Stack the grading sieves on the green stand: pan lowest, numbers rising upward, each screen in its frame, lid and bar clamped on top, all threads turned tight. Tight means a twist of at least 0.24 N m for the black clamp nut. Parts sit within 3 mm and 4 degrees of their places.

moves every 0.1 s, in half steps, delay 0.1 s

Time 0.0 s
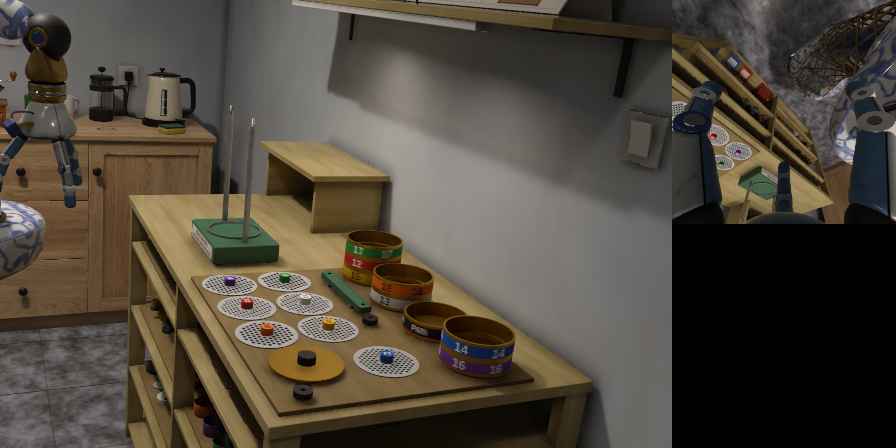C517 R385589565500600500432500573142t500418647i571541647m429541647e307506574

hold
B501498499
B504491495
B508482490
B512473485
B515465481
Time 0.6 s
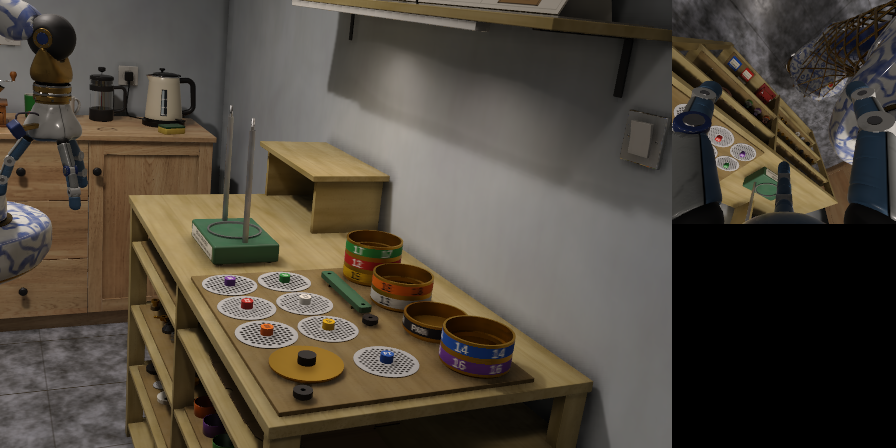C517 R389589561501600500433501574142t500418647i571541647m429541647e310506572

B519457476
B521451473
B524445470
B525440467
B527436465
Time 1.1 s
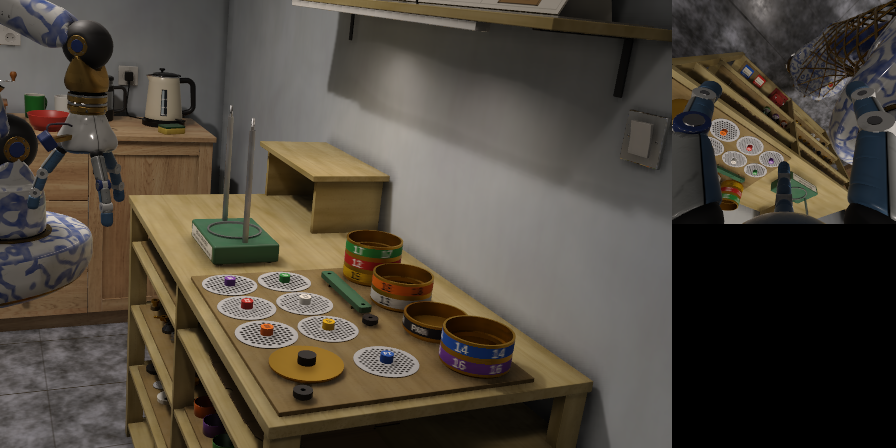C517 R410589543501600500440501580142t500418647i571541647m429541647e330506563

B527434464
B528433463
B528434464
B527437465
B525440467
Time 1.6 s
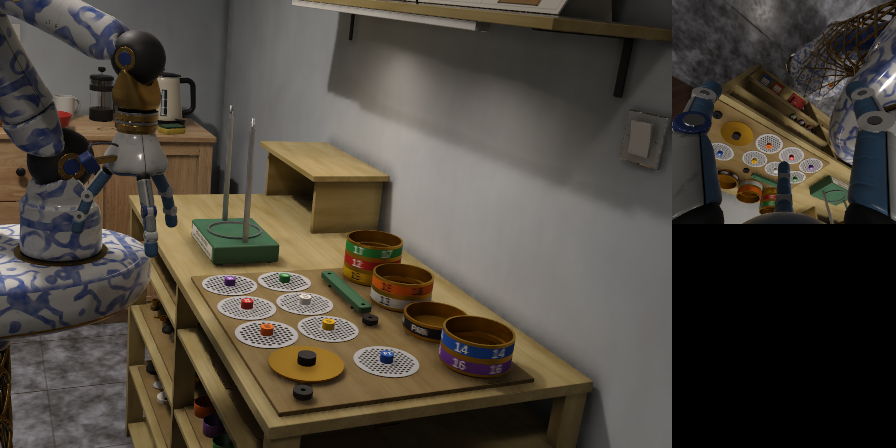C517 R435589516500600500451500587142t500418647i571541647m429541647e358506545

B524444469
B521450473
B518458477
B515465481
B512474485
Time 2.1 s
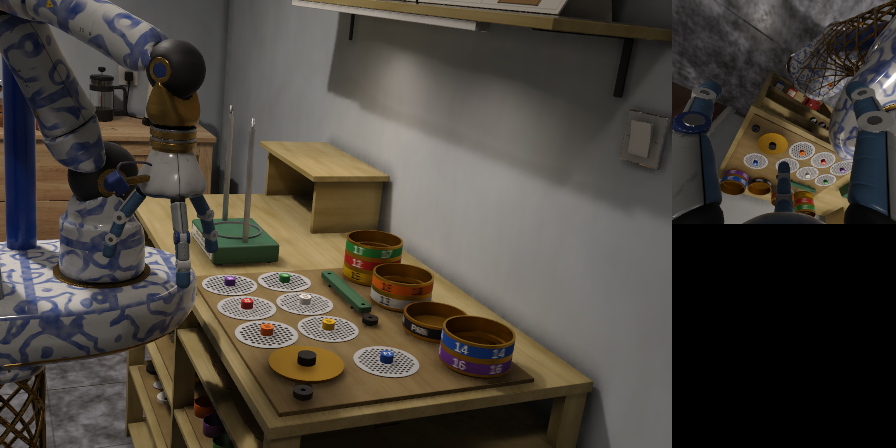C517 R452589492500600500460500592142t500418647i571541647m429541647e379506528

B508482490
hold
hold
hold
hold
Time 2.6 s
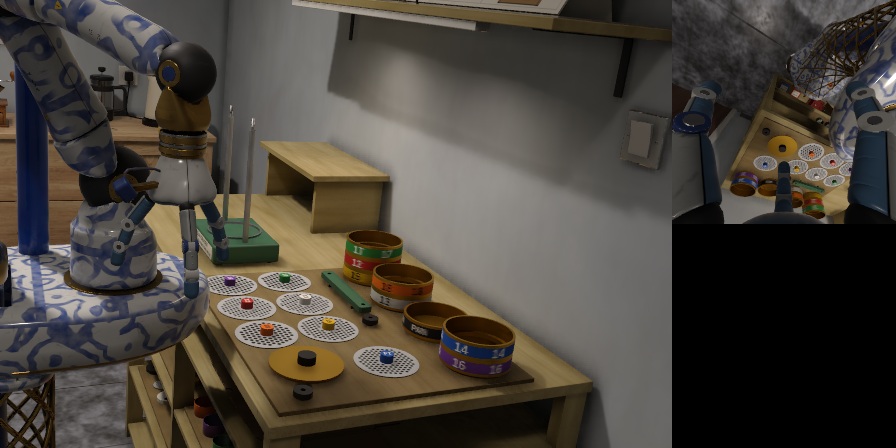C517 R455589487500600500463500593142t500418647i571541647m429541647e385506523

hold
hold
R509504510500502500500
R522508523500504500500
R542516542501506498500
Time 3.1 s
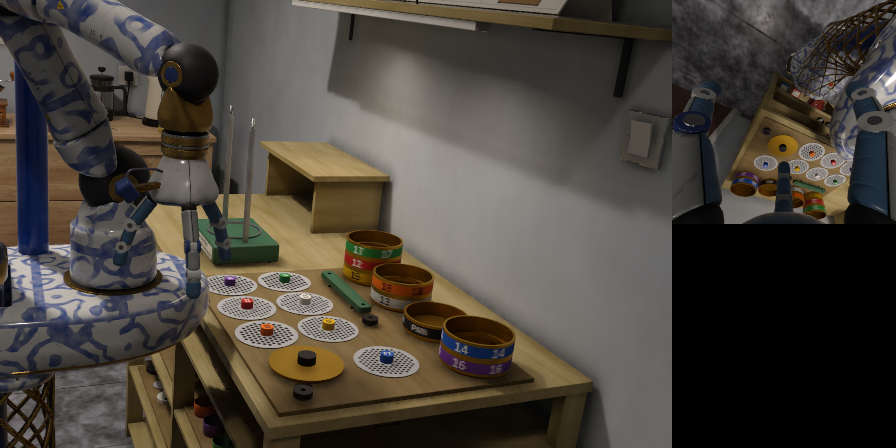C517 R456590488500600500463500593142t500418647i571541647m429541647e386506523

R557522558501510496500t500503500i498499500m502499500
R569528567501512496500t500504501i495497502m505497502
R575530573503512495500t500514504i482490505m518490505
R576530577503512495500t500502501i497498501m503498501
R578530578503514495500t500509502i488493503m512493503
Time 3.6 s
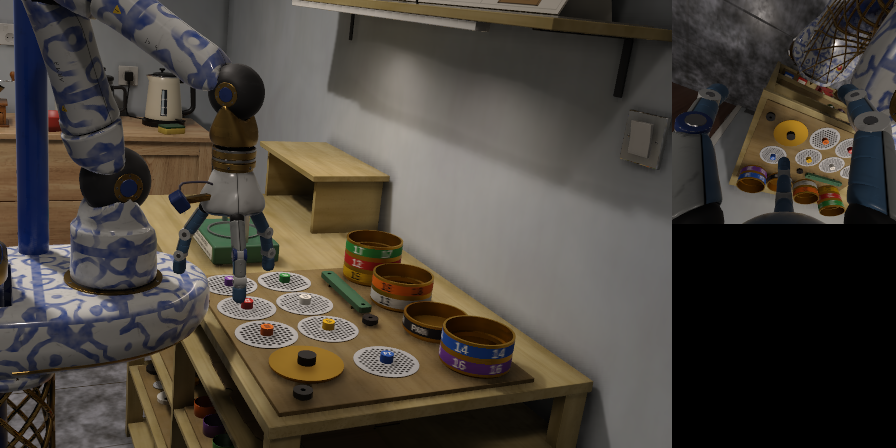C517 R473596504503600500472500596125t500427649i560535650m440535650e399501526

R578530578503514495500t500494497i508505496m492505496
R576530577505514494500e599480578
R573528574505512494500e614488639
R574524571502512493500e613504658
R578526570502512493500e595522626
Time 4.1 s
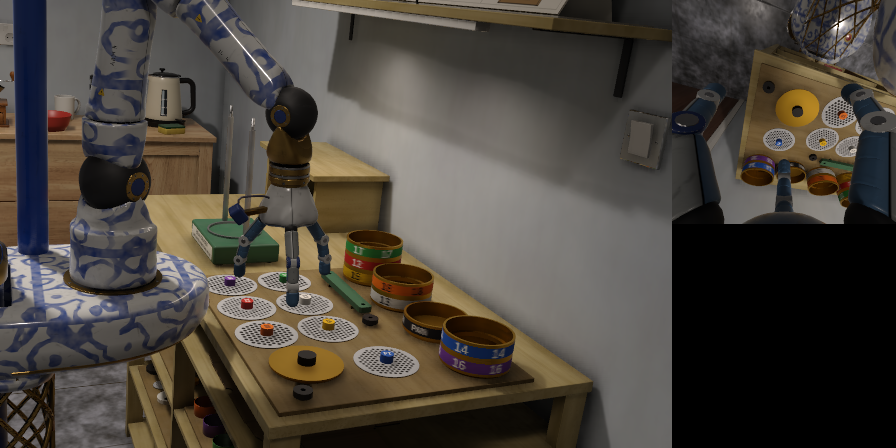C517 R492604524505600502483499599139t500422647i567539647m433539647e425495546

R576530571503514495500i501500500m499500500
R577532575505514494500
R578530578505512494500
R578530578505512494500e555534556
R578530577505514494500e551538556
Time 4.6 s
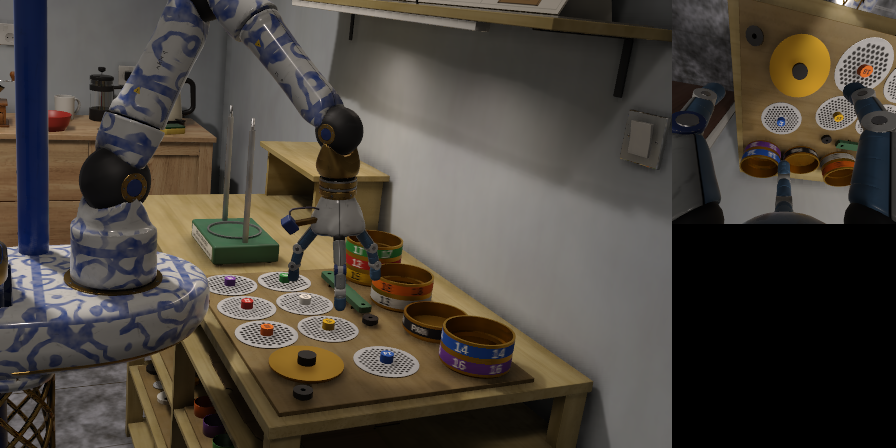C517 R512612543509600503495498600141t500422646i568539646m432539646e446503571

R578530578505514494500e547542552
R580528578505512494500e546544547
R580528578505512494500e543546543
R578528578505512494500e542548542
R578530578505514494500e541552540
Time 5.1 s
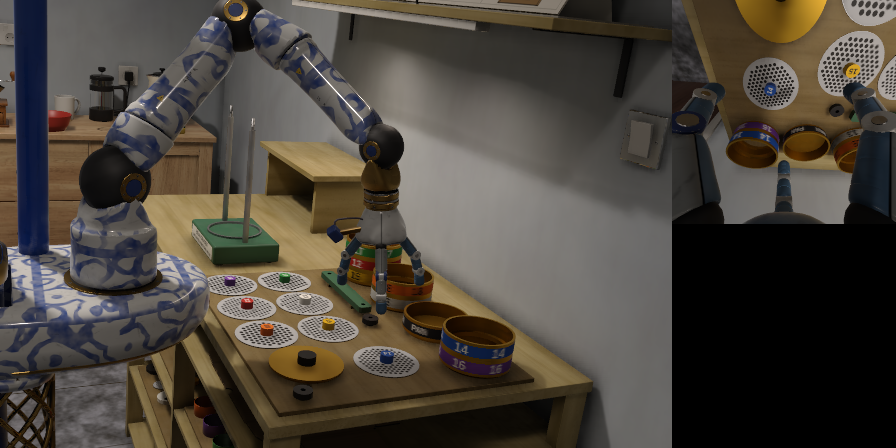C517 R533620563512599504506495600141t500422646i568539646m432539646e459514585

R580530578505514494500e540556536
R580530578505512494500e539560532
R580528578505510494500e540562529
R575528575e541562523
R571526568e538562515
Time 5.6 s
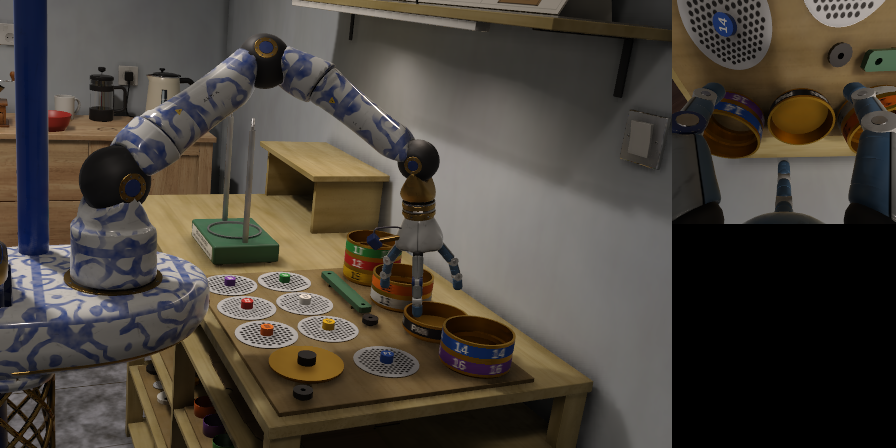C517 R553628583515599505517492598141t500422646i568539646m432539646e470530594

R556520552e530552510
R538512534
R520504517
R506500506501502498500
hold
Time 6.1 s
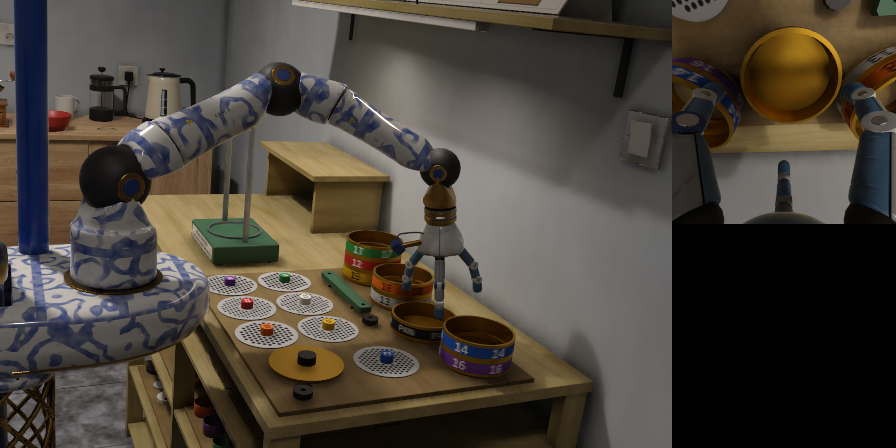C517 R564632592515599505517492598141t500422646i568539646m432539646e478542597

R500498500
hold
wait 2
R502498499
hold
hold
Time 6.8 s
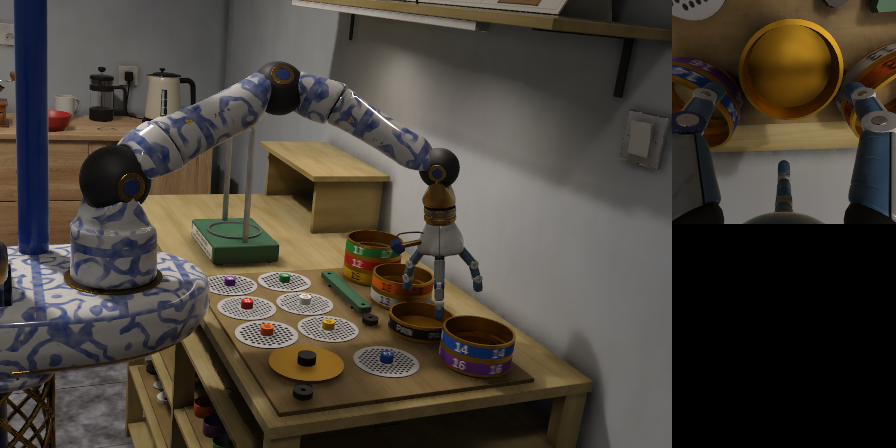C517 R564632592516599506518491598141t500422646i568539646m432539646e477542597

hold
R493502496500498500500
R484504495500496500500
R472508496500494500500
R463514497500492500500
R466514500
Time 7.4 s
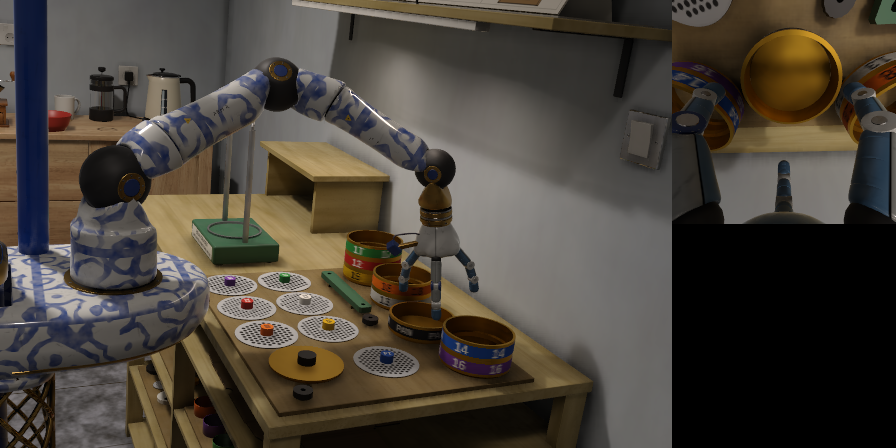C517 R561633592516599506515491598141t500422646i568539646m432539646e476540597

R475512499
R487514500
R496522499500498500500
R500536500
R502544499t500504500i497498500m503498500
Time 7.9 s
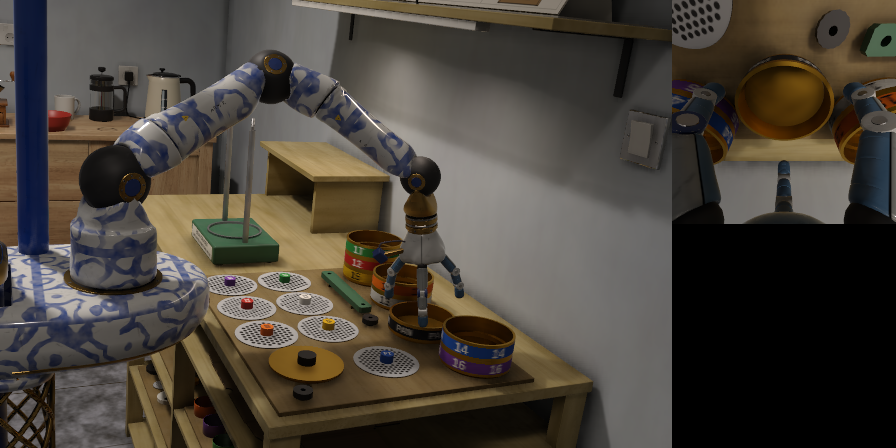C517 R556637592516598507512491599141t500422646i568539646m432539646e474537598

R502540499t500509500i492496500m508496500e511526507
R500530500t500506501i498499501m502499501
R498514501t500506502i491495503m509495503
Rt500501500i496498500m500500499
Ri498499499m498501499
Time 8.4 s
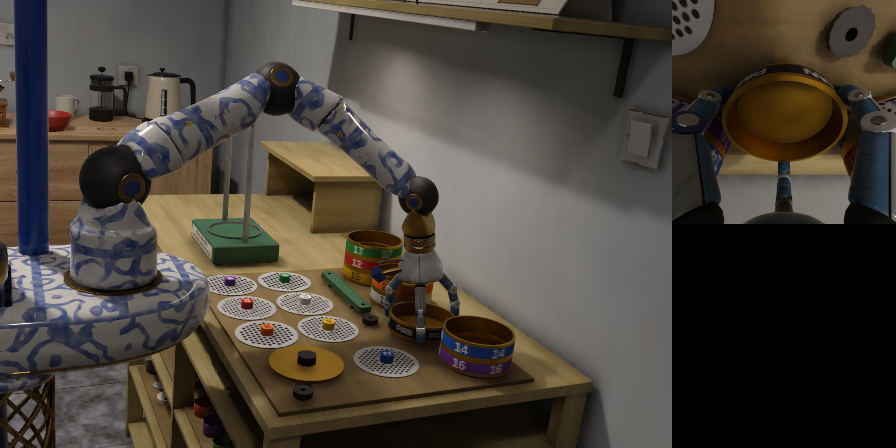C517 R556646592516598507512491599128t500429647i563536648m437536648e476542599

R500500500t500502501i496498501m506497502
R500498500t500510502i487493503m517490503
R500486500t500517502i478487503m524486503
R500470500m522487502
R498440501m521488502
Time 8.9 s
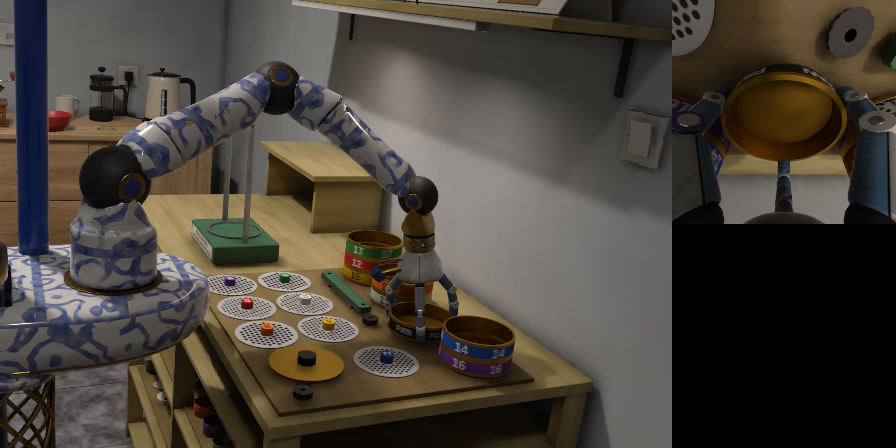C517 R556645592516598507512491599123t500430648i560534648m439535648e476542598

R494412500
R487396500
R477394501e457448496
R465408500
R453428502
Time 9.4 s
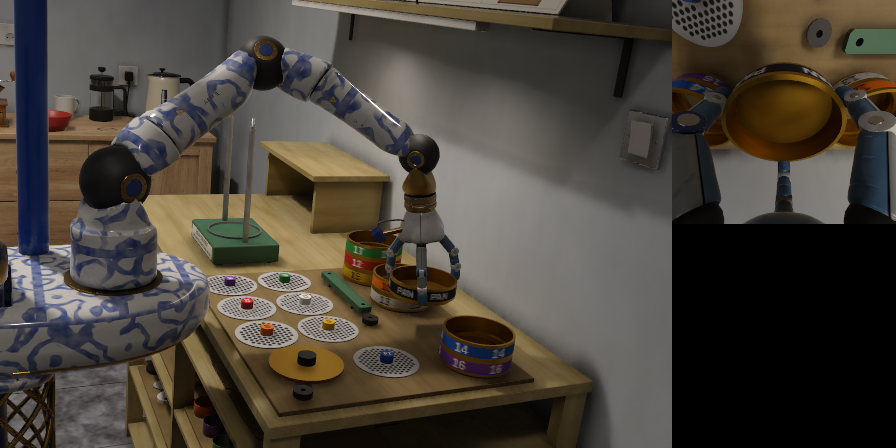C517 R553623592517598507512491599123t500431648i560534648m439535648e468530597

R440454504
R429476507m520487502
R414492520e431460507
R401500532
R394504543
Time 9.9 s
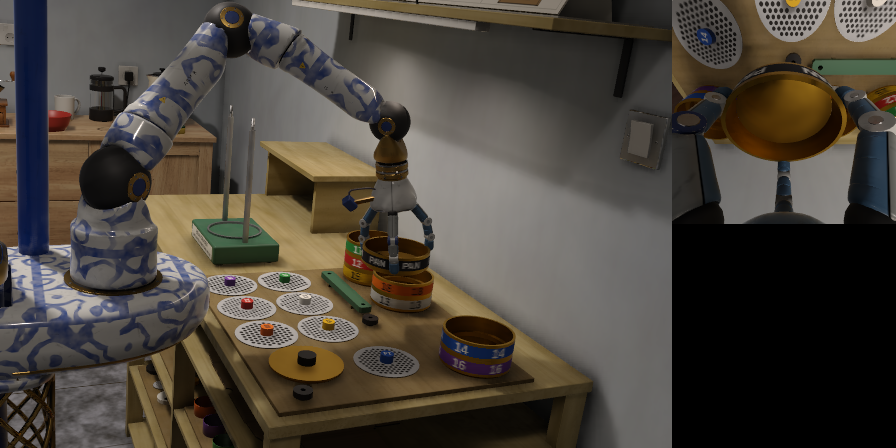C517 R537613594517598507512491599123t500431648i560534648m439535648e452517596

R395506547
R398506548
R399506552e424482498
R399506554e427488499
R400508556e428490497
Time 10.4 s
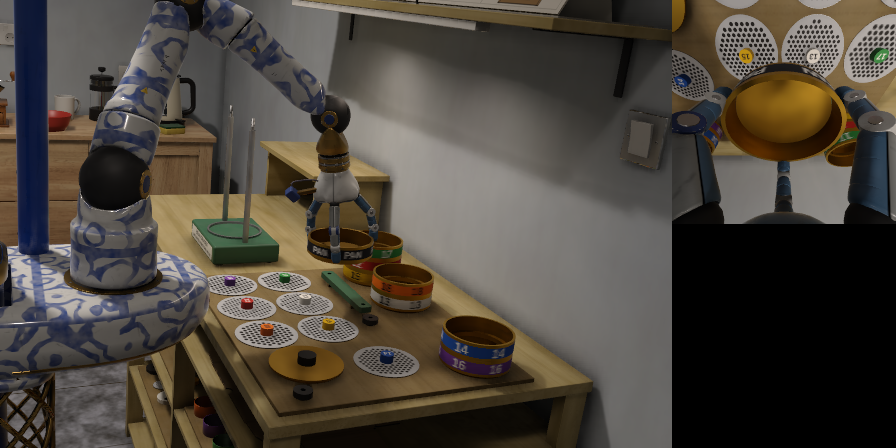C517 R511614606517598507512491599123t500431648i560534648m439535648e431509595

R402508555e433492493
R402508555e433496493
R402506557501500502500i480487502m519487502
R404508556
R404508556
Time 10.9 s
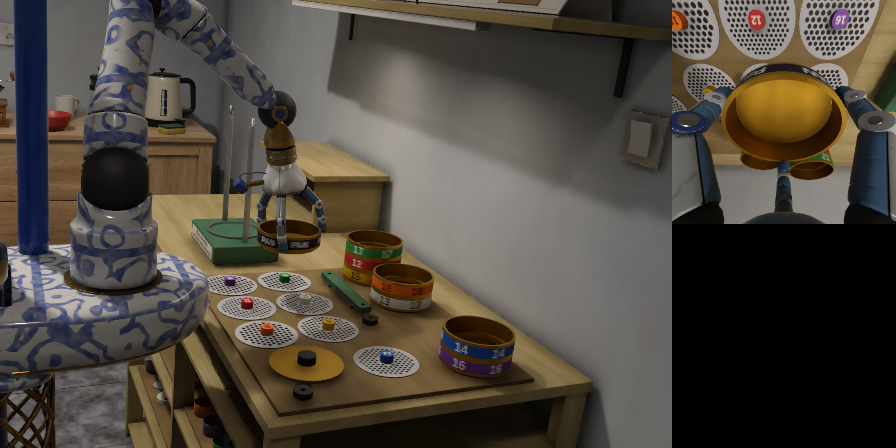C517 R485616621517598507512491599123t500431648i560534648m439535648e412507594

R404508556e435512501
R406508560
R409508564
R411508565
R414510568e445530513
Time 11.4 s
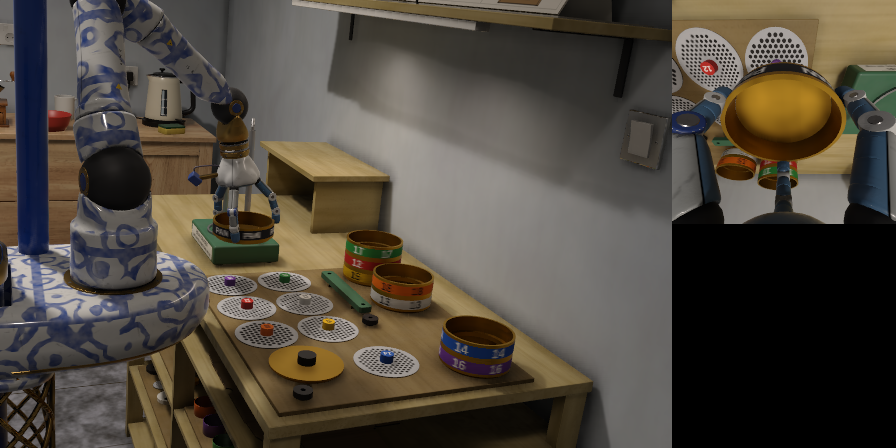C517 R460619637517598507512491599123t500430648i560533648m439534648e395510594

R418512575e448538522
R425512584e456542528
R436512591e469546537
R452514596e481552546
R475516597
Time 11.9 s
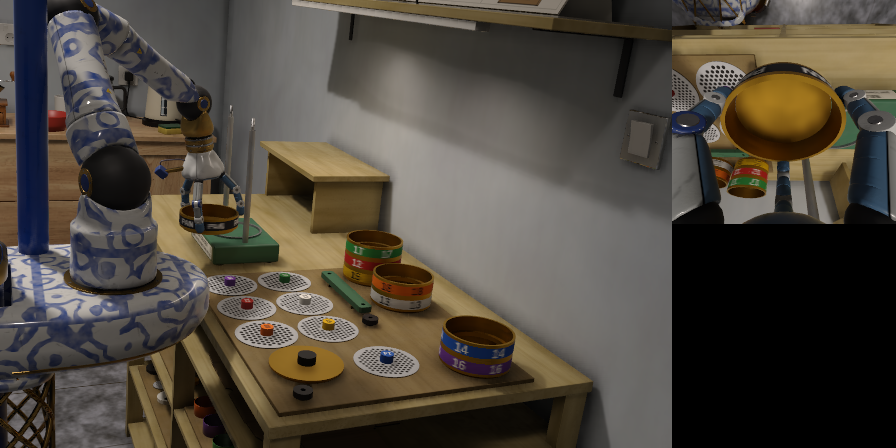C517 R440622658516598506512492599123t500430648i560533648m439534648e382521600

R501516598
R529516596i480487502m518487502
R553514591
R568512579e559556563
R572510566
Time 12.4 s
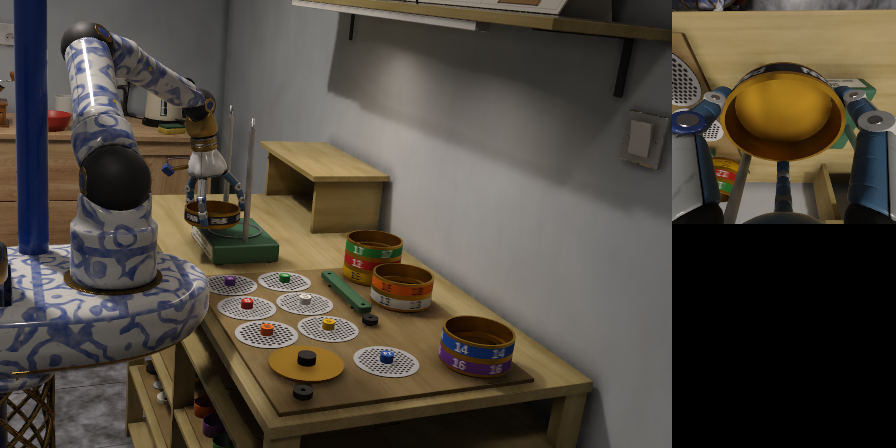C517 R441627683516599506512492599123t500430648i560533648m439534648e388535616

R560506544
R544502526
R522500512
R509498503502500499500
hold
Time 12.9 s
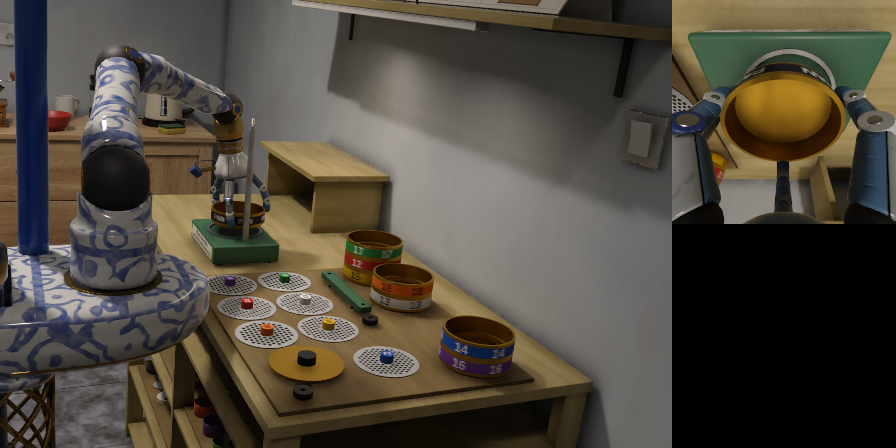C517 R453629693516599506512492599123t500430648i560533648m438534648e399544625

hold
R496502501
R489508505501500502500
R489516505
R492522502t500513502i486490502m513490502
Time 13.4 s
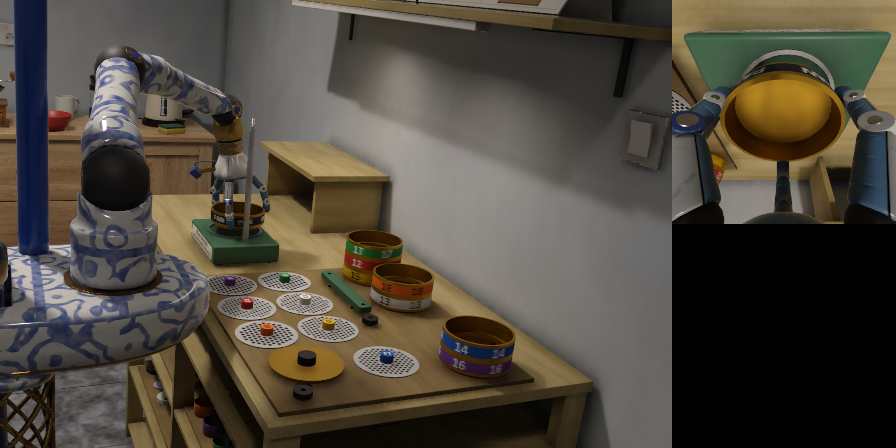C517 R453630694515599507512491599123t500430648i560533648m438534648e398544625

R496522501t500504501i495497501m504497501
R498516501t500499500i501500500m499500500
R500508500t500499500i501501500m499501500
Rt500499500i501501500m499501500
Rt500498500i502501500m498501500
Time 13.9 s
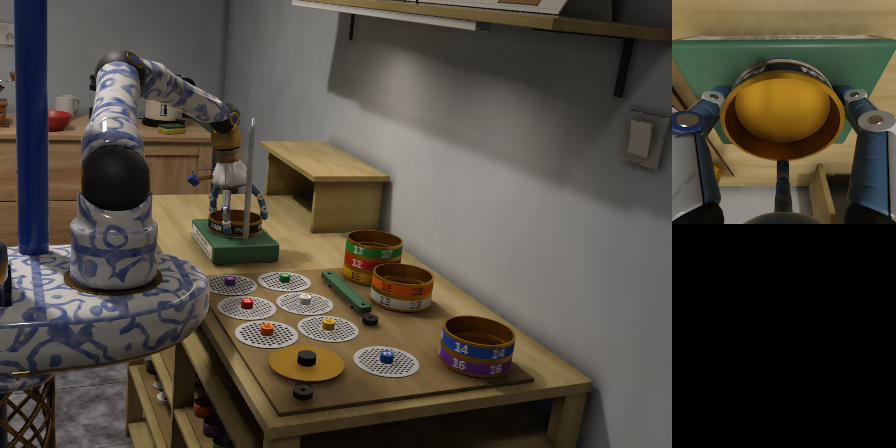C517 R452635694515599507512491599127t500428647i561534648m437535647e398546626

Rt500494500i505503500m495503500
Ri505504500m495504500
Rt500497499i503503499m498502499
R499496498i501502499
R499486498i501501499m501501500
R499472498m500501500
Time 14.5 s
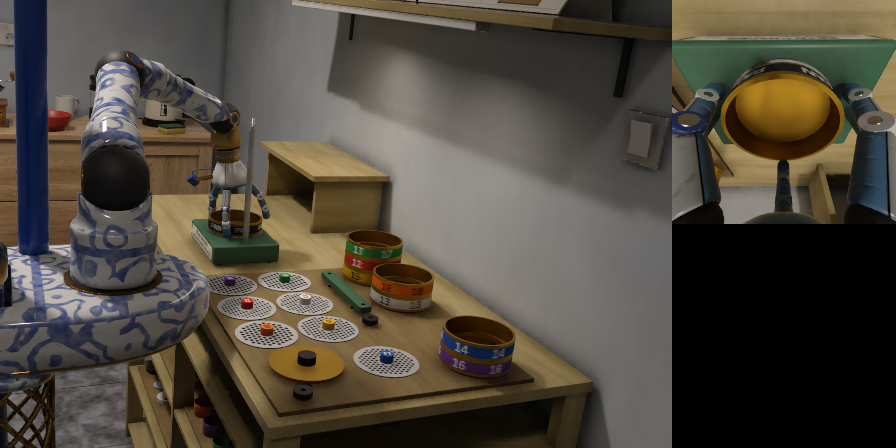C517 R452635694515599507512491599139t500422647i567538647m432538647e398546626

R493458490
R480452477e477468478
R459452456e455456462
R441456438
R429466426
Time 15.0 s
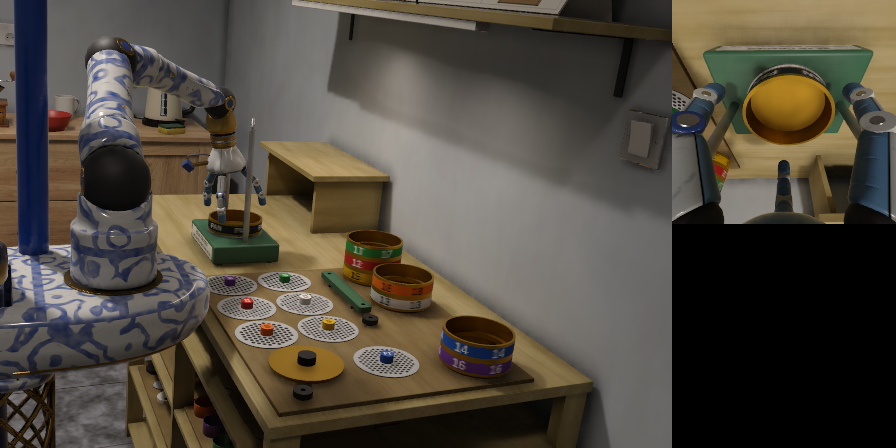C517 R447625690515599507512491599140t500422646i568539647m432539647e393538621

R427476420
R439482418e449454430
R456486419e469452434
R483490424e505444442
R512492429e532442453
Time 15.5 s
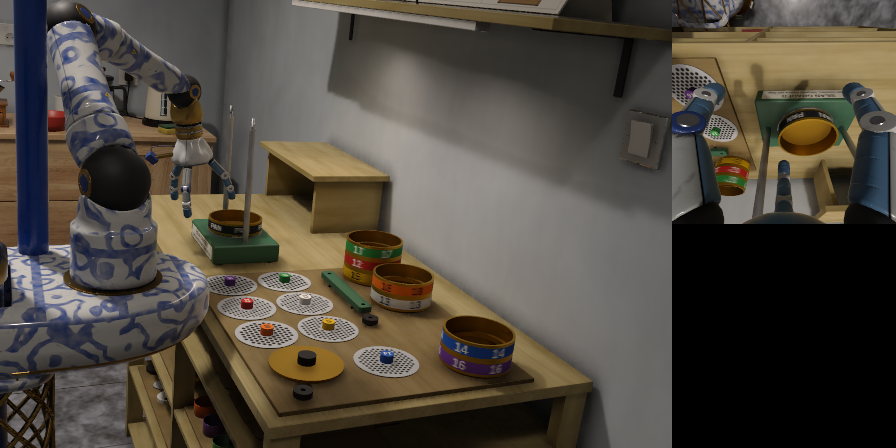C517 R431618670515599508512490599140t500422646i568539647m432539647e380523602

R546494438e543456470
R572496442e545468484
R594498450
R605498460
R610500470
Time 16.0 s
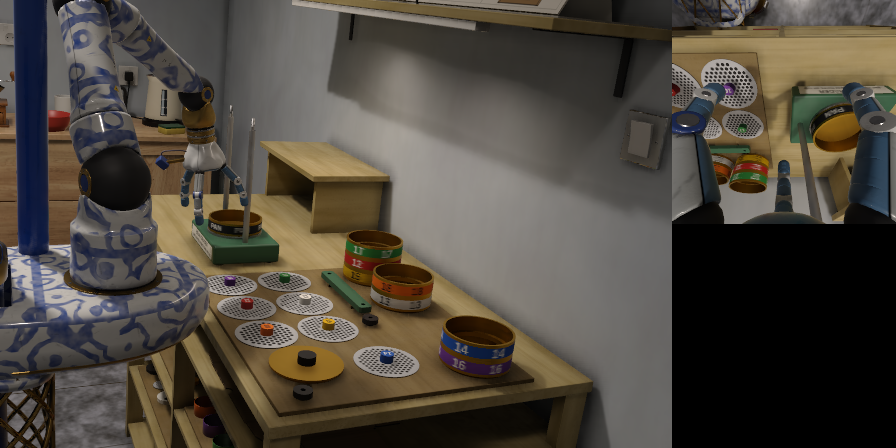C517 R444617654515599507512491599140t500422646i568539647m432539647e391512595

R611500481
R614500488e557512537
R613498495e557520541
R614500503
R613500507
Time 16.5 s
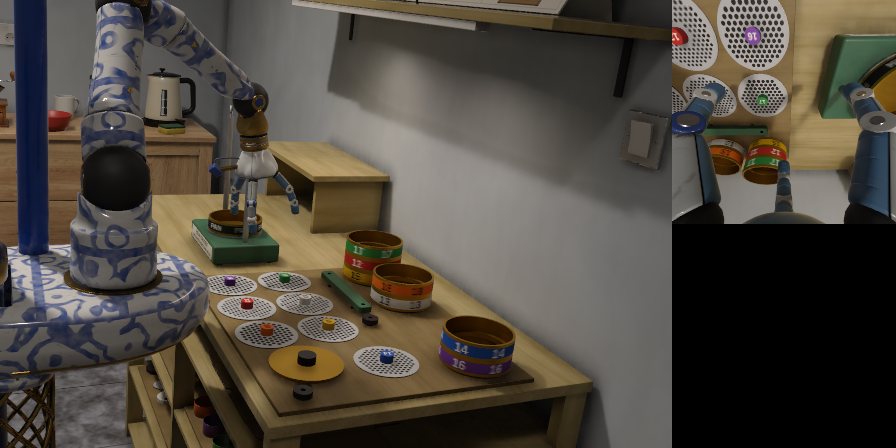C517 R473617649515599507512492599140t500422646i568539647m432539647e407513602

R614498511
R613498515501500498500
R613498520e572544538
R611500522e576552535
R610500525501500498500
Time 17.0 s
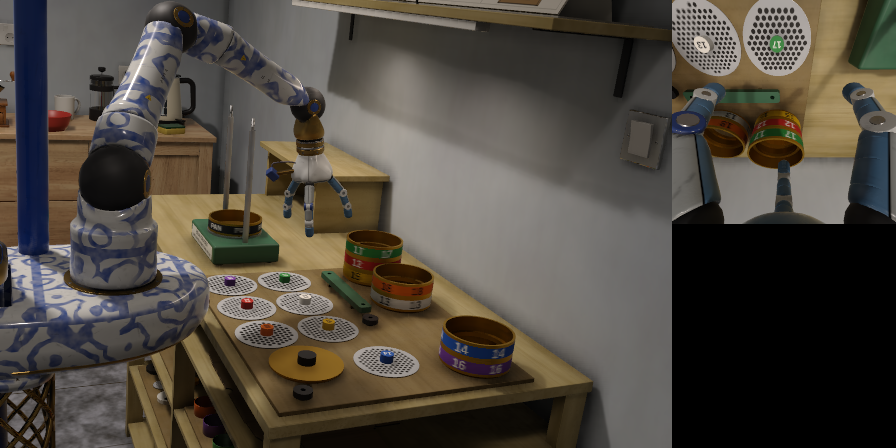C517 R503617651515599506512492599140t500422646i568539647m432539647e427522612

R612500524
R604498527
R594498526
R569498521
R545500516
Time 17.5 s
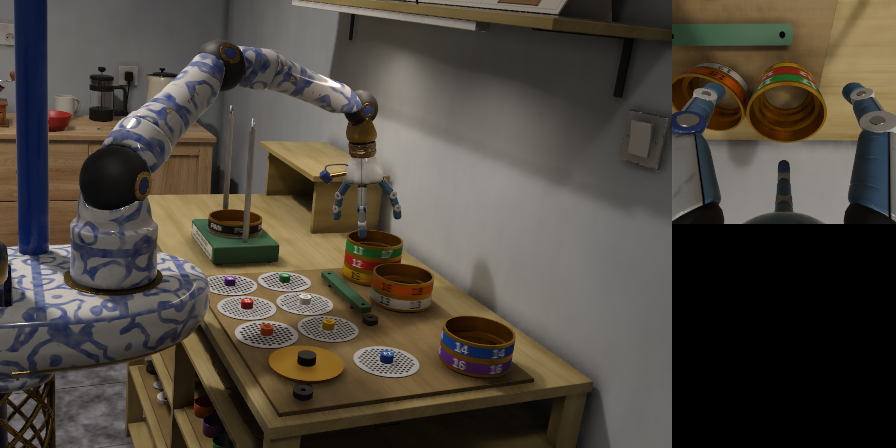C517 R530617657515599506512493599140t500422646i568539647m432539647e450538617

R520498511
hold
hold
hold
R500500500
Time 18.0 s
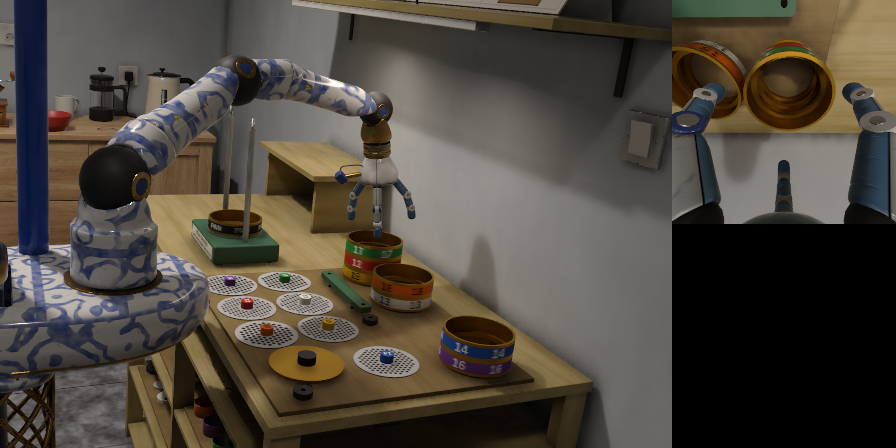C517 R536617659516599507512491599140t500422646i568539647m432539647e456542616

hold
R498506501
R497516503
R493530504e491514513
R491542505
R493546504
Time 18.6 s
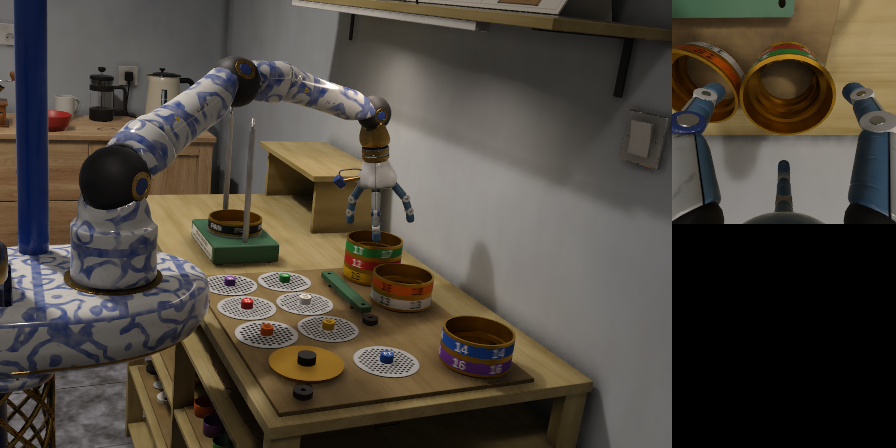C517 R536620660516599507512491599140t500422646i568539647m432539647e455544617

R497544503t500503500i498499500m502499500
R500536500t500509500i493496500m507496500
R499524498i495497500m505497500
R499510498t500504502i494497502m506497502
Rt500509502i487492503m513492503
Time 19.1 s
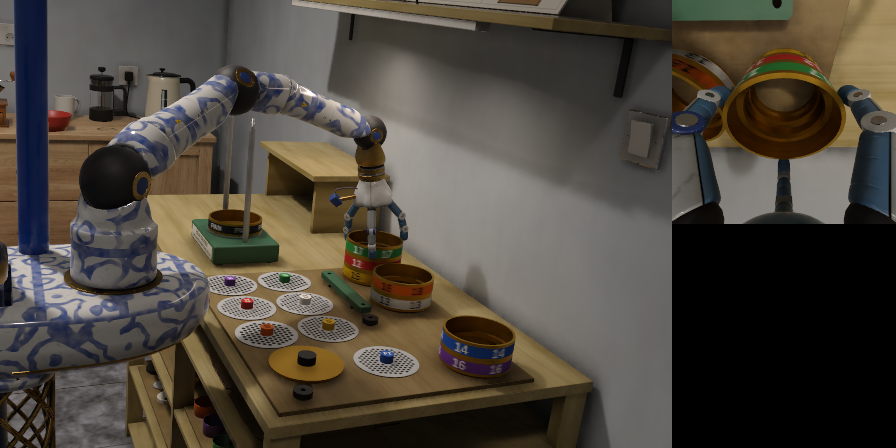C517 R535630660516599507512491599127t500429647i562536647m437536647e455547619

Rt500516502i478487503m523487503
Rt500516501i478487502m523487502
R500498500i478488502
R500488500
R498476501m522488502
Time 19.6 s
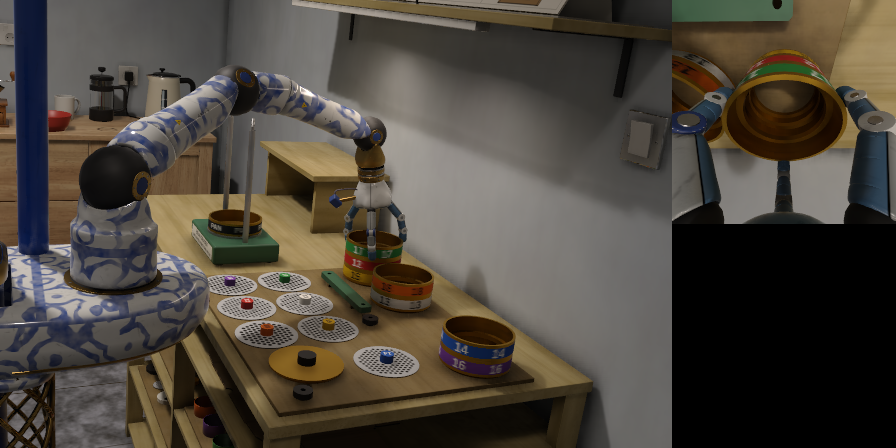C517 R535630660516599507512491599123t500432648i561534648m439535648e455547619

R490464507
R476460518
R454456535
R432458552
R418470561
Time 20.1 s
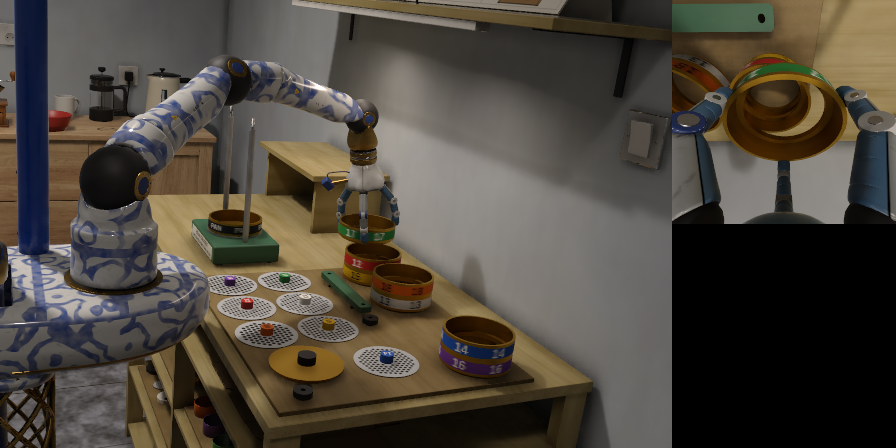C517 R528621666516598507512491599123t500432648i561534648m439535648e451543619

R414486566e444502523
R417510563
R424532559
R441552545
R456568532
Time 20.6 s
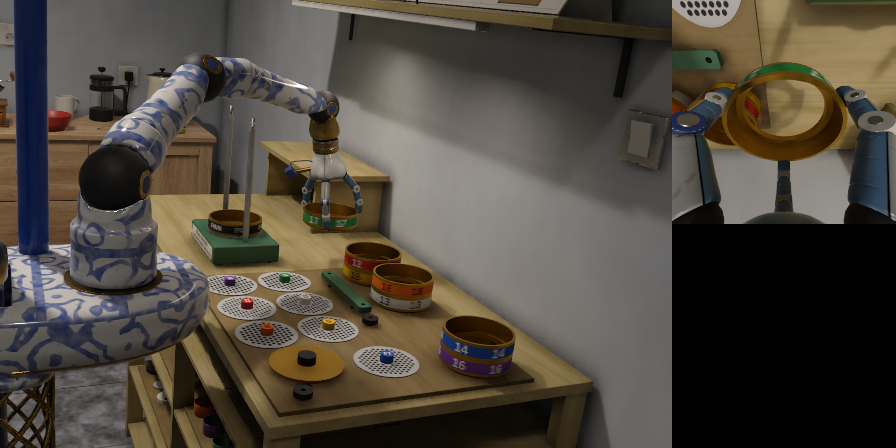C517 R507623682516598507512491599123t500432648i561534648m439535648e437544625

R473582521
R486586510
R496570501
R499546498
R501526498e498518507
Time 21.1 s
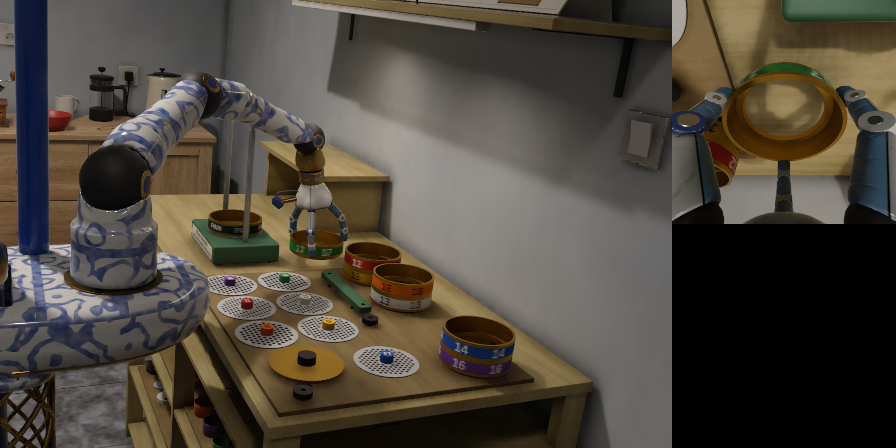C517 R502642686516599506512492599123t500432648i561534648m439535648e436553629

R502518499t500511501i483492502m516491502
R500514500t500504500i494497501m505497501
R499512498t500499500i501500500m499500500
R499508498t500499500i501501500m499501500
R500502500t500499500i501501500m499501500
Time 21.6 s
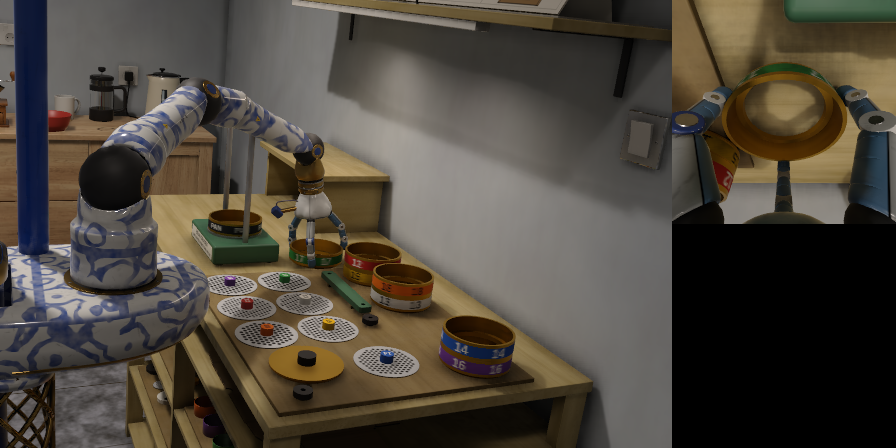C517 R502647685516599507512491599126t500430647i562535648m438535648e436556630

Rt500498500i502501500m499501500
Rt500493500i504503500m496503500
Rt500493500i505503500m495503500
Ri503502499m497502499
R500496500
R500488500
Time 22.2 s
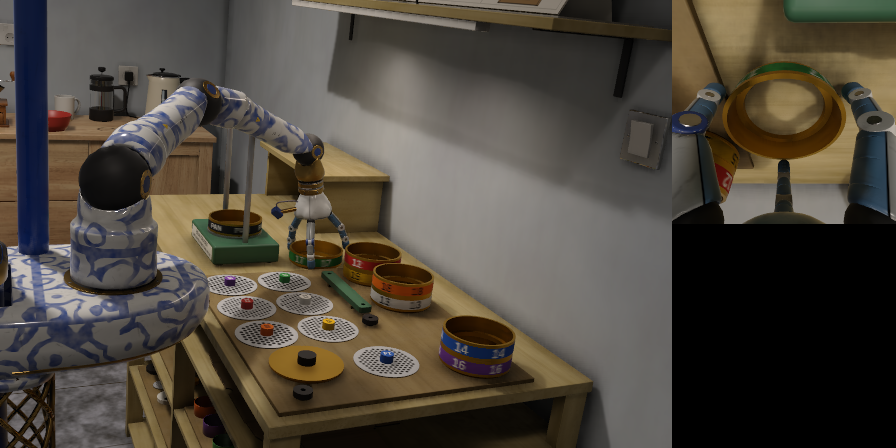C517 R502647686516599507512491599140t500422647i568539648m432539647e436557630

R501474498
R506450494i500501500
R513430488
R525420473t500500499
R540420460
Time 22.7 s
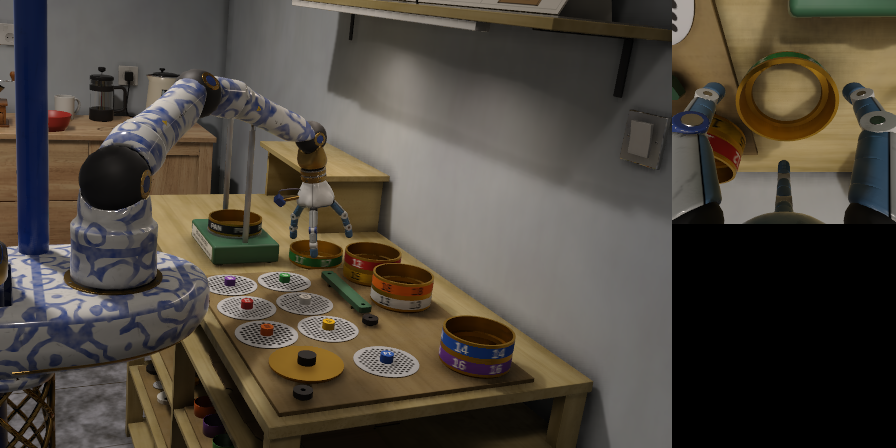C517 R504638684516598507512491599140t500421647i568539647m432539647e435551628

R556432449
R568448442e533474477
R577468437e540488481
R581484437
R579502444
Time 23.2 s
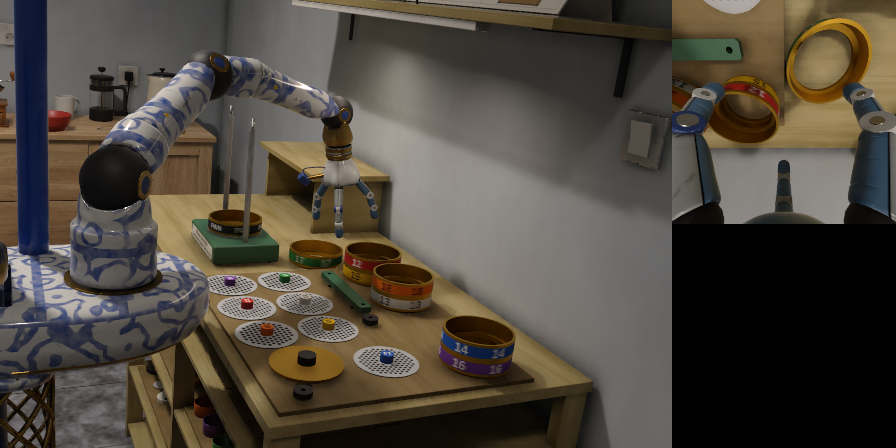C517 R518622671516598507512491599141t500421646i568539647m432539647e442542622

R572516455
R551518470
R532514482
R514506491
hold
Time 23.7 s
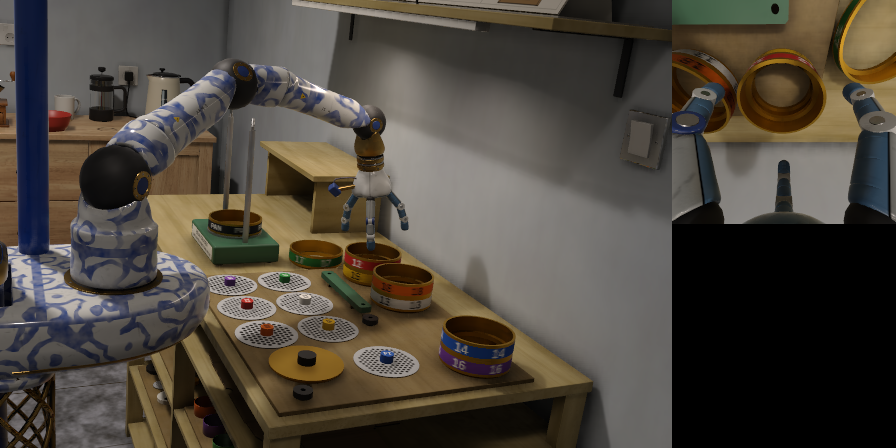C517 R534625661516599507512491599141t500421646i568539647m432539647e454545618

hold
hold
hold
R500512500
R498528501
R498546501
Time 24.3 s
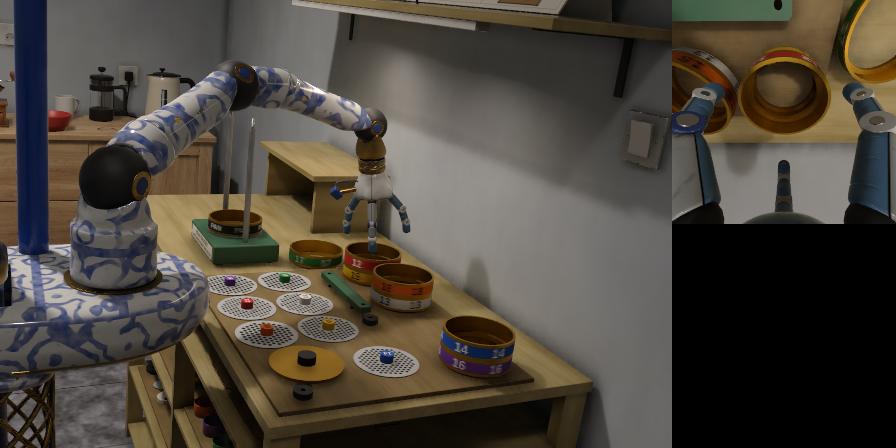C517 R535627660516599507512491599141t500421646i568539647m432539647e454545618

R500554500t500504500i498499500m502499500
R500548500t500509500i494496500m507496500
R500534500t500508500i495497500m505497500
R500518500t500504502i494496502m506496502
Rt500509502i487492503m514492503
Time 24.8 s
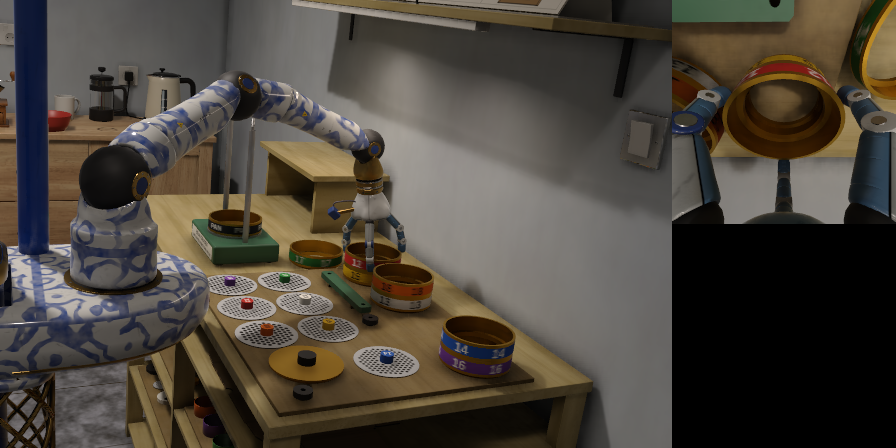C517 R535638660516599507512491599127t500429646i562536647m437536647e456550620

Rt500516503i478487503m524487503
hold
R500498500t500515501
R500488500i479489502e492500502
R498476499m522487502
R487466498i478489502
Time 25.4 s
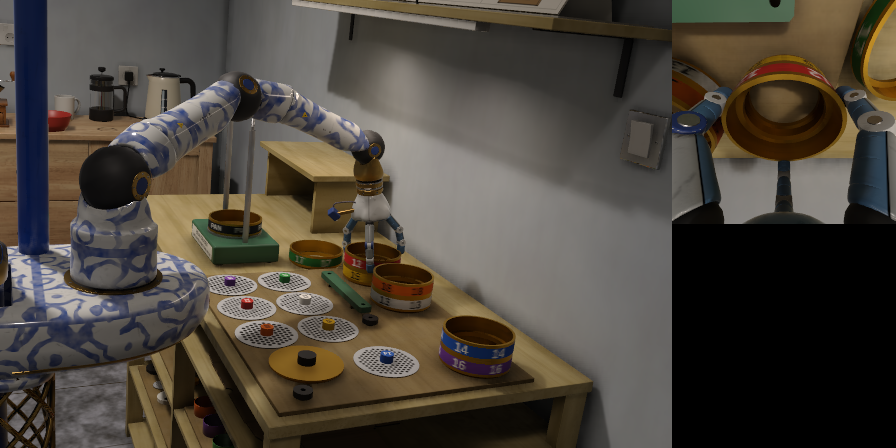C517 R535637660516599507512492599123t500431648i561534648m439535648e456551620

R475464493
R448464487
R422466484
R401468478
R394474476e412436487
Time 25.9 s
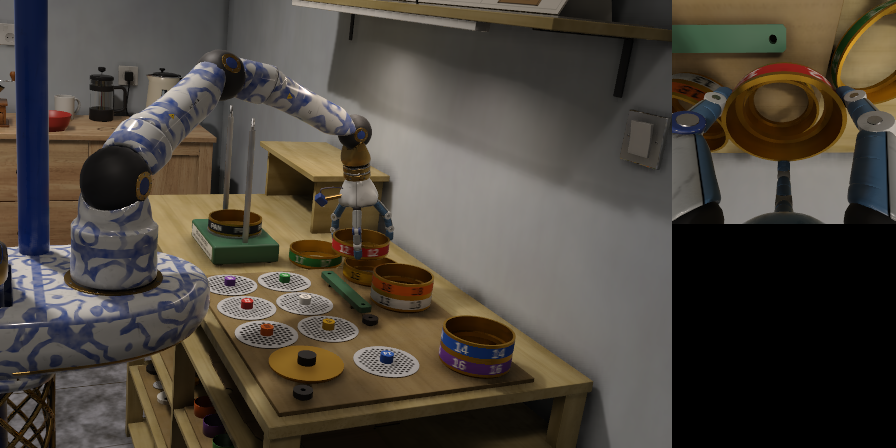C517 R524629658516598507512491599123t500431648i560534648m439535648e445539619

R392478475e411442483
R390482477
R392484476
R392486476
R390486475e423460461
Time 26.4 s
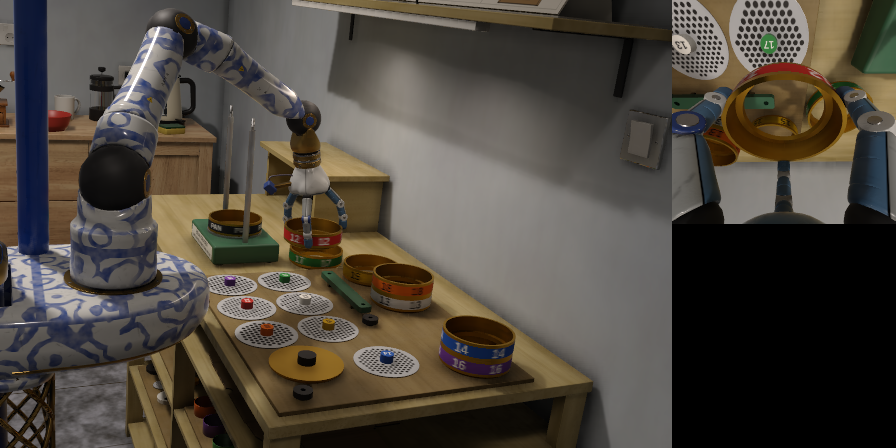C517 R497624653517598508512490599123t500431648i560534648m439535648e423523613

R389488478e424466458
R390488481e428470457
R390486488e432474454
R389486494e434480455
R390488502e437488459
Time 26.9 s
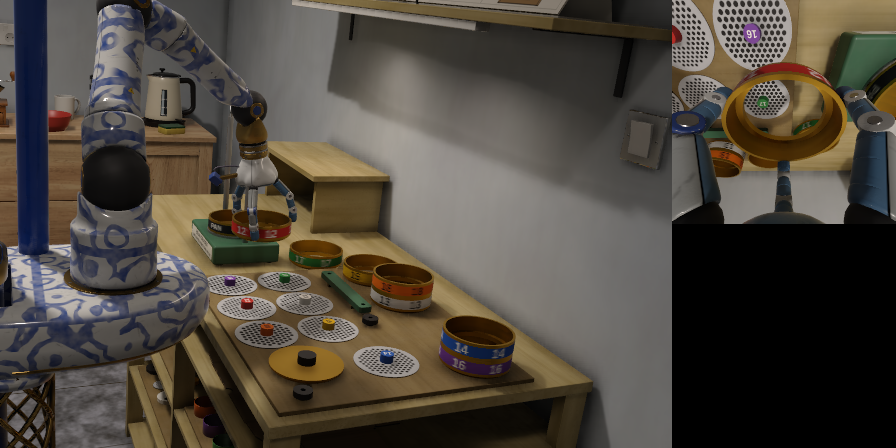C517 R468620648517598507512491599123t500431648i560534648m439535648e404513601

R391488514e439496466
R396488528e442504476
R409488545e450516494
R427490562e460526512
R447494581e473536533
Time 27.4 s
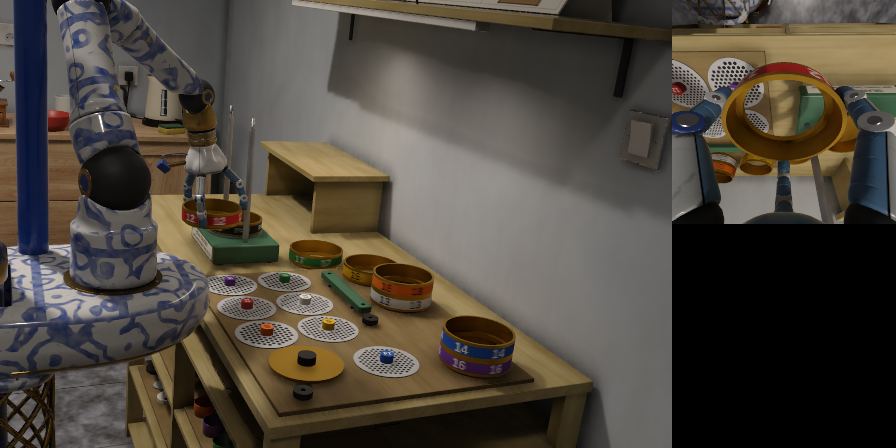C517 R441617653517598507512491599123t500431648i560534648m439535648e388513594

R464496595e486544550
R485500601e502550562
R508504600e517554568
R533510593
R552514582
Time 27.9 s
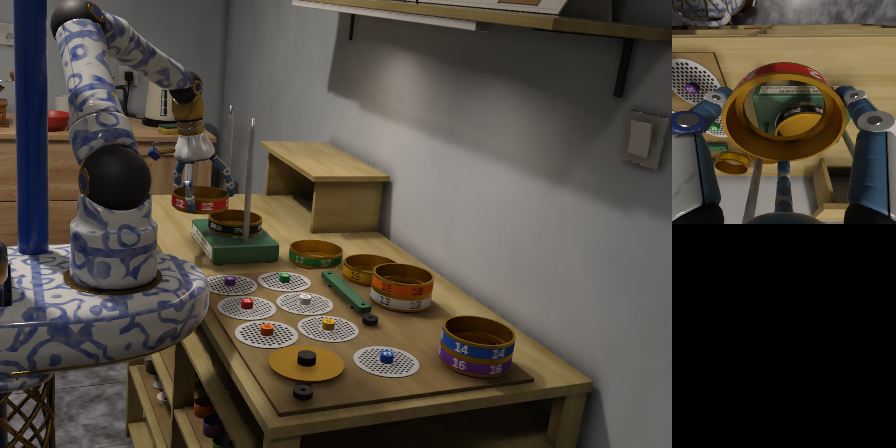C517 R434617677516598506512492599123t500431648i560534648m439535648e385525607

R569516569
R577516554
R563514535
R541508519
R521502508
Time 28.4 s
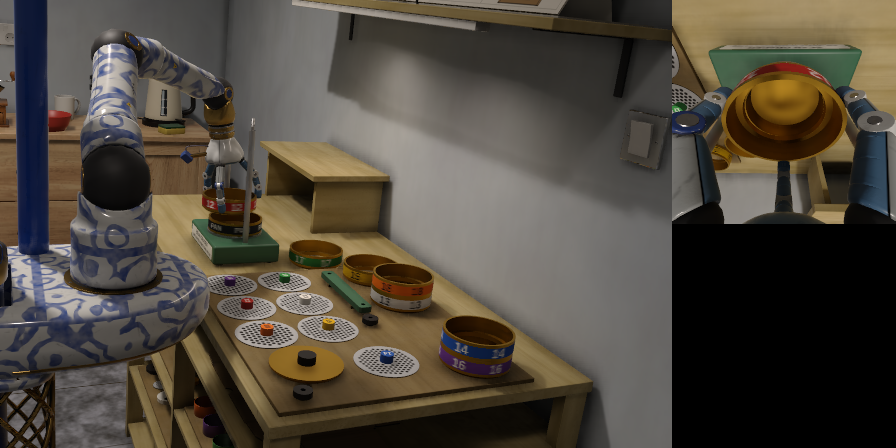C517 R449622693516599505512493599123t500431648i560534648m439535648e399537622

hold
hold
hold
R502504499e494508502
R502512499
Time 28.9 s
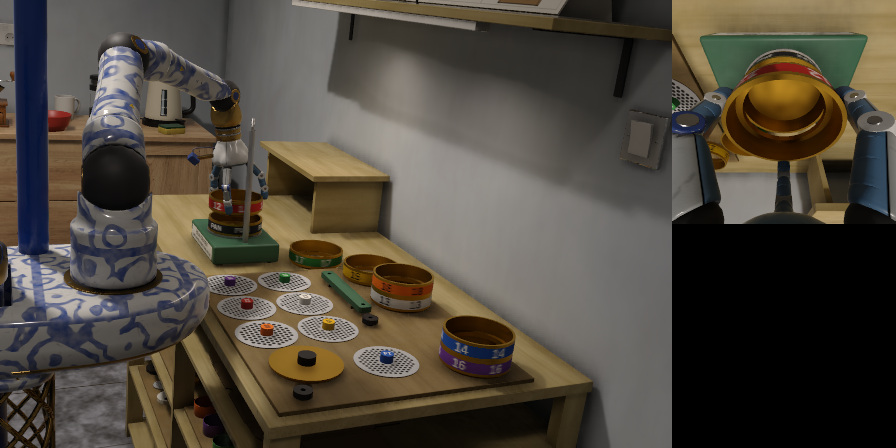C517 R451622694516599507512491599123t500431648i560534648m439535648e401538623

R502518499i478490502m523488502
R502520499t500511501i483492502m517491502
R500518500t500504501i494497501m506497501
R500516500t500499500i501500500m499500500
Rt500499500m499500500
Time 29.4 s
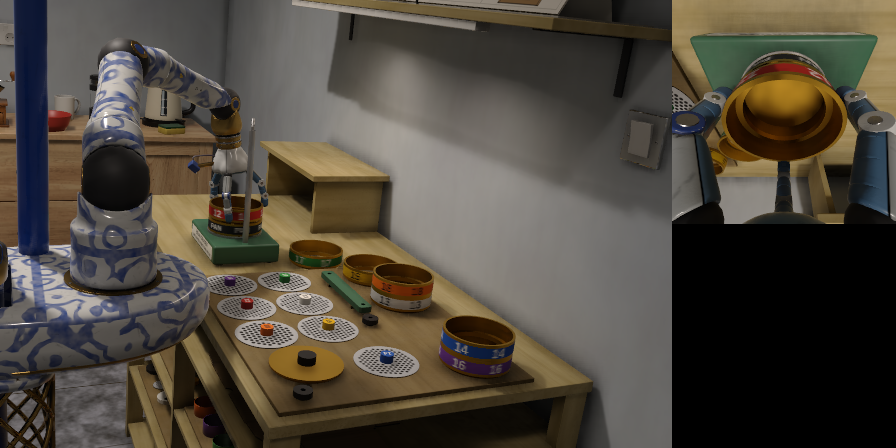C517 R452627694516599507512492599124t500430648i561535648m438535647e400540624

Rt500498500i501501500m499501500
Rt500498500i502501500m498501500
Rt500494500i505503500m495503500
Rt500494500i505504500
Rt500496499i503502499
R499498498
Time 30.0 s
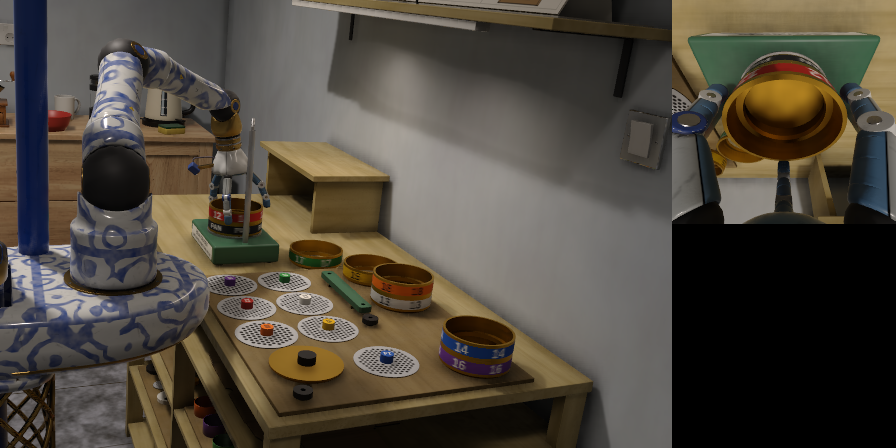C517 R452628694516599507512491599138t500423647i567538648m433538647e400541624

R499488498
R499474498t500499500m500501499
R491462492501500502500
R478456484499500502500
R458456467499500502500
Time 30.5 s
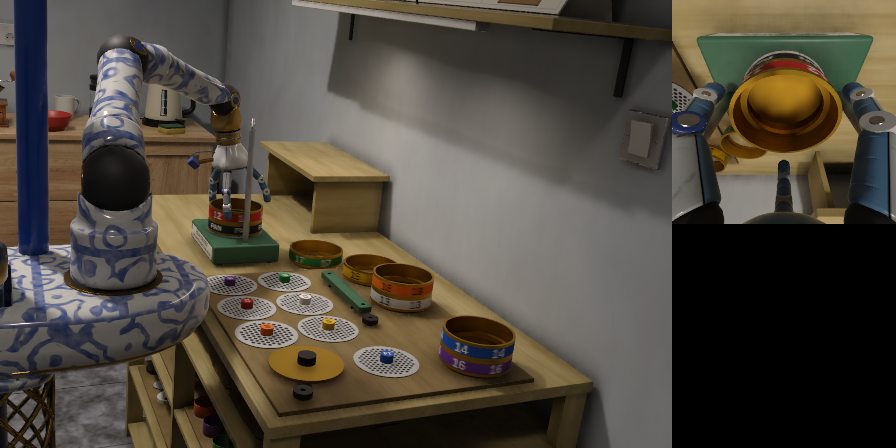C517 R451623693515599507512491599140t500421647i568539647m432539647e400538622

R443460451497500505500t500503500i498499500m503498500e457452455
R434470434t500509500i493497500m508495500
R435482424497500505500t500512500i490495500m511494500
R450496413495500506500t500510500i491495499m510494500
R468508403t500506500i491495499m510494500
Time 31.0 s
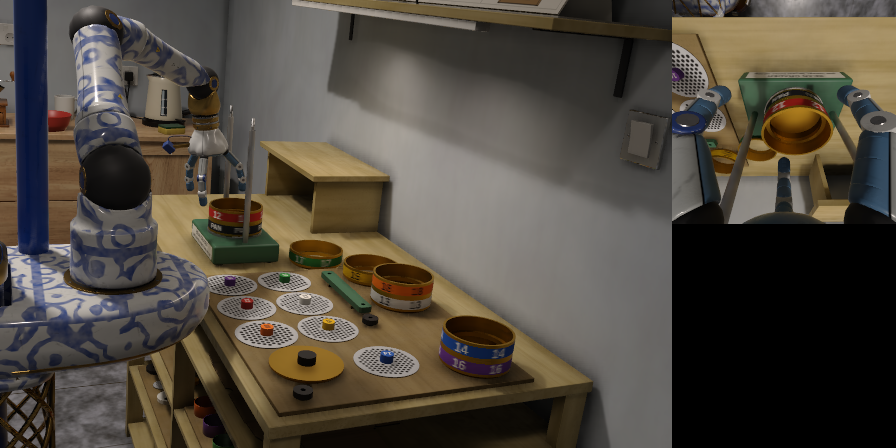C517 R437614680512599506512492599124t500430647i561535647m440535647e390525610

R490518400495502504500t500504500i491494500m511494500e490460447
R507524401495502506500t500505500i490494500m511494500e503466455
R525530404495500506500t500507500i489494500m510494500e519468465
R538532405495500506500t500508500i490494500m510494500e529470472
R549532406t500508500i490494500m510494500e536472481
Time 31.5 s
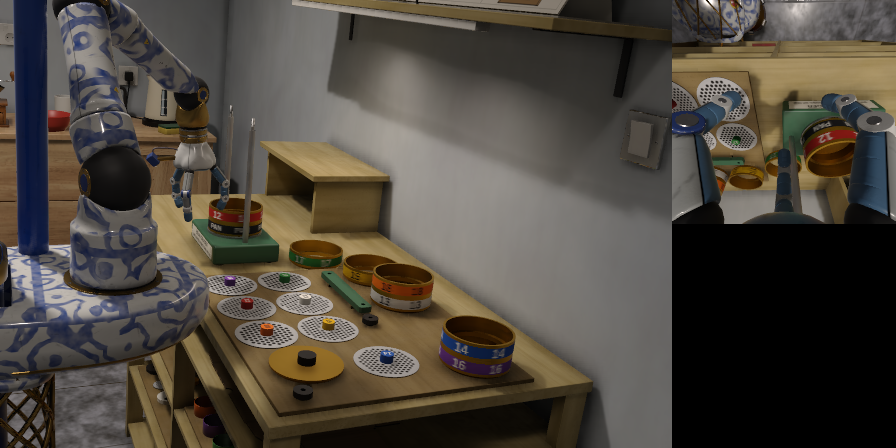C517 R435619655508600504513495599093t500440647i546527647m456526647e390514596

R553530408497500503500t500509500i490494500m510494500e542476487
R554530410497500505500t500509500i490494500m510494500e546482492
R557532412495500506500t500509500i490494500m509495500
R560530415t500512500i495497500m504497500
R562530416497500503500t500512500i495497500m503498500
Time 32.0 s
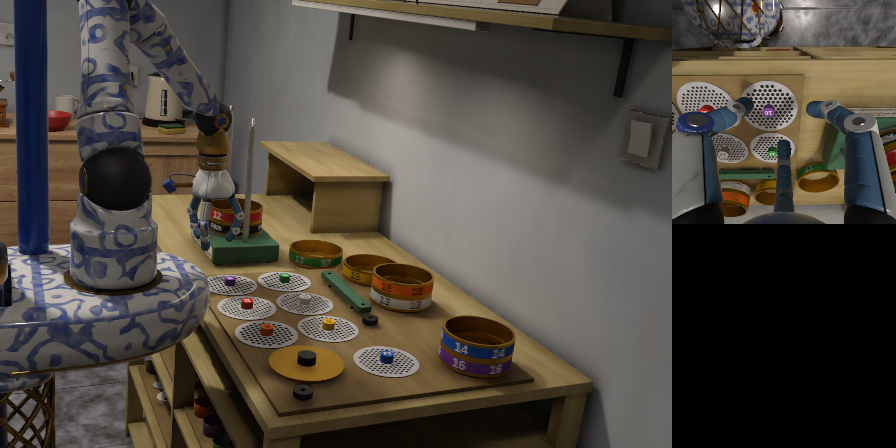C517 R448628631503600502513497599061t500454647i531518647m471517647e401508592

R562530416497500505500t500512500m502499500
R562530416t500504498i493496498m507496498e561504515
R560528421496500501500t500502500i499500500m501500500e557508516
R552526432t500502500e554508513
R539520450i502501501e544508507
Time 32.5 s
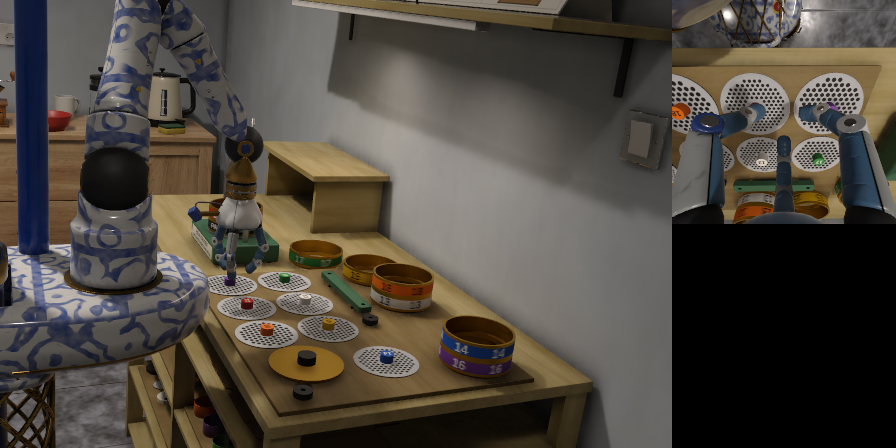C517 R464635609500600501513499599042t500468646i524514646m476514646e418507594

R525512467e528504504
R512504484e513502502
Re502502501
hold
hold
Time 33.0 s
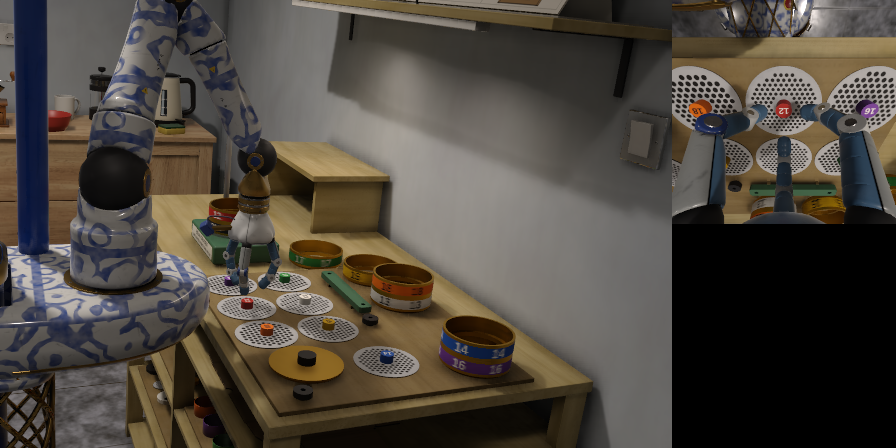C517 R470638601500600500513500599043t500470647i526515647m474515646e425508595

hold
hold
hold
R498500501
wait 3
R502508499
R502518499
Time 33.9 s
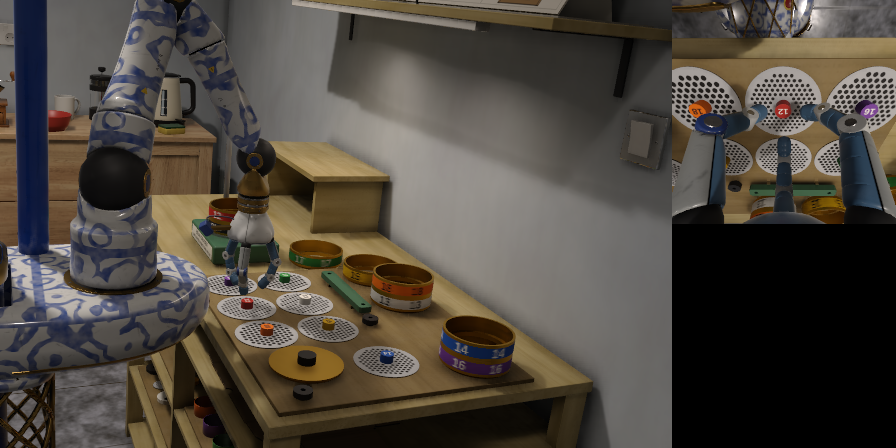C517 R470638601500600500513500599043t500470647i526515647m474515646e425508595

R504532499
R504540499t500503500i497498500m502499500
R502534499t500508500i492496500m507496500
R500522500t500512500i489494500m510494500
R500512500t500512500i489494500m510494500
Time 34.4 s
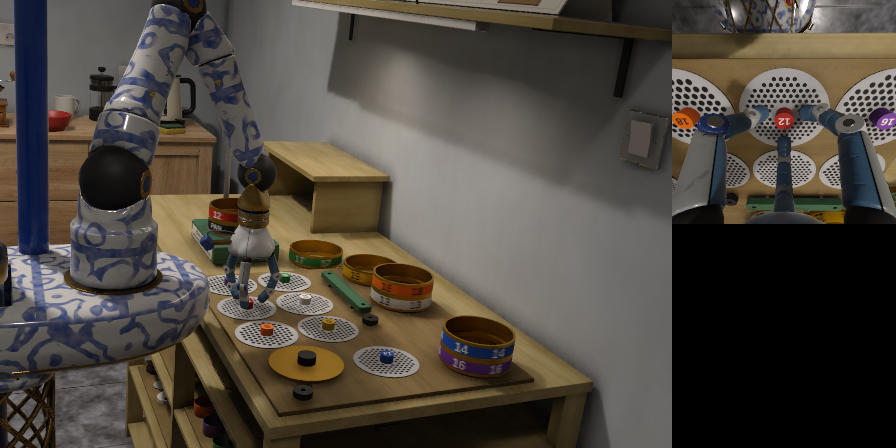C517 R470646601500600499513501599037t500473647i523513647m477514647e431512599

R500504500t500502499i496498498m503498499
Rt500506497i491494495m508495496
Rt500511494i485491491m514492492
R500498500i487492493
R500486500
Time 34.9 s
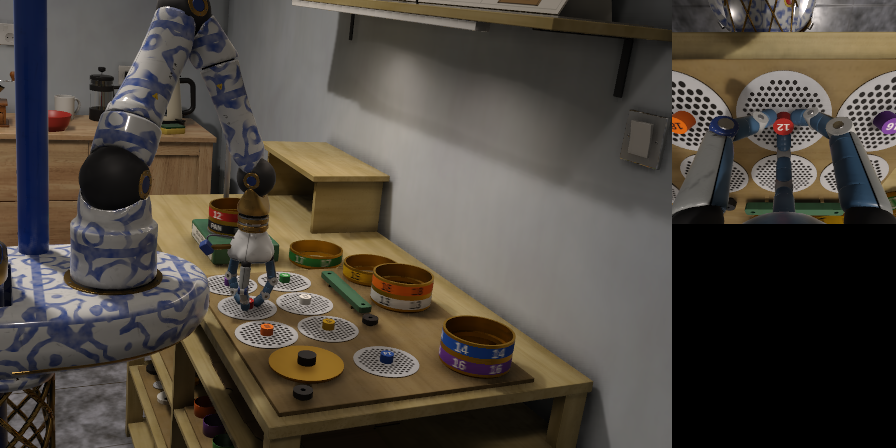C517 R470648601500600500513500599019t500482646i515508646m484509646e433513600

R497474505t500510496
R485460519
R472450538e432480483
R457442559t500511495i487492493m513492493e419482481
R448442575t500512494i485491491m515491491e420486478
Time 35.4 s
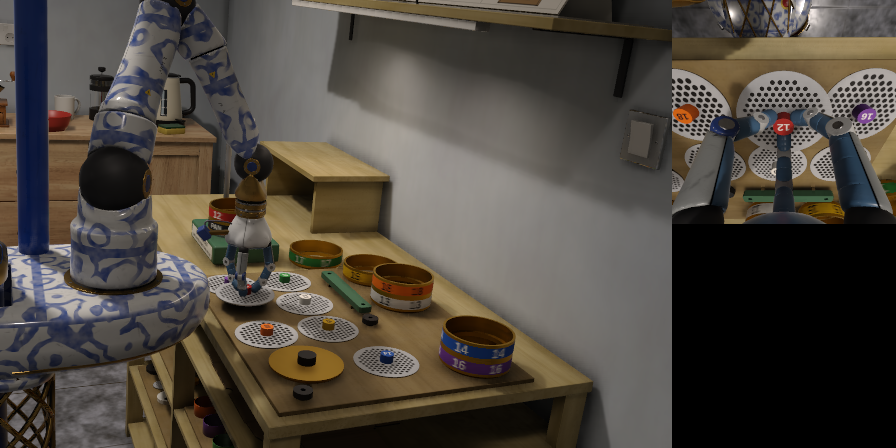C517 R467640605500600500513500599019t500483646i514508646m484509646e424509597

R442446583t500514493i483490490m517490490e427492479
R440450585i482489489m518489489e436496484
R441454587e445502490
R442456589t500514493e453506498
R443458593e458512507
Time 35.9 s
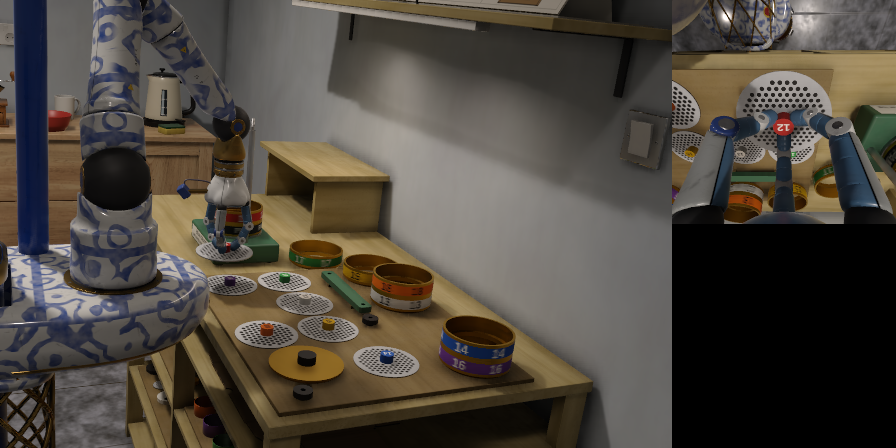C517 R453626626501600499513500599018t500483646i514508646m485509646e405507592

R448460596e463518516
R451466599e470524524
R455468599e475530533
R459472605e479534542
R466478607e486542548
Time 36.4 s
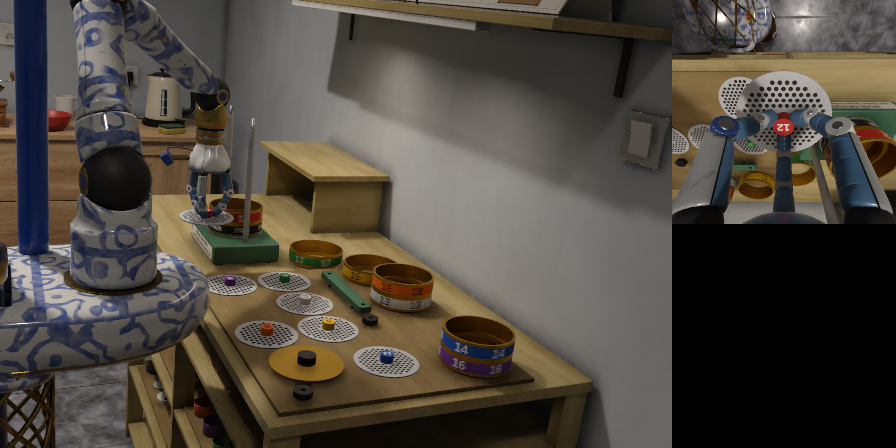C517 R440616651501600499513501599018t500483646i514508646m485509645e396512597

R479484609e499548557
R495490608e511554564
R521498602e529560568
R544508595e544564568
R563514581
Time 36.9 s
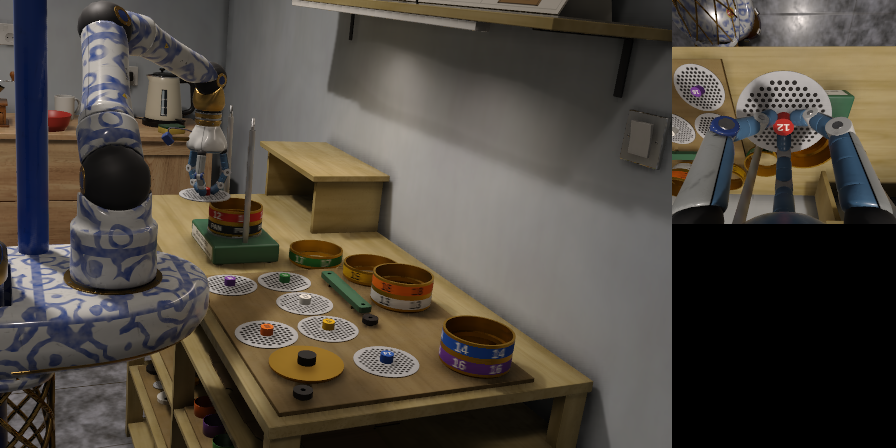C517 R436613679500600499513501599018t500483646i514508646m485509645e396526612

R572516566
R562514544
R543510524
R522506510i483490490
hold
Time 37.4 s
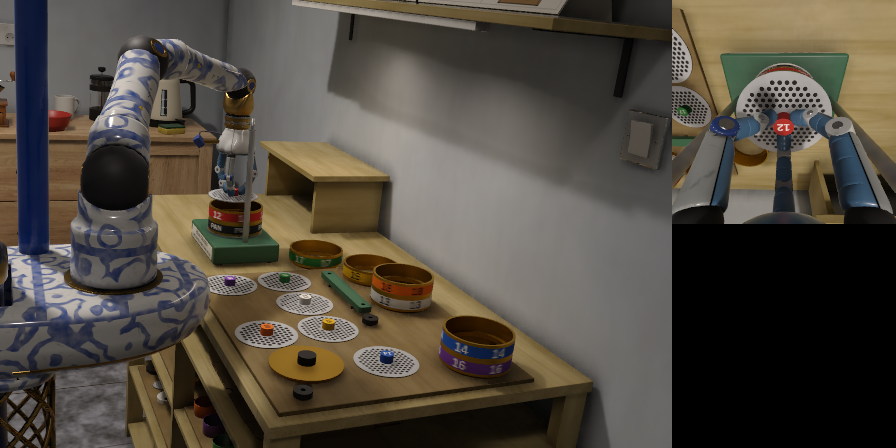C517 R450616694500600499513501599018t500483646i514508646m485509645e410539625

hold
hold
R500508500
R502518501
R502528501498502501500
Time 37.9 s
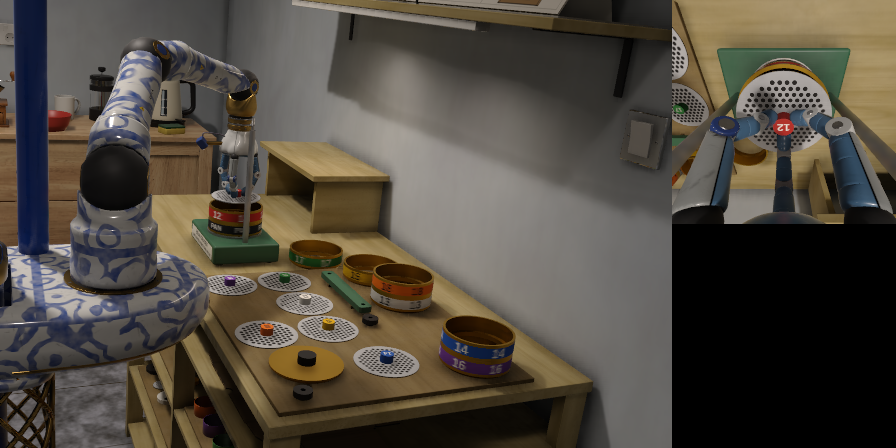C517 R451617694500600500512500599018t500483646i514508646m485509645e411539625

R502532501
R500534500
R500532500t500511495i487492493m513491493
R500528500t500504498i495497498m505497498e495514506
R500524500t500499500i501500500m499500500e495514506
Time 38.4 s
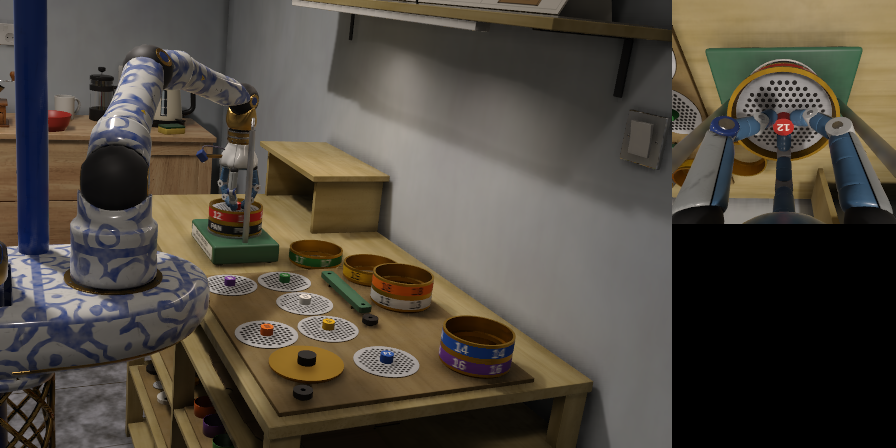C517 R452626694499600499513501599018t500483646i514508646m485509646e412543627

R499514498t500499500i501501500m499501500e497508503
Rt500499500i501501500m499501500e498502501
Rt500498500i502501500m498501500
R500500500t500494500i506503500m495503500
Rt500493500i509505500m492504500
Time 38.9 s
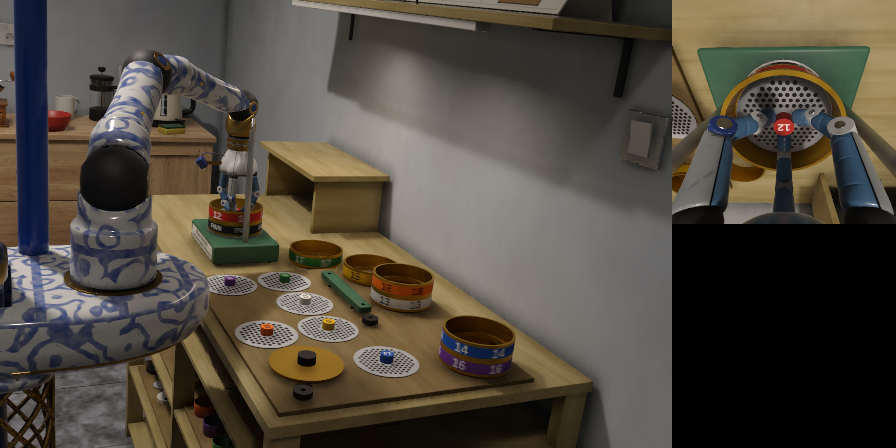C517 R452629694499600499513501599023t500480646i516510646m483510646e411545628

Ri510505501m491505501
Rt500497501i508504501m493504501
R500498500i506503501m495503501
R500488500m496502501
R500472500
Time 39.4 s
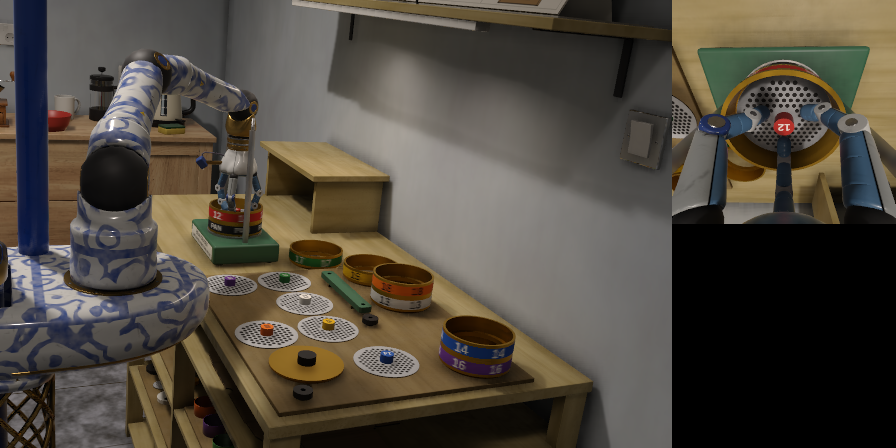C517 R452629694499600499513501599043t500473647i527515646m474515646e411545627

R499454498i498499500m502499500
R497442497t500495500i500501500m500500499
R487446485t500490500i505503500m495503500
R472456471t500485500i510506500m490506500
R453466450501500498500t500483500i514508500m486508500e443444457
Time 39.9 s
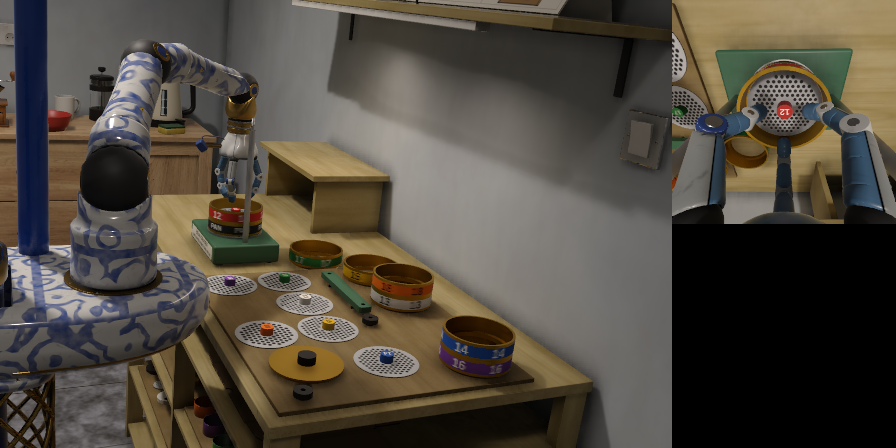C517 R450618693499600499513501599050t500468647i529517647m471517646e410539624

R436476434501500496500t500483500i515509500m485509500e428436443
R428486422501500496500t500483500i516509500m484509500e427436432
R431494419t500483500i516509500m484509500e438444429
R453500420499500498500t500483500i516509500m484509500
R477502424499500496500t500484499i515509499m484509499
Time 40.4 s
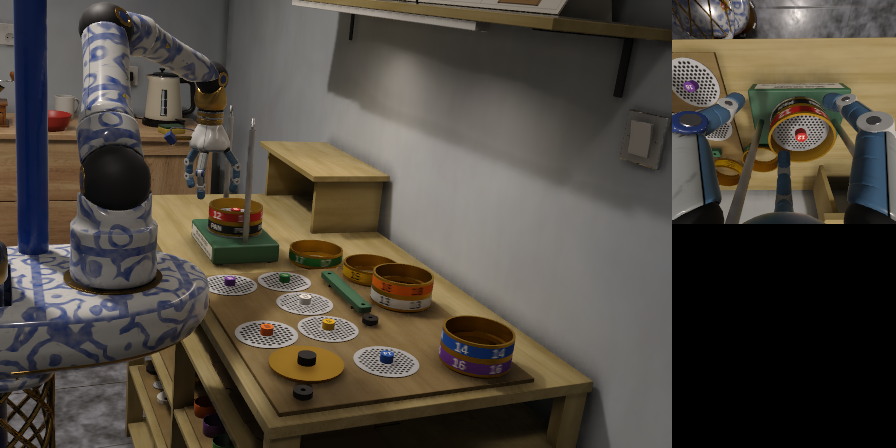C517 R435612677502600501513499599103t500440647i551530647m449530647e394523609

R508504424t500488499i512507499m488507499
R533506425499500498500t500492500
R562508429499500498500t500495500e519472473
R582508433499500496500t500498500e527480485
R593510440501500496500t500501499e537486497
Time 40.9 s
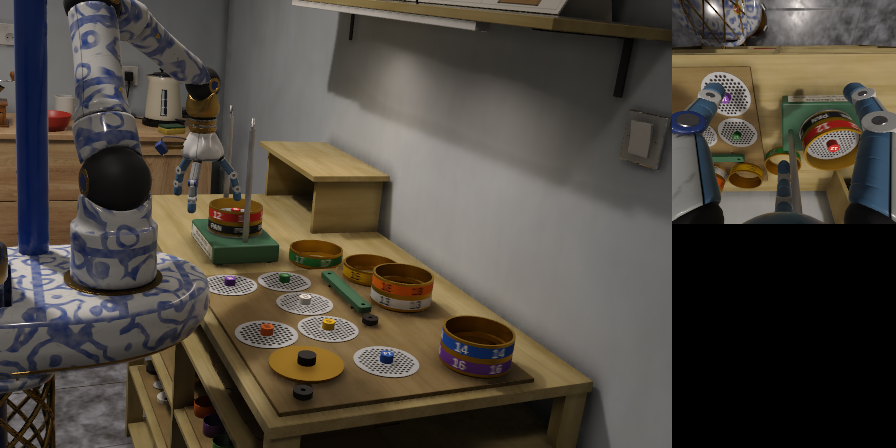C517 R439613657504600502513497599141t500421647i568540646m432539646e394513597

R599510447501500496500t500501500
R603508454501500496500
R605508460501500496500
R605510461501500496500
R606510463500500494500e551512524
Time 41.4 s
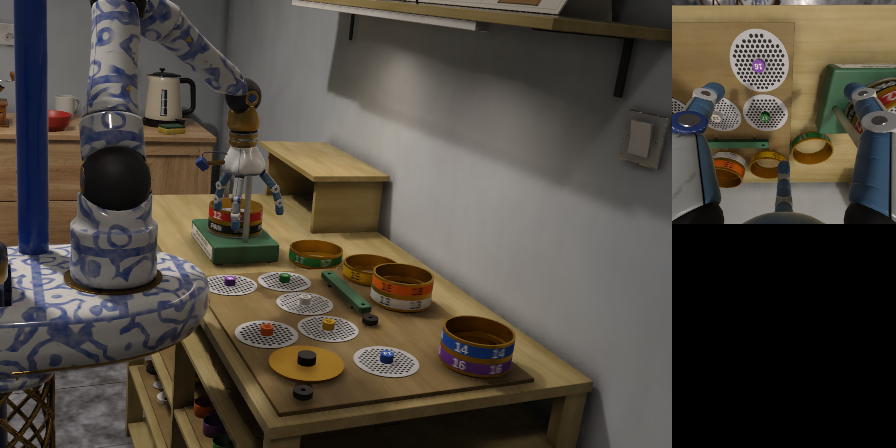C517 R464616644507600504513496599142t500421647i569540646m432539646e406510598

R608510469e552516528
R609510473503500495500e559518528
R609512473503502495500
R608510475503502495500
R609510479503500495500
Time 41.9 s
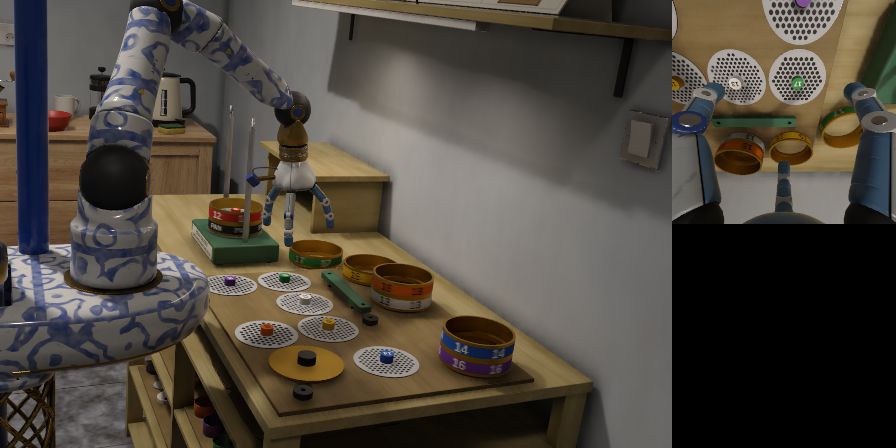C517 R493619635511599504513494599142t500421647i569540646m432539646e422514604

R611510481502500493500
R612512483e572538518
R610512485503500495500e574542515
R609512486503500495500e576544508
R609510486503500495500e578544501
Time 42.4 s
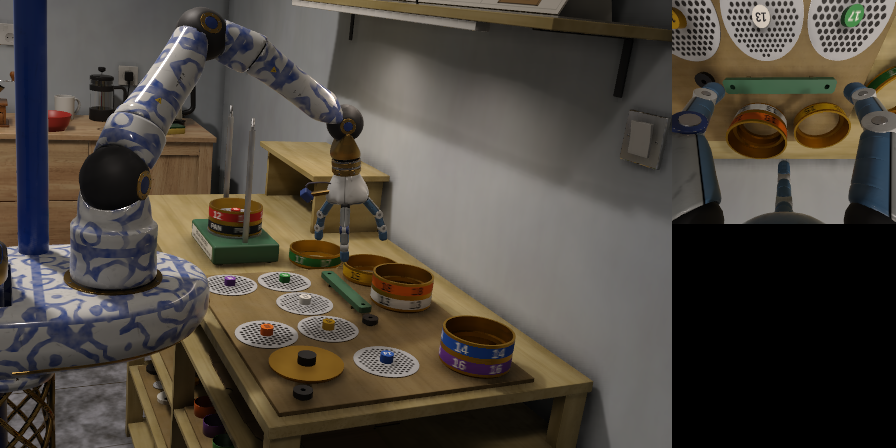C517 R522622630514599505512493599141t500421647i569540646m432539646e442523609

R603510489e577548499
R596510492e572550495
R570508495
R544504499
R521500502
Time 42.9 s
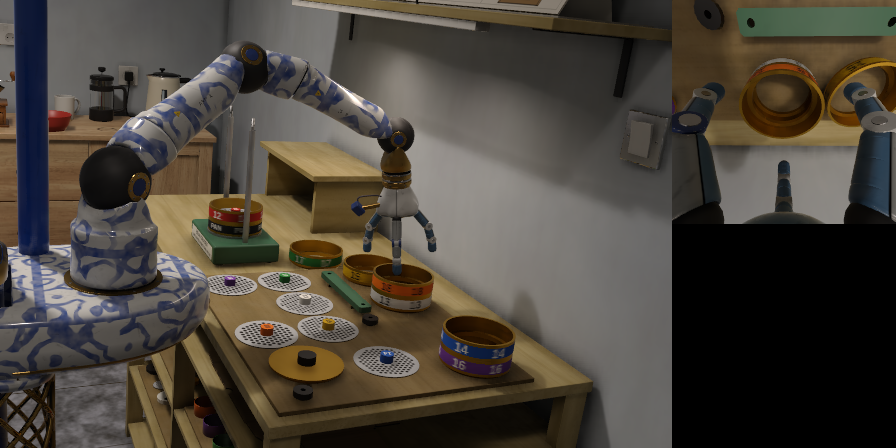C517 R546625626515599506512492599141t500421647i568540646m432539646e461536608

hold
hold
hold
hold
R498512501
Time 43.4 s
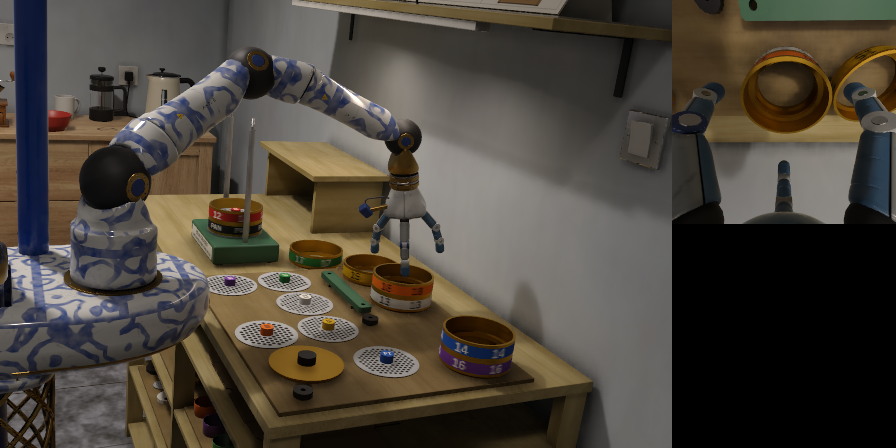C517 R549625626516599506512492599141t500421647i568540646m432539646e463537608

R499526502
R499544502
R499552502t500503500i497498500m503498500
R500548500t500508500i492495500m508495500
R500536500i497498501m503499501
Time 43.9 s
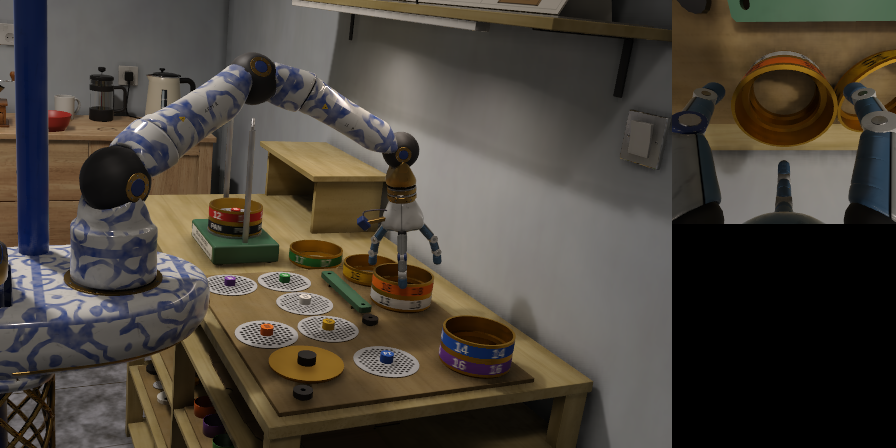C517 R549633627516599506512492599140t500422647i568539646m433539646e464541609

R499520498t500505501i493496502m507496502
Rt500510502i485491503m516491503
Rt500516502i476486502m525485502
Rt500516502i477487502
R500498500i477488502m523487502
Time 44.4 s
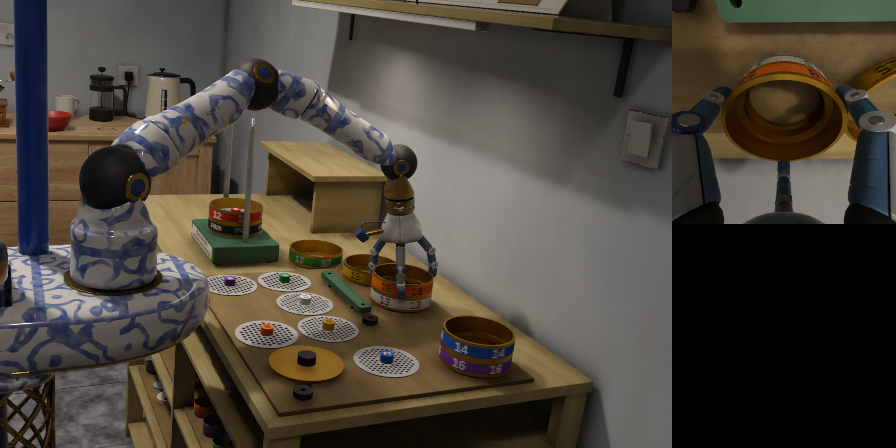C517 R549638627516599506512492599123t500431648i561534648m439535647e465543609

R500488500
R501476498m523488502
R503466491i477489502e493486496
R509460476e498484492
R521460452500502500500
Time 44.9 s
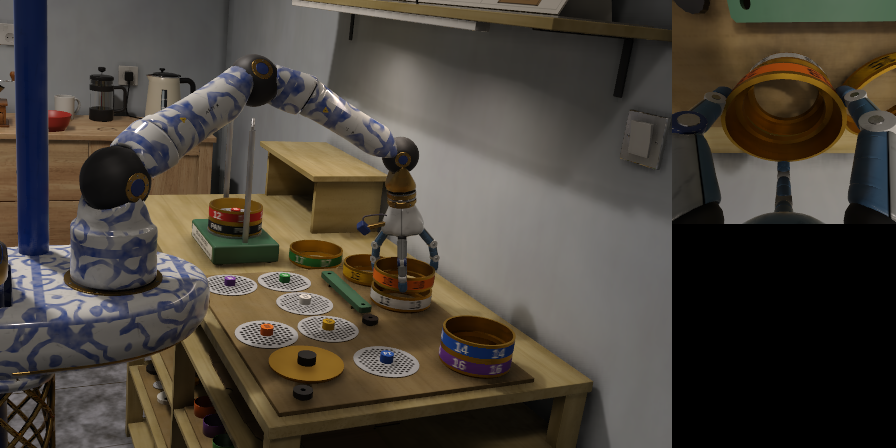C517 R549633626516599506512492599123t500430648i560534648m439534647e465541609

R532464425500504500500
R540478411500504500500
R543494407500504500500
R541518410500504500500e540512467
R536538418500504500500
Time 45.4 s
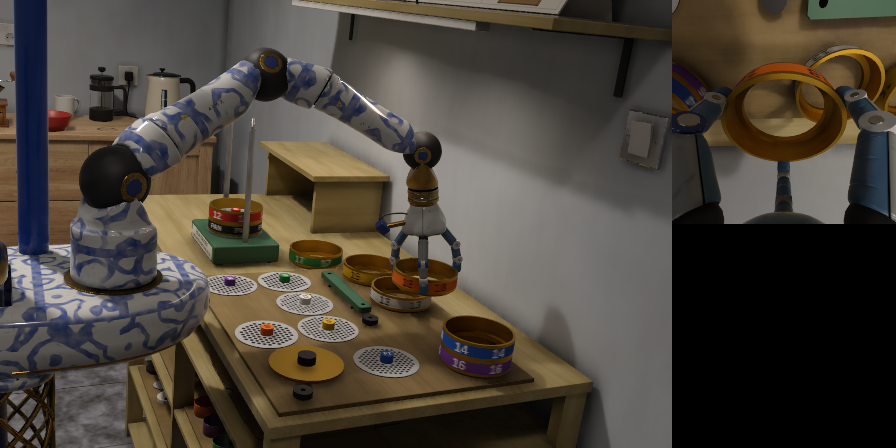C517 R558628605516598506515491598123t500430648i560534648m439534647e471537600

R526552440
R517556459
R509550481499502498500
R502538493
R499524498
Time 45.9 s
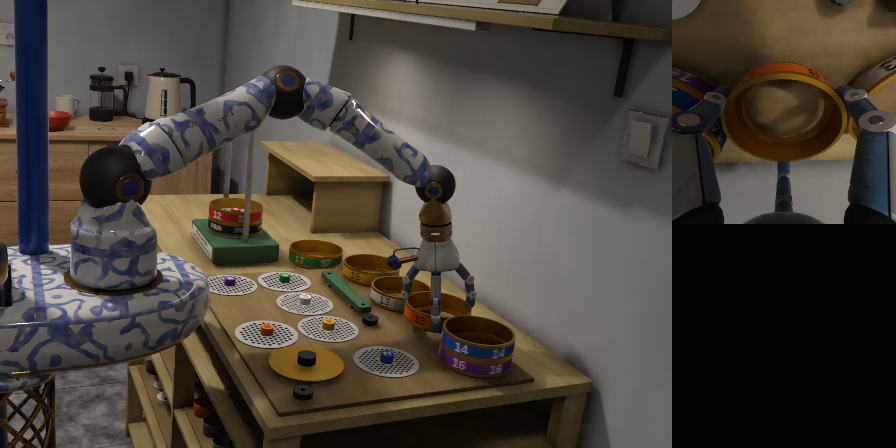C517 R563641594516598506517491598123t500430648i560534648m439534647e479543595

R499516498t500512501i483492502m517491502
R500514500t500504501i494497501m506497501
R501514502t500499500i501500500m499500500
Rt500499500i501501500m499500500
Rt500498500i501501500m499501500
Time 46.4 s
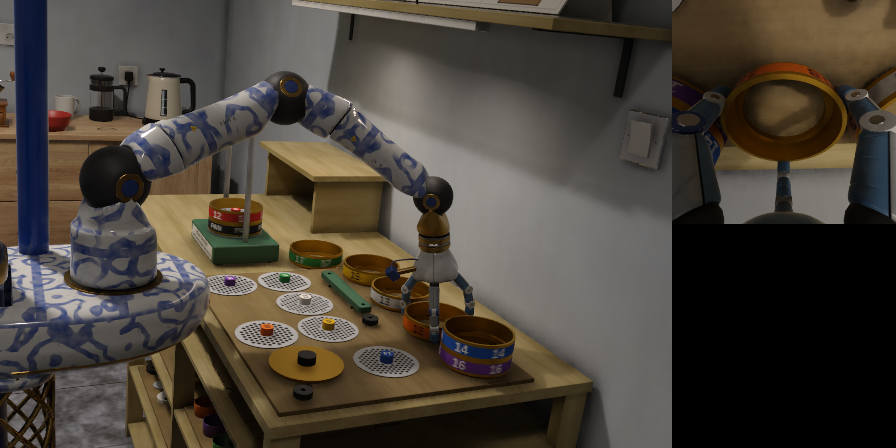C517 R563646594517598506517491598126t500429648i562534648m438535647e481546595

Rt500498500i501501500m498501500
Rt500494500i504503500m495503500
Ri505504500m495503500
Rm497502500
Rt500499499i501501499
R498488499
R498474501
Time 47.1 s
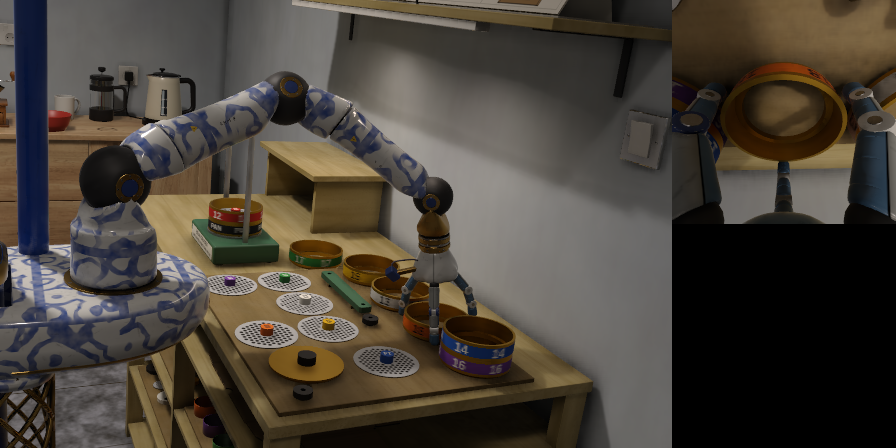C517 R563646594517598506517491598140t500422647i568539647m432539647e481546595

R497454505e487482504
R495440512501498502500e481476506
R488438522501496502500
R481446535
R471460557498498501500
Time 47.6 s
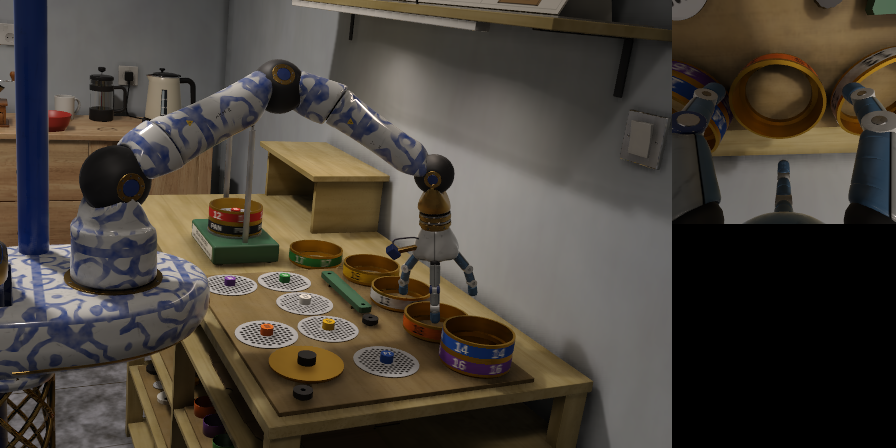C517 R562634596516598506516491598140t500422647i568539647m432539647e477540596

R465470576498496501500
R462484587500496500500
R462498589500496500500e464504538
R465514584e470516538
R470526572500498500500e479520534
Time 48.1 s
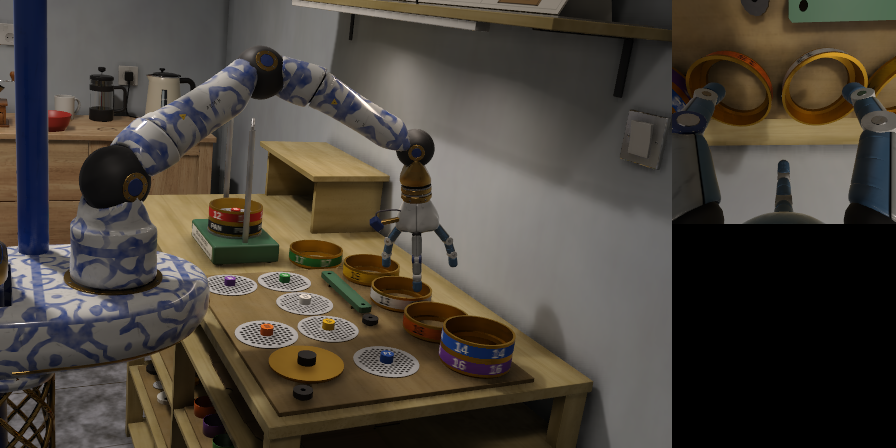C517 R553628615516598506513492599140t500422647i568539647m432539647e467537604

R480524550i500501500
R488516531
R495508512
hold
R500500500
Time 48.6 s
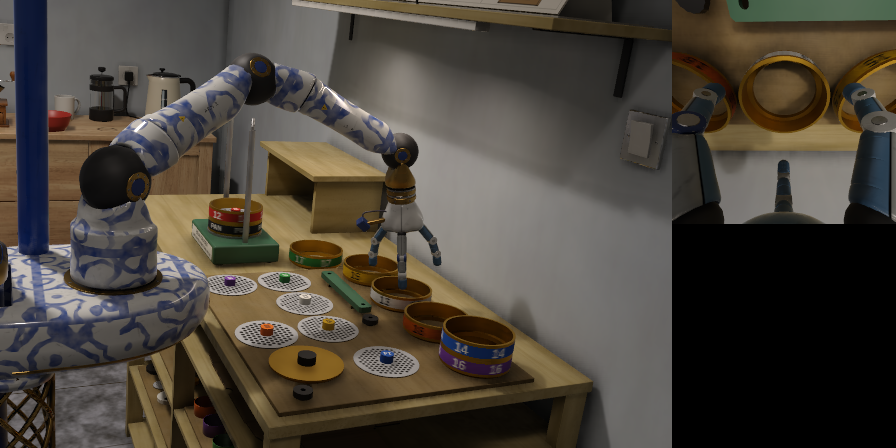C517 R549632627516598506513492599140t500422647i568540646m432539647e464540609

hold
R500502500
R499512498
R499526498
R499544498
R499554498t500503500i497498500m502500499
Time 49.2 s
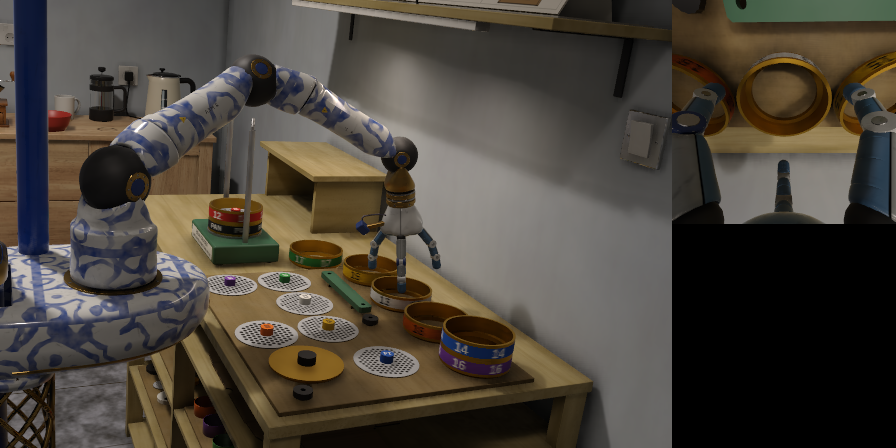C517 R549635627516598506513492599140t500422647i568540646m432539647e465541609

R499548498t500509500i493495500m507497499
R500536500i496497500m505497500
R500518500t500504501i494496502m506496502
R500506500t500509502i486492503m514492504
Rt500516502i477487502m523487503
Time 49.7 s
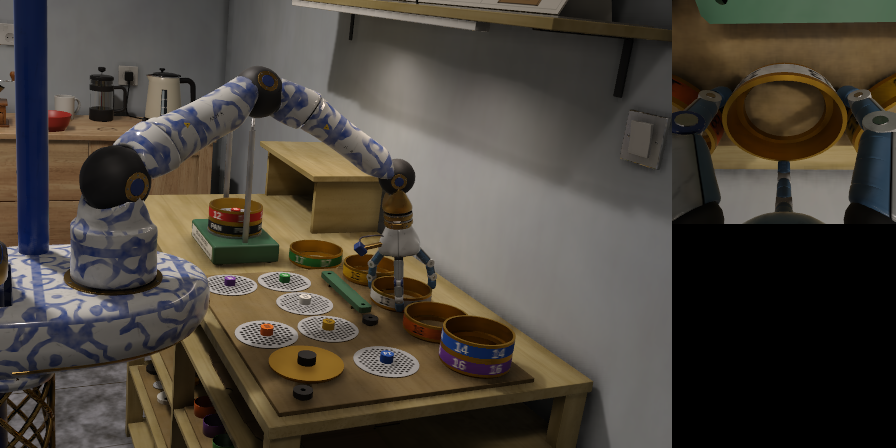C517 R549646627516598506513492599127t500430647i562536647m437536647e467546610

Rt500516502i477487502m523487503
R500498500
R500486500m523488502
R498470499e490486501
R487446500i477489502e477470501
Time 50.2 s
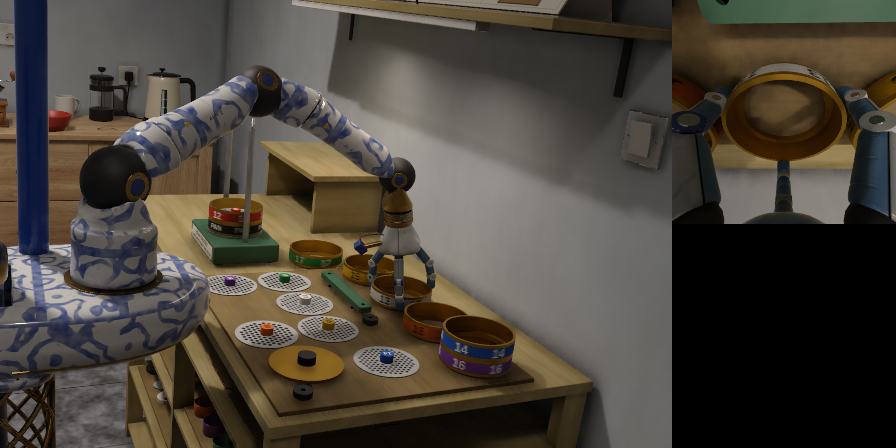C517 R549644627516599506513492599123t500431648i560534648m439534648e467546610

R473426502e463450497
R448422501e446436496
R427428499e429428494
R406442500e419430494
R396456501e413432489
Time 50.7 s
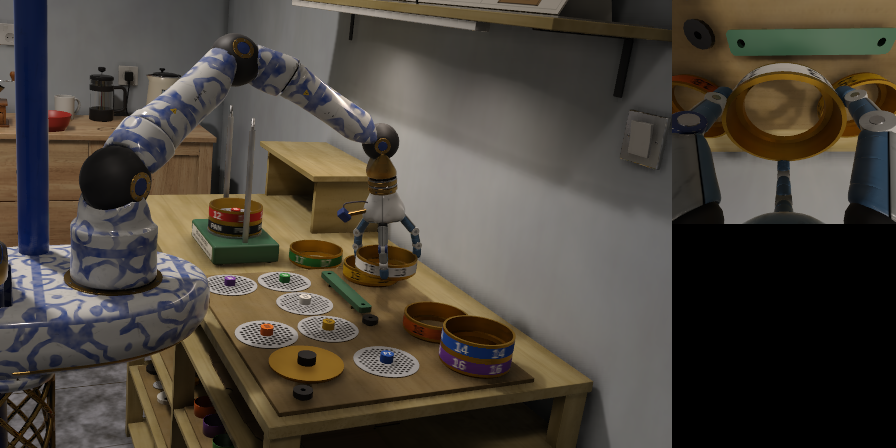C517 R537627627517598507513491599123t500431648i560534648m439534648e455532609

R389468507e412442487
R388474511e414450485
R388476517e415456482
R387478522e416462480
R389482526e420470477
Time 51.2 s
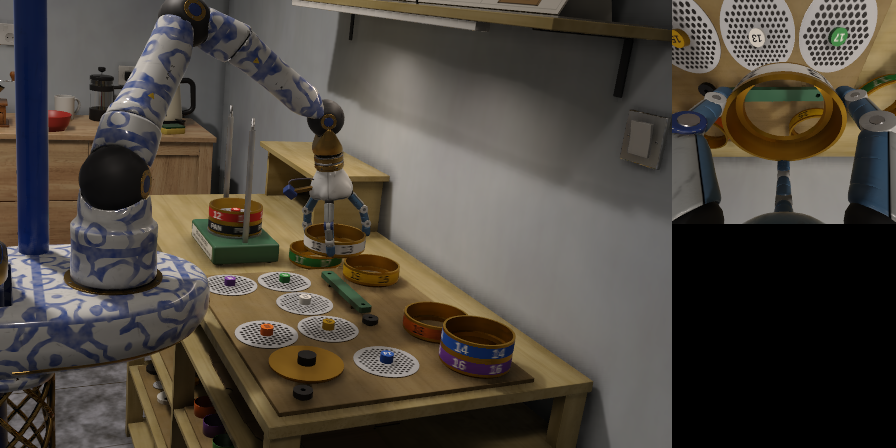C517 R508619630517598507513491599123t500431648i560534648m439534648e432517605

R389484528e422474476
R388484530e423478473
R388484532e427484474
R389486534e431488473
R392486535e434492474
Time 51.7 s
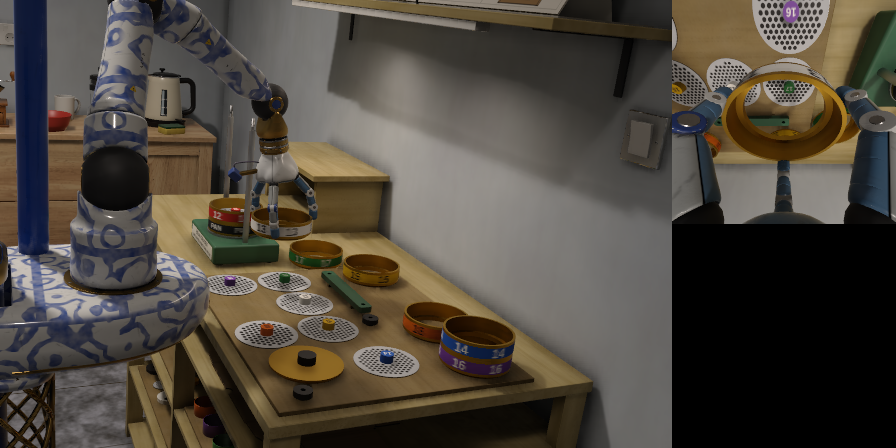C517 R479615638517598507513491599123t500431648i560534648m439534648e412510598

R392486537e438496475
R393486539e440502476
R395488540e444506482
R395490547e446510487
R402490555e449516499
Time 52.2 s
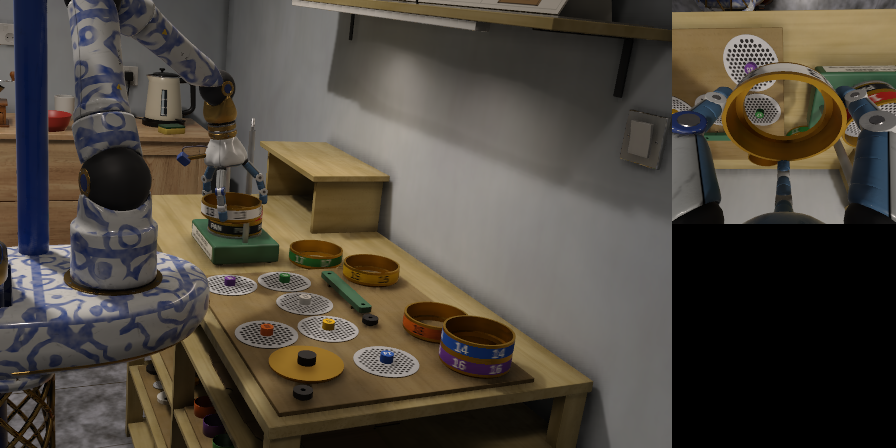C517 R451612649517598506513492599123t500431648i560534648m439534648e395509592

R409492564e455524510
R428494572e466532525
R451498578e478538538
R482502583e496542554
R508506588e514546565
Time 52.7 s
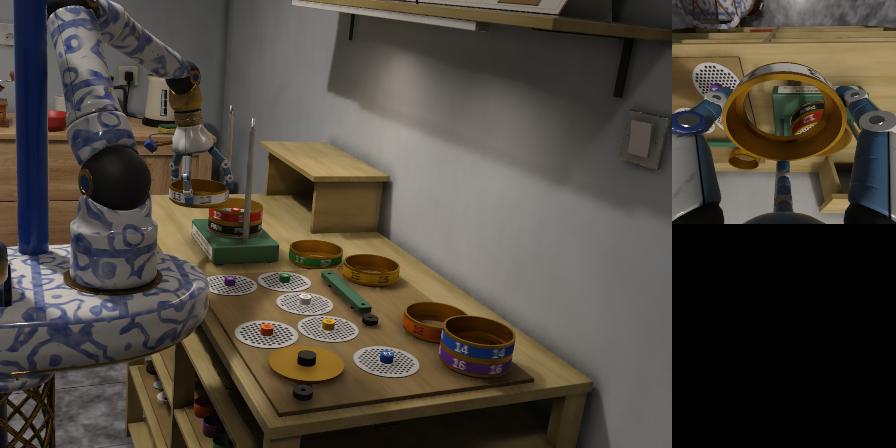C517 R432610667517598506513492599123t500431648i560534648m439534648e384517596

R538508589e533550574
R559512589e548552575
R573512580e557552570
R573512568e560548559
R560510546i476490502m521488502e550536541
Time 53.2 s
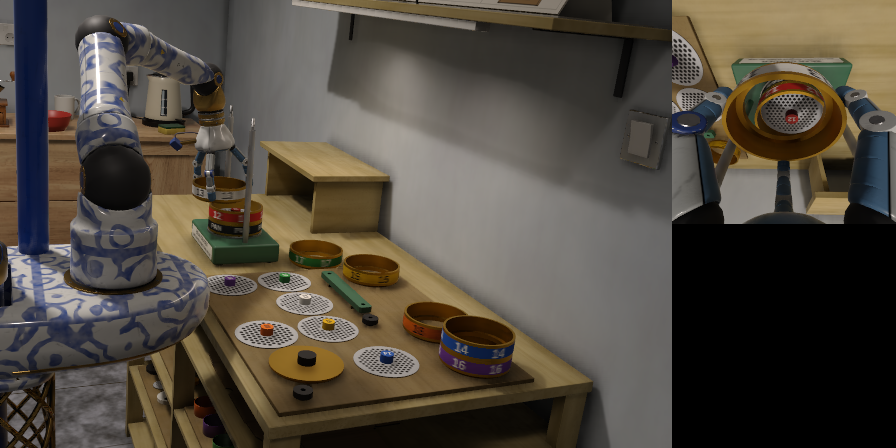C517 R444613689516599505513493599123t500431648i560534648m439534648e392530615

R542506529
R523500514
hold
R502498499
hold
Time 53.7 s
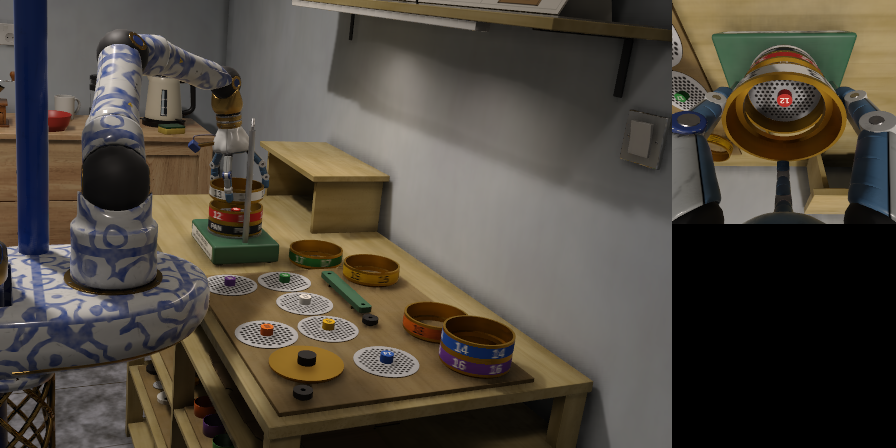C517 R451615694516599506512492599123t500431648i560534648m438534648e400536621

R502500499502500499500
R502504499
R502510499
R500518500
R500522500t500512501i483492502m517492502
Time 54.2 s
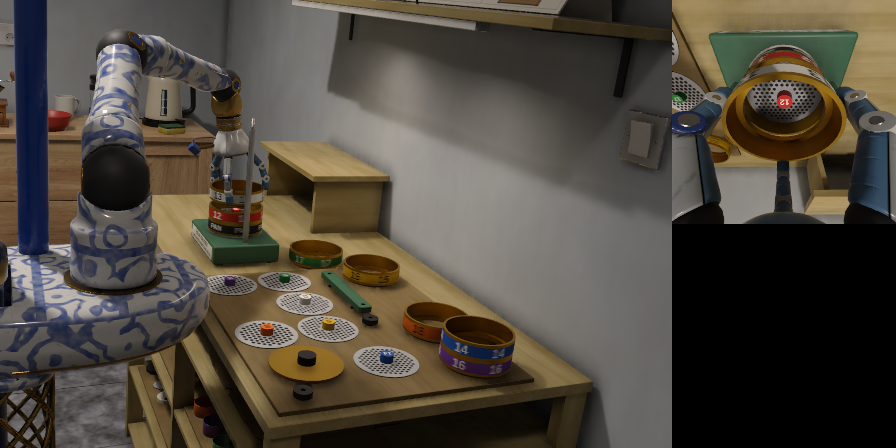C517 R452616694516598507512491599123t500431648i560534648m438534648e400536621

R500518500t500504500i494497501m506497501
R502514499t500499500i501500500m499500500
R499508498t500499500i501501500m499500500
Rt500498500i501501500m499501500
Rt500498500i501501500m499501500
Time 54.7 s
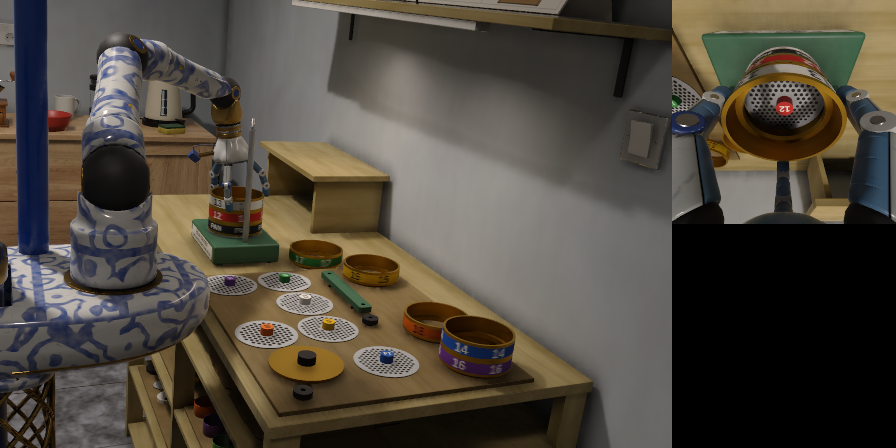C517 R452620694516598507513491599127t500429647i562535648m436535647e400538622

Rt500494500i504503500m496503500
Rt500494500i505503500m494504500
Rm496503500
R502498499t500498499i502501499m500501499
R502486499
R499472498
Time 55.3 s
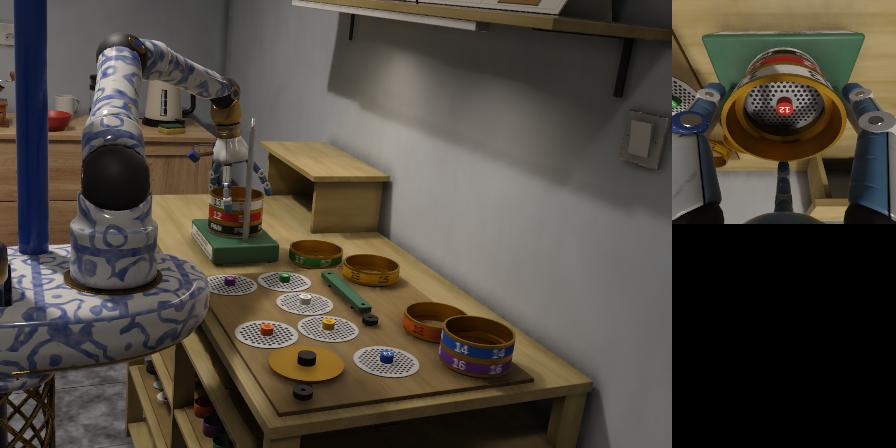C517 R452620694516598507512491599141t500422647i567539647m431539647e400538622

R491460492499500502500
R480456483t500504500i498499500m503499500
R460458464499500502500t500510500i493496500m508496500e466464464
R439462445499500502500t500512500i490494500m511494500
R430472434497500505500t500509500i490494500m510494500
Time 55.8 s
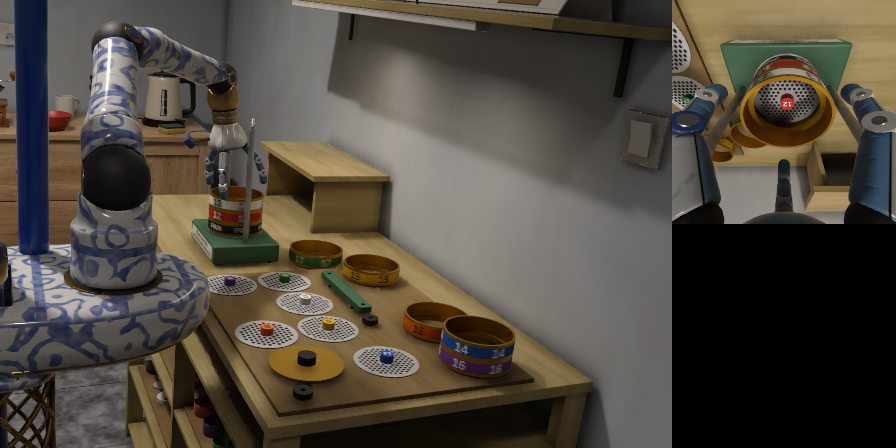C517 R447611690515599506512492599132t500426647i564537647m436537647e397531617

R436484428t500506500i490494500m510494500
R455500420497500503500t500504500i490494500m510494500
R473512412495500504500t500505500i490494500m510494500e479460444
R497522407495500506500t500506500i490494500m510494500e492464452
R517532405495500506500t500508500i490494500m510494500e506466458
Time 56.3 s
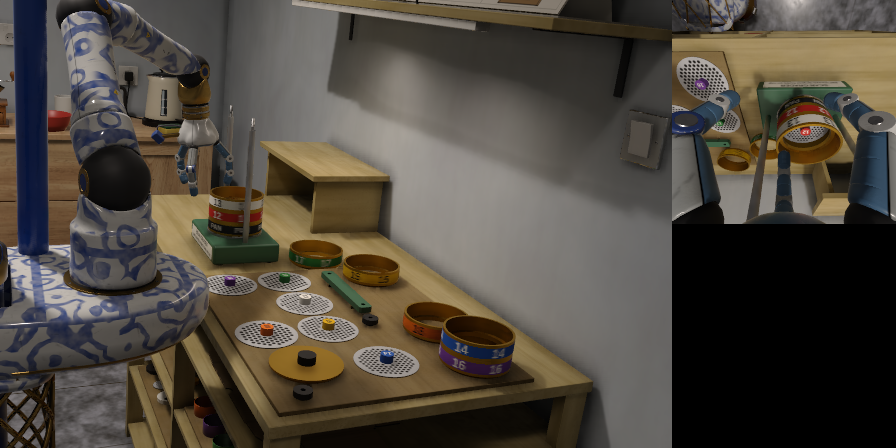C517 R433608671512599506512493599099t500438647i548528647m452528647e388518601

R539538409t500509500i490494500m510494500e523470472
R556540416497500503500t500509500i490494500m510494500e533478486
R569538425495500506500t500509500i489494500m510494500e542484500
R577536430t500510500i490494500m510494500e547492511
R583536435497500503500t500512500i495497500m504497500e551496518
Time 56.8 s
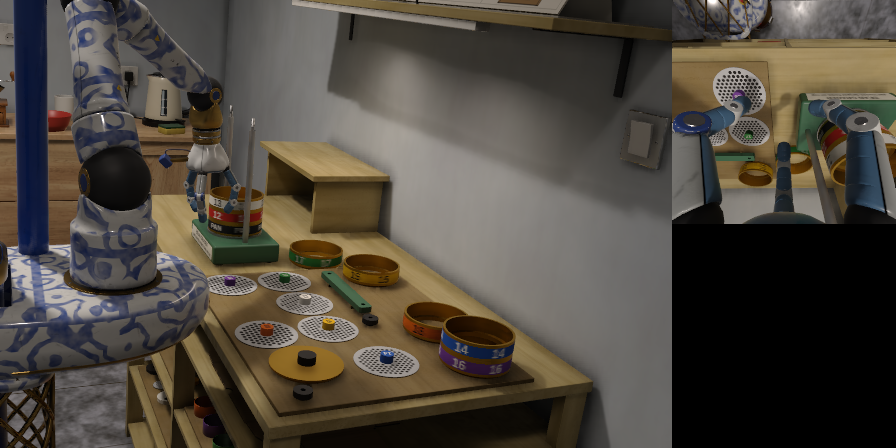C517 R444618648507600504512495599067t500452647i533519647m467519647e394511594

R585536436497500503500t500512500i496498500m504498500e557500522
R586534440497500505500t500505500m501499500e563506527
R587532444t500504499i492496498m508496498
R590532445497500503500t500503500i499500500m501500500
R592532447497502503500t500504499i497498499m503498499
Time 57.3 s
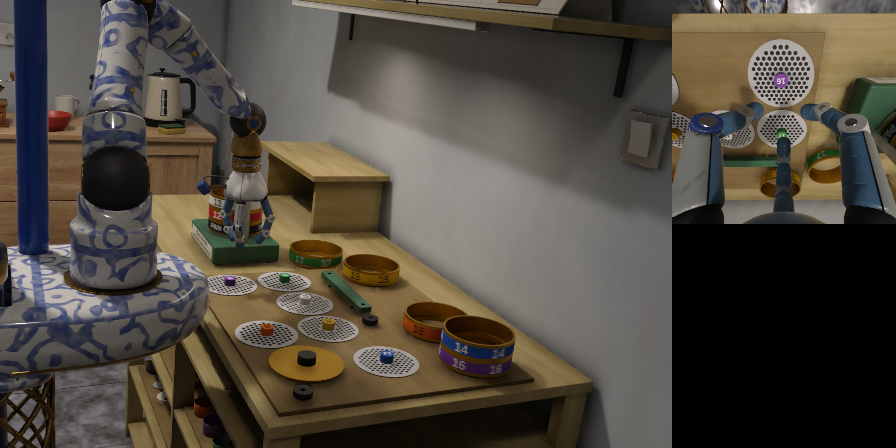C517 R466627632503600502512498599046t500465647i525514646m474515646e410511600

R593532449497500503500t500510497i491495496m509495496
R591530449499500502500t500501500i501500500m499500500e577528527
R588530452t500499502i505503502m496503502e573530521
R579526459t500497502e567528515
R558518470m497502501e550520506
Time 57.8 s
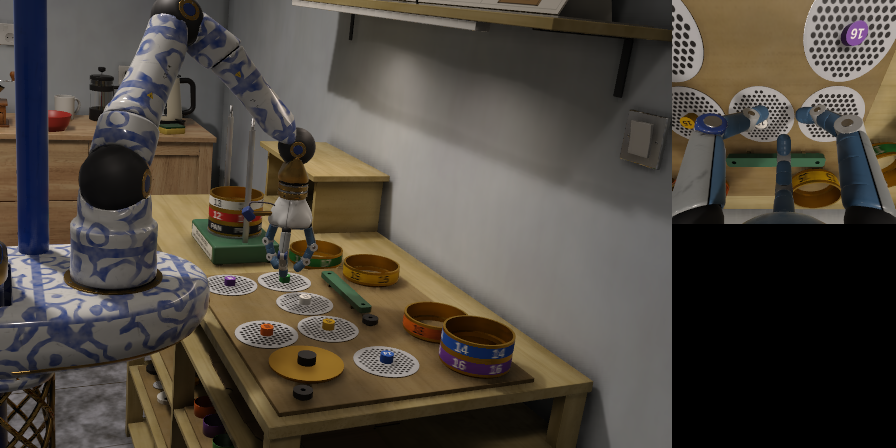C517 R489636618500600500513500599038t500470646i522513646m477513645e431518607

R536510481e530512503
R516506491
hold
R500500500500500500500
hold
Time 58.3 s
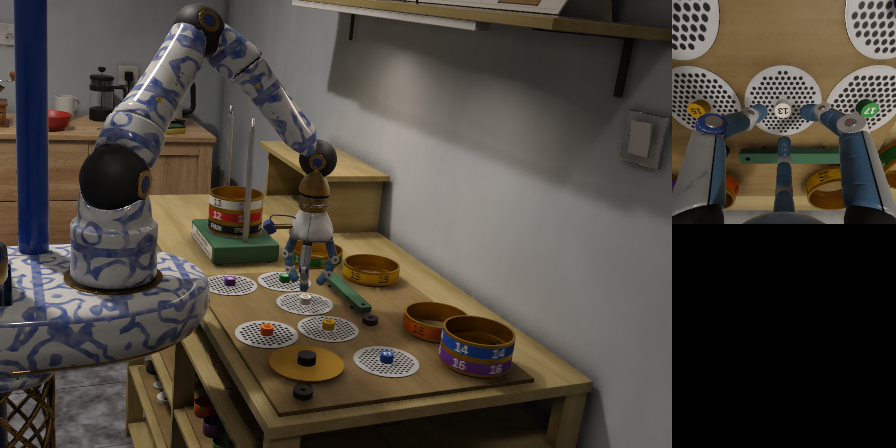C517 R498639614500600500513500599044t500470647i526515647m474515647e438521608

hold
R502506499
R501516498
R501530498
R501540498t500503500i497498500m502498500
R502536499t500509500i492495500m507496500
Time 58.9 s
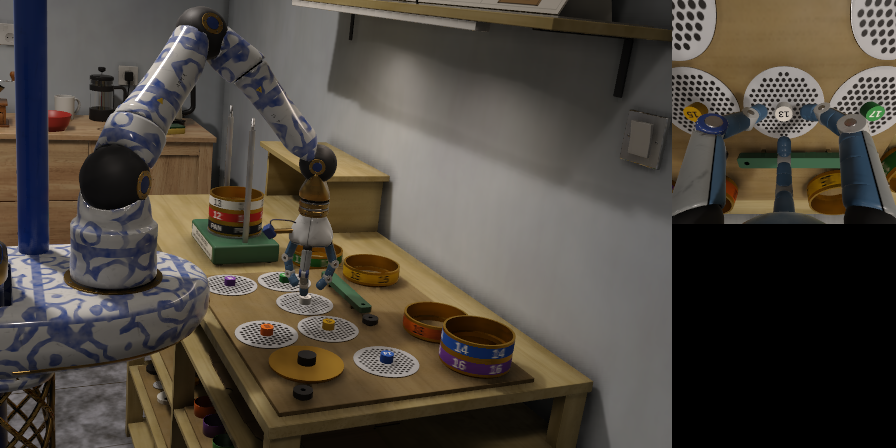C517 R499642613500600500513500599044t500470647i526515647m474515647e440522609

R502524499t500513500i489494500m510494500
R500510500t500512500i489494500m510494500
Rt500503499i495497498m504498499
Rt500506496i490494494m508495495
Rt500512493i485490490m514492491
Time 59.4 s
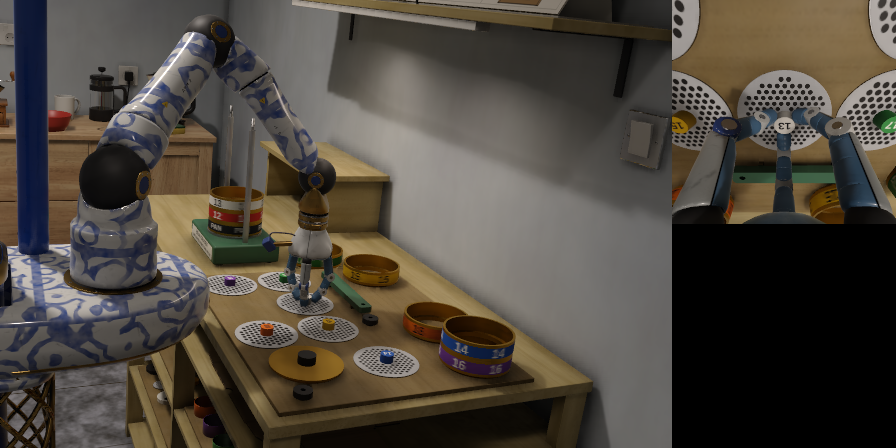C517 R499648613500600500513500599021t500482647i516510648m483509647e443525610

Rt500514493i483490490m516491491
R500488500t500511495i487492493m512494494
R494474502
R478458511t500510496
R456446522i488491493e442468488
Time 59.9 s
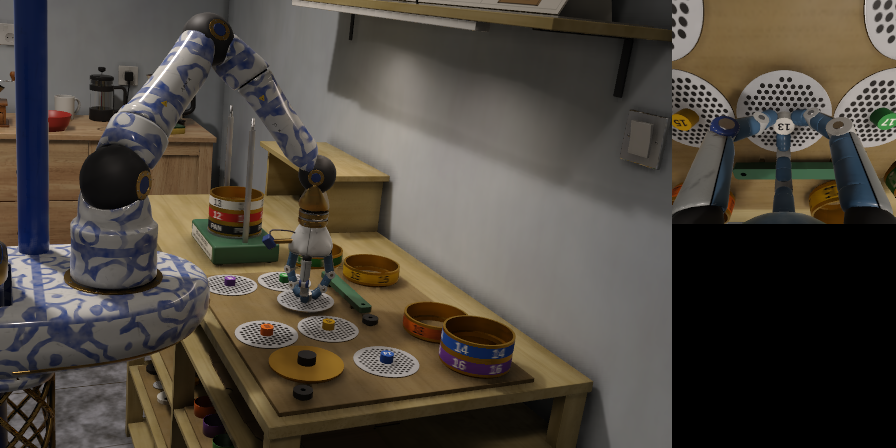C517 R498645613500600500513500599019t500483646i515509646m485508645e442524609

R435442534t500511495i487491492m513494493e422464484
R419442542t500513494i485490491m515493492e416464478
R412446546t500514493i483489490m516491491
R408448549t500515493i482488489m517491491
R406452550
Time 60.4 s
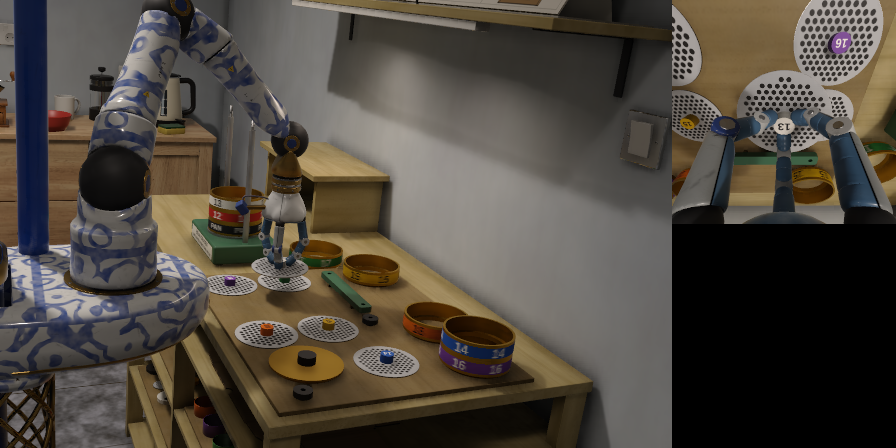C517 R482631623500600500513500599018t500483646i515509646m485508645e423514604

R407454551
R408456553e435486472
R411456559
R415458564
R421458568
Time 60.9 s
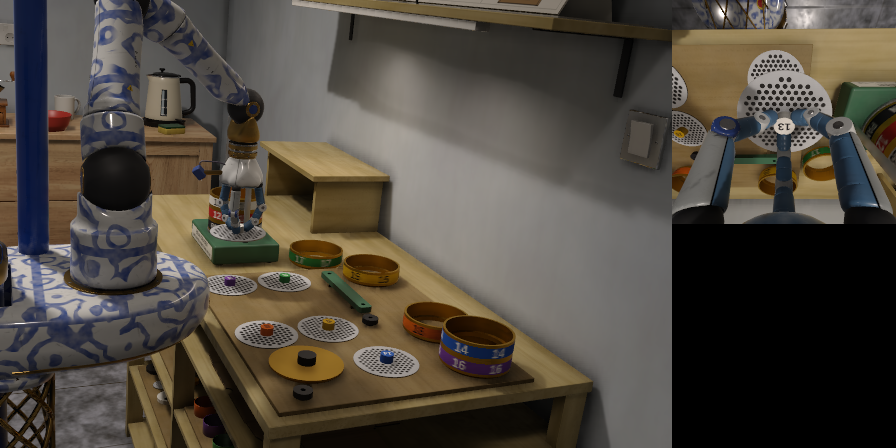C517 R458619637501600500513500599018t500483646i515509646m485509645e405509595

R427460577e461512503
R432464584e464522517
R441468593e472530532
R453470600e482536543
R473478604e497546557
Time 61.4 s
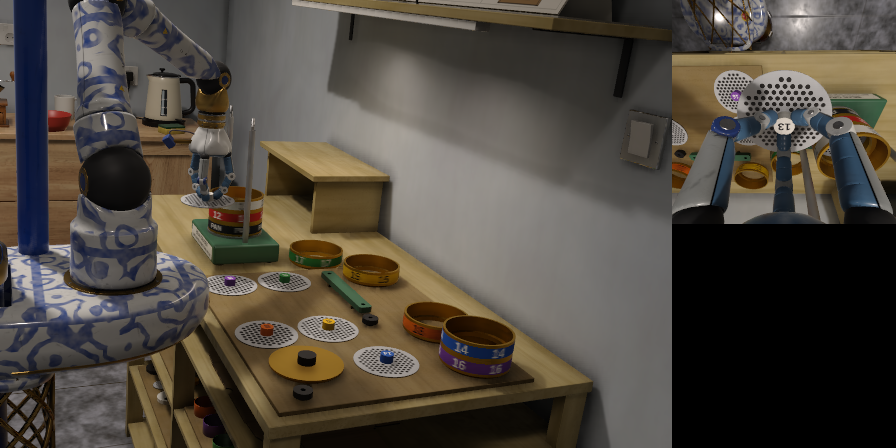C517 R439609658500600500513500599018t500483646i515509646m485509645e395513597

R492484605e512552565
R518494601e528558571
R541504592
R564512579
R572516566
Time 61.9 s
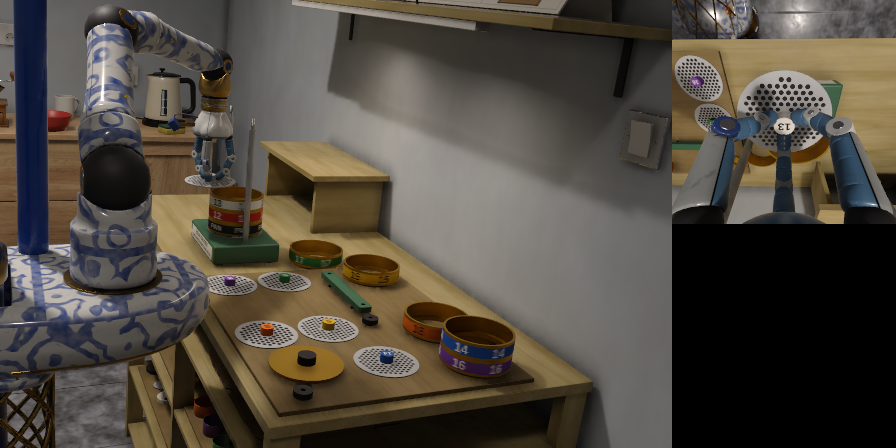C517 R438606684500600499513501599018t500483646i515509646m485509645e399527615

R562516544
R544512526
R524504511
hold
hold
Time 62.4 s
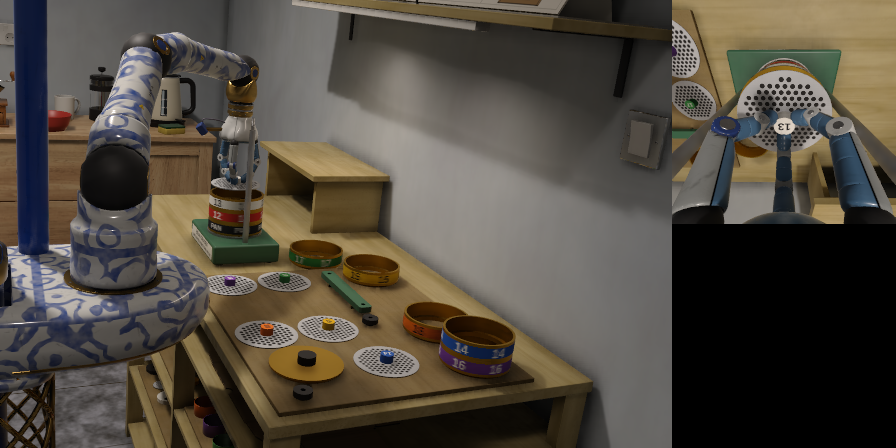C517 R451609694500600499513501599018t500483646i515509646m485509645e412537624

R500500500502500499500
hold
hold
R501508498498500501500
R504518499497500503500
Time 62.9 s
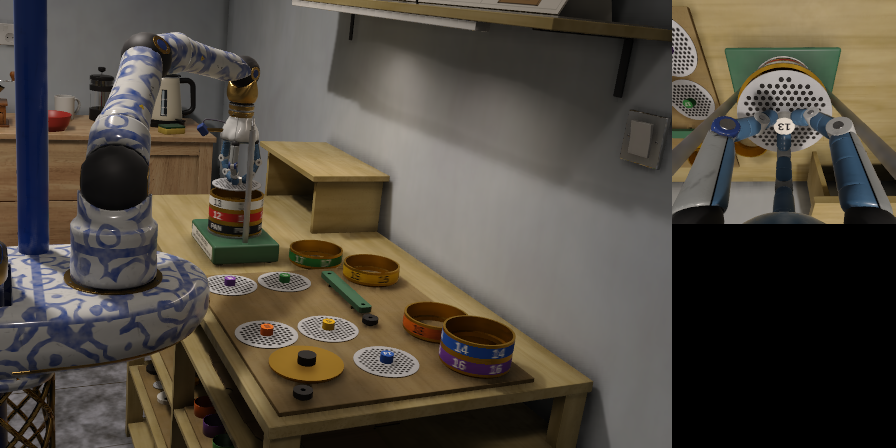C517 R451609694500600500513500599018t500483646i515509646m485509645e411537623

R504528499497500503500i483487489
R502532499
R502534499e497518509
R502534499t500511494i486490492m512493493e494516508
R500530500t500504498i495497498m504497498e496514507
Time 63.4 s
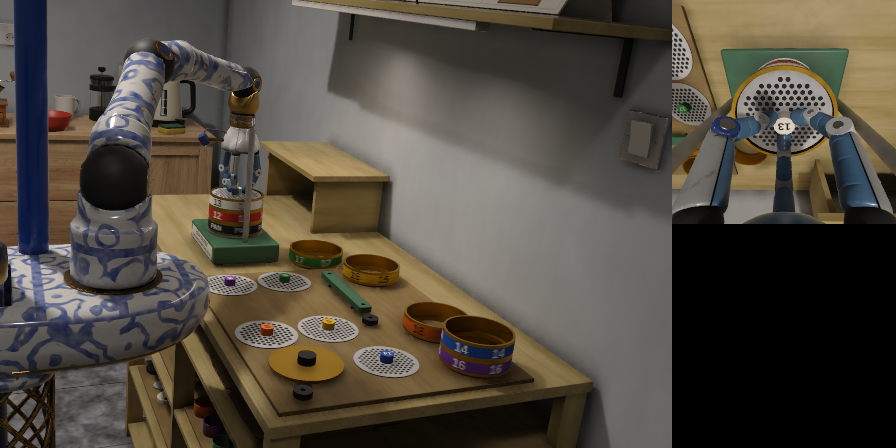C517 R452616694498600498513502599018t500483646i515508646m485509645e412540625

R499522498t500499500i500501500m499500500
R500512500500500500500t500499500i501501500m499501500
Rt500499500i501501500m499501500
Rt500498500i502501500m498501500
Rt500494500i505503500m495503500
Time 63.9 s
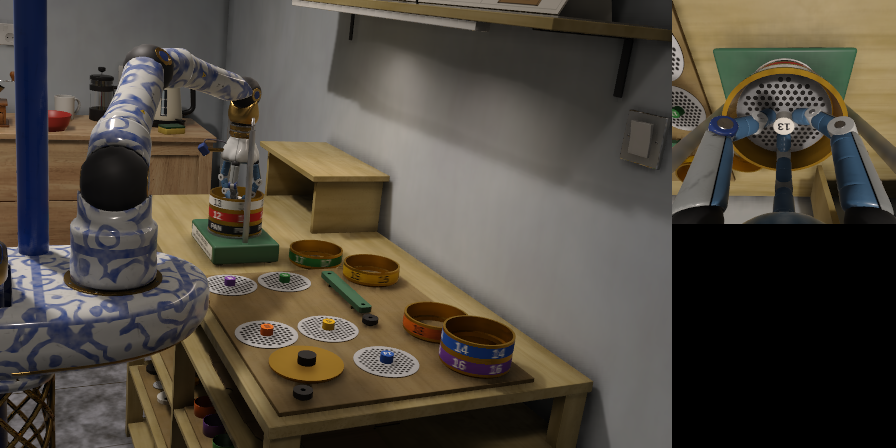C517 R452621694498600498513502599022t500481646i517510646m483509646e412542626

Rt500492500i508505500m493504501
Ri509505500m495503501
Ri506503500m497502501
R500498500i501501500m497502500
R500486500i499499500m497502501
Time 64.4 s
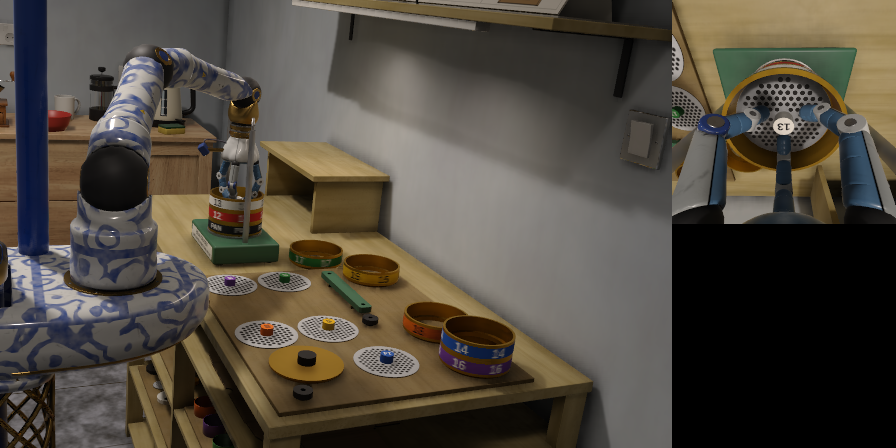C517 R452621694498600498513502599039t500472646i526515646m478512646e412542626

R500470500
R499452498
R496444495t500496500i502502500m497502500
R485446484t500491501i507505501m493504500
R470456470t500486500i512507500m488507499
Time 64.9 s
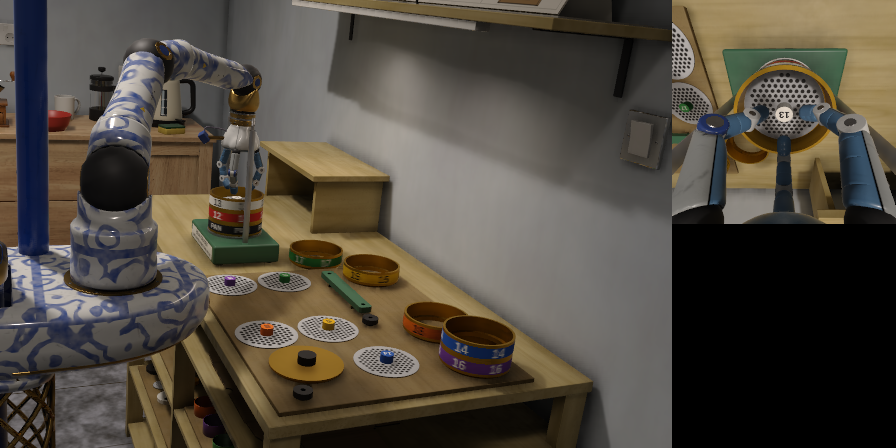C517 R452612694498600498513502599042t500471646i525514646m475515647e412539625

R447468449501498498500t500484500i515508500m486508500e440444456
R431478433t500483500i516509500m484509500e425436439
R427486424501498498500t500483500i516509500m484509500e431438431
R437492423499498498500t500483500i516509500m484509500e445444429
R460500424t500483500i516509500m484509500
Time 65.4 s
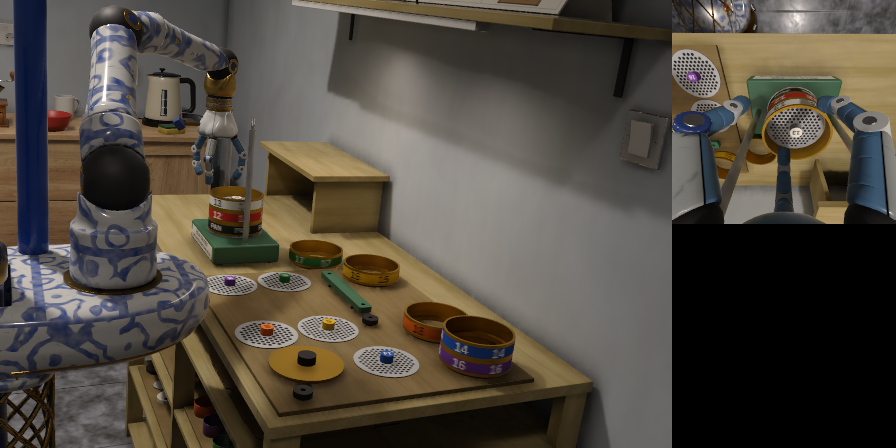C517 R438605681500600500512500599089t500447647i546526647m454526647e398524611

R482502422499500498500t500482500i516509500m484509500
R513504414499498496500t500487500i512507500m488507500
R540506406499498496500t500492499i507504499m493504499e508458445
R562508408499498498500t500496499e519464454
R572508413499498498500t500498500
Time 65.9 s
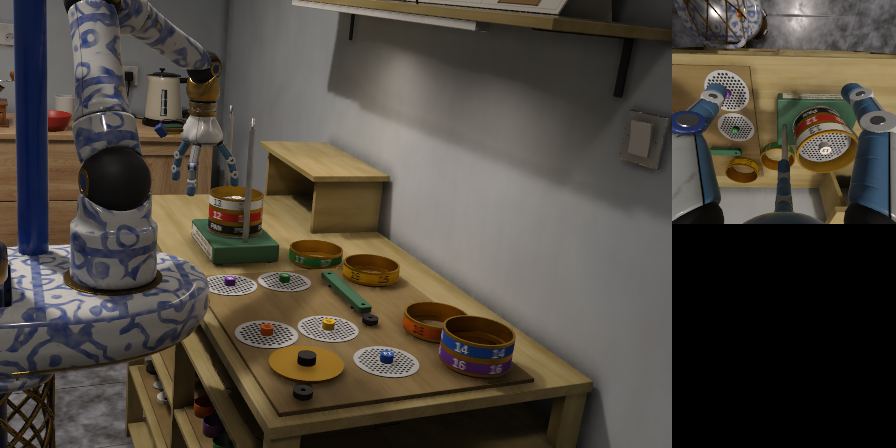C517 R436605659502600501510498599139t500423647i567539647m433538647e394511595

R582508419499498496500t500500501
R587508421t500501500
R590508426501500496500e539484484
R592508430501500496500e537488491
R592508432501498496500e539492497
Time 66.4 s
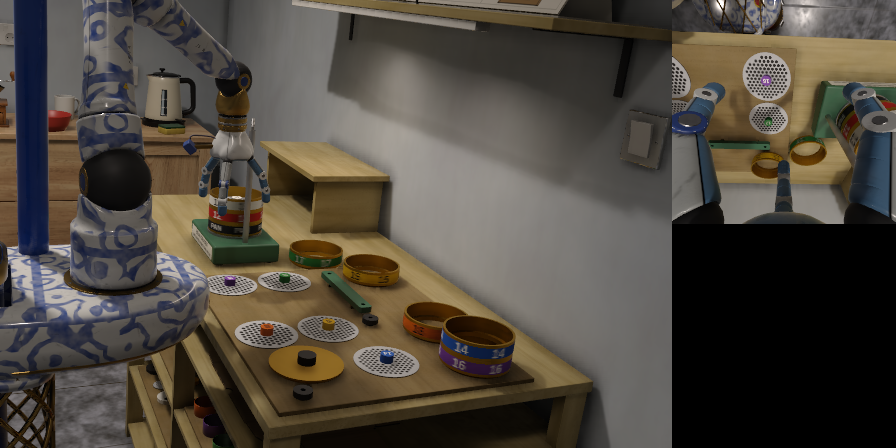C517 R457607638504600503509497600140t500422647i568539646m432539646e404504586

R595508435501498496500
R597508435501498496500
R596508437501498496500
R596508437
R596508437501500496500e550512518
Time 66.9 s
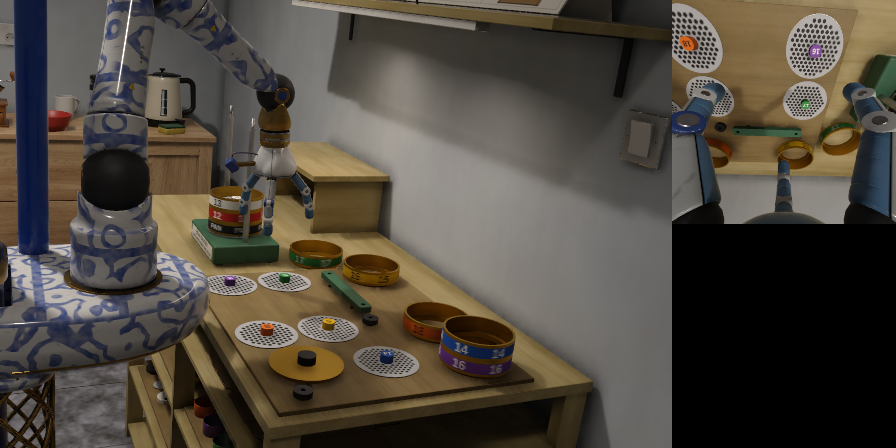C517 R481610621506600504507495600140t500422646i568539646m432539646e416503586

R596510439500498494500e552514520
R596510439500498494500e560516519
R596512439e567518515
R596512439503500495500e571522512
R596512439503498495500e572524509
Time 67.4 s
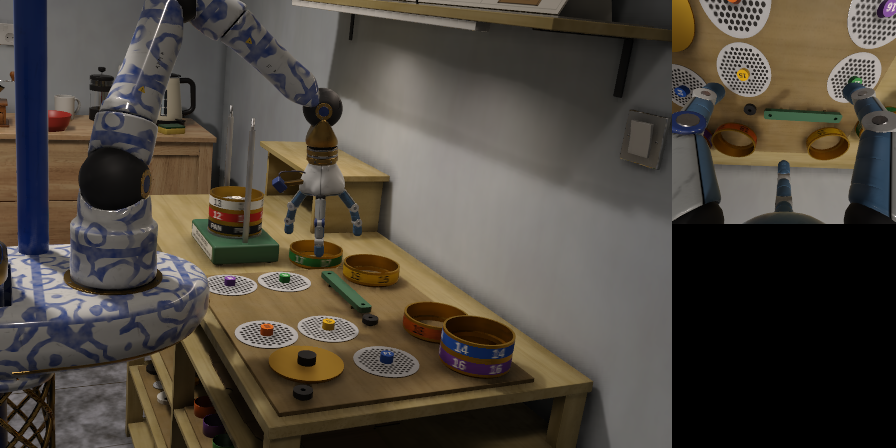C517 R506612604509599505505495600140t500422646i568539646m432539646e432507591

R596512439e576528504
R596514439501500496500e579532499
R596516439503498495500e578534495
R597516441502498493500
R598516443
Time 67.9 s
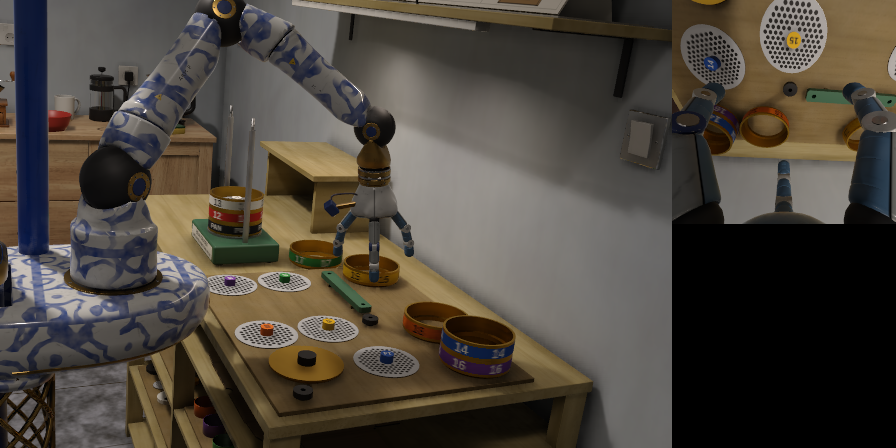C517 R531616588511599507503493600140t500422646i568539646m432539646e453515591

R598516443503500495500
R598516443503498495500
R599518442
R598520445501500496500e577566466
R593518449e570568464
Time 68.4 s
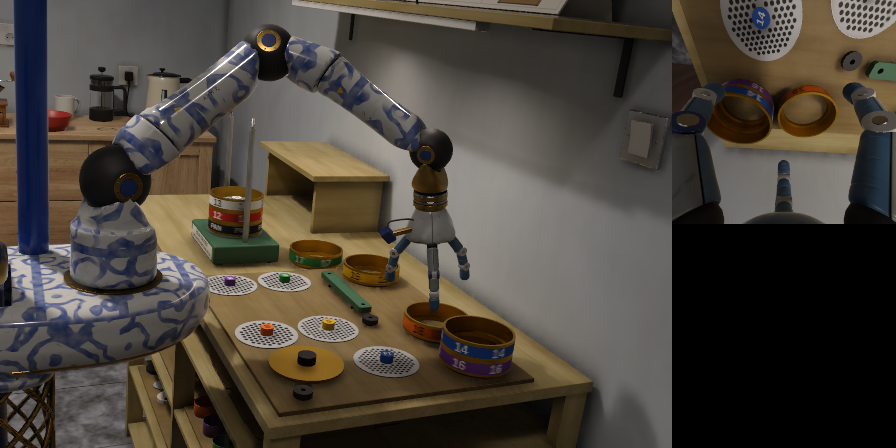C517 R557621572514599508502492600140t500422646i568539646m432539646e475527584

R584516453e563566460
R565512466
R542510479
R520504492
hold
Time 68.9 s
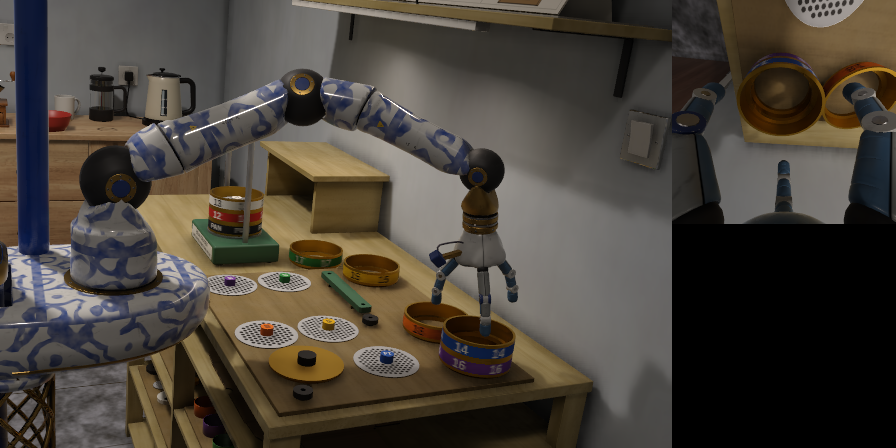C517 R575625561514599508502491600140t500422646i568539646m432539646e489543575

hold
hold
hold
R501512502
R503526503
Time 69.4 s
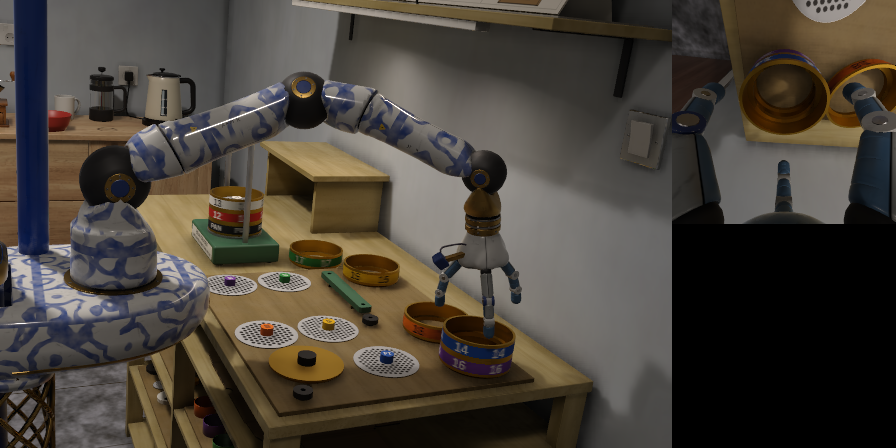C517 R576625561515599508502491600140t500422646i568539646m432539646e490543574

R502544501
R502552501t500503500i497498500m503499500
R500548500t500509500i492496500m508496500
R500536500t500507501i497499501m502499501
R500518500t500507502i491495503m509495503
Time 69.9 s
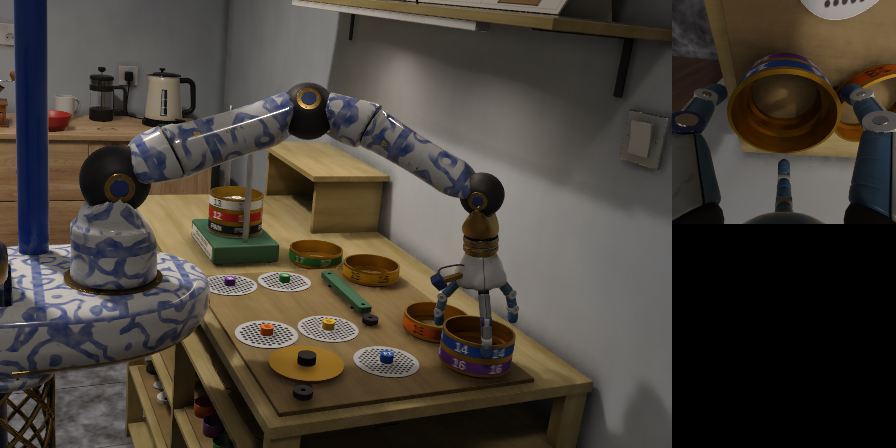C517 R577636561515599508502491600132t500426647i564537647m436537647e492548574

R500506500t500497500i496498500m504498500
Rt500495499i501500499m499500499
Rt500504501i495497501m505497501
Rt500513502i484491503m516491503
Rt500519503i477487503m523487503e500492487
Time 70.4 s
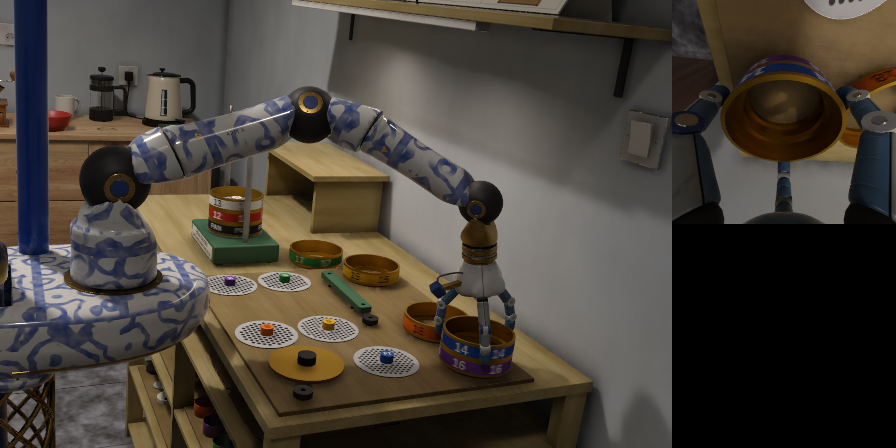C517 R577638561515598508502491600125t500428647i561535647m439535647e492549574

Rt500517502e501482470
R499500498i478488502e501478462
Re502480460
R500502500e502482458
R500498500m522487502e502484458
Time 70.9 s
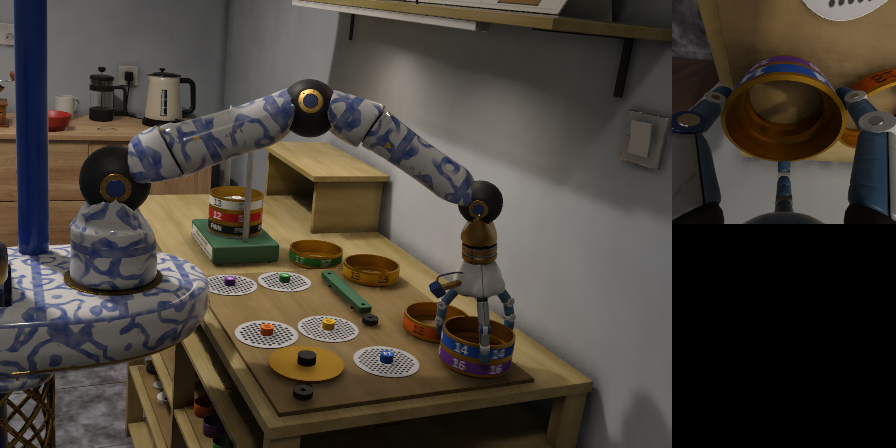C517 R577638561515599508502491600123t500430648i559535648m440535648e493545567

R500486500e499484469
R499474502e493482485
R488464508
R472458517
R445456532
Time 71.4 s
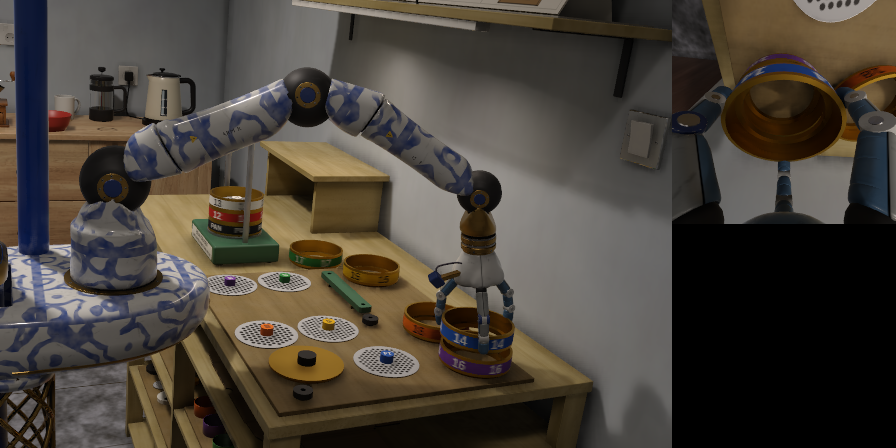C517 R575633562515598508502491600123t500430648i559535648m440535648e491540562

R422460545
R409464553500502500500
R404470556
R401474558
R401478558499502502500
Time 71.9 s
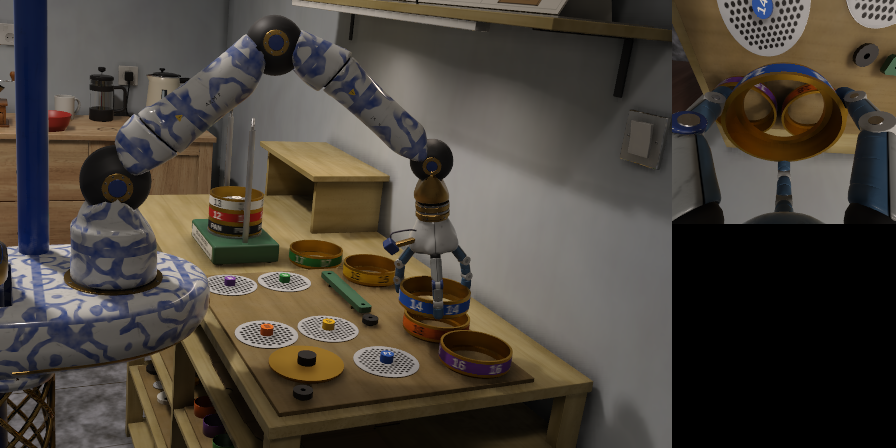C517 R554624575517598508503491600123t500430648i559535648m440535648e476521568

R401480558
R403480559501502504500
R401482558
R401482558501502502500
R401484560
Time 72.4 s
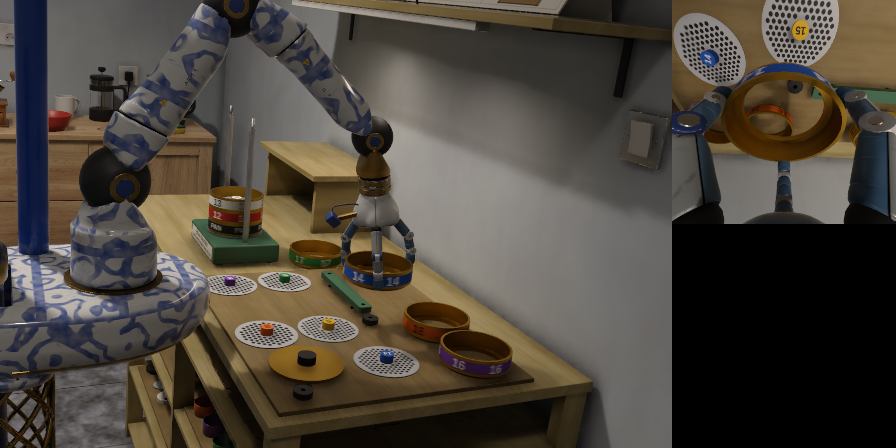C517 R529619590516598508505491599123t500430648i559534648m440535648e457508572

R403484559
R403484559499502502500e435478505
R403482559e436480503
R404484561501502502500
R406484560
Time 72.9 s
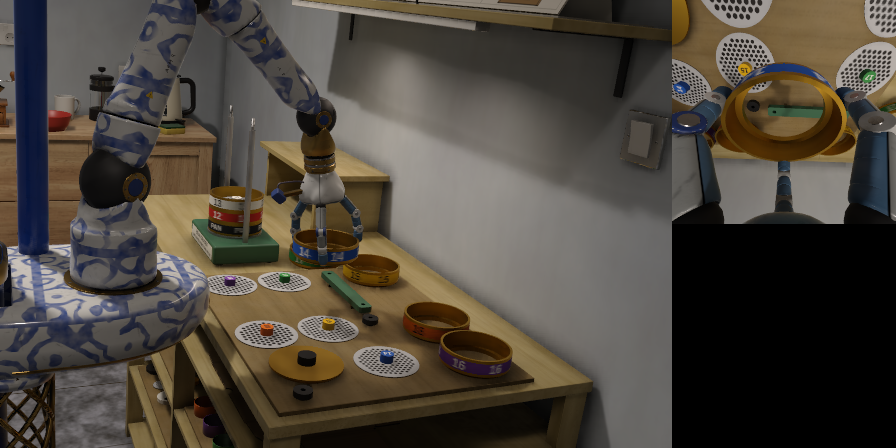C517 R504615606516598507507492599123t500430648i559534648m440535648e439501573

R404484563
R404484563501502502500
R406484562
R407484564
R409484565
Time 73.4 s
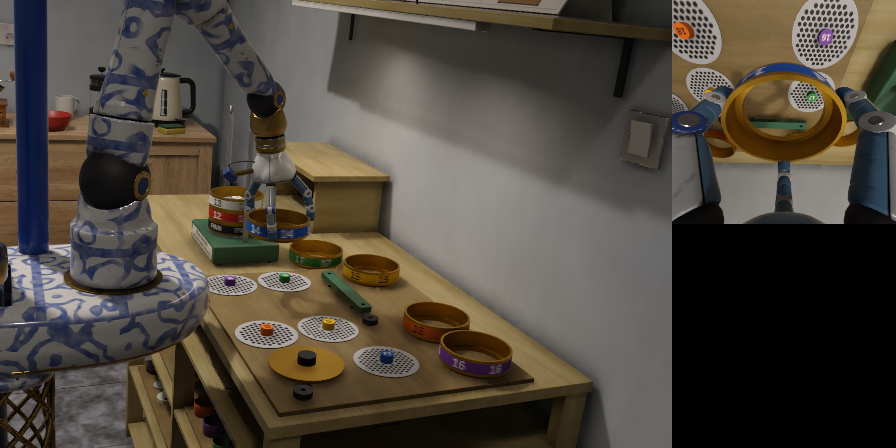C517 R479611622516598507508491599123t500430648i559534648m440535648e428498570

R407484566500502500500
R407484566
R407484566501502502500
R410484567
R413484571
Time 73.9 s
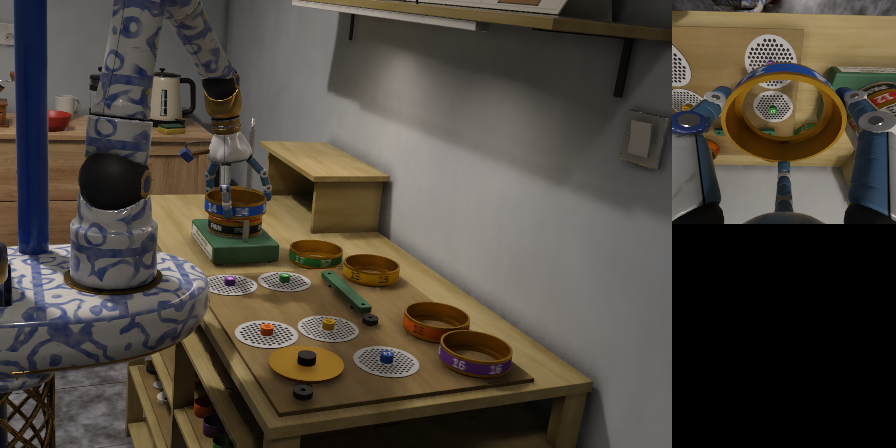C517 R455607640516598507510491599123t500430648i559534648m440535648e422498572

R417486576501500502500
R423488582501502502500
R435490589e475524562
R452492596e477532570
R477496597502500499500
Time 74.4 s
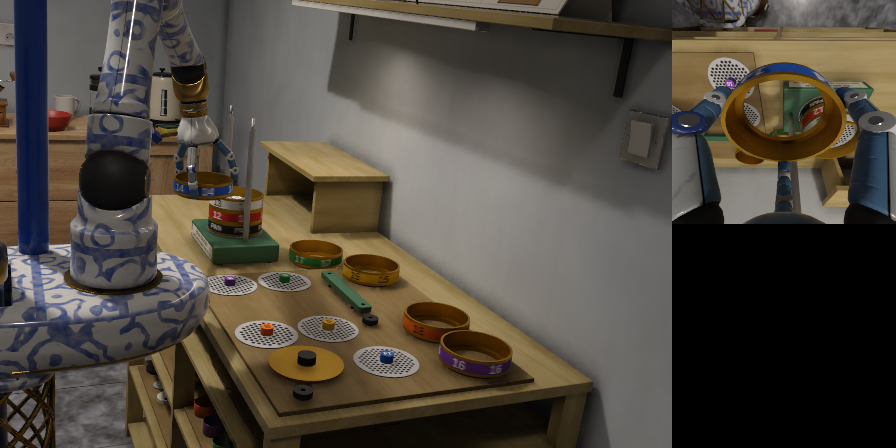C517 R435604661516599506511492599123t500430648i559534648m440535648e417502585

R505502597502502499500
R536506596
R557510591
R571512581
R572512566
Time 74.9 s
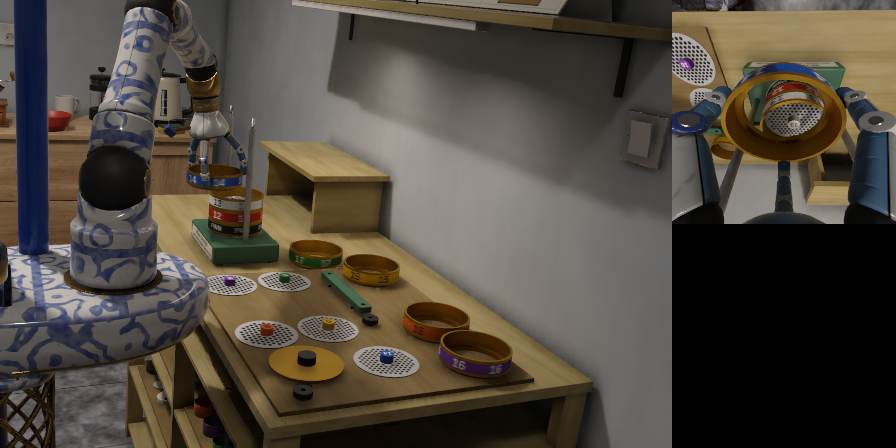C517 R441605686516599505512493599123t500430648i559534648m440535648e418514605

R560510544
R539506526
R519500509
R507498502
hold
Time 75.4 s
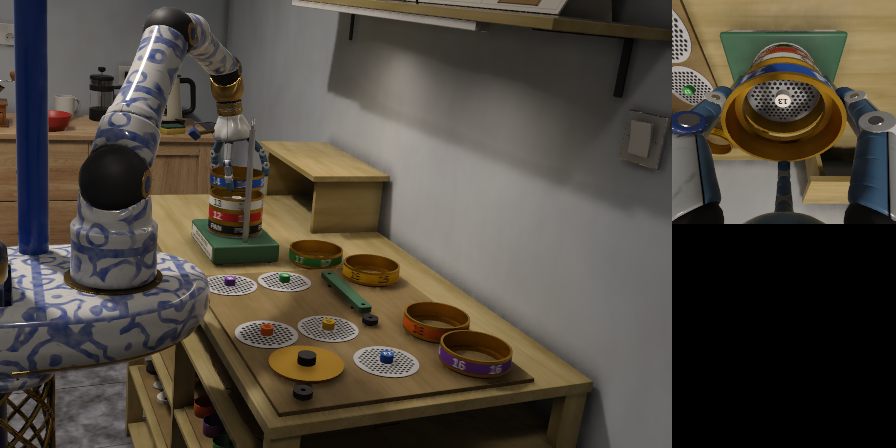C517 R451607694516599506512492599123t500430648i559534648m440535648e424524614

hold
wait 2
R501506498
R501512498
R502518499
R500520500501500502500t500512502i484490502m517491502
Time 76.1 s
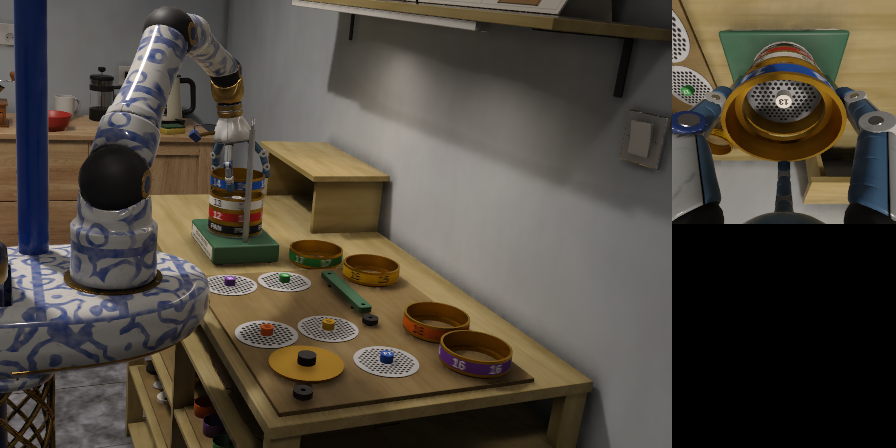C517 R452609694516599507512491599123t500430648i559534648m440535648e424524614

R500520500t500504501i495497501m506497501
R500514500t500499500i500501500m499500500
R500506500t500499500i501501500m499500500
Rt500499500i501501500m498501500
Rt500498500i502501500
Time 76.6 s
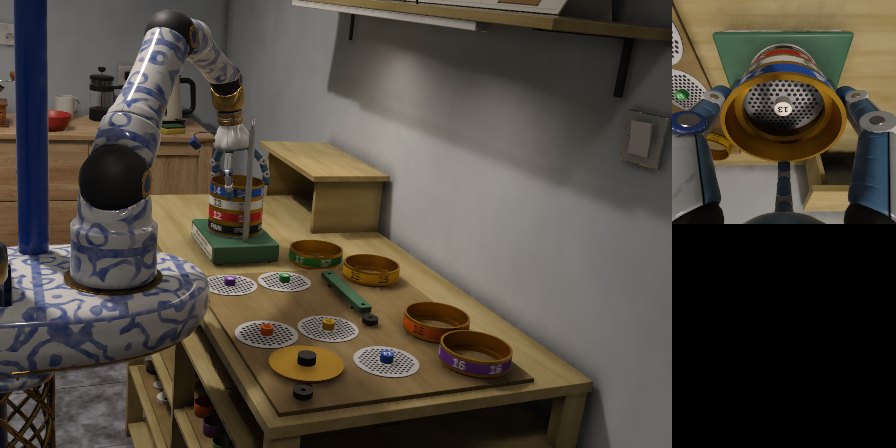C517 R452613694515599507512491599128t500427648i562536648m437536648e425525615

Rt500494500i504503501m495503501
Ri504503500m495503500
Rt500497499i503502499
R499498498i502501499m499500499
R499486498
R499472498
R493458492498500501500
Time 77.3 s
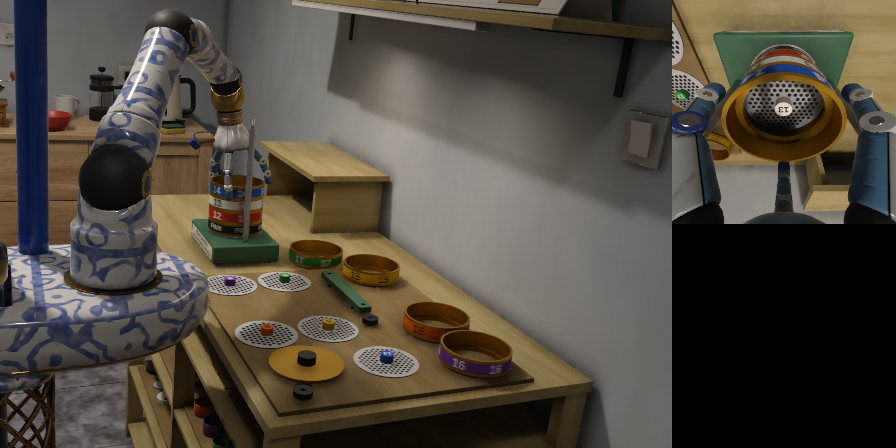C517 R452612694515599507512491599139t500422647i567539647m433539647e424524614

R481450479t500503500i499499500m501499500
R460454458499500502500t500509500i494496500m506497500
R441464438t500512500i491495500m510495500
R434478428499500502500t500510499i491495499m509495499
R435488424497500503500i492495499m509495499
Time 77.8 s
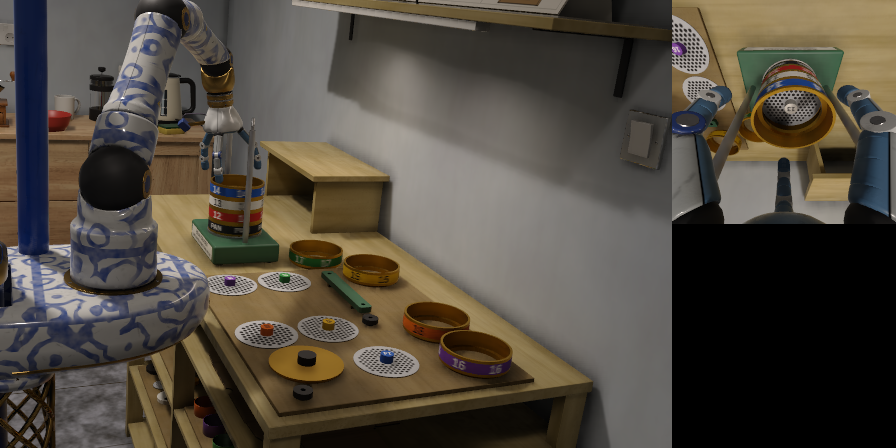C517 R444601686514599506512492599124t500431647i561535647m439535647e421515605

R453500420497500503500t500504500i491495500m509495500
R474508416497500503500t500504500i490494500m510494500
R503514407497500503500t500506500i490494500m510494500
R524518401497500503500t500508500i490494500m510494500
R544522399497500505500t500509500i490494500m510494500
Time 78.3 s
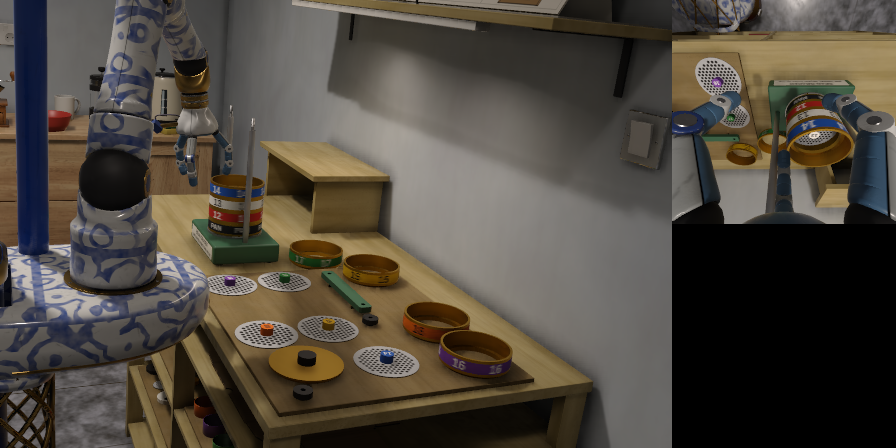C517 R434601665512599506512493599096t500440646i547527647m453527647e418504588

R558526403t500508500i490494500m510494500
R569526410497500503500t500508500i490494500m510494500
R572526413497500503500t500509500i489494500m511494500
R575526418497500503500t500512500i494497500m506497500
R578526420497500503500t500512500i495497500m505497500
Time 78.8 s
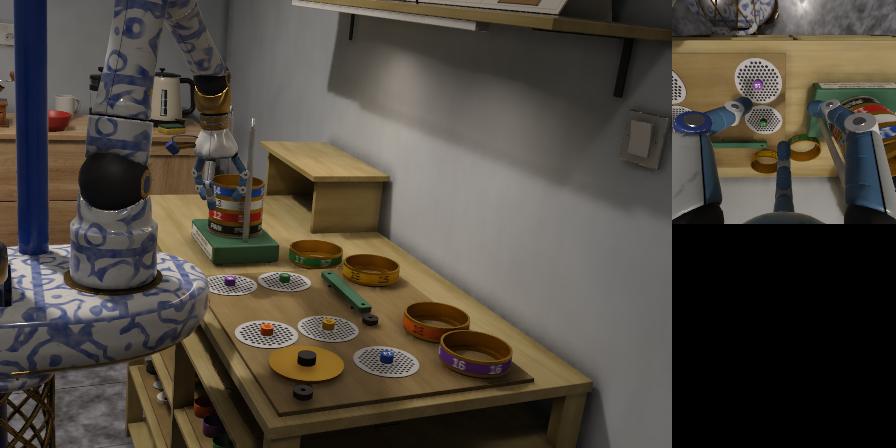C517 R449608640509599505512494599063t500454646i532518647m469518647e422498574

R581526423497502503500t500512500i497498500m503498500
R581528423t500501500i495497499m505497499
R581528423496500501500t500505498i489493496m511494496
R581526423496500501500t500503500i499500500m500501500
R582526425499500502500t500506499i495497499m505497499e528506510
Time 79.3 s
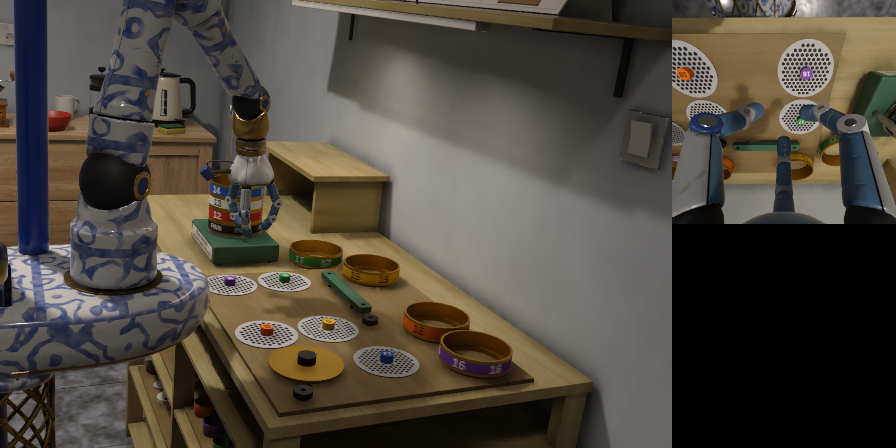C517 R470615619506600503513496599041t500466646i523513646m477513645e428498570

R581528423499500502500t500499501i505503502m495503502
R582528425t500500501
R583528422496500501500
R583528422
R583528422498500501500
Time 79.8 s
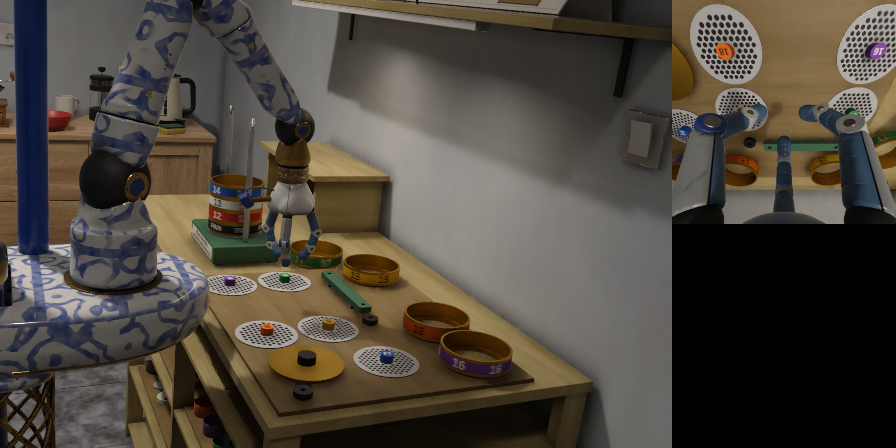C517 R491623599503600502513498599043t500470647i525514647m475515647e438501573

R581528423499500502500
R582528425
R582528425498502501500
R581528423498500501500
R581528423498500501500
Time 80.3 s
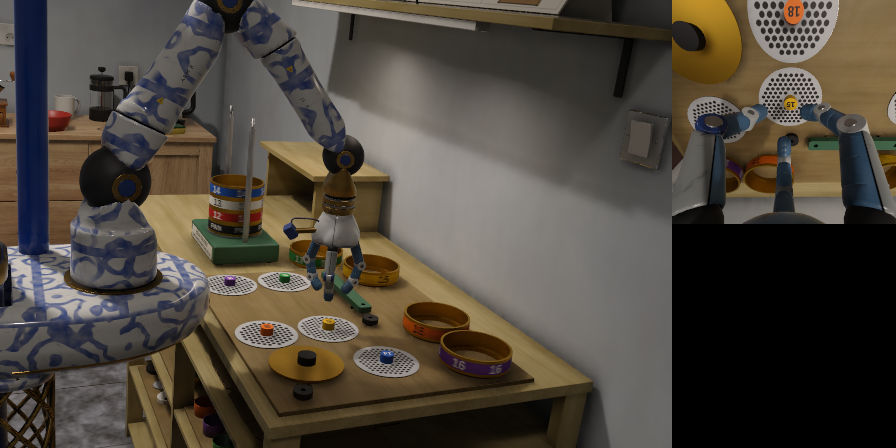C517 R512630579501600501513499599043t500470647i525515647m474515647e456508572

R582528425498500501500
R576526428e562542483
R570524435
R552518451
R534510469
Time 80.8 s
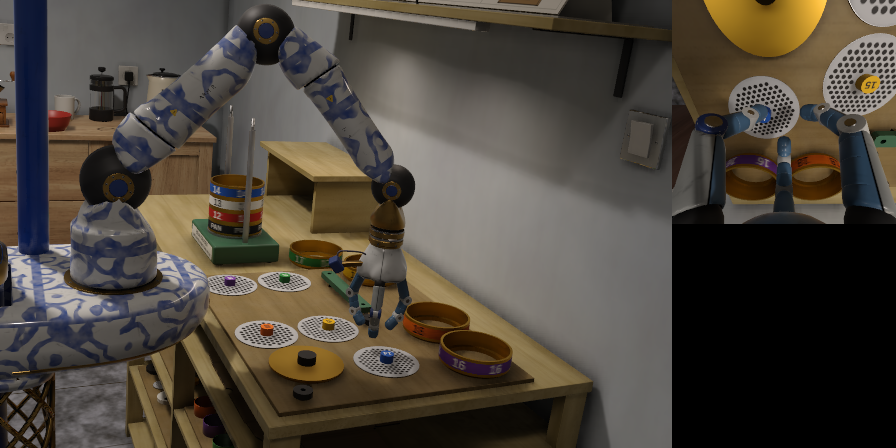C517 R532637560499600500513500599043t500470647i525515647m474515647e473518567

R514504485
hold
R500500500
hold
hold
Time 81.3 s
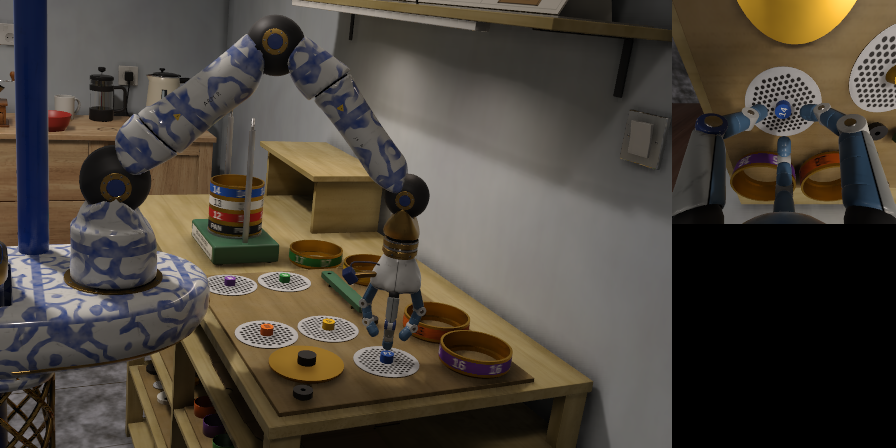C517 R536639555500600500513500599043t500470647i525515647m474515647e477521565

R500508500
R502516499
R504530499
R504538499t500503500i497498500m502498500
R502536499t500509500i492496500m507496500
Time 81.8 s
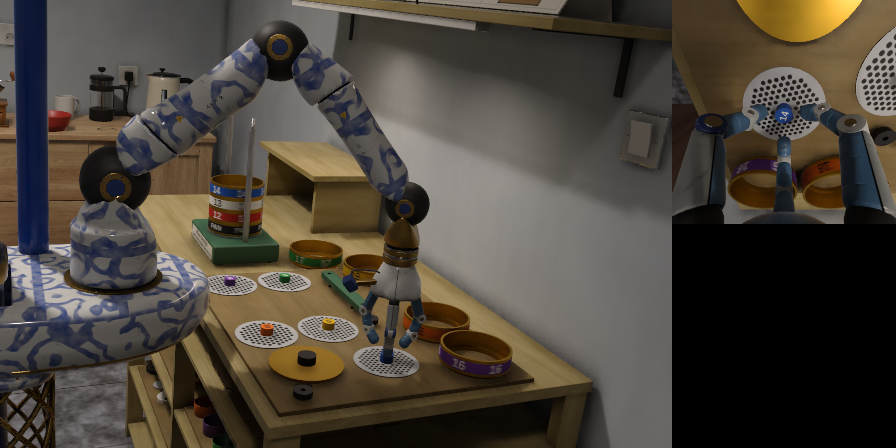C517 R537643555500600500513500599043t500470647i525515647m474515647e479523565

R500524500t500512500i489494500m510494500
Rt500512500i490494500m511494500
R500502500t500503499i496497498m504498498
R500500500t500506497i491494495m509495496
Rt500511494i486491491m513492492
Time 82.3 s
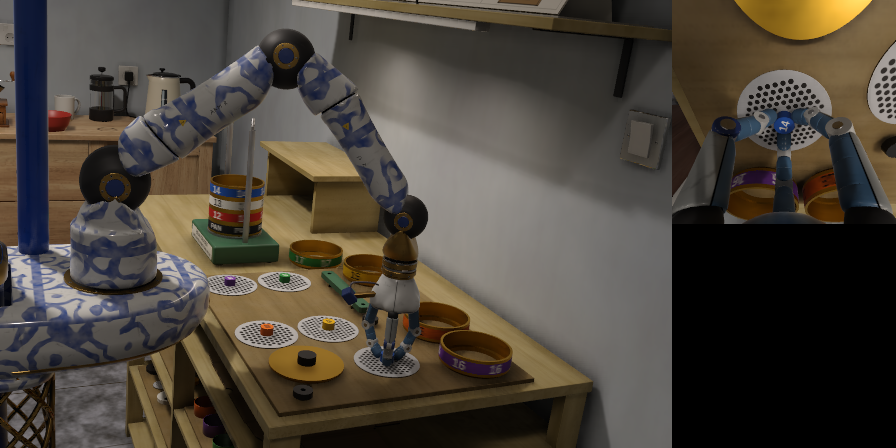C517 R537648555500600500513500599021t500482647i516509647m484509646e481526565

R500496500
R498486501i487493493m511494494
R497472503
R485454519
R469442537
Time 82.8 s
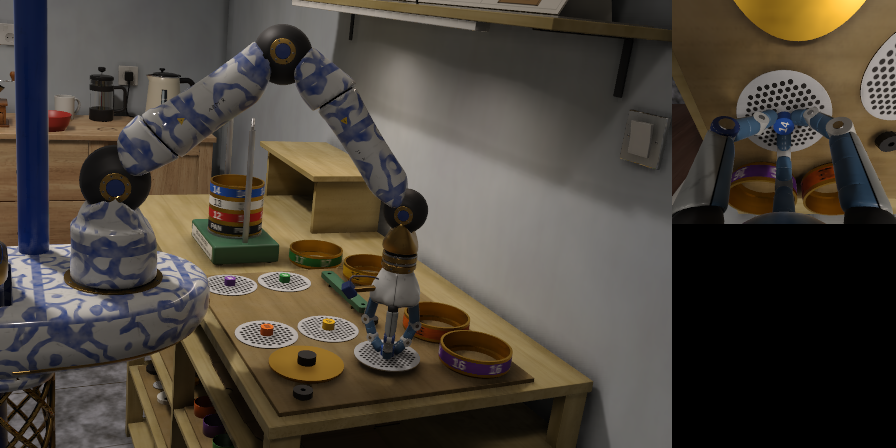C517 R536644556500600500513500599018t500483646i515509646m485508645e480524565

R452440556i487492493m512493494
R440444571t500512494i485491491m514492492
R431452575t500514493i483490490m516491491
R423458578i482489489m517490490e427460529
R419464577t500514493
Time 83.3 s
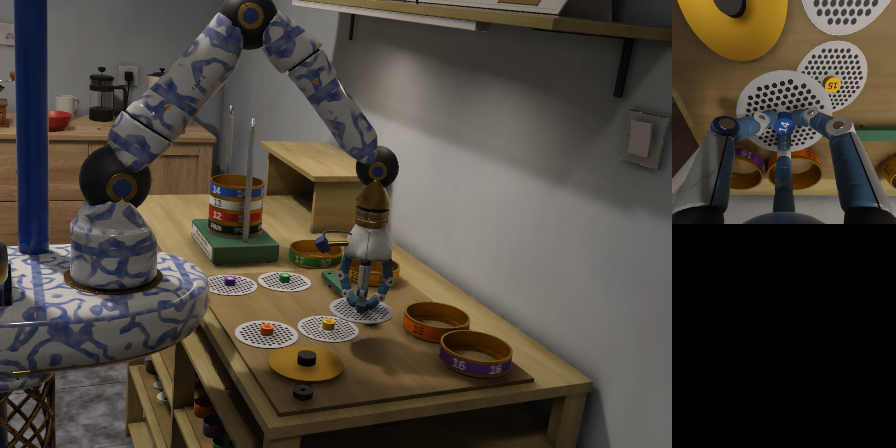C517 R522630572501600500513500599017t500483646i515509646m485508645e465512570

R417466578
R417468576
R414470574
R415472576
R415472576
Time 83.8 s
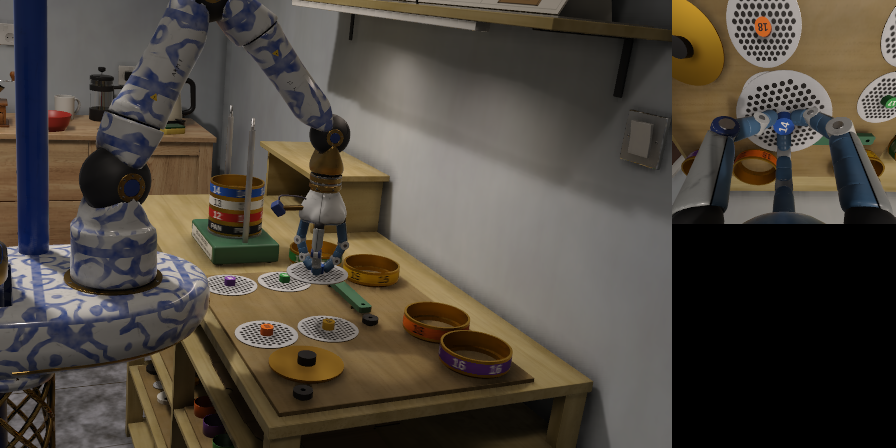C517 R501622592501600500513500599017t500483646i515508646m486508645e446503573

R414472574
R416472574
R414472574
R414472574
R414472574
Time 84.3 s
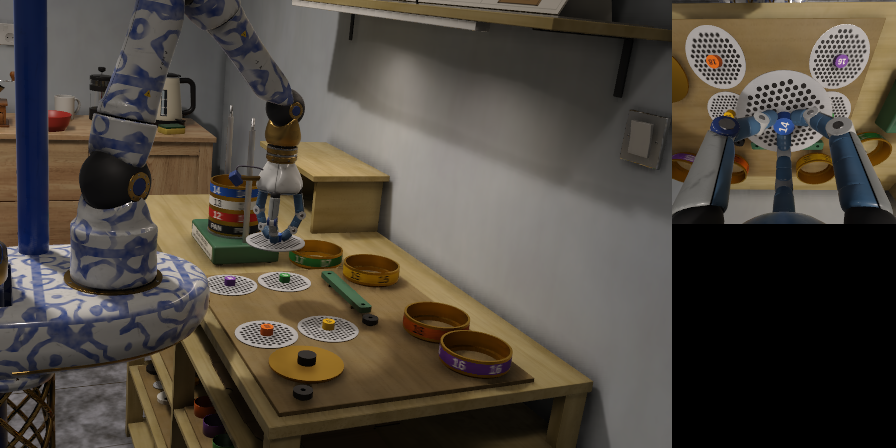C517 R479614612501600500513500599017t500483646i515508646m486508645e433499571

R417474576
R415474576
R417474578
R420474581
R423476584
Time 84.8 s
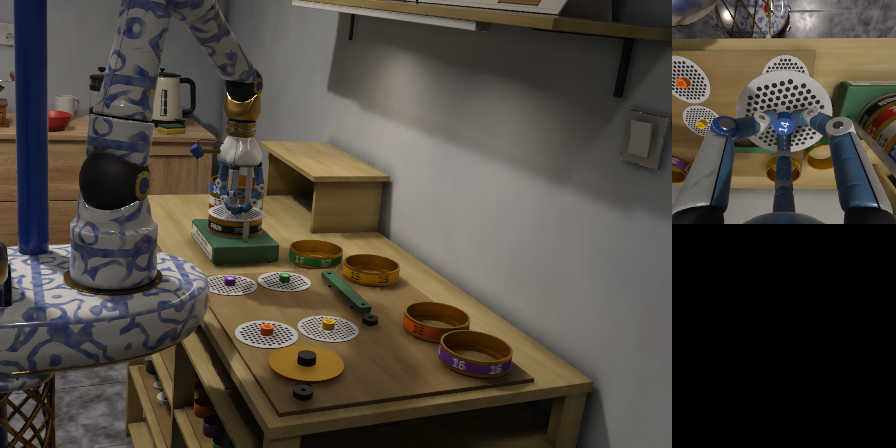C517 R457607632500600499513500599017t500483646i515508646m486508645e426498572

R429476589e482512543
R434476591
R442478597
R452480603
R469484610
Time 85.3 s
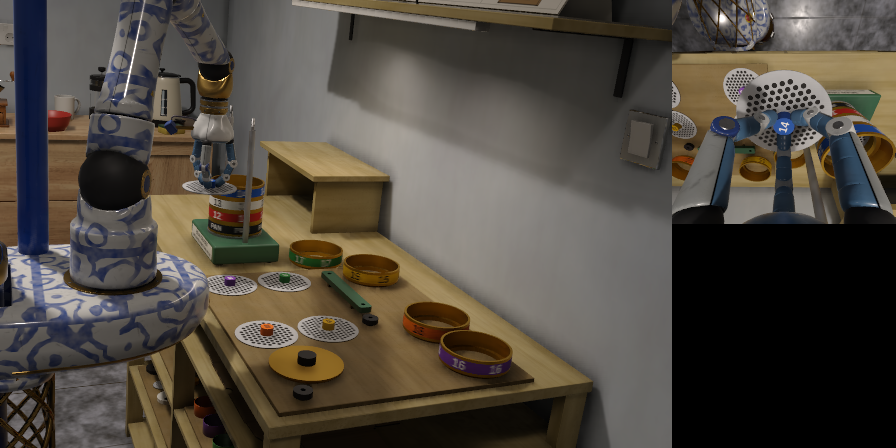C517 R440601656500600499513501599017t500483646i515508646m486508645e422502584

R486490611502500499500
R512496609
R535500607
R556506594
R565510576
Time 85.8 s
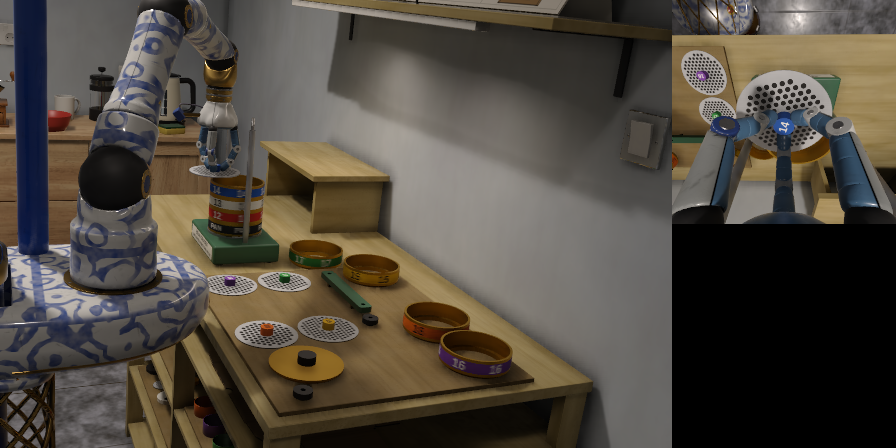C517 R441600684500600499513501599017t500483646i515508646m486508645e424515605

R556508552
R541506531
R523502514
hold
R502500499
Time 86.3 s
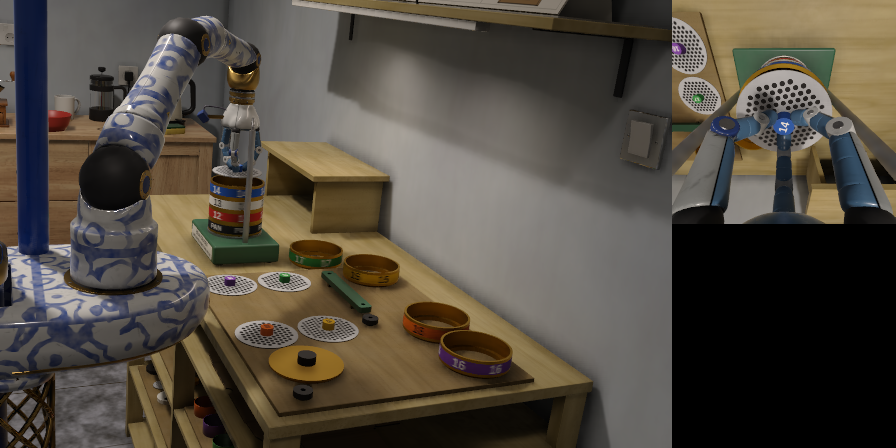C517 R451601694500600500513500599017t500483646i515508646m486508645e430528616

Rt500515493i483488490m516490491
R502502499
R502510499
R502518499499500502500
R502526499
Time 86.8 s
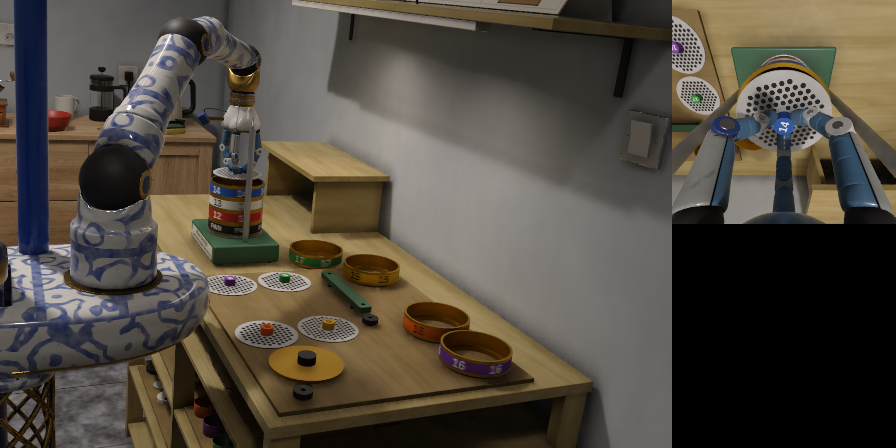C517 R452603694500600500513500599017t500483646i515508646m486508645e430528616

R502532499
R499534498
R499534498t500511494i487491492m512492493
R500530500t500504498i495497498m504497498
R500524500t500499500i501500500m499500500
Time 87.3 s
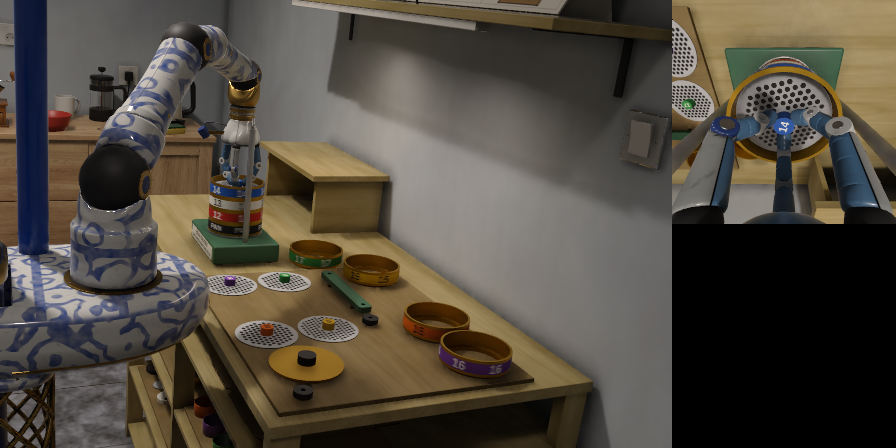C517 R452611694499600499513501599018t500483646i515508646m485508645e431530618

R500512500t500499500i501501500m499501500
Rt500499500i501501500m499501500
Rt500498500i502501500m498501500
Rt500494500i506503500m495503500
Rt500490500i509505500m491505500
Rt500490501i510506501m491506501
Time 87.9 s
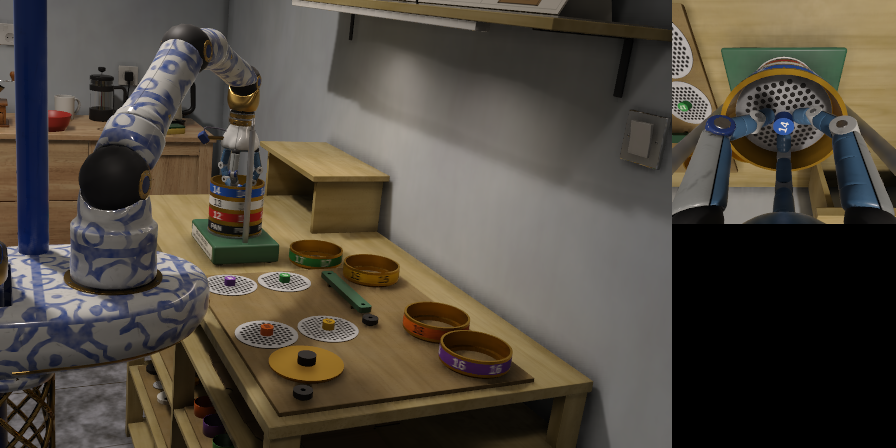C517 R452614694499600499513501599027t500477646i519510646m481510645e431531618

Rt500492501i508505501m492505501
Rm494504501
R500488500t500503499i497498499m503498499
R500472500t500511497i487493496m512493496
R500452500t500517494i480489492m520488492
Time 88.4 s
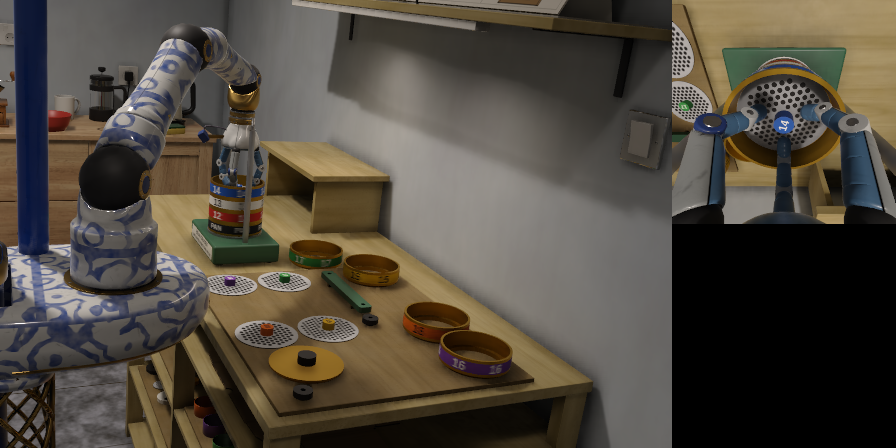C517 R452612694499600499513501599041t500471646i525514646m476514645e431530618

R499442496t500513495i483490492m517490492
R487444485499500498500t500493504i503502503m497502503
R474454470501498498500t500459509i537521511m463521511
R454468451t500447506i553530508m447531508
R438480433501496498500t500455499i546526501m454526501
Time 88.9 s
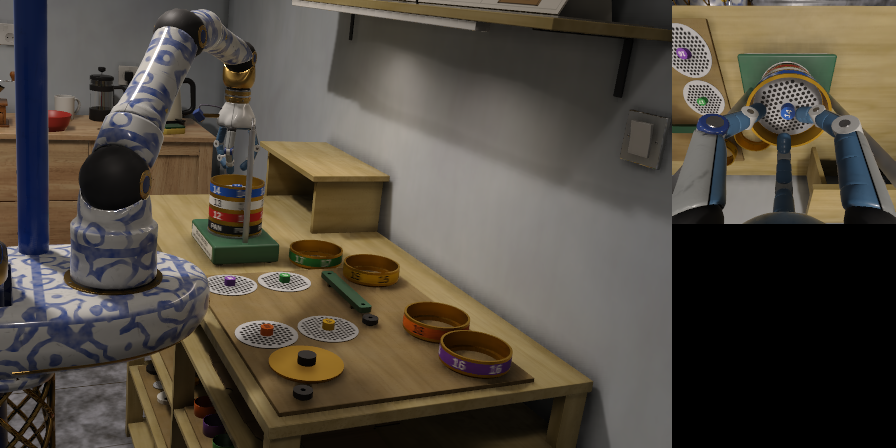C517 R448599690500600501512499599059t500457650i530517650m470517649e429524613

R428492422501496496500t500475496i528516496m472516496e453434429
R431500417501496496500t500488497
R448508420
R475514424499498498500
R505522427499498498500t500501500
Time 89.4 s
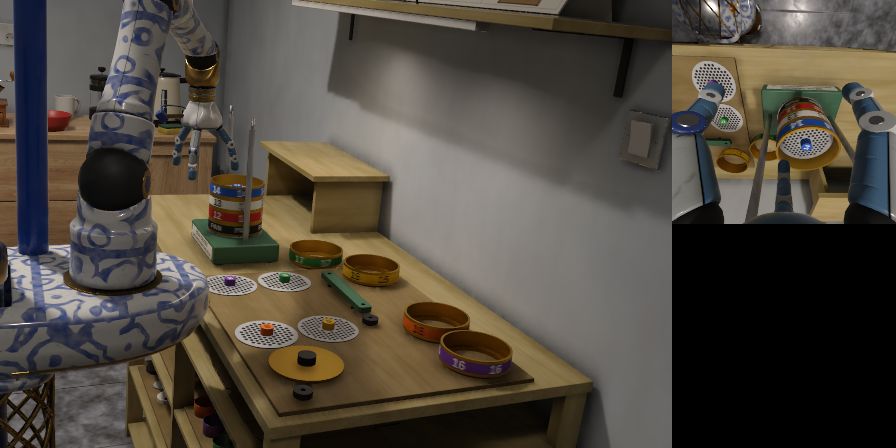C517 R432599670503600502509497600140t500421647i568539647m433539647e419508595

R529528430499496498500t500501500
R557534434499496498500
R578536441501496498500
R590536454501498498500
R598536466501498496500
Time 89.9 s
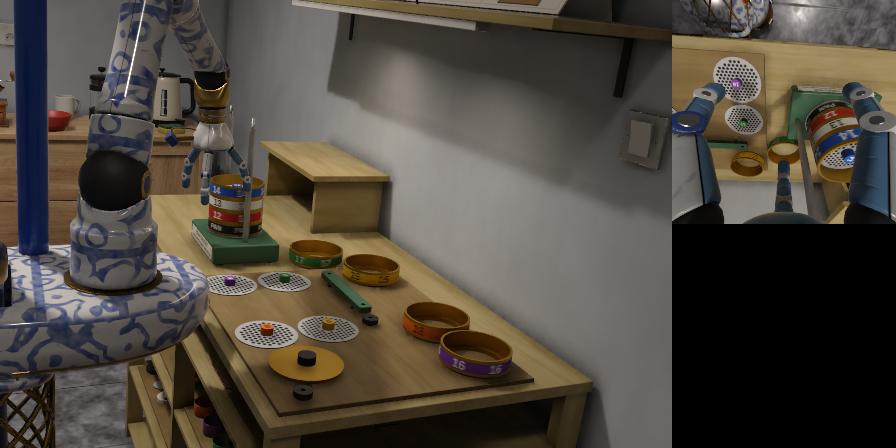C517 R445607653505600504506496600140t500422647i568539647m432539647e422502584

R604536479501496496500
R605534489503496495500
R608532498503496495500
R607530503503496495500
R607530509503498495500
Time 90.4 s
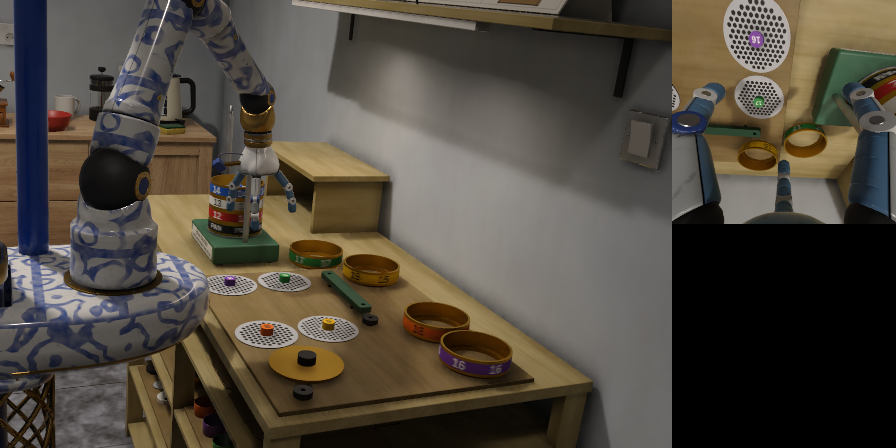C517 R472616649508600506502494600140t500422647i568539647m432539647e431505588

R607530513502498493500e547534538
R607528515502496493500e550540539
R608528517503496495500
R606528520503496495500
R606526524503498495500
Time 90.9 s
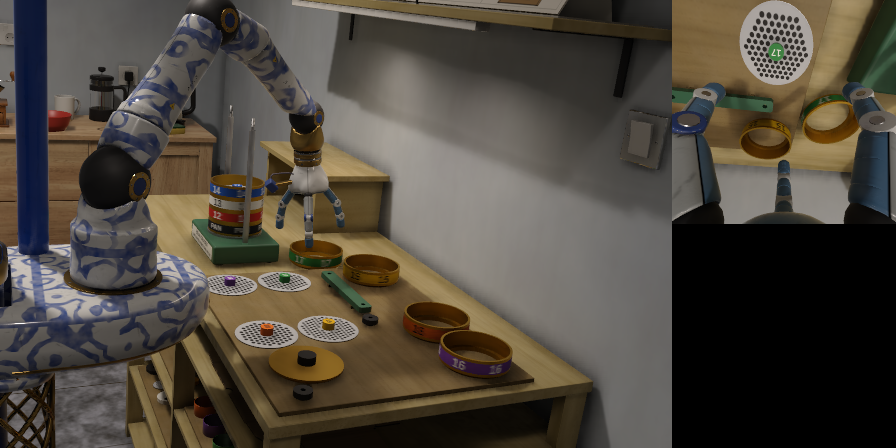C517 R500624652511599507499493600140t500422647i568539647m432539647e446515597

R606526526503498495500
R604526527505498494500
R598524526503498495500
R589522525
R567516521
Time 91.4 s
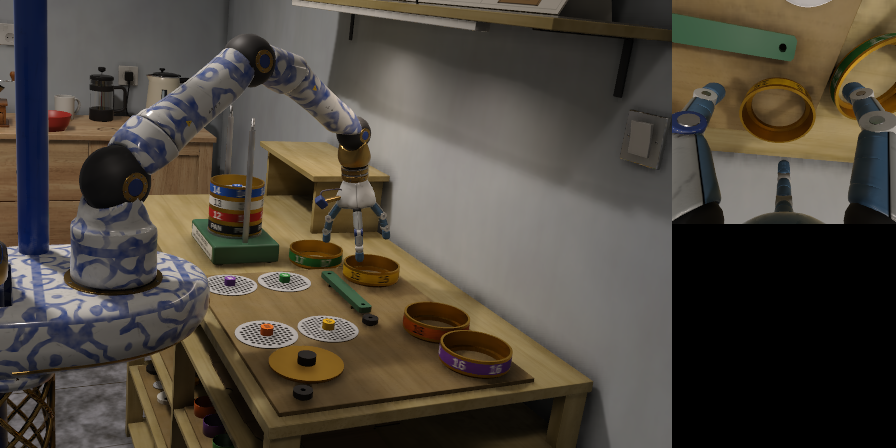C517 R527631658514599508497492600140t500422647i568539647m432539647e462531604

R542510514
R519502509
R506500505
hold
hold
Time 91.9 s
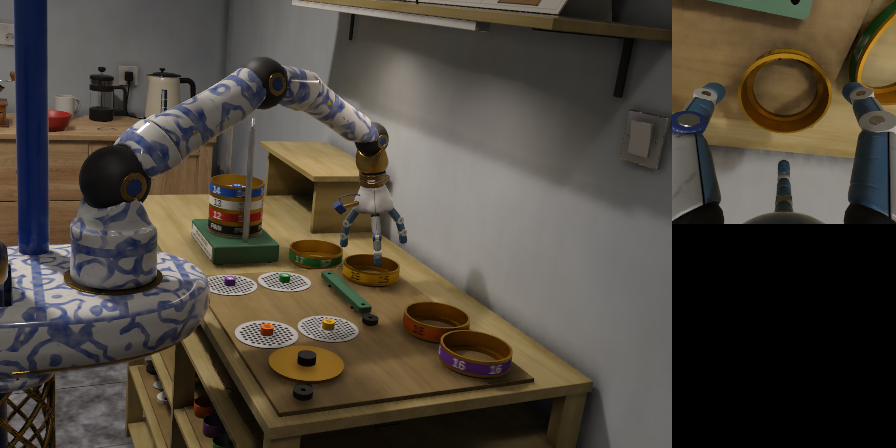C517 R535633661515599509497492600140t500422647i568539647m432539647e469541606

R498512499
R497526497
R495542497
R498550499t500503500i498499500m502499500
R498548499t500509500i493497500m507496500
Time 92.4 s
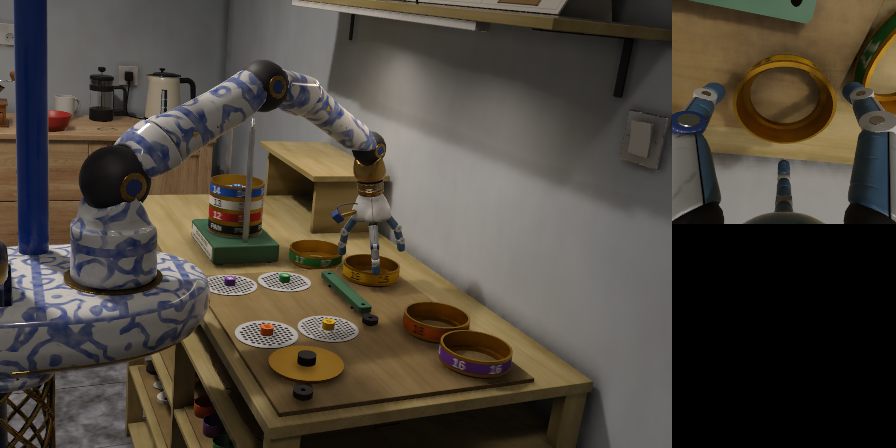C517 R535639660515599509497492600140t500422647i568539647m432539647e469543606

R499536498i495497500m505497500
R500518500t500504501i494497502m506497502
Rt500509502i487493503m514492503
Rt500516503i478487503m523487503
Rt500517502
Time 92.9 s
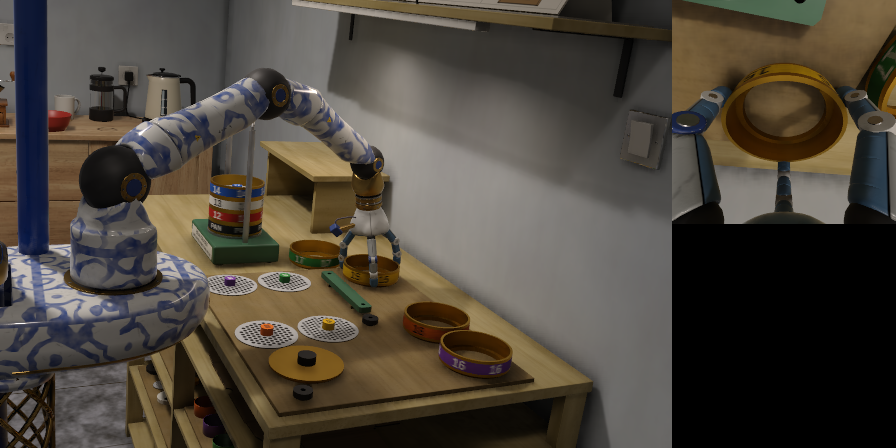C517 R535646660515598509497492600124t500430647i561535648m439535648e470546607

R499498498i479488502
R499486498m521488502
R496470499
R484448496m521487502
R467430493500502500500
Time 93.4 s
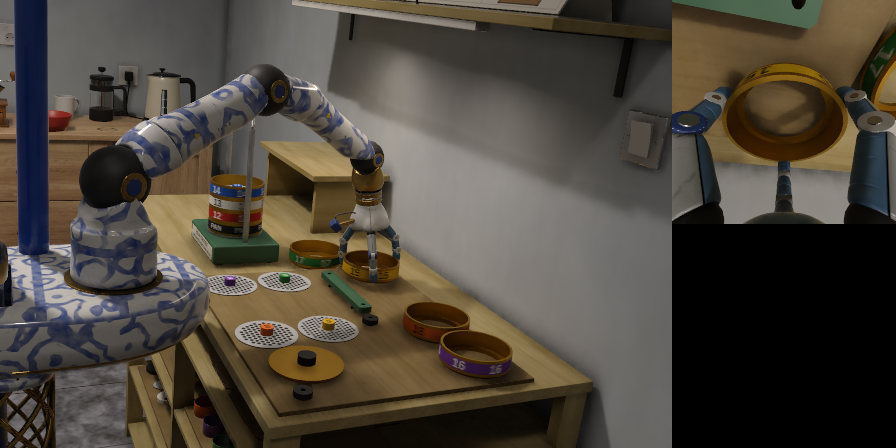C517 R534642660515599509497492600123t500431648i560535648m440535648e470544607

R441426487500504500500e449422484
R423430480500504500500e435416480
R407438476501504502500e430416475
R401448476
R398456475498504501500
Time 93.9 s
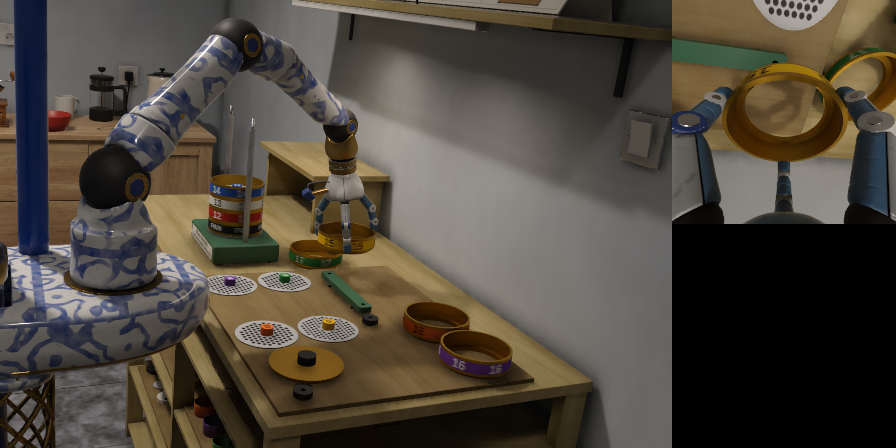C517 R516625656515598509500490600123t500431648i560535648m440535648e456525602

R396460475498504501500
R394464474
R394468474499504502500
R392470475
R391470479498504501500
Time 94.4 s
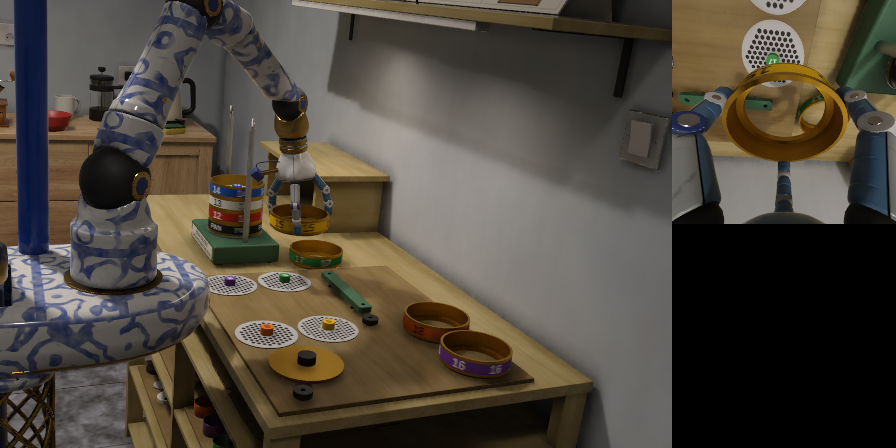C517 R489616650516598509503490600123t500431648i560535648m440535648e438509592

R390470483498504501500i480487502
R391470487
R392468495499504502500
R392466504
R394464516498504501500
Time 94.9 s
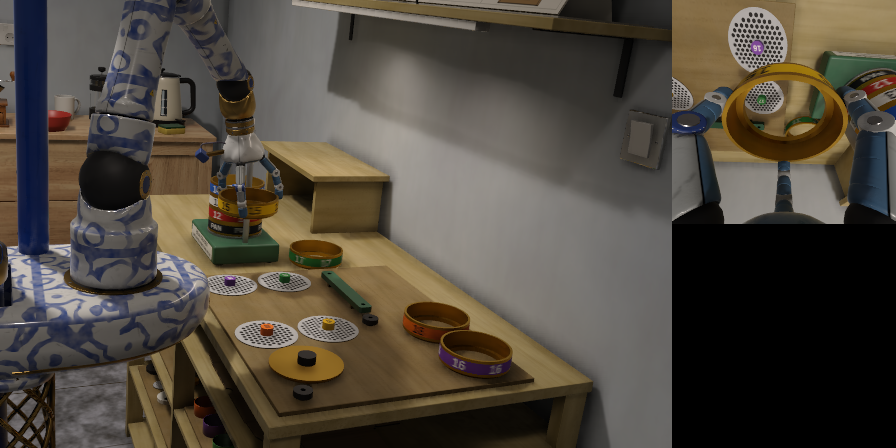C517 R460608647516598508506491599123t500431648i560535648m440535648e425501580

R398464529
R408464549498504501500
R420466566
R438468586501504502500
R458472596e481530567
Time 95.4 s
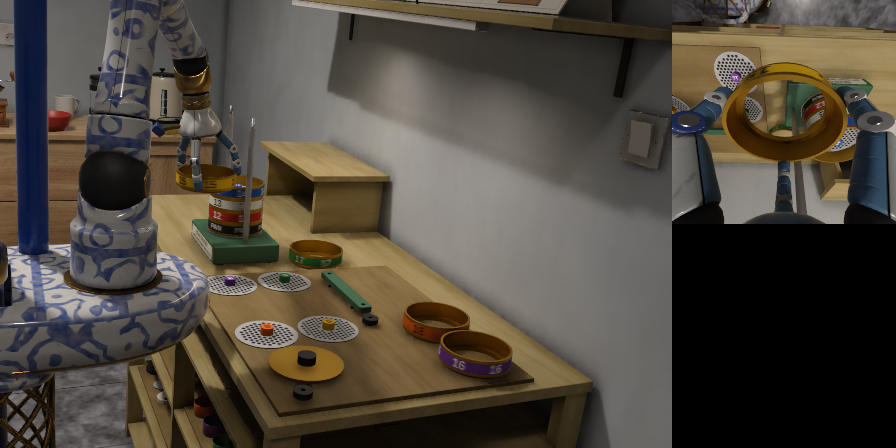C517 R437599659516598506509492599123t500431648i560535648m440535648e418500581

R482480598501502502500
R504490595500502500500
R531500589502502499500
R552508582502502499500i480487502m520486502
R570516571
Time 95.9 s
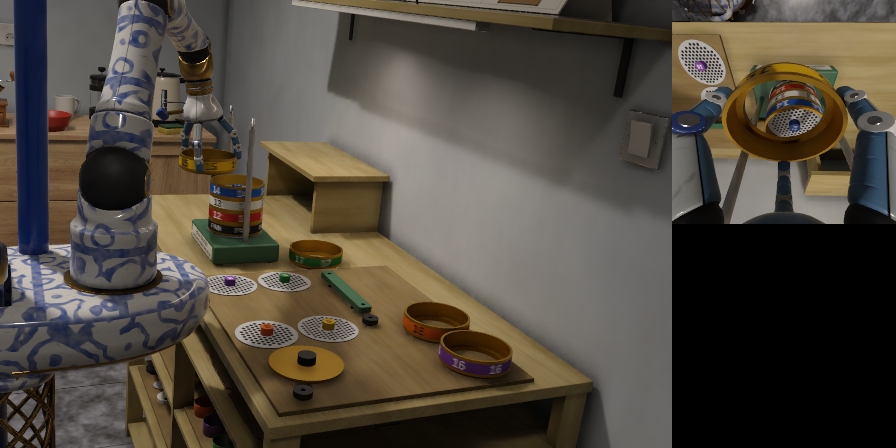C517 R437596683516599506512493599123t500431648i560535648m440535648e416511600

R576520556
R563516535
R541510519
R521504508
hold
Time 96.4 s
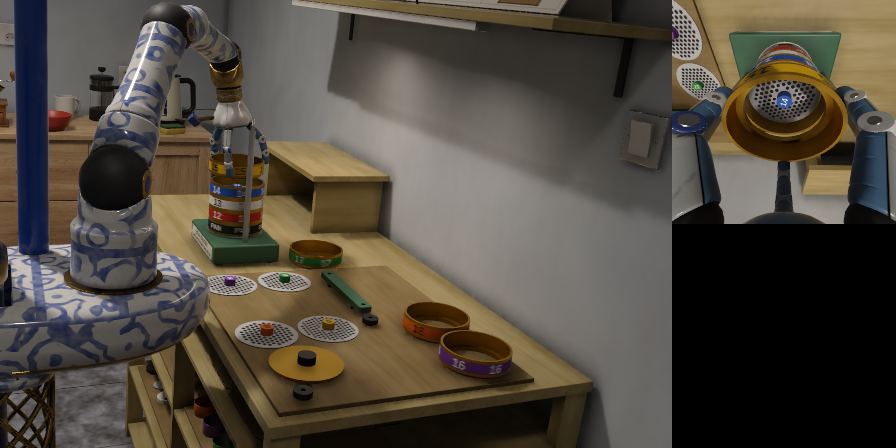C517 R451600694516599506512492599123t500431648i560535648m440534648e423522612

R502500499502500499500
R499498498
hold
hold
R500504500
R501512498498500501500
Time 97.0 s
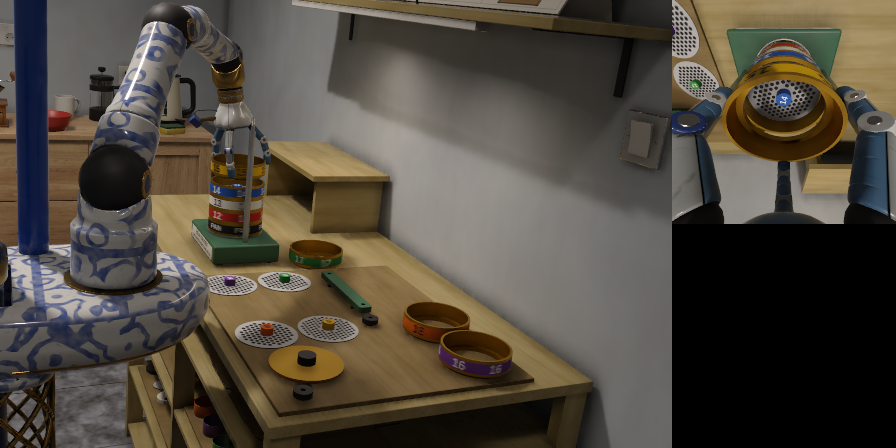C517 R452600694516598507512491599123t500431648i560535648m440534648e424522612

R501518498
R502520499t500512501i485490502m515490502
R500518500t500504501i495497501m505497501
R500514500t500499500i501500500m499500500
R499508498t500499500i501501500m499501500
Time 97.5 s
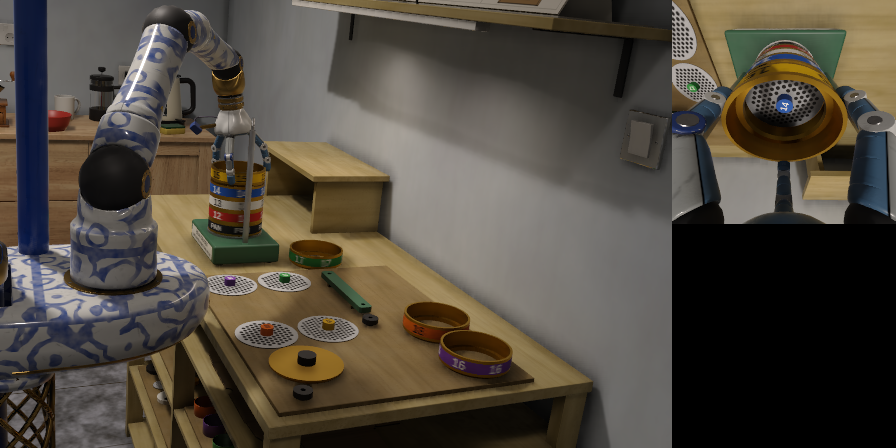C517 R452604694516599506512492599123t500430648i561535648m440534648e424523613

Rt500499500i501501500m499501500
Rt500498500i502501500m498501500
R500500500t500494500i504502500m496502500
Ri505503500m495503500
Rt500496499i503502499m497502499
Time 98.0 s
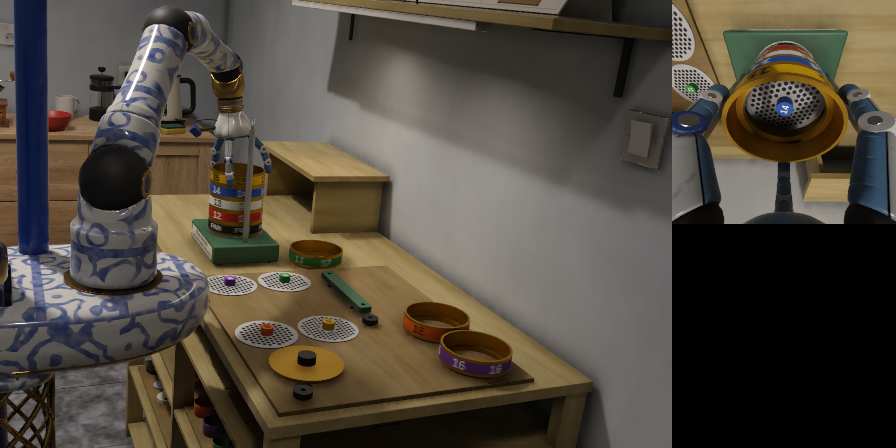C517 R452605694516599506512492599135t500424647i566538648m435537648e424523613

R500498500
R500484500m499500499
R499466498
R502440493501500502500m499501500
R504418484499500502500t500504500i499499500m502499500
R508410464499500502500t500509500i494496500m507496500
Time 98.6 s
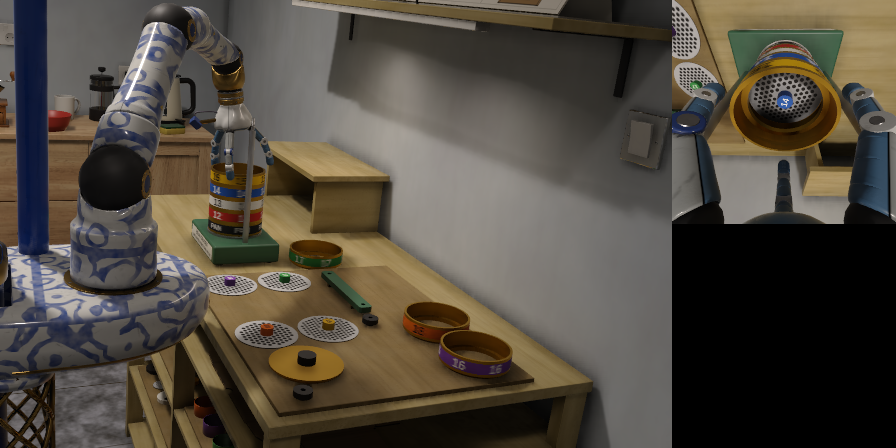C517 R452599694515599506512492599140t500422646i568539647m432539647e424521612

R510416443497500503500t500512500i491495500m510494500
R513430421497500505500t500509500i491495500m509495500
R517448407t500506500i491495499m509495499
R527472398497502503500t500504500i491495500m510495500
R534494393497500503500t500505500i491495500m510494500
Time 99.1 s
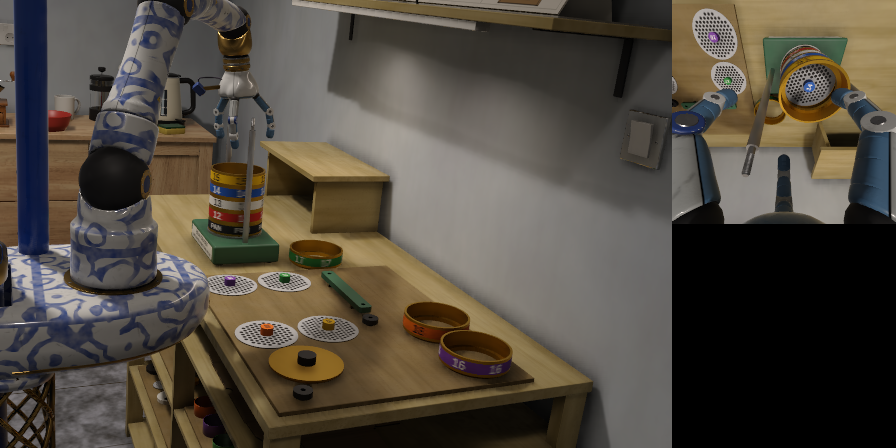C517 R455579678512599505512493599113t500435647i556532647m444532647e425509596

R543520395495500506500t500506500i490494500m511494500
R546536398t500508500i490495500m510494500
R550548405497502505500t500508500i490494500m510494500
R550556411497500505500t500508500i490494500m510494500
R554562417497500503500t500508500i490494500m510494500
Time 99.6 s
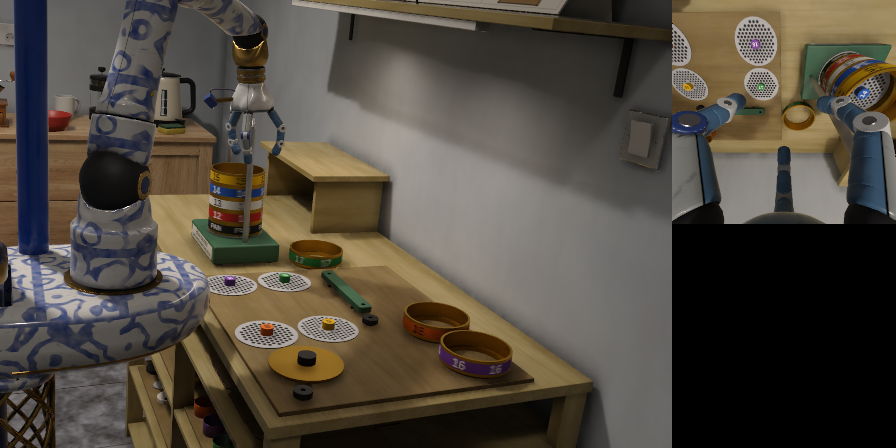C517 R465585651509599504513495599083t500446647i541524647m460523647e426500577

R555566418497500503500t500509500i489494500m511494500
R553566421497500503500t500512500i491495500m505497500
R555566420497500503500t500512500i495497500m505497500
R555566420497500505500t500512500i497498500
R555566420t500502499i495497498m506497498e524508511
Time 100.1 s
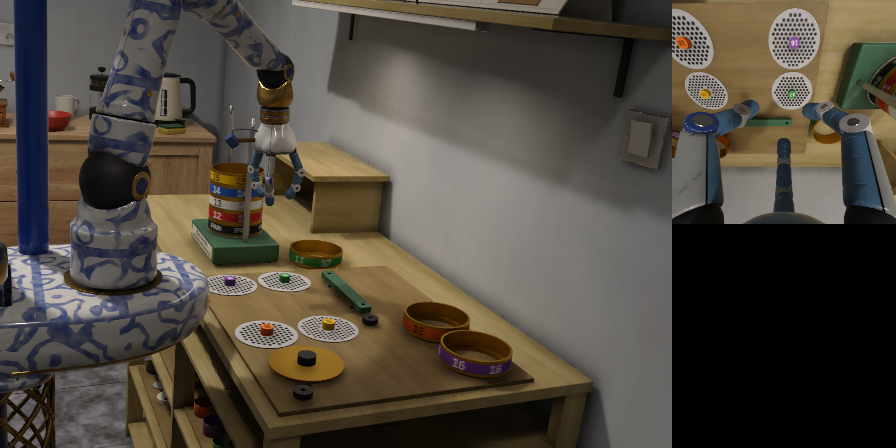C517 R479602630506600502512497599052t500462647i528516647m472516647e430499573

R555564420499502502500t500506498i488493496m511494496
R556562422497500503500t500502500i499499500m501499500
R558564422497500503500t500508498i495497498m505497498
R558564422499500502500t500501501i506504502m494503502
R555562420499500502500
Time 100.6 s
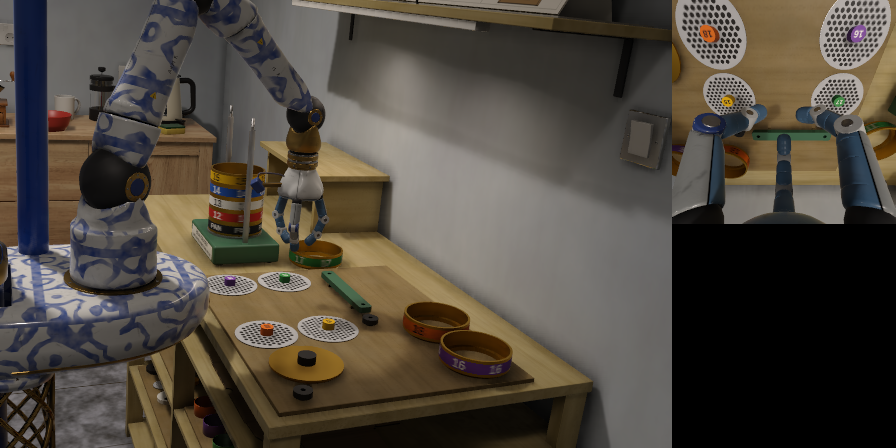C517 R493619609501600501513499599036t500470646i521512645m479512645e440502577

R555562420i505503502
R555560427
R548554433
R537538449
R523524466
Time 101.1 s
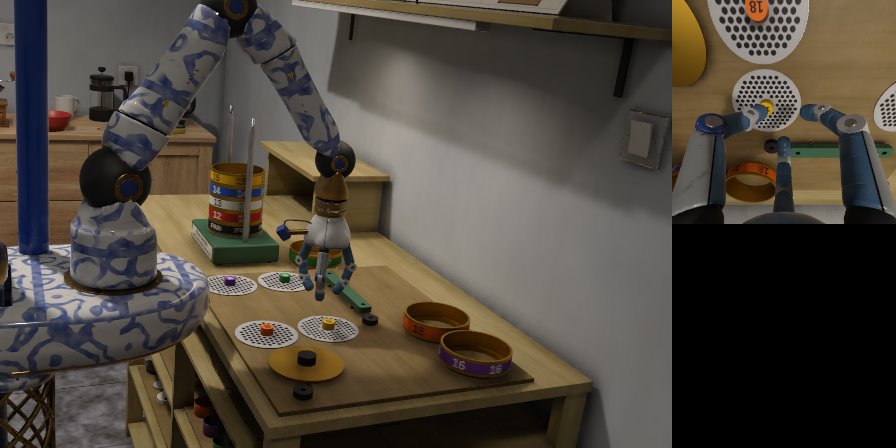C517 R507635589500600500513500599043t500470647i525515647m474515646e457510577

R512512484
hold
hold
hold
R500506500
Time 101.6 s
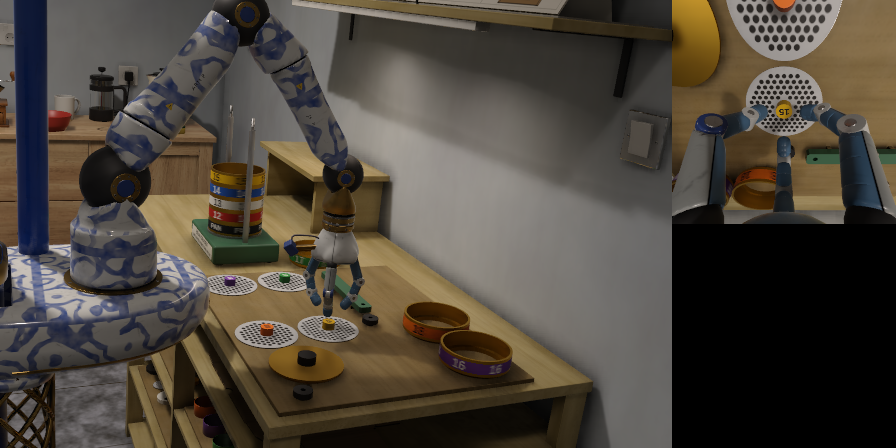C517 R510639585500600500513500599043t500470647i525515647m474515646e461512576

R502516501
R502532501
R502540499t500503500i497498500m502499500
R500536500t500508500i492495500m507496500
R500524500t500512500i489494500m510494500
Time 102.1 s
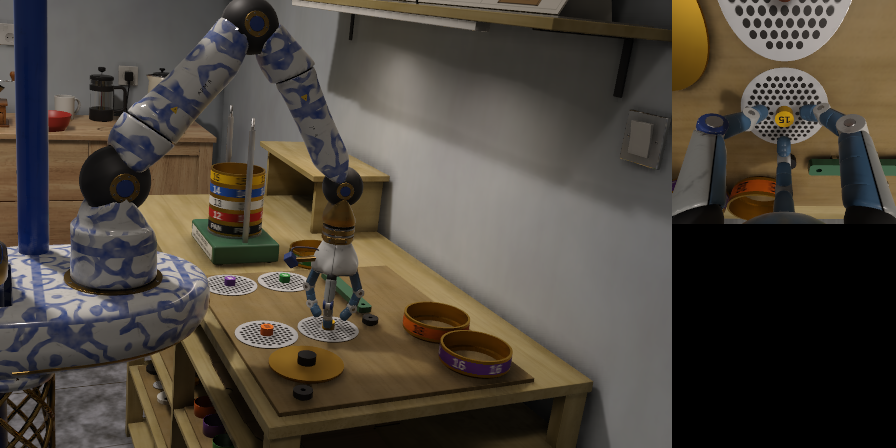C517 R511646585500600500513500599040t500472647i524514647m475514646e465515577

R500512500t500512500i490494500m510494500
Rt500505500i495497500m504498500
Rt500500499i499500499m502499500
Rt500507497i491495495m508496496
R500498500t500513494i484490491m515491492
R500488500t500517492i479487487m521488488
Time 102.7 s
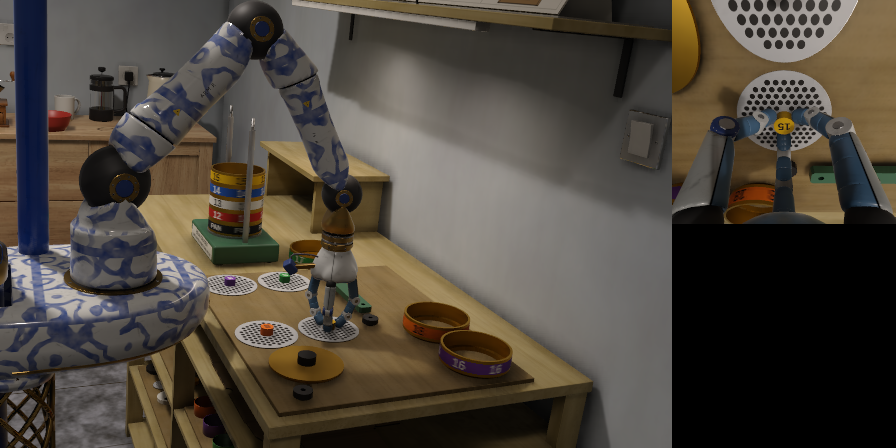C517 R511648585500600500513500599020t500482646i516509647m484509647e467517578

R497474503
R483460514m520489488
R468448526
R450442541
R434440552
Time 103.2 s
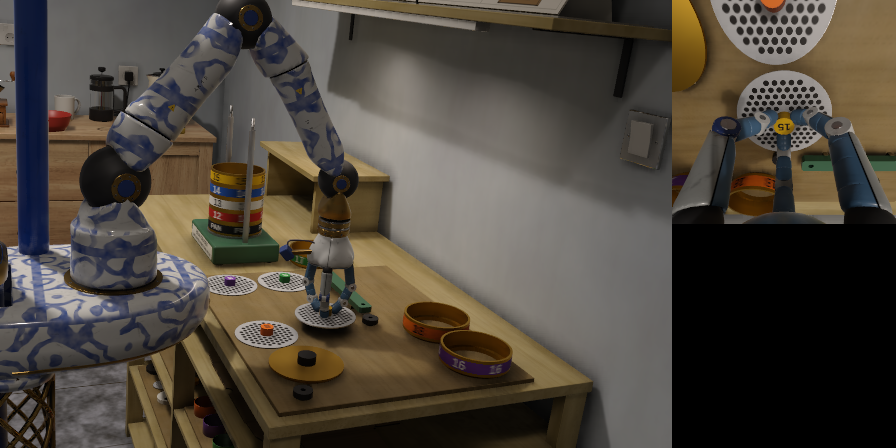C517 R508640588501600500513500599018t500483646i515508646m485509646e460512577

R428442558
R427444562
R426448565
R426450565
R426452567
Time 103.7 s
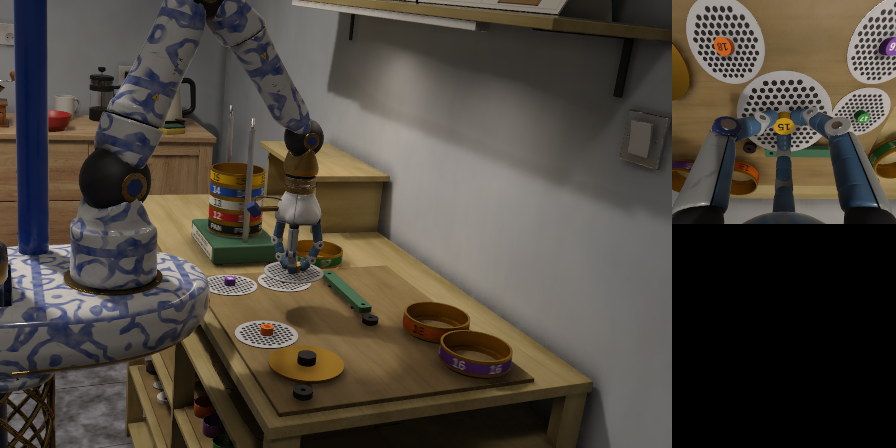C517 R490625603501600500513500599018t500483646i515508646m485509646e441502576

R427454568
R428456572
R428456572
R428456572
R429458574501500502500
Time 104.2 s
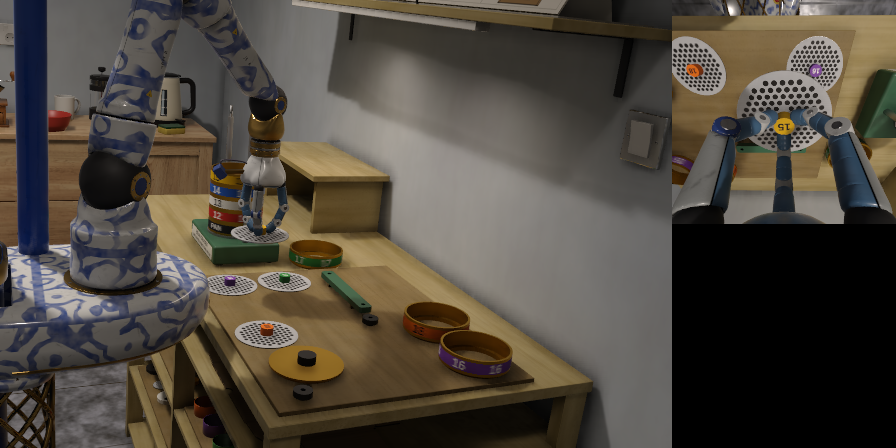C517 R471613621501600500513500599018t500483646i515508646m485509646e430499572

R430458574e477502513
R429460576
R429460576
R431460575i479489488m519488488
R434460579
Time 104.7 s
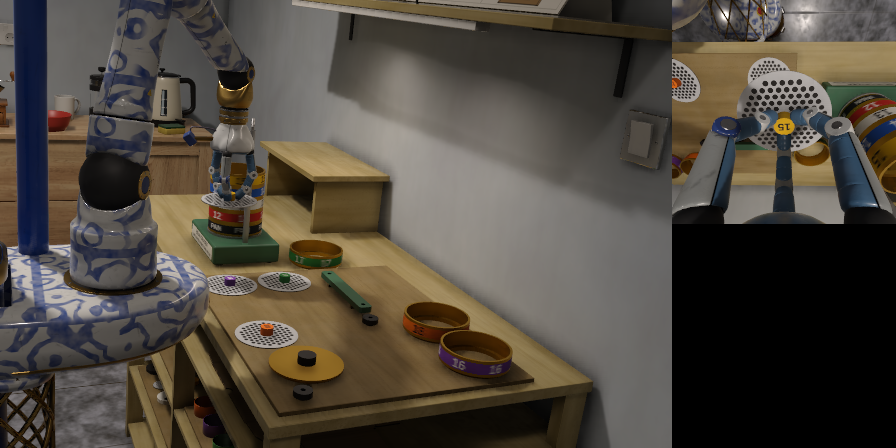C517 R452603640501600500513500599018t500483646i515508646m485509646e424499576

R440462583
R448466589
R458470594
R476476599
R497484599
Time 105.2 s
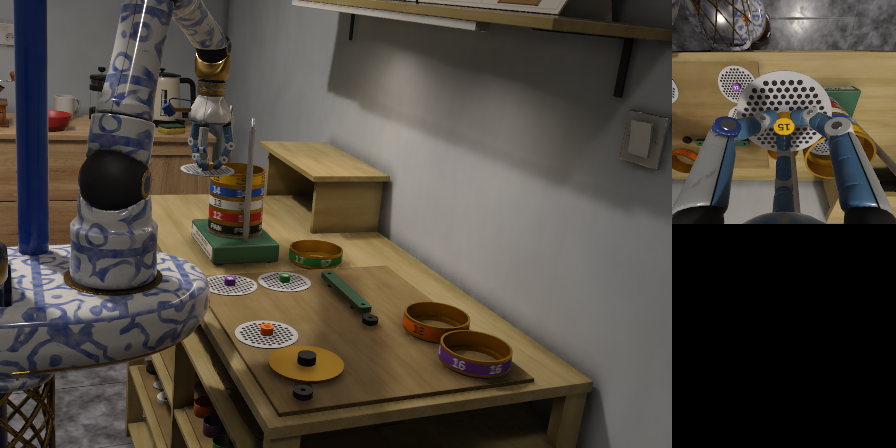C517 R437593663500600499513501599018t500483646i515508646m485508646e422504588

R520494599
R541502592
R558510581
R564514566
R553512544
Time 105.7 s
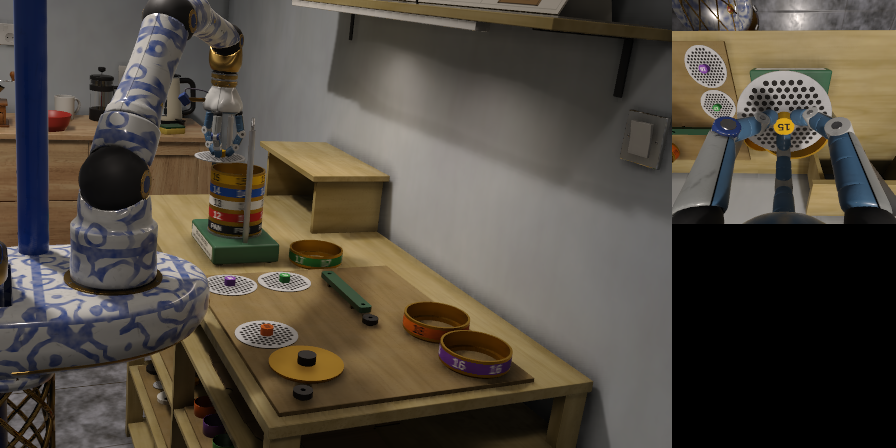C517 R443592687499600499513501599018t500483646i515508646m485508646e426519609

R537510524
R518504511
hold
hold
hold
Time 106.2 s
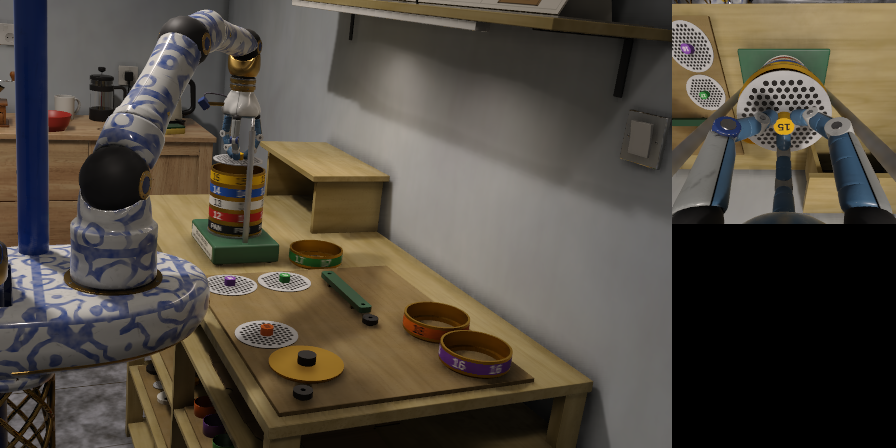C517 R451594694499600500513500599018t500483646i515508646m485508646e431527616

hold
R502508499
R502520499498500501500
R502528499
R502532499
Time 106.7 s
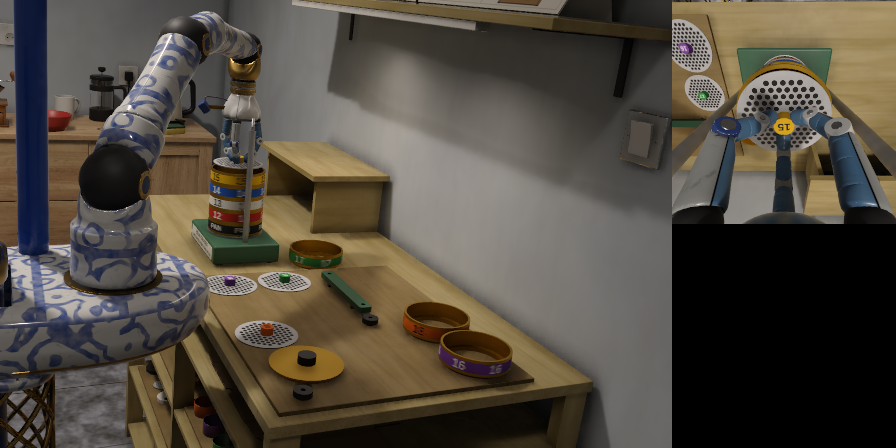C517 R452597694499600499513501599018t500483646i515508646m485508646e431527616

R502534499e495504504
R500534500t500512494i485492492m515491491e494504506
R498528501t500504499i495497498m505497498e497504503
R499522498t500499500i501500500m499500500e501504502
R501512498t500499500i501500500m499500500e500502500
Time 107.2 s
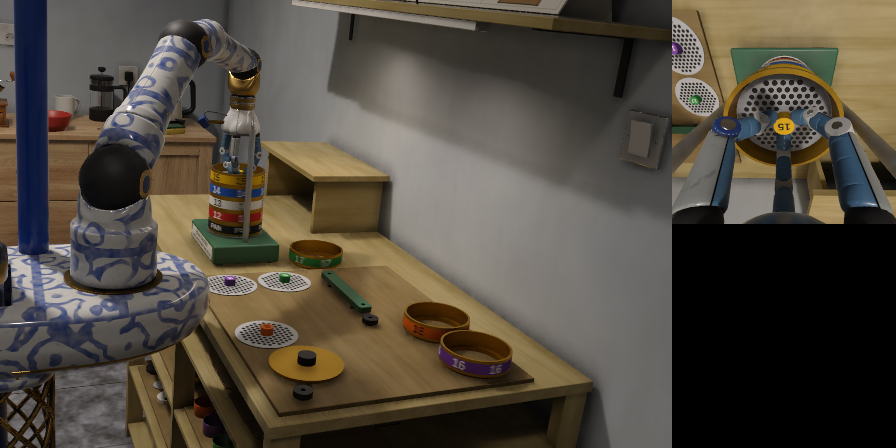C517 R452605694499600499513501599020t500482647i515509647m484509647e430529617

Rt500498499i501501499m499501499
Ri502501500m498501500
R500500500t500494500i505503500m495503500
Rt500492500i509506500m492505500
Ri509506500
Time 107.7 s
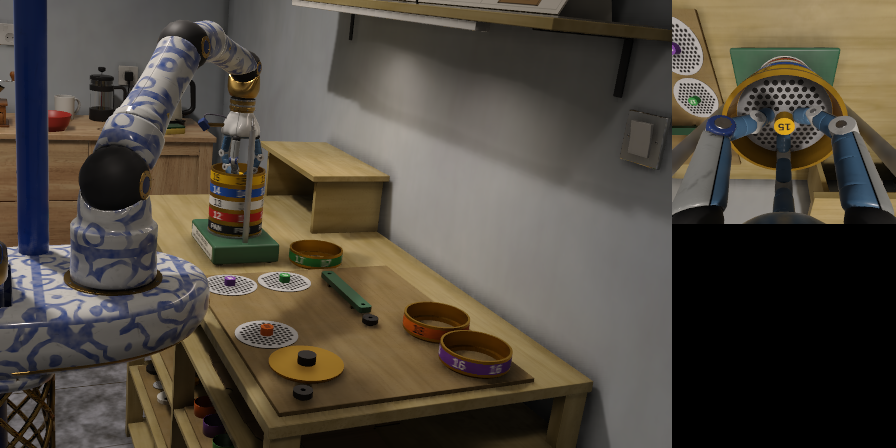C517 R452606694499600499513501599029t500477646i519511646m480511646e430529617

Ri505503500m496503500
R500498500i501500500m499501500
R500486500
R500470500m501500500
R499448498
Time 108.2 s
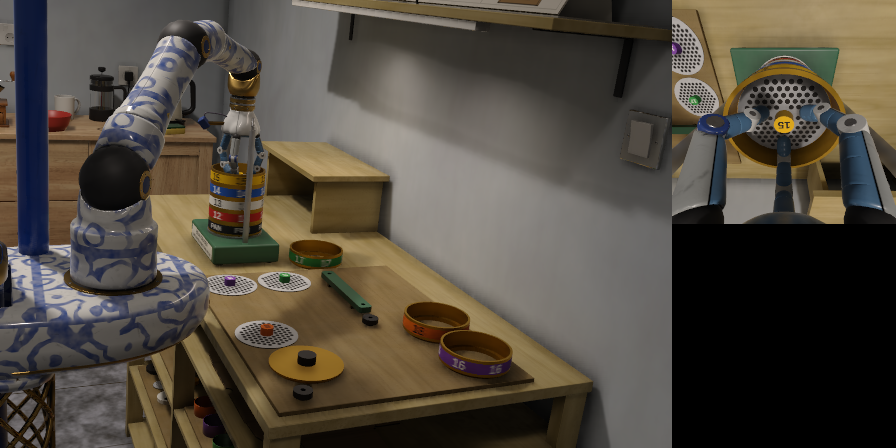C517 R452604694499600499513501599040t500473646i525514646m475514646e430529617

R498430494t500496500i503502500m497502500
R492418480t500490500i508505500m492504500
R487414464502500499500t500485500i512507500m488507500
R487426456501498498500t500483500i514508500m485508500
R490444455t500483500i515509500m484509500
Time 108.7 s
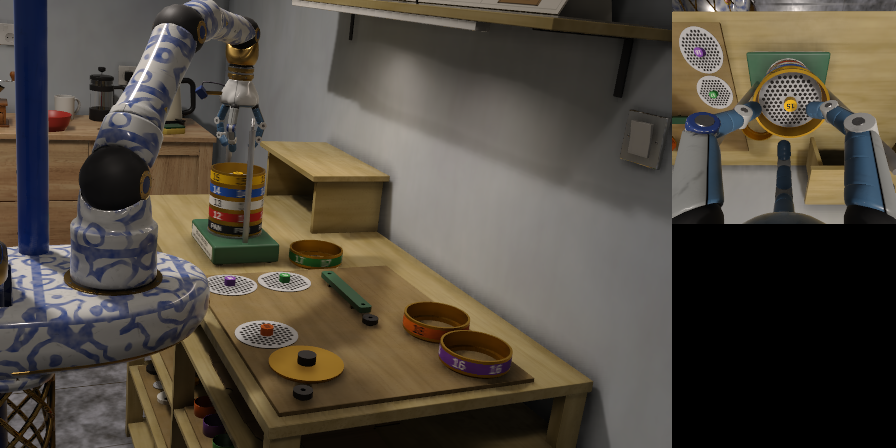C517 R450585689500600501512499599062t500460646i534519646m467519646e429522611

R507464448t500483500i516509500m484509500
R526478434499500498500t500483500i516509500m484509500
R547492421501498498500t500485500i516509500m484509500
R561504412t500483500i516509500m484509500
R569514410499498498500t500487500i512507500m488507500
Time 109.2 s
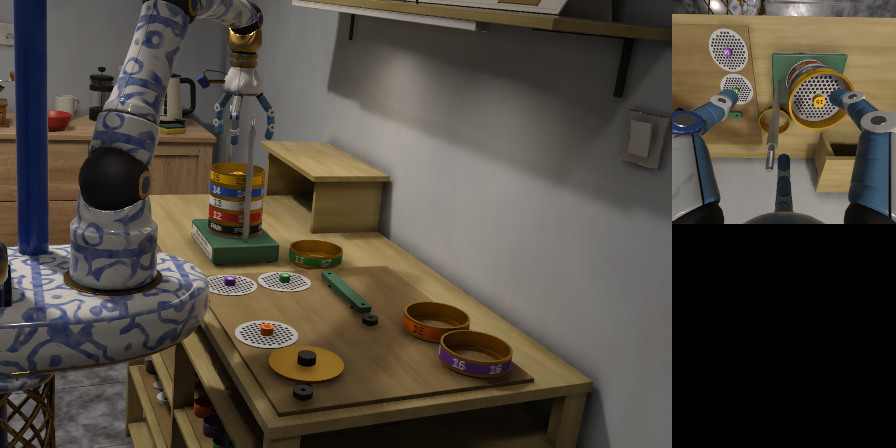C517 R456579673502600502511498599118t500433647i558534647m441534647e428509597

R572518413t500492500
R572522415501498496500t500497500
R575524416
R573526417501498496500
R573528419
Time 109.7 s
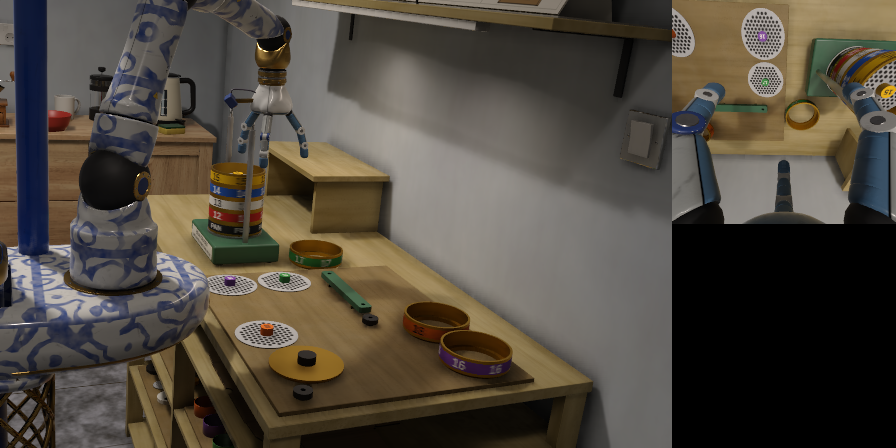C517 R474584650504600503509497600141t500422647i568539647m432539647e430502581

R573530419499498498500
R576530420499498498500
R575532423501498496500
R575532423e514500491
R575532423501500496500
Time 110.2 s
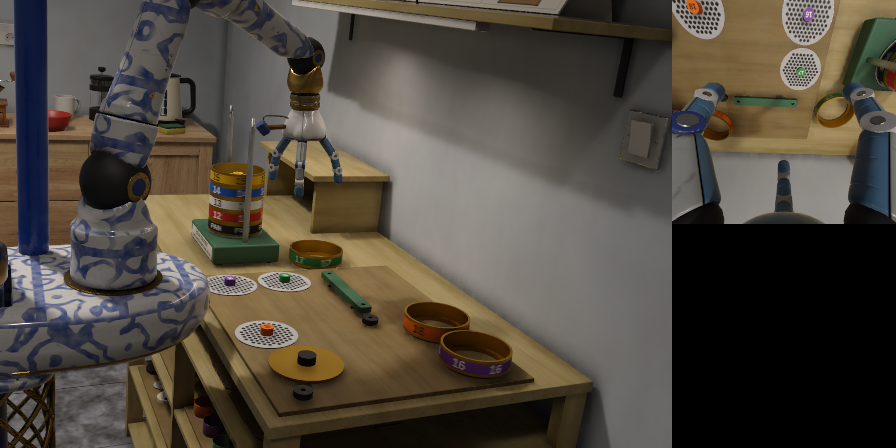C517 R494592629507600504507495600141t500422647i568539647m432539647e434500574

R577532424501498496500
R577534424
R578534426501498496500
R578536428
R578536428501500496500
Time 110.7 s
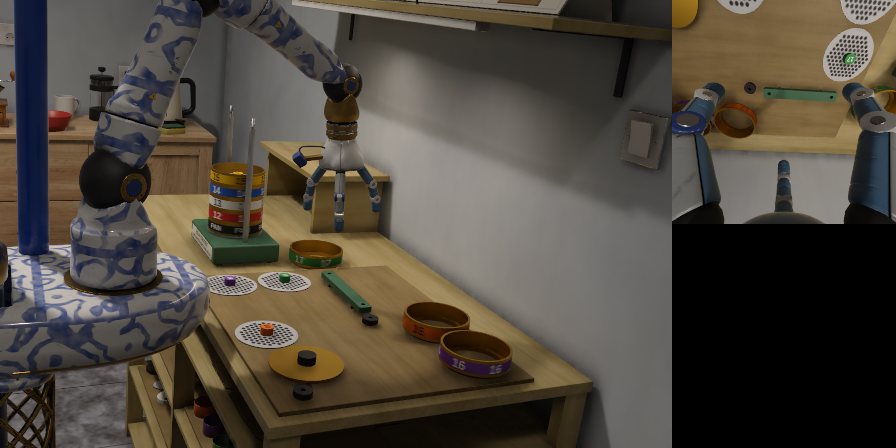C517 R514601609509599505505494600141t500422647i568539647m432539647e442502573

R581536429501500496500
R581536429501498496500
R581538431501498496500
R583540435503498495500
R583540435
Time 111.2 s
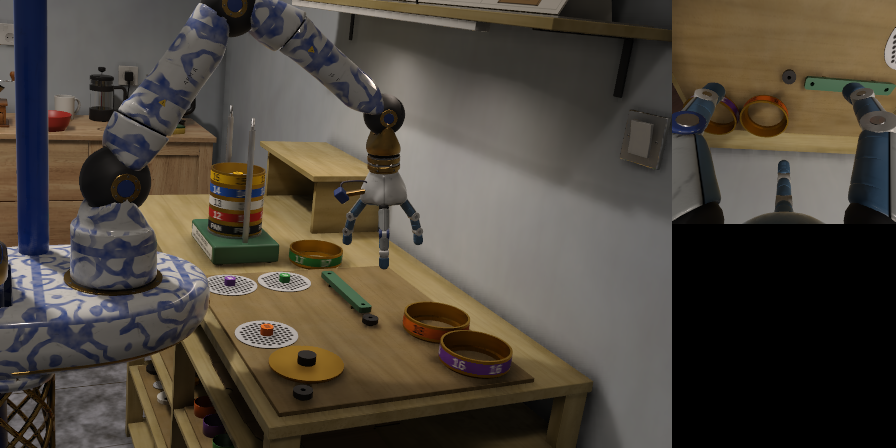C517 R535611590512599506504493600141t500422647i568539647m432539647e456508573

R583540435501498496500e566542490
R584540439501498496500
R586542440
R588544440501500496500
R587544442
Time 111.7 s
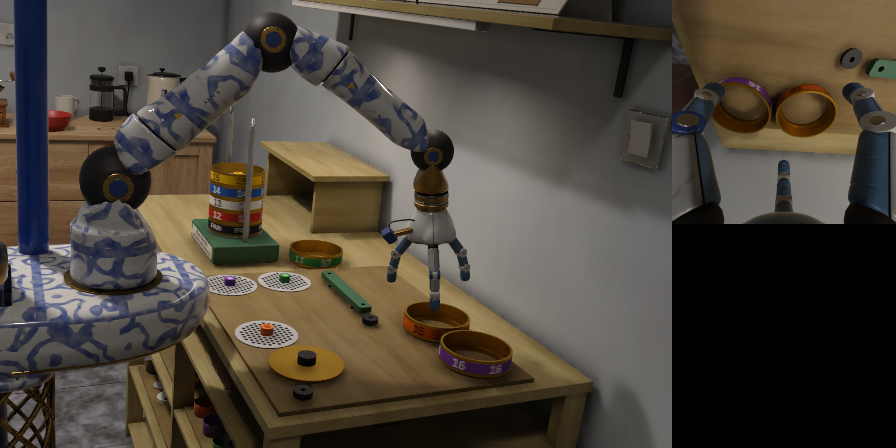C517 R557622574513599507502492600141t500422647i568539647m432539647e475520569

R581542450501500496500
R576538454
R557530468
R536518481
R517508493
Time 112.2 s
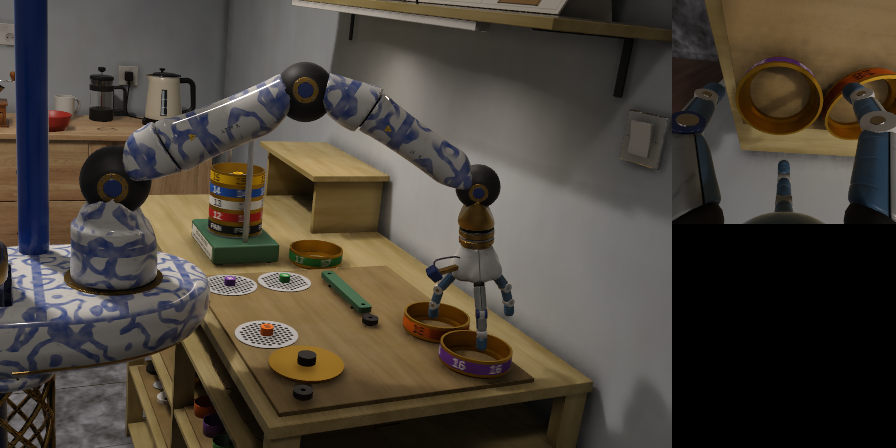C517 R575632561514599508502492600140t500422647i568539647m432539647e490538561

hold
hold
R501498502
hold
hold
R500512500
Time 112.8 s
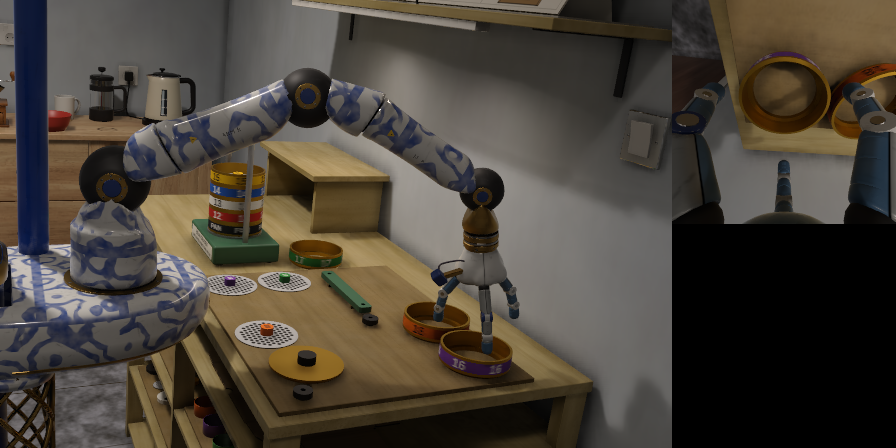C517 R577633561515598508502492600140t500422647i568539647m432539647e491540561

R500526500
R500544500
R500552500t500505500i498499500m502499500
R500548500t500507500i493496500m507496500
R500536500i491495500m509495500
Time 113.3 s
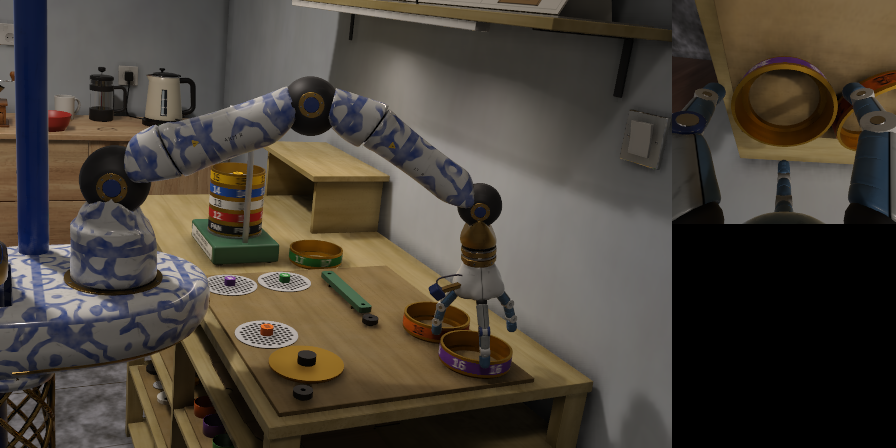C517 R577641561515599508502492600139t500423647i567539647m433539647e493544560

R500518500i497498500m503498500
R500506500t500501500i501501500m499501500
Rt500500501i495497501m505497501
Rt500508502i485491502m515491502
R500498500t500515503i476486502m524486502
R499486498t500517502i475487501m525487501
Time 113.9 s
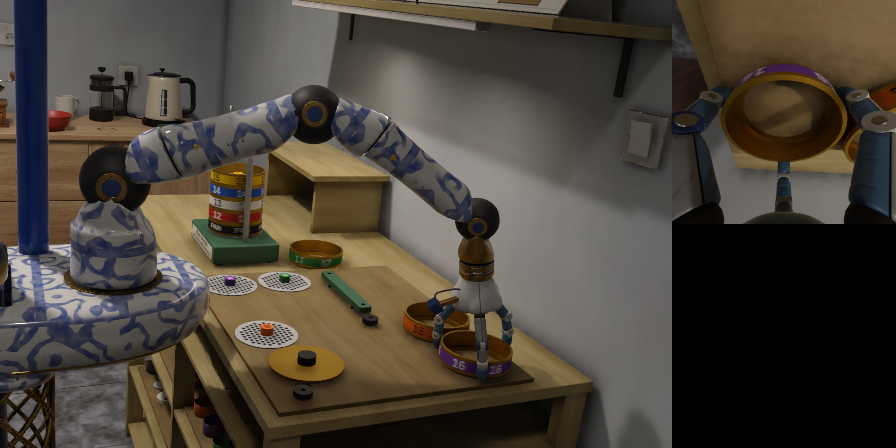C517 R577646561515598508502492600124t500428647i560534647m439534647e494547560

R498468501
R493440504i476488501e483466507
R486418509e474452512
R472404517500502500500
R456404526
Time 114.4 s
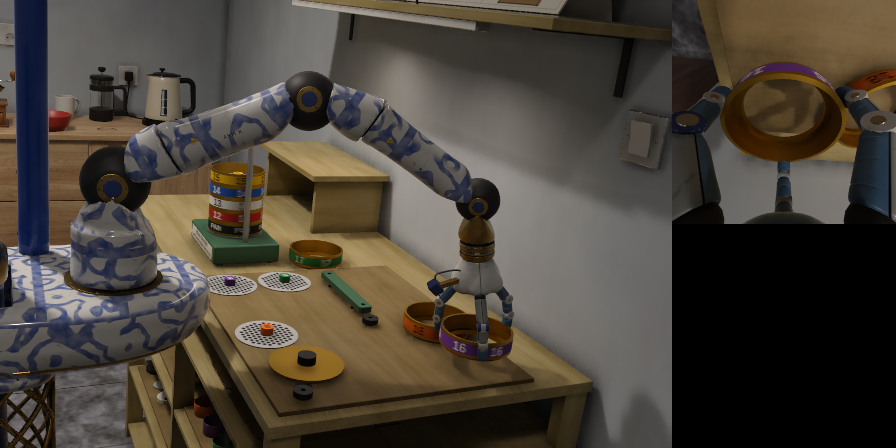C517 R575635562516598508502492600122t500429648i560534647m440534647e491540562

R438416536
R424432544501502502500
R413450552
R408464555
R404476556
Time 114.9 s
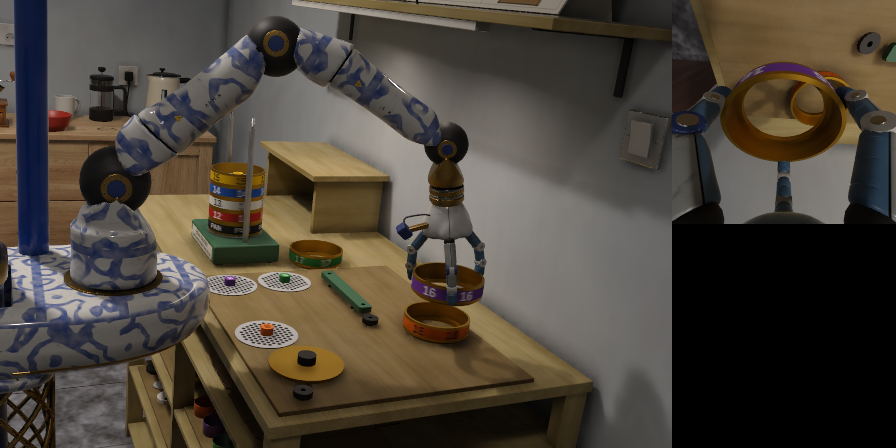C517 R559615572516598508504491600122t500429648i560534647m440534647e475520566

R403484559501502502500
R403492559m523486501
R403494559499502502500
R401494560
R403492559
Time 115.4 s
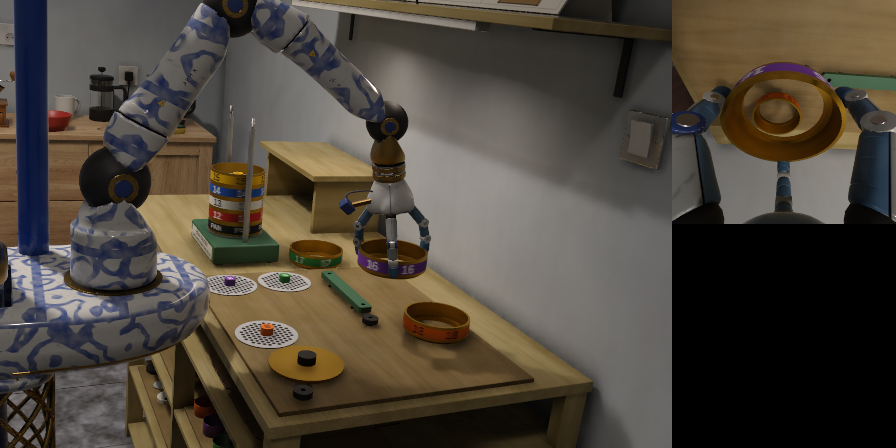C517 R535612587516598508505491599122t500429647i560534647m440534647e456507570

R403490559501502502500
R404488561
R406486560
R407486560
R406484560501502502500
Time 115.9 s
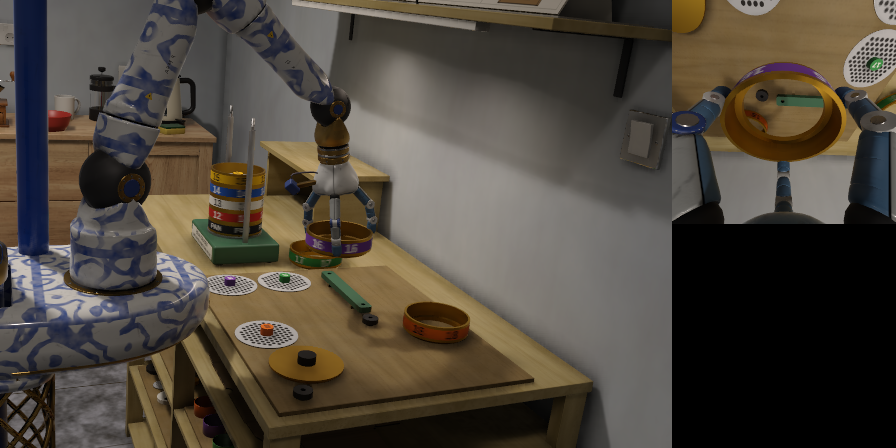C517 R510609603516598507507491599122t500429647i559534647m440534647e439500569

R407482560
R407480560
R407478560
R408478562501502502500
R408476562
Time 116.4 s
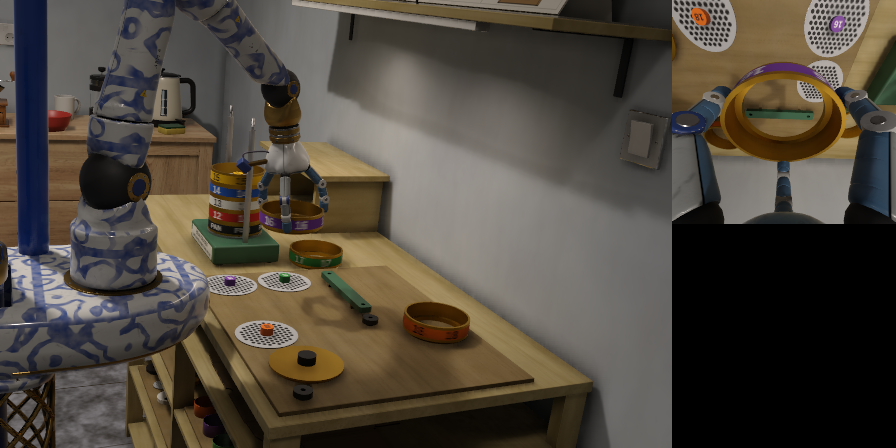C517 R485604619516598507508491599122t500429647i559534647m440534647e428497565

R408476562
R410474561500500500500
R411474563500502500500
R411474563
R413474564
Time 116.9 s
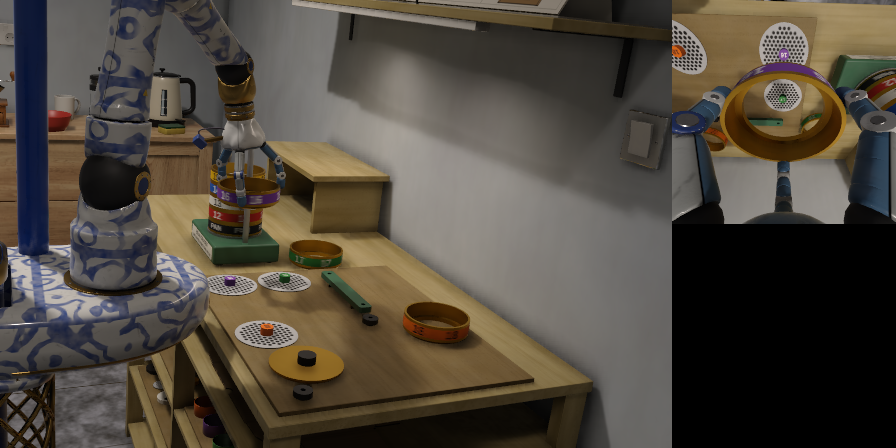C517 R462598635517598507510492599122t500429647i559534647m440534647e423497565

R417474569501500502500
R421474577501502502500e485508546
R427476581
R439480588
R456482595
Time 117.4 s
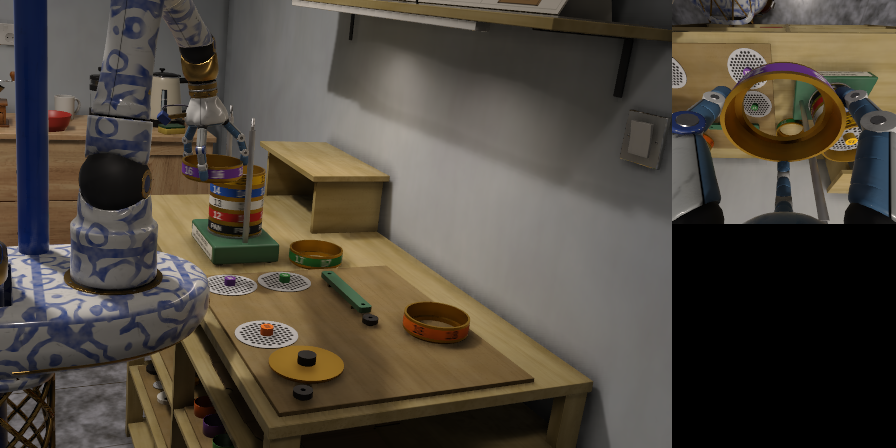C517 R440592654516598506511492599122t500429647i559534647m440534647e420499575

R480488598502502499500
R498494597
R527502594
R550506589
R568510579
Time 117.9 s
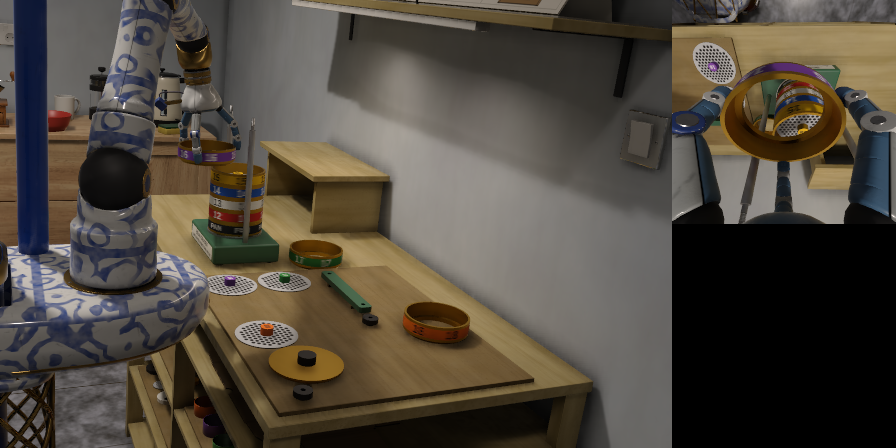C517 R436589679516599506512492599122t500429647i559534647m440534647e420508596

R570512566
R558510545
R539506526
R520502511
hold
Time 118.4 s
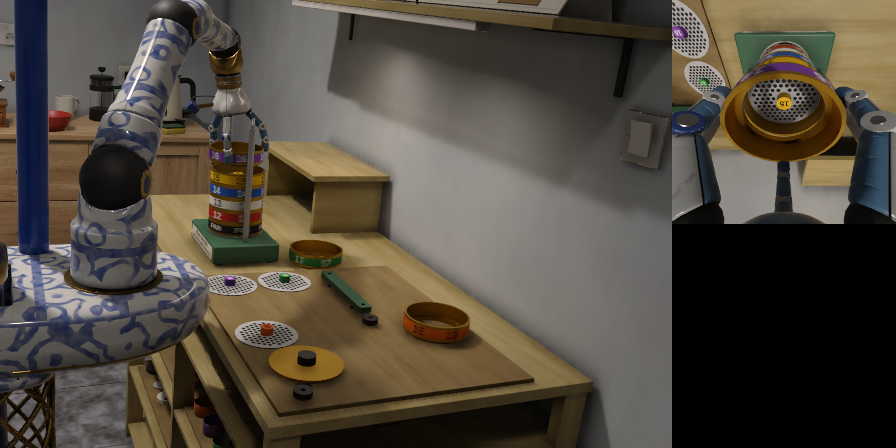C517 R451592694516599506512492599122t500429647i559534647m440534647e427520610

hold
hold
hold
hold
R502504499499500502500
R502512501
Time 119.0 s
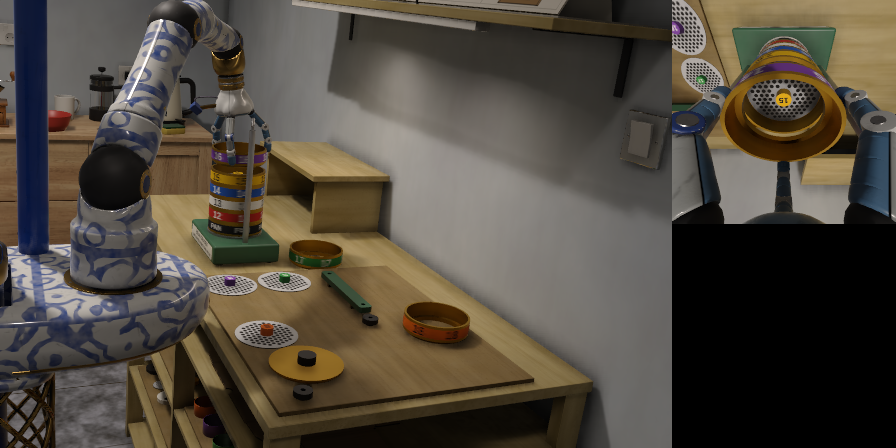C517 R452592694516598507512491599122t500429647i559534647m440534647e427520610

R502518501
R500520500t500512502i482490502m518490502
R499520498t500504501i494497501m506497501
R500516500t500499500i501500500m499500500
Rt500499500i501501500m499501500
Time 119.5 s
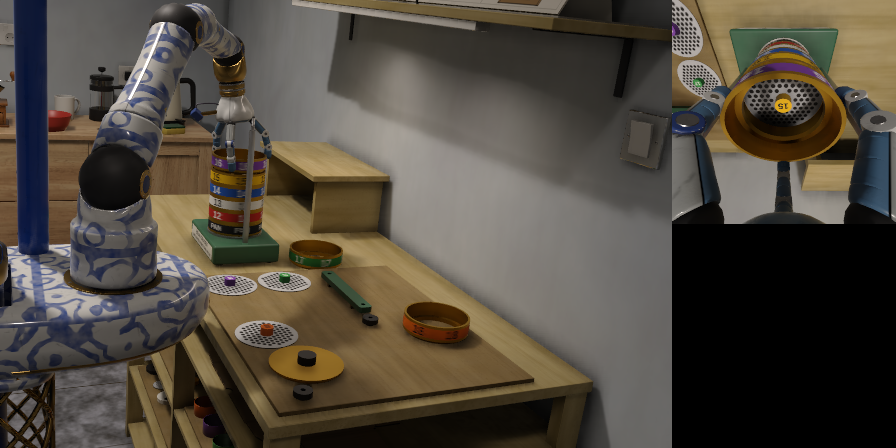C517 R452597694515599506512492599123t500428647i560533647m440534647e428522612

Rt500499500i501501500m499501500
Rt500498500i502501500m499501500
Rt500495500i504503500m495503500
Rt500495500i505504500m495503500
Ri504503500m496503500
hold
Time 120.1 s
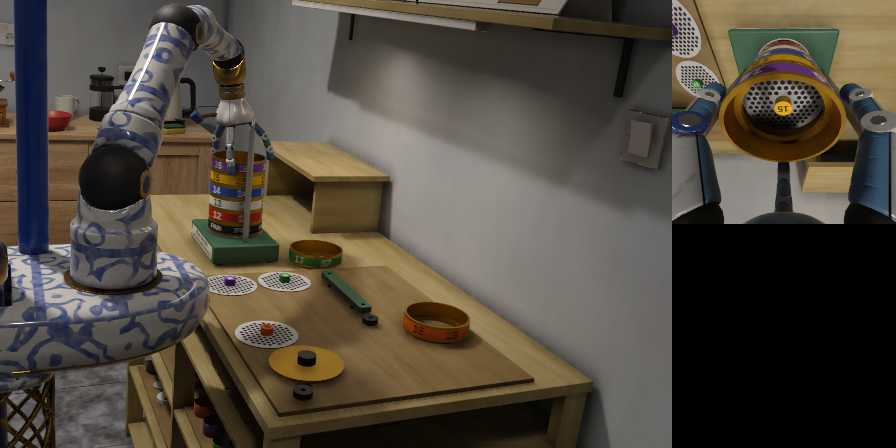C517 R452598695515599506512492599140t500421647i567538647m433538647e428522612

hold
R499488498
R499472498498500501500
R493456492499500502500
R484450482t500502500i498499500m502499500
R465452461499500502500t500508500i493496500m507496500
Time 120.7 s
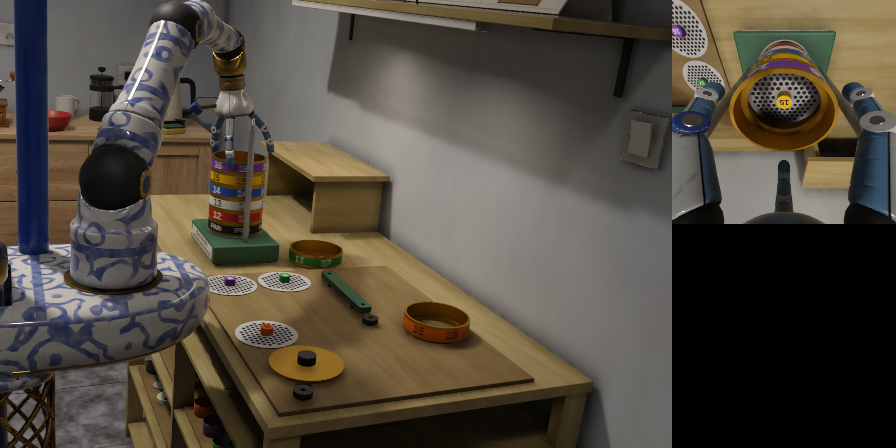C517 R451592693514599505512493599141t500421647i568539647m432539647e427521611

R449460442497500505500t500511500i490495500m510494500
R438474429497500505500t500510499i491495499m510495499
R436488421497500505500t500507499i491495499m509495499
R444504419497500505500t500505500i491495500m510494500
R462520417495500506500t500505500i489494500m511493500
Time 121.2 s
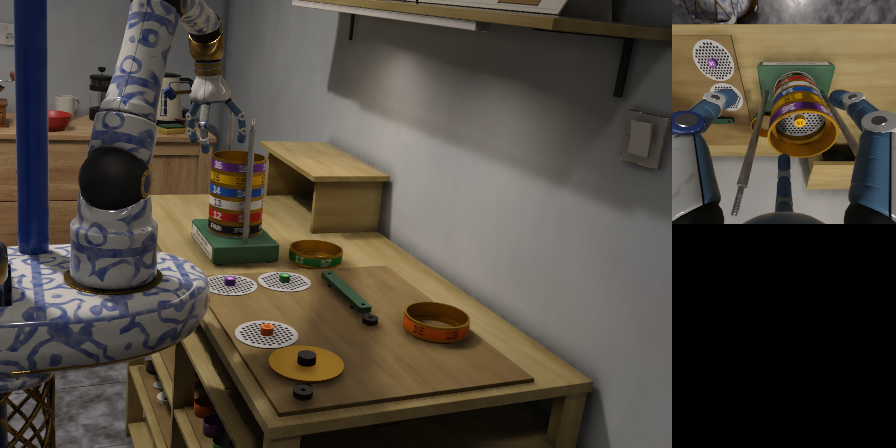C517 R437584677511599505512494599110t500435647i554531646m446531646e422508596

R482540415495500506500t500507500i489494500m511493500
R501556416495500506500t500508500i490494500m511494500
R517568419497500505500t500509500i490494500m511494500
R530574426498500507500t500509500i490494500m511494500
R538578432496500507500t500509500i490494500m510494500
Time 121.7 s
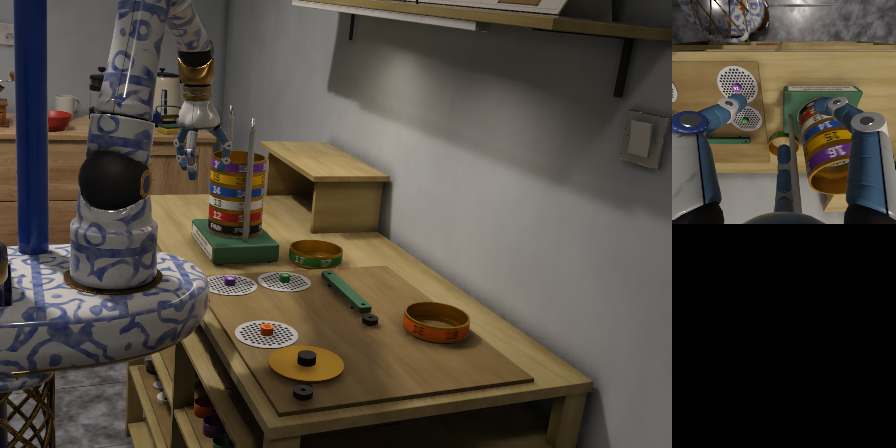C517 R435598656507600503512496599077t500447647i538522647m463521646e421501581

R543580437t500509500i490494500m509495500
R547582442497502505500t500512500i496497500m504498500
R548582446497502505500t500512500i495497500m504498500
R549584449497500505500t500512500e523516528
R550584453t500503499i493496499m506496499
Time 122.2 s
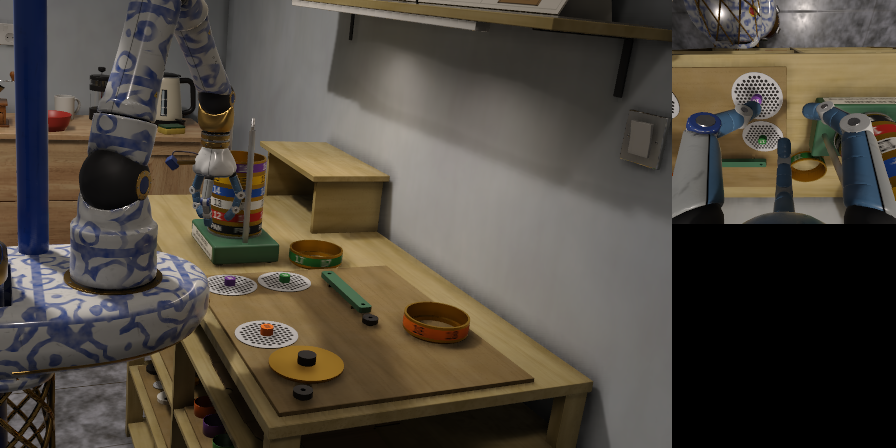C517 R447619640502600501513499599050t500464647i528516647m473516646e426501582

R550580458499500502500t500502500i499500500m500499500
R545572463t500504499i497498499m503498499
R535554472t500510498i492495497m508495497
R522532483t500501500i501500500m500501500
R510514493t500498501i504503501m496503501
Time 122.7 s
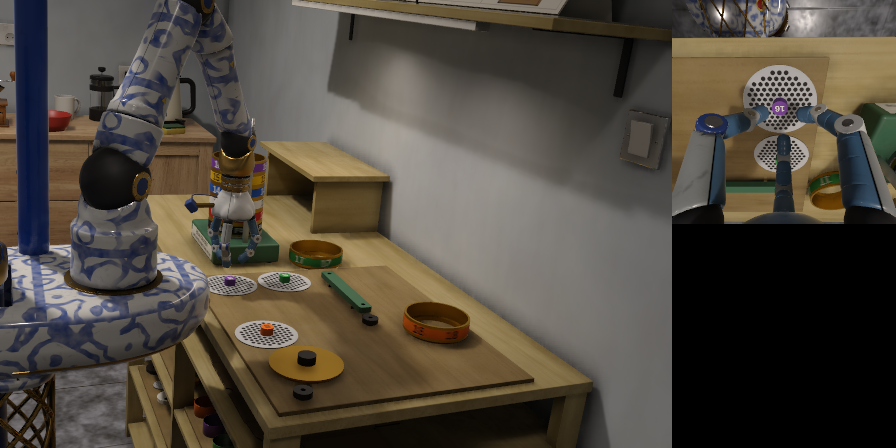C517 R458638631500600500513500599033t500473645i520511645m480511645e435507590

hold
R500500500
hold
hold
R499508498
R498518499
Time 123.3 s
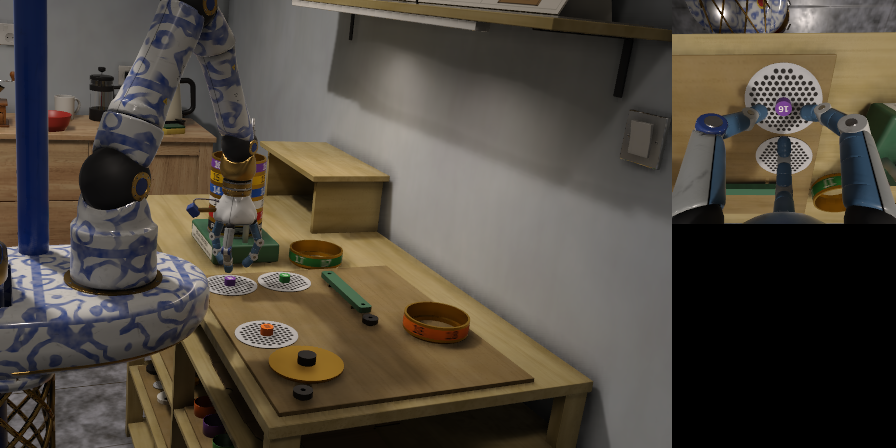C517 R458639630500600500513500599043t500470647i526515646m474515646e436508591

R497530497
R497538497t500503500i498499500m501499500
R499534496t500508500i493496500m506496500
R499524498t500512500i490494500m509494500
R500512500t500512500i490494500m509495500
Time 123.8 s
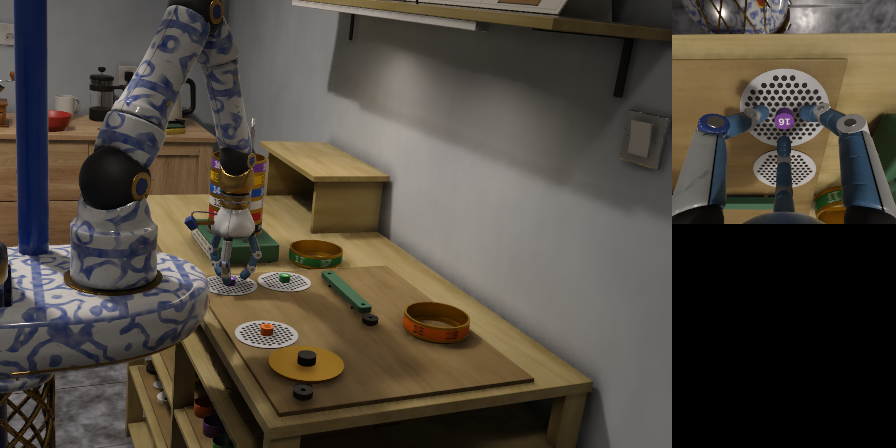C517 R458646630500600500513500599038t500473647i523514646m476514646e439512596

Rt500505500i496497500m509495500
Rt500502500i498499500m504498500
Rt500504498i495497498m503498498
R500498500t500510495i488493494m509495494
R500488500t500513494i484491491m513492492
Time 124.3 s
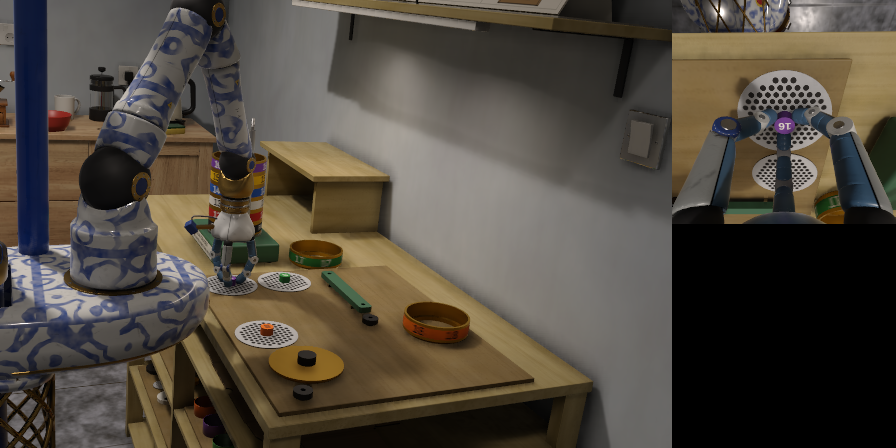C517 R458648630500600500513500599021t500482647i516510647m484509647e439512597

R499474502i485491492
R486452510m513493493
R475434522i485491492m514493493
R464420534t500512494i484490491m515492492
R458416540t500514493i482489489m517491490
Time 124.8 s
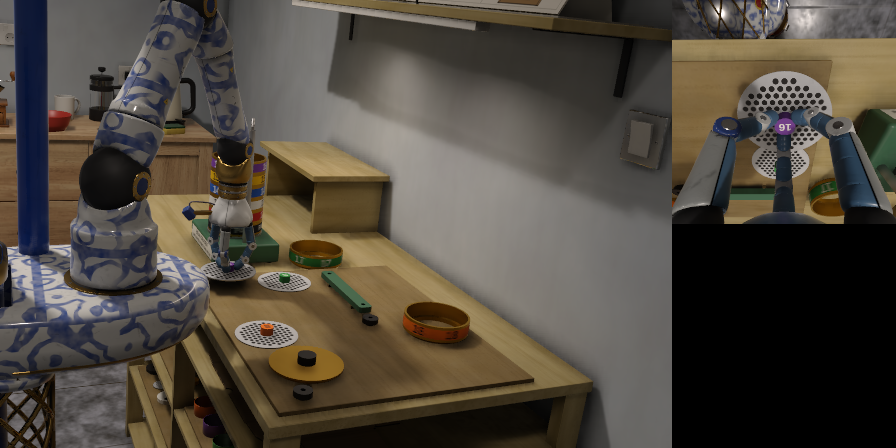C517 R455639632500600500513500599018t500484646i515509646m484509646e435508592

R455414543t500515492i480488488m519489489
R455414545
R454414548i480489488
R452416548
R454416548
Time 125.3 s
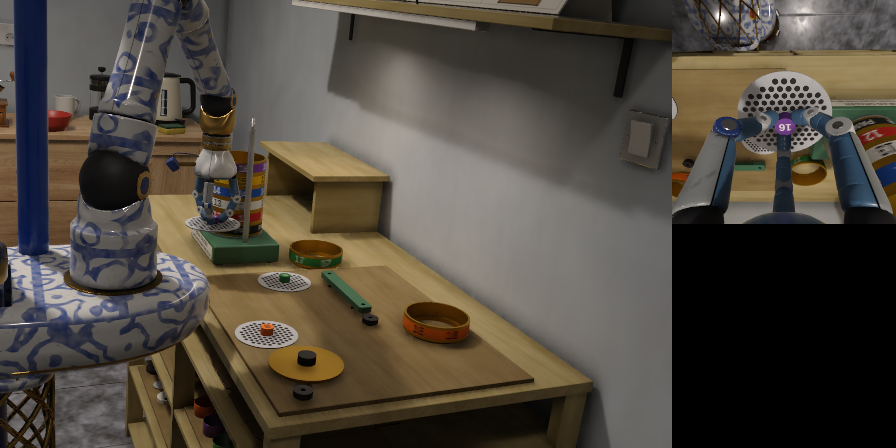C517 R444616643500600500513500599018t500485646i515509646m484509646e426502583

R456416549
R460418554
R467420562
R482428570
R497438578
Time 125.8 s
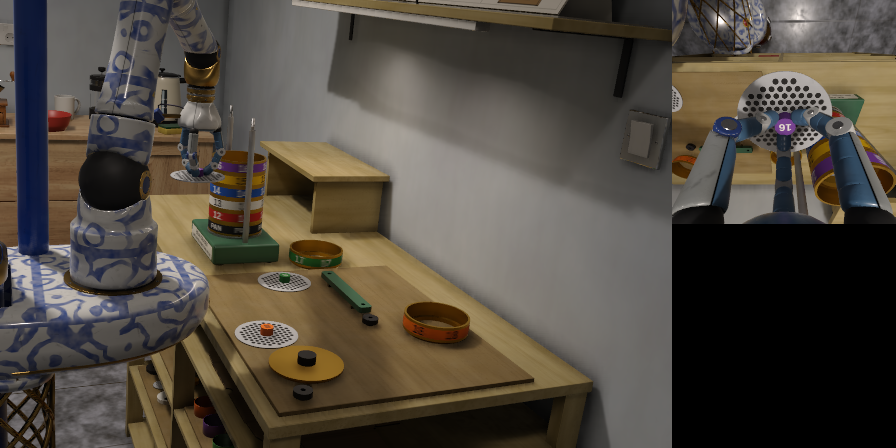C517 R433594657500600500513500599018t500485646i515509646m484509646e422501582

R516454585
R531470589
R548488590
R558500587
R562510579
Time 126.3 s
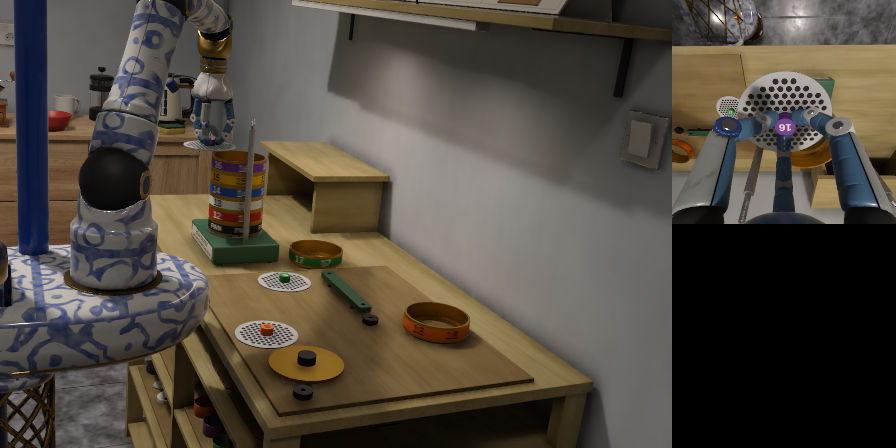C517 R438583678500600499513501599018t500485646i515509646m484509646e426511599

R561516569
R549516550
R532512530
R515506514
hold
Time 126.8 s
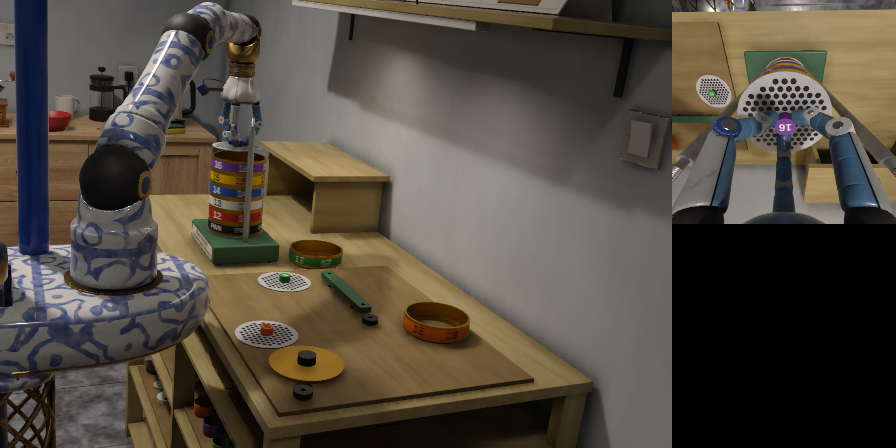C517 R451586693499600499513501599018t500485646i515509646m484509646e433526614

hold
hold
R501510498502500501500
R503520497503500503500
R503528497
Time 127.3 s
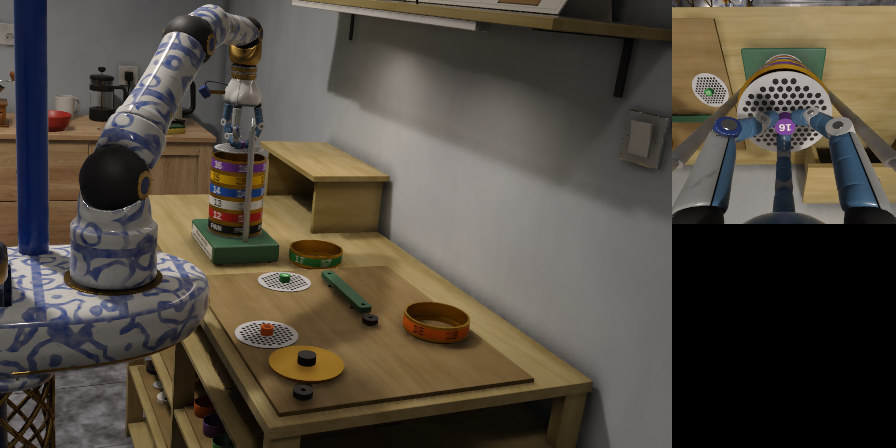C517 R452588694499600501513499599018t500485646i515509646m484509646e433526614

R502532499501500502500
R500534500e497502503
R500534500t500511495i484491491m515493492e495502504
R499528498t500504499i494497498m505497498
R499522498t500499500i501500500m499500500
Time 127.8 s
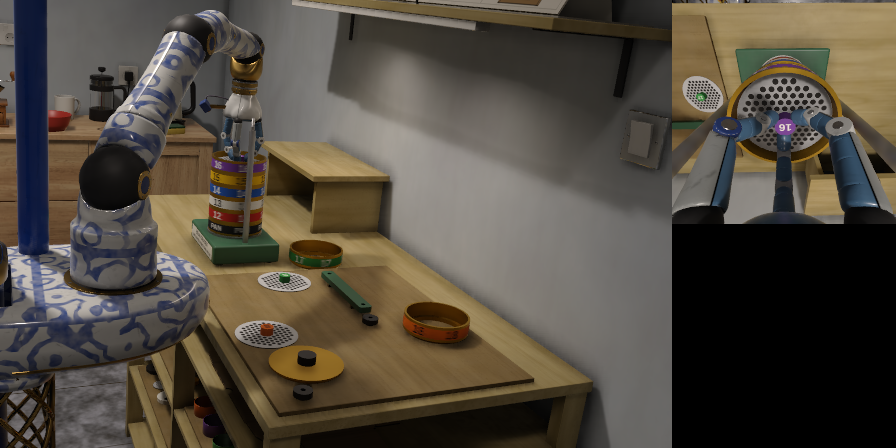C517 R452596694498600501513499599018t500484646i515509646m484509646e433526614

R502512499i501501500
Rt500499499i501501499m499501499
Rt500498500i502501500m498501500
R500500500t500493500i505503500m495503500
Rt500488500i508505500m493504501
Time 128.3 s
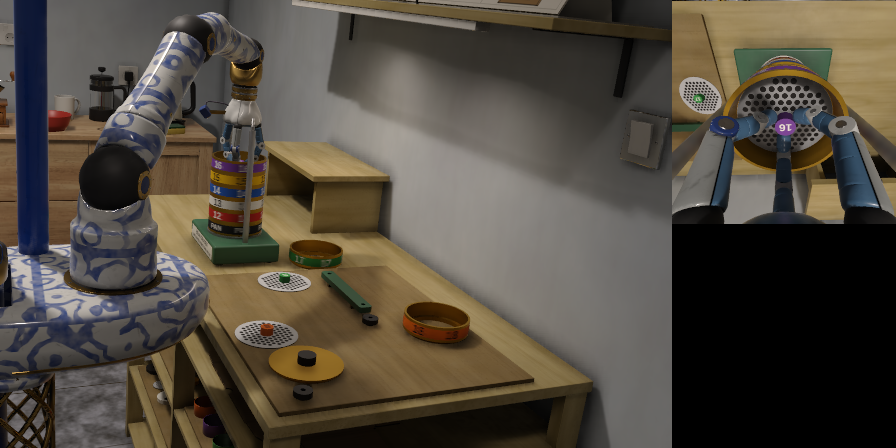C517 R452598694498600501513499599024t500482646i518510646m482510646e433526614

Rt500488500i507504500m495503501
Ri503502500
R500498500t500499501m498502501
R500488500t500502501m497502501
R500472500t500503500
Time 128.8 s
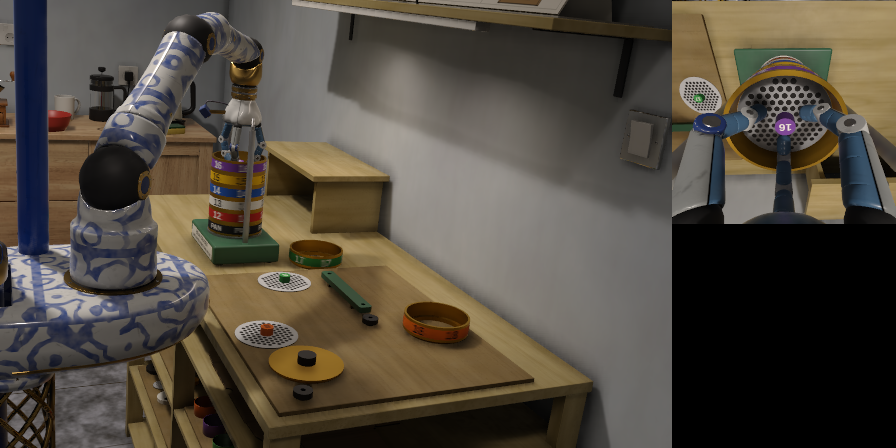C517 R452598694498600501513499599041t500470647i525514646m476513647e433526614

R499448498t500502500m499500500
R499428498t500498500i503501500m498502500
R498410494501500498500t500491500i507504500m493504500
R497400490t500486500i512507500m489507500
R496396487501500496500t500484500i514508500m486508500
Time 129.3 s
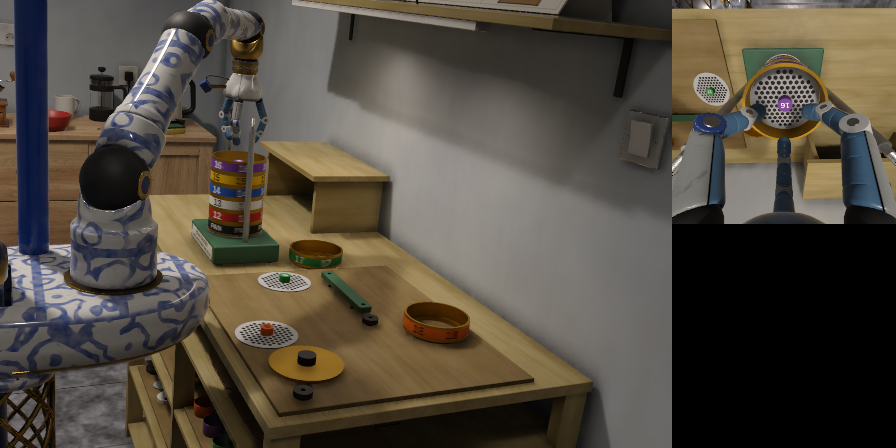C517 R452581693499600502513498599051t500466647i529517647m471517647e433525613

R500400485501500496500t500483500i516509500m484509500
R512416484501500496500t500483500i516509500m484509500
R526438484t500483500i516509500m484509500
R547464483499500496500t500483500i516509500m484509500
R566484482t500483499i516509499m484509499
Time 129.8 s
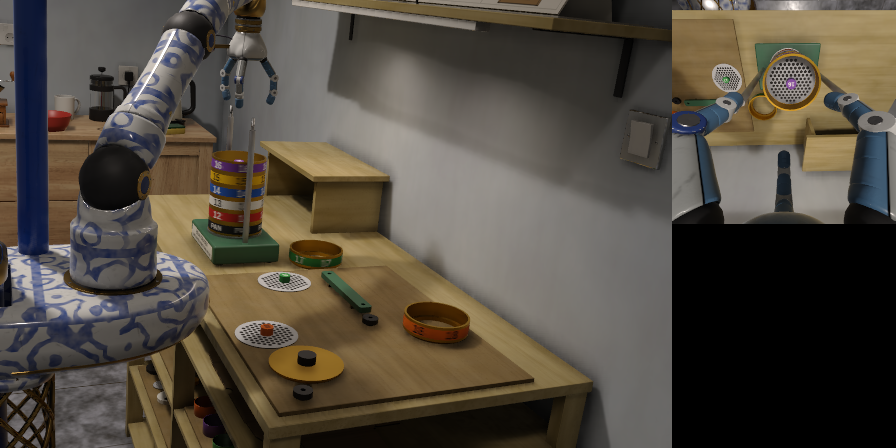C517 R455559689502600503513496599106t500438647i553530647m447530647e433525613

R583506479501500496500t500488500i513507499m487507499
R596524479501500496500t500492500
R599542480501500496500t500495500i503502500
R593556484501500496500m499501500
R580570488502500493500t500499500
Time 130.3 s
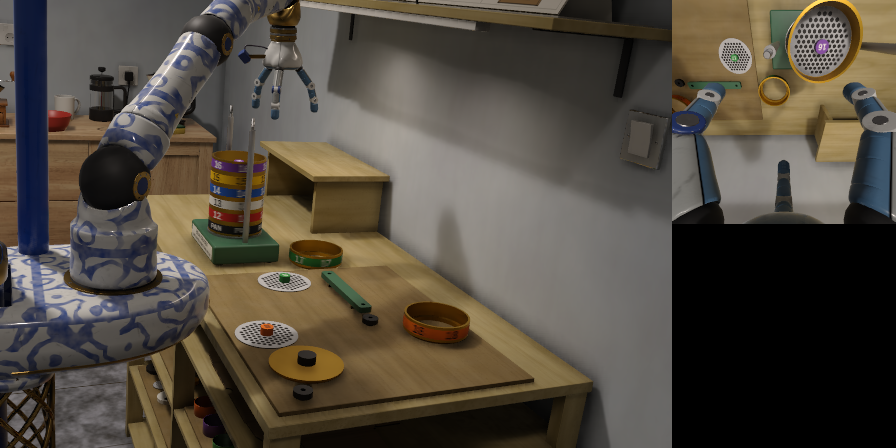C517 R478565684505600504513496599141t500421647i568539646m432539647e442525611

R569582492502500493500t500501500
R558592497502500493500
R550598499502500493500
R539602503502500493500
R530604503503500495500
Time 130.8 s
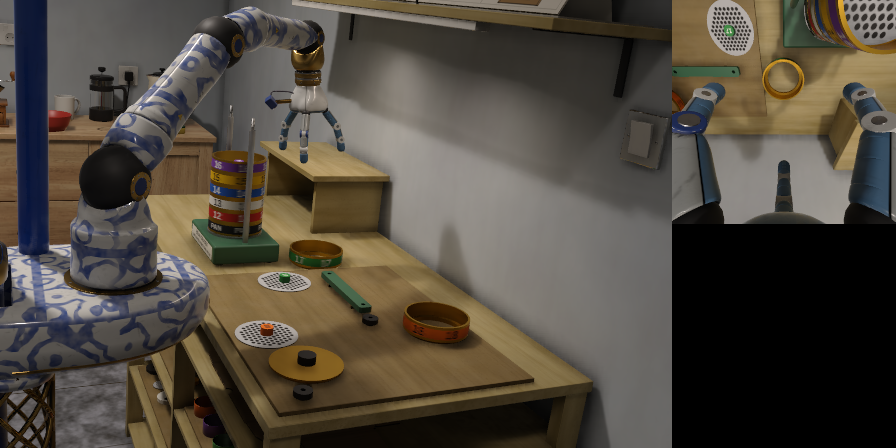C517 R494588682511599504512494599141t500422647i568539646m432539647e447525608

R525606507503500495500
R521608506503500495500
R517608507502500493500
R513610509503500495500
R509602510503500497500
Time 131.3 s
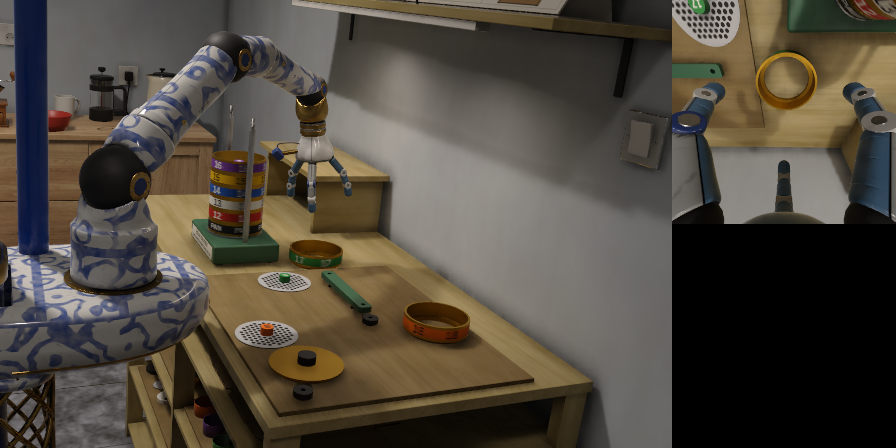C517 R500616684515599505512493599141t500422647i568539646m432539647e451532612

R509592508e503540524
R506568506e500532521
R502544506e501520510
R501520502
hold
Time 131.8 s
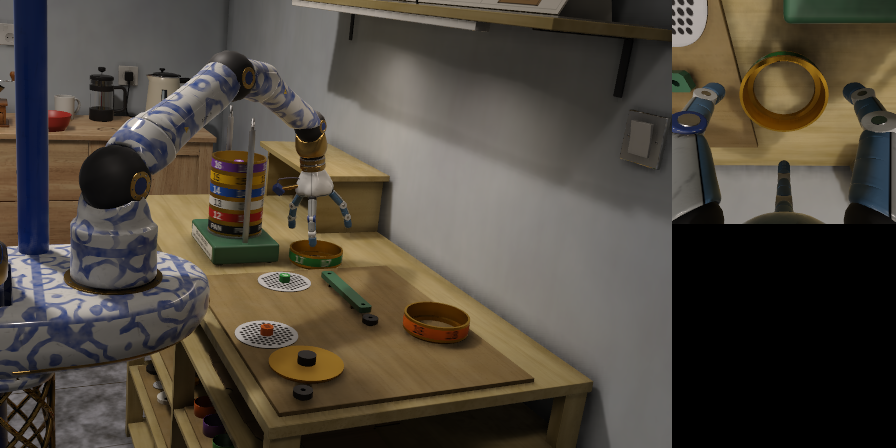C517 R502634685515599506512492599141t500422647i568539646m432539647e452541617

hold
R500512500
R500528500
R500546500
R500554500t500503500i497498500m502499500
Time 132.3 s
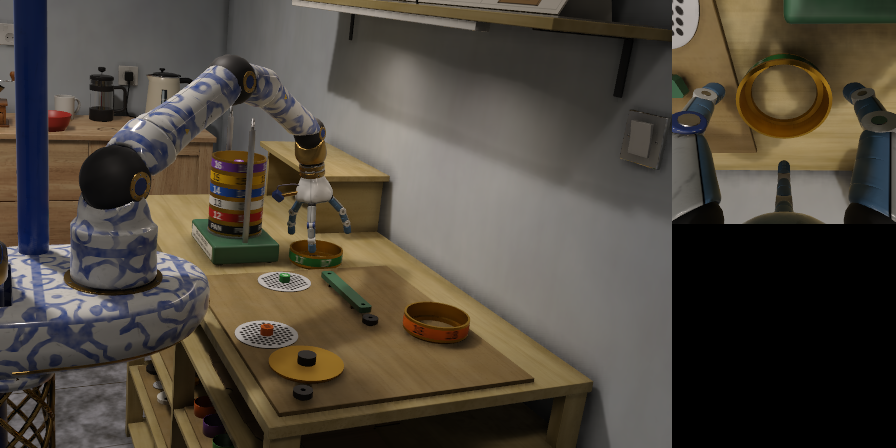C517 R502638686515599507512492599141t500422647i568539646m432539647e453543618

R501550498t500508500i492496500m507496500
R502536499t500507501i498499501m503498501
R500518500i494496502m507496502
R498506501t500510502i485491503m515491503
Rt500517502i476486502m524486502
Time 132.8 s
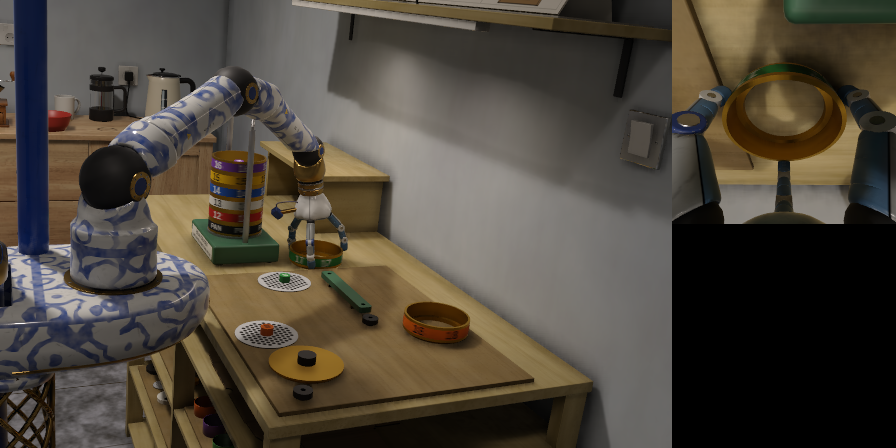C517 R502647686516599506512492599126t500429647i561535648m438536648e454548620

Ri477488502m523487502
R499500498m523488502
R499488498
R499472498
R498442499
R495414497
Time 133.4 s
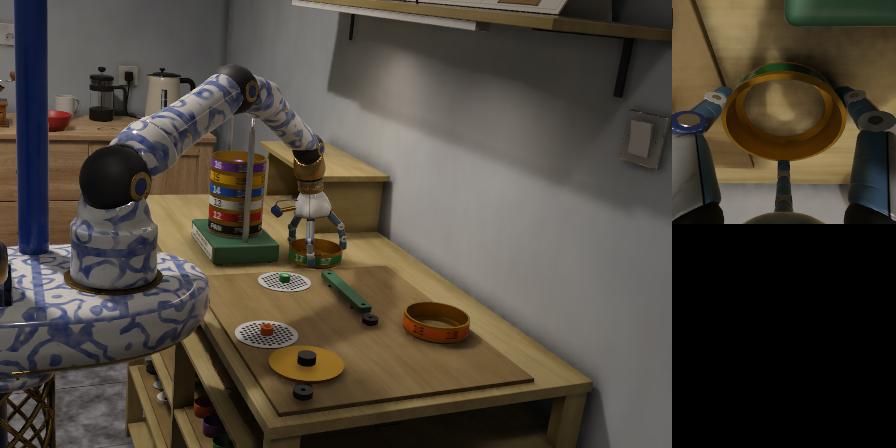C517 R502645685515599506512492599123t500431648i560534648m439535648e454547619

R493396496
R490390495
R490388495
R490388495
R490388495
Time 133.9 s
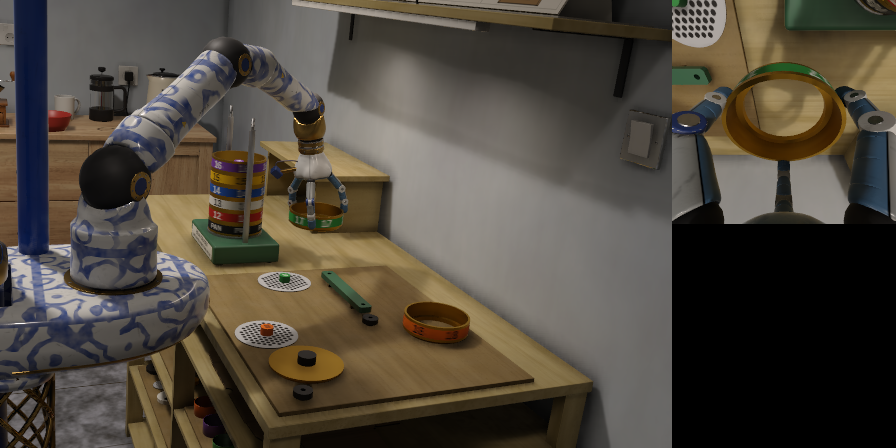C517 R500620684516599507512491599123t500431648i560534648m439535648e450533613

R489388493
R488388493
R484388496
R480390498
R473390500
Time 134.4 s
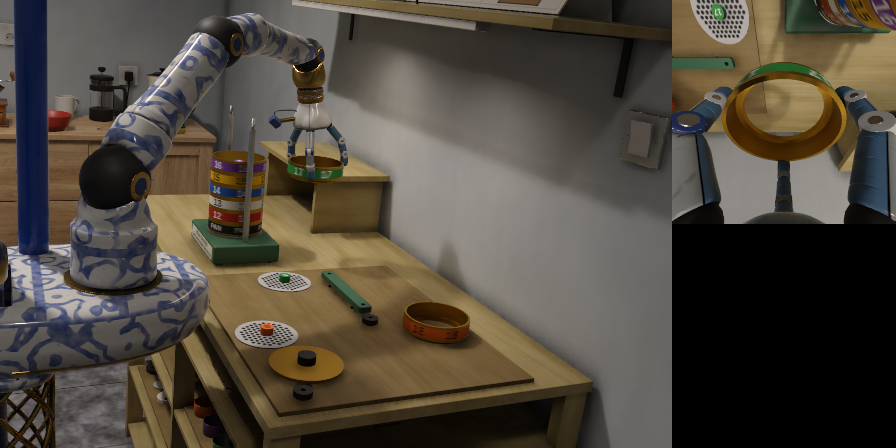C517 R497591683516599507512491599123t500431648i560534648m439535648e447525608

R463394501
R452400506
R438410511
R427422516
R412442521
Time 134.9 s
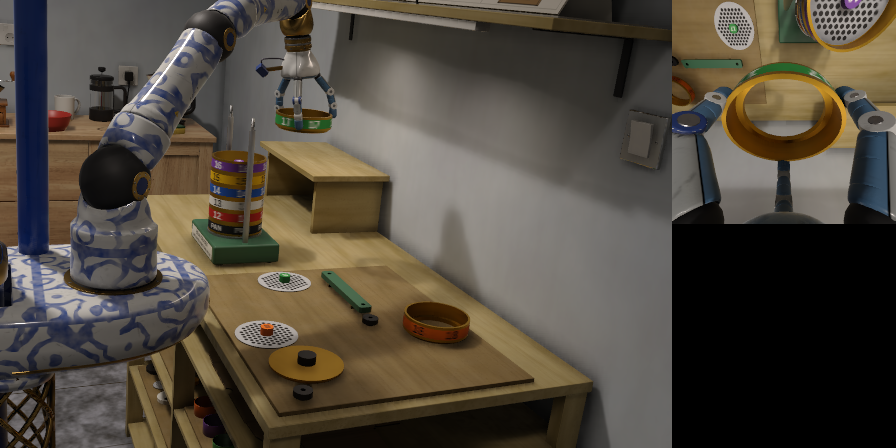C517 R486564684516599507512491599123t500431648i560534648m439535648e443523608

R401462526
R397482527
R401502526500500500500
R417526521
R432542519500500500500
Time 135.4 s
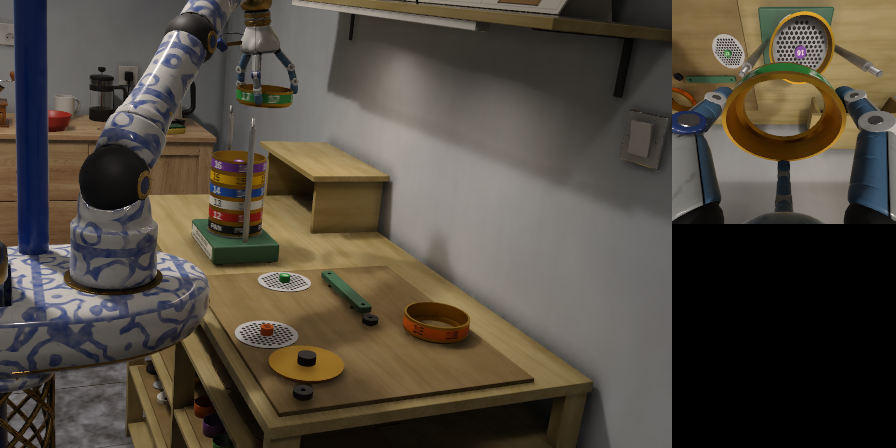C517 R462556691516598507512491599123t500431648i560534648m439535648e432525614

R454564514
R470584511
R487590504
R500588500
R506566500
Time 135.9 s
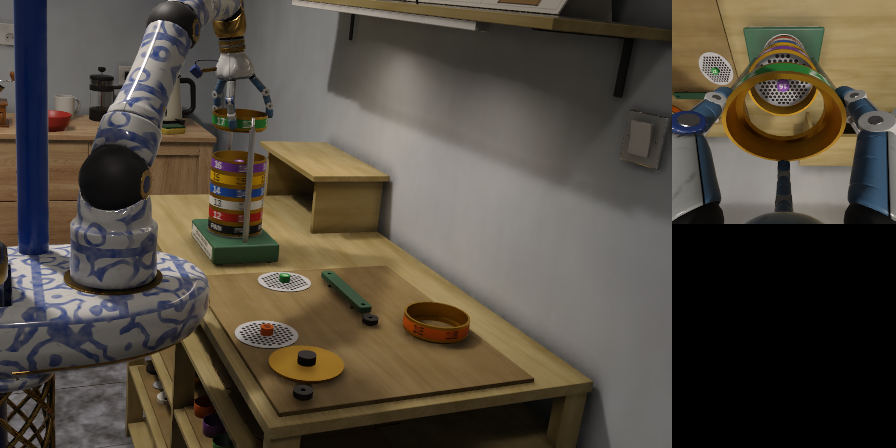C517 R451574694516598506512492599123t500431648i560534648m439535648e426521611

R506540498
R504518499
hold
hold
hold
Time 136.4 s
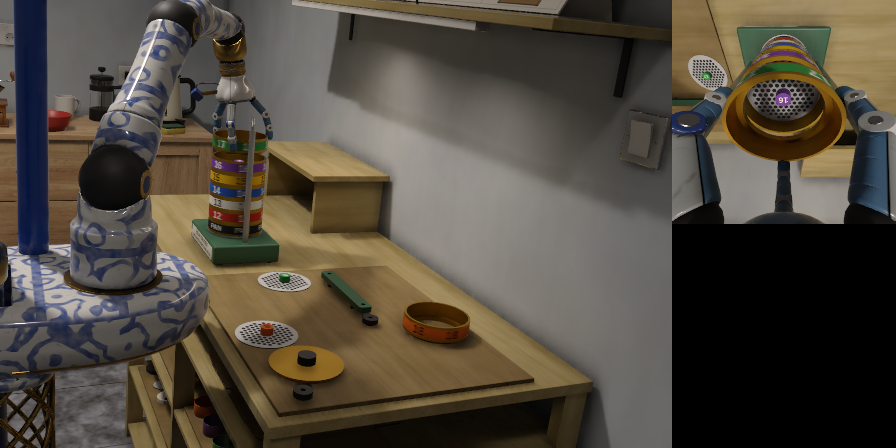C517 R452585694516599506512492599123t500431648i560534648m439535648e427520610

R499504498
R501512498499500502500i477489501m523489502
R501518498
R501520498t500511501i482492502m518492502
R499518498t500504500i494497501m506497501
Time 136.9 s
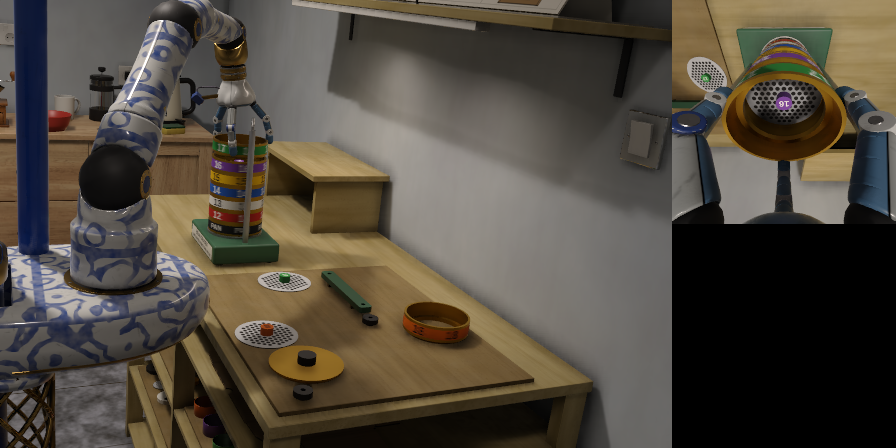C517 R452588694515599506512492599123t500431648i560534648m439535648e427520610

R500514500t500499500i501500500m499500500
R500508500t500499500i501501500m499500500
Rt500498500i501501500m499501500
Rt500498501i501501501m498501501
Rt500494500i504503500m495503500
Ri504503500
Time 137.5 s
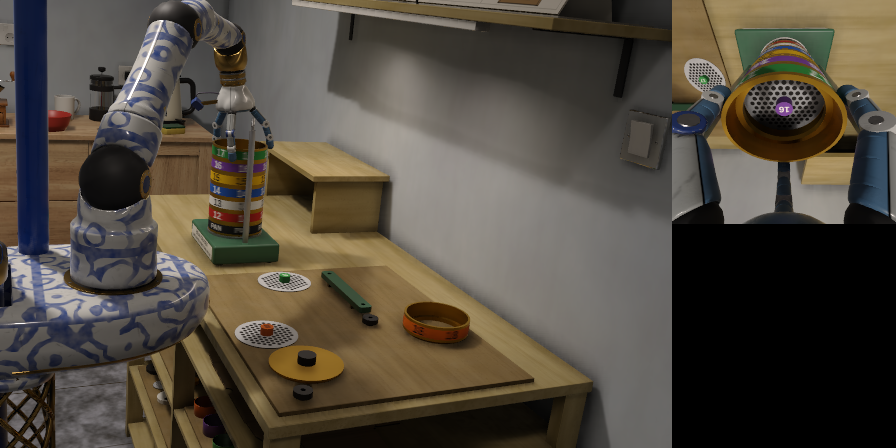C517 R452590694515599506512492599131t500427648i563536648m436537648e427521611

Rt500496499i503502499
R500496500m500500499
R500486500i501501499m500500499
R499470498
R500448487499500502500
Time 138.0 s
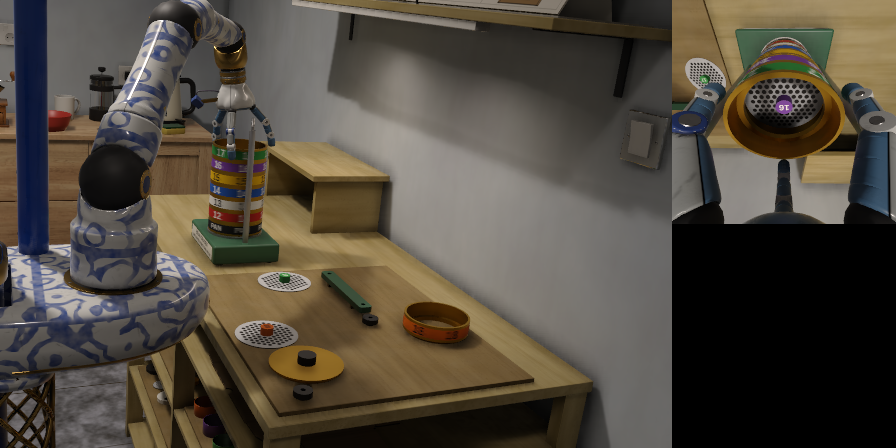C517 R452588694515599506512492599139t500422647i567539647m433539647e427521610

R499434475t500503500i498499500m502499500
R499438456499500502500t500509500i493496500m507496500
R501452441497500503500t500512500i490494500m510494500
R510474424497500505500t500509500i491494500m510495500
R521494412497500505500t500506500i491495500m510495500e494450426
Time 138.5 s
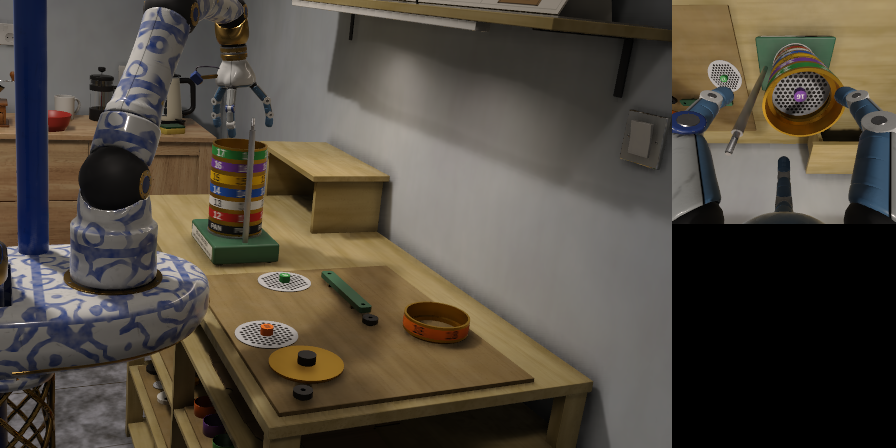C517 R452575684513599505512493599119t500432647i559534647m441534647e427513603

R531512403497500505500t500504500i491495500m510494500
R535526403497500505500t500505500i491495500m510494500
R540544412495502506500t500506500i491495500m510494500
R544558424495502506500t500508500i490494500m510494500
R546574438495500506500t500508500i490494500m510494500
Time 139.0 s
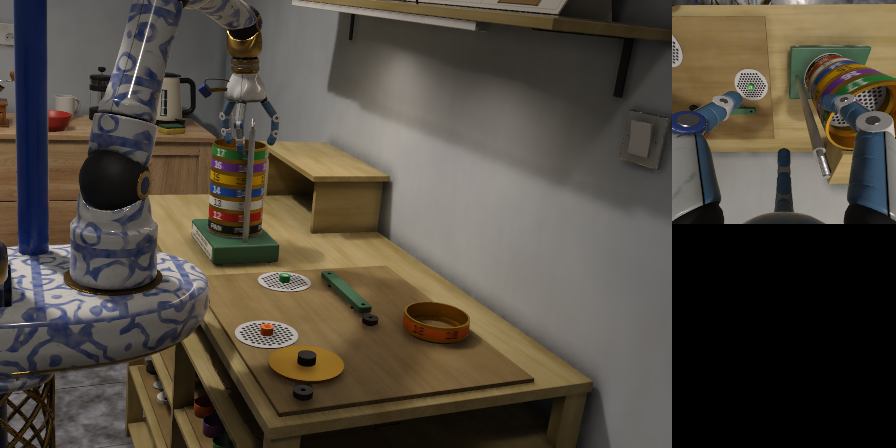C517 R460581660508600504513495599092t500441647i546526647m456525647e427502584

R547584448t500509500i490494500m510494500
R546594459497500505500t500508500i490494500m511494500
R546598465497500505500t500509500i489494500m510494500
R548600471497500505500t500511500i495497500m505497500
R547600475499500504500t500512500i495497500m504498500
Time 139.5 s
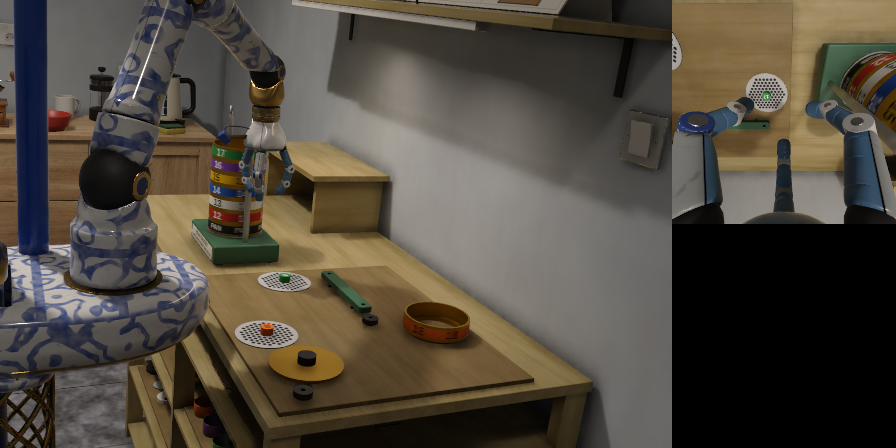C517 R472605648503600501513498599059t500455647i530517647m471516647e432504584

R545602478499500504500t500513500i497498500
R544602480499500502500t500504499i492496498m507496498
R541596485499500502500t500503500i498499500m501499500
R536588487t500502500
R527566492t500503500
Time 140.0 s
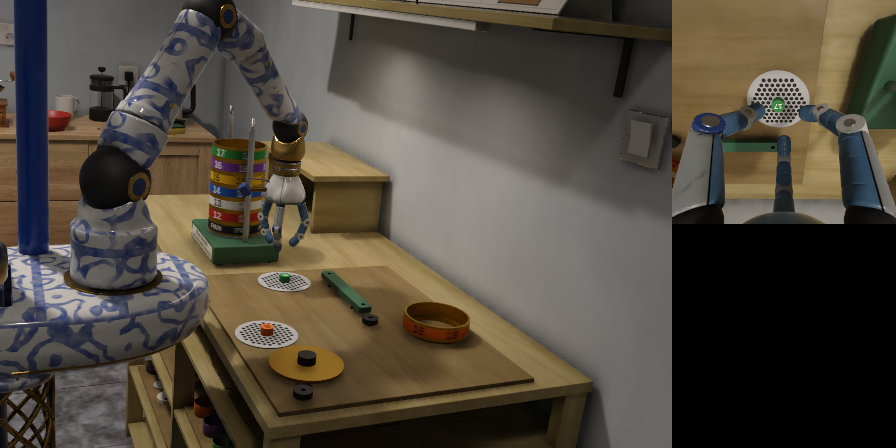C517 R483631643499600500513501599043t500468647i524514646m476514646e445513595

R517542495m499501500
R508518498
hold
hold
hold
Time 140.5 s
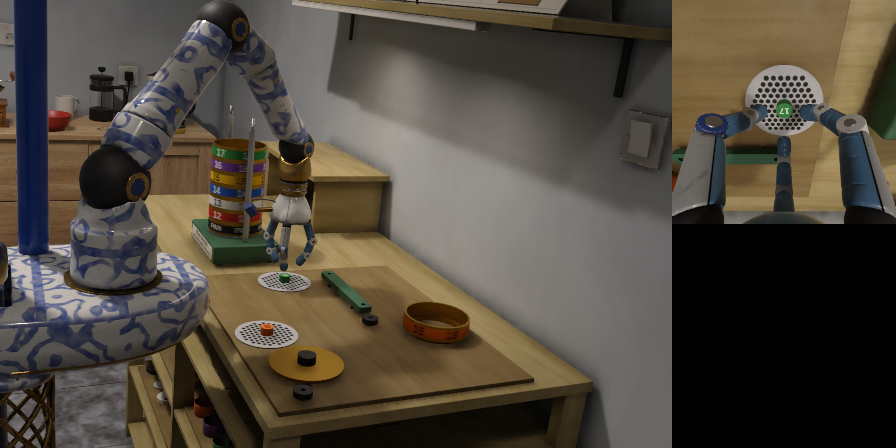C517 R486639642500600500513500599043t500470647i525515647m474515647e450518598

R500508500
R500516500
R500528500
R500536500t500503500i497498500m502499500e506520519
R499534498t500509500i492495500m507496500
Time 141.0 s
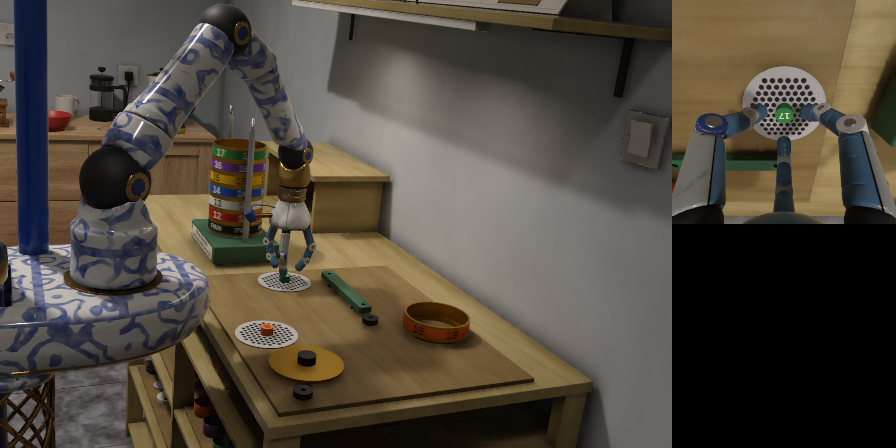C517 R486643642500600500513500599043t500470647i525515647m474515647e451520600

R499524498t500513500i489493500m510494500
Rt500512500i490494500m510494500
Rt500506500m505497500
Rt500502499i497499499m501499499
Rt500507496i490495494m509495495
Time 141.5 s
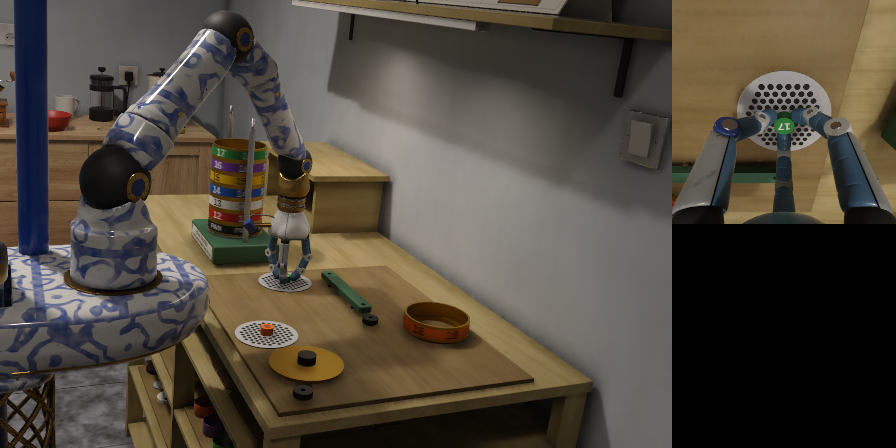C517 R486648642500600500513500599021t500482648i516509648m483510648e452522602

R501498502t500513493i483490490m516491491
R500486500t500517491i479488486m521488487
R496470499t500516492i480488487
R479446498
R460424500
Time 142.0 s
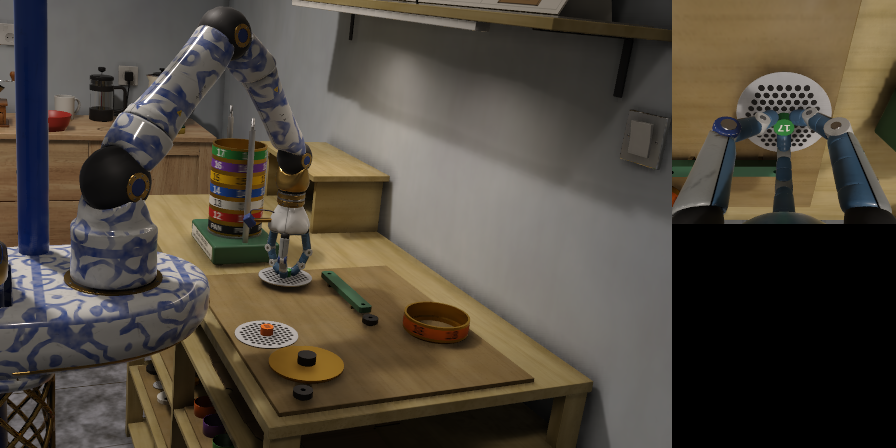C517 R486644642500600500513500599018t500484646i514508646m484509646e451521601

R443414499
R431412500
R426414504
R423416509
R424416517
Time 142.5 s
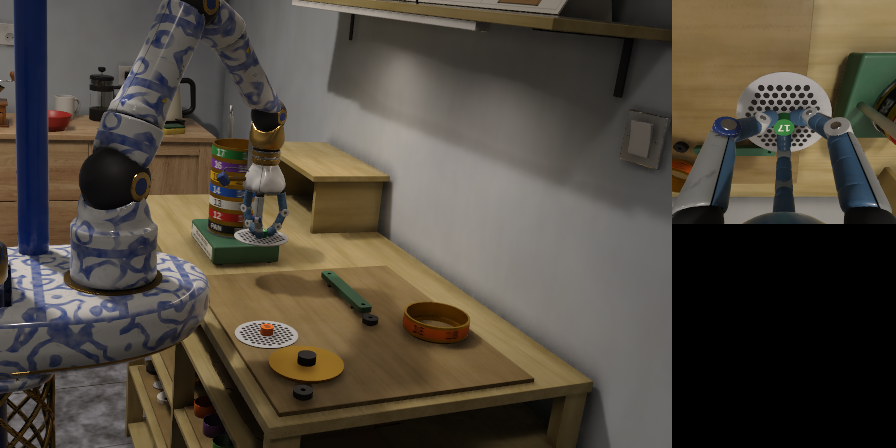C517 R469622642500600501513499599018t500484646i514508646m484509646e437508590

R425416523
R427418529
R426418533
R427418535
R428418537
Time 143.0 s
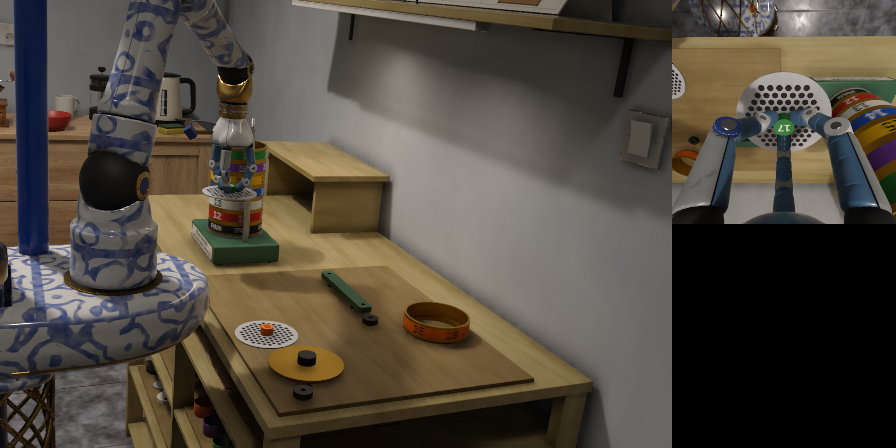C517 R450600649500600500513500599018t500484646i514508646m484509646e427501581

R431420542
R437422548
R451430559
R469440568
R492456576
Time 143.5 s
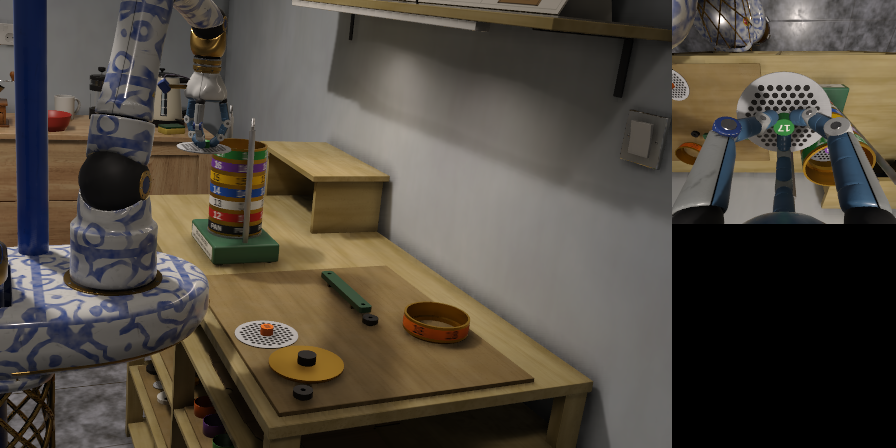C517 R435580662500600500513500599018t500484646i514508646m484509646e422501582

R514472581
R538490589e512552588
R556504594i480490488
R563514589
R565520576
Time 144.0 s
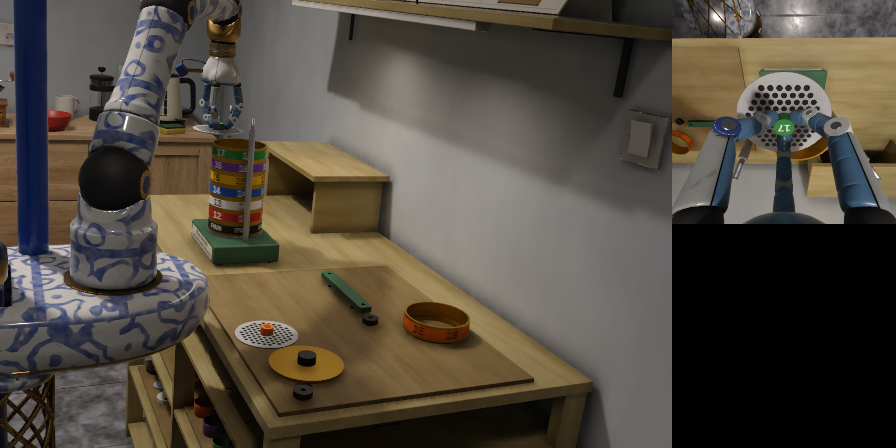C517 R442575684499600499513501599018t500484646i514508646m484509646e425513602

R552520553
R535514533
R517506516
hold
R502502499
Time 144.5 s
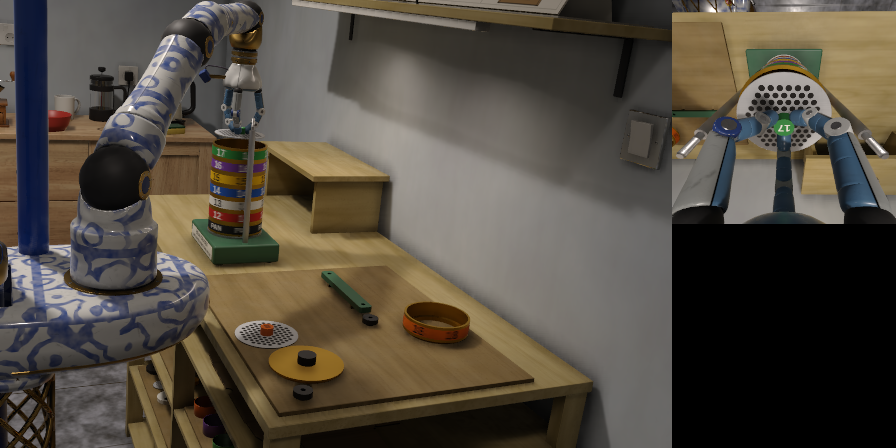C517 R451578694499600500513500599018t500484646i514508646m484509646e432528616

R502500499
hold
hold
R502510499
R501520498
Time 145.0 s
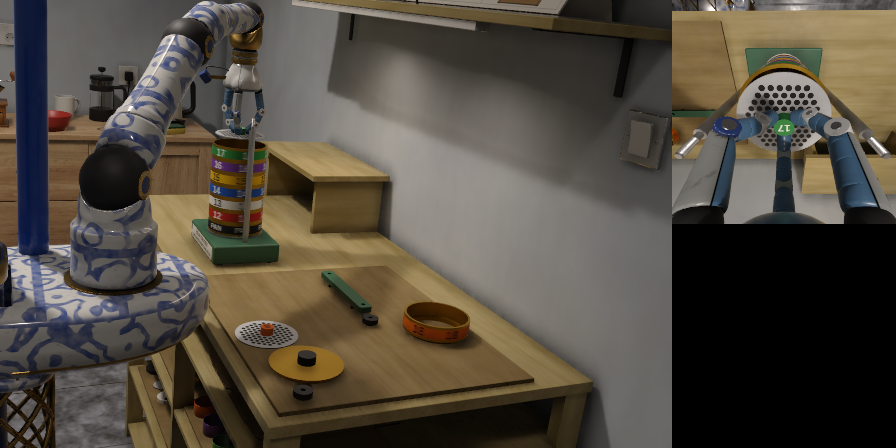C517 R451579694500600500513500599018t500484646i514508646m484509646e432528616

R501528498
R500530500
R500534500
R500534500t500511495i485492492m516491492
R500528500t500504499i495497498m506497498
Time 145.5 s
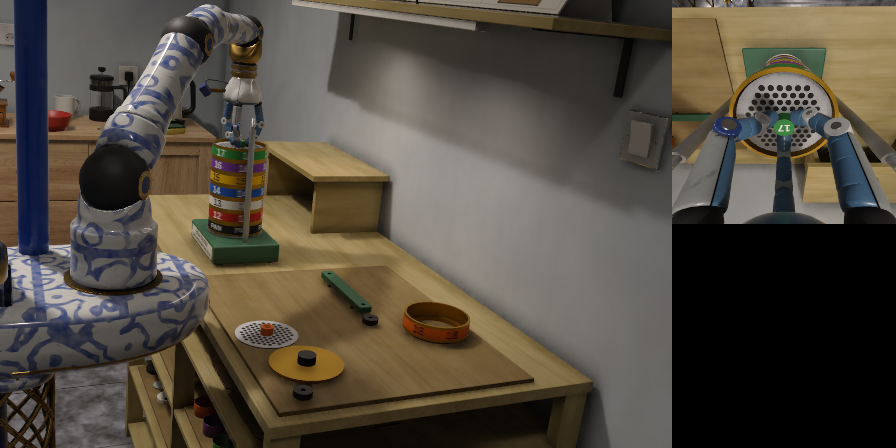C517 R452587694500600500513500599018t500484646i514508646m484509646e432527615

R500522500t500499500i501500500m499500500
R499512498i501501500m499501500
Rt500499499i501501499m499501499
Rt500498500i502501500m498501500
Rt500494500i506503500m495502500
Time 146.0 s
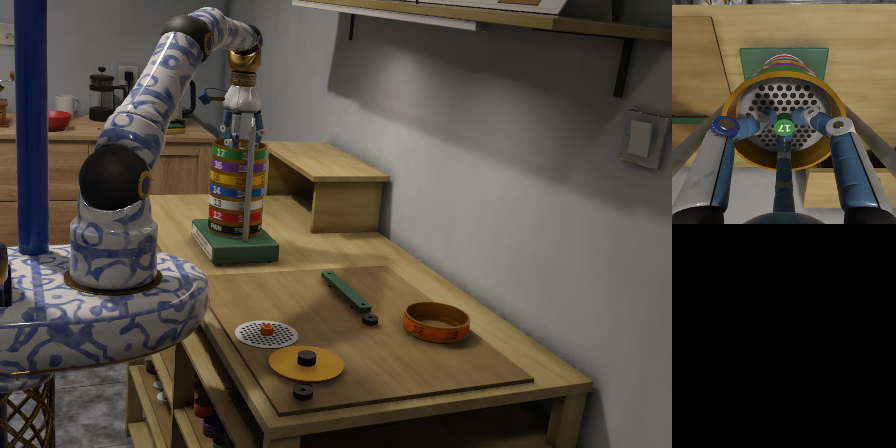C517 R452591694500600500513500599022t500482646i516509646m482511646e432527615

Rt500491500i510506500m492504500
Ri510506500m492505500
Ri505503500m496503500
R500498500i501501500m499501500
R500486500
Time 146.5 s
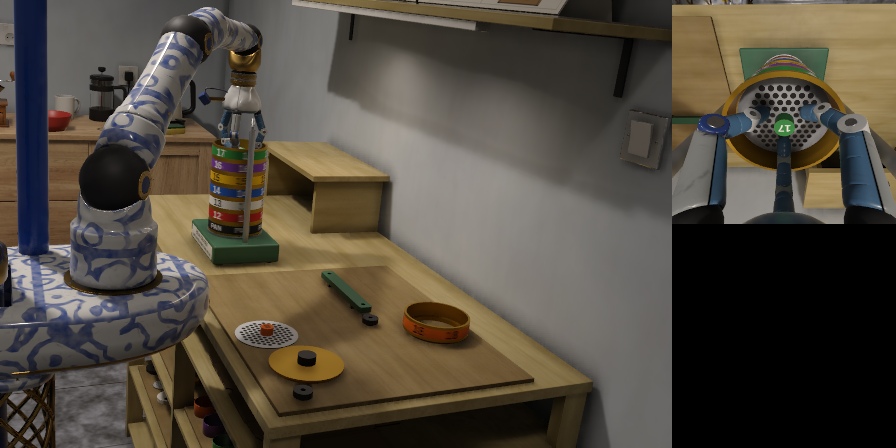C517 R452591694500600500513500599042t500473646i525515646m474515646e432527615

R502468499i499499500m501499500
R502436499m502499500
R503412497t500495500i503502500m498501500
R511398488501500498500t500490500i508505500m493504500
R523398478t500485500i512507500m488507500
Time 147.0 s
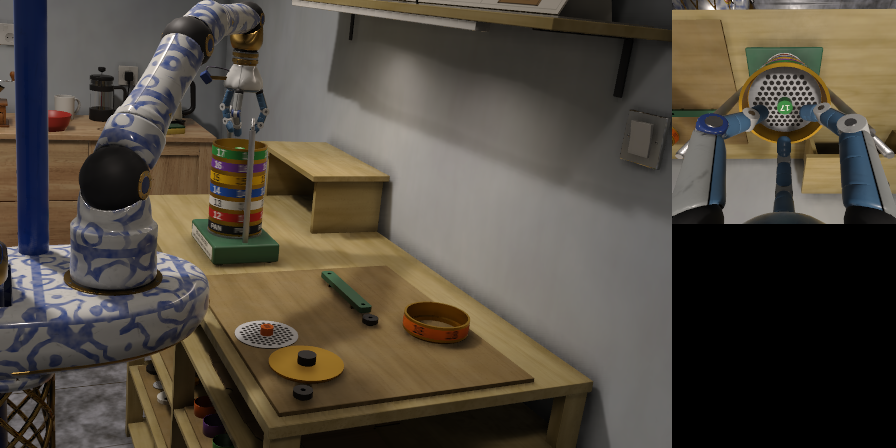C517 R452576694500600500513500599045t500470646i526515646m474515646e432527615

R539408465501500498500t500484500i515508500m485509500
R552426453t500483500i516509500m484509500
R569448437499500496500t500483500i516509500m484509500
R579468430501500496500t500483500i516509500m484509500
R583492424t500485500i516509500m484509500
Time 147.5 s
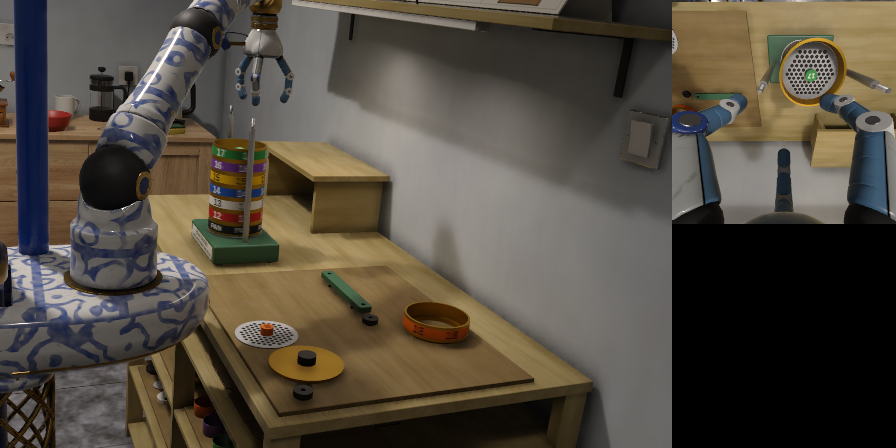C517 R465557682503600502513498599096t500443647i549528647m451528647e437523610

R585512424501500496500t500483500i516509500m484509500
R584530426t500487500i512507499m488507499
R581542429501502496500t500492500
R579552430t500496500i502502500
R576556433501500496500t500499500m499501500
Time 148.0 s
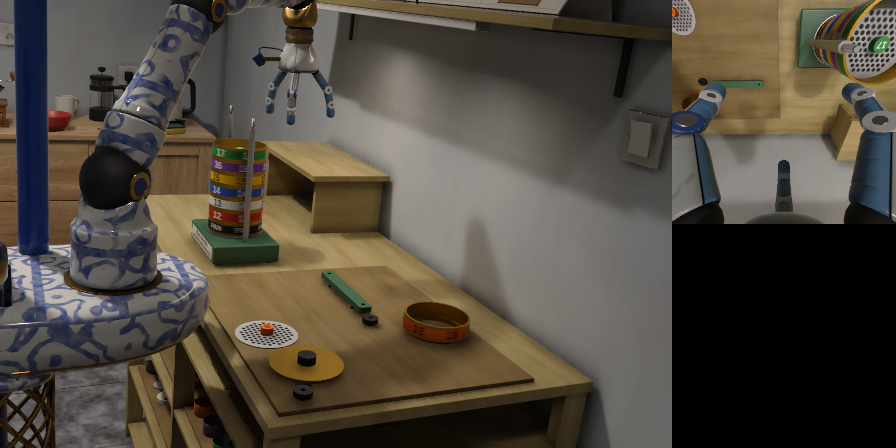C517 R487563663505600503513496599140t500422647i568539646m432539646e440510593

R572562436
R571566437501500496500
R571568438501500496500
R571566438501500496500
R569566439501500496500
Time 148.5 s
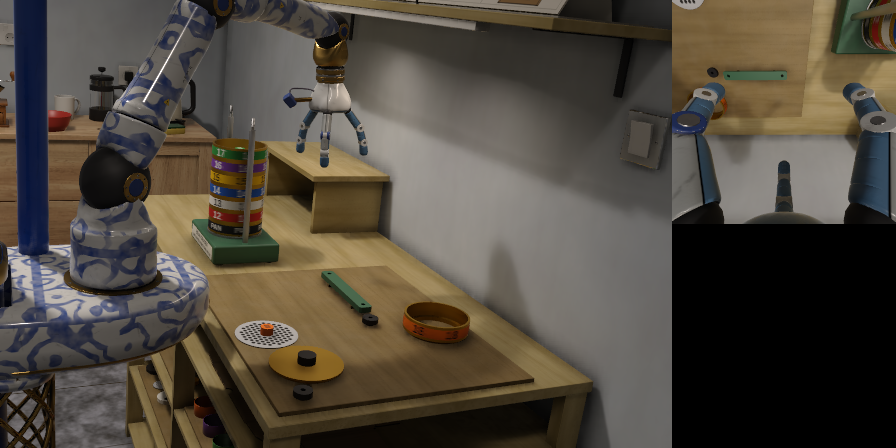C517 R506581646508600504513495599141t500421647i568540647m432540646e444507585

R569566437
R570568435501500496500
R571568437503500495500
R570566435e534516496
R572564434501500496500
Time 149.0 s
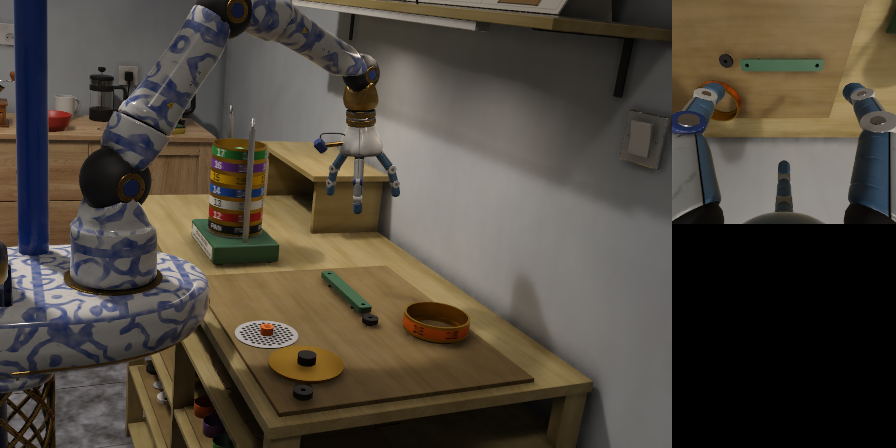C517 R524598629511599505512493599141t500421647i568540647m432540646e453510582

R572564436501500496500
R572564434501500496500
R570562435503500495500
R570562435
R572562434501502496500
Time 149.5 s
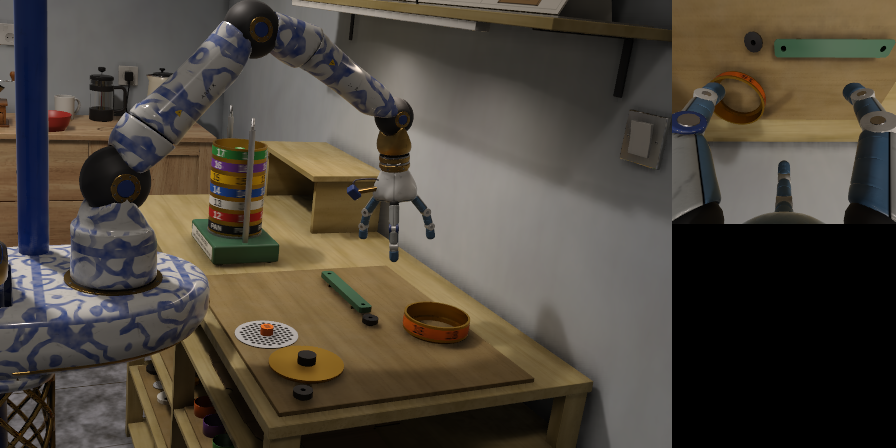C517 R543615612514599506512492599141t500421647i568540647m432540646e465516580

R572562434
R569558437501500498500
R562552443
R545540457
R529526472
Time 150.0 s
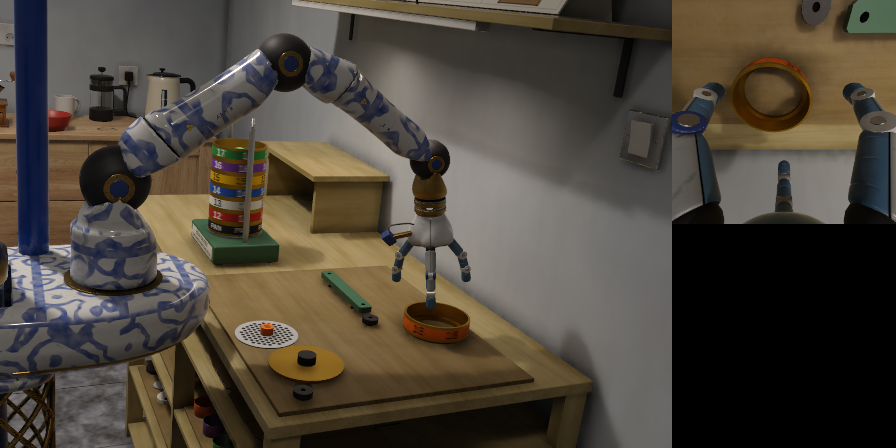C517 R560630596515599507512491599141t500421647i568540647m432540646e480528574

R513510488
R505502496
hold
hold
R501512502
R502526501
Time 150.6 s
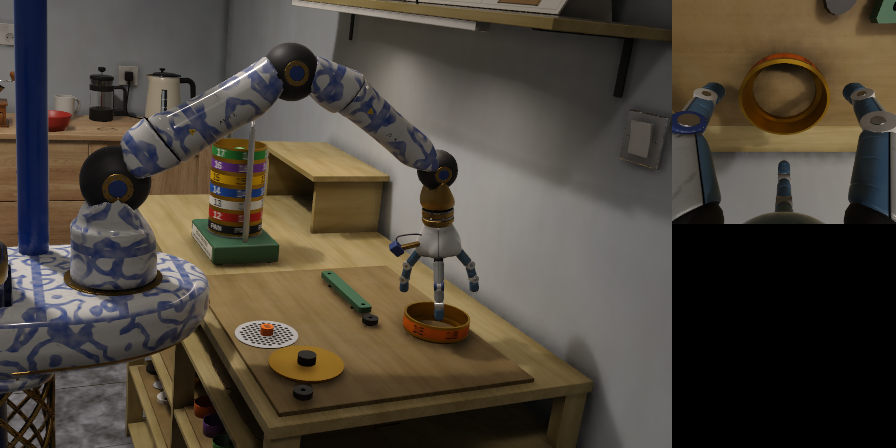C517 R563633593516599507512491599141t500421647i568540647m432540646e483532573

R502544501
R502552499t500503500i498498500m503498500
R500548500t500509500i493496500m508495500
R500534500i497498501m503498501
R498518501t500505501i494496502m506496502
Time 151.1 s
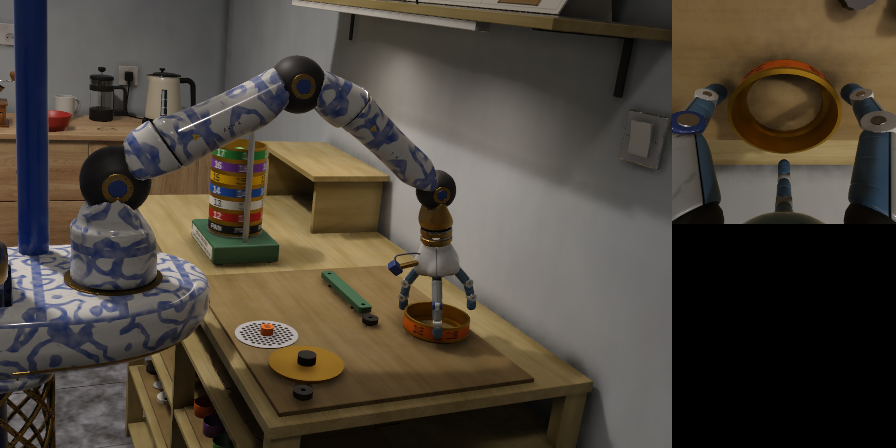C517 R563643593516599507512491599133t500426647i565537647m436537647e487537573

Rt500510502i485492503m515491503
Rt500517502i476486502m524486502
Rm523487502
hold
R500488500
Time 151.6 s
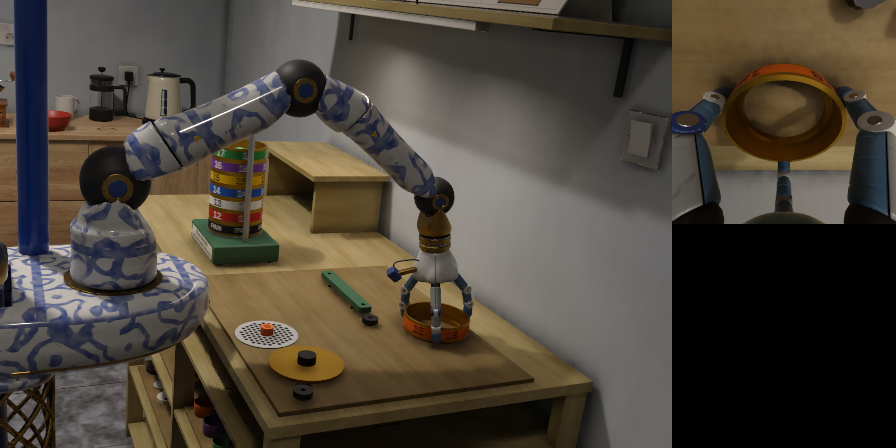C517 R563645593516599507512491599123t500431647i560534648m439535648e487538574

R499470502
R486444515m522487502
R471426530
R459416544
R450418555
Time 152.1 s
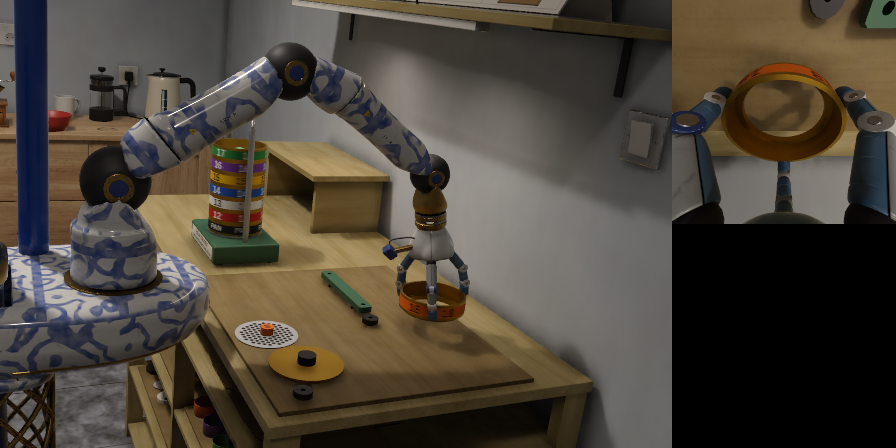C517 R559633598516598507512491599123t500431648i560534648m439535648e483532574

R443422561e442450528
R440426564
R438428565
R436430564
R434430564
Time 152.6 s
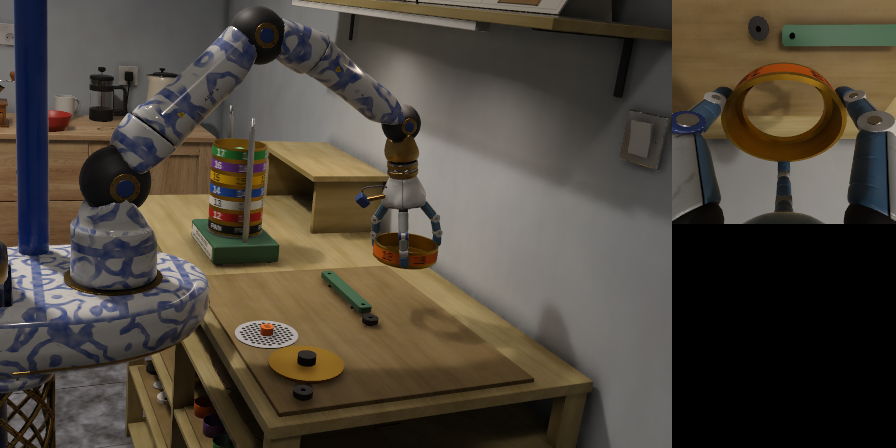C517 R545614614516598507512491599123t500431647i560534648m439535648e468519580

R434432564
R434432564
R432434565i480488502m521486502
R431432563
R431434563
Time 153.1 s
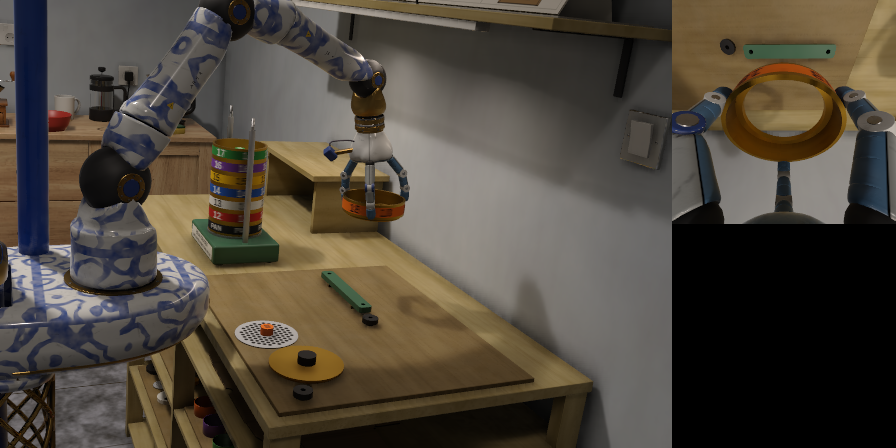C517 R527597631516598507512491599123t500431647i560534648m439535648e454510582

R431434563500500500500
R431436563
R431436563
R433434562
R431434563
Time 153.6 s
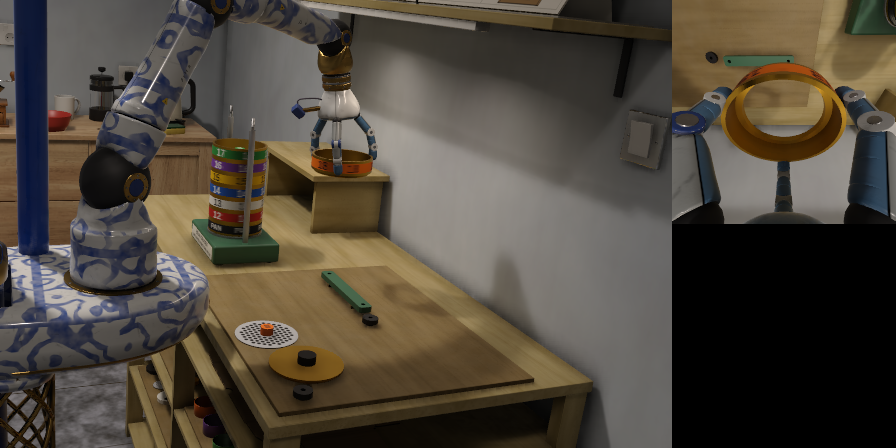C517 R509579647517598507512491599123t500430647i560534648m439534648e444507584

R429436562
R429438562
R429440563
R430442565
R426444567
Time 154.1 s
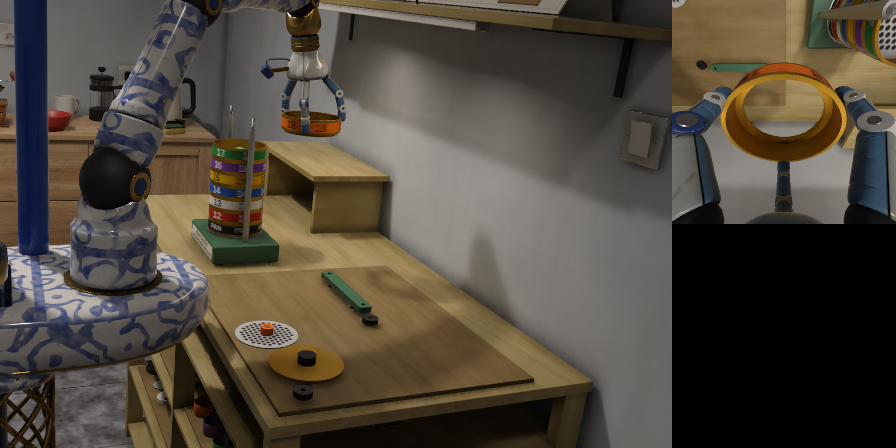C517 R491563664516598506512492599123t500430647i560534648m439534648e439508590

R424452565
R420458566
R419470569
R417482569
R423504563
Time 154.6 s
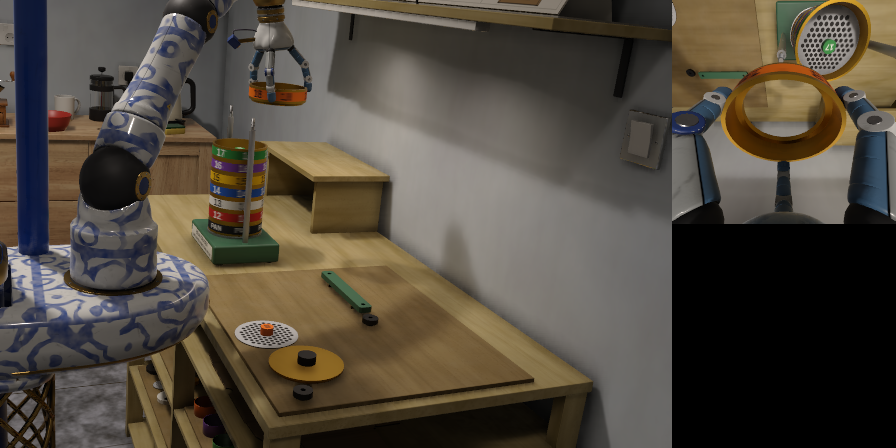C517 R470552682516599506512492599123t500430647i560534648m439534648e435516603

R430526553
R441552541i480487502m521485502
R451570530
R464582519
R476586510
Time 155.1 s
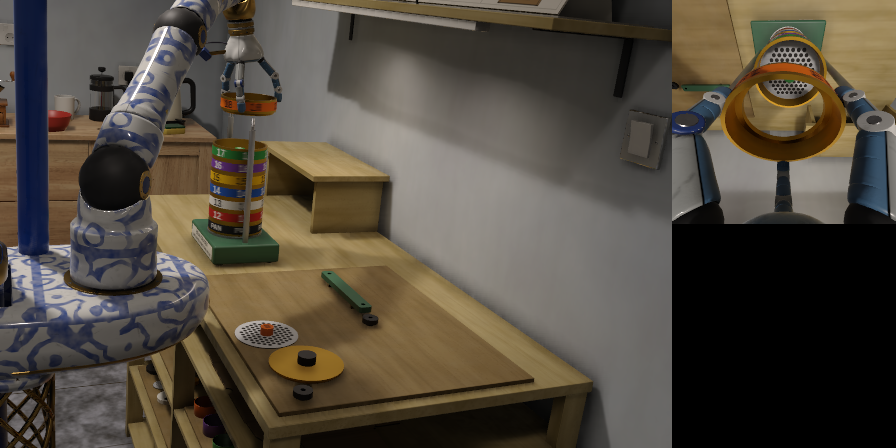C517 R454564694516599506512492599123t500430647i560533648m439534648e429524613

R486568502
R493544498
R499520498
hold
hold
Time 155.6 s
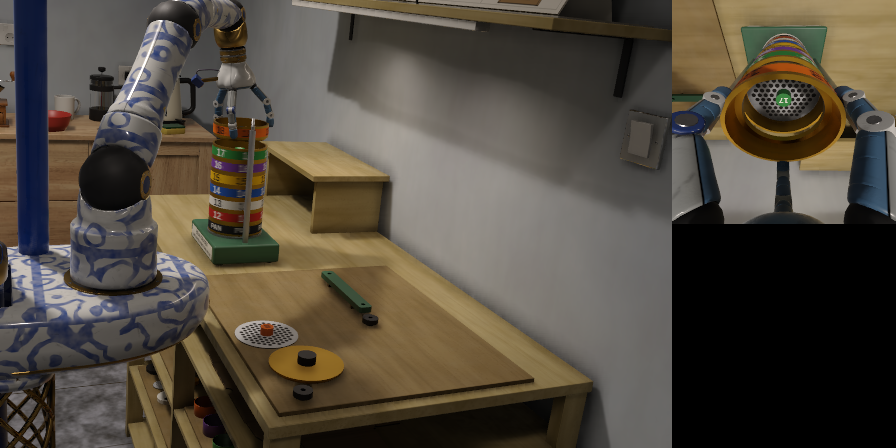C517 R452577694516599506512492599123t500430647i560533648m439534648e427520610

hold
R499504498e492498500
R500512500
R500518500501500502500
R502522499t500513502i486491502m516489502
R502518499t500504501i495497501m505496501
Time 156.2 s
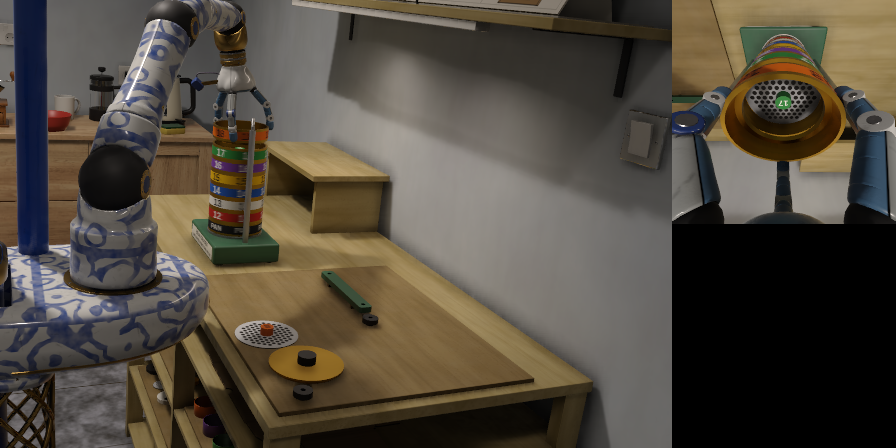C517 R452580694515599506512492599123t500430647i560533648m439534648e426520610

R499514498t500499500i501500500m499500500
Rt500499500i501501500m499501500
R500502500t500499500i501501500m499501500
Rt500498500i502501500m498501500
R500500500t500494500i505503500m495503500
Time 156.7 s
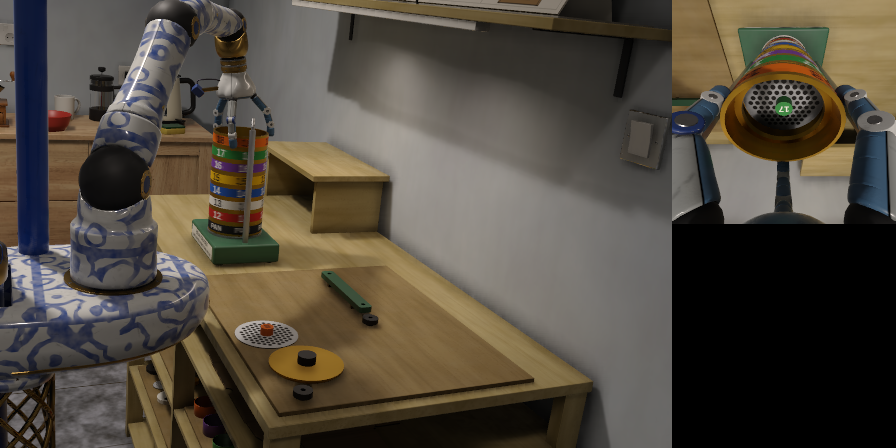C517 R452583694515599507512491599127t500427647i562534648m437535647e426520610

Ri505504500
Ri503503499m498502500
R500498500
R500486500i501501499
R499472498i501501499m500501499
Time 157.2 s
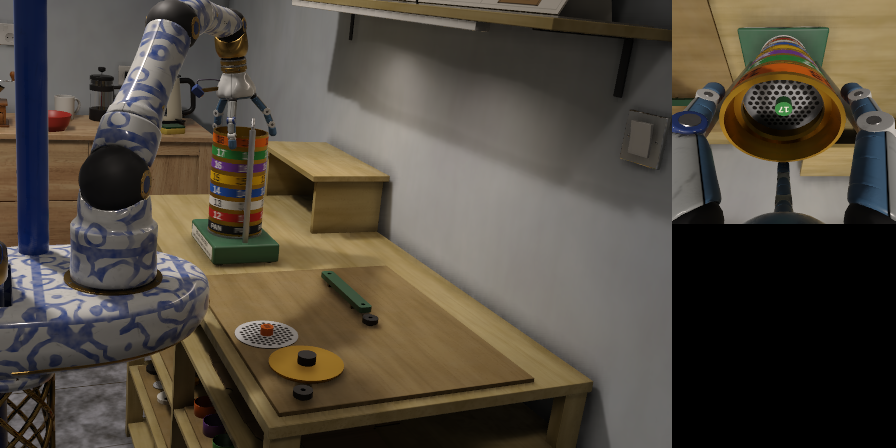C517 R452583694515599507512491599140t500421647i567538648m432538647e426520610

R501456491498500501500
R503446482t500503499i499500499m501500499
R506444458499500502500t500508500i494497500m506497500
R509448434t500512500i490494500m511494500
R515460412499500502500t500510500i490494500m510494500
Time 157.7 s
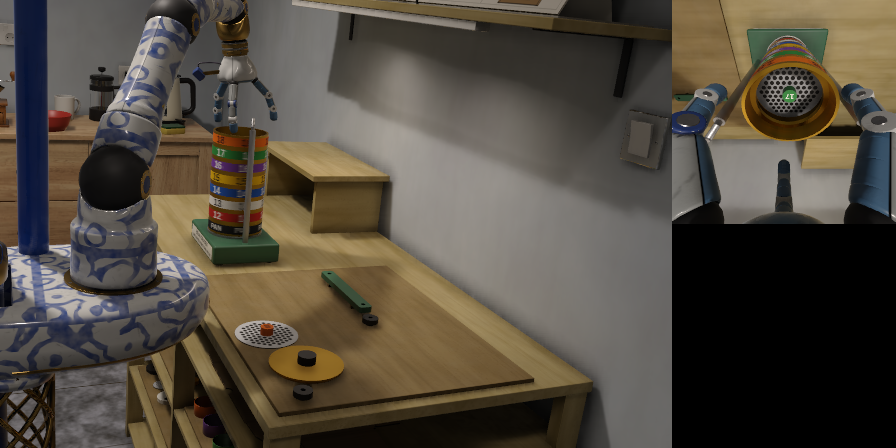C517 R452572690514599506512492599134t500425647i565538647m435538647e426517607

R518476402497500503500t500507500i491494500m510494500
R525494396t500505500i490494500m510494500
R529508397497500503500t500504500i490494500m510494500
R535522397497500505500t500506500i490495500m510494500
R538530398t500507500i490494500m510494500
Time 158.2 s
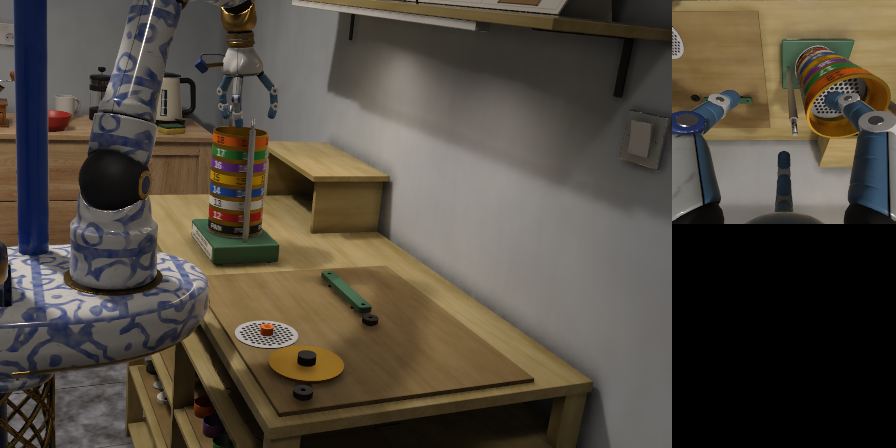C517 R457567666512599506512493599100t500438647i549528647m451528647e425502584

R539536400497500503500t500509500i490494500m510494500
R537538403497500503500t500509500i490494500m510494500
R540540406497502503500t500509500i489494500m510494500
R541542408497502503500t500509500i489494500m510494500
R541546408497500503500t500512500i495497500m505498500
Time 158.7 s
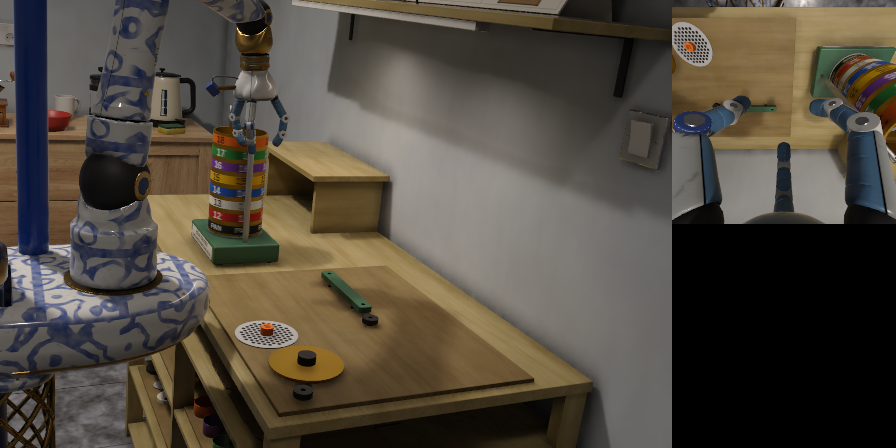C517 R467577640509599505513494599069t500451647i534520647m466519647e424497566

R541546410497500503500t500512500i495497500m505498500
R543546407497500503500t500512500
R543546407497500503500t500504499i492496498m507495498
R541548408497500503500t500502500i499500500m501499500
R540546411497500503500t500502500
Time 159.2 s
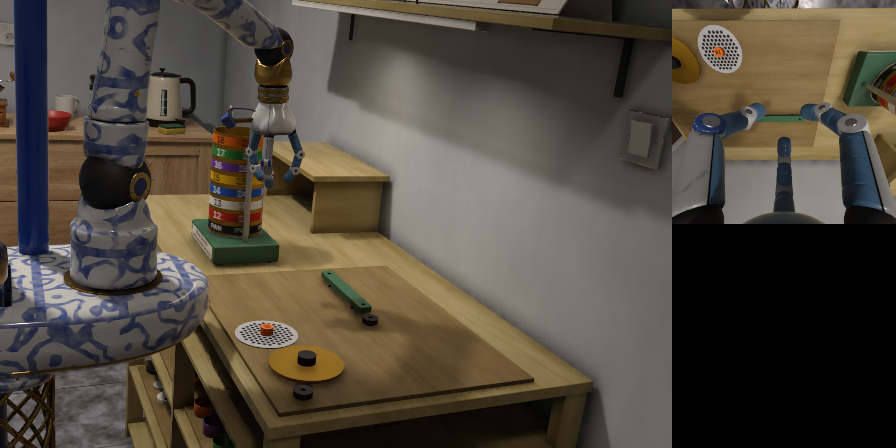C517 R478589615506600503513496599044t500468647i525514647m475515646e423496558

R541544410t500503500
R541544408499500502500
R540546406497500503500
R539546409
R540546411496500501500
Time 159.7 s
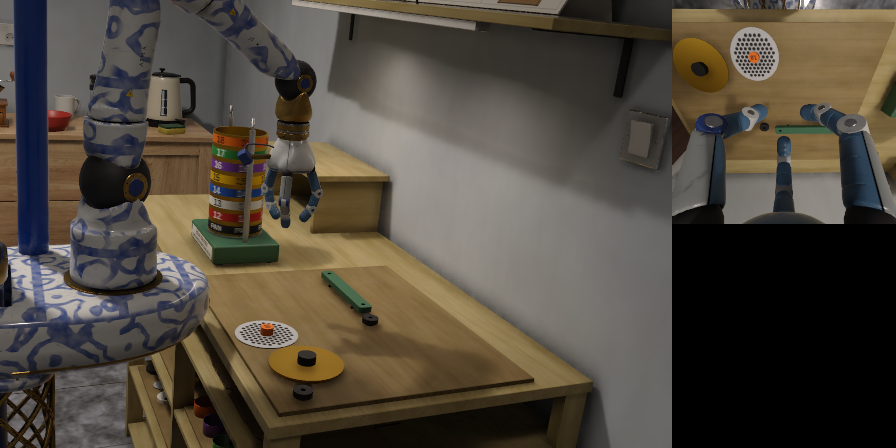C517 R488601591503600502513498599043t500470647i525515647m475515647e426496556

R541544408
R541544408499502502500
R540544406499502502500
R541544408e558516524
R541544408496500501500
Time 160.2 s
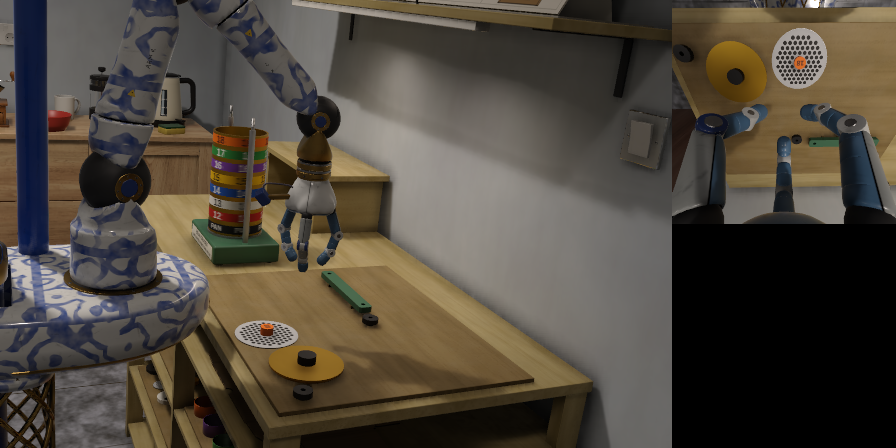C517 R498613567500600501513499599043t500470647i526515647m474515647e436498560

R538542413
R535538422
R526526442
R516516464499500498500
R507508483
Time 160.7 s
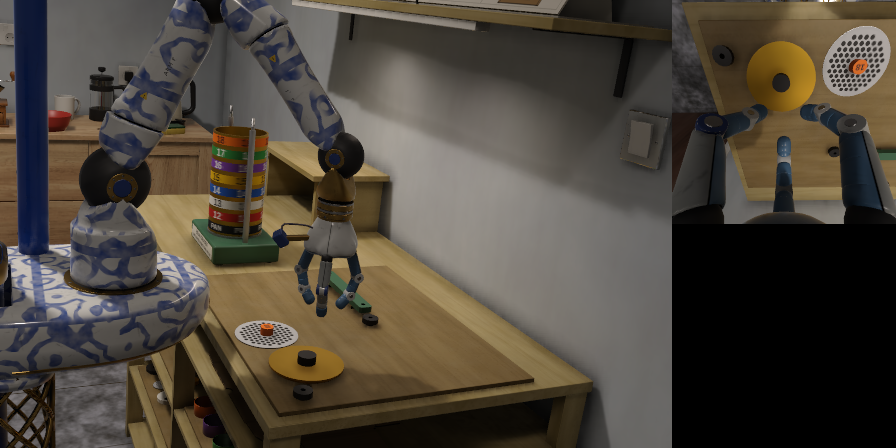C517 R507623546499600500513500599043t500470647i526515647m474515647e452503562

hold
hold
hold
B500501500
B499506500
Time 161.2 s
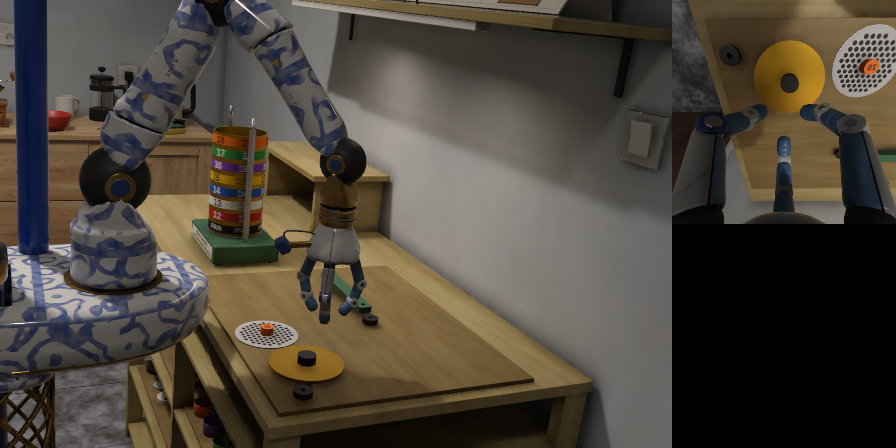C517 R508624544500600500513500599043t500470647i526515647m474515647e453504561

B498513500
B497521500
B495528500
B494534500
B493539500
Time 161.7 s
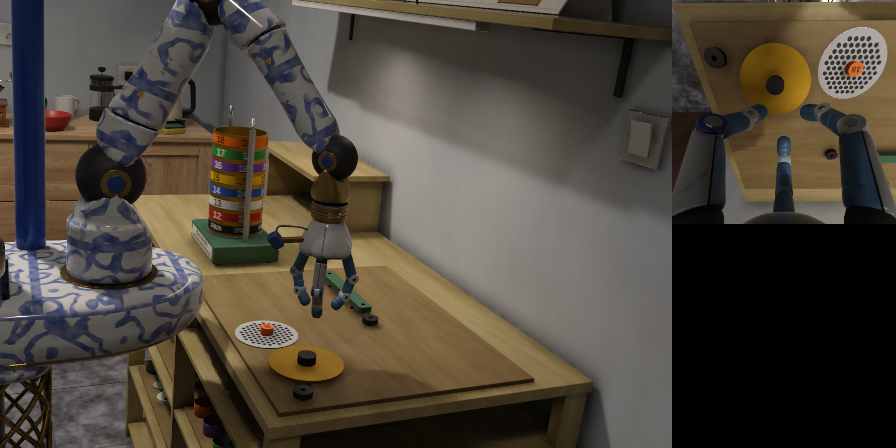C517 R504624551500600500513500599043t500470647i526515647m474515647e449504568

B493544500
B493547499
B492549499
B491551500
B491551500
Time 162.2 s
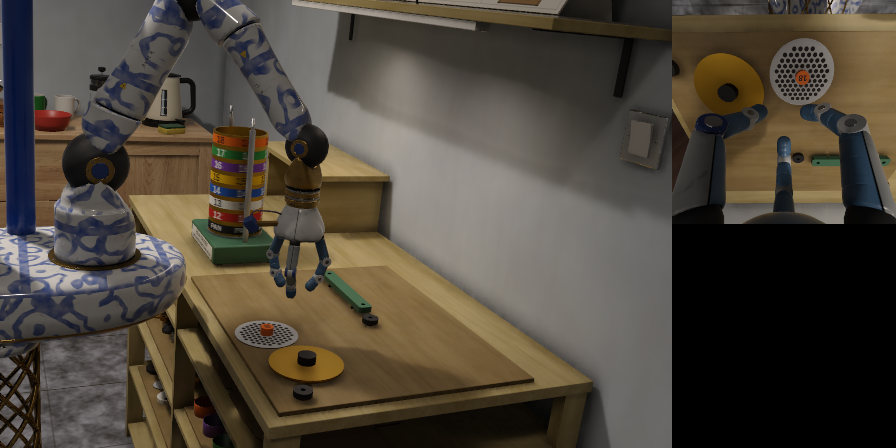C517 R492624570500600500513500599043t500470647i526515647m474515647e437504588

B492550500
B493547500
B493543500
R501500498 B493539500
B494535500
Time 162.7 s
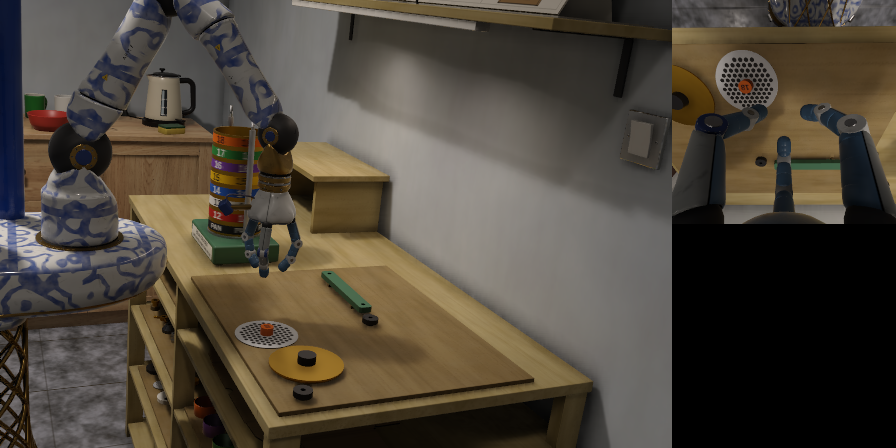C517 R478624592500600500513500599043t500470647i526515647m474515647e423504609

B496528500
B497521500
B498513500
B499506500
hold
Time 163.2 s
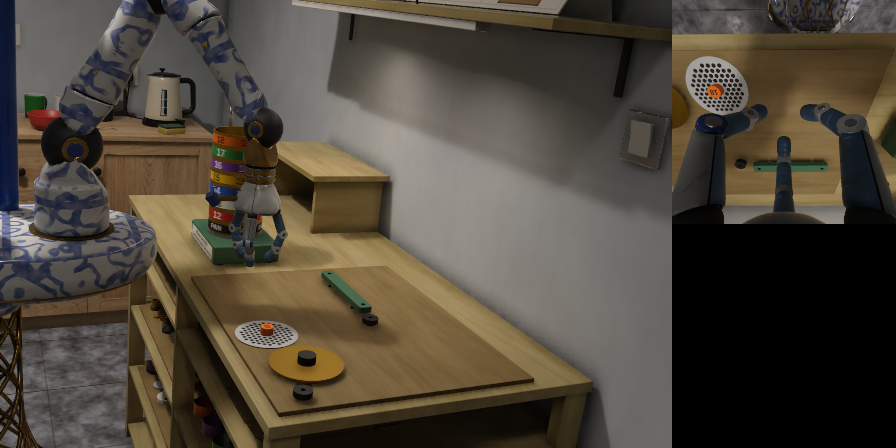C517 R471624603500600500513500599043t500470647i526515647m474515647e416504621

hold
hold
hold
R505504488
R509510474
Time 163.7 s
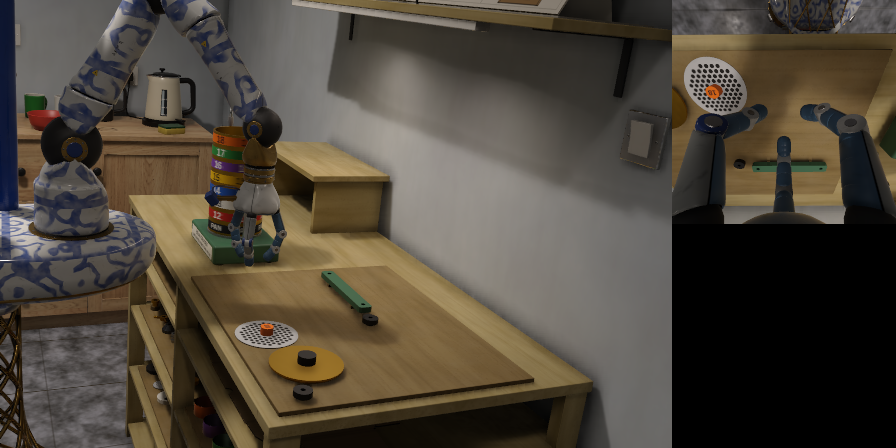C517 R471624603500600500513500599043t500470647i526515647m474515647e416504621

R518520450
R527526431
R532534413
R535538408
R534538412
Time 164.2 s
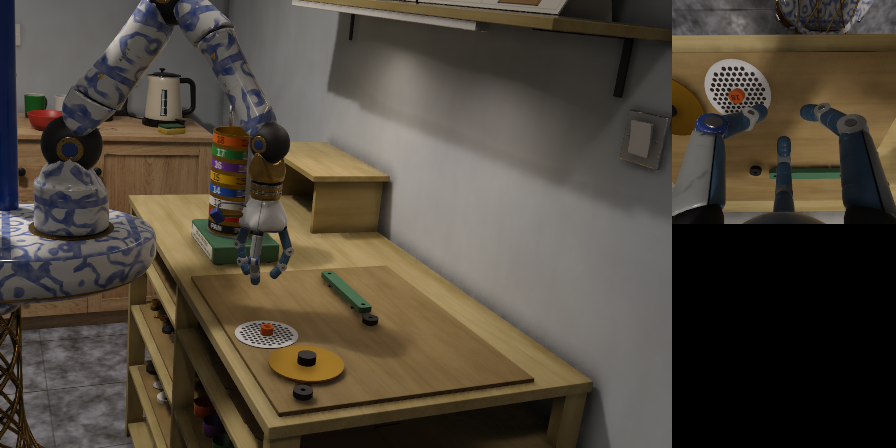C517 R476630589499600500513500599043t500470647i526515647m474515647e426509616

R530536422
R520528444
R512518465
R505508484
hold
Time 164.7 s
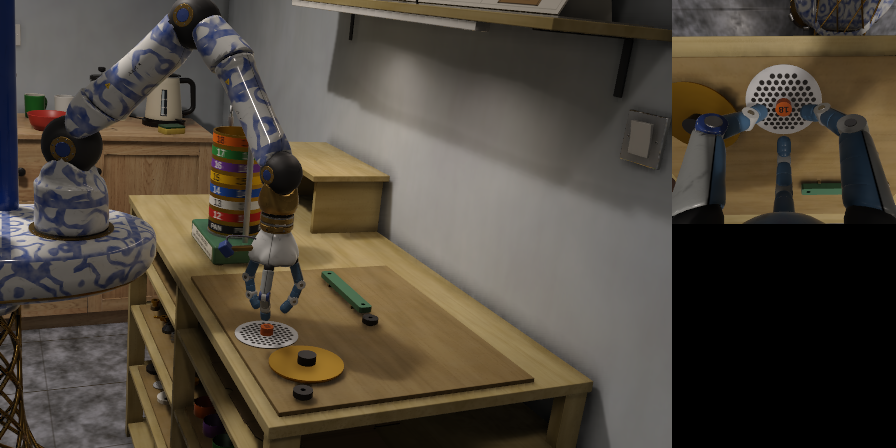C517 R483638572499600500513500599043t500470647i526515647m474515647e437517606

hold
hold
hold
R501508502
R499518504e510510505
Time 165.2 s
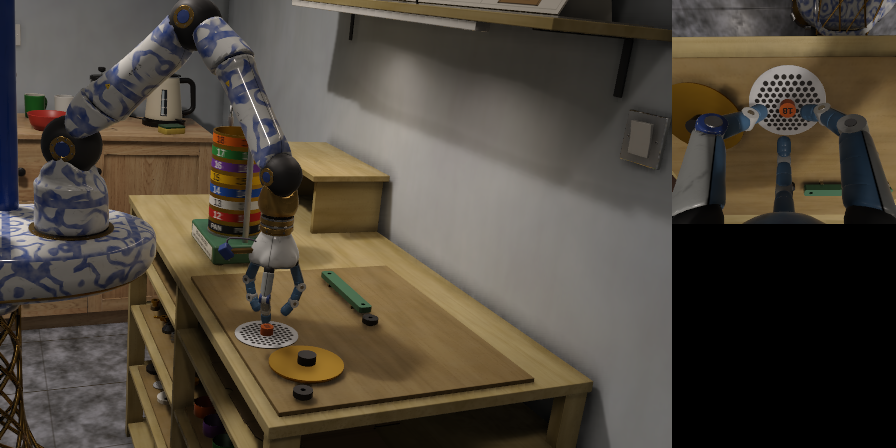C517 R483639571500600500513500599043t500470647i526515647m474515647e437518606

R499530504e516516504
R497538505t500503500i497498500m502499500
R497536503t500509500i492495500m507496500
R499524502t500512500i489493500m510494500
R500512500t500512500i489494500m511494500
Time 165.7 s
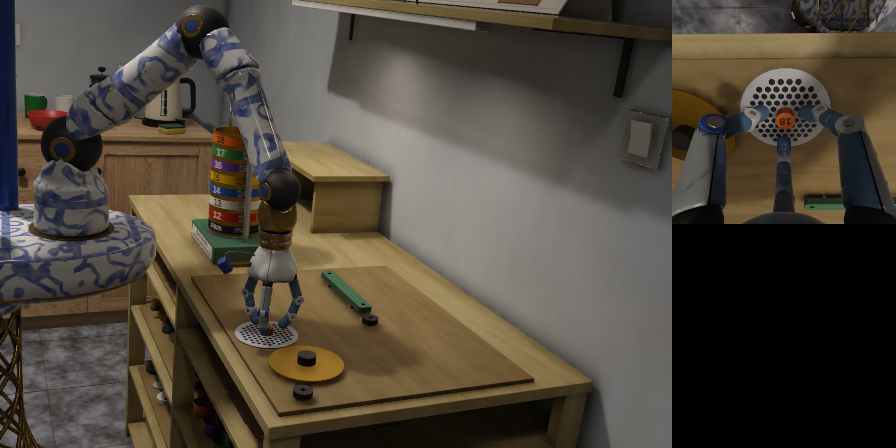C517 R482646572500600500513500599037t500474647i523513647m477513647e441521605

Rt500503499i496497498m504498499
Rt500506496i491494494m508495495
Rt500511494i484491490m515491491
R500496500t500514493i482490489m517490490
R501486502t500514493
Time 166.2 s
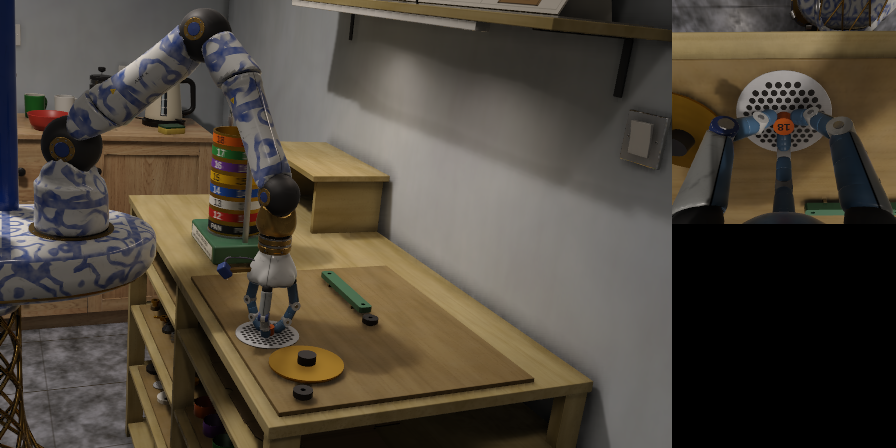C517 R482648572500600500513500599019t500482646i515508646m484509646e442522605

R497472505i482490490m517490490
R491450517m518490490
R481432535
R471422555
R466422567
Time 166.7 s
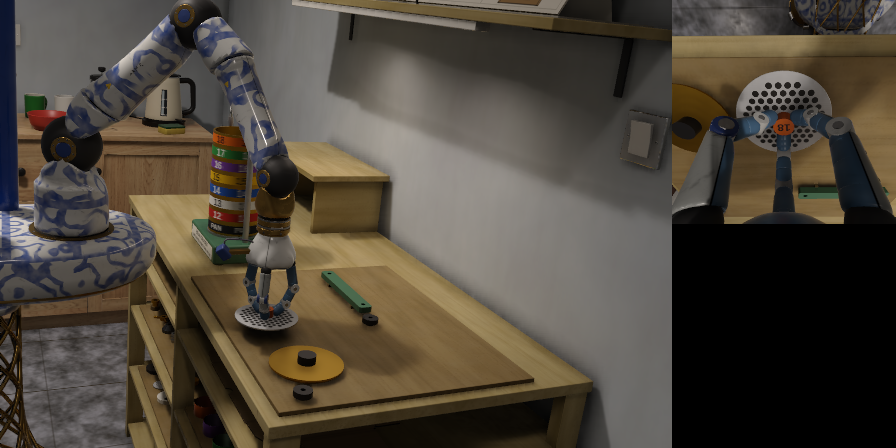C517 R481638576500600500513500599018t500483645i515508646m485509646e435516609

R463426576
R459430579
R455432579
R455432579
R454434581
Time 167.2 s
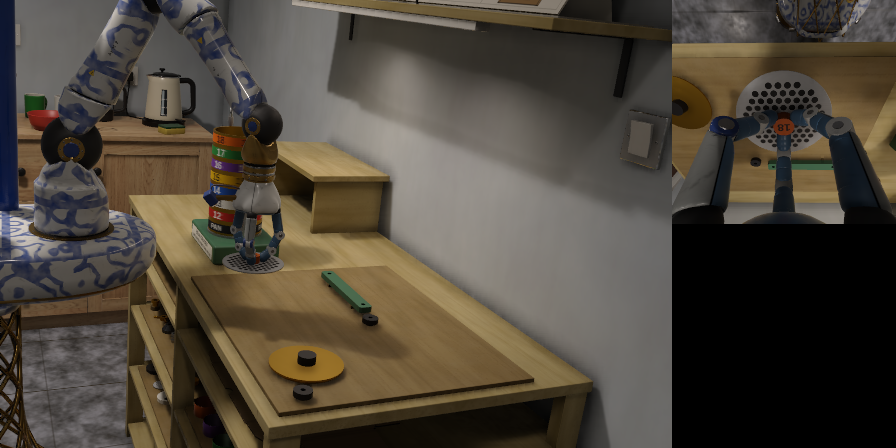C517 R471619595501600500513500599018t500483645i515508646m485509646e413502617

R453436579
R451436580
R451436580
R451436580
R451436580
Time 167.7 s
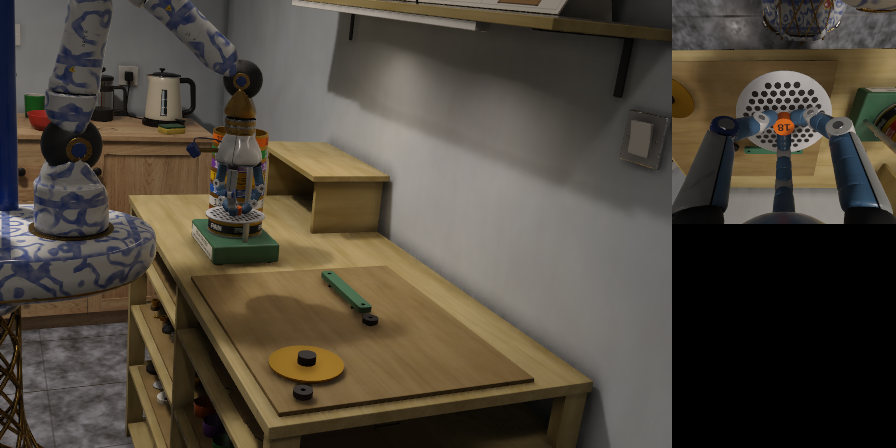C517 R459603616501600499513500599018t500483645i515508646m485509646e390496612

R451436580
R451438580
R450438582
R450438582e481502479
R455440585
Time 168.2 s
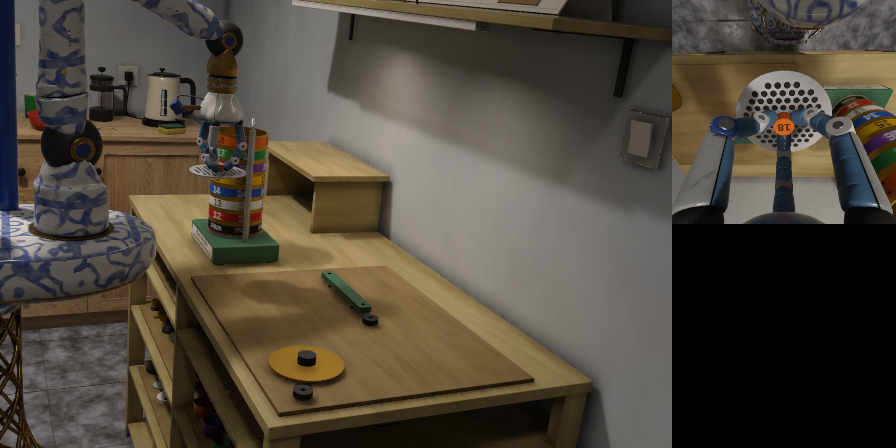C517 R446586636501600499513500599018t500483645i515508646m485509646e377495604

R460442589
R467446596
R476452599
R492460605
R508470606
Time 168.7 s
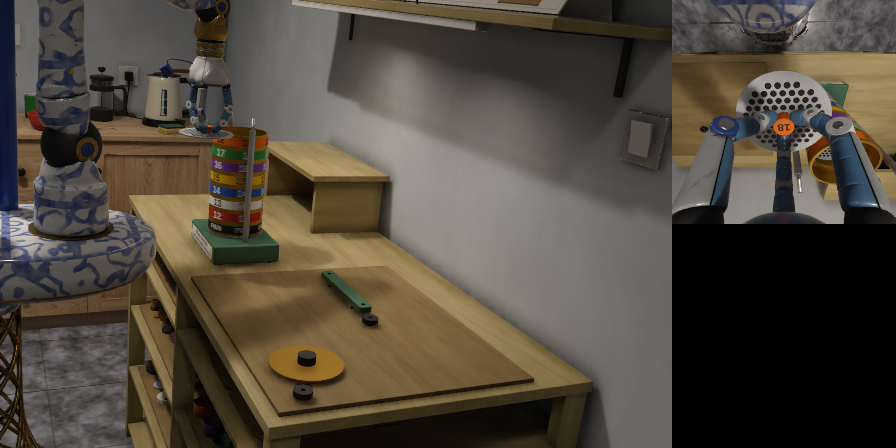C517 R437572660500600499513500599018t500483645i515508646m485509646e378495605

R526484607
R545498599
R556510587
R560518574
R549518550
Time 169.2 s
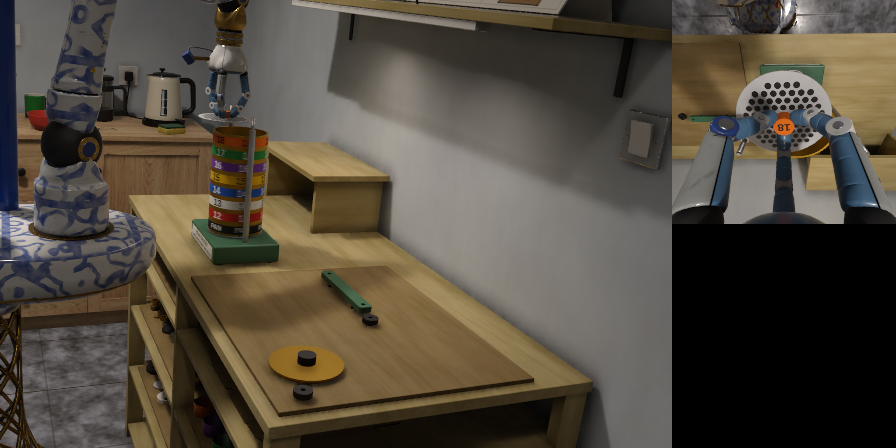C517 R445569685499600499513501599018t500483645i515508646m485509646e392497625

R534514529501500498500
R518506511
hold
hold
hold
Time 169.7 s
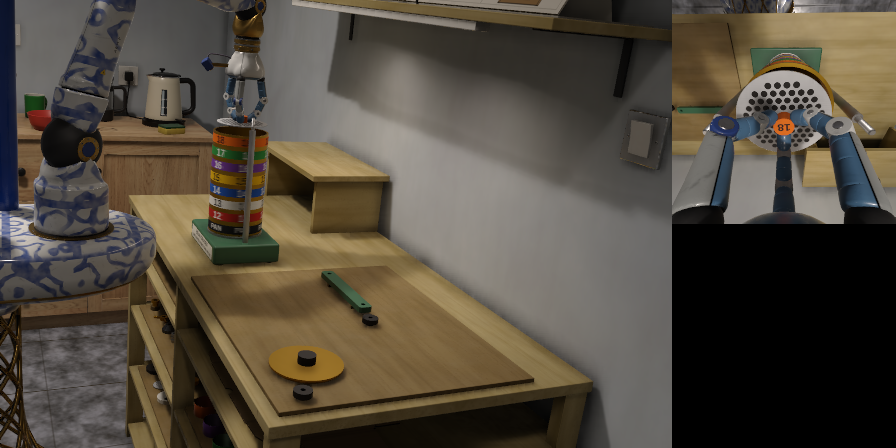C517 R452571693500600500513500599018t500483645i515508646m485509646e398500633

R499508504502500499500
R498518507502500501500
R498528507
R499532502
R498534501
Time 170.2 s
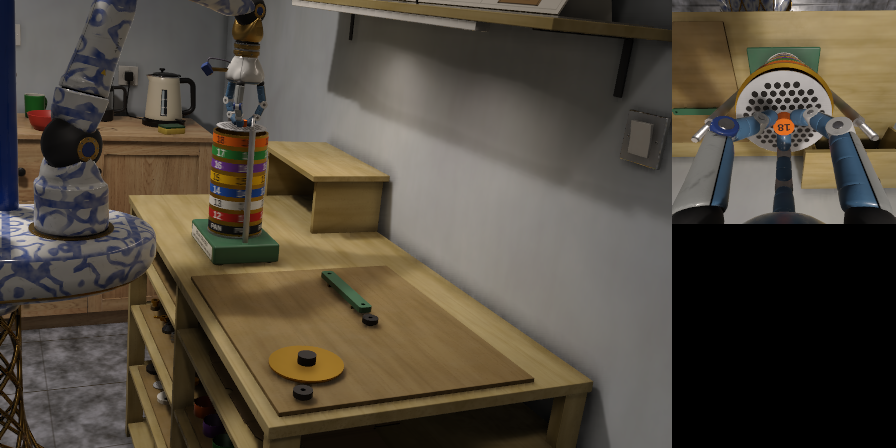C517 R452575694499600501513499599018t500483645i515508646m485509646e398500633

R500534500t500511495i487492493m513492492
R500530500t500504499i495497498m505497498
R500524500t500499500i500501500m499500500
Rt500499500i501501500m499501500
Rt500498500i501501500m499501500
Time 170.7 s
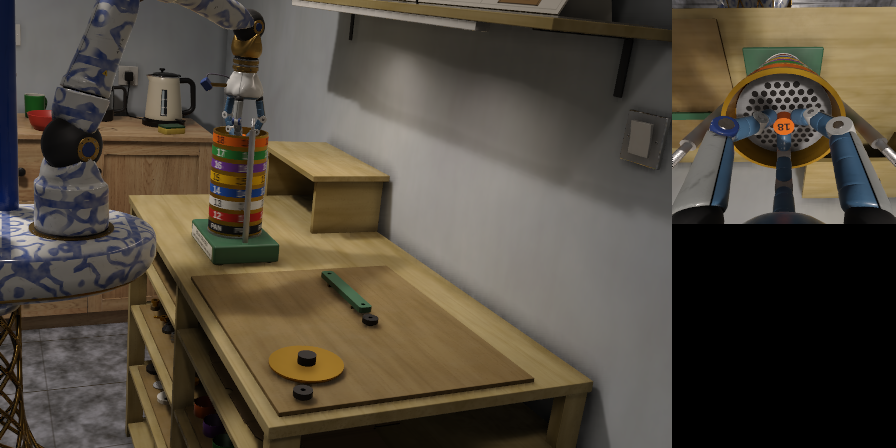C517 R452583694499600501513499599020t500482646i516509646m484509646e399501635

R500502500t500498500i502501500m498501500
Rt500494500i506503500m495503500
Rt500490500i509505500m492505500
Rt500490501i509506501m492505501
Rt500491501i507505501m493504501
R499500498i505504501m494503501
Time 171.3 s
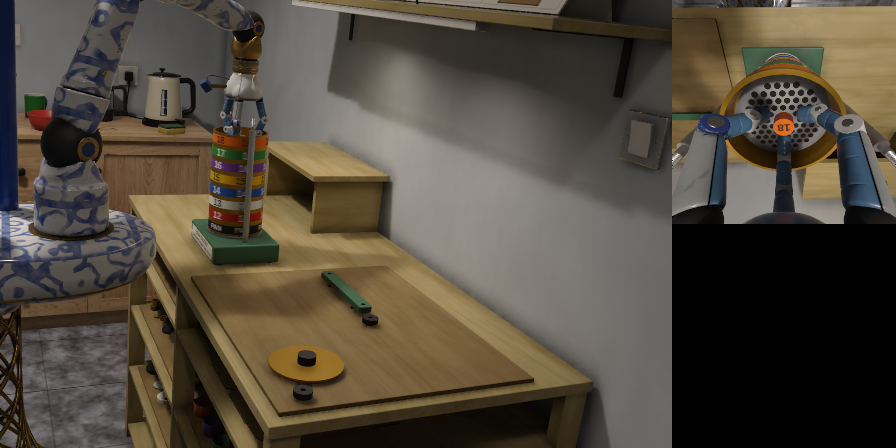C517 R452583694499600501513499599037t500473646i523513646m477513646e399501635

R500488500t500501500i499499500m501499500
R500472500t500509498i489493497m511494497
R501444498t500516495i481489492m519489492
R502422493t500515494i481489491m518490491
R504418480t500504498i494496497m506496497
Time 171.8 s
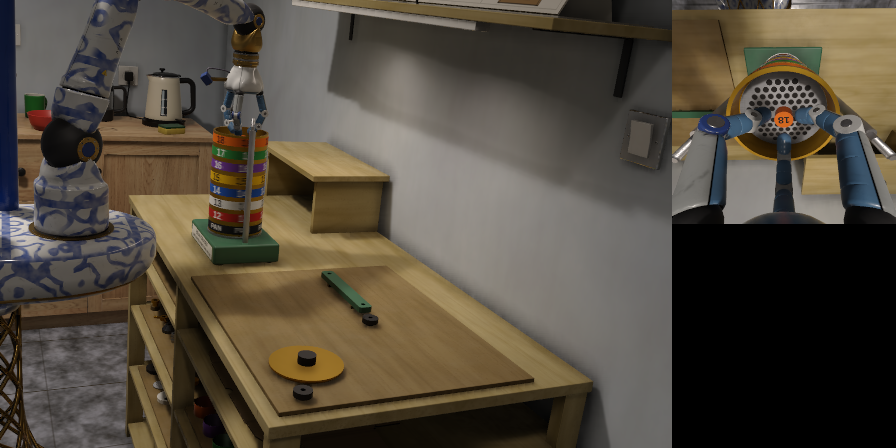C517 R452578694499600501513499599023t500478644i516509643m484509643e399500633

R508426464t500490504i511506505m489506505
R515436439t500482506i521512508m479512508
R518448417t500485504i518511506m482511506
R523468403
R525486398
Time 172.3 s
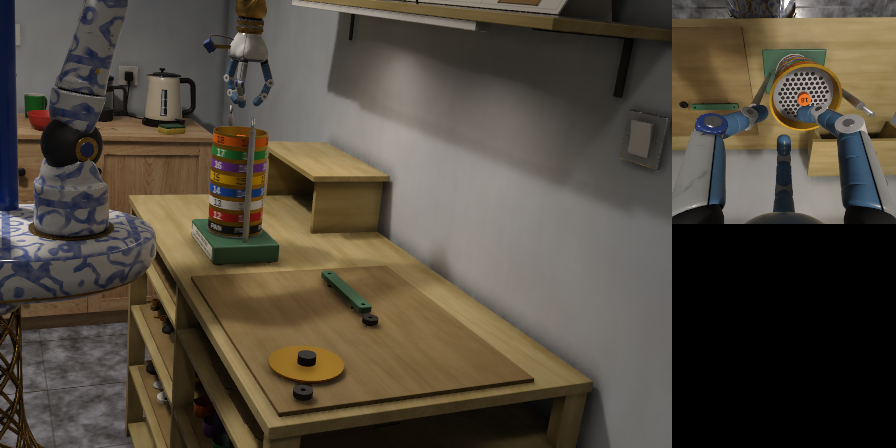C517 R455559682500600501513499599043t500469646i525514646m475514646e395498626

R529508397
R529524397
R532538400
R533546402
R532552407
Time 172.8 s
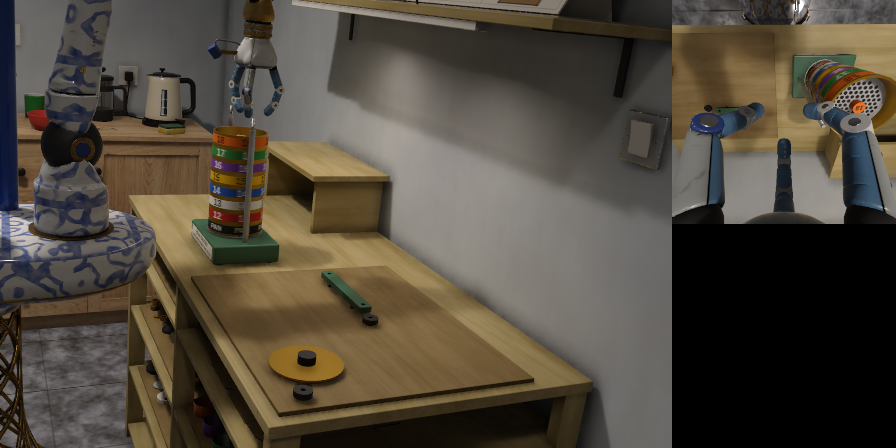C517 R462562655499600502513499599051t500466647i529517647m471517647e390496616

R532556407
R531558411
R532560413
R532562413
R532564413
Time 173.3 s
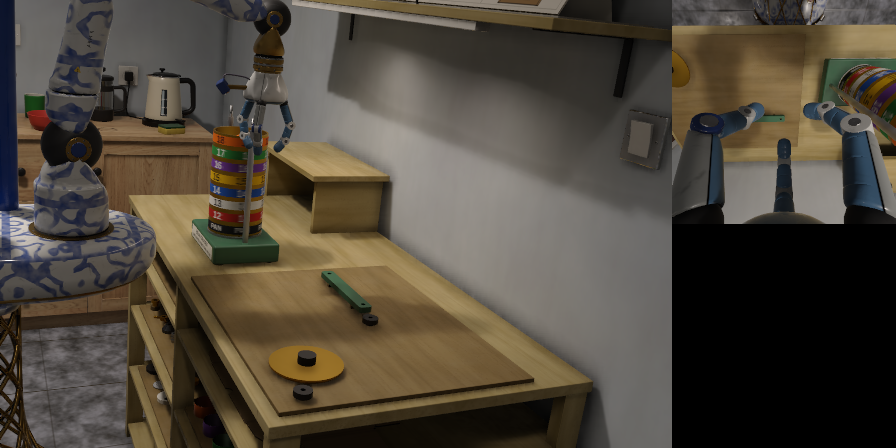C517 R470577631499600501513499599051t500466647i529517647m471517647e393496615

R532564413
R532564415498500499500
R534564414
R534562412e559518507
R534560412
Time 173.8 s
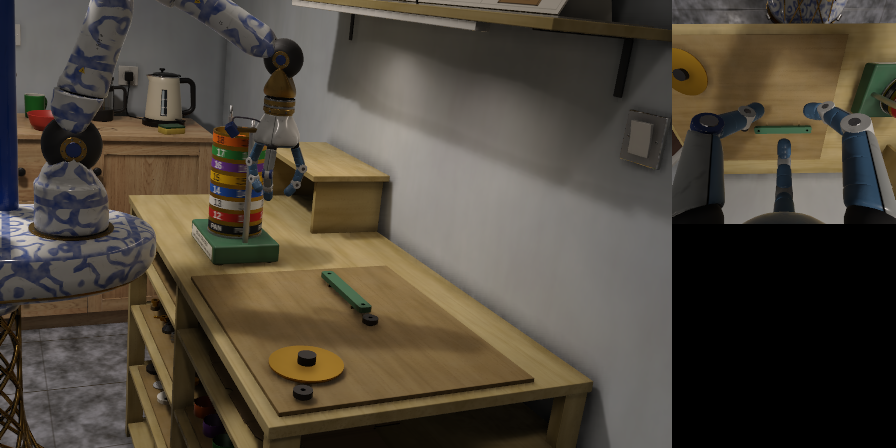C517 R478594608499600501513499599051t500466647i529517647m471517647e404499615

R534560412
R534560412
R533560410
R534560412
R536560412
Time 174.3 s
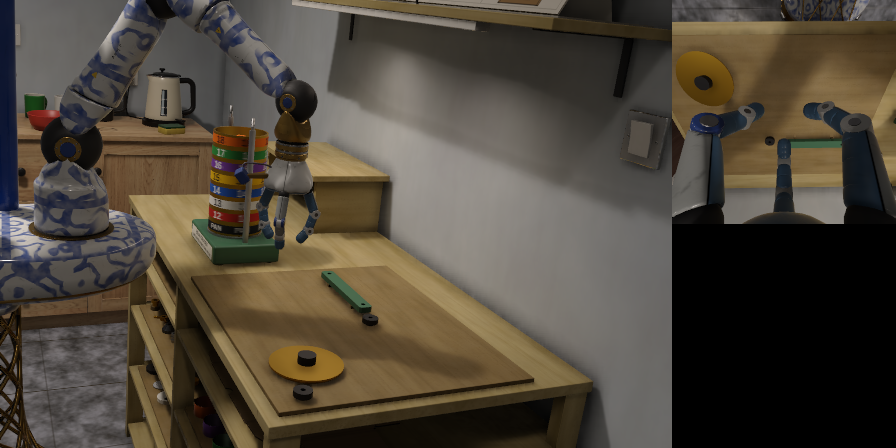C517 R486610585499600501513499599051t500466647i529517647m471517647e422506613

R535560410
R535558410
R535556410
R535556410e552560451
R532554415e546562452
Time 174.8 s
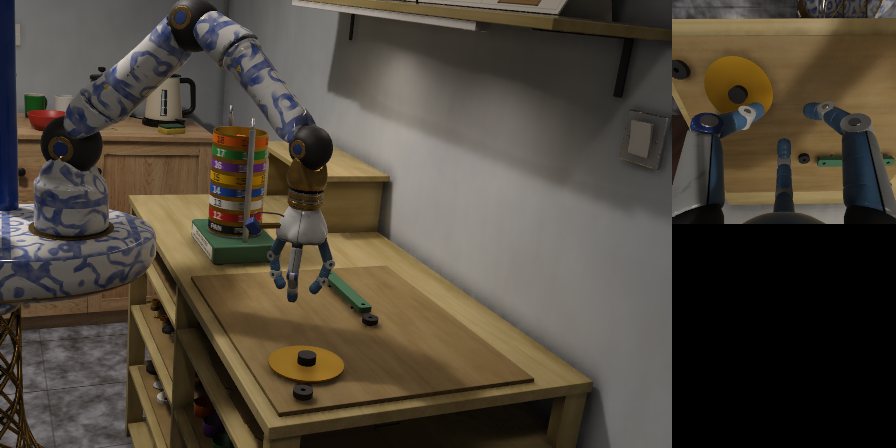C517 R495625561499600501513499599051t500466647i529517647m471517647e439519601

R531550424
R524536442
R516522464
R508510485
R503504497
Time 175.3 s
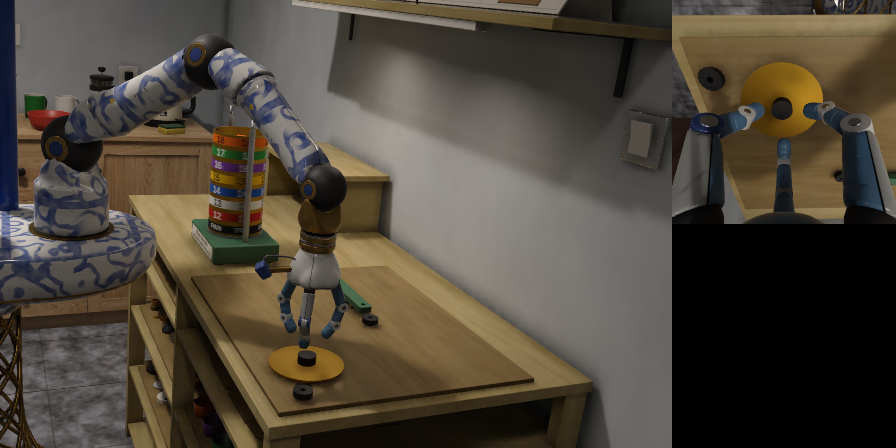C517 R501636543499600501513499599051t500466647i529517647m471517647e447533589

hold
hold
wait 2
R501508502
R501516502
R501530502
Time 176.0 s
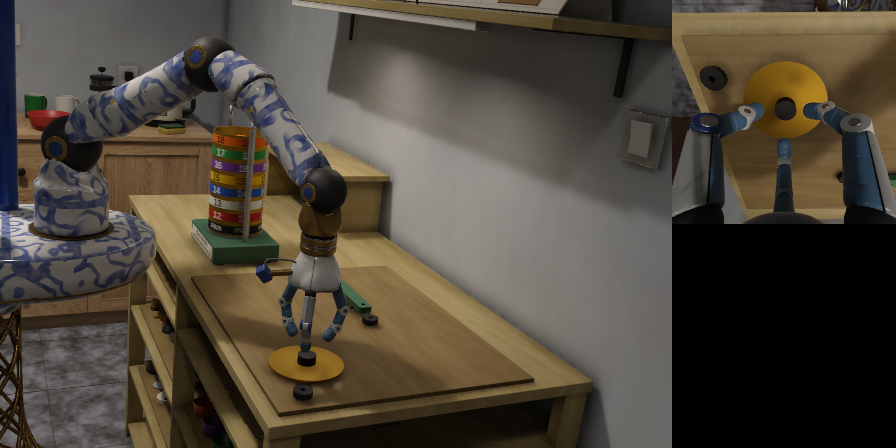C517 R501637543500600500513500599051t500466647i529517647m471517647e448534589

R501538502t500503500i497498500m502498500
R501534502t500509500i492495500m507496500
R500524500t500512500i489494500m510494500
R500512500t500512500i489494500m511494500
R500504500t500503499i496498498m504498499
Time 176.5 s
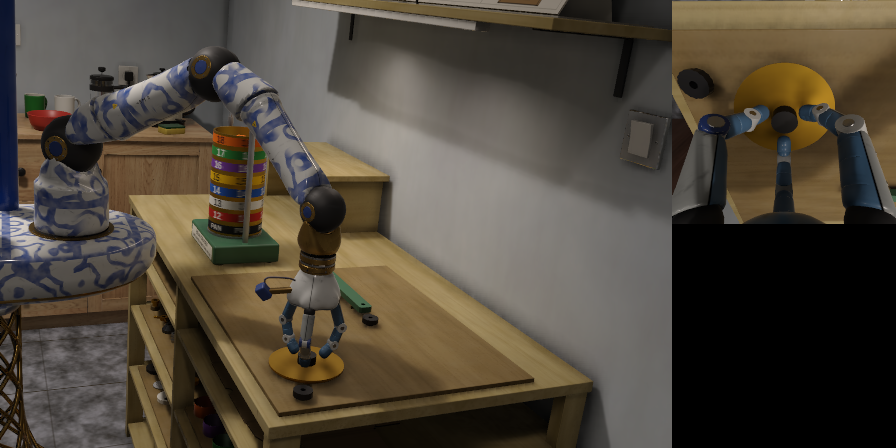C517 R501645543500600500513500599036t500474647i522513647m477514647e450538588

Rt500506497i491494495m508495496
Rt500510495i486491492m513493493
R500496500i486492493
R498486501
R497472505i487493494
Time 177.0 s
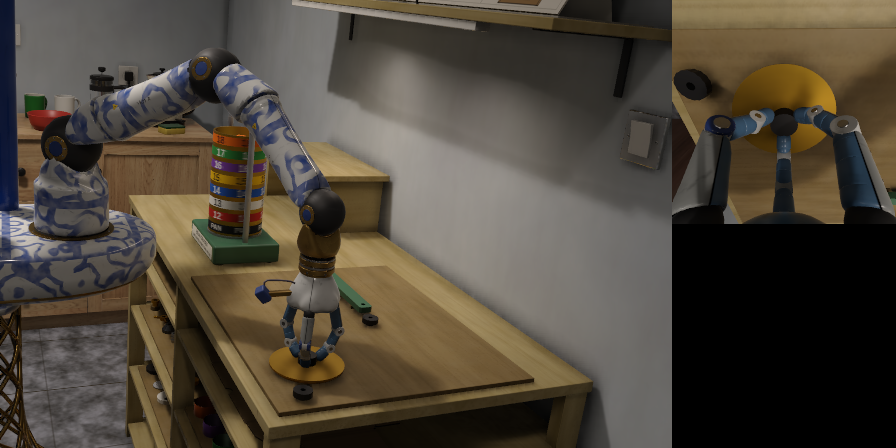C517 R501646543500600500513500599027t500479646i519510646m481511646e450538588

R487454521
R475438541
R463432564t500511495i485492492m514492493
R457430578t500512494i483491491m516491491e450426561
R453434586t500514494i481490490m518490491
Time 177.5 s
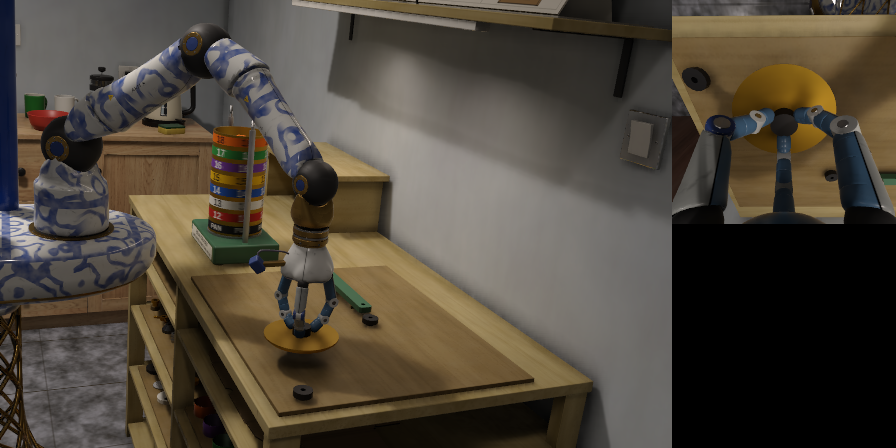C517 R497634551500600500513500599027t500479646i519510646m481511646e444526594

R449436587
R447438587m517490491
R448440589
R448442591
R448444589
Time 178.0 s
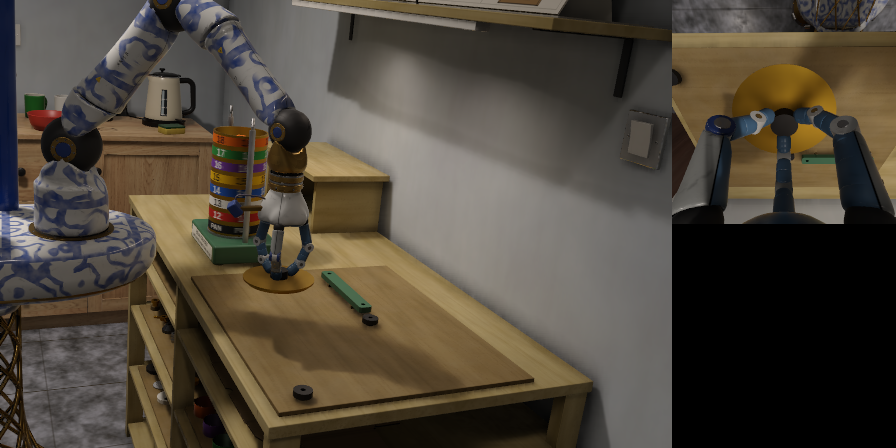C517 R484618574501600500513500599026t500479646i518511646m481510646e426509608

R448444589
R447444592
R446444590
R446444590
R444446590
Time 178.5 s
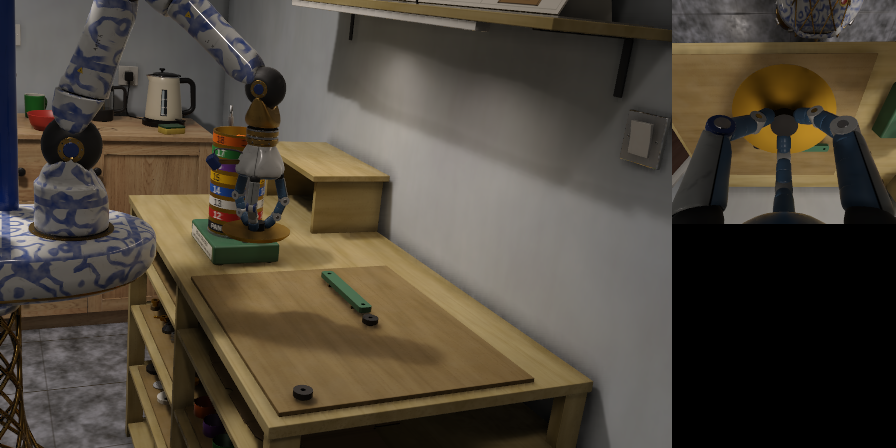C517 R471603597501600500513500599026t500479646i518511646m481510646e402498613

R444446590
R444446590
R444446590
R443448588
R443448588
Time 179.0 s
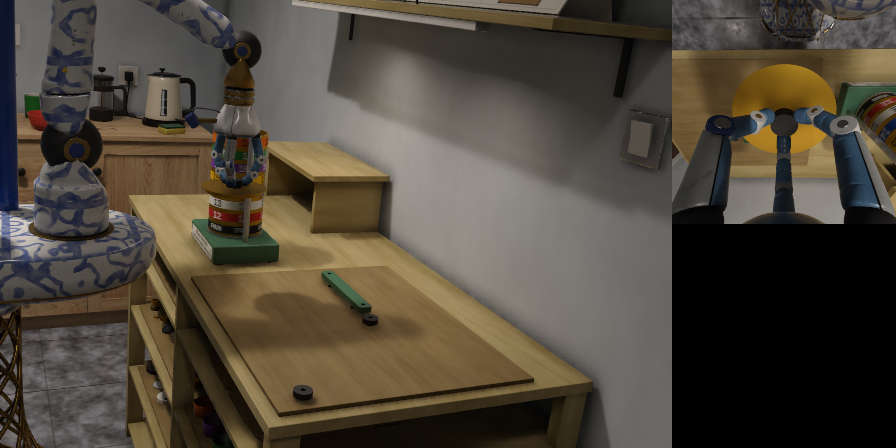C517 R457589620501600500513500599026t500479646i518511646m481510646e382495608

R444448590
R445448592
R447448592
R450450595
R458452601
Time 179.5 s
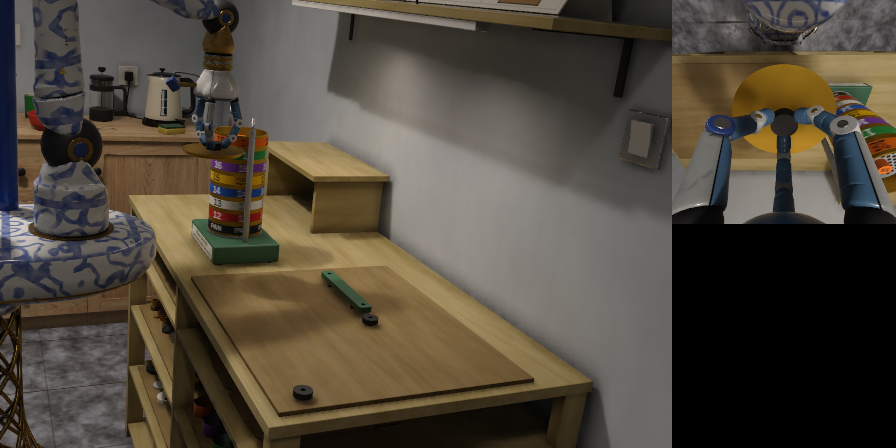C517 R442576644500600499513500599026t500479646i518511646m481510646e373496604

R468456606
R483462610
R499468613500500500500
R521478611
R541488607
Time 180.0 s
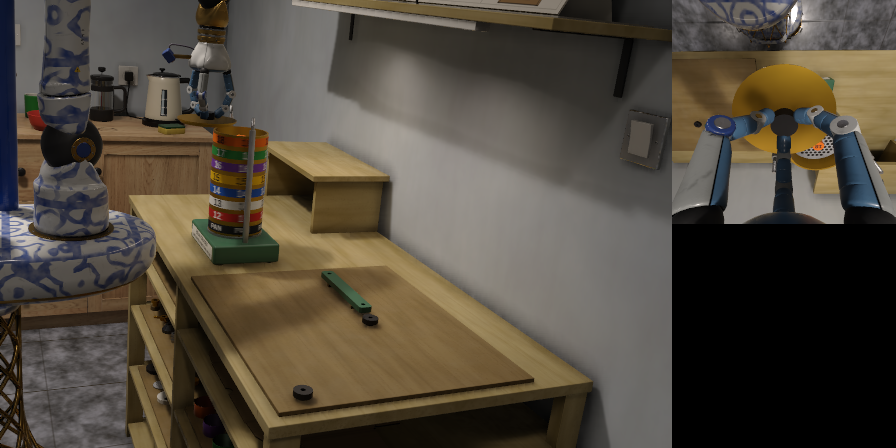C517 R436566671500600499513501599026t500479646i518511646m481510646e380495612

R559500591m518491490
R567508576
R556510552
R537508533
R519504513
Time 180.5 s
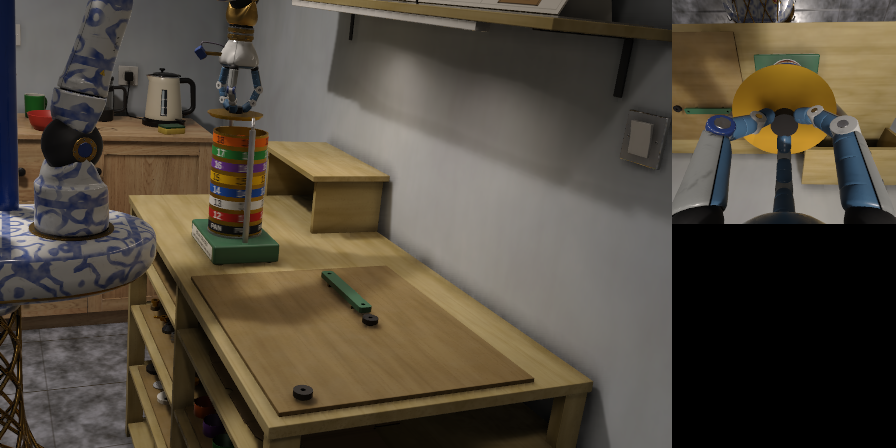C517 R449566692499600499513501599026t500479646i519510646m482511646e398499630

hold
hold
R500498500502500499500
R501500502
R500510500
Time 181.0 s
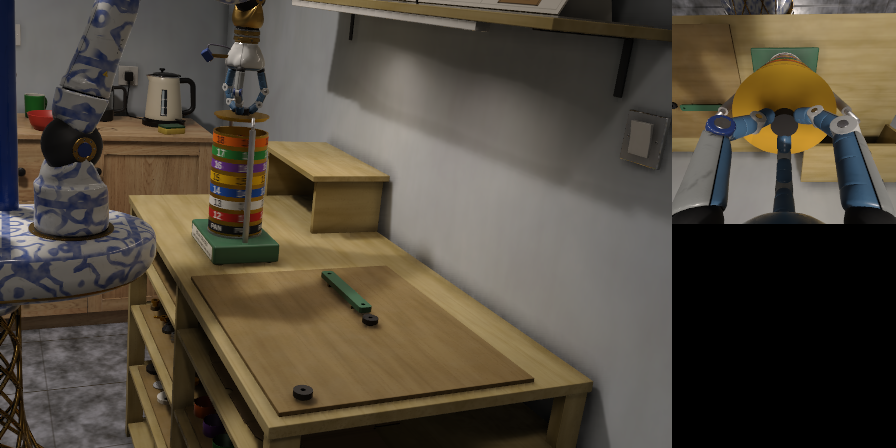C517 R452566694500600500513500599026t500479646i519510646m482511646e400500631

R500522500
R502530499502500501500
R502536499t500510495i486492493m513492493
R499532498501500502500t500503499i495497498m505497498
R499524498t500499500i500501500m499500500
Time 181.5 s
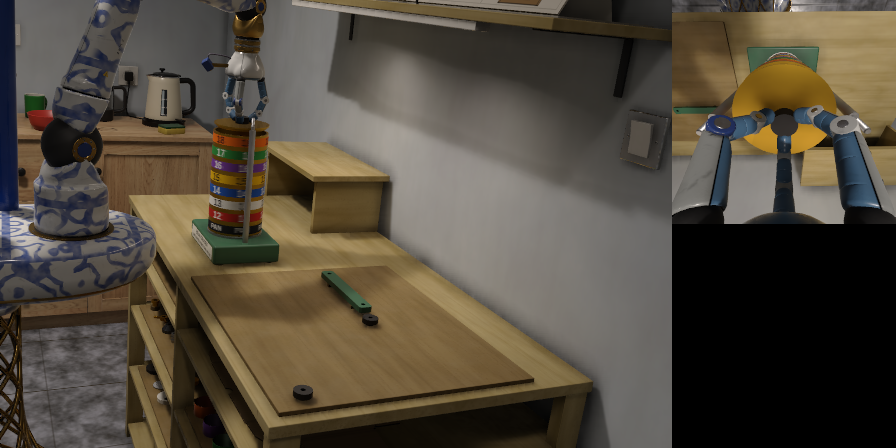C517 R452573694499600501513499599026t500479646i519510646m482511646e400500631

Rt500499500i501501500m499501500
R500502500t500499500i501501500m499501500
Rt500498500i502501500m498501500
Rt500494500i505503500m495503500
Rt500492500i506504500m494504500
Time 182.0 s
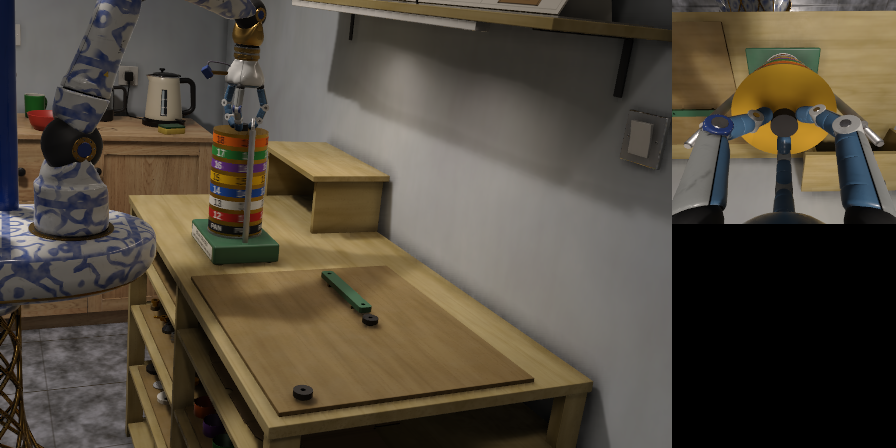C517 R452576694499600501513499599033t500476646i521512646m479512646e401501632

Ri505503500
Rm497502500
R499498498
R500488500
R504474499500502500500t500496500i503502500m496502500
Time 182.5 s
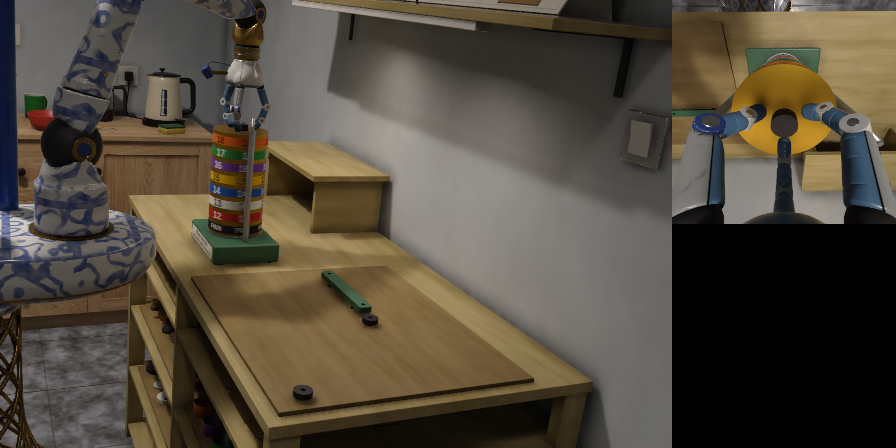C517 R452576694499600501513499599046t500469646i527516646m473516646e401500632

R514464498500506500500t500495500i504502500
R529458498500512500500
R556462498500518500500
R580472494500524500500
R590488487500524500500e545524530
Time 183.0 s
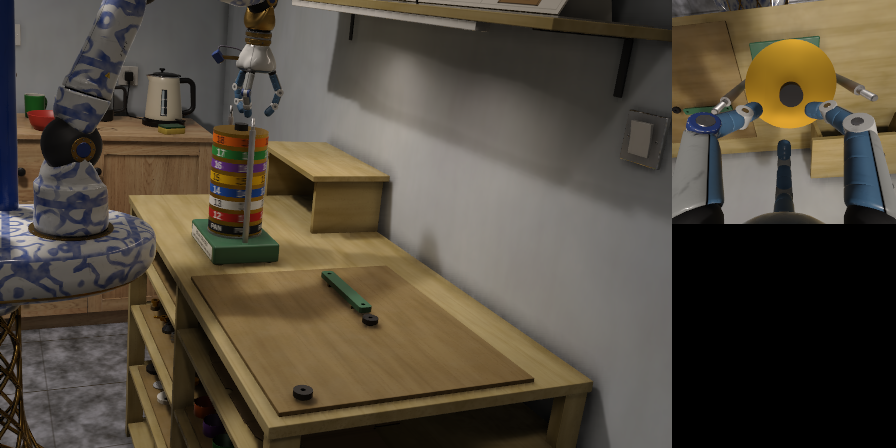C517 R460566693499600501523499597055t500464646i531518646m469518646e404502633

R589504477500524500500
R582524467499524498500
R580542453499526498500
R572554440499528498500
R562562435499528498500
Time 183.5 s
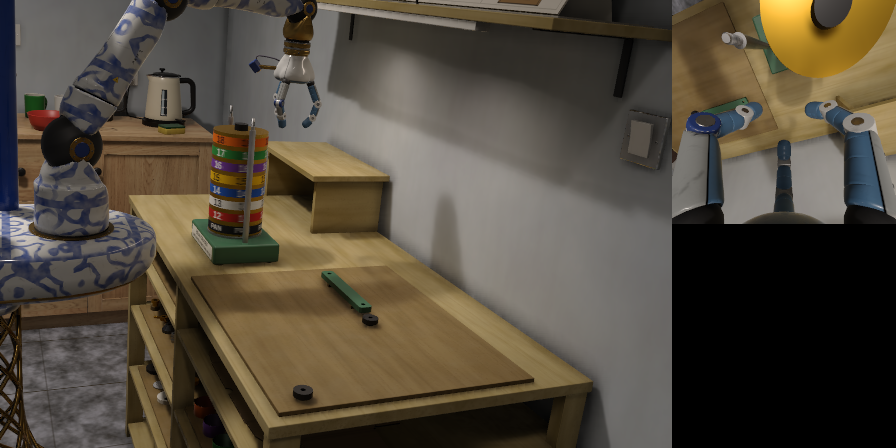C517 R482571685499600501544500590055t500464646i531518646m469518646e415508638

R555568433499528498500
R549570435500528500500
R547572433499528498500
R547574433499528498500
R547572433499528498500
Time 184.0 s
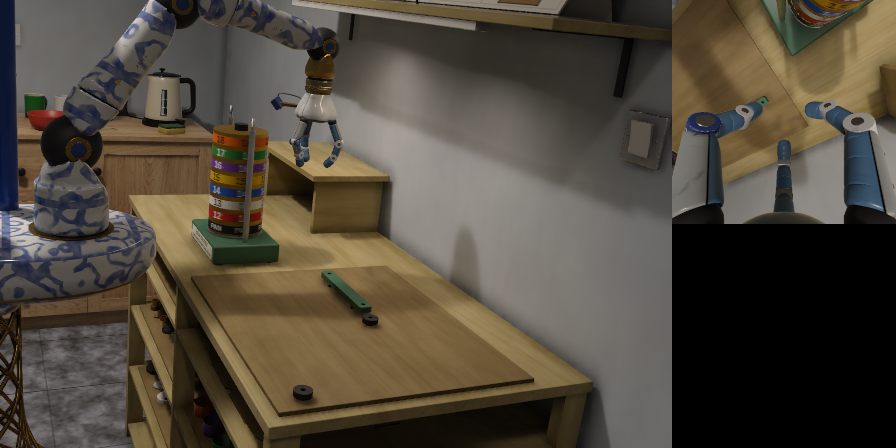C517 R496590667499600501566500575055t500464646i531518646m469518646e422511635

R547574433500528500500
R544574432499528498500
R543574435499528498500
R543574435499528498500
R545576434499528498500
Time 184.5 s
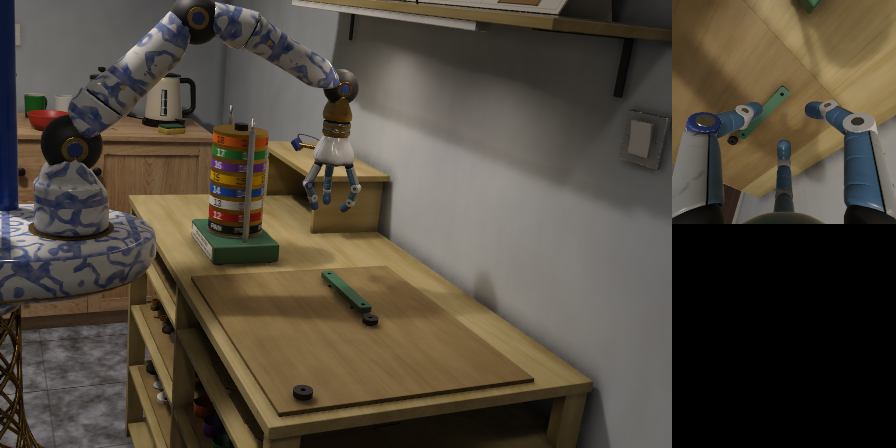C517 R508609650499600501583500556055t500464646i531518646m469518646e432517632

R545576434499528498500
R543574435499524498500
R539570438499516498500
R536562445
R526546461
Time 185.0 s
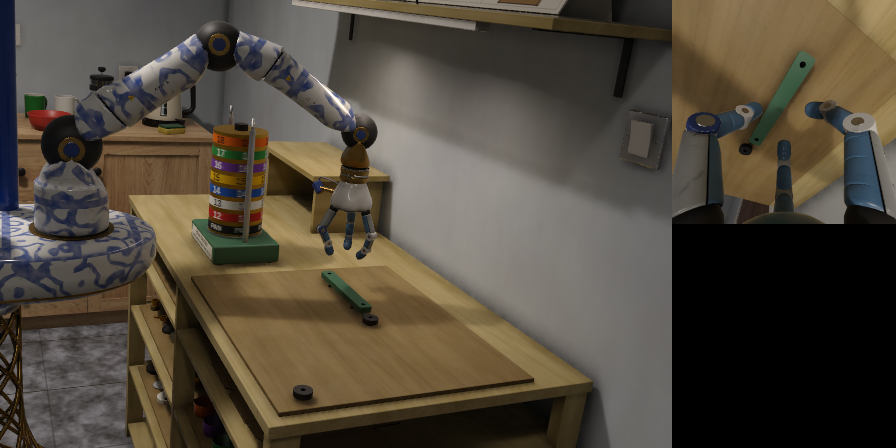C517 R518629633500600500592500538055t500464646i531518646m469518646e445528628

R517530474
R507514488
hold
hold
hold
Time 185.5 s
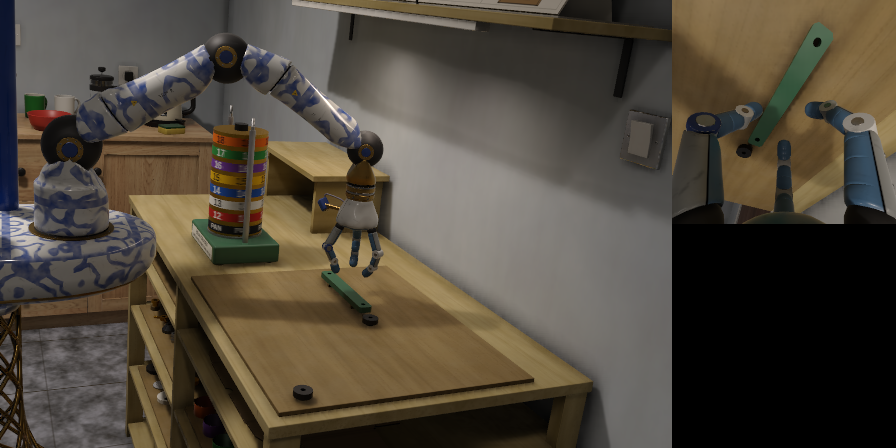C517 R521635628500600500592500539055t500464646i531518646m469518646e449533626

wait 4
R499510502
R499522502
R497540503
R496552501t500502500i498499500m501499500
R498546501t500507500i493496500m506496500
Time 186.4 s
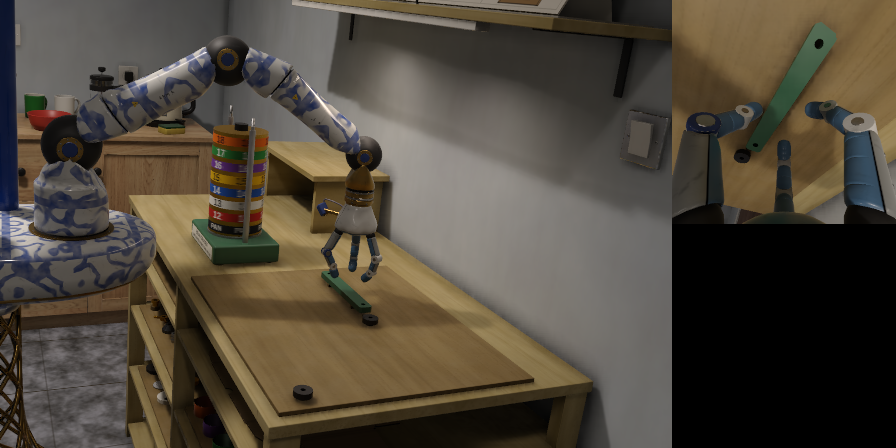C517 R521639628500600500592500539055t500464646i531518646m469518646e450535626

R498532501t500511500i490494500m509494500
R500516500t500511500i490494500m509495500
Rt500511500i490494500m510495500
Rt500498500i501500500m510494500
Rt500503498i497497498m501497499
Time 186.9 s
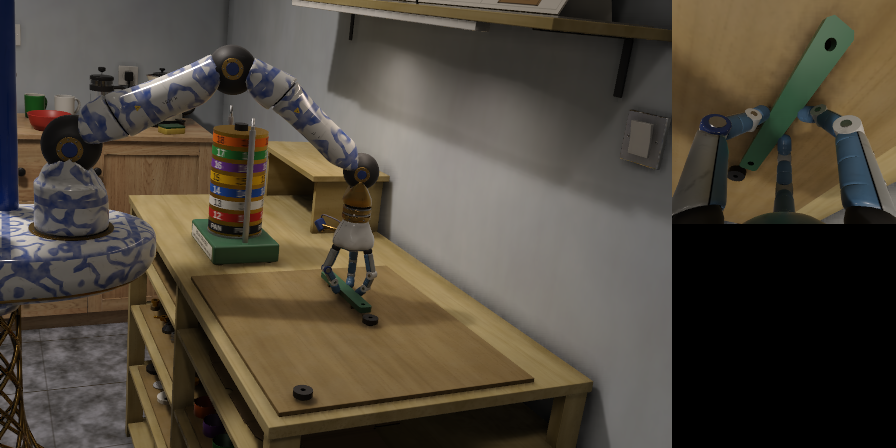C517 R521646628500600500592500539035t500473647i521513647m478514647e452539626

R499500502t500508496i493494495m503495496
R494490508t500512496i490492495m504494496
R489476518i492493496m505494496
R478452536i495493497m504494497
R470432551t500509497i497492498
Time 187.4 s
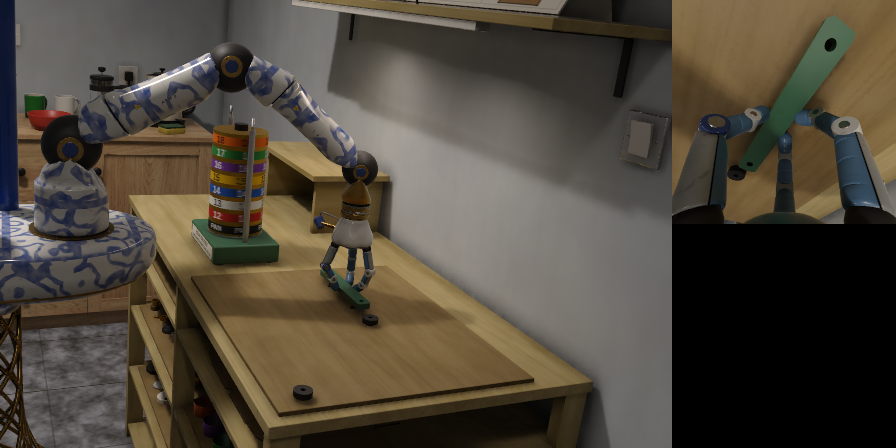C517 R520645630500600500592500539031t500473646i517513645m482512645e451537627

R462420560m503493498
R461416564
R462414566i493494496m506495497
R460414567
R460414567
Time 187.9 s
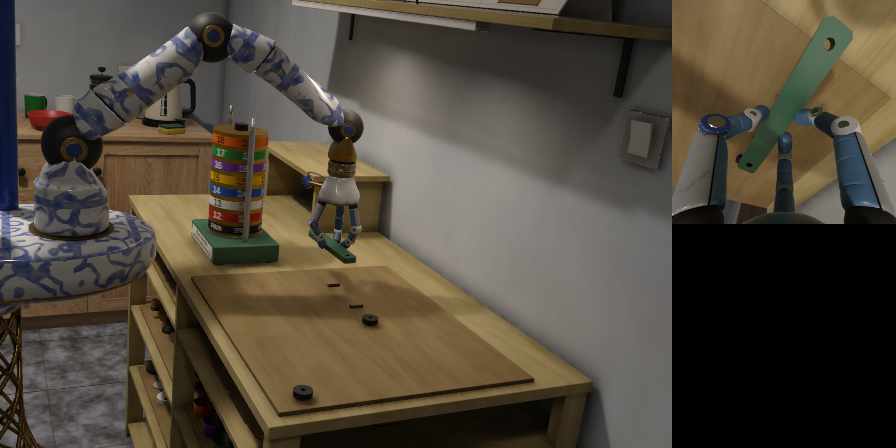C517 R511625646501600500592499539030t500473647i517512645m482512645e439524633

R462414566i496494498m503495498
R464414566
R462414566
R462412568i495494497m504495498
R464412567
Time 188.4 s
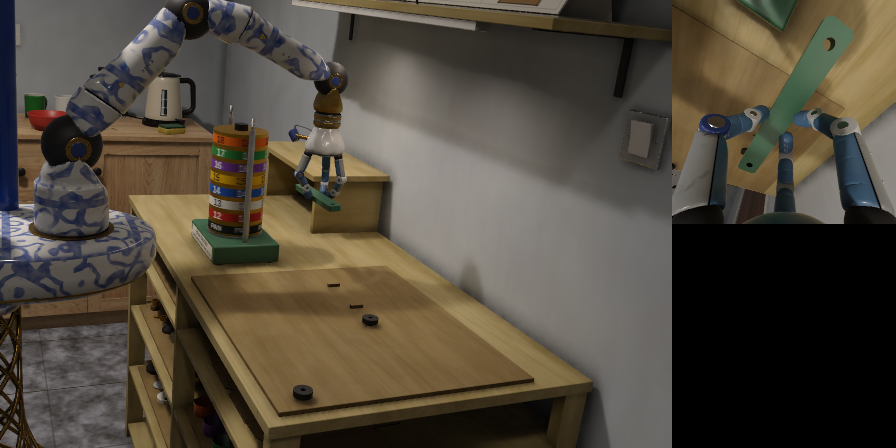C517 R501603663501600500592499539029t500473647i515512645m484512644e427515637

R466412567
R466414565
R459416565
R453420565
R439426561
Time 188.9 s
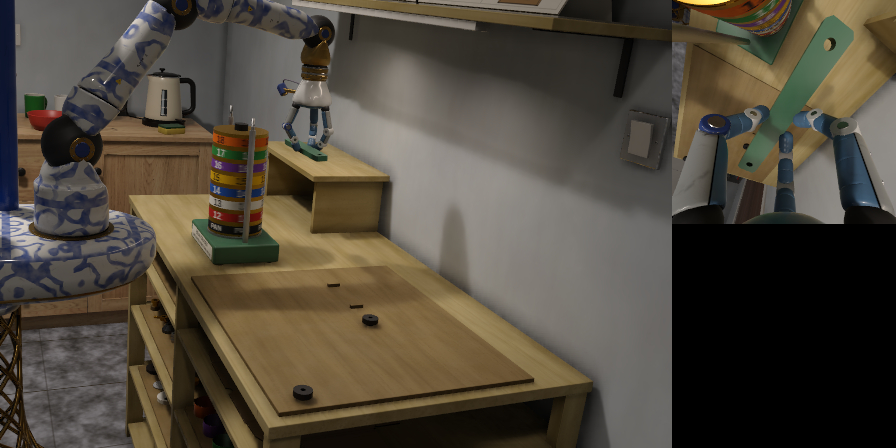C517 R491580681501600500592499539028t500473647i515512644m484512644e420511641

R427434556
R415442551
R407454545
R405464538
R411472529
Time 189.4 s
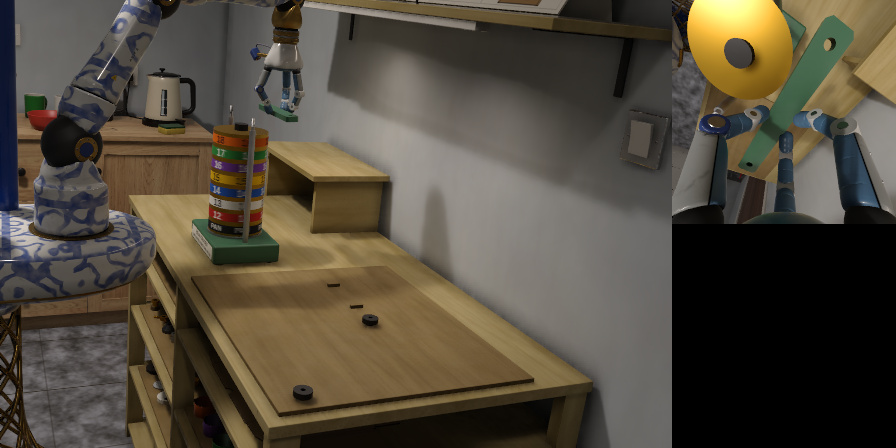C517 R472564695501600500592499539028t500473647i515512644m485512644e410507642

R433480520
R458488513
R481496506
hold
Ri497494498m503495498
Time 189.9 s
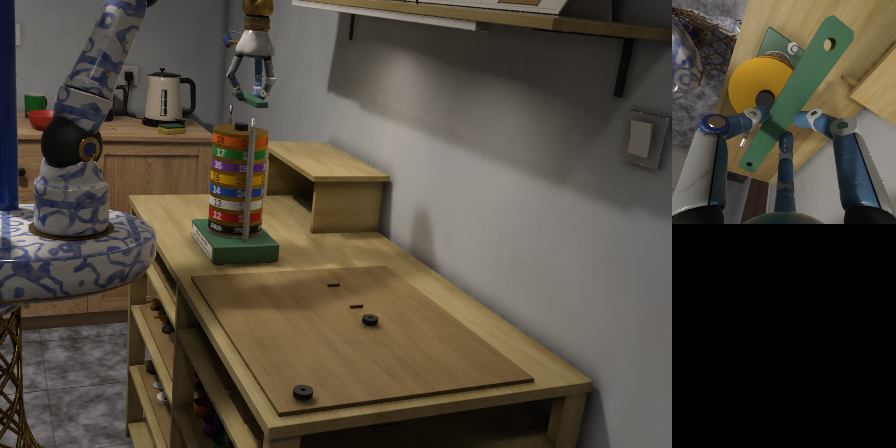C517 R457560700501600500592500539028t500473647i515512644m485512644e402503640

R500498500
R499498498
R495504489499500504500
R492510480499500509500
R490516474499500509500
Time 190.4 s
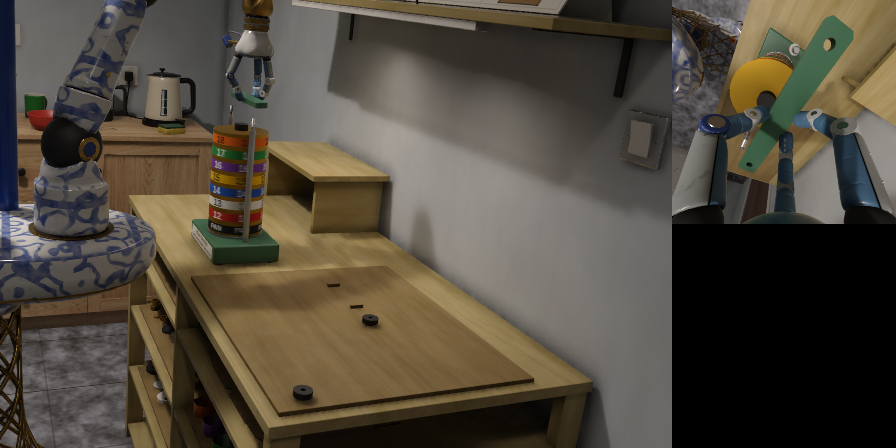C517 R456560700499600500592501539028t500473647i515512644m485512644e402503639

R490522474499500509500
R492524481
R496520493
R500512500
R500504500
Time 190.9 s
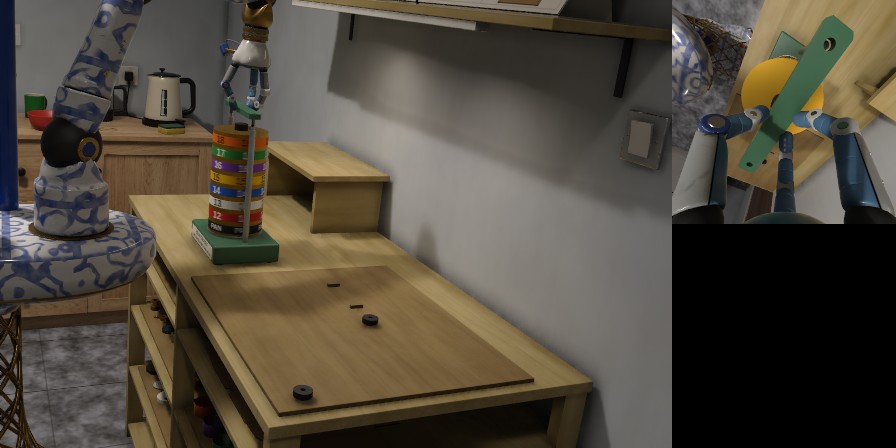C517 R454566695493600499592506539028t500473647i515512644m485512644e401502636

hold
hold
R500510500
R500522500t500508497i498495498m502496498
R500526500t500503499i499498499m501499499
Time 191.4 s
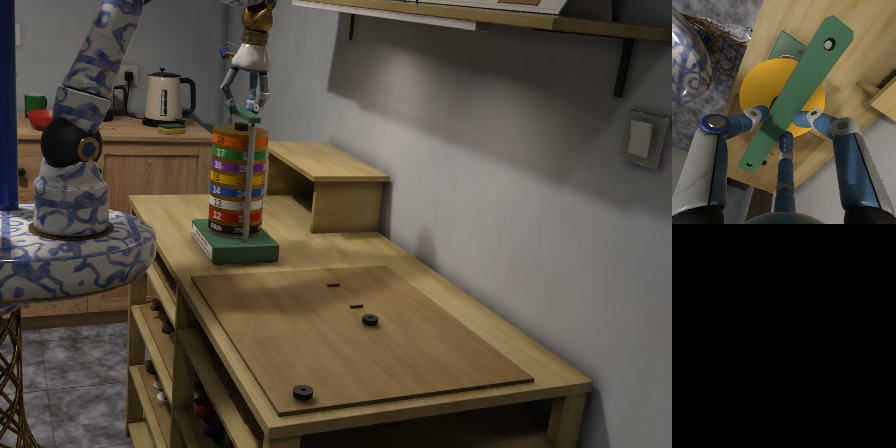C517 R454568695493600499592506539028t500473647i515512644m485512644e401502637

R498524501t500499500i501500500m499500500
R500514500t500499500i501501500m499500500
R499504498t500498500i502501500m498501500
Rt500498500i503501500m497501500
R500500500t500495500i507503501m492503501
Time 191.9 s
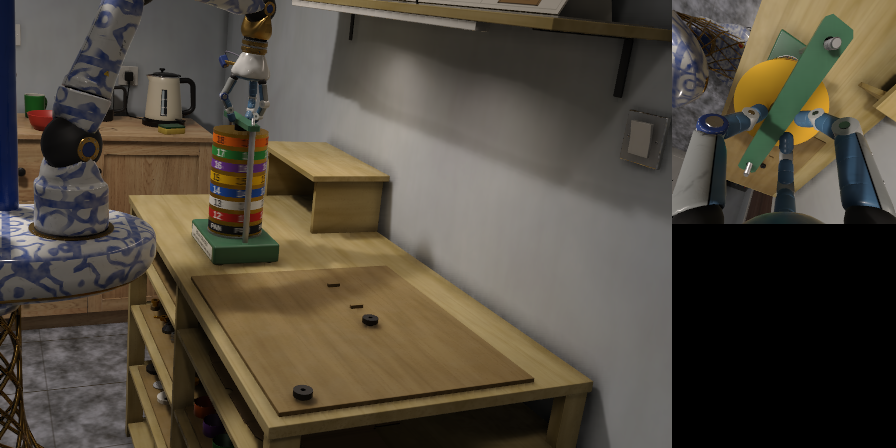C517 R454572695493600499592507539032t500470647i516513644m483513644e401502637

Ri510504502m490504502
Rt500498500i509503502m491503502
Ri507501501
R499498498t500502500i502499501m498499501
R505486494500498500500
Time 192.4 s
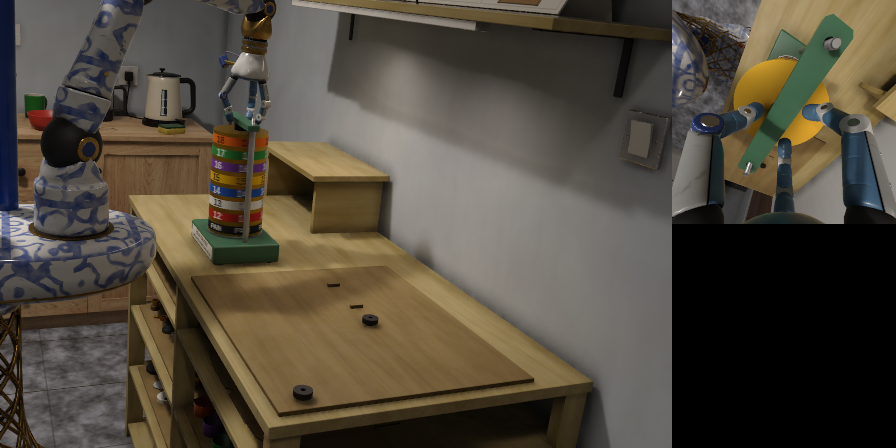C517 R454572695493600499592506539050t500466647i528517646m472517646e401502637

R510472484500496500500
R520452469500494500500
R531440451500492500500
R545444436500490500500
R554460425500490500500
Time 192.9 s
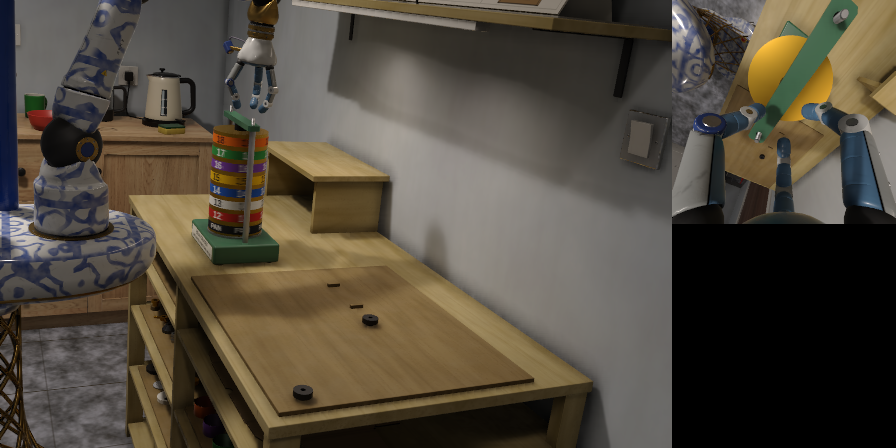C517 R459561687494600499590506544048t500468647i527516647m472516647e401501634

R561488419500490500500
R566512415501488498500
R568534414501488498500e516502491
R565548417499488498500
R563560424499488498500
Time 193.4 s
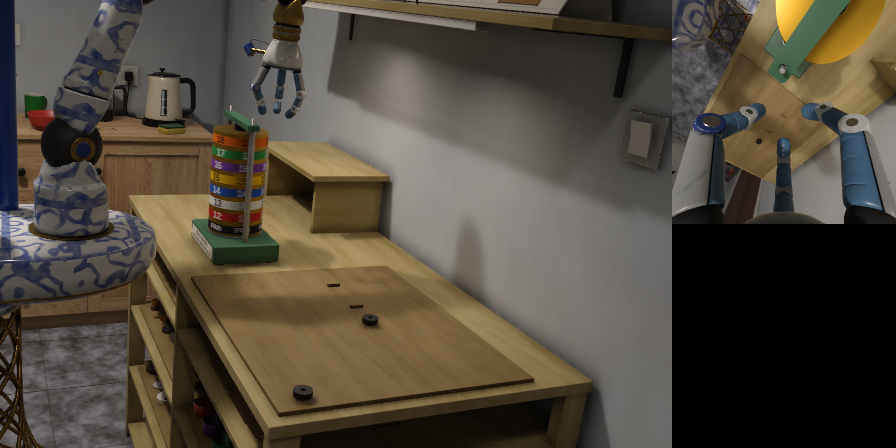C517 R475563665495600500585505553048t500468647i527516647m472516647e405501629

R561566427499488498500
R560568429499488498500
R558570430499488496500
R558574430501488496500
R556574431501488496500
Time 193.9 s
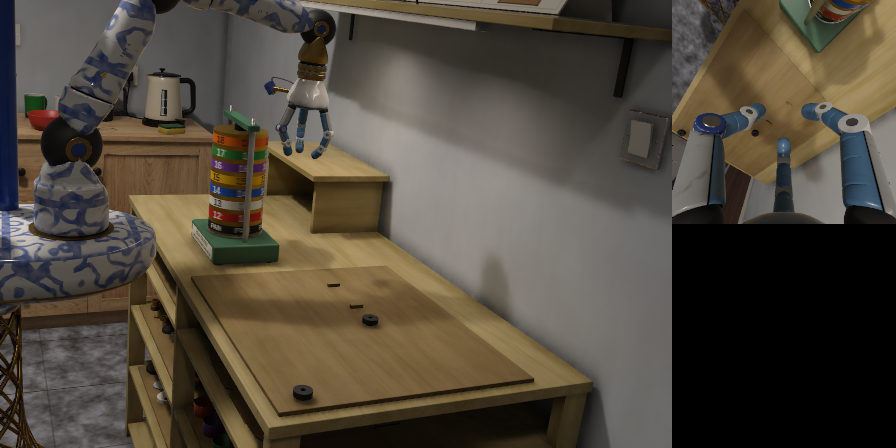C517 R491580646496600499579504562048t500468647i527516647m472516647e414504628

R556574431501488498500
R557574432499488498500
R557574432499488496500
R556576431501488496500
R554576429501488496500
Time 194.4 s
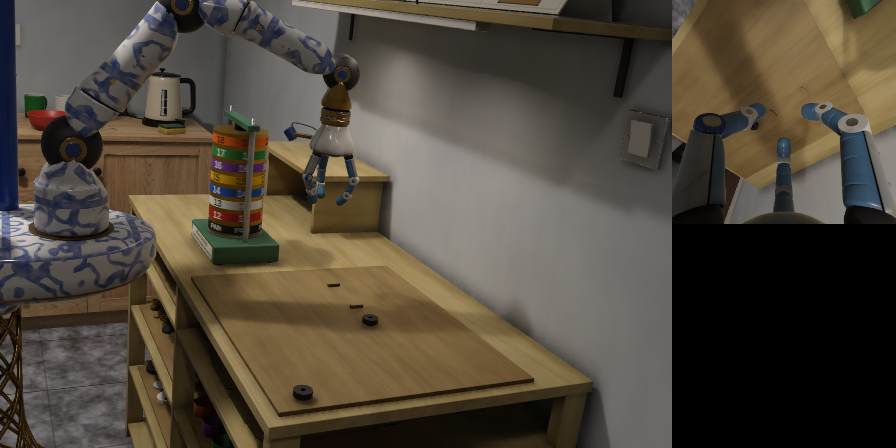C517 R505600628497600500571502570048t500468647i527516647m472516647e428511626

R554576431501488496500
R555576433499488496500
R555576433499490496500
R555576433501490496500
R553578434501490498500
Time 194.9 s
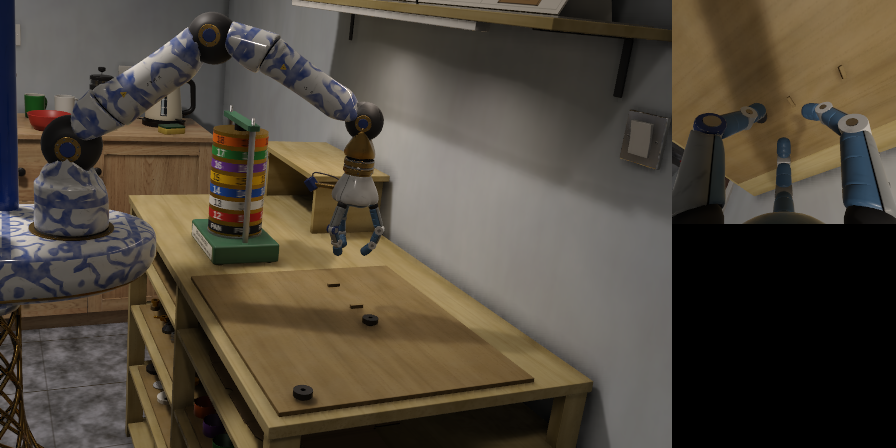C517 R519620610499600500564501577048t500468647i527516647m472516647e443524619

R550574437
R545568442499498498500
R535550458
R523532474
R512514490
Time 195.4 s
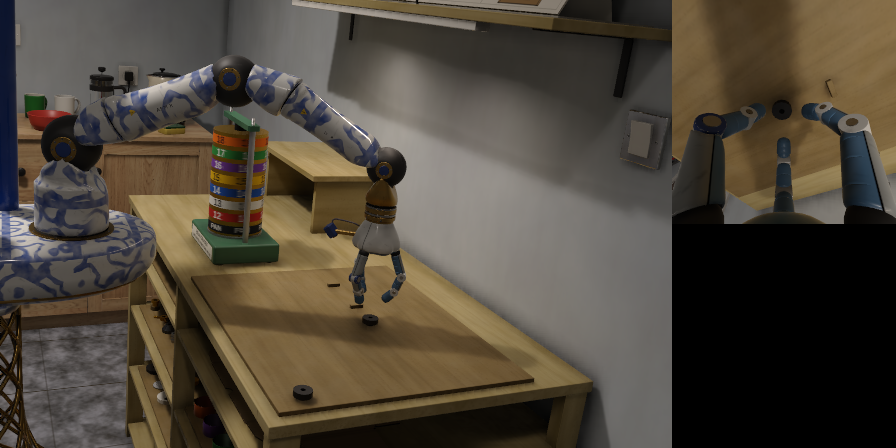C517 R530637595499600500561501579048t500468647i527516647m472516647e456542609

hold
hold
hold
R502508499
R502520499
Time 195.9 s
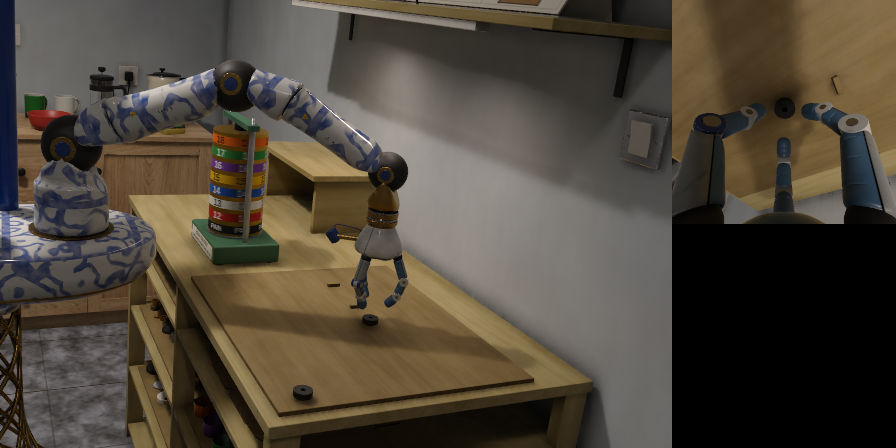C517 R531638594500600500561500579048t500468647i527516647m472516647e457544608

R502534501
R501542502t500504500i497498500m503499500
R500538500t500510500i492495500m508496500
R500528500t500513500i489493500m511494500
R498514501t500506500i495497500m508495500
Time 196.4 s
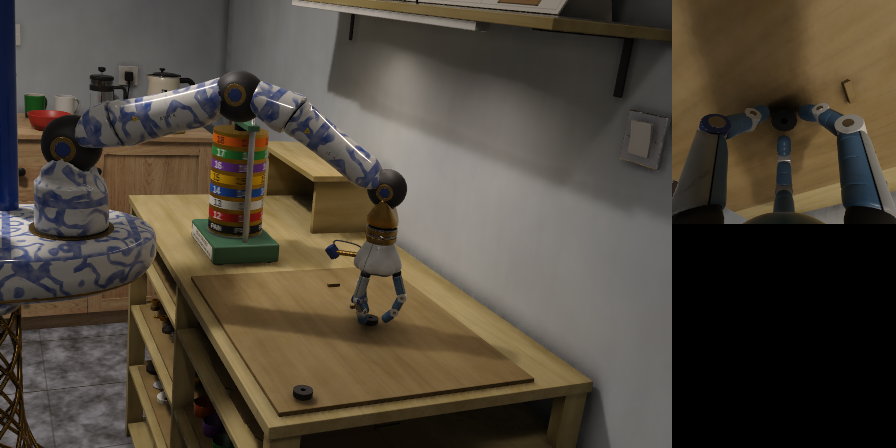C517 R531647594500600500561500579036t500475647i523513647m477513647e459549608

Rt500506498i492496497m507496498
Rt500511495i486492493m513492493
Rt500517492i479488488m520489488
R500498500t500516492m520489488
R500486500500498500500
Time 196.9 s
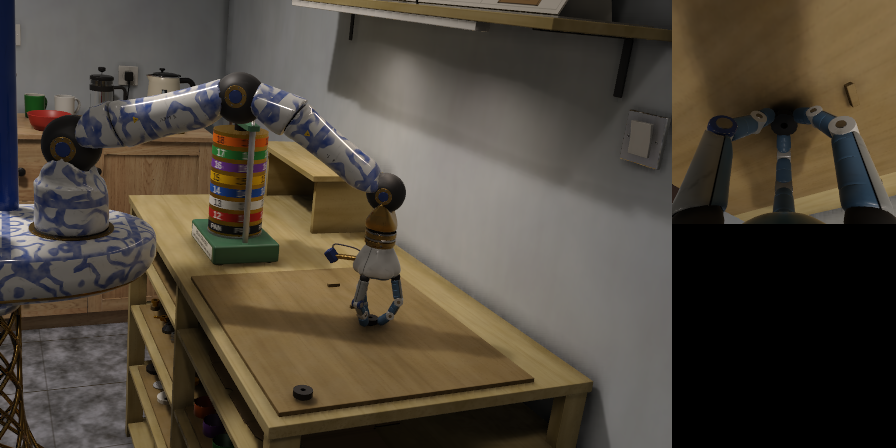C517 R531648595500600500561500579025t500480646i518510646m481510646e459549608

R497468503500494500500
R486444515500482500500
R471426530500472500500
R459418544500464500500
R451416553500462500500e451420530
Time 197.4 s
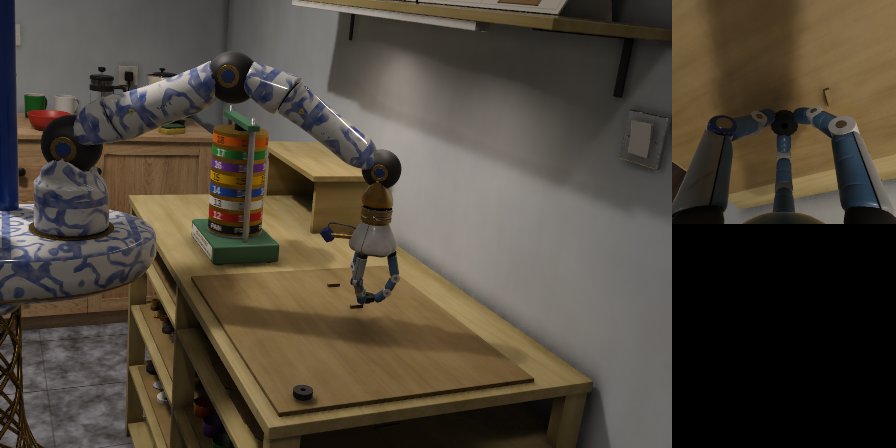C517 R527635599500600500548500587025t500480646i518510646m482511646e455540610

R449418558501460502500e446424529
R447420560501460502500
R445422561501460502500
R443424561499460502500
R442424564499460502500
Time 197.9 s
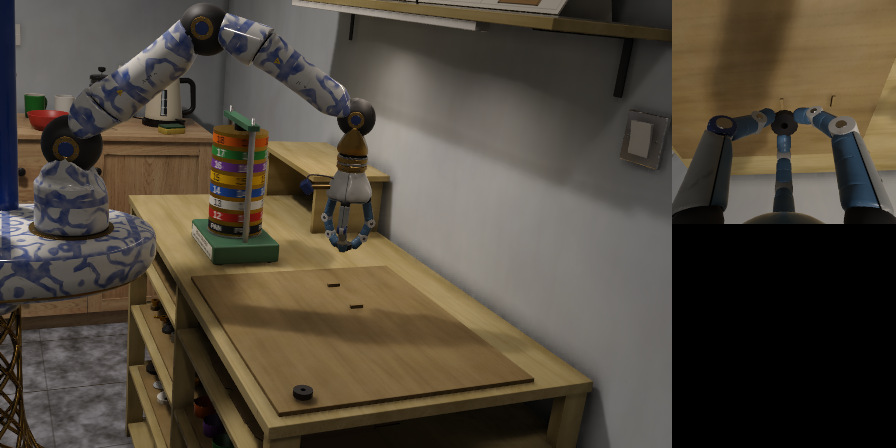C517 R514615614501600500515500599025t500480646i518510646m482511646e440520616

R442424562501460502500
R442424564501460502500
R442424564501460502500
R443426566501462502500
R443426561499462504500
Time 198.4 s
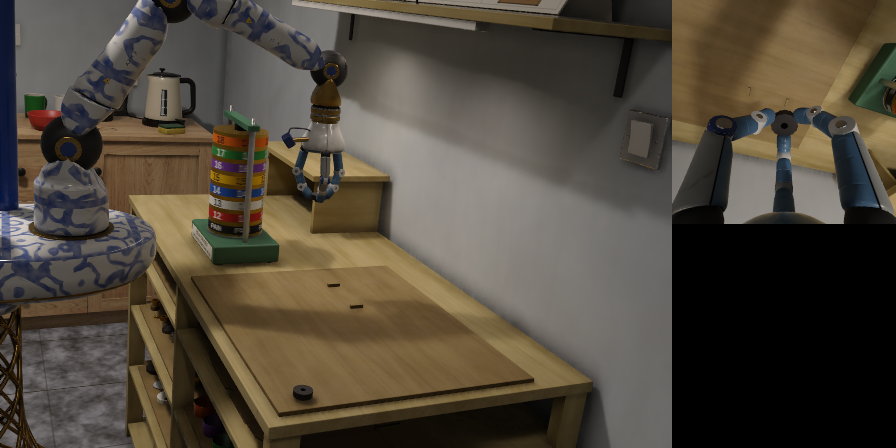C517 R499595630501600500479500598025t500480646i518510646m482511646e423507618

R443424561499460502500
R444426563501460502500
R442426564501460502500
R442426564501460502500
R442426564501460502500
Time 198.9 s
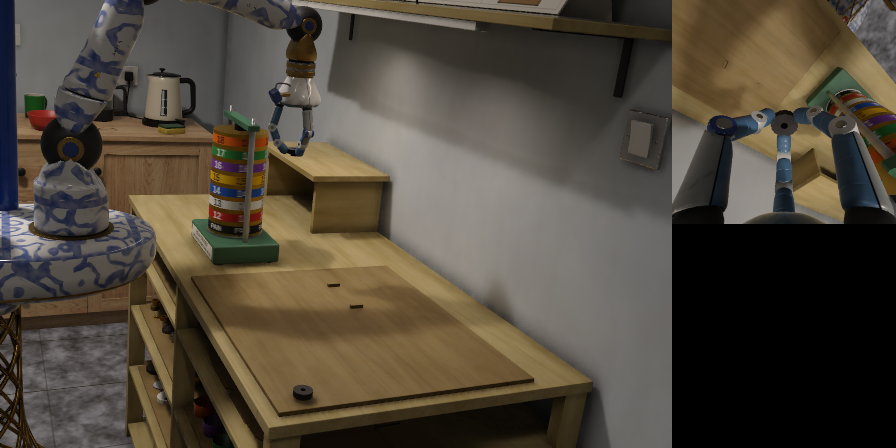C517 R484576647501600500446501584025t500480646i518510646m482511646e409500619

R441426566501460502500i481487488m519490489
R439432567501460502500
R438438569501460502500
R438450569501462502500
R443460566501466502500
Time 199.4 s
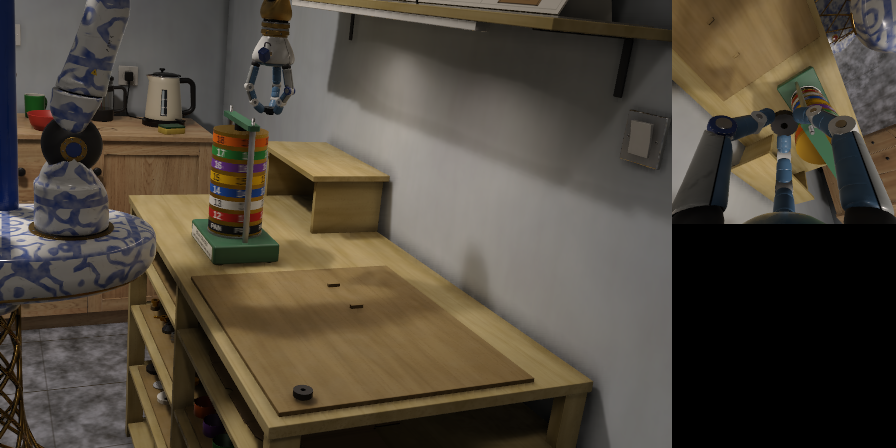C517 R469558664501600500420501560025t500480646i518510646m482511646e400498620

R455474551501476502500
R471486534501484502500
R486496517
hold
hold
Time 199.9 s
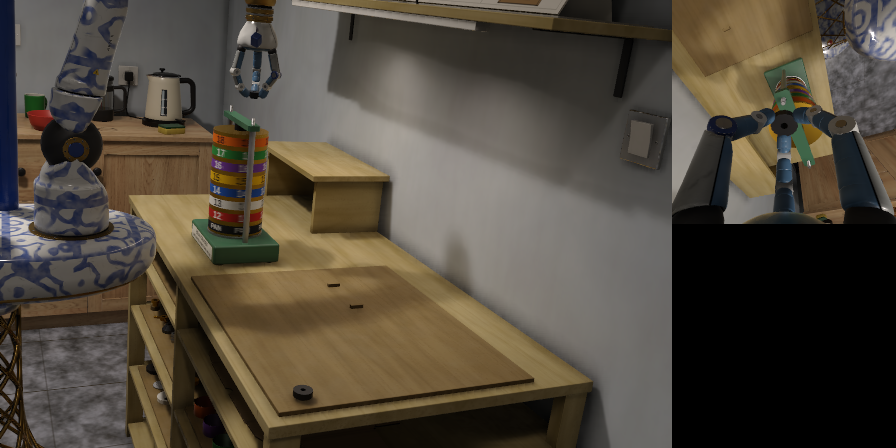C517 R460554674500600500411500546025t500480646i518510646m482511646e397497622

hold
hold
R500510500
R502522499
R502538499
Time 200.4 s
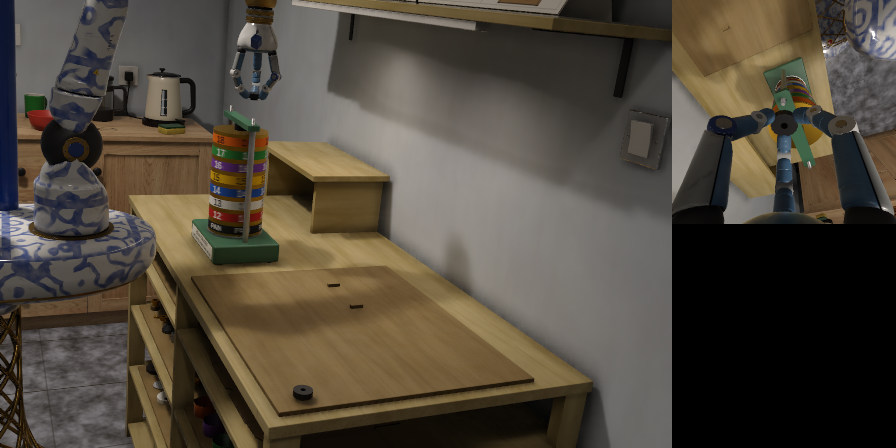C517 R460555674500600500411500546025t500480646i518510646m482511646e397497622

R502546499
R502540499
R502528499
R500520500
R500516500
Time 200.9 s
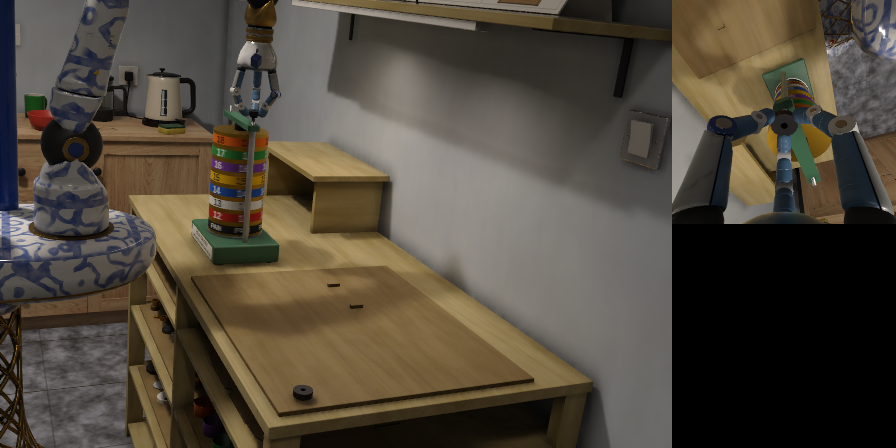C517 R461565674500600500411500546025t500480646i518510646m482511646e398498622

R500510500
hold
hold
hold
R500504500t500519490i476486485m523487486
R500508500t500520490i474486484
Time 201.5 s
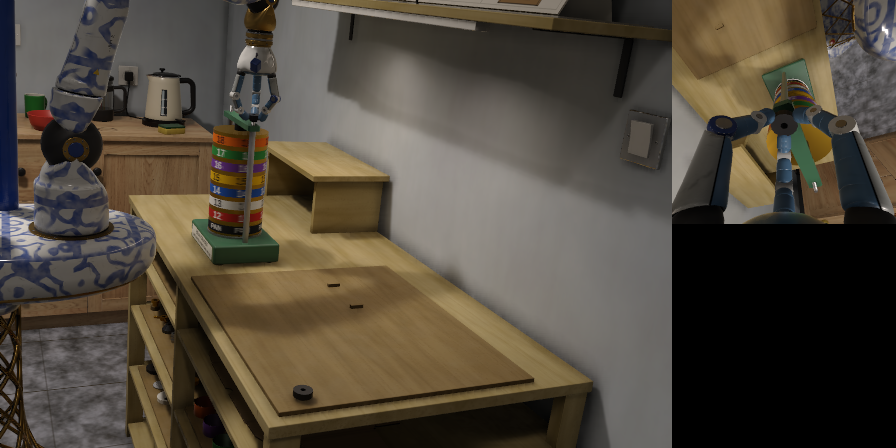C517 R461566674500600500411500546025t500480646i518509646m482511646e398498622

R500508500m524486485
R500504500500506500500
R501504502500540500500
R499504502500580500500
R499504502500602500500
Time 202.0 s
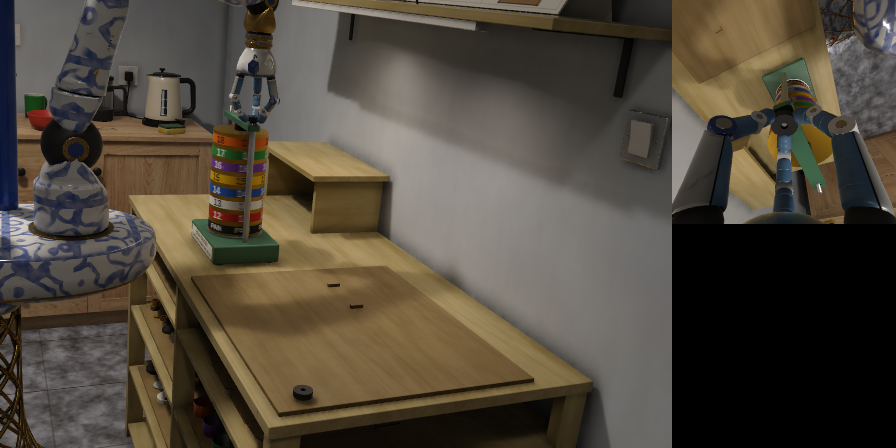C517 R461567674500600500417500556025t500480646i518510646m482511646e398498622

R499504502500606500500
R499504502500606500500
R501504502500606500500
R501504504500606500500
R501504504500606500500
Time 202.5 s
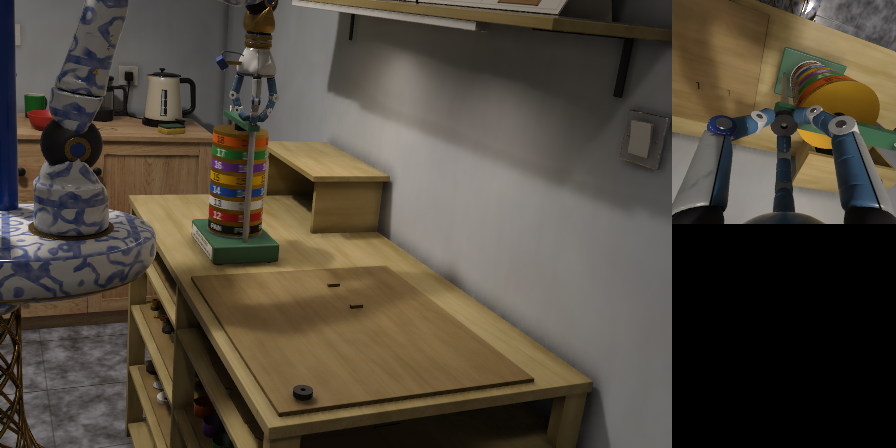C517 R460567674500600500495500600025t500480646i518510646m482510646e397498622

R501504504502608499500
R501504504502606499500
R501504504500606500500
R501504504500606500500
R503504503500608500500
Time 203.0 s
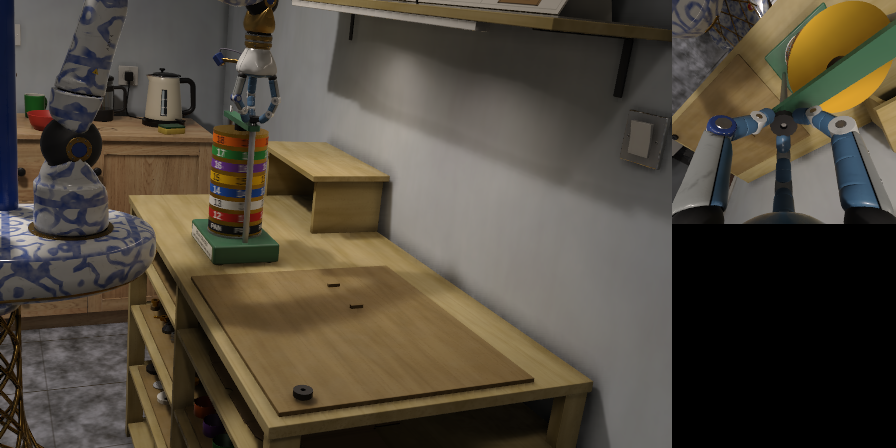C517 R460568674500600500578500563025t500480646i517510646m481510646e397498623

R502504501500606500500
R503504503500606500500
R502504501499606498500i476485485
R502504501499606498500
R502504501501606498500
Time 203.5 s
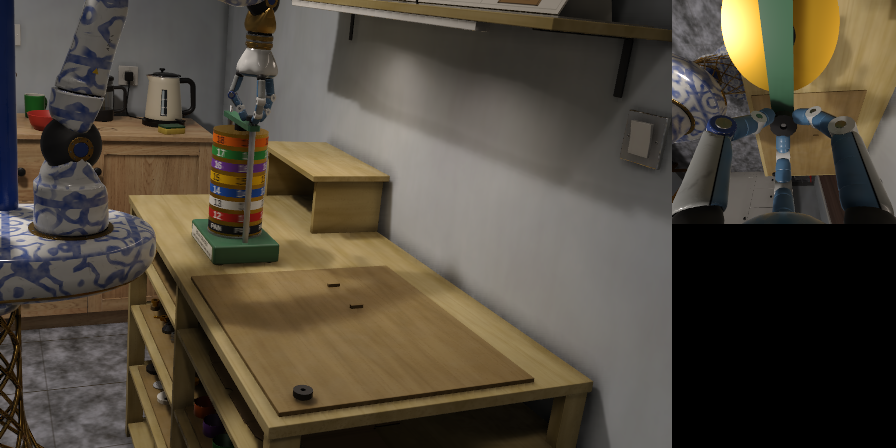C517 R461568674500600500596500473025t500480646i517510646m481510646e397498624

R502504501502606499500
R502504501500606500500
R502504501500608500500
R502504501499608498500
R502504501500606500500i477484485m526487485
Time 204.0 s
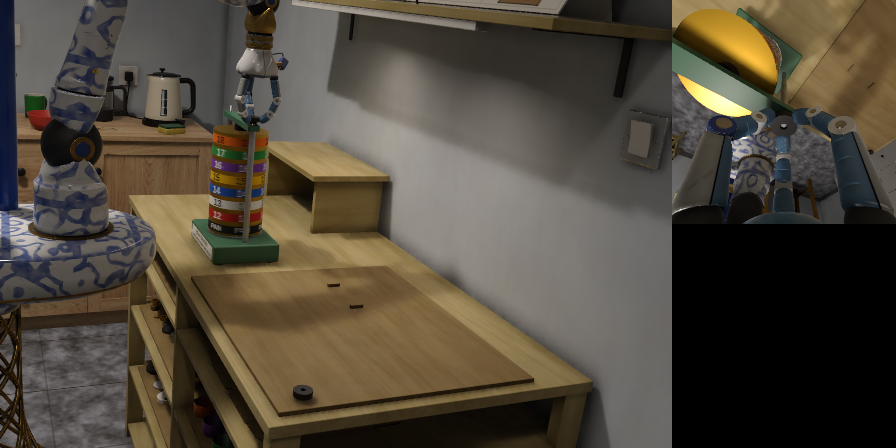C517 R461568674500600500535500406025t500480646i517510646m481510646e397498624

R502504499500606500500
R502504499500606500500
R502504499498600501500t500515492i481488489m520490489
R502504499498570501500t500505498i493496497m507496497
R502504501500528500500t500499500i500501500m499500500
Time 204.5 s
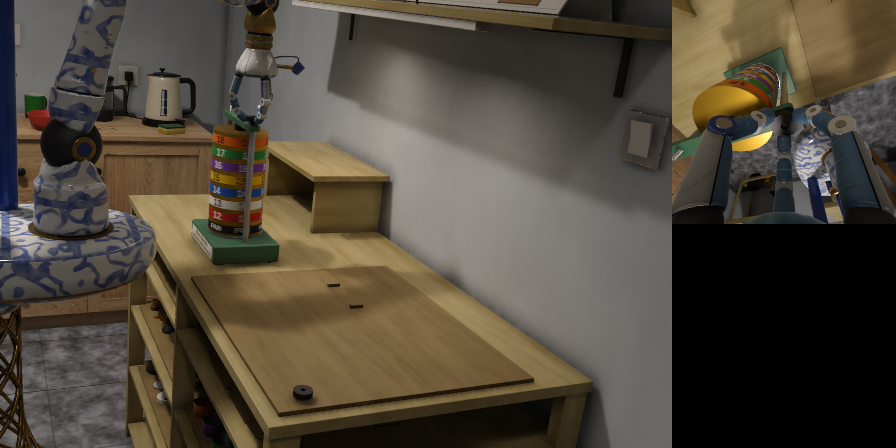C517 R461568674500600500446500416025t500480646i518509646m482511646e396498625

R502504499500470500500t500499500i500501500m499500500
R502502499500422500500t500498500i501500500m499500500
R500502500500398500500t500498500i501500500m499501500
R500498500500392500500t500494500i505502500m496503500
R500498500500392500500i506503500m495504500
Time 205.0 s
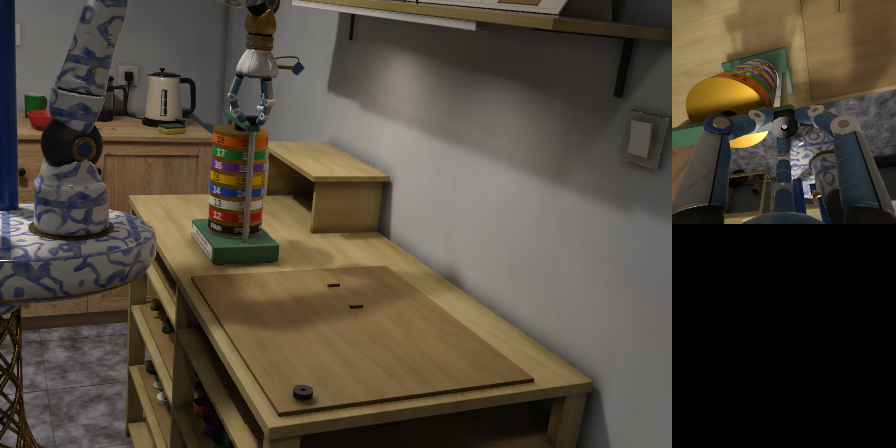C517 R461568674500600500475500403031t500477646i520511647m478512646e396498624

R500500500500392500500i504503500m497502500
R500500500500392500500t500498500
R500498500500392500500
R500498500500392500500
R500498500500392500500
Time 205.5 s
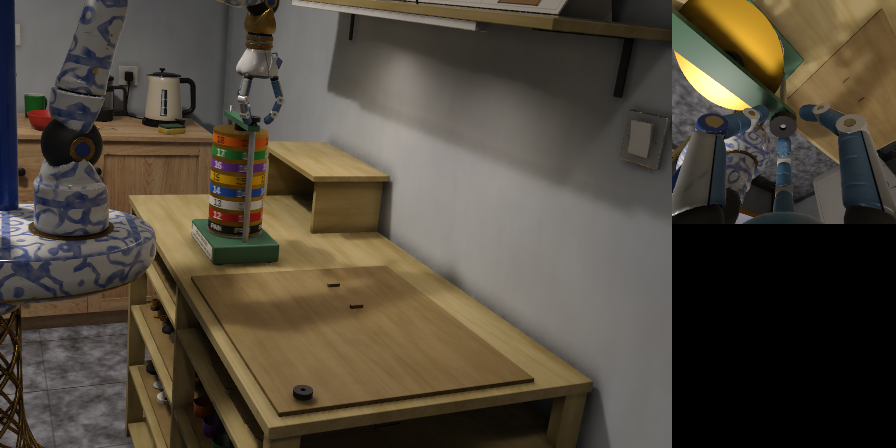C517 R461568674500600500567500425041t500471646i525514647m475515646e397498624

R500500500501392502500
R500500500501392502500
R500500500500392500500
R500498500500392500500
R500498500498392501500
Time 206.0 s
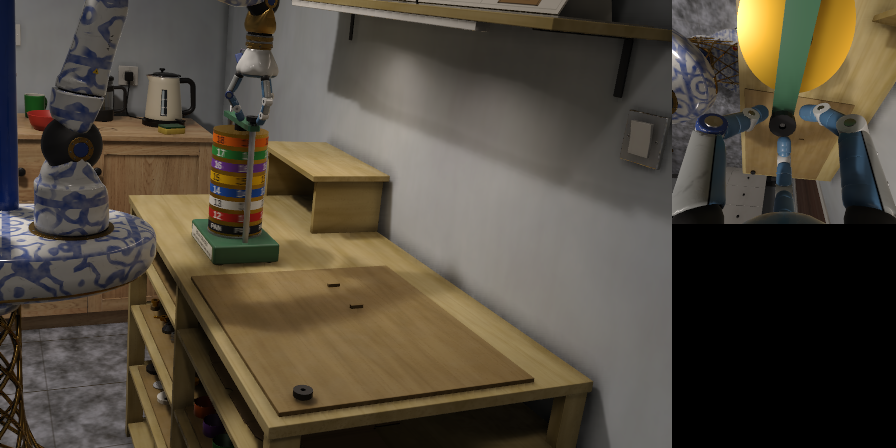C517 R461568674500600500599500513042t500471646i525514647m475515646e397498623

R500500500498392501500
R500500500500392500500
R500498500500392500500
R500498500500392500500
R500500500501392502500
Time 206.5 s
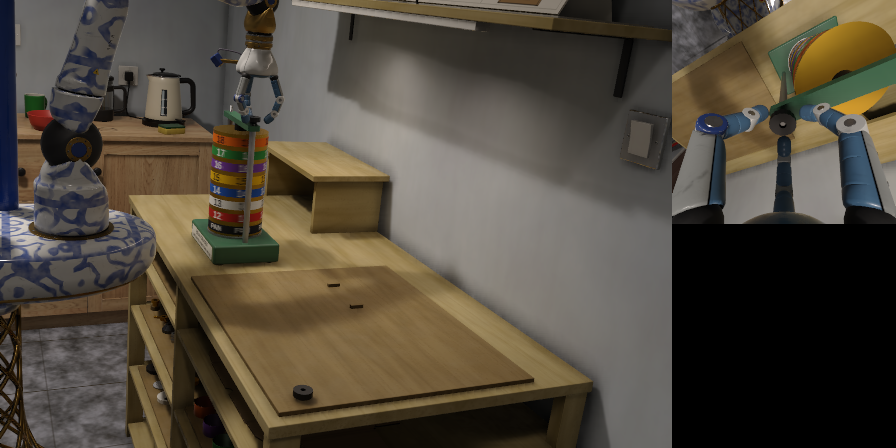C517 R461567674500600500545500589042t500471646i525514647m475515646e398498623

R500500500501394502500
R500500500500392500500
R500498500500392500500
R499498498500392500500
R500498500500392500500
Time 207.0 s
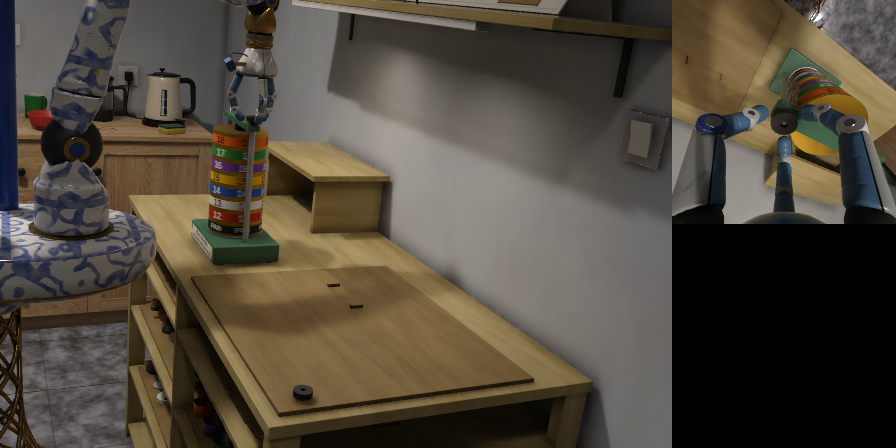C517 R461567674500600500451500587042t500471646i525514647m475515646e398498622

R500500500500392500500
R500500500500392500500
R500500500500392500500
R500498500500392500500
R500498500500398500500t500501500i498498500m502499500
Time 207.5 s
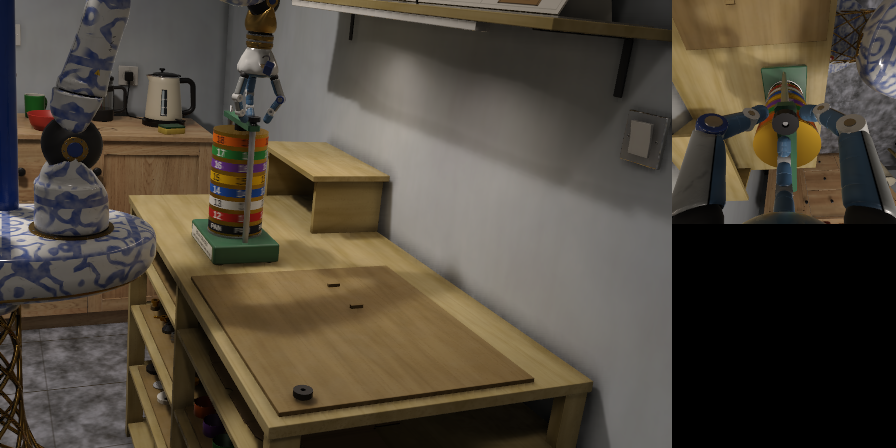C517 R461567674500600500400500509042t500471646i525514647m475515646e399498622

R499498498500430500500t500507500i493496500m507496500
R498500499500464500500t500506501i496497500m505497500
R500500500t500505499i492496497m507496498
Rt500512495i483491491m516491492
Rt500516492i477487487m521487488
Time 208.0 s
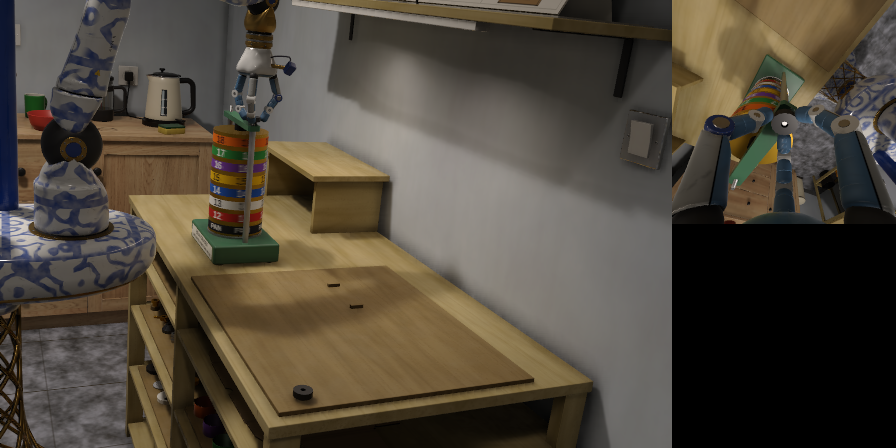C517 R461567674500600500410500457029t500477646i520511646m480512646e399498621

R500498500t500512494i481489489m518489490
R500498500500508500500t500514493i477487487m521488488
R500498500500544500500t500513494i479488488m519489489
R500498500499582498500t500510496i482490491m515491492
R500498500499604498500t500511495i481490490m516490491
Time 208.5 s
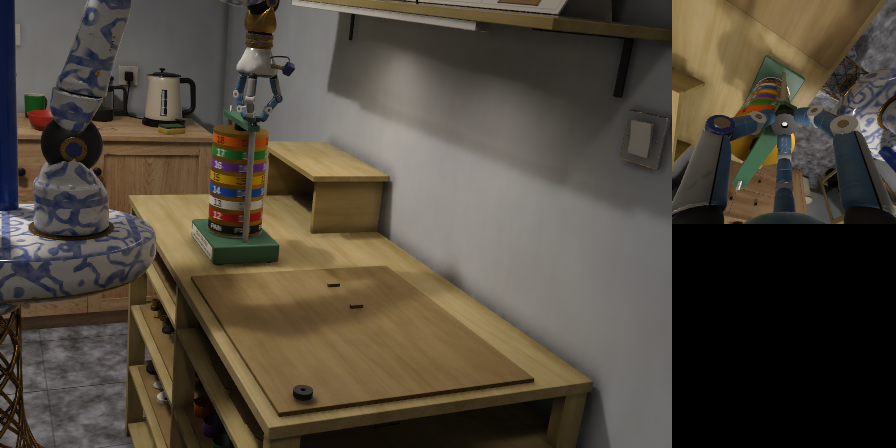C517 R461567674499600500405499468025t500480645i519510645m483511645e399498621

R501498502500608500500t500514494i478489488m519489489
R501498502500608500500t500516492i476488486m521487487
R500498500500610500500t500517491i475487485m522487486
R500498500499610498500
R501498502500608500500
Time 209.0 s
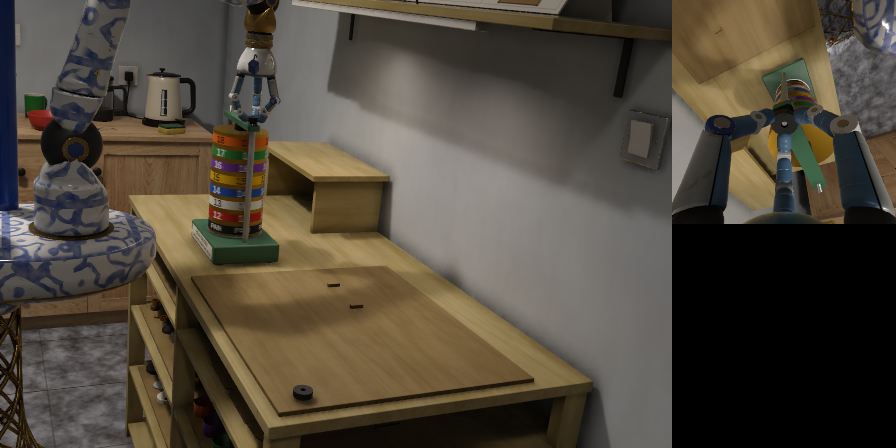C517 R461567674500600500419500559025t500480645i519510645m483510645e398498622

R501498502502608499500
R501498502502608499500
R501498502500608500500
R501498502500608500500
R501498502500610500500
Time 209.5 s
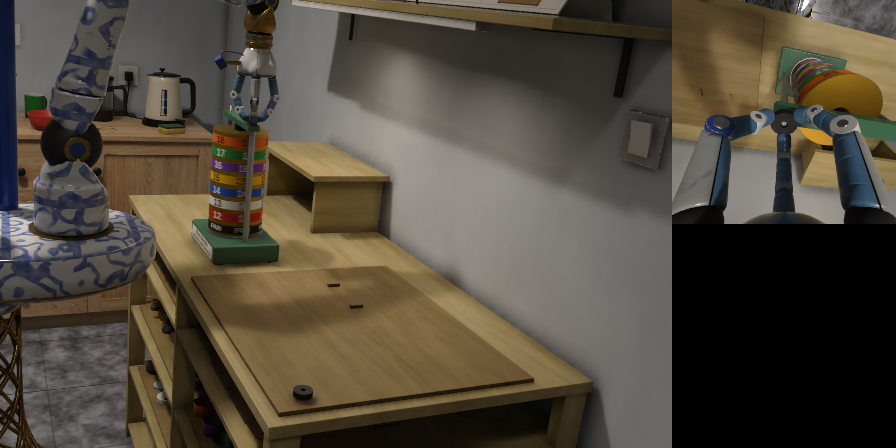C517 R461567674500600500503500600025t500479645i519509645m483510645e398498622

R501498502500610500500
R501498502500608500500
R501498502499608498500
R501498502499608498500
R501498502500608500500
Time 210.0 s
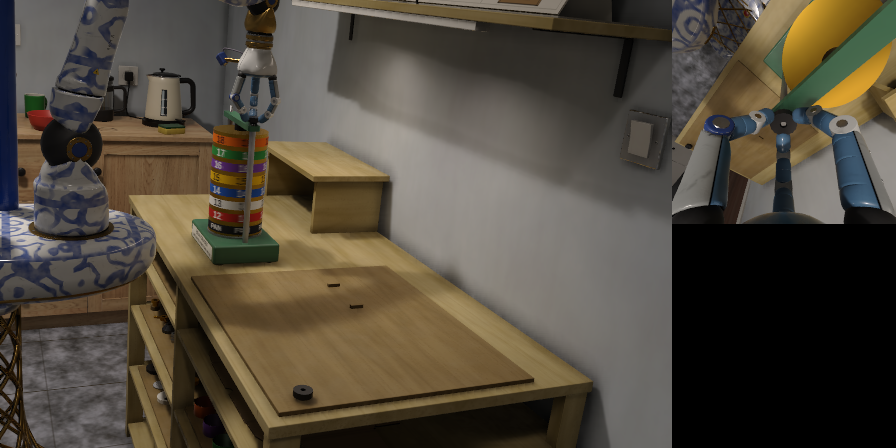C517 R461567674500600500585500553025t500479645i518509645m482509645e398498623

R501498502502608499500
R501498502501610498500
R501498502499610498500
R501498502500608500500
R501498502500608500500
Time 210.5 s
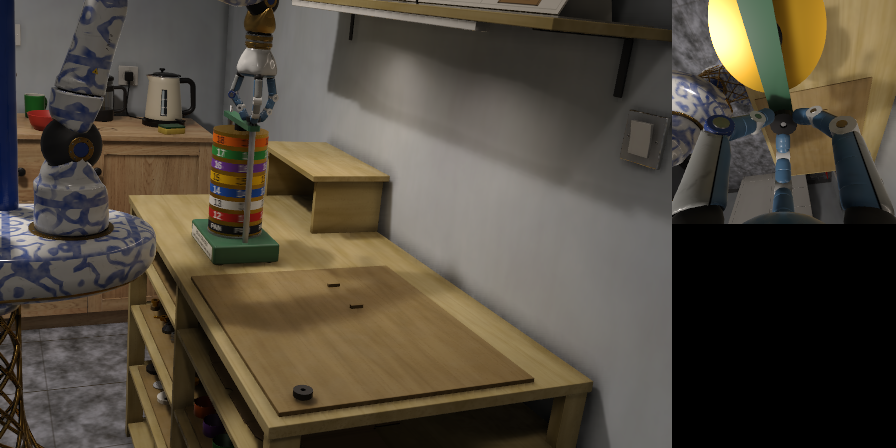C517 R461568674500600500591500459025t500479645i517510645m482509645e397498624

R501498502500608500500
R501498502500608500500
R501498502499610498500
R501498502499608498500
R501498502499608498500
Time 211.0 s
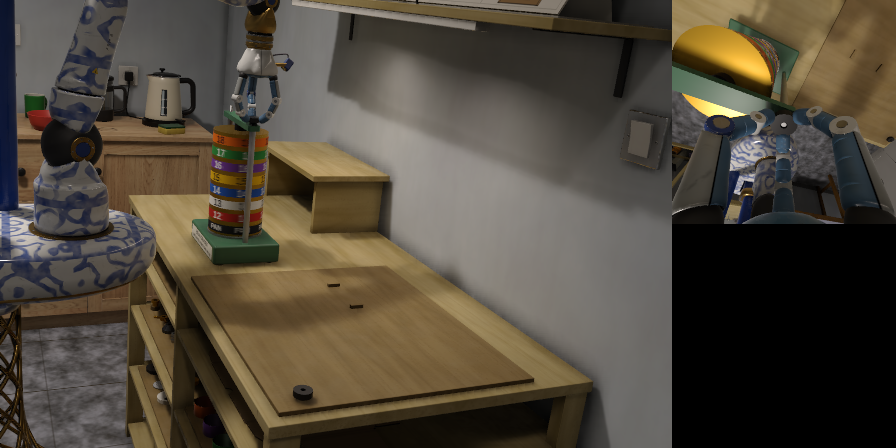C517 R461568674500600500517500401025t500480645i517510645m482510645e397498624

R501498502502608499500
R501498502502602499500t500513494i482490490m519491490
R501498502500570500500t500504498i493496497m507497497
Rt500499500i499500500m499500500
R501498502500468500500t500498500i500501500
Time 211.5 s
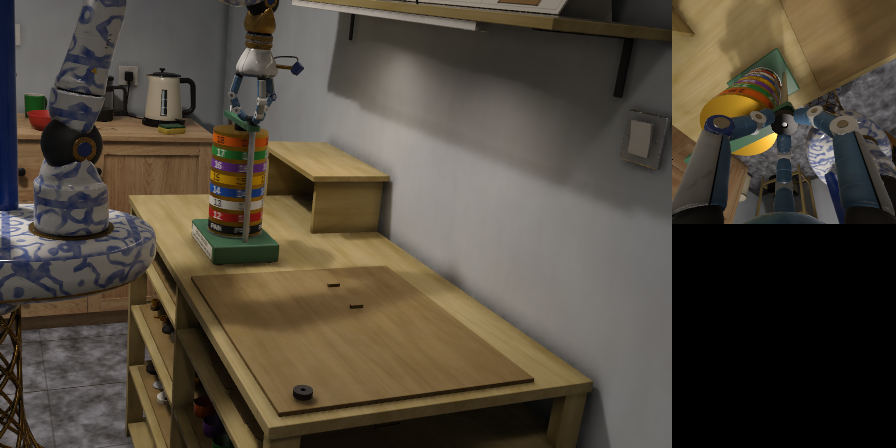C517 R461568674500600500436500424026t500480645i518511646m482511645e396498625

R500498500500420500500t500498500i500501499m498500500
R500500500500396500500t500498500i501500499m498500500
R502500499500392500500t500497500i502499499m498502500
R500500500500392500500t500498500m498502500
R500500500500392500500i501500500m499501500
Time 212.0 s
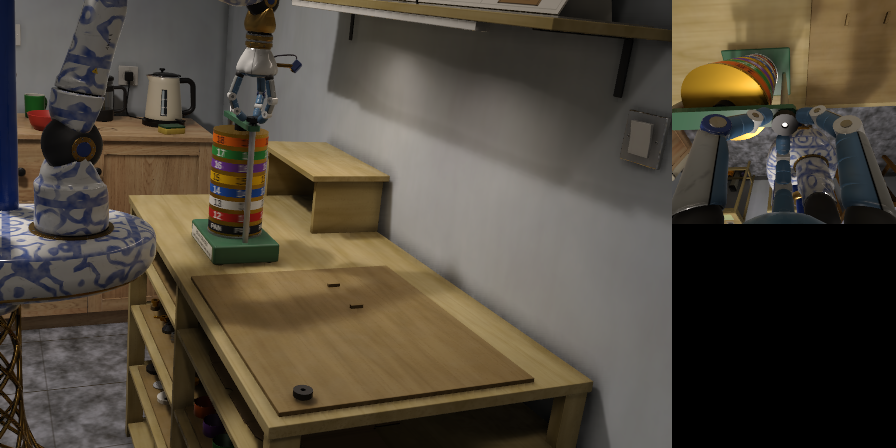C517 R461567674500600500493500400032t500476645i520513645m478511646e396498624

R500500500500392500500i502501500
R500500500501392502500t500498501i503502501m499501500
R499500498501392502500t500497501m498501500
R499500498500392500500t500497501i502501501m498502501
R500498500500392500500t500498501
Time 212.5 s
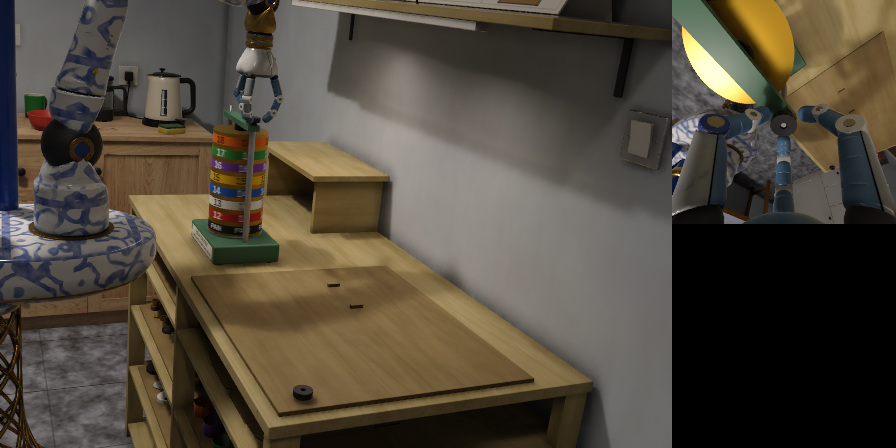C517 R461567674500600500579500438038t500473646i523514646m476513646e397498624

R500498500500392500500
R500500500500392500500
R499500498500392500500
R500500500498392501500
R502500499498392501500
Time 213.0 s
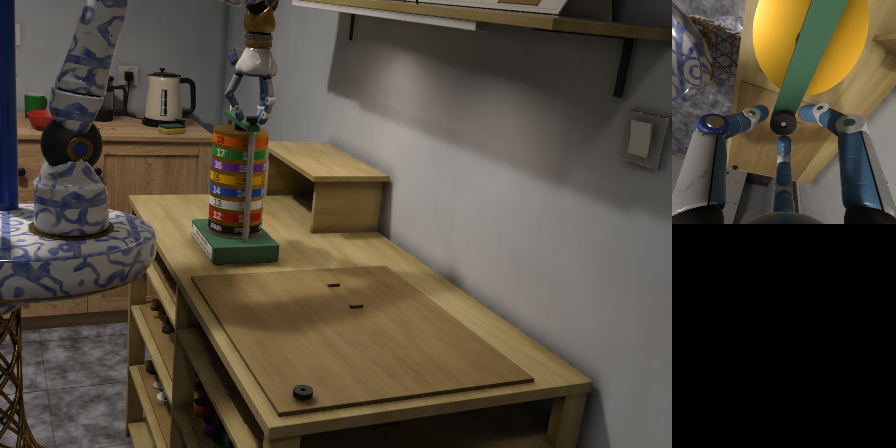C517 R461567674500600500595500531041t500471647i524514646m475515647e397497623

R500500500500392500500i501501500
R500500500501392502500
R500500500500394500500
R500500500500392500500
R500498500500392500500
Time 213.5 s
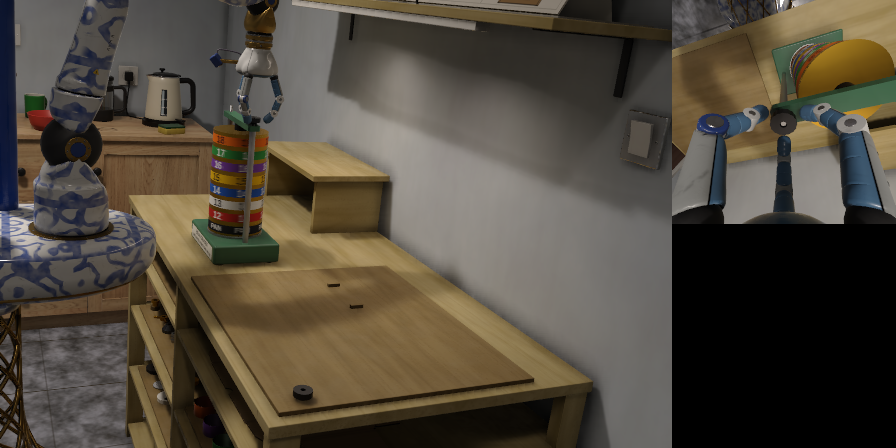C517 R461568674500600500528500596041t500471647i525515646m475515647e398498622

R500498500498392501500
R500500500498392501500
R500500500500392500500
R499500498500392500500
R499500498500392500500
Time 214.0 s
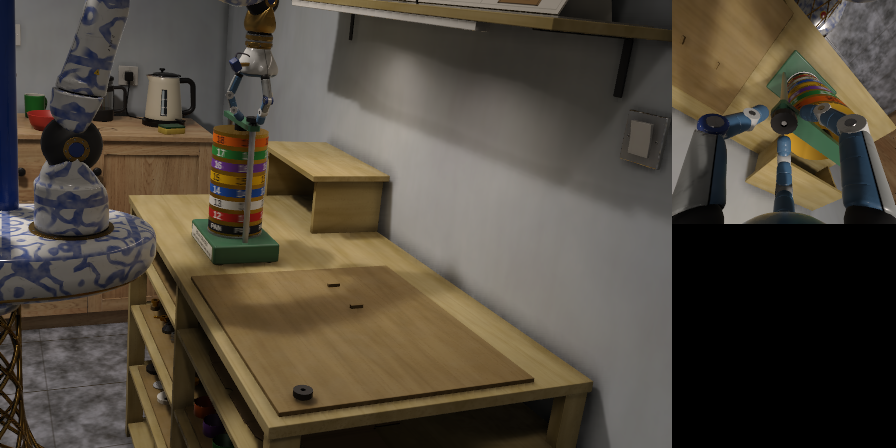C517 R461567674500600500436500577042t500471647i525515646m475515647e398498622

R500500500500392500500
R500500500500394500500
R500500500500394500500
R500498500500398500500t500503500i498498500m503498500
R500498500500430500500t500508500i493496500m507496500
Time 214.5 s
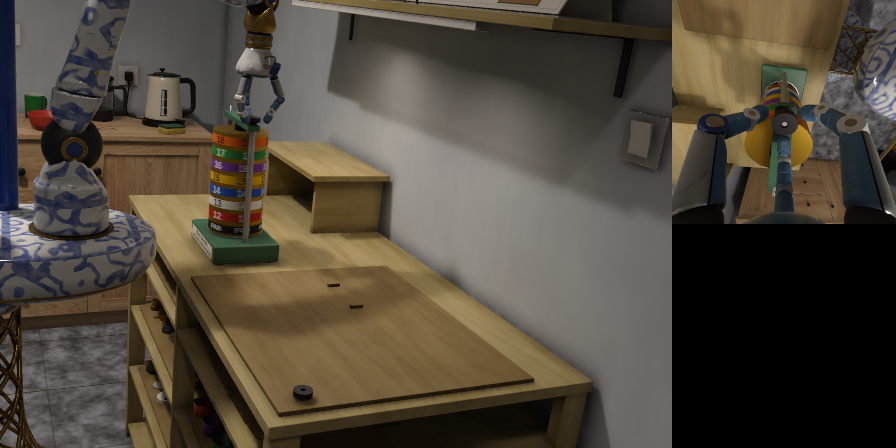C517 R461568674500600500400500491042t500471647i525515646m475515647e398498621

R500500500500464500500t500503500i498498500m502499500
Rt500506498i492495497m509495497
Rt500502500i498499500m502499500
R500498500500500500500t500504500i501501500
Rt500504499i494497498m506496498
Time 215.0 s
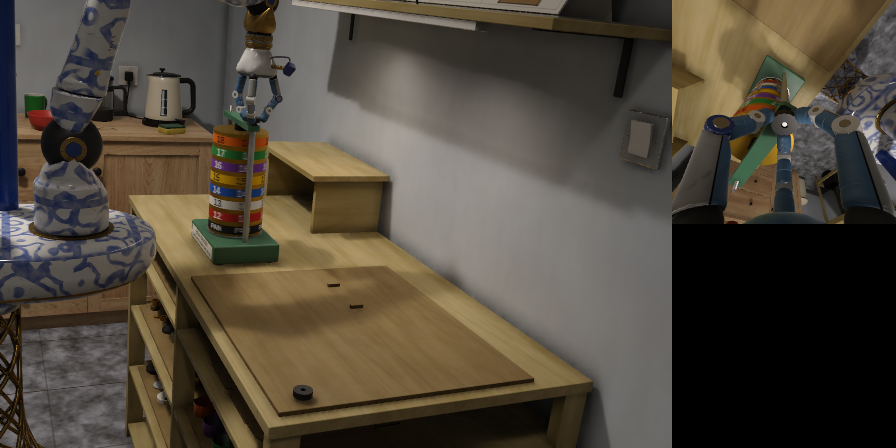C517 R461568674500600500409500458028t500478646i520511646m481511646e399498621

R500500500500508500500t500511495i483490492m517490491
R499500498500544500500t500518490i475485485m525485484
R499500498500582500500t500519490i475486485m525486484
R500500500500604500500t500518490
R500498500500608500500
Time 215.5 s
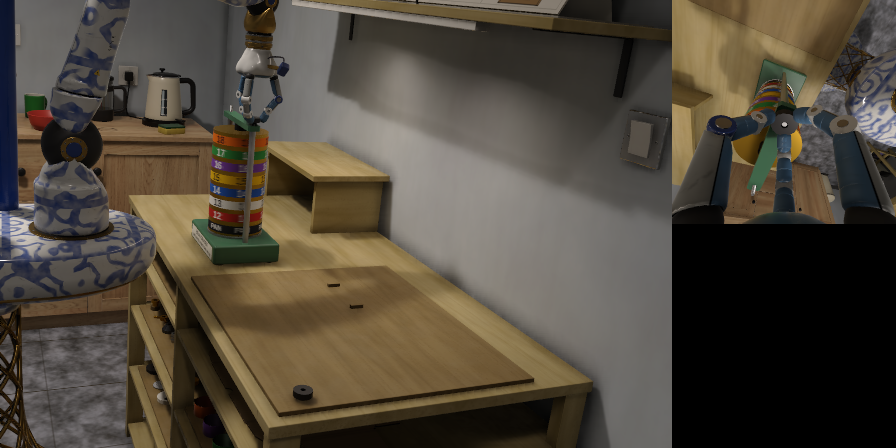C517 R461568674500600500401500487025t500480646i519510646m483510646e398498621

R500498500500608500500i475488485
R498498501500608500500
R498498501500608500500
R498498501500608500500
R500498500500606500500
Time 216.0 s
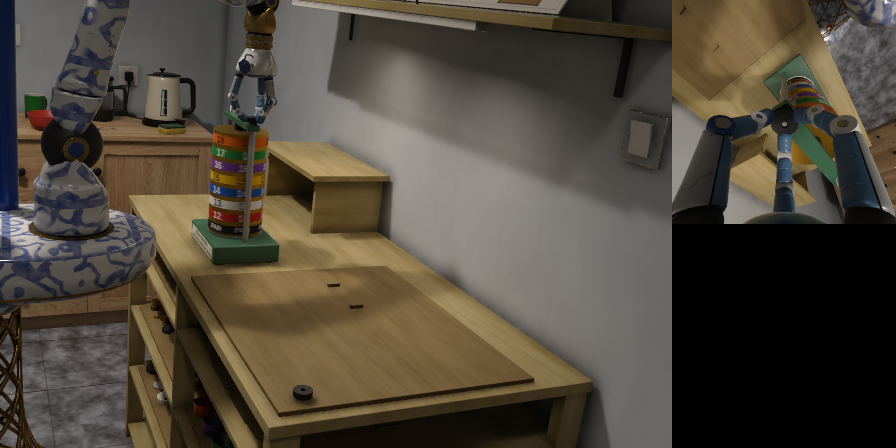C517 R461568674500600500433500575025t500480645i519510645m483510646e398498622

R500498500500608500500
R498498501500608500500
R498498501500608500500
R501498502500608500500
R501498502499608498500
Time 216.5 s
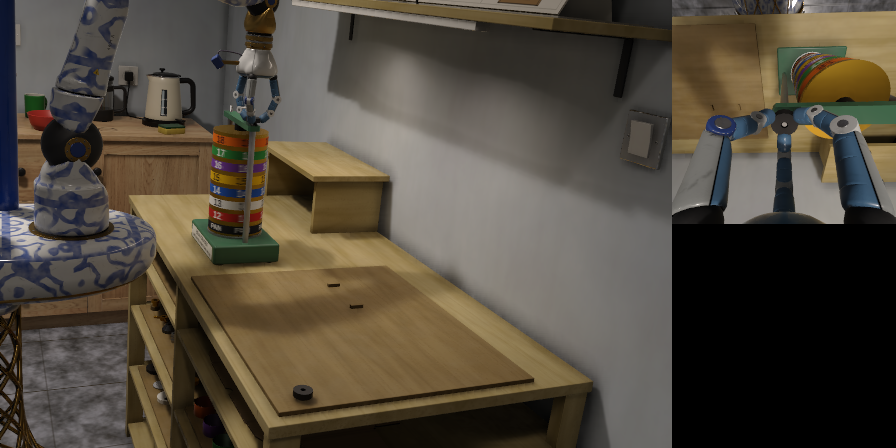C517 R461568674500600500524500597025t500480645i519510645m483510646e398498622

R501498502499608498500
R501498502500608500500
R501498502500608500500
R501498502500608500500
R500498500501608498500
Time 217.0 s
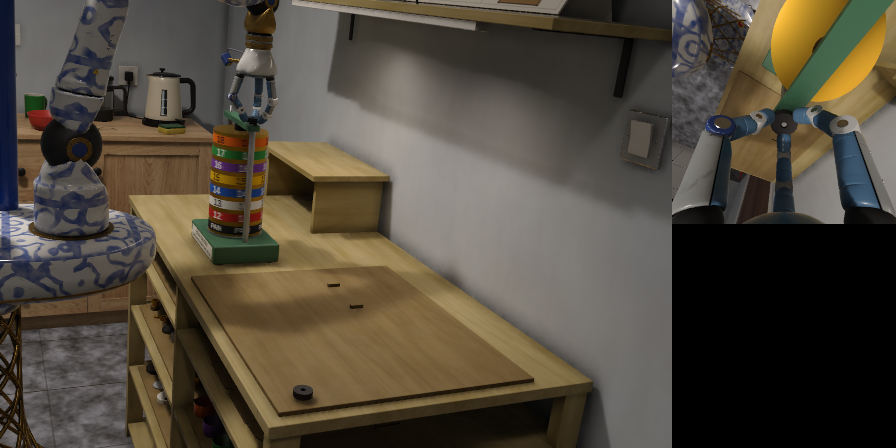C517 R461568674500600500594500535024t500480645i518510645m482510646e397498623

R500498500501608498500
R501498502500608500500
R502498501500610500500
R501498502500608500500
R500498500500606500500
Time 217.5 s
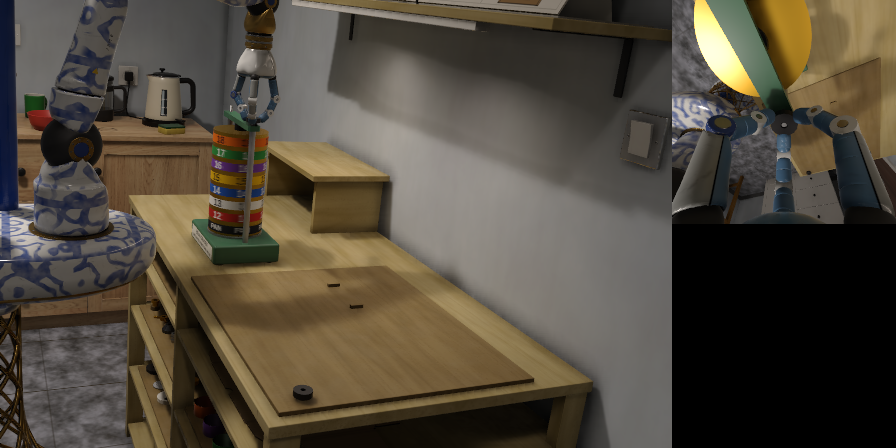C517 R460568674500600500581500442024t500480645i518510645m482510646e397498624

R502498499500608500500
R502498499499608498500
R500498500499608498500
R500498500500608500500
R502498499500608500500
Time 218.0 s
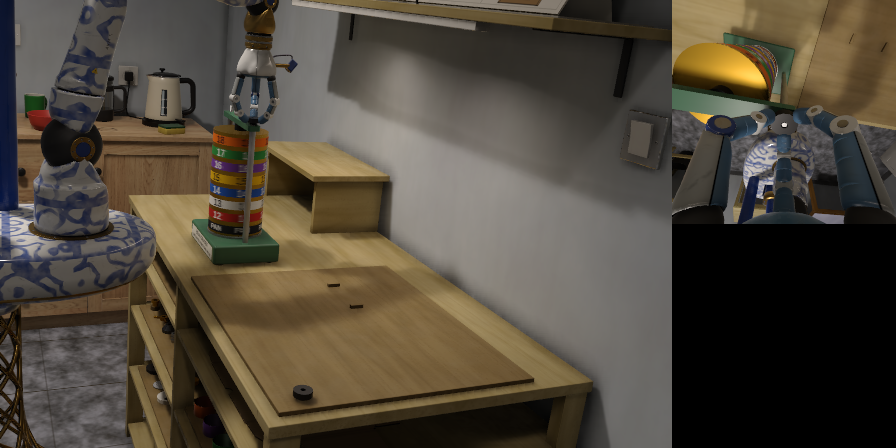C517 R460568674500600500498500400024t500480645i518510645m483510646e396498624

R502498499500602500500t500514494i481491490m518489489
R500498500499572498500t500505498i493497497m507496497
R500498500500528500500t500499500i501500500m500501500
R500498500500468500500t500499500i501500500m499500500
R500500500500420500500t500498500i501501500m499501500
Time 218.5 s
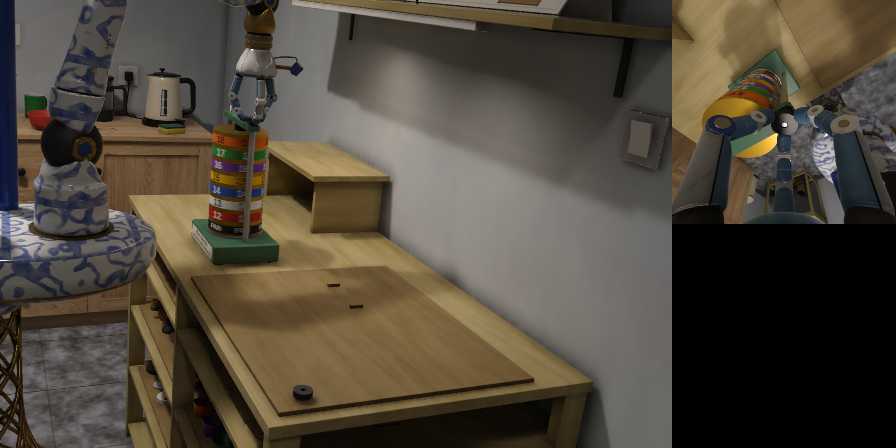C517 R461568674500600500434500425027t500479646i520511646m482511646e396498624

R500500500500396500500t500498500i501500500m499501500
R500500500500392500500t500495500i504502500m496503500
R500500500500392500500m495503500
R499498498500392500500t500496500m496502500
R499498498500392500500t500498501
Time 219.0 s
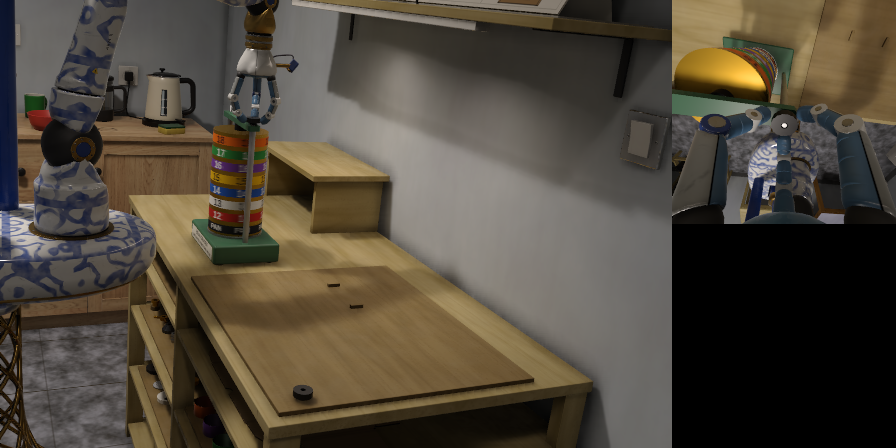C517 R461568674500600500513500401037t500474646i523513646m477513646e396498624

R500500500501392502500i501501501
R500500500501392502500
R500500500500392500500
R500500500500394500500
R500500500500392500500
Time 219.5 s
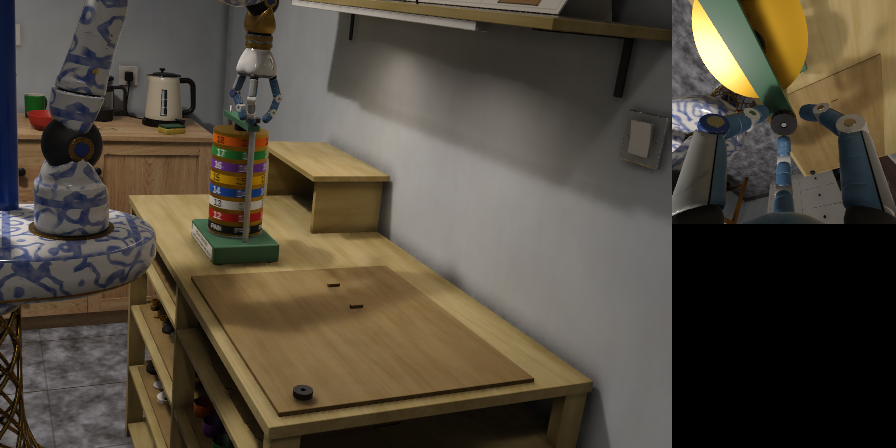C517 R461568674500600500589500455041t500472647i525514647m475514646e397497623

R502500499500392500500
R502500499500392500500
R500500500498392501500t500499500
R500500500498392501500
R500498500500392500500
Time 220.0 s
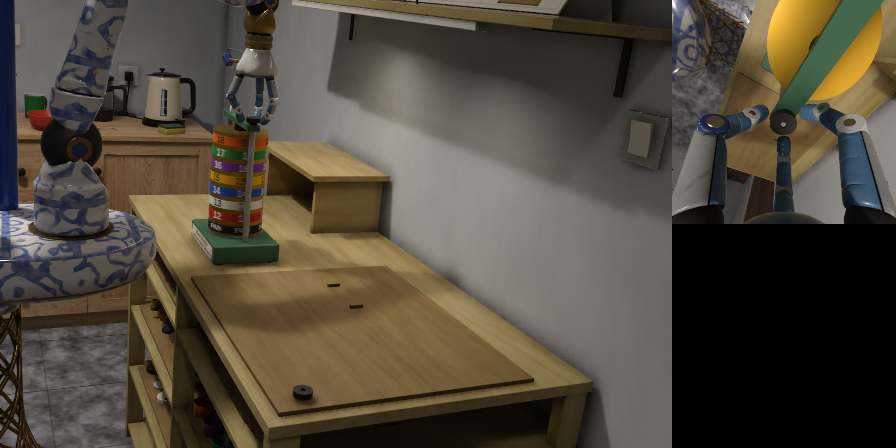C517 R461568674500600500588500548041t500471647i525514647m475514646e397498623

R500498500500392500500
R500500500500392500500
R500500500501392502500
R500500500501392502500
R500500500500392500500
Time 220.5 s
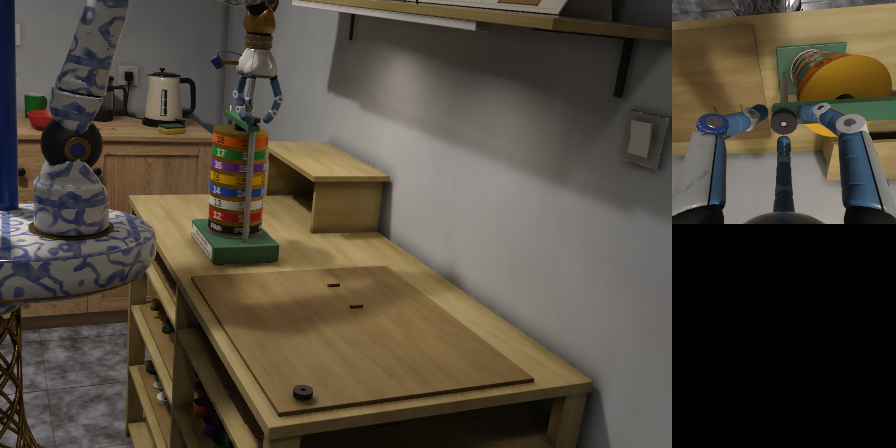C517 R461568674500600500509500600042t500471647i525514647m475514646e398498622

R500500500499392498500
R500498500500392500500
R500498500498392501500
R500500500500394500500
R500500500500392500500
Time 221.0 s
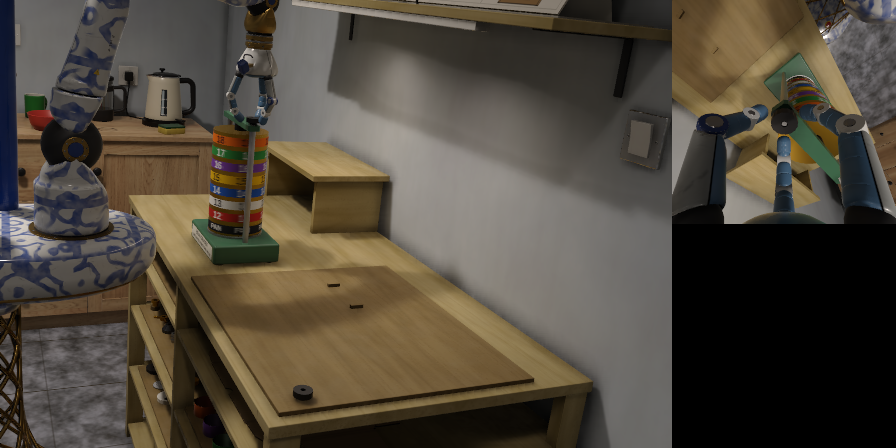C517 R461568674500600500422500563042t500471647i525514647m475514646e398498622

R499500498500392500500
R500500500500392500500
R500498500500400500500t500503500i497498500m502499500
R500498500500430500500t500509500i492495500m507496500
R499500498500464500500t500511500i495497500m509495500
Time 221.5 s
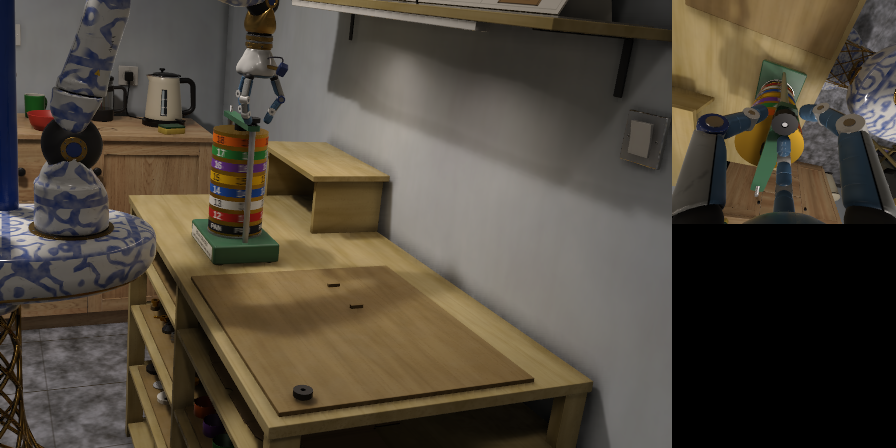C517 R461568674500600500404500473041t500471647i524514647m475514646e399498621

Rt500506500i495497500m504498500
Rt500501499i498499499
R500500500t500509496i488493495m510494495
Rt500516492i480488489m520489489
R500500500500506500500t500516493
R500498500500542500500
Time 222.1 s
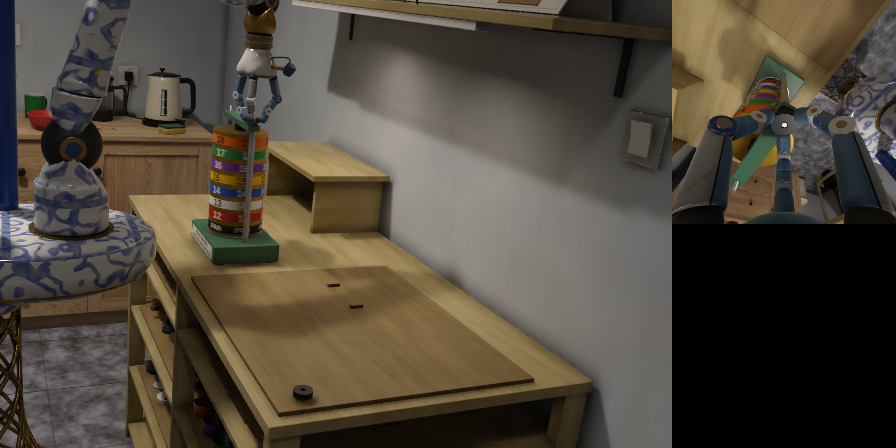C517 R461568674500600500409500458026t500480646i518511647m481510646e399498621

R500498500500582500500i481489489
R500498500500604500500t500516492i479489488m519488489
R500498500499608498500t500518491i477488486m521486487
R500498500499608498500t500520490i474486484m523485485
R500498500500608500500t500521489i473486483m524485484
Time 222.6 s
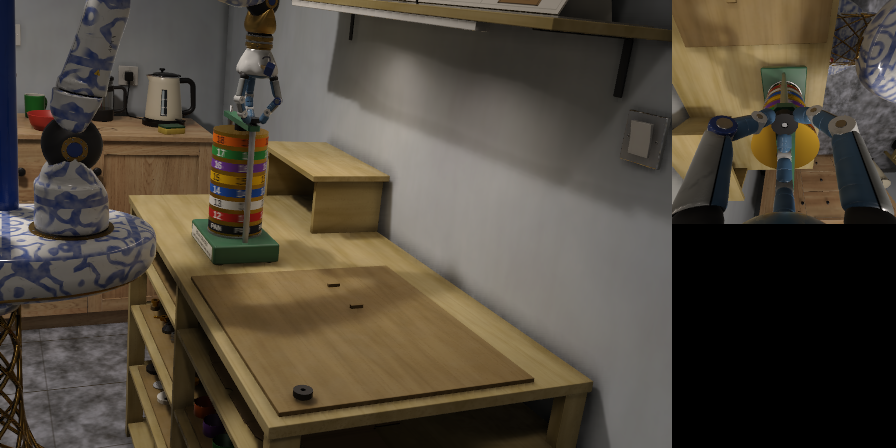C517 R461568674500600500403500525025t500480646i519510647m482511646e399498621

R500498500502608499500
R500498500500608500500
R500498500500608500500
R501498502500610500500
R501498502500610500500
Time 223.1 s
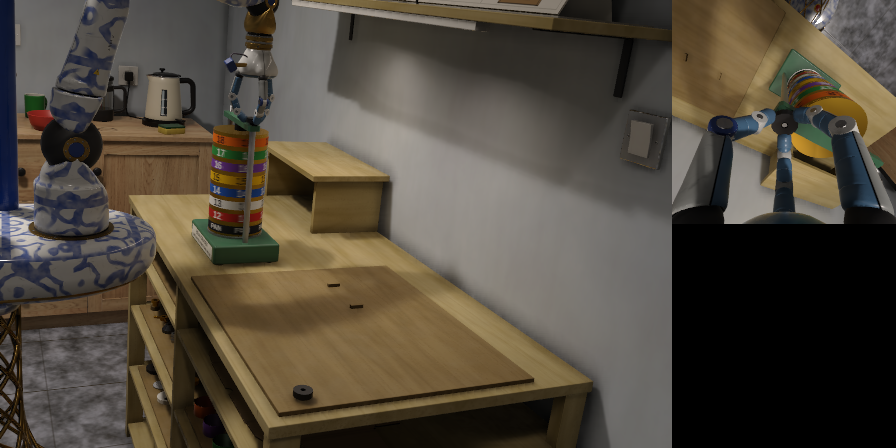C517 R461568674500600500466500594024t500480646i519510647m483511646e398498622

R501498502500608500500
R501498502499608498500
R501498502499608498500
R501498502502608499500
R501498502502608499500
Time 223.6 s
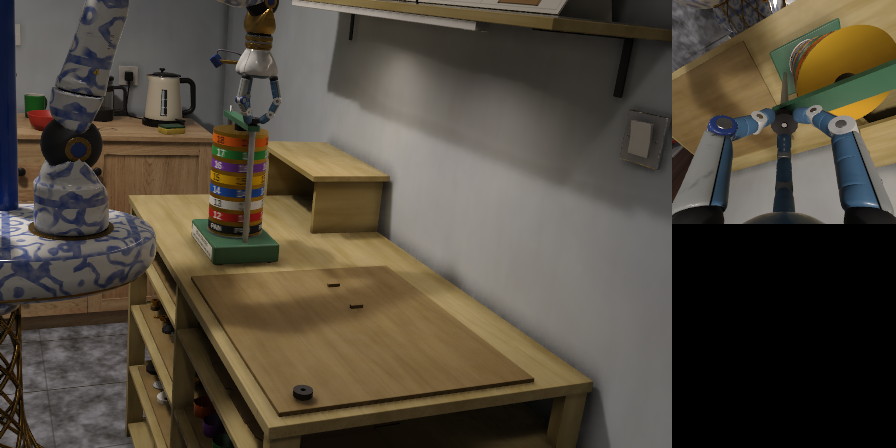C517 R461568674500600499559501581024t500480646i518510646m483510646e398498623

R501498502499608498500
R501498502499608498500
R502498501500608500500
R502498499502608499500
R502498499499608498500
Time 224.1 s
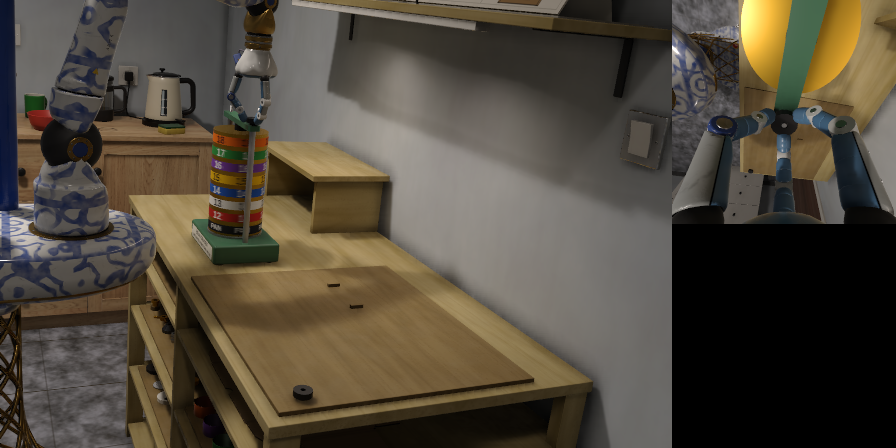C517 R460568674500600500600500497024t500480646i518510646m482510646e397498623

R502498499499608498500
R502498501500608500500m524484484
R502498499500608500500
R500498500500608500500
R500498500499610498500
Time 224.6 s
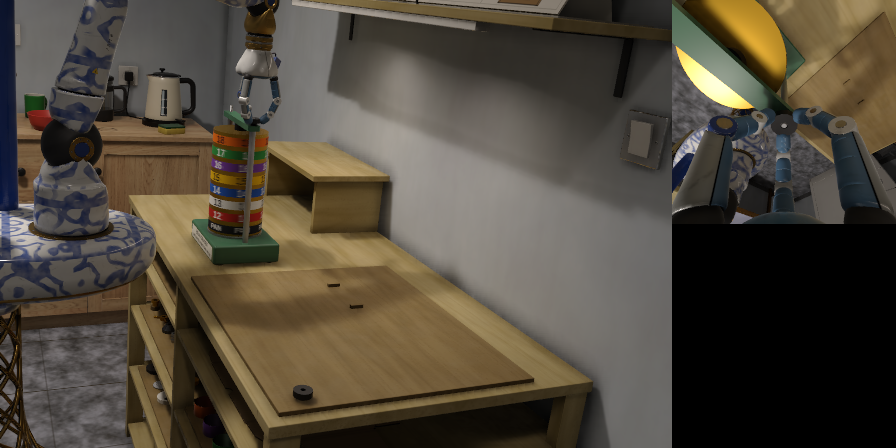C517 R461568674499600500554500416024t500480646i518510646m482510646e397498624

R500498500499608498500
R500498500500608500500
R500498500500608500500
R500498500500602500500t500516492i480489488m519488489
R500498500500570500500t500506498i493496497m507496497
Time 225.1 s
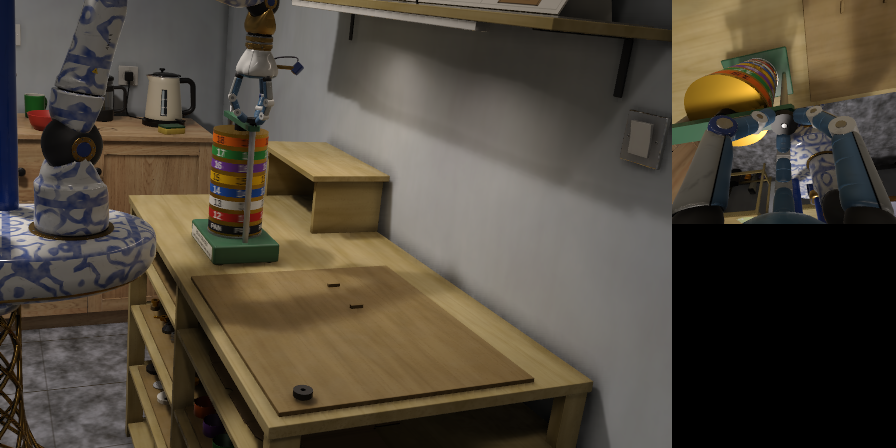C517 R461568674500600500460500408024t500480646i518510646m482510646e396498624

R500498500500528500500t500499500i500501500m499500500
R500498500500468500500t500499500i500501500m499500500
R500500500500418500500t500498500i501501500m499500500
R500500500500394500500t500498500i501500500m499501500
R500500500500388500500t500494499i505501499m496503499
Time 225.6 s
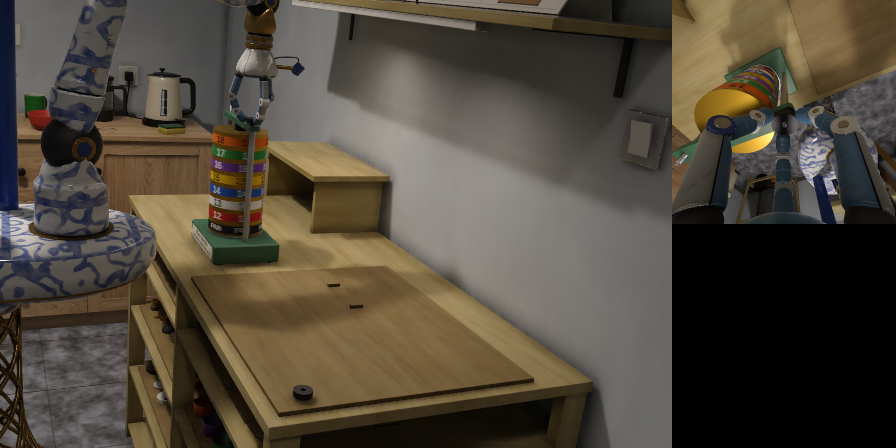C517 R461568674500600500456500410030t500478647i520513647m479511647e396498624

R499498498500390500500t500494500i505502500m495504500
R500500500500390500500i504502500m496503500
R500500500500390500500
R500500500500390500500
R500498500500390500500
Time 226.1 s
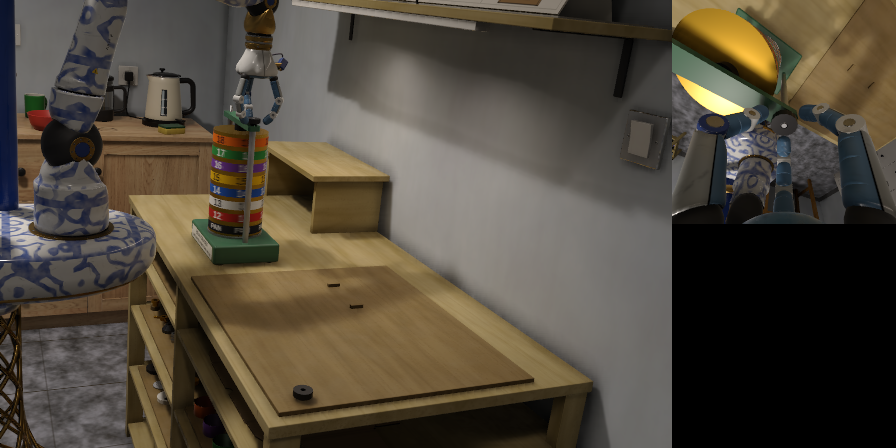C517 R461568674500600500552500415041t500472647i525514647m475514646e397498624

R500500500500388500500
R500500500501390502500
R500500500499390502500
R499500498500390500500
R500500500500390500500
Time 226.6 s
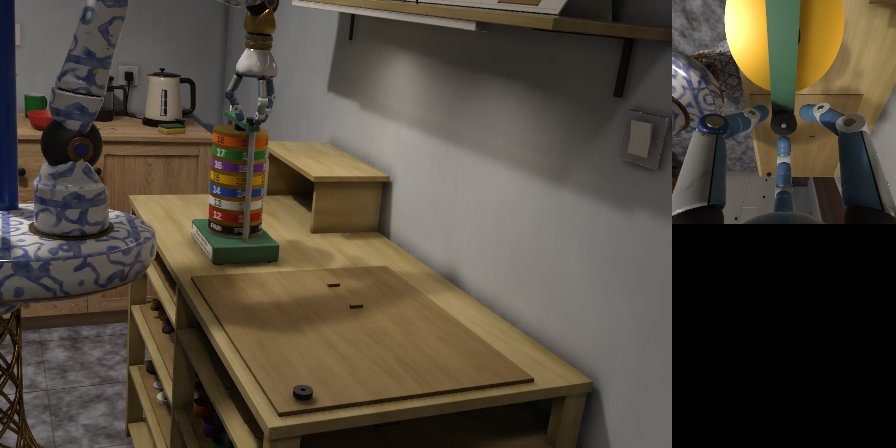C517 R461568674500600500600500498042t500471647i525514647m474515646e397498623

R499498498500388500500
R500500500500388500500
R500500500500390500500
R500500500500390500500
R500500500498388501500
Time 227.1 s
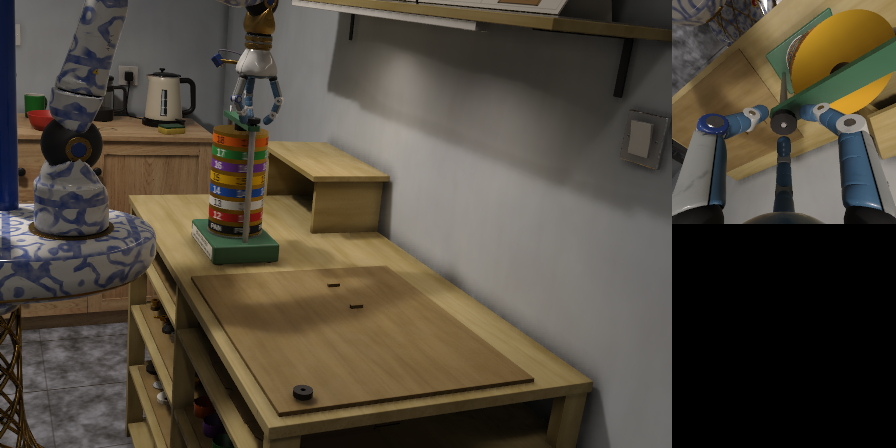C517 R460568674500600500556500583042t500471647i525514647m474515646e397497622

R500500500498390501500
R500500500500390500500
R500500500500390500500
R500498500500390500500
R500500500500390500500
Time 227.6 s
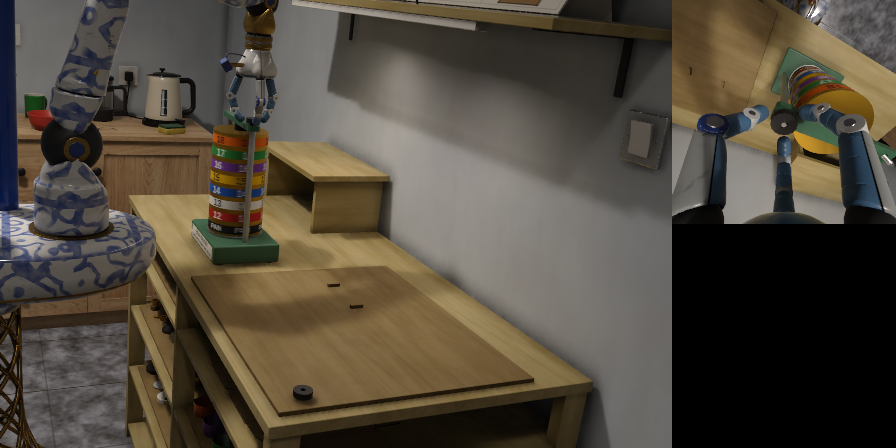C517 R461568674500600500460500592042t500471647i525514647m474515646e398498622

R500500500500388500500
R500500500500396500500t500503500i497499500m502499500
R500498500498430501500t500508500i492496500m507496500
R500500500500464500500t500506500i496497500m505497500
R500500500500488500500t500506498i492495497m508496498
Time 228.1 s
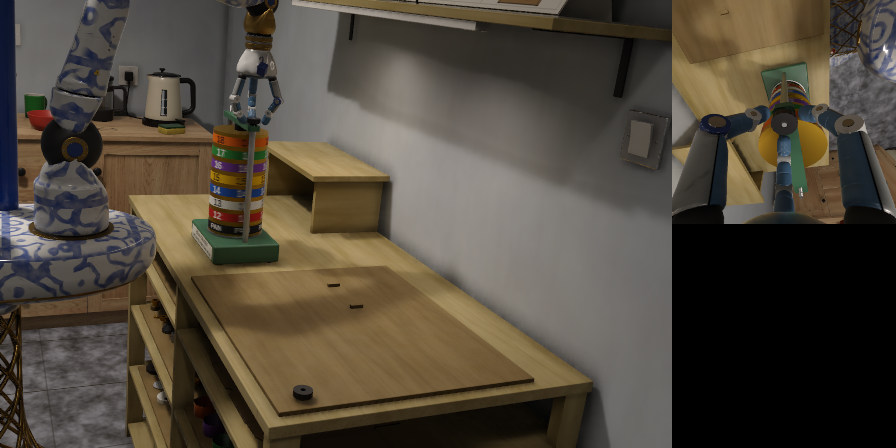C517 R461568674500600500404500527036t500475647i522513647m477513646e398498621

Rt500512494i484490491m516491492
Rt500512495
Rt500513495i483490492m514492493
R500498500500508500500t500515493i480489489m517490491
R500498500500544500500t500516492i479488488m518489489
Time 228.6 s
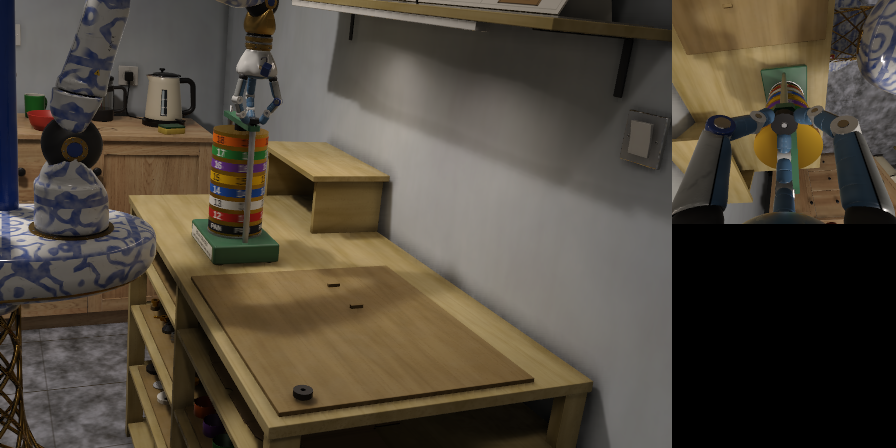C517 R461568674500600500402500522025t500479646i518511646m482510645e398498621

R500498500500582500500i478487487m519488489
R500498500500604500500t500518491i477487486m520487488
R500498500500608500500t500520489i474485483m523486485
R500498500500608500500t500523488i471484481m526484483
R500498500500610500500t500524487i470483479m527484481
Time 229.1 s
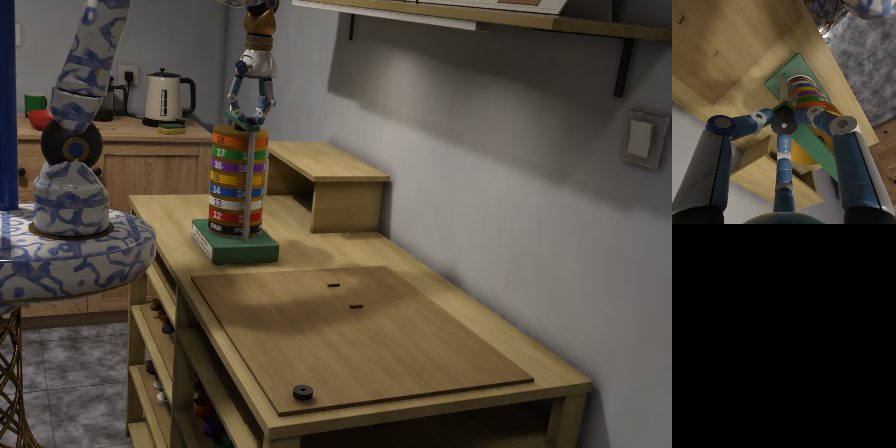C517 R461568674500600500439500579025t500480645i518510646m483510645e398498622

R500498500499608498500
R500498500499608498500
R500498500502608499500
R500498500502610499500
R500498500500608500500
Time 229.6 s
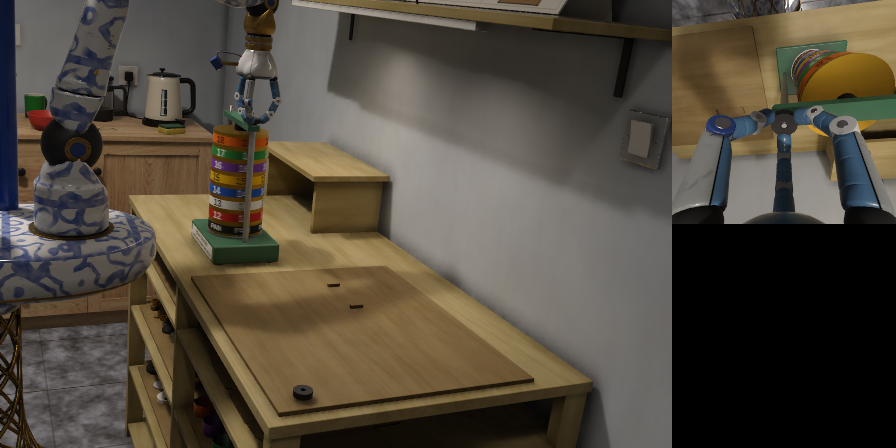C517 R461568674500600500531500595024t500480645i518510646m483510645e398498622

R501498502500610500500
R501498502500610500500
R500498500500608500500
R500498500499608498500
R500498500499608498500
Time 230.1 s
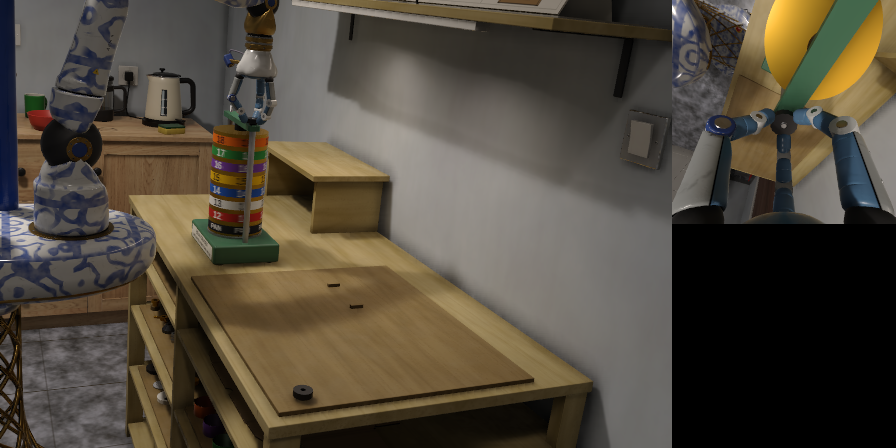C517 R461568674500600500596501527024t500480645i517510645m482510645e397498623

R500498500500608500500
R500498500500608500500
R501498502499602498500
R501498502499592498500
R500498500502580499500t500521489i474485483m524484484
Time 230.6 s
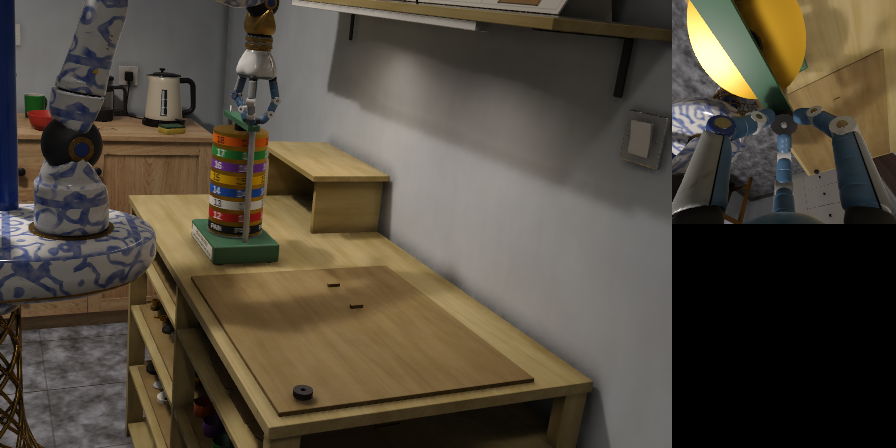C517 R460568674500600500577500437024t500480645i518510645m483511645e397498624

R501498502502572499500t500524487i470484480m526482481
R501498502500562500500m525481481
R502498501500552500500i468486479m524480481
R502498501500542500500i467487479m523478482
R502498501500534500500
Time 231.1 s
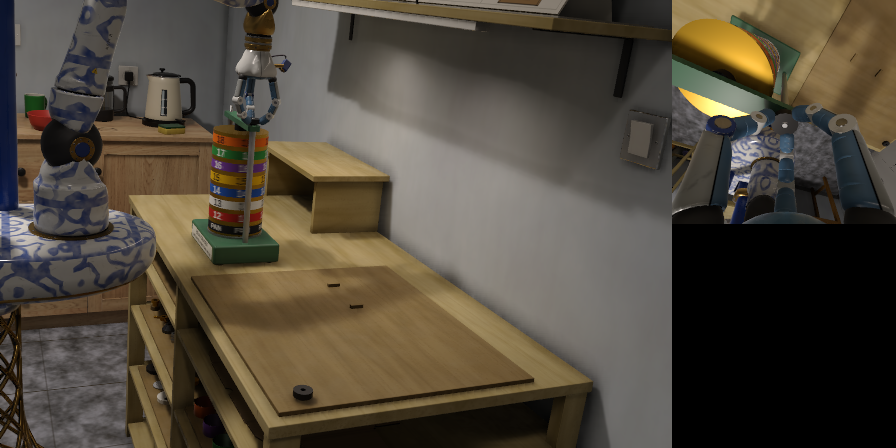C517 R460568674500600500528500404025t500480645i520507646m485513645e396498624

R500498500i467490480m522475481
R498498501500508500500i468492480m522474480
Ri467494480m522472480
hold
Ri467495480m521471480
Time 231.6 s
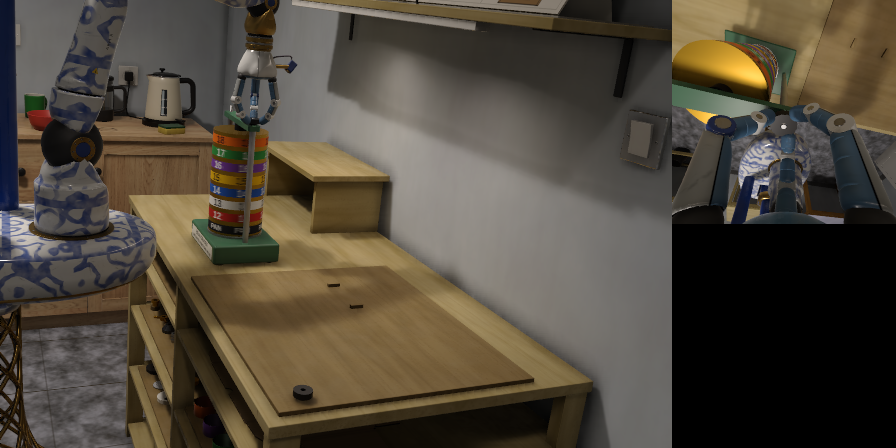C517 R461568674500600500512500401024t500480645i519505645m485515645e397498624

R498498501500510500500
R498498501500520500500i466496480m520470479
R498498501500524500500
R498498501500524500500t501523487i466497481m520468479
Rt501523487i466498481
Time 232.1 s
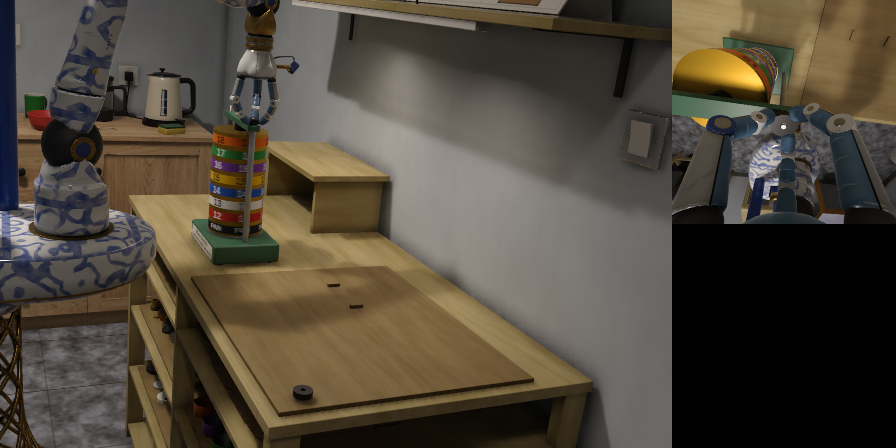C517 R461568674500600500500500400024t500480645i519505645m485515645e397498624

Rt501524487i466499481m519467479
R498498501500504500500
Rt501524487i466499481m519466478
hold
R499498502500504500500t501524486i472491482
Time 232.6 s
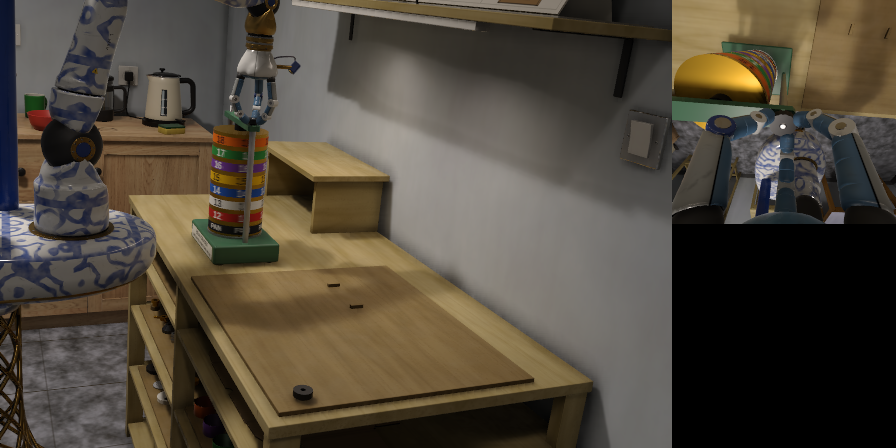C517 R461568674500600500496500400024t500479646i513514645m484513645e396498624

R499498502500516500500
R498498501500526500500t501524487i472487482m526479479
R494498495498520501500t501519489i473482480m519509494
Rt501520489i473480480m518508495
R490498495
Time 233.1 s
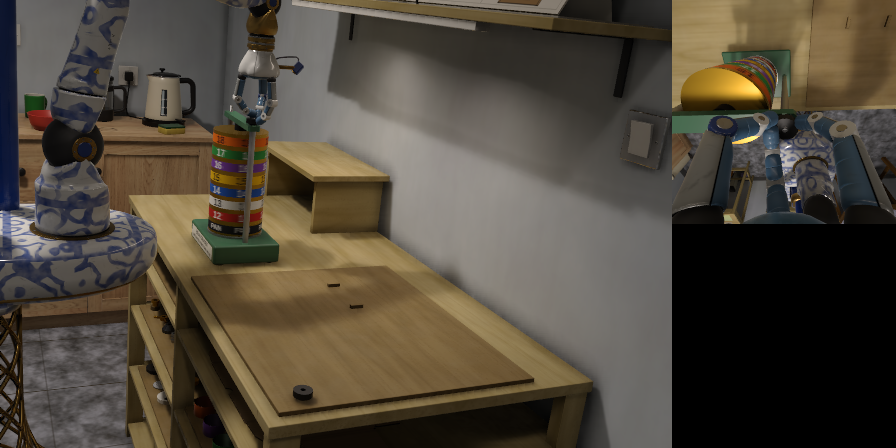C517 R462568675500600500484500401016t500484644i512516645m493490635e397498625

hold
Rt500521489i476477480m505499499
hold
hold
R487498498500514500500i478479481m500501501
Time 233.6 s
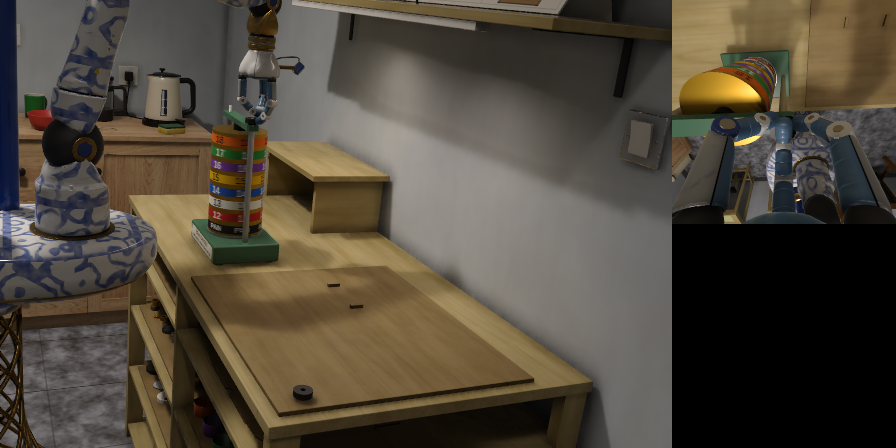C517 R462568674500600500483500401010t500485644i509513644m508495631e397498624

R487498498500526500500t500517490i481482485m496502503
R487498498499520502500t500512494i486485490m491505506
Rt500509496i489489493m489506508
Rt500508496i490492494m489506507
Rm493504505
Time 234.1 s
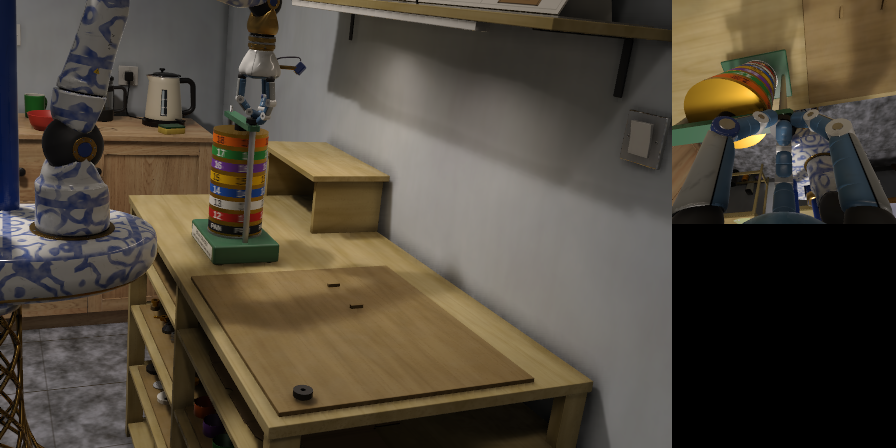C517 R462568674500600500471500404007t500483646i513510646m501499636e397498625

R487500500t500508496i490494494m497502502
R487490500t500503499i496498498m499500501
R487480500500494500500t500500501i499500500m501500500
R490480501500466500500t500499500i500500499m500500499
R496490499500434500500i500501499m499501499
R502500499501418502500t500495500i505502500m490506504
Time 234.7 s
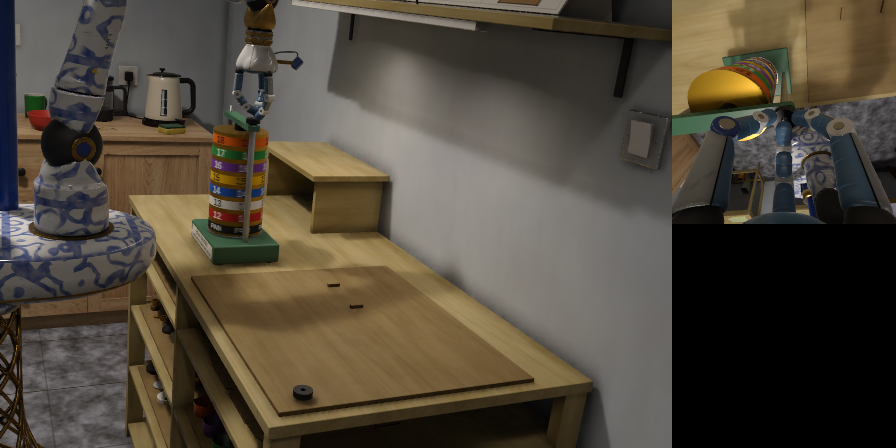C517 R460565674500600500479500402008t500482647i514511646m500500637e396497624

R502500499501416502500t500490500i511505501m481511508
R500500500500416500500t500489500i512505501m478513508
R500500500500422500500t500492500m483510506
R498500499500450500500m489506503
hold
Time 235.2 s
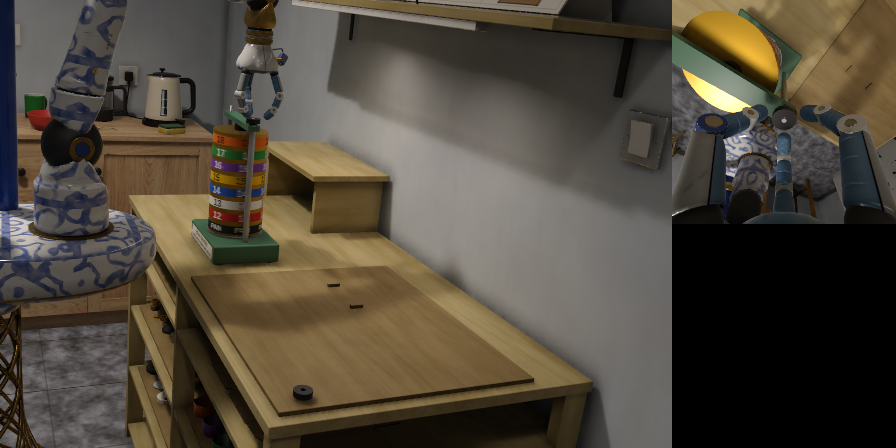C517 R461565674500600500550500414041t500469647i526516646m479513645e396498624

Ri501500500
Rm498501500
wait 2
R500506500
R500512500t500503500i498498500m502499500
R500514500t500508500i493496500m507496500
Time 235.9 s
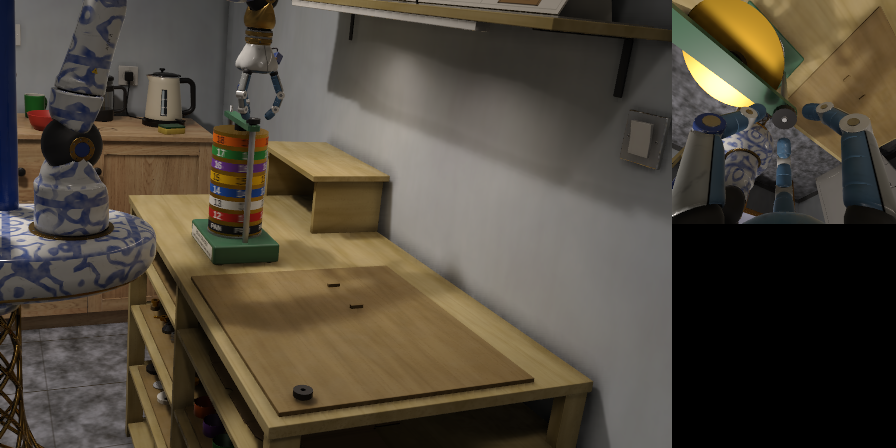C517 R460566674500600500557500418048t500468647i528516647m472516646e396497623

R500512500t500512500i490494500m510494500
Rt500512500i489494500m510494500
Rt500503499i496498499m503498499
Rt500509495i487492493m512493494
Rt500519489i476486484m524486485
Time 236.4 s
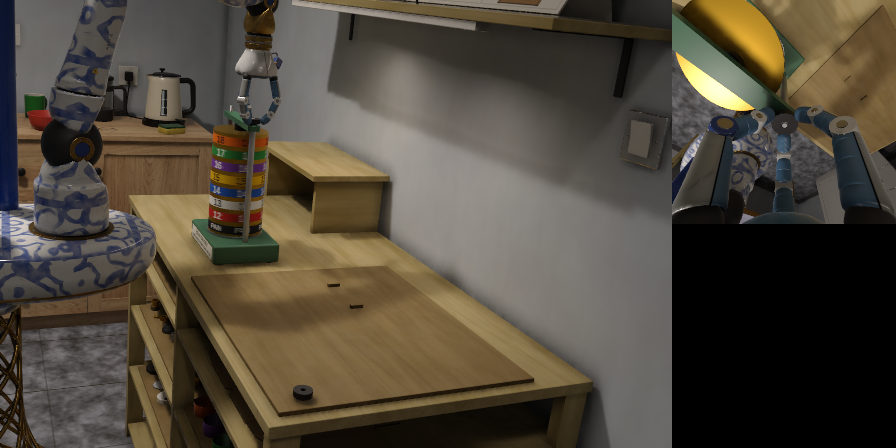C517 R460568674500600500557500418028t500479647i520512648m480511647e396497624

Rt500525486i470482478m530483479
hold
R499498498500502500500
R499498498500512500500i472482480m529485480
R500498500500524500500
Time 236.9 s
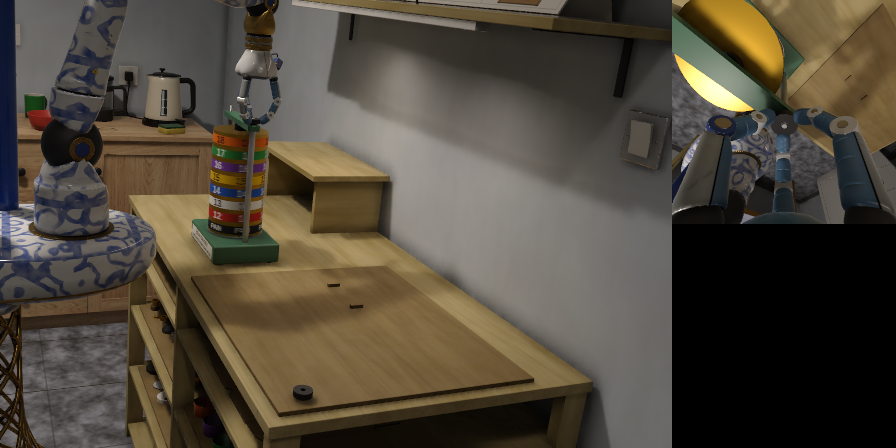C517 R460568674500600500556500417025t500480645i518511645m482510645e397498624

R500498500500532500500
R500498500500532500500
R502498499500520500500t500523487i469485479m526482480
hold
Ri468488479m525480481
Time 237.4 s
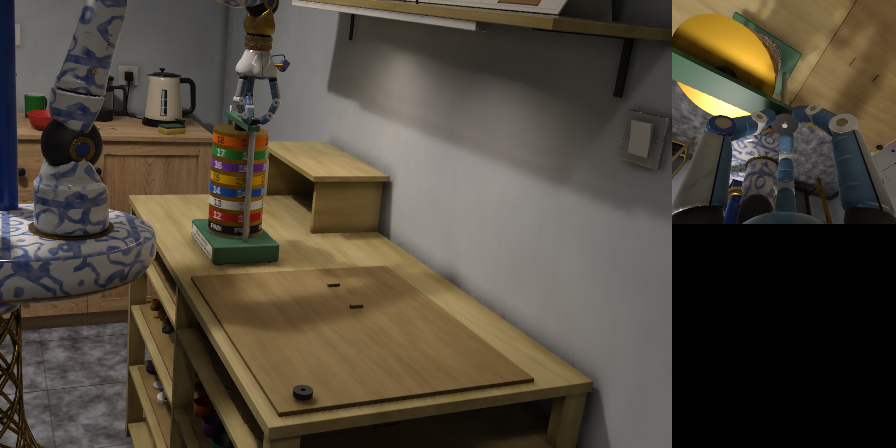C517 R460568674500600500536500407024t500480645i520507645m484513645e396498624

hold
R502498499500504500500m524479481
R502498499500514500500
R502498499499526498500
R502498499499534498500i467490479m523478481
R502498499500534500500
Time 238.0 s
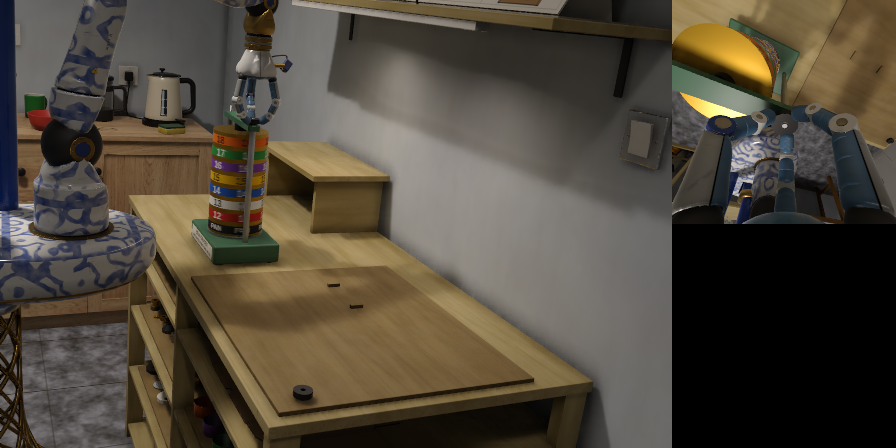C517 R460568674500600500525500403024t500481645i520506645m485514645e396497624

R502498499500522500500i466492480m522475481
Ri465493480m521473481
hold
Ri465495480m520471481
R499498498500504500500
R499498498500516500500t501523487i466497480m520470479
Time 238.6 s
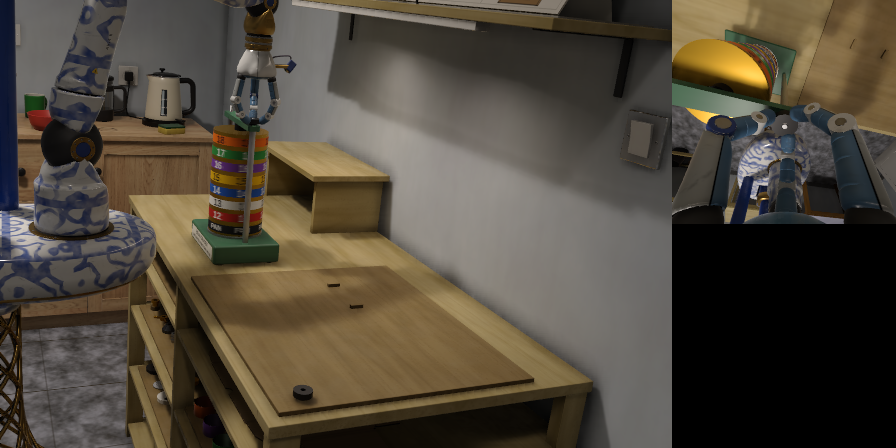C517 R461568674500600500513500401024t500480645i519505645m485515645e396498624

R499498498500528500500
R498498499500534500500t501523487i466499481m520468479
R496498499500534500500
R496498499500522500500t501523487i467501483m519466479
hold
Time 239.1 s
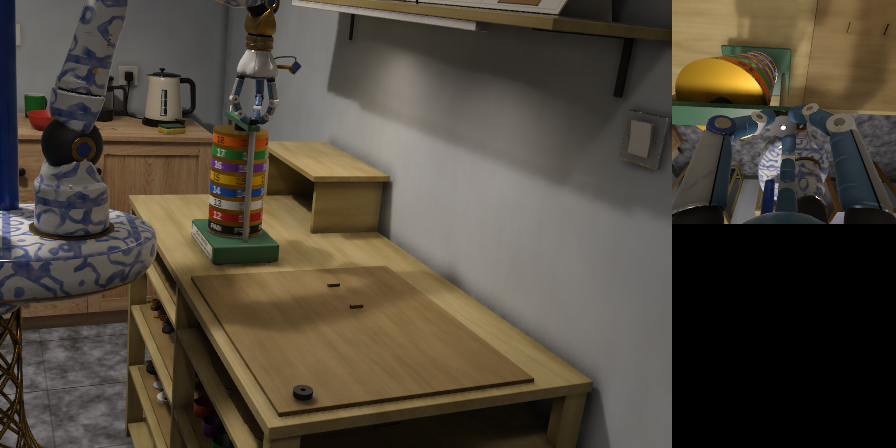C517 R461568674500600500490500400023t500480645i518504644m485516645e396498624

Rt501524487i467503483m518464478
hold
Rt501518491i474501488m516471484
R496498499500500500500t500506497i492499497m507491496
R496498499500496500500t500499500i501500500m499500500
Rt500499500i500501500m499500500
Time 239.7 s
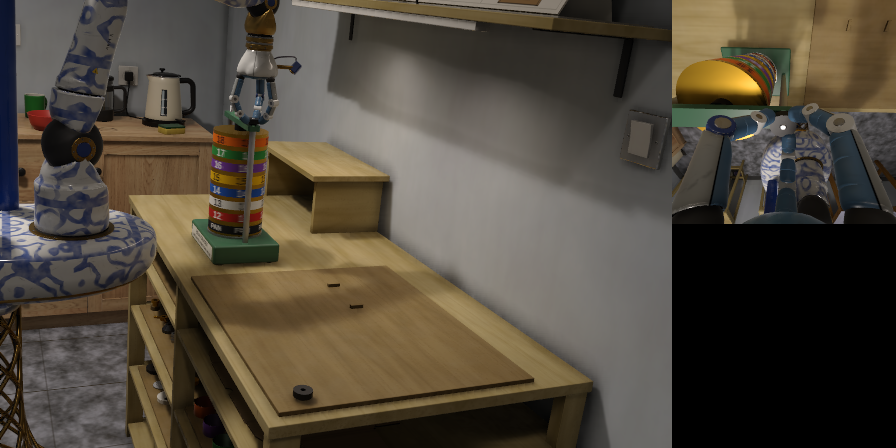C517 R461568674500600500490500401024t500480645i518503645m485516645e396498624

Rt500499500i500502500m497500500
Rt500499500i500502500m497500500
Rt500495500i504506500m494501500
Rt500493500i506508501m493500501
Ri506509501m494499501
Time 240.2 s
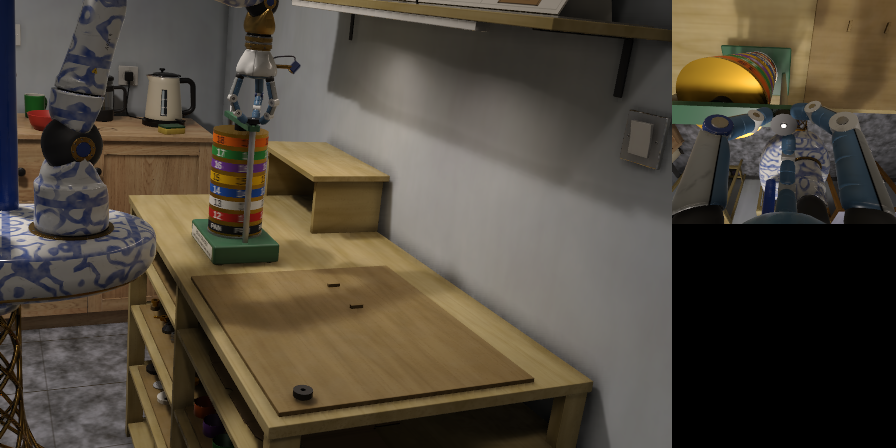C517 R461568674500600500491500400032t500476646i522506645m481517645e396497624

R500498500i502506501m496498501
R500486500500498500500t500499501
R501472496500494500500t500498500i501502500m497500500
R505460484500488500500t500498500m497500500
R512454465500484500500i501501500
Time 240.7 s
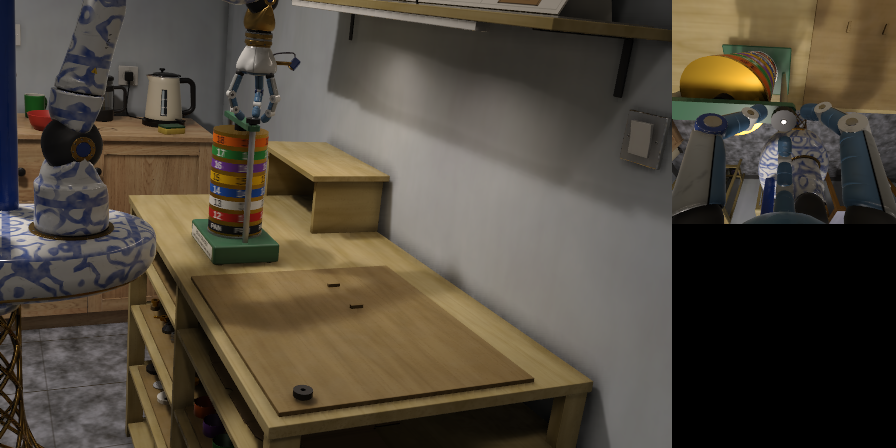C517 R461565673500600500493500400044t500470646i527515646m475516646e396497623

R521458439498478501500
R527472417498472501500
R531492403501470502500
R530508399501468502500
R529526397498468501500
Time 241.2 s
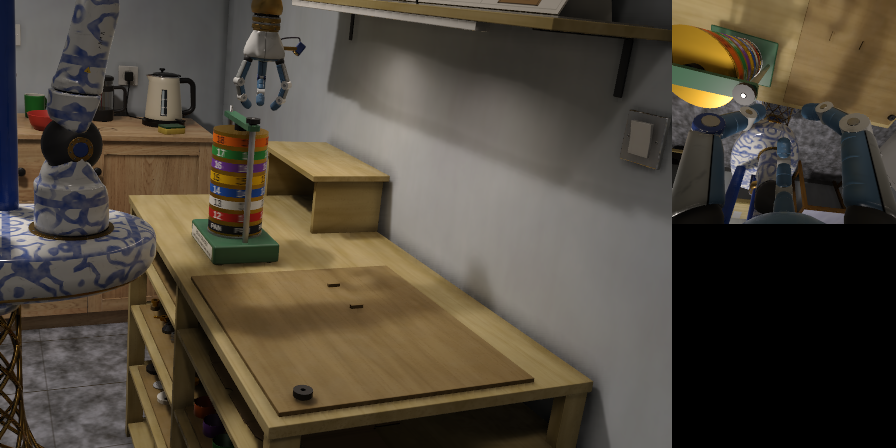C517 R466557657500600501514501401047t500468646i527515646m473516646e394496618

R529536397498468499500
R528544399499468498500
R526550402500466500500
R525554403498466501500
R525556404498468499500
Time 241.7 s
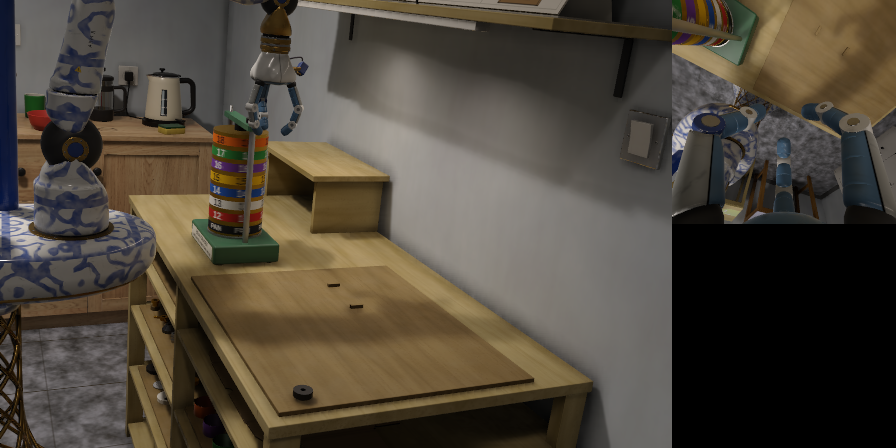C517 R473567630500600501542501409047t500468646i527515646m473516646e394496614

R524558407499468498500
R524560407500468500500
R524560407500466500500
R524560407499466498500
R522560408499468498500
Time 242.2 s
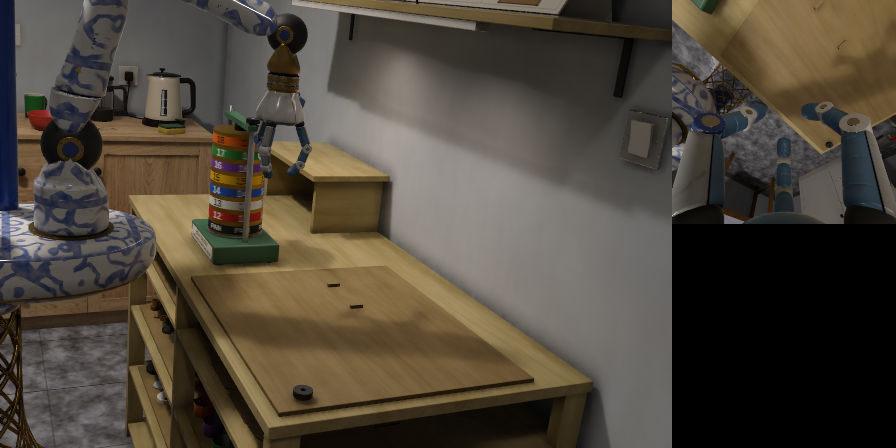C517 R479583605499600501567501426047t500468646i527515646m472516646e401498613

R522560408498468499500
R524560407498466499500e557522489
R524560407499466498500
R524560407499468498500
R524560407499468498500
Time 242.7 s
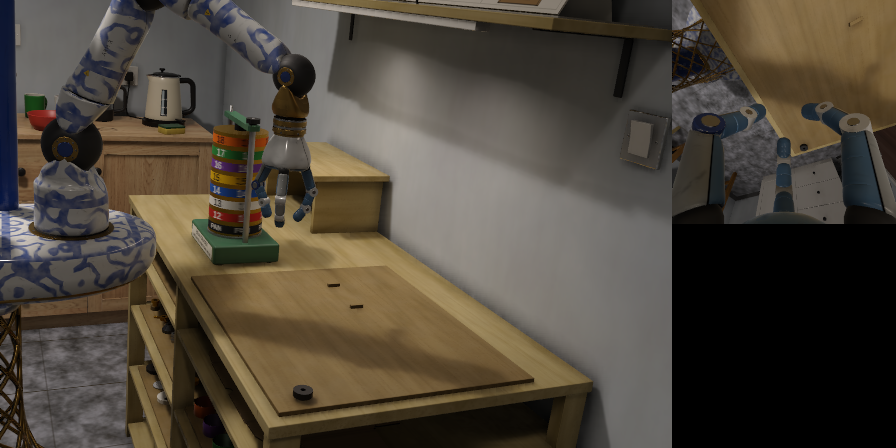C517 R485599581500600501586501449047t500468646i527515646m472516646e416503609

R524558407498468499500
R524558407498468499500
R524558407499466498500
R526558406499466498500
R526558406499468498500
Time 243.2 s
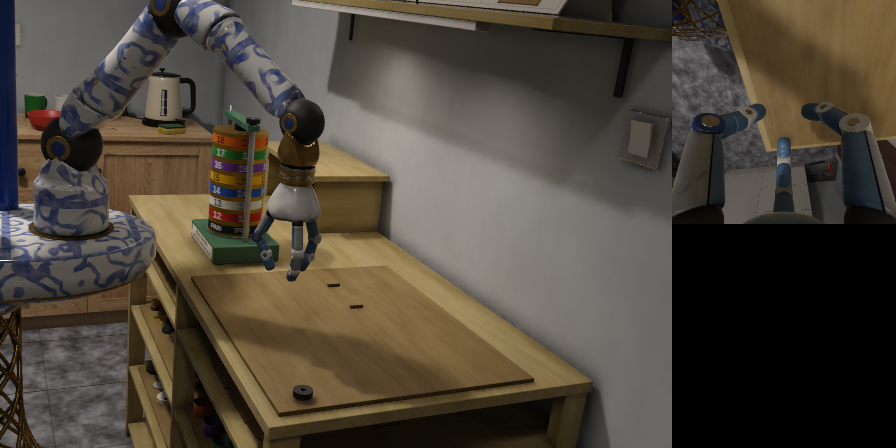C517 R490614556499600500597501476047t500468646i527515646m472516646e431513597

R526558406499468498500
R526558406499466498500
R526556406498466499500
R526554413499470498500
R523548420499472498500
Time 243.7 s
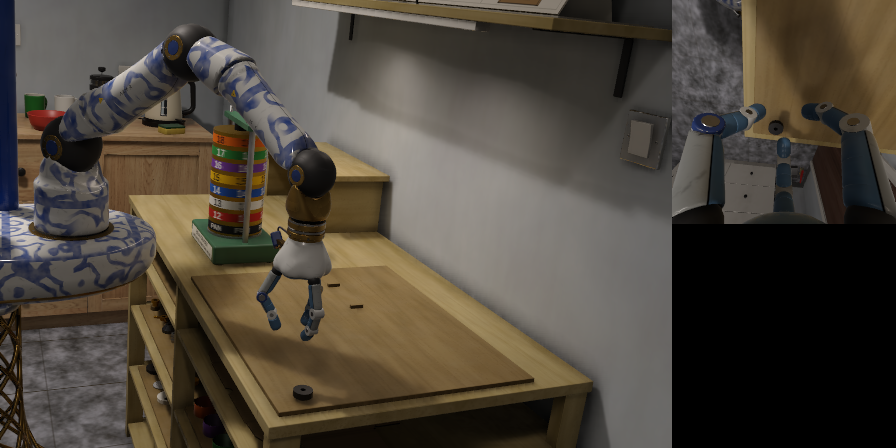C517 R496630531499600501600501506047t500468646i527515646m472516646e441531579

R517536440499480498500
R514522462497486497500
R508510485
R503502497499498498500
R502498499
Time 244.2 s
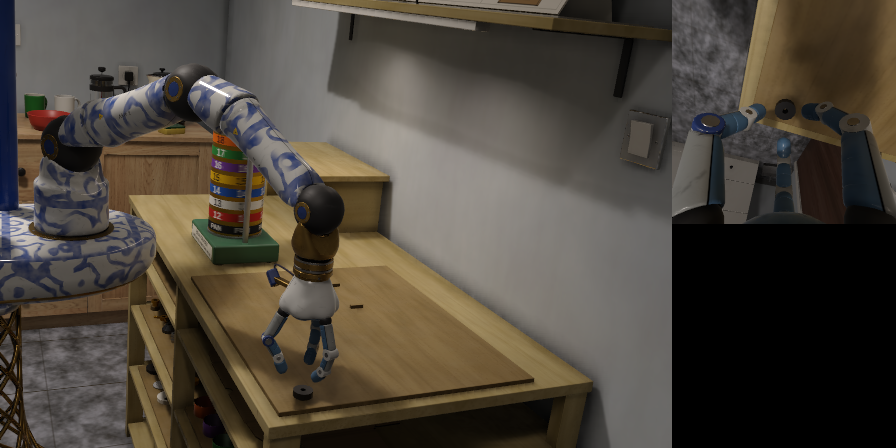C517 R500638517500600500598500522047t500468646i527515646m472516646e444544568

hold
hold
R502508499
R502520499
R504534499
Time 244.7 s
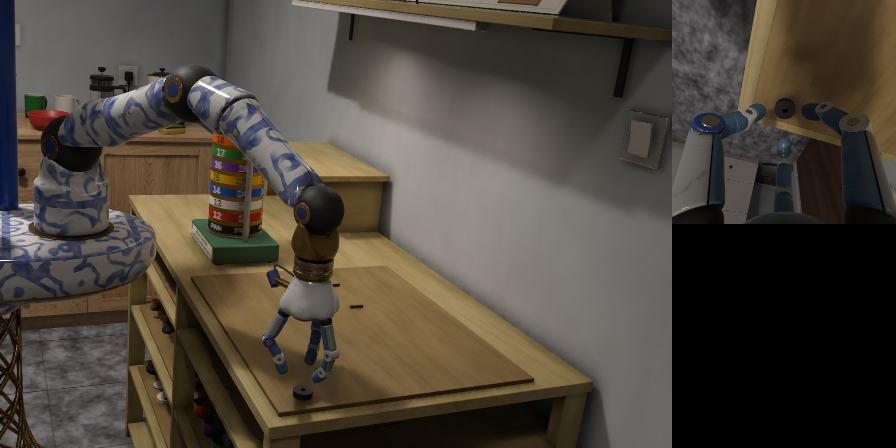C517 R500639517500600500598500522047t500468646i527515646m472516646e444544568

R504542499t500502500i498499500m502499500
R502538499t500507500i493496500m507496500
R500528500t500511500i490495500m510494500
Rt500511500i490495500m510494500
R500504500t500501500i497499499m503498499
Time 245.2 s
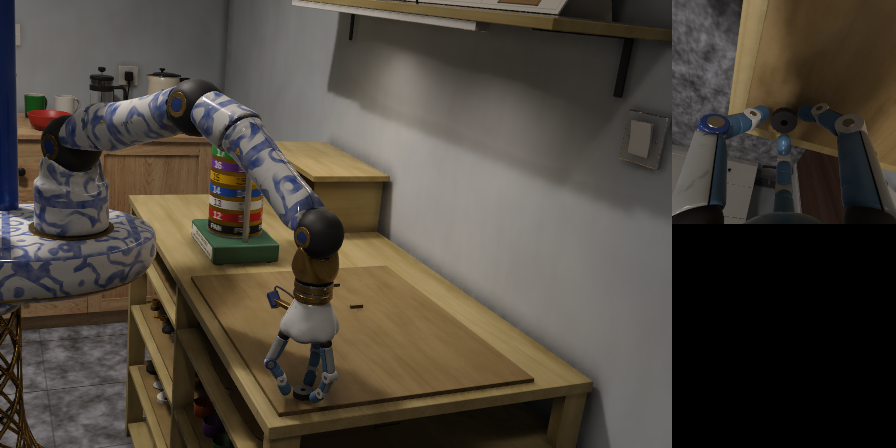C517 R501647517500600500598500522034t500475646i522512646m478512647e446550567

Rt500505498i492495496m509495496
Rt500512494i484491491m516491491
R500498500t500515493i481489490m519489489
R498486501500498500500m518490490
R497470503500494500500
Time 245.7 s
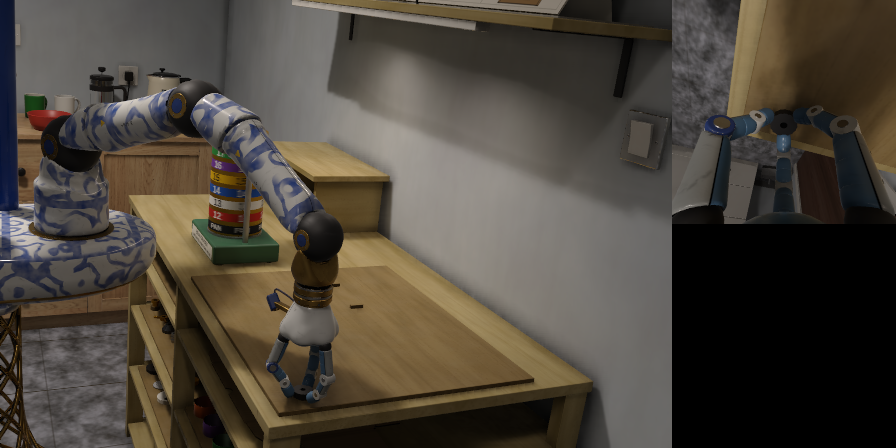C517 R501648517500600500598500522025t500479646i518510645m482510646e446550567

R491450519500484500500
R483436539500474500500
R474428558500468500500
R468430573501464502500
R464434582501462502500
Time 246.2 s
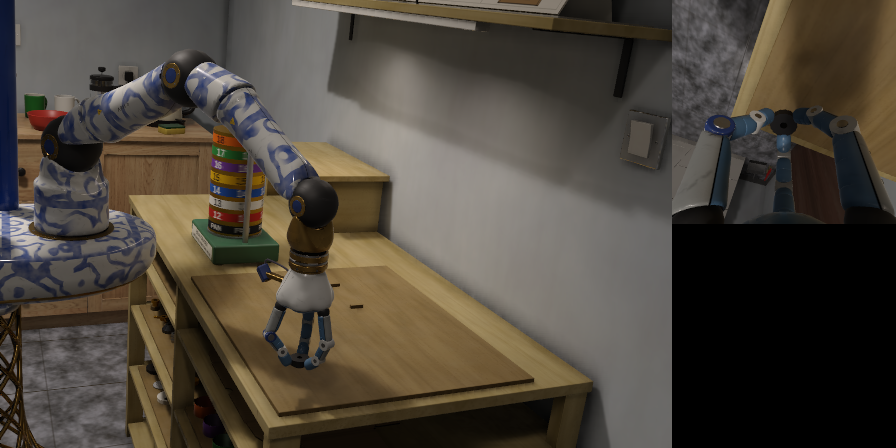C517 R497635524501600500593499538025t500479646i518510645m482510646e441536572

R462438587501460502500
R458442588501460502500
R458444588502462501500
R459446590502462501500
R459448592501462504500
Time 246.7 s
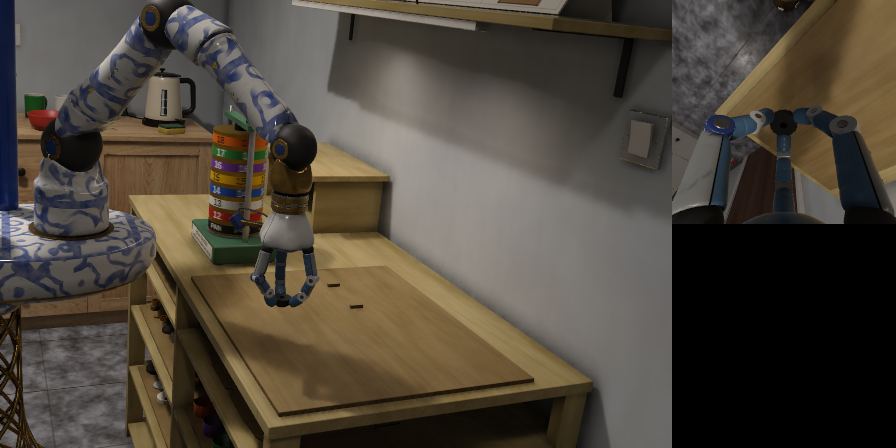C517 R488619546501600499575499567025t500479646i518510645m482510646e428515585

R459452592501460504500
R459452592501460502500
R457452593501460502500
R457452593502462501500
R459454592503462503500
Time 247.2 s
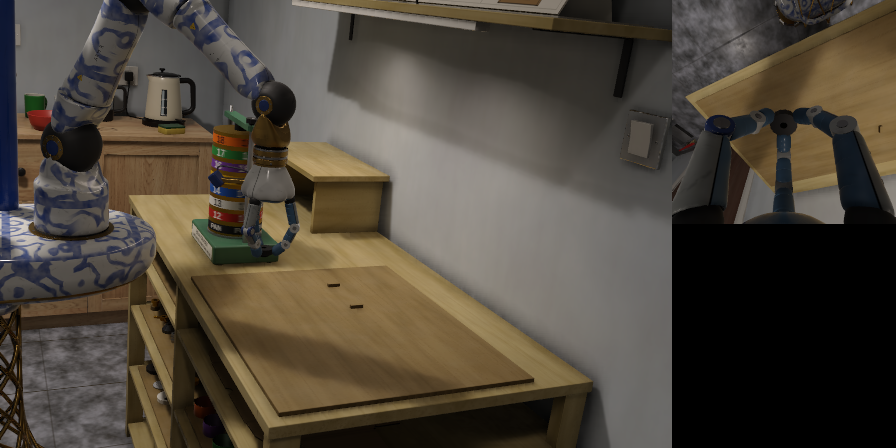C517 R477607570501600499547500588025t500479646i518510645m482510646e412502597

R461454591501462504500
R462454593501460502500
R460454594501462502500
R460454594502462501500
R462454595502460501500
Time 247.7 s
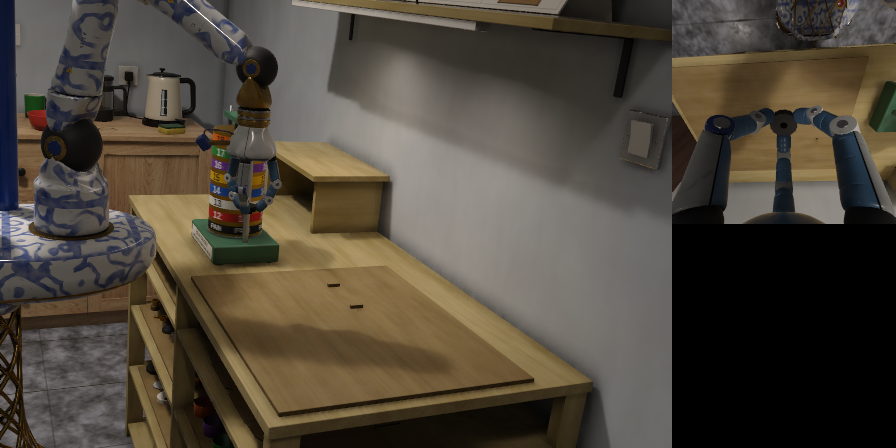C517 R467595594501600499515501599025t500479646i518510645m482510646e394496607

R462456595501460502500
R463456597501462502500
R465456597503462503500
R465456597503462503500
R465458597501460502500
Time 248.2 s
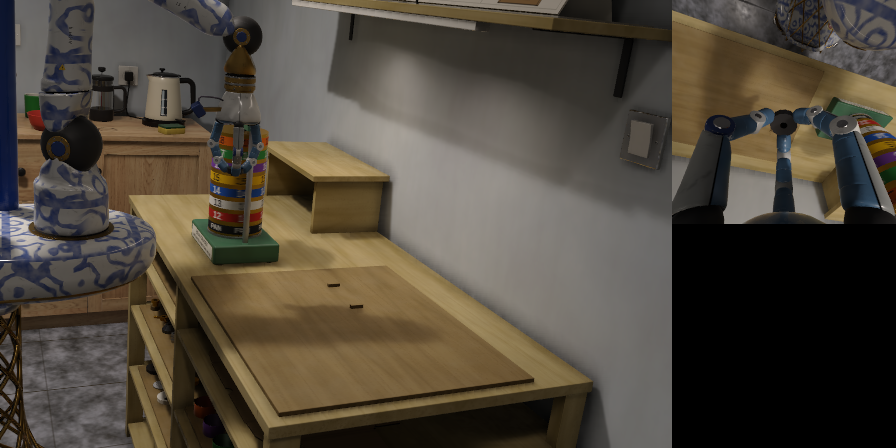C517 R457583619501600499480501598025t500479646i518510645m482510646e380495613

R465458598501460502500
R468458600502462501500t500514493m517489490
R470458599502462501500
R470460599502462501500
R473462602501460502500
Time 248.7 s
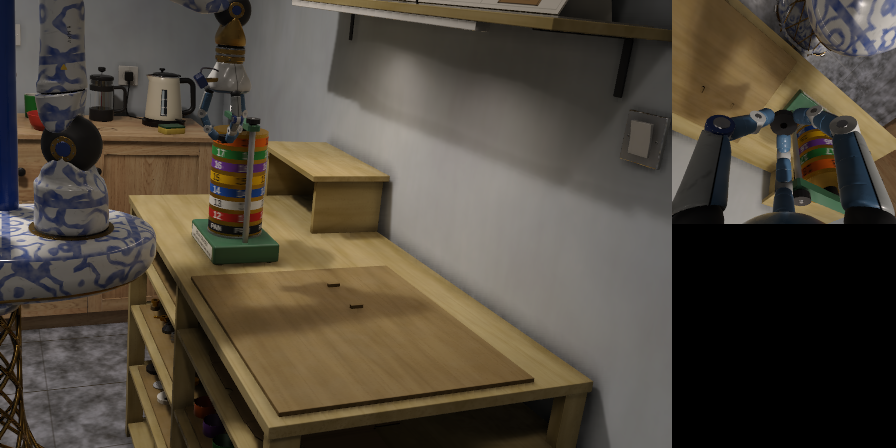C517 R449572644501600499448501585025t500479645i518510645m482510646e374495614

R475464604501460502500
R477464603502462501500
R480466605502462501500
R484468605502462501500
R489470608502462501500
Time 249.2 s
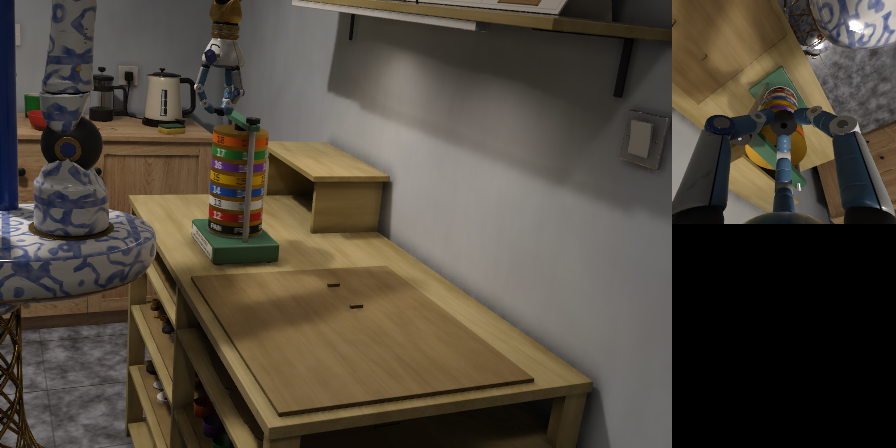C517 R442563671500600499422501562025t500479645i518510645m482510646e383495616

R494472609502462499500
R498476609502462499500
R502480608502462501500
R506484603502464501500
R512486593502466499500
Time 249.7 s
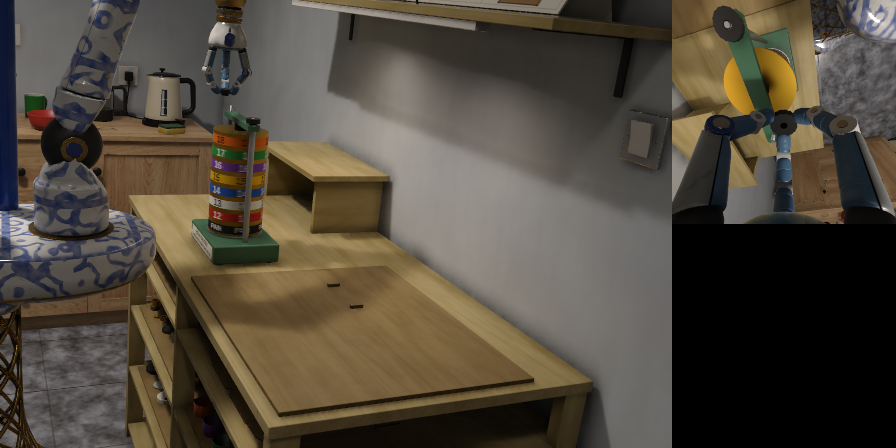C517 R441556699500600499405500532025t500479645i518510645m482510646e403500627

R511492570502474499500
R508496546502484499500
R505498522
hold
hold
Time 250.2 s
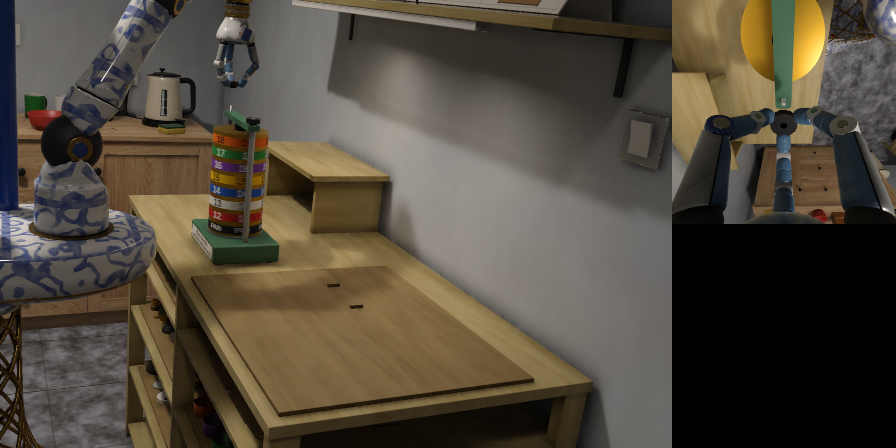C517 R443554714500600500401500513025t500479645i518510645m482510646e414508641

hold
R499510498
R499522498
R499536498
R499542498
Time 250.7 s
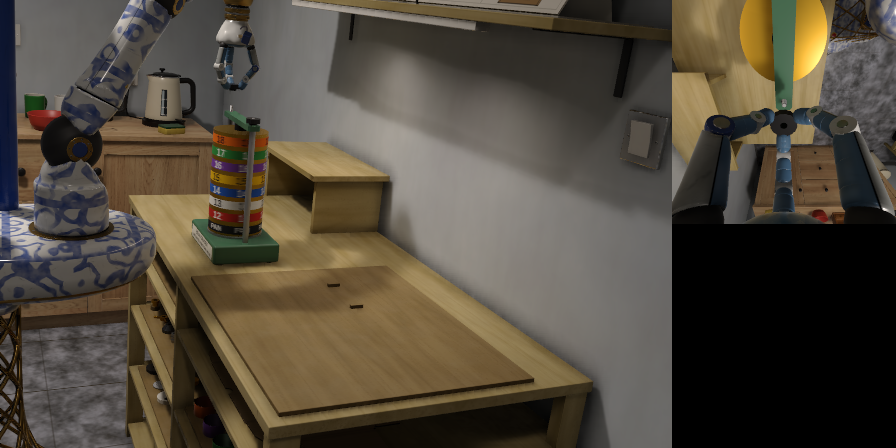C517 R443556714500600500401500513025t500479645i518510645m482510646e413507640

R500538500
R500528500
R500522500i483489491
R499516498
hold
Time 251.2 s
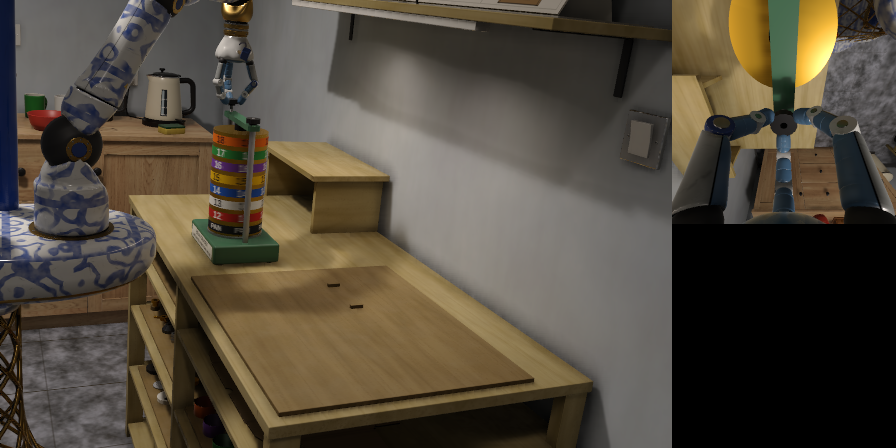C517 R443565714500600500401500513025t500479645i518510645m482510646e414507639

R500502500
hold
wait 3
R500504500t500518491i478487486m522487487
R500508500t500519491i477486486m523487486
R502508499
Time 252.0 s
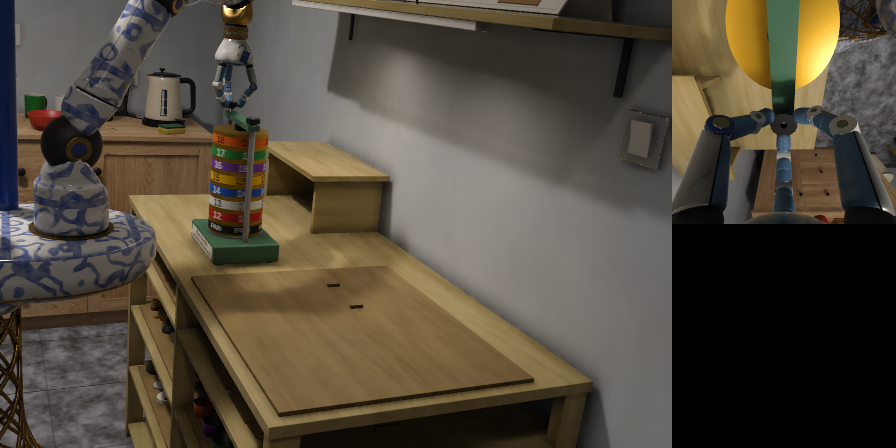C517 R443566714500600500401500513025t500479645i518510645m482510646e414507638

R500504500500506500500
R500504500500542500500
R500504500500584500500
R500502500500606500500
R500502500500610500500
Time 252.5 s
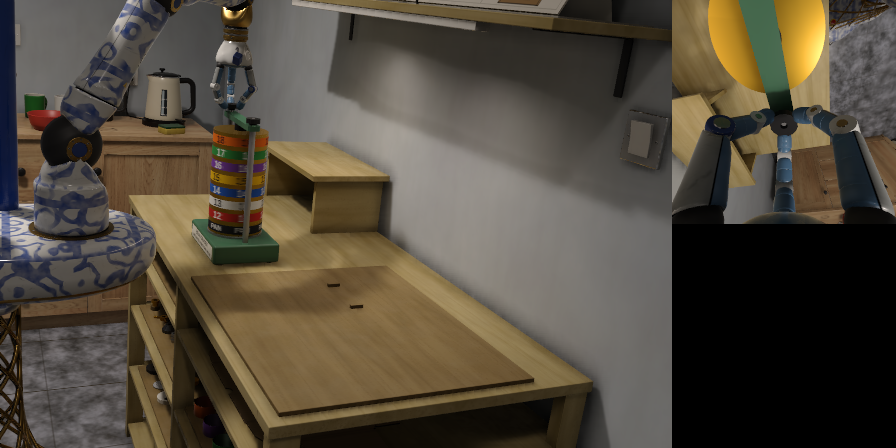C517 R443567714500600500409500541025t500479645i518509645m483510645e412507639

R499502498500610500500t500519490i476487485m521485486
R499502498500610500500
R499502498500610500500
R500502500500612500500
R498502501500612500500
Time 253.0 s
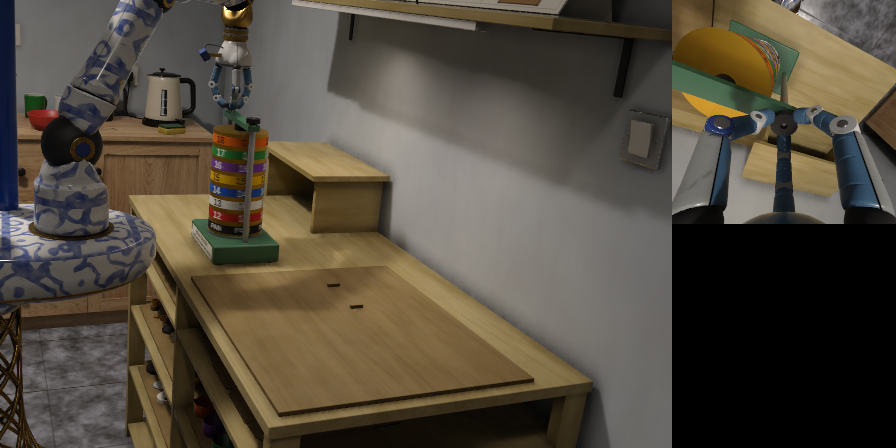C517 R443568714500600500483500599024t500480645i518510645m483510645e409506640

R498502499500610500500
R498502499500610500500
R500502500499610498500
R498502501499610498500
R498502501502612499500
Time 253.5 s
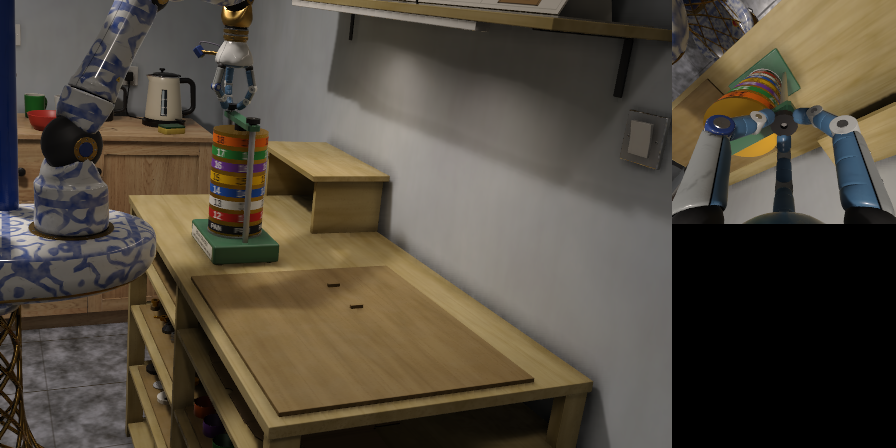C517 R443568714500600500573500568024t500480645i518510645m483510645e406505642

R498502501502610499500
R498502501500612500500
R498502501500612500500
R498502501500610500500
R498502501500610500500t500518491i476487486m522485486
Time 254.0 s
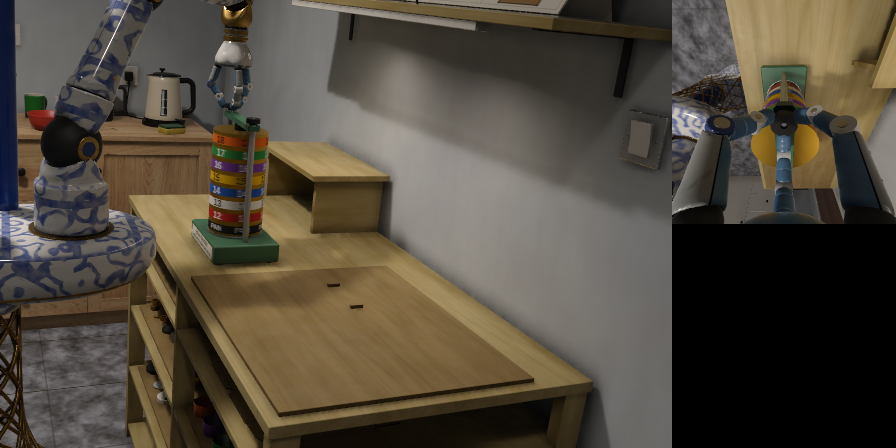C517 R443568714500600500597500476024t500480645i518510645m483510645e403505643

R498502501500610500500
R498502501500610500500
R500502500499610498500
R500502500499610498500
R500502500500604500500t500514493i481490490m517488490
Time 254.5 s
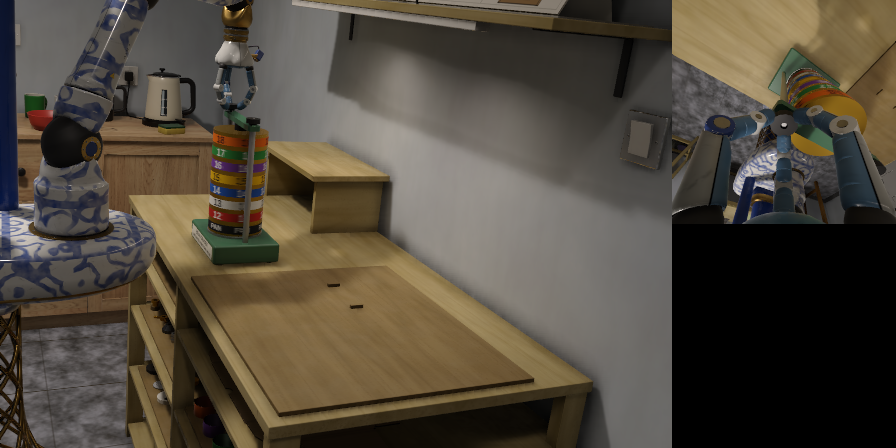C517 R443568714500600500534500406024t500480645i518510645m482510645e400505645

R500502500500574500500t500505498i493496497m506496497
R498502501500530500500t500499500i501500500m500501500
R498502501500470500500t500499500i501501500m499501500
R500502500500420500500t500499500i501501500m499501500
R500500500500396500500t500498500i501501500m498501500
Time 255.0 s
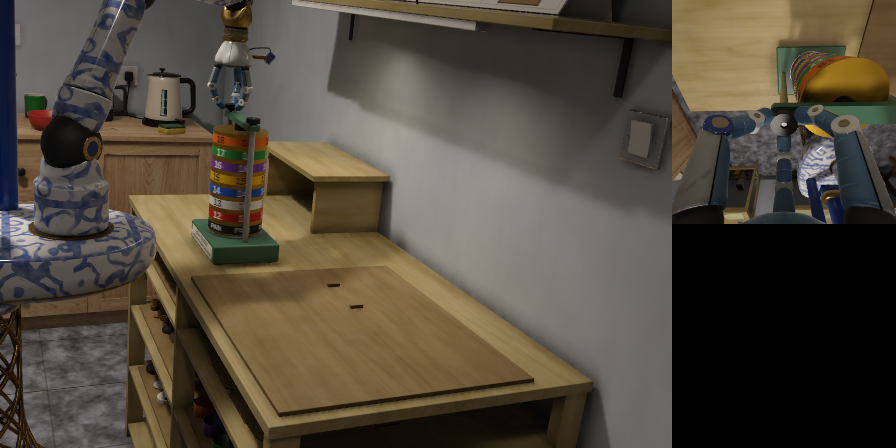C517 R443568714500600500492500400029t500478645i520511646m481511646e399505646

R500498500500392500500t500497500i503501500m497502500e516500491
R500498500500392500500
R500500500500392500500m497502500
R498500501501392502500t500498500i502501500
R500498500500392500500t500498501m498501501
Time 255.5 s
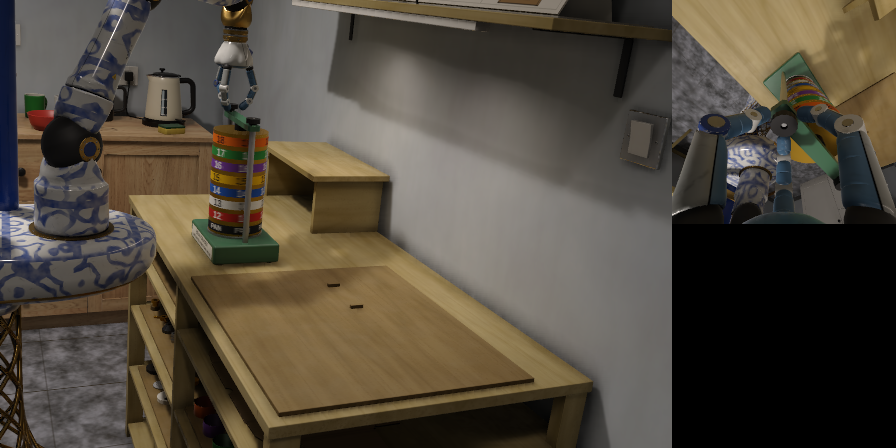C517 R443568714500600500577500436036t500474645i523513646m477513646e402505644

R502498499500394500500t500498501i502501501
R500500500500392500500
R500500500498392501500t500499500
R500500500498392501500
R500498500498392501500
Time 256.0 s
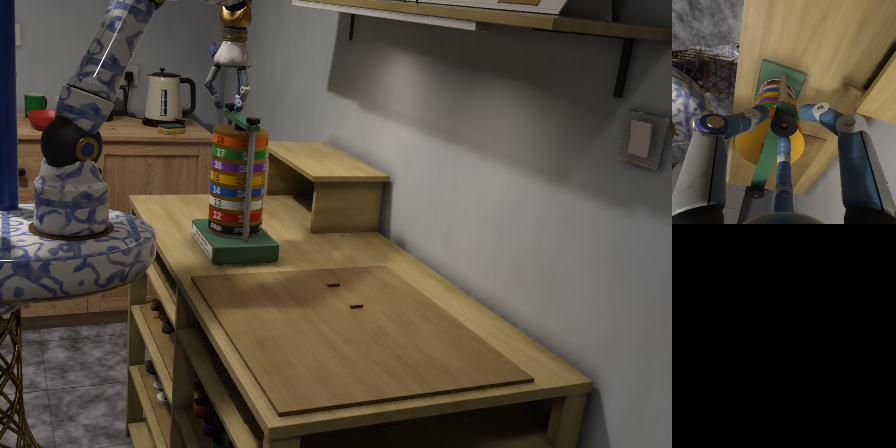C517 R443568714501600500596499528041t500472646i525514647m475514647e404505642

R502500499501392502500
R500500500501392502500
R500500500500392500500
R500498500498392501500
R500498500498392501500
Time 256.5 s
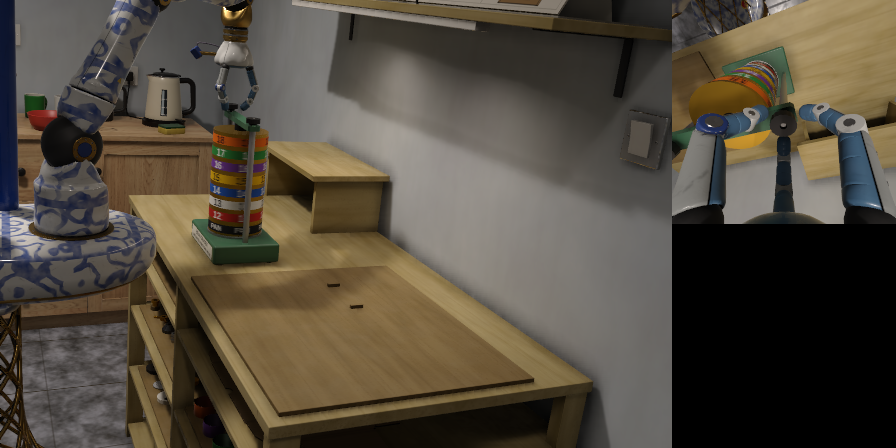C517 R443568714500600501530499595041t500471646i525514647m475514647e407505641

R502500499500394500500
R499500498500392500500
R499500498500392500500
R500500500498392501500
R500500500498392501500
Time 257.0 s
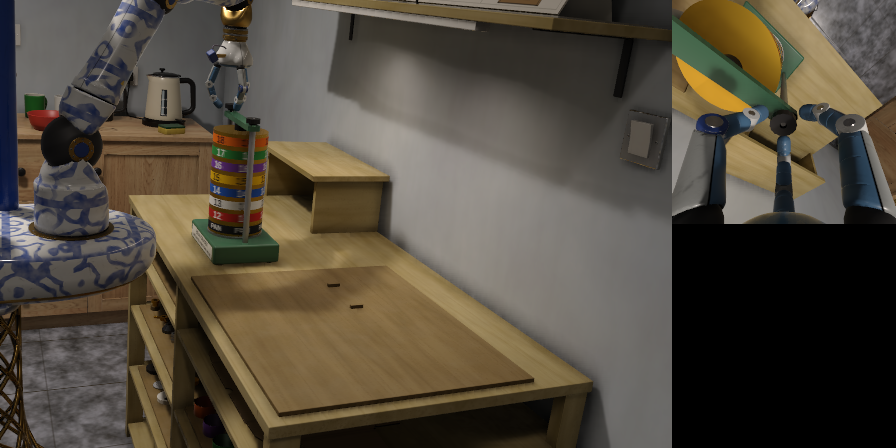C517 R443567714500600500438500579041t500471646i525514647m475514647e411506639

R500498500500394500500
R500498500500392500500
R500498500500392500500e523508493
R500500500498392501500
R499500498498392501500
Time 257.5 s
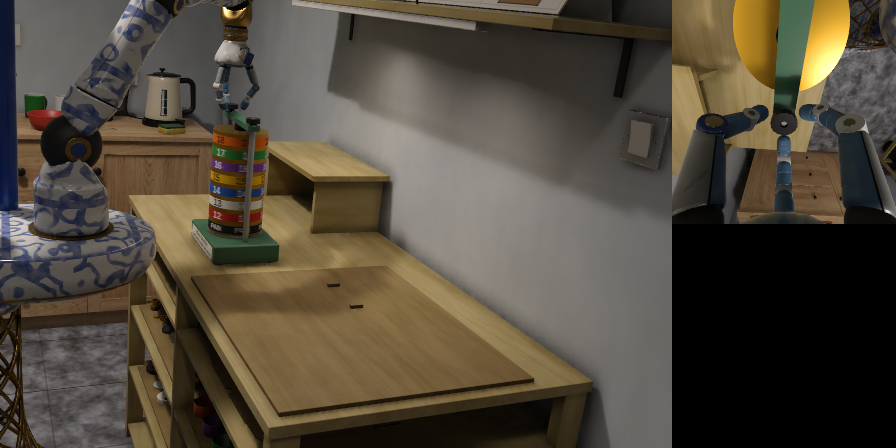C517 R443567714500600500400500493041t500471646i525514647m475514647e415508638

R500500500501392502500
R500500500501398502500t500502501i497499500m503498500
R500500500500430500500t500508501i492496500m505497500
R500500500500466500500t500510500i495497500m505497500
R500498500500488500500t500506500i495497500m505497500
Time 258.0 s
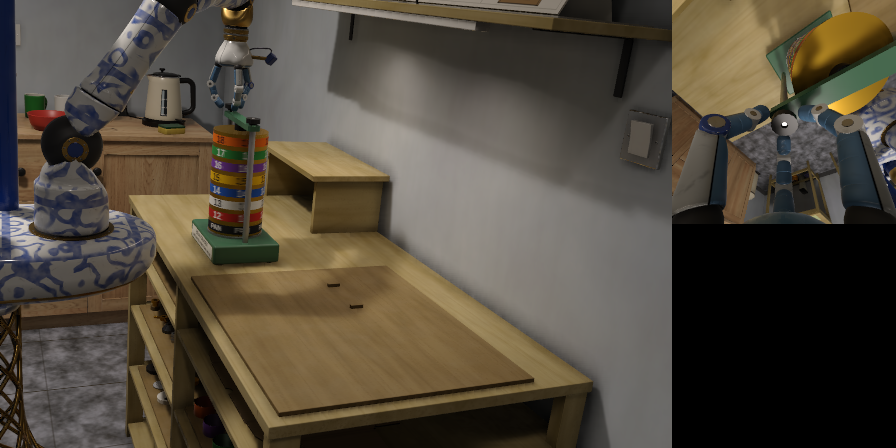C517 R443567714500600500441500419035t500474647i522513647m478513647e420510637

Rt500501499i499499499m505497499
Rt500509496i489493495m510495495
Rt500516493i481488490m517491491
R500498500500508500500t500517493i480488489m518490490
R499498498500544500500m518490490
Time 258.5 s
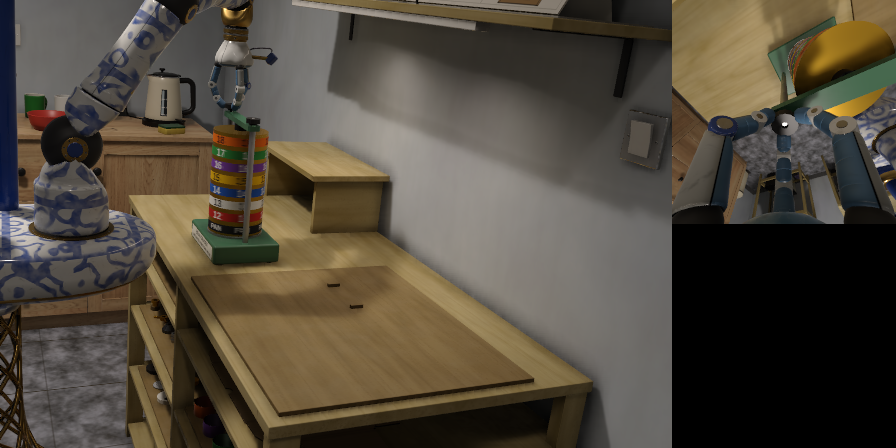C517 R443567714500600500445500417025t500480647i518511647m482510646e420510637

R498498499500582500500t500515493i481488489
R499498498500602500500t500516492i479488488m519489489
R499498498500606500500t500518491i477487486m521487487
R499498498501608498500t500520489i474486484m523486485
R498498499501608498500t500521489i473485483
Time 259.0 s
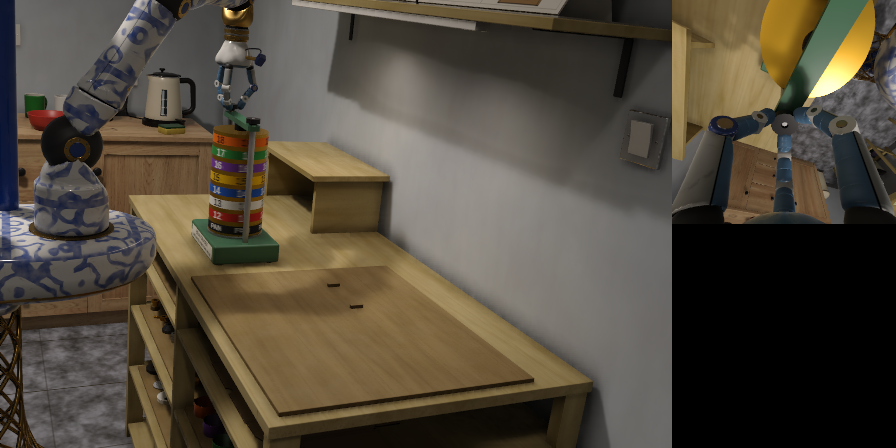C517 R443567714500600500402500479025t500480647i519510646m483510646e417508638

R498498499500606500500m524485485
R498498501500606500500
R498498501500606500500
R498498501502606499500
R498498501502606499500
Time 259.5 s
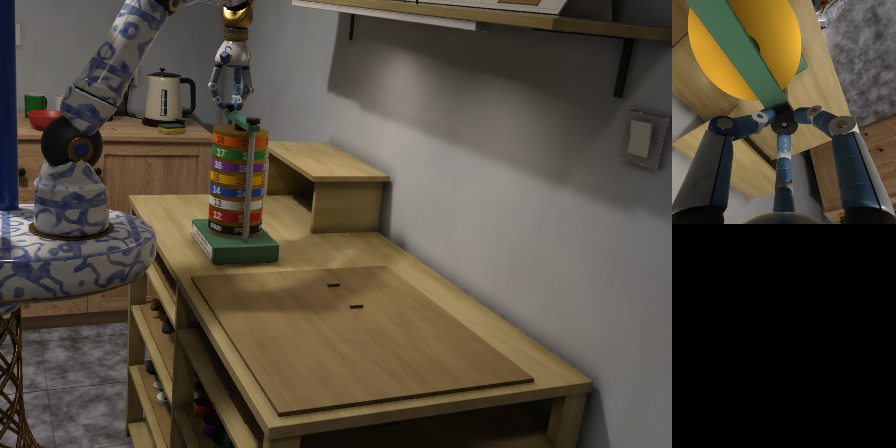C517 R443568714500600500427500568024t500480646i518510646m483510646e412507639

R498498501500608500500
R498498501500606500500
R498498501500608500500
R498496501502608499500
R498498501502606499500
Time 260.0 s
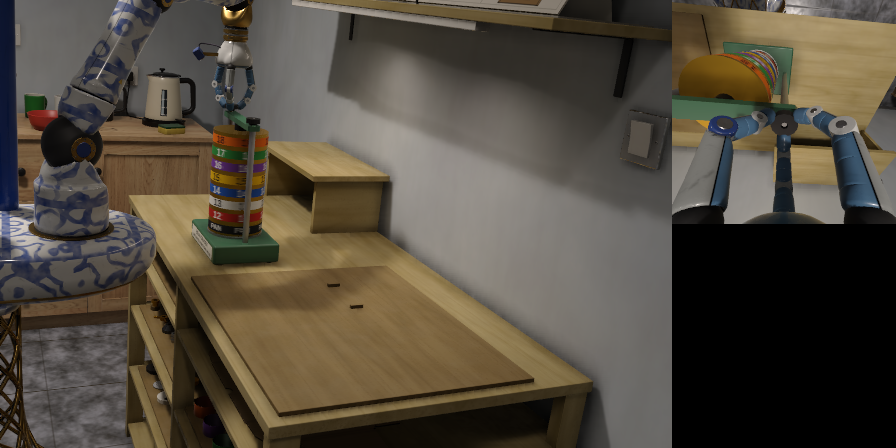C517 R443568714500600500515500599024t500480646i518510646m482510646e408506641

R498498501500606500500
R501498502500606500500
R501498502500608500500
R500498500501606498500
R500498500499606498500
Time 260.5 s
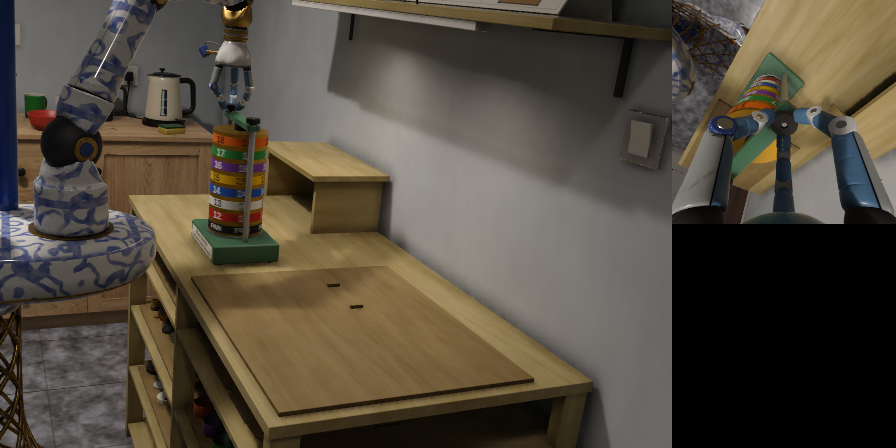C517 R443568714500600500590500545024t500480646i518510646m482510646e405505642

R500496500500608500500
R500498500500608500500
R500498500501608498500
R500496500501606498500
R500496500500606500500
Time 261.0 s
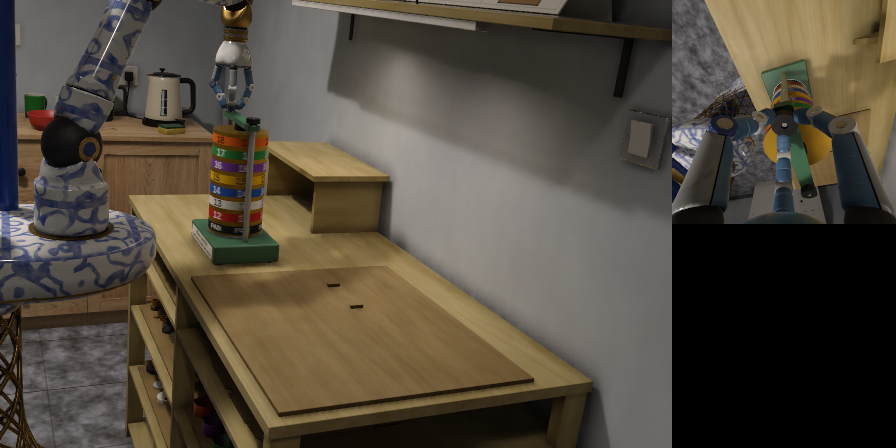C517 R443568714500600500588500452024t500480646i518511646m482510646e402505644

R500498500500608500500
R500498500500608500500
R500496500499606498500
R500496500500600500500t500516492i480488489m519489489
R499498498500570500500t500506498i493496497m507496497
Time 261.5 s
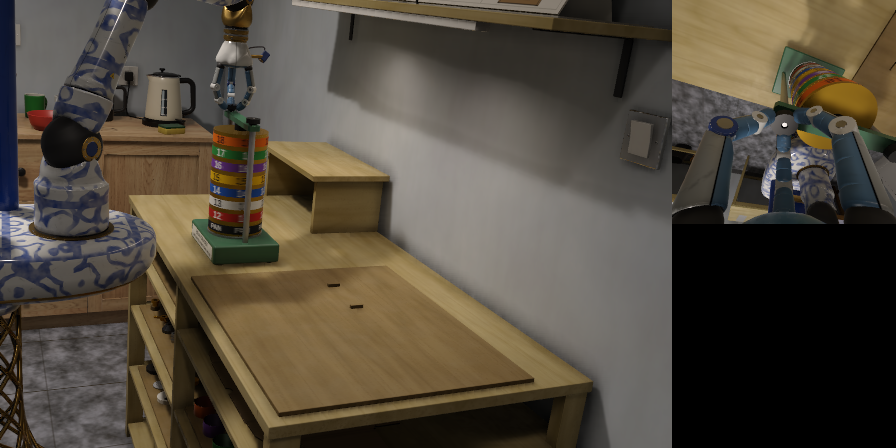C517 R443568714500600499511500401024t500480646i518511646m482510646e400505645

R499498498500528500500t500499500i501500500m499500500
R499498498500468500500t500499500
R500498500500420500500t500499500i500501500m498501500
R500498500500396500500t500498499i501501499
R500500500500392500500t500495499i504502499m496503499
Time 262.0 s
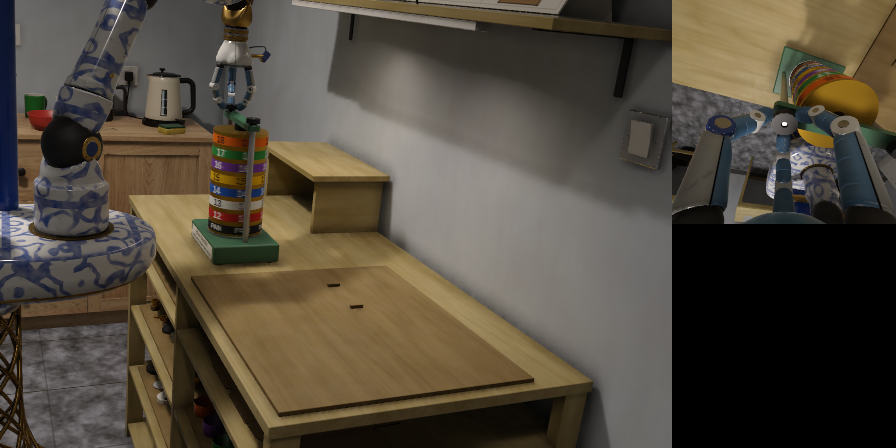C517 R443567714500600500526500403030t500477647i520513647m479511647e400505645

R499500498500392500500t500494500i506503500m495504500
R501500498500392500500i504502500m496503500
R500500500500392500500
R501500502500392500500
R500498500500392500500
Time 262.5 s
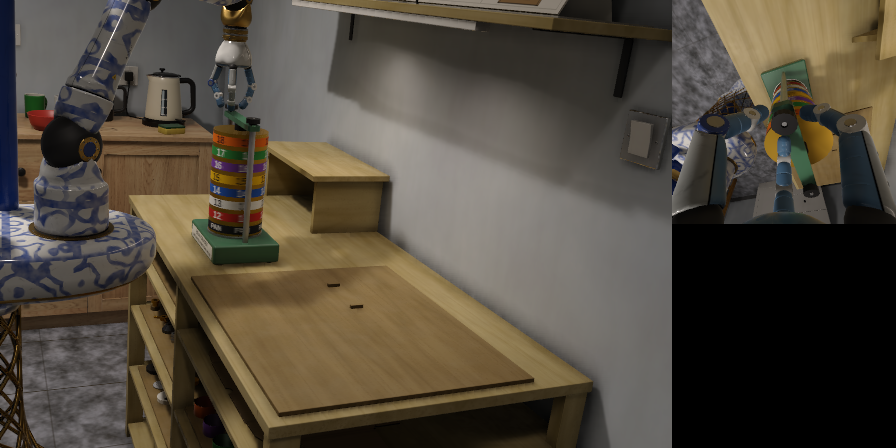C517 R443568714500600500594500467041t500471647i525515646m475515646e402505643

R500498500498394501500
R500500500498394501500
R500500500499392502500
R499500498501392502500
R500500500500392500500
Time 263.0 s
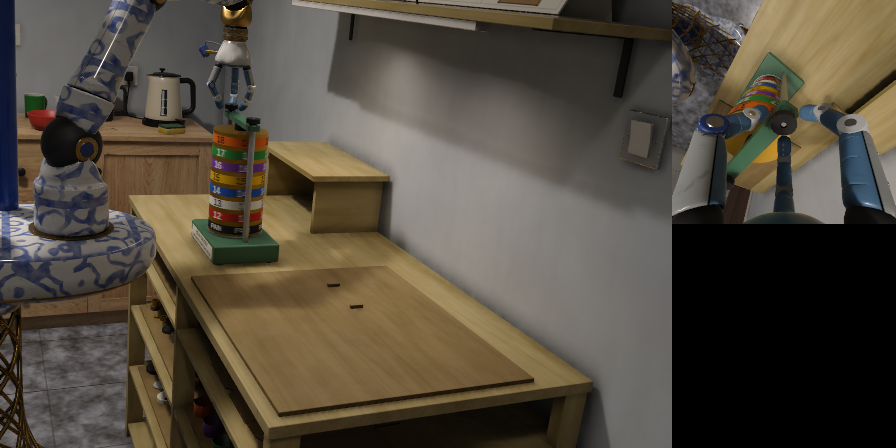C517 R443567714500600500580500560042t500471647i525515646m475515646e405505642

R500500500500392500500e519502492
R500500500498392501500
R501500498498392501500
R500500500500392500500
R500500500501392502500
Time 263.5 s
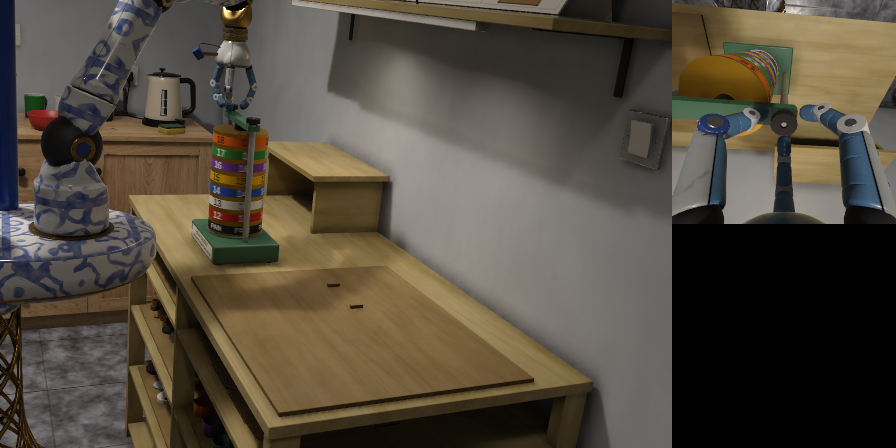C517 R443567714500600500496500600042t500471647i525515646m475515646e408506640

R502498499500392500500
R500498500500394500500
R500500500498392501500
R500500500498392501500
R500500500500392500500
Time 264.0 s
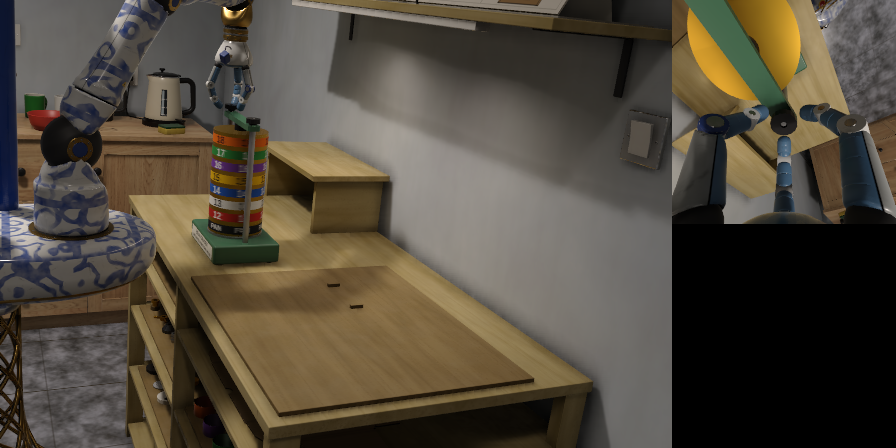C517 R443567714500600500415500552042t500471647i525515646m475515646e412506639

R499500498500394500500
R499500498500392500500
R500500500500392500500
R500500500500392500500
R500500500498392501500
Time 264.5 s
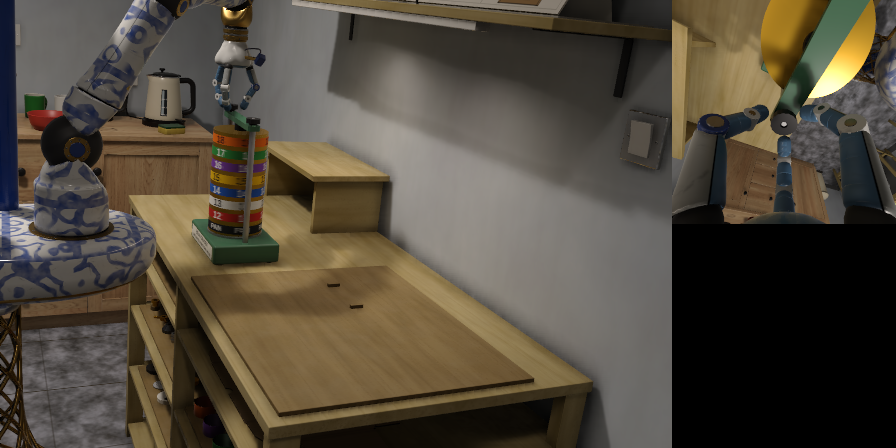C517 R443567714500600500409500459042t500471647i525515646m475515646e416508637

R500500500498398501500t500503500i498499500m502499500
R500500500500430500500t500509500i493496500m507496500
R500500500500466500500t500501500i498498500m502498500
R500500500500488500500t500507497i492495497m508495497
Rt500514494i483490492m517490492
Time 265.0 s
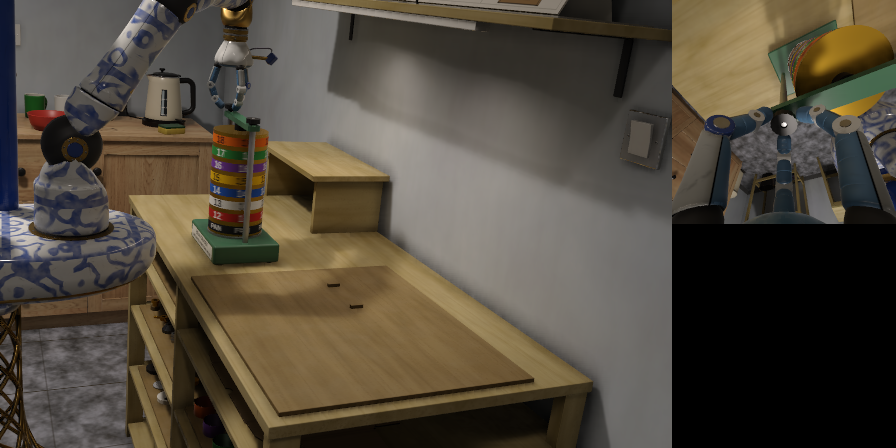C517 R443567714500600500450500413032t500476647i521512646m479512646e420509637

Rt500521490i475486485m525486485
Rt500520490i476486485m524486485
R500498500500508500500t500519491m524487486
R499498498500544500500
R499498498500582500500
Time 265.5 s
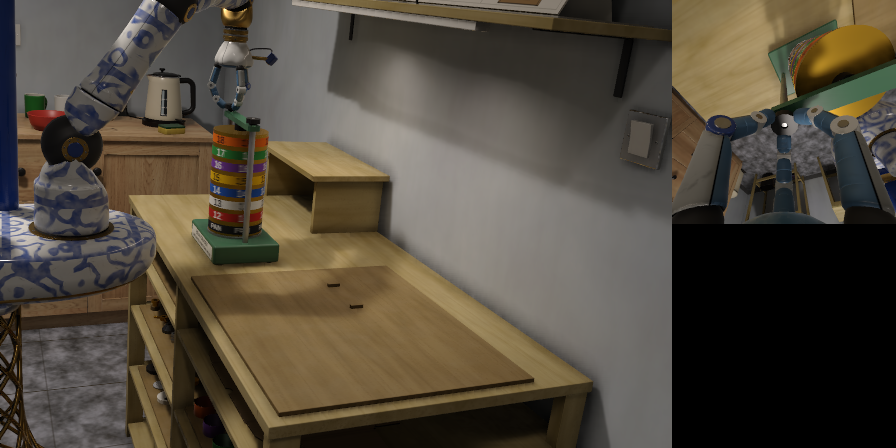C517 R443568714500600500446500416025t500480645i518510645m483511645e420510637

R499498498502604499500
R499498498502608499500
R499498498500610500500
R500498500500608500500i475488486m522486486
R499498498500608500500
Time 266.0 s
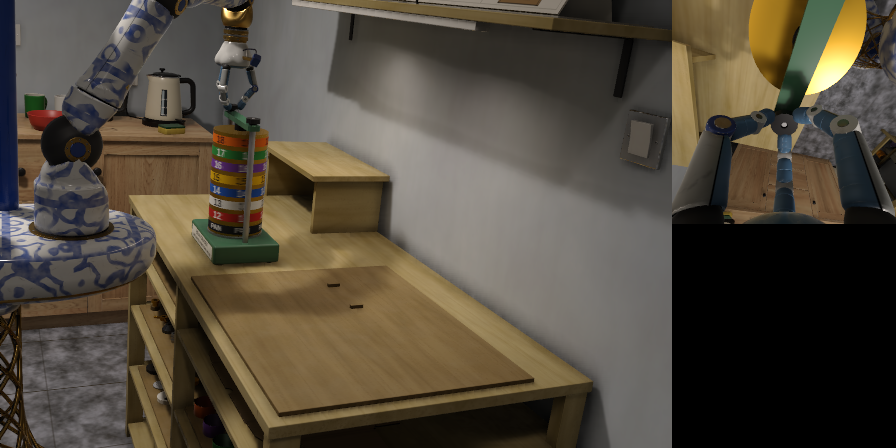C517 R443568714500600500400500493025t500480645i519509645m483511645e415507638

R499498498500608500500
R500498500500608500500
R500498500500608500500
R499498498500608500500
R499498498499608498500
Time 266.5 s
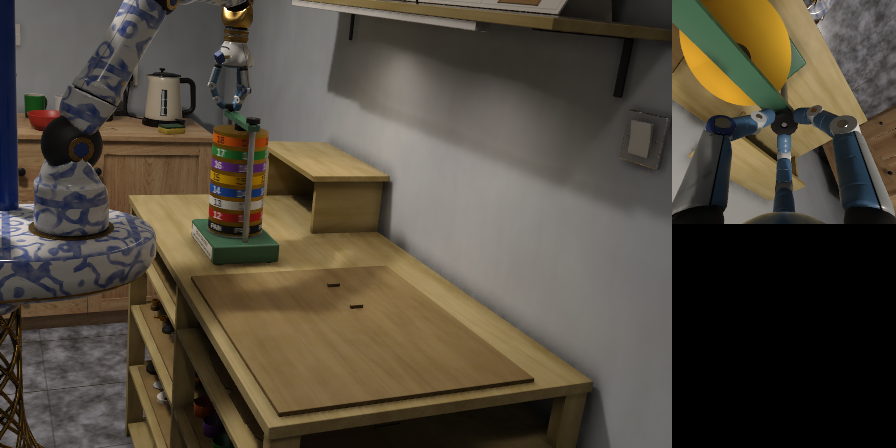C517 R443568714500600500438500579025t500480645i518510645m483510645e411506639

R500498500499608498500
R500498500502608499500
R500498500502608499500
R500498500500608500500
R500498500500608500500
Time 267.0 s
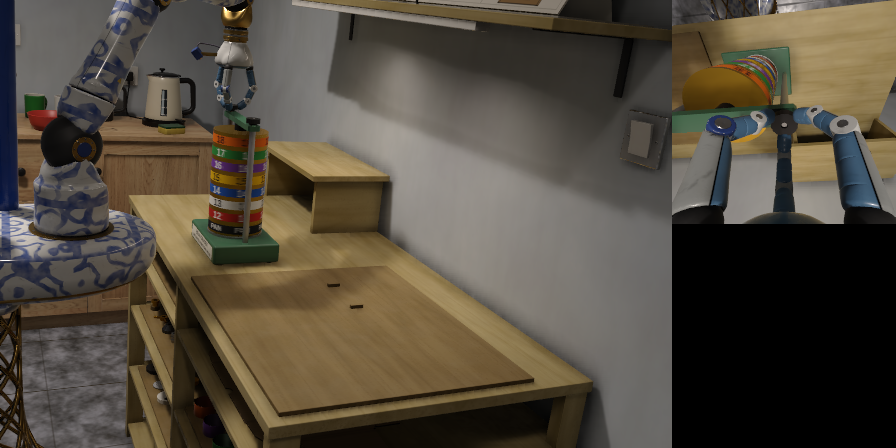C517 R443568714500600500530500595025t500480646i518510645m483510645e407505641

R500498500501608498500
R500498500501608498500
R500498500500608500500i475489485m522486486
R500498500500608500500
R500498500500608500500
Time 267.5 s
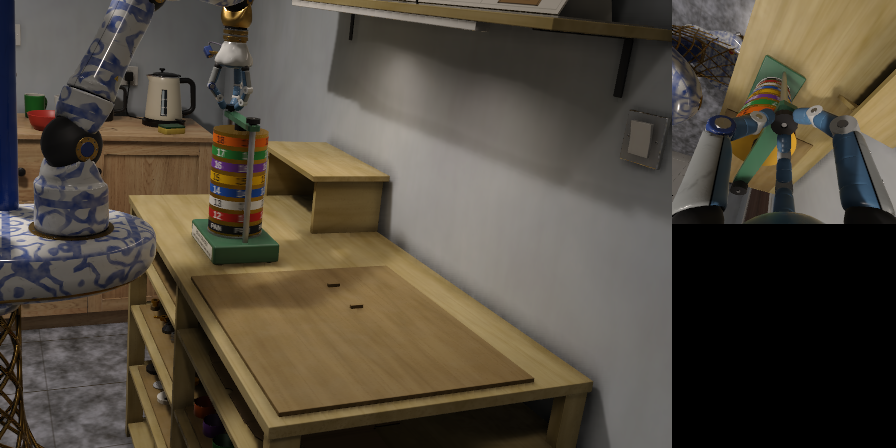C517 R443568714500600500596500528025t500480646i518510645m482510645e404505642

R500498500502608499500
R500498500499608498500
R499498498499608498500
R500498500500608500500
R501498498502608499500
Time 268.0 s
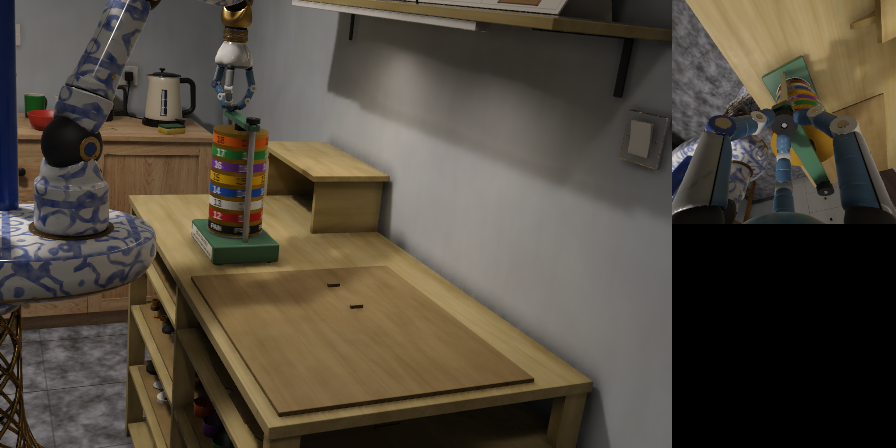C517 R443568714500600500577500436025t500480645i518511645m482510645e402505644

R501498498499608498500
R499498498499608498500
R499498498500602500500t500515493i482490490m518490490
R499496498500570500500t500505498i493496497m507496497
Rt500499500i500501500m499500500
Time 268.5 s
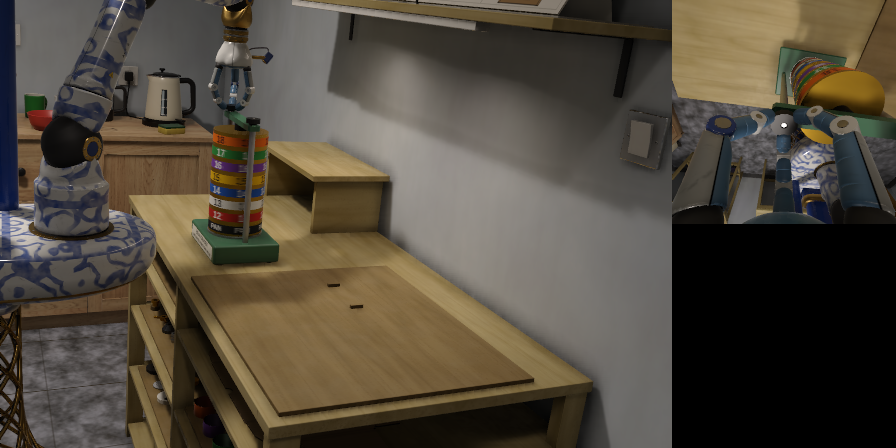C517 R443568714500600500495500400025t500480646i518510645m482510645e399505645

R499498498500468500500t500499500i500501500m499500500
R500498500500420500500t500499500i501501500m499500500
R500498500500398500500t500499500i501501500m499501500
R500500500500392500500t500496500i504502500m496503500
R501500498500392500500t500495500i505502500m496504500
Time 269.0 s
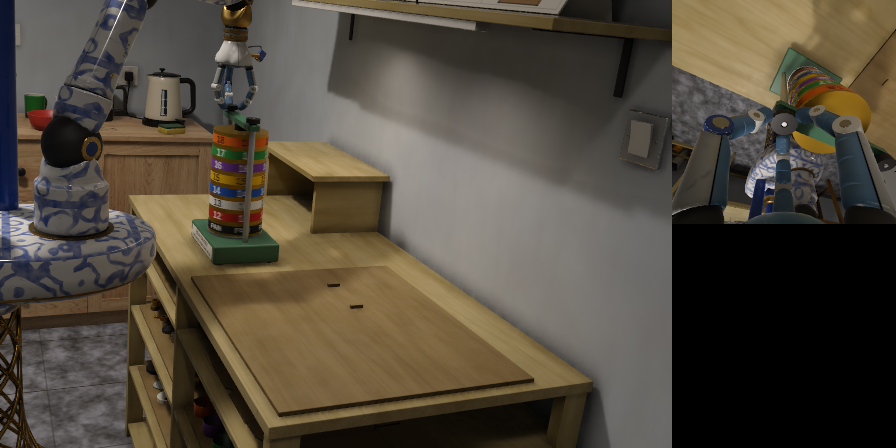C517 R443568714500600500543500410031t500477646i520512646m479511646e400505645

R502500499500392500500i504502500
R500500500500392500500t500498500
R500500500498392501500t500499500
R500498500498392501500e519502492
R500500500501392502500
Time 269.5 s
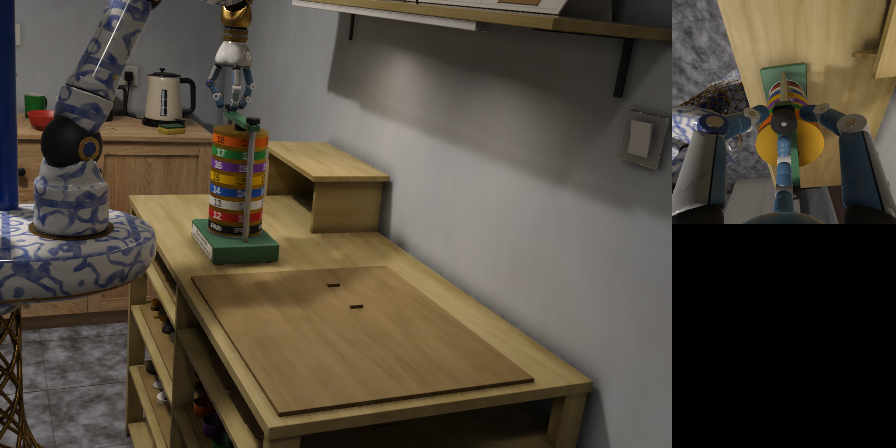C517 R443568714501600500599499485041t500472646i525514646m475515646e402505643

R501500498501392502500
R500500500500394500500
R500500500500392500500
R500500500498392501500
R500500500498392501500
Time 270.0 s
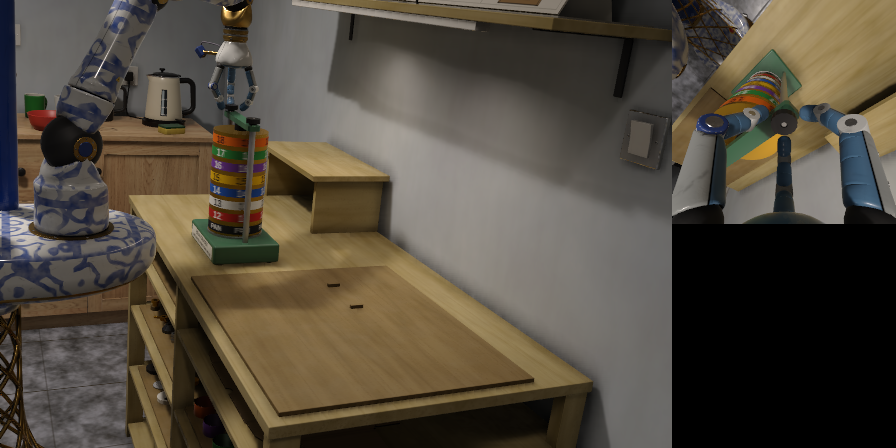C517 R443568714500600500568500574041t500472646i525515646m475515646e406505641

R500500500500392500500
R500500500500392500500
R500498500500392500500
R500500500498392501500
R500500500498394501500
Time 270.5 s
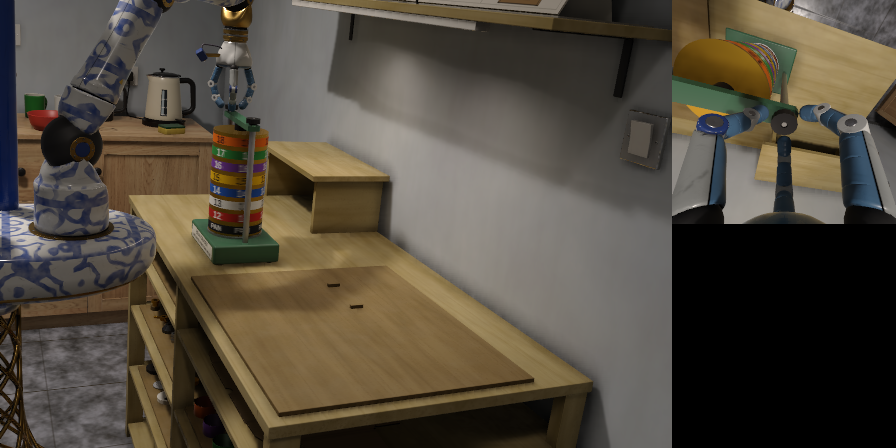C517 R443568714500600501477499597041t500472646i525515646m475515646e409506640

R500500500498392501500
R500500500500392500500
R500500500500392500500
R499498498500392500500
R500498500498392501500
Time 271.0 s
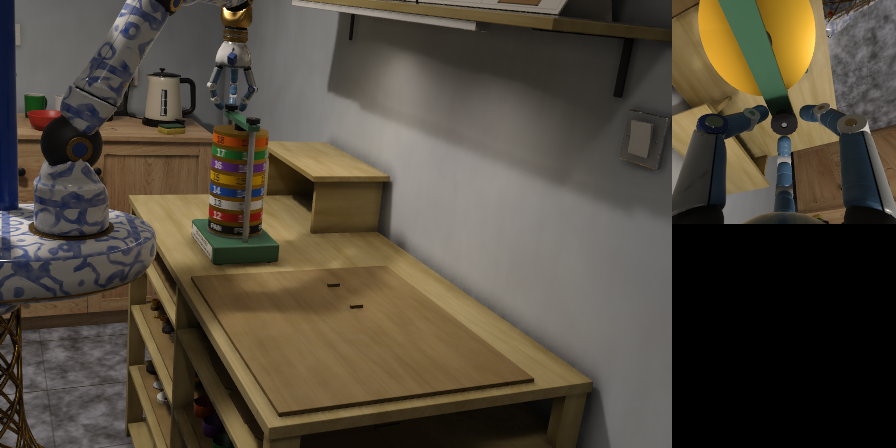C517 R443568714500600500407500536041t500472646i525515646m475515646e413507639

R500500500498394501500
R500500500501394502500
R499500498501392502500
R499500498500392500500
R500500500500398500500t500502500i499499500m501499500
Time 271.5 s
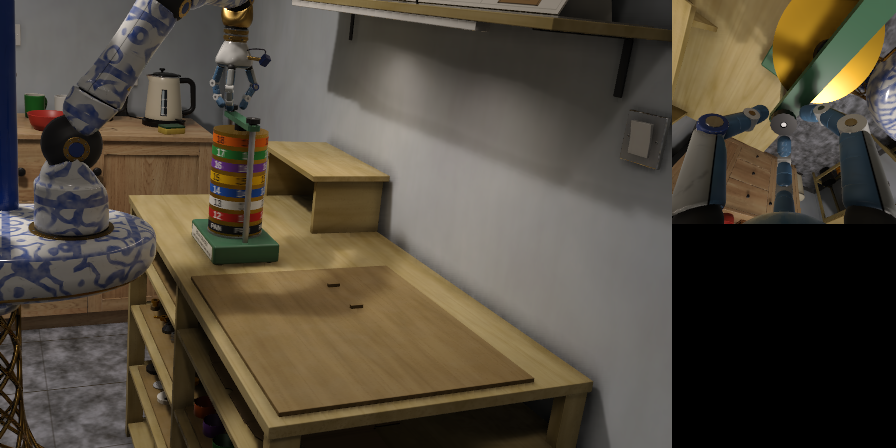C517 R443568714500600500418500443041t500472646i525515646m475515646e417508637

R500500500500430500500t500508500i494496500m506496500
R500500500500466500500t500506500i495497500m504497500
R500500500500488500500t500505499i493496498m507496498
Rt500512495i484491493m516491493
Rt500519490i477487486m524486486
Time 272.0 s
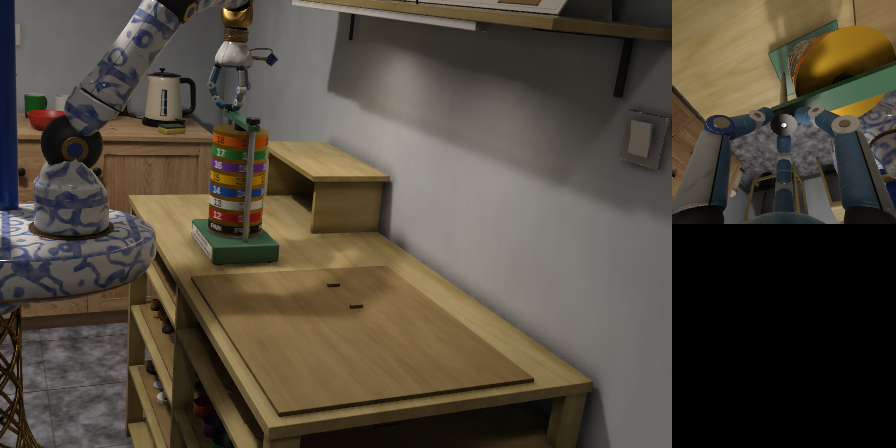C517 R443568714500600500450500413028t500478646i519511645m481511646e420509636

Rt500519490i477487486m524486485
R500498500500508500500m523487486
R500498500500544500500t500518491
R500498500500582500500i478487487
R500498500500604500500
R500498500499608498500
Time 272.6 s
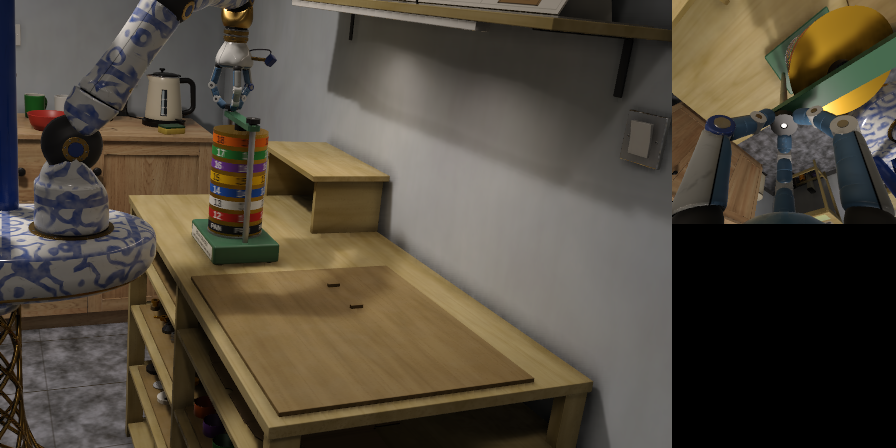C517 R443568714499600500426500432025t500480645i518510645m482511645e418509637

R500498500499608498500
R500498500500608500500
R499498498502608499500
R499498498501608498500i477489486m521485486
R500498500500608500500
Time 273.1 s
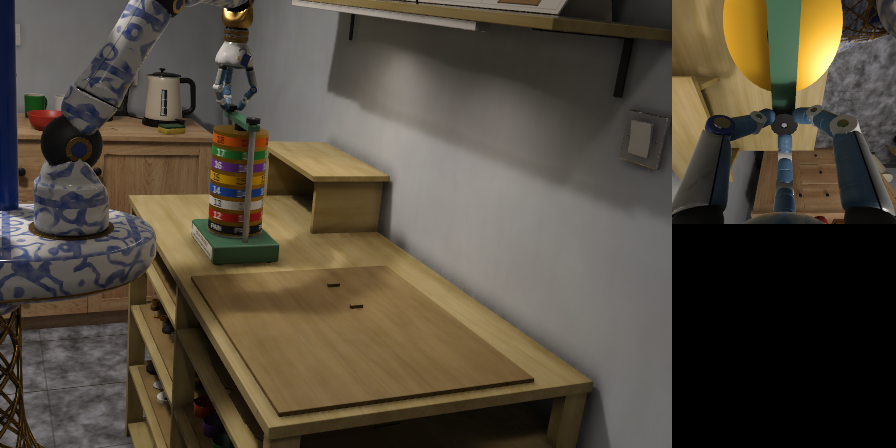C517 R443568714500600500403500522025t500480645i518509645m483511645e413507638

R500498500500606500500
R500498500500608500500
R500498500500608500500
R500498500500608500500
R500496500499608498500
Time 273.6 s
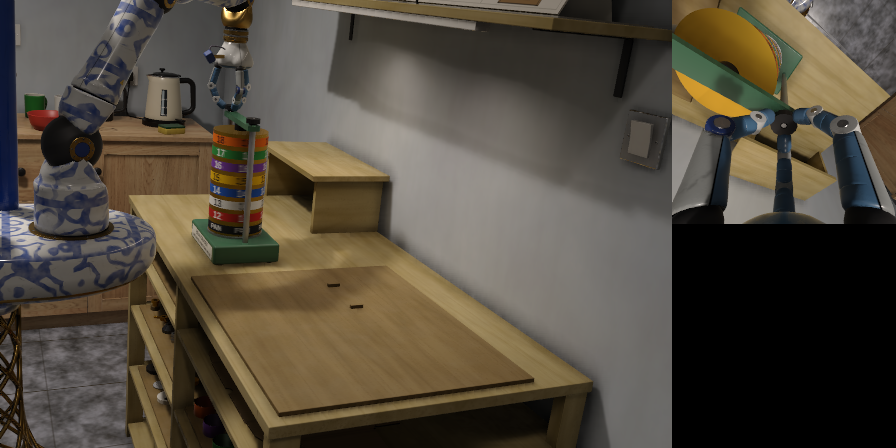C517 R443568714500600500464500593025t500480645i518510645m483511645e409506640

R500496500499608498500
R500498500502608499500
R499498498502608499500
R499498498500608500500
R500498500500608500500
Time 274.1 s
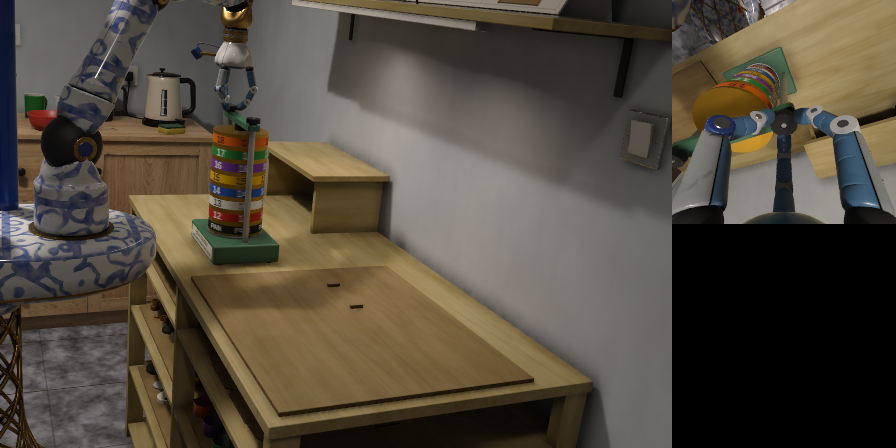C517 R443568714500600500557500582025t500480645i518510645m482510645e406505641

R502496499500608500500
R499496498499610498500
R499498498499608498500
R499498498502608499500
R499496498502608499500m521485486
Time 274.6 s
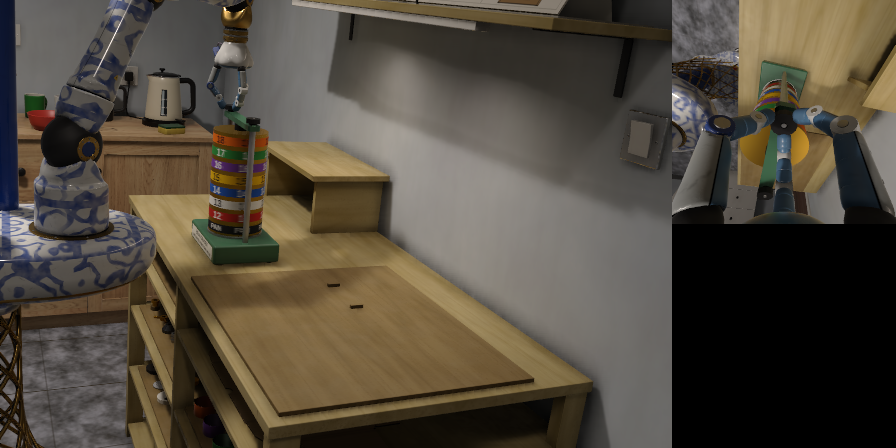C517 R443568714500600499600500499025t500480645i518510645m482510645e403505643

R500496500500608500500
R500498500500608500500
R499498498499608498500
R499496498499608498500
R500496500500608500500
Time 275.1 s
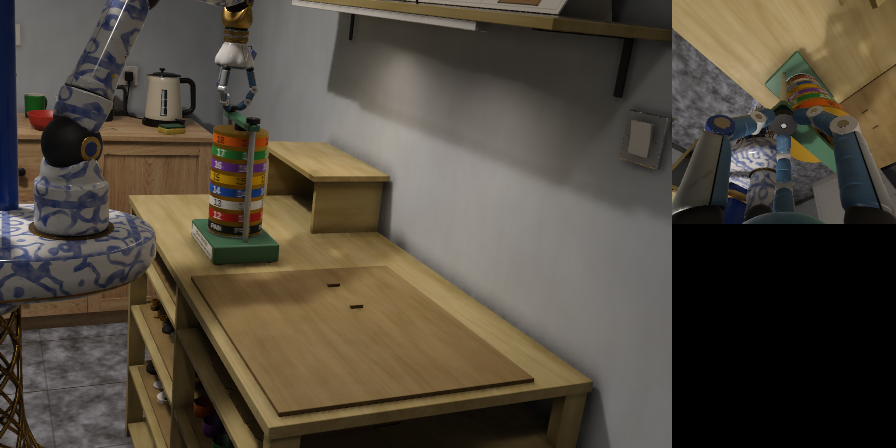C517 R443568714500600500555500417025t500479645i518510645m482510645e401505645

R499496498502602499500t500514494i483491491m517488490
R499498498500570500500t500505498i494497497m506496497
Rt500499500i501500500m500501500
R500498500500468500500i501501500m499501500
R500498500499416498500t500499500i501501500m499500500
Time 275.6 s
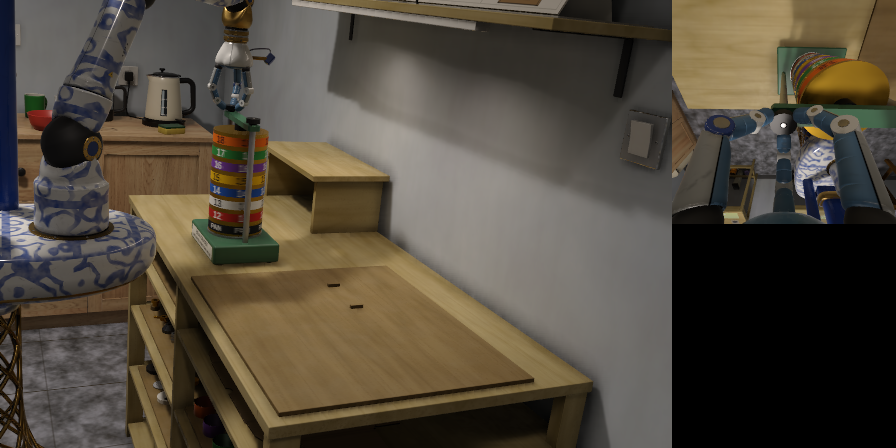C517 R443568714499600500489500401027t500478646i519510645m481511645e399505646

R500498500500392500500t500498500i501501500m498501500
R500500500500388500500t500497500i502501500m498502500
R502500499500388500500t500498499
R499500498500388500500t500498500i503501500m497502500
R500498500498386501500t500498501i503502501
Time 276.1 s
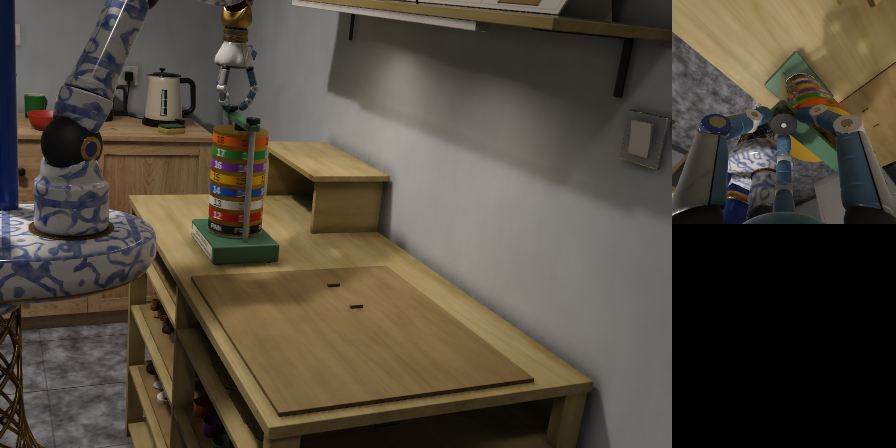C517 R443568714500600500569500428034t500475646i521512645m478513646e401505644

R500498500498388501500t500497501m498501501
R502500499500388500500m498501501
R500500500501388502500i501501500e518502490
R500500500501388502500
R500500500498388501500
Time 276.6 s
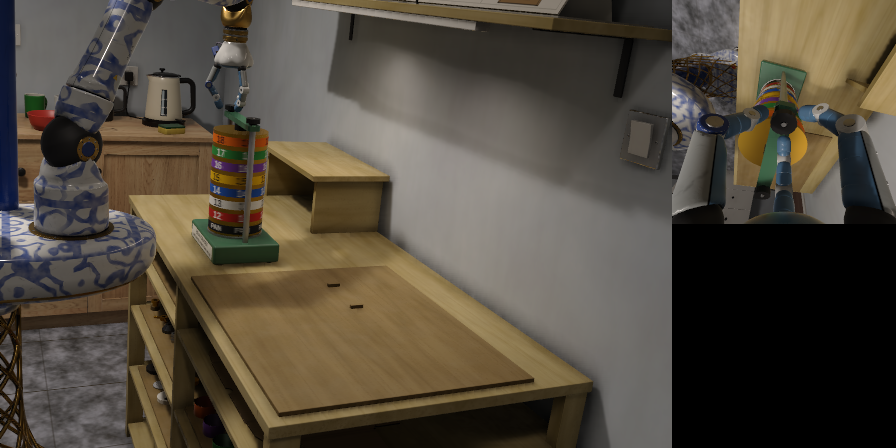C517 R443568714500600500598500521040t500471646i524514646m475514647e404505642

R500500500498388501500
R500500500500388500500
R502500499500388500500
R499500498500388500500
R498500501498388501500
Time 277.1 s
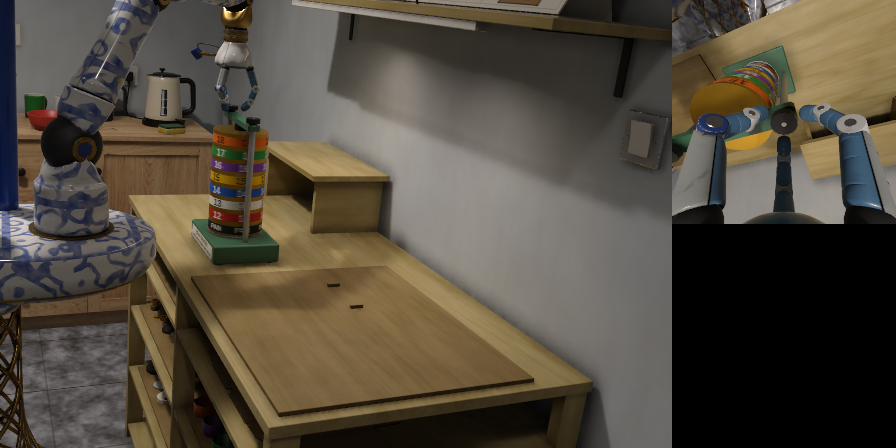C517 R443568714501600500534499594041t500471646i525514646m475514647e407505641

R500500500498388501500
R500498500498388501500
R501500498500388500500
R500500500501388502500
R500500500498388501500
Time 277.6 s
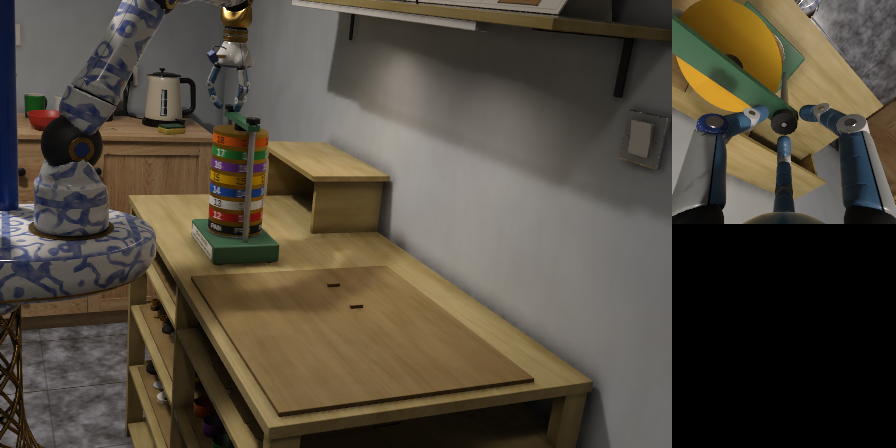C517 R443568714500600500438500578041t500471646i525514646m475514647e411506639

R500500500498388501500
R500500500500388500500
R500500500501388502500
R500500500500388500500
R500498500500388500500
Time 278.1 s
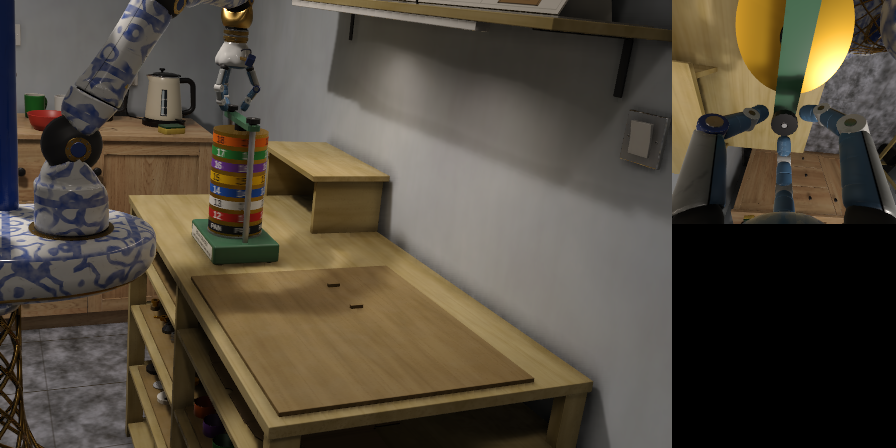C517 R443568714500600500401500489041t500471646i525514646m475514647e415507638

R499498498500394500500t500502500i499499500m502499500e525510492
R500500500500428500500t500508500i494496500m507496500
R500500500500466500500t500504500i498499500m502499500
R498500501500488500500t500506498i492495497m508495497
Rt500502500i499499500m502499500
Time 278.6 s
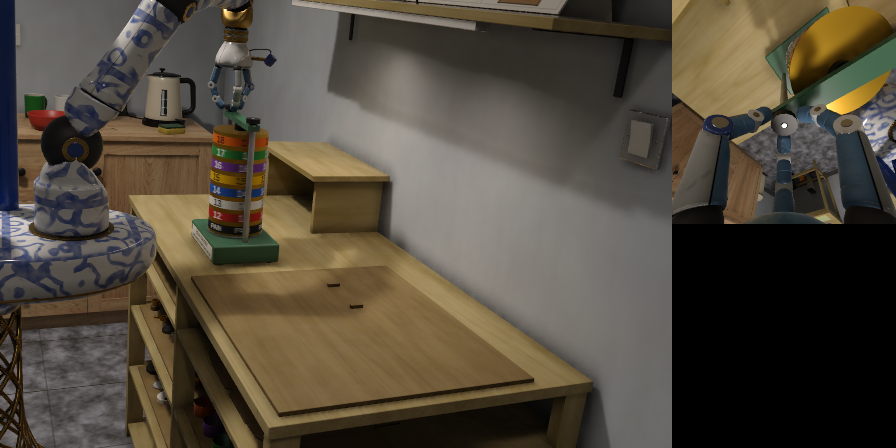C517 R443568714500600500434500425032t500477646i521512646m479512647e419509637

Rt500499501i500500501m503498501
Rt500506498i493496498m508496497
R500500500500508500500t500513494i484491492m516491491
R502500499500544500500t500515493i482490490m518489489
R502500499500586500500t500516492i479489488m520488487
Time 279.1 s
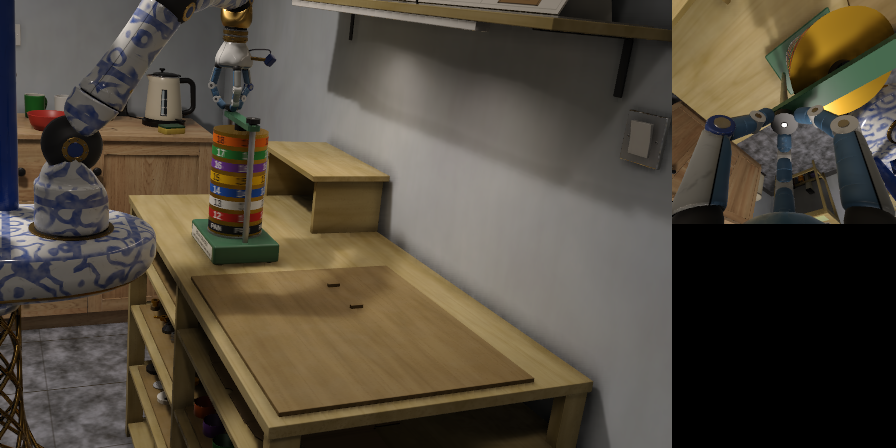C517 R443568714500600500431500427026t500479646i519511646m483511646e419509637

R500498500500608500500t500517492i478488487m522487486
R499498498500612500500t500519490i476486485m524485484
R499498498500612500500t500522488i473485482m527484481
R499498498500612500500t500523488i471484481m528483480
R500498500499612498500i472484481
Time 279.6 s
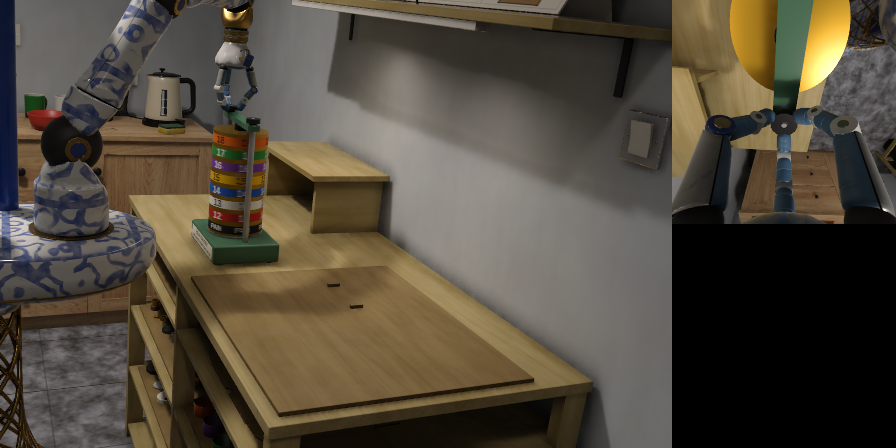C517 R443568714499600500401499514025t500480645i518510645m483510645e415507638

R499498498499612498500
R499498498502612499500
R499498498502612499500
R500498500500612500500
R500498500500610500500
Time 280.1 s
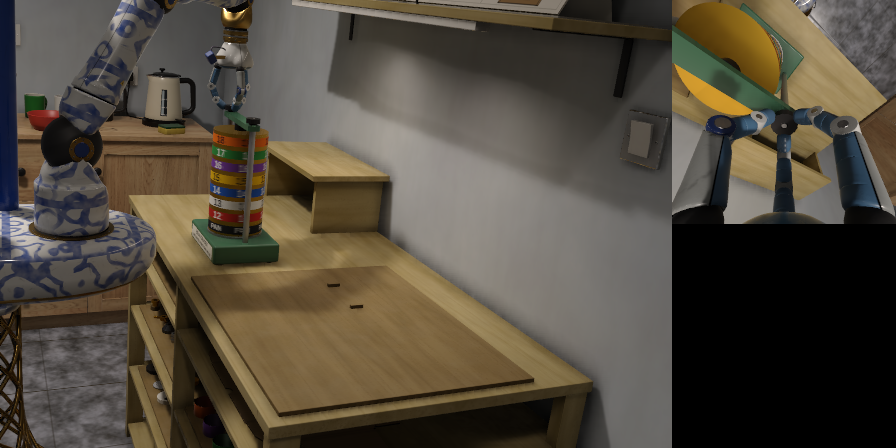C517 R443568714500600500460500592024t500480645i518511645m482510645e410506639

R500498500500610500500
R500498500500612500500
R500498500500614500500
R500498500501612498500
R500498500501612498500
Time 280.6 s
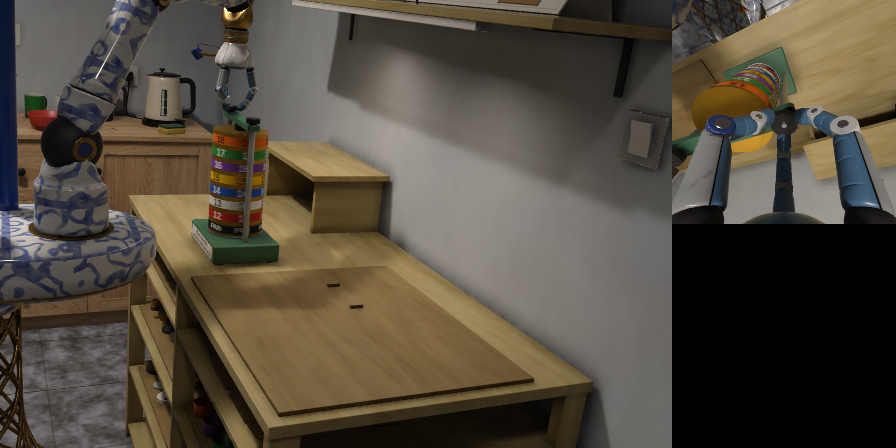C517 R443568714500600500556500583024t500480645i518510645m483510645e407506641

R500498500500612500500
R500498500500612500500
R500498500500610500500
R500498500502602499500
R500496500501592498500
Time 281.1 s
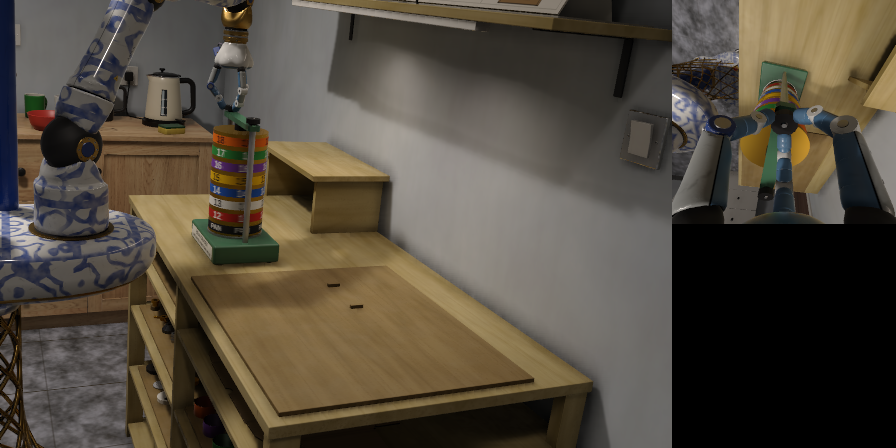C517 R443568714500600500600500499024t500480645i518510645m483511645e404505643

R500496500499582498500
R500498500500572500500i470487480
R502498501500560500500m526480480
R502496501500552500500
R502496499500542500500i468491480m524476480
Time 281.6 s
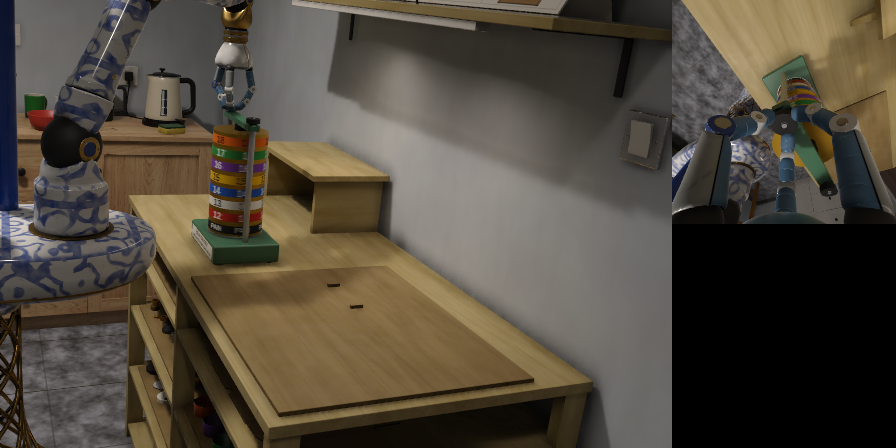C517 R443568714500600500579500438025t500480645i520506645m486515645e402505644

R499496498501532498500i468494482m523474480
R499496498499518498500i468496482m521472480
R500496500500508500500
Rt500523487i467496481m521472479
hold
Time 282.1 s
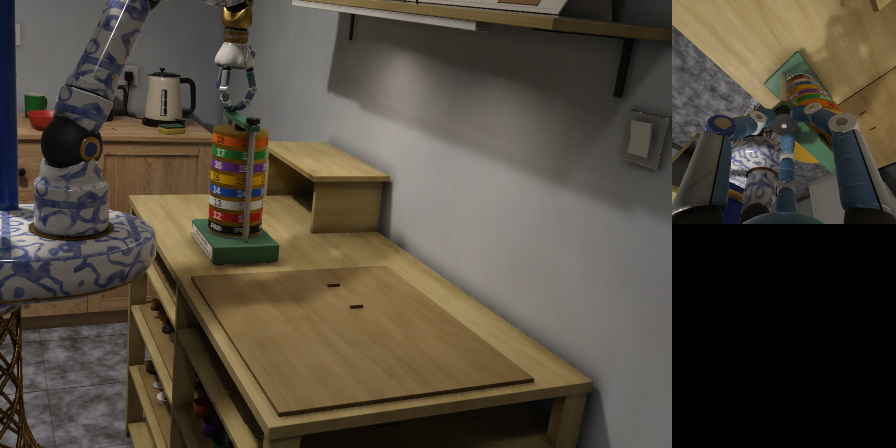C517 R443568714500600500565500424024t500480645i519506645m485514645e401505644

R500498500500502500500
R499498498500512500500i467496481m522472479
R499498498500522500500
R500498500500528500500
R500498500500528500500
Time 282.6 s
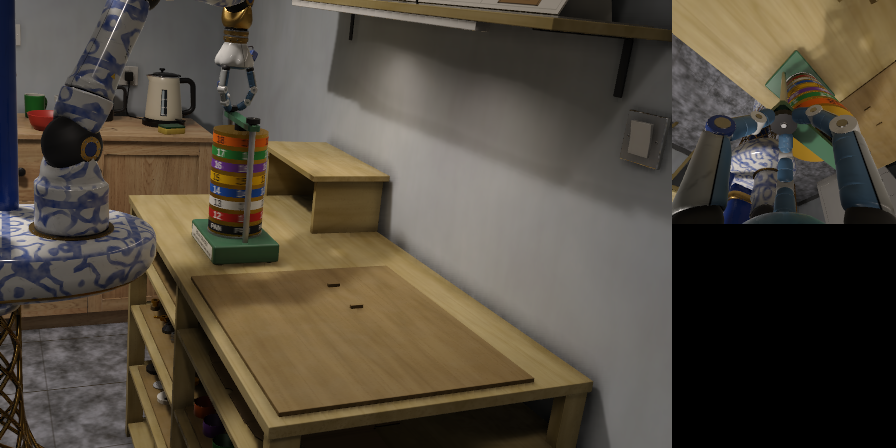C517 R443568714500600500558500419024t500480645i518509645m484512645e401505644

R500498500499528498500
R500498500499528498500
R500498500500518500500i468495481m522472478
hold
hold
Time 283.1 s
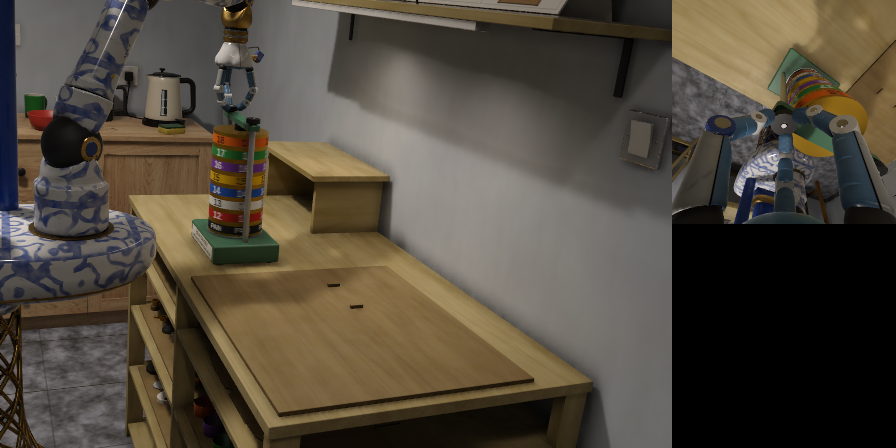C517 R443568714500600499542500409024t500480645i518509645m484512645e401505645

R500498500500500500500t500512494i484495492m514486491
R500498500500496500500t500501500i500499500m501500500
Rt500499500i501500500m500501500
Rt500499500i500501500m499500500
Rt500498500i500502500m498500500
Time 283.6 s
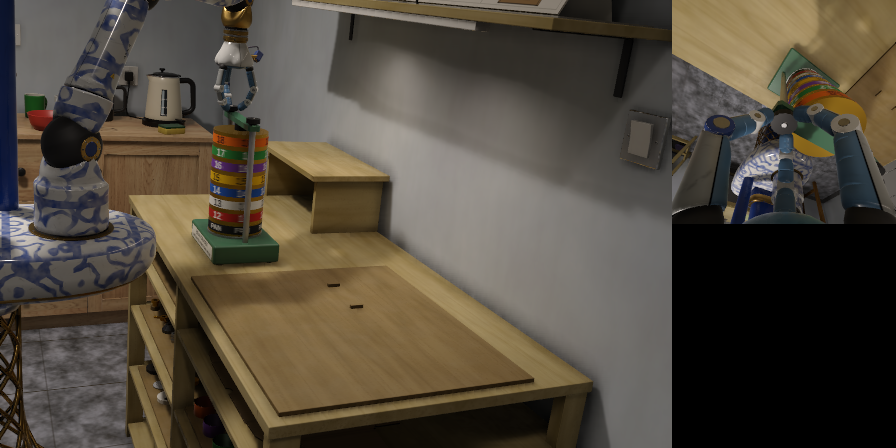C517 R443568714500600500545500410029t500478646i521509646m483514646e401505645

Rt500498500i501502500
Rt500494500i505504500m493502500
hold
Ri504503501m495501500
R499496498i502502501
R499486498500496500500t500499501
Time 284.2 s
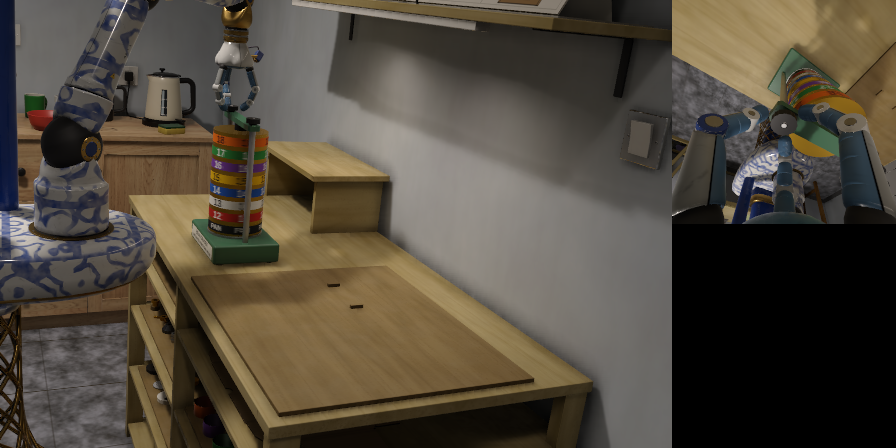C517 R443568714500600500544500410041t500471646i525513646m476515646e401505645

R499472498500490500500m499500500
R495456497500484500500i500501500
R488446495500480500500t500497500i502502500m497501500
R471452488500476500500t500492499i507505500m492504500
R454466479500474500500t500487499i512507500m488506500
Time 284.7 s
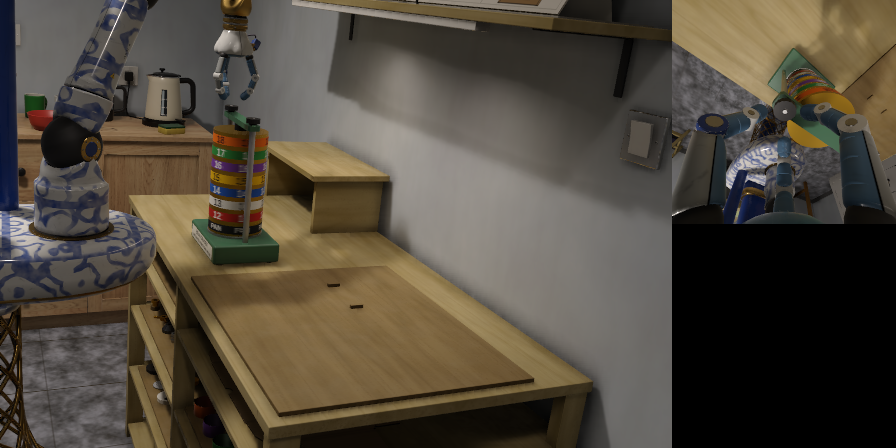C517 R442560714500600500553500415044t500470647i526515646m474515646e400505644

R430474469500470500500t500485500i514508500m487507500
R411478460500468500500
R404478458498466501500i505503500m495503500
R411480462499468502500
R435486474499476502500
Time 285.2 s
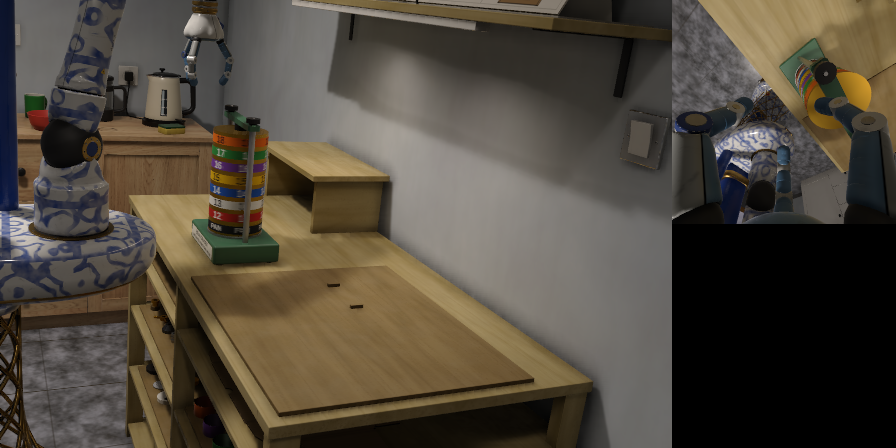C517 R423553706501600500574499433078t500452647i541524647m460523646e390498631

R459492481499486502500
R481496491
hold
R500500500500500500500
hold
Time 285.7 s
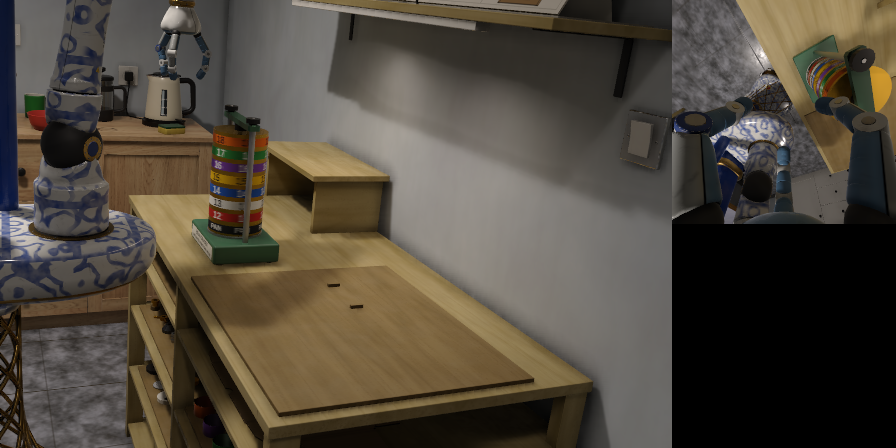C517 R413551702500600500582500442079t500452647i541524647m459524646e386497625

hold
hold
hold
hold
hold
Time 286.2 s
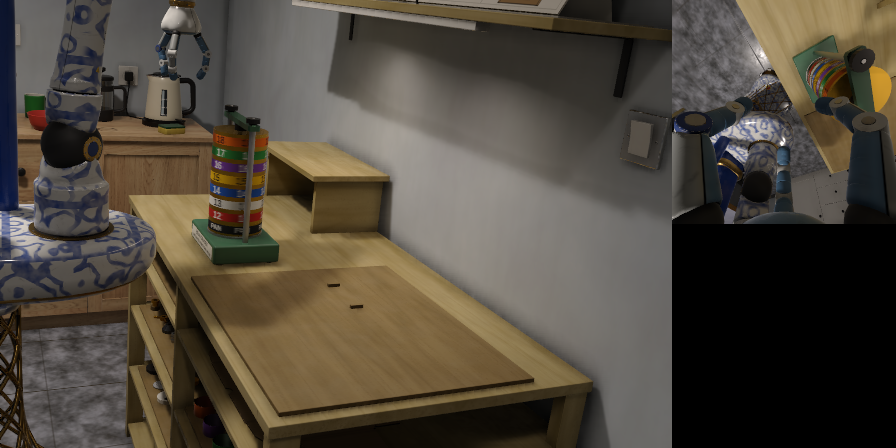C517 R413551702500600500582500442079t500452647i541524647m459524646e386496625

hold
hold
hold
hold
hold
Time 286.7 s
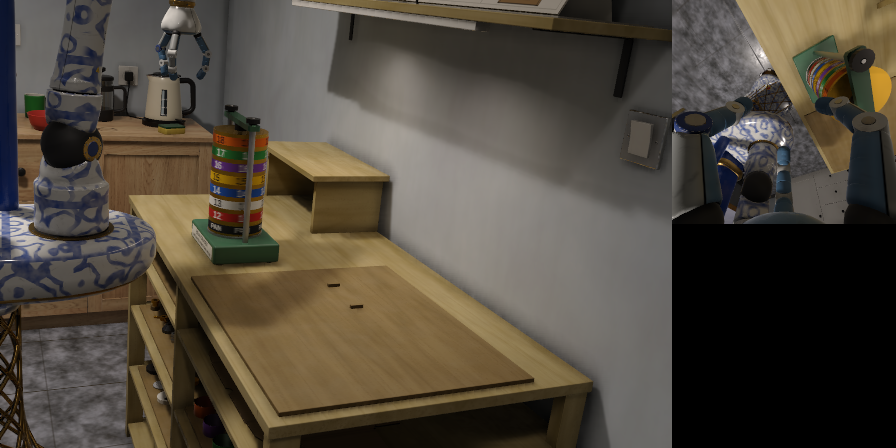C517 R413551702500600500582500442079t500452647i541524647m459524646e386496625

done
